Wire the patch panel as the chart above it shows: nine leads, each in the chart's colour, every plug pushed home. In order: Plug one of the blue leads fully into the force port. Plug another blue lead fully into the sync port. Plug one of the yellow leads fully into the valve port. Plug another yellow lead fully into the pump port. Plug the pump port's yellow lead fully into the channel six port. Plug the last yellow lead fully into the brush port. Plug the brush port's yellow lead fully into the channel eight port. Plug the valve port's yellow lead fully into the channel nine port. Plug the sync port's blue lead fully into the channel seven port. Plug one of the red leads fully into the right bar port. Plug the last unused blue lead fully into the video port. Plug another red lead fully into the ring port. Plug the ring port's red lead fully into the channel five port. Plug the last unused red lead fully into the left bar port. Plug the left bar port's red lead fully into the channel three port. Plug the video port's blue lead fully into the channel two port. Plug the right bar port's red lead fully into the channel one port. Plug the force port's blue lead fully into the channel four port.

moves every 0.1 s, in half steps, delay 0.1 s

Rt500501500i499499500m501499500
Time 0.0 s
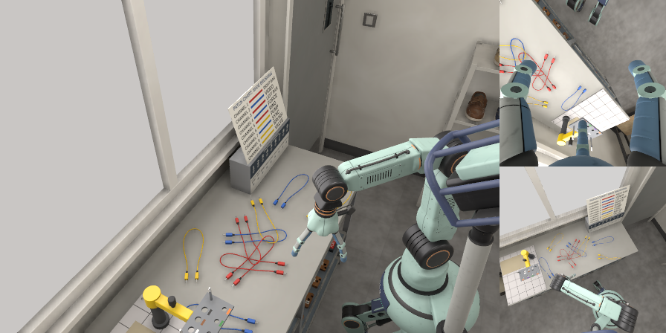C541 R546736432500600500487500401142t500418647i571541647m429541647e631667453

Rt500502500i495497501m505497501
Rt500520506i481489506m519489506
Rt500528507i481489505m519489505
Rt500528506i481489504m519489504
Rt500532500i481489501m519489501
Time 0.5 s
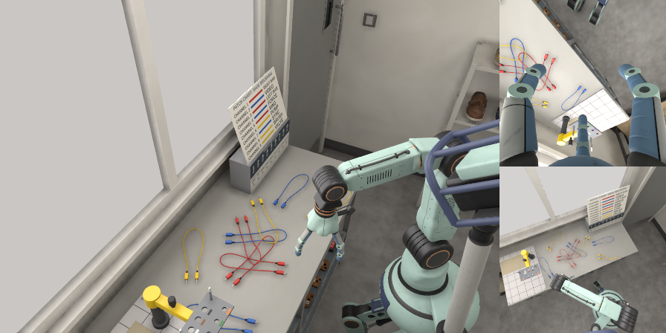C541 R546736432500600500487500401105t500441653i553531652m447531652e631667453

Rt500535495i481489500m519489500
Rt500535491i481489499m519489499
Rt500533486i483490497m517490497
Rt500530482i487493497m513493497
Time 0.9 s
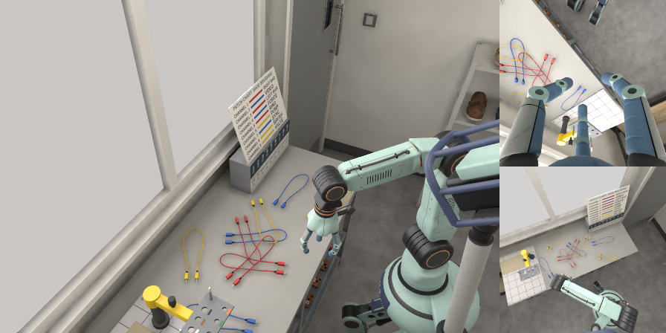C541 R546736432500600500487500401042t500484647i531518652m469518652e631667453

Rt500527478i491495496m509495496
Rt500522477i494497496m506497496
Rt500518479
Rt500512479
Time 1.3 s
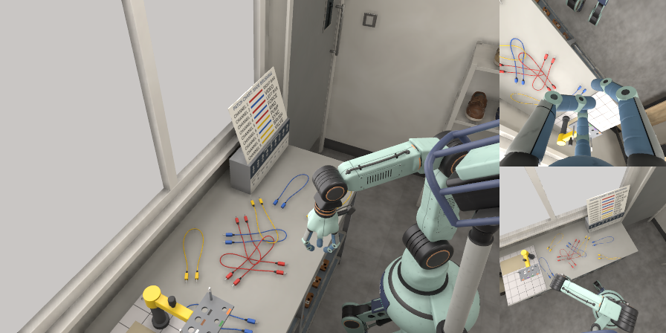C541 R546736432500600500487500401026t500520620i519511647m481511647e631667453

R500504500t500506489
R500516500t500502493e500514500
R500530500t500500495e500532500
R501542498e499542502
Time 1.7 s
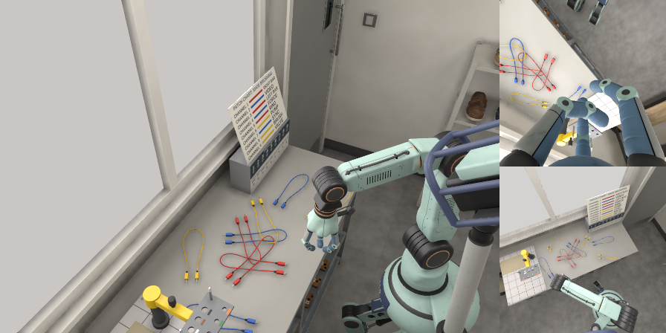C541 R546738432500600500487500401031t500528604i518511646m482511646e631670453

R500552500t500500497e499542502
R499550502e499540502
R499546502e499540502
R500544500e499540502
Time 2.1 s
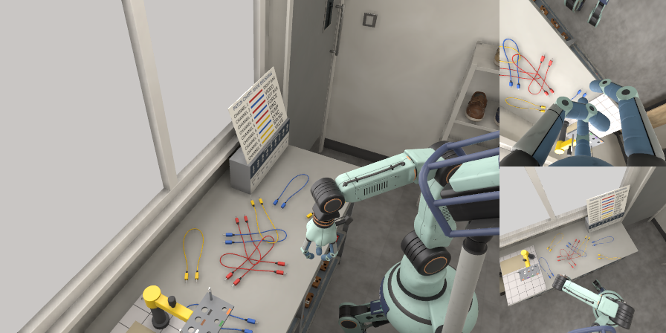C541 R546749432500600500487500401031t500528600i518511646m482511646e630679453

R500538500t500500501e497538503
R500536500t500500502e497538503
R500538500e497540503
R500540500e497542503
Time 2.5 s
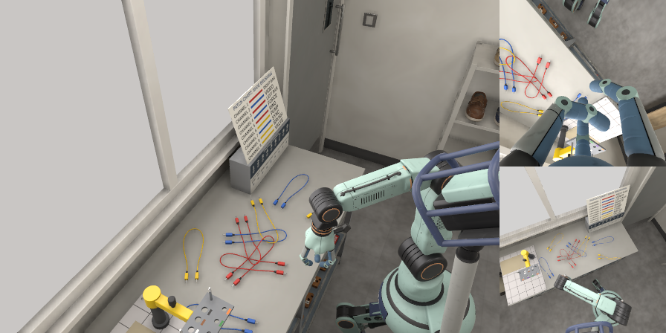C541 R546758432500600500487500401031t500528601i518511646m482511646e630688454

R500542500t500500501e499544504
R500534500e501544506
R500518500e501536506
R501504498
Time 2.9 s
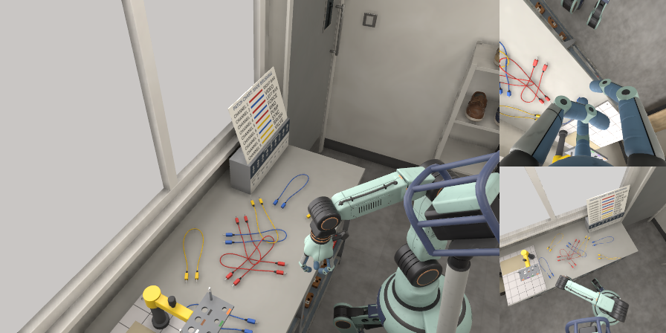C541 R546766432500600500487500401031t500528603i518511646m482511646e630697455

hold
R500500500
hold
hold
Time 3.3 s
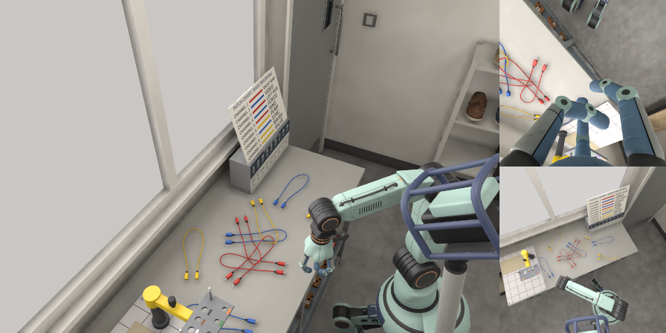C541 R546766432500600500487500401031t500528603i518511646m482511646e630697455

R500494516
R501486537
R500486562
R501492587
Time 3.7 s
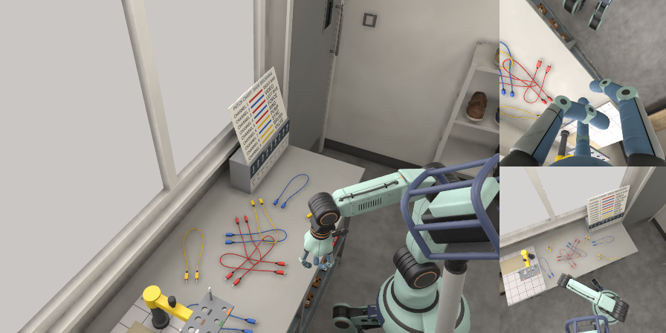C541 R547763440500600500487500401031t500528603i518511646m482511646e632697454

R502496605
R503498619
R501500625
R501502625
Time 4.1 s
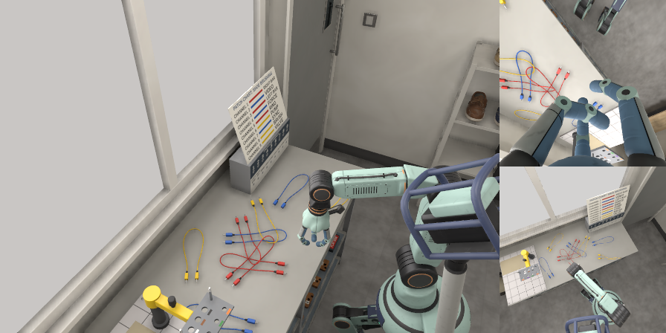C541 R547763464500600499487499401031t500528603i518511646m482511646e633697449

R501504625
R504504628
R504506628
R502506626
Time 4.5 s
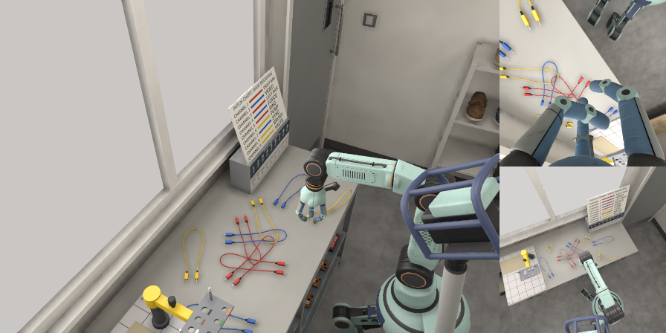C541 R548763491500600499487499401031t500528603i518511646m482511646e624698449

R501508628
R501508628
R501508618
R500508607
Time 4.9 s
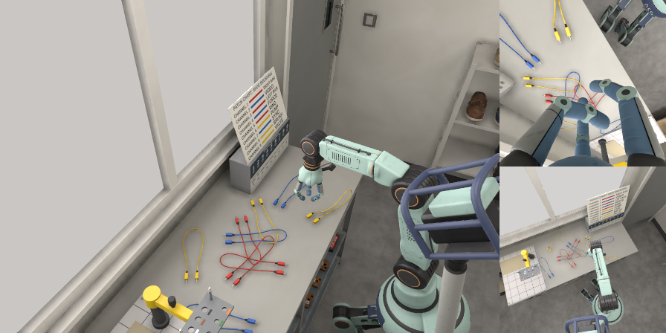C541 R549765517500600499487499401031t500528603i518511646m482511646e612701458

R502506592
R500506578
R500504557
R499504538
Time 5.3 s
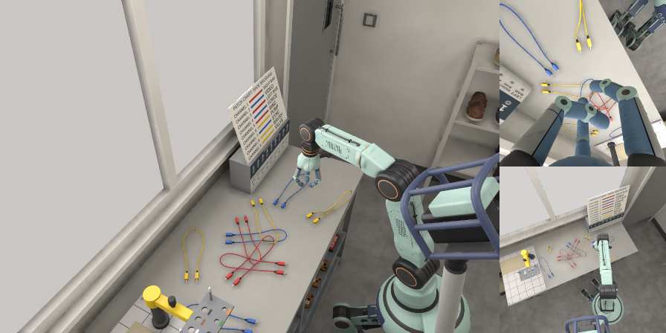C541 R550766534500600499487499401031t500528603i518511646m482511646e606704468

R500502518
hold
hold
hold
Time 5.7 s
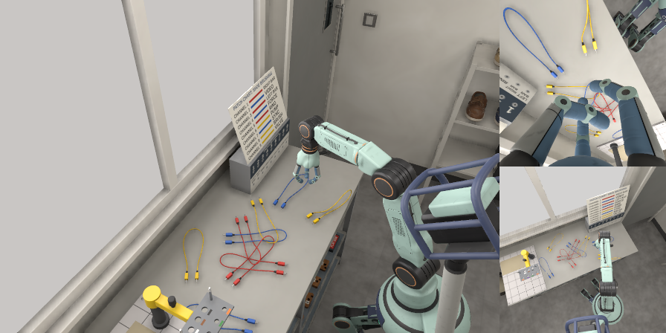C541 R550766537500600500487500401031t500528603i518511646m482511646e605705470

hold
B500501499
B501504498
B501507497
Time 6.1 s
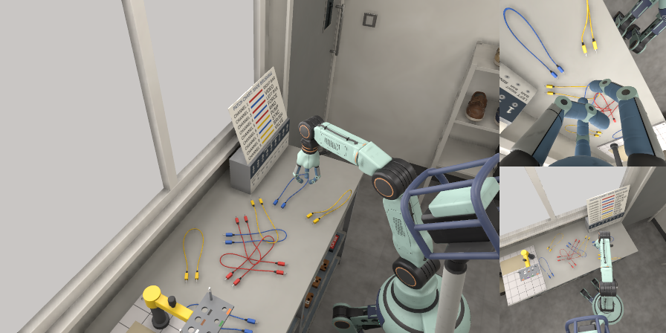C541 R550766537500600500487500401031t500528603i518511646m482511646e605705469

B502510497
B502513495
B503515494
B504517493
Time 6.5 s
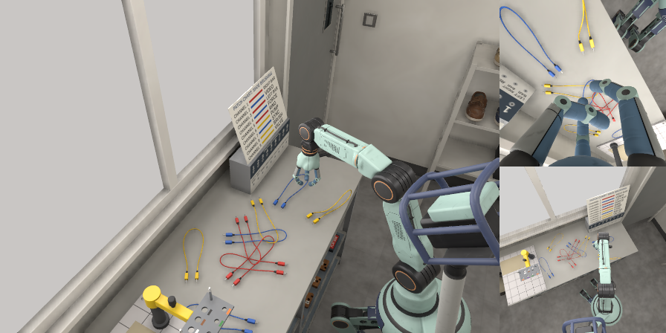C541 R549766532500600500485500401031t500528603i518511646m482511646e604705464

B504520492
B504522491
B505525490
B505527489
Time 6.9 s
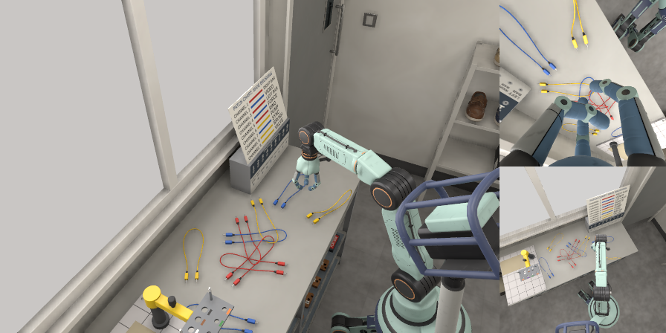C541 R548766526500600500483500401031t500528603i518511646m482511646e601705456

B506529488
B506531487
B507533486
B507534485
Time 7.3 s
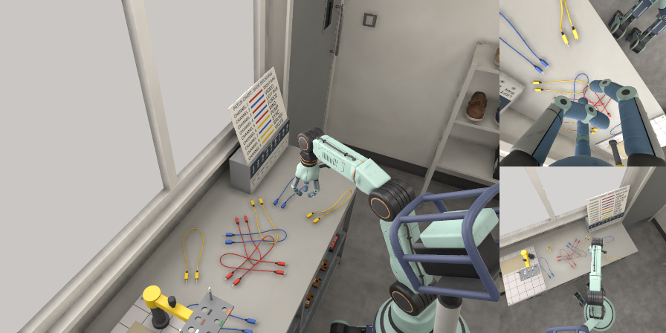C541 R547766516500600500479500402031t500528603i518511646m482511646e597705444

B507535486
B507537485
B508538484
B508538484
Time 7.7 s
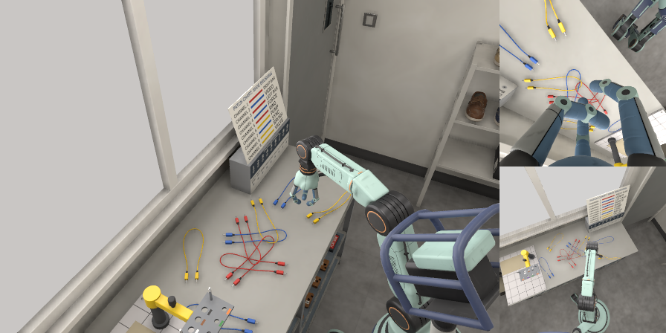C541 R545766504500600500475500403031t500528603i518511646m482511646e591705431

B508539484
B508539484
B508540484
B508540484
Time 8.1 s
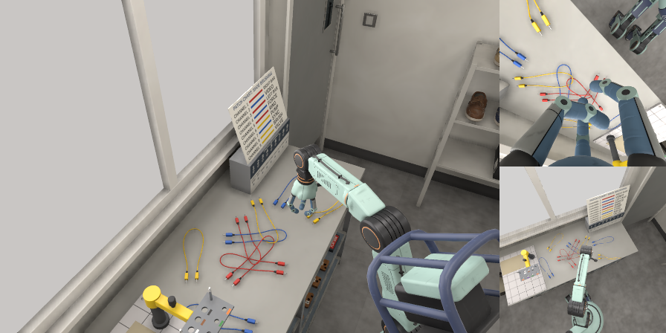C541 R541766492500600500470500405031t500528603i518511646m482511646e584705416

B508540484
B508539483
B508538484
B507537485
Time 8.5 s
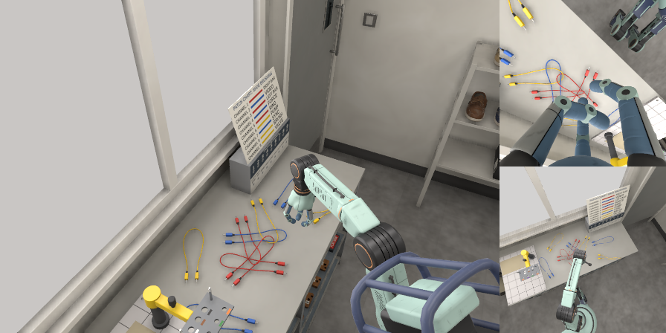C541 R538766480500600500465500406031t500528603i518511646m482511646e577705402

B507536485
B507536485
B507535486
B507533487
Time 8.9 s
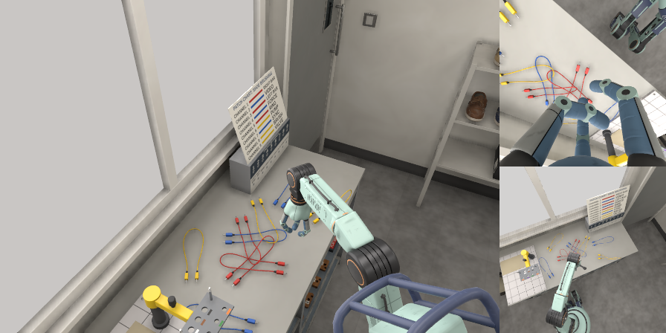C541 R534766469500600500461500408031t500528603i518511646m482511646e569705389

B506531487
B506529488
B505527489
B505525489
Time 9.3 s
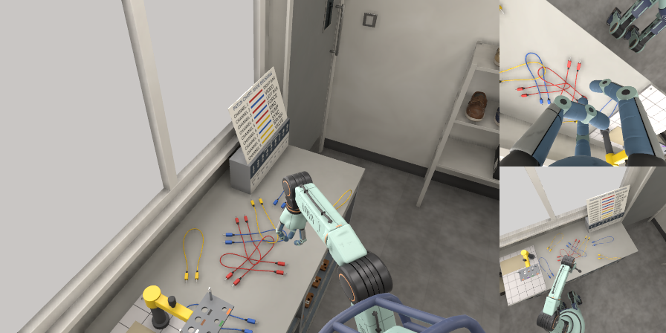C541 R530766460500600500458500409031t500528603i518511646m482511646e563705379

B505523490
B504521492
B503518493
B503515493
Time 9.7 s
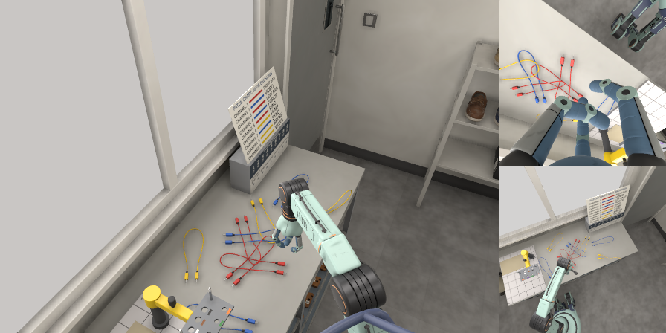C541 R527766454500600500455500411031t500528603i518511646m482511646e558705372

B503513494
B502510496
B501508497
B501505498
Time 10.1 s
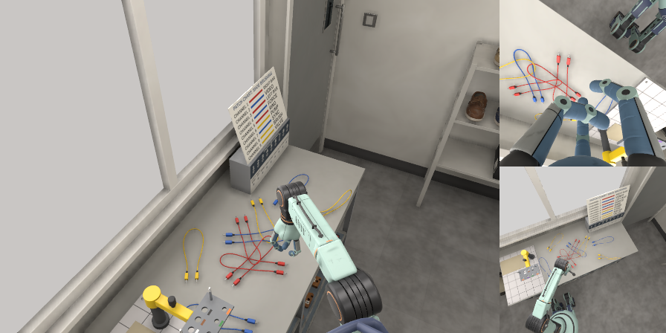C541 R526766451500600500454500411031t500528603i518511646m482511646e555705369

hold
hold
hold
hold
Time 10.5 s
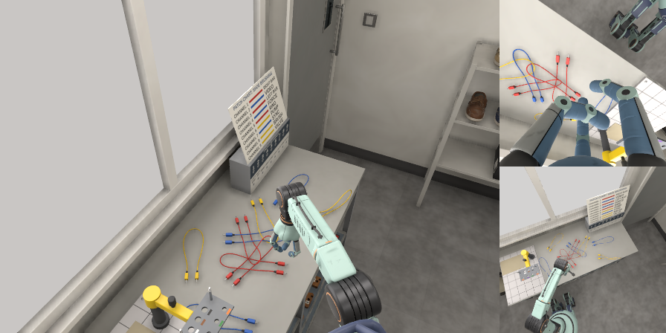C541 R526766451500600500454500411031t500528603i518511646m482511646e555705368

hold
hold
R500494500500510500500
R500488497499524502500
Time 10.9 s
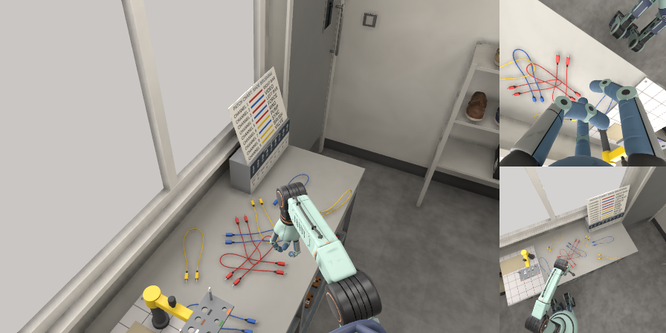C541 R526765451500600500451500413031t500528603i518511646m482511646e555705368

R498490493496536502500
R495494491496546502500
R490502487496558505500
R488508483496564505500
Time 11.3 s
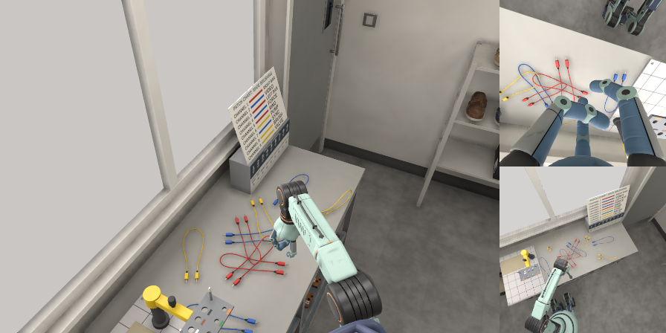C541 R525764448498600498425497434031t500528603i518511646m482511646e555705367

R488514480496566505500
R485516480498568506500
R485520477498568506500
R485522477498566506500
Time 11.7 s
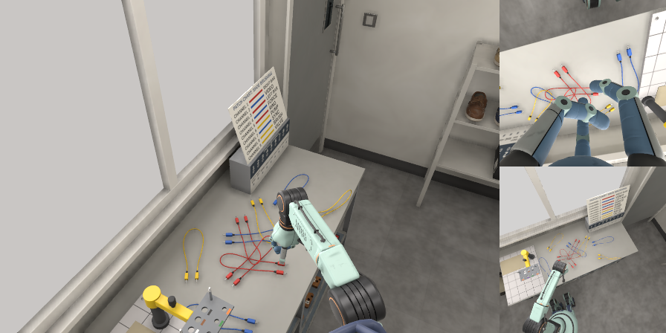C541 R521768444493600498402492479031t500528603i518511646m482511646e556703363

R485524477499566507500
R483526476501568506500
R482526475501568506500
R481526476502566507500
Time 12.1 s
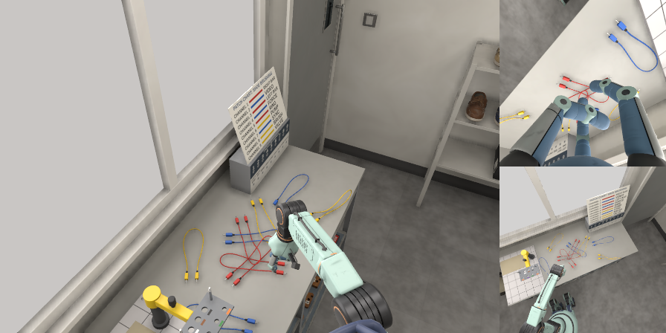C541 R517773439489599504405488529031t500528603i518511646m482511646e558701357

R481526476502566507500
R481524476503566505500
R479526478503566505500
R479526478503564505500
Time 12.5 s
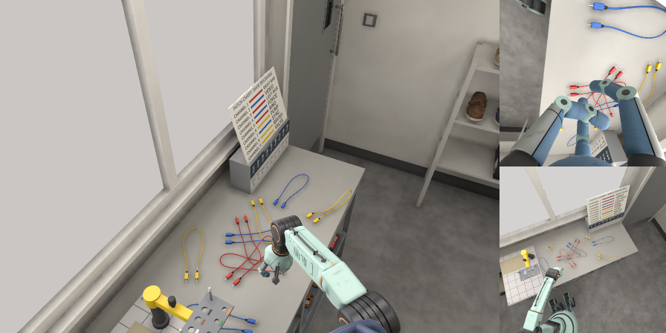C541 R513779434488599512431483571031t500528603i518511646m482511646e559700351

R478526477505566504500
R478526477506566502500
R477526478506566502500
R477526481505566504500
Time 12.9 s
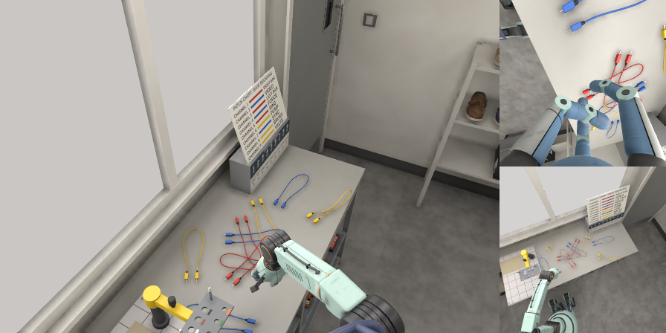C541 R508785430495598521473479594031t500528603i518511646m482511646e560699349

R477526481504566501500
R477526481504564501500
R476524482506564499500
R476526482506566499500
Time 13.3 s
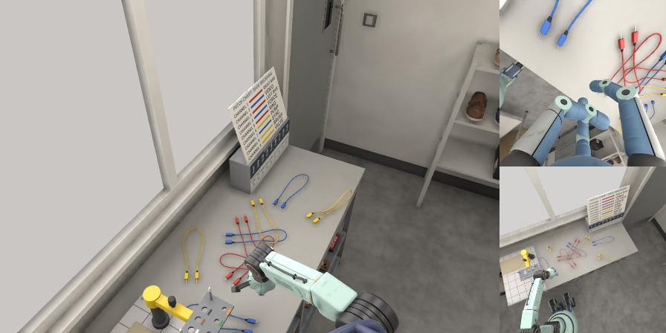C541 R503791426506597525520475595031t500528603i518511646m482511646e557700352

R477526484506566499500
R477526484504566498500
R476526485505566497500
R477528487504568495500
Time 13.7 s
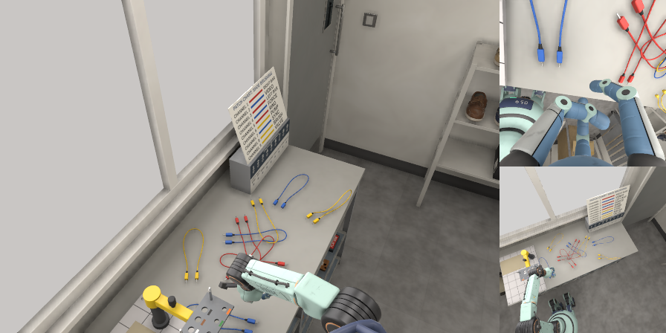C541 R498796423519595523562470573031t500528603i518511646m482511646e549704357

R477528487504568495500
R479530488504568495500
R480532489502568494500
R481534492502566494500
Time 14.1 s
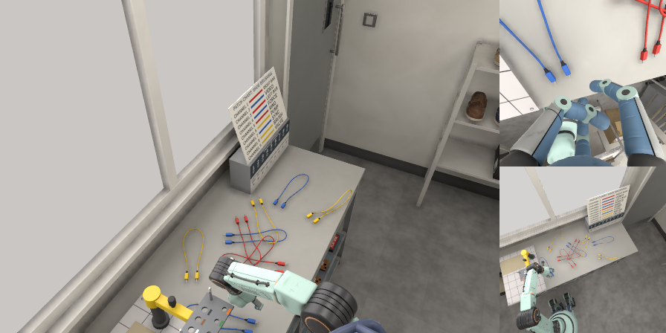C541 R494803420532594511588466532031t500528603i518511646m482511646e538710364

R482536493502562494500
R484536492501558496500
R489534494500550497500
R493532496500540497500
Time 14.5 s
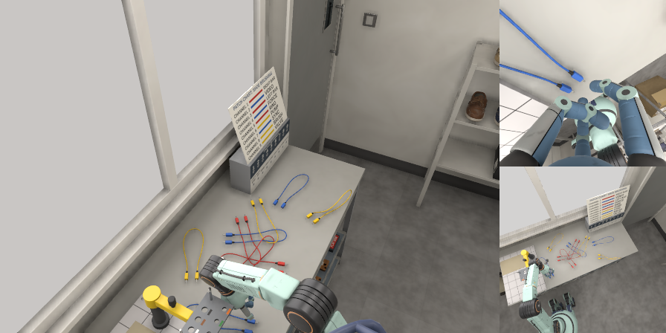C541 R491810418538593497592462492031t500528603i518511646m482511646e531717371

R496528499500528497500
R498522499498518499500
R500514500500510500500
hold
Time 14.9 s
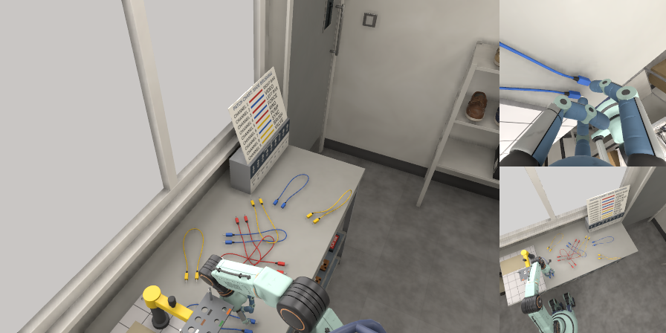C541 R490815417538592491589461478031t500528603i518511646m482511646e528720374

hold
hold
R500516500500498500500
R502532501
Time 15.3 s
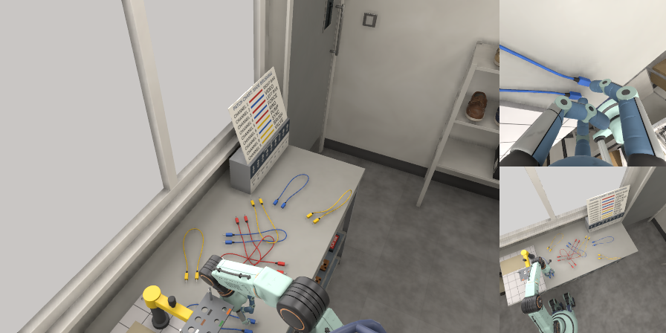C541 R490816417538592491589461478031t500528603i518511646m482511646e528721374

R502534501500498500500
R503528500
R501516498
hold
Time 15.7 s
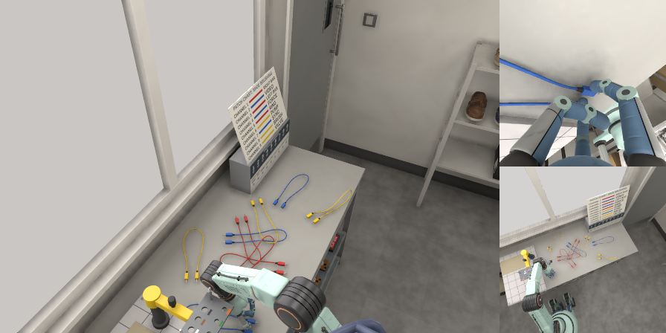C541 R491822417538592491590461479031t500528603i518511646m482511646e526723375

R500500500
hold
Ri492495501m508495501
Ri489494498m511494498
Ri488493497m512493497
Ri486492493m514492493
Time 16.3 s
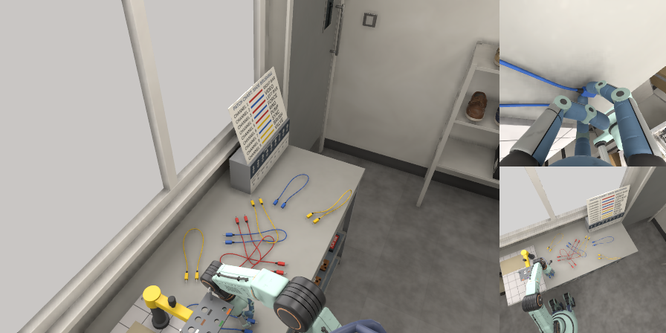C541 R491822417538592491590461479021t500528603i513506647m487506647e526722375

Ri484493492m516493492
Ri485495492m515495492
Ri485497493m515497493
Rm515498493
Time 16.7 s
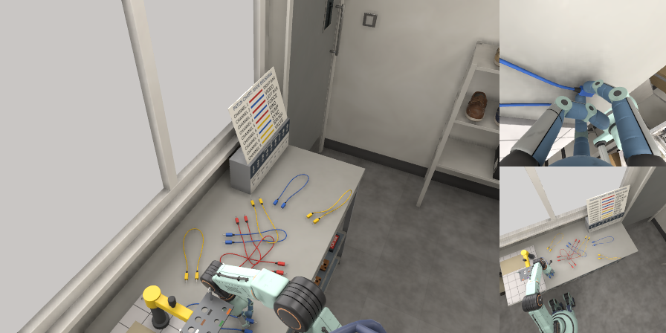C541 R491822417538592491590461479019t500528601i512503646m488503646e526722375

Rt500500498
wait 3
R498482499500498500500
R497458500498496499500
R496432499498490499500
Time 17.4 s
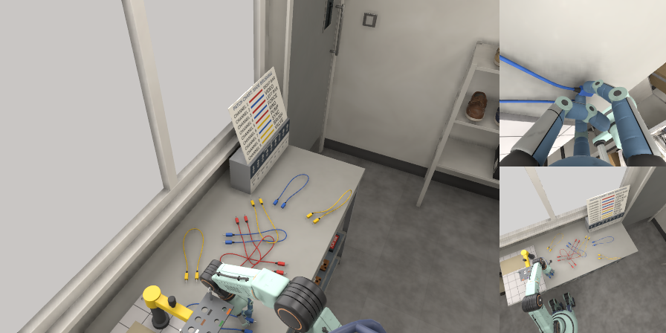C541 R490818417538592492590461480019t500528601i512503646m488502646e527721374

R494414498498484499500
R492402494500472497500
R492400494501460496500
R491402492501452496500
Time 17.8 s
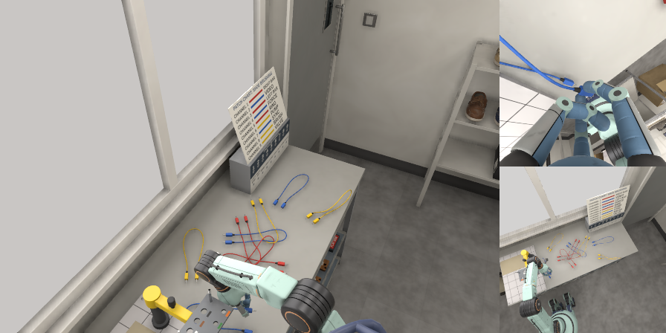C541 R489798417541591499591459498019t500528601i512502646m488502646e532716368

R492410488501444493500
R493420489501442493500
R494428492502440494500
R496434492502438494500
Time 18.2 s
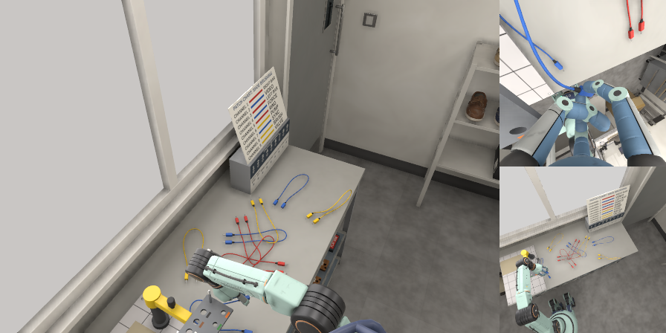C541 R488780415541590518582456535019t500528601i512503646m488502646e537710361

R498438490504438495500
R496442492504440495500
R498442493505440494500
R498440493507440495500
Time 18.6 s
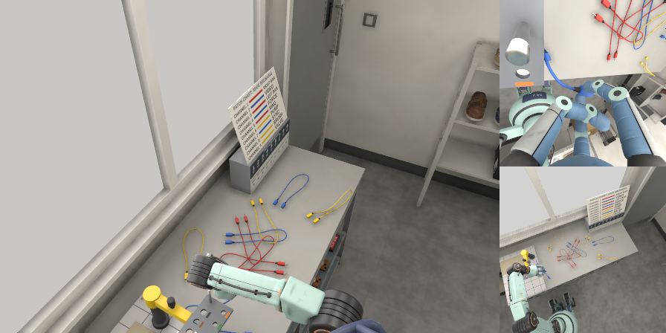C541 R487767414532587537556451567019t500528601i512503646m488502646e546704354

R499438492505440497500
R498438493507440498500
R498438493507440498500
R498436493508440499500
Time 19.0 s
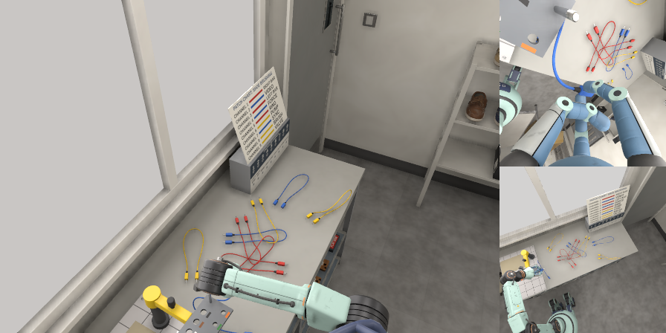C541 R486753413513585552520447582019t500528601i512503646m488502646e559699348

R497436495508440499500
R497434495510440500500
R495432496509442502500
R495432496510444503500
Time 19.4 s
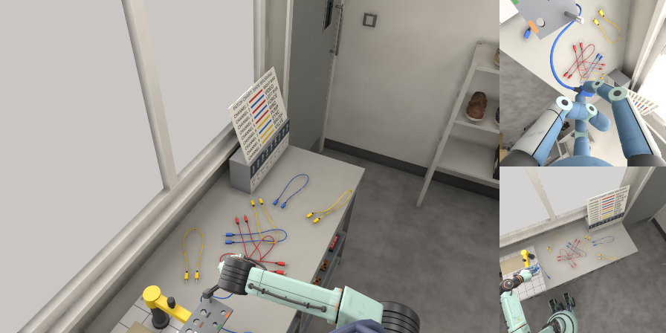C541 R484738412488581558484441579019t500528601i512503646m488502646e572697343

R494432498510444503500
R494430498511448506500
R496426499509454508500
R497424500509460508500
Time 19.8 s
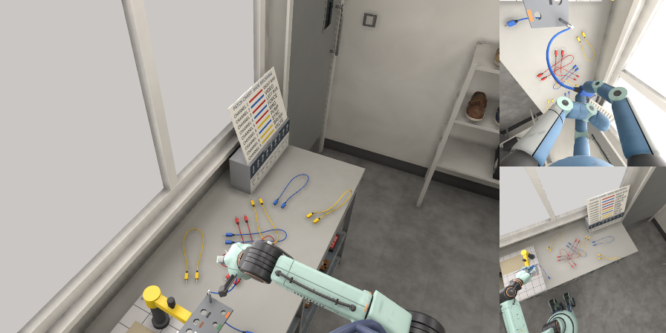C541 R483723411463575554458434563019t500528601i512503646m488502646e581696337

R497424500511466509500
R497422500511470509500
R497420500511474509500
R496418502511480512500
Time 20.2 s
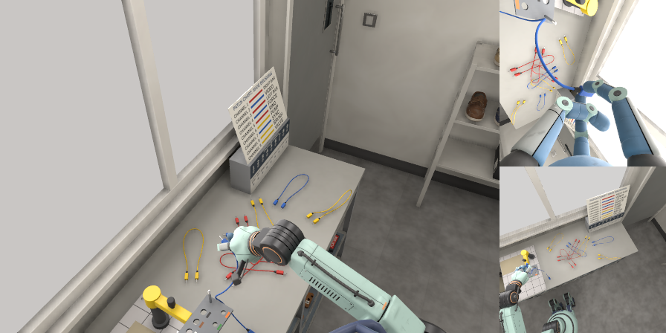C541 R482706411446569549449427546019t500528601i512502646m488502646e581696333

R497412503511484515500
R499414502510488513500
R500422500508494512500
R499440502507498511500
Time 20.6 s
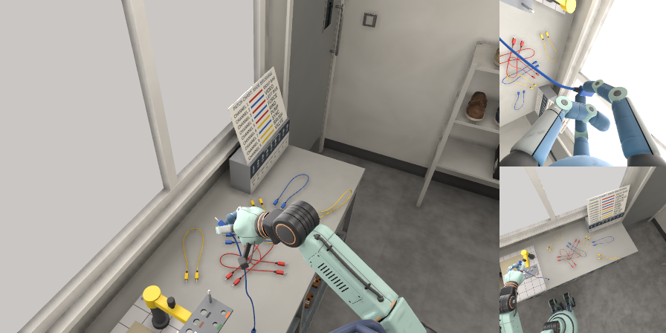C541 R481687411436560548452420536019t500528601i512502646m488502646e577697333

R499456502506498508500
R500476500
hold
hold
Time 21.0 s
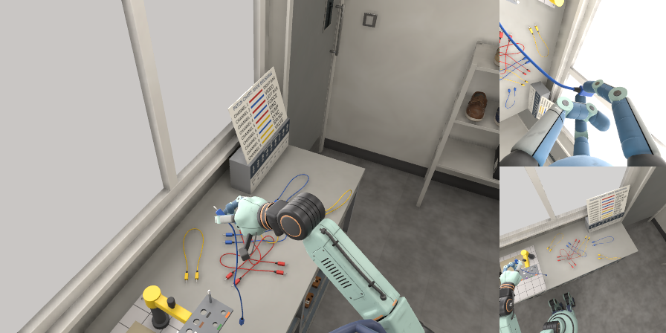C541 R481681411433556549455417533019t500528601i512502646m488502646e576697333

hold
hold
hold
B500499500
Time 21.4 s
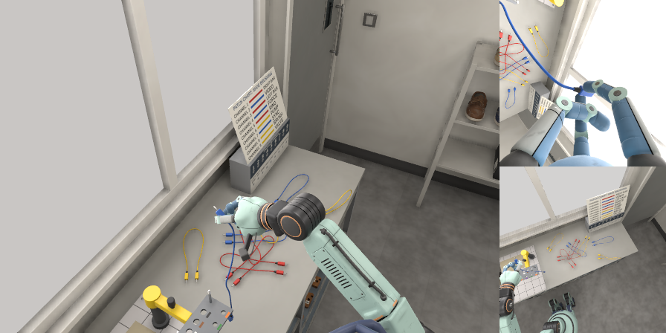C541 R481681411433556549455417533019t500528601i512502646m488502646e576697333

B500497500
B500495500
B500493500
B500491500
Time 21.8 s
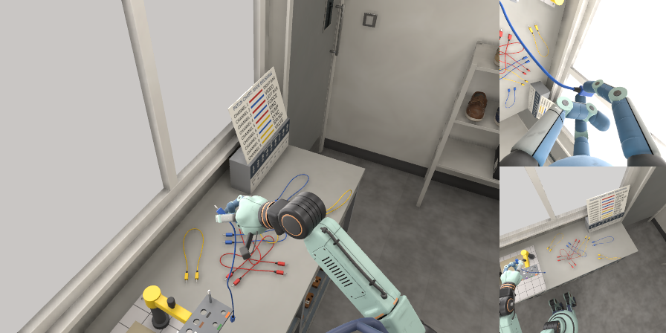C541 R482681412433556549455417533019t500528601i512502646m488502646e577697335

B500488500
B500486500
B500484500
B500483500
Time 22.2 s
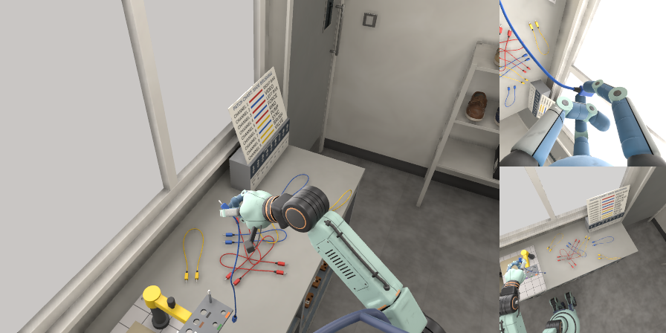C541 R484681417433556549455417533019t500528601i512502646m488502646e580697340

B500481500
B500479500
B500477500
B500475500
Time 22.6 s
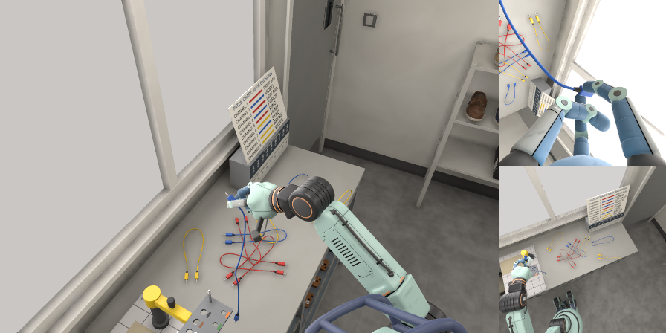C541 R488681425433556549455417533019t500528601i512502646m488502646e584697348

B500473500
B500472501
B500470501
B500469500
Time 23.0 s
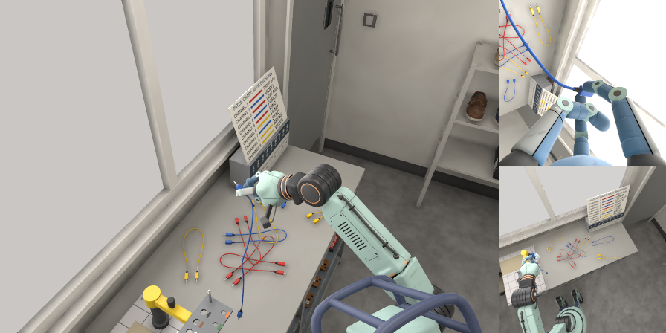C541 R494681436433556549455417533019t500528601i512502646m488502646e590697359

B500468500
B500467500
B500465500
B500464500
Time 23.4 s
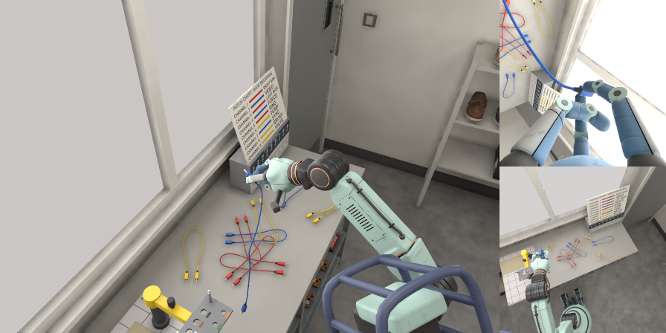C541 R501681449433556549455417533019t500528601i512502646m488502646e596697372

B500463500
B500462500
B500461500
B500461500
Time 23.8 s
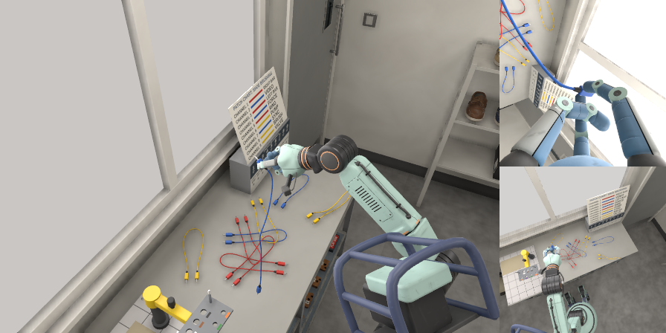C541 R508681463433556549455417533019t500528601i512502646m488502646e604697386

B500460501
B500460501
B500459500
B500460500
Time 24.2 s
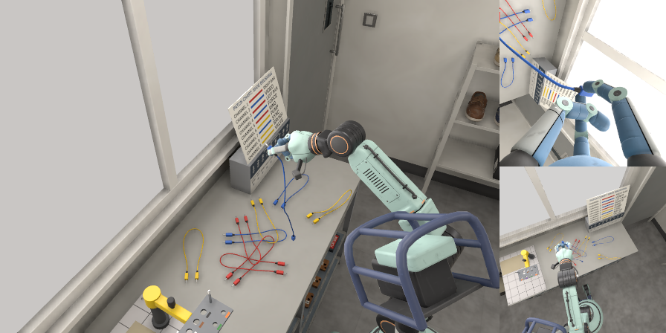C541 R516681479433556549455417533019t500528601i512502646m488502646e612697402

B500459500
B500459500
B500459500
B500460500
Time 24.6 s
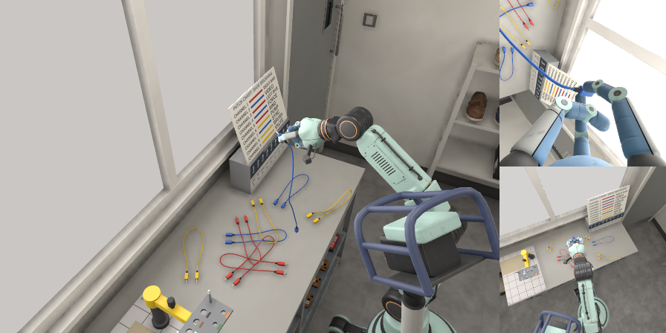C541 R525681495433556549455417533019t500528601i512502646m488502646e620697418

B500461500
B500461500
B501461501
B501462501
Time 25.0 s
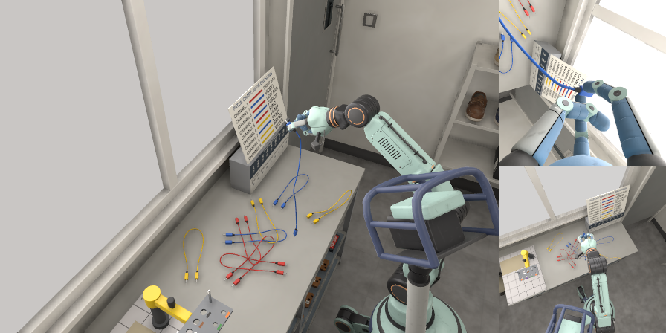C541 R532681510433556549455417533019t500528601i512502646m488502646e628697433

R499500502 B500463500
B500464500
B500465500
B500466500
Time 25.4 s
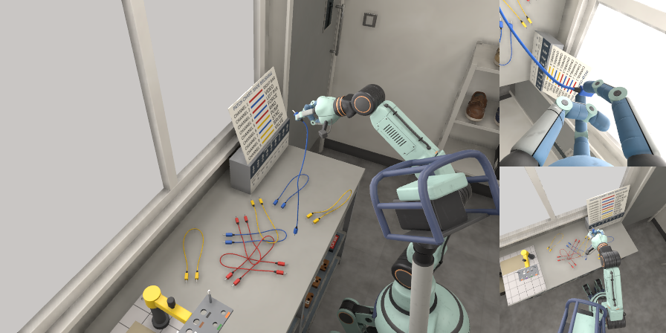C541 R539681524433556549455417533019t500528601i512502646m488502646e635697447

B500467500
B500468500
B500470500
B500471500
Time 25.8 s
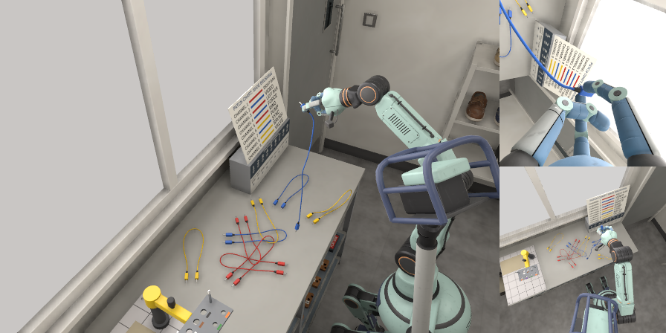C541 R546681536433556549455417533019t500528601i512502646m488502646e642697459

B500473500
B500475500
B500477501
B500479501
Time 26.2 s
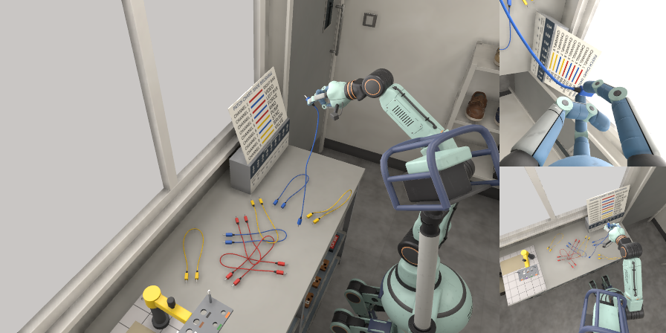C541 R551681546433556549455417533019t500528601i512502646m488502646e647697469

B500480500
B500482500
B500484500
B500486500
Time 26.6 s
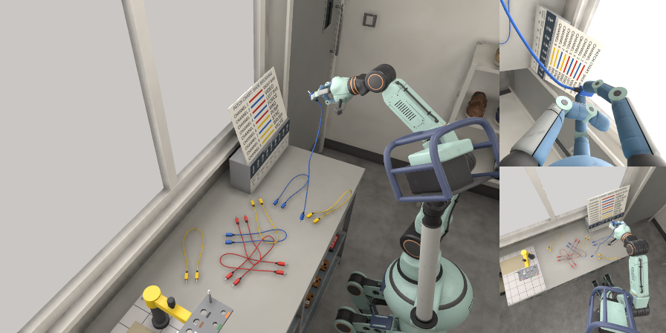C541 R554681553433556549455417533019t500528601i512502646m488502646e650697476

B500488500
B500490500
B500492500
B500494500
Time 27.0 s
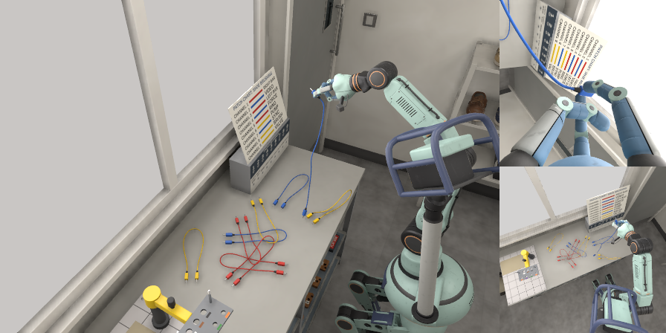C541 R556681557433556549455417533019t500528601i512502646m488502646e652697480

B500496500
hold
hold
hold
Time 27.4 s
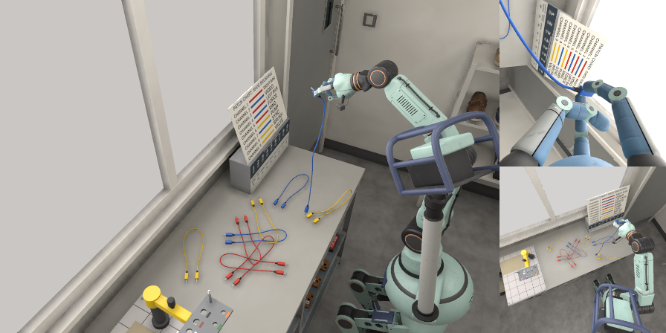C541 R557681558433556549455417533019t500528601i512502646m488502646e653697481

hold
hold
hold
hold
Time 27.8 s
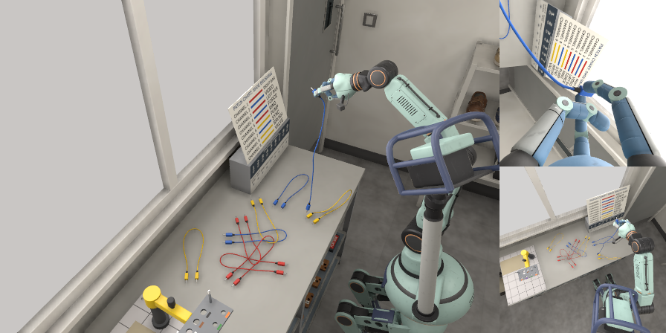C541 R557681558433556549455417533019t500528601i512502646m488502646e653697481

R494510492497498495500
R486520486493496489500
R480534486490494484500
R482544488487494481500
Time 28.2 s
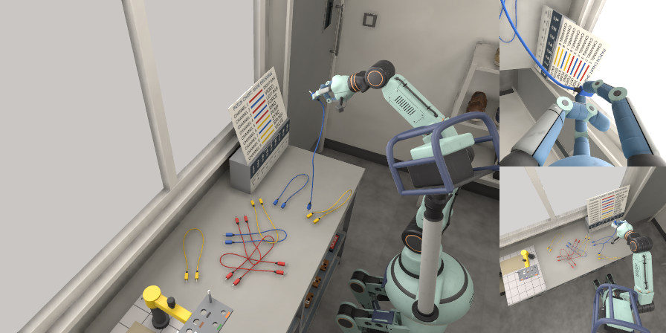C541 R555686556436563544448422535019t500528601i512502646m488502646e651697484

R493552502487498484500
R505556519490504487500
R513562529490506487500
R513566529490504487500
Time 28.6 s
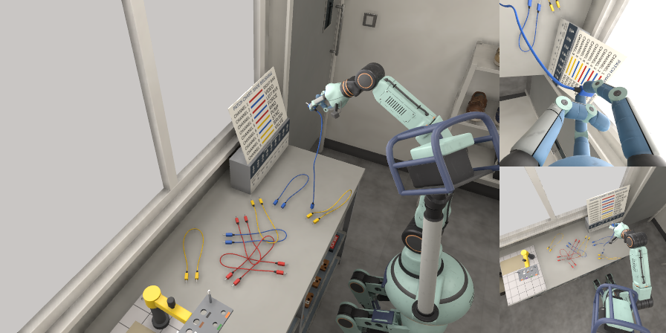C541 R555698558444573539441431542019t500528601i512502646m488502646e648697486

R510578529490502484500
R512590533487502481500
R520600548488504483500
R532606562490506487500
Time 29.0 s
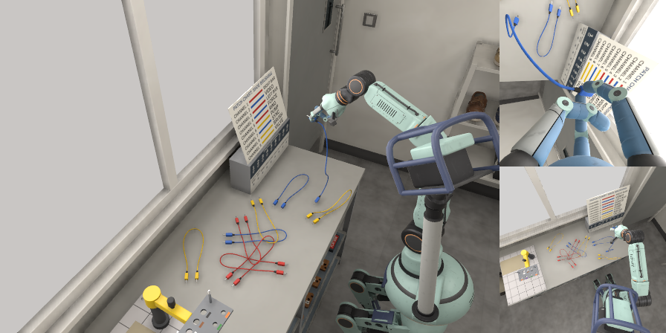C541 R558717566454582534434443549019t500528601i512502646m488502646e645697488

R544602573494508492500
R550598580498508496500
R551598583500506497500
R546598579
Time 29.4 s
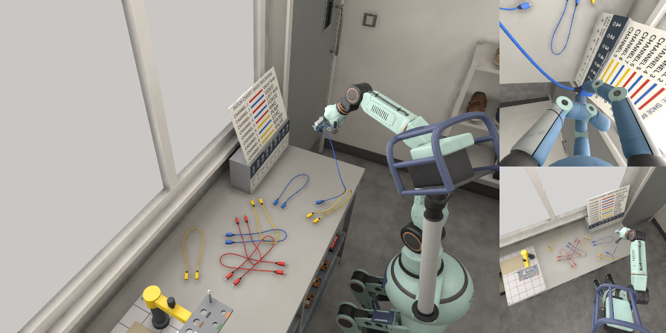C541 R568739583458585533434447554019t500528601i512502646m488502646e641698490

R537604577500500497500
R526606576500498497500
R508610572500496497500
R493608565500492497500
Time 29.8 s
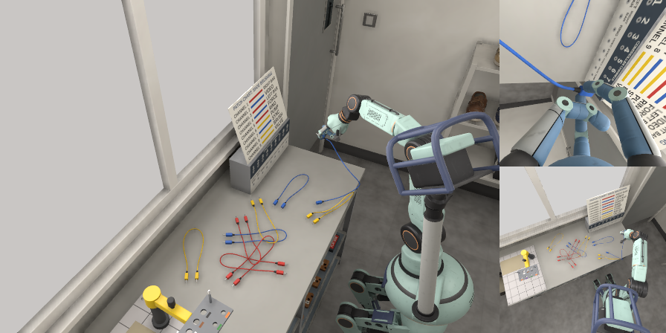C541 R574763600459586531433449553019t500528601i512502646m488502646e635700501

R477602553499490494500
R465598549499490494500
R454592543498490496500
R447592542498490496500
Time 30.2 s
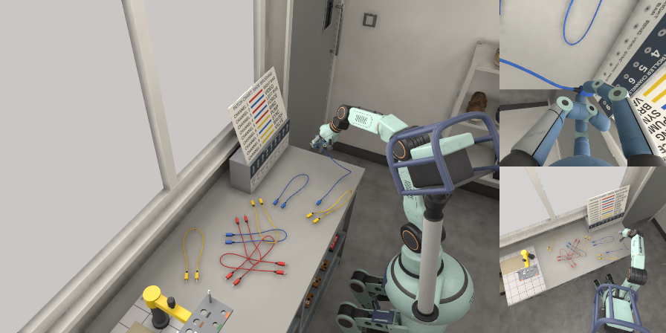C541 R568784611460588526427452549019t500528601i512502646m488502646e628707517

R438586540498492496500
R431578534498492496500
R424566526498492499500
R427554520498494499500
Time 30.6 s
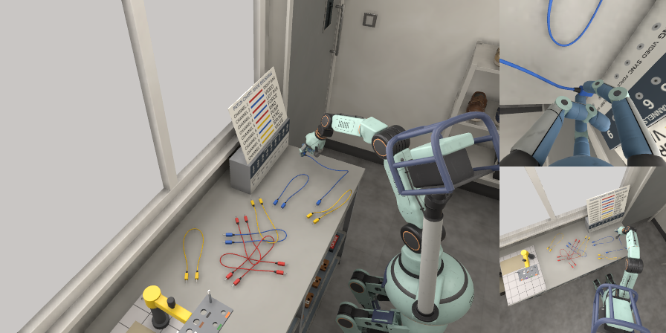C541 R554801618461590522423456545019t500528601i512502646m488502646e618718532

R432544514500494497500
R441534508
R452526507500498500500
R464522509500498500500
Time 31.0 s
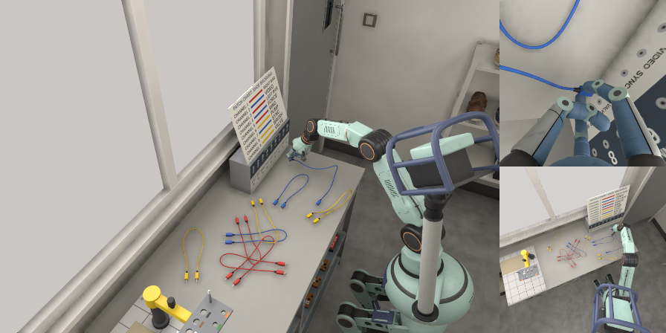C541 R541810621463591520420458543019t500528601i512502646m488502646e611728539

R472518508500498500500
R478514508
hold
hold
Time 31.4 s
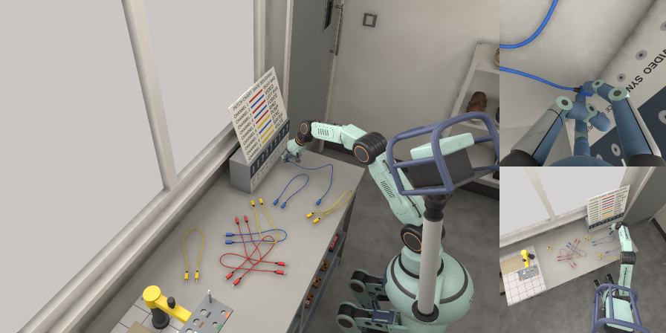C541 R537813623463591520420458542019t500528601i512502646m488502646e608732541

R500498500
hold
hold
hold
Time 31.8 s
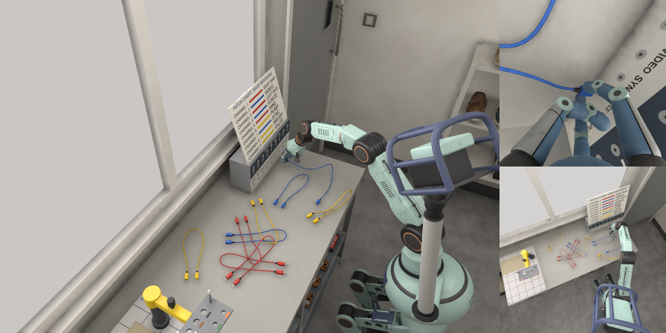C541 R537813623462591520420458542019t500528601i512502646m488502646e608732541

hold
hold
hold
hold
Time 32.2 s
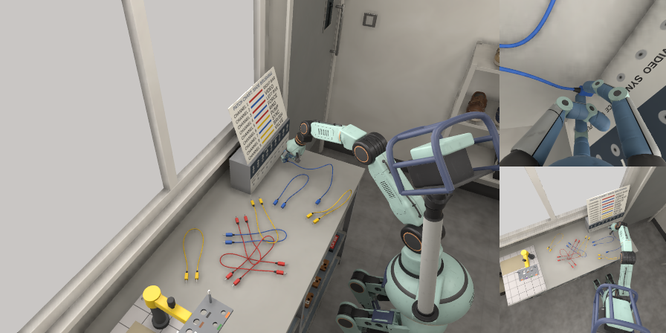C541 R537813623462591520420458542019t500528601i512502646m488502646e608732541

hold
hold
R491500505
R483500512498500499500
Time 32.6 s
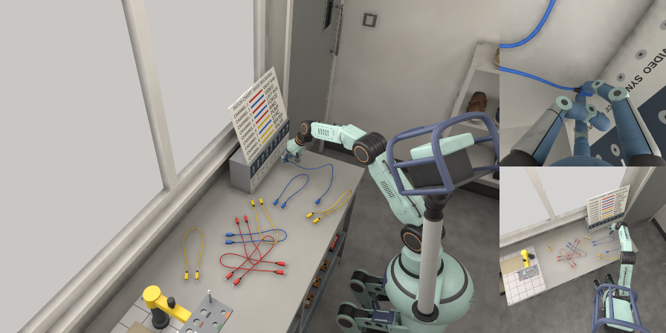C541 R536812623462590520420457542019t500528601i512502646m488502646e608733541

R479502513
R480500512500500497500
R485500509
R489500507
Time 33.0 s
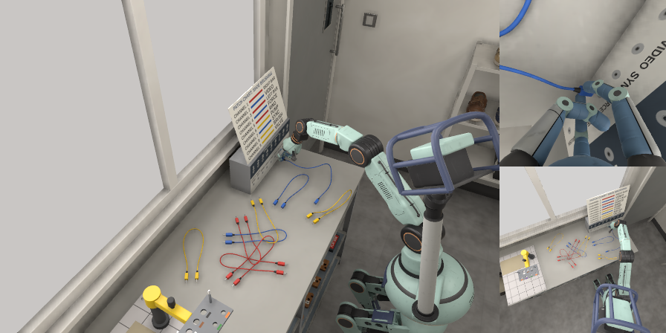C541 R532813625464591519419459543019t500528601i512502646m488502646e605738544

R491500505
R489500504
R486500504
R486500504
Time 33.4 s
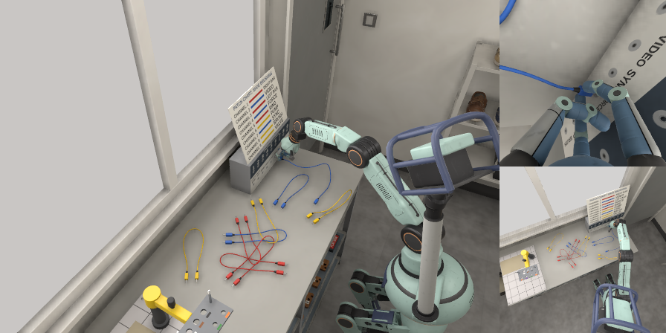C541 R530813626464591519419459543019t500528601i512501646m488501646e604741545

R486500507
R486502507
R495502503
R501502498
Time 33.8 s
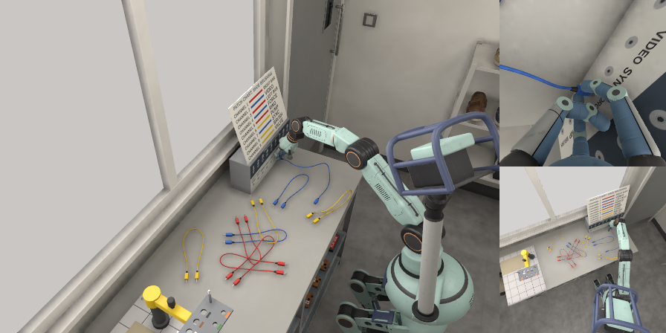C541 R529812627464591519419459543019t500528601i512498645m488499645e603743546

hold
hold
R500500500
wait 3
R497498500
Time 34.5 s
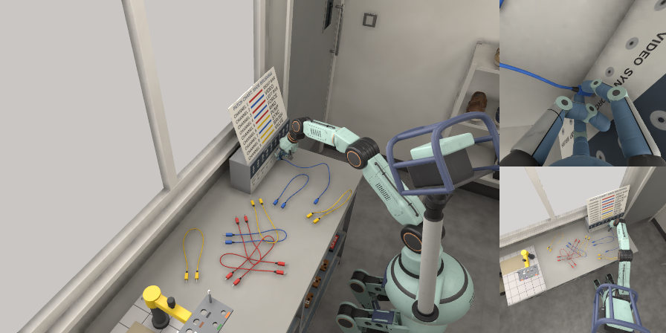C541 R529813627464591519419459543019t500528601i512500645m488500645e603742546

R492498504
R489500504
R493502502
R501502498
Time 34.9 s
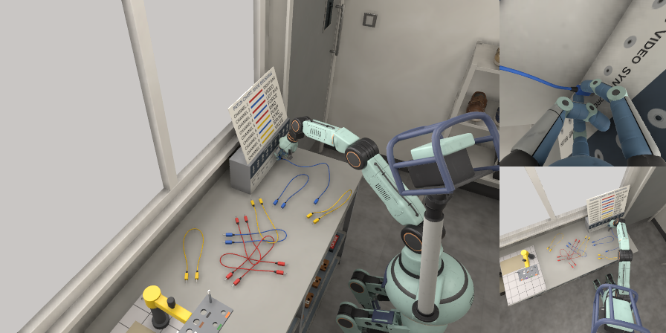C541 R528812627464591519419459543019t500528601i512498645m488498645e603743546

hold
hold
hold
Ri508505499m492505499
Rt500500501
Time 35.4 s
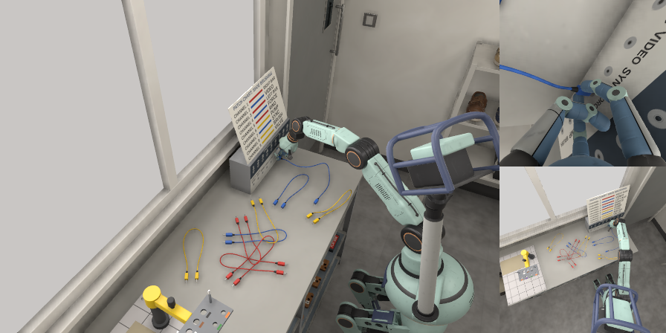C541 R529812627464591519419459543019t500528601i512499645m488499645e603742546

Rt500500502i508505499
Ri507505501m493505501
Ri501505502m499505502
Rt500500498i498504502m502504502
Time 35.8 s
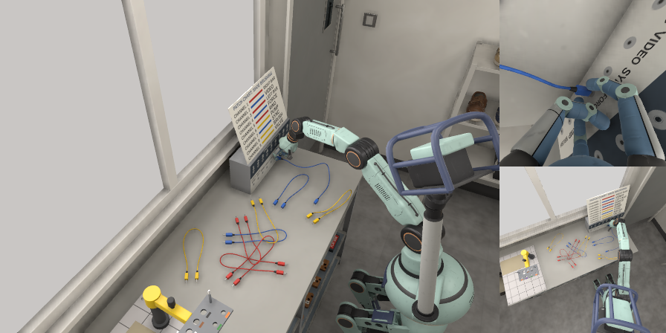C541 R529812627464591519419459543031t500528603i521505644m479505644e603742546

Ri496503502m504503502
hold
Rm502501500
hold
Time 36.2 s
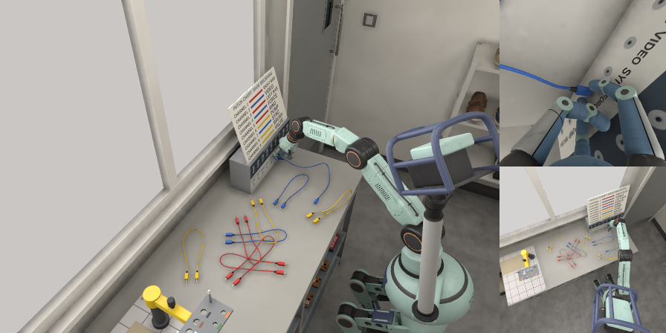C541 R529812627464591519419459543029t500528601i517509647m483509646e603742546

Rt500500501
hold
R501500498500500503500t500500502
R512504495502500507500
R525508489505500509500
R527510489507500511500
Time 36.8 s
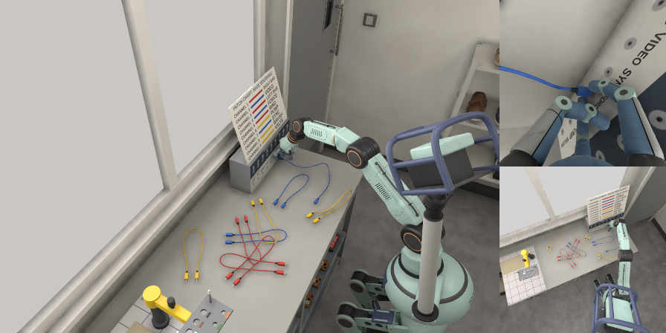C541 R530813626461590520421456542029t500528603i517509647m483509646e605737544

R523508491505500509500
R515506494503500505500
hold
hold
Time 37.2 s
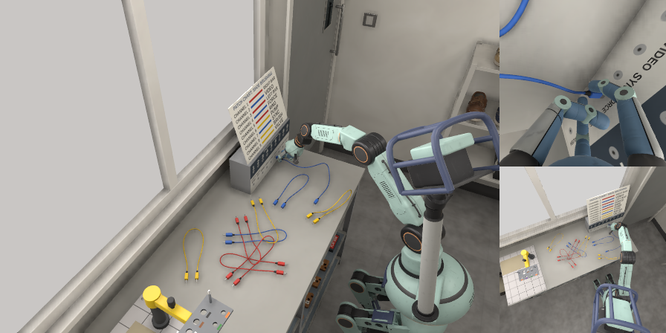C541 R534814625456587523423450540028t500528603i517509647m483509646e608732541

hold
Ri487493495m513493496
hold
Ri487493495m513493495
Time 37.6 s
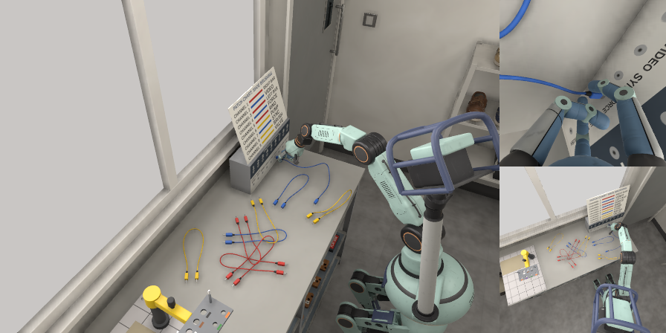C541 R534814625456587523423450540020t500528603i511506645m489506645e608732542

Ri487494494m513493493
Rm514494493
hold
Rt500500499
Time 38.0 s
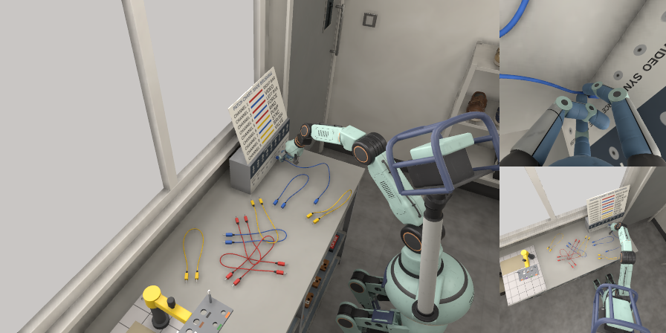C541 R534814625456587523423450540015t500528603i509503645m492503645e608733542

Rt500500498
Rt500500498i487497493
hold
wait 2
R495496503
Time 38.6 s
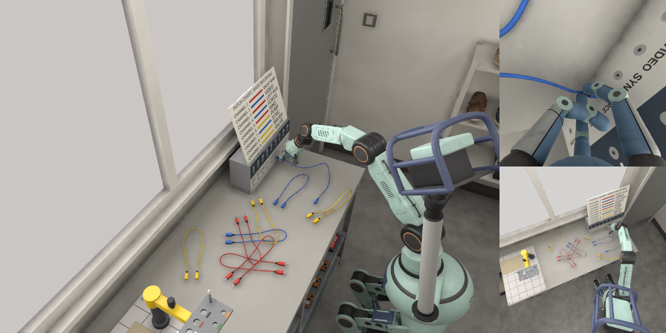C541 R534814625456587523423450540015t500528600i509503645m492502645e608733542

R486494507
R482496509
R480498509
R475498511
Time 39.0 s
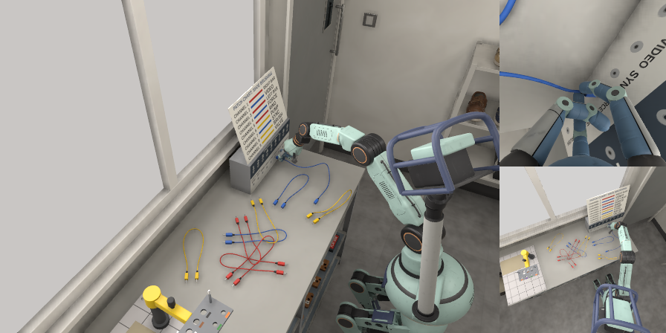C541 R531813626456587523423451541016t500528601i509495642m492495643e606735543

R475498511t500500499
R473498511i488507497m513506496
R475500511i488509498m513508497
R481500508t500500501i487508497m513507497
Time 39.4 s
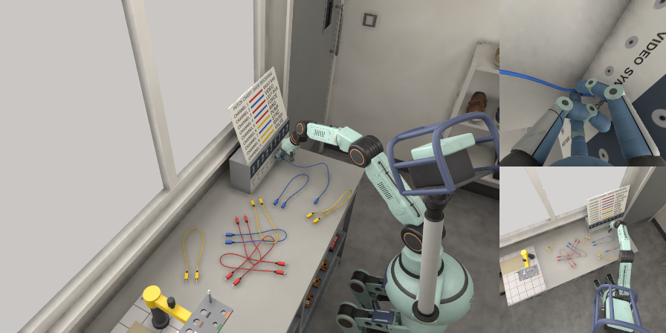C541 R529813628457587523423451541021t500528600i509490640m492490641e605738545

hold
Rt500500502m513509497
hold
R489502504
R501504498
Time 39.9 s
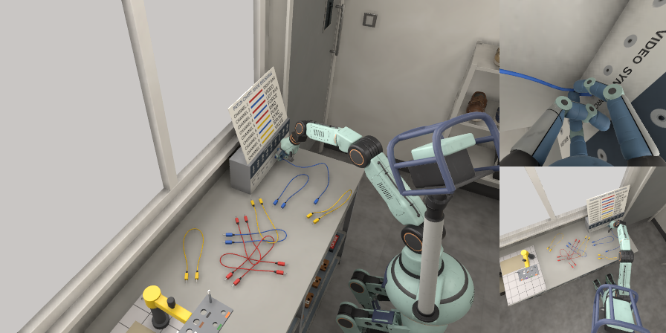C541 R528813628457587523423451541022t500528602i509488640m492488640e605738545

R512506495
R509504495
hold
hold
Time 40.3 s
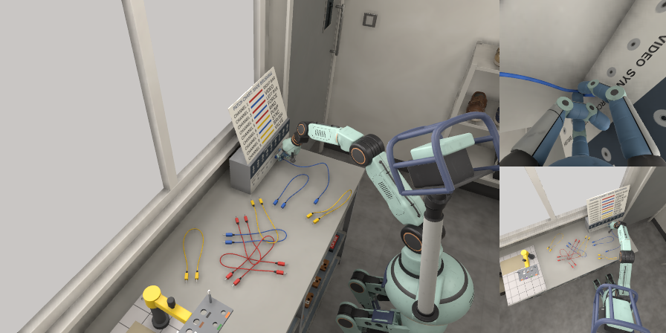C541 R530813626456587523423450540016t500528602i509496643m492496643e606736543

R499502502
Ri506504501m494504501
Ri508504500m492504500
Ri508504499m492504499
Rt500500501i508504499m492504499
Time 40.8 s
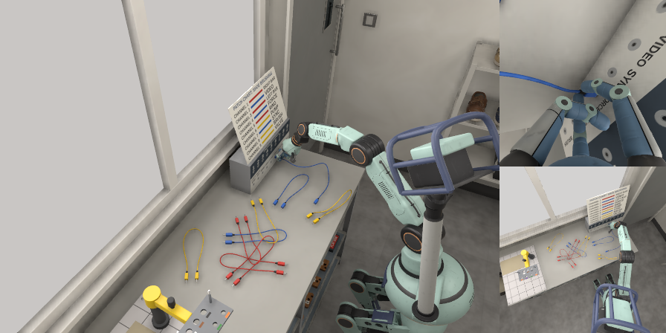C541 R530814627456587523423450540022t500528602i515500642m486500643e606736543

Ri507507502m493507502
Rt500500498i503508504m497508504
Ri500507504m500507504
Ri498504502
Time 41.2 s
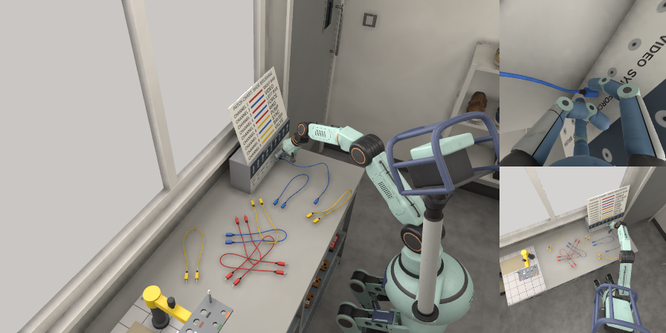C541 R530814627456587523423450540032t500528601i520508646m480508646e606736543

Ri498502501m501502501
hold
Rt500500501
Rt500500502
hold
R501498498
R510486490500494500500
R521472481500486500500
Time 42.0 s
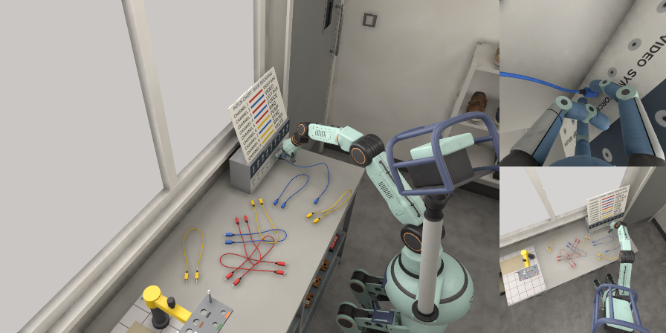C541 R531813626456587523423450540031t500528602i518510646m481510647e607734543

R527464460500476500500
R528464438498462499500
R518478419498450499500
R505492406498442499500
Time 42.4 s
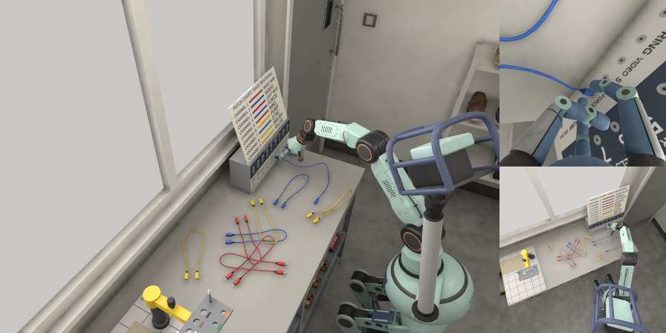C541 R536806616452587513416450522031t500528602i518510646m481510647e612725537

R497500399498438499500
R495502402500438497500
R494500404500434497500
R495502405497434497500
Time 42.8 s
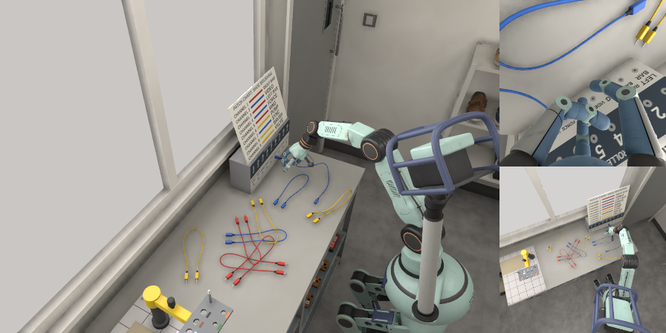C541 R535806594452587491415451482031t500528602i518510646m481510647e612721532

R494504404497436497500
R492506403500436497500
R490508406501438498500
R493514414498444499500
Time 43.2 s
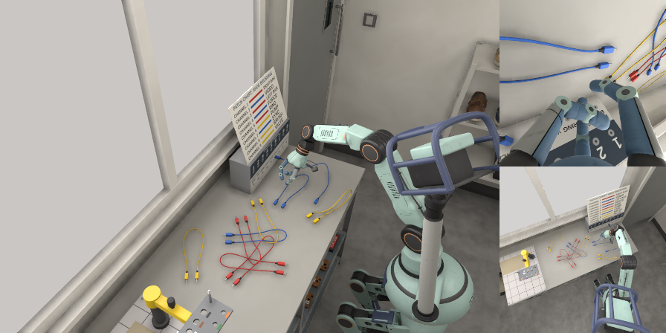C541 R534806573463588471432453444031t500528602i518510646m481510647e609721528

R495526431498454499500
R495536449498464499500
R496536471498476499500
R497532487500486500500
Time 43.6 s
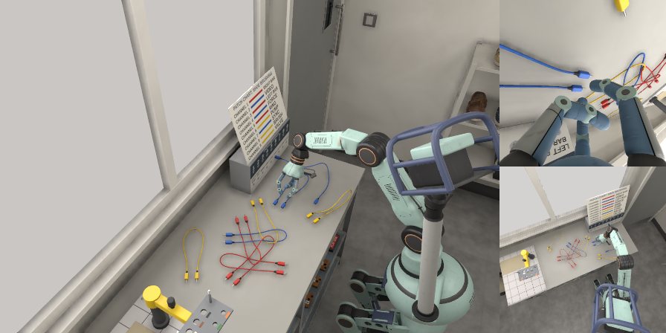C541 R533812559474588460452453426031t500528602i518510646m481510647e605723527

R500520497
hold
hold
hold
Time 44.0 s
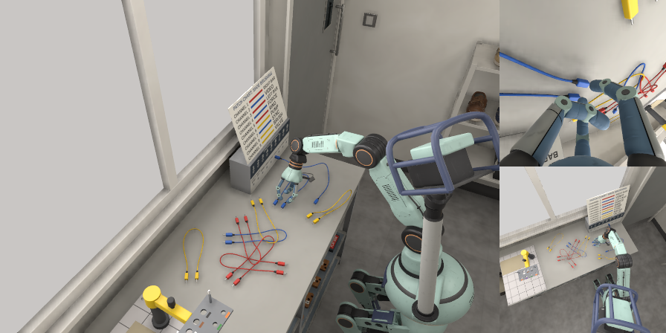C541 R533816558476588460455453424031t500528602i518510646m481510647e604724528

R497516500500498500500
R494530501500496500500
R494534501
R499526502
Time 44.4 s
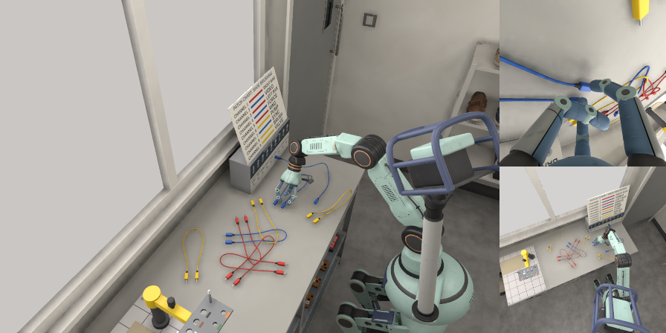C541 R532821558477588459456453424031t500528602i518510646m481510647e603727529

R500514500
hold
hold
hold
Ri489494497m512494497
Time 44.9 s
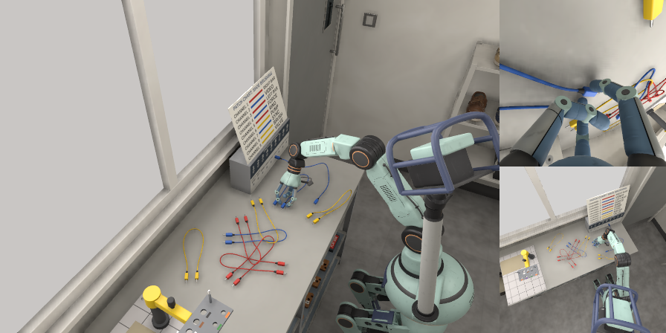C541 R532823558476588459456453424031t500528602i518510646m481510647e602727530

hold
Ri489494497m512494496
Ri489494497m513494495
Ri488495496
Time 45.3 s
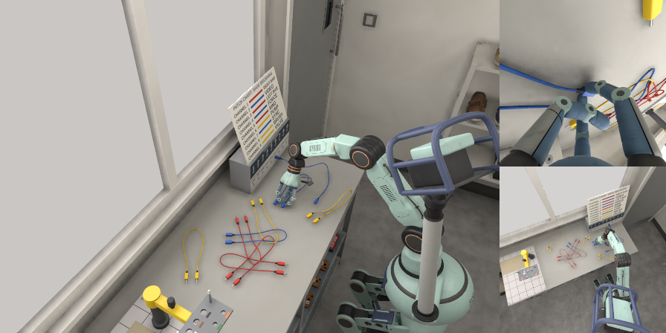C541 R532822558476588459456453424021t500528602i512505646m488505646e602727530

Ri486496495m513495495
hold
R502504501t500500498
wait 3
R500484503500504500500
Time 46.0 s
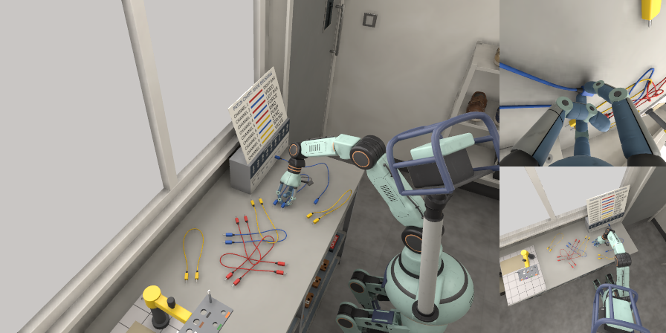C541 R532822558476588459456453424020t500528600i512505647m488504647e602727530

R502460507500510500500
R505438519500522500500
R508430535500536500500
R511444553499550502500
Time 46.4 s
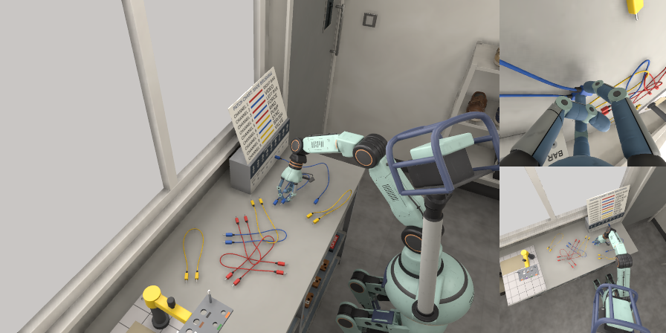C541 R533813561472588462447453429019t500528600i512503647m488502647e607722527

R514466571499562502500
R514486577497566500500
R515494582499568502500
R513500581500566503500
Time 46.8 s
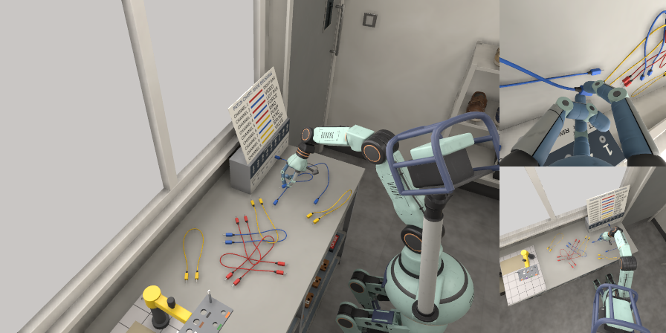C541 R535806577457587477422451461019t500528600i512503647m488502647e613718527

R512502580502566501500
R510504579502568501500
R509506577502566501500
R500512575502562501500
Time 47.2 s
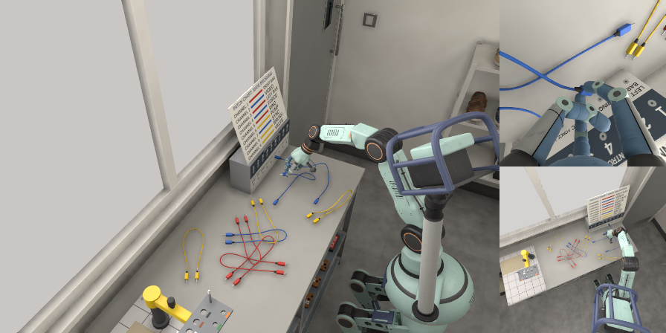C541 R538806595450587501413450503019t500528600i512503647m488502647e615718529

R488516571502556501500
R474522556502544501500
R465524546502532501500
R466522532503518500500
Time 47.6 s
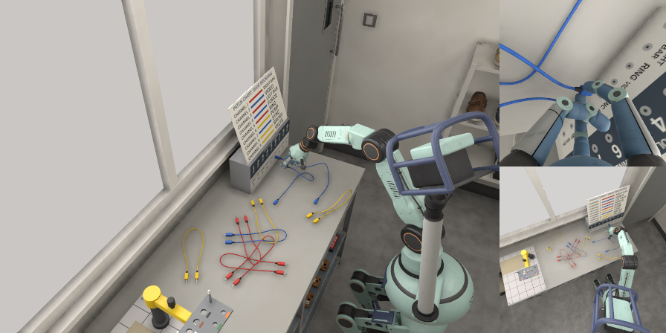C541 R535810609454586519421450535019t500528600i512503647m488502647e610723533

R472516521503510500500
R484508507
hold
hold
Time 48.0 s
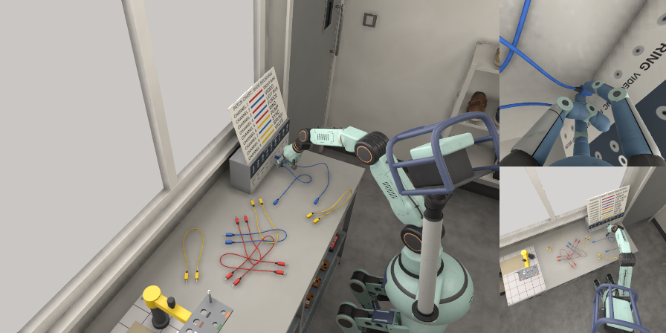C541 R530813614455586523424450540019t500528600i512503647m488502647e608727535

hold
hold
hold
R486496504498500496500
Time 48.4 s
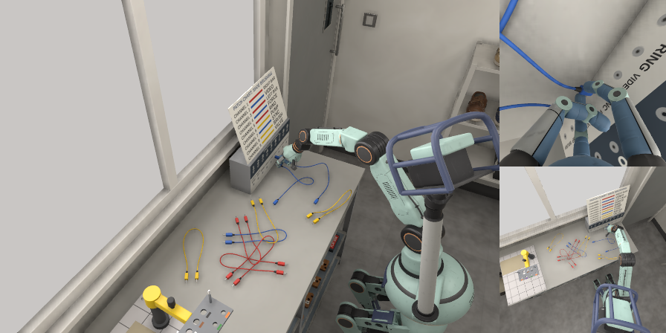C541 R530813613455586523424449540019t500528600i512503647m488502647e608727535

R478494508495500491500
R481496508
R488498505
R491498505
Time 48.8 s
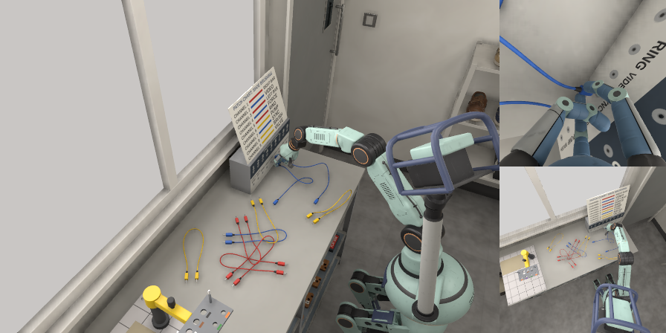C541 R527812615459589521421454541019t500528600i512503647m488502647e605731537

R491500505
R489502507
R488500508
R487500510
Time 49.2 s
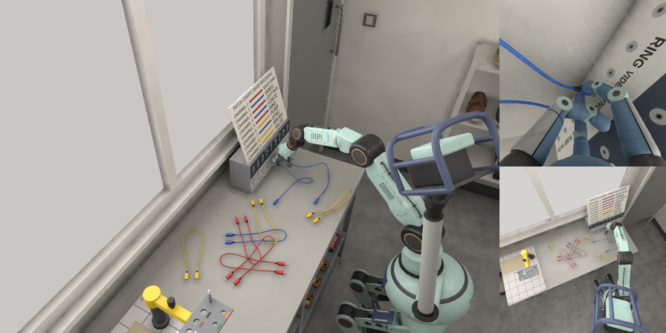C541 R525812616459589521421454541019t500528600i512501646m488500646e604733538

R488502508
R495502503
R501502498
R501502498
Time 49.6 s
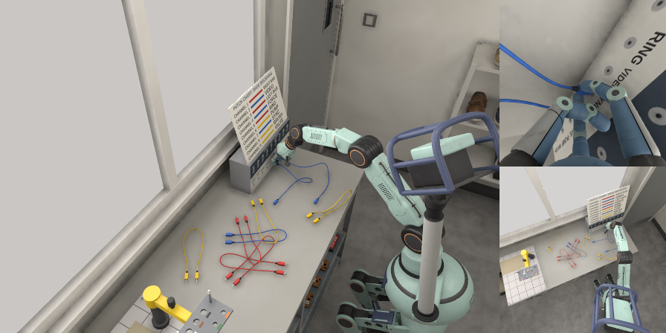C541 R524812617459589521421454541019t500528600i512499646m488499646e603733538

hold
hold
Ri502503499m497503500
Ri508505499m492505499
Rt500500501
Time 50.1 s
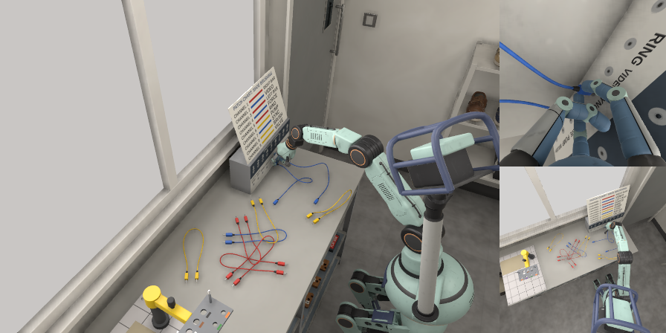C541 R524812617459589522422454541021t500528600i513501645m486500646e603733538

Rt500500502i508505499m491505500
Ri503505501m498504501
Ri499504501m502504501
Ri497503502m504503501
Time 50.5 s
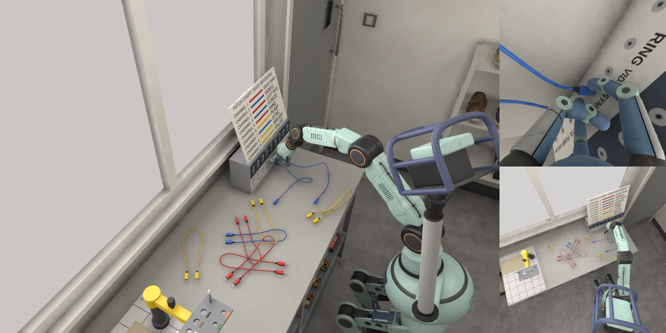C541 R524812617459589522422454541032t500528602i520507645m479506646e603733538

hold
Rm502501500
Ri499500500
Ri499500500m501501500
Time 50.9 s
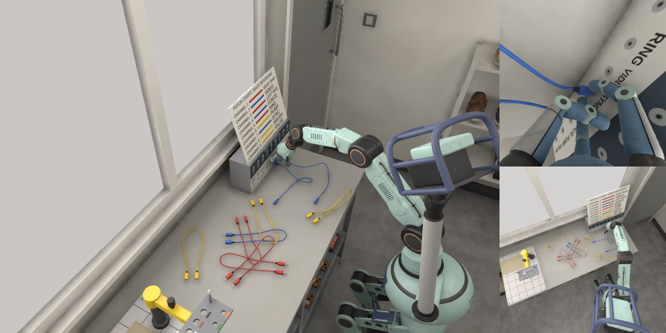C541 R524812617459589522422454541029t500528602i517509647m483509646e603733538

hold
R501500498
R509504495500500503500
R519508492502500504500
R523508491503500505500
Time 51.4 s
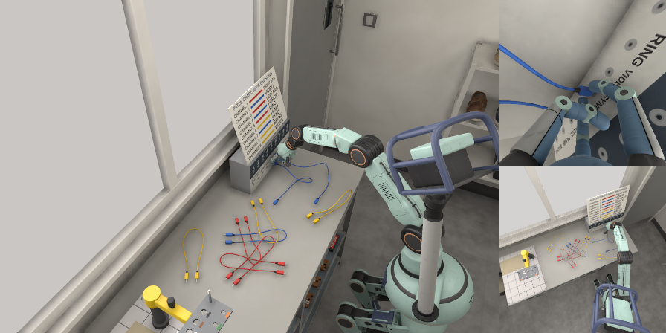C541 R525813616458588522422452541029t500528602i517509647m483510646e605731537

R519508492
R511504496
hold
hold
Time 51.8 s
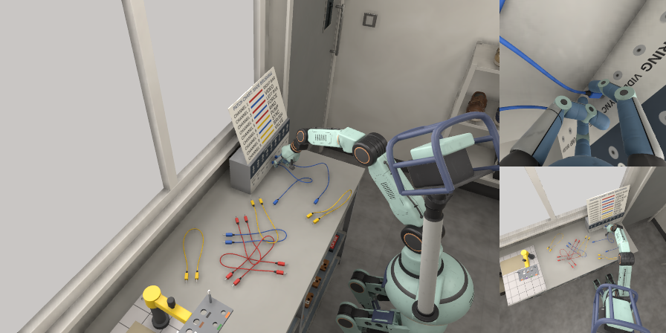C541 R528814615456587523423450540029t500528602i517509647m483510646e606729536

Ri492496500m508495501
Ri487493495m513493495
Ri486492494m514492494
Ri487492493m512493493
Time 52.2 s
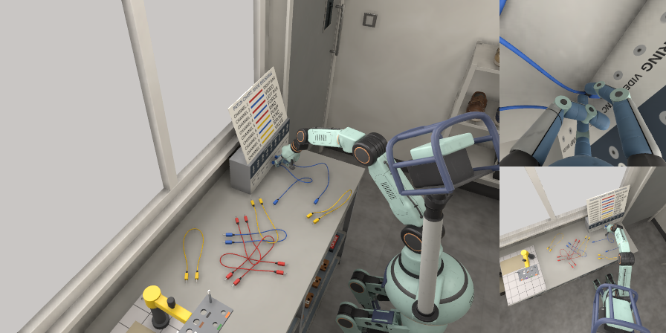C541 R528814615456587523423450540017t500528602i509505645m491505645e606729536

Ri485492490m515492490
Ri484494490m516493489
Rt500500499m516495490
Rt500500498i485497492
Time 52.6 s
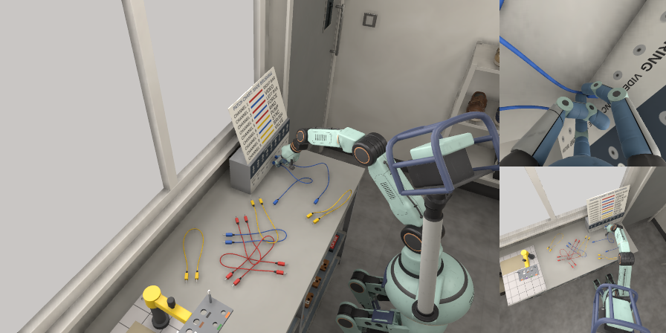C541 R528814615456587523423450540015t500528601i508501644m491501644e606729536

hold
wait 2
R495498503
R486496507
R482496509
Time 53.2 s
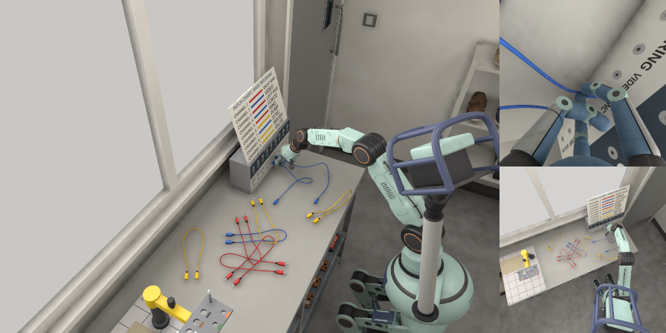C541 R527814615456587523423451540014t500528600i508499643m491499643e606730537

R480496509
R477498509502500501500
R475498511
R473498511
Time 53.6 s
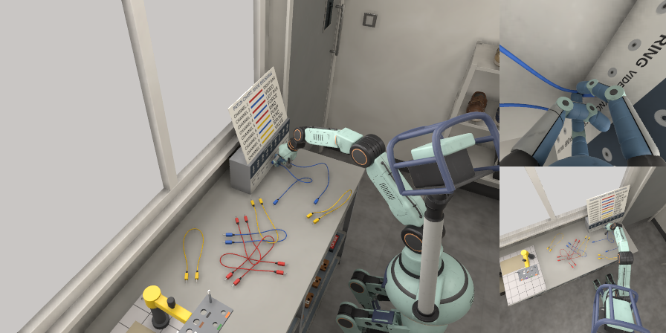C541 R524813617456587523423451540019t500528600i508492641m491492641e604733538

R475500511i485508496m515506495
R481500508i485508496m516506495
hold
Rt500500501
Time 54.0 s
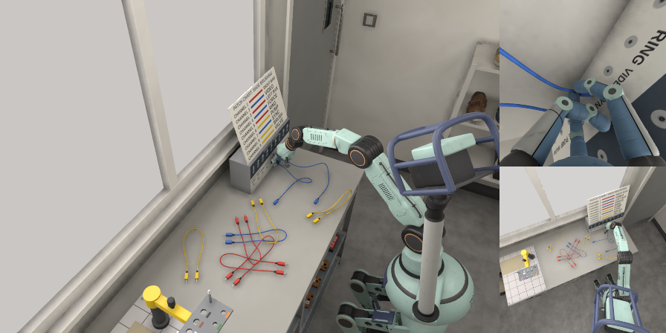C541 R523813617457587523423451540022t500528601i509488639m492488639e603734539

Rt500500502
R489500504
R501502498
R512504495
R511504493
hold
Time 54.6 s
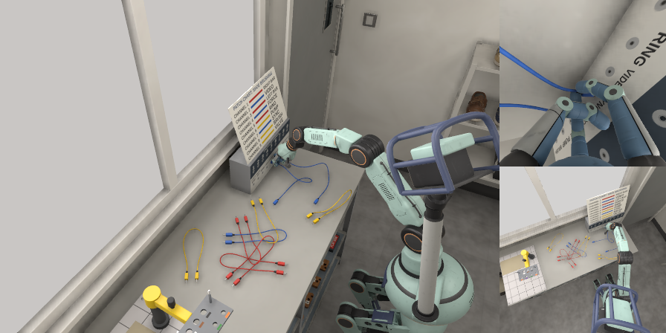C541 R525813617456587523423450540016t500528602i509495643m492495642e604732538

hold
hold
R499502502t500500499i508504499m492505500
Rm492504500
Rt500500501i508504499m492504499
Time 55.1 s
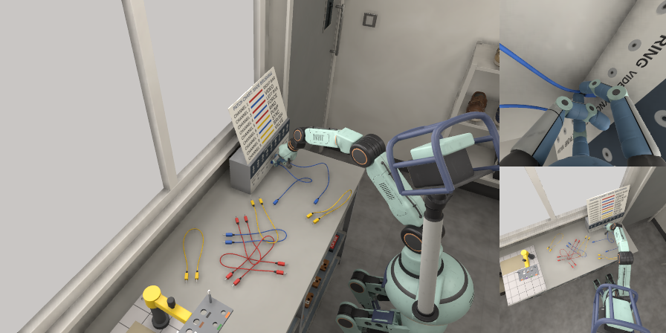C541 R525814616456587523423450540020t500528601i513499642m488499642e605732538

Rt500500501i510507502m490507502
Ri506508504m493509504
Ri502508504m497508504
Rt500500498i498505503m501505503
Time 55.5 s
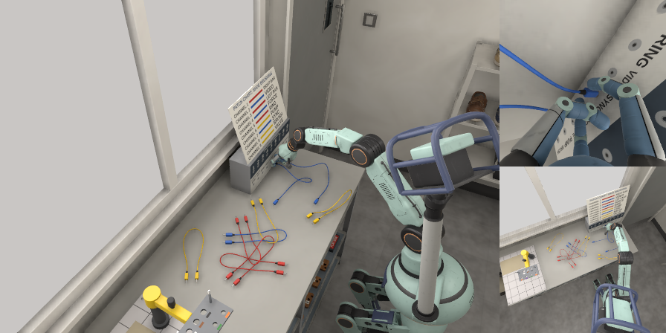C541 R525814617456587523423450540033t500528602i521507645m479508646e605732538

Rm502502501
hold
Ri499501500
hold
Rt500500501
R501498498
R512486492500496500500t500500502
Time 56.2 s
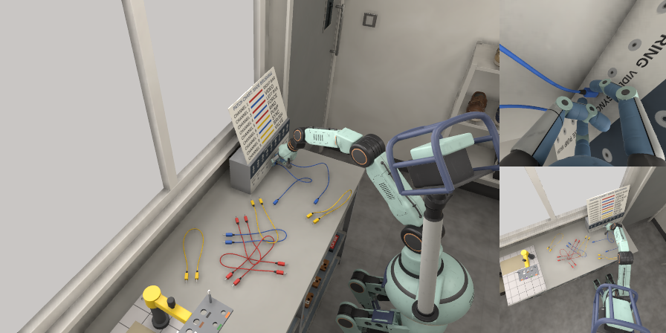C541 R525814616456587523423450540031t500528601i518510647m481510647e605731537

R524470483500492500500
R539454465500486500500
R549446444498478499500
R554446422498470499500
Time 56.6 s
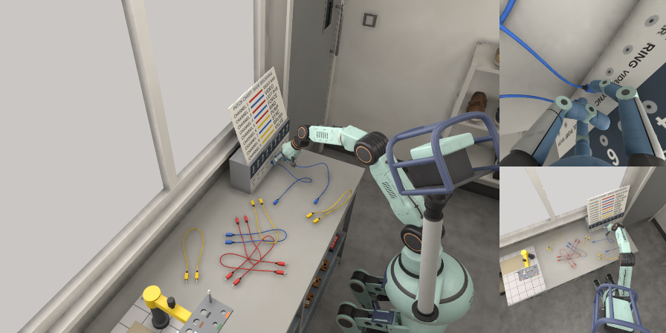C541 R531806611454586520420450533031t500528603i518511647m481510647e611722531

R555452405498464499500m501501500
R556462398497460497500
R557470394498456496500
R556480391500454497500
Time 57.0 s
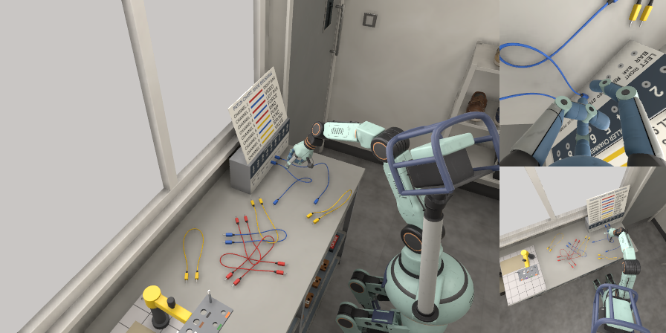C541 R542797590451587507414450511031t500528603i518511647m482511647e622709518

R554490391498454499500
R552502393497452497500
R554514391498452496500
R552526390498452496500
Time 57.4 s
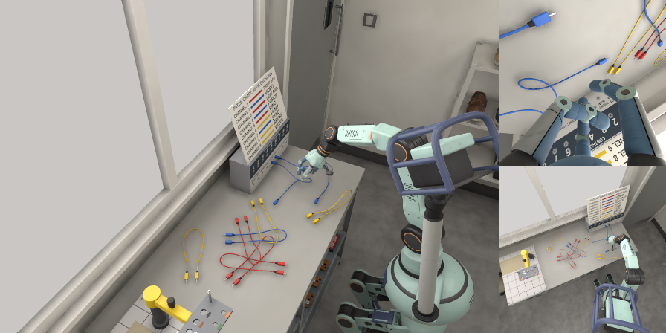C541 R554795566452587490415451481031t500528603i518511647m482511647e630703506

R551536391498454496500
R546546403498458496500
R542552415498464499500
R532554433498470499500
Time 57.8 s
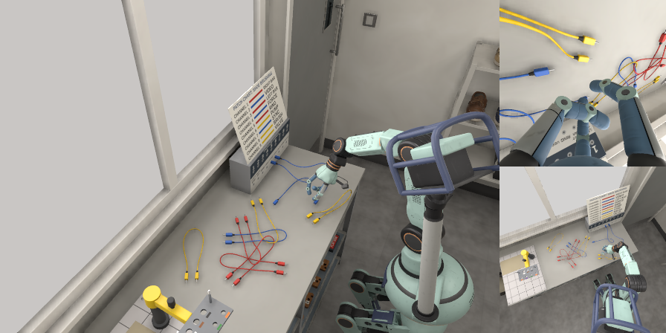C541 R564804544459588477424453455031t500528603i518511647m482511647e634700500

R524552452500476497500
R513546472500484497500
R505534488498490499500
R503518497
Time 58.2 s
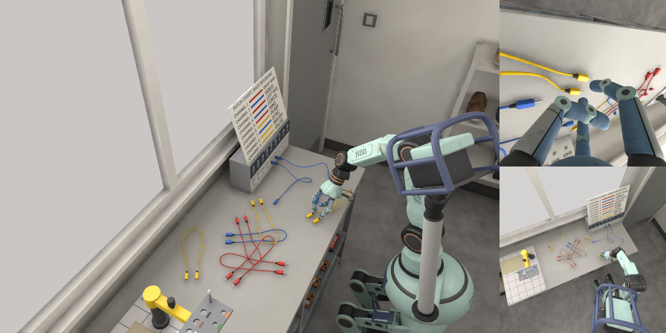C541 R568814535464588470432453444031t500528603i518511647m482511647e631701502

hold
hold
R500500500
R498504499
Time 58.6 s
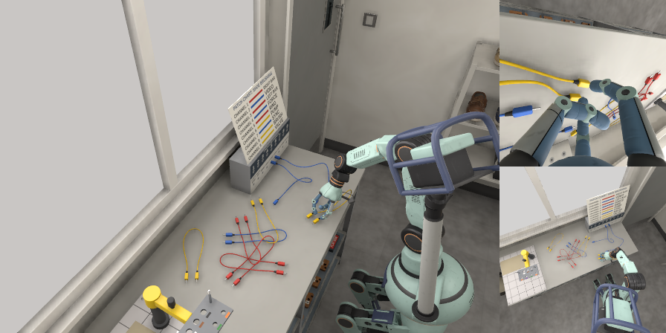C541 R568816534464588470432453443031t500528603i518511647m482511647e631702503

R496516499500498500500
R493528499
R494530501500498500500
R497526500
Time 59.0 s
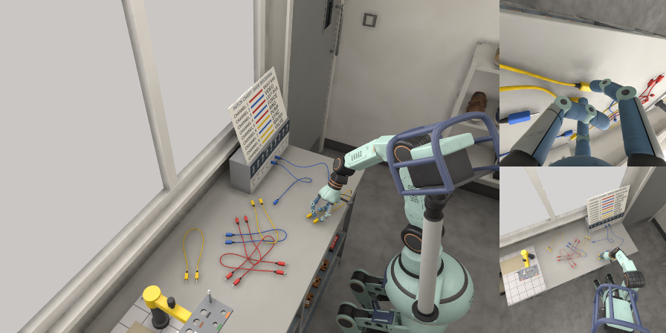C541 R567821534465588469433453443031t500528603i518511647m482511647e628703506

R500514500
R500506500
hold
hold
Ri492495501m508495500
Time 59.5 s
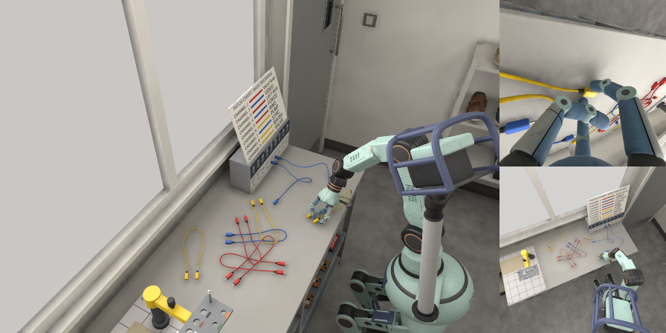C541 R567823534464588469433453443031t500528603i518511647m482511647e627704507

Ri489493498m511493498
Ri488493496m512493496
Ri485492493m514492494
Ri483493491m515493493
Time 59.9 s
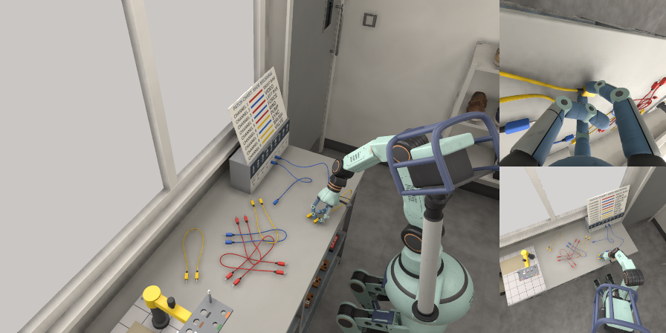C541 R567822534464588469433453443021t500528603i513505647m488505646e627704507

Ri484495491
Rm514497493
Rt500500498i485498492
hold
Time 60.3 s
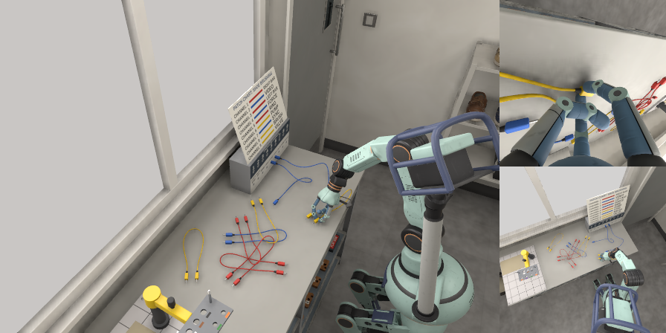C541 R567822534464588469433453442019t500528603i512502646m488503646e627704507

hold
hold
hold
R500480500
R500456500
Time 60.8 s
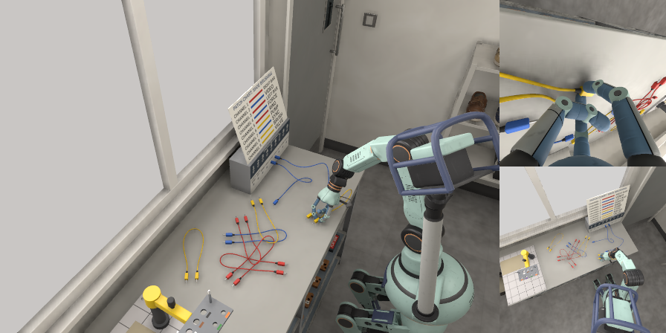C541 R567821534464588469433453442019t500528601i512502646m488503646e628703506

R499428502500504500500
R496408502500510500500
R496396502500516500500
R495388503500522500500
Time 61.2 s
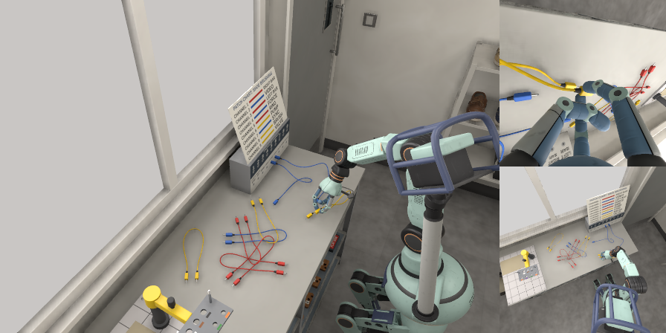C541 R567802535462588472429453447019t500528601i512502646m488503646e637699496

R493388505500530500500
R492386506498536499500
R492392506498542499500
R490396510500544500500
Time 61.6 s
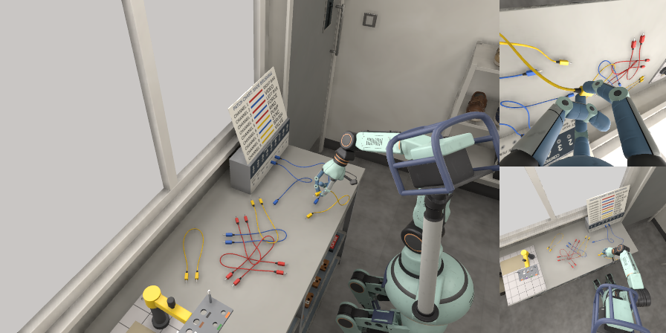C541 R565778536457589483417454468019t500528601i512502646m488503646e648697484

R487396510500546503500
R487398510499546504500
R484396513498546506500
R483398514500544510500
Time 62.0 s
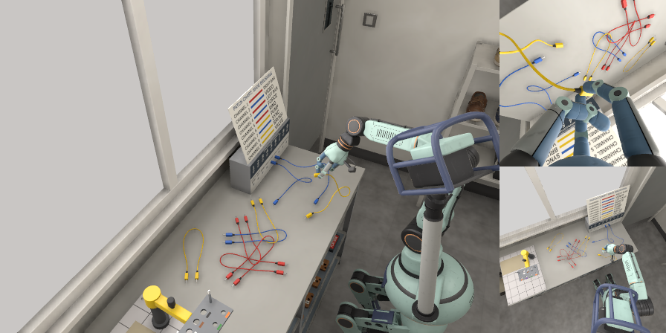C541 R563754539452588499412452498019t500528601i512502645m488503646e655697478

R480398518501544514500
R480400518502542517500
R479398519503540521500
R480402518506534521500
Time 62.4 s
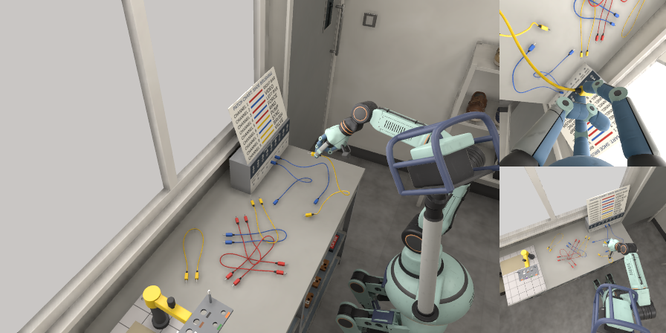C541 R558732543444581517422442523019t500528601i512502645m488503646e659697477

R483406514506528518500
R485412511506522518500
R488414511507516516500
R491414508509512515500
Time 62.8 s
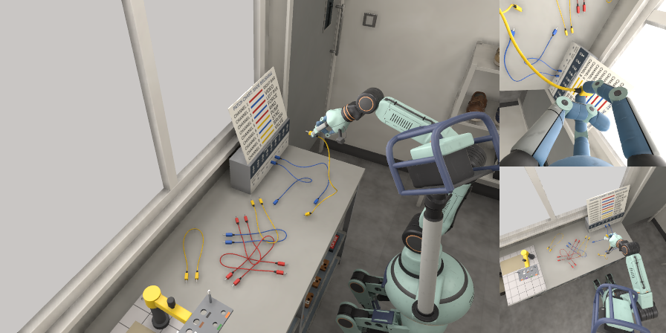C541 R555712546438572531436431533019t500528601i512502645m488503646e660697479

R492414506509510515500
R495408503509508515500
R497410503507506514500
R497418503507504514500
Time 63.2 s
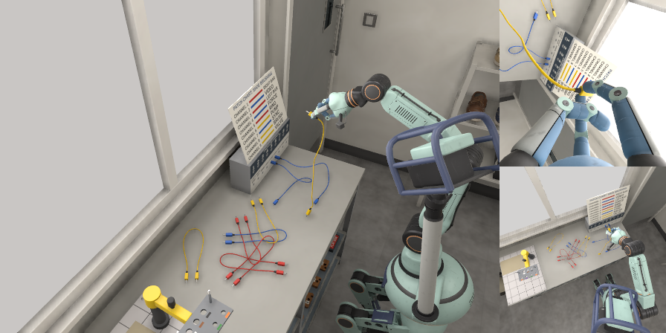C541 R554692548434564539445423533019t500528601i512502645m488502646e658696481

R496434502507502511500
R500454500505502507500
R500476500
R500492500
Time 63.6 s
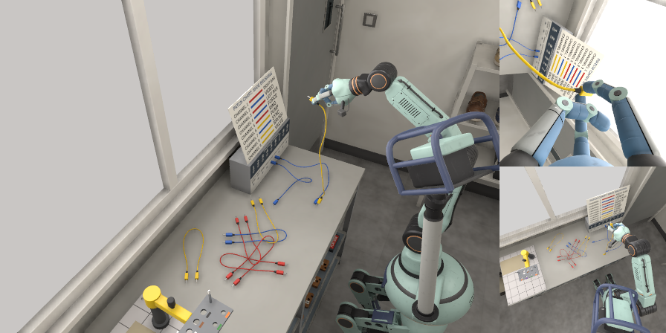C541 R554682548431559542450419531019t500528601i512502645m488502646e656696483

hold
R500500500
hold
hold
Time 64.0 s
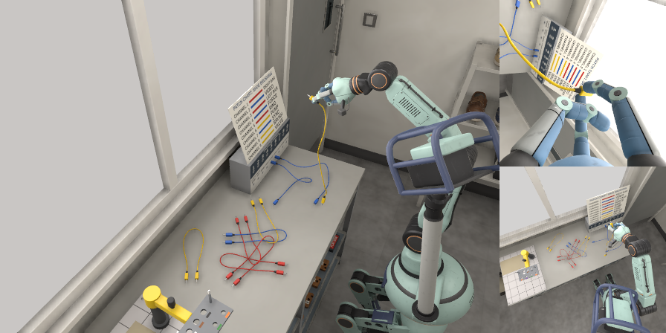C541 R554681548431559542450419531019t500528601i512502645m488502646e655696483

R492510491498496496500
R485520480495494491500
R481534476491492485500
R481542479490492484500
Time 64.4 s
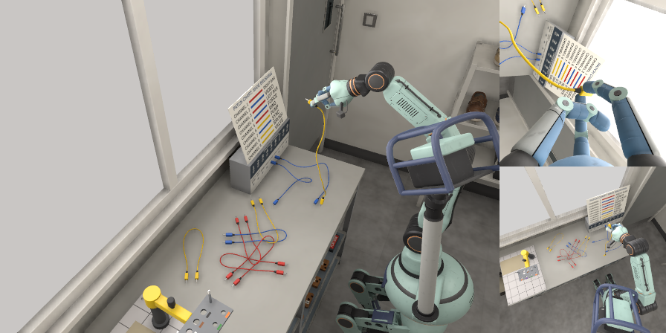C541 R551686544434565538443424532019t500528601i512502645m488502646e654696486

R488552495490498484500
R499558514491502485500
R505562525493504486500
R507568526493504486500
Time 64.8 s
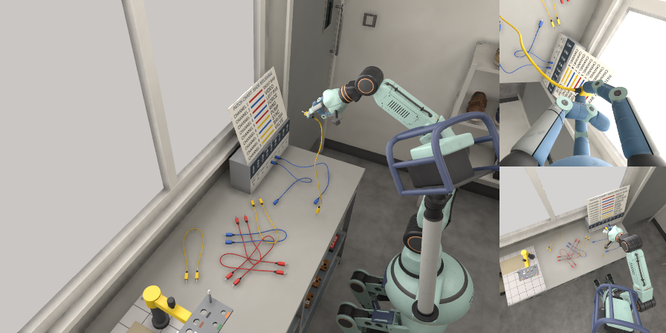C541 R551698546441574533436432536019t500528601i512502645m488502646e652697487

R504578527491502485500
R503588528490502484500
R511598543491504482500
R524604559493506486500
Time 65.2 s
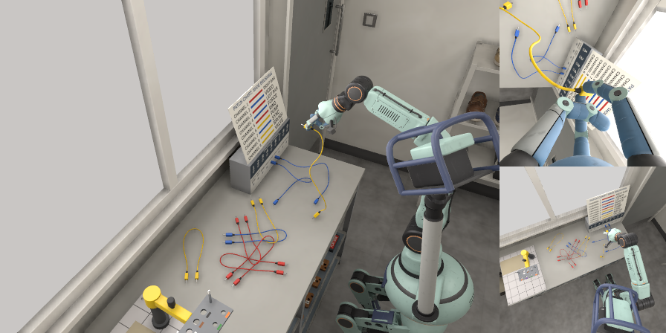C541 R552717553451582529429443542019t500528601i512502645m488503646e649697487

R534604575496510492500
R541596586498510496500
R543596590500508497500
R541602591501508498500
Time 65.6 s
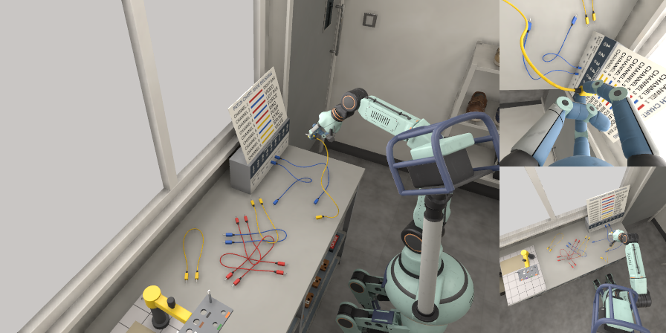C541 R561739571456585529430447548019t500528601i512502645m488502646e645697487

R536604589
R530604587500502497500
R520604586500500497500
R510606586501498498500
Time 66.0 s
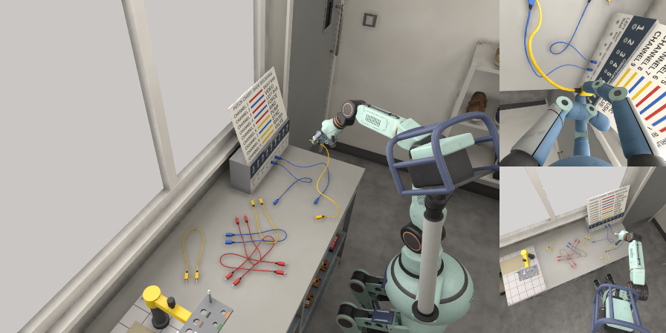C541 R567762590457585529430448549019t500528601i512502645m488502646e637699497

R497602583501496498500
R485598581501494498500
R473596579500492500500
R468592577500492500500
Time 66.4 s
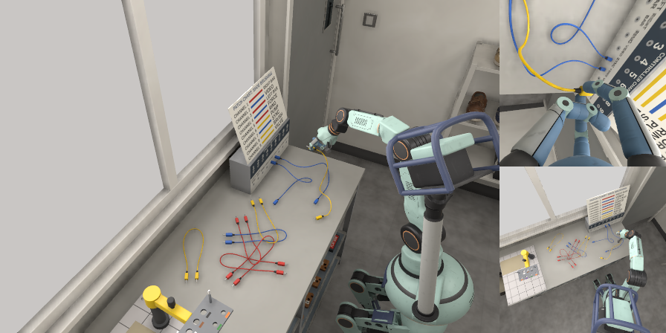C541 R565784608456586527427449546019t500528601i512502645m488502646e628706515

R461584572501494498500
R457576565501496498500
R449568559502494501500
R444560552502494501500
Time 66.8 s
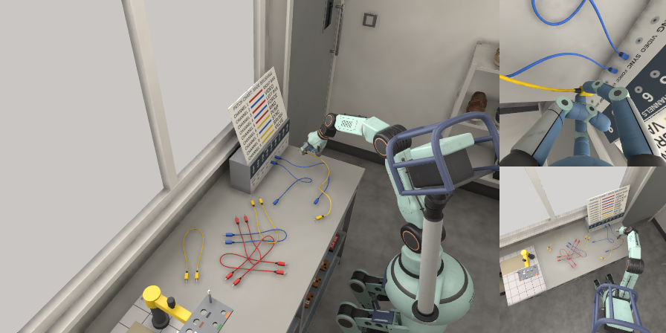C541 R556801623456586524425450543019t500528601i512502645m488502646e620718533

R448546540502496501500
R454538534502496501500
R461528528
R467524522500498500500
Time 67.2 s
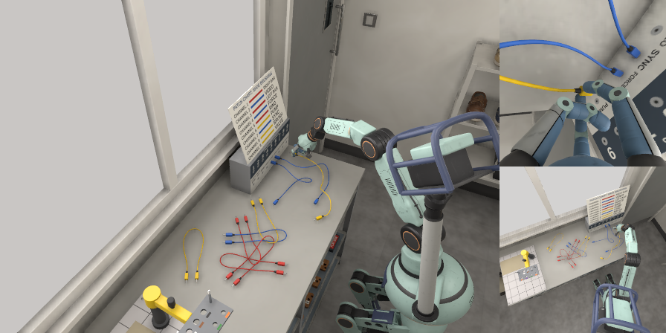C541 R547810631456586523424450541019t500528601i512502645m488502646e614729543

R473518514
R481514510
R491508505
R496502502502500501500
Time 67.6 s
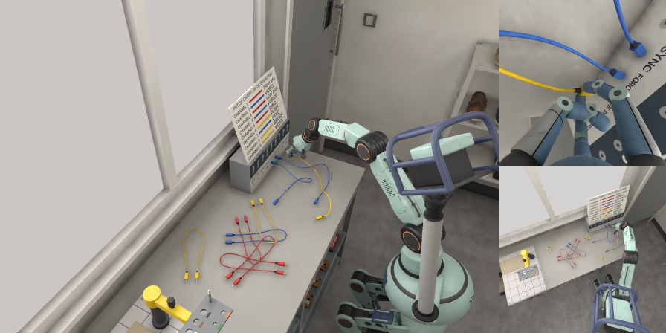C541 R543814633456587523423450541019t500528601i512502645m488502646e611734546

hold
hold
R491498505
R482496509
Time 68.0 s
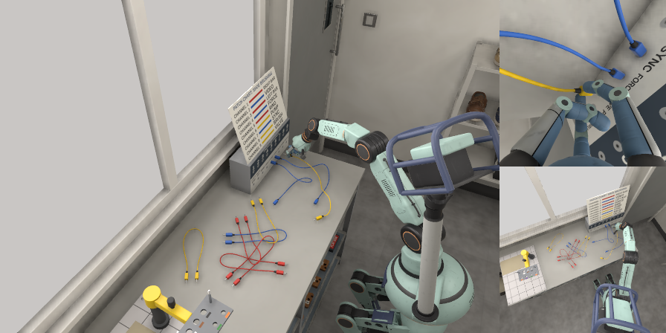C541 R542813634455586523424450540019t500528601i512502645m488502646e611734546

R478498511
R480498509
R484498507
R488498505
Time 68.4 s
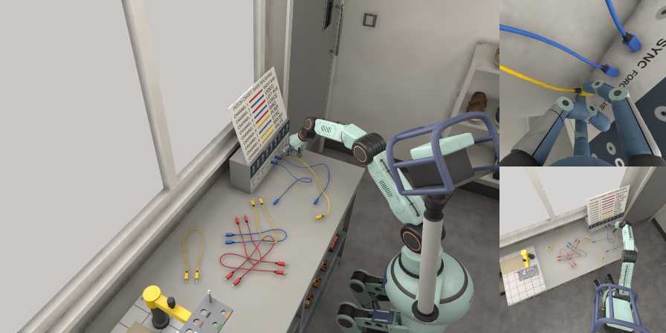C541 R538813635456587523424450540019t500528601i512502645m488502646e609738548

R491498505
R489500504
R488500505
R488502505
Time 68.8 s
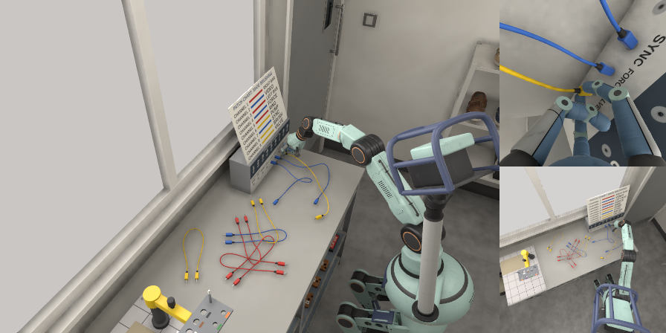C541 R536812636456587523424450540019t500528601i511501645m488501645e608740549

R485502506
R486500504
R495500503
R501502498
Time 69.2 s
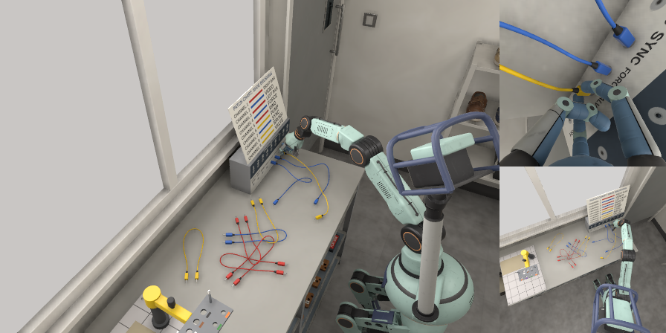C541 R534812637456586523424450540019t500528601i511499644m488499645e607742550

hold
hold
R499500502
hold
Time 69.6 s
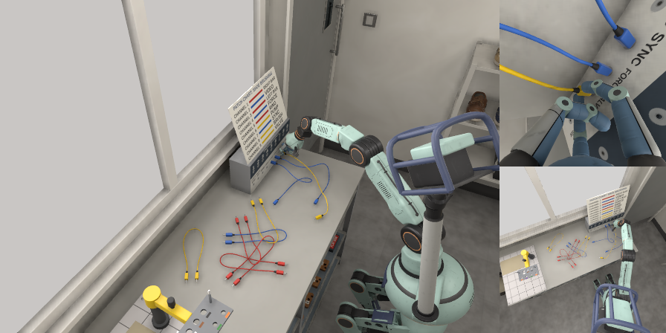C541 R535813637455586523424450540019t500528601i511500644m488499645e608742549

hold
Rt500500502i501503499m499503499
Ri508504499m492504499
Ri508505499m492505499
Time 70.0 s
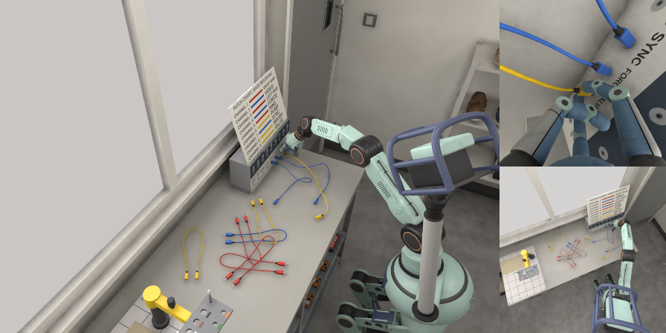C541 R535813637455586523424450540022t500528602i513501644m485501644e608742549

Rt500500498i508504499m492505499
Ri504505501m497505501
Ri500504503m501504502
Ri497503503m504503502
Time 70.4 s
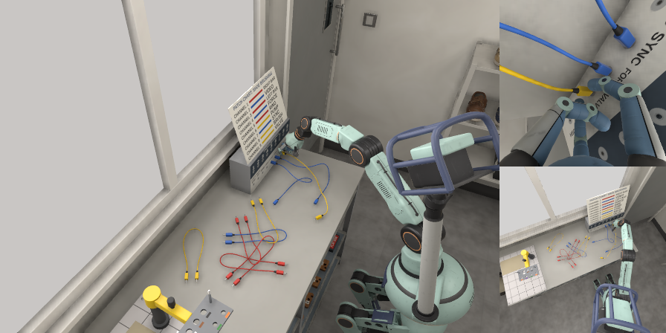C541 R534813637455586523424450540032t500528600i520507644m479507645e607742550

Ri497502502m504502502
Rt500500501
Rt500500502
hold
Ri499500500
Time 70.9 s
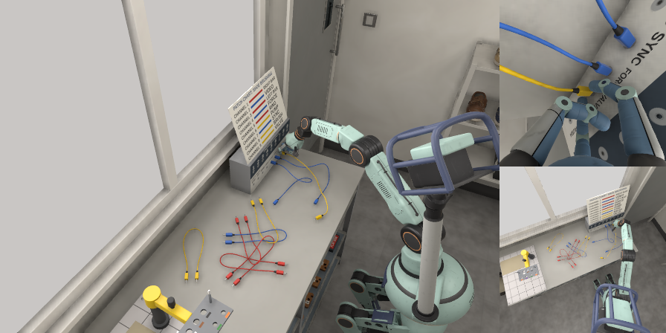C541 R534813637455586523424450540029t500528602i517509646m483509647e607742550

R503500500
R512504495
R520506491
R522506489
R519506492
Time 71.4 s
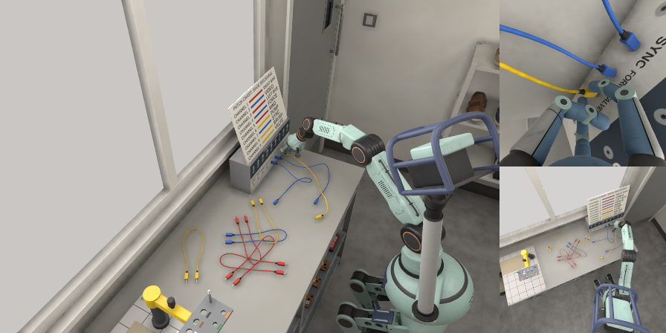C541 R538814635455586524424449540029t500528602i517509646m483509647e609738548

R512504495
hold
hold
hold
Ri488493496m513493495
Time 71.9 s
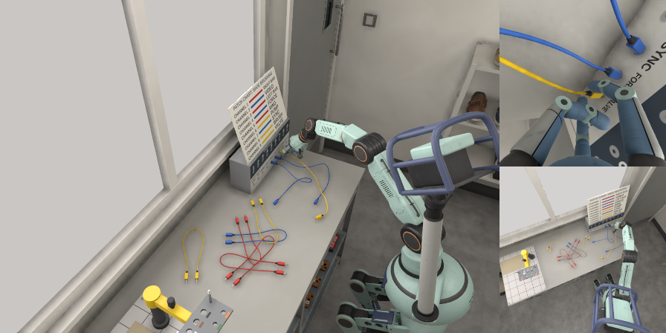C541 R539814635455586523424450540029t500528602i517509646m483509647e610737547

hold
Ri488493495m513493495
Ri488493494m513494494
R500500500i487494494m514495493
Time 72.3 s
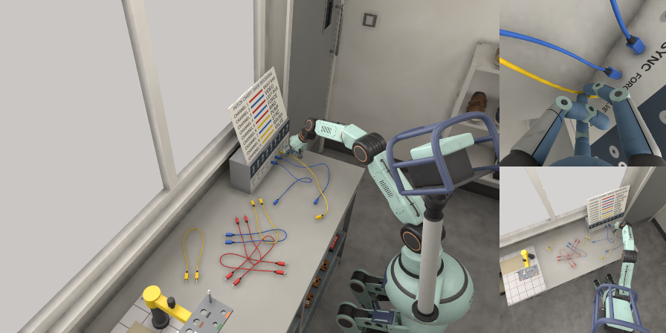C541 R539814635455586523424450540015t500528602i509503644m492503644e610737547

Ri487495494
Ri487497494m512497494
Rt500500498
Rm513497493
hold
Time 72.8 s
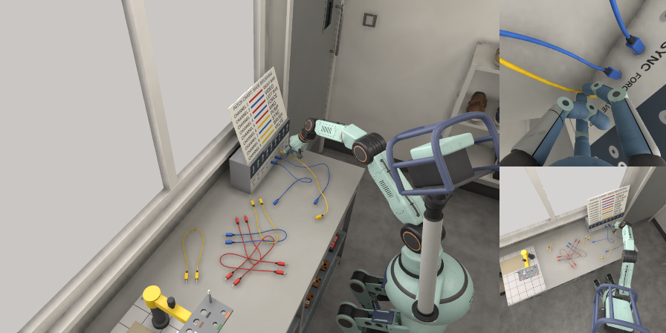C541 R539814635455586523424450540015t500528600i509503645m492502645e610737547

hold
R493498502
R486496507
R480496509
R477496509
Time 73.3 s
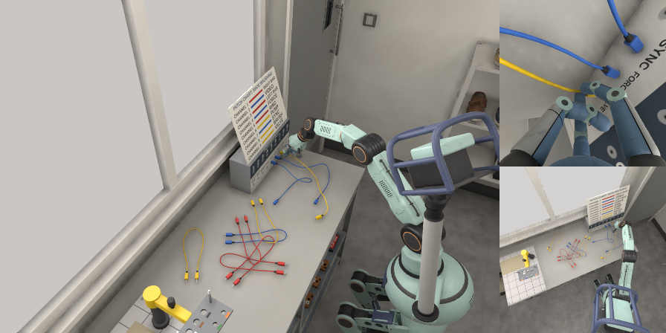C541 R538814636456587523423450541015t500528600i508497643m492497643e609739549

R475498511
R474500512t500500502
R474498512t500500499i488507497m512507496
R473500511i488508498m512508497
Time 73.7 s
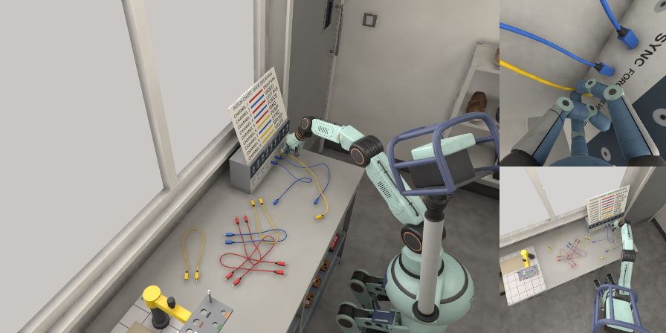C541 R535813637456587523423450541019t500528601i508491641m493491641e607743550

Rm513507497
hold
R484504507t500500501m513510498
hold
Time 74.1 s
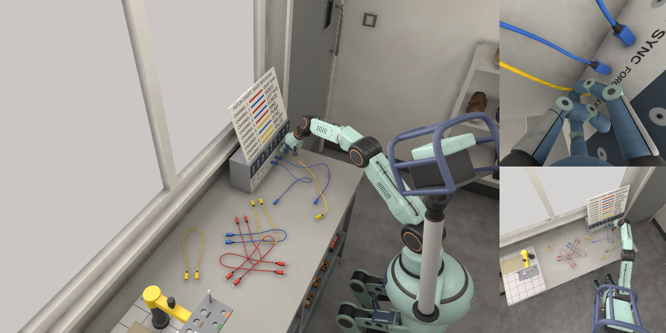C541 R534813638456587523423451541022t500528600i508488640m493489640e607744551

hold
R498506499
R512508495
R509508495
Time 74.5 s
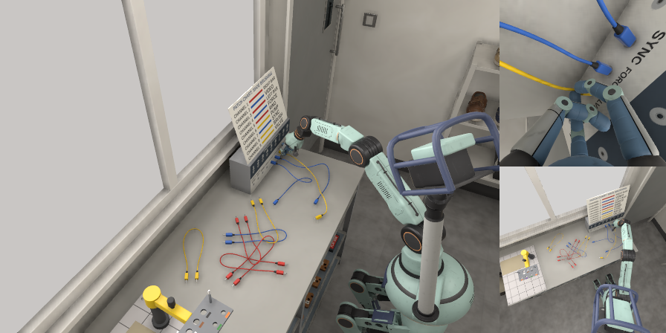C541 R535813637456587523423450540016t500528601i508494642m492494642e608741549

R501506498
hold
hold
Ri507504501m492505502
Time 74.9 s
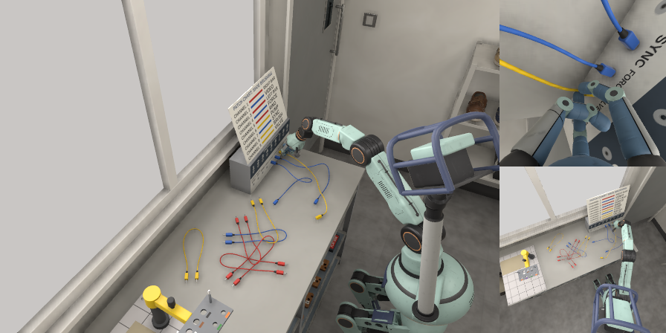C541 R536813636456586523424450540014t500528600i508496643m492497643e608741549

Ri508504500m492504500
Rt500500501i508505500m492504500
R499500502i508505499m492505499
Rt500500502i508505502m490507502
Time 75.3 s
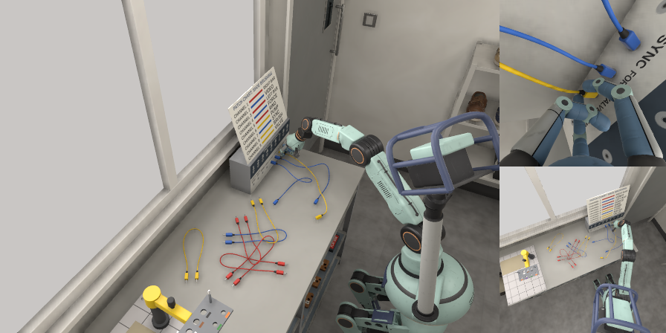C541 R535814637455586523424450540025t500528601i516501643m484501642e608741549

Ri504506503m495507503
Ri500506503m499506503
Rt500500498i498505502m502504502
Rm503502501
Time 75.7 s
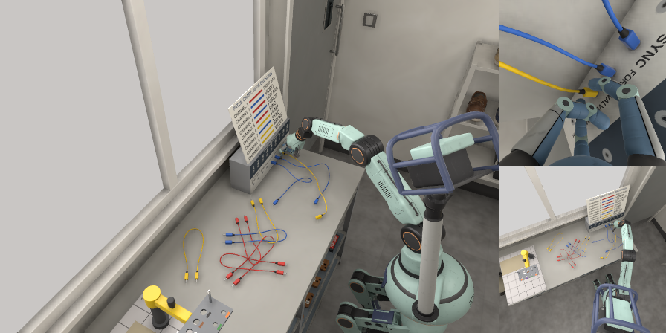C541 R536814637455586523424450540032t500528602i519509646m480509646e608741549

Rm502501501
Ri499501500
hold
R501498498t500500501
R514486493
R529472487500500497500t500500502m500501500
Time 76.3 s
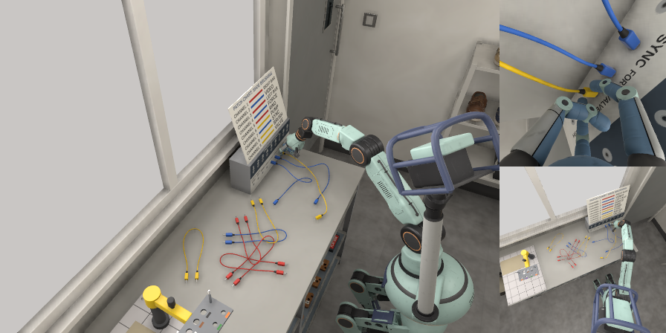C541 R536813636455586523424450540031t500528601i518510646m482510647e609739548

R548460477496498492500t500500501
R561456467493498486500
R565462465490500484500
R558472470490500484500
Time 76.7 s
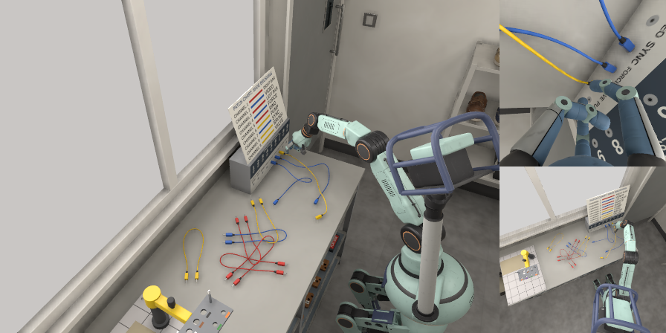C541 R547805631461590521420456541031t500529602i518510646m482511647e614729543

R543484479491500485500
R528492484495500488500
R515496491
hold
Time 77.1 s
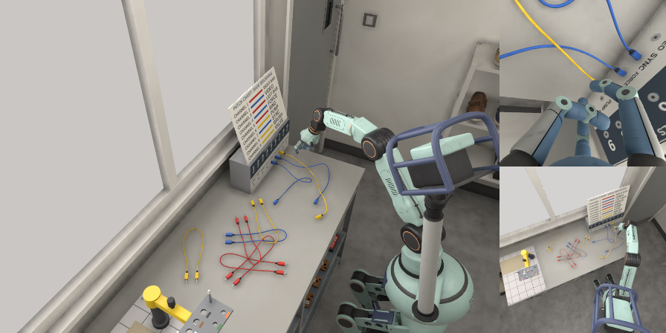C541 R556801626469594516417465543031t500528602i518511646m482511647e616726540

hold
hold
B500501500
B500503500
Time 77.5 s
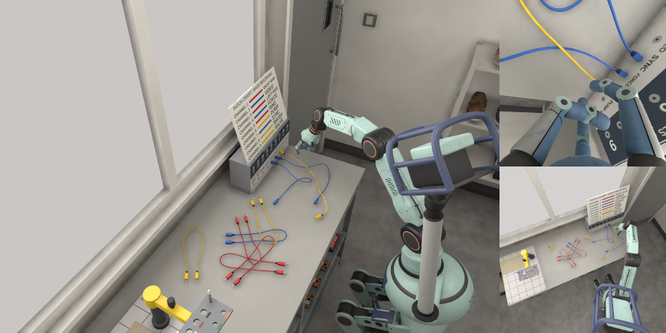C541 R556801626470594516417466543032t500529602i518511646m482511647e615726540

B500506500
B500509500
R500500500 B500512500
B499516500
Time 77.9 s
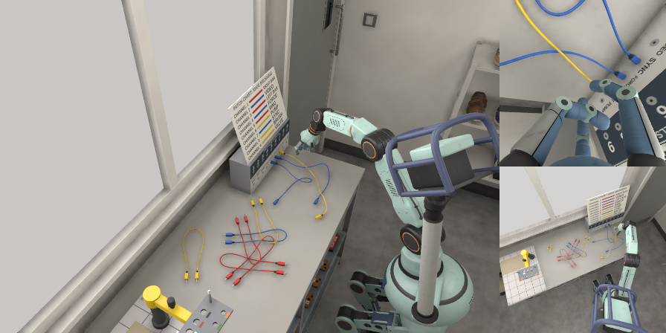C541 R555801623470594516417466543031t500528602i518511646m482511647e614726537

B499519500
B500521499
B500523499
B499526500
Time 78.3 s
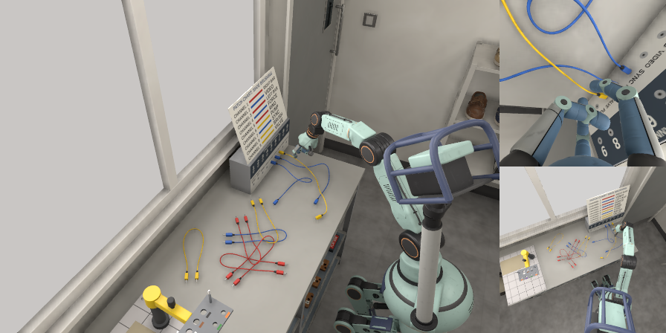C541 R551801616470594516417466544032t500529602i518511646m482511647e610726529

B499528500
B499531500
B500532499
B500534499
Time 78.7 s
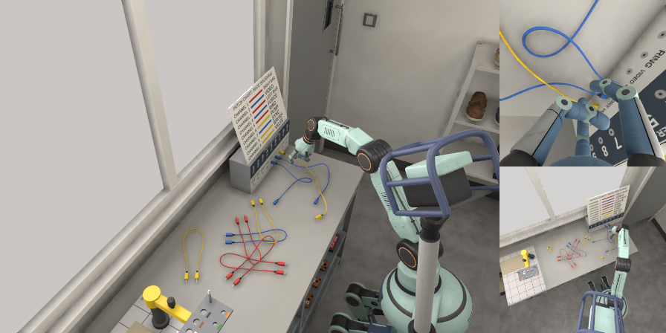C541 R546801605470594516417466544032t500529602i518511646m482511647e604726517

B499535500
B499537500
B499538500
B499539499
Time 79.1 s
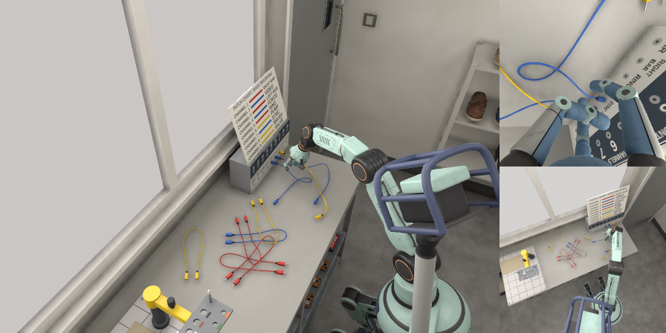C541 R539801591470594516417466544031t500528602i518511646m482511647e597726503

B499540499
B499539499
B499539500
B499539500
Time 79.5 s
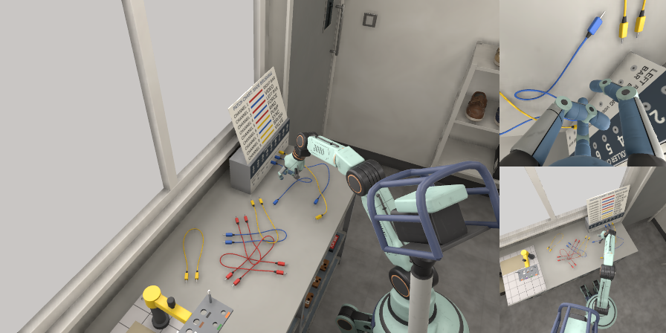C541 R532801576470594516417466544032t500529602i518511646m482511647e590726488

B499538500
B500538499
B500537499
B499536500
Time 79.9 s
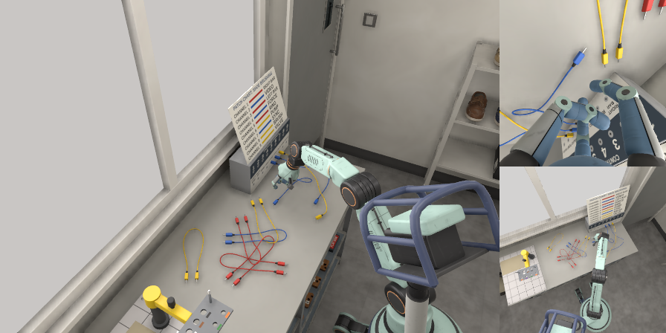C541 R524801561470594516417466544031t500528602i518511646m482511647e582726473

B499534500
B499532499
B499531499
B499528500
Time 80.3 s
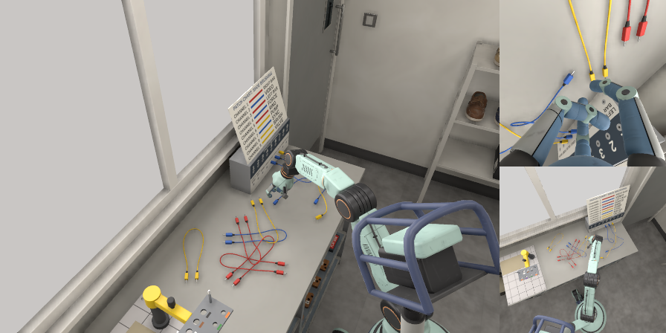C541 R518802548470594516417466544032t500529602i518511646m482511647e576726460

B500526500
B500523500
B500521500
B499518500
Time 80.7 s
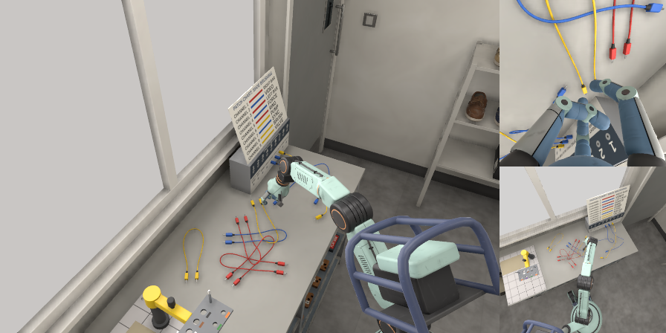C541 R513801538470594516417466544031t500528602i518511646m482511647e571726451

B499515500
B500513500
B500510499
B500506499
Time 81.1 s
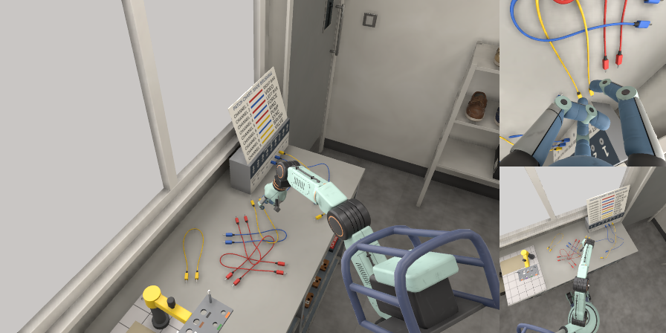C541 R510801532470594516417466544032t500529602i518511646m482511647e569726446

hold
hold
R498488496500490497500
R495476488498480493500
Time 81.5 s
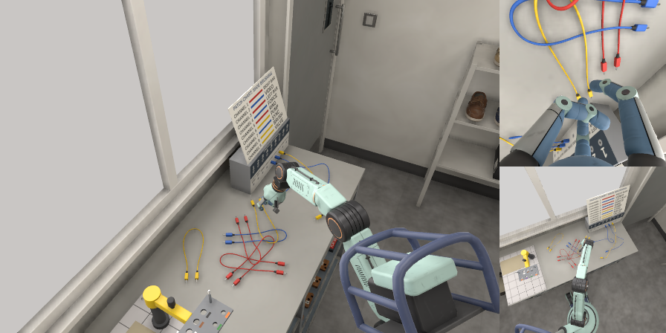C541 R510801531470594516417466544031t500529602i518511646m482511647e569726445

R486476470496468489500
R477484452493456486500
R468494432496448483500
R462504420498444480500
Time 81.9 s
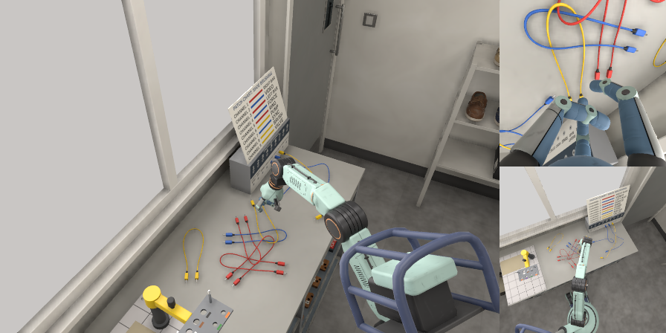C541 R507797523475597506405475520031t500528602i518511646m482511647e566727444

R456508415498442480500
R452510416501442480500
R446512421504442480500
R442510423505440481500
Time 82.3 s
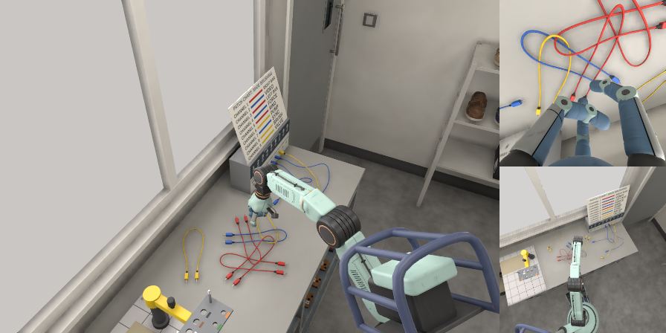C541 R497799505490599498403489477032t500529602i518511646m482511647e558728439

R438512428507442482500
R434512430510442482500
R430512431511442483500
R426510436511442486500
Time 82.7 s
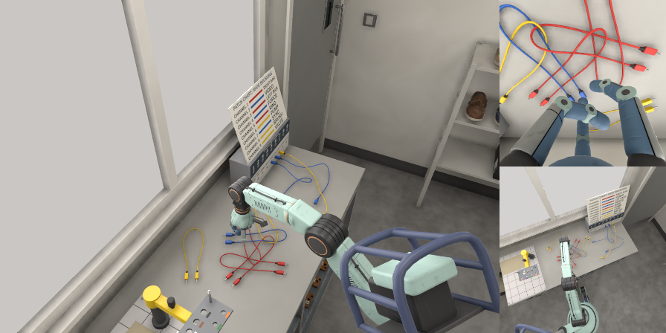C541 R483801490504600503422505438031t500528602i518511646m482511647e548733433

R420512437515442489500
R417512437516444490500
R413512442518446491500
R411514445518446494500
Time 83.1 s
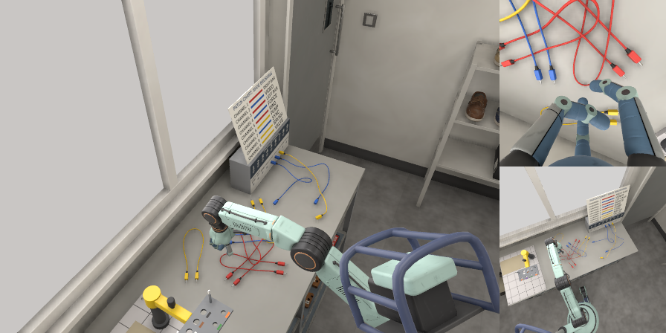C541 R466803477509598517456519412032t500529602i518511646m482511647e536742425

R414518447517448496500
R422520454515454497500
R437528463513460500500
R456534474512468502500
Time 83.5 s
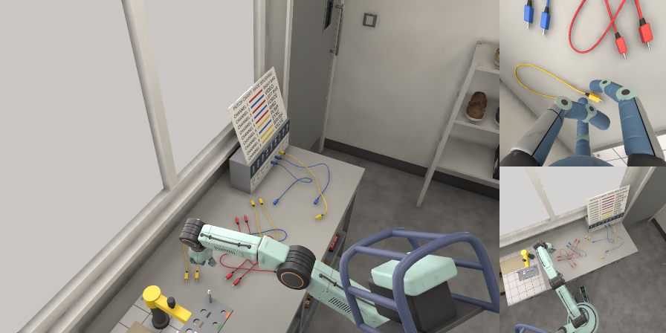C541 R448808466504595531491531405031t500528602i518511646m482511647e527753418

R476532482509478502500
R488528490504486501500
R496516499502494501500
hold
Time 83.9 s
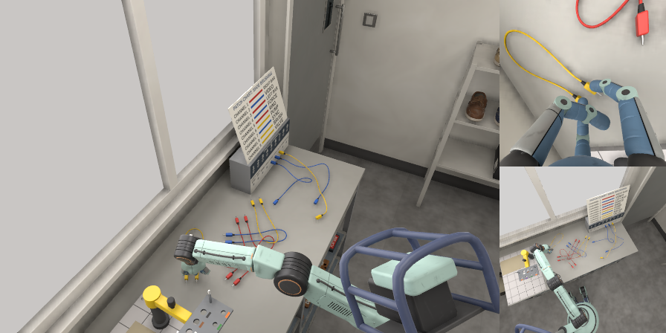C541 R443814463499593536505536407032t500529602i518511646m482511647e527752416

R500500500
hold
R500502500
R497516503500502500500
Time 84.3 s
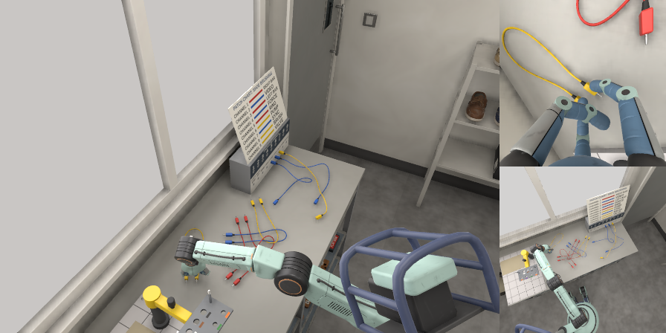C541 R443814463498593536505536407032t500529602i518511646m482511647e527752416

R495532503500504500500
R495534503
R499526502
R500516500
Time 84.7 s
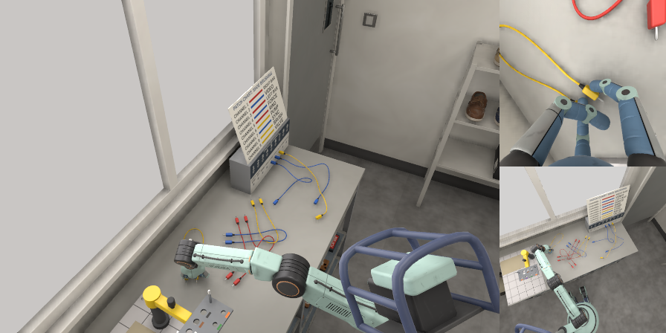C541 R442821464499593536503536407031t500528602i518511646m482511647e526755416

hold
R500502500
Rm499501501
hold
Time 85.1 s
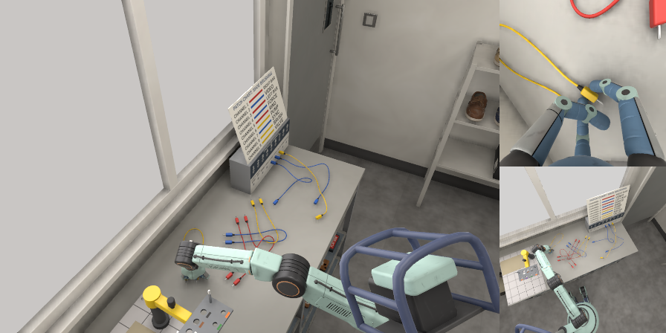C541 R442821464498593536503536407031t500529602i518511646m482510646e526755416

Ri492495501
Ri489494497m508496500
Ri488493496m511494497
Ri488493495m510494497
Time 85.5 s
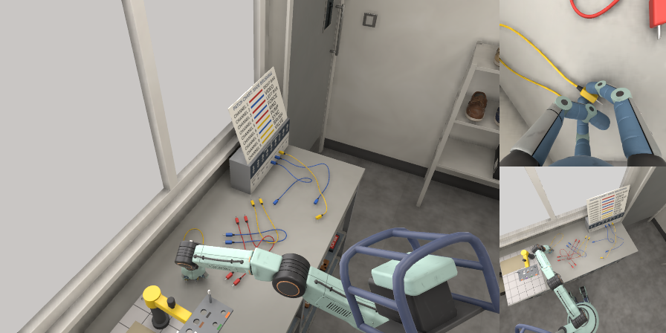C541 R442821464498593536503536407022t500528602i511505646m485508647e526755416

Ri486493494
Ri486496493m508498497
Ri489499495
Rt500500499i490501496m510498496
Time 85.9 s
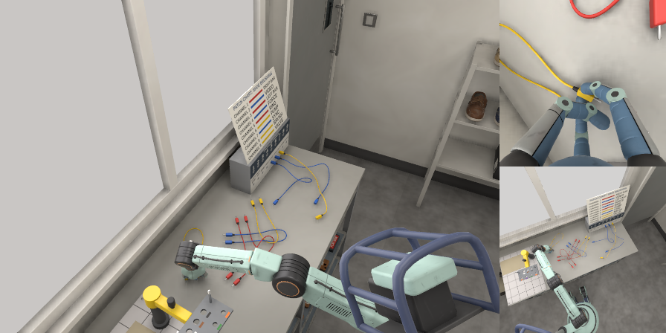C541 R442821464499593536503536407020t500528602i508500645m484506647e526755416

Ri491501496
Ri491502496
hold
hold
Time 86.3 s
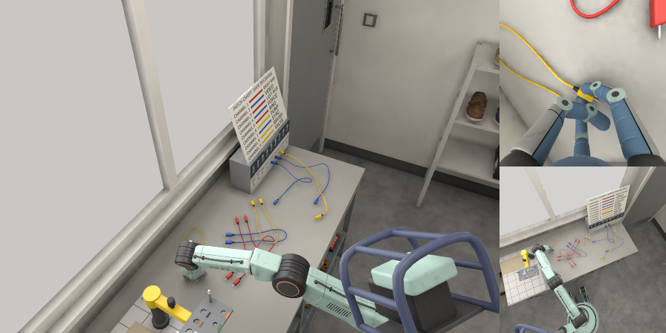C541 R442821464499593536503536407020t500529601i508501645m484506647e526755416

R506486499500508500500
R514474496500516500500
R528476492500530500500
R539486488500542500500
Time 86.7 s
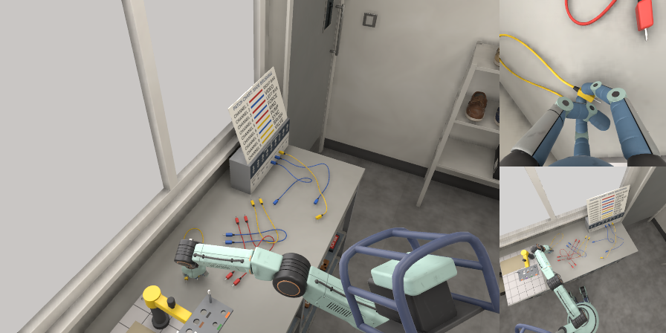C541 R445818463503593536491536407020t500528601i508502645m484506647e527753416

R544494487498548499500
R547500487500550497500
R542508490501546498500
R533514491500538500500
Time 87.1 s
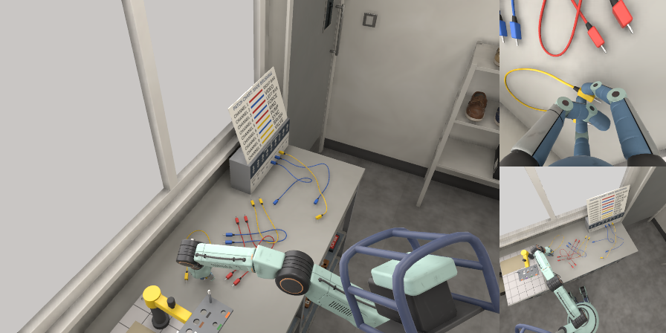C541 R455817460515593533460536416020t500529601i508502645m484506647e528749415

R522518492498526499500
R514520496498514499500
R507514498
R503504500500502500500
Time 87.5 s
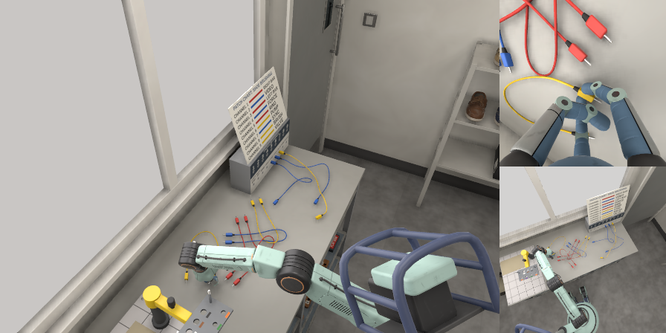C541 R458821459519593530449536422020t500528601i508502645m484506647e529749416

R500500500
hold
Rt500499498i508504499m496502500
Rt500499499m493504500
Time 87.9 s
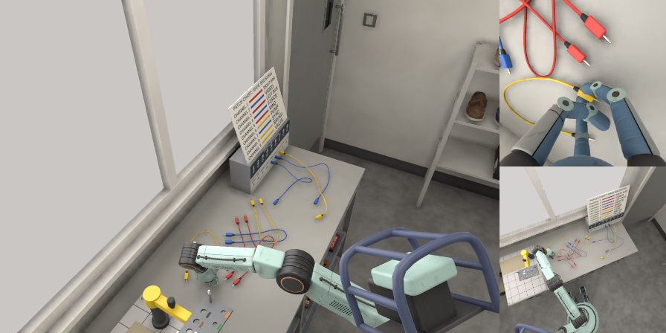C541 R458821459519593530449536422021t500528601i509502644m484507647e529749416

Ri508505499m491505500
Ri509506501m496503500
Rt500501501i505504502m501501500
Ri502502502m506500500
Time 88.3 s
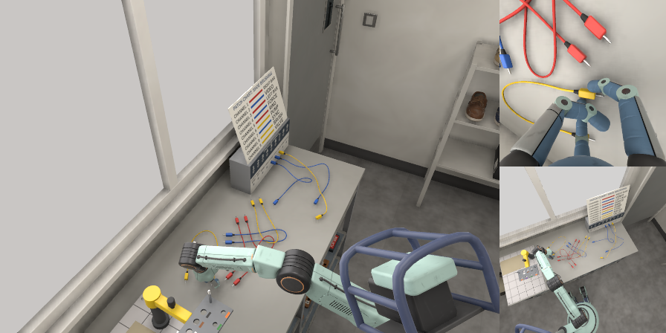C541 R459821459519593530449536422033t500528601i520509645m478510647e529749416

Rt500501502m509499500
Ri499500500m509498500
Rm506497500
Rm500498500
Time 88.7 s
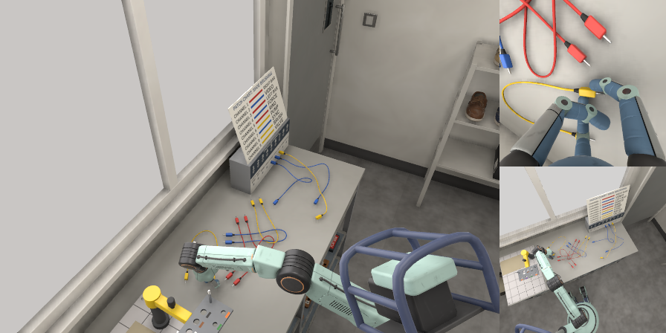C541 R458821459519593530449536422028t500529603i520509646m487508647e529749416

Rm495500500
Rm493501499
Rm495502500
Ri499501501m498502500
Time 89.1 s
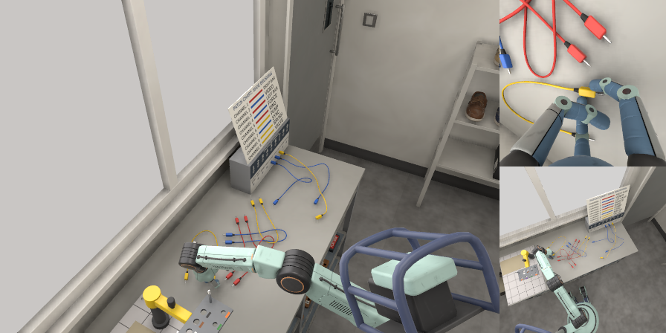C541 R459821459519593530449536422031t500529603i519509645m481508647e529749416

R500494500
R500476500496500502500m501501500
R500460503489500507500
R503450505477500515500
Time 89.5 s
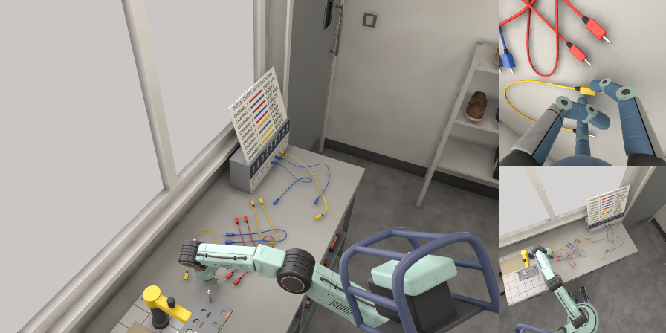C541 R458817459517595527448532421031t500529603i519510646m482510647e530747416

R506456508464500522500
R507480511453500529500
R507502511448500532500
R507508511448502532500
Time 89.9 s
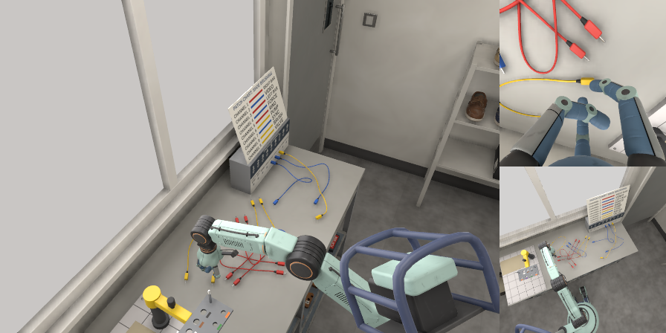C541 R459812460498600496446495416031t500529603i518510646m482510647e538739424

R505510509452502530500
R504512508460500527500
R502514507469500521500
R502516504477500515500
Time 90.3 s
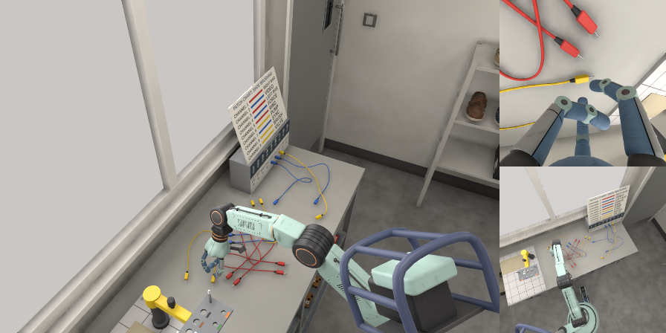C541 R459814461479592467450461423031t500529603i518510646m482510647e543739433

R502516501484500510500
hold
R500504500
R500500500
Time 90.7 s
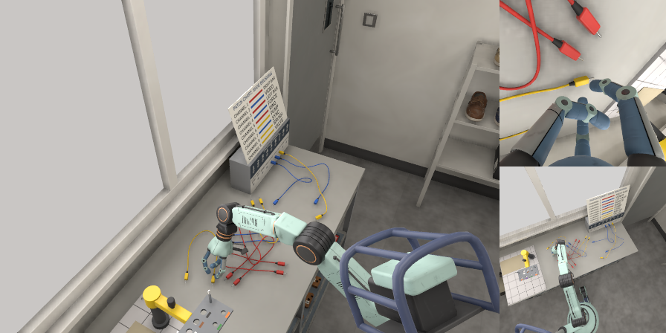C541 R459816461474588461452453426031t500529603i518510646m482510647e544740435

hold
hold
R500500500500494500500
R499502502501486498500
R495504503503478497500
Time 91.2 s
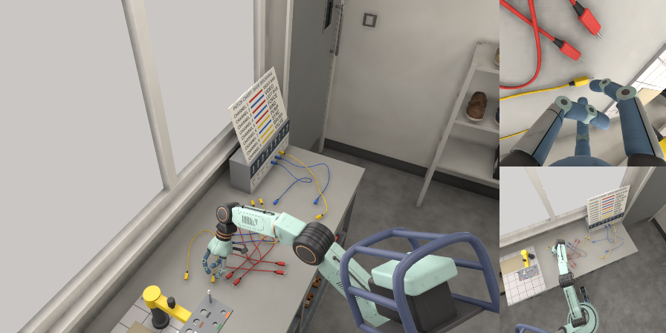C541 R460816461477589460456454423031t500529603i518510646m482510647e543742435

R495506503504472498500
R495508503506468499500
R495512503505470497500
R494518501504474498500
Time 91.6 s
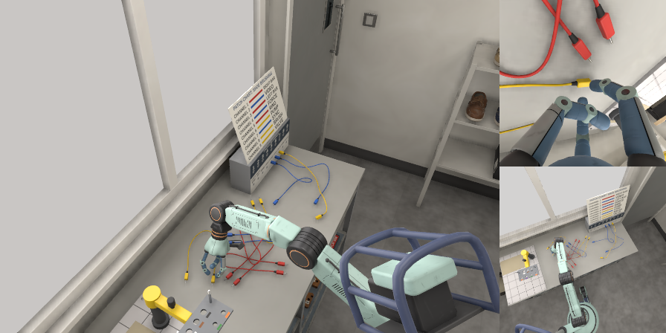C541 R459818462488591459473458414031t500529603i518510646m482510647e538752437

R496522502503480500500
R499522502503488500500
R499520502503494500500
R500510500500498500500
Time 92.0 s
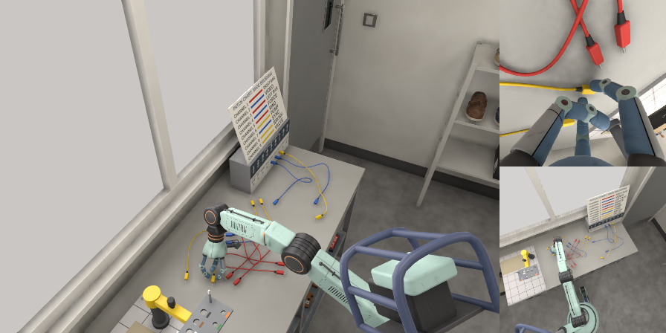C541 R458822462492591460482460410031t500529603i518510646m482510647e535758438

R500504500
hold
hold
Ri492496501m509495500
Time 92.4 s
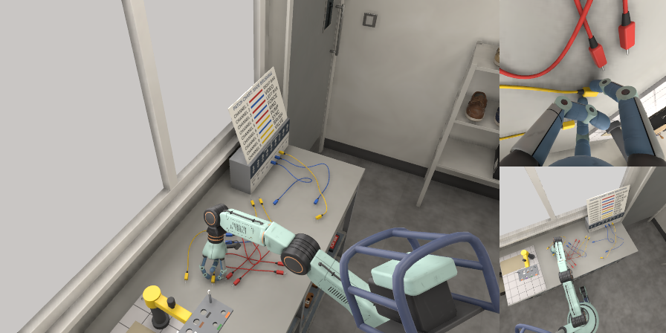C541 R458823462492591460482459410031t500529603i518510646m482510647e535759438

Ri489494498m512493497
Ri487493496m513493495
Ri485492492m516491491
Ri484493491m517493490
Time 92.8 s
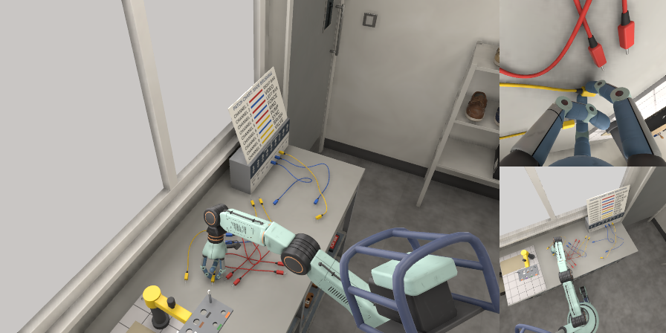C541 R458823462492591460482459410021t500529603i513505647m489503646e535758438

hold
Ri484496492m515499493
Rt500499498
hold
Ri484496492m515500494
hold
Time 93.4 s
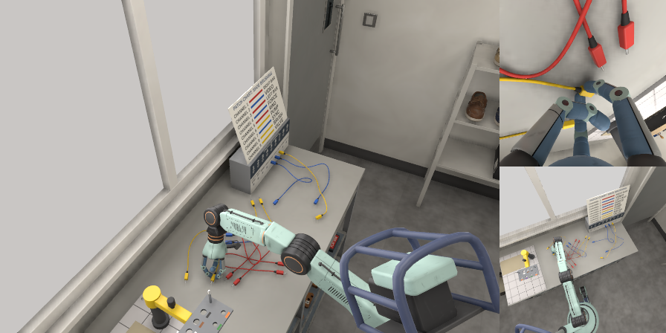C541 R459823462492591460482459410019t500528601i513504646m489501645e535758438

hold
R507482495
R515460489500502500500
R521434484500506500500
R527416480497510500500
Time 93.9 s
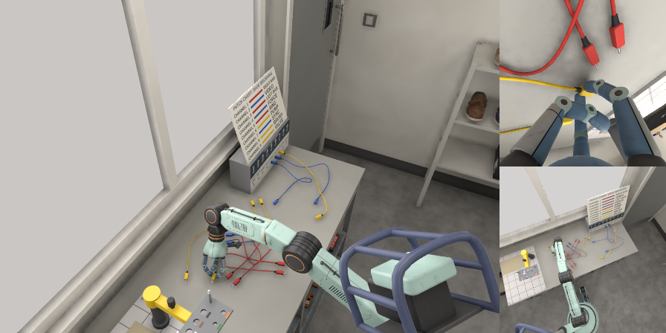C541 R460817461491591460481459411019t500528601i513503646m489501645e538749436

R532402477496518502500
R532398477494526501500
R531398479494534501500
R531400481493542502500
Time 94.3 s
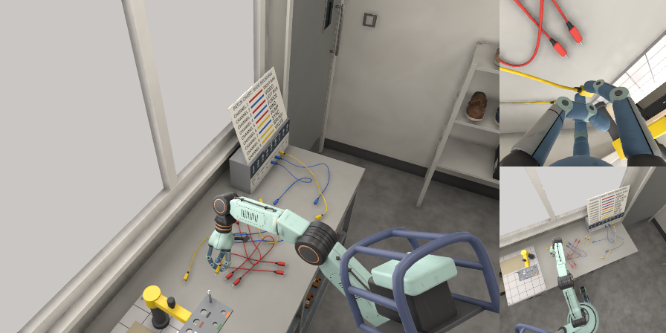C541 R467796456484590459468456416019t500528601i513503646m489501645e549730430

R528404482491548505500
R525410482491552505500
R524412483491554505500
R522416482492554506500
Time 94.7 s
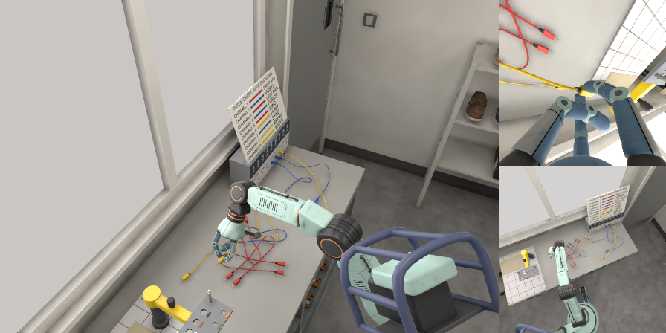C541 R472775452466587463442450436019t500528601i513503646m489501645e564714420

R522414482492556509500
R522414482492556509500
R521414484495552509500
R518412481498552509500
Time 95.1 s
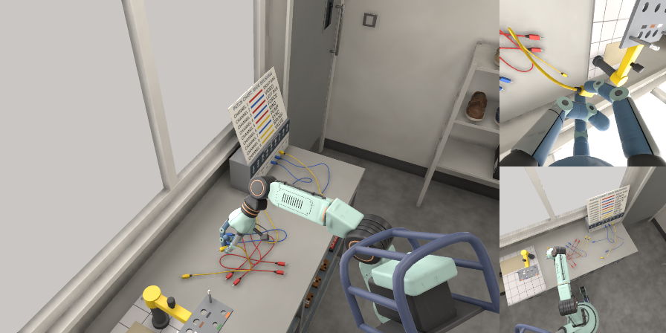C541 R476757448448582477425443467019t500528601i513503646m489501645e580703408

R519410480498552509500
R519410480497550510500
R517414483500544510500
R514418483501540508500
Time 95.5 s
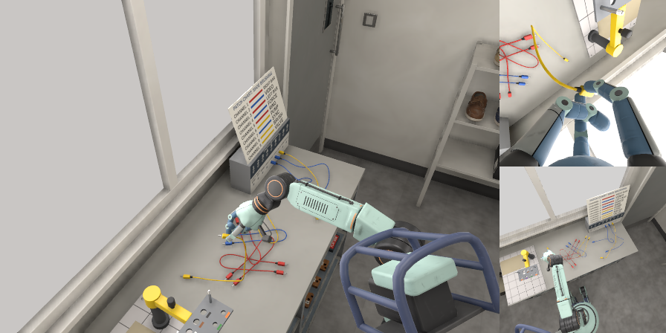C541 R480737444437577498423437498019t500528601i513503646m489501645e593698398

R511430486501532508500
R508444491501522508500
R505454494499516507500
R505458494499514507500
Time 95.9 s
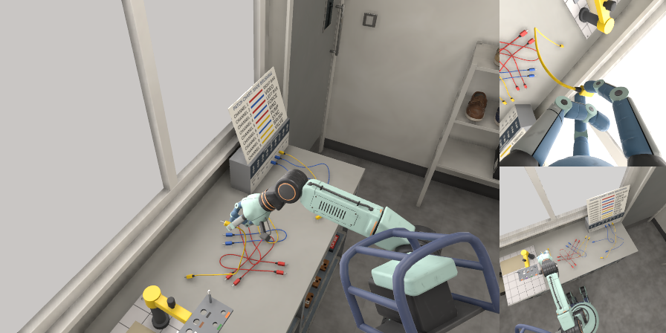C541 R482723442433573513428432513019t500528601i513503646m489501645e600697395

R504460495502512507500
R504462495502508507500
R504460495502508507500
R504460495502508507500
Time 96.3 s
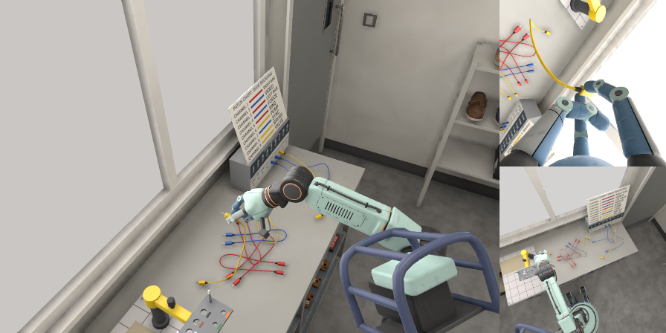C541 R483714441431570519433428519019t500528601i513503646m489501645e602697395

R501462496502508507500
R500460497502506507500
R501462498504506508500
R501460498502506510500
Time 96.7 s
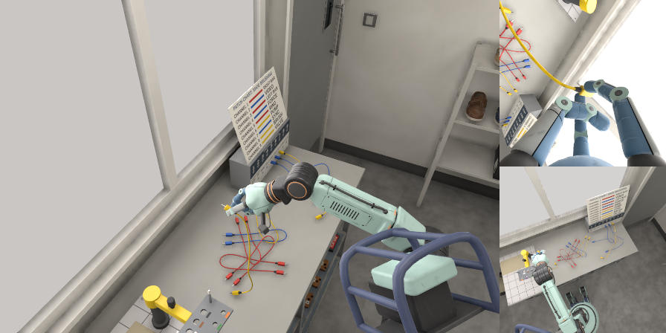C541 R483705441428566524438424521019t500528601i513503646m489501645e603697395

R503454497504504511500
R503446497504504511500
R503436497504504514500
R501430498507504516500
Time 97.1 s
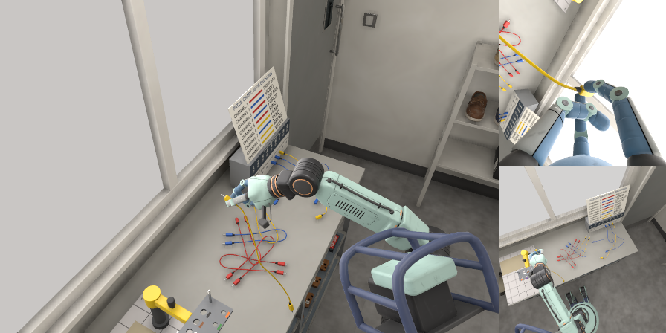C541 R484694440424559529445419521019t500528601i513503646m489501645e604697395

R500438500506504515500
R500454500504502511500
R500476500502500507500
hold
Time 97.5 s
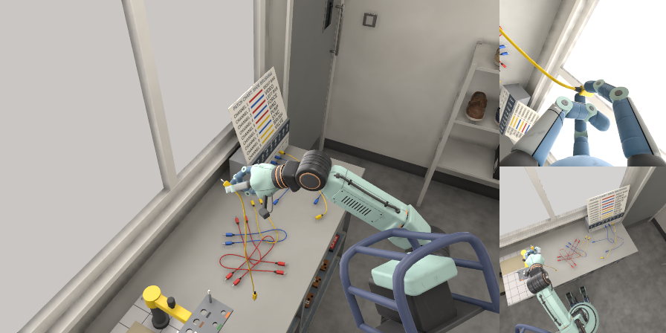C541 R484682440420550532453414519019t500528601i513503646m489501645e604697395

R500500500
hold
hold
hold
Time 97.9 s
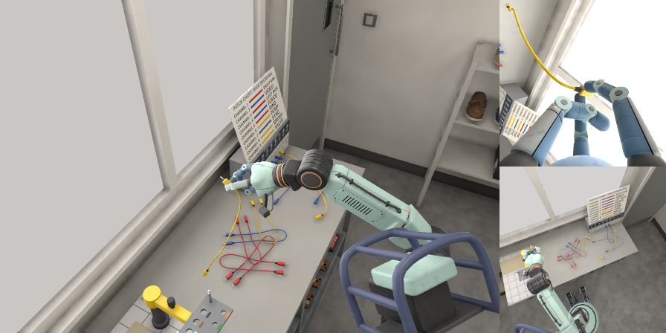C541 R484682440419550532454413519019t500528601i513503646m489501645e604697395

hold
B500497500
B500494500
B500491500
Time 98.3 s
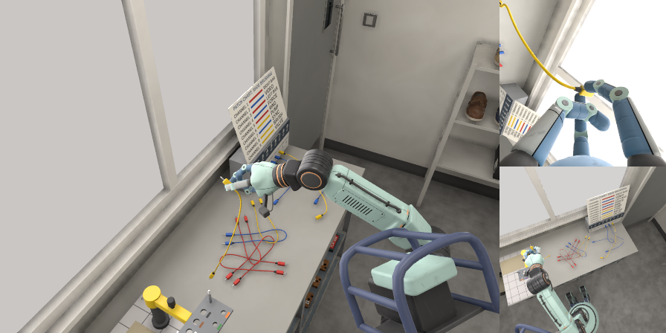C541 R484682441420550532454413519019t500528601i513503646m489501645e604697396

B500489500
B500486500
B500484500
B500482500
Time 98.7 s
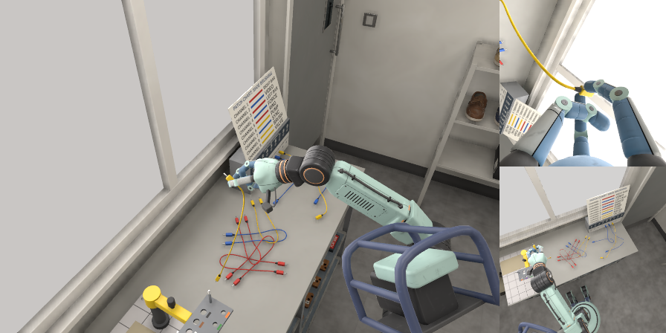C541 R486682445420550532454413519019t500528601i513503646m489501645e607697401

B500480500
B500478500
B500475500
B500473501
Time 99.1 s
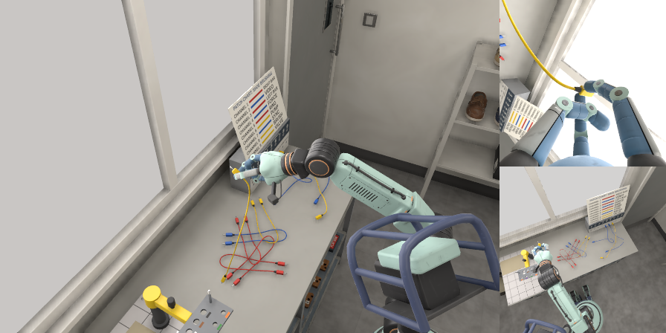C541 R491682453420550532454413519019t500528601i513503646m489501645e612697410

B500471501
B500470500
B500469500
B501467500
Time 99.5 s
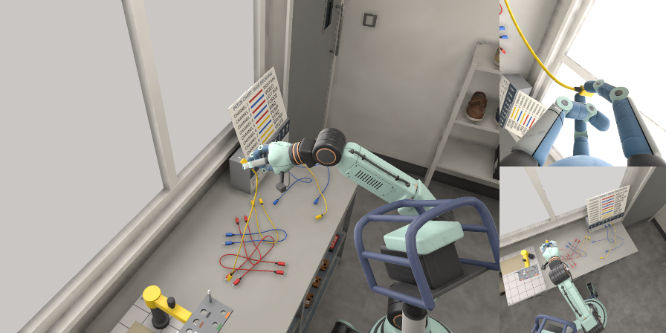C541 R497682465419550532454413519019t500528601i513503646m489501645e618697421

B501465500
B500463500
B500462501
B500462501
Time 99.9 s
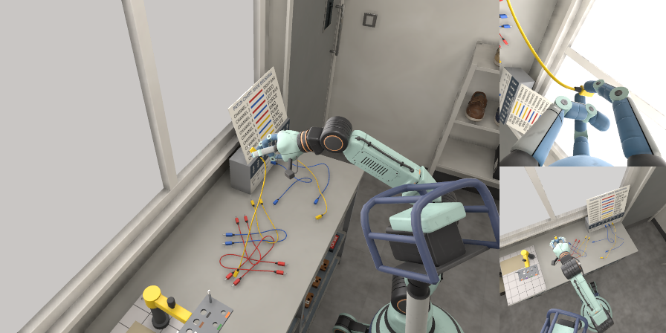C541 R503682478419550532454413519019t500528601i513503646m489501645e625697435

B500462500
B500461500
B500460500
B500459500
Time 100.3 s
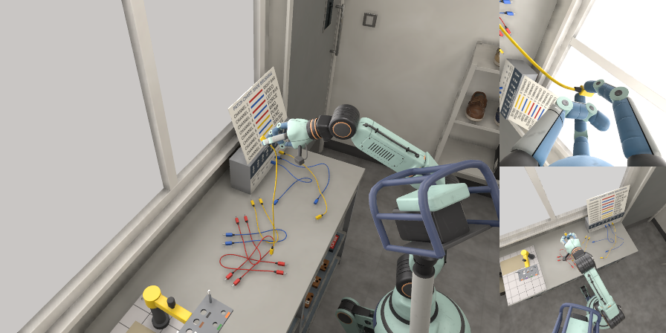C541 R511682493419550532454413519019t500528601i513503646m489501645e633697450

B500459500
B500460501
B500460501
B501461500
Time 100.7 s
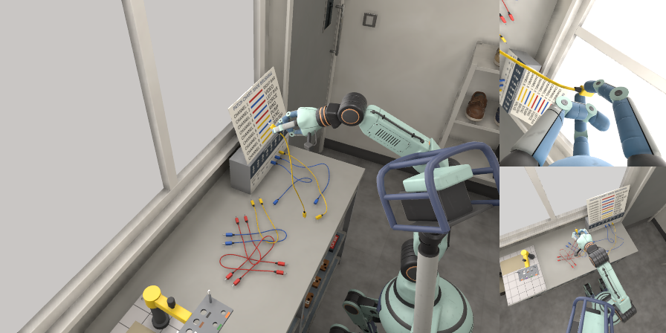C541 R519682509419550532454413519019t500528601i513503646m489501645e641697466

B501461500
B500461500
B500463500
B500464500
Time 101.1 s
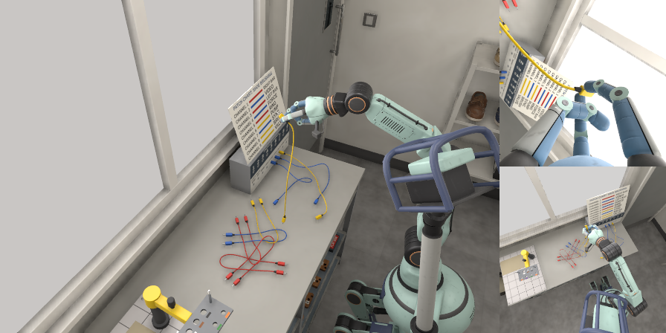C541 R527682524419550532454413519019t500528601i513503646m489501645e648697481

B500465501
B500466501
B500467500
B500469500
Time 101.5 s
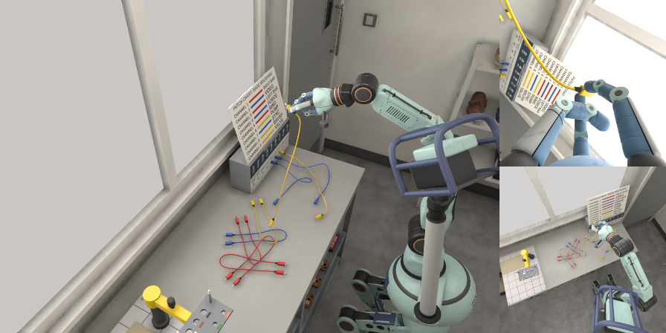C541 R534682537419550532454413519019t500528601i513503646m489501645e655697494

B500471500
B500473500
B500474500
B500476500
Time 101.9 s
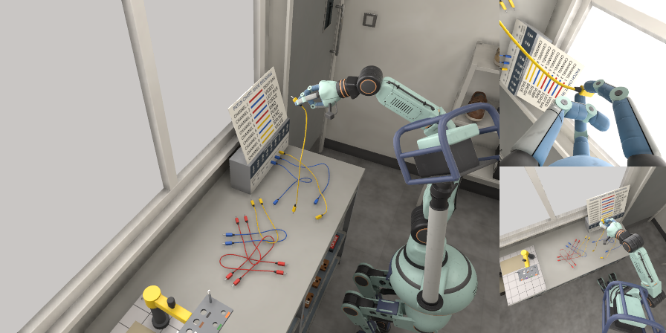C541 R540682548419550532454413518019t500528601i513503646m489501645e661697505

B500478500
B500480500
B500483500
B501486500
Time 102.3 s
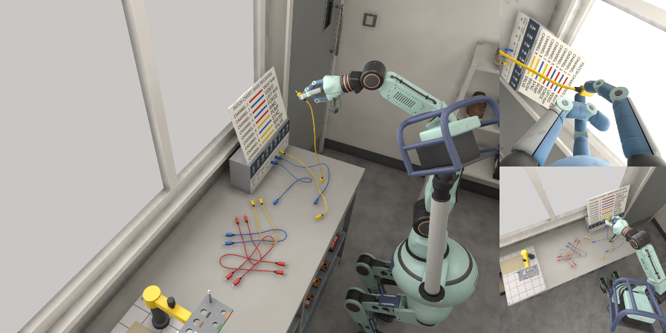C541 R544682557419550532454413519019t500528601i513503646m489501645e665697513

B501487501
B500490501
B500493500
B500495499
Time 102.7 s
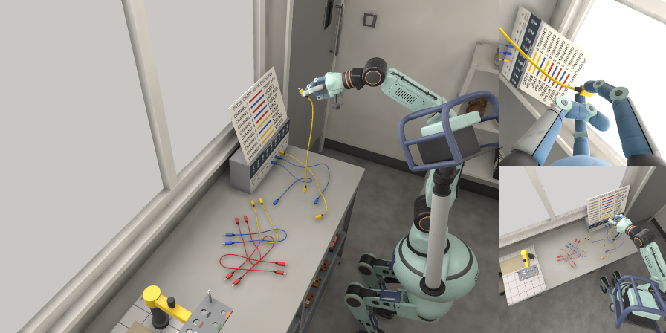C541 R546682561419550531454413519019t500528601i513503646m489501645e667697517

hold
hold
hold
hold
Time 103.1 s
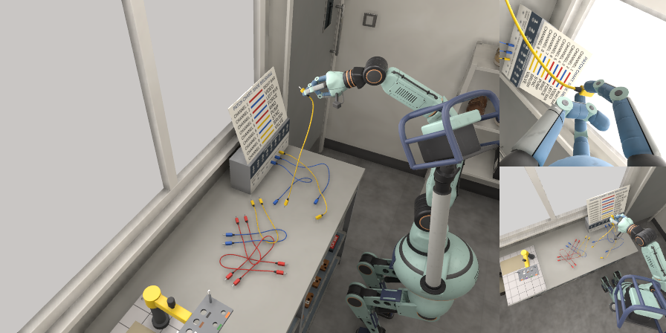C541 R547682562419550532454413518019t500528601i513503646m489501645e667697517

hold
hold
hold
R504510501498500493500
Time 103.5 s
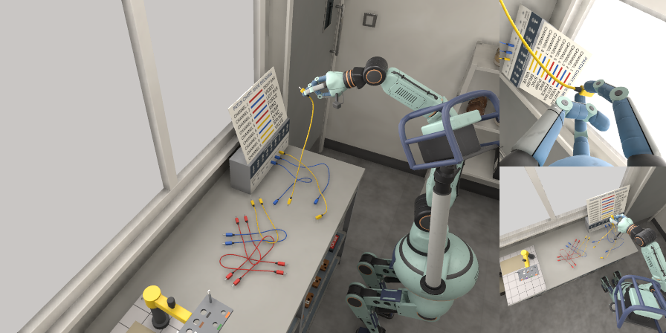C541 R547682562419550532454413518019t500528601i513503646m489501645e667697517

R511520506494502485500
R515532513491504480500
R519540518491506477500
R525544526492508478500
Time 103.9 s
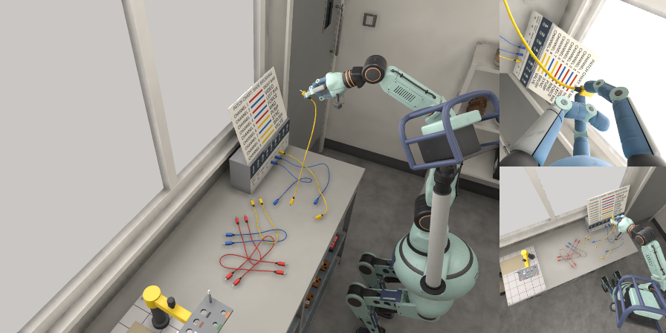C541 R549687563426560530445420524019t500528601i513503646m489501645e664697518

R530550535492510481500
R537558543491512482500
R540564549491514482500
R545574558491514480500
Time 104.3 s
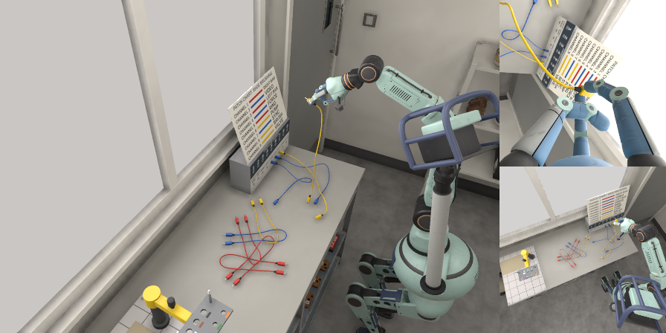C541 R557699571437571531437430533019t500528601i513503646m489501645e664697516

R549584564488514477500
R554594573489514478500
R556598580491514482500
R556596583495512488500
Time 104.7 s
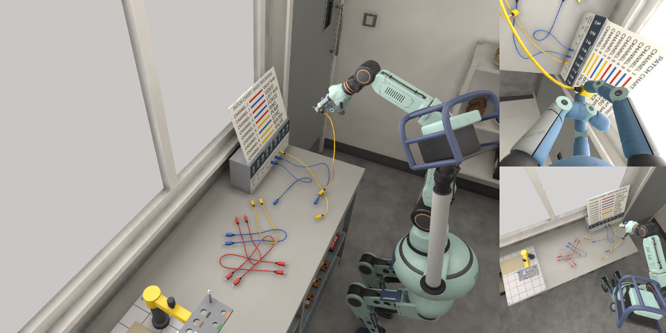C541 R568718586452582530431443545019t500528601i513503646m489501645e661697515

R555598584498512493500
R552600585500510497500
R549604585
R539606584501502498500
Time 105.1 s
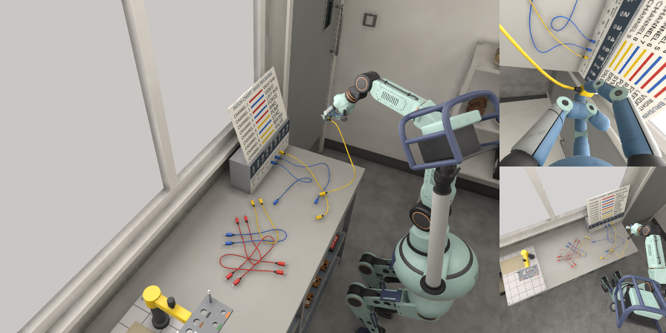C541 R580740604457585531432447551019t500528601i513503646m489501645e658698516

R530610579500500497500
R514614574500498497500
R496612567500496497500
R480606559500494497500
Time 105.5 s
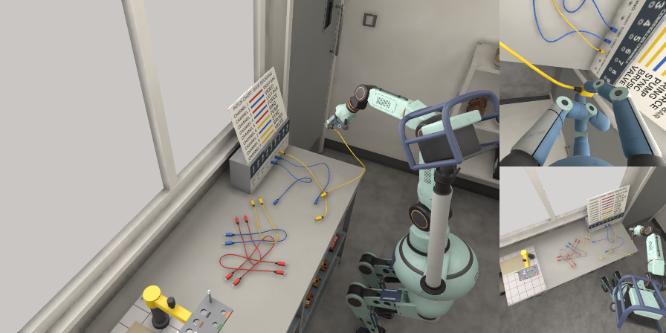C541 R585764621458586530431448551019t500528601i513503646m489501645e651700528

R466600550501492496500
R455598546501492496500
R446596544498492496500
R438590540497490497500
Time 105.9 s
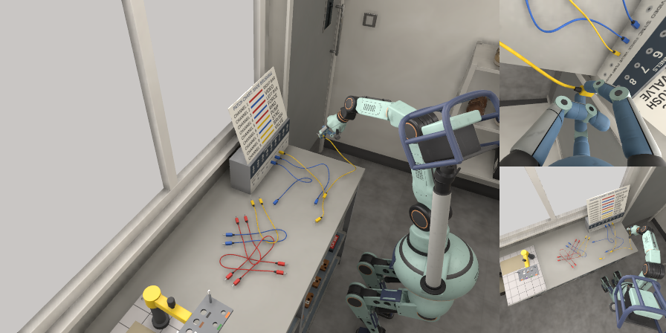C541 R578786632459587527427451547019t500528601i513503646m489501645e642707544

R429582535500492497500
R425570529500494497500
R422558519498494499500
R429546511500494500500
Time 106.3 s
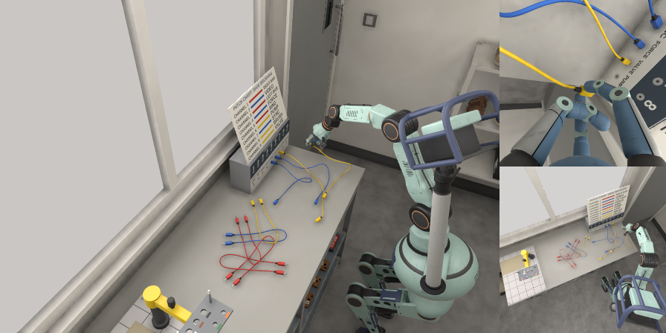C541 R564803640460589522423454544019t500528601i513503646m489501645e631719557

R440536507501494498500
R451528506
R460524508500498500500
R470520509
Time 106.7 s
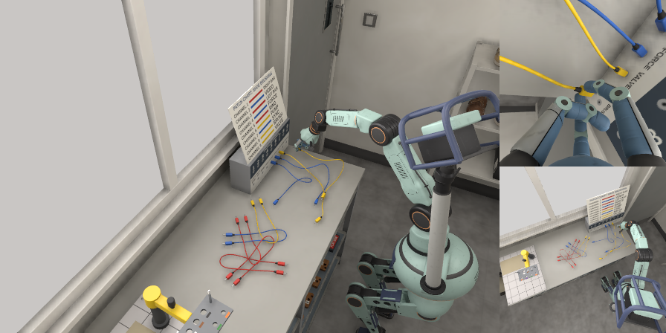C541 R552811642461590521421455542019t500528601i513503646m489501645e625727562

R478514508
R488506505
hold
hold
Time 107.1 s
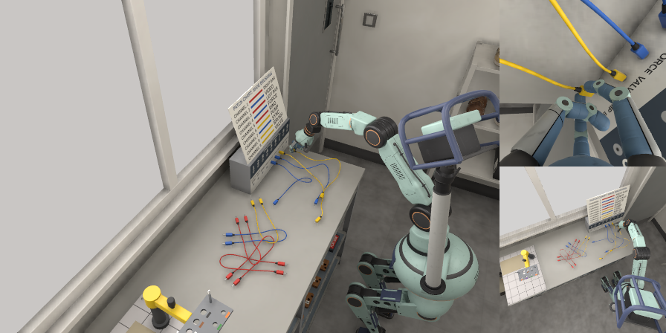C541 R548814643461590521421455542019t500528601i513503646m489501645e623730564

hold
hold
R489498504
R480498509
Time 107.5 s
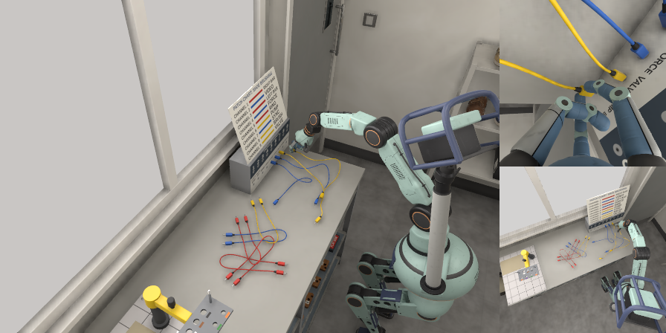C541 R548813643460589521421455542019t500528601i513503646m489501645e622730564

R475498511498500499500
R475498511
R482498509
R488500505
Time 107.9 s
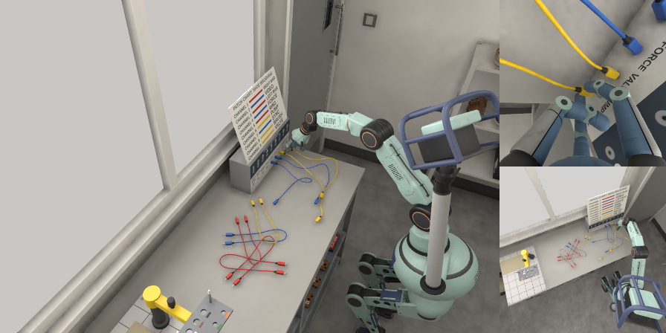C541 R543813645461590520420456542019t500528601i513503646m489501645e620735567

R491498505
R491500508
R491502508
R488500508
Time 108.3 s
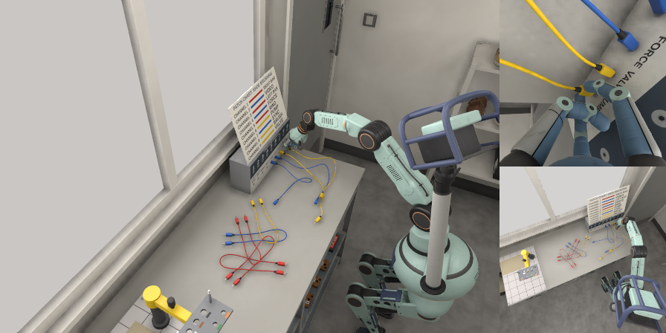C541 R541813647461590520421456542018t500528601i513502646m490500645e619737568

R486500507
R486502507
R495502503
R500500500
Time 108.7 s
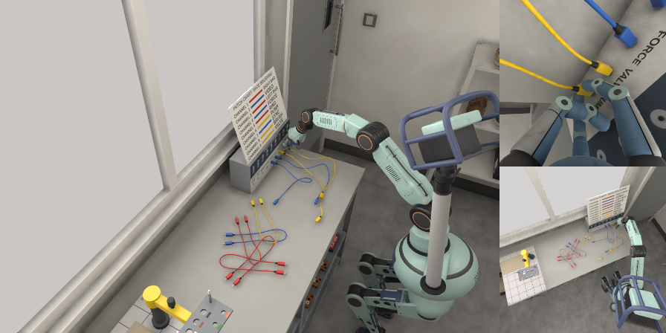C541 R539813648461590520420456542019t500528601i513499645m490497644e618739569

R501500498
hold
hold
hold
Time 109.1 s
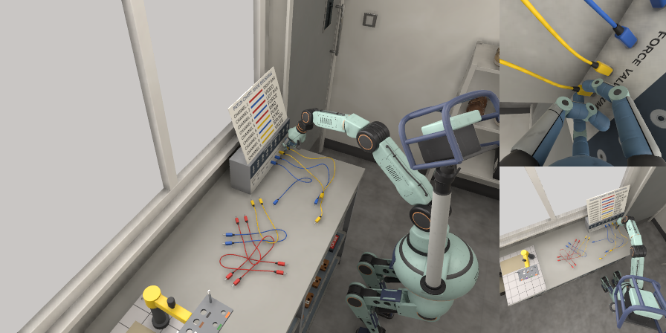C541 R540813647461590520421456542018t500528601i513500645m490498645e618738569

R500500503
R499500504
R495502506
R489502507
R493502505
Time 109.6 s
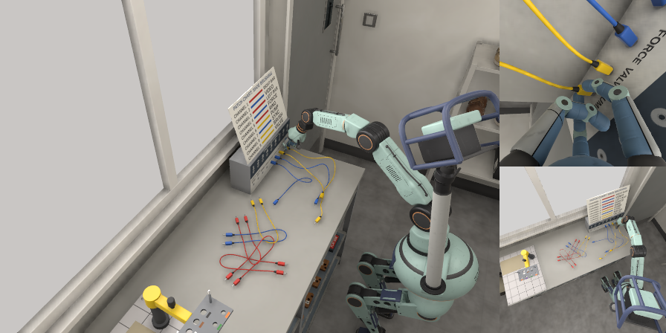C541 R540813648461590520420456542019t500528601i513499645m490498644e618740569

R500500500
hold
hold
hold
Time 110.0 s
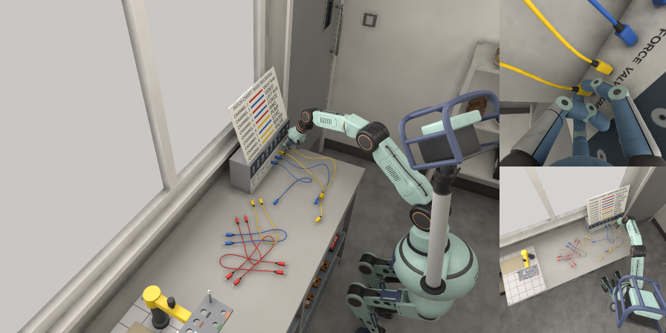C541 R540813648461590520421456542019t500528601i513499645m490498644e618739569

Rt500500499i503503499m496504499
Ri508505499m492504499
Rm492505499
R500500500i508505499m492505499
Rt500500501i502505501m496506502
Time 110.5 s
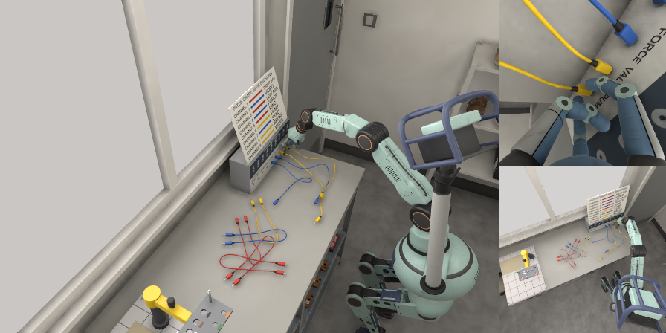C541 R539813648461590520421456542029t500528600i520504644m482502643e618739569

Rt500500502i498505503m500506503
Rt500501502i496503503m503504503
Ri496502502m503502502
Rm502501501
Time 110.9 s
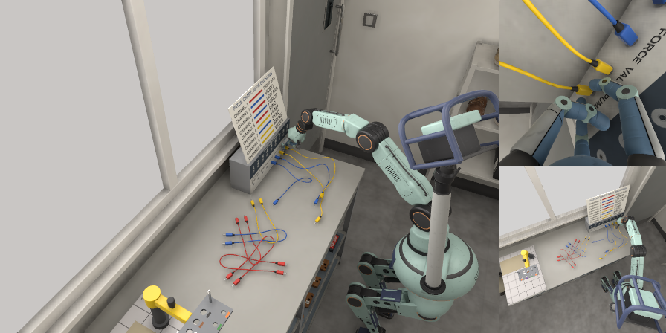C541 R539813648461590520421456542030t500528602i518509647m482508646e618739569

hold
Rm501501500
hold
R501502498
R512504495502500504500
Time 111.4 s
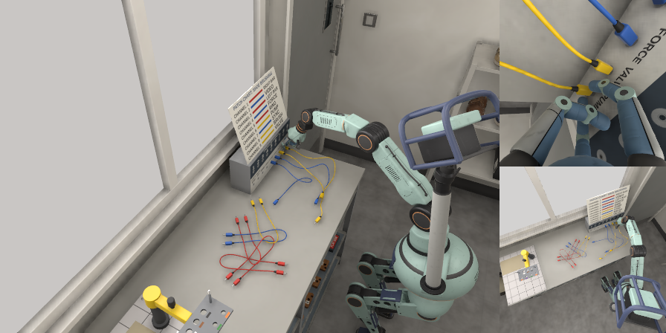C541 R540813648461590520421456542029t500529602i517510647m483510647e618739569

R523506488505500507500
R527506486504500508500
R522506489502500507500
R512504495502500504500
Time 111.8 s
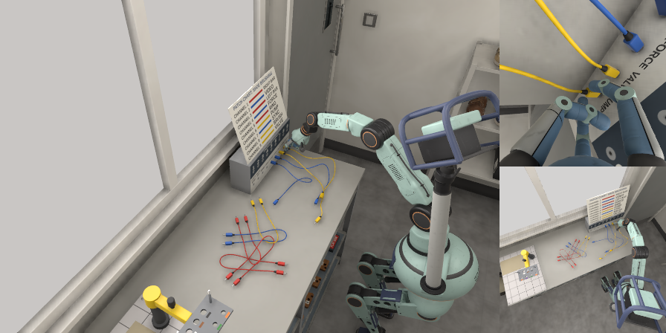C541 R544814646456587523423451540029t500529602i517510647m483510647e622732566

hold
hold
hold
Ri492495500m508495500
Ri487493495m513492495
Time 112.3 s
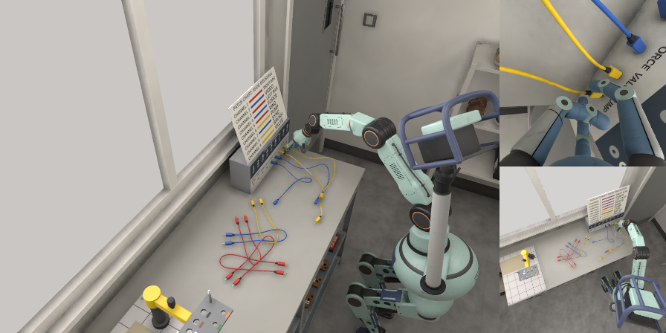C541 R544814645455587523423450540029t500529602i517509647m484510647e622731565

Ri486492494m514492494
Ri487493493m512493493
Ri484492490m515492490
Ri484494490m516493490
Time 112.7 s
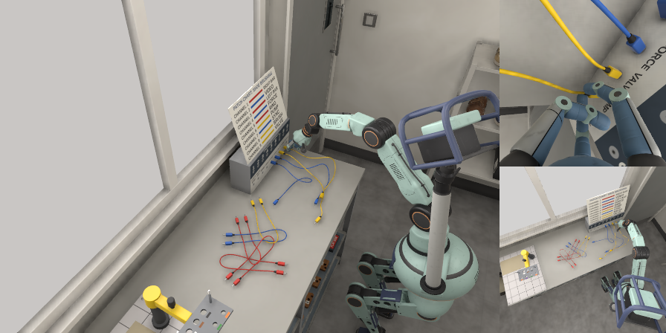C541 R544814646455587523423450540016t500529602i509503645m491503645e622731565

Rt500499499m516495490
Rt500499498i485497491m515496491
hold
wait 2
R496498502
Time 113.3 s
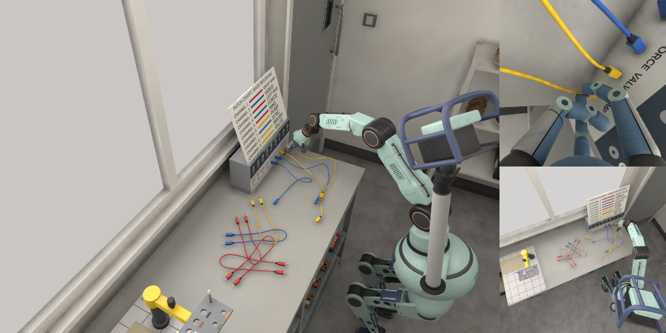C541 R544814646455586523423450540014t500528600i509502644m492501644e622731565

R488494505
R481494508
R480496509
R477498512
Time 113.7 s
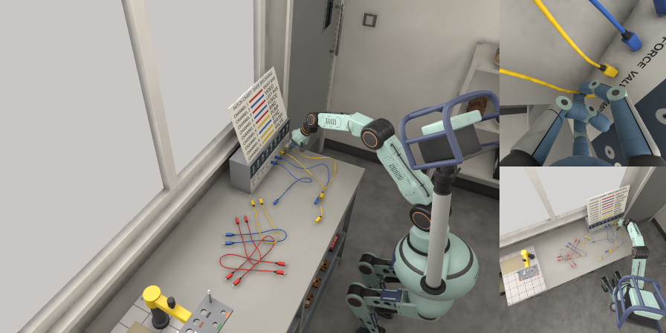C541 R542813647456587523423450540016t500528600i509495642m492495642e621734566

R475500511
R473500511t500500499i485507495m514505495
R475500511i486509496m514508496
R482498509i485508495m515507495
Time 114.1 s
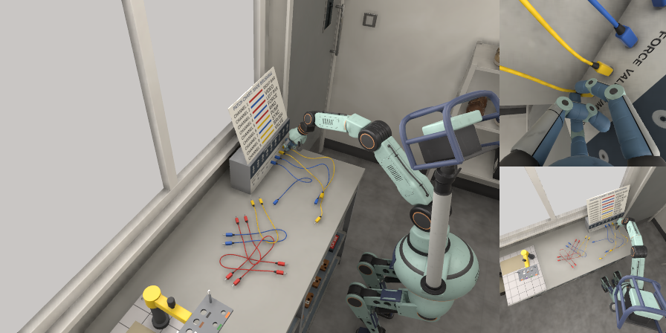C541 R539813648456587522423451541021t500528599i509490639m492490639e619737568

Rt500500501i485509496
Rt500500502
hold
R488498505
R502500501
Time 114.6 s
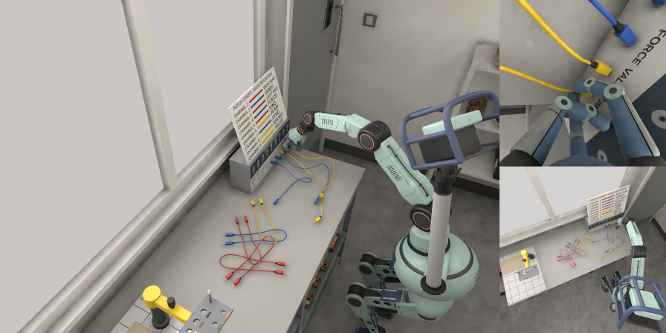C541 R539813648456587523423451540022t500528601i509488639m492488639e619737568

R514502496
R512502495
hold
hold
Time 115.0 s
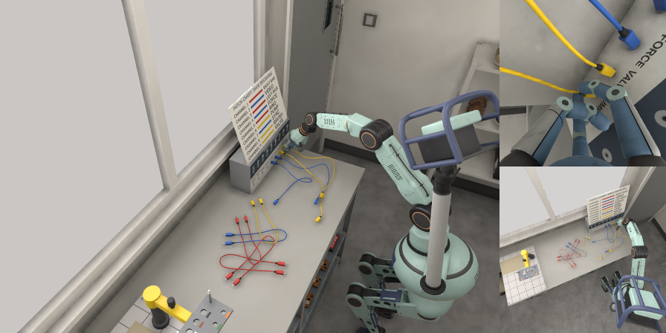C541 R541814647456587523423450540015t500528601i509497642m492497642e620734567

hold
Ri508504499m492505500
hold
Rt500500501i508504499m492504499
Rt500501501i509506501m490506501
Ri506508504m493508504
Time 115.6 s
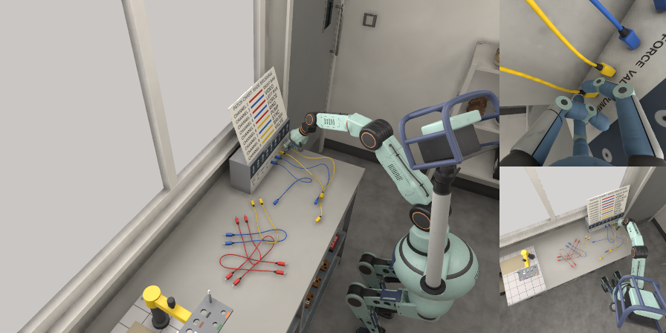C541 R541814647456587523423450540024t500528602i517501641m484501641e620735567

Ri502508505m497507505
Rt500499499i498505504m501505504
Rt500499498i498503502
Ri498501501m502501501
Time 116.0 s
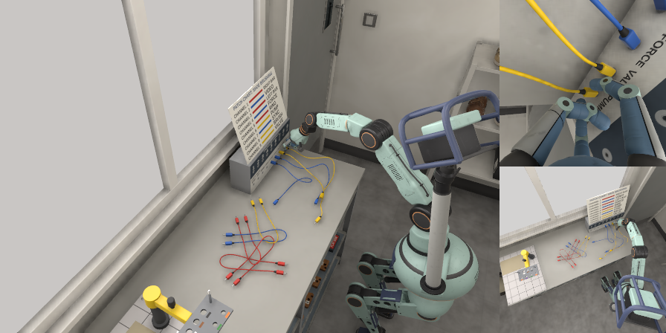C541 R541814647456587523423450540032t500528601i520509646m480509646e620734567

hold
Rm501501500
Rt500500501
R503498500
R511486493500494500500t500501502
R524470483500488500500
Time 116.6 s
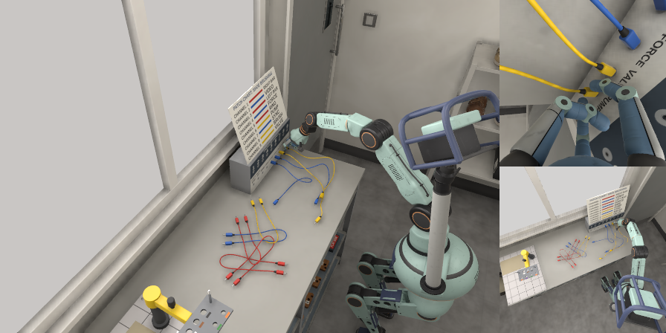C541 R542812647455586522423450539031t500528601i518510647m482511647e621733566

R538454467500478500500
R546446450500468497500
R550446430500458497500
R550452414498448499500
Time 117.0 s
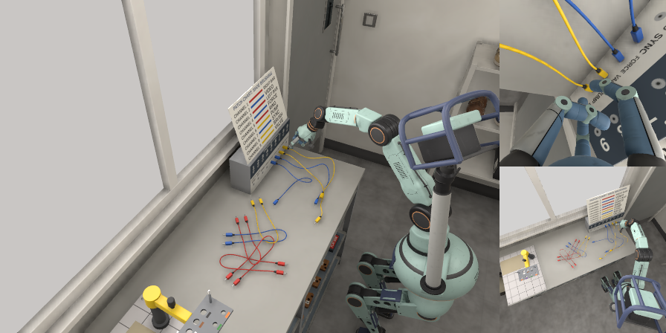C541 R551802636452587512416450520031t500529602i518510647m482511647e629722559

R547460409498444499500
R545470408497442497500
R542482408498440496500
R542492408498436496500
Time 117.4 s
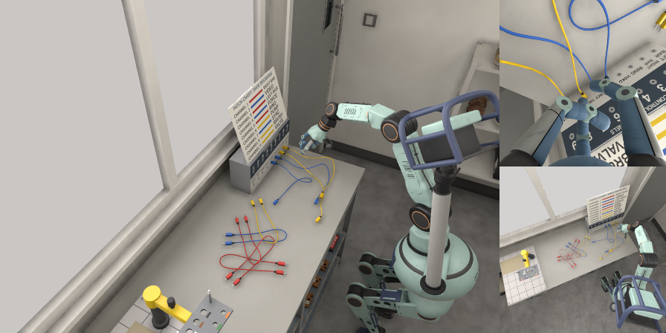C541 R560795615452587492414451483031t500529602i518510647m482511647e635713551

R542502408497436497500
R541512409498438499500
R542526408500438497500
R541536407500438497500
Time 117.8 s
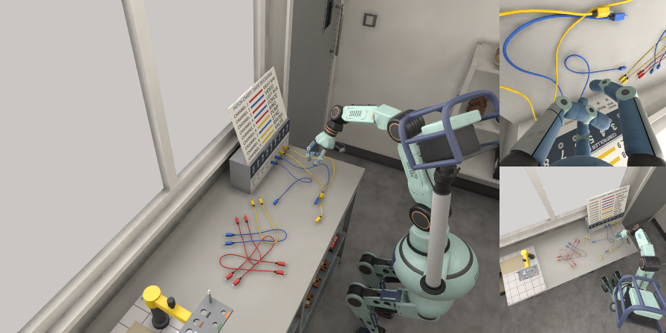C541 R570797595461588472431452446031t500529602i518510647m482511647e638709545

R534546414500444497500
R532552423500450497500
R526554441498460499500
R517554457498468499500
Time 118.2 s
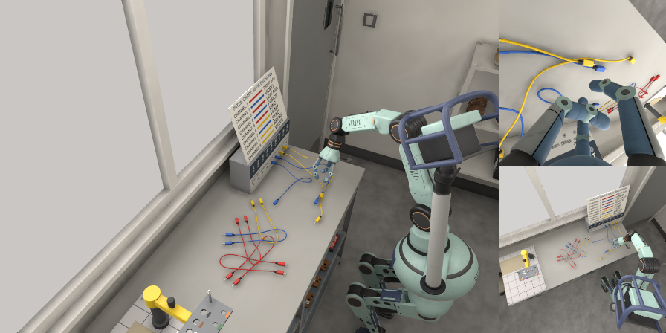C541 R576808578474588460454453425031t500529602i518510647m482511647e637709543

R510546475500478497500
R505534488500488497500
R503520497500494500500
hold
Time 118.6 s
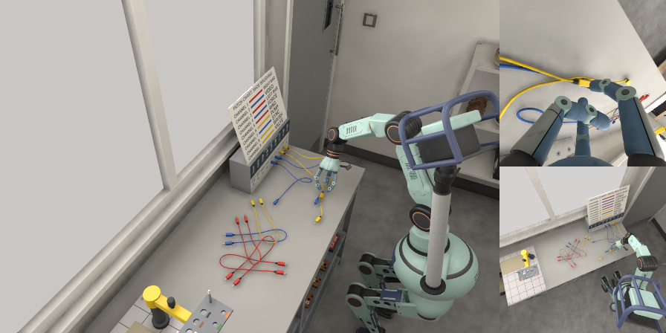C541 R578816574480588457463453420031t500529602i518510647m482511647e635711545

R500500500
hold
R500502500
R496514499
R493528499500498500500
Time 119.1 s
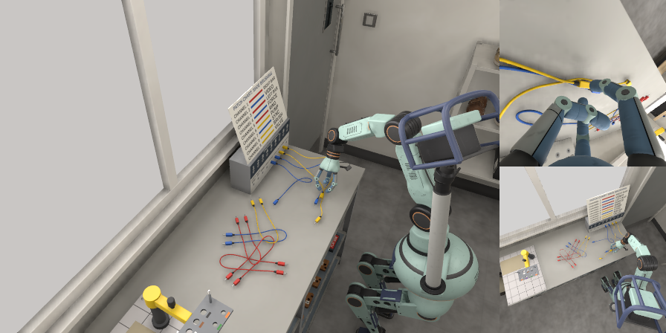C541 R578817574480588457463453420031t500529602i518510647m482511647e634711545

R496530499
R498526499
R498514499
hold
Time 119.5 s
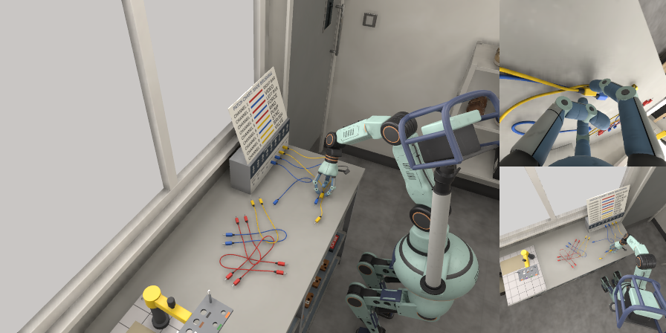C541 R577822574480588457463453420031t500529602i518510647m482511647e632713547

hold
hold
Ri488494497m512493497
hold
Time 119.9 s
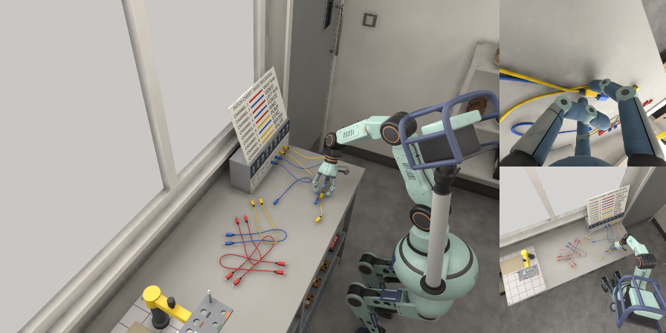C541 R577822574480588457463453420028t500529602i516509646m484509646e632713547

Ri488494497m512493497
Ri488493495m513494495
Ri487494495m514494494
hold
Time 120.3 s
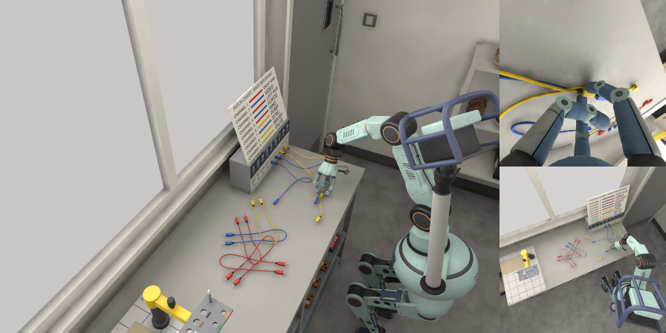C541 R577822574480588457463453420022t500529602i512505647m487505647e632713547

hold
R502504501
Rt500499499
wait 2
R500484503501504498500
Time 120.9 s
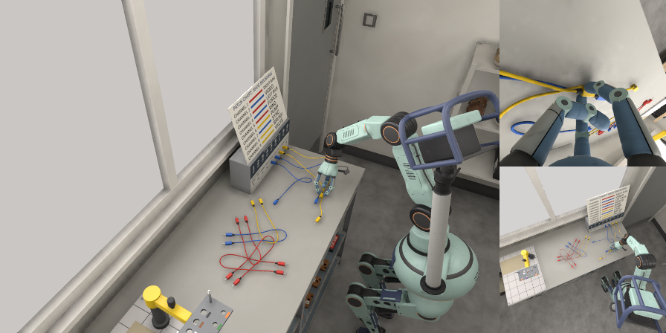C541 R577822574480588457464453420021t500528601i512505647m487505647e632713547

R499462504501510498500
R493440512500520500500
R485428524499530502500
R474430541499544502500t500500499
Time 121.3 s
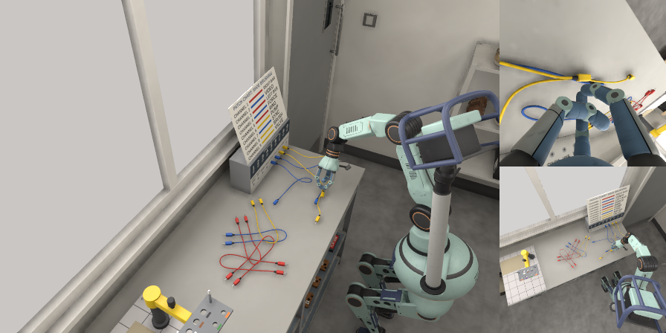C541 R575810577474588461452453426011t500528602i506502644m494502644e637709543

R465440552500556500500
R468462549500550500500t500500499
R483484527
Rt500500501
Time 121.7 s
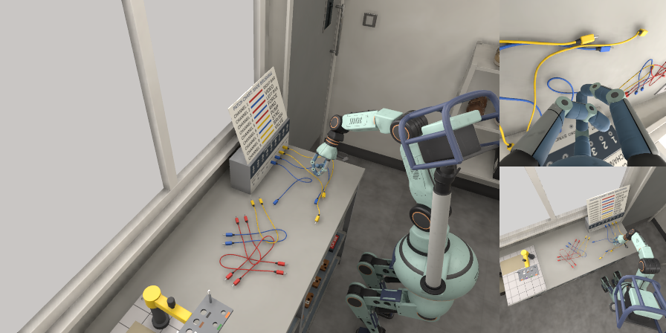C541 R569801586464588470432453444011t500528600i506502644m494502644e639708542

hold
R500500500500500500500t500501502
hold
Ri509507502m491507502
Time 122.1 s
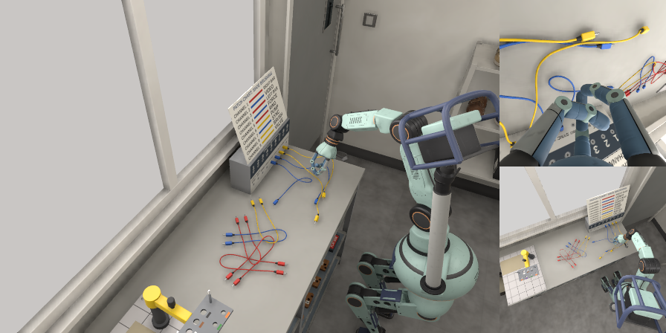C541 R569801586464588470432453444011t500529602i506502644m494502644e638708542

hold
Rt500499498i510507502m490507502
Ri507504501m493505501
Rm496503501
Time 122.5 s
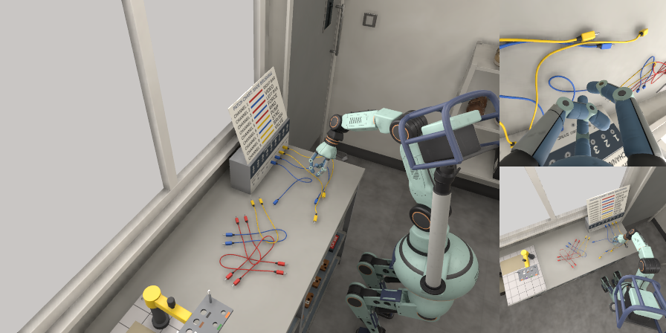C541 R569801586464588470432453444027t500528601i516509646m484509646e638708542

hold
Ri501501500
Rt500500501
hold
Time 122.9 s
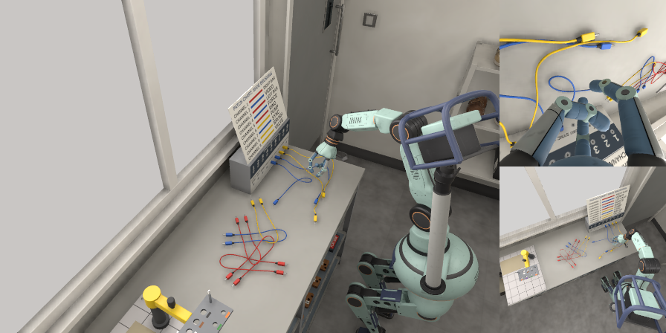C541 R569801586464588470432453444031t500528603i518510646m482510647e638708542

Rt500501502
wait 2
R501486498500494500500
R504474495500486500500
R509484489500476500500
R517502480500464500500
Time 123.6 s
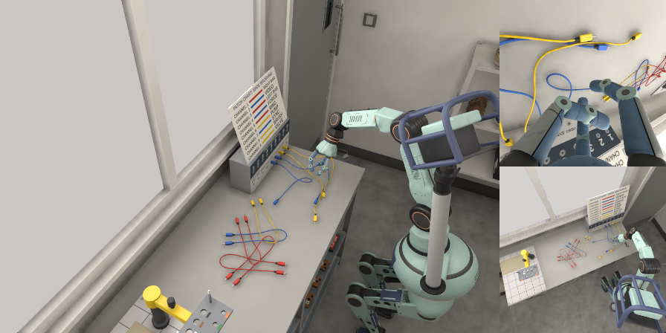C541 R570798585467588467438453438031t500529603i518511646m482511647e639708542

R522520474500452500500
R523532469500446500500
R523538469498448499500
R520538473498456499500
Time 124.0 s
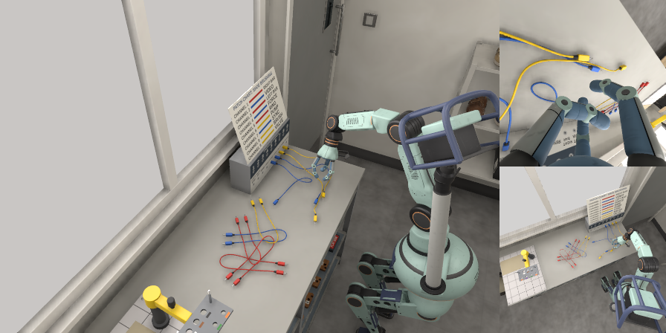C541 R575804578481588457465453419031t500529603i518511646m482511647e636710544

R517544480500466500500
R510546488500478500500
R505540494500486500500
R500528497
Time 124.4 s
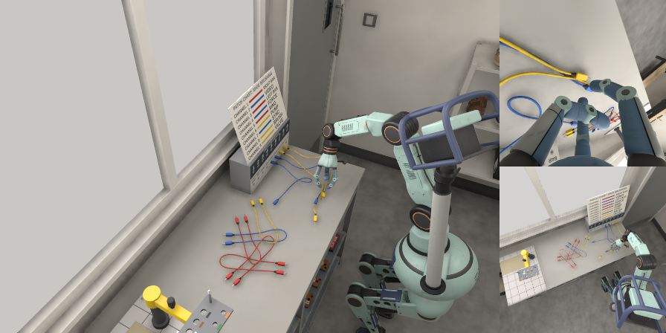C541 R578813575490588454481453414031t500529603i518511646m482511647e632713547

R500516500
R500506500
hold
hold
R506514499
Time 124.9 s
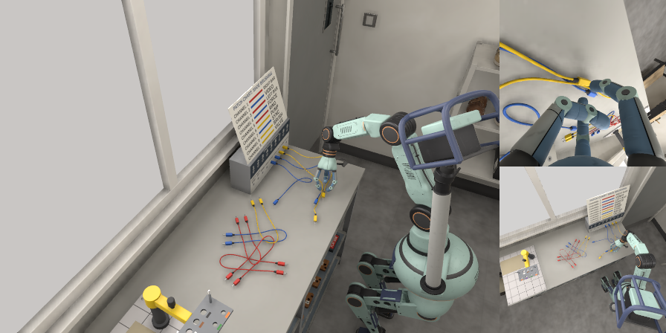C541 R578815575490588454481453414031t500529603i518511646m482511647e632713547

R510530500500502500500
R508532499
R503526500501502498500
R499514502
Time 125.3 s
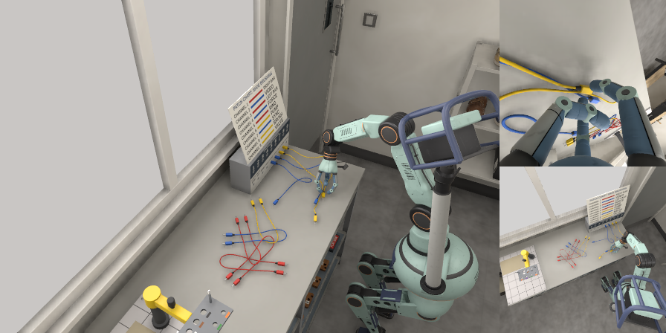C541 R579821575489588454480453414031t500529603i518511646m482511647e630715549

R496504502
R496500502
hold
hold
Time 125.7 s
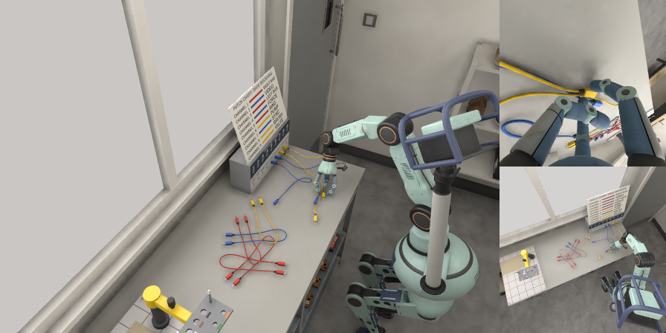C541 R579822575490588454480453414031t500529603i518511646m482511647e630715549

hold
Ri492495501m508495501
Ri489493497m511493497
Ri488493496m513492496
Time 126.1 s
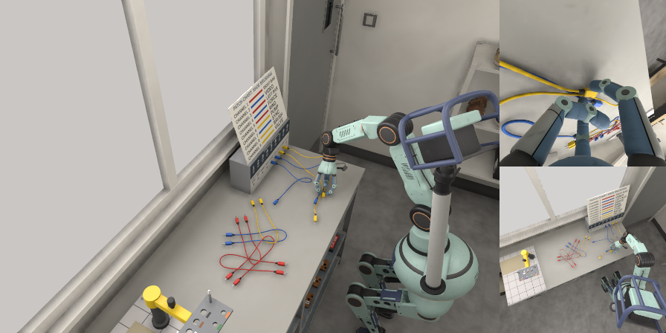C541 R579822575490588454480453414026t500529603i515509647m485509648e630715549

Ri485492493m515491492
Ri484494492m517493491
Ri484496492m516495491
Rm516498492
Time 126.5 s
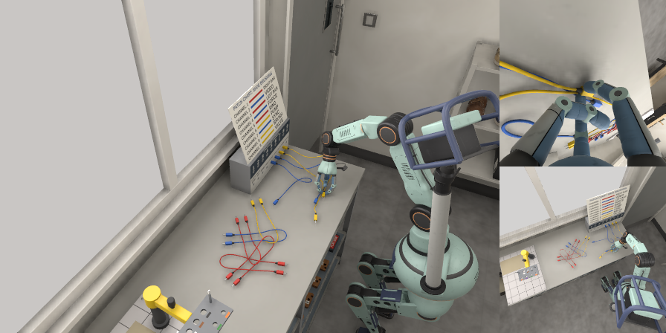C541 R579822575490588454480453414020t500529603i512503646m488502646e630715549

hold
hold
R499480502500504500500
R497456503500512500500
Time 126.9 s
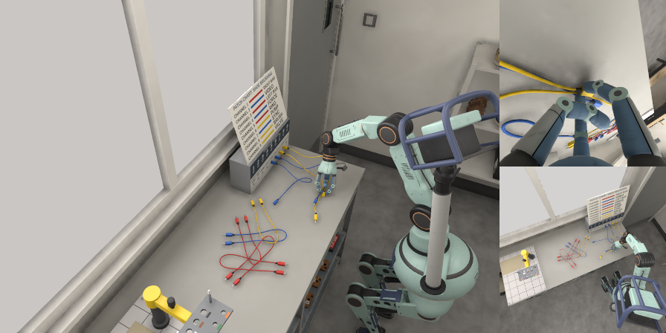C541 R579822575490588454479453414020t500529603i512503646m488502646e630715549

R491434514499526502500
R483424527499538502500
R471430541500552500500
R464446550500562500500
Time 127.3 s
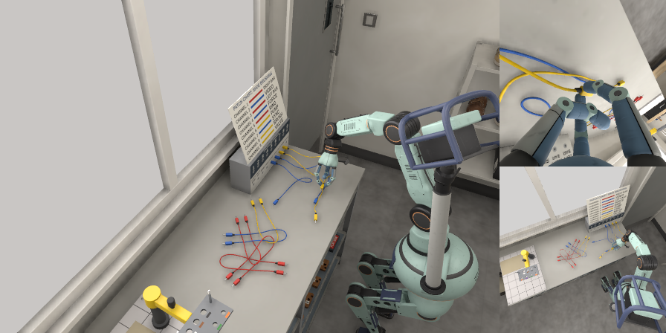C541 R576807580479588458461453421020t500529603i512503646m488502646e636710545

R457460558499568502500
R453470560499566502500
R453474560500568500500
R454476558500570500500
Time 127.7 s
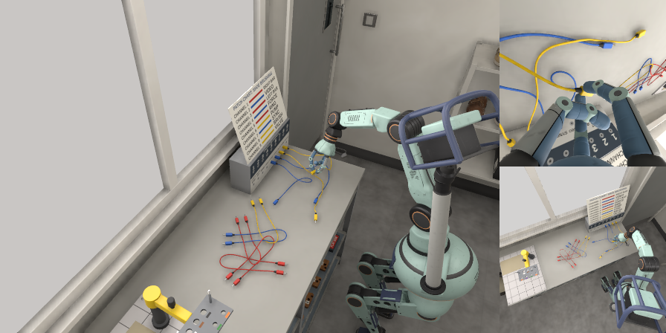C541 R566799593461588472428453450020t500529603i512503646m488502646e637710545

R453476557500568503500
R450474557502568501500
R450476557502568501500
R448478553502566501500
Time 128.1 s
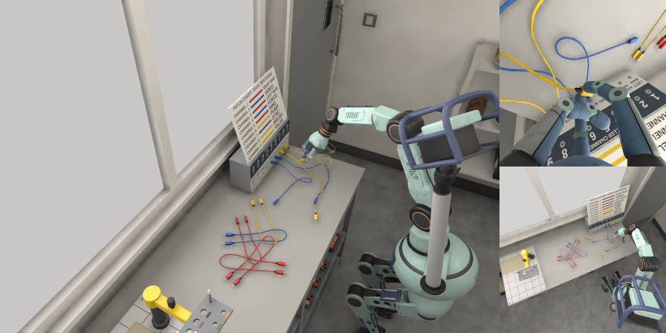C541 R555793606453588495412453492020t500529603i512503646m488502646e636710544

R445486554502562501500
R440492551502556501500
R439502546502544501500
R443510538502532501500
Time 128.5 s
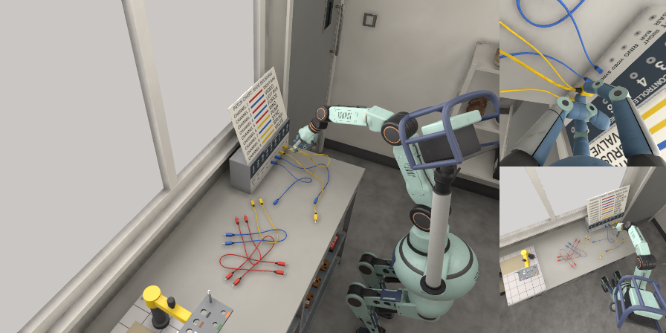C541 R544790618455588515417452530020t500529603i512503646m488502646e629715548

R456514526502520501500
R468514517503512500500
R482508509
hold
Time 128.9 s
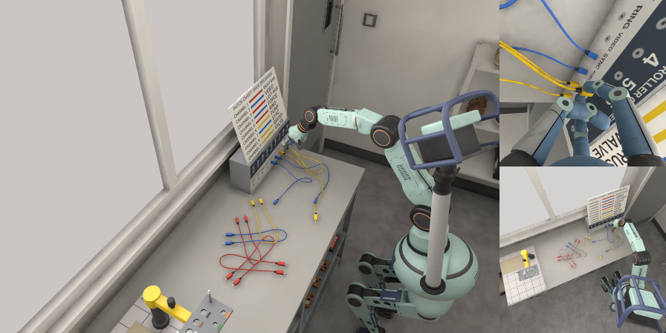C541 R535793624458588522422452541020t500529603i512503646m488502646e623720551

hold
hold
R492498504
R484494507498500499500
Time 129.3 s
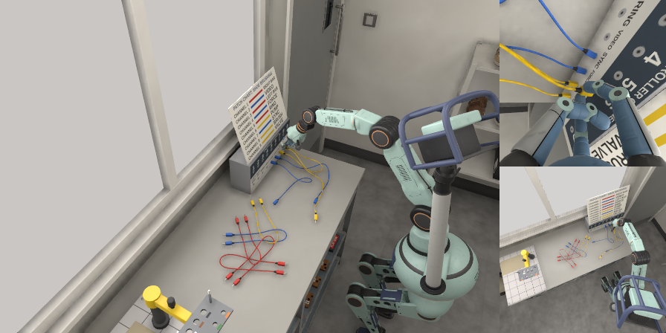C541 R535793624458588522422452541020t500529603i512503646m488502646e623721551

R485498506498500496500
R488500505
R491500505
R491500505
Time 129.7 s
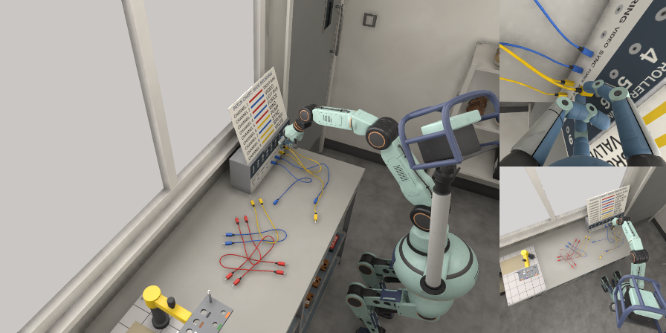C541 R532793625459589522421454541020t500529603i512503646m488502646e621724553

R489500507
R486500507
R486502507
R488502505
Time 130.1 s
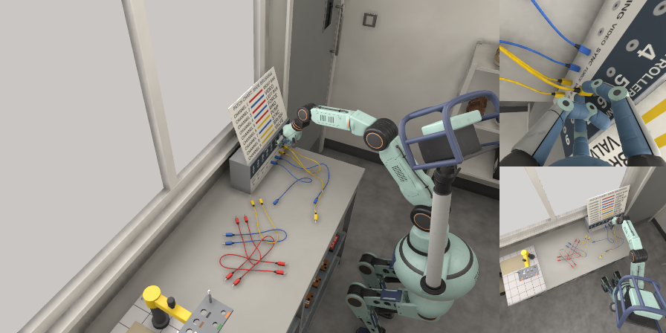C541 R530792626459589522421454541019t500529603i512500645m488500645e619726555

R495502503
R500500500
R503500500
hold
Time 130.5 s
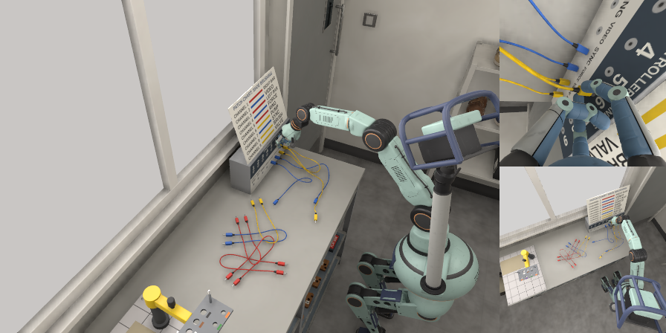C541 R530792627459589522421454541019t500529603i511499644m488499645e619726555

hold
hold
R497500500
R496500499
R492500501
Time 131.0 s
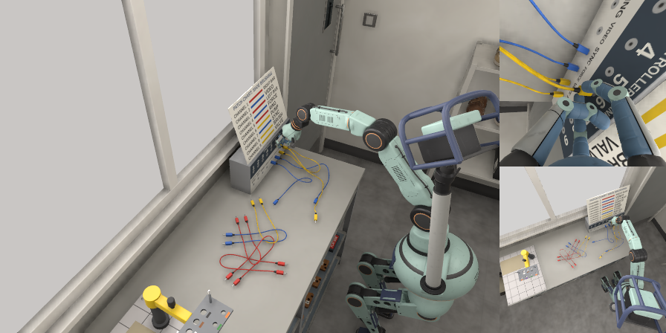C541 R530792627459589522421454541019t500529603i512500645m488500645e619726555

R489502504
R493502502
R500502500
hold
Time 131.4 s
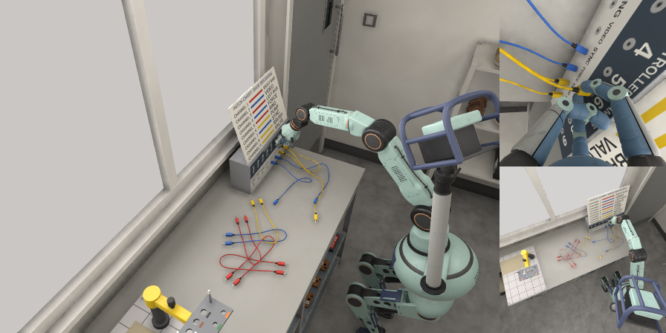C541 R529792627459589522421454541019t500529603i511499644m488498645e619726555

hold
hold
Ri508504499m492505499
hold
Rt500499498i508505499m492505499
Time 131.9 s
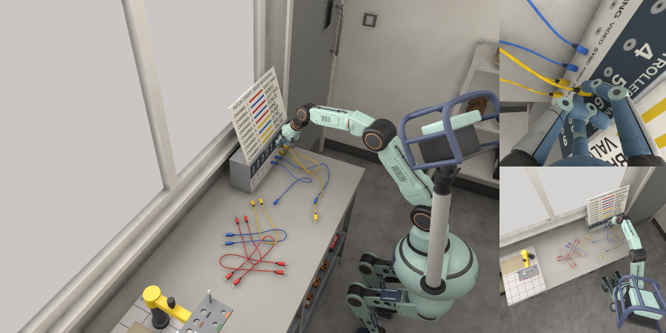C541 R529792627459589522421454541022t500529603i514500643m485500644e619726555

Ri508506501m493505501
Rt500499498i502505502m499505502
Ri498504503m503504503
Ri496503502m504503502
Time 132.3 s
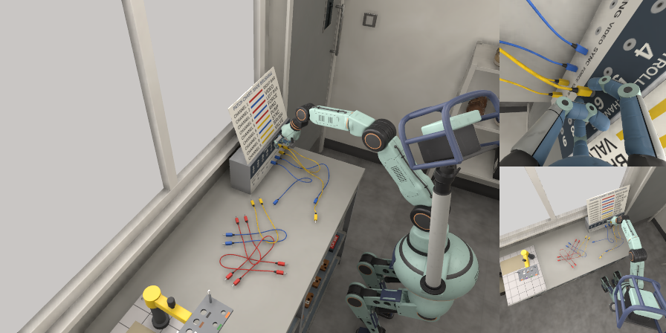C541 R529792627459589522421454541032t500528600i521507645m479507645e619726555

Rt500500501
Rm502501500
Rt500501502i499500501
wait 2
R512504495500500503500
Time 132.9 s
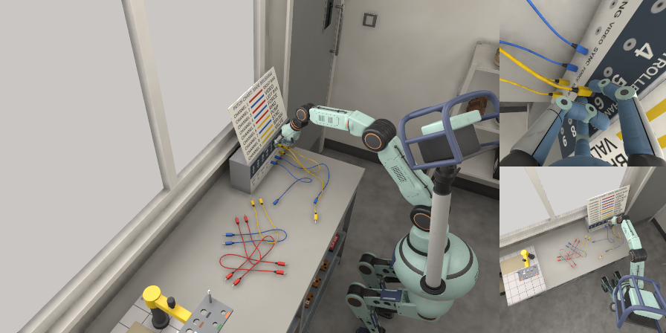C541 R529792627459589522421454541029t500528602i517509647m483509646e619726555

R523508491502500504500
R526506490503500505500
R519506492502500504500
R511504496
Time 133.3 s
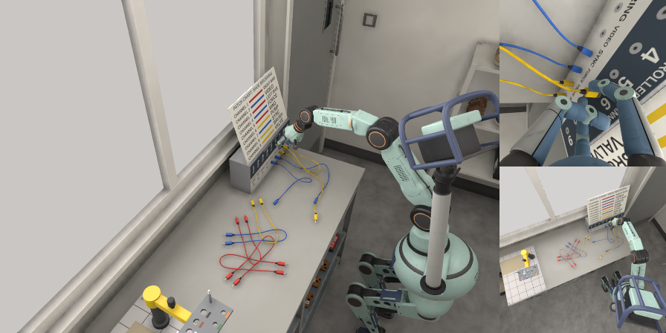C541 R533794625456587523423450540029t500529602i517509647m483509646e623721552

hold
hold
hold
Ri486493495m513493496
hold
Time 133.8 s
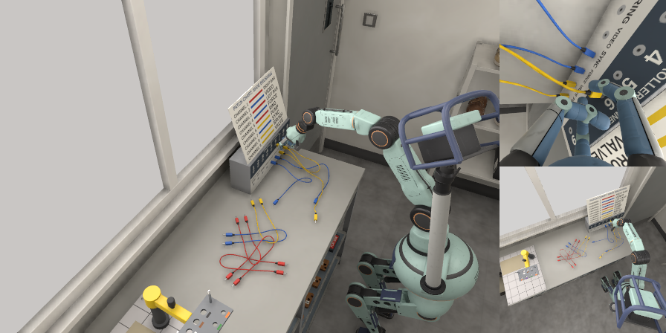C541 R534794625456587523423450540028t500529602i516509647m483509646e623721551

Ri487493494m513493495
Ri487493493m513493494
Ri486493492m514494493
Rm513495493
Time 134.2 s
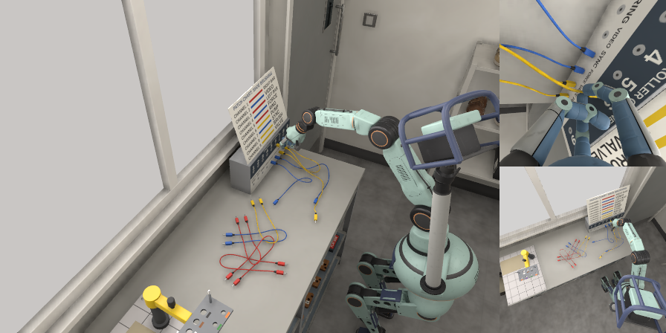C541 R534794625456587523423450540014t500529603i508503644m492503645e623721552

Ri487495493
Rt500499498
hold
hold
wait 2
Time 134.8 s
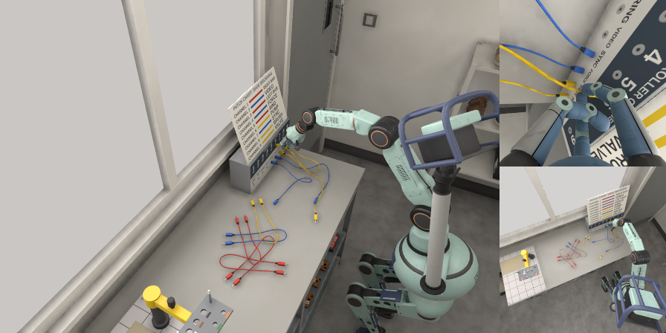C541 R534794625456587523423450540013t500528600i507502645m492502645e623721552

R495500503
R486498507
R482498509
R478498511
R475498511
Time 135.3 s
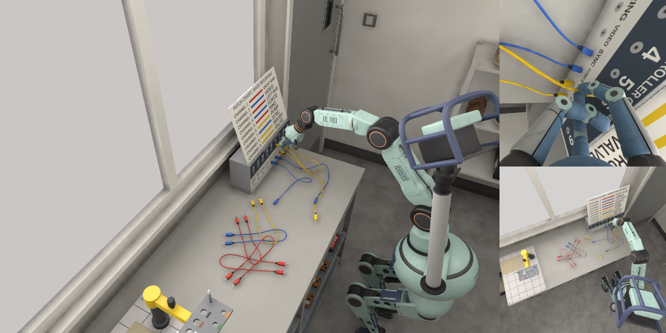C541 R532793626456587523423451540015t500528601i507495642m492495642e621723553

R474498512t500500499i488505496m512505496
R474498512i488509498m512508498
R473500511i487508497m513508497
hold
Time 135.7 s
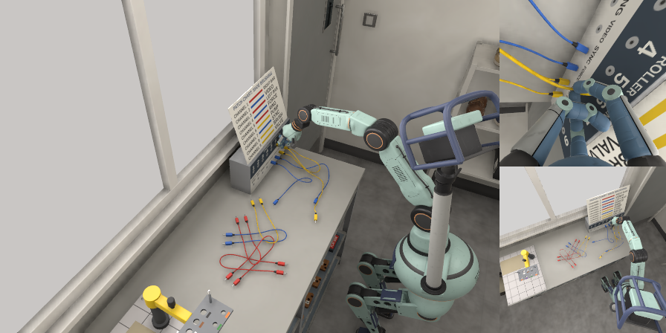C541 R529793628457587523423451541020t500528600i508489640m492490641e619727555

Rt500500501
hold
hold
R500506500
R514508493
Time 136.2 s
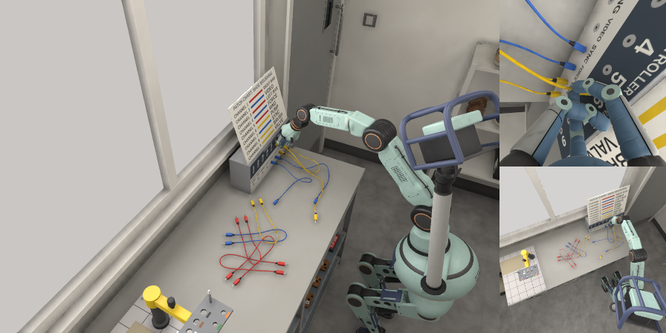C541 R528793628457587523423451541022t500528601i508488640m492489640e619726555

R512508495
hold
hold
hold
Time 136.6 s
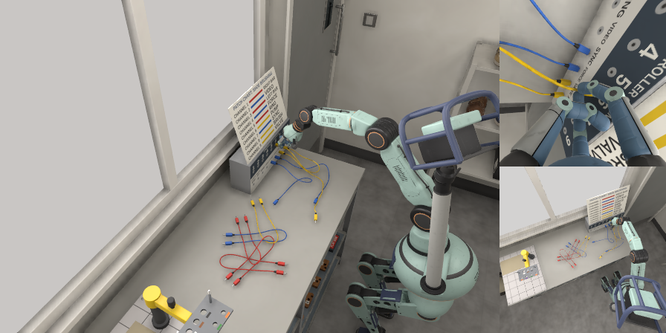C541 R531793627456587523423450540014t500528601i508495643m493496643e621724553

Ri508505500m492505500
hold
Ri508504500m492504500
Rt500501501i509505500m490505501
Rt500501502i511506502m490505503
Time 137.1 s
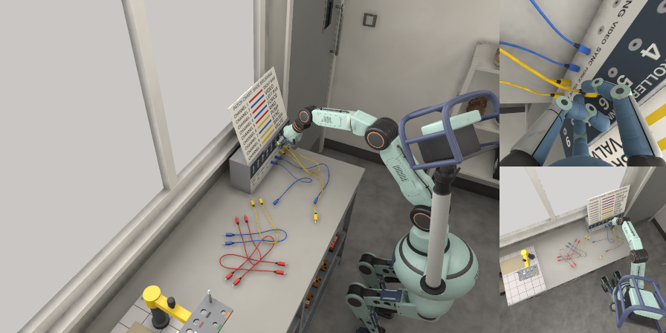C541 R530794627456587523423450540023t500528601i515499642m485501642e620724554

Ri507507503m495506503
Ri501506504m500505503
Rt500499498i497505503m503504502
Ri496503502m503503501
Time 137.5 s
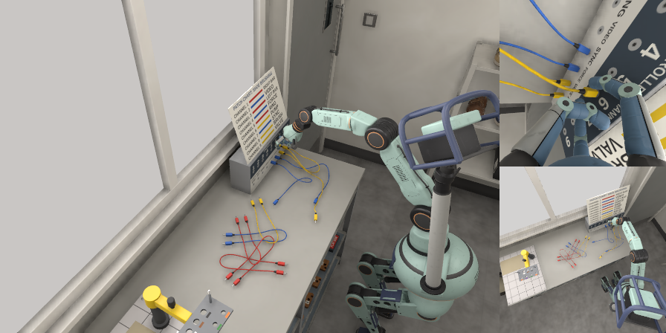C541 R530794627456587523423450540034t500529602i522508646m479508646e621724554

Ri497502500
Ri498501500m501501500
hold
R501498498t500500501
R508484491500504500500t500501501
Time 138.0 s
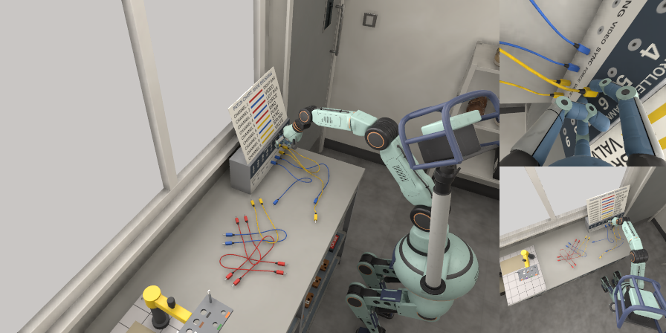C541 R530794627456587523423450540031t500528600i518510647m482510647e621724553

R516468477500508500500t500501502
R514456452500514500500
R503454427500520500500
R480466405498526499500
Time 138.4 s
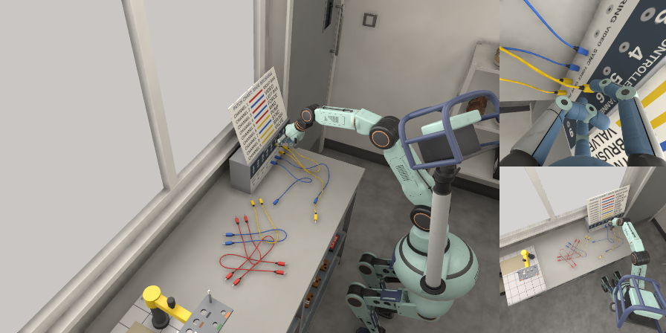C541 R533786619458587527427450546031t500529603i518510647m482510647e625716545

R460482392497532497500
R451502387497534497500
R450516388498534499500
R450530388498536499500
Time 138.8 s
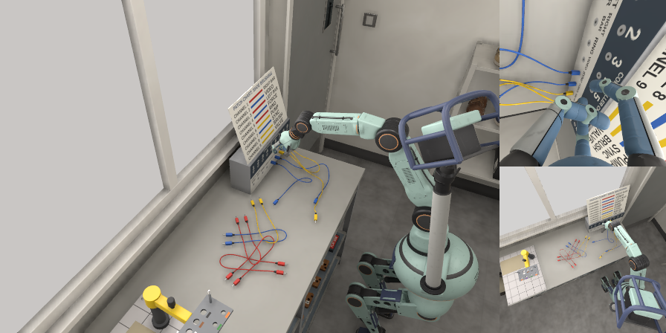C541 R524784596466587535439451563031t500529603i518510647m482510647e622715536

R451542392498536499500
R453556397498534499500
R453566399498532499500
R459572409497528500500
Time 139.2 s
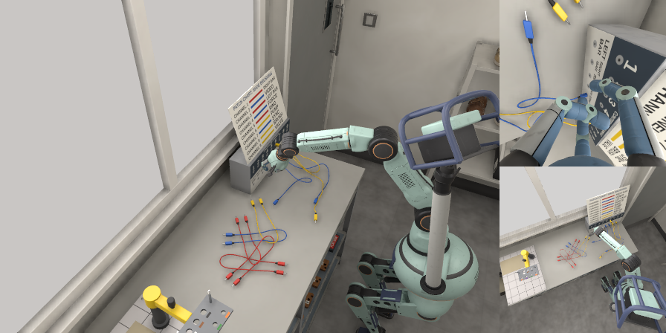C541 R514794574477588542457452577031t500529603i518510647m482510647e610722529

R466574422497524500500
R475570443498520499500
R482562462500514500500
R489552478499510502500
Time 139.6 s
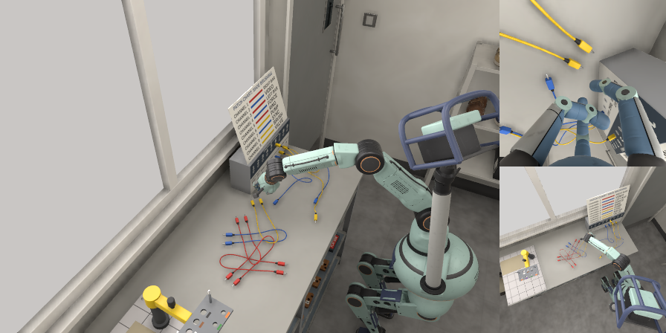C541 R507809559485588545471453583031t500529603i518510647m482510647e600732523

R495536491499506502500
R498520496
hold
hold
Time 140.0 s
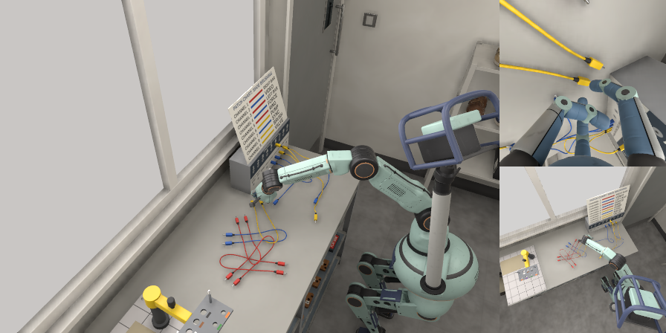C541 R506816557486588545474453584031t500529603i518510647m482510647e598734523

hold
R499516502
R497530503500502500500
R497532503
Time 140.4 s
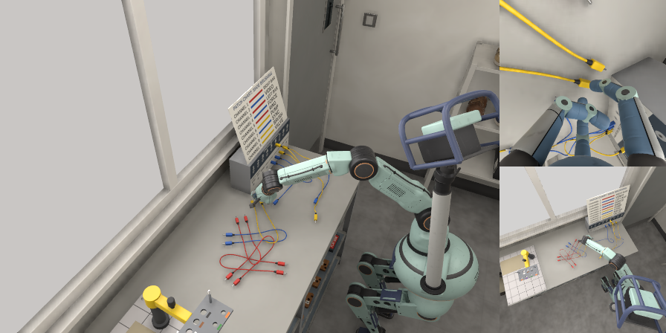C541 R506819557486588545475453585031t500529603i518510647m482510647e597736523

R499526502
R502516501
hold
hold
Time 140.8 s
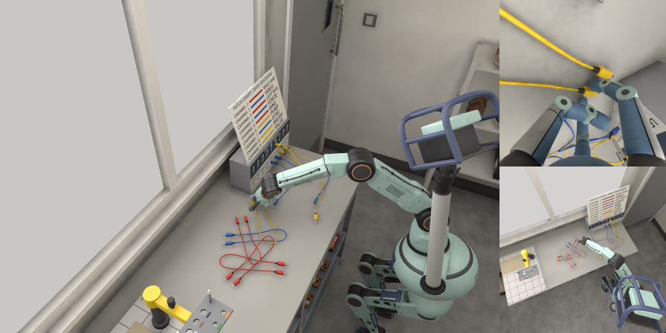C541 R506823557486588545475453585031t500529603i518510647m482510647e596737523

hold
Ri492496500m508496501
Ri488494497m512494497
Ri488493496m513493496
Ri486492494m515492493
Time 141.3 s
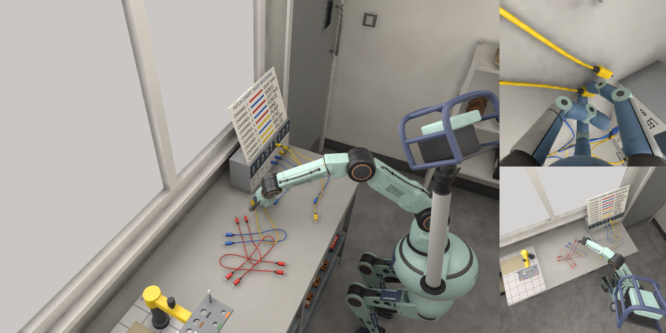C541 R506823557486588545475453585022t500529603i512506646m487506647e596737523

Ri485493493m517493491
Ri485496493
Rm515497492
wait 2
R503482497
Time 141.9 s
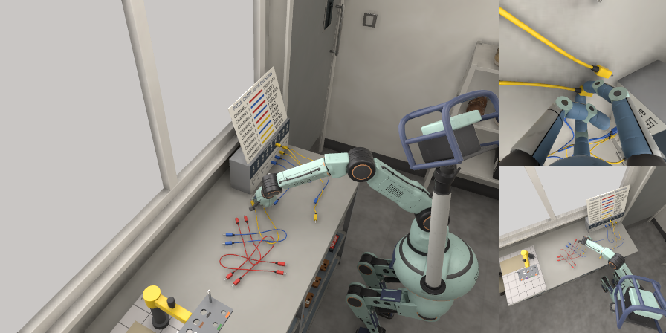C541 R506822557486588545475453585019t500529603i512503646m488503646e596737523

R506458492
R512430489500496500500
R514410486503492500500
R520396482503486500500
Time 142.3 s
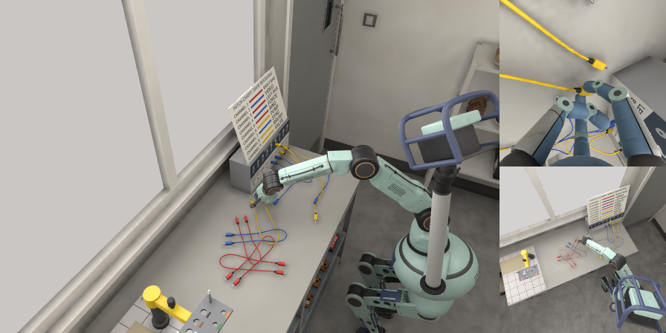C541 R507811556485588545473453584019t500529603i512503646m488502646e601730522

R521392481504482501500
R524388481506476502500
R524394481507472504500
R524394481507466504500
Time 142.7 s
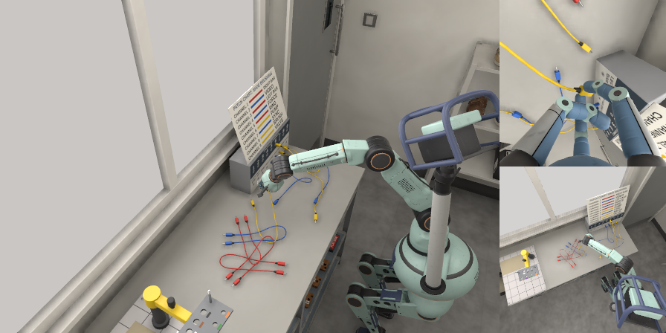C541 R512788551477586546461449577019t500529603i512503646m489502646e614717521

R527398480509462505500
R528394479509460508500
R527394480509462508500
R525394479508464509500
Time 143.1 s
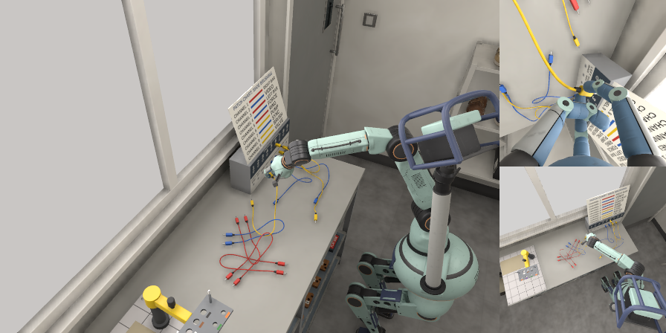C541 R517764547460581542444442559019t500529603i512503646m489502646e631706520

R525398479508466509500
R528392479507468511500
R527394480507470511500
R524400481507472511500
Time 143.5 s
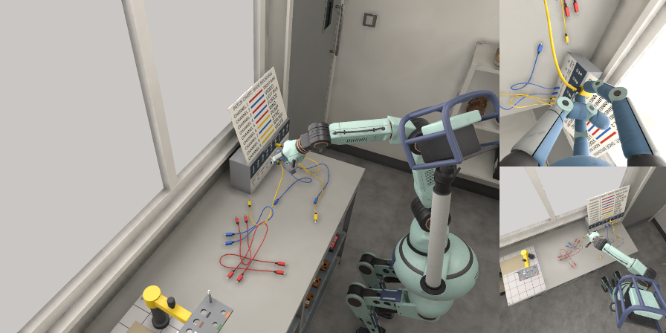C541 R522741542444575535436434540019t500529603i512503646m489501645e646701521

R521414484504478511500
R517428486502482510500
R515442489504486508500
R510450490504488508500
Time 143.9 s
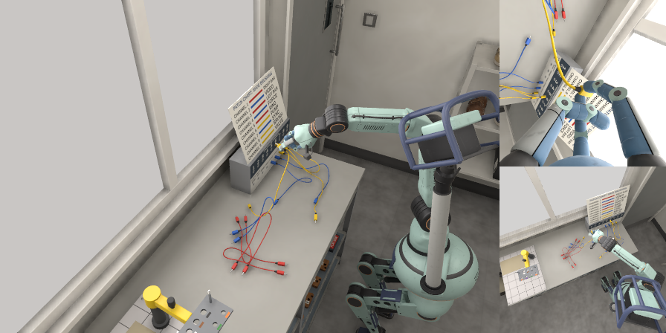C541 R526724538434570528436428527019t500529603i512503646m489501645e654699521

R509454492502490507500
R509458492502490507500
R508458494502490507500
R508456494502492507500
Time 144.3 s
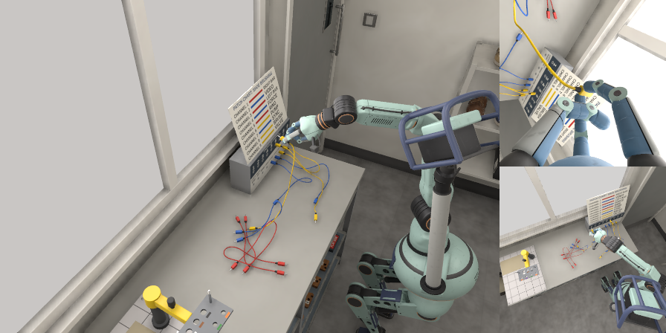C541 R528714536428565524438424521019t500529603i512503646m489501645e657698522

R508456494504492508500
R508456494502492510500
R508454494501492511500
R508452494501492511500
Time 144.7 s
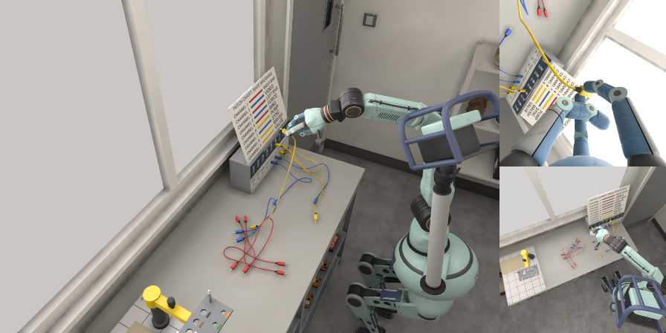C541 R530704534423560521442420516019t500529603i512503646m489501645e660698522

R509444492503492513500
R509426492505492519500
R511406493506490528500
R511398493505490532500
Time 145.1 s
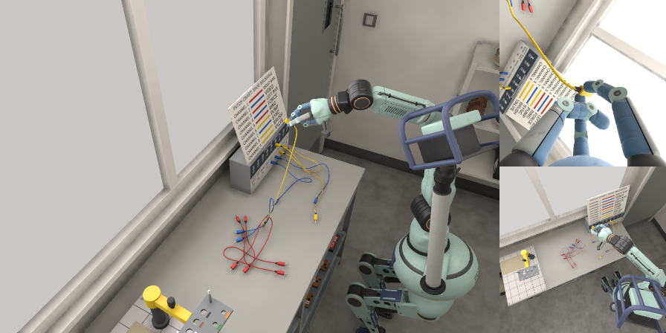C541 R532689533415549517452413510019t500529603i512503646m489501645e664697522

R508400494505492535500
R505410494506494534500
R504420495506496531500
R501438498502498525500
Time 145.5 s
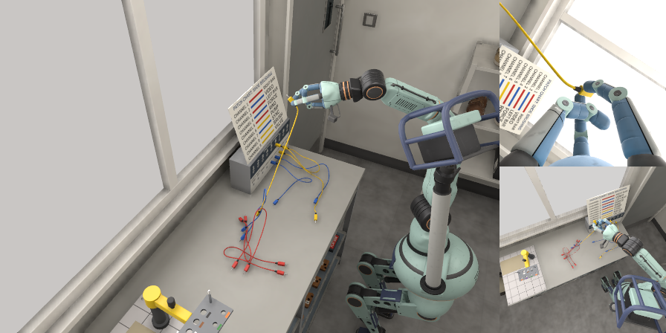C541 R533668531405527514473404504019t500529603i512503646m489501645e667697523

R500454500502498520500
R500476500
R500494500500500503500
hold
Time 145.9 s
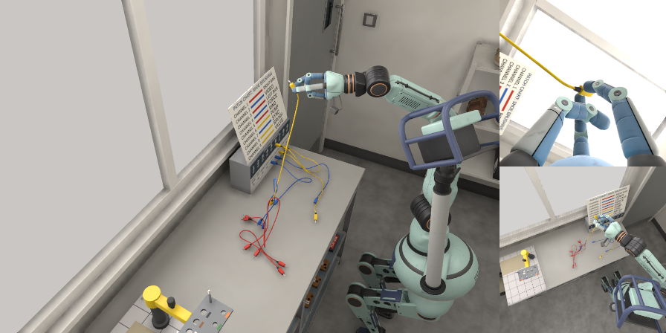C541 R533659531402516513484401502019t500529603i512503646m489501645e667697523

R500500500
hold
hold
hold
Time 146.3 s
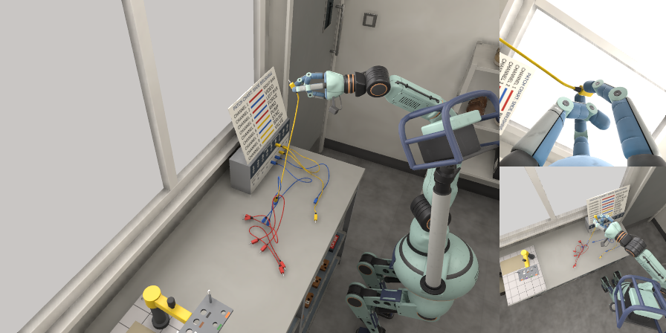C541 R533660531402516513484401502019t500529603i512503646m489501645e667697523

hold
hold
hold
hold
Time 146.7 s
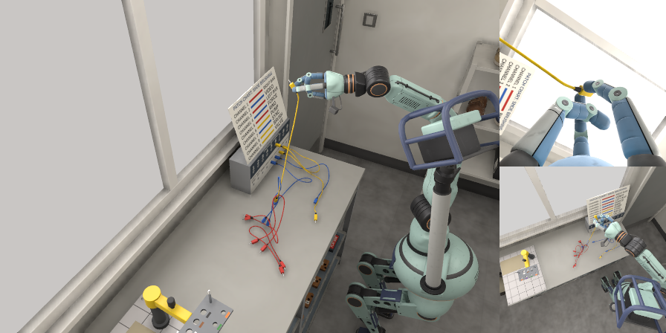C541 R533660531402516513484401502019t500529603i512503646m489501645e667697523

hold
hold
hold
hold
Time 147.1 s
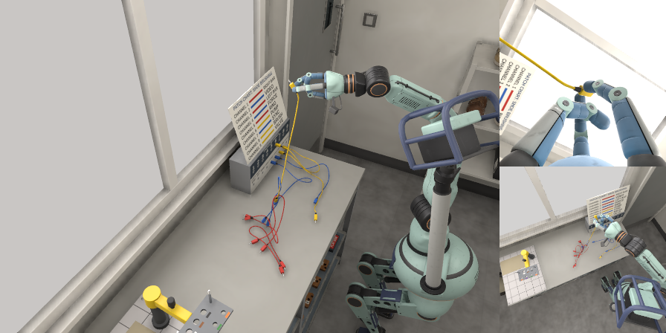C541 R533660531402516513484401502019t500529603i512503646m489501645e667697523

hold
hold
hold
hold
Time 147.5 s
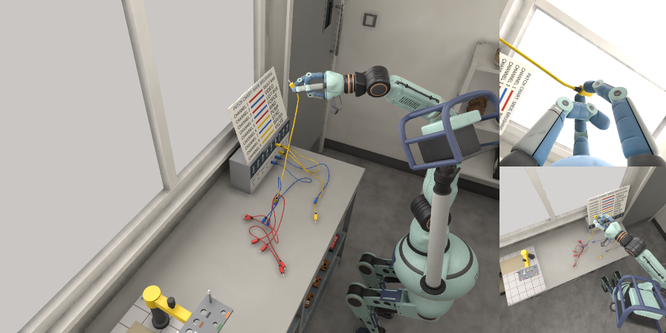C541 R533660531402516513484401502019t500529603i512503646m489501645e667697523

hold
hold
hold
R498506493500498500500
R496514483500494500500
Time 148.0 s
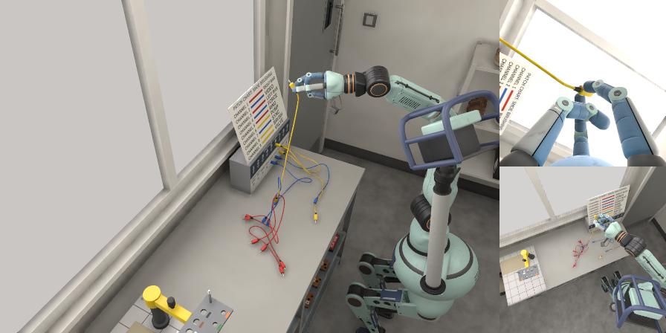C541 R533660531402516513484401502019t500529603i512503646m489501645e668697523

R492526472500488500500
R489538463500484500500
R489548454500482500500
R486552447500478500500
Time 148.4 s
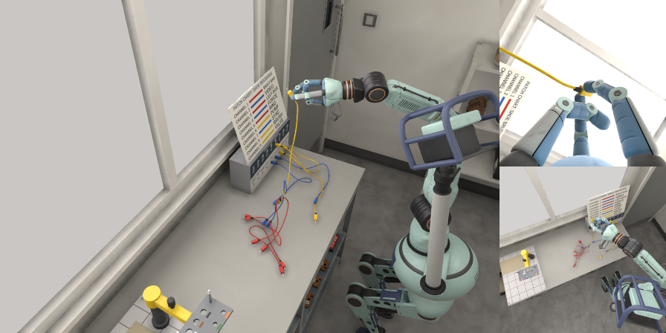C541 R531666524401516504484401500019t500529603i512503646m489501645e670697523

R484544448500478500500
R485528452500480500500
R489490463500484500500
R492450472498488499500
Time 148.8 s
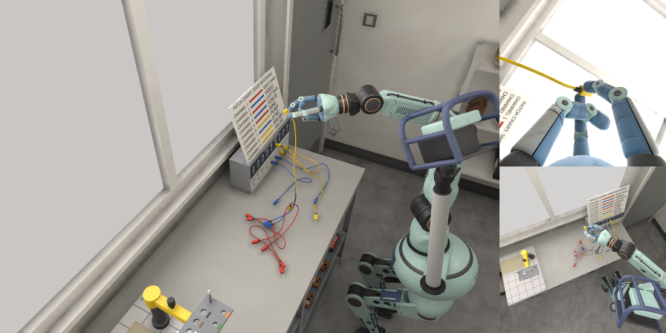C541 R527674513402516489484401498019t500529603i512503646m489501645e669697523

R493406484498492499500
R495384491
R500412497
R500462500
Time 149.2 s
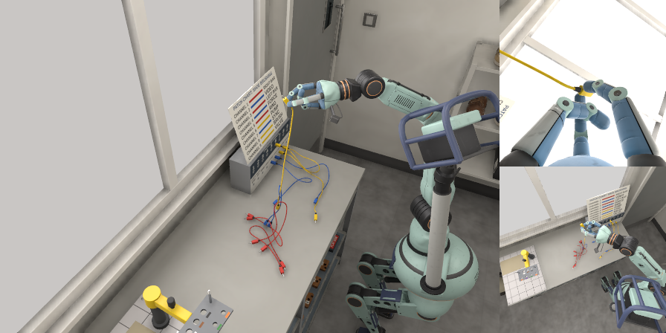C541 R526655509403517485484401498019t500529603i512503646m489501645e654699521

R502528501500500503500
R502578501
R504566501
R502516501
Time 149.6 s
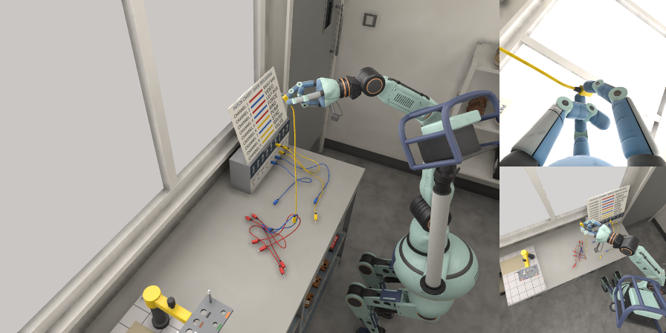C541 R526662510402516485485401498019t500529603i512503646m489501645e663697523

R497454500
R497416500
R498436499
R498484499
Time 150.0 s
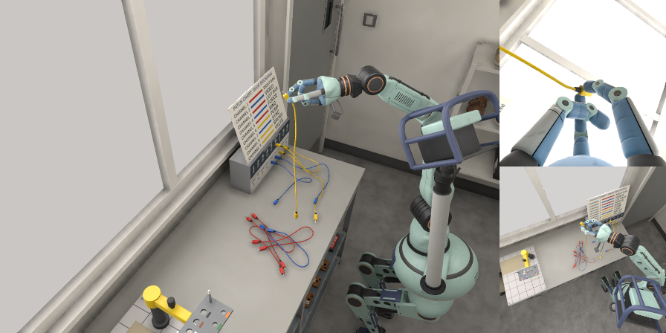C541 R526652510402516485484401498019t500529603i512503646m489501645e653699521

R502544501
R503584503
R504566501
R501516498
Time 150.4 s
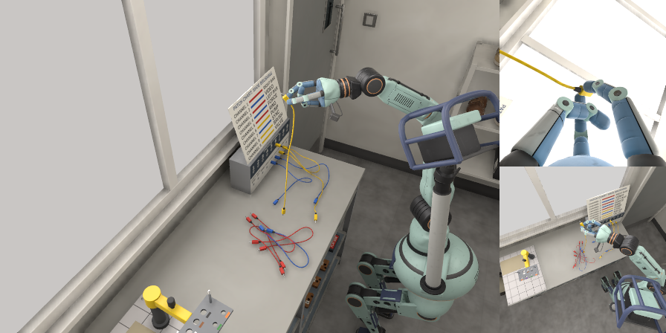C541 R526662510402515485485401498019t500529603i512503646m489501645e663697523

R498454499
R497414500
R497436500
R498478499
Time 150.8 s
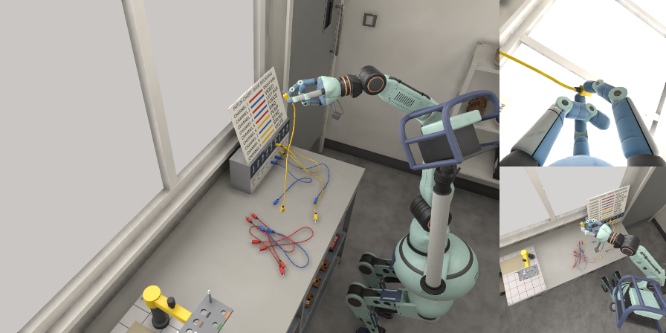C541 R526652510402516485484401498019t500529603i512503646m489501645e653699521

hold
hold
hold
hold
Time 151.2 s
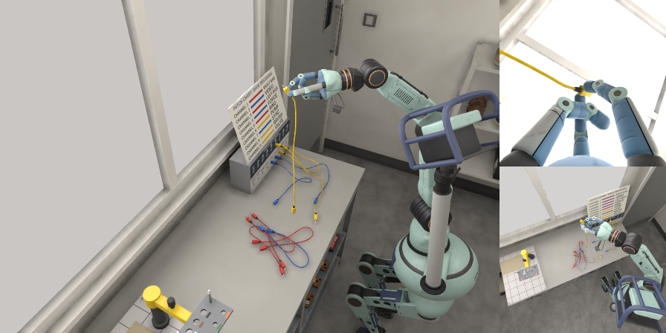C541 R526651510402516485484401498019t500529603i512503646m489501645e653699521

hold
hold
hold
hold
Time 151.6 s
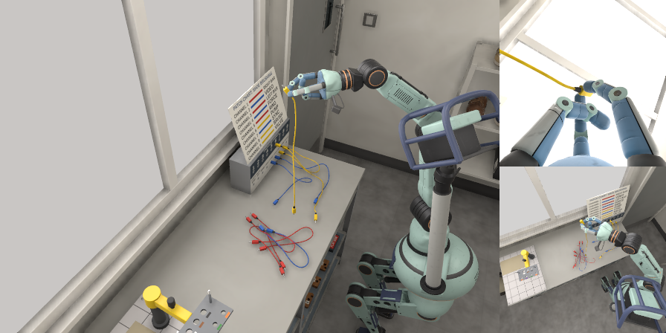C541 R526651510402516485485401498019t500529603i512503646m489501645e653699521

hold
hold
hold
hold
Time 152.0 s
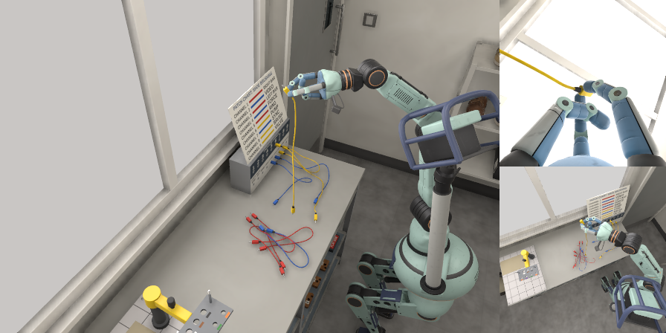C541 R526651510402516485485401498019t500529603i512503646m489501645e653699521

hold
hold
hold
hold
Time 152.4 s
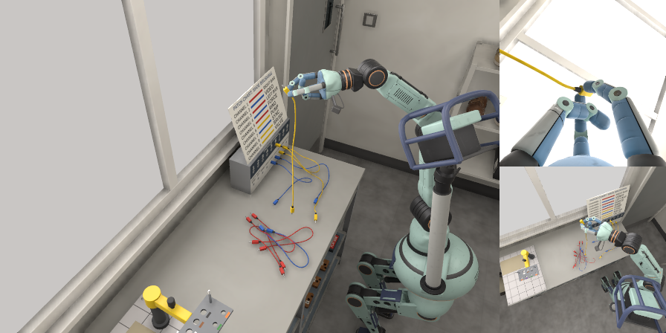C541 R526651510402516485485401498019t500529603i512503646m489501645e653699521

hold
hold
hold
hold
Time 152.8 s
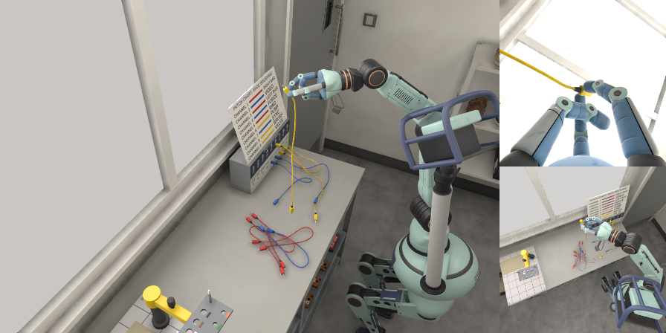C541 R526651510402516485485401498019t500529603i512503646m489501645e653699521

hold
hold
hold
hold
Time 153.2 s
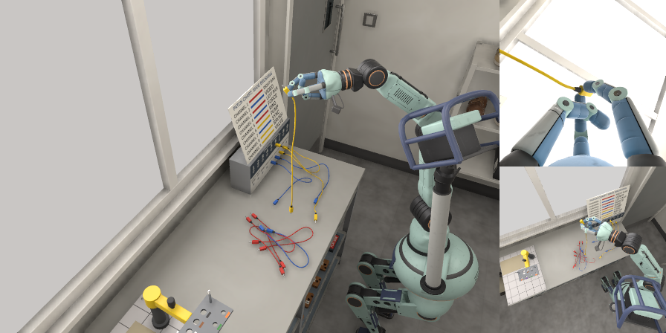C541 R526651510402516485485401498019t500529603i512503646m489501645e653699521

hold
hold
B500499500
B500495500
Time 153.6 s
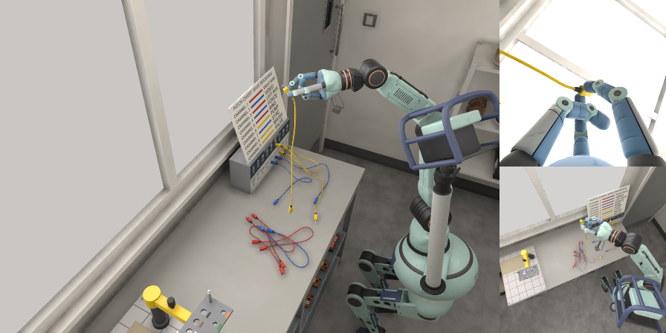C541 R526651510402516485485401498019t500529603i512503646m489501645e653699521

B500488500
R502498504 B500481500
B500474500
B501469500
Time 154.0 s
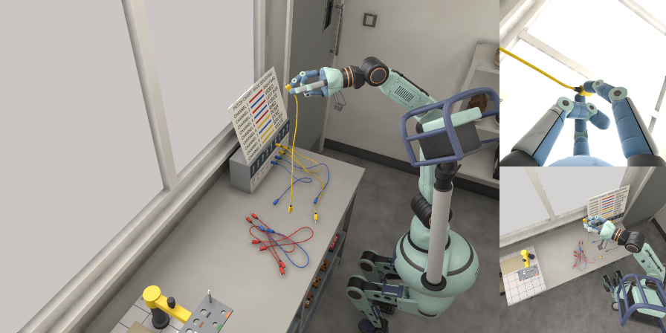C541 R530651516402516485485401497019t500529603i512503646m489501645e656699528

B501468499
B500468499
B500470500
B500473500
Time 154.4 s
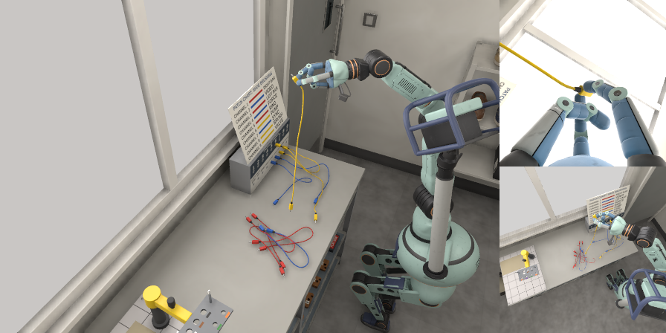C541 R536651529402516485484401498019t500529603i512503646m489501645e662699540

B500479500
B500484500
B500492500
hold
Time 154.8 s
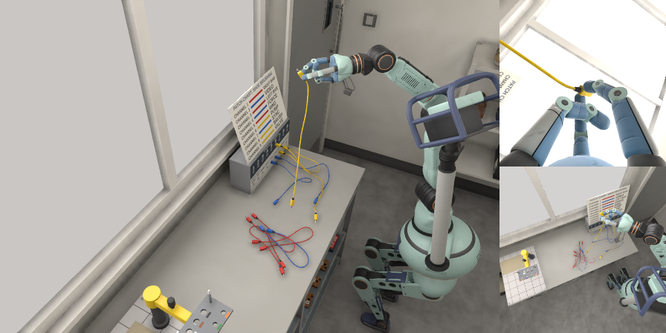C541 R540651536402516485485401498019t500529603i512503646m489501645e666699547

hold
hold
hold
hold
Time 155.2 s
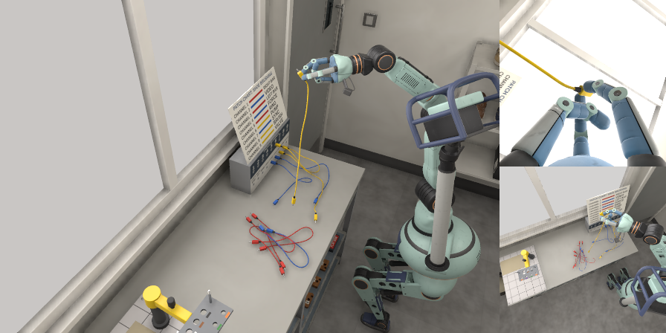C541 R539651535402516485485401498019t500529603i512503646m489501645e666699546

hold
hold
hold
R505512509501504496500
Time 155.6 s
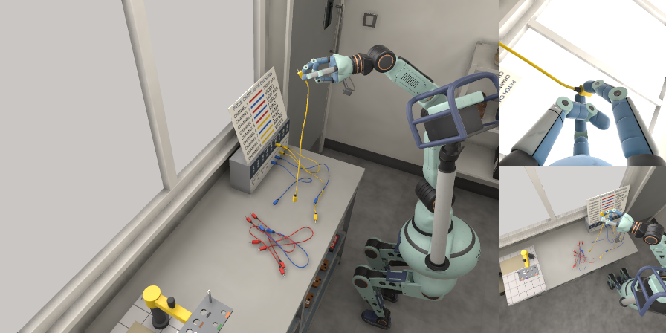C541 R539651535402516485485401498019t500529603i512503646m489501645e666699547

R509526520502508491500
R514534530502510488500
R516542537501512486500
R518546538501514483500
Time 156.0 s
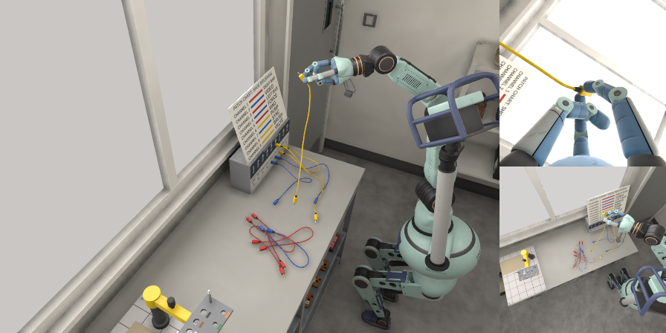C541 R542658541403524492477403498019t500529603i512503646m489501645e671698547

R518550541501516480500
R523560548501518477500
R528572557500520472500
R536582569498524467500
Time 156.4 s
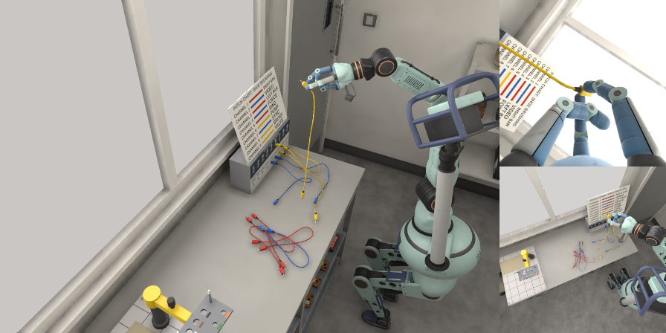C541 R547672552408539504461408502019t500529603i512503646m489501645e676697547

R539588576498524467500
R543592583496526471500
R547592585496526473500
R551592586495526475500
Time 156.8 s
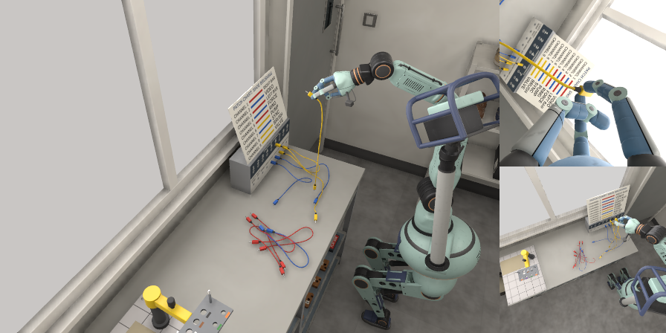C541 R557692570420558518444418514019t500529603i512503646m489501645e683697545

R551590586495526478500
R552592587495524478500
R554592586494522479500
R555594590494520485500
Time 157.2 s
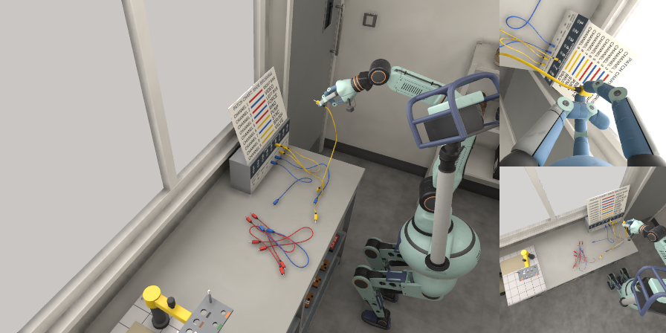C541 R569712589434570528436429528019t500529603i512503646m489501645e686696539

R555592590496518489500
R557594588498518490500
R555594587498516493500
R552598587498512493500
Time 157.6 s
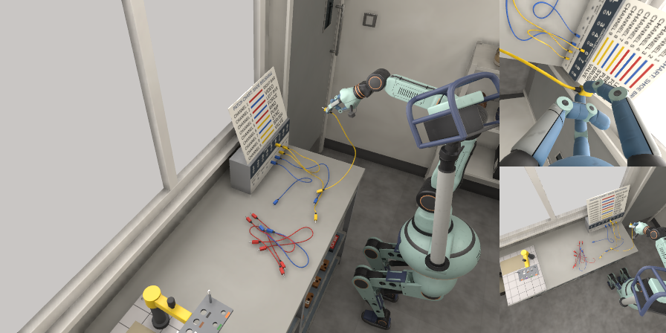C541 R582733608442575533435434538019t500529603i512503646m489501645e685697532

R547600585498510493500
R538608583496508492500
R527608577496506492500
R511610571496502492500
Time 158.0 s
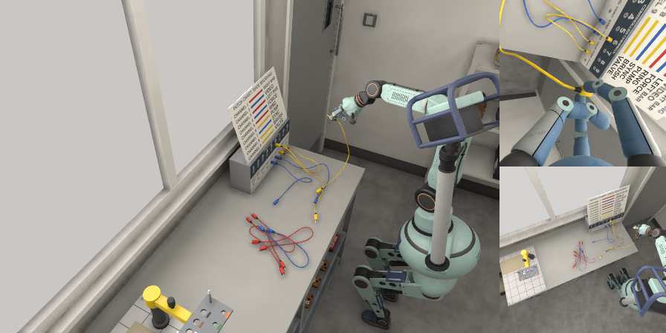C541 R590756626448579533434438543019t500529603i512503646m489501645e676697536

R495610566498500493500
R480606559498498493500
R468596549498496493500
R456594544498496493500
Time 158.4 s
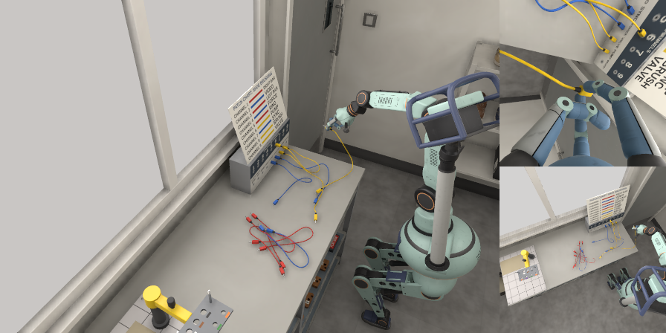C541 R587779639451582530430443543019t500529603i512503646m489501645e664700551

R447592542497496495500
R438588540498496496500
R432580535500496497500
R426570524500496497500
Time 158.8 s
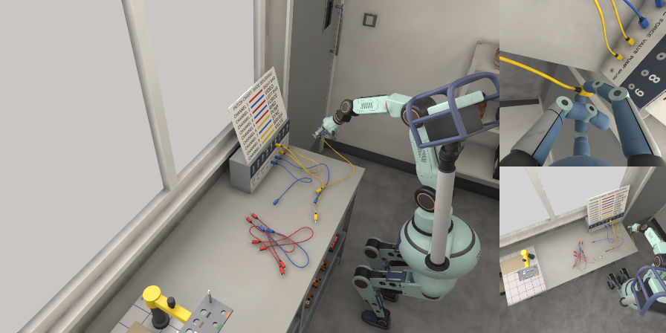C541 R575798648454585527427447543019t500529603i512503646m489501645e651708568

R424556517498496499500
R430544512500496500500
R441534508502496501500
R451526506
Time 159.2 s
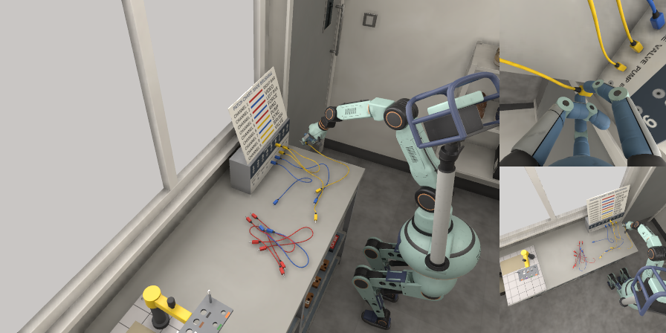C541 R560809651454586525425448541019t500529603i512503646m489501645e641717576

R462522508500498500500
R470518509
R476512507
R489506504
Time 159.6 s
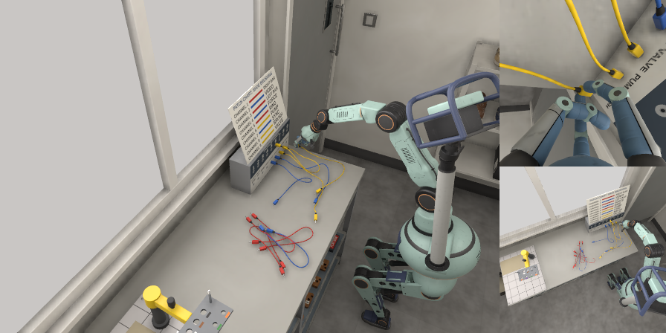C541 R553813653455586524424449540019t500529603i512503646m489501645e636722580

hold
R500500500
hold
hold
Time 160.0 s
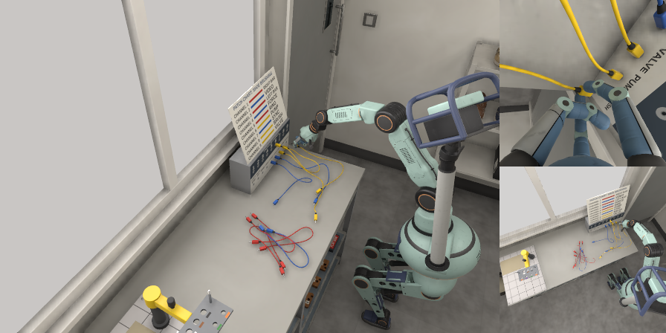C541 R553813653454586524424448540019t500529603i512503646m489501645e636723580

R491498505498498499500
R481498510498498496500
R476500514498498496500
R475498511498498496500
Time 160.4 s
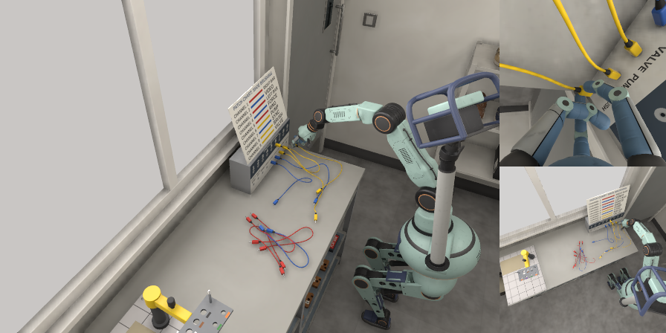C541 R550813655456587523423450540019t500529603i512503646m489501645e633726582

R484498507
R489498504
R491498505
R491500508
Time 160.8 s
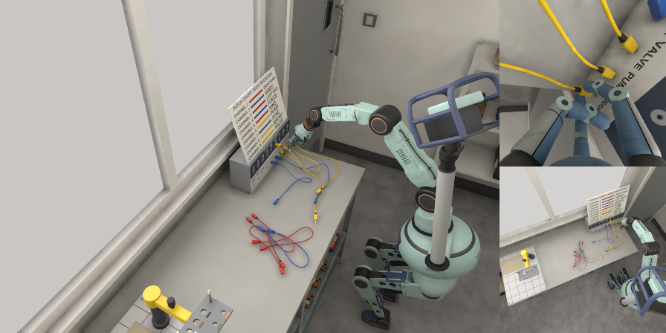C541 R547813656457587522422452540019t500529603i512503646m489501645e632729583

R490502510
R488500508
R488500508
R488500508
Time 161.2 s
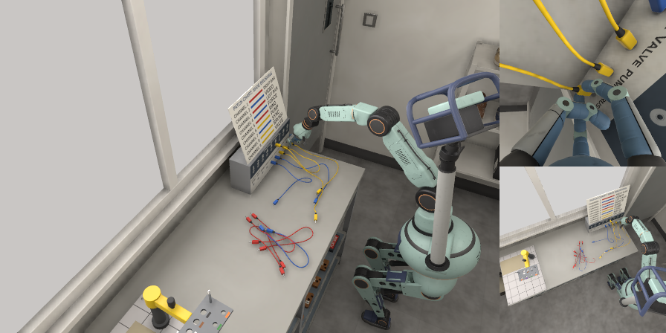C541 R545812658457587522422452540019t500529603i512499645m489499644e630731585

R495502503
R501502498
hold
hold
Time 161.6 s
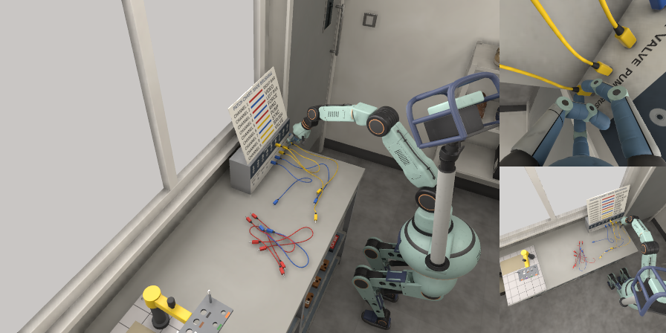C541 R545813658457587522422451540019t500529603i512499645m489499645e630731585

hold
Ri508504499m492504499
hold
Rt500499498i508505499m492505499
Ri507506501m492507501
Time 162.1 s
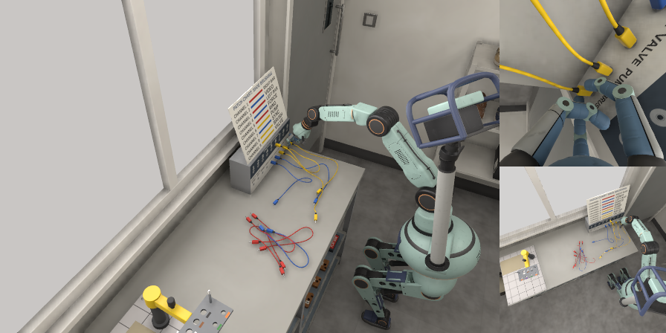C541 R545813658457587522422451540028t500528602i519503644m482503643e630731585

Ri501505502m498505502
Ri497504502m502504502
Rm504502502
Ri497501501
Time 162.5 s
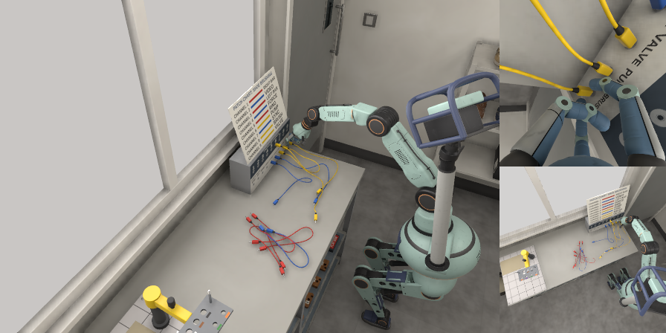C541 R545813658457587522422451540030t500528601i519509646m481509646e630731585

Rt500501501
Ri499501500
Rt500501501
Rt500500501i499500500
R501500498
R512502495
R522506489502502501500
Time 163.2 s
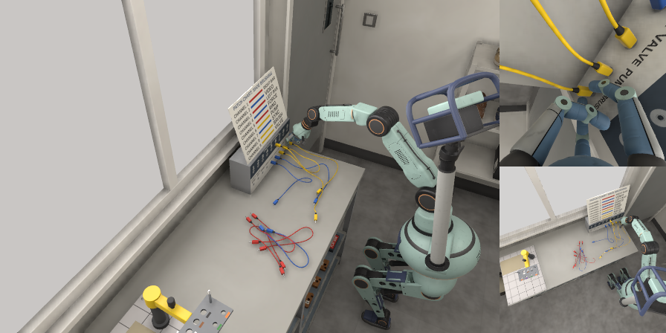C541 R545813657457587522422451540029t500529602i517509647m483509646e631730584

R525506489
R520506491502502501500
R511504496
R504502498
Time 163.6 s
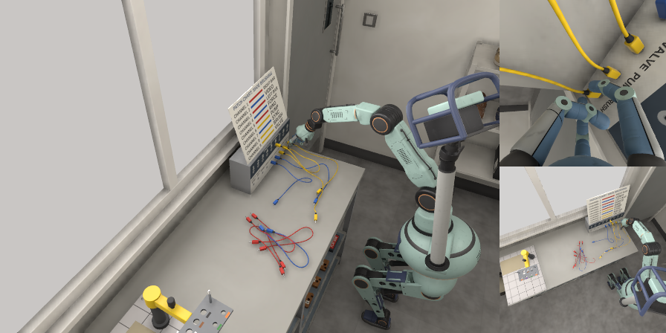C541 R550814655456587524423450540029t500528603i517509647m483509646e633726582

hold
hold
Ri487493495m513494496
hold
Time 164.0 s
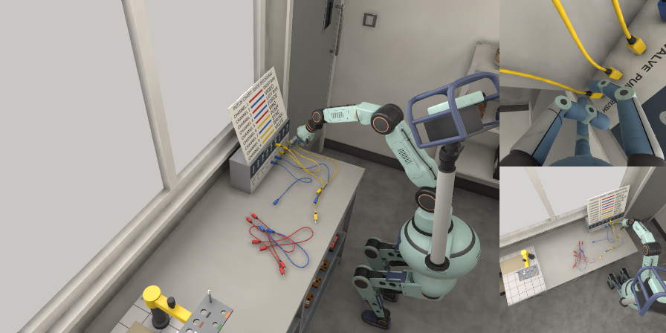C541 R550814655456587524423450540025t500528603i514508646m485508646e633726582

Ri487493495m512493496
Ri488493495m512493495
Ri487494494m513494494
hold
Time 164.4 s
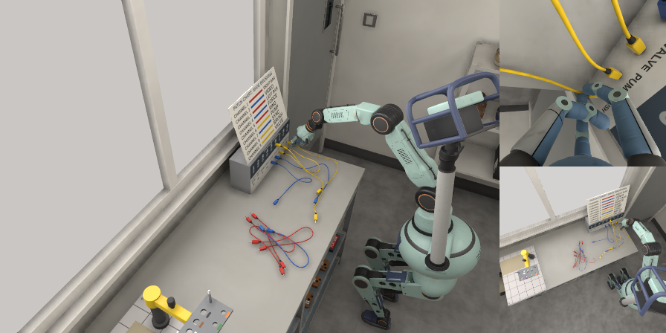C541 R550814655456587524423450540015t500528603i508503645m491503645e633726582

Rt500500498
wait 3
R495498503
R486496507
R482496509
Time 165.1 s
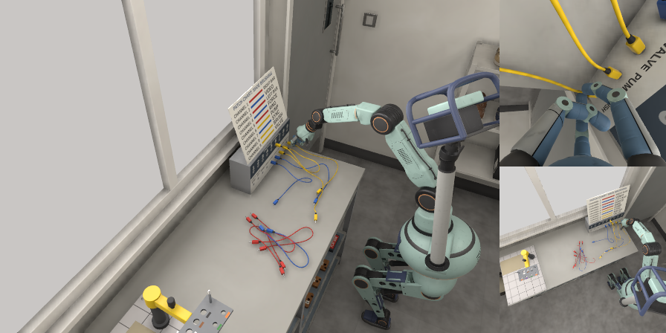C541 R549814656456587524423450540014t500528601i508500645m491500645e632727583

R480498509499500502500
R477498509
R475498511
R474500512i488506497m512506497
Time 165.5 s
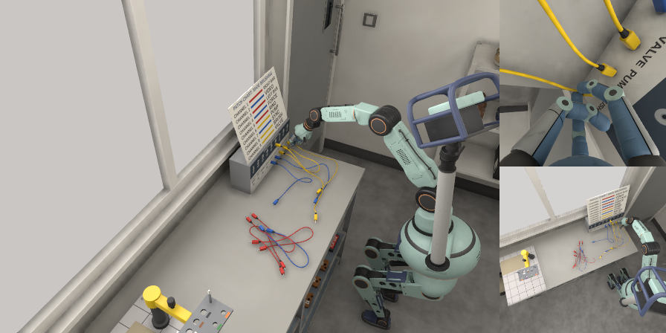C541 R546813657456587523423451541018t500528601i508492642m491492642e631730584

R475500511t500499499i489509498m512509498
R482500509i488508497m512508497
hold
Rt500500501
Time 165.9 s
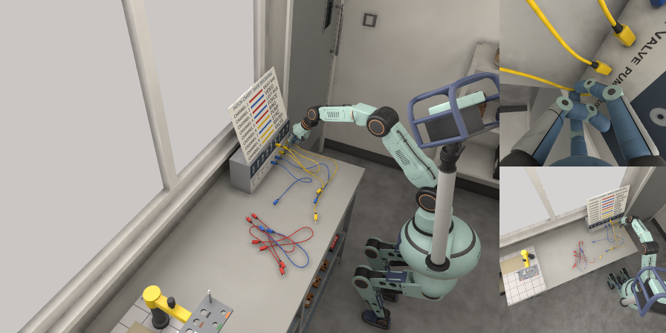C541 R544813658456587523423451541021t500527600i508489640m492489640e630732585

hold
R489504504
R501504498
R512506495
R511506496
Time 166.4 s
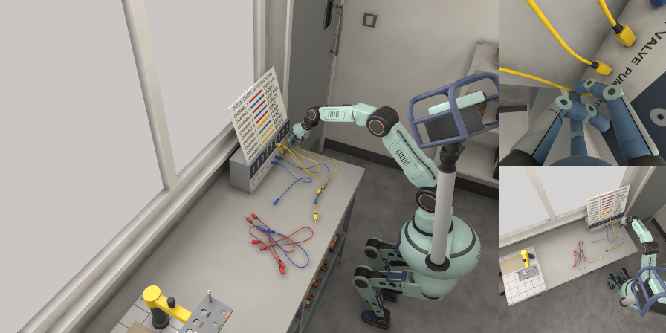C541 R545813658456587523423450541017t500527601i508493641m492493642e631730584

hold
hold
hold
Ri508504500m492504500
hold
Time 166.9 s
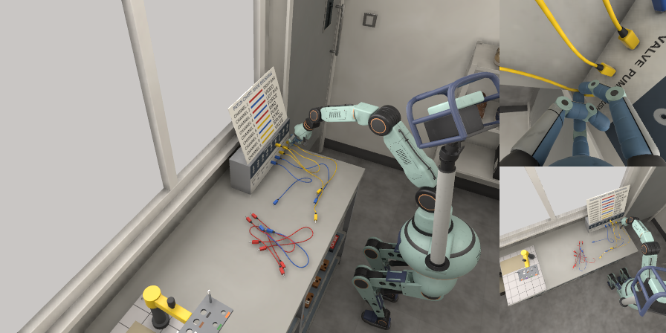C541 R547813657456587523423450541015t500528601i509497643m492497643e631729584

Ri508505499m492504499
Rt500501501i507505499m491505500
Ri508507502m493506502
Ri504507504m497506504
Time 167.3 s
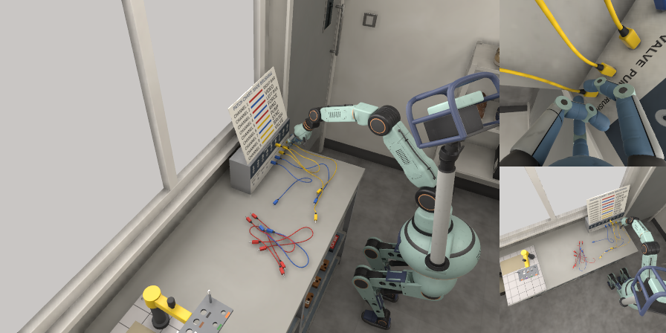C541 R546814657456587523424450541027t500528601i518502642m482502642e631729584

Rt500500501i500506504m501506504
Rt500499498m502504502
Ri498502501
Rm501501500
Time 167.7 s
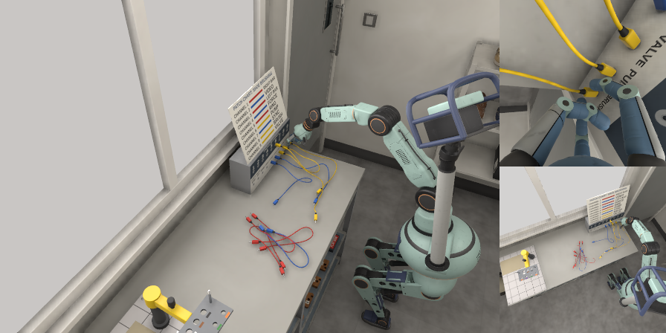C541 R546814657456587523424450541031t500528600i519510646m481510646e631729584

hold
Ri499500500
R503498497t500500501
R512486492500496500500t500501502
R525470482500490497500t500501502
R542456465498482493500
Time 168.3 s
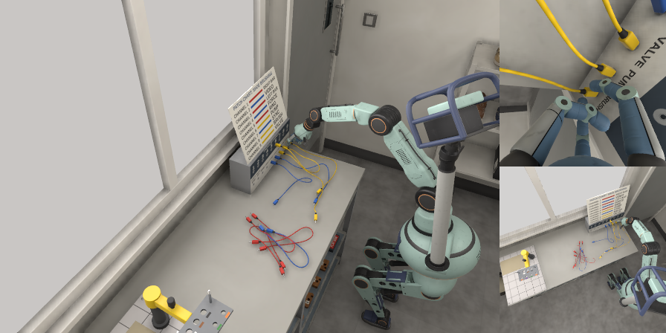C541 R548812656455587522423450539031t500528601i518510646m482510646e633726582

R555450446496476492500
R560450427495470488500
R564452410494464482500
R563460402495460481500
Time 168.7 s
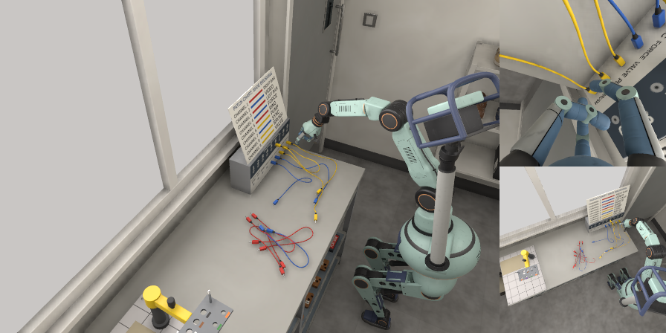C541 R560801642458590512413457524031t500529602i518510646m482510646e643714573

R558468398497458482500
R557474394498452483500
R550484396497450487500
R540496395498446493500
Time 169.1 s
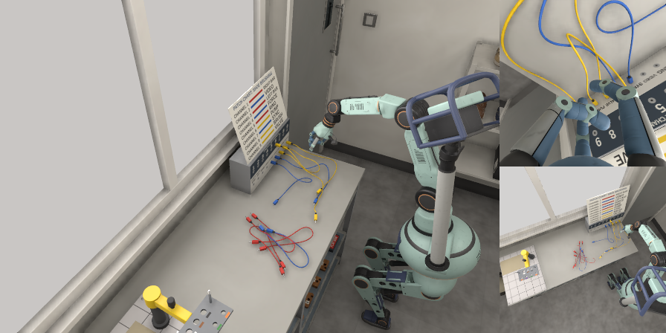C541 R572795620467595499406467494031t500529602i518510646m482510646e652706561

R534506396498444499500
R524522398496442505500
R514536405492444509500
R504550413490446512500
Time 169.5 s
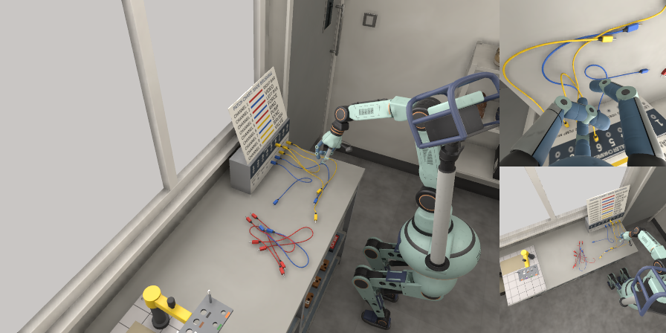C541 R578797597469594485417466457031t500529602i518510646m482510646e658702555

R497556425487452513500
R496560445488462511500
R496560463491472508500
R498548480493482505500
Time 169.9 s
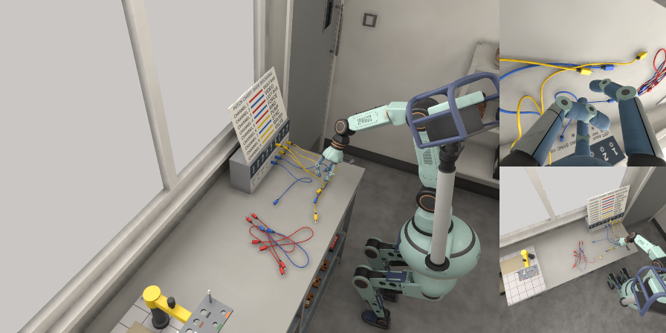C541 R578809582469589468438455436031t500529602i518510646m482510646e653705558

R499536489496488502500
R500518497
R500506500
hold
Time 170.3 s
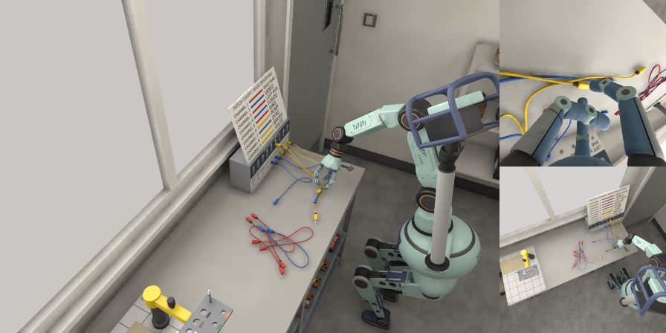C541 R577816580470588464443453433031t500529602i518510646m482510646e650706560

hold
R496516499
R491530498
R493530496500498500500
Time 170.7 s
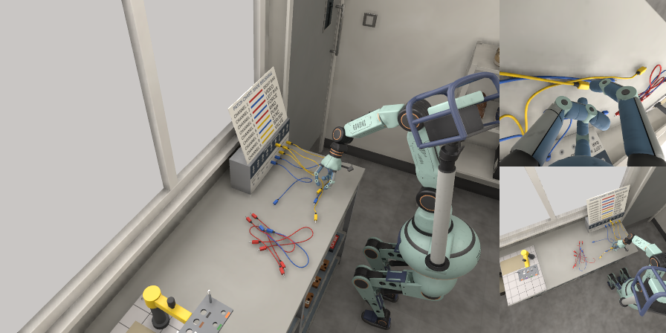C541 R577818580470588464443453433031t500529602i518510646m482510646e648708561

R496524499
R497514503
R496506505
hold
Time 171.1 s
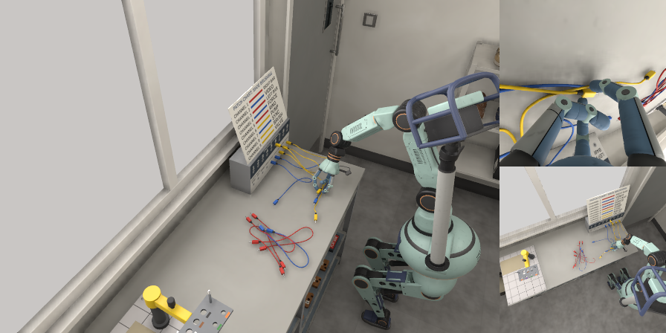C541 R576822580470588463444453432031t500529602i518510646m482510646e645709563

hold
hold
Ri489494498m511494498
hold
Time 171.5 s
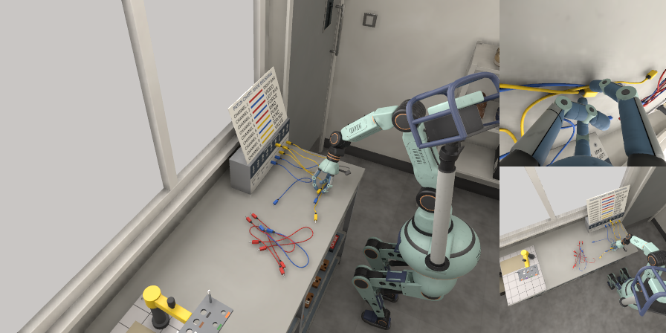C541 R575823580470588463444453432031t500529602i518510646m482510646e645709563

Ri488494497m512494497
R500500500i487493495m513493495
Ri486493493m513494494
Rm513496494
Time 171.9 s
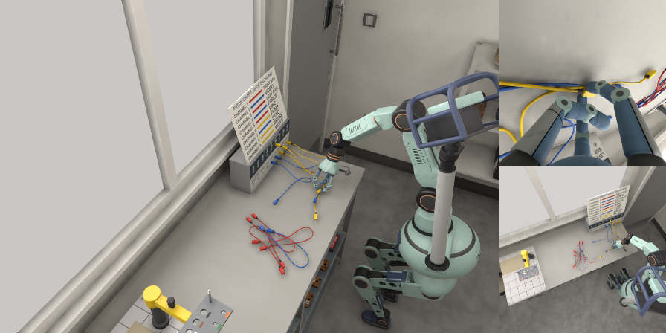C541 R575822580470588463444453432021t500529602i513506647m488504646e645709563

Rm512499495
hold
Rt500500499
hold
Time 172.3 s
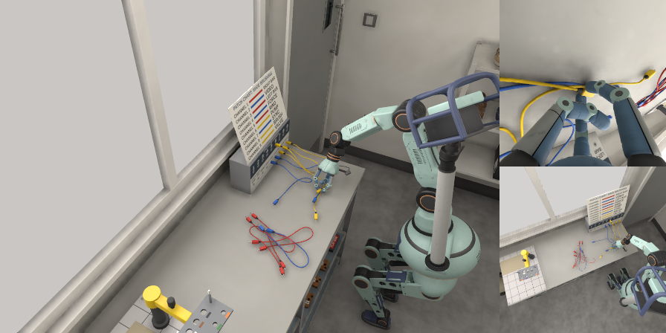C541 R575822580470588463444453432021t500529602i513506647m489503646e645709563

hold
hold
R500484503500504500500
R502462504500508500500
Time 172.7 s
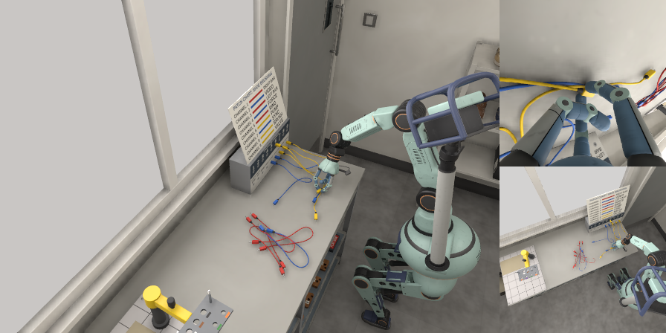C541 R575822580470588463444453432020t500529601i513506647m489503646e646709562

R501440511500516500500
R501428524500526500500
R500428544500540500500
R500436562500552500500
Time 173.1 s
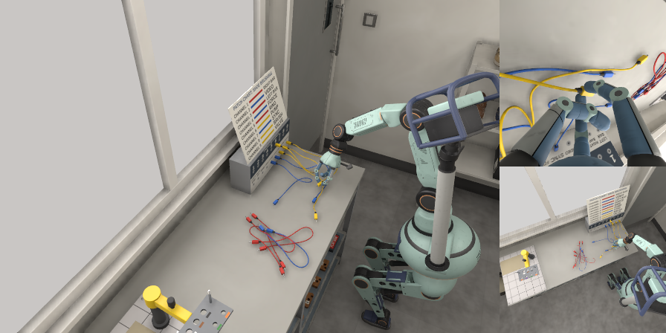C541 R575808585465588469434453442020t500528601i513504646m488503646e654704557

R497452573499556502500
R491464580500558503500
R481472586502558501500
R471472588500556500500
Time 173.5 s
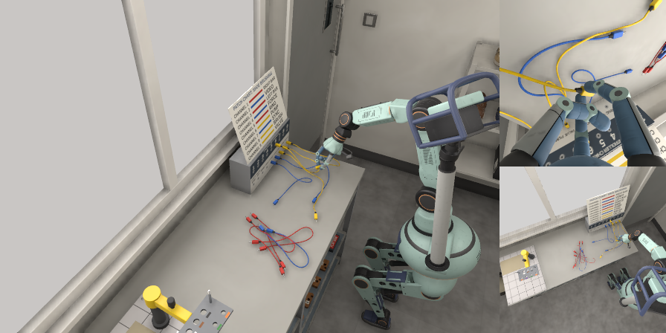C541 R574798601454588486416452475020t500529601i512504646m488503646e657703556

R461474588500554500500
R454474587502552501500
R447478586502550501500
R440482585502548501500
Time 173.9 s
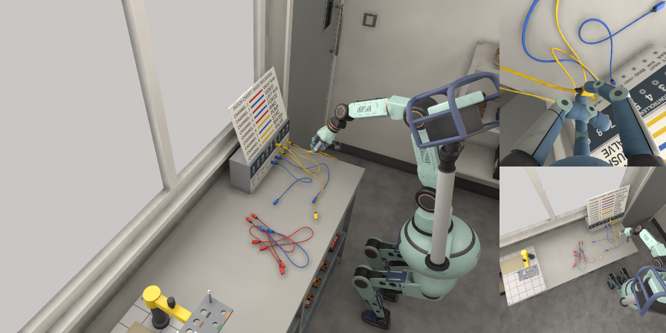C541 R566793621452588504413452510020t500529601i512504646m488503646e652706562

R437490580503542503500
R438496568503534503500
R441504555502526501500
R447512542502520501500
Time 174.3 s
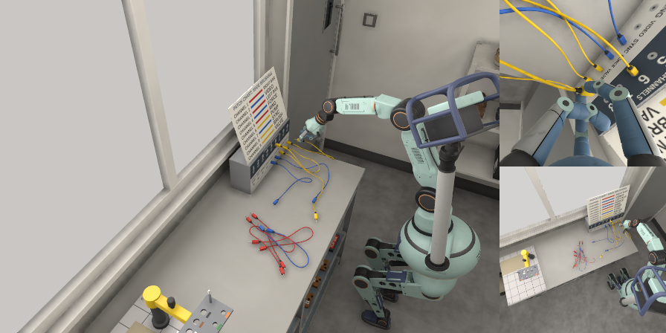C541 R553791638455587519420451534020t500529601i512504646m488503646e642714570

R460514527502512501500
R473512517502506501500
R485508509
hold
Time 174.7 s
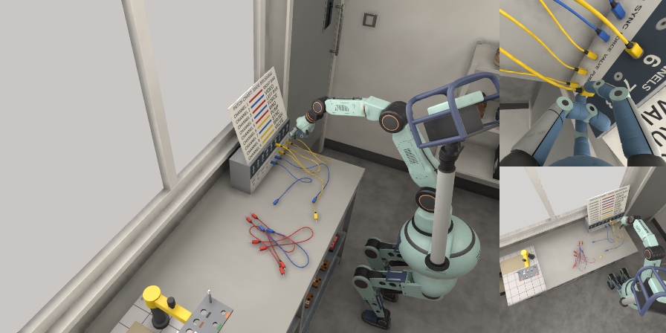C541 R546793644457587522423451541020t500529601i512504646m488503646e637719574

hold
hold
R491496505498500496500
R484494510496500492500
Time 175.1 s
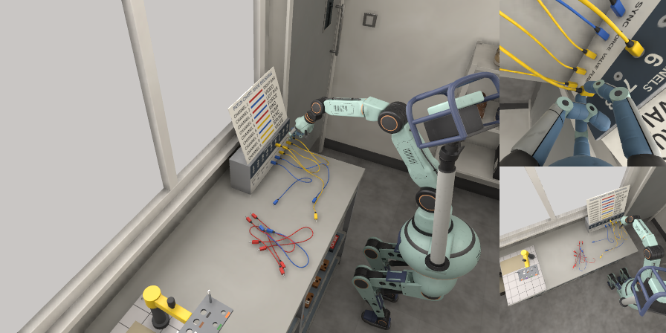C541 R546793644457587522423451540020t500528601i512504646m488503646e636719574

R484496510
R489498507500500497500
R492498504
R489500504
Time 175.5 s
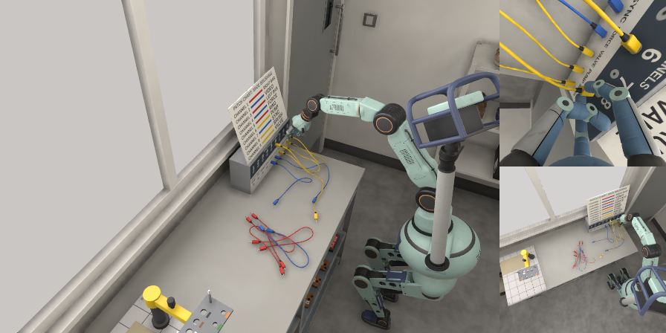C541 R543793646460589521421455541020t500529601i512504646m488503646e633723577

R488502505
R488502505
R486500507
R488500508
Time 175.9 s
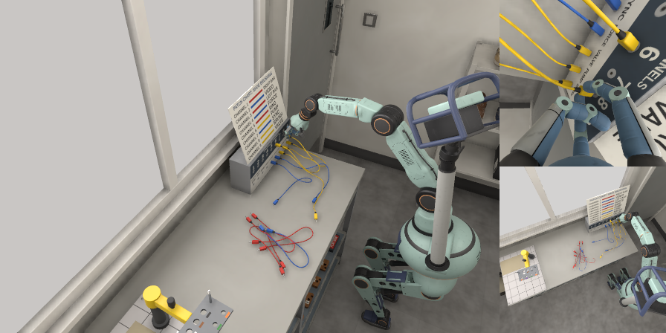C541 R541793647461589521421455541019t500529601i512501645m488499645e631725578

R495502503t500500501
R503502500t500499499i487500495m512504496
hold
R500500500
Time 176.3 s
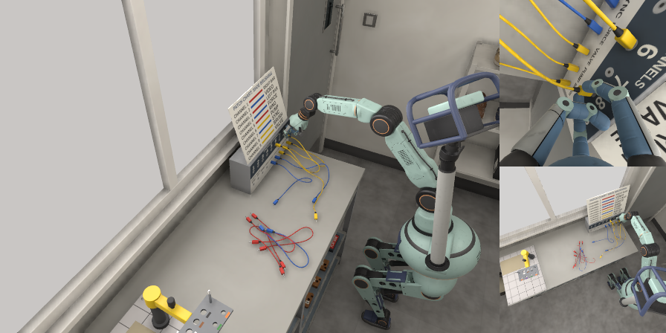C541 R540793647460589521421455541019t500528601i512502646m488500645e631725578

hold
hold
hold
Rt500501501i508505499m492505499
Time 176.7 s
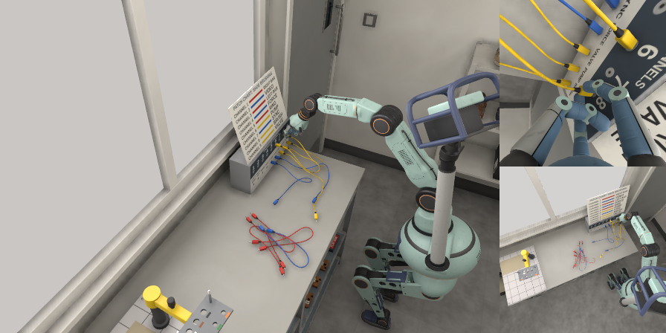C541 R540793647460589521421455541019t500528600i512502646m488500645e631725578

Rt500501502
Rm492505499
Ri505504501m494505501
Rt500500499i500503502m499504502
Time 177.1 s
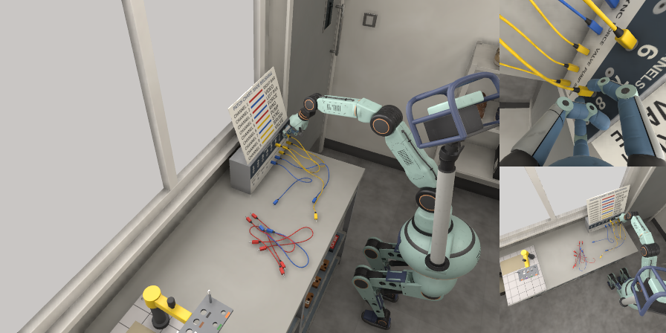C541 R540793647460589521421455541031t500528602i520507645m480506644e631725578

Rt500499498i498502502m502503502
Ri497501501m504502501
hold
hold
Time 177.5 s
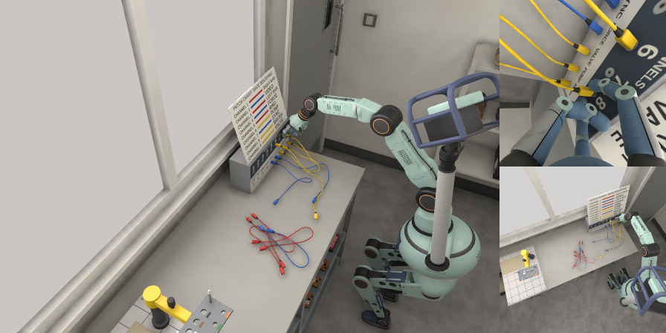C541 R540793647460589521421455541029t500528600i518509647m482509646e631725578

R511504496500500503500t500500501
R520508491502500507500
R523506491504500508500t500501502
R519506492503500505500
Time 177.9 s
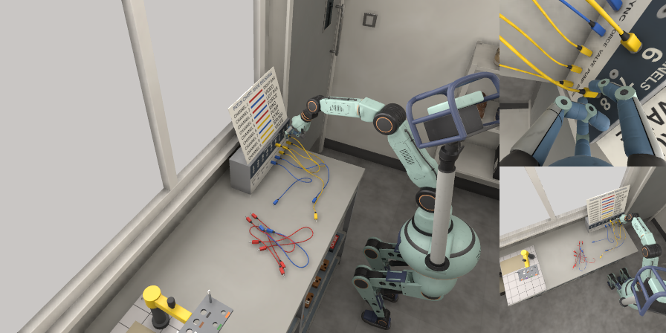C541 R543794646457587523423451540029t500528602i517509647m483509646e635721575

hold
Ri499501500
R500500500
hold
Ri492495500m508496501
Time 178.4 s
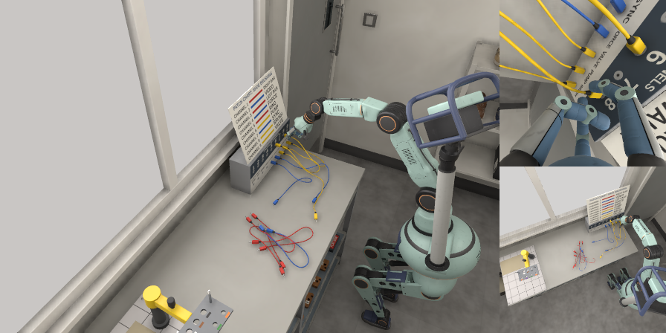C541 R545794645456587523423450540029t500529602i516510646m483509646e636720575

Ri488492496m512493496
Ri487492494m514493494
Ri488493493m512493494
Ri484492490m515493491
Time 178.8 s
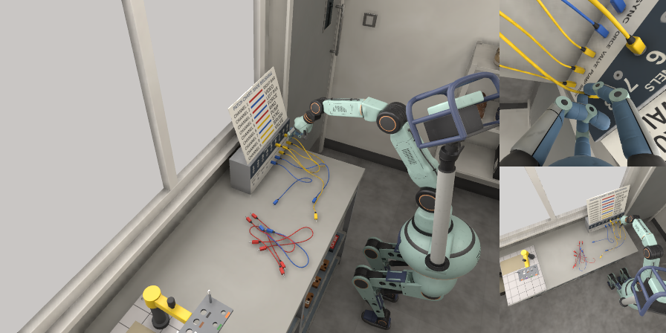C541 R544794645456587523423450540016t500529602i509504645m491504645e636720575

Ri484493490m516493490
Rt500499498
Ri485496491m515496491
hold
hold
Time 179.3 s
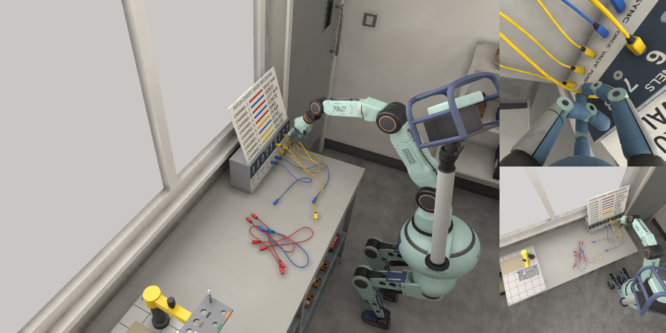C541 R544794645456587523423450540014t500528600i508502644m492502644e636720575

hold
R496496502
R488494505
R482494509
R478498511
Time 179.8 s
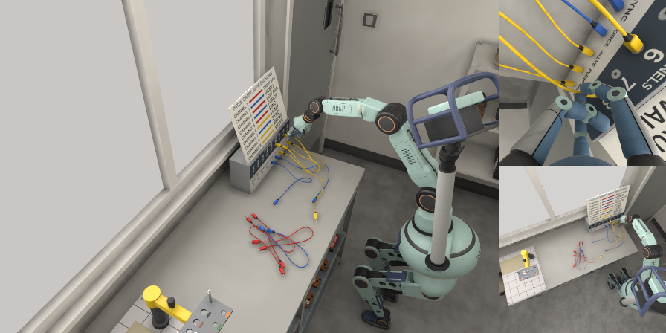C541 R543793646456587523423450540014t500528601i508497643m492498643e634721576

R478500511
R475498511
R474500512t500500499
R477502512i486508496m514508496
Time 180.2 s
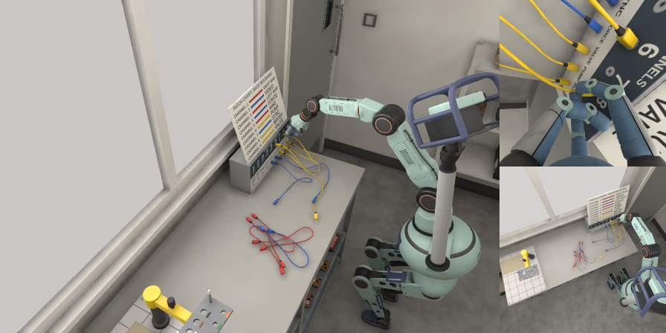C541 R540793648457587523423451540019t500528600i508491640m492491640e632724578

R482500509
Rt500500501i485508496m515508496
hold
Rt500501502
R491502505
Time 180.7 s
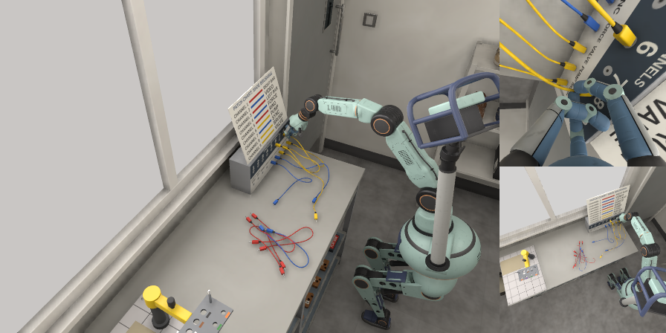C541 R539793648457587523423451540022t500528601i508489639m492489639e631725578

R503504500
R514504496
R512504495
hold
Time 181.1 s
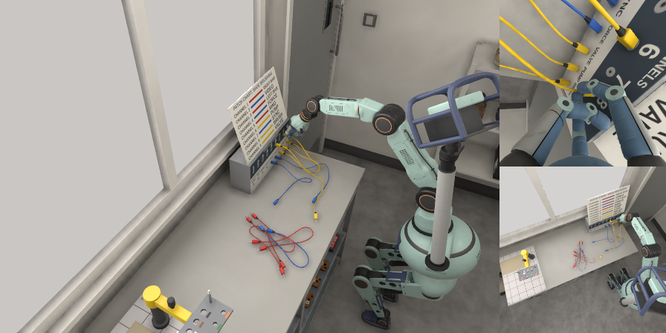C541 R541793647456587523423450540015t500529602i509496642m492496642e633722576

hold
R499502502
Rt500499499i505504501m494504502
Rt500499500i508504500m492504500
Rt500500501i508504500m492504500
Ri508504499m492504499
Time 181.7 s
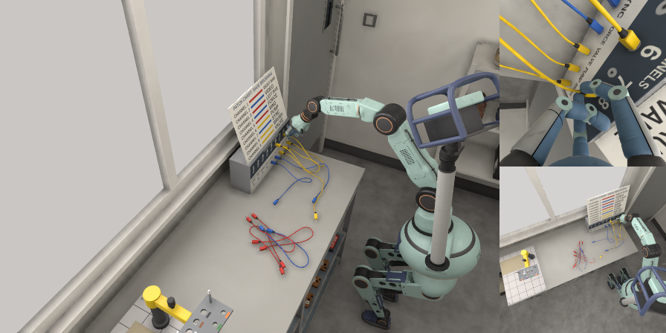C541 R541793647456587523423450540020t500528601i513500642m487500643e633722576

Ri508507502m491508503
Ri503507503m496508503
Rt500500498i500506504m500506503
Ri498504503m502503502
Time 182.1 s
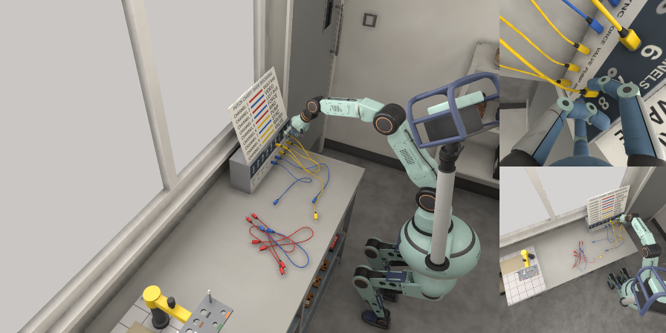C541 R541794647456587523423450540032t500528602i520507645m479508645e633722576

Ri498502501m502502501
hold
hold
R512486492500494500500t500500501
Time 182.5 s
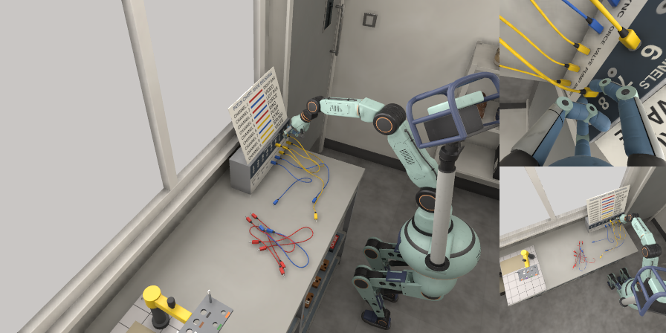C541 R541794647456587523423450540031t500528600i518510646m482510646e633722576

R524472481500486500500
R533460460500474500500t500500502
R537460440500464500500t500500501
R536466418498454499500
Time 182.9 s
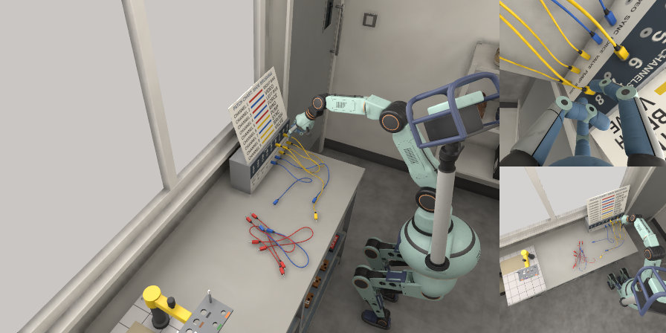C541 R547786638452587515417450525031t500529602i518510646m482510646e641715571

R532476402498448499500
R528488394500444497500
R524496393500444497500
R521502393497442497500
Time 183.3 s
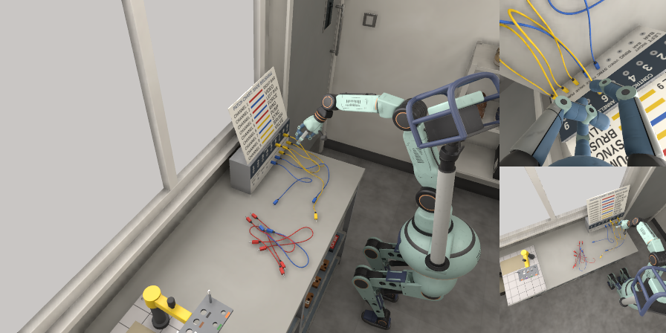C541 R553783616451587496413451491031t500529602i518510646m482510646e648708563

R521508393497440497500
R520514394498438499500
R518520396500438497500
R518526396500438497500
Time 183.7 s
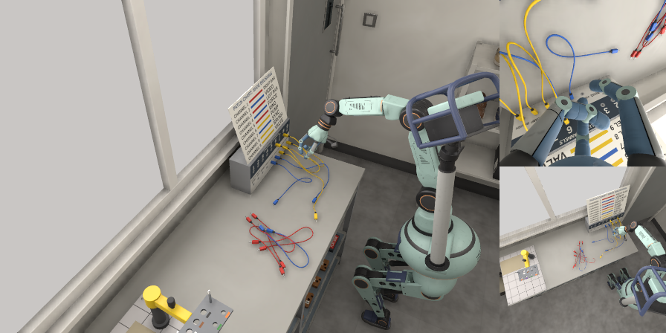C541 R557785592458588476425452454031t500529602i518510646m482510646e651705559

R518532396498438499500
R517538397498440499500
R517544397500442497500
R517548397500444497500
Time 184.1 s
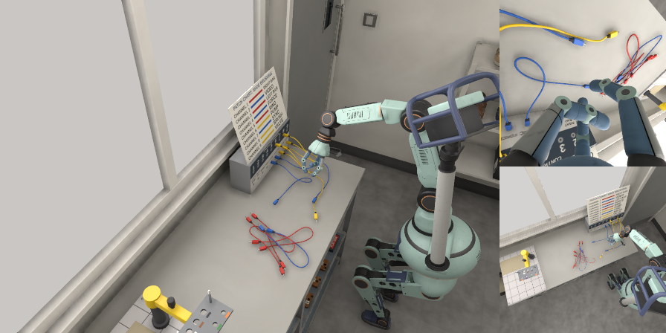C541 R561794570474588461452453426031t500528602i518510646m482510646e649706556

R516550399500446500500
R515554406500450500500
R512558416498454499500
R508556437500462500500
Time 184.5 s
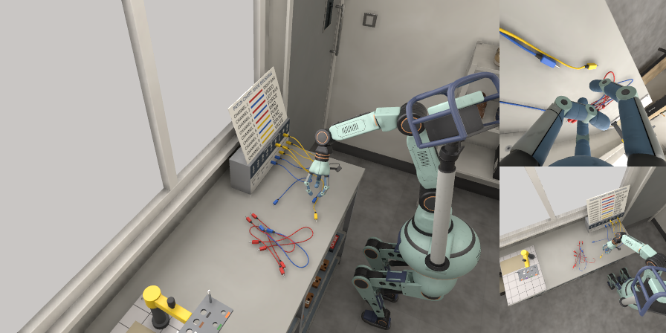C541 R564805549491588454483453413031t500529602i518510646m482510646e643708554

R506552455500470500500
R504542473500480500500
R501534486500488500500
R501518496500494500500
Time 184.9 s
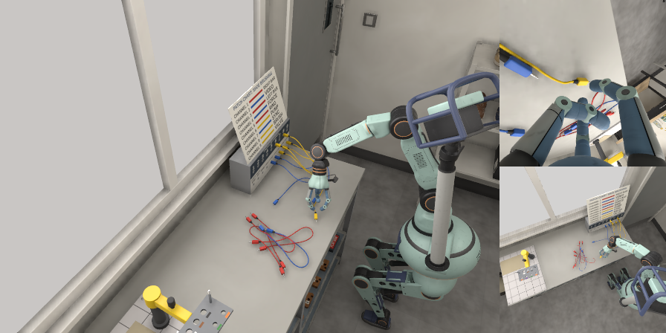C541 R565815542499588453497453412031t500528602i518510646m482510646e637711554

R500506500
hold
hold
R496514499
R493528496
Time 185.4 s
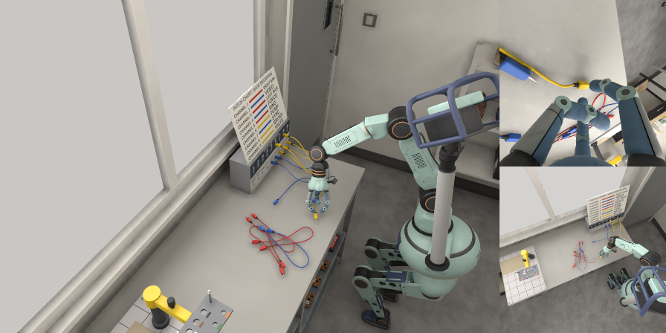C541 R565816542499588453498453412031t500529602i518510646m482510646e636712554

R493530496
R497524497
R500512500
hold
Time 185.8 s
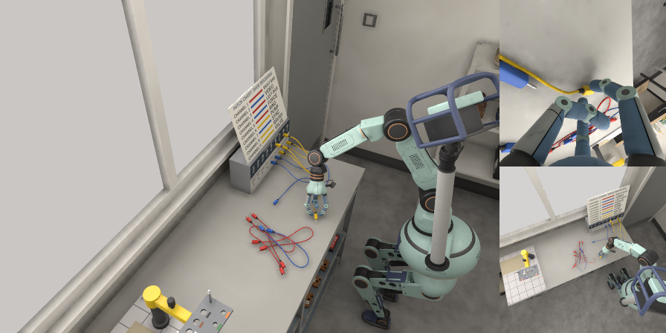C541 R564822541499588453498453412031t500529602i518510646m482510646e633714555

R500500500
hold
R500500500i492496501m508495500
Ri489494497m511494497
Ri488493496m512493496
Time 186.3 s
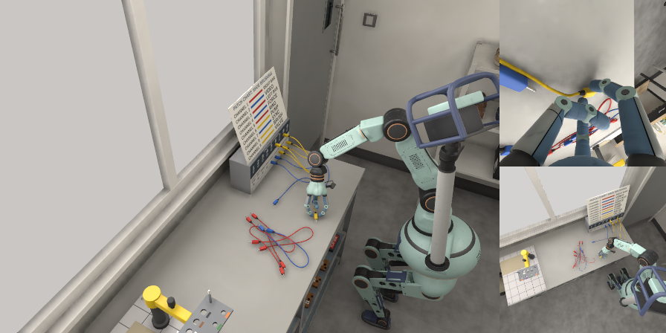C541 R564822541499588453498453412026t500528602i515508647m485508647e633714555

Ri486492493m513493494
Ri484494493m514494494
Ri485497493m514496494
Rm514498494
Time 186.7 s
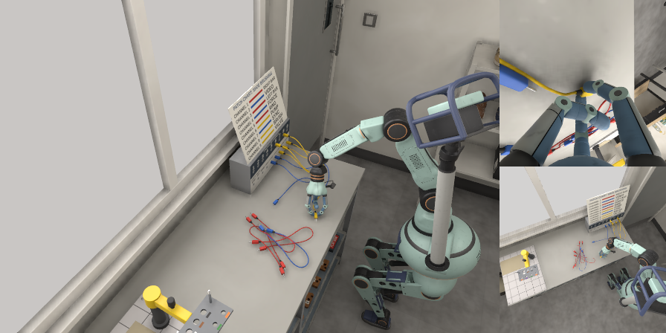C541 R564822541499588453498453412019t500528602i511502646m488503646e633714555

Rt500500498
hold
hold
R500478500500502500500
R500452503500504500500
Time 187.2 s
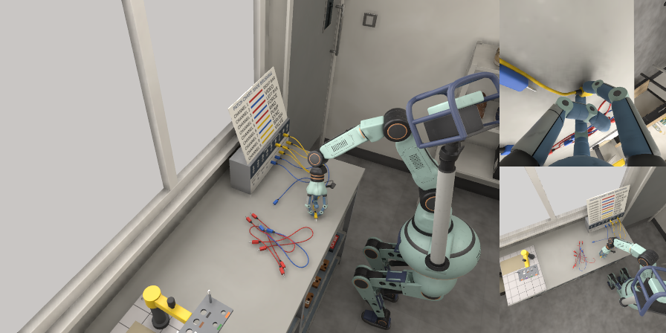C541 R564820541499588453498453412019t500528600i511502646m488503646e634714555

R501424506498508499500
R501404511497514500500
R501388524497520500500
R502384538497526500500
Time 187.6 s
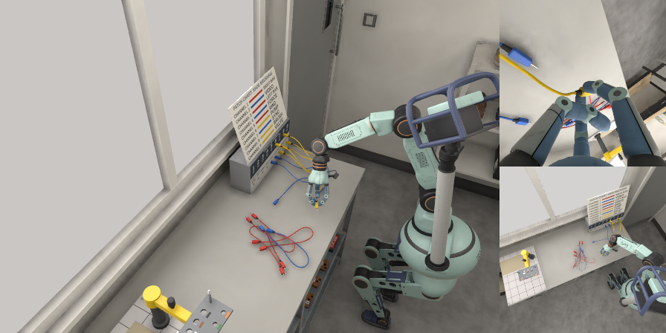C541 R564800544493588453489452413019t500528600i511502646m488503646e644707553

R502402561496536499500
R501422584494544501500
R503456601494548501500
R504480612495554503500
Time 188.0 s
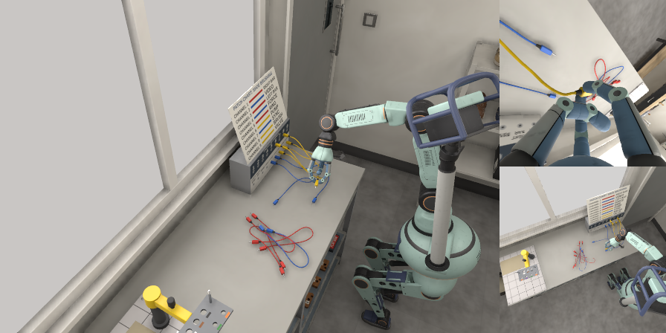C541 R565783561478586454463449422019t500528600i511502646m488503646e653703553

R502494613495556503500
R502494613495558503500
R503494609497558503500
R503494606499558504500
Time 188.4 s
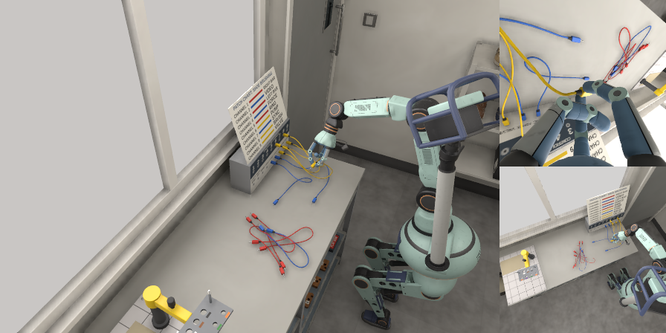C541 R565781586458584464436445447019t500528600i511502646m488503646e656703556

R502494605498558506500
R502494608498558506500
R499494611499558504500
R498492612501556506500
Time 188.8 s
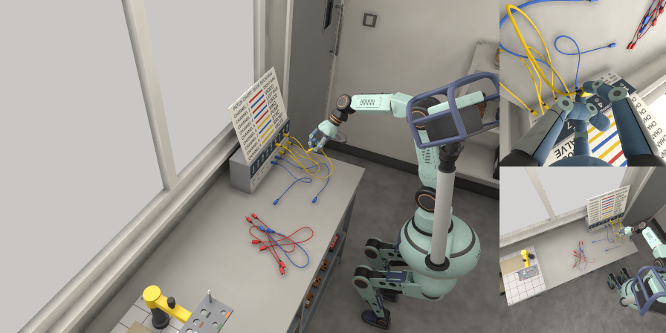C541 R565780610444581484422441479019t500528600i511502646m488503646e657703558

R498494615501552506500
R498496622502550504500
R493500621502548504500
R488512612503550505500
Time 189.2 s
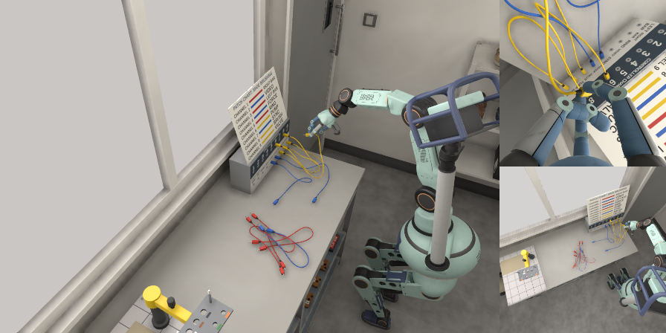C541 R565778636439579505421439509019t500528600i511502646m488503646e654706565

R476538586503548505500
R460560558503544505500
R449562536505534504500
R448550525503522503500
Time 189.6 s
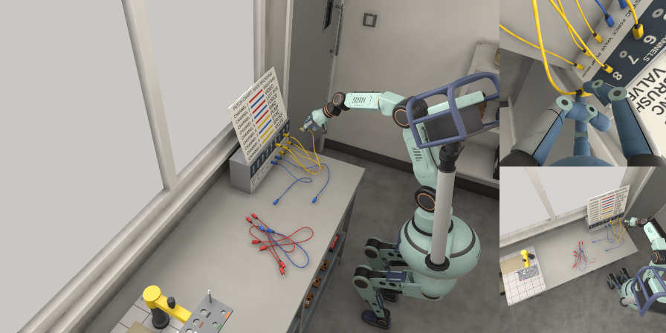C541 R558788652441577525430436531019t500528600i511502646m488503646e647712572

R455534517503514503500
R467524512502508501500
R481512505
hold
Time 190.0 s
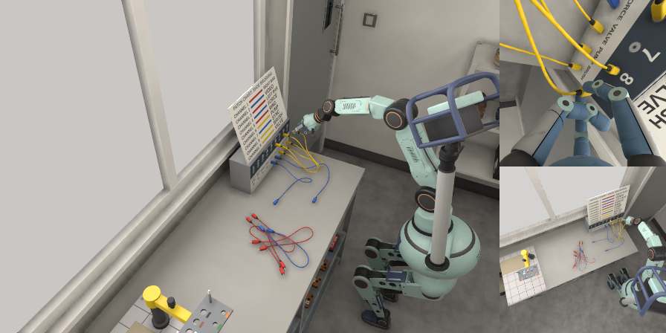C541 R551794655443576530433435536019t500528600i511502646m488503646e642716575

hold
hold
R490496502
R482494506502500501500
R485498506
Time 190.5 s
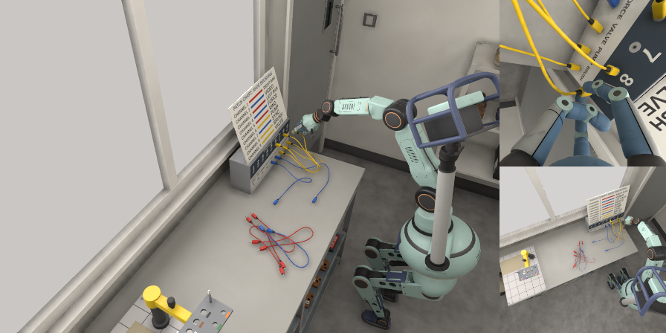C541 R550793655442576530433435536019t500528600i511502646m488503646e641717576

R489500504
R489500504
R489500504
R489500504
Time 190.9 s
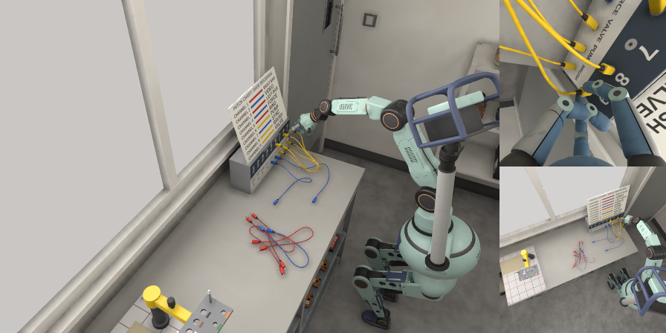C541 R547793656442576531433435535019t500528600i511502646m488503646e639718577

R486500504
R485500506
R486502507
R496502502
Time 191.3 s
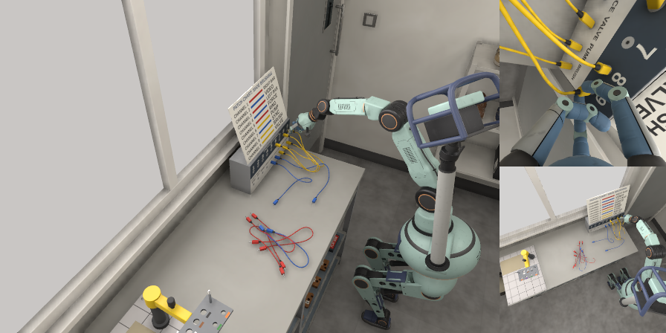C541 R545793657442576530433435535019t500528600i511500645m488500645e638720578

R501500498
hold
hold
Rt500500502i505504499m495504499
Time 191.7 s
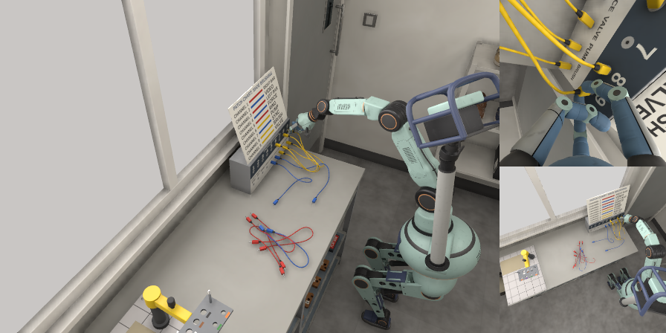C541 R545793657442576531433435535019t500528600i511500645m488500645e638719577

Rt500499500i508505499m492504499
Rt500499499m492504499
Ri509505500m491506500
Ri502504502m498505502
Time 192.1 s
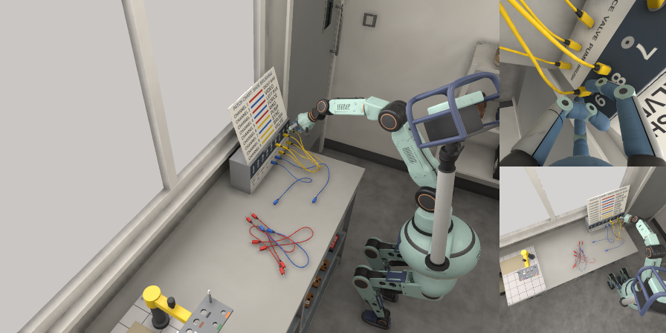C541 R545793657442576531433435535028t500528600i518505644m481504644e638719577

Ri499503502m503504502
Rt500501501i496502502m505502502
Rt500501502m504501501
hold
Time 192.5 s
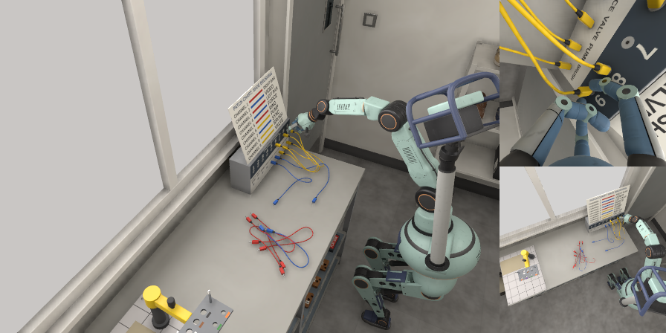C541 R545793657442576531433435535030t500528601i518509646m482509646e638719577

hold
R511502496498500496500t500500501
R520504491497500495500
R523504491497500495500i500501500
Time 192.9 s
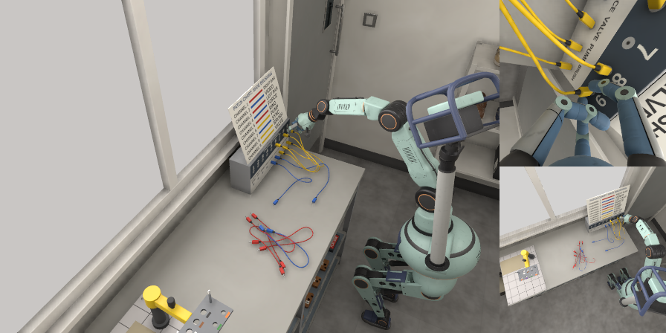C541 R547793657444577530432436536029t500529602i517509646m483509647e639719577

R518504491
R509504495498500496500
hold
R500500500500500500500
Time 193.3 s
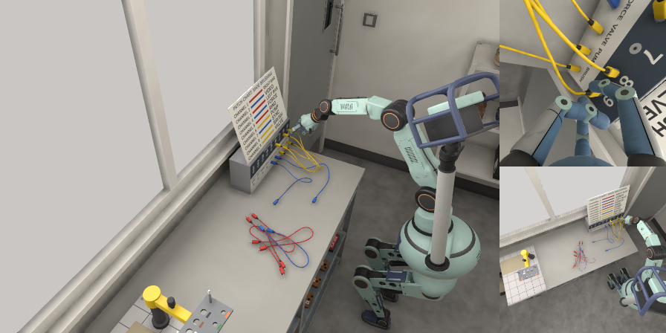C541 R550794655446579529430439537029t500528603i517510646m483509647e640718576

hold
hold
Ri492495501m508496500
Ri488493496m513493495
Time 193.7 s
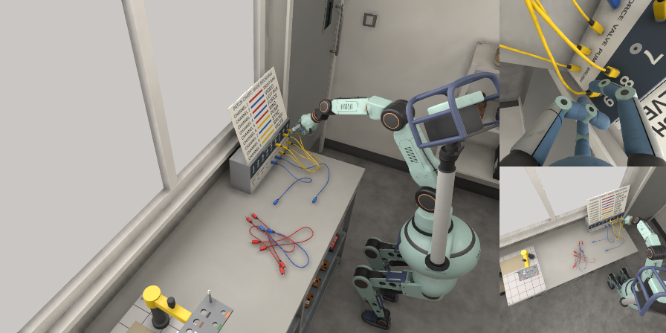C541 R550794655445579529430438537029t500529603i517510646m483509647e640718576

Ri486492494m514493494
Ri488493494m511494494
R500500500i485492491m515493492
Ri484493490m515493491
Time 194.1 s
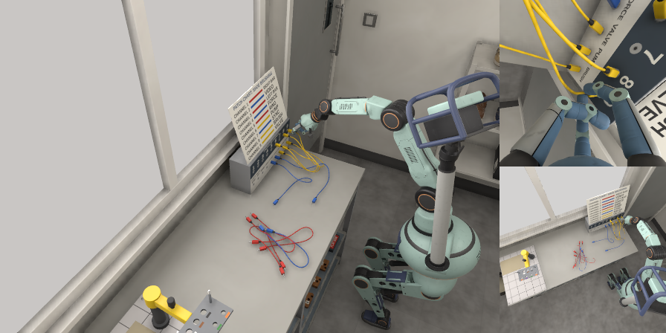C541 R550794655445579529430438537016t500528603i509503645m491503645e640718576

Ri485495490m515495491
Rt500500498
Rm514497492
hold
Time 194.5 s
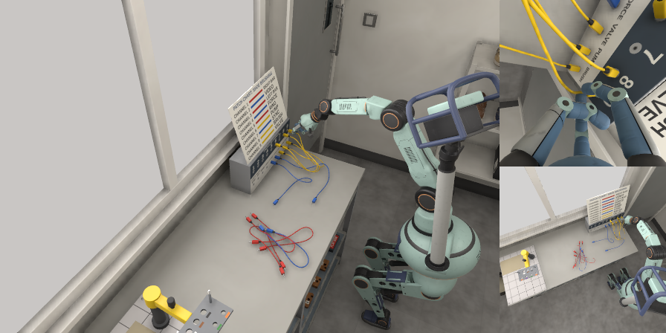C541 R550794655445579529430438537015t500528601i509502644m492501644e640718576

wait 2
R495498503
R488496508
R484496510
R480498509
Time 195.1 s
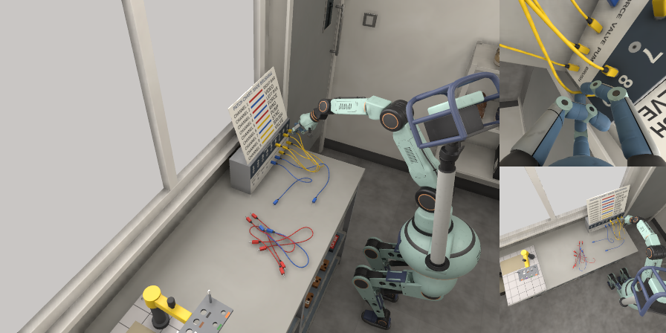C541 R548794656446579529430439537015t500528601i509498643m492498643e639719577

R475500511
R474498512
R476498514t500499499
R478502511i485506495m513507496
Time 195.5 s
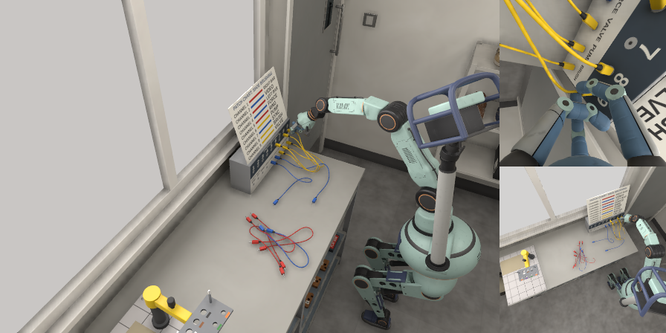C541 R545793658446579529430439537019t500528601i509492640m492492640e637722579

R481502510m514507497
Rt500500501i485508496
hold
Rm514510497
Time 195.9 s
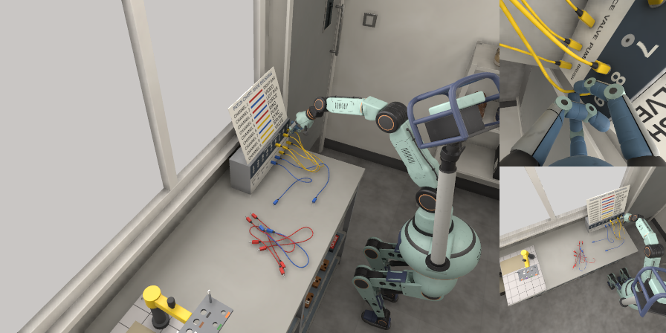C541 R544793658446579528430439537022t500528601i509489638m492488639e636722580

R488504505
R500506500
R512508495
R511506496
hold
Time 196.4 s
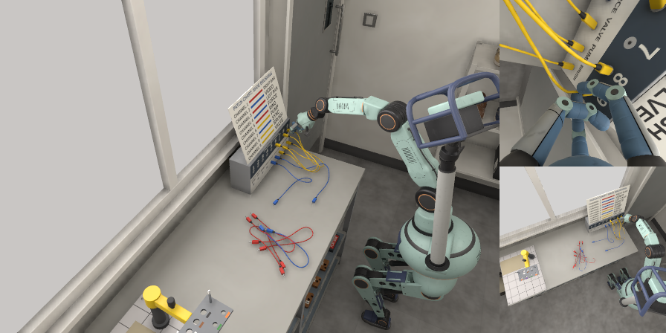C541 R546793657446579529430438537015t500528601i508496642m492496642e638720578

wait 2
Ri508505500m492505500
hold
R499502502t500501501i508504499m492504499
Ri509505500m489505502
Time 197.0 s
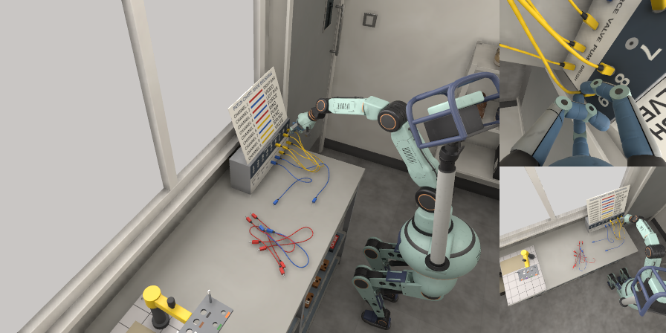C541 R546794657446579529430438537021t500528601i514499641m486500642e638720578

Ri509509504m493507504
Ri504508505m497507504
Rt500499499i499506504m501506503
Rt500499498i497503502m502503501
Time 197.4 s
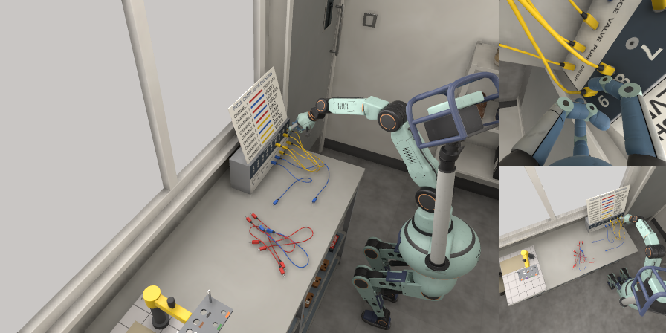C541 R546794657446579529430438537034t500529602i522508645m479507645e638720578

Ri497501501m502502501
hold
Rt500500501
hold
R501498498
R509486492500494500500t500501501
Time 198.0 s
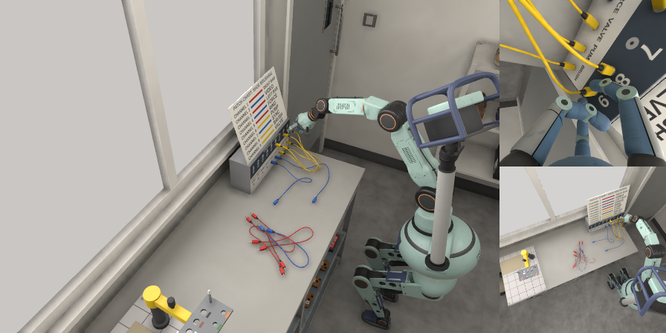C541 R546794657446579529430438537031t500528601i518510646m481510647e638720578

R518472481498488499500t500501501
R519460458500480497500
R511458434498472496500
R496466411497464495500
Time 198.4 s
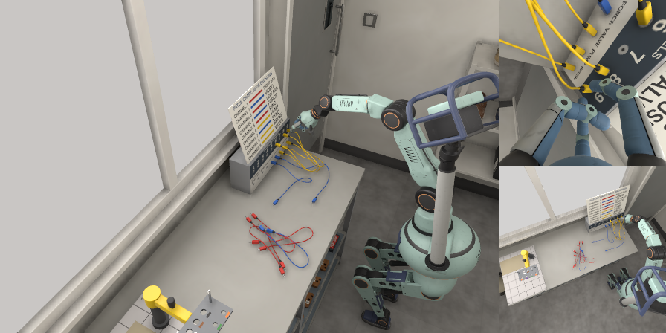C541 R549787650444579522426439529032t500529602i518510646m481510647e643715573

R480478398497458495500
R470490392499454494500
R465496388499452494500
R465506391498452493500
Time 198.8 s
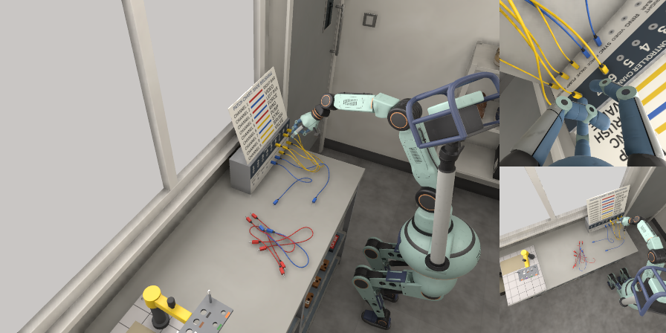C541 R545783627443582504418442504032t500529602i518510646m481510647e643712568

R467516392498452493500
R465526391499452494500
R466530394501452496500
R466536397501452496500
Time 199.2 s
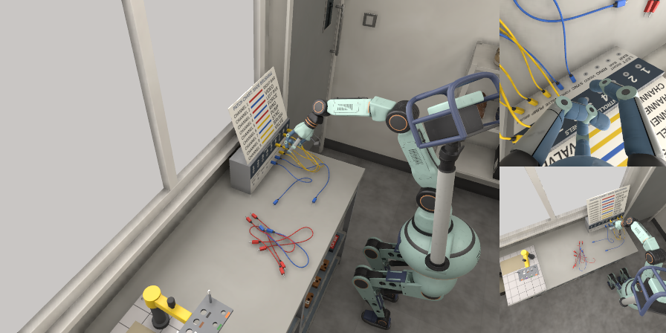C541 R537787603449584485419446475032t500529602i518510646m481510647e639714565

R466544400502454494500
R466552400502456494500
R468556401501458496500
R471560409501462496500
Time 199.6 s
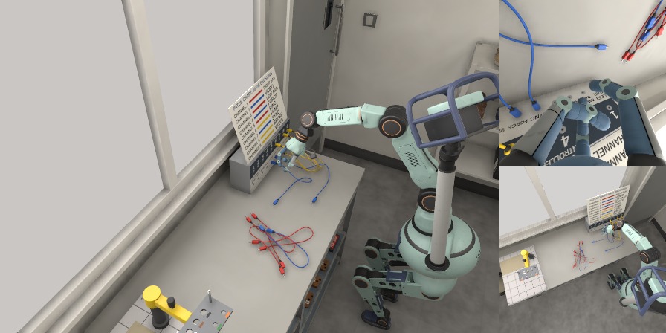C541 R530797581460587471431451448032t500529602i518510646m481510647e630719563

R474558424501466498500
R480558439501472498500
R485552459501480498500
R491544477500486500500
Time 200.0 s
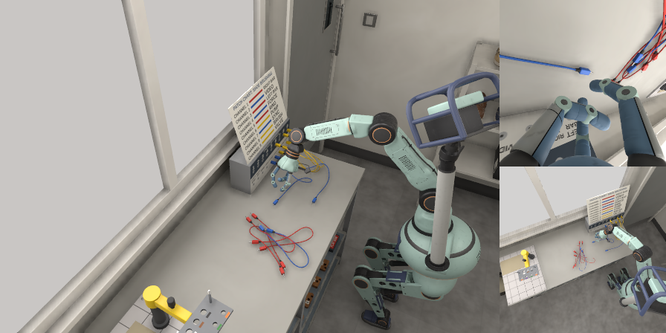C541 R525810565470588464444453432032t500529602i518510646m481510647e621726561

R496532489500492500500
R500518497500496500500
hold
hold
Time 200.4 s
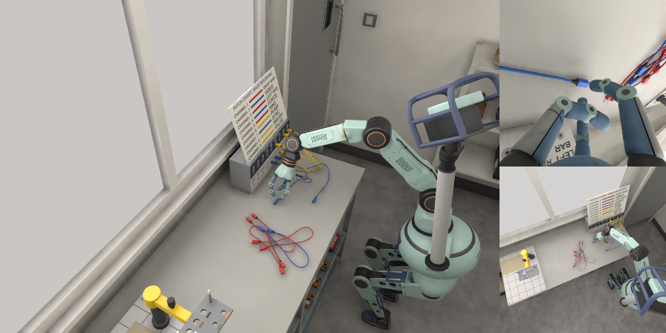C541 R524816563472588462448453429032t500529602i518510646m481510647e619729562

hold
R497516500500498500500
R494532501
R494534501500498500500
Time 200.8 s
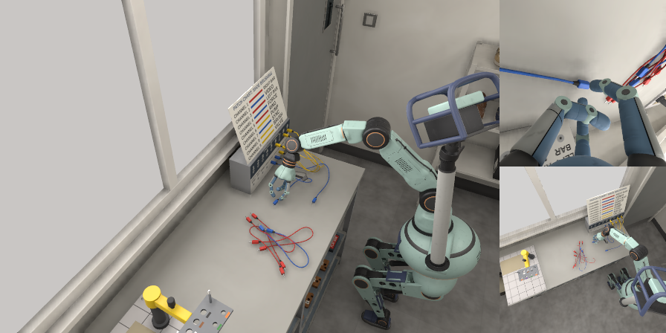C541 R524819563473588462448453429032t500529602i518510646m481510647e617730562

R499526502
R500514500
R500506500
hold
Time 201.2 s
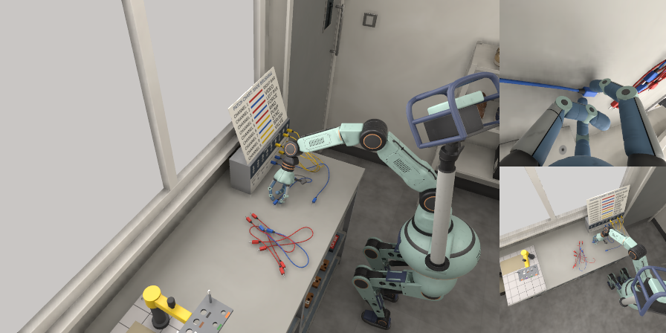C541 R523823563473588462449453428032t500529602i518510646m481510647e616732563

hold
Ri492496501m508496500
Ri489494498m511494498
Ri488493496m512493496
Ri486492493m513493494
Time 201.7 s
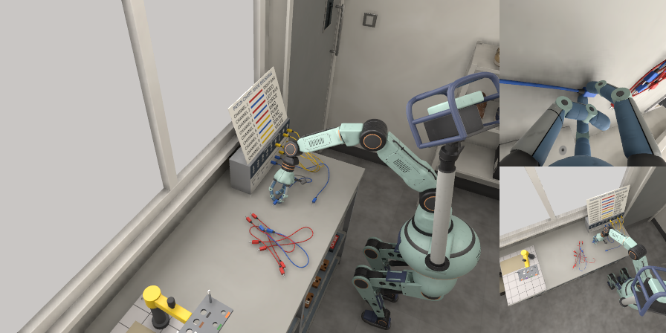C541 R523823563473588462449453428022t500529602i513506646m487506646e616732563

Ri484493492m515494493
Ri485496493
Ri485498493m514497494
Rt500499499
hold
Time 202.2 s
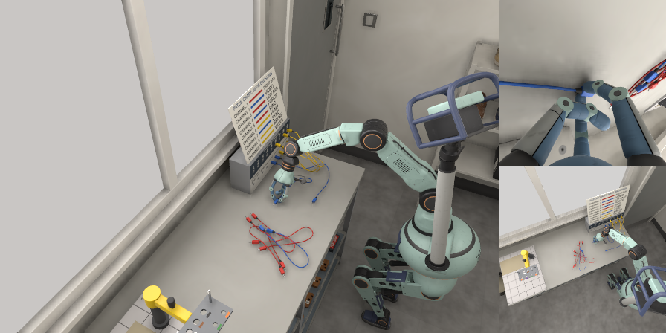C541 R523823563473588462449453428019t500528601i512503646m488503646e616732563

hold
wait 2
R502480501500502500500
R505456504501508498500
R514426509504514498500
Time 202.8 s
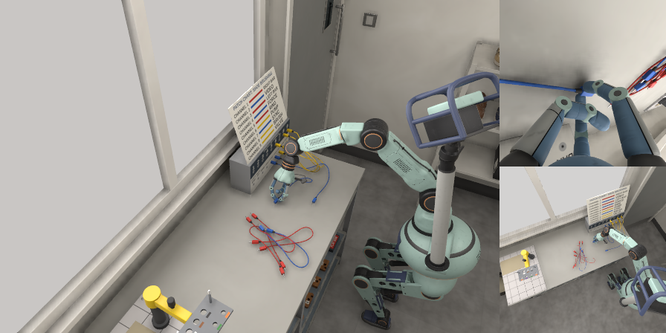C541 R524818564472588463446453430019t500528601i512503646m488503646e618729562

R526410516505520497500
R543402530506530492500
R555404543509538489500
R564414555510542488500
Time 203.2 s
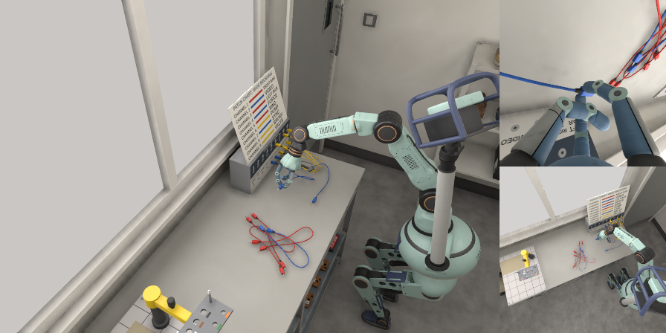C541 R532798570469591474431459441019t500528601i512503646m488503646e631717559

R569420564510546485500
R565430572506550487500
R557440578505554491500
R551450589501556496500
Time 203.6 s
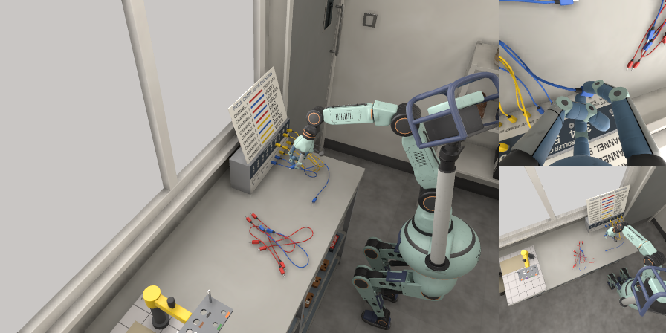C541 R547782586470595490410468469019t500528601i512503646m488503646e644708557

R540462596499556502500
R531474606501556508500
R522486612501554514500
R510502614503548521500
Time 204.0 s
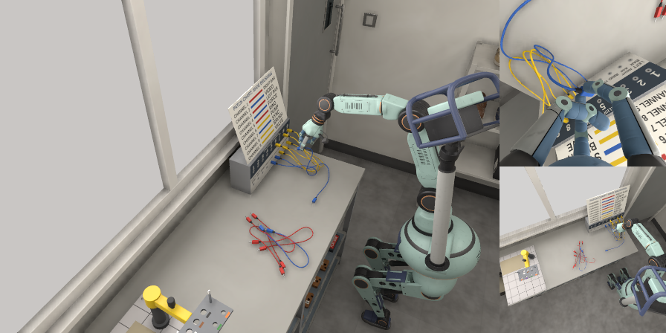C541 R554776608463593503408463508019t500528601i512503646m488503646e649706559

R497518617507546524500
R480546590506540518500
R465568562504536511500
R453566539503526505500
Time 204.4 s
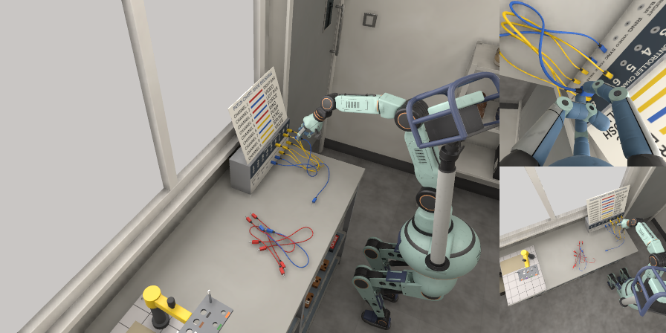C541 R550784629454587518420451533019t500528601i512503646m488503646e645710564

R447554529503516503500
R455536520502510501500
R466524513502506501500
R482510506
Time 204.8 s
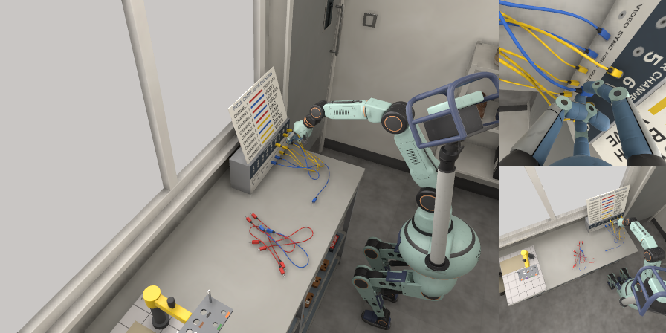C541 R541793634456587523423450540019t500528601i512503646m488502646e637716569

hold
R500500500
hold
R499500502
R489498504500500497500
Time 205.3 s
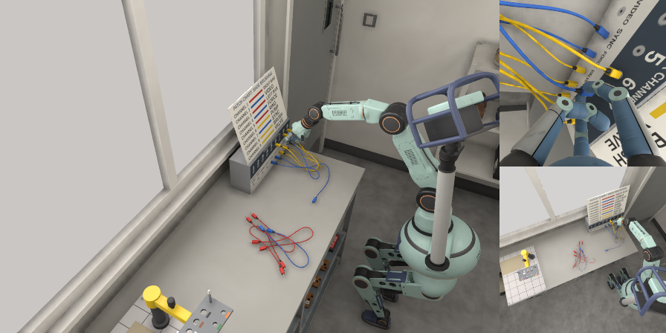C541 R540793634455586524424449540019t500528601i512503646m488502646e636717569

R482498506497500495500
R484500507
R489498507
R491498505
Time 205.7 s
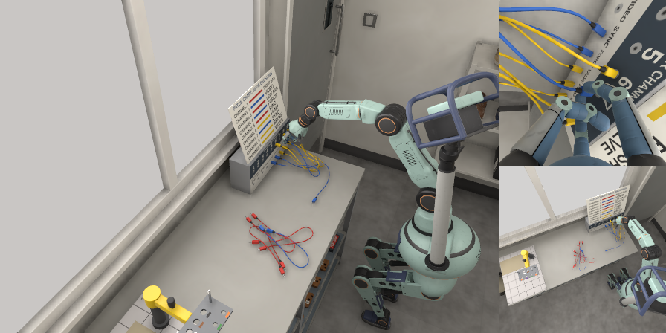C541 R537793636457588522422452541019t500528601i512503646m488502646e633720572

R489500504
R489502504
R486500507
R486500507
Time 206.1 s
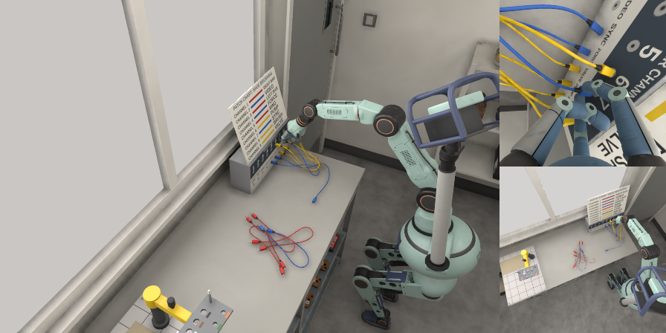C541 R535793637457588522422452541018t500528601i511500645m488500645e631722573

R488502505
R495502503
R500502500
R501502498
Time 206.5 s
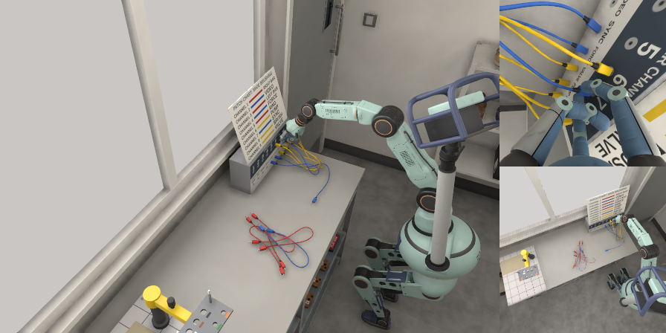C541 R535793637457588522423452541019t500528601i511499645m488499645e631722573

hold
hold
Rt500501501i505504499m496504499
Ri508504499m492504499
Ri508504499m492504499
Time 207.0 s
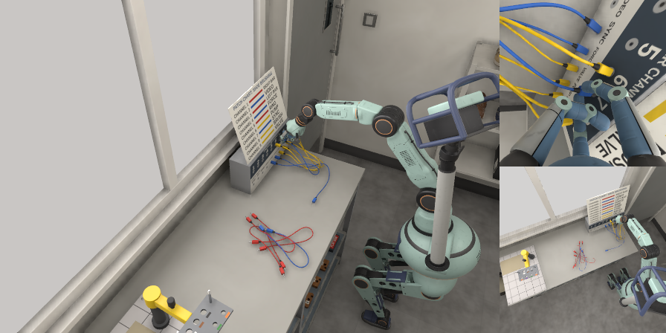C541 R535793637457588522423452541021t500528602i513501644m486501645e631722573

Rt500499498i509506500m491506500
Rt500499498i502505502m498505502
Ri498504503m502504502
Ri496502502m505502502
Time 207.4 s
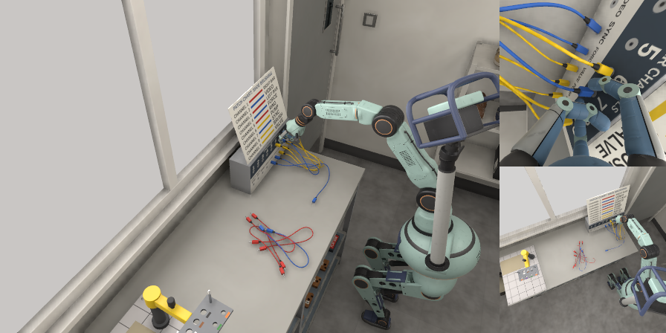C541 R535793637457588522423452541033t500528600i521508645m478507646e631722573

Rm504501501
Rt500500501
Rt500500502m501501500
hold
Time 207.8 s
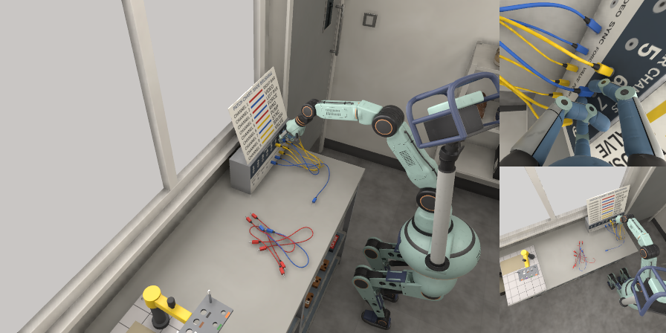C541 R535793637457588522423452541029t500528602i517509646m483509647e631722573

hold
R511502496
R520504491502500501500
R523504491
R519506492500500503500
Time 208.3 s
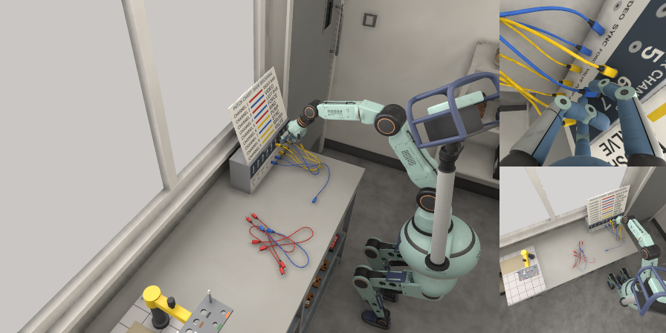C541 R538794636456587523423451540029t500528602i517509646m483510647e634719571

R511504496
hold
hold
hold
Ri487494496m513493495
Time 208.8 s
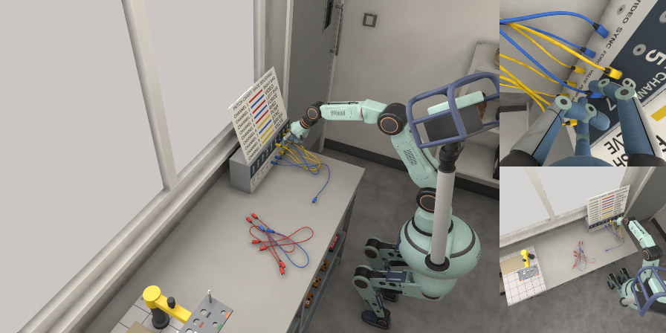C541 R539794635456587523423450540029t500528602i517509646m483510647e635718570

hold
Ri488493496m513493495
Ri488493494m512493494
Ri487493493m513493493
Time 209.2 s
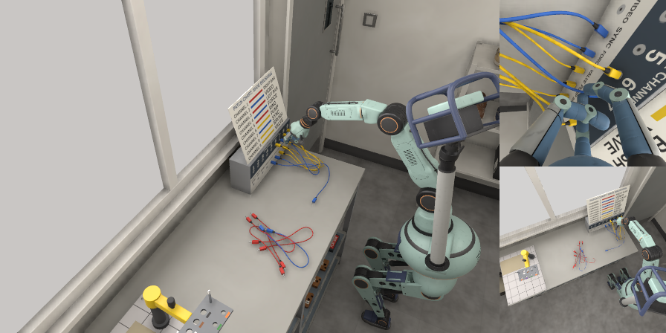C541 R539794635456587523423450540015t500528602i509504645m492503644e635718571

Ri487495494m512495494
Rt500501500
hold
Rt500500498
hold
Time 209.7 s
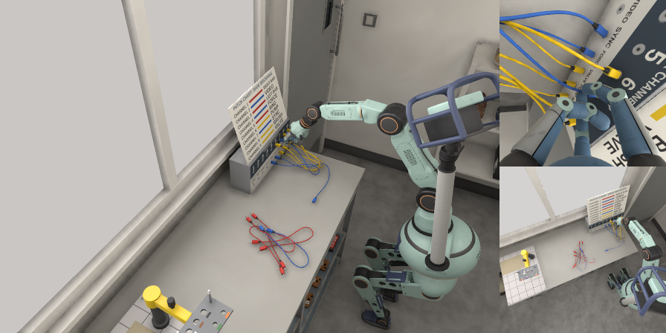C541 R539794635455587523423450540014t500528600i508502645m492502645e635718571

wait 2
R495500503
R486498507
R482496509
R478498511
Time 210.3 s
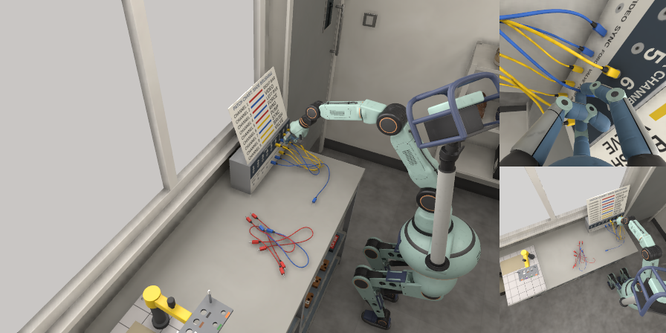C541 R538793636456587523423450541013t500528600i508498644m492498644e633720572

R477500512
R474500512t500500502
R474500512t500500499i489508498m511508498
R474500512i488509498m512508498
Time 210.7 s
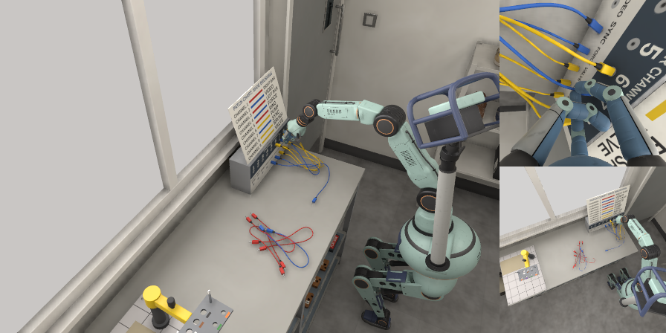C541 R535793637456587522423451541021t500528601i507489640m492489640e631723573

R477502512t500500499
hold
Rt500500501
hold
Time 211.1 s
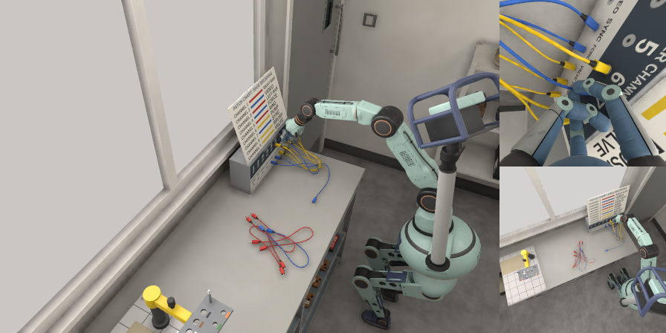C541 R534792638456587522423451541022t500528600i508488640m493488640e630724574

R489506507
R500508500
R512510495
R512510495502500501500
hold
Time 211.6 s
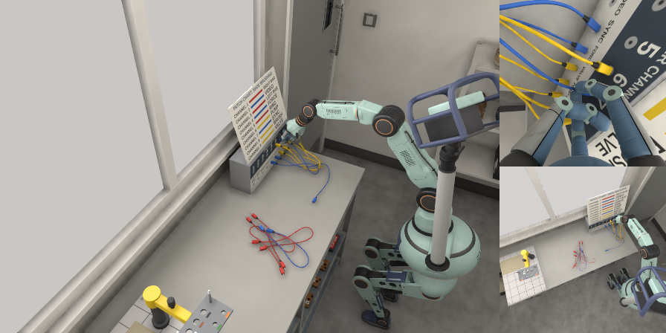C541 R536793637456587523423450541015t500528601i508495643m493495643e632721572

hold
hold
Ri508504500m492505501
Rm492504500
Rt500500501i508504500m492504500
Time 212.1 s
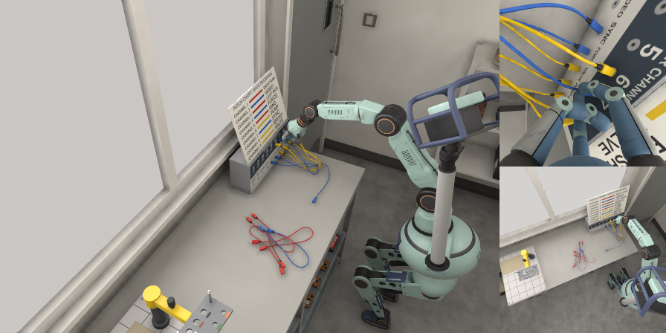C541 R536793637456587523423450540016t500528600i510498643m491498643e632721572

Ri507505499m491505500
Rt500500502i508506502m491506503
Ri504507503m495507503
Ri501506504m500506503
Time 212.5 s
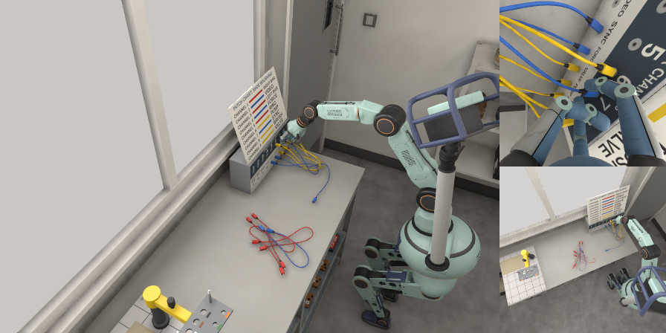C541 R536794637456587523423450540030t500528602i520504644m480504645e632721572

Rt500500498i498504502m502504501
Ri498503501
Rm501501500
Rm501501500
hold
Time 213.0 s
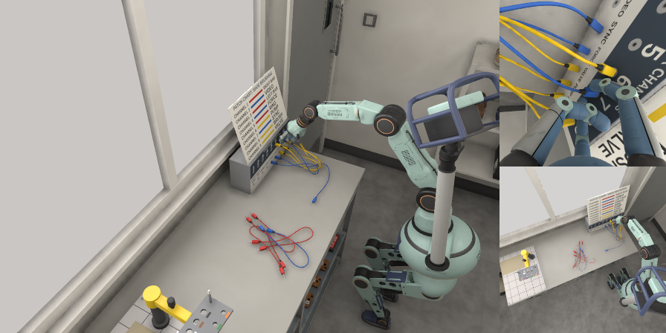C541 R536794637456587523423450540031t500528600i518510647m481510646e632721572

R501496498t500500501
R512484495
R527472486500500497500t500500502
R549460475496500492500
R562458468493500486500
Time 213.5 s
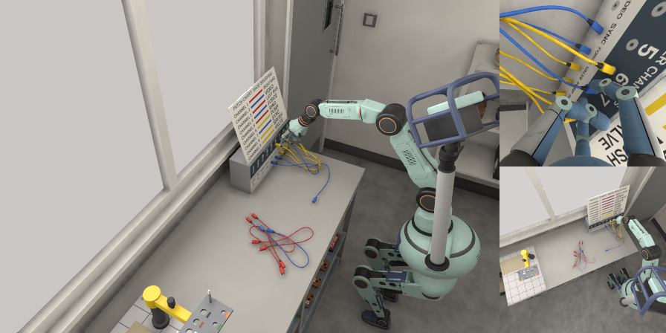C541 R540790635457587523423451541031t500528602i518510647m482510646e637716569

R562464468491500485500
R557474472490500484500
R545484477491500485500
R528492484496500489500
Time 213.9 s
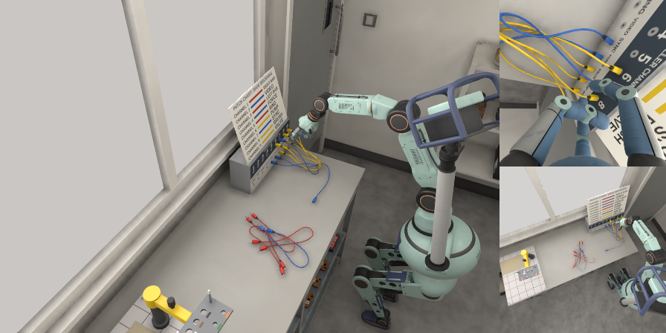C541 R553783628466592517418462543031t500528603i518510647m482510646e643711565

R515498491498500493500
hold
hold
R499500502
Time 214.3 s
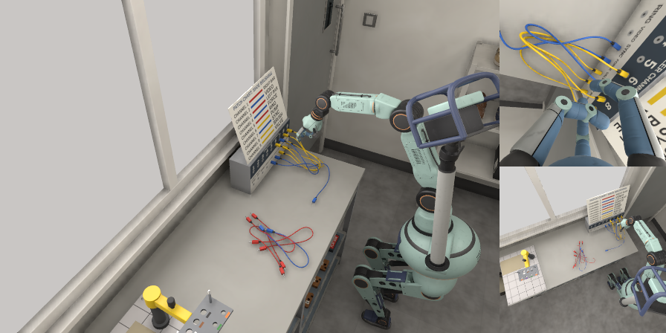C541 R556782626470594516417466544031t500528603i518510647m482510646e644710564

hold
B500503500
B500509500
B500515500
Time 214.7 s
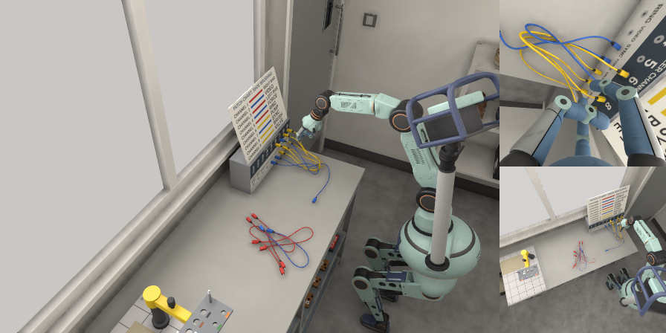C541 R556782626470594516417466544031t500528603i518510647m482510646e643711563

B500520500
B501525500
B501529500
B500533500
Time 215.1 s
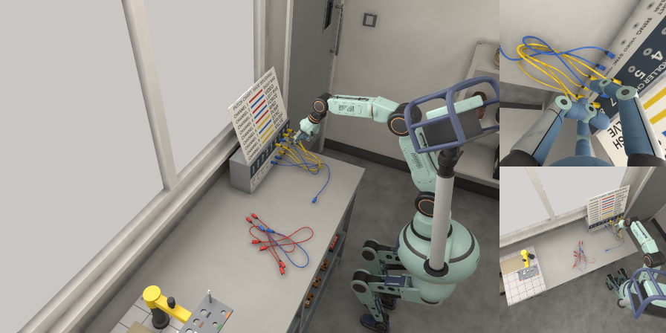C541 R551782618470594516417466544031t500528603i518510647m482510646e638711554

B500534500
B501535500
B501535500
B500534500
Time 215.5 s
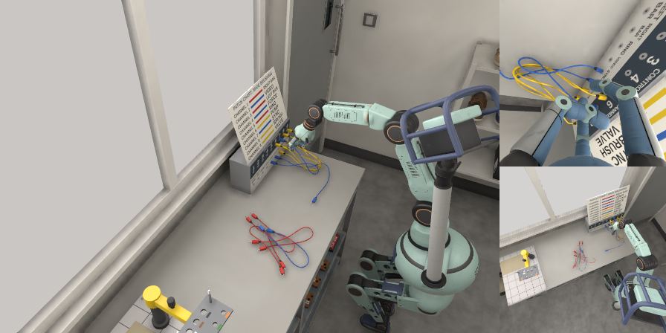C541 R544782604470594516417466544031t500528603i518510647m482510646e631711541

B500533500
B501529500
B501525500
B500521500
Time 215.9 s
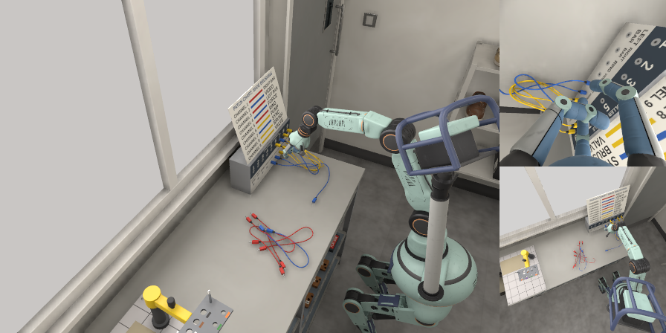C541 R537782592470594516417466544031t500528603i518510647m482510646e625711529

B500516500
B500510500
hold
hold
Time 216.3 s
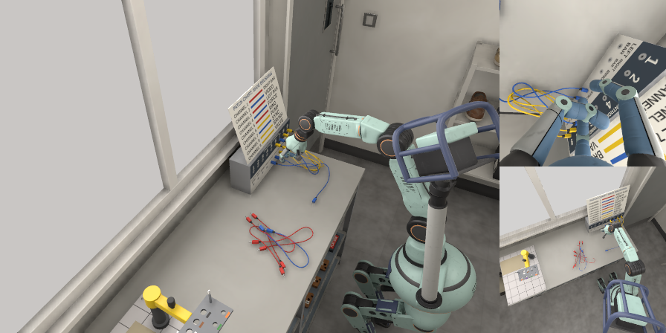C541 R534782587470594516417466544031t500528603i518510647m482510646e622711525

hold
hold
hold
hold
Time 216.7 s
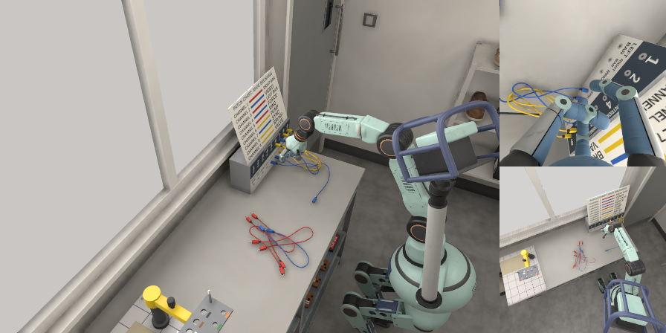C541 R534782587470594516417466544031t500528603i518510647m482510646e622711525

R493490489502502501500
R485482474500506503500
R471496453502510504500
R460520436502512504500
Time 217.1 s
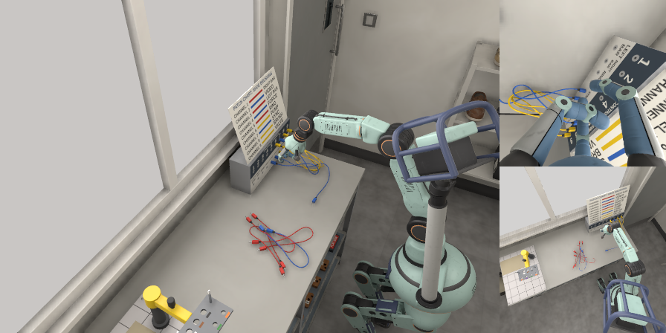C541 R531780582469593518419464547031t500528603i518510647m482510646e623710523

R450538420503514505500
R443548412503514505500
R441556405503514505500
R443558406503514505500
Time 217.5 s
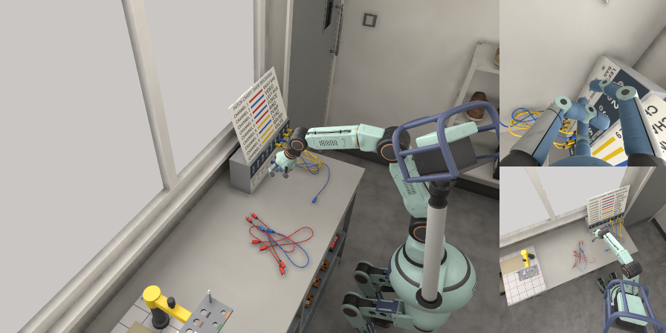C541 R519790564468592524426460554031t500528603i518510647m482510646e618711518

R443556406502514507500
R445556410502514507500
R448556418503514505500
R455558426503514505500
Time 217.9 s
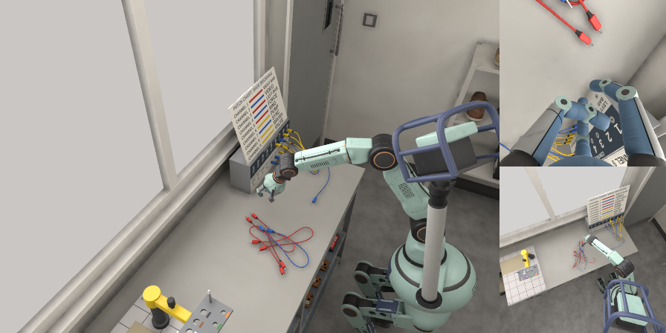C541 R507803545468590531434456561031t500528603i518510647m482510646e608717513

R466556444502510504500
R477550462500506503500
R487542479500504503500
R495532491
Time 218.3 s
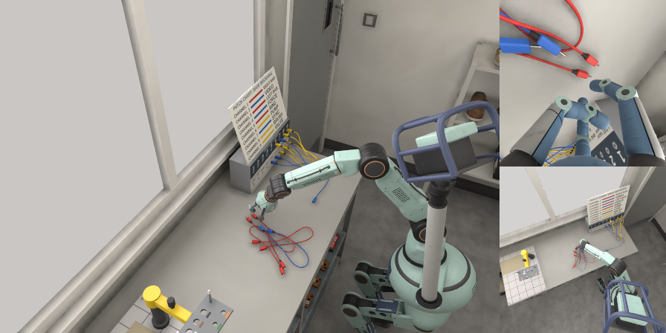C541 R501814536468588534439453564031t500528603i518510647m482510646e600722510

R500516497
R500506500500500500500
hold
hold
R499516502
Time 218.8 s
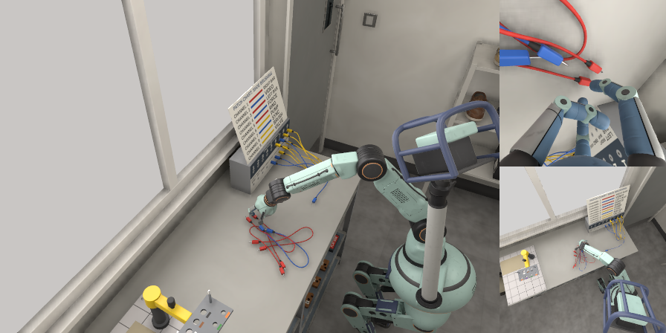C541 R500816536468588534439453564031t500528603i518510647m482510646e599723510

R496530505
R495534503
R499528502
R500516500
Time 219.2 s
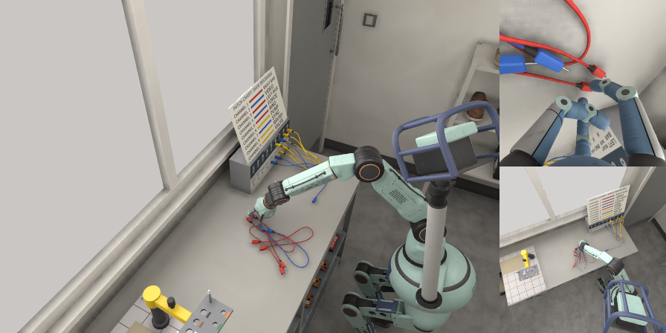C541 R500822536468588534439453564031t500528603i518510647m482510646e597726510

R498504499
hold
hold
hold
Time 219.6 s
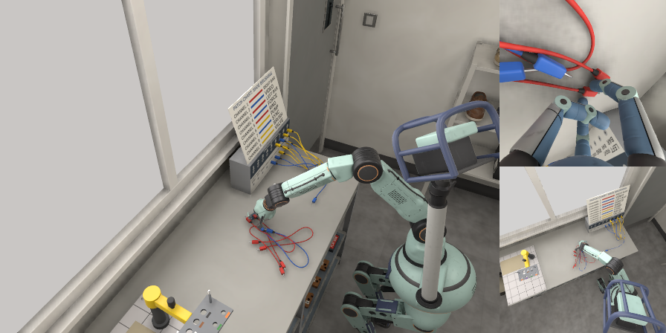C541 R500823536467588534439453564031t500528603i518510647m482510646e597726510

hold
hold
Ri495497500m505497500
Ri488494498m511494498
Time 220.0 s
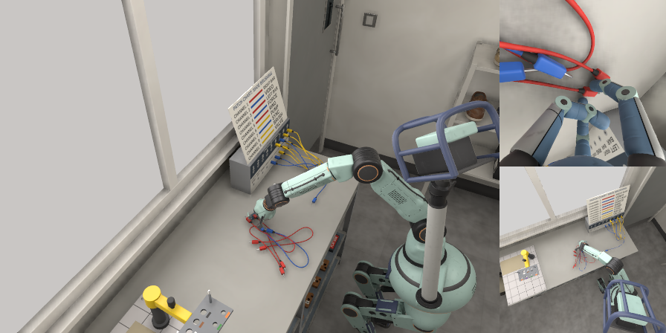C541 R500823536467588534439453564031t500528603i518510647m482510646e597726510

Ri488493497m512493497
Ri487493495m512493496
Ri485493492m514493494
Rm514495494
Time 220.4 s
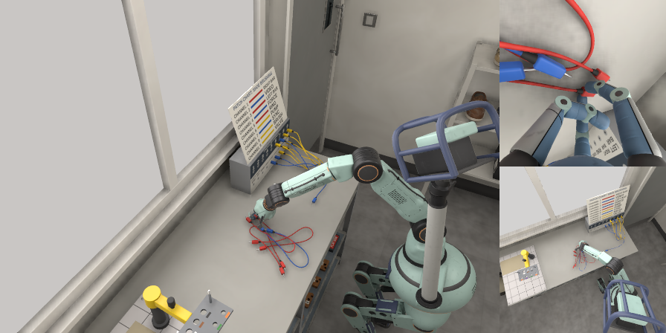C541 R499823536467588534439453564020t500528603i512504647m488505646e597726510

Ri485496493
Ri485498493m513497494
Rt500500498
hold
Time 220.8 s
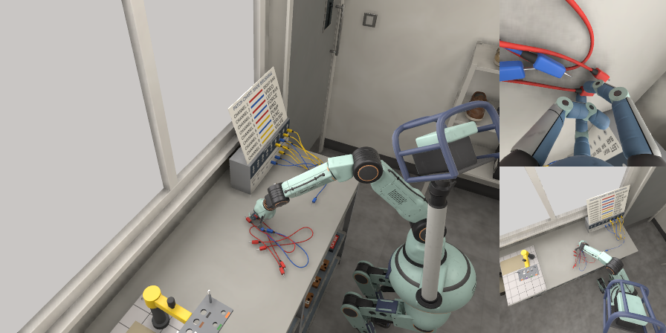C541 R499823536467588534439453564019t500528602i512503646m488504646e597726510

hold
hold
R501480498
R503456497
R504426495502498501500
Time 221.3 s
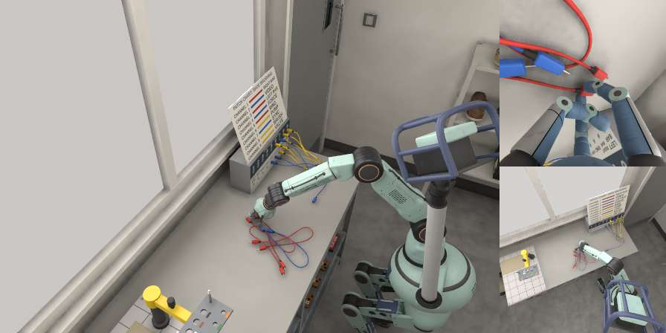C541 R500818536467588534439453564019t500528601i512503646m488503646e598724510

R507406495502496501500
R511392493503492503500
R513388490503488503500
R517384488505484504500
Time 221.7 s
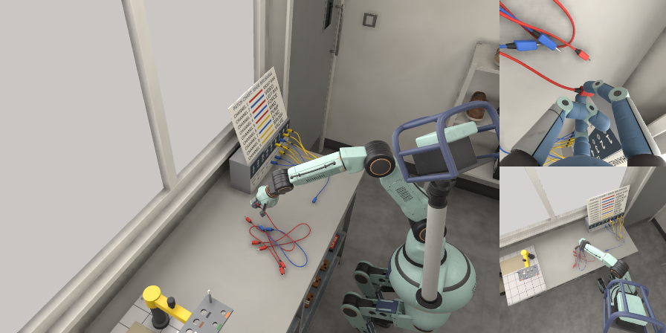C541 R502796534464587534436450559019t500528601i512503646m488503646e608716509

R520384488505480507500
R521386487506478508500
R523388485508476509500
R524386483507476511500
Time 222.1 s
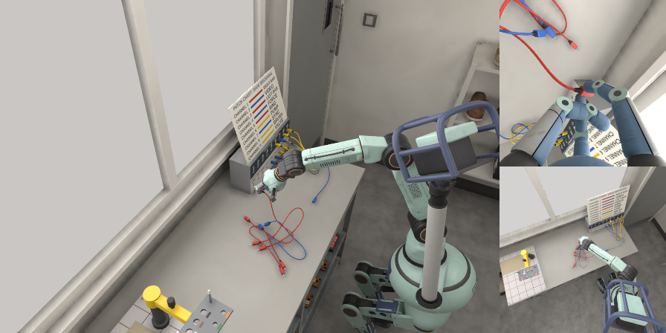C541 R506770531453583531431444545019t500528601i512503646m488503646e622707508

R526390485505478512500
R527386483507478514500
R527388483507480514500
R525388482507480514500
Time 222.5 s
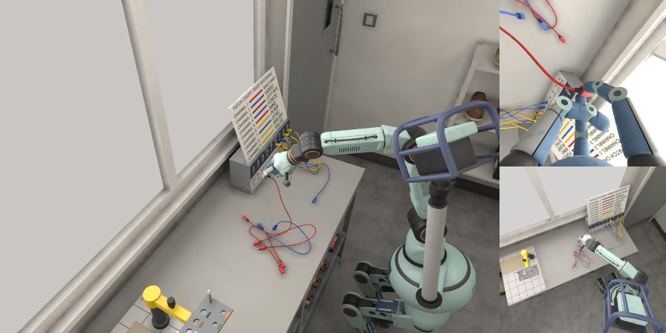C541 R512746527441576526431435531019t500528601i512503646m488503646e636701508

R524394483504482514500
R521408487503486513500
R519418487504488511500
R516430487504490511500
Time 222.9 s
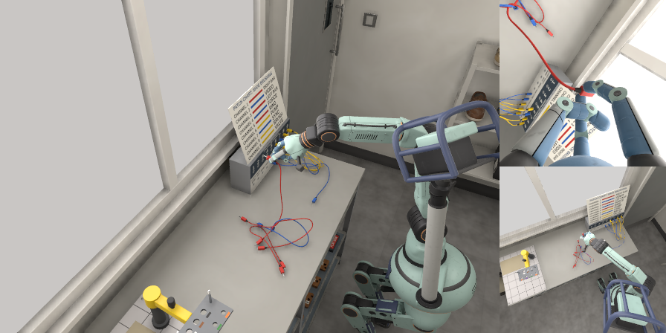C541 R517724523431569521434428521019t500528601i512503646m488503646e645699508

R513440490502492510500
R512442492502492510500
R512442492502492510500
R512442492502494510500
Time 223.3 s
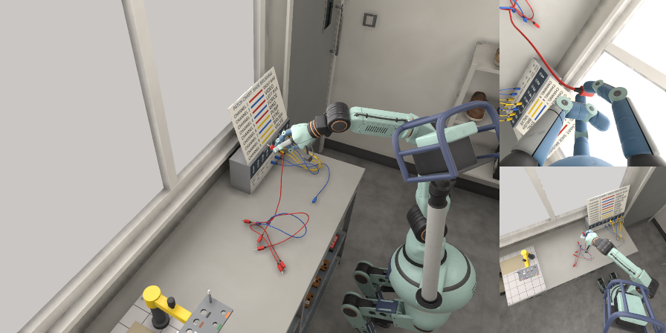C541 R519711521425563518438423515019t500528601i512503646m488503646e649698508

R511442493503494513500
R511442493503494513500
R511436493503494515500
R512422492503494521500
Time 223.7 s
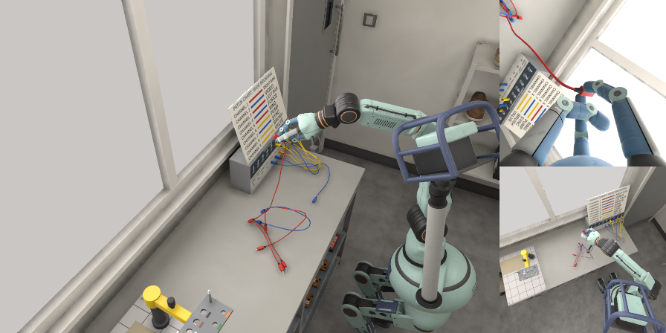C541 R521698520418556516445417511019t500528601i512503646m488503646e653698508

R513404490504492527500
R515394489504492529500
R512392492505494532500
R508406494505496532500
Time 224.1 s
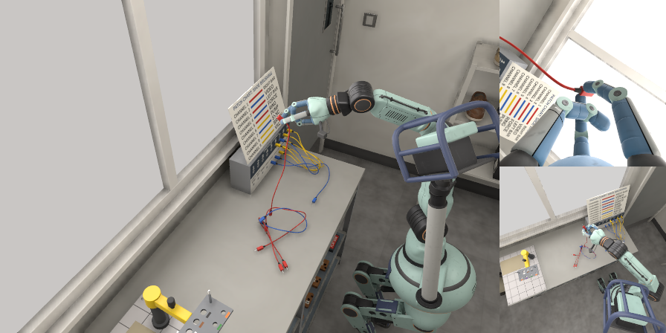C541 R524676517408537514464407505019t500528601i512503646m488503646e657697508

R507418495503498531500
R505438497502498525500
R503454497503498518500
R500476500502500510500
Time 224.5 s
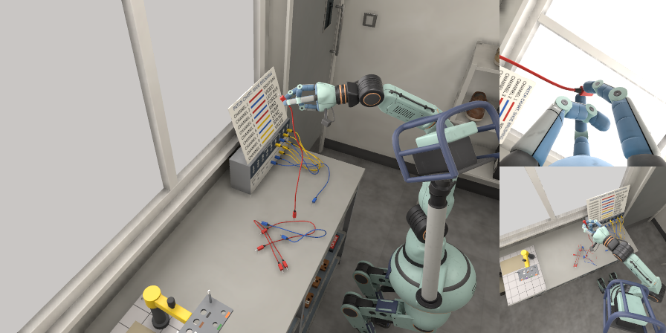C541 R525661516403519513481402502019t500528601i512503646m488503646e659697509

hold
hold
R500500500
hold
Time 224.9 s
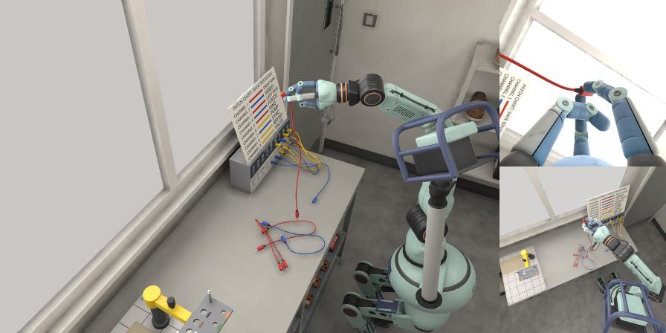C541 R525660517402517513483402502019t500528601i512503646m488503646e659697509

hold
hold
hold
hold
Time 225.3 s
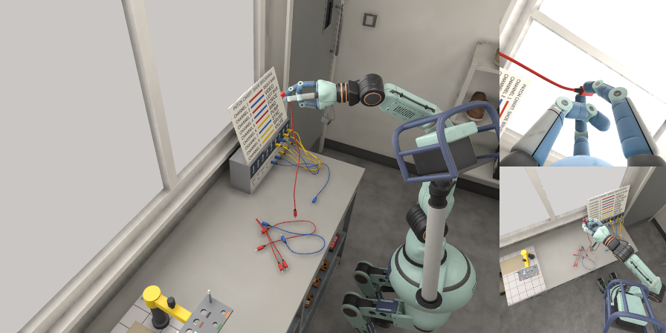C541 R525660517402517513483402502019t500528601i512503646m488503646e659697509

hold
hold
hold
hold
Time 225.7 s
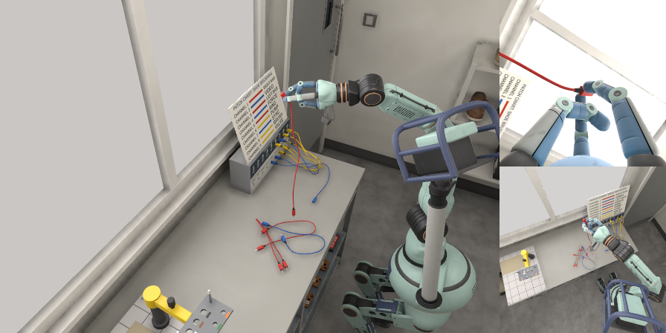C541 R525660517402517513483402502019t500528601i512503646m488503646e659697509

hold
hold
hold
hold
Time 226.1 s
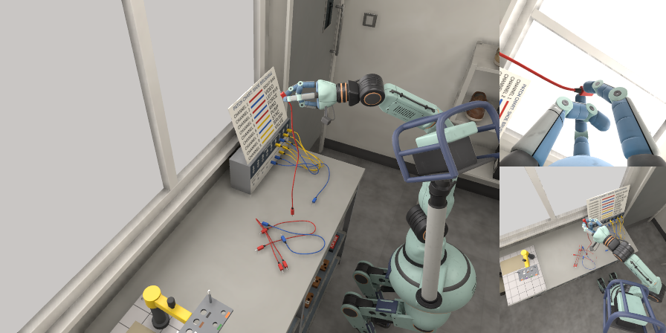C541 R525660517402517513483402502019t500528601i512503646m488503646e659697509

hold
hold
hold
hold
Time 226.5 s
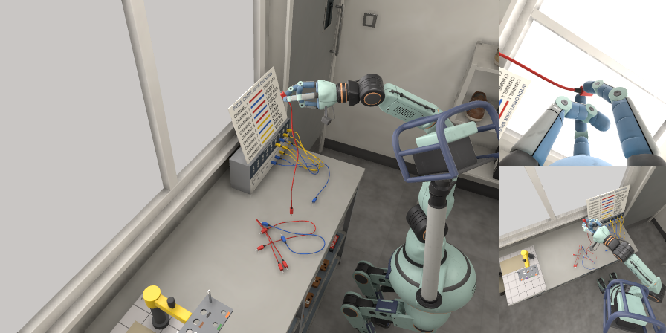C541 R525660517402517513483402502019t500528601i512503646m488503646e659697509

hold
hold
hold
hold
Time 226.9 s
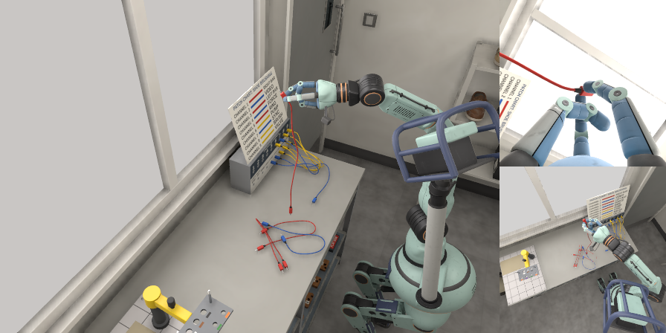C541 R525660517402517513483402502019t500528601i512503646m488503646e659697509

hold
hold
hold
hold
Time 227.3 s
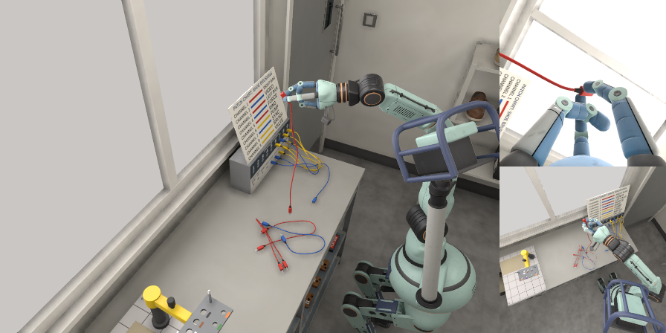C541 R525660517402517513483402502019t500528601i512503646m488503646e659697509

hold
hold
hold
hold
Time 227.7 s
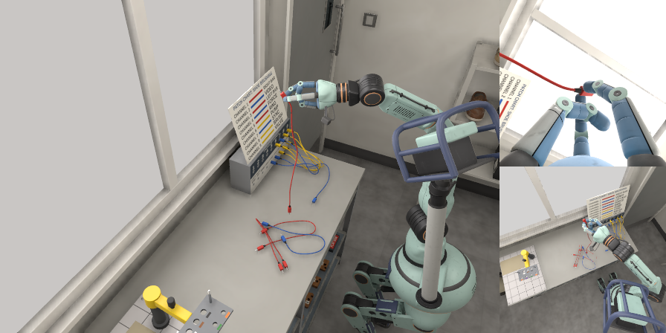C541 R525660517402517513483402502019t500528601i512503646m488503646e659697509

hold
hold
hold
hold
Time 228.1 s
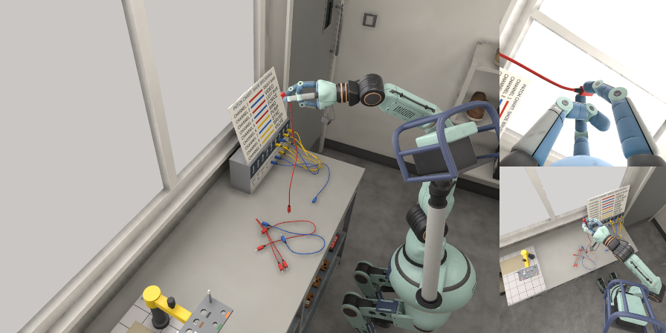C541 R525660517402517513483402502019t500528601i512503646m488503646e659697509

hold
hold
hold
hold
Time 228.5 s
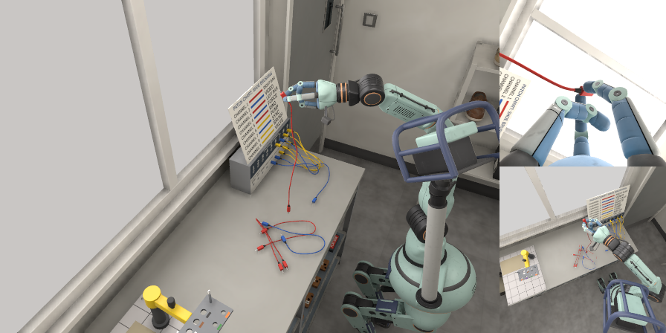C541 R525660517402517513483402502019t500528601i512503646m488503646e659697509

hold
hold
hold
hold
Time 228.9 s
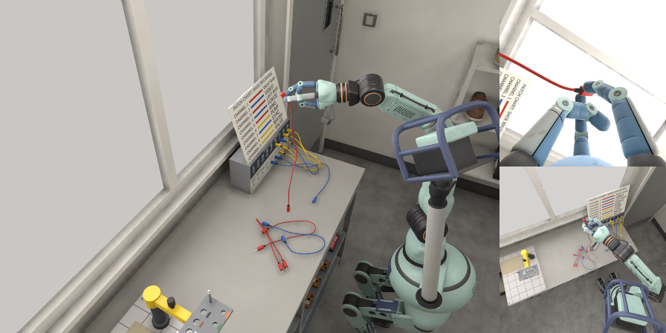C541 R525660517402517513483402502019t500528601i512503646m488503646e659697509

hold
R509502515498504499500
R519506531498508496500
R528508544499510494500
R532510550499512494500
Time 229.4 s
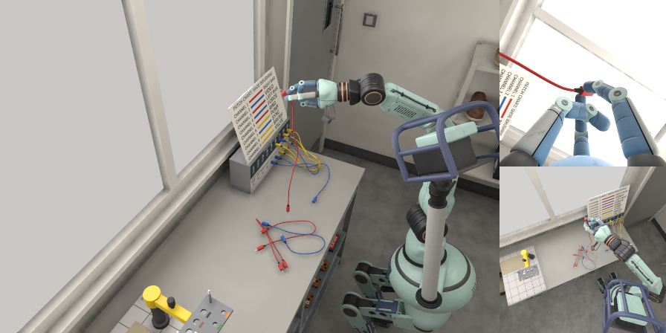C541 R528661521403519517481402503019t500528601i512503646m488503646e662697508

R534512554498514493500
R537512559498516490500
R545516574498520490500
R552518587497522487500
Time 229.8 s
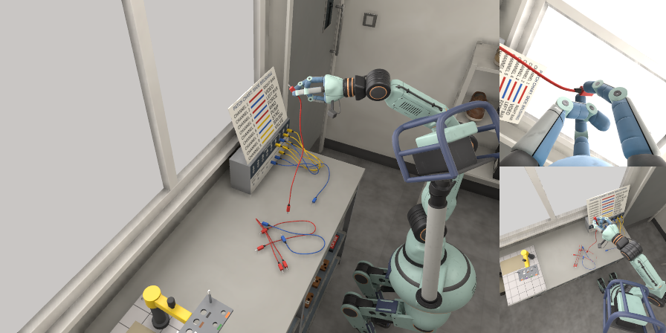C541 R536663533407525526476403507019t500528601i512503646m488503646e667697505

R561520599496526486500
R564522607494528485500
R568524613494530485500
R569526614491530485500
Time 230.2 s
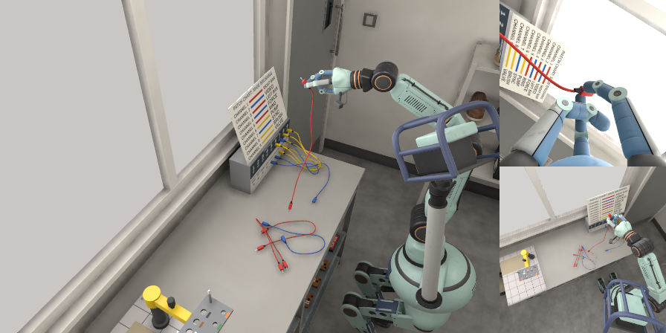C541 R550668555416535541469406515019t500528601i512503646m488503646e666696496

R571528618490532484500
R569528617490532484500
R569530617490532484500
R569534614488530483500
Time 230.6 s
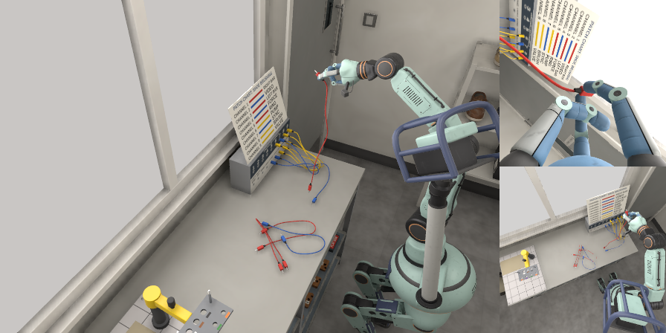C541 R565675580431547555464411530019t500528601i512503646m488503646e656697495

R562542601484528482500
R553550583480524481500
R539556553478516479500
R524558525480508481500
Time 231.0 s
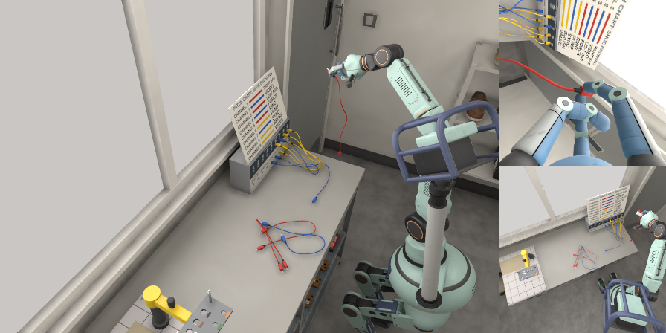C541 R579685599448562559459422547019t500528601i512503646m488503646e647698504

R516560508483506483500
R513562503484504484500
R506570489483500483500
R499576473481496482500
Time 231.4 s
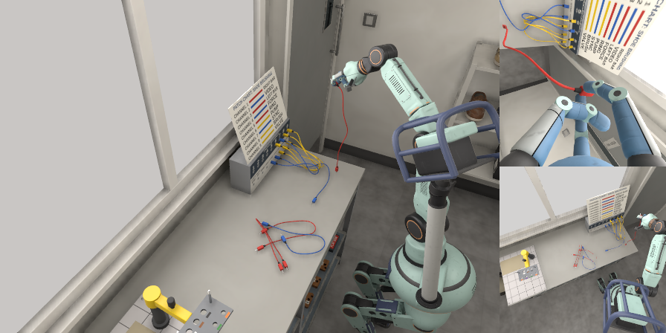C541 R582698601458575551452434558019t500528601i512503646m488503646e647698506

R483584442481488485500
R472590417485482487500
R465592404489480488500
R464592405492480491500
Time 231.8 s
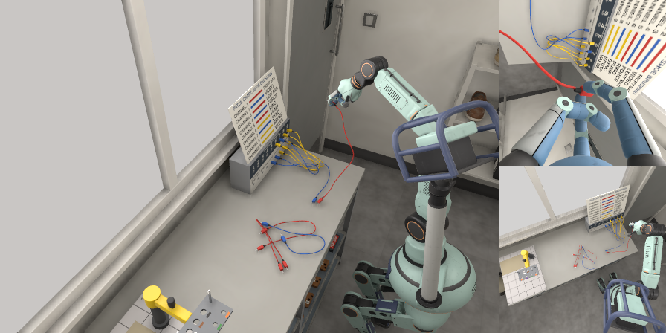C541 R578717587463585538440447560019t500528601i512503646m488503646e653697499

R463596410494480495500
R463600413495480496500
R464604418497482497500
R460606428497484500500
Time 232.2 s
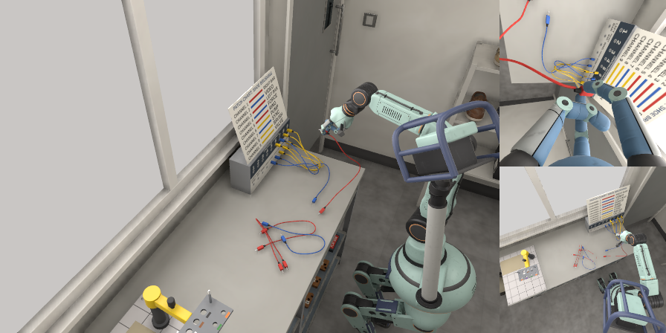C541 R570739568462587530430451552019t500528601i512503646m488503646e662696495

R455610442499484502500
R450612456499486502500
R446610474499490502500
R442606491499492502500
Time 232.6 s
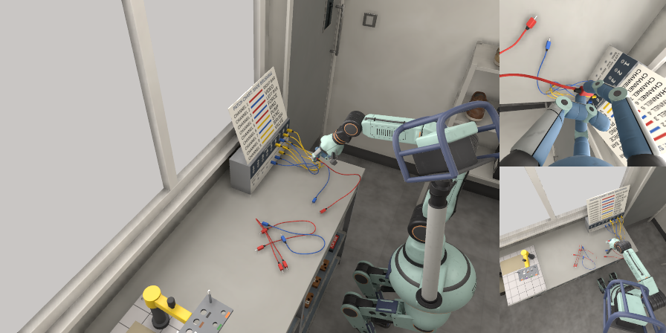C541 R559763556459587526425451545019t500528601i512503646m488503646e660696500

R440600507500492503500
R437598520500494503500
R433592531500496503500
R428590540
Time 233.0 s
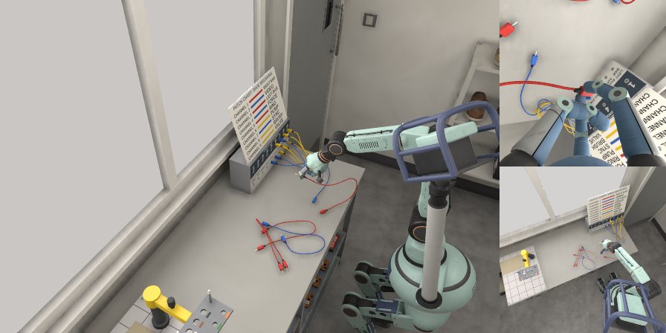C541 R546785558457587524423451541019t500528601i512503646m488503646e644699509

R428582550500498503500
R429572555
R436558559
R440548560
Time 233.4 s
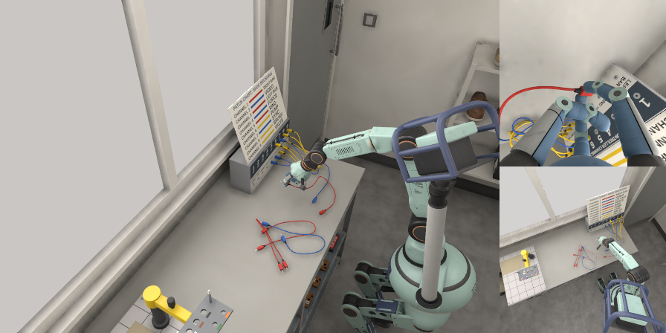C541 R531802568456587523423451540019t500528601i512503646m488503646e625707519

R449540556500502500500
R459532547
R467526537
R471520528
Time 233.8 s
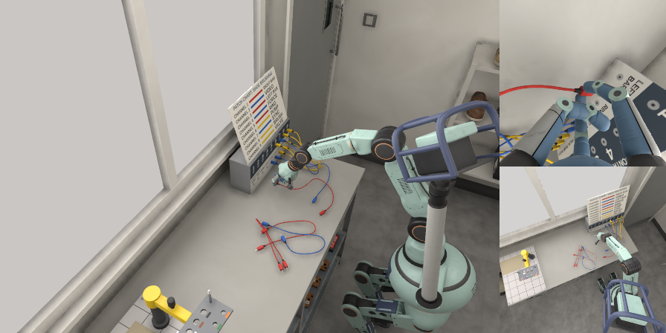C541 R521810578457587523423451540019t500528601i512503646m488503646e614716526

R482512516
hold
hold
hold
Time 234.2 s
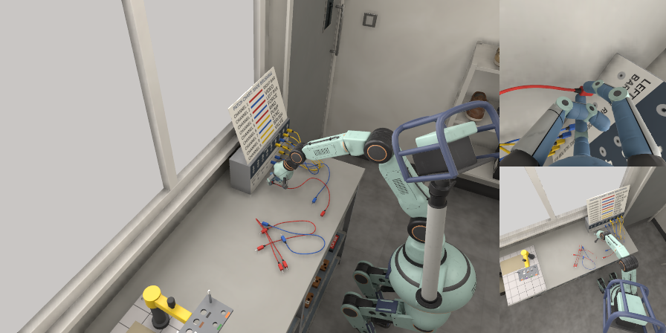C541 R518812581456587523423451540019t500528601i512503646m488503646e612718527

R492506506
R487510510
R489508507
hold
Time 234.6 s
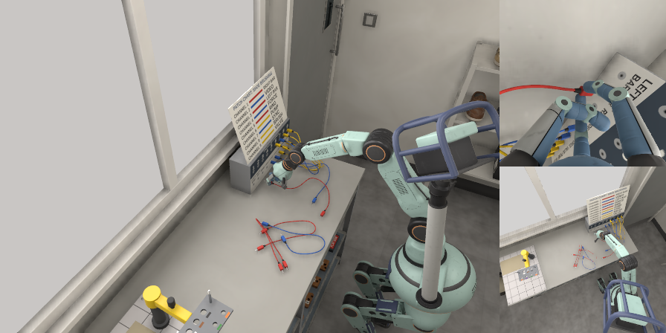C541 R516813582456587523423451540019t500528601i512503646m488503646e610719528

hold
hold
R491500505
R481498510498500499500
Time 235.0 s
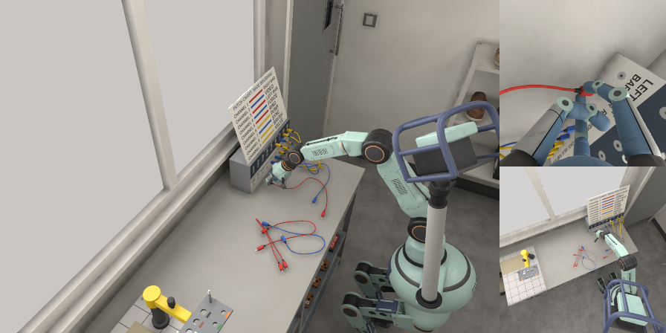C541 R516813583456587523423450540019t500528601i512503646m488503646e610720529

R475498511
R478498511500500497500
R482498509
R488498505
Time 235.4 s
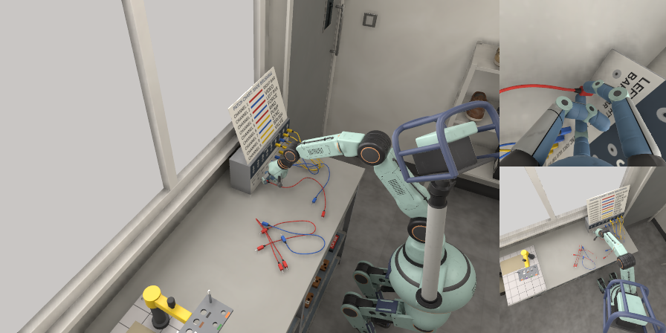C541 R511813585458588522422452541019t500528601i512503646m488503646e606723530

R489500504
R489500504
R489500504
R488500505
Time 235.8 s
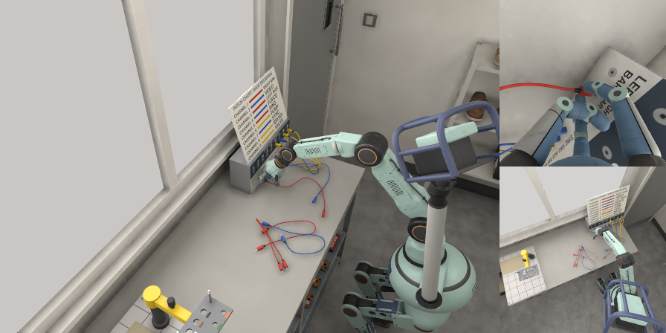C541 R509813586458588522422452541019t500528601i511502646m487502646e605725531

R486500507
R486502507
R493502502
R501500498
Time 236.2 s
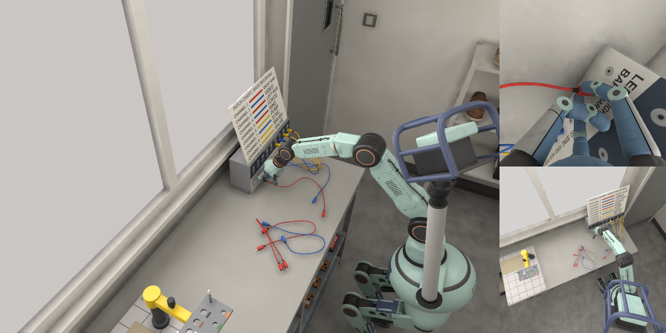C541 R507813587458588522422452541019t500528601i511499645m487499645e604726532

hold
hold
hold
Rt500500502i505504500m494504500
Rt500500499i508504499m492504499
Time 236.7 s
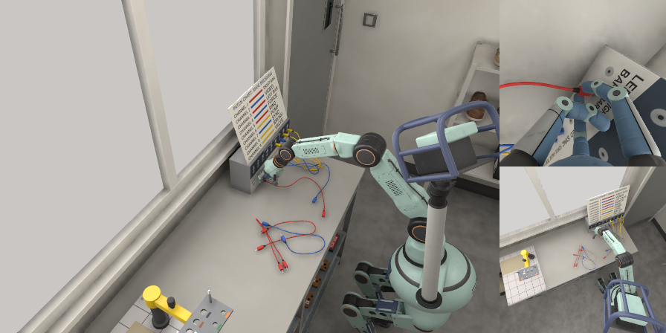C541 R508813586458588522422452541019t500528601i511500645m487500646e604726531

Ri508505499m492505499
Ri509506500m493505500
Ri502504502m500504502
Rt500500501i498503502m503504502
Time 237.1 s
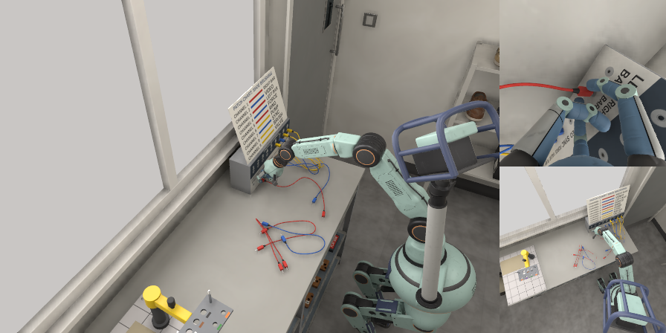C541 R507813587458588522422452541032t500528600i520507644m479506645e604726531

Ri496502502
Rt500500502m503501500
Rm502501500
hold
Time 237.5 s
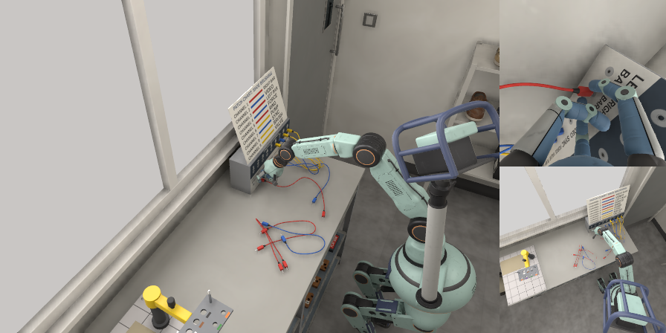C541 R507813587458588522422452541029t500528602i517509647m483509647e604726531

hold
R511504496
R520506491500500503500
R522506489502500504500
R518504491
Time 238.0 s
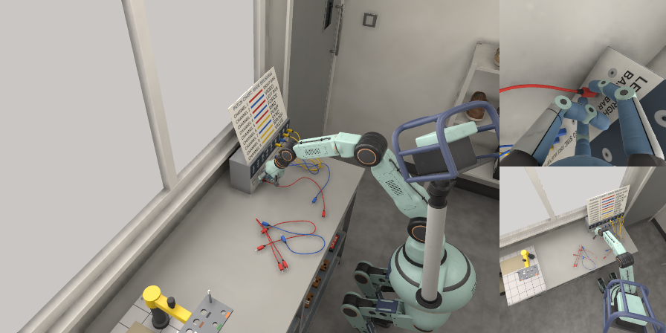C541 R510814585456587523423451540029t500528602i517509647m483510647e606723530

R511504496
R504502498
hold
hold
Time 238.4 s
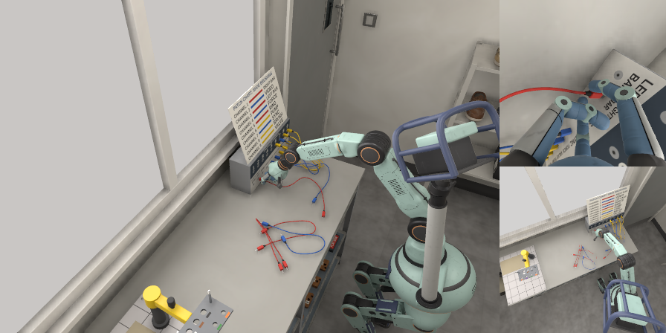C541 R512814584456587523423450540029t500528602i517509647m483510647e607722530

Ri492496500m508495500
Ri487493495m513493495
Ri486492494m514492494
Ri486492492m513493492
Ri484492490m515492490
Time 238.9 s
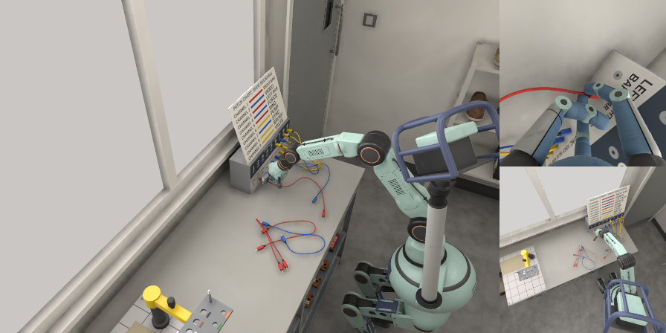C541 R512814584456587523423450540017t500528602i509504645m491504645e607722530

Ri484494490m516493490
Ri485496491m516495490
Rt500500498m516496491
hold
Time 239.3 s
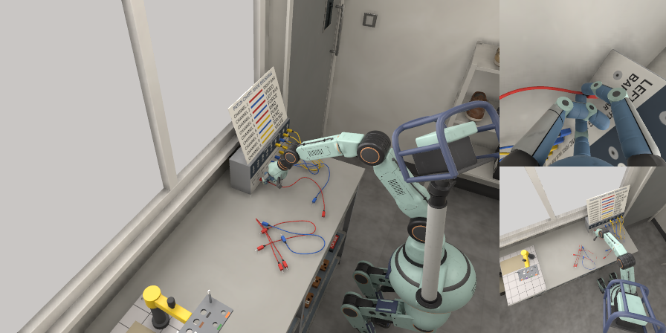C541 R512814585456587523423450540015t500528601i508502644m491502644e607723530

hold
R495498503
R486494507
R482494509
R480498509
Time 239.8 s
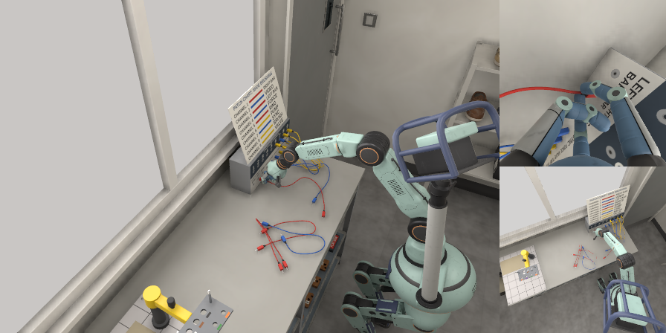C541 R510813585456587523423451540015t500528600i509497643m491497643e606724531

R478500511
R475498511
R474498512t500500502i485506495m515505494
R477500512t500500499m515507496
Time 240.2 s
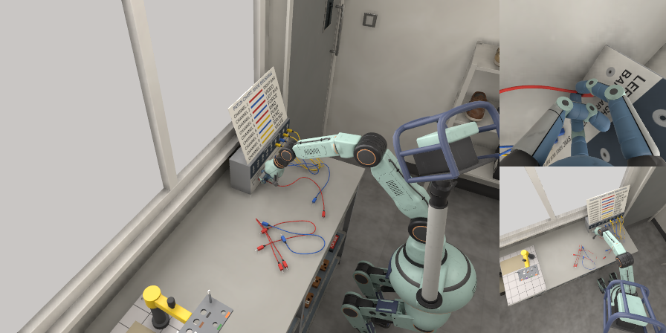C541 R507813587457587523423451541020t500528601i509491640m491491640e604727532

R482498509i485507495m516507495
Rt500500499
hold
Rt500500501
R489500507
R500502500
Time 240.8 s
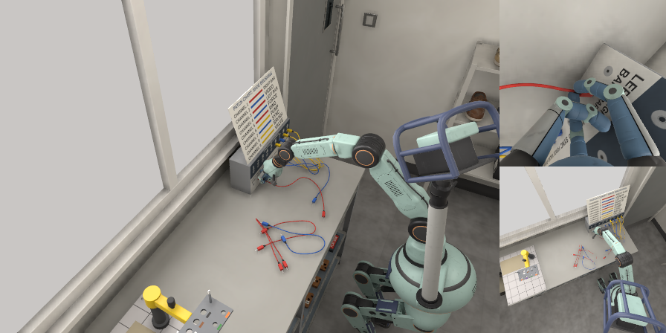C541 R506813587457587523423451541022t500528600i509489639m491489640e603727532

R512502495
R512502495
hold
hold
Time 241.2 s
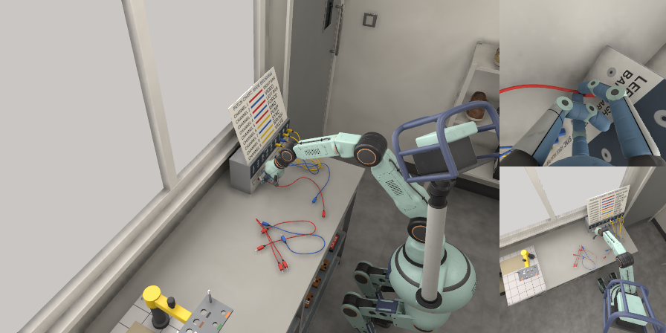C541 R508814586456587523423450540015t500528601i509496642m492496643e605725531

hold
Rt500500499i508504499m492505500
hold
Rt500500501i508505499m492504499
Ri509505500m490505500
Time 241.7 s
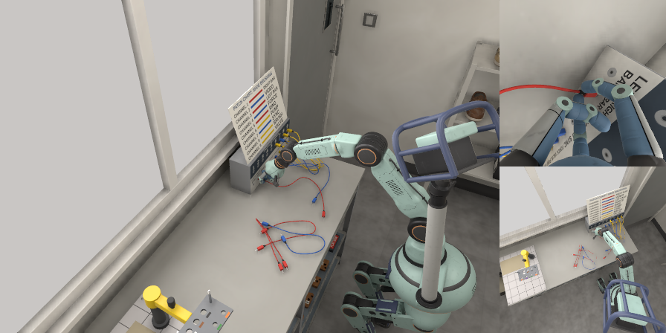C541 R508814586456587523423450540023t500528600i516500641m485500642e605725531

Rt500500502i506507504m492508504
Ri502507505m497508505
Rt500500501i498506504m501506504
hold
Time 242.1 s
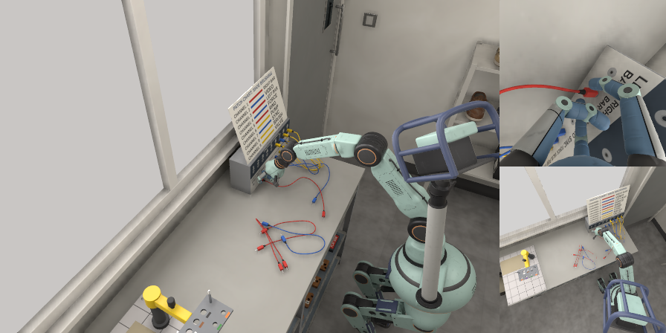C541 R508814586456587523423450540033t500528602i520508646m479509646e605725531

Rt500500498i498502501m502501500
hold
hold
R510486490500502500500m501500500
R523470478500506500500t500500501
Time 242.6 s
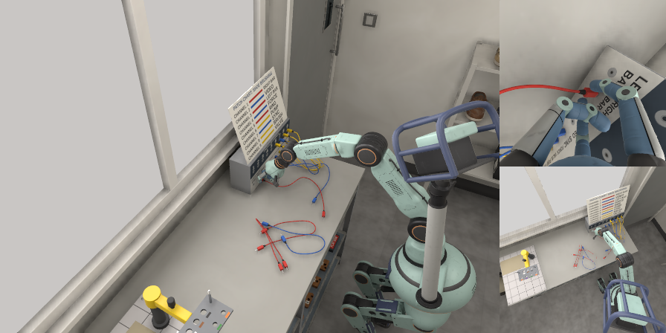C541 R509813586456587523423450541031t500528600i518510647m481510647e606724530

R534462453500510500500
R537466427500514500500t500500502
R535478401498518499500
R530490385497522497500
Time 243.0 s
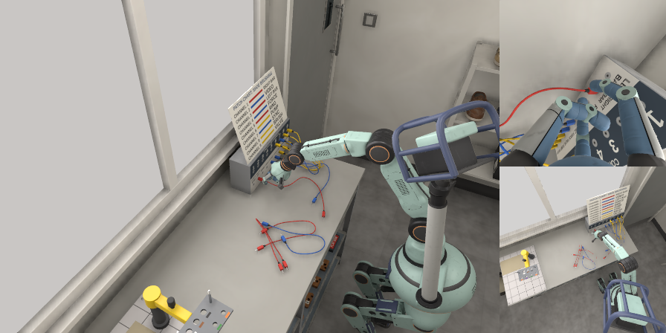C541 R517806571459587528428450549031t500528602i518510647m482510647e614714521

R525498378497524497500
R525502375500526497500
R525502375500528497500
R522502376497528497500
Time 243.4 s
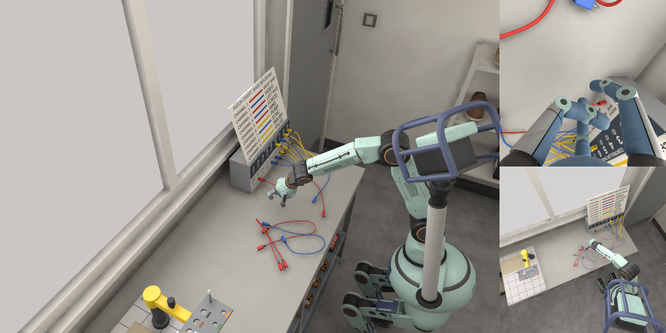C541 R522806544466587535438451561031t500528602i518510647m482510647e619709511

R523504374497528497500
R524506377497528497500
R521510383497526497500
R521516390497524497500
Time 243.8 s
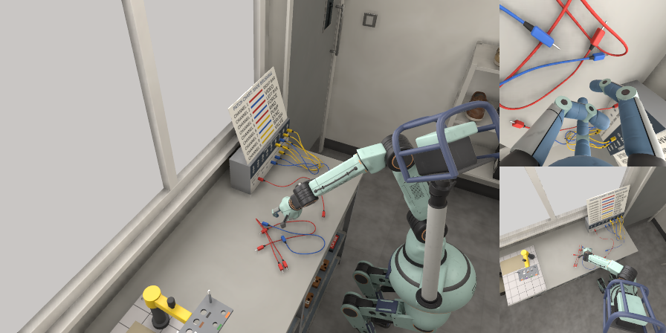C541 R527807518474588540452452573031t500528602i518510647m482510647e618709504

R516526415498520499500
R511536436497516500500
R508538462498512499500
R503532484498506499500
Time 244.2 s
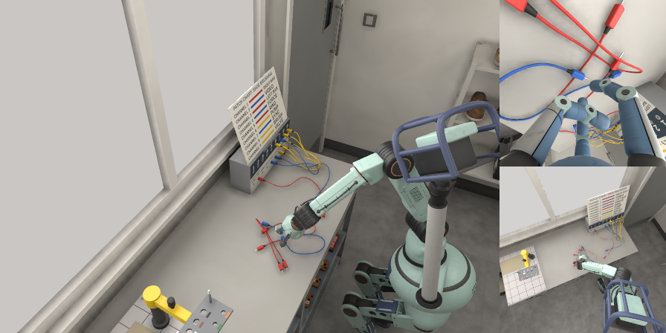C541 R529813503479588543461452579031t500528602i518510647m482510647e613711498

R499520494
hold
hold
hold
R496514499500504500500
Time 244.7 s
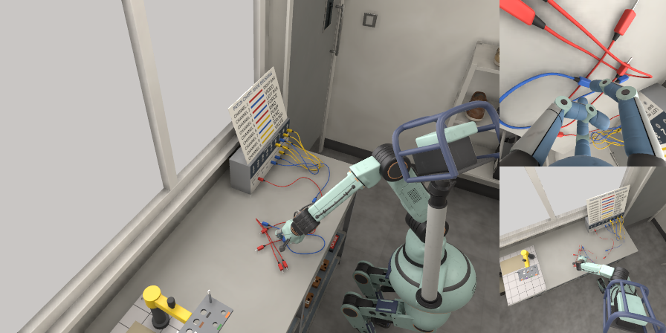C541 R529816502479588542462453579031t500528602i518510647m482510647e612712498

R490528497500506500500
R491530498
R498524499
R503514500
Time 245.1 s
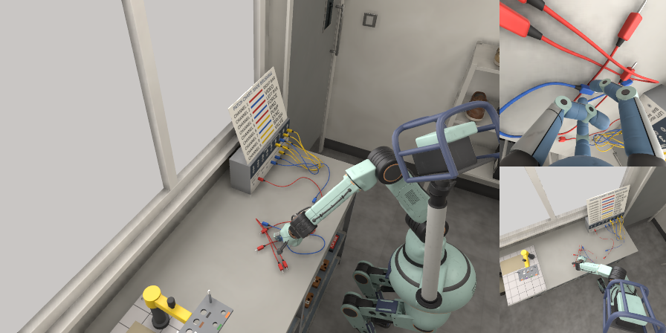C541 R528821502481588543464453580031t500528602i518510647m482510647e608715497

R504506501
hold
hold
hold
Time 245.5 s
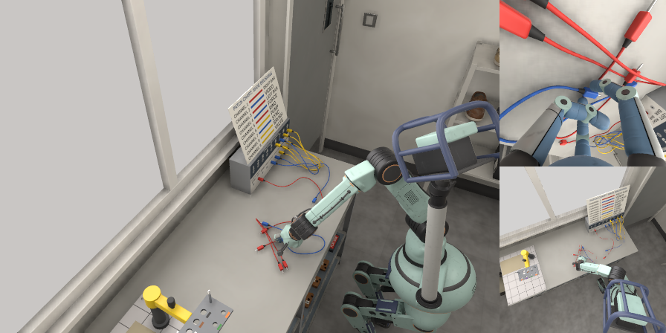C541 R529822502480588543464453580031t500528602i518510647m482510647e608715497

hold
Ri489494497m511494497
hold
Ri489494497m511494497
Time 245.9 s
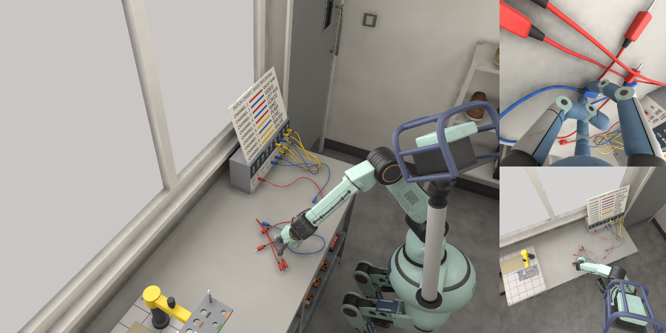C541 R529822502480588543464453580022t500528602i513507645m487506645e608715497

Ri488494496m512494496
Ri487496496m513496496
Ri486497495m514497495
Rt500500499
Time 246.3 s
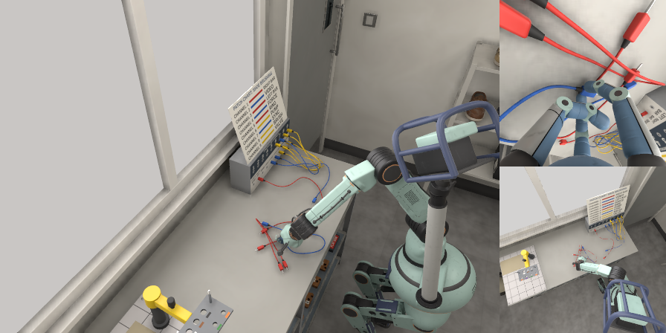C541 R529822502480588543464453580020t500528602i513504647m489504647e608715497

Rt500500498i485498494
Rt500500499
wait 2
R500482503
R500458503
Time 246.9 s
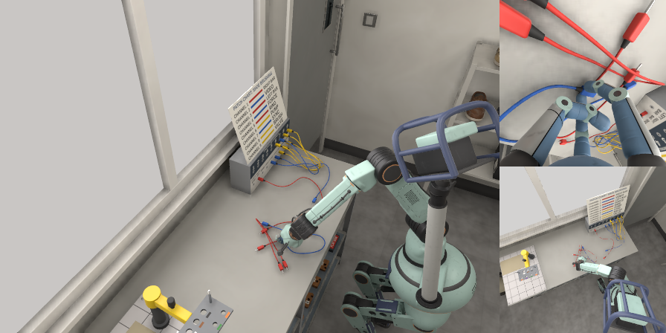C541 R529822502481588543464453580020t500528601i512504647m489504647e608715497

R499430502500496500500
R499410502502492501500
R499396504503486503500
R501390506506480502500
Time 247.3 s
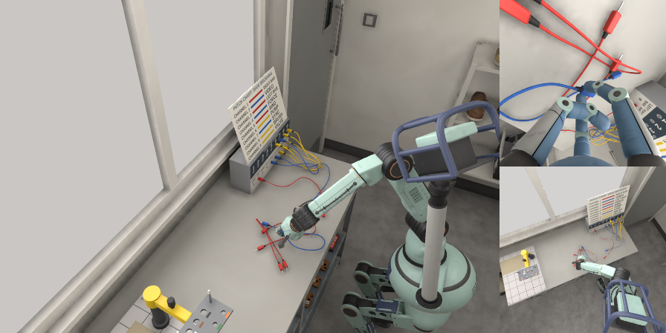C541 R528805503478588543461452578020t500528601i512504647m488504647e618709499

R500388510507474504500
R500388513507470504500
R499394514508464506500
R499396514508460506500
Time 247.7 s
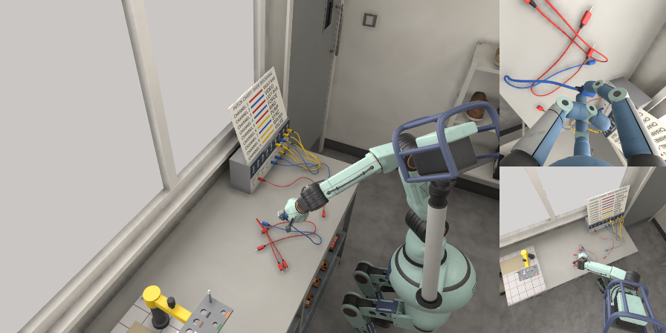C541 R528781505467585541447447566020t500528601i512504647m488504647e631702503

R499396517508460506500
R498394522508462509500
R495392525507462511500
R495392525505464509500
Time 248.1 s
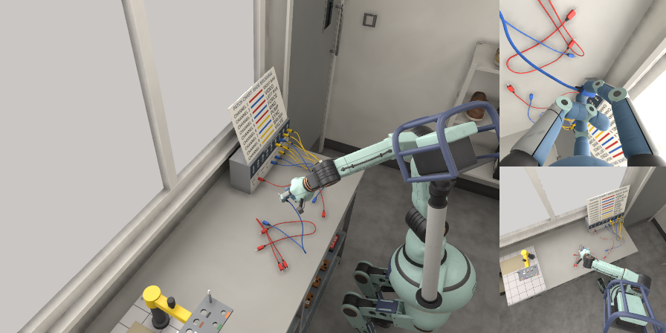C541 R528758509451580533433441545020t500528601i512504647m488504647e645699507

R494392526505466509500
R493392528505468509500
R493398528504474511500
R491400526504476511500
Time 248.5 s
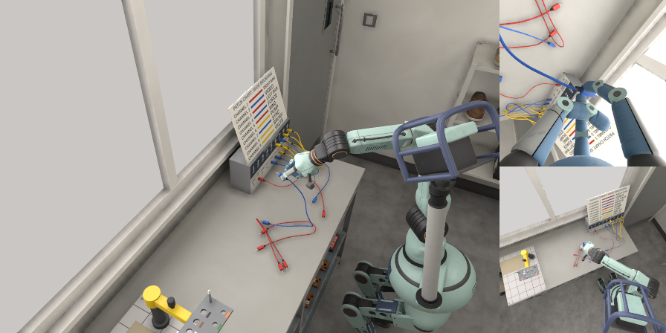C541 R526734514439576522429435526020t500528601i512504647m488504647e651698508

R492404522504482514500
R494412516504486514500
R497416513504490517500
R497416510503492518500
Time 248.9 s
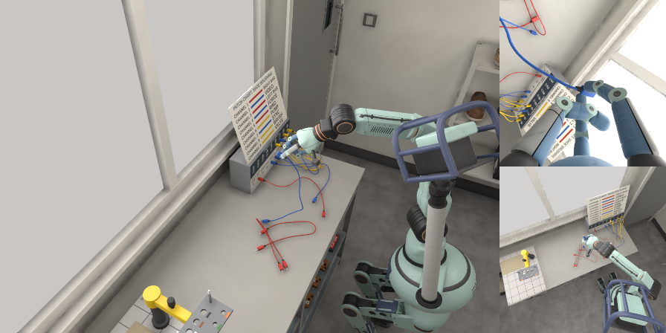C541 R525714518429569515433428514020t500528601i512504647m488504647e653698508

R498412509503494521500
R499414507504494524500
R499416504504496524500
R500420503504498524500
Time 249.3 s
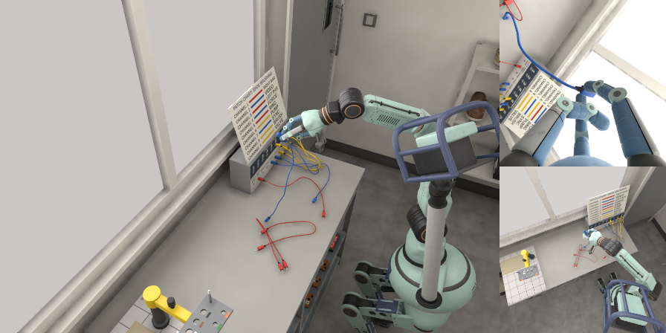C541 R524695520419557513444417509020t500528601i512504647m488503647e654697508

R499436502503500518500
R500454500501500514500
R500476500501500508500
hold
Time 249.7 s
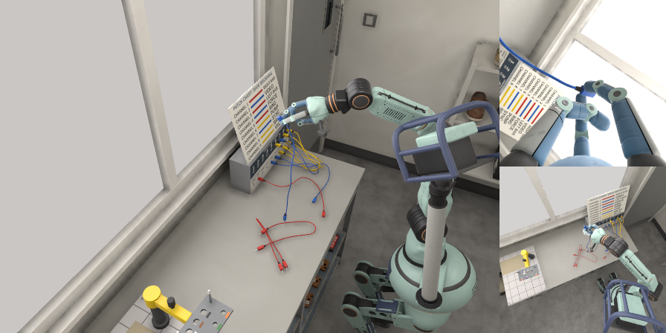C541 R524682520412546514454411507020t500528601i512504647m488503647e654697508

hold
hold
hold
hold
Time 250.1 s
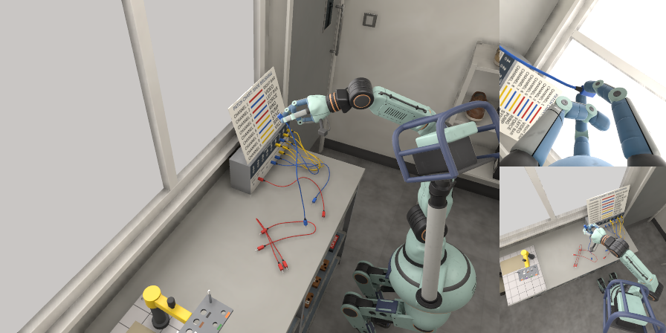C541 R524682520412546514455411507020t500528601i512504647m488503647e655697508

R505512504499500494500
R511528509499502489500
R520538517497504485500
R525544523497506482500
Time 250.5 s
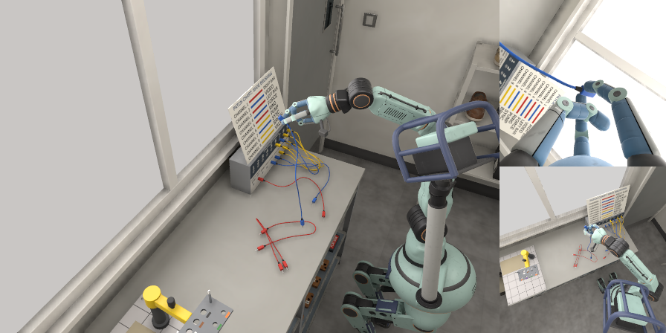C541 R526686521415550515450414508020t500528601i512504647m488503647e656697508

R529546531497508485500
R529550537497510487500
R537558546497512487500
R545568553497514485500
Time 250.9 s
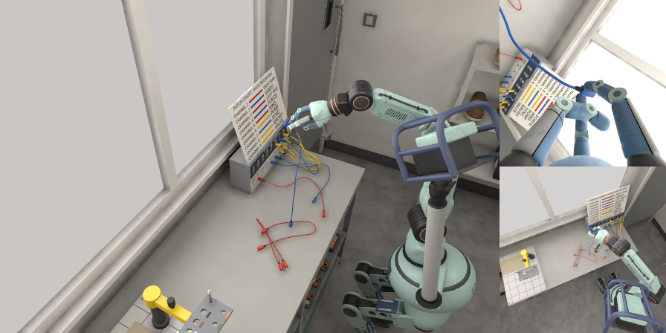C541 R533697529421559518443419514020t500528601i512504647m488503647e661697506

R550580562495516481500
R552588566494516479500
R554596576494518482500
R556594580497518485500
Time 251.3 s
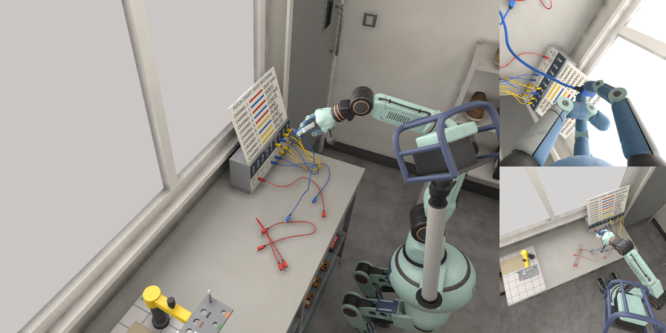C541 R544715542432569524435428524020t500528601i512504647m488503647e667696500

R556594583497516487500
R555596584498516490500
R551598583496516492500
R546600582496512492500
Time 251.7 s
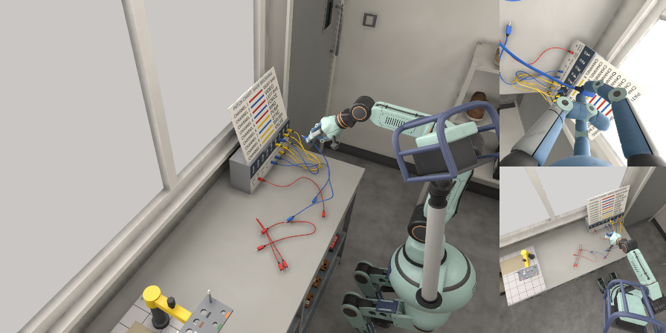C541 R556736560440575529433434533020t500528601i512504647m488503647e665696494

R538604580498510490500
R528610580496508489500
R510612573495506488500
R495610566495504488500
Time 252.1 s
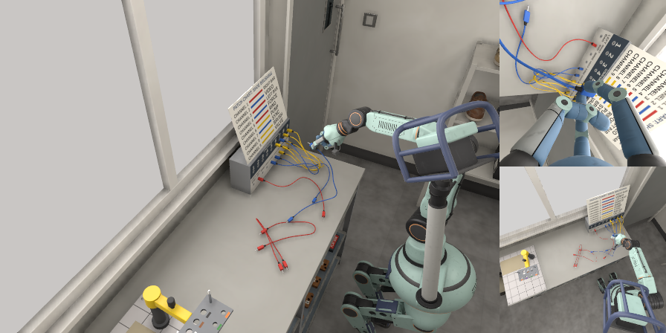C541 R564759577447580529431440540020t500528601i512504647m488503647e655697498

R480602556496502486500
R466598550494500485500
R455594546493498486500
R449590543495498488500
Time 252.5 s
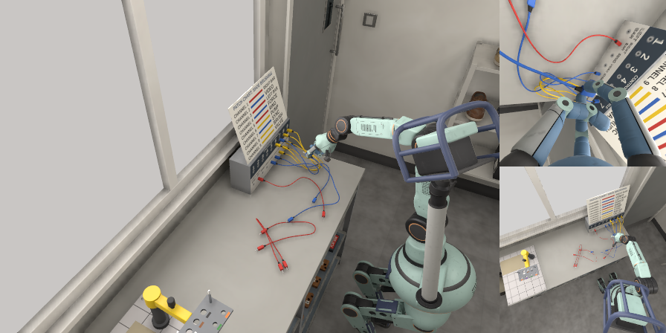C541 R559782590456586525425449543020t500528601i512504647m488503647e640701514

R441586537493498489500
R435578532493498489500
R429568527495498491500
R425556519496496492500
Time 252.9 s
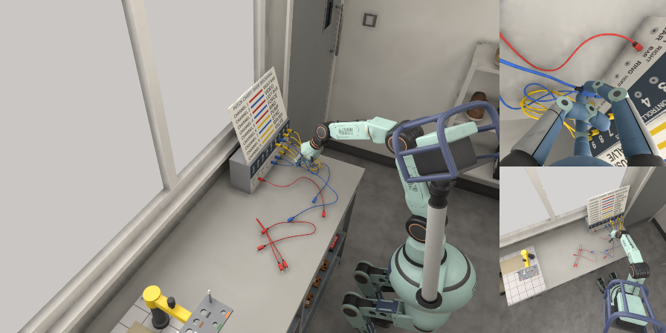C541 R546800598464591520421459545020t500528601i512504647m488503647e624711529

R432544514496496492500
R443534510497498495500
R455526510498498496500
R462524508
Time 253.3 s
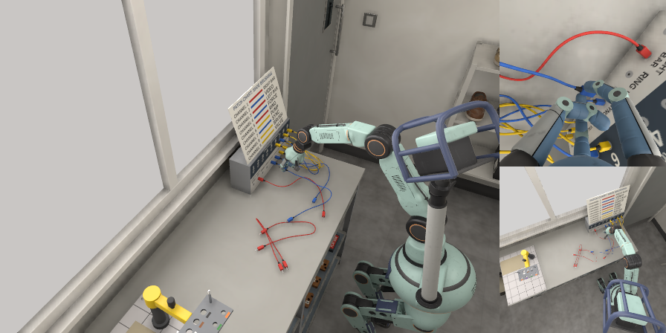C541 R532809601469594516417465544020t500528601i512504647m488503647e613722537

R471518507
R481514508500500500500
R491506505
hold
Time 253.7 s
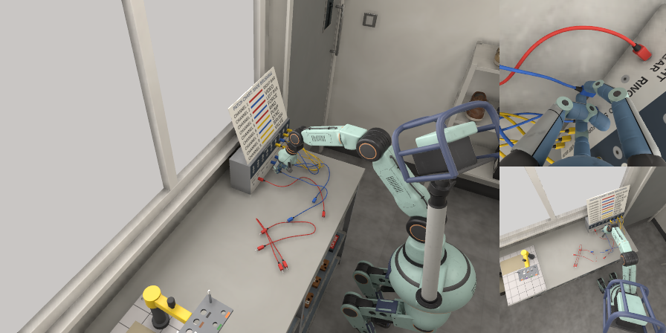C541 R527813602470594516417466544020t500528601i512504647m488503647e609726539

hold
hold
R489500504
R481500508
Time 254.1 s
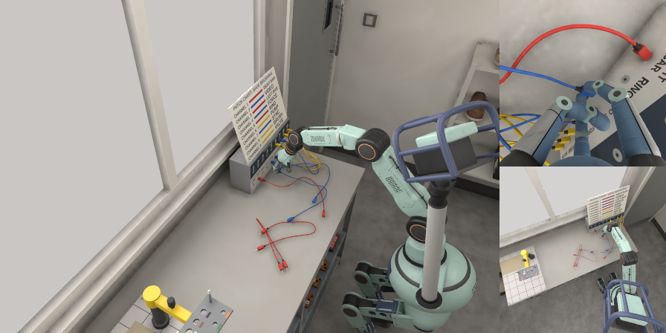C541 R527813603470594516417466544020t500528601i512504647m488503647e608727539

R477500509
R480498509
R484498507
R489500507
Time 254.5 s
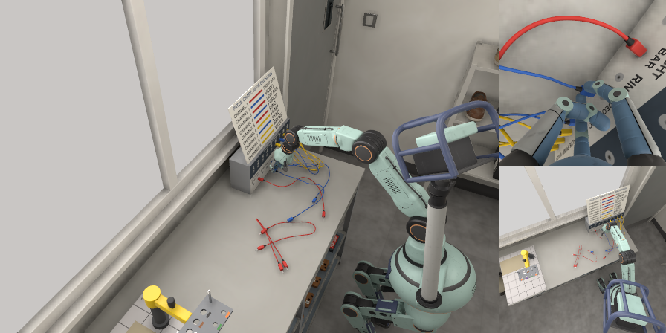C541 R522813605470594516417466544020t500528601i512504647m488503647e606731541

R491498505
R491498505
R488498505
R486498507
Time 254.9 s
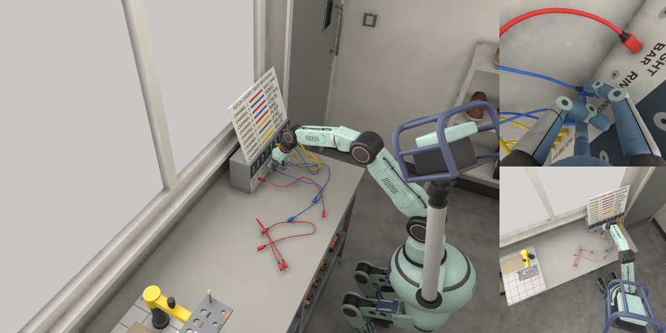C541 R520812606470594516417466544019t500528601i512503647m488502647e604733542

R486500507
R488500505
R495502503
R501500498
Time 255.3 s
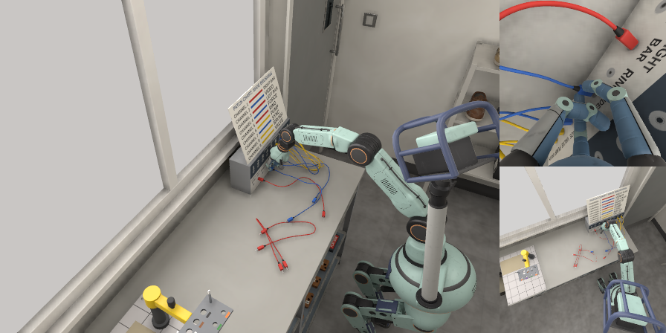C541 R518812607470594516417466544019t500528601i512500646m488499646e603734543

hold
R500502500
hold
hold
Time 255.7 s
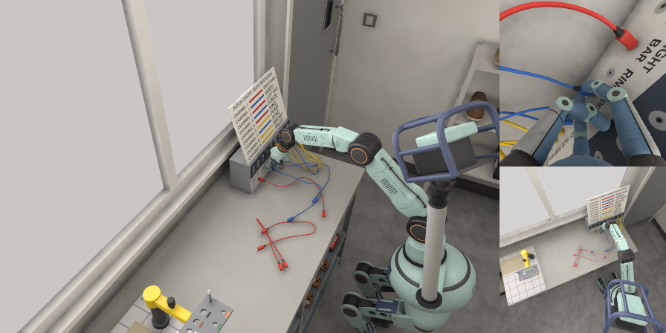C541 R519812606470594516417466544019t500528601i512501647m488500646e603734543

hold
Rt500500501i508505499m492505499
hold
Ri508505499m492504499
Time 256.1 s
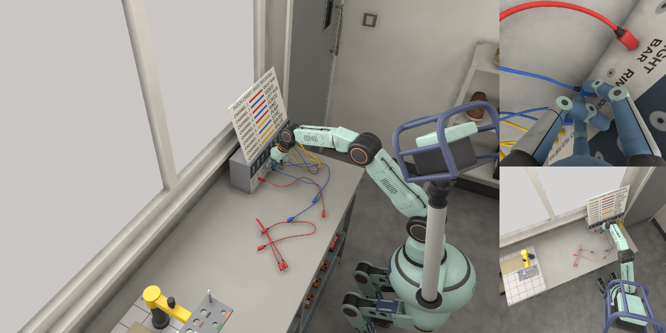C541 R519812607470594516417466544025t500528602i516504645m484503645e604734543

R500500500t500500499i505504501m494504501
Rt500500498i500503501m500504501
Ri498502501m503503501
Ri497502501m503502501
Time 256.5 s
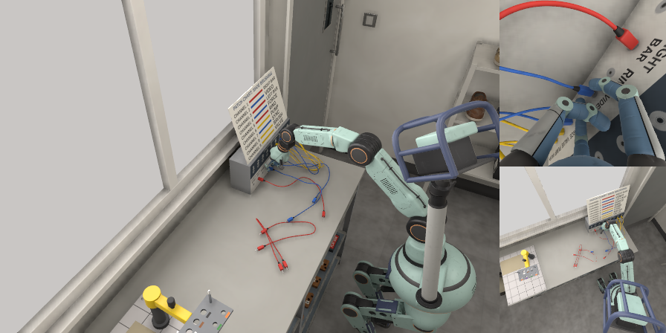C541 R519812607470594516417466544031t500528600i519508646m481508646e603734543

hold
Rt500500501m501501500
Rt500500502
Rt500500502
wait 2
R505502497502500507500
R514506493505500512500
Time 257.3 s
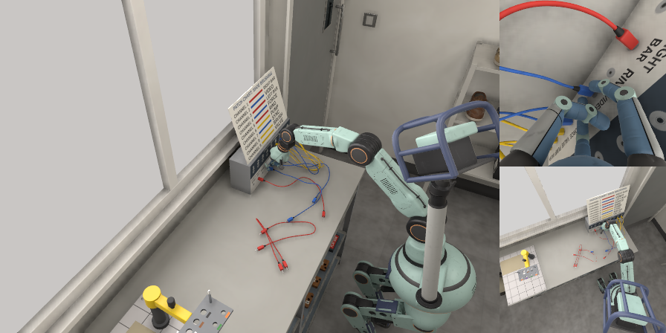C541 R519812607469594516417465544029t500528602i517510647m483509646e604733542

R519506492509500515500
R519508492510500516500
R516508493507500514500
R512506495505500509500
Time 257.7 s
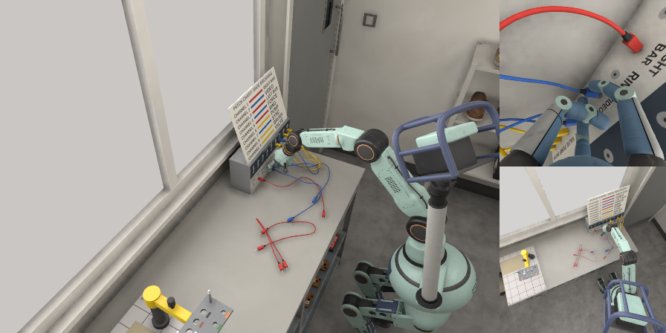C541 R522814605459588522422453541029t500528602i517510647m483509646e610725538

R507502498503500505500
hold
hold
hold
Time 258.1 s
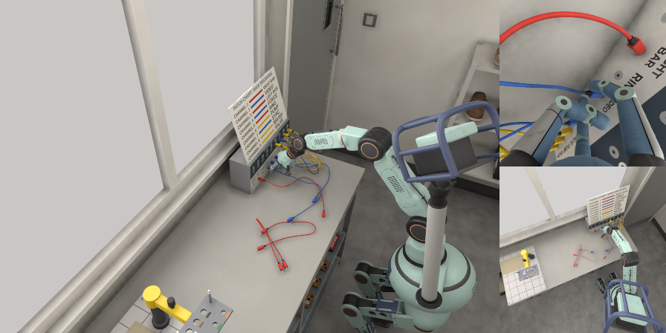C541 R523814605456587523423450540029t500528602i517510647m483509646e611724538

Ri491495499m508496500
Ri486492495m513493496
Ri486492494m513493495
Ri488493493m513493493
Ri484492489m516492490
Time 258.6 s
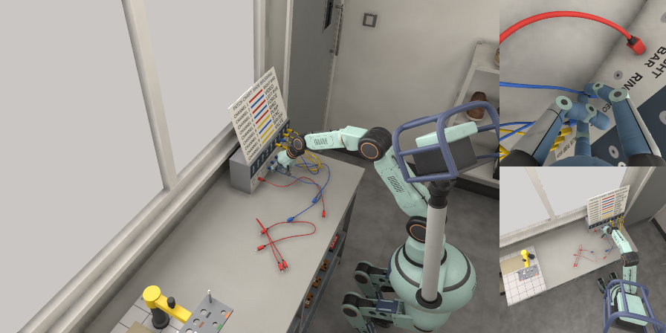C541 R523814605456587523423450540017t500528602i509504645m491505645e611724538

hold
Rt500500498i484495490m514495491
Ri485497491
Rm514497492
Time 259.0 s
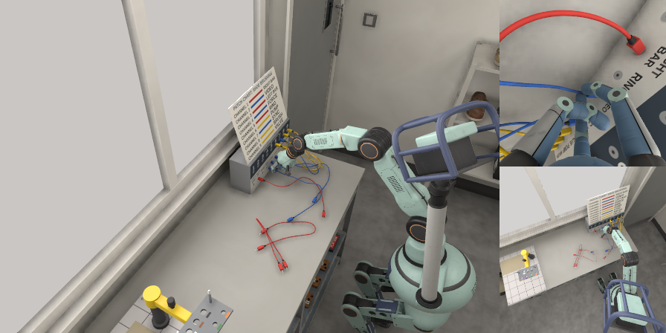C541 R523814605456587523423450540015t500528600i509501644m492502644e611724538

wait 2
R495498503
R486494507
R481494508
R480498509
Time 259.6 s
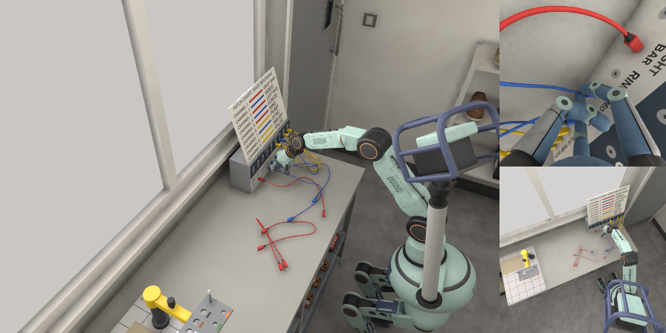C541 R521813606456587523423450540015t500528600i508497642m491498643e609725539

R478500511
R474498512
R474498512t500499499
R477502509i486507495m514507496
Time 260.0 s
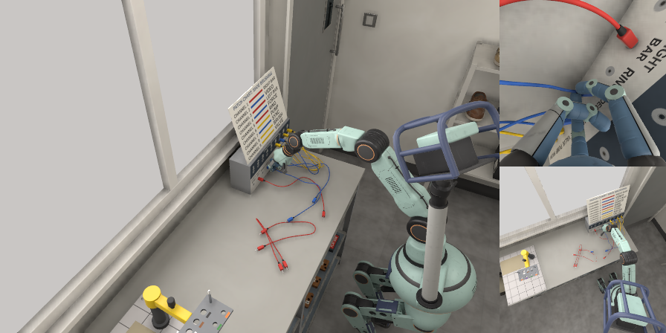C541 R518813607456587523423451540019t500528600i508491640m491491640e607728540

R482500509i485507495m514507496
Rt500500501
hold
R486500507t500501502
R488500505
R500502500
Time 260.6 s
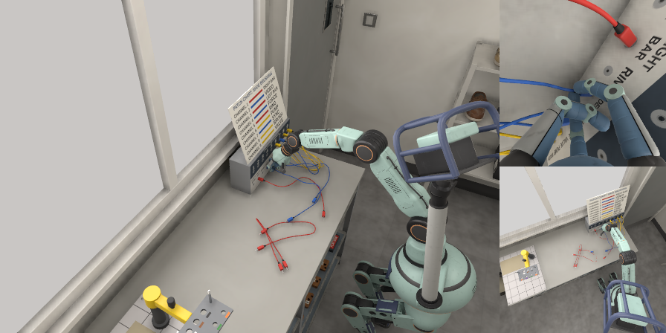C541 R517813607457587523423451540021t500528601i508489639m492489639e607729540

R512504495
R512504495
hold
hold
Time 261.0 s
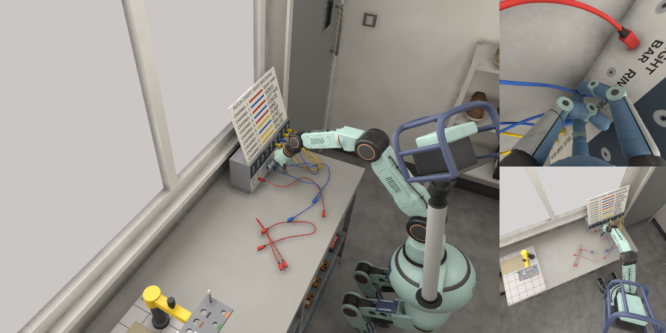C541 R519813606456587523423450540015t500528602i508497642m492497642e609726539

hold
Ri508505500m492505500
hold
Ri508504499m492504499
Rt500500501i508505500m490505501
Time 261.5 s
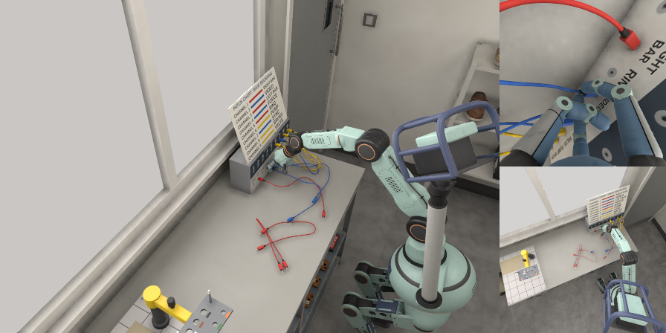C541 R519814607456587523423450540023t500528602i515500641m485501642e609727539

Ri508508504m493507504
Ri504508505m497507504
Rt500500498i499506504m501506503
hold
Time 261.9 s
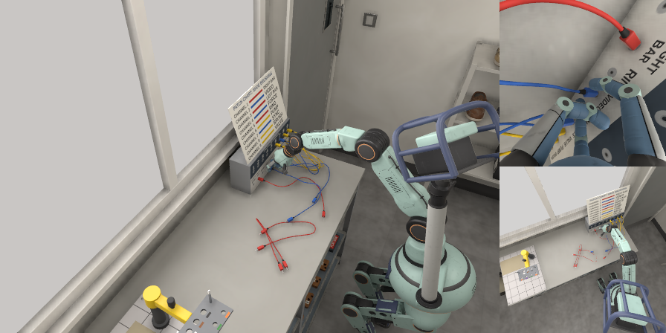C541 R519814606456587523423450540033t500528602i521509645m479509646e609727539

Ri498501501m502502501
hold
hold
R509486495t500500501i499500500m501500500
R523468488498500499500
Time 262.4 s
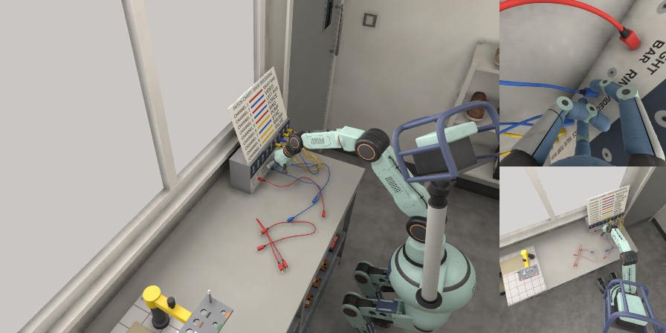C541 R520813606456587523423450540032t500528601i519510646m481511647e609726539

R538446482497500495500t500500502
R548434477495500491500t500500501
R550428474493500489500
R550424474493500486500
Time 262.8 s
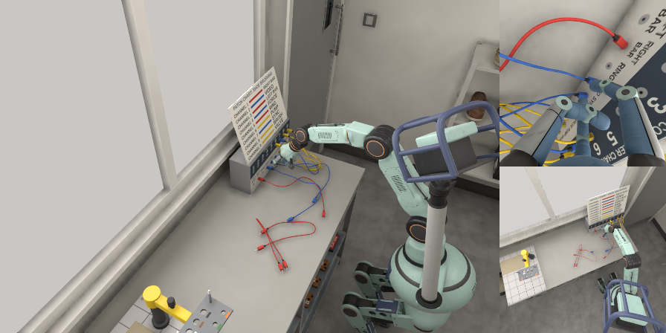C541 R529799601460589521421455541031t500529602i518510646m482511647e617717533

R545434477493500486500
R538444482493500486500
R527460486495500491500
R519472490496500492500
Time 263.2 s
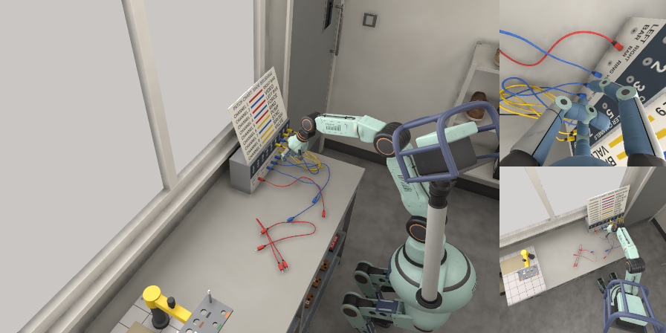C541 R538787597468593517418464543031t500528602i518510646m482511647e622712529

R509484495
hold
hold
hold
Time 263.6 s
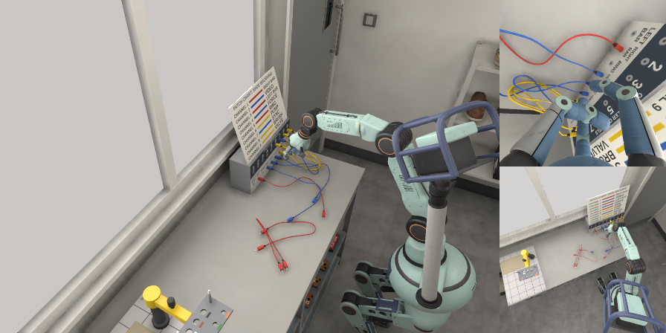C541 R539785596470594516417466544031t500529602i518510646m482511647e622712529

hold
B500501500
B500506500
B500514500
R500500497 B500521500
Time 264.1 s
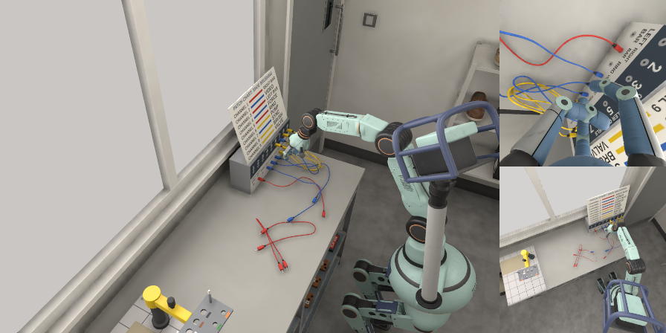C541 R538785594470594516417466544031t500529602i518510646m482511647e621712526

B500526500
B500531500
B500533501
B500533501
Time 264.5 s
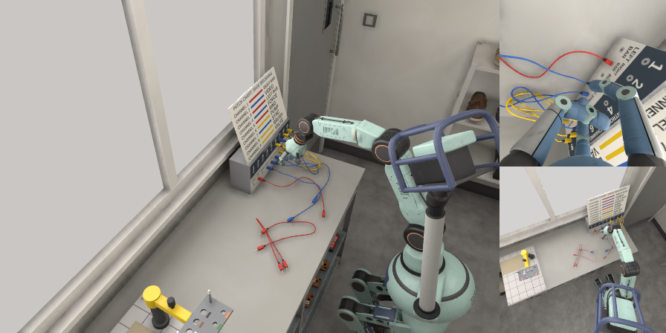C541 R532785582470594516417466543031t500529602i518510646m482511647e615712515

B500532500
B500529500
B500524500
B500519500
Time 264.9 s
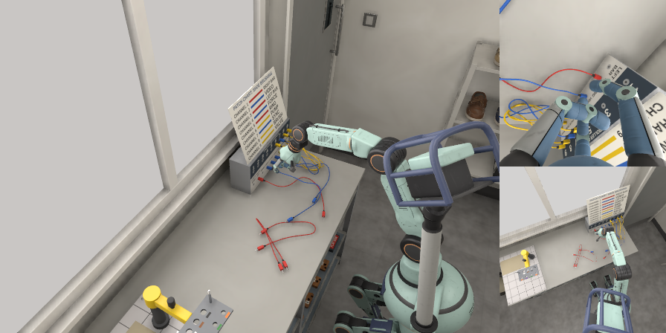C541 R526785570470594516417466543031t500529602i518510646m482511647e609712504

B500512500
B500505500
hold
hold
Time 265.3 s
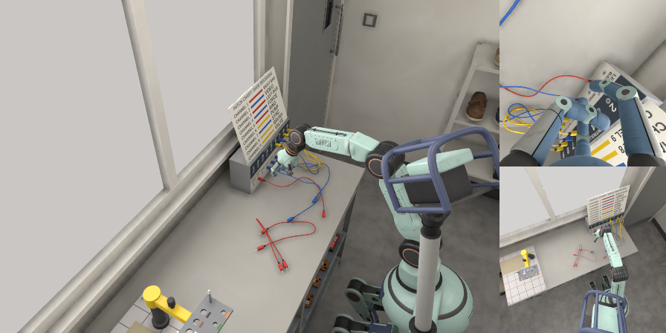C541 R525785568470594516417466543031t500528602i518510646m482511647e608712501

hold
hold
R501490496500490500500
R500480487502478501500
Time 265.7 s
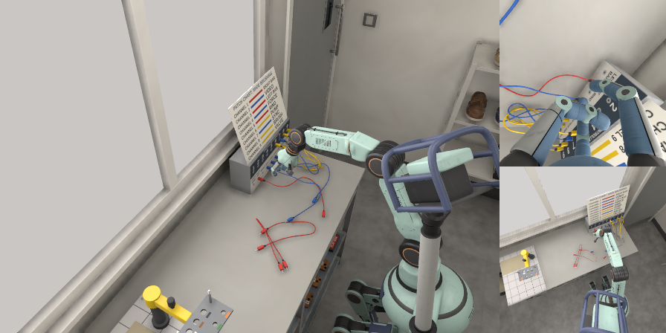C541 R525785568469594515415466541031t500529602i518510646m482511647e608712501

R503482468500464503500
R504492449500452503500
R505508429500444503500
R503522412500438503500
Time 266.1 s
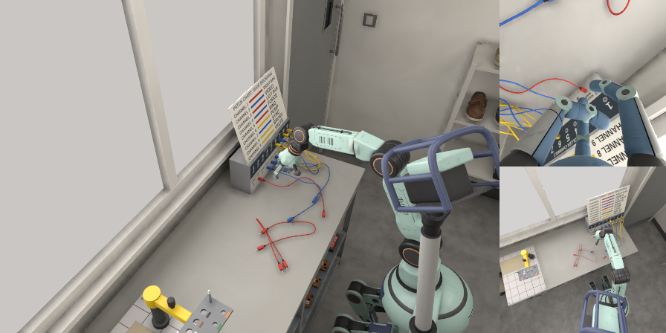C541 R525783557464593504407464510031t500528602i518510646m482511647e612708497

R501528408499436504500
R500528409497436503500
R500528412497436503500
R499530411497434503500
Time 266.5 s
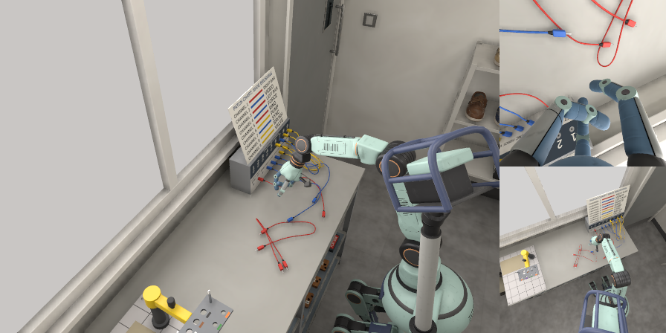C541 R525789536464592487414461467031t500529602i518510646m482511647e614707493

R497528412497434503500
R497528412496434502500
R498528415496434502500
R496528414496434502500
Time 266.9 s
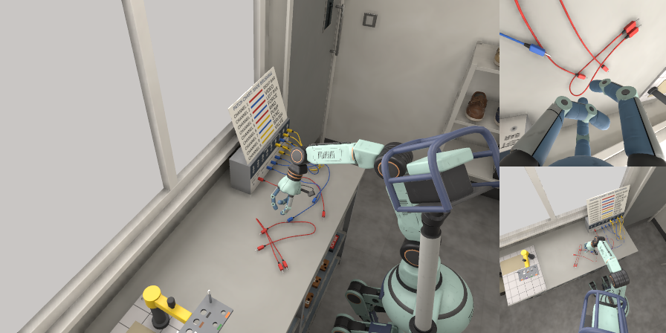C541 R524795517473591469441459430031t500529602i518510646m482511647e610708493

R494528412496434502500
R494528410496434502500
R495530408494436501500
R494530407494438501500
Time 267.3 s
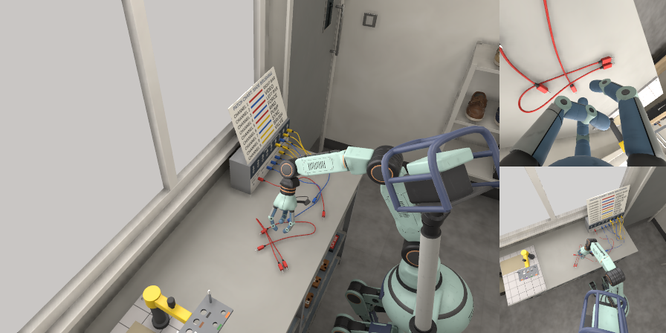C541 R523802497491590457481456412031t500529602i518510646m482511647e603711492

R494532412494440501500
R495536421496444499500
R495538437497452500500
R497540453497462500500
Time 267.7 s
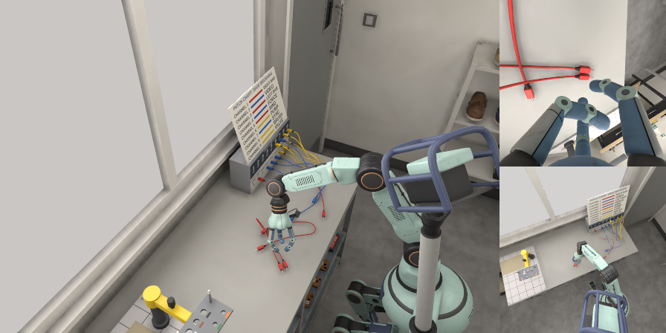C541 R523809480509589455518454413031t500529602i518510646m482511647e594717489

R497538472497474500500
R499532486498484499500
R498518496
hold
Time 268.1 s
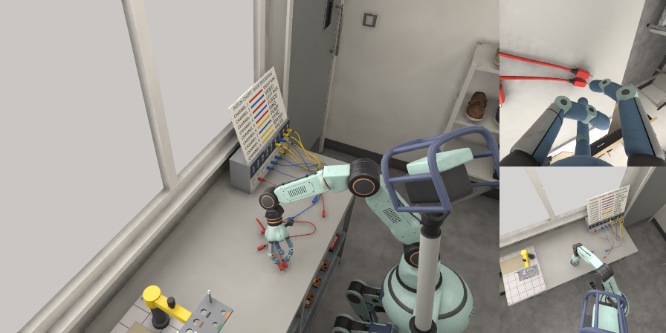C541 R522816476516588456530453417031t500528602i518510646m482511647e589721488

hold
hold
R488510495500498500500
R479520491500496500500
R482526493
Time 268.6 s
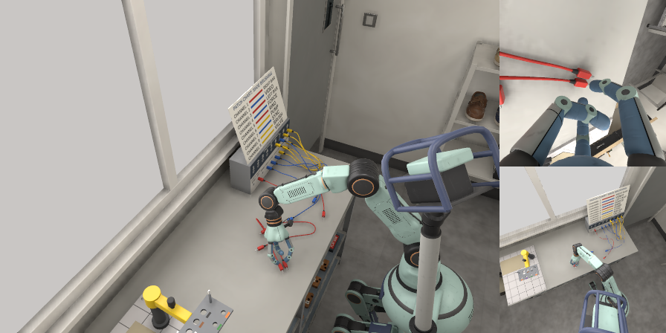C541 R521817475517588456530453417031t500529602i518510646m482511647e586723488

R491524495
R493518496
R488512495
R485510496
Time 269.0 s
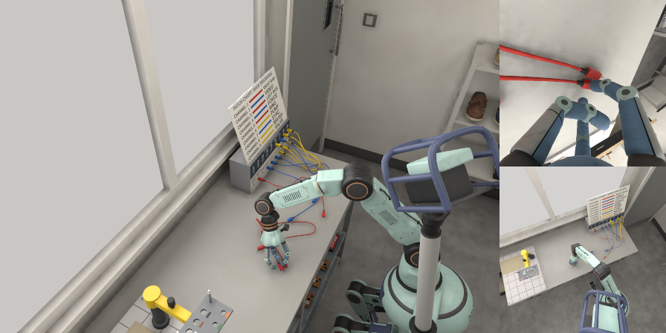C541 R518821474517588456531453417032t500529602i519512647m482511647e583726488

R488510495i498498500
R497508497i497496500
R503508500i495494500
Ri493492499
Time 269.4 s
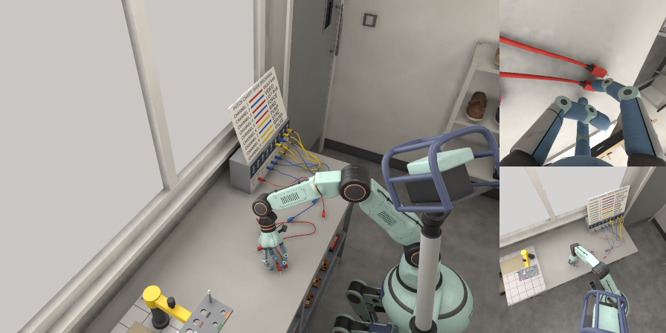C541 R517822474517588456531453418033t500529602i520512647m482511647e582727488

Ri493491499
R498508499i494490498
Ri494489498
Ri495489497
R497506500i496489496
R497504500i497489496
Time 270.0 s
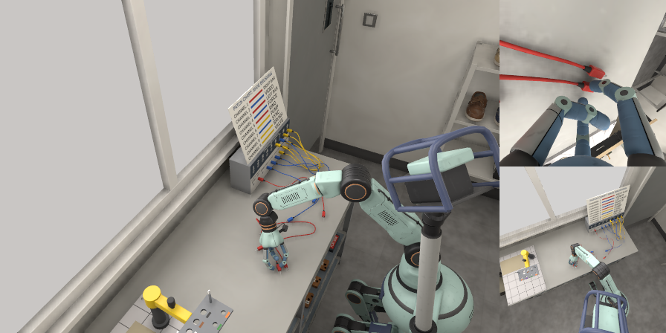C541 R518822474518588456531452418031t500529602i517510647m482511647e583727488

Ri498490496
Ri500494497
Ri502504501
Ri502508503
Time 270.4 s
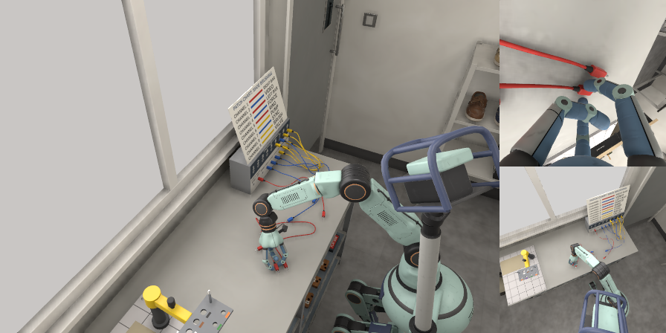C541 R517822474517588456531453417028t500529602i516501643m482511647e583727488

Ri488500499m508495500
Ri488497498m511493497
Ri489495497m512493496
Ri488495496m514493493
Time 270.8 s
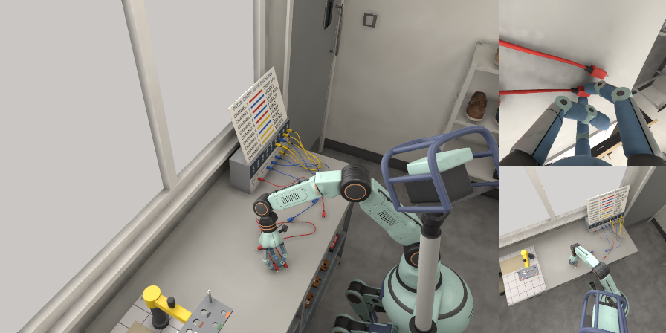C541 R517822474517588456531453417021t500529602i511504645m486507647e583726488

Ri486498496
Ri485499495m514494494
hold
Ri486500494
Rt500500498
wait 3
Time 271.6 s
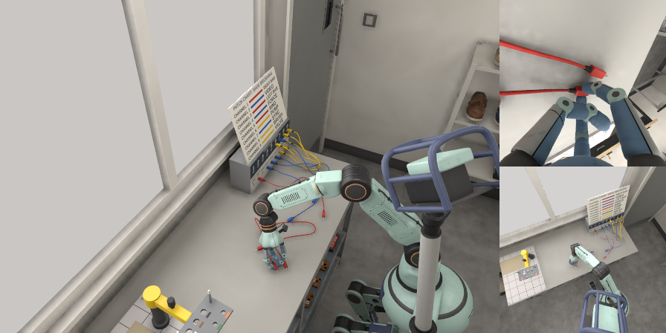C541 R517822474517588456531453417020t500529600i509502646m486506647e583726488

Ri505504499m498501500
Rt500500501i508504499m496502500
Rt500500502i508505499m495503500
Ri509505500m497502500
Ri503504501m500501500
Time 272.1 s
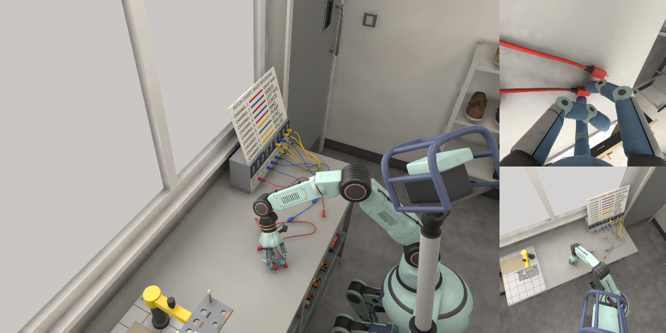C541 R517822474517588456531453417028t500529602i517506645m482508647e583726488

Ri500502502
Ri497501501m502501499
Ri498500501
hold
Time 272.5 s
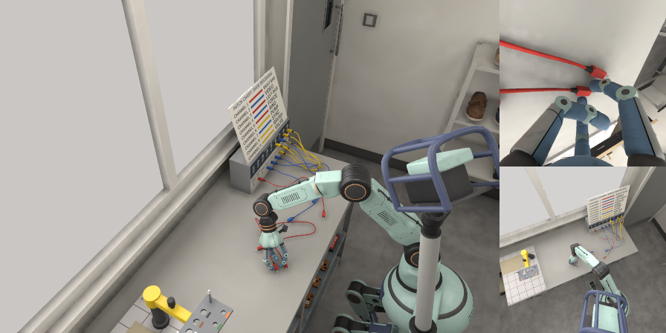C541 R517822474517588456531453417029t500529602i517510646m484509647e583726488

hold
R494502508500496500500i499500500
R489504517500492500500
R491504514
hold
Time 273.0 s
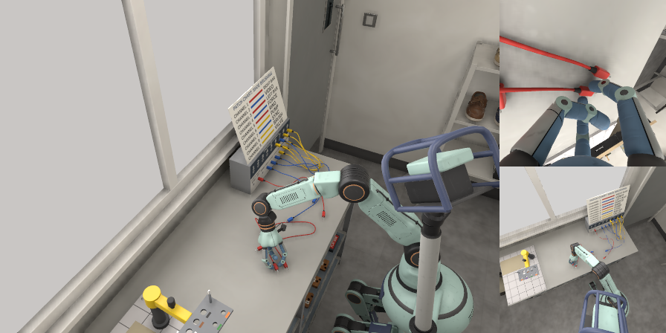C541 R516823476518588457534453418028t500529602i517509647m484509646e581729489

R500500500
hold
Ri492496500m508496500
Ri488493496m512493496
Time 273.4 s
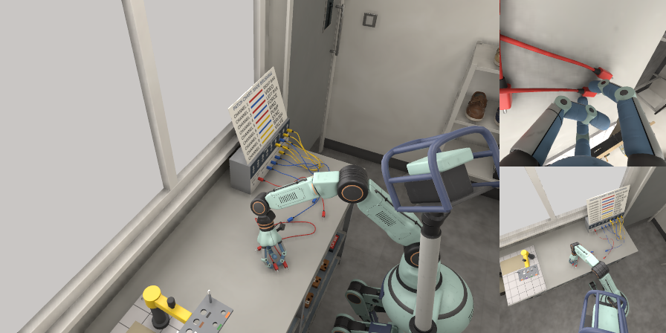C541 R516823476518588457534453418028t500529602i516509647m484509646e581729489

Ri487493495m513493495
Ri485492492m515492492
Ri484494492m515494493
Rm515496493
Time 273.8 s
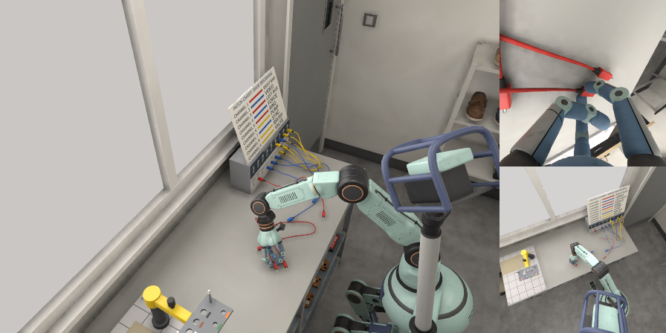C541 R516823476518588457534453418020t500528602i512503646m488503646e581729489

Ri485497493
Rt500500499m514497493
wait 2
R499480502
R497456503500502500500
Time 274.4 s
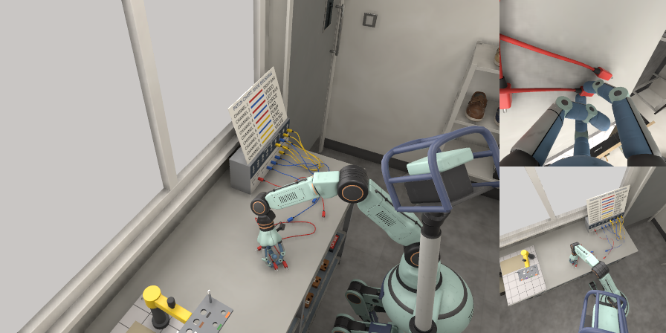C541 R516821476518588457534453418019t500528601i512503646m488502646e582728489

R498428506499508502500
R499410507497516500500
R500396510496526499500
R500394513494534498500
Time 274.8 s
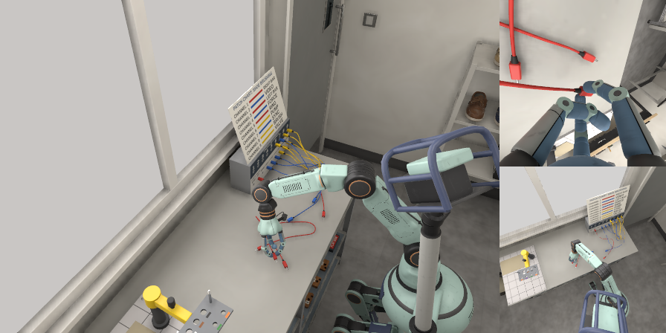C541 R515803478513588454524452416019t500529601i512502646m488502646e589721489

R501394514494544498500
R502402510493550499500
R502410510491556498500
R502416510490558500500
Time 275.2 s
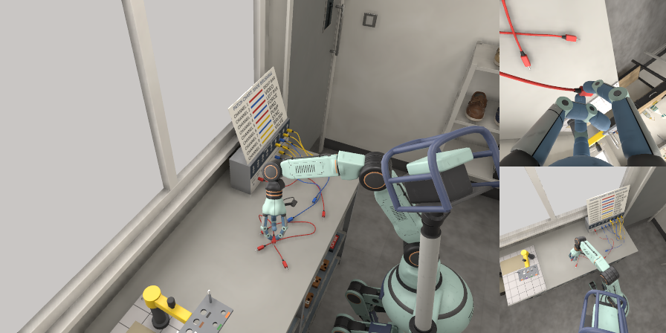C541 R515781480495585448492448415019t500529601i512502646m488502646e601712488

R504418511490560502500
R502420510492558504500
R502418510492556504500
R502414510491558505500
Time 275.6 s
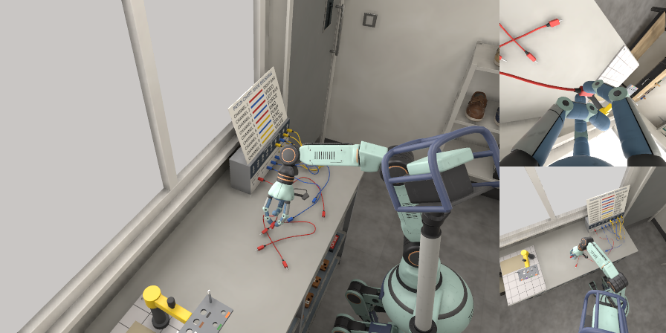C541 R515763482470581450458442430019t500528601i512502646m488502646e616704485

R502412507489556507500
R501406508491554508500
R500404510492552509500
R498402509494550511500
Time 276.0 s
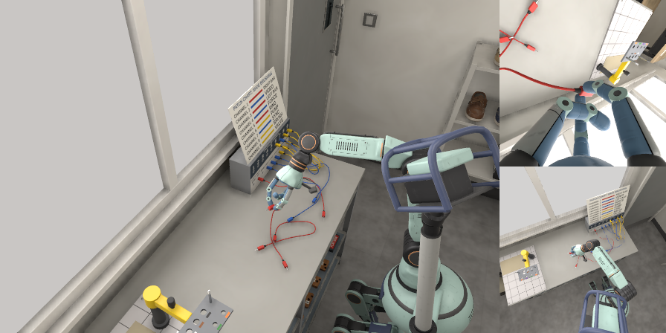C541 R515743484447576462438435456019t500529601i512502646m488502646e630699480

R498402509494548511500
R498406509494542511500
R496412507495538512500
R496414507497534513500
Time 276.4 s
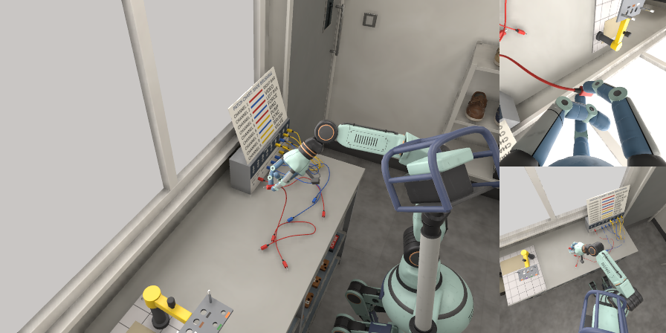C541 R514722487431570479433428480019t500528601i512502646m488502646e639697478

R496416507496530515500
R496416507497530516500
R496416505499528517500
R497410503498524522500
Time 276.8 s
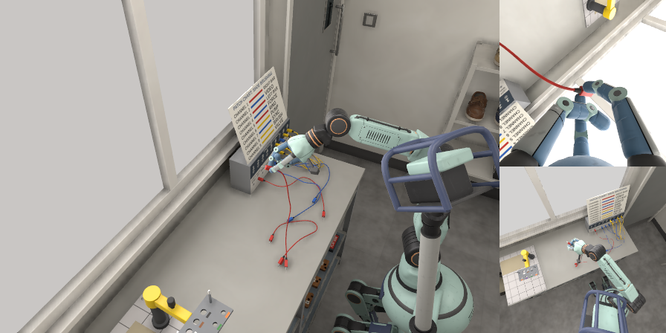C541 R513703489421561495439421496019t500529601i512502646m488502646e643697478

R497404503500522526500
R496398505501522530500
R496394502502518533500
R496396502502514535500
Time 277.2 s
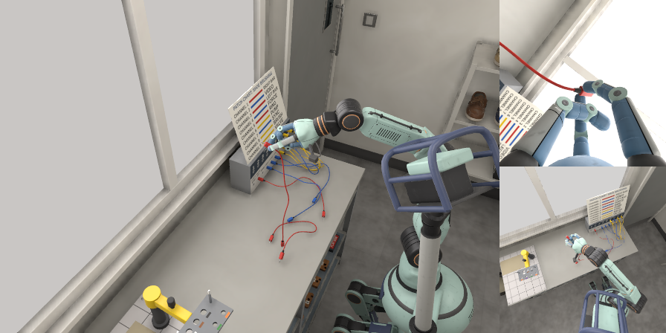C541 R512681490410543508457410504019t500529601i512502646m488502646e644697480

R497408503505510535500
R499420502505506532500
R500438500502502525500
R499456502502500520500
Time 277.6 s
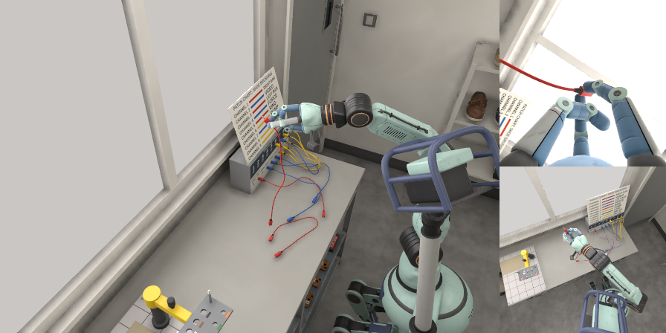C541 R512663491404522514478403504019t500528601i512502646m488502646e645697481

R499476502
R500494500
R498500499502500501500
hold
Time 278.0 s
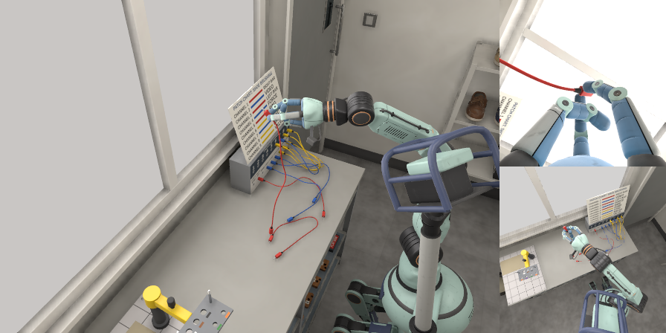C541 R511660491403518514483402503019t500529601i512502646m488502646e645697481

hold
hold
hold
hold
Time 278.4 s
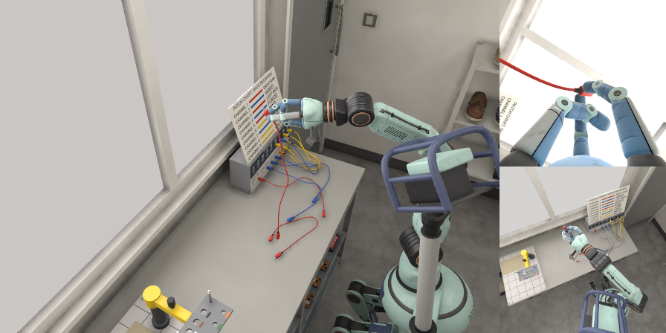C541 R511660491403517514483402502019t500528601i512502646m488502646e645697481

hold
hold
hold
hold
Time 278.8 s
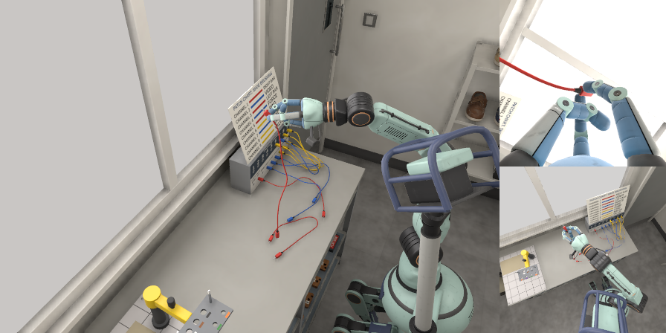C541 R511660491403517514483402502019t500529601i512502646m488502646e645697481

hold
hold
hold
hold
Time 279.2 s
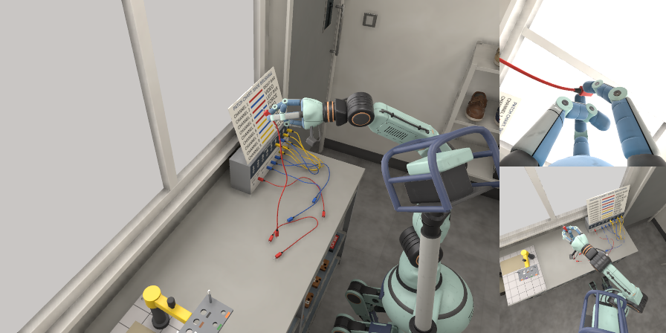C541 R511660491403517514483402502019t500529601i512502646m488502646e645697481

hold
hold
hold
hold
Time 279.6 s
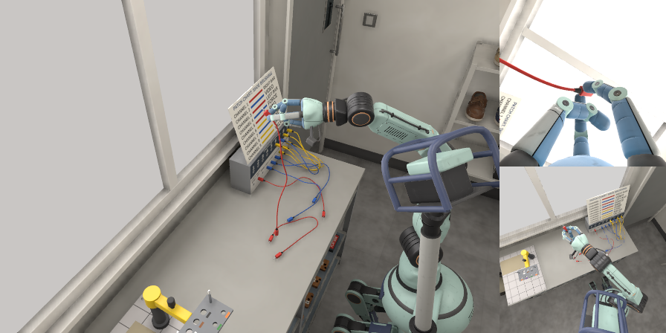C541 R511660491403517514483402502019t500528601i512502646m488502646e645697481

hold
hold
hold
hold
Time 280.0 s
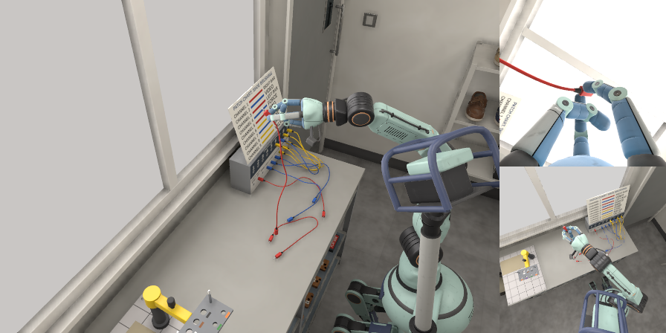C541 R511660491403517514483402502019t500529601i512502646m488502646e645697481

hold
hold
hold
hold
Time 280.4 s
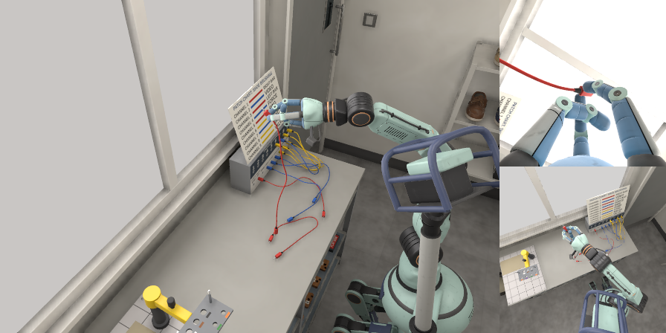C541 R511660491403517514483402502019t500528601i512502646m488502646e645697481

hold
hold
hold
hold
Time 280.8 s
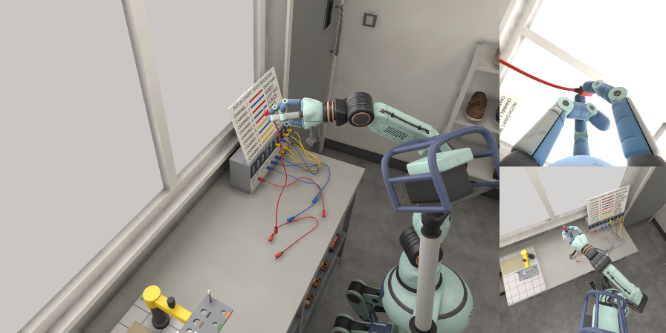C541 R511660491403517514483402502019t500529601i512502646m488502646e645697481

hold
hold
hold
hold
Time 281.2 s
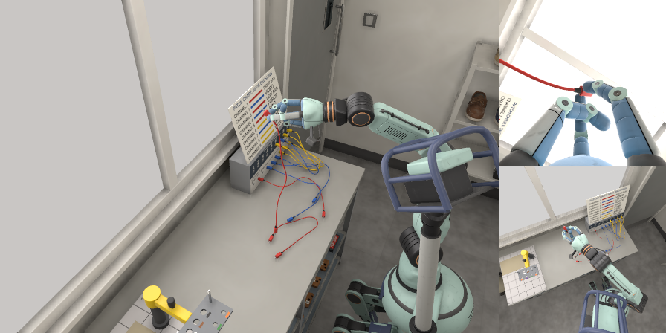C541 R511660491403517514483402502019t500529601i512502646m488502646e645697481

hold
hold
hold
hold
hold
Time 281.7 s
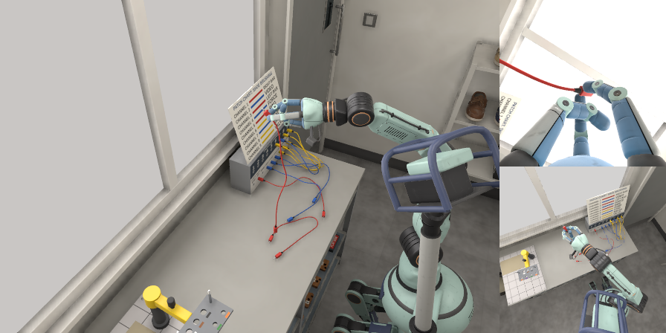C541 R511660491403517514483402502019t500528601i512502646m488502646e645697481

hold
hold
hold
hold
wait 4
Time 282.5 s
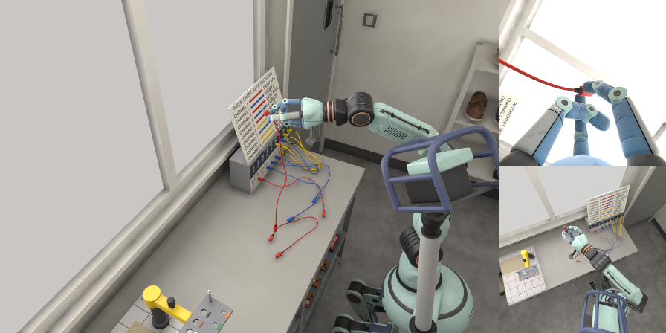C541 R511660491403517514483402502019t500528601i512502646m488502646e645697481

R505510504498502493500
R507522511497504485500
R510530516496504476500
R512536520496504471500
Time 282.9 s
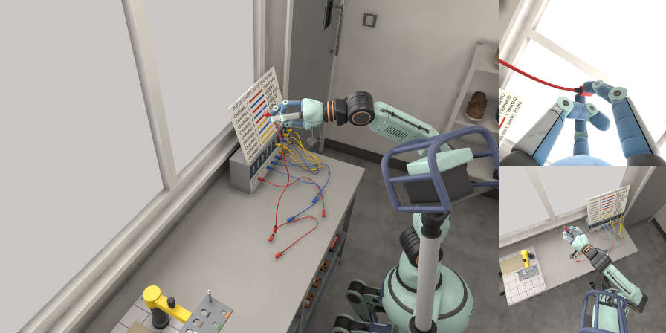C541 R513663492404525515476403504019t500529601i512502646m488502646e644697481

R515542523496506471500
R517546527496506471500
R522556536492508465500
R527568546491512461500
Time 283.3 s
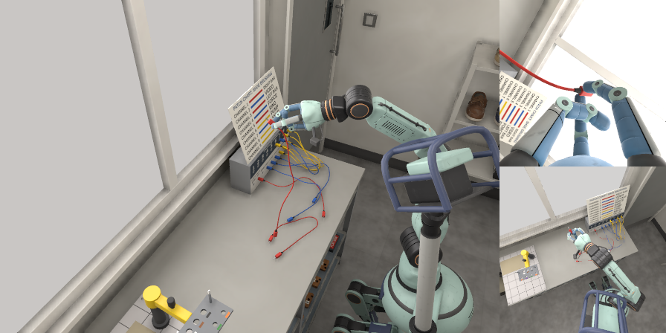C541 R517673498413546517455411509019t500529601i512502646m488502646e639697480

R534578556492516460500
R540584564492516462500
R545588571491518464500
R545586574490520468500
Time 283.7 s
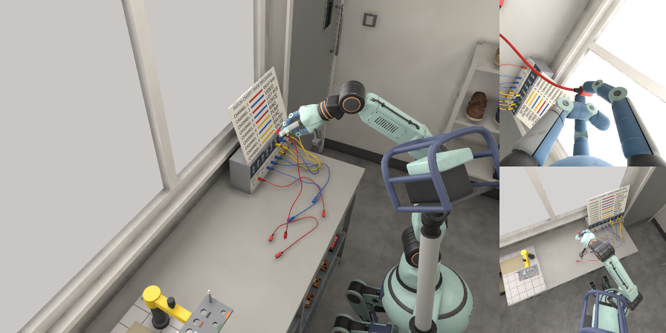C541 R525691510431569522434428521019t500528601i512502646m488502646e638697478

R549590579489520473500
R552594585491520477500
R557598588494520482500
R557596588498518490500
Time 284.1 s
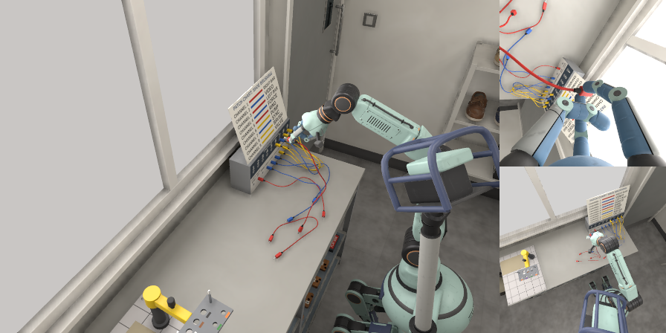C541 R537712528448582524426443536019t500529601i512502646m488502646e639697475

R559598592499516494500
R557596591501516496500
R554600589500514497500
R549602585500510497500
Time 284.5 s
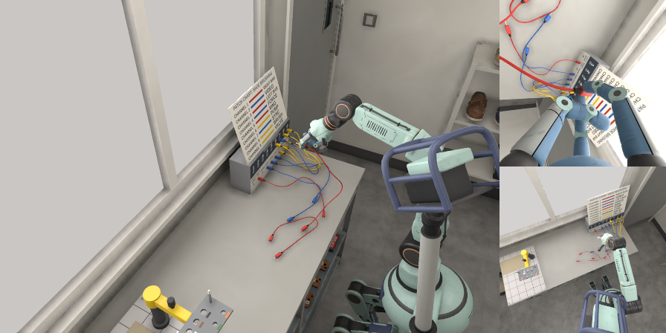C541 R549733547454584528429447545019t500528601i512502646m488502646e640697471

R544608585
R535612583501504498500
R517614576501502498500
R500614570503498497500
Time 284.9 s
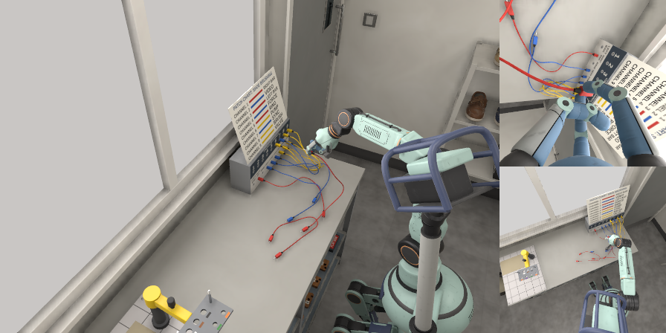C541 R558756565456585529430447549019t500529601i512502646m488502646e633698477

R483610561503496497500
R468604554501496498500
R456600547500494500500
R447598545501494498500
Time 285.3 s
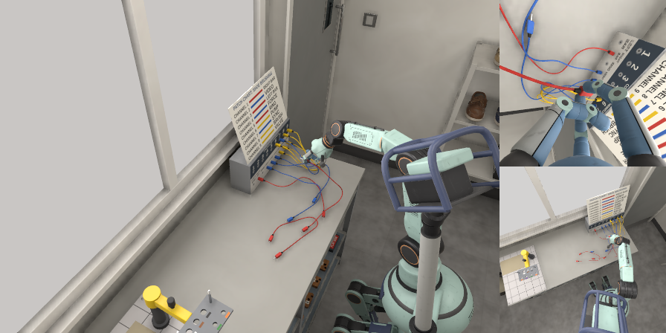C541 R554780579457586527428449547019t500529601i512502646m488502646e624703492

R440592541501494498500
R434586536500494500500
R426574530502494501500
R421562520502494501500
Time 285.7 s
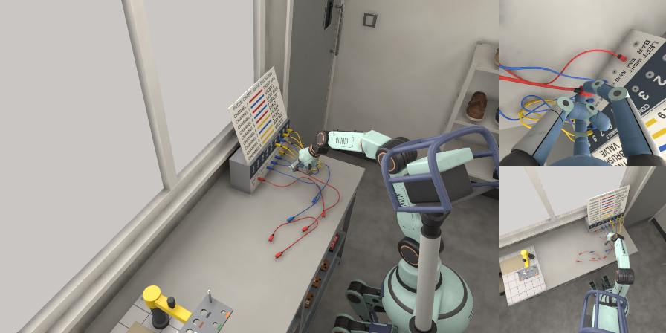C541 R541800587456587525425450544019t500528601i512502646m488502646e612712507

R427546513502494501500
R437536507
R447530508502496501500
R457526508
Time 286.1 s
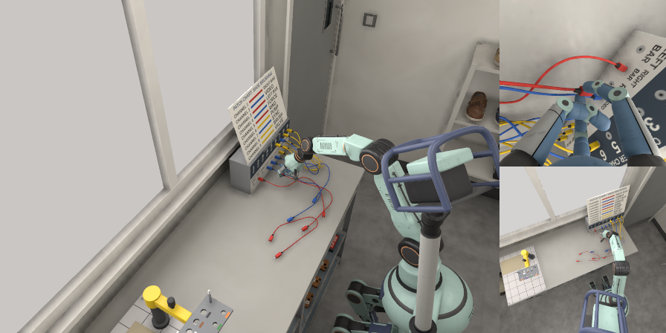C541 R527809591456587524424450541019t500529601i512502646m488502646e604721514

R467520509
R476514507
R487506503
hold
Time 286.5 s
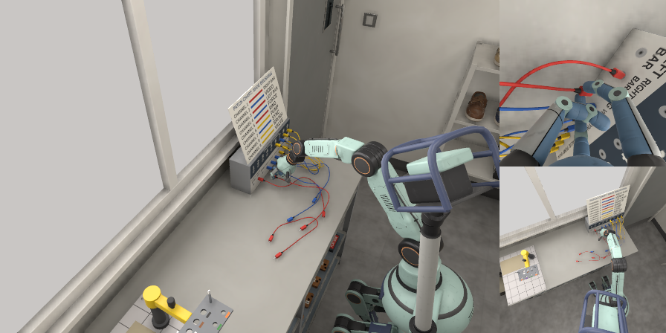C541 R521814592455586523424450540019t500528601i512502646m488502646e601725516

R500500500
hold
hold
hold
R491498505
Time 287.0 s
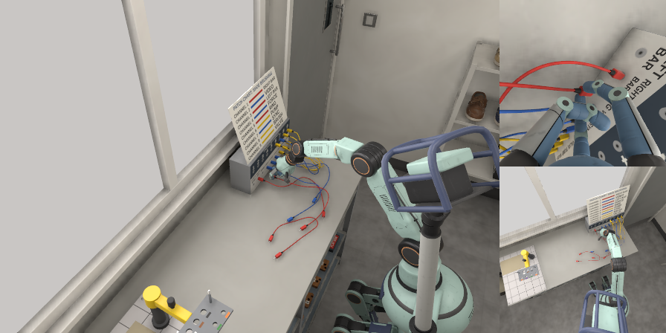C541 R521814592455586524424449540019t500529601i512502646m488502646e601725516

R481496508498498499500
R477496509
R478496511
R484498507
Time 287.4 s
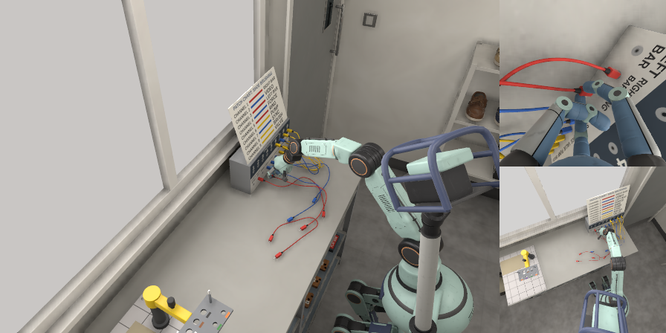C541 R517813594456587523423450540019t500529601i512502646m488502646e598728518

R488500505
R491500505
R489500507
R488500505
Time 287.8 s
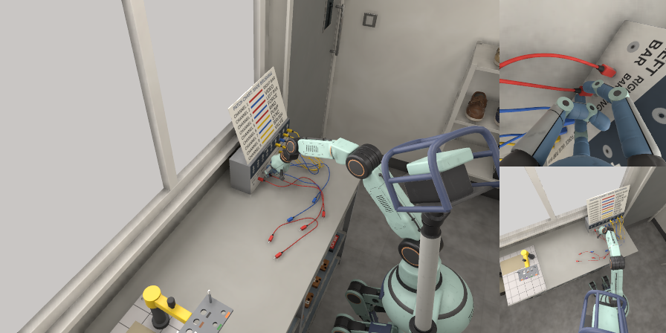C541 R515813596456587523423450540019t500528601i512502646m488501646e597730520

R488500505
R486500507
R488502505
R495502503
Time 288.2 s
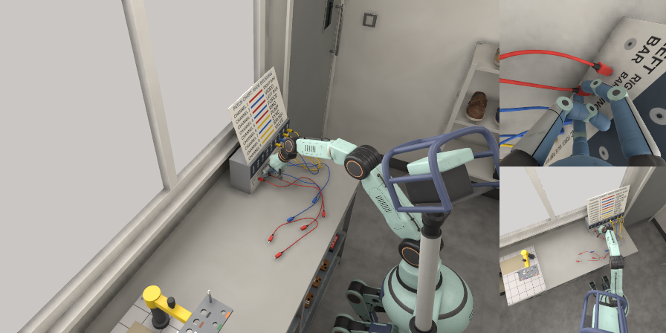C541 R513813596456587523423450540019t500529601i511499645m488498645e596732520

R500500500
R501500498
hold
hold
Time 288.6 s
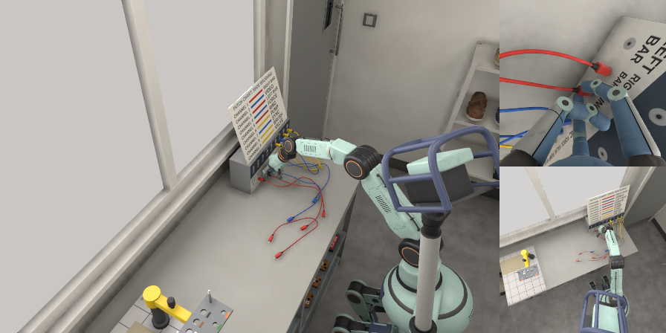C541 R513813596456587523423450540019t500528601i511500645m488499645e596731520

hold
Rt500499499i508504499m492504499
hold
Ri508505499m492505499
Rt500500501i507505501m493506501
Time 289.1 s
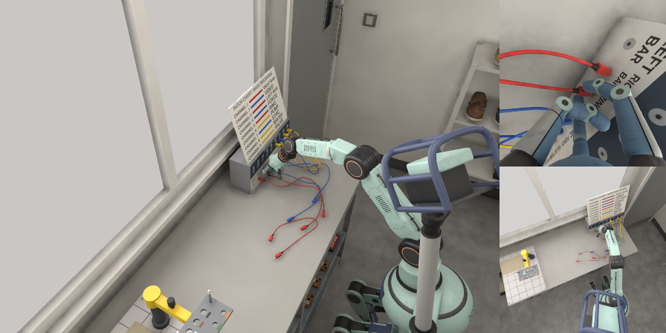C541 R513813596455587523423450540026t500528600i517503644m482502644e596731520

Ri501505502m499505502
Rt500501501i498504502m503504502
Rt500501501m504503502
Ri497501501m504502501
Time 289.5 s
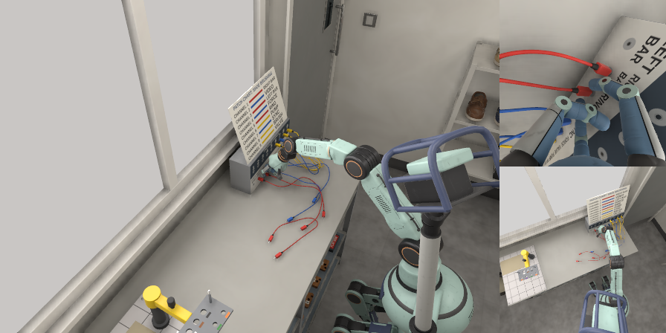C541 R513813596456587523423450540031t500528602i519508646m480508646e596731520

hold
hold
R511504496
R523508491
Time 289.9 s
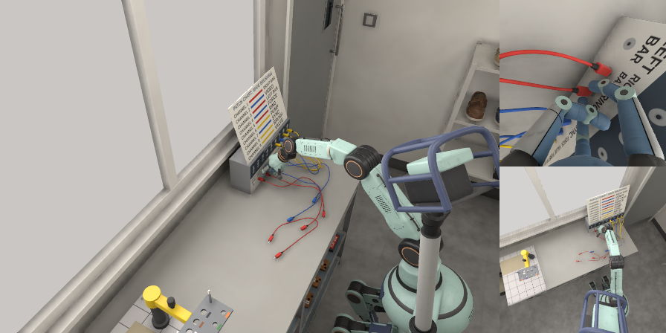C541 R513813596455587523423450540029t500529602i517509647m483509647e596731520

R525506489
R519504492
R509504495i500501500
hold
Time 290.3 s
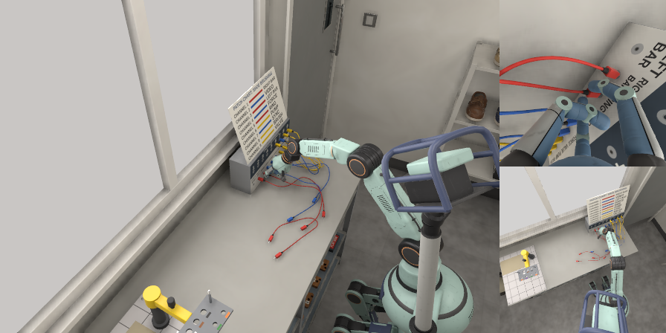C541 R517814594455587523423450540029t500529602i517509647m483509647e598728518

hold
R500500500
Ri492495500m508496500
Ri487492495m513493495
Ri486492494m514492494
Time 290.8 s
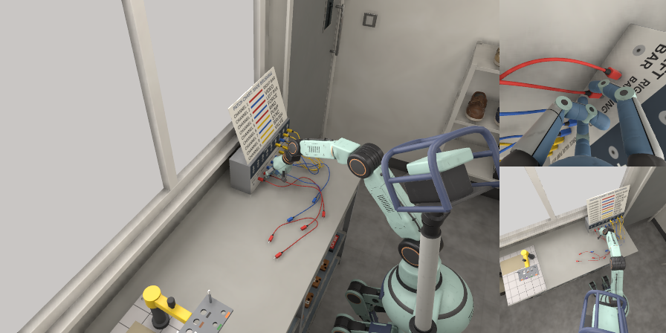C541 R517814594455587523423450540024t500529602i513508647m487508647e598728518

Ri487492493m513492493
Ri484492490m515492491
hold
Rt500499498i485496490m515495491
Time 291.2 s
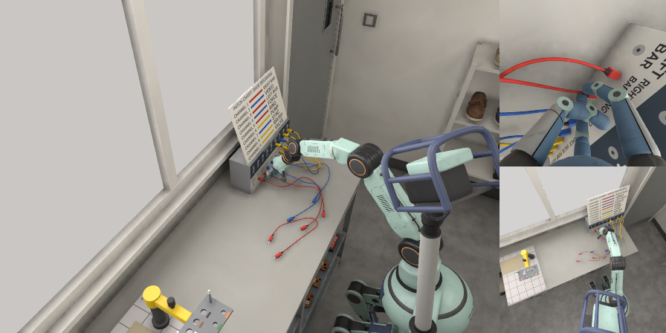C541 R517814594455587523423450540015t500529602i509502645m491502645e598728518

Ri485497491m515496491
hold
hold
hold
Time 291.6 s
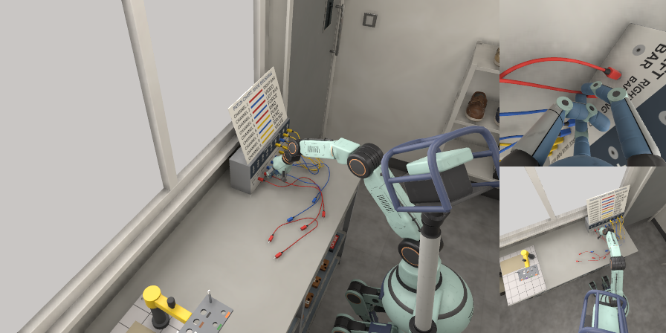C541 R517814594455587523423450540014t500528600i508501644m491502644e598728518

R496498502
R488496505
R481496508
R480498509
R478498511
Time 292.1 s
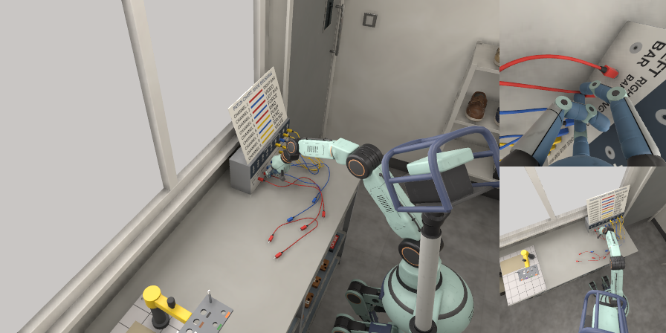C541 R515814595456587522423450540015t500528600i508497642m491496642e597730520

R475498511
R474500512t500500499
R474500512i486507496m514507496
Ri485507495m515507495
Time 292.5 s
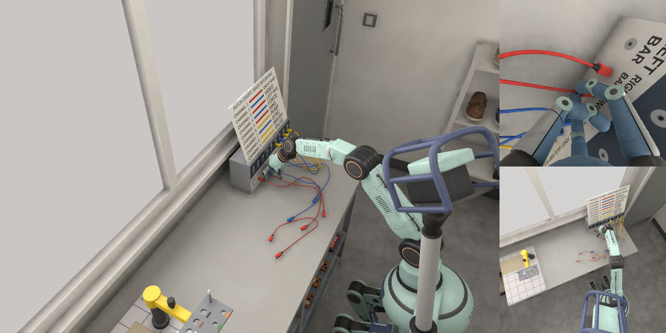C541 R512813597456587522423451540020t500528600i508490639m491490640e595733521

Rt500500501
hold
Rt500500502
R489500504
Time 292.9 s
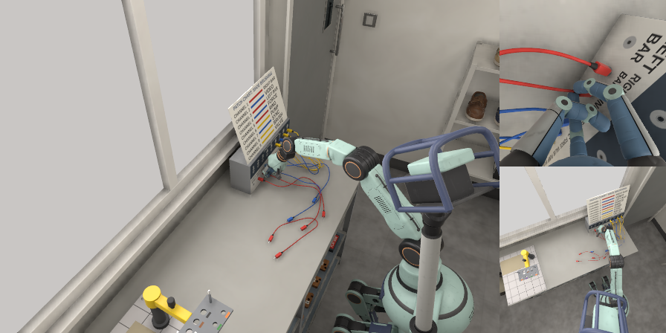C541 R512813597456587522423451540022t500528601i508489639m491488639e595733521

R501502498
R512504495
R511504496
hold
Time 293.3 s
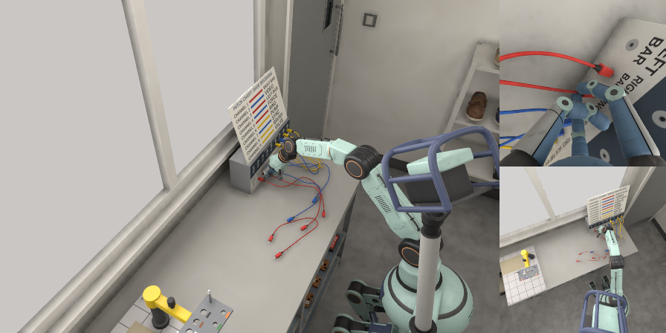C541 R514814596455587523423450540015t500528602i508496642m491496642e596731520

R500502500
hold
Ri506504502m495503501
Ri508504500m492504500
Ri508504499m492504499
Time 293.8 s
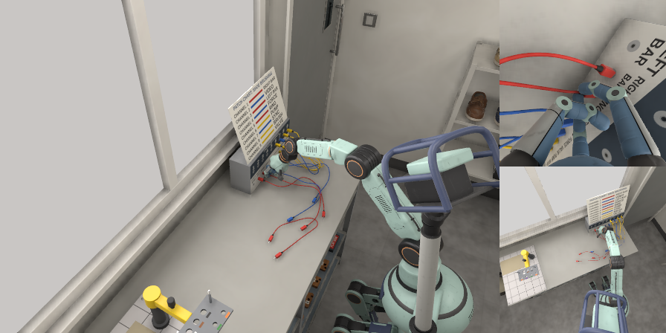C541 R514814596456587523423450540017t500528602i510498642m489498642e596731520

Rt500501501i508504499m492504499
Ri509508503m493507502
Ri504508505m497508504
Rt500499498i501506504m500507504
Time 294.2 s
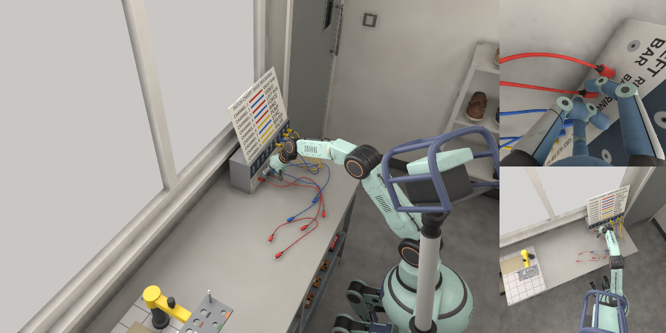C541 R514814596455587523423450540031t500529603i520505643m480504643e596731520

Ri498503502m502504503
Ri498502501
hold
hold
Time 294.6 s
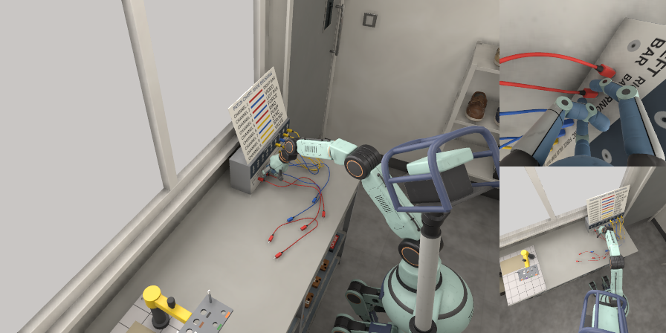C541 R514814596455587523423450540031t500528600i519510647m481510647e596731520

R514486493500496500500t500500501m501501500
R527470483500492500500t500501501
R542462462500484500500t500501502
R552466440500474497500
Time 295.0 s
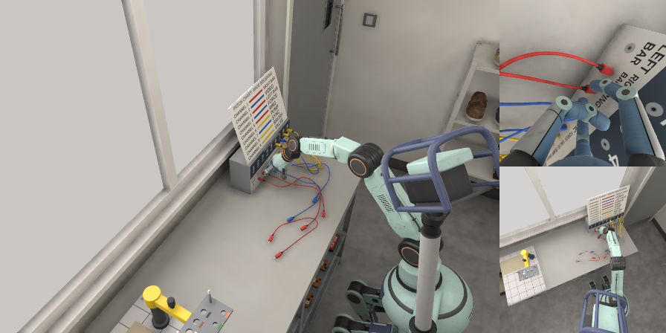C541 R519809592454586520421450535031t500528602i519511647m482511647e601725516

R559476419500466497500
R558490405498460499500
R557498397498454499500
R555502395498452496500
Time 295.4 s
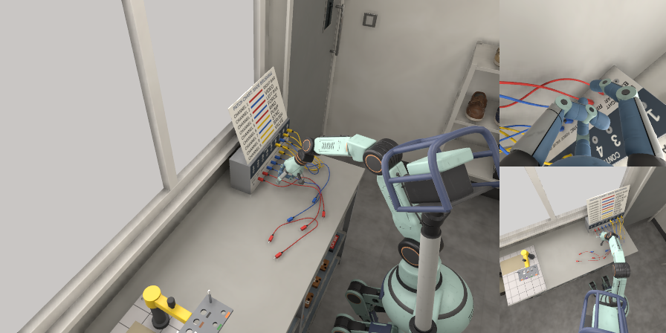C541 R531805572451587507414450510032t500529603i518511647m482511647e610713506

R557502394498450496500
R554502397498450496500
R553504396498450496500
R554506394498450496500
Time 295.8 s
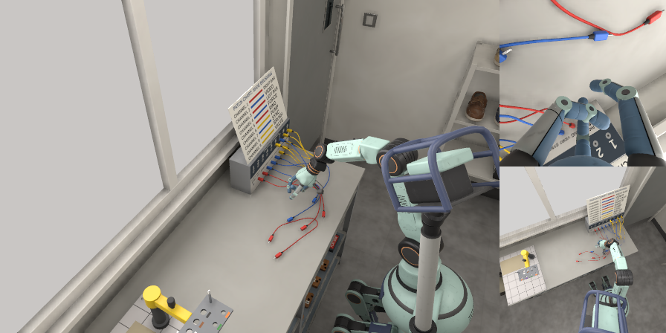C541 R543806548453588489415452479032t500529603i518511647m482511647e618706496

R552510400498454499500
R545514410498458499500
R535526426498464496500
R526536446498470496500
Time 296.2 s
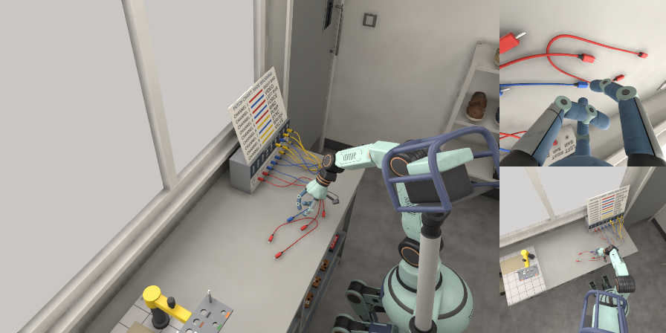C541 R552809529459588476425453454032t500529603i518511647m482511647e622702490

R514538470498482499500
R506532487500490500500
R504518495
hold
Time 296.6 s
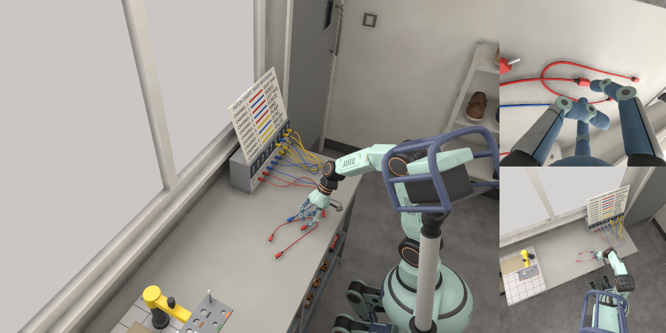C541 R554816524462588472429453447032t500529603i518511647m482511647e621703491

R500500500
hold
R497502500
R496516499500498500500
R493530499500496500500
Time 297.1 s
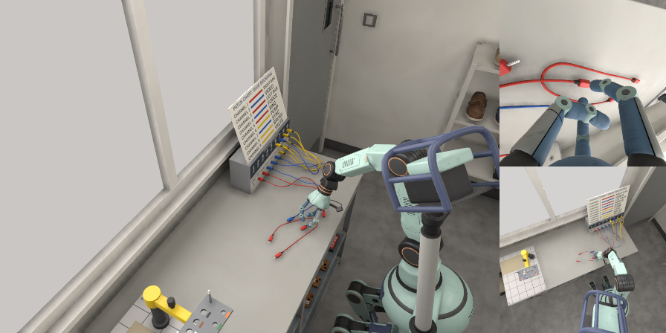C541 R554816524462588472429453447032t500529603i518511647m482511647e620704492

R493532499
R496524499500498500500
R500514500
hold
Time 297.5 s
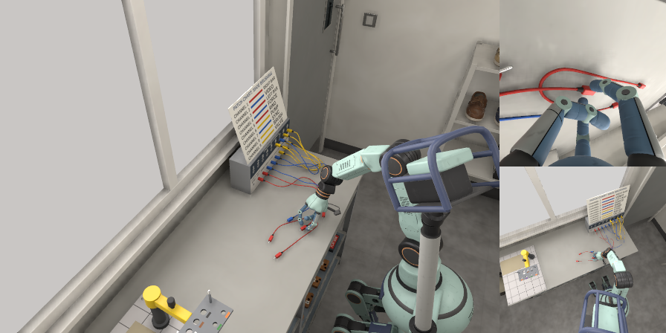C541 R553822524463588471431453445032t500529603i518511647m482511647e617706495

hold
hold
Ri492495500m508495500
Ri489494497m511493497
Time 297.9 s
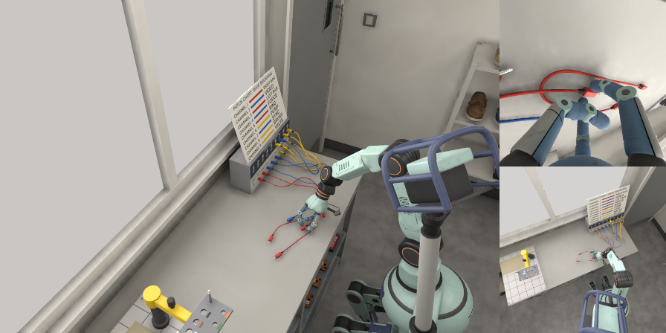C541 R553823524463588471431453445031t500529603i518510647m482511647e617706495

Ri488493496m512493496
Ri486493494m514492494
Ri485494494m515494493
Ri486496494
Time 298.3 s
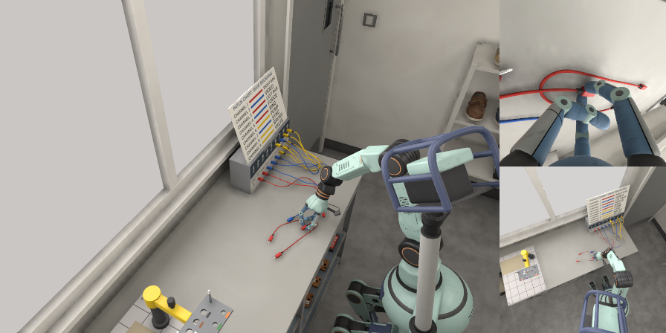C541 R553822524463588471431453445020t500529603i512504646m488504646e617706495

R500502500i486498494m514497493
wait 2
R500480500
R499454502500502500500
R499426504500506500500
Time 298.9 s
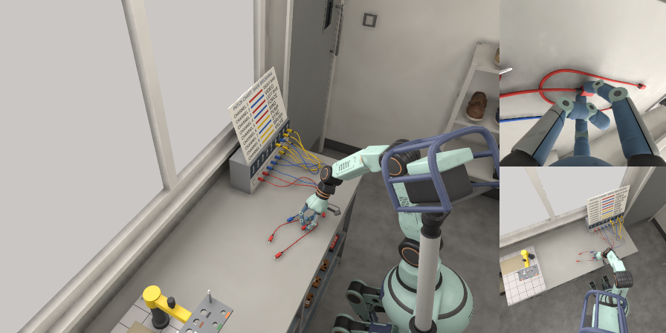C541 R553819524463588471430453446020t500529603i512503646m488503646e619704493

R498404509498508499500
R495390522499512502500
R493390540499518502500
R488412571499528502500
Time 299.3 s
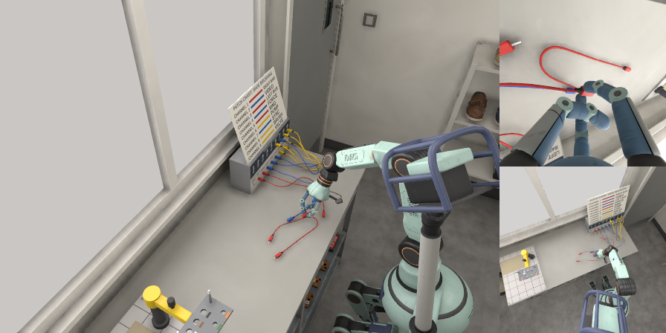C541 R552798528460588474426453451020t500529603i512503646m488503646e627700485

R482446597499536502500
R478476614500540500500
R479494620500542500500
R479502623499546502500
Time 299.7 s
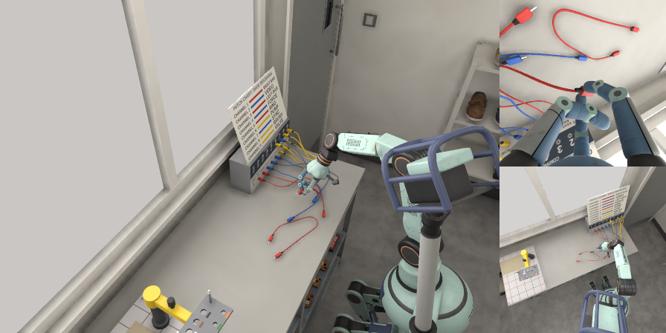C541 R549787550455588485416453473020t500529603i512503646m488503646e622703493

R479504620500546503500
R479502620503546503500
R477502619502546501500
R476502623502548501500
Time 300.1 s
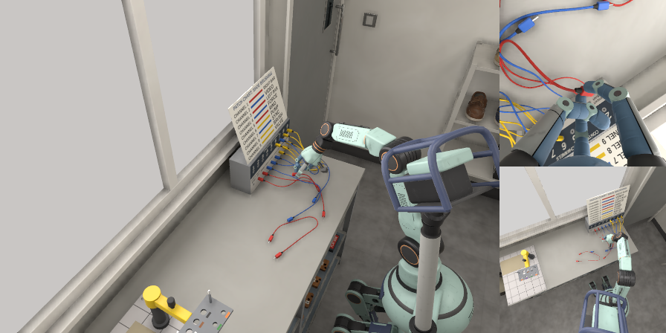C541 R545787576452588501412452503020t500529603i512503646m488503646e617710505

R475504622503546503500
R468508614503542503500
R463512602503536503500
R455520582503528503500
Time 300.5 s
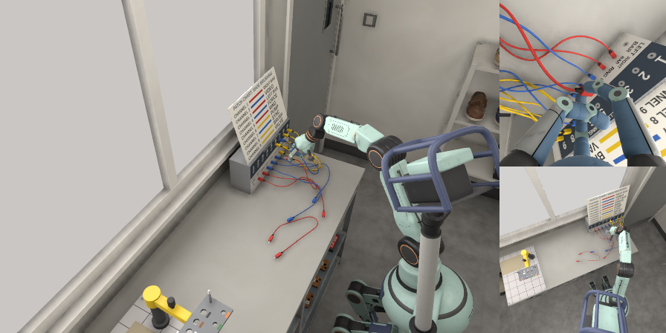C541 R539788601454587516418451530020t500529603i512503646m488503646e610720519

R454524558502520501500
R458522538502512501500
R468518523502506501500
R484510510
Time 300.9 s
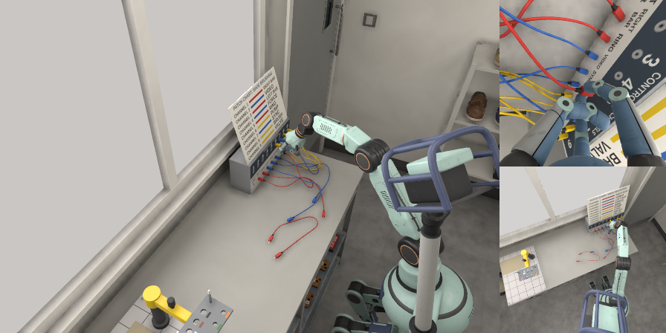C541 R531793613456587522422451540020t500529603i512503646m488503646e604730527

hold
R498500499502500501500
hold
hold
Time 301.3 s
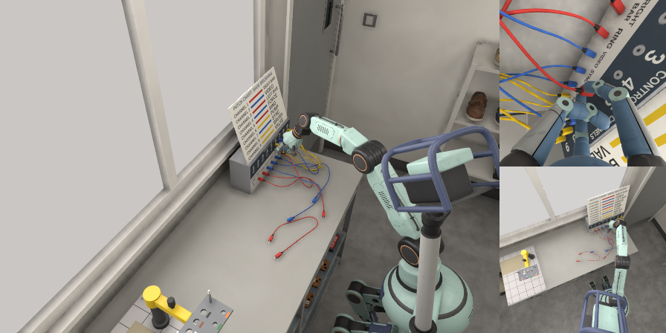C541 R529793614456587523423450540020t500529603i512503646m488503646e604730527

R492496504498500496500
R485494506496500492500
R486498504
R489500504500500497500
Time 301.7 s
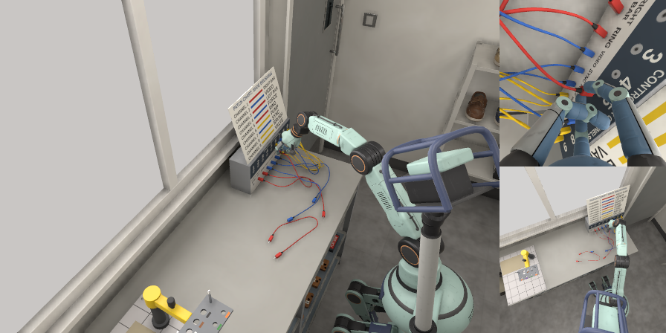C541 R528793615459589521421454541020t500529603i512503646m488503646e602735529

R491498505
R489500507
R489500507
R489500507
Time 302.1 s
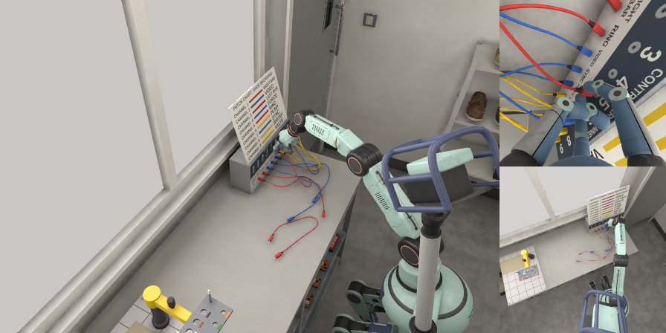C541 R526793616460589521421454541019t500529603i512502646m488502646e600738531

R486502507
R486502507
R493502502
R501502498
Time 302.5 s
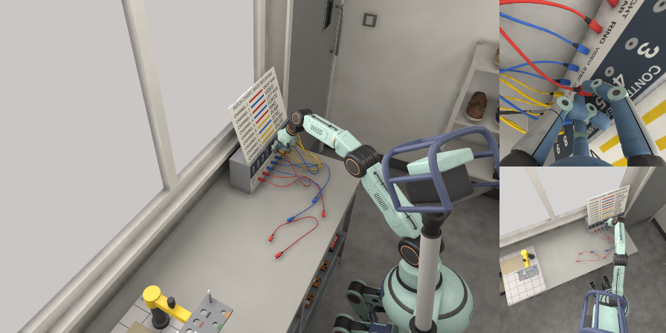C541 R524793617460589521421455541019t500529603i512499645m488499645e599740532

hold
hold
hold
Rt500499497i505504499m495504499
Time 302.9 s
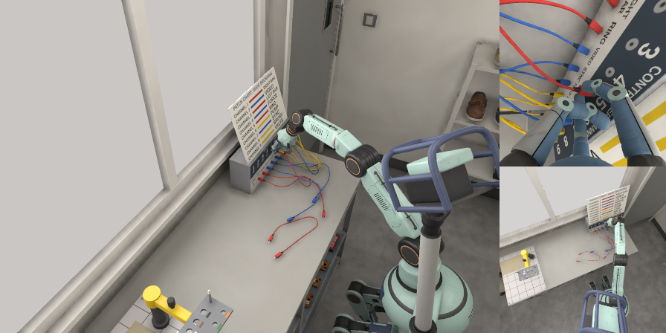C541 R524793616460589522421454541019t500529603i512500646m488500645e600739532

Rt500499498i508504499m492504499
Ri508505499m492505499
Ri509506500m492506500
Ri502505502m498504502
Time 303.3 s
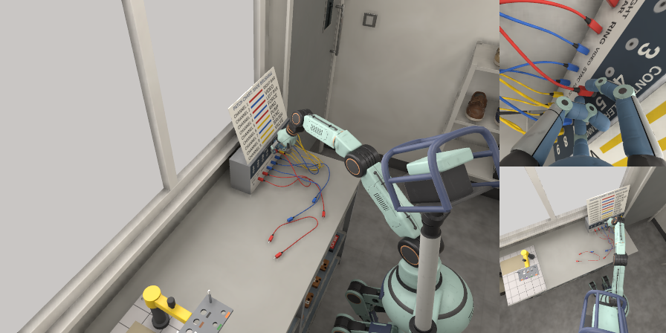C541 R524793616460589522421454541029t500528601i519504644m481504644e600740532

Rt500501501i498503502m502503502
Rt500501502i496502502m504502502
Ri496501500
hold
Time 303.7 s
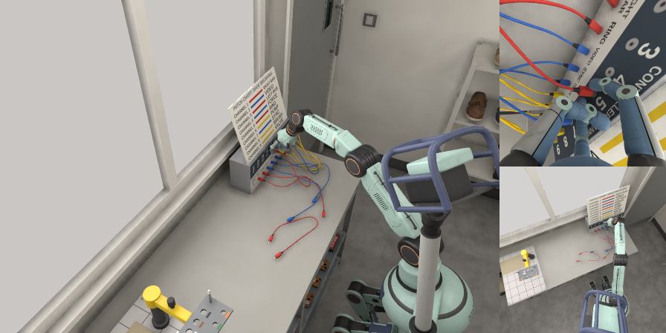C541 R524793616460589522421454541031t500529602i519509647m482509646e600740532

hold
R509502495500500503500i499500500
R520506491501500506500
R523506491503500505500
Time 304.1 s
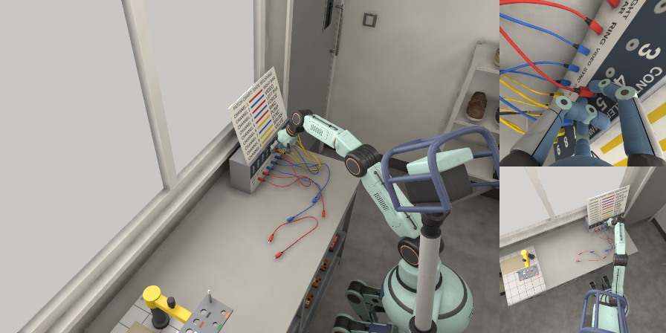C541 R525793616458588522422453541029t500529603i517510646m483509646e601736530

R519506492503500505500
R509504495
hold
hold
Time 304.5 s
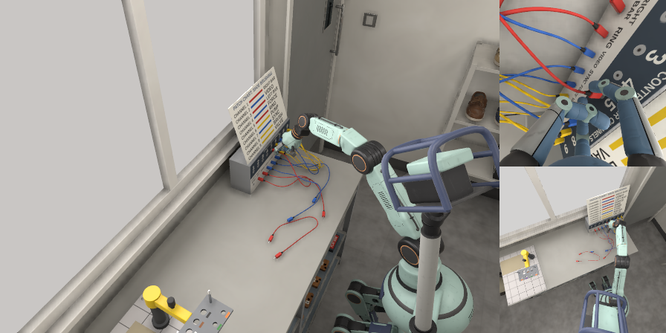C541 R529794614456587523423450540029t500529603i516510646m483509646e604731527

hold
Ri488493496m513493496
hold
Ri488493495m513493495
Ri488493495m513493494
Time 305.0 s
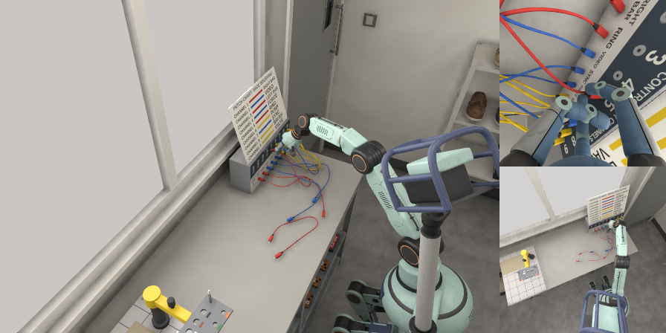C541 R528794614456587523423450540017t500529603i509505644m491504645e603731527

Ri487494494m514494493
hold
Rt500499498m513496493
R503500500
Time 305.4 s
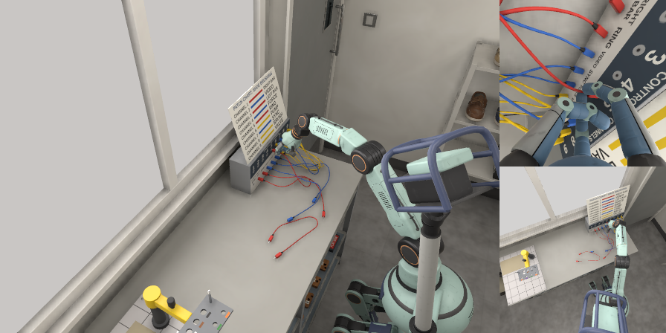C541 R528794614456587523423450540015t500528601i509503645m492502645e603731527

hold
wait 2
R495498503
R488496505
R482496509
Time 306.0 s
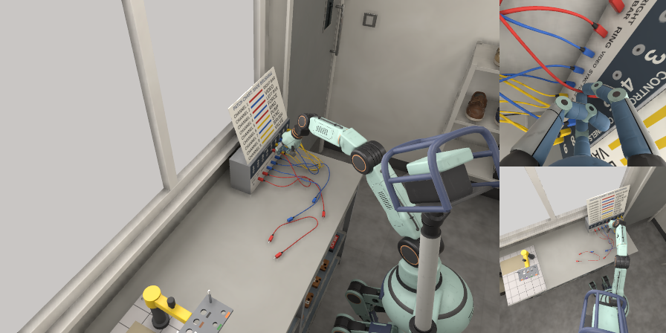C541 R528794615456587523423450540014t500528601i509501645m492500644e603733528

R480498509
R475498511
R475500511t500500499
R474502512i488507497m512507497
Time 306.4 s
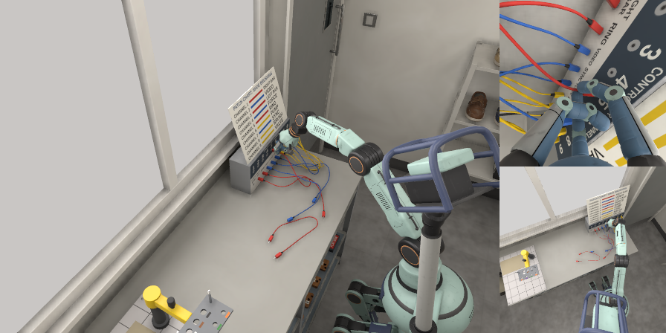C541 R525793616456587523423451540018t500528601i509492642m492492641e601737530

R475502511
R481502508i488508497m512508497
Rt500500501
hold
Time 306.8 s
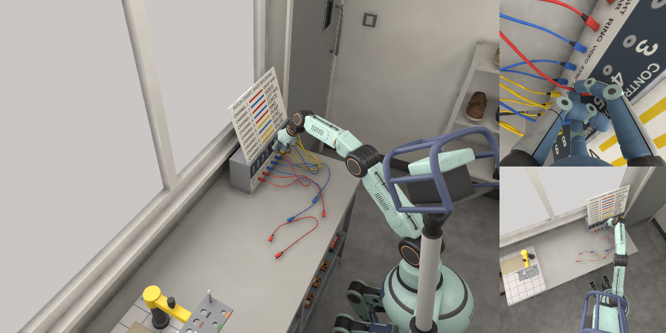C541 R523793617456587523423451540022t500528600i509489640m492488640e600740532

hold
R500506497
R514508493
R511508493
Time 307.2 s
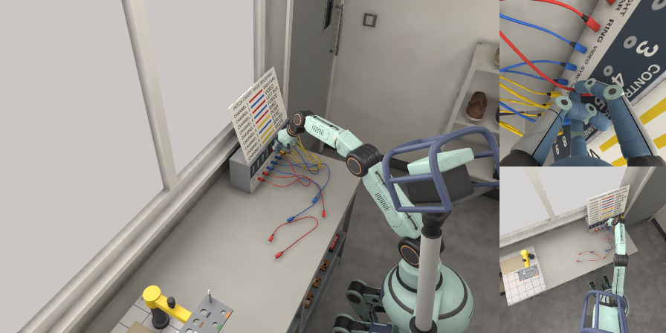C541 R525793616456587523423450540016t500528601i508494642m492494642e601736530

Rt500500499i488504496
Ri488501494m513501494
hold
Ri509505502m492505502
Ri508505500m492505500
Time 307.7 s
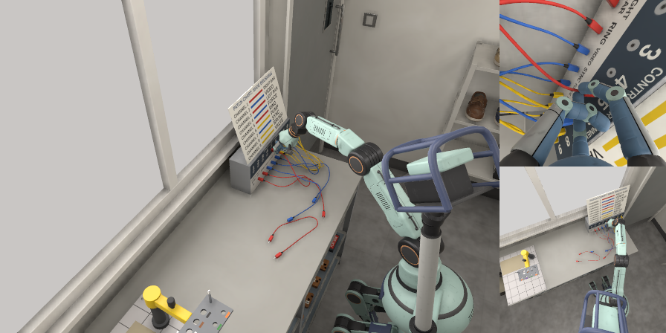C541 R525793616456587523423450540015t500528600i509497643m492496643e601735529

R499502502t500500501i508505499
Rt500501502i509505500m493505499
Ri508506503m491507502
Ri503506504m495507504
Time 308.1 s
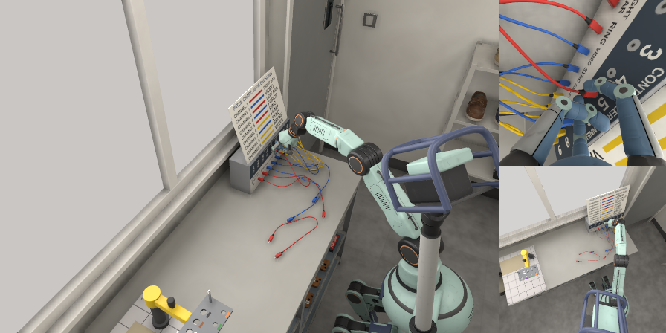C541 R525794616456587523423450540027t500528601i519503642m483502642e601736530

Rt500500501i499505503m499506504
Rt500499498i497504501m502504502
Ri498502501
Rm502501500
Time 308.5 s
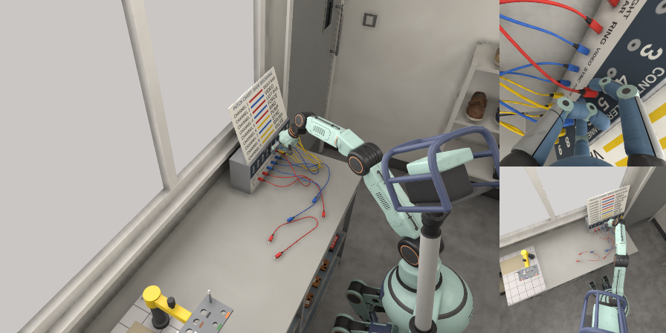C541 R525794616456587523423450540031t500528600i519510646m481509646e601735530

Ri499501501
Ri499501500
Rt500500501
R501498498t500501502
R510486490500494500500
R521474478502486501500
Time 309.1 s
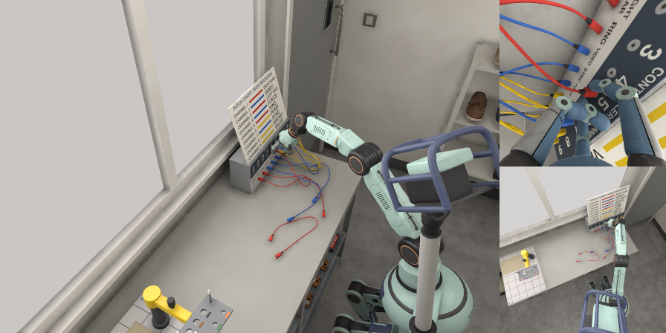C541 R526793615455587522423450539031t500528602i518511647m482510646e602734529

R525472451502476507500
R522480423503466513500
R512498404504460517500
R501516392505456519500
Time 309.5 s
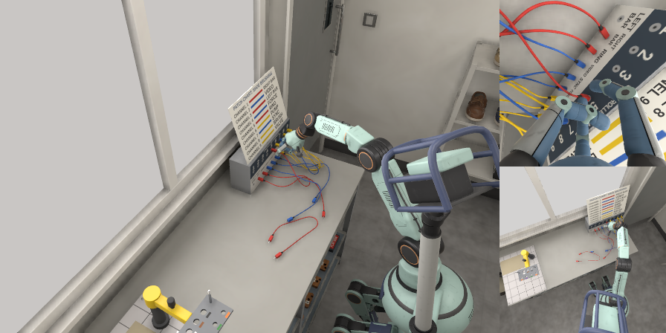C541 R529789600444582513421442519031t500529602i518511647m482510646e609721519

R494526388500452518500
R489528387500450516500
R486528385498448512500
R483528382496446507500
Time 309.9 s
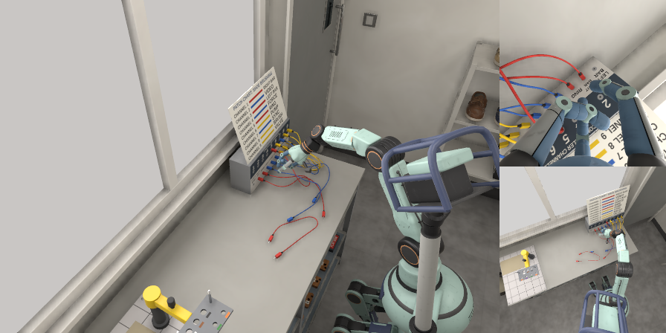C541 R527794575433574492427433490031t500529602i518511647m482510646e611715511

R483526385497446503500
R482528384498444499500
R482526384501446493500
R482526384503446490500
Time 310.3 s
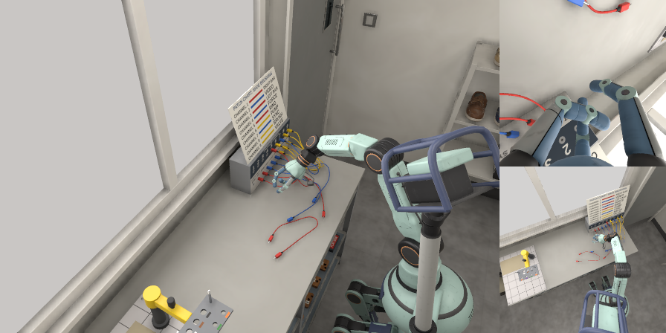C541 R523800550442575467436433462031t500529602i518511647m482510646e608715508

R482524384507446488500
R480524385511448486500
R481526388516452484500
R483528401517456486500
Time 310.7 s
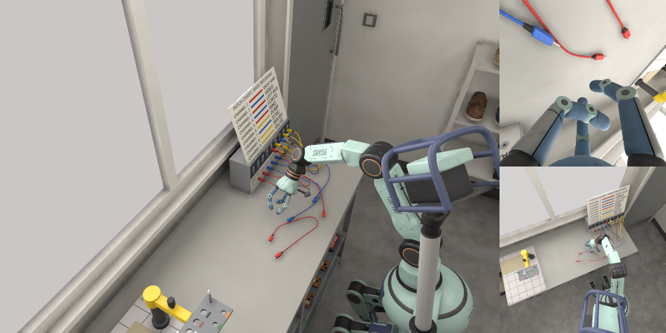C541 R519805525465583456449444435031t500529602i518511647m482510646e603716503

R487534422513462490500
R489538441511470493500
R494538464507480495500
R498532483503488497500
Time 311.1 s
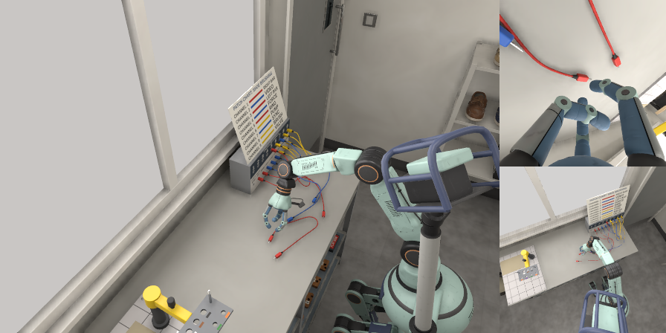C541 R517813511480588457462453420031t500529602i518511647m482510646e597718499

R499518494500494500500
R498506499
hold
hold
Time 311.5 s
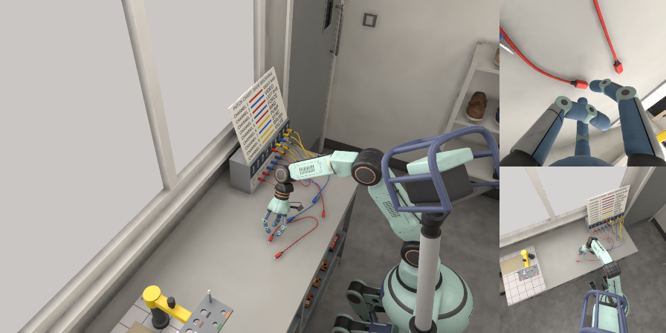C541 R517816511481588457464453419031t500529602i518511647m482510646e596719500

R496516502500498500500
R490532502500496500500
R490534502
R496526502
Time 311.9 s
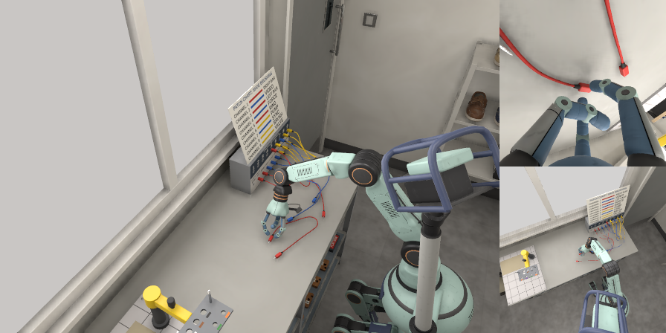C541 R516821511482588456466453419031t500529602i518511647m482510646e593722501

R500514500
hold
hold
hold
Ri492495501m508496501
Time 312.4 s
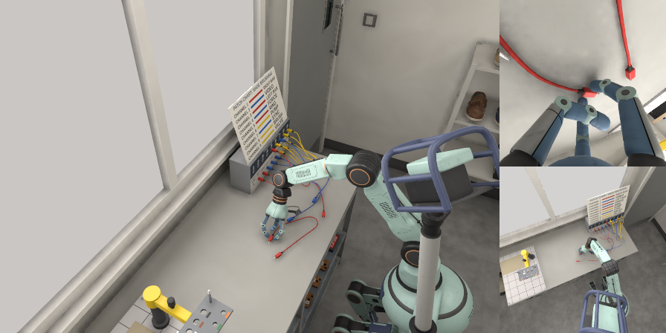C541 R516823511482588456466453419031t500529602i518511647m482510646e592723501

Ri489493497m511494498
Ri487493495m512493496
Ri485492492m514492493
Ri484493492m516493492
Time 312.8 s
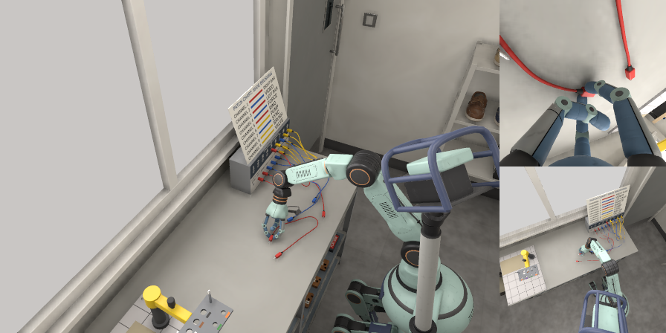C541 R516823511482588456466453419021t500529602i512504646m488505646e592723501

Ri483495491
Ri483497491m515496492
Rt500500499i483498491
Rt500499498
hold
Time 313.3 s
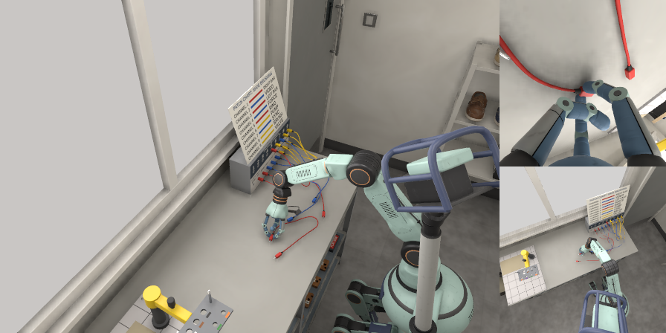C541 R516823511482588456466453419019t500528600i511502645m488503646e592723501

hold
hold
R504482498
R510458498500502500500
R517432498500506500500
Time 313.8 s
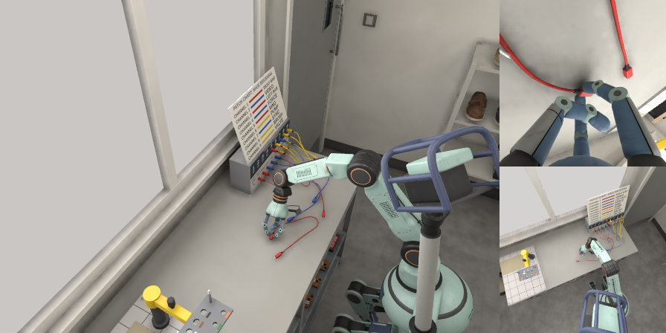C541 R517818511481588457465453419019t500528600i511502645m487502646e595720500

R521416499500508500500
R524398502500510500500
R525388508498516499500
R526388522498528499500
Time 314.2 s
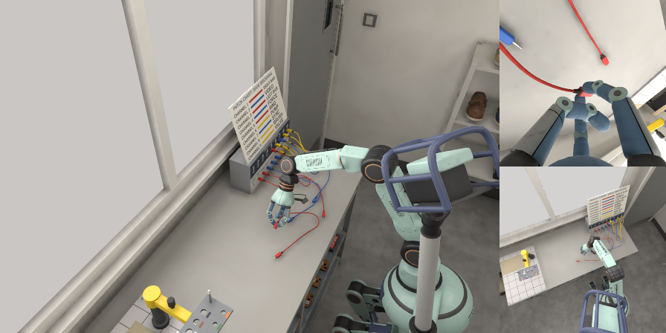C541 R522797511477588459458453422018t500528600i511502645m487502646e606711495

R525400539497538500500
R515444557497548500500
R503490572499556502500
R493524577499558502500
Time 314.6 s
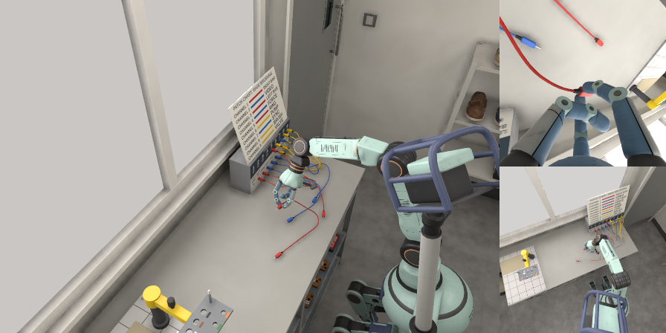C541 R525784523464587468434452442019t500528600i511502645m487502646e614706492

R491540580500560500500
R489546579500560500500
R488546578502558501500
R488544578502560501500
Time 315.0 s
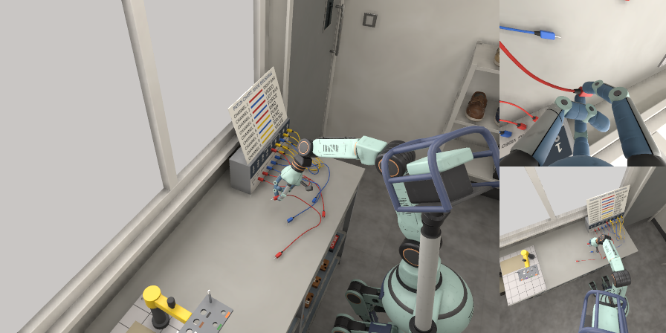C541 R522793541453587486416451477018t500527600i511502645m487502646e613708496

R486544577502560501500
R485546578503560503500
R480548577503560503500
R473546571503554503500
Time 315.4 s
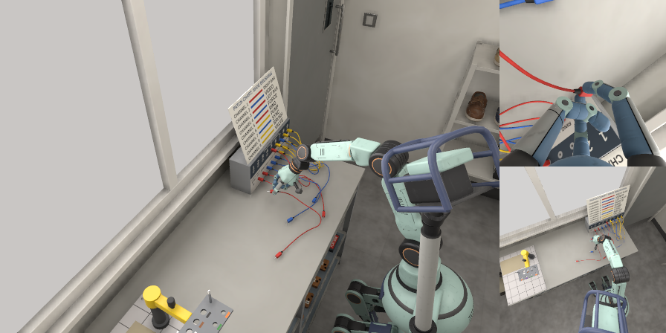C541 R519803559451587508415450515019t500528600i511502645m487502646e608711500

R465544564502546501500
R461540551502534501500
R460534539502524501500
R466526526502516501500
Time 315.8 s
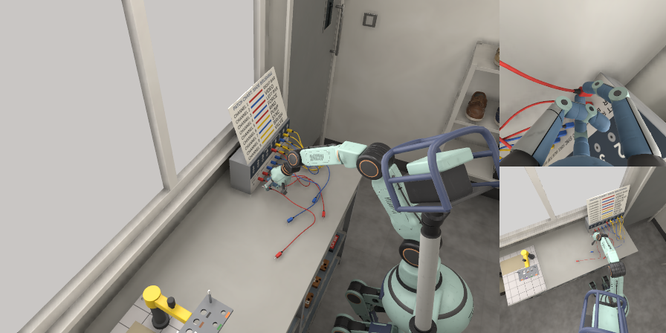C541 R512811571454586521422450537019t500528600i511502645m487502646e600719506

R473518517502510501500
R485510506
R494504501
hold
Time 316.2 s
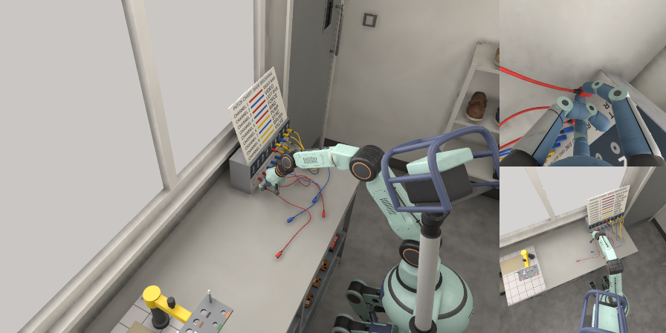C541 R508814573455586523424449540019t500528600i511502645m487502646e597722508

hold
R488498505
R478496511500500497500
R480498509
R488500505
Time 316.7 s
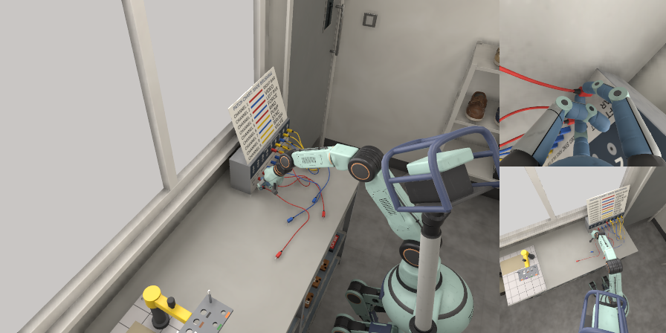C541 R505813575456587523423450540019t500528600i511502645m487502646e595725509

R491498505
R489500504
R488500505
R486500507
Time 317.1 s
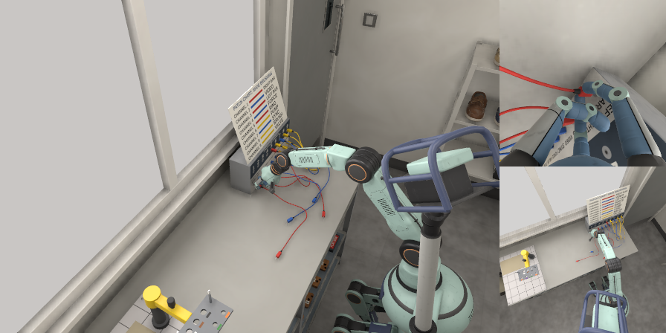C541 R503813575456587523423450540018t500527600i510501644m487501645e593726510

R486500507
R486500507
R495502503
R501502498
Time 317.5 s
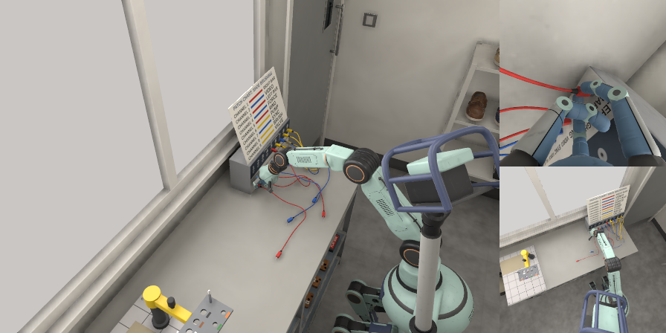C541 R501813576456587523423450540018t500528600i510499643m487498644e592728511

hold
hold
hold
Rt500501502i503503499m497503499
Ri508504499m492504499
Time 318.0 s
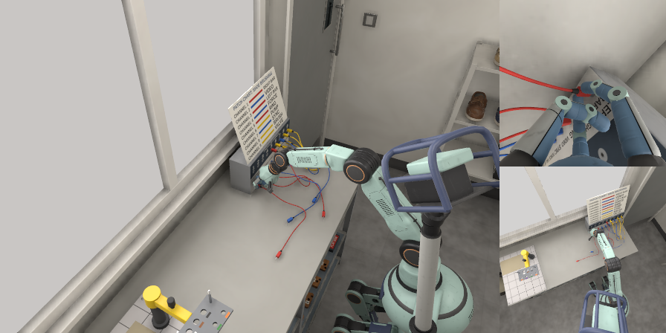C541 R502813576456587523423450540018t500528600i510500644m487499645e593727511

Rt500500499i508505499m492505499
Ri508505499m492505499
Ri504505502m498506502
Ri500504503m503505503
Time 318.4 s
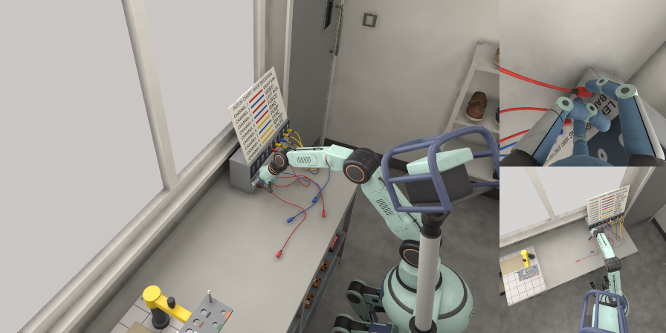C541 R502813576456587523423450540031t500528600i519505642m478504643e593727511

Rt500500501i497503503
Ri497502502m504502501
Rt500500502
hold
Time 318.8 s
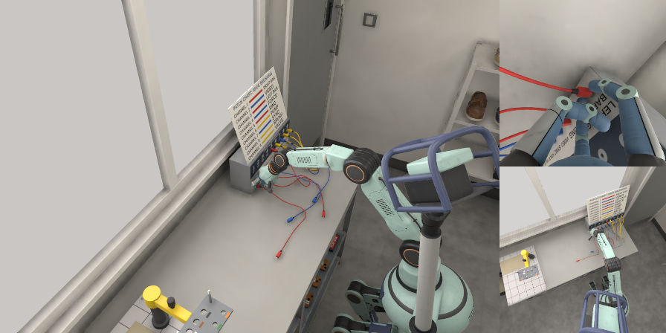C541 R502813576456587523423450540029t500528601i517509646m482509646e593727511

hold
R512502495
R523506491
R526504490
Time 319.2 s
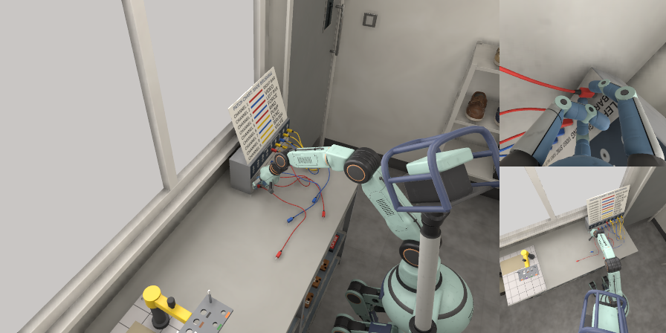C541 R504814575456587523423450540029t500528602i517509646m483510646e594725510

R519504492
R511502496
R504500498
hold
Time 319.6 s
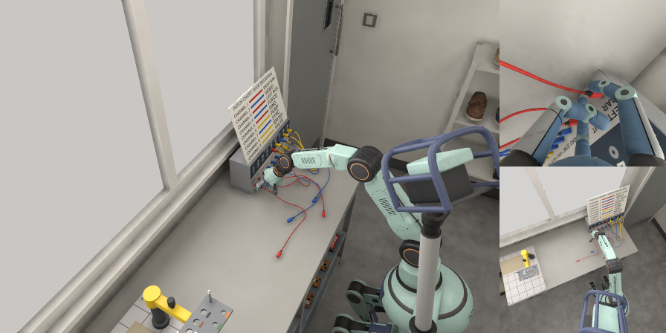C541 R507814574456587523423450540029t500528602i517509646m483510646e596724509

hold
Ri492496501m508496501
Ri488493496m512493496
Ri487492495m513493495
Ri488493494m512493494
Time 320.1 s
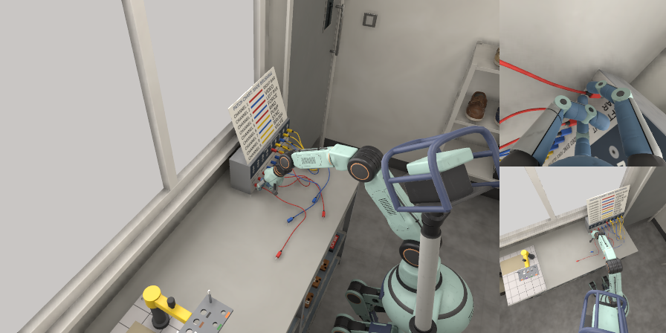C541 R507814574456587523423450540018t500528602i510505645m490505645e596724509

Ri485493491m515493492
R500500500i484493489m516494490
hold
Rt500500498i484496490m515496491
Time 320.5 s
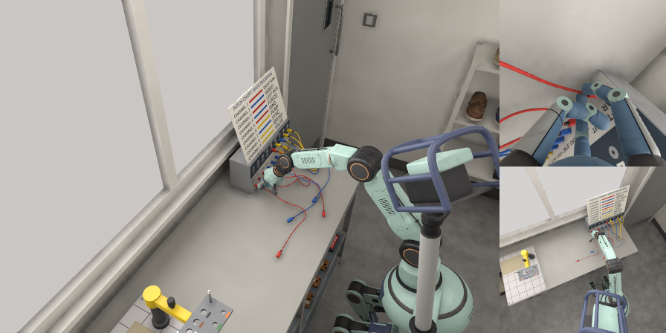C541 R506814574456587523423450540014t500528602i508501644m492502644e595724509

Ri485497491
hold
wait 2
R495496503
R488494505
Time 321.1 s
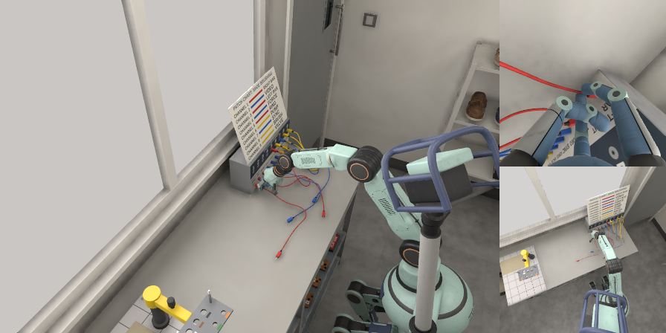C541 R506814574456587523423450540014t500528600i508500644m492501644e595724509

R481494508
R480498509
R477500512
R474498512
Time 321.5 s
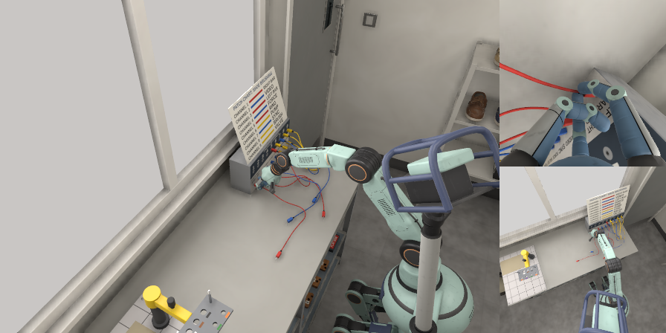C541 R503813576456587523423451540017t500528600i509493641m492493641e593727510

R474498512
R477500512
hold
Rt500500501
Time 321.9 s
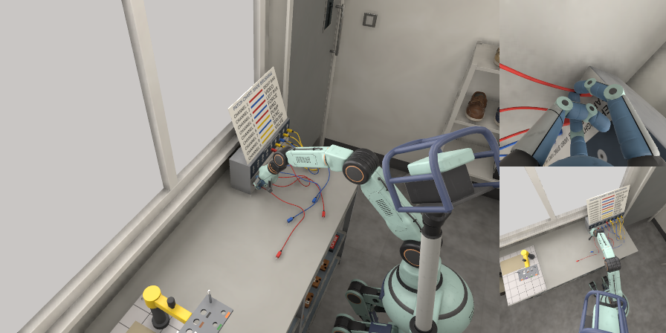C541 R501813577457587523423451540021t500528600i508489639m492489639e592729511

R486500507
Rt500500501
R488500505t500500501
R500502500t500500501
R512504495
R512504495
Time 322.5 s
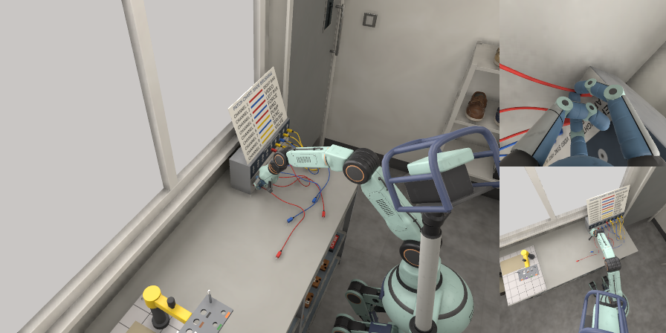C541 R502813576456587523423450540017t500528602i508494641m492493641e593727510

hold
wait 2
Rt500500499i508505500m492505500
hold
Rt500500501i508504499m492504499
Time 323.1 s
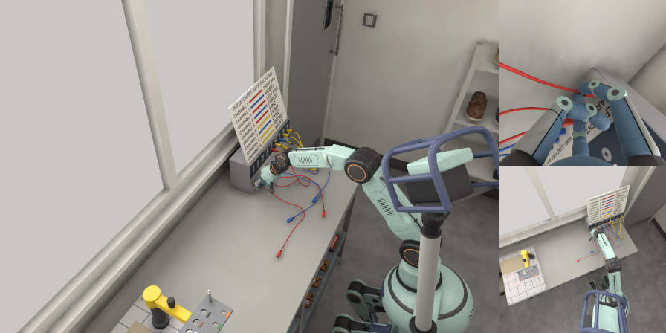C541 R503814576456587523423450540017t500528601i511498641m489498642e593726510

Ri510505501m490505501
Ri508507503m493507503
Ri503507504m497507504
Rt500500498i499506504m501506504
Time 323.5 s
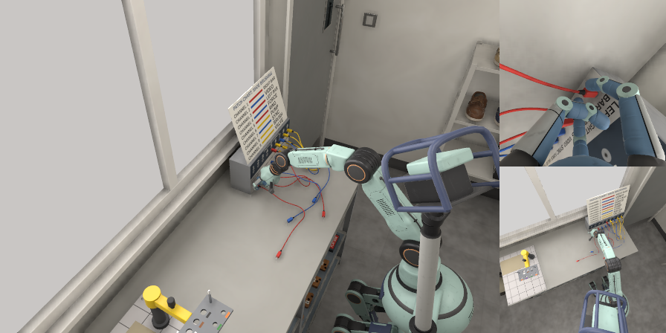C541 R503814576456587523423450540032t500528603i521505643m479505643e593726510

hold
Ri498502501m502502501
hold
hold
R512486492500494500500t500500501
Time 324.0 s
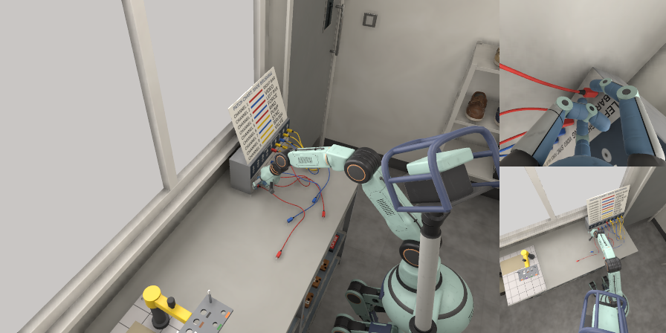C541 R503814576456587523423450540032t500528600i519510646m481510646e593726510

R524468481500488500500m501500500
R535452461500478500500t500500501
R537444440498468499500t500500501
R533446419498458499500
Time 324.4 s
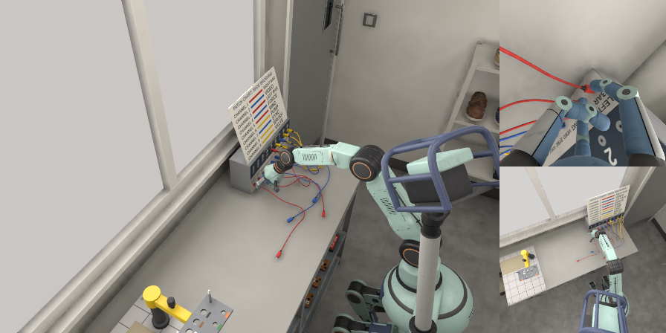C541 R508806569453587518419450530031t500528602i519510646m482510646e601718505

R530454400500450497500
R527462392500446497500
R524470390497444497500
R522482391497442497500
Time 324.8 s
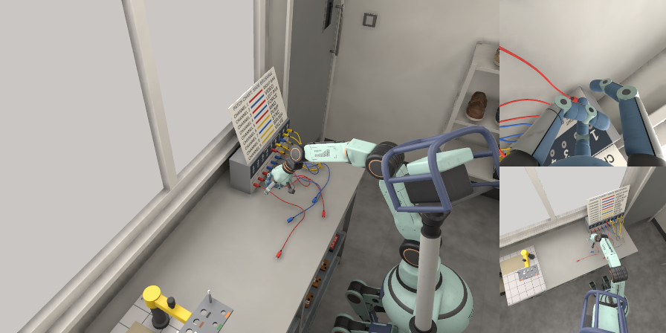C541 R514796548451587501413451499031t500528602i519510646m482510646e610709496

R521492390498440499500
R521502393500440497500
R521512390500438497500
R519524392500440497500
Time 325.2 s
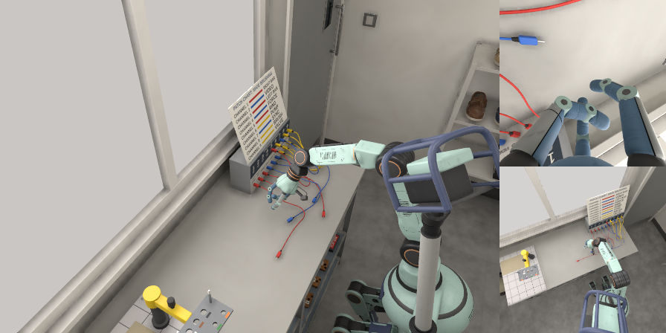C541 R519795523456588480421452461031t500528602i519510646m482510646e614706491

R517536395498444499500
R517546397498446499500
R515552409500450497500
R512556429500460497500
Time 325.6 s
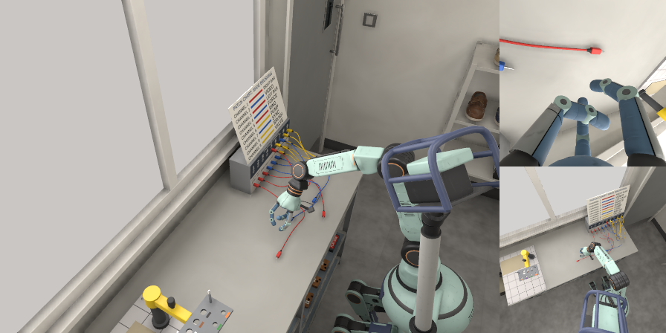C541 R523803501469588465443453433031t500528602i519510646m482510646e611707489

R508554450498470499500
R506546471498480499500
R502534488500488500500
R501520496
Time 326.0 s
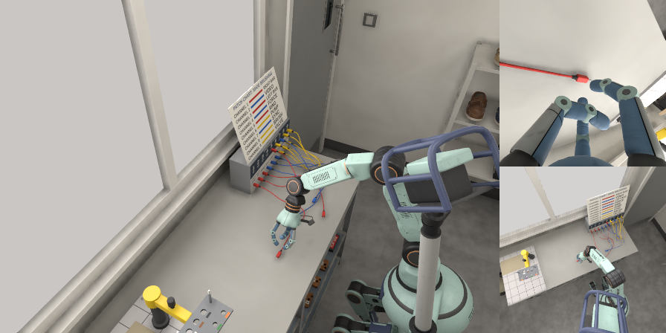C541 R524814491477588459457453423031t500528602i519510646m482510646e605710490

hold
hold
hold
R494516501500498500500
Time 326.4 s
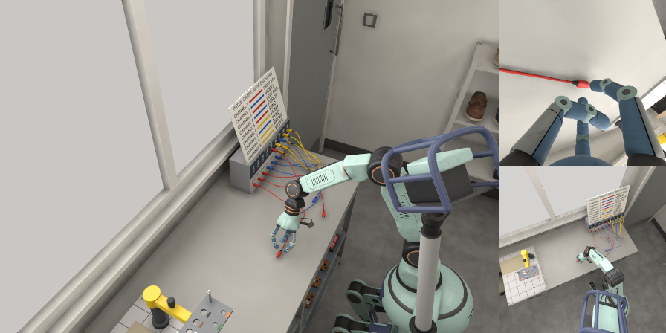C541 R525816491478588459458453422031t500528602i519510646m482510646e605710490

R491532498500496500500
R493534499500496500500
R497526500
R500514500
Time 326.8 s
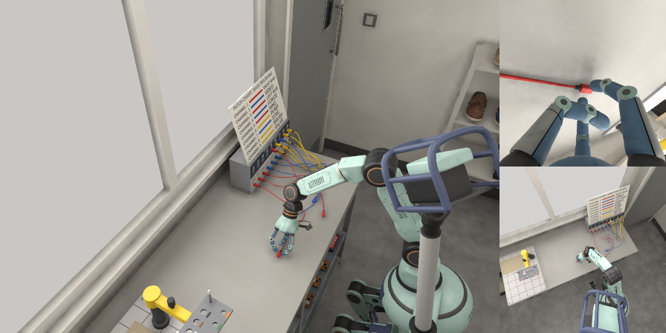C541 R523822490479588458460453421031t500528602i519510646m482510646e601713492

R500504500
hold
hold
Ri489494498m511494497
hold
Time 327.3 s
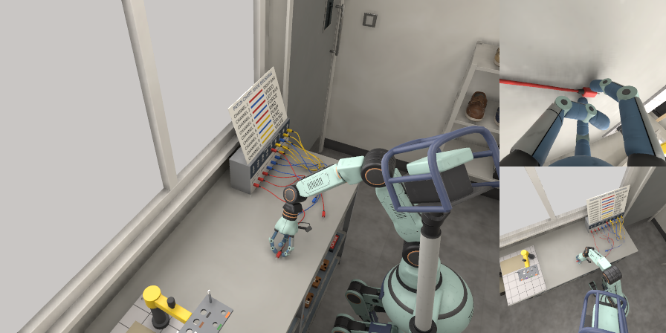C541 R523823490478588458460453421031t500528602i518510646m482510646e600713492

Ri489494497m511494497
Ri488494496m511494496
Ri487495495m513495496
Rm514496495
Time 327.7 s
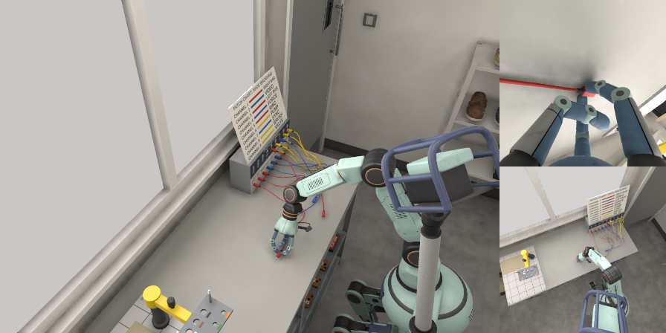C541 R523823490478588458460453421021t500528602i512505646m488505646e600713492

hold
Rt500500498
Rt500500499i487496494
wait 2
R505482507
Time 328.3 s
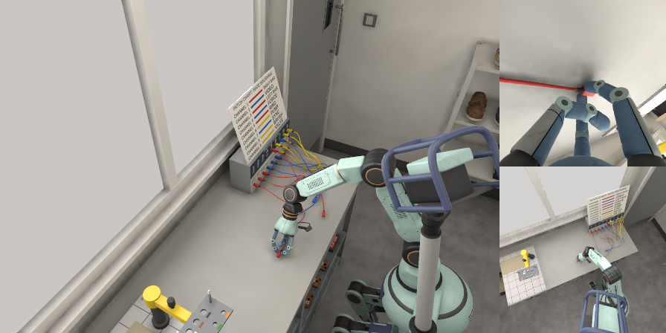C541 R523822490478588458460453421020t500528601i513505647m489505647e601713492

R510458513500504500500
R515430523500506500500
R520412529498508499500
R521396543498512499500
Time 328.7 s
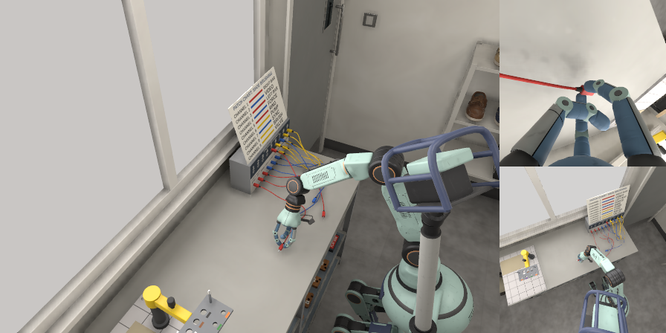C541 R526809495477588459456453423019t500528601i513503647m489503647e609708490

R521392556500518500500
R518406572500526500500
R514422590500536500500
R507456604497544500500
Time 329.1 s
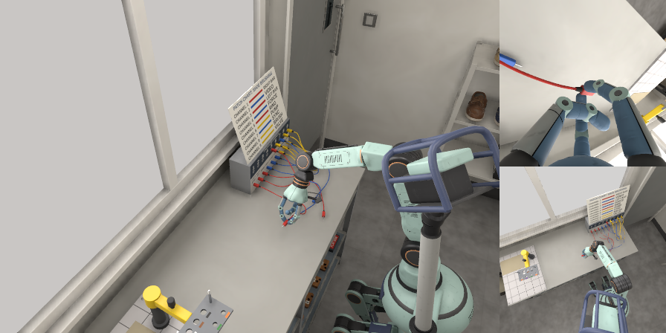C541 R531788511469588464442453433020t500528601i513503647m489503647e619703488

R501486612497548500500
R498502615500554500500
R497506614502556501500
R498506610502556501500
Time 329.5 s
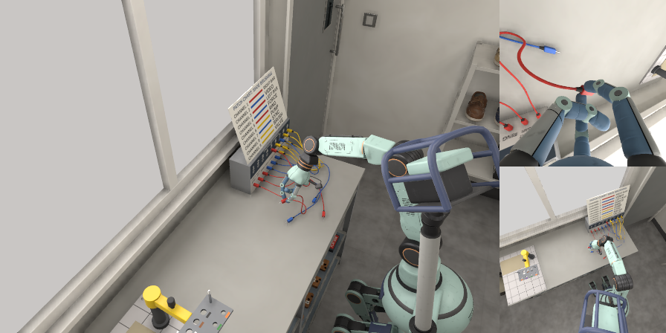C541 R531786535457587478422452461020t500528601i513503647m489503647e618705492

R496506611502558501500
R493504609502558501500
R492504613502558501500
R492506610502556501500
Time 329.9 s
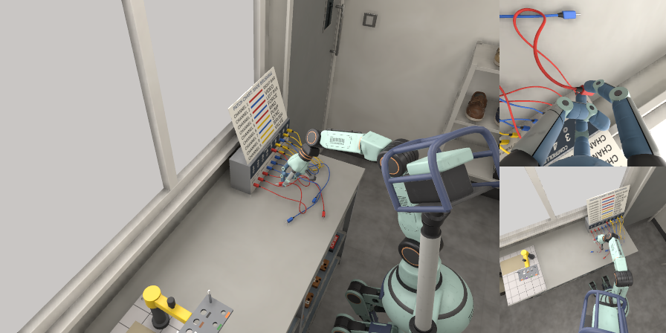C541 R530787560451587497413451497020t500528601i513503647m489503647e615708498

R491506612502556501500
R483510605503552503500
R475514596503546503500
R465520577502536501500
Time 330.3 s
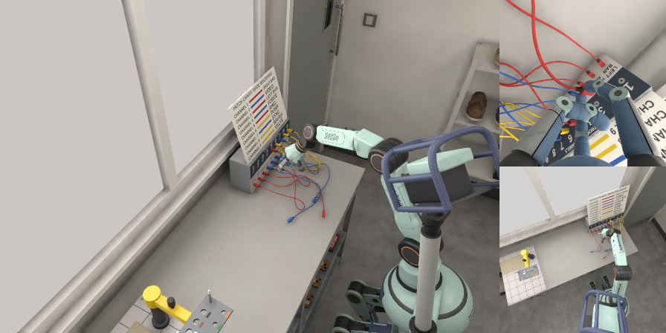C541 R527789584453587516418450530020t500528601i513503647m489503647e610714507

R459524557502526501500
R462522536503516500500
R471516520503508500500
R482508509
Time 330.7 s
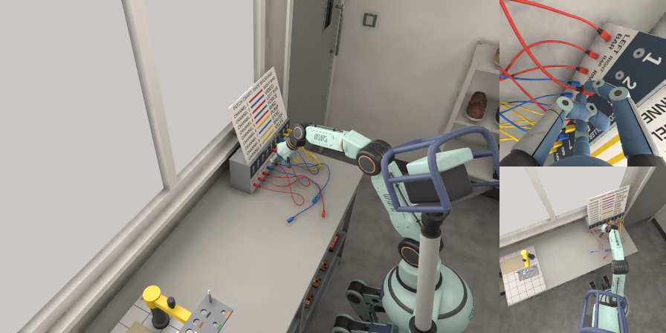C541 R520793593456587523423451540019t500528601i513503647m489503647e603721514

R493504502
R498500499502500501500
hold
hold
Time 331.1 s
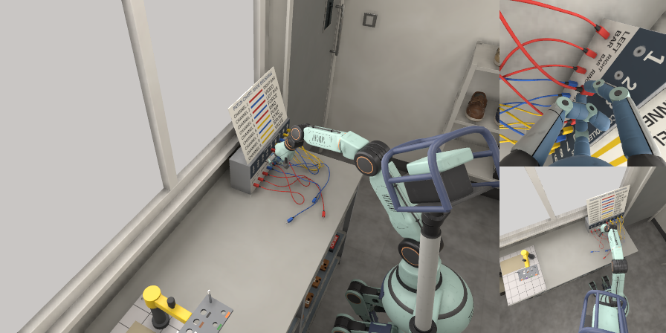C541 R519793593456587523423450540020t500528601i513503647m489503647e603722514

R495498503498500499500
R491496505497500495500
R488496505496500492500
R489496507496500492500
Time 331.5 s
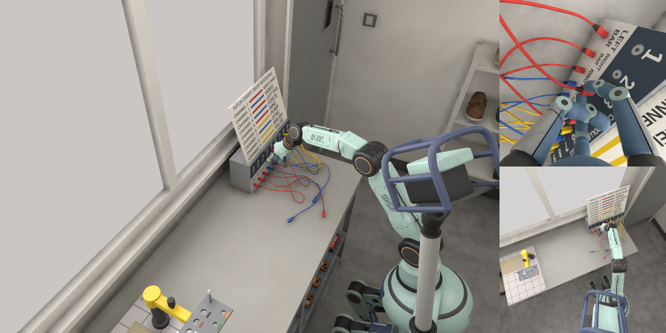C541 R518793594459588522422453541020t500528601i513503647m489503647e601724516

R489496507
R491500505
R489500504
R489500504
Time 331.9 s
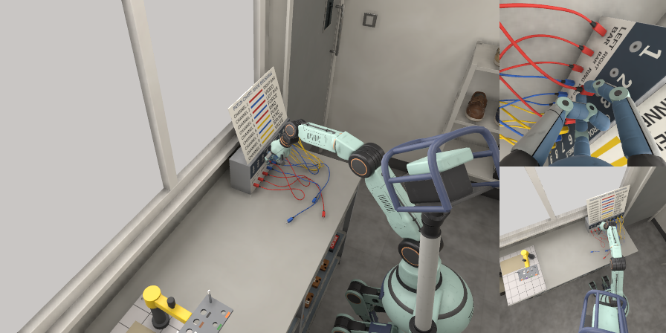C541 R516792595460589521421455542019t500528601i513503647m489503647e599727518

R489500507
R488500508
R486502507
R488502505
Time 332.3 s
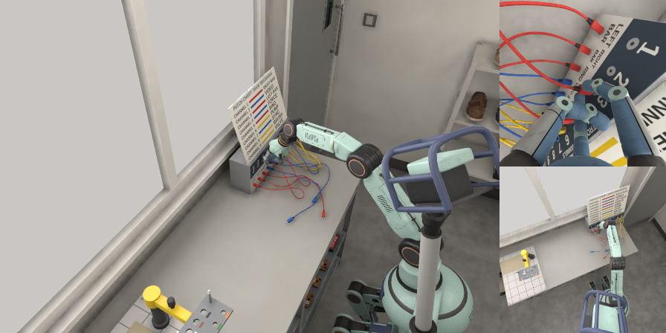C541 R514792596460589521421455541019t500528601i513500646m489500646e597730519

R495502503
R500500500
hold
R500502500
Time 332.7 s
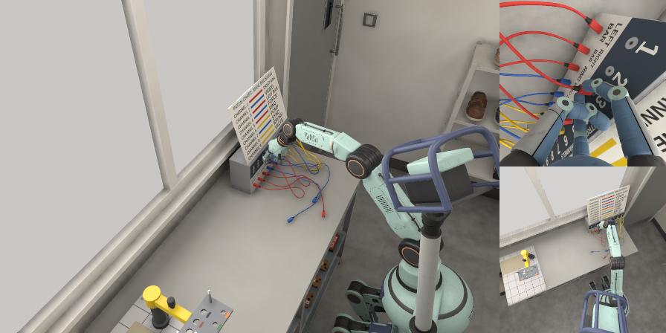C541 R514792596460589521421455541019t500528601i513500646m489499646e597730519

hold
hold
R499500502
hold
R493500505
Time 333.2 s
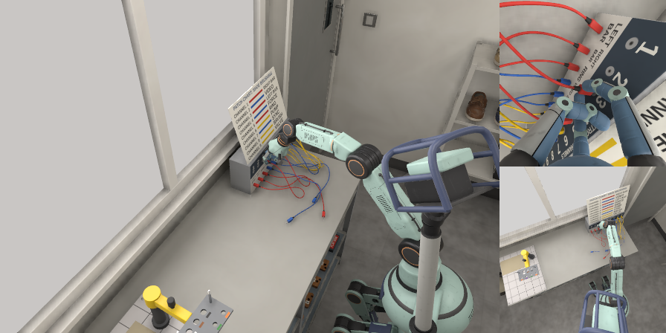C541 R514792596460589521421455541019t500528601i513500646m489500646e597730519

R489500507
R493500505
R500502500
R501502498
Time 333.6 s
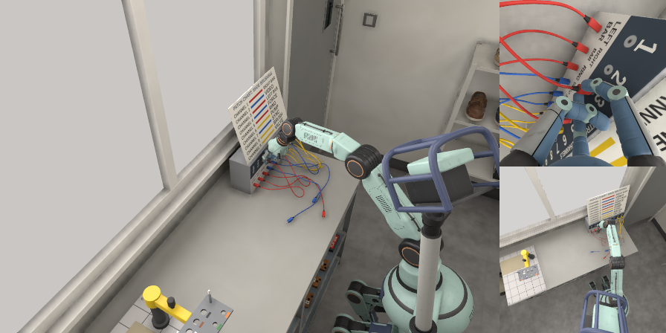C541 R513792597461589521421455541019t500528601i513498645m489498645e597730520

hold
hold
Rt500500499i506504500m494504500
Ri508505499m492504499
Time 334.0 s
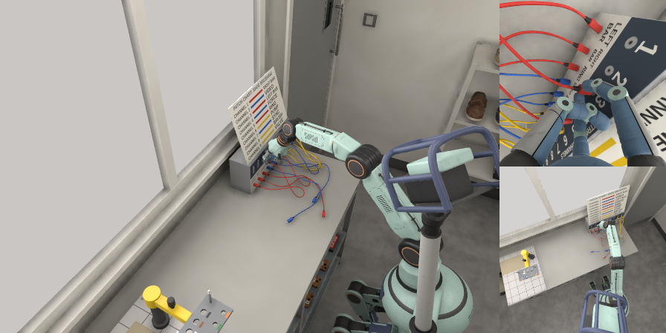C541 R513792597460589521421455541020t500528601i514500645m488500646e597730519

Rm492505499
Rt500500501i506505500m492506500
Ri500504501m498505501
Rt500500502i497504502m501504502
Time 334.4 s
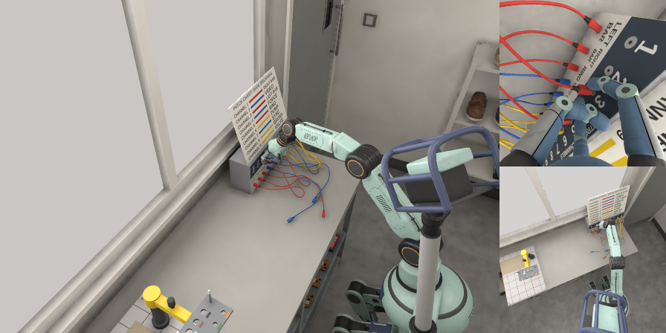C541 R513792597460589521421455541032t500528601i521506645m480506645e597730519

Rm503503501
hold
Ri498501500m502501500
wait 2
R509504495500500503500
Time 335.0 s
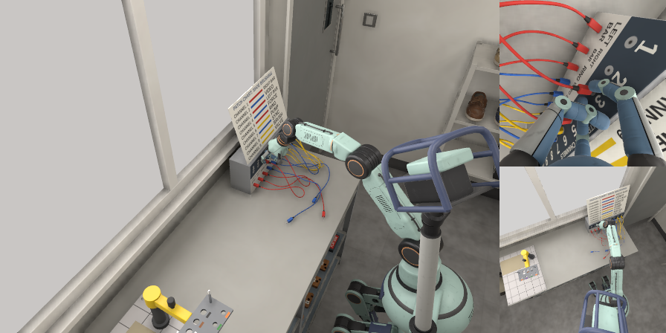C541 R513792597460589521421455541029t500528603i517509647m483510646e597730519

R520510488502500507500
R524510486504500508500
R520508488503500505500
R511504493
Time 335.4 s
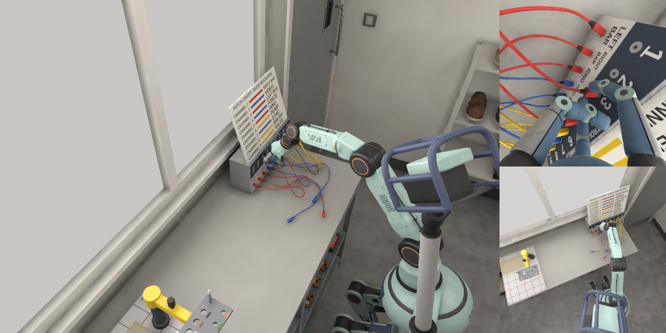C541 R517794595456587523423451541029t500528603i517510647m483510646e601724515

hold
R500500500500500500500
hold
Ri492495500m508496501
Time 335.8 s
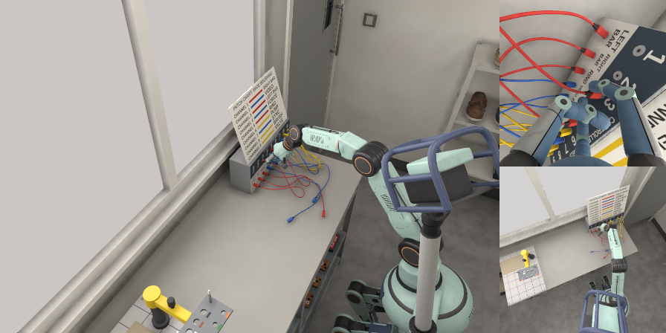C541 R518794594456587523423450540029t500528603i517510647m483510646e602723515

Ri487493495m512493496
Ri486492494m514492494
Ri488493493m513493493
Ri485492491m516492490
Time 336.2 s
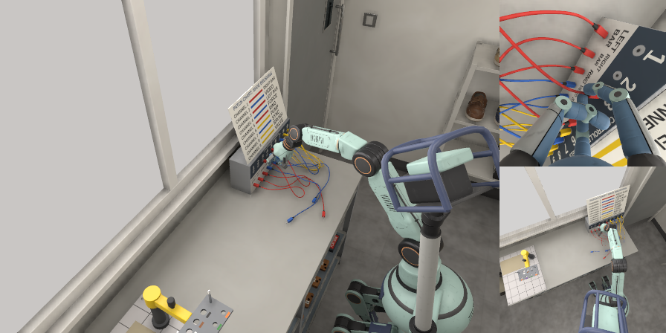C541 R517794594456587523423450540016t500528603i509504645m491504645e601723515

Ri485493490m516493489
R503500500t500500498i485495491m515495490
hold
Ri485497492m515497491
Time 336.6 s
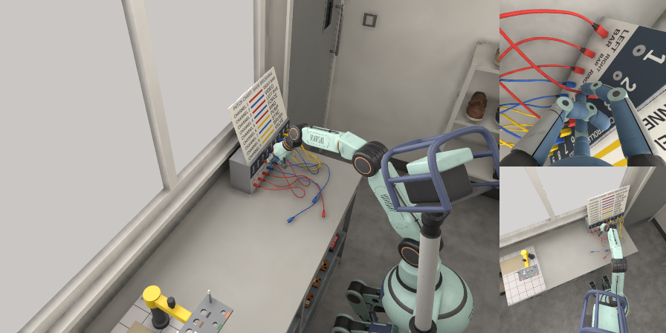C541 R517794594456587523423450540014t500528601i508501644m491501644e601723515

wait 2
R495496503
R486494507
R482496509
R480498509
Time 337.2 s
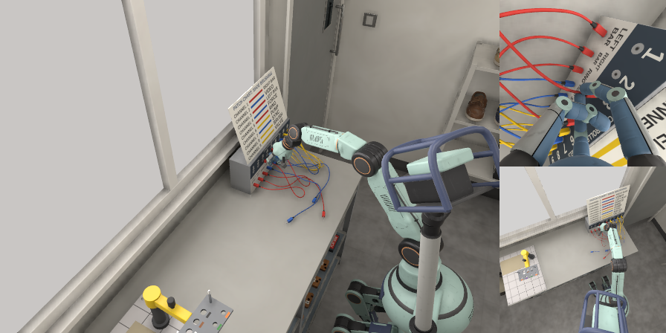C541 R516793595456587523423450540015t500528601i508498643m491498643e600725516

R475500511
R475500511
R475500511
R475500511t500500499
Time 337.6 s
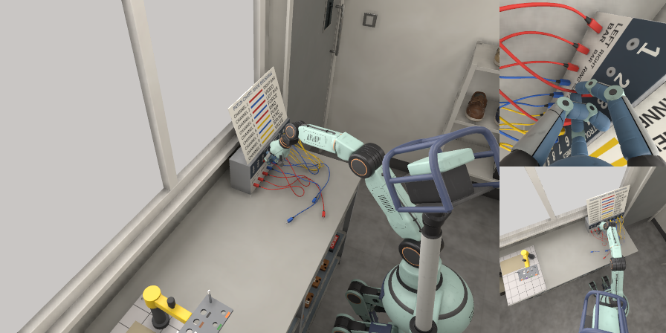C541 R513793597456587523423451541019t500528601i508492640m491492641e598728519

hold
Rt500500501
R486502507
Rt500500502
R489502504
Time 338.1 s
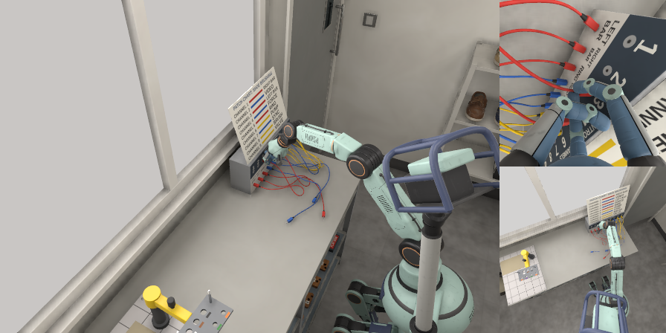C541 R512793597457587523423451541022t500528601i508488639m491489639e597729519

R501504498
R514506493
R511504496
hold
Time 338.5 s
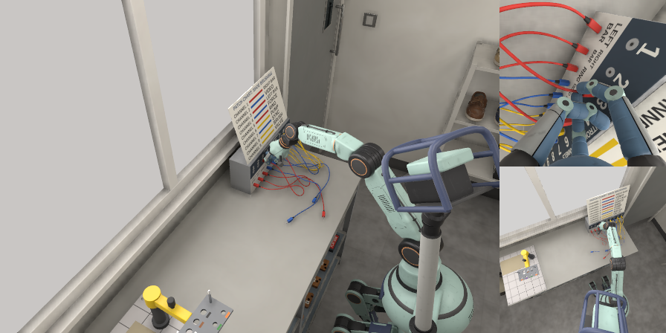C541 R514793596456587523423450540015t500528602i508496642m491496642e599726517

R499502502
hold
Rt500500499i506504502m494504502
Ri508504500m492504500
Rt500500501i508504499m492504499
Ri508504499m492504499
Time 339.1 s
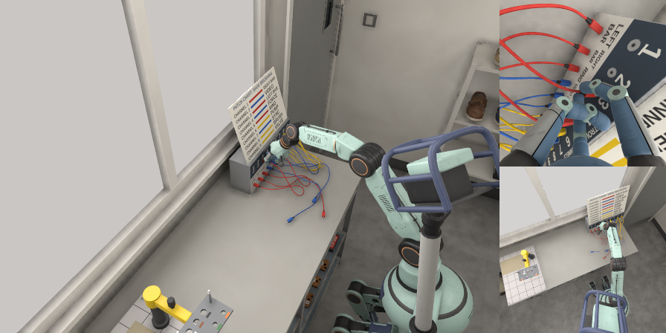C541 R514794596456587523423450540021t500528601i513499643m487500642e599726517

Rt500500501i509508503m492507503
Ri504508504m496508504
Rt500500498i500507504m500506504
Rm502504502
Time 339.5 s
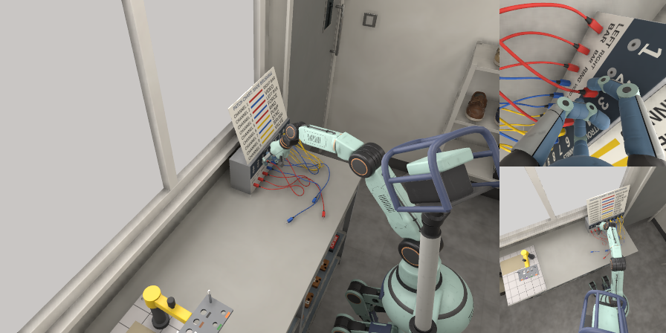C541 R514794596456587523423450540032t500528603i521507645m479507645e599726517

Rt500499498i498502501m502502501
hold
Rt500500501
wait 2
R512486492500496500500t500500501
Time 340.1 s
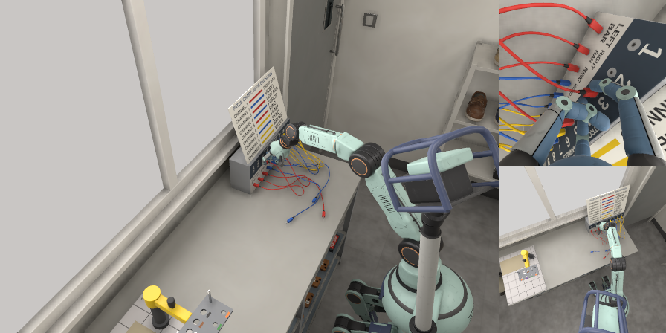C541 R514794596456587523423450540031t500528601i518510647m481510646e599726517

R527470480500490500500
R541454463500480500500
R549450444500468500500
R554452425498458499500
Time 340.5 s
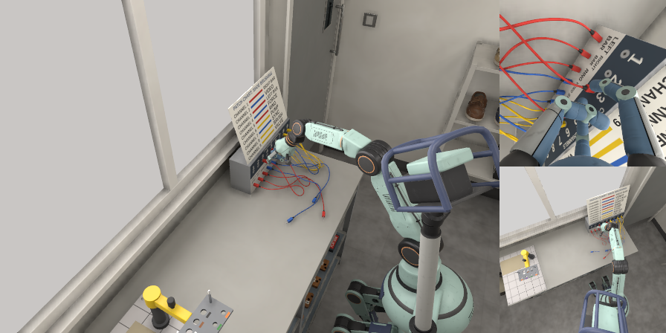C541 R522785588453586517418450528031t500528602i518510647m481510646e606718511

R554456410500452497500
R550474404500448497500
R547494399498442496500
R540522401498442496500
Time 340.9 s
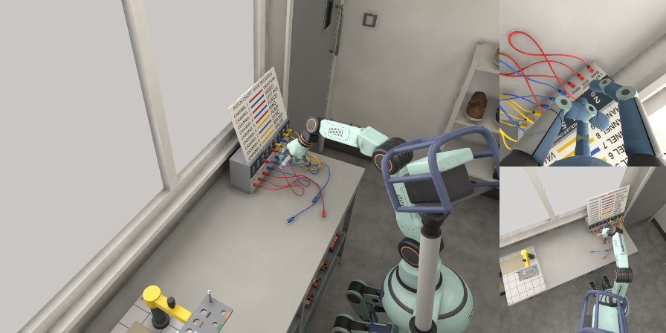C541 R532779567451587499413451495031t500528602i518510647m481510646e616708500

R532548405498444496500
R524572411498446496500
R520584423497448497500
R516590430498452499500
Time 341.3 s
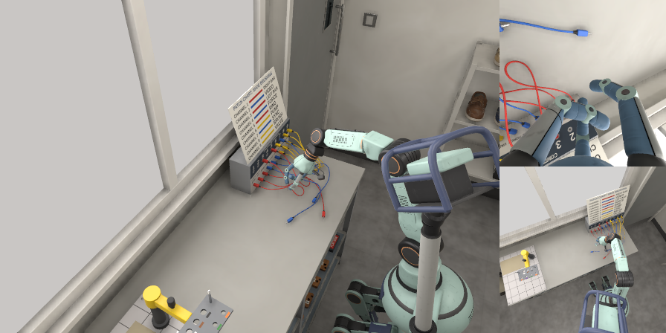C541 R538793548457588479421452461031t500528602i518510647m481510646e616707498

R513588441500460497500
R510582454500468497500
R505570468498476499500
R504552483500484500500
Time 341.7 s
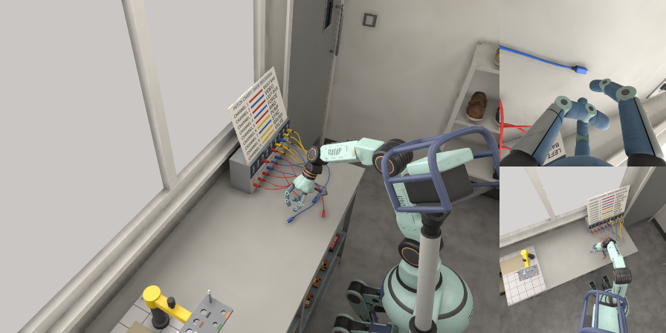C541 R540811537464588469433453443031t500528602i518510647m481510646e612710501

R502536491500490500500
R501520496
hold
hold
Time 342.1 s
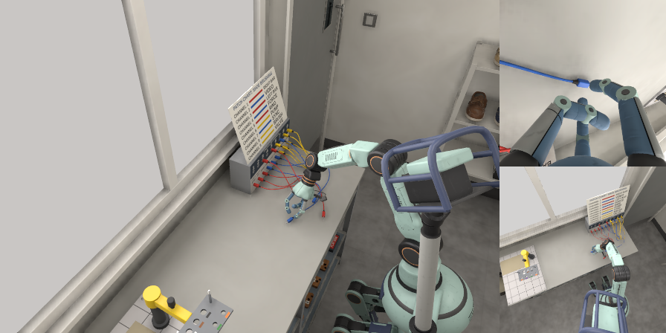C541 R540816536465588468435453440031t500528602i518510647m481510646e610711502

hold
R497516500501498498500
R494530501501496498500
R493534502
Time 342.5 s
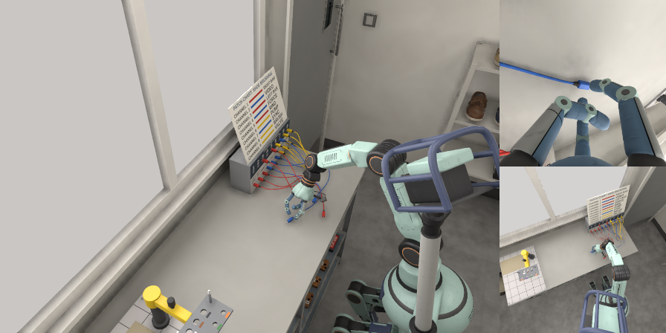C541 R540819536467588468436453439031t500528602i518510647m481510646e608713504

R497526500
R500514500
R500504500
hold
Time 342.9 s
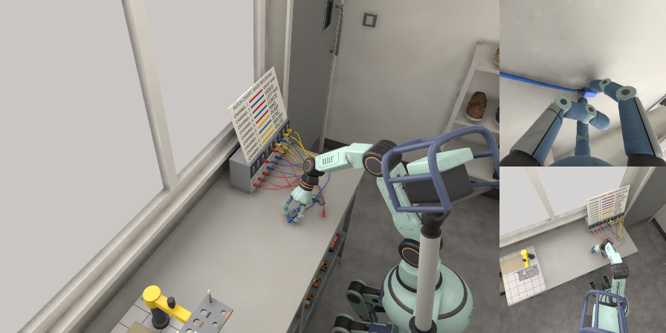C541 R539823536467588467436453439031t500528602i518510647m481510646e607714505

hold
Ri488494497m511494498
hold
Ri489494497m512494497
Ri488494496m513494495
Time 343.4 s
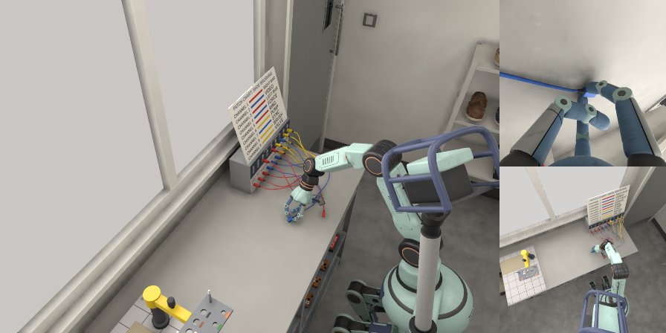C541 R539823536467588468436453439022t500528602i512506646m487506646e607714505

Ri487494495m514494494
hold
Ri487496494m513496494
Rt500500498
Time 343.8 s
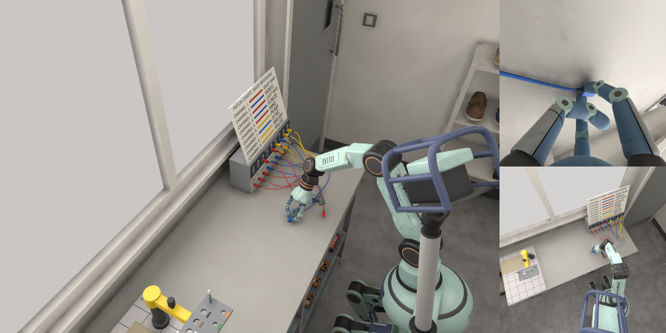C541 R539822536466588467436453439020t500528602i511504647m488505647e607714505

Rt500500499
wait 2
R512484505
R522460508500502500500
R532434511
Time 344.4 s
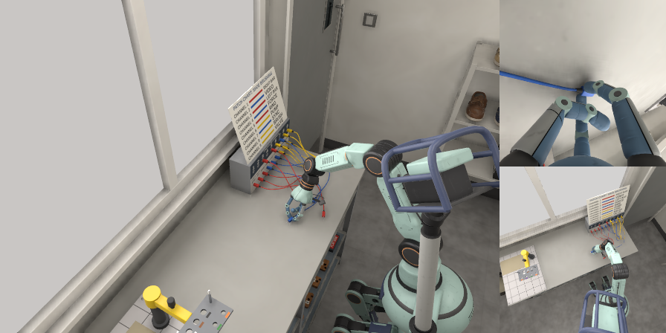C541 R541820536466588468436453439020t500528601i511503646m487503646e609712503

R541416513500504500500
R546400520500508500500
R548388524500512500500
R544382528497516500500
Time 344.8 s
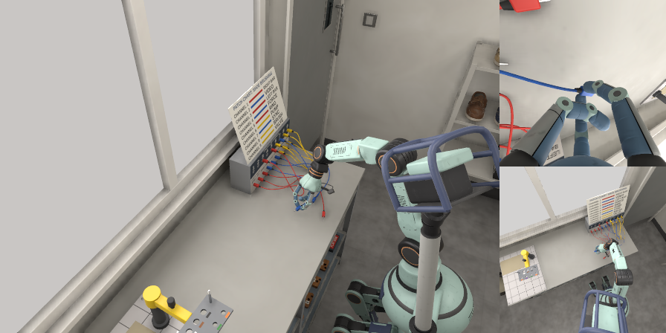C541 R550801540464588470433453442019t500528601i511503646m487503646e620705495

R536384535497520500500
R513396547500532500500
R487414557500544500500
R458450561498554499500
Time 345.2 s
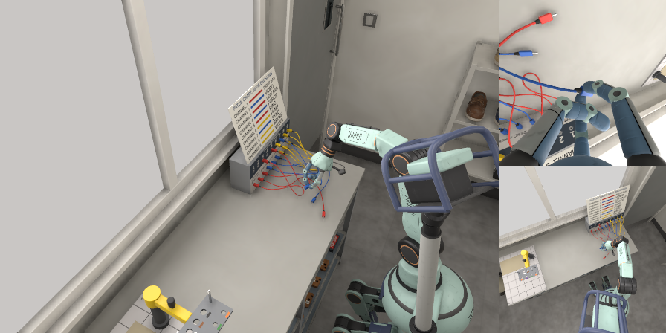C541 R555777548459588477423453457019t500528601i511503646m487503646e625702490

R435484563500558500500
R425512563500560503500
R423528561500562503500
R423542558502560501500
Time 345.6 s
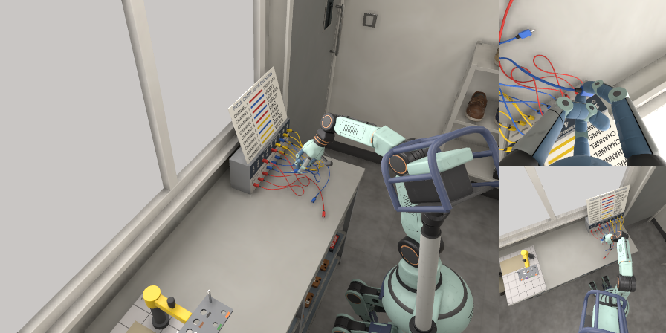C541 R542774563453588496412453494019t500528601i511503646m487503646e620705496

R426552555502556501500
R425556553502550501500
R428554550502542501500
R434546542503532503500
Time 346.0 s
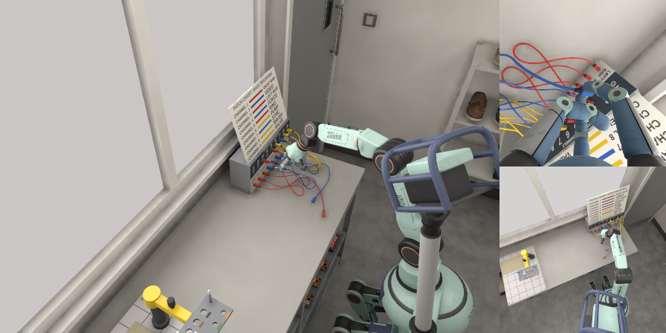C541 R526785576456588514416453528019t500528601i511503646m488503646e609712504

R443540531503522503500
R455530523502514501500
R469520516
R484512507502502501500
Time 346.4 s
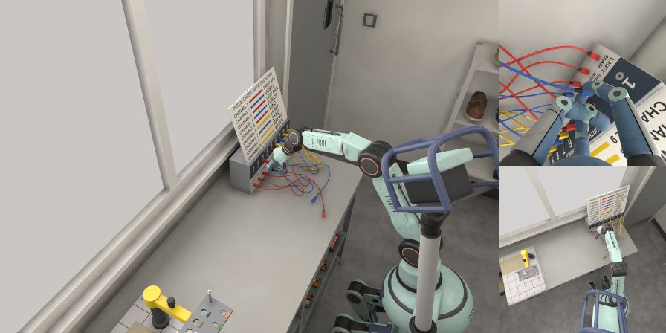C541 R515792582458588522422453540019t500528601i511503646m488503646e602719509

hold
hold
hold
R488496505497500497500
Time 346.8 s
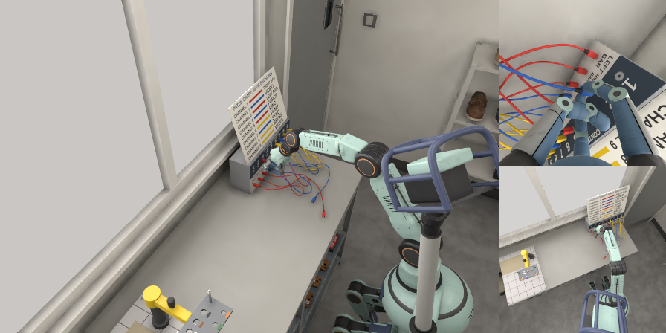C541 R514793583458588522422452540019t500528601i511503646m488503646e602720509

R480492512495500493500
R481496510
R488498505
R492498504
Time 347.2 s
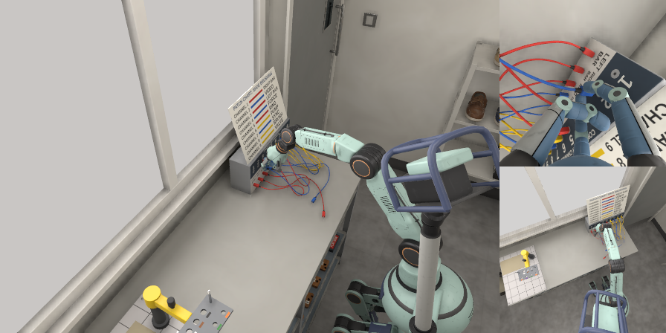C541 R511793585460590520421455541019t500528601i511503646m488503646e598724512

R489498504
R488502505
R488502505
R485500506
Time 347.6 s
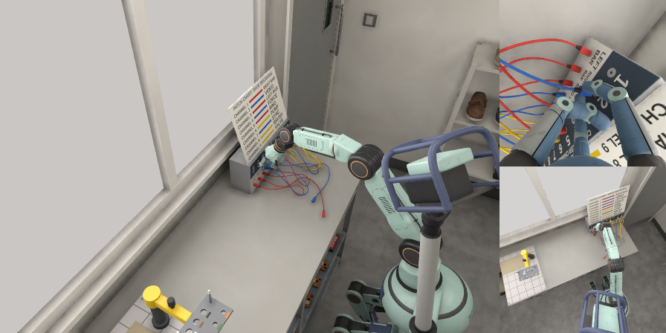C541 R509792586460590520421455541019t500528601i511500646m487501646e597726514

R485500506
R493502502
R501502498
R501502498
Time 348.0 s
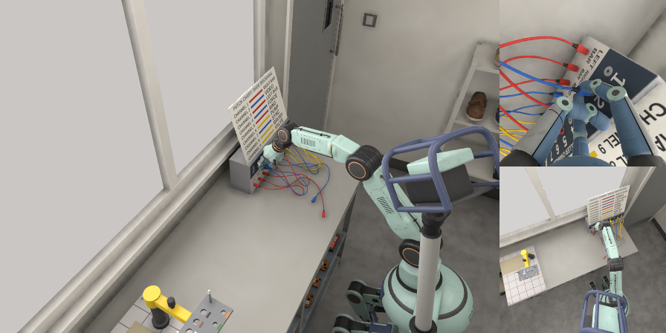C541 R508792586460589520421455541019t500528601i511499645m487499645e596727514

hold
hold
hold
Rt500500501i506504500m494504500
Rt500500499i508504499m492505499
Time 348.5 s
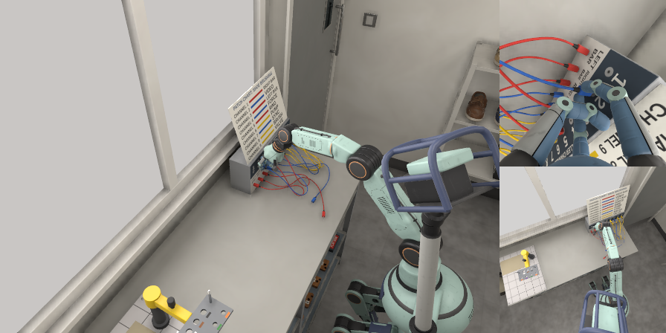C541 R508792586460589520421455541020t500528602i512500645m487500645e596726514

Ri508505499
Ri508505500m493505500
Ri502505502m500504502
Ri498504502m503504502
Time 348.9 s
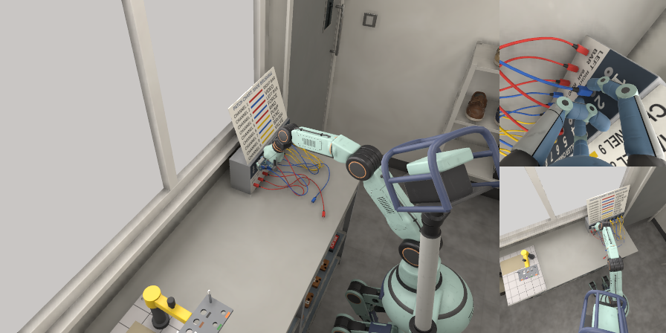C541 R508792586460589520421455541032t500528600i521506645m479507645e596727514

Rt500500501
Rm503501500
Rt500500502i498501500
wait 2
R511504496503500503500
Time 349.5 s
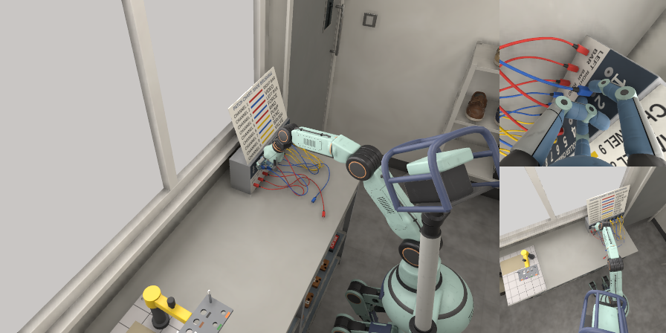C541 R508792586460589520421455541029t500528602i517510646m483509647e596727514

R522508492503500505500
R525508489504500508500
R519508492
R511504496500500503500m500501500
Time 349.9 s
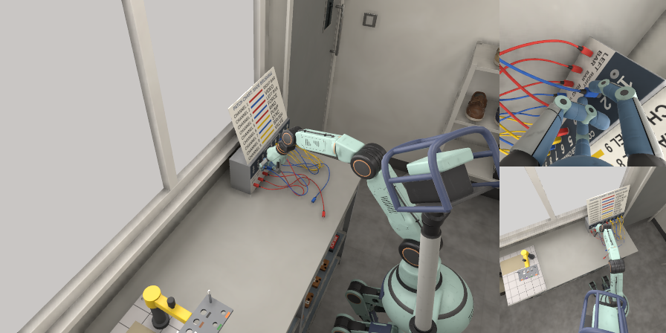C541 R512794584456587523423451540029t500528603i517510646m483509646e600721510

hold
hold
Ri492495501m508495500
Ri488493496m513493496
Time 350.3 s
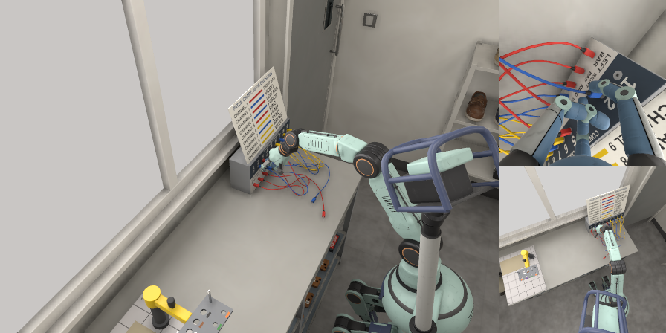C541 R512794584456587522423450540027t500528602i515509647m484509647e601721510

Ri486492494m513492494
Ri488493493m512493493
Ri484492490m515492490
Ri484493490m516493490
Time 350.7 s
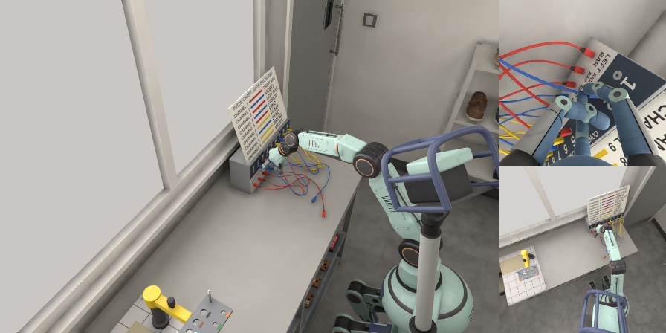C541 R512794584456587522423450540015t500528603i508503645m491503644e601721510

hold
Ri485496491m515496491
Rt500500498
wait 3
R496498502
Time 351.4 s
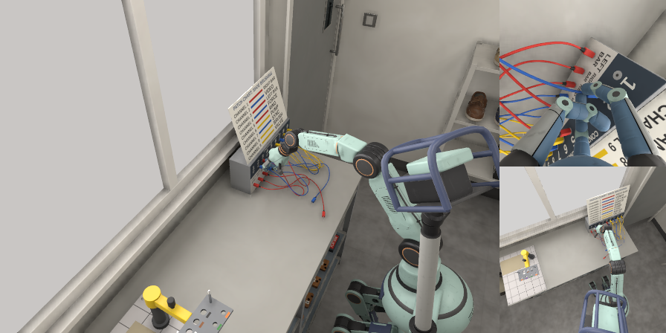C541 R512794584456587522423450540014t500528601i508501644m491502644e601721510

R488494505
R482496509
R478498511
R478498511
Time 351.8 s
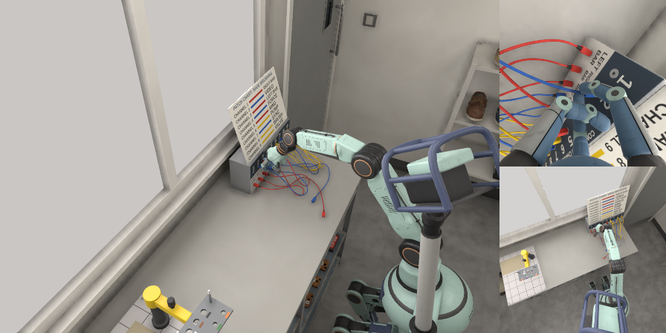C541 R510793585456587522423451540016t500528601i508495642m491495642e599723512

R475498511
R475498511
R477502512t500500499i485507495m515507495
R482502509
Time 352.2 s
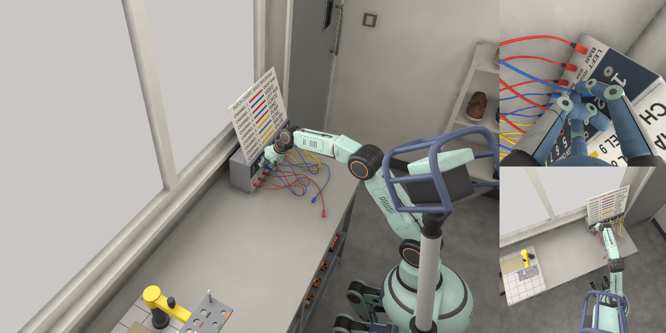C541 R507793587456587522423451540020t500528600i508490640m491490639e597726514

Ri485508496m515508496
Rt500500501
R486500507
Rt500500502
R495502503
R508504496
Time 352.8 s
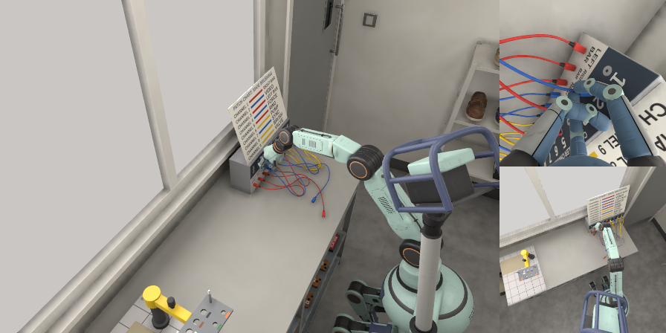C541 R507793587456587522423451540022t500528601i508489639m491489639e597726514

R514506493502500501500
R508504496
hold
hold
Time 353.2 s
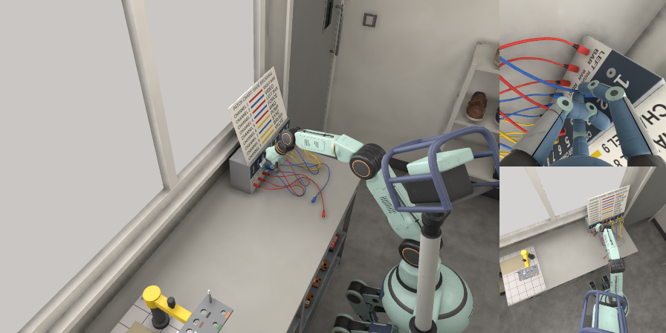C541 R509793586456587523423450540015t500528602i508497643m492497642e598723512

Rt500500499i509505501m491505501
Ri508504499m492504499
Ri508505499m492504499
Rt500500501i510506501m491505501
Ri507508504m493508504
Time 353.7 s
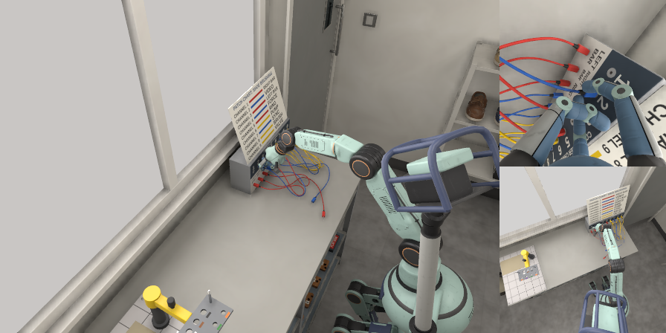C541 R509794586456587523423450540024t500528601i515501642m484501641e598724512

Ri503507504m497508504
Ri499505503m501506503
Rt500500499m502503502
Rt500500498i498501501m502501501
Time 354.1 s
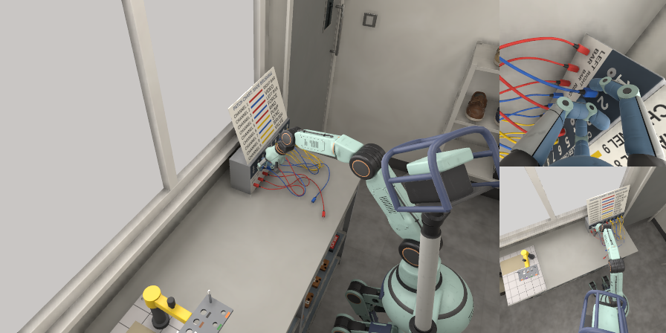C541 R509793586456587523423450540032t500528602i520509646m480510646e598724512

Ri499501500
Ri499501500
hold
R503498500t500500501
R514486493500494500500t500500502
R529474487500488497500t500500502
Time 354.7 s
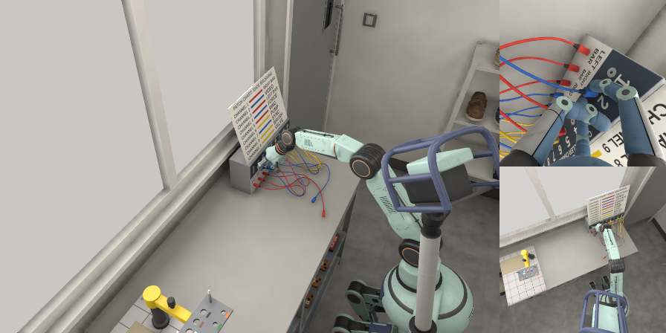C541 R510792585455587522422450539031t500528601i518511646m481510646e599722512

R550464477498478496500
R569460466496468492500
R584466458496460486500
R593474450496452483500
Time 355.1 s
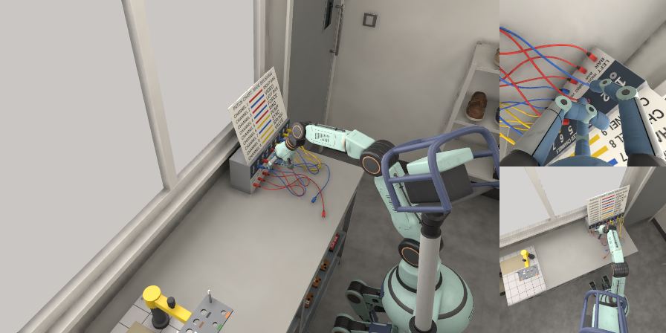C541 R524785578457590511413456521031t500528602i518511646m481510646e608714507

R596484447497448482500
R597492448500444482500
R594500448500442484500
R586508452500440487500
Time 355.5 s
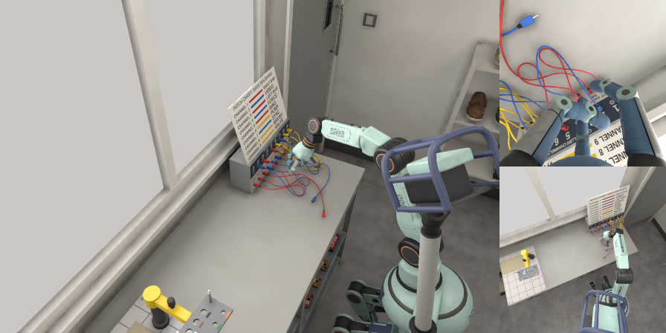C541 R545783566466594495407466484031t500528602i518511646m481510646e617707500

R582518454500436490500
R574526457499436494500
R569534461498434499500
R562542463496434502500
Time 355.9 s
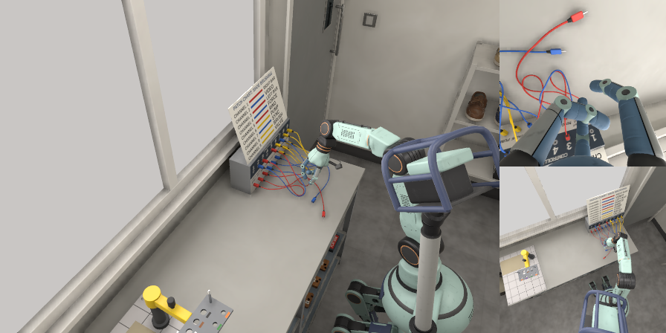C541 R561788556475595482424469443031t500528602i518511646m481510646e621705496

R554552466491434505500
R547560471488436508500
R536566475486440507500
R529568477486446504500
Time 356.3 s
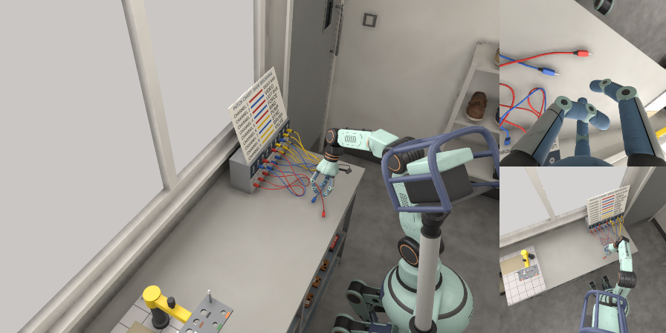C541 R572800549482592464461460417031t500528602i518511646m481510646e620707501

R521568484487456503500
R515562489490466502500
R508548494494476501500
R504534495497486500500
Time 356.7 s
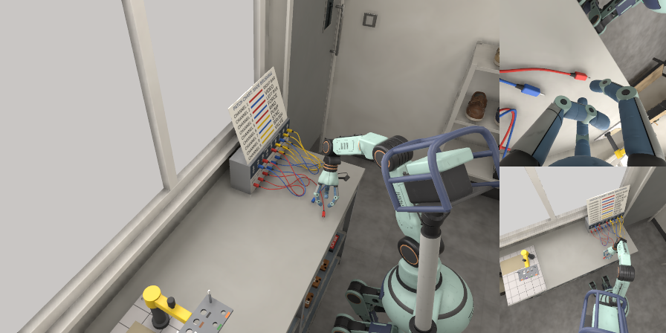C541 R575813546492588454484453413031t500528602i518511646m481510646e615712509

R501520498
hold
hold
hold
R496516499
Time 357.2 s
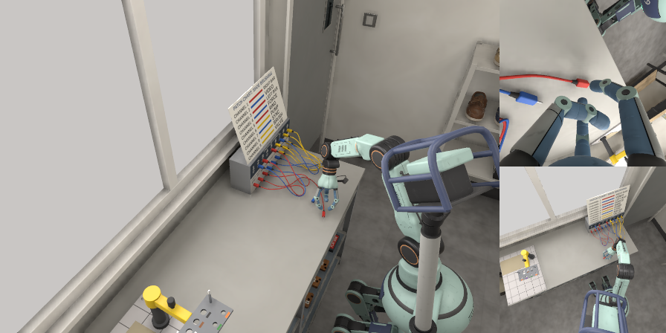C541 R575816546493588453487453413031t500528602i518511646m481510646e614713510

R494532498501498498500
R497532497
R498526499
R500516500
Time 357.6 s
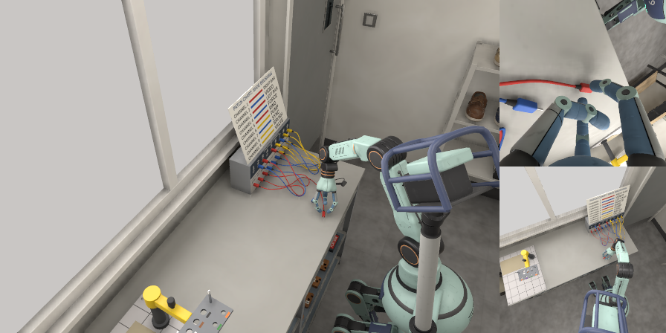C541 R575822545494588453487453413031t500528602i518511646m481510646e612715513

hold
hold
hold
Ri492495501m508496500
Ri489493497m512494497
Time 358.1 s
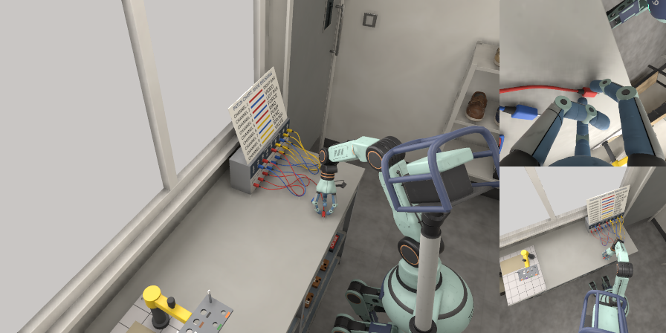C541 R575823545494588453487453413031t500528602i518511647m482510647e612716513

Ri488493496m512494496
Ri486492493m513493494
Ri484494492m514494494
R500500500m514496494
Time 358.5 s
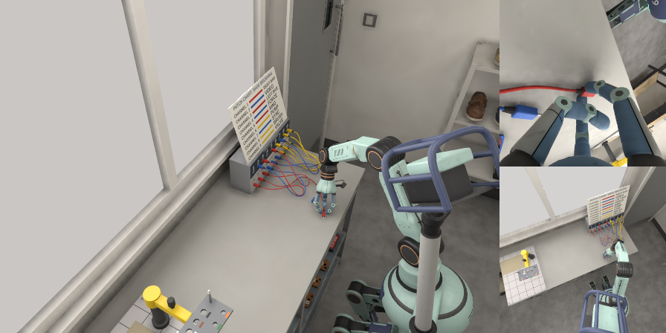C541 R575823545494588453487453413020t500528602i512504646m488504646e612715513

Ri485497493
Rt500500499
Rt500500498
hold
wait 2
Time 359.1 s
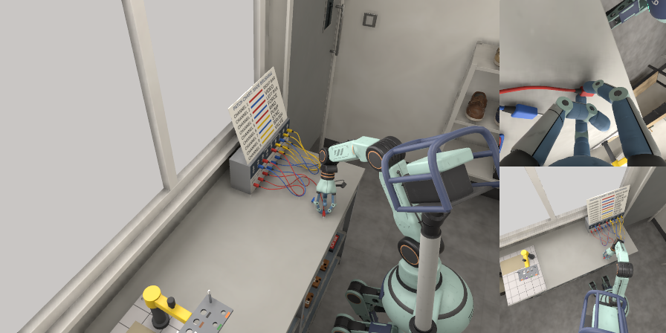C541 R575823545494588453487453413019t500528600i512503646m488503646e612715513

R499482507
R501460514500504500500
R501434524499508502500
R497416532499514502500
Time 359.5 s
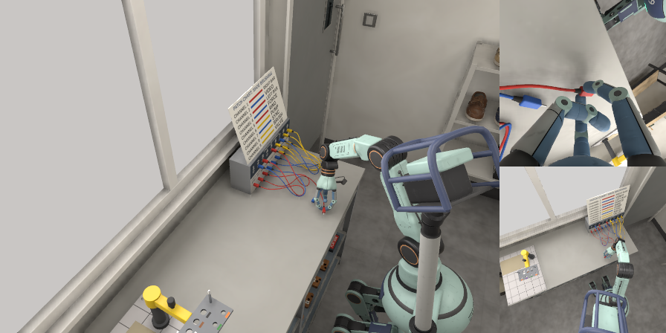C541 R575814548492588454485453413019t500528600i512503646m488503646e614714511

R489402538500522500500
R480396540500532500500
R464408540497544500500
R449428536497554500500
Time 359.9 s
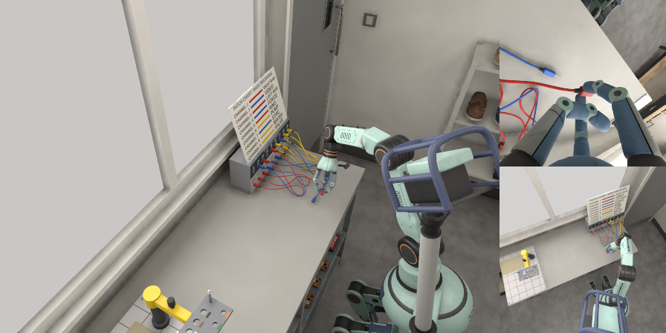C541 R570793557481588457465453419019t500528600i511503646m488503646e617711509

R437460526499560502500
R429482520499564502500
R429496514499566502500
R427500513499566502500
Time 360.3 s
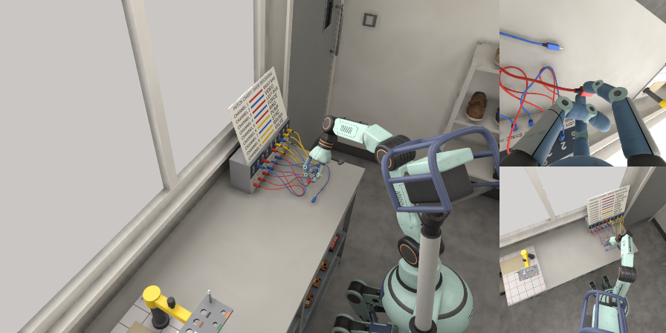C541 R556788562464588469433452443019t500528600i511503646m488503646e617710507

R426500511500566503500
R427502510502564501500
R428502508502566501500
R426500509500564503500
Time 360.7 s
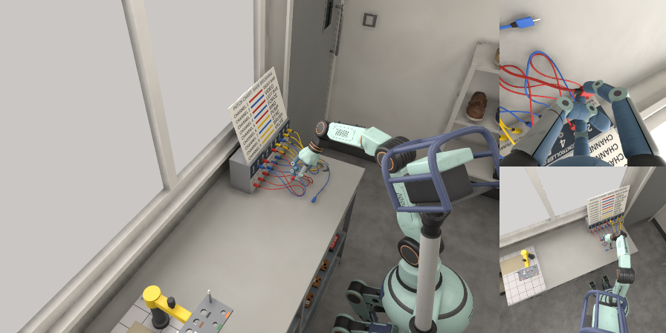C541 R539788565453588490414452482019t500528600i511503646m488503646e616709502

R424502510500562503500
R423506512502562501500
R425508513502556501500
R426512514502548501500
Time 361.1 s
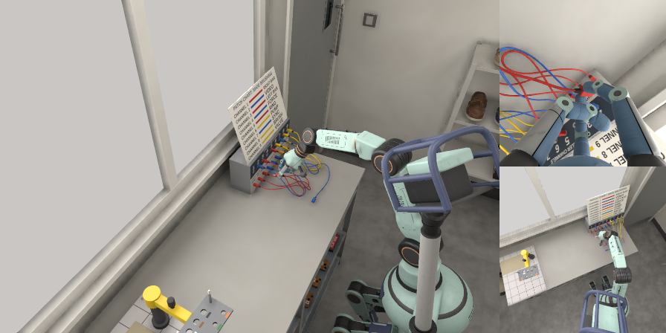C541 R523789568453587511415452521019t500528600i511503646m488503646e611710501

R429518517503538503500
R439520517502528504500
R454516514500518503500
R467514512502510501500
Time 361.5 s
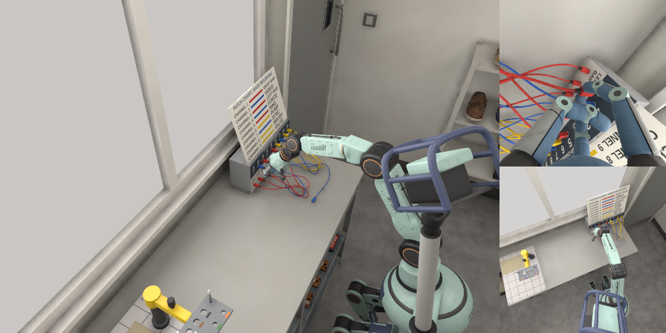C541 R510792573456587522422451539019t500528600i511503646m488503646e603716504

R484510507
R496504502500502500500
hold
hold
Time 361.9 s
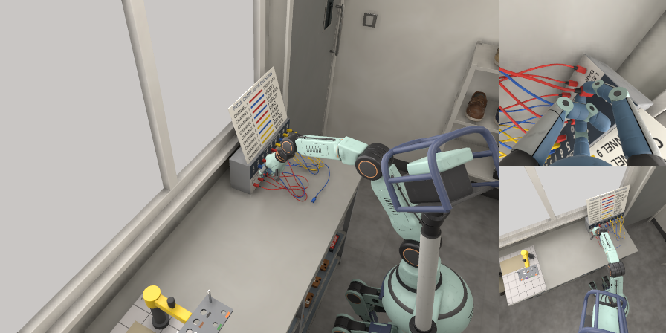C541 R508793573456587523423451541019t500528600i511503646m488503646e601718505

R489496504500498497500
R481494505497498495500
R482496506
R488498505
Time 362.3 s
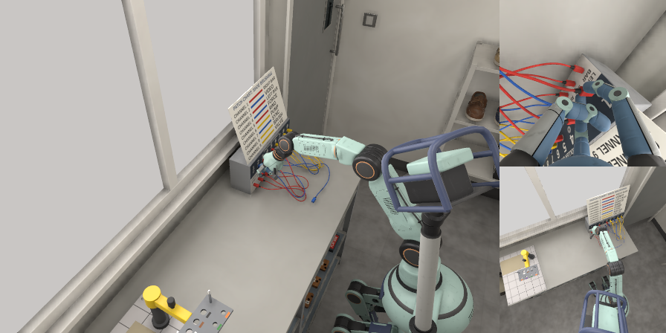C541 R506793574458588521422453541019t500528600i511503646m488503646e598721507

R490498502
R489500504
R488502505
R488500505
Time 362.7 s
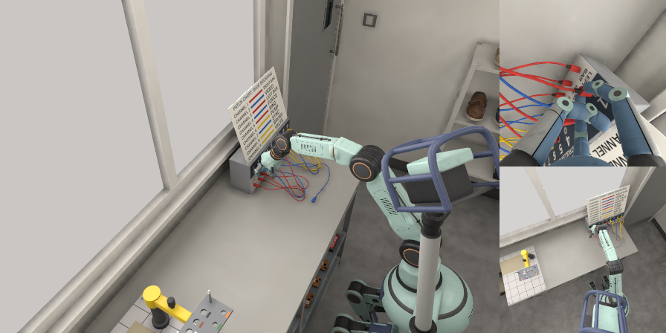C541 R504793575458588521422453541019t500528600i511502645m488501646e597722508

R486500504
R488502505
R495502503
R503500500
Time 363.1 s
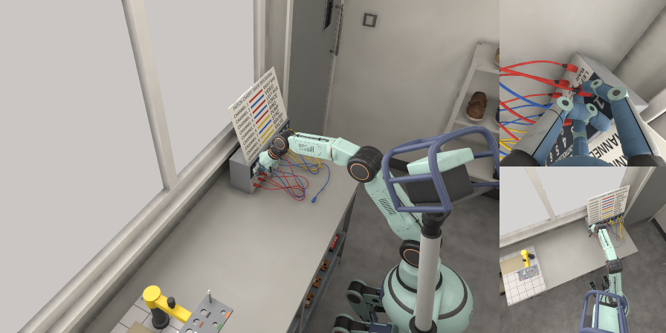C541 R502793576458588521422453541019t500528600i511500645m488499645e596724509

hold
hold
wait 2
Rt500500502i504504499m495504499
Rt500500499i508504499m492504499
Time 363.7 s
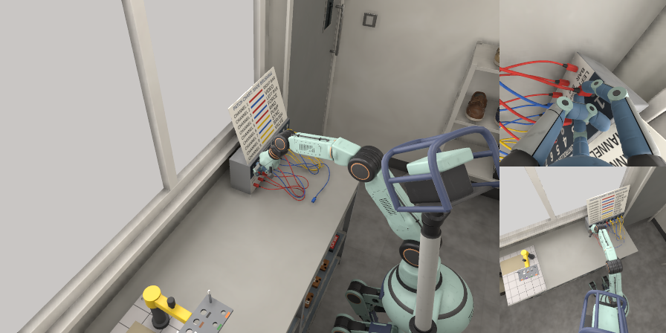C541 R502792576458588521422453541019t500528601i511501645m487500645e596723509

Ri508504499m492504499
Ri509505500m491505500
Rt500499500i502504501m498505501
Rt500500501i499503502m503504502
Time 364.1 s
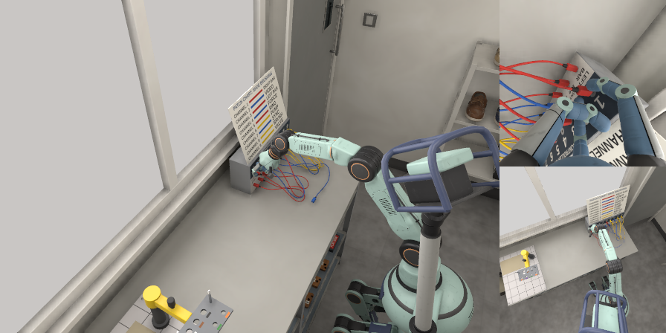C541 R502792576458588521422453541032t500528599i520506644m478505644e596723509

Rt500500502i497502502m505503502
Ri497501501
Rt500500502
hold
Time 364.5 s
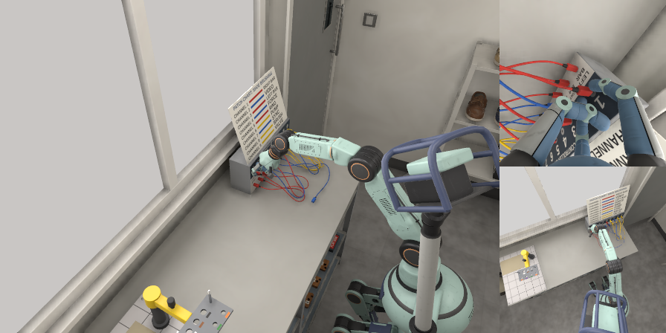C541 R502793576458588521422453541029t500528603i517509646m483509646e596723509

Ri499501500
Rm501501500
R501502498
R512504495502500501500
R522506492503500503500
R523506491502500504500
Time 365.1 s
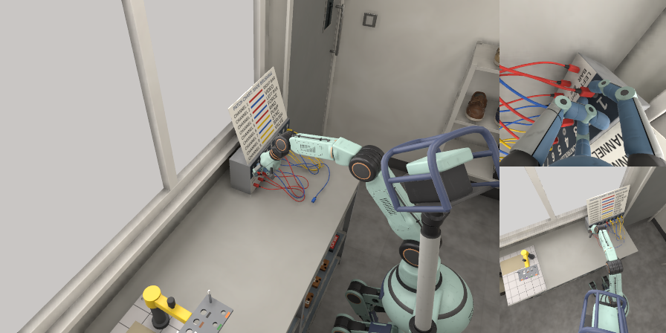C541 R505793575457588522422452540029t500528603i516510646m483510646e598721507

R519506492502500504500
R511504496
hold
hold
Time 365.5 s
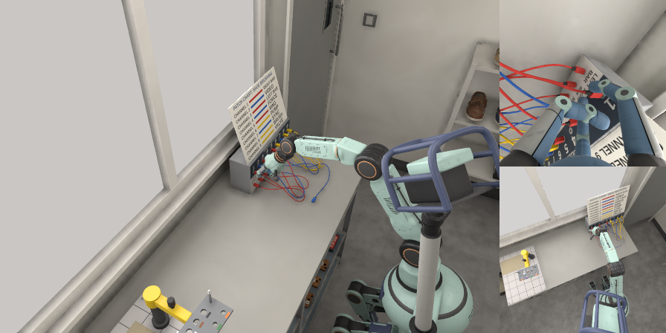C541 R507794574456587523423450540029t500528603i516510646m483510646e600718506

hold
Ri492495501m508495500
Ri488493496m512492496
Ri487492495m513492495
Ri488493493m512493493
Ri485492490m516492490
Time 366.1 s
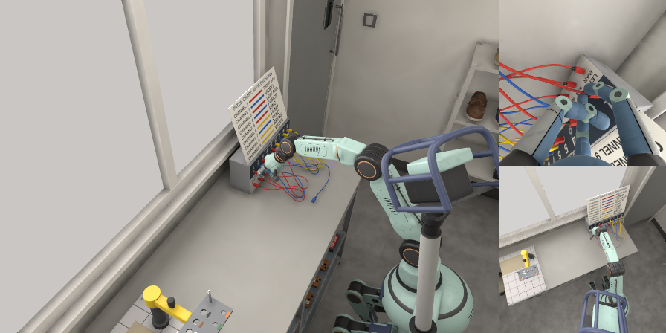C541 R507794574456587523423450540016t500528603i509504645m491504645e600719506

Ri484492490m516493490
Rt500500498i485494490
Rm515496491
Rt500500498i485496491
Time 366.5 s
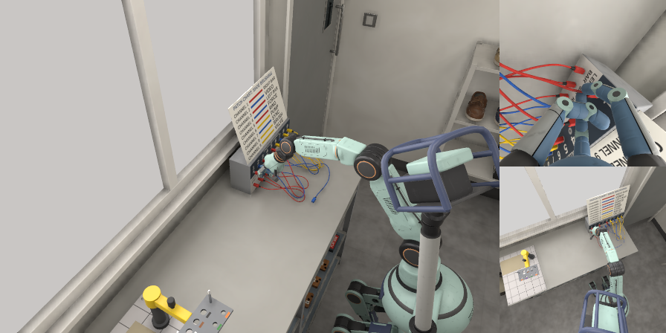C541 R507794574456587523423450540014t500528601i508502644m492502644e600719506

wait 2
R496496502
R488494505
R481496508
R480498509
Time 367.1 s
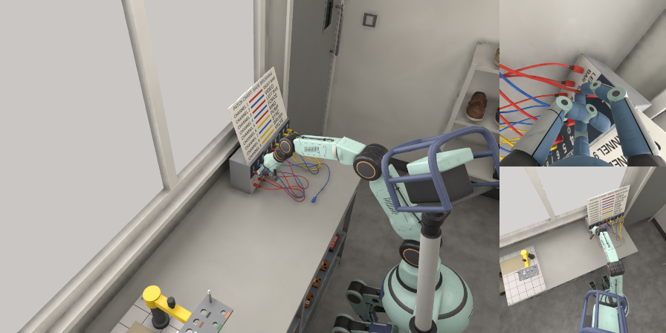C541 R506793575456587523423450540014t500528600i508499643m492498643e599720507

R478498511
R478498511
R475500511
R475500511i485506495m515507495
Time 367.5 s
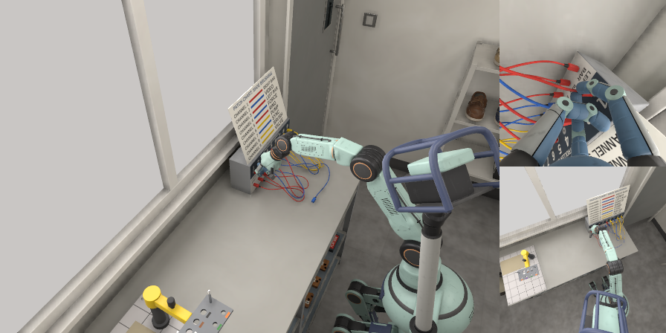C541 R503793576456587523423451540019t500528600i508492640m492491640e596723508

hold
Rm515508496
Rt500500501
Rt500500502i486508496
R491502505
R503504500
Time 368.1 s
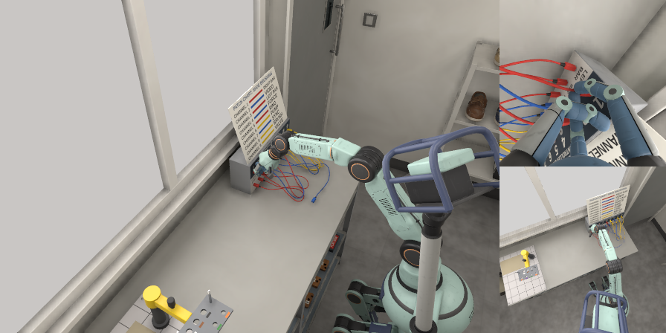C541 R501793577456587523423451540021t500528602i508490639m492489640e596724509

R514506493
R512506495
hold
R500502500
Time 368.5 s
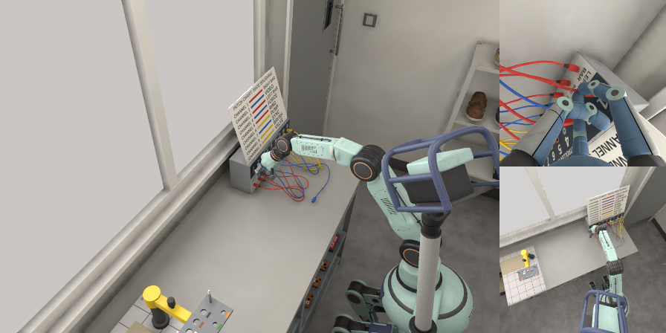C541 R504793576456587523423450540014t500528602i508497642m492497643e598721507

hold
Rt500500499i505504501m493504502
Ri508504500m492504500
Rt500500501i508504499m492504499
Ri508505499m492506500
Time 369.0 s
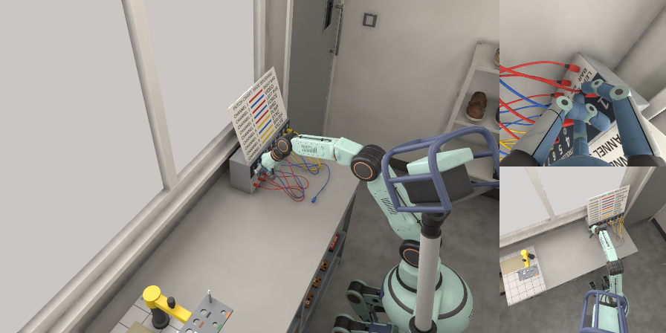C541 R504794576456587523423450540022t500528601i514501642m486500643e598721507

Rt500500501i507508503m493508503
Ri503507504m497508504
Rt500500498i500505504
Rm501503501
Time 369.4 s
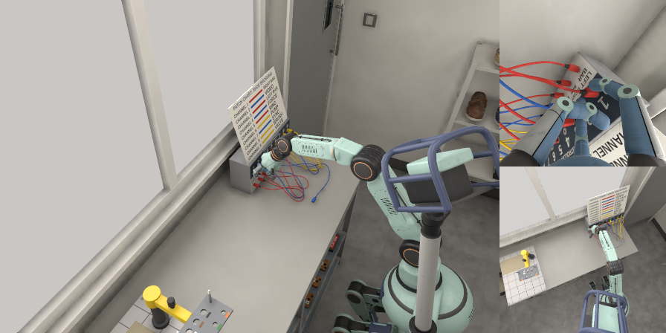C541 R504794576456587523423450540032t500528602i519509646m480509646e598721507

Ri499501501
hold
Rm501500500
Rt500500501
hold
R501498498t500500501
R512486495500496500500t500500501
R528472492500488500500
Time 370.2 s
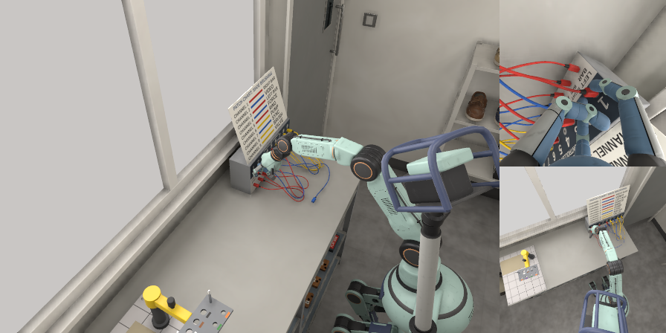C541 R504793575456587523423450539031t500528602i519510646m482510646e599720507

R549460488500478500500
R567456485498468499500
R582454485498458499500
R591460487500450497500
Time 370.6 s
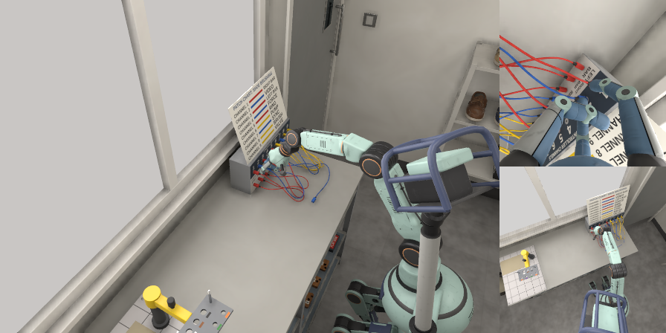C541 R516784572452587514417450524031t500528602i519510646m482510646e609712503

R596468491500444497500
R597478492498442499500
R594498492498440499500
R590518494500438497500
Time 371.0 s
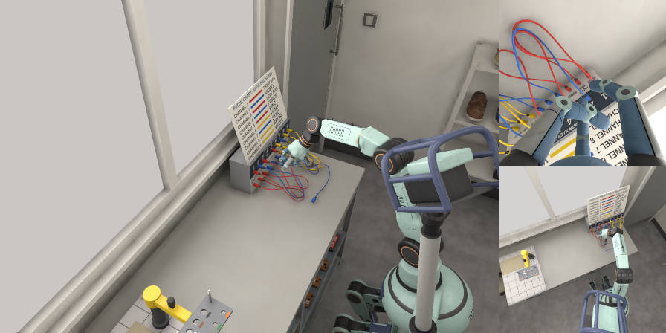C541 R536778569451587494414450488031t500528602i519510646m482510646e617708503

R583538496498438496500
R579556498498438496500
R571574499500440497500
R564586501500444497500
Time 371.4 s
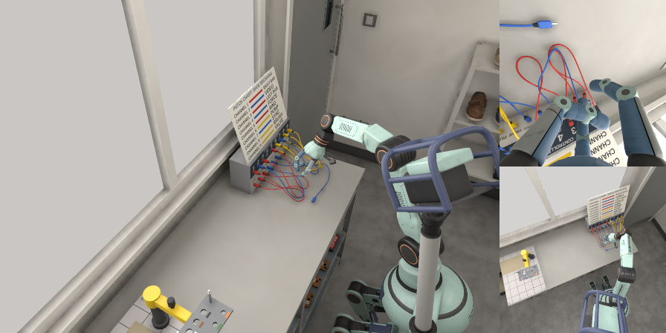C541 R554788567460588474427452451031t500528602i519510646m482510646e617711510

R557588500500448497500
R547582500501454498500
R537572499501462498500
R524562499501472498500
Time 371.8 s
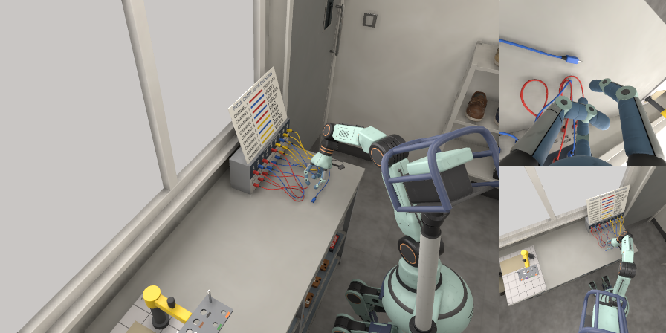C541 R566806567472588461449452428031t500528602i519510646m482510646e615717518

R514550499501482498500
R508536499501490498500
R503520500
hold
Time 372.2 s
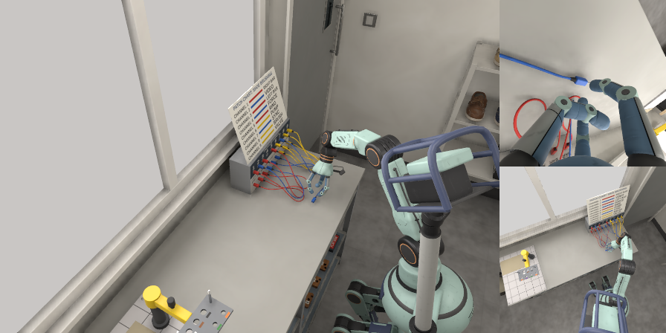C541 R569816567478588459458453422031t500528602i519510646m482510646e613720521

R500500500500500500500
hold
R500502500
R497514500500502500500
R494528501500504500500
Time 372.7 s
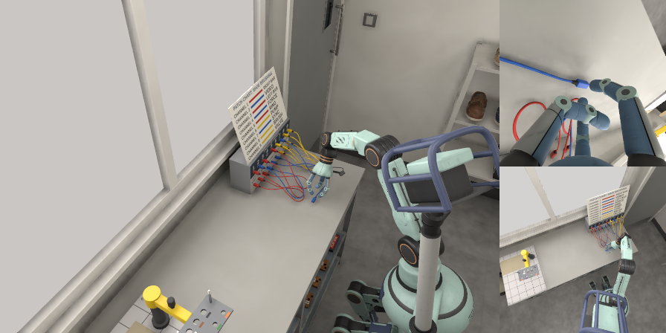C541 R569816567478588459458453422031t500528602i519510646m482510646e613721522

R494532501500504500500
R499528502
R500516500
hold
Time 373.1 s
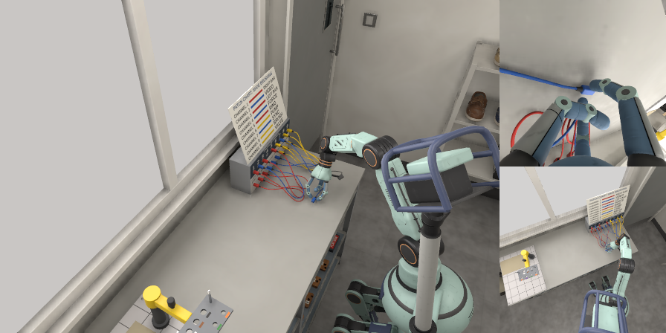C541 R568823567477588459457453423031t500528602i519510646m482510646e612723524

hold
hold
Ri492496500m508496501
Ri489494498m511494498
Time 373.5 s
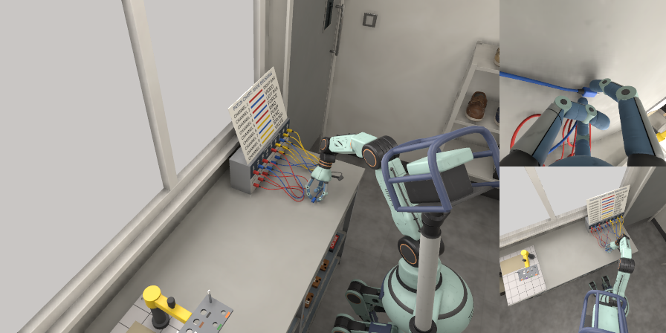C541 R568823567477588459457453423029t500528602i517509647m483510647e612723524

Ri488494496m512493496
Ri486493494m514492493
Ri485494493m516492492
Rm515495492
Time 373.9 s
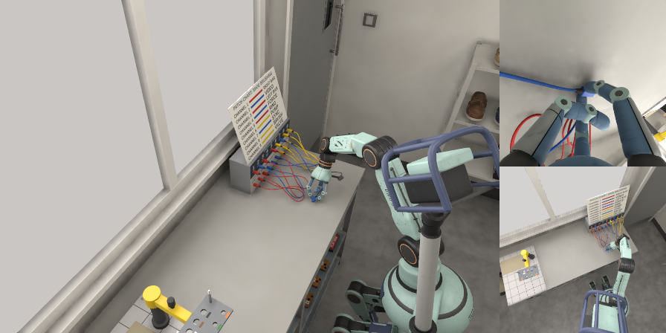C541 R568823567477588459457453423020t500528602i512503646m488504646e612723523

Ri486497494
Rt500500499i486498494m515497493
Rt500500498
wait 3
R502480501500504500500
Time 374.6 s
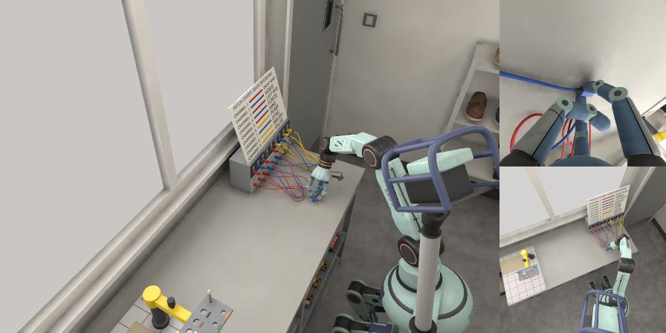C541 R568822567477588459457453423019t500528600i512503646m488503646e612723524

R500456503501510498500
R498426506504520498500
R495408509504530498500
R493398515505542494500
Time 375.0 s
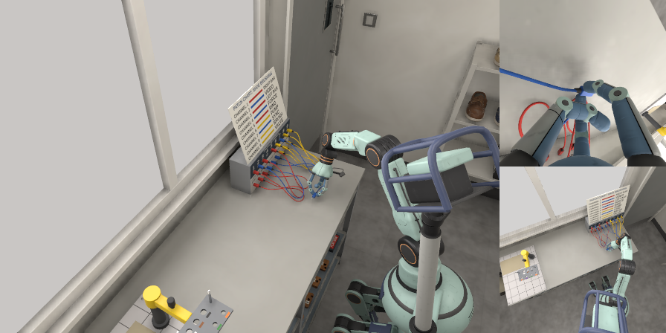C541 R568811568473589463448455428019t500528601i512503646m488503646e615716517

R489398522508554491500
R481406529509560489500
R475418534508562491500
R463432542504564495500
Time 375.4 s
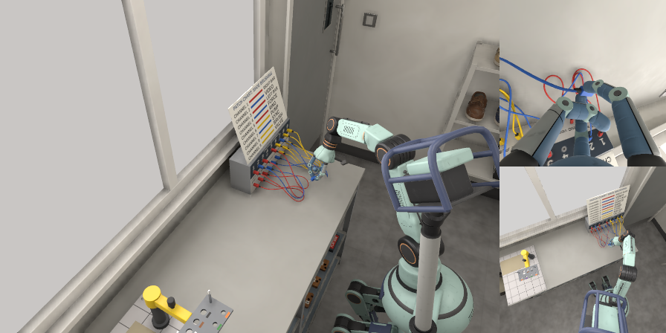C541 R564790574468593481420463453019t500528600i512503646m488503646e619710508

R451446547500564500500
R436460556498564509500
R426476561499562514500
R421492562500560518500
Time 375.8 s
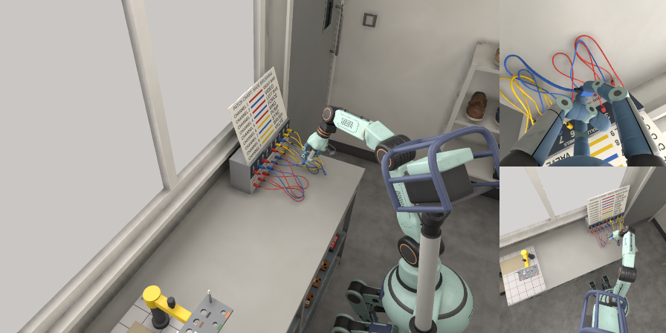C541 R553779585461592498408461494019t500528600i512503646m488503646e616712510

R418506559502558520500
R422534550503550515500
R433560538505542509500
R439562530503530505500
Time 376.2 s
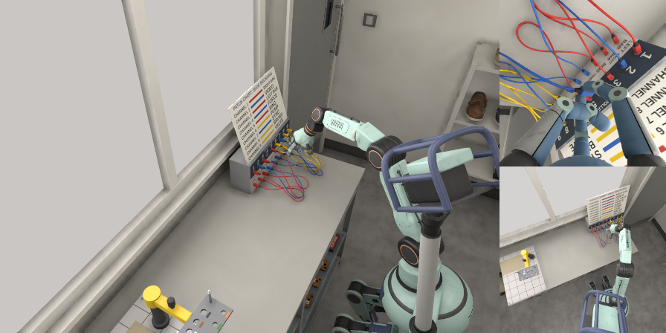C541 R536783598454587516418451529019t500528600i512502646m488503646e610718515

R446550525503518503500
R457538521502510501500
R469524516502506501500
R484510507
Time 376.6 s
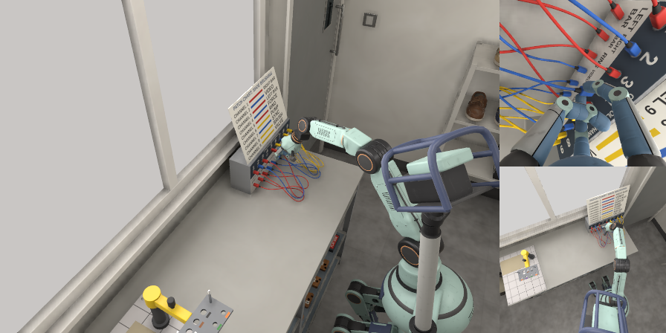C541 R525793603455587522423450539019t500528600i512502646m488503646e604725520

hold
hold
hold
hold
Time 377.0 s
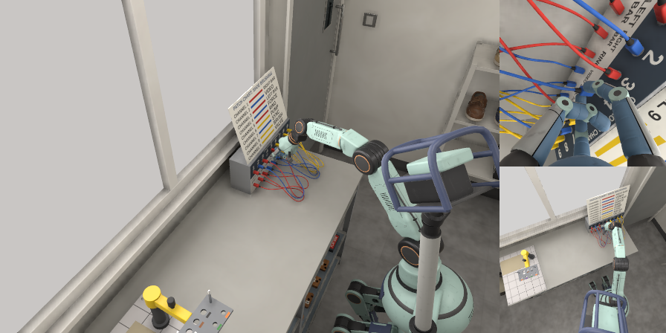C541 R524793604455586523423450540019t500528601i512502646m488503646e603725520

R492498506497500495500
R485494509495500491500
R485498509
R491498505
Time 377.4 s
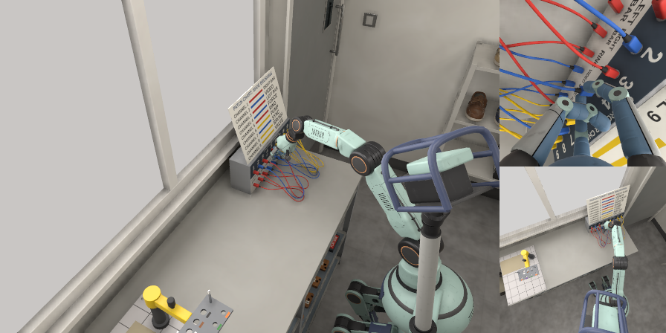C541 R522793605459589521421454541019t500528600i512502646m488503646e601730523

R492500504
R491500505
R488502505
R486500507
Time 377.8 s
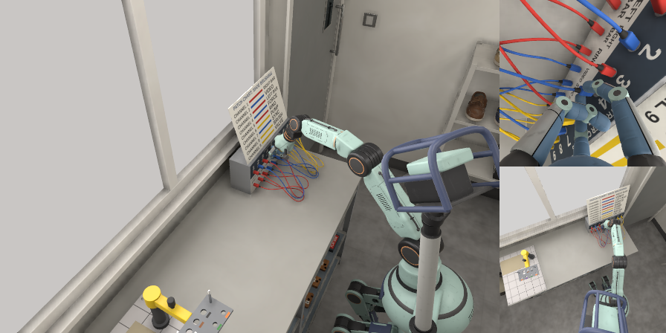C541 R520793606459589521421454541019t500528600i512501646m488501646e599732524

R486500507
R488502505
R493504502
R498500499500500500500
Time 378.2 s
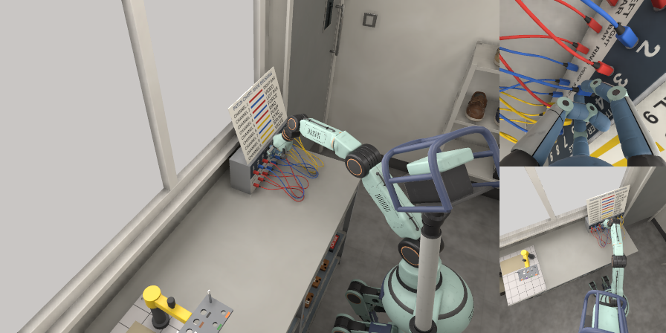C541 R519793607459589521421454541019t500528600i512499645m488499645e598734525

R501500498
hold
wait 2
Rt500500502i508504499m492504499
hold
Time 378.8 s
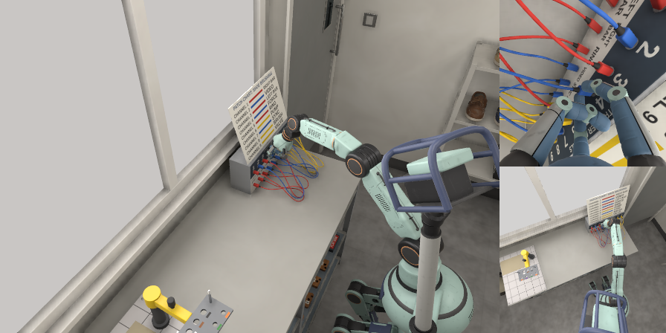C541 R519793607459589521421454541019t500528600i512500645m488500646e598733525

Ri508505499m492505499
Rt500500499i506506501m493506501
Rt500500498i501505502m499505502
Ri498504502m502503502
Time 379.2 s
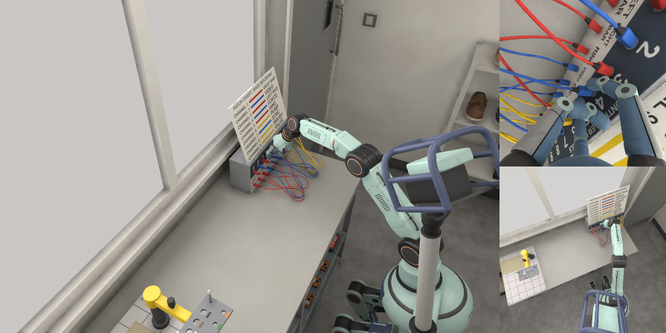C541 R519793607459589521421454541032t500528602i521506645m479506645e598734525

Ri496502501m504502501
hold
Rt500500501
hold
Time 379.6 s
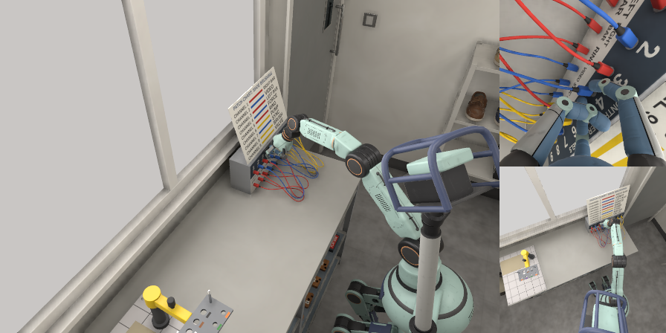C541 R519793607459589521421454541029t500528602i517509646m483509646e598734525

Rt500500502
hold
R501502498
R509504495500500503500
R522506489503500505500i500501501
R525504489503500505500
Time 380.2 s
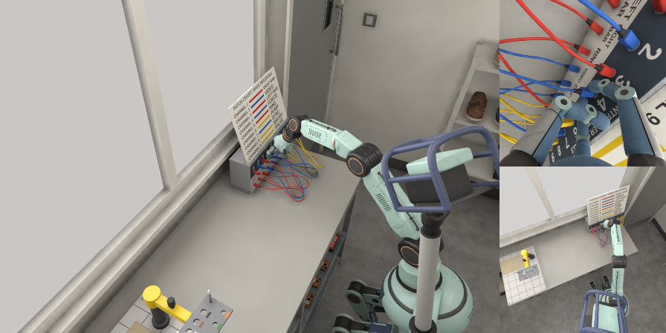C541 R521794606457588522422452540029t500528603i517509646m483509646e600730523

R520504491502502504500
R511504496
hold
hold
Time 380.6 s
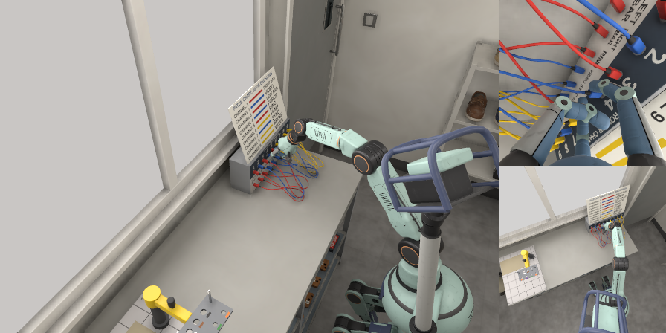C541 R523794604456587523423450540029t500528603i517510647m483509646e603726521

hold
Ri487492495m512493496
hold
Ri487492495m512493496
Ri487493494m512494495
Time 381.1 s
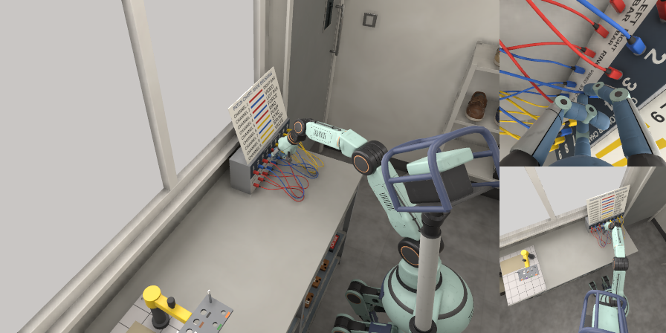C541 R523794604456587523423450540016t500528603i508504644m491504644e602727521

Ri486494492m513494494
Rm513495494
Rm513496494
Rt500500498
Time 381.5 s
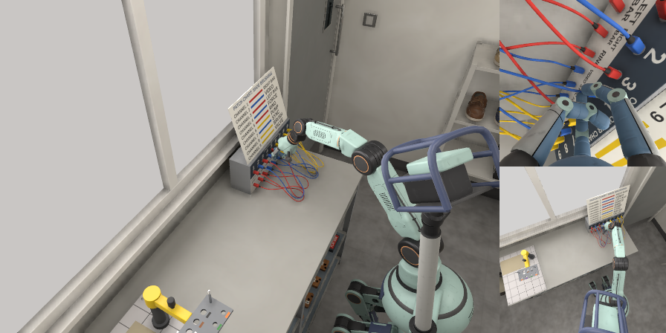C541 R523794604456587523423450540014t500528603i508502645m492502645e602727521

hold
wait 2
R494498501
R488496505
R482496509
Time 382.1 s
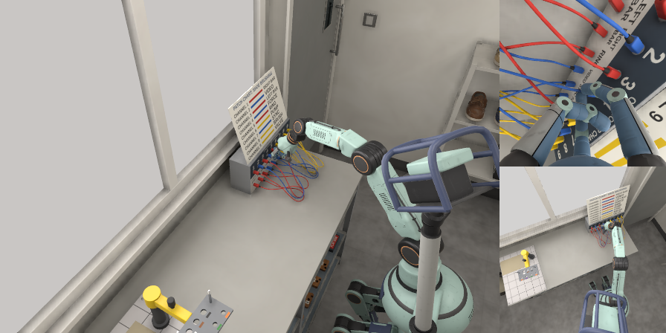C541 R522794605456587523423451541013t500528601i508499644m493499644e602728522

R478498511
R475498511
R473498511t500500501
R473500511t500500499i487507496m511508498
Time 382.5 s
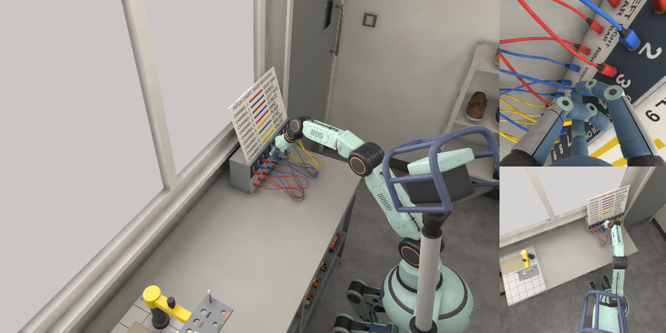C541 R519793606457587523423451541019t500528601i508491641m493491641e600732524

R475502511i487509497m511510499
R478500508i486509496m512510498
hold
Rt500500501
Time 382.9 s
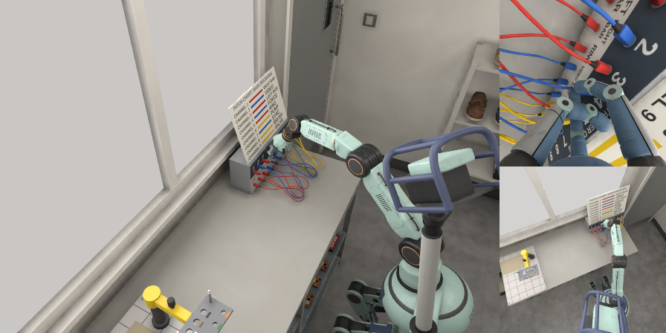C541 R518792607457587523423451541021t500528600i508489640m493489640e598734525

hold
R487504503
R501506498
R512508495
R511508493
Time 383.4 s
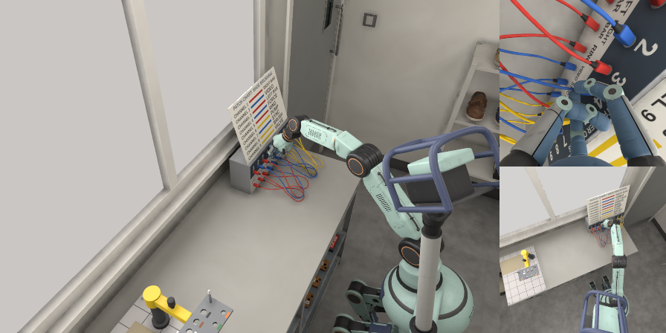C541 R519793607456587523423451541017t500528601i508492641m493492641e600731523

hold
hold
hold
Ri508505500m492505500
Rm492504500
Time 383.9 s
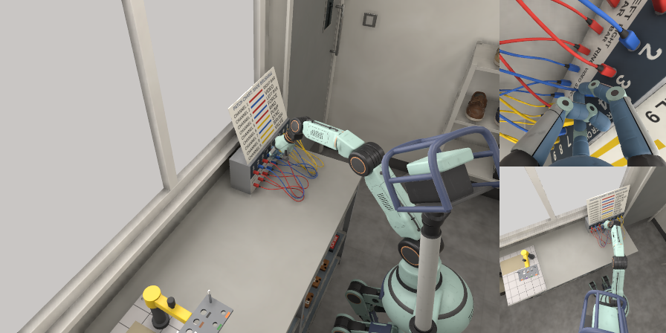C541 R520793606456587523423451540014t500528601i508497643m493497643e600730523

Rt500500501i508504500m492504500
Ri511505501m491505500
Ri508506503m491507503
Rt500500501i503506504m495507504
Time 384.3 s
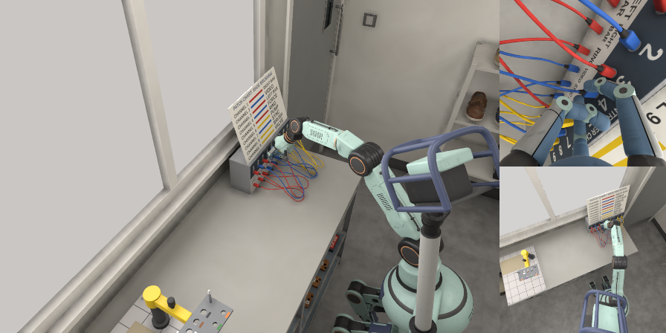C541 R520794606456587523423450541028t500528602i519503643m483502642e600730523

Ri499505503m500506503
Rt500500499i497503502
Rt500499498i498502501m502502501
hold
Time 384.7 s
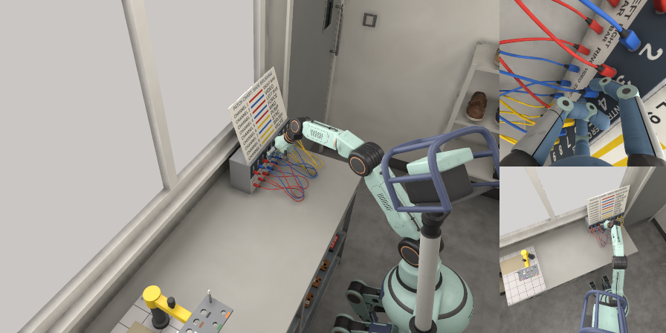C541 R520794606456587523423450541032t500528601i519509647m481510646e600730523

Ri499501500
Rm501500500
R503498500t500501501
R512484495
R526470488500500497500t500501502
R546456476498498493500t500500501
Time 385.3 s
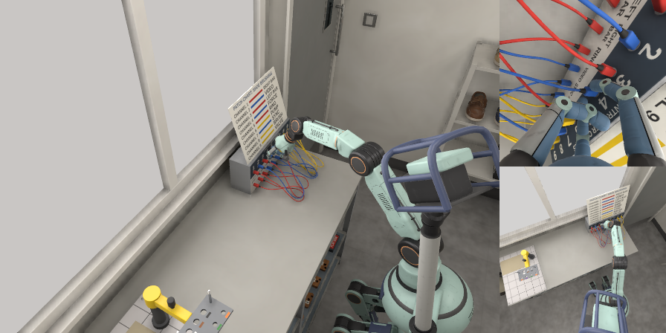C541 R521791605456587523423450540031t500528601i519511647m482510647e602727521

R564446467495498491500
R581444458491500485500
R596446452490500481500
R603446448488500480500
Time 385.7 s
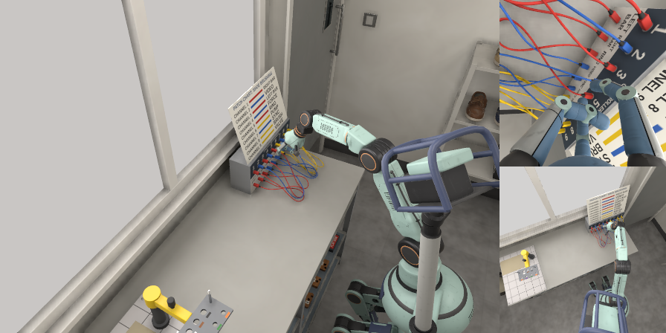C541 R537780597463591519419458542031t500528602i519511647m482510647e611716512

R603450448488500477500
R595454451489500478500
R589458454488500480500
R576466461490500481500
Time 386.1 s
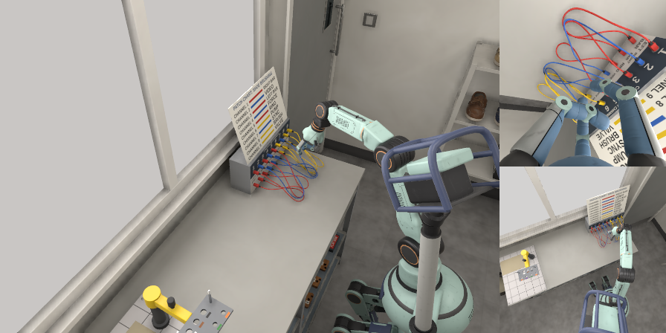C541 R558770586476596513415473544031t500528602i518511647m482510647e619707502

R561472470493500484500
R545480477493500486500
R531486484495500491500
R515494494497500495500
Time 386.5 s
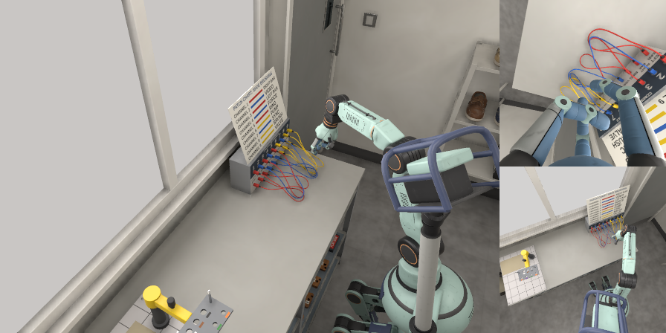C541 R571764579486599508412484546031t500528602i518511647m482510647e622705498

R504498498
hold
hold
Rt500488521i499500500
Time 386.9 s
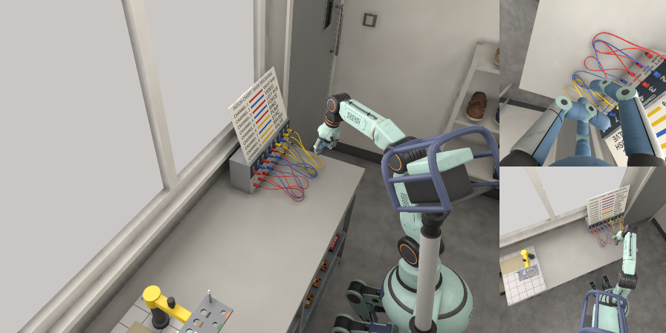C541 R572763579488599507412486546031t500528602i518511647m482510647e622705498

Rt500454541i509506500m490506500
Rt500435538i520511500m480512500
Rt500432521i529516500m472517500
Rt500451507i528516501m472516501
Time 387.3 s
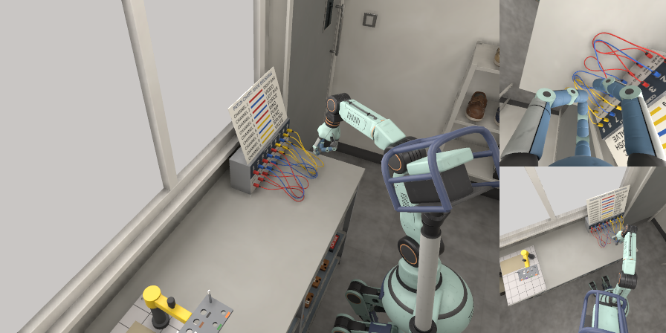C541 R572764579488599507412486546048t500475644i531518647m469518647e622705499

Rt500457501i533519499m467519499
Rt500472500i526515499m474515499
Rt500484499
Rt500494499
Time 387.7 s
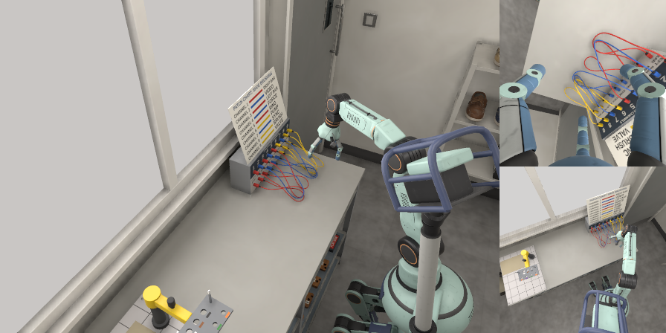C541 R572764579488599507412486546140t500423648i568539647m432539647e622705499

Rt500496499
Rt500496499
Rt500498499
hold
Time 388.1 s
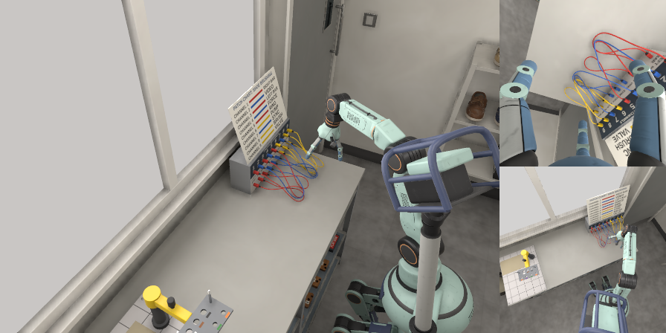C541 R572764579488599507412486546142t500417647i571541647m429541647e622705499

Rt500501500
hold
hold
hold
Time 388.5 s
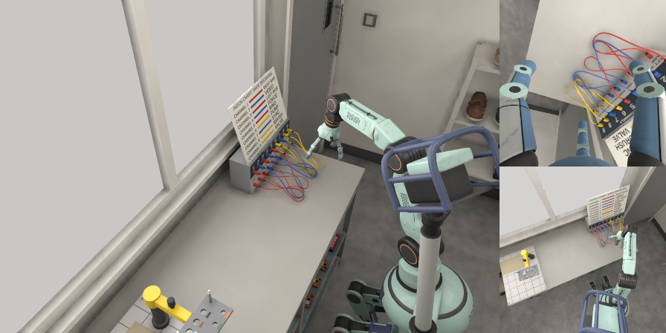C541 R572764579488599507412486546142t500418646i571541647m429541647e622705499

hold
hold
hold
hold
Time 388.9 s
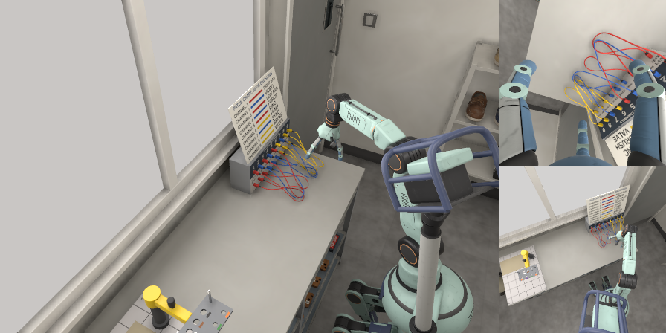C541 R572764579488599507412486546142t500418646i571541647m429541647e622705499

done
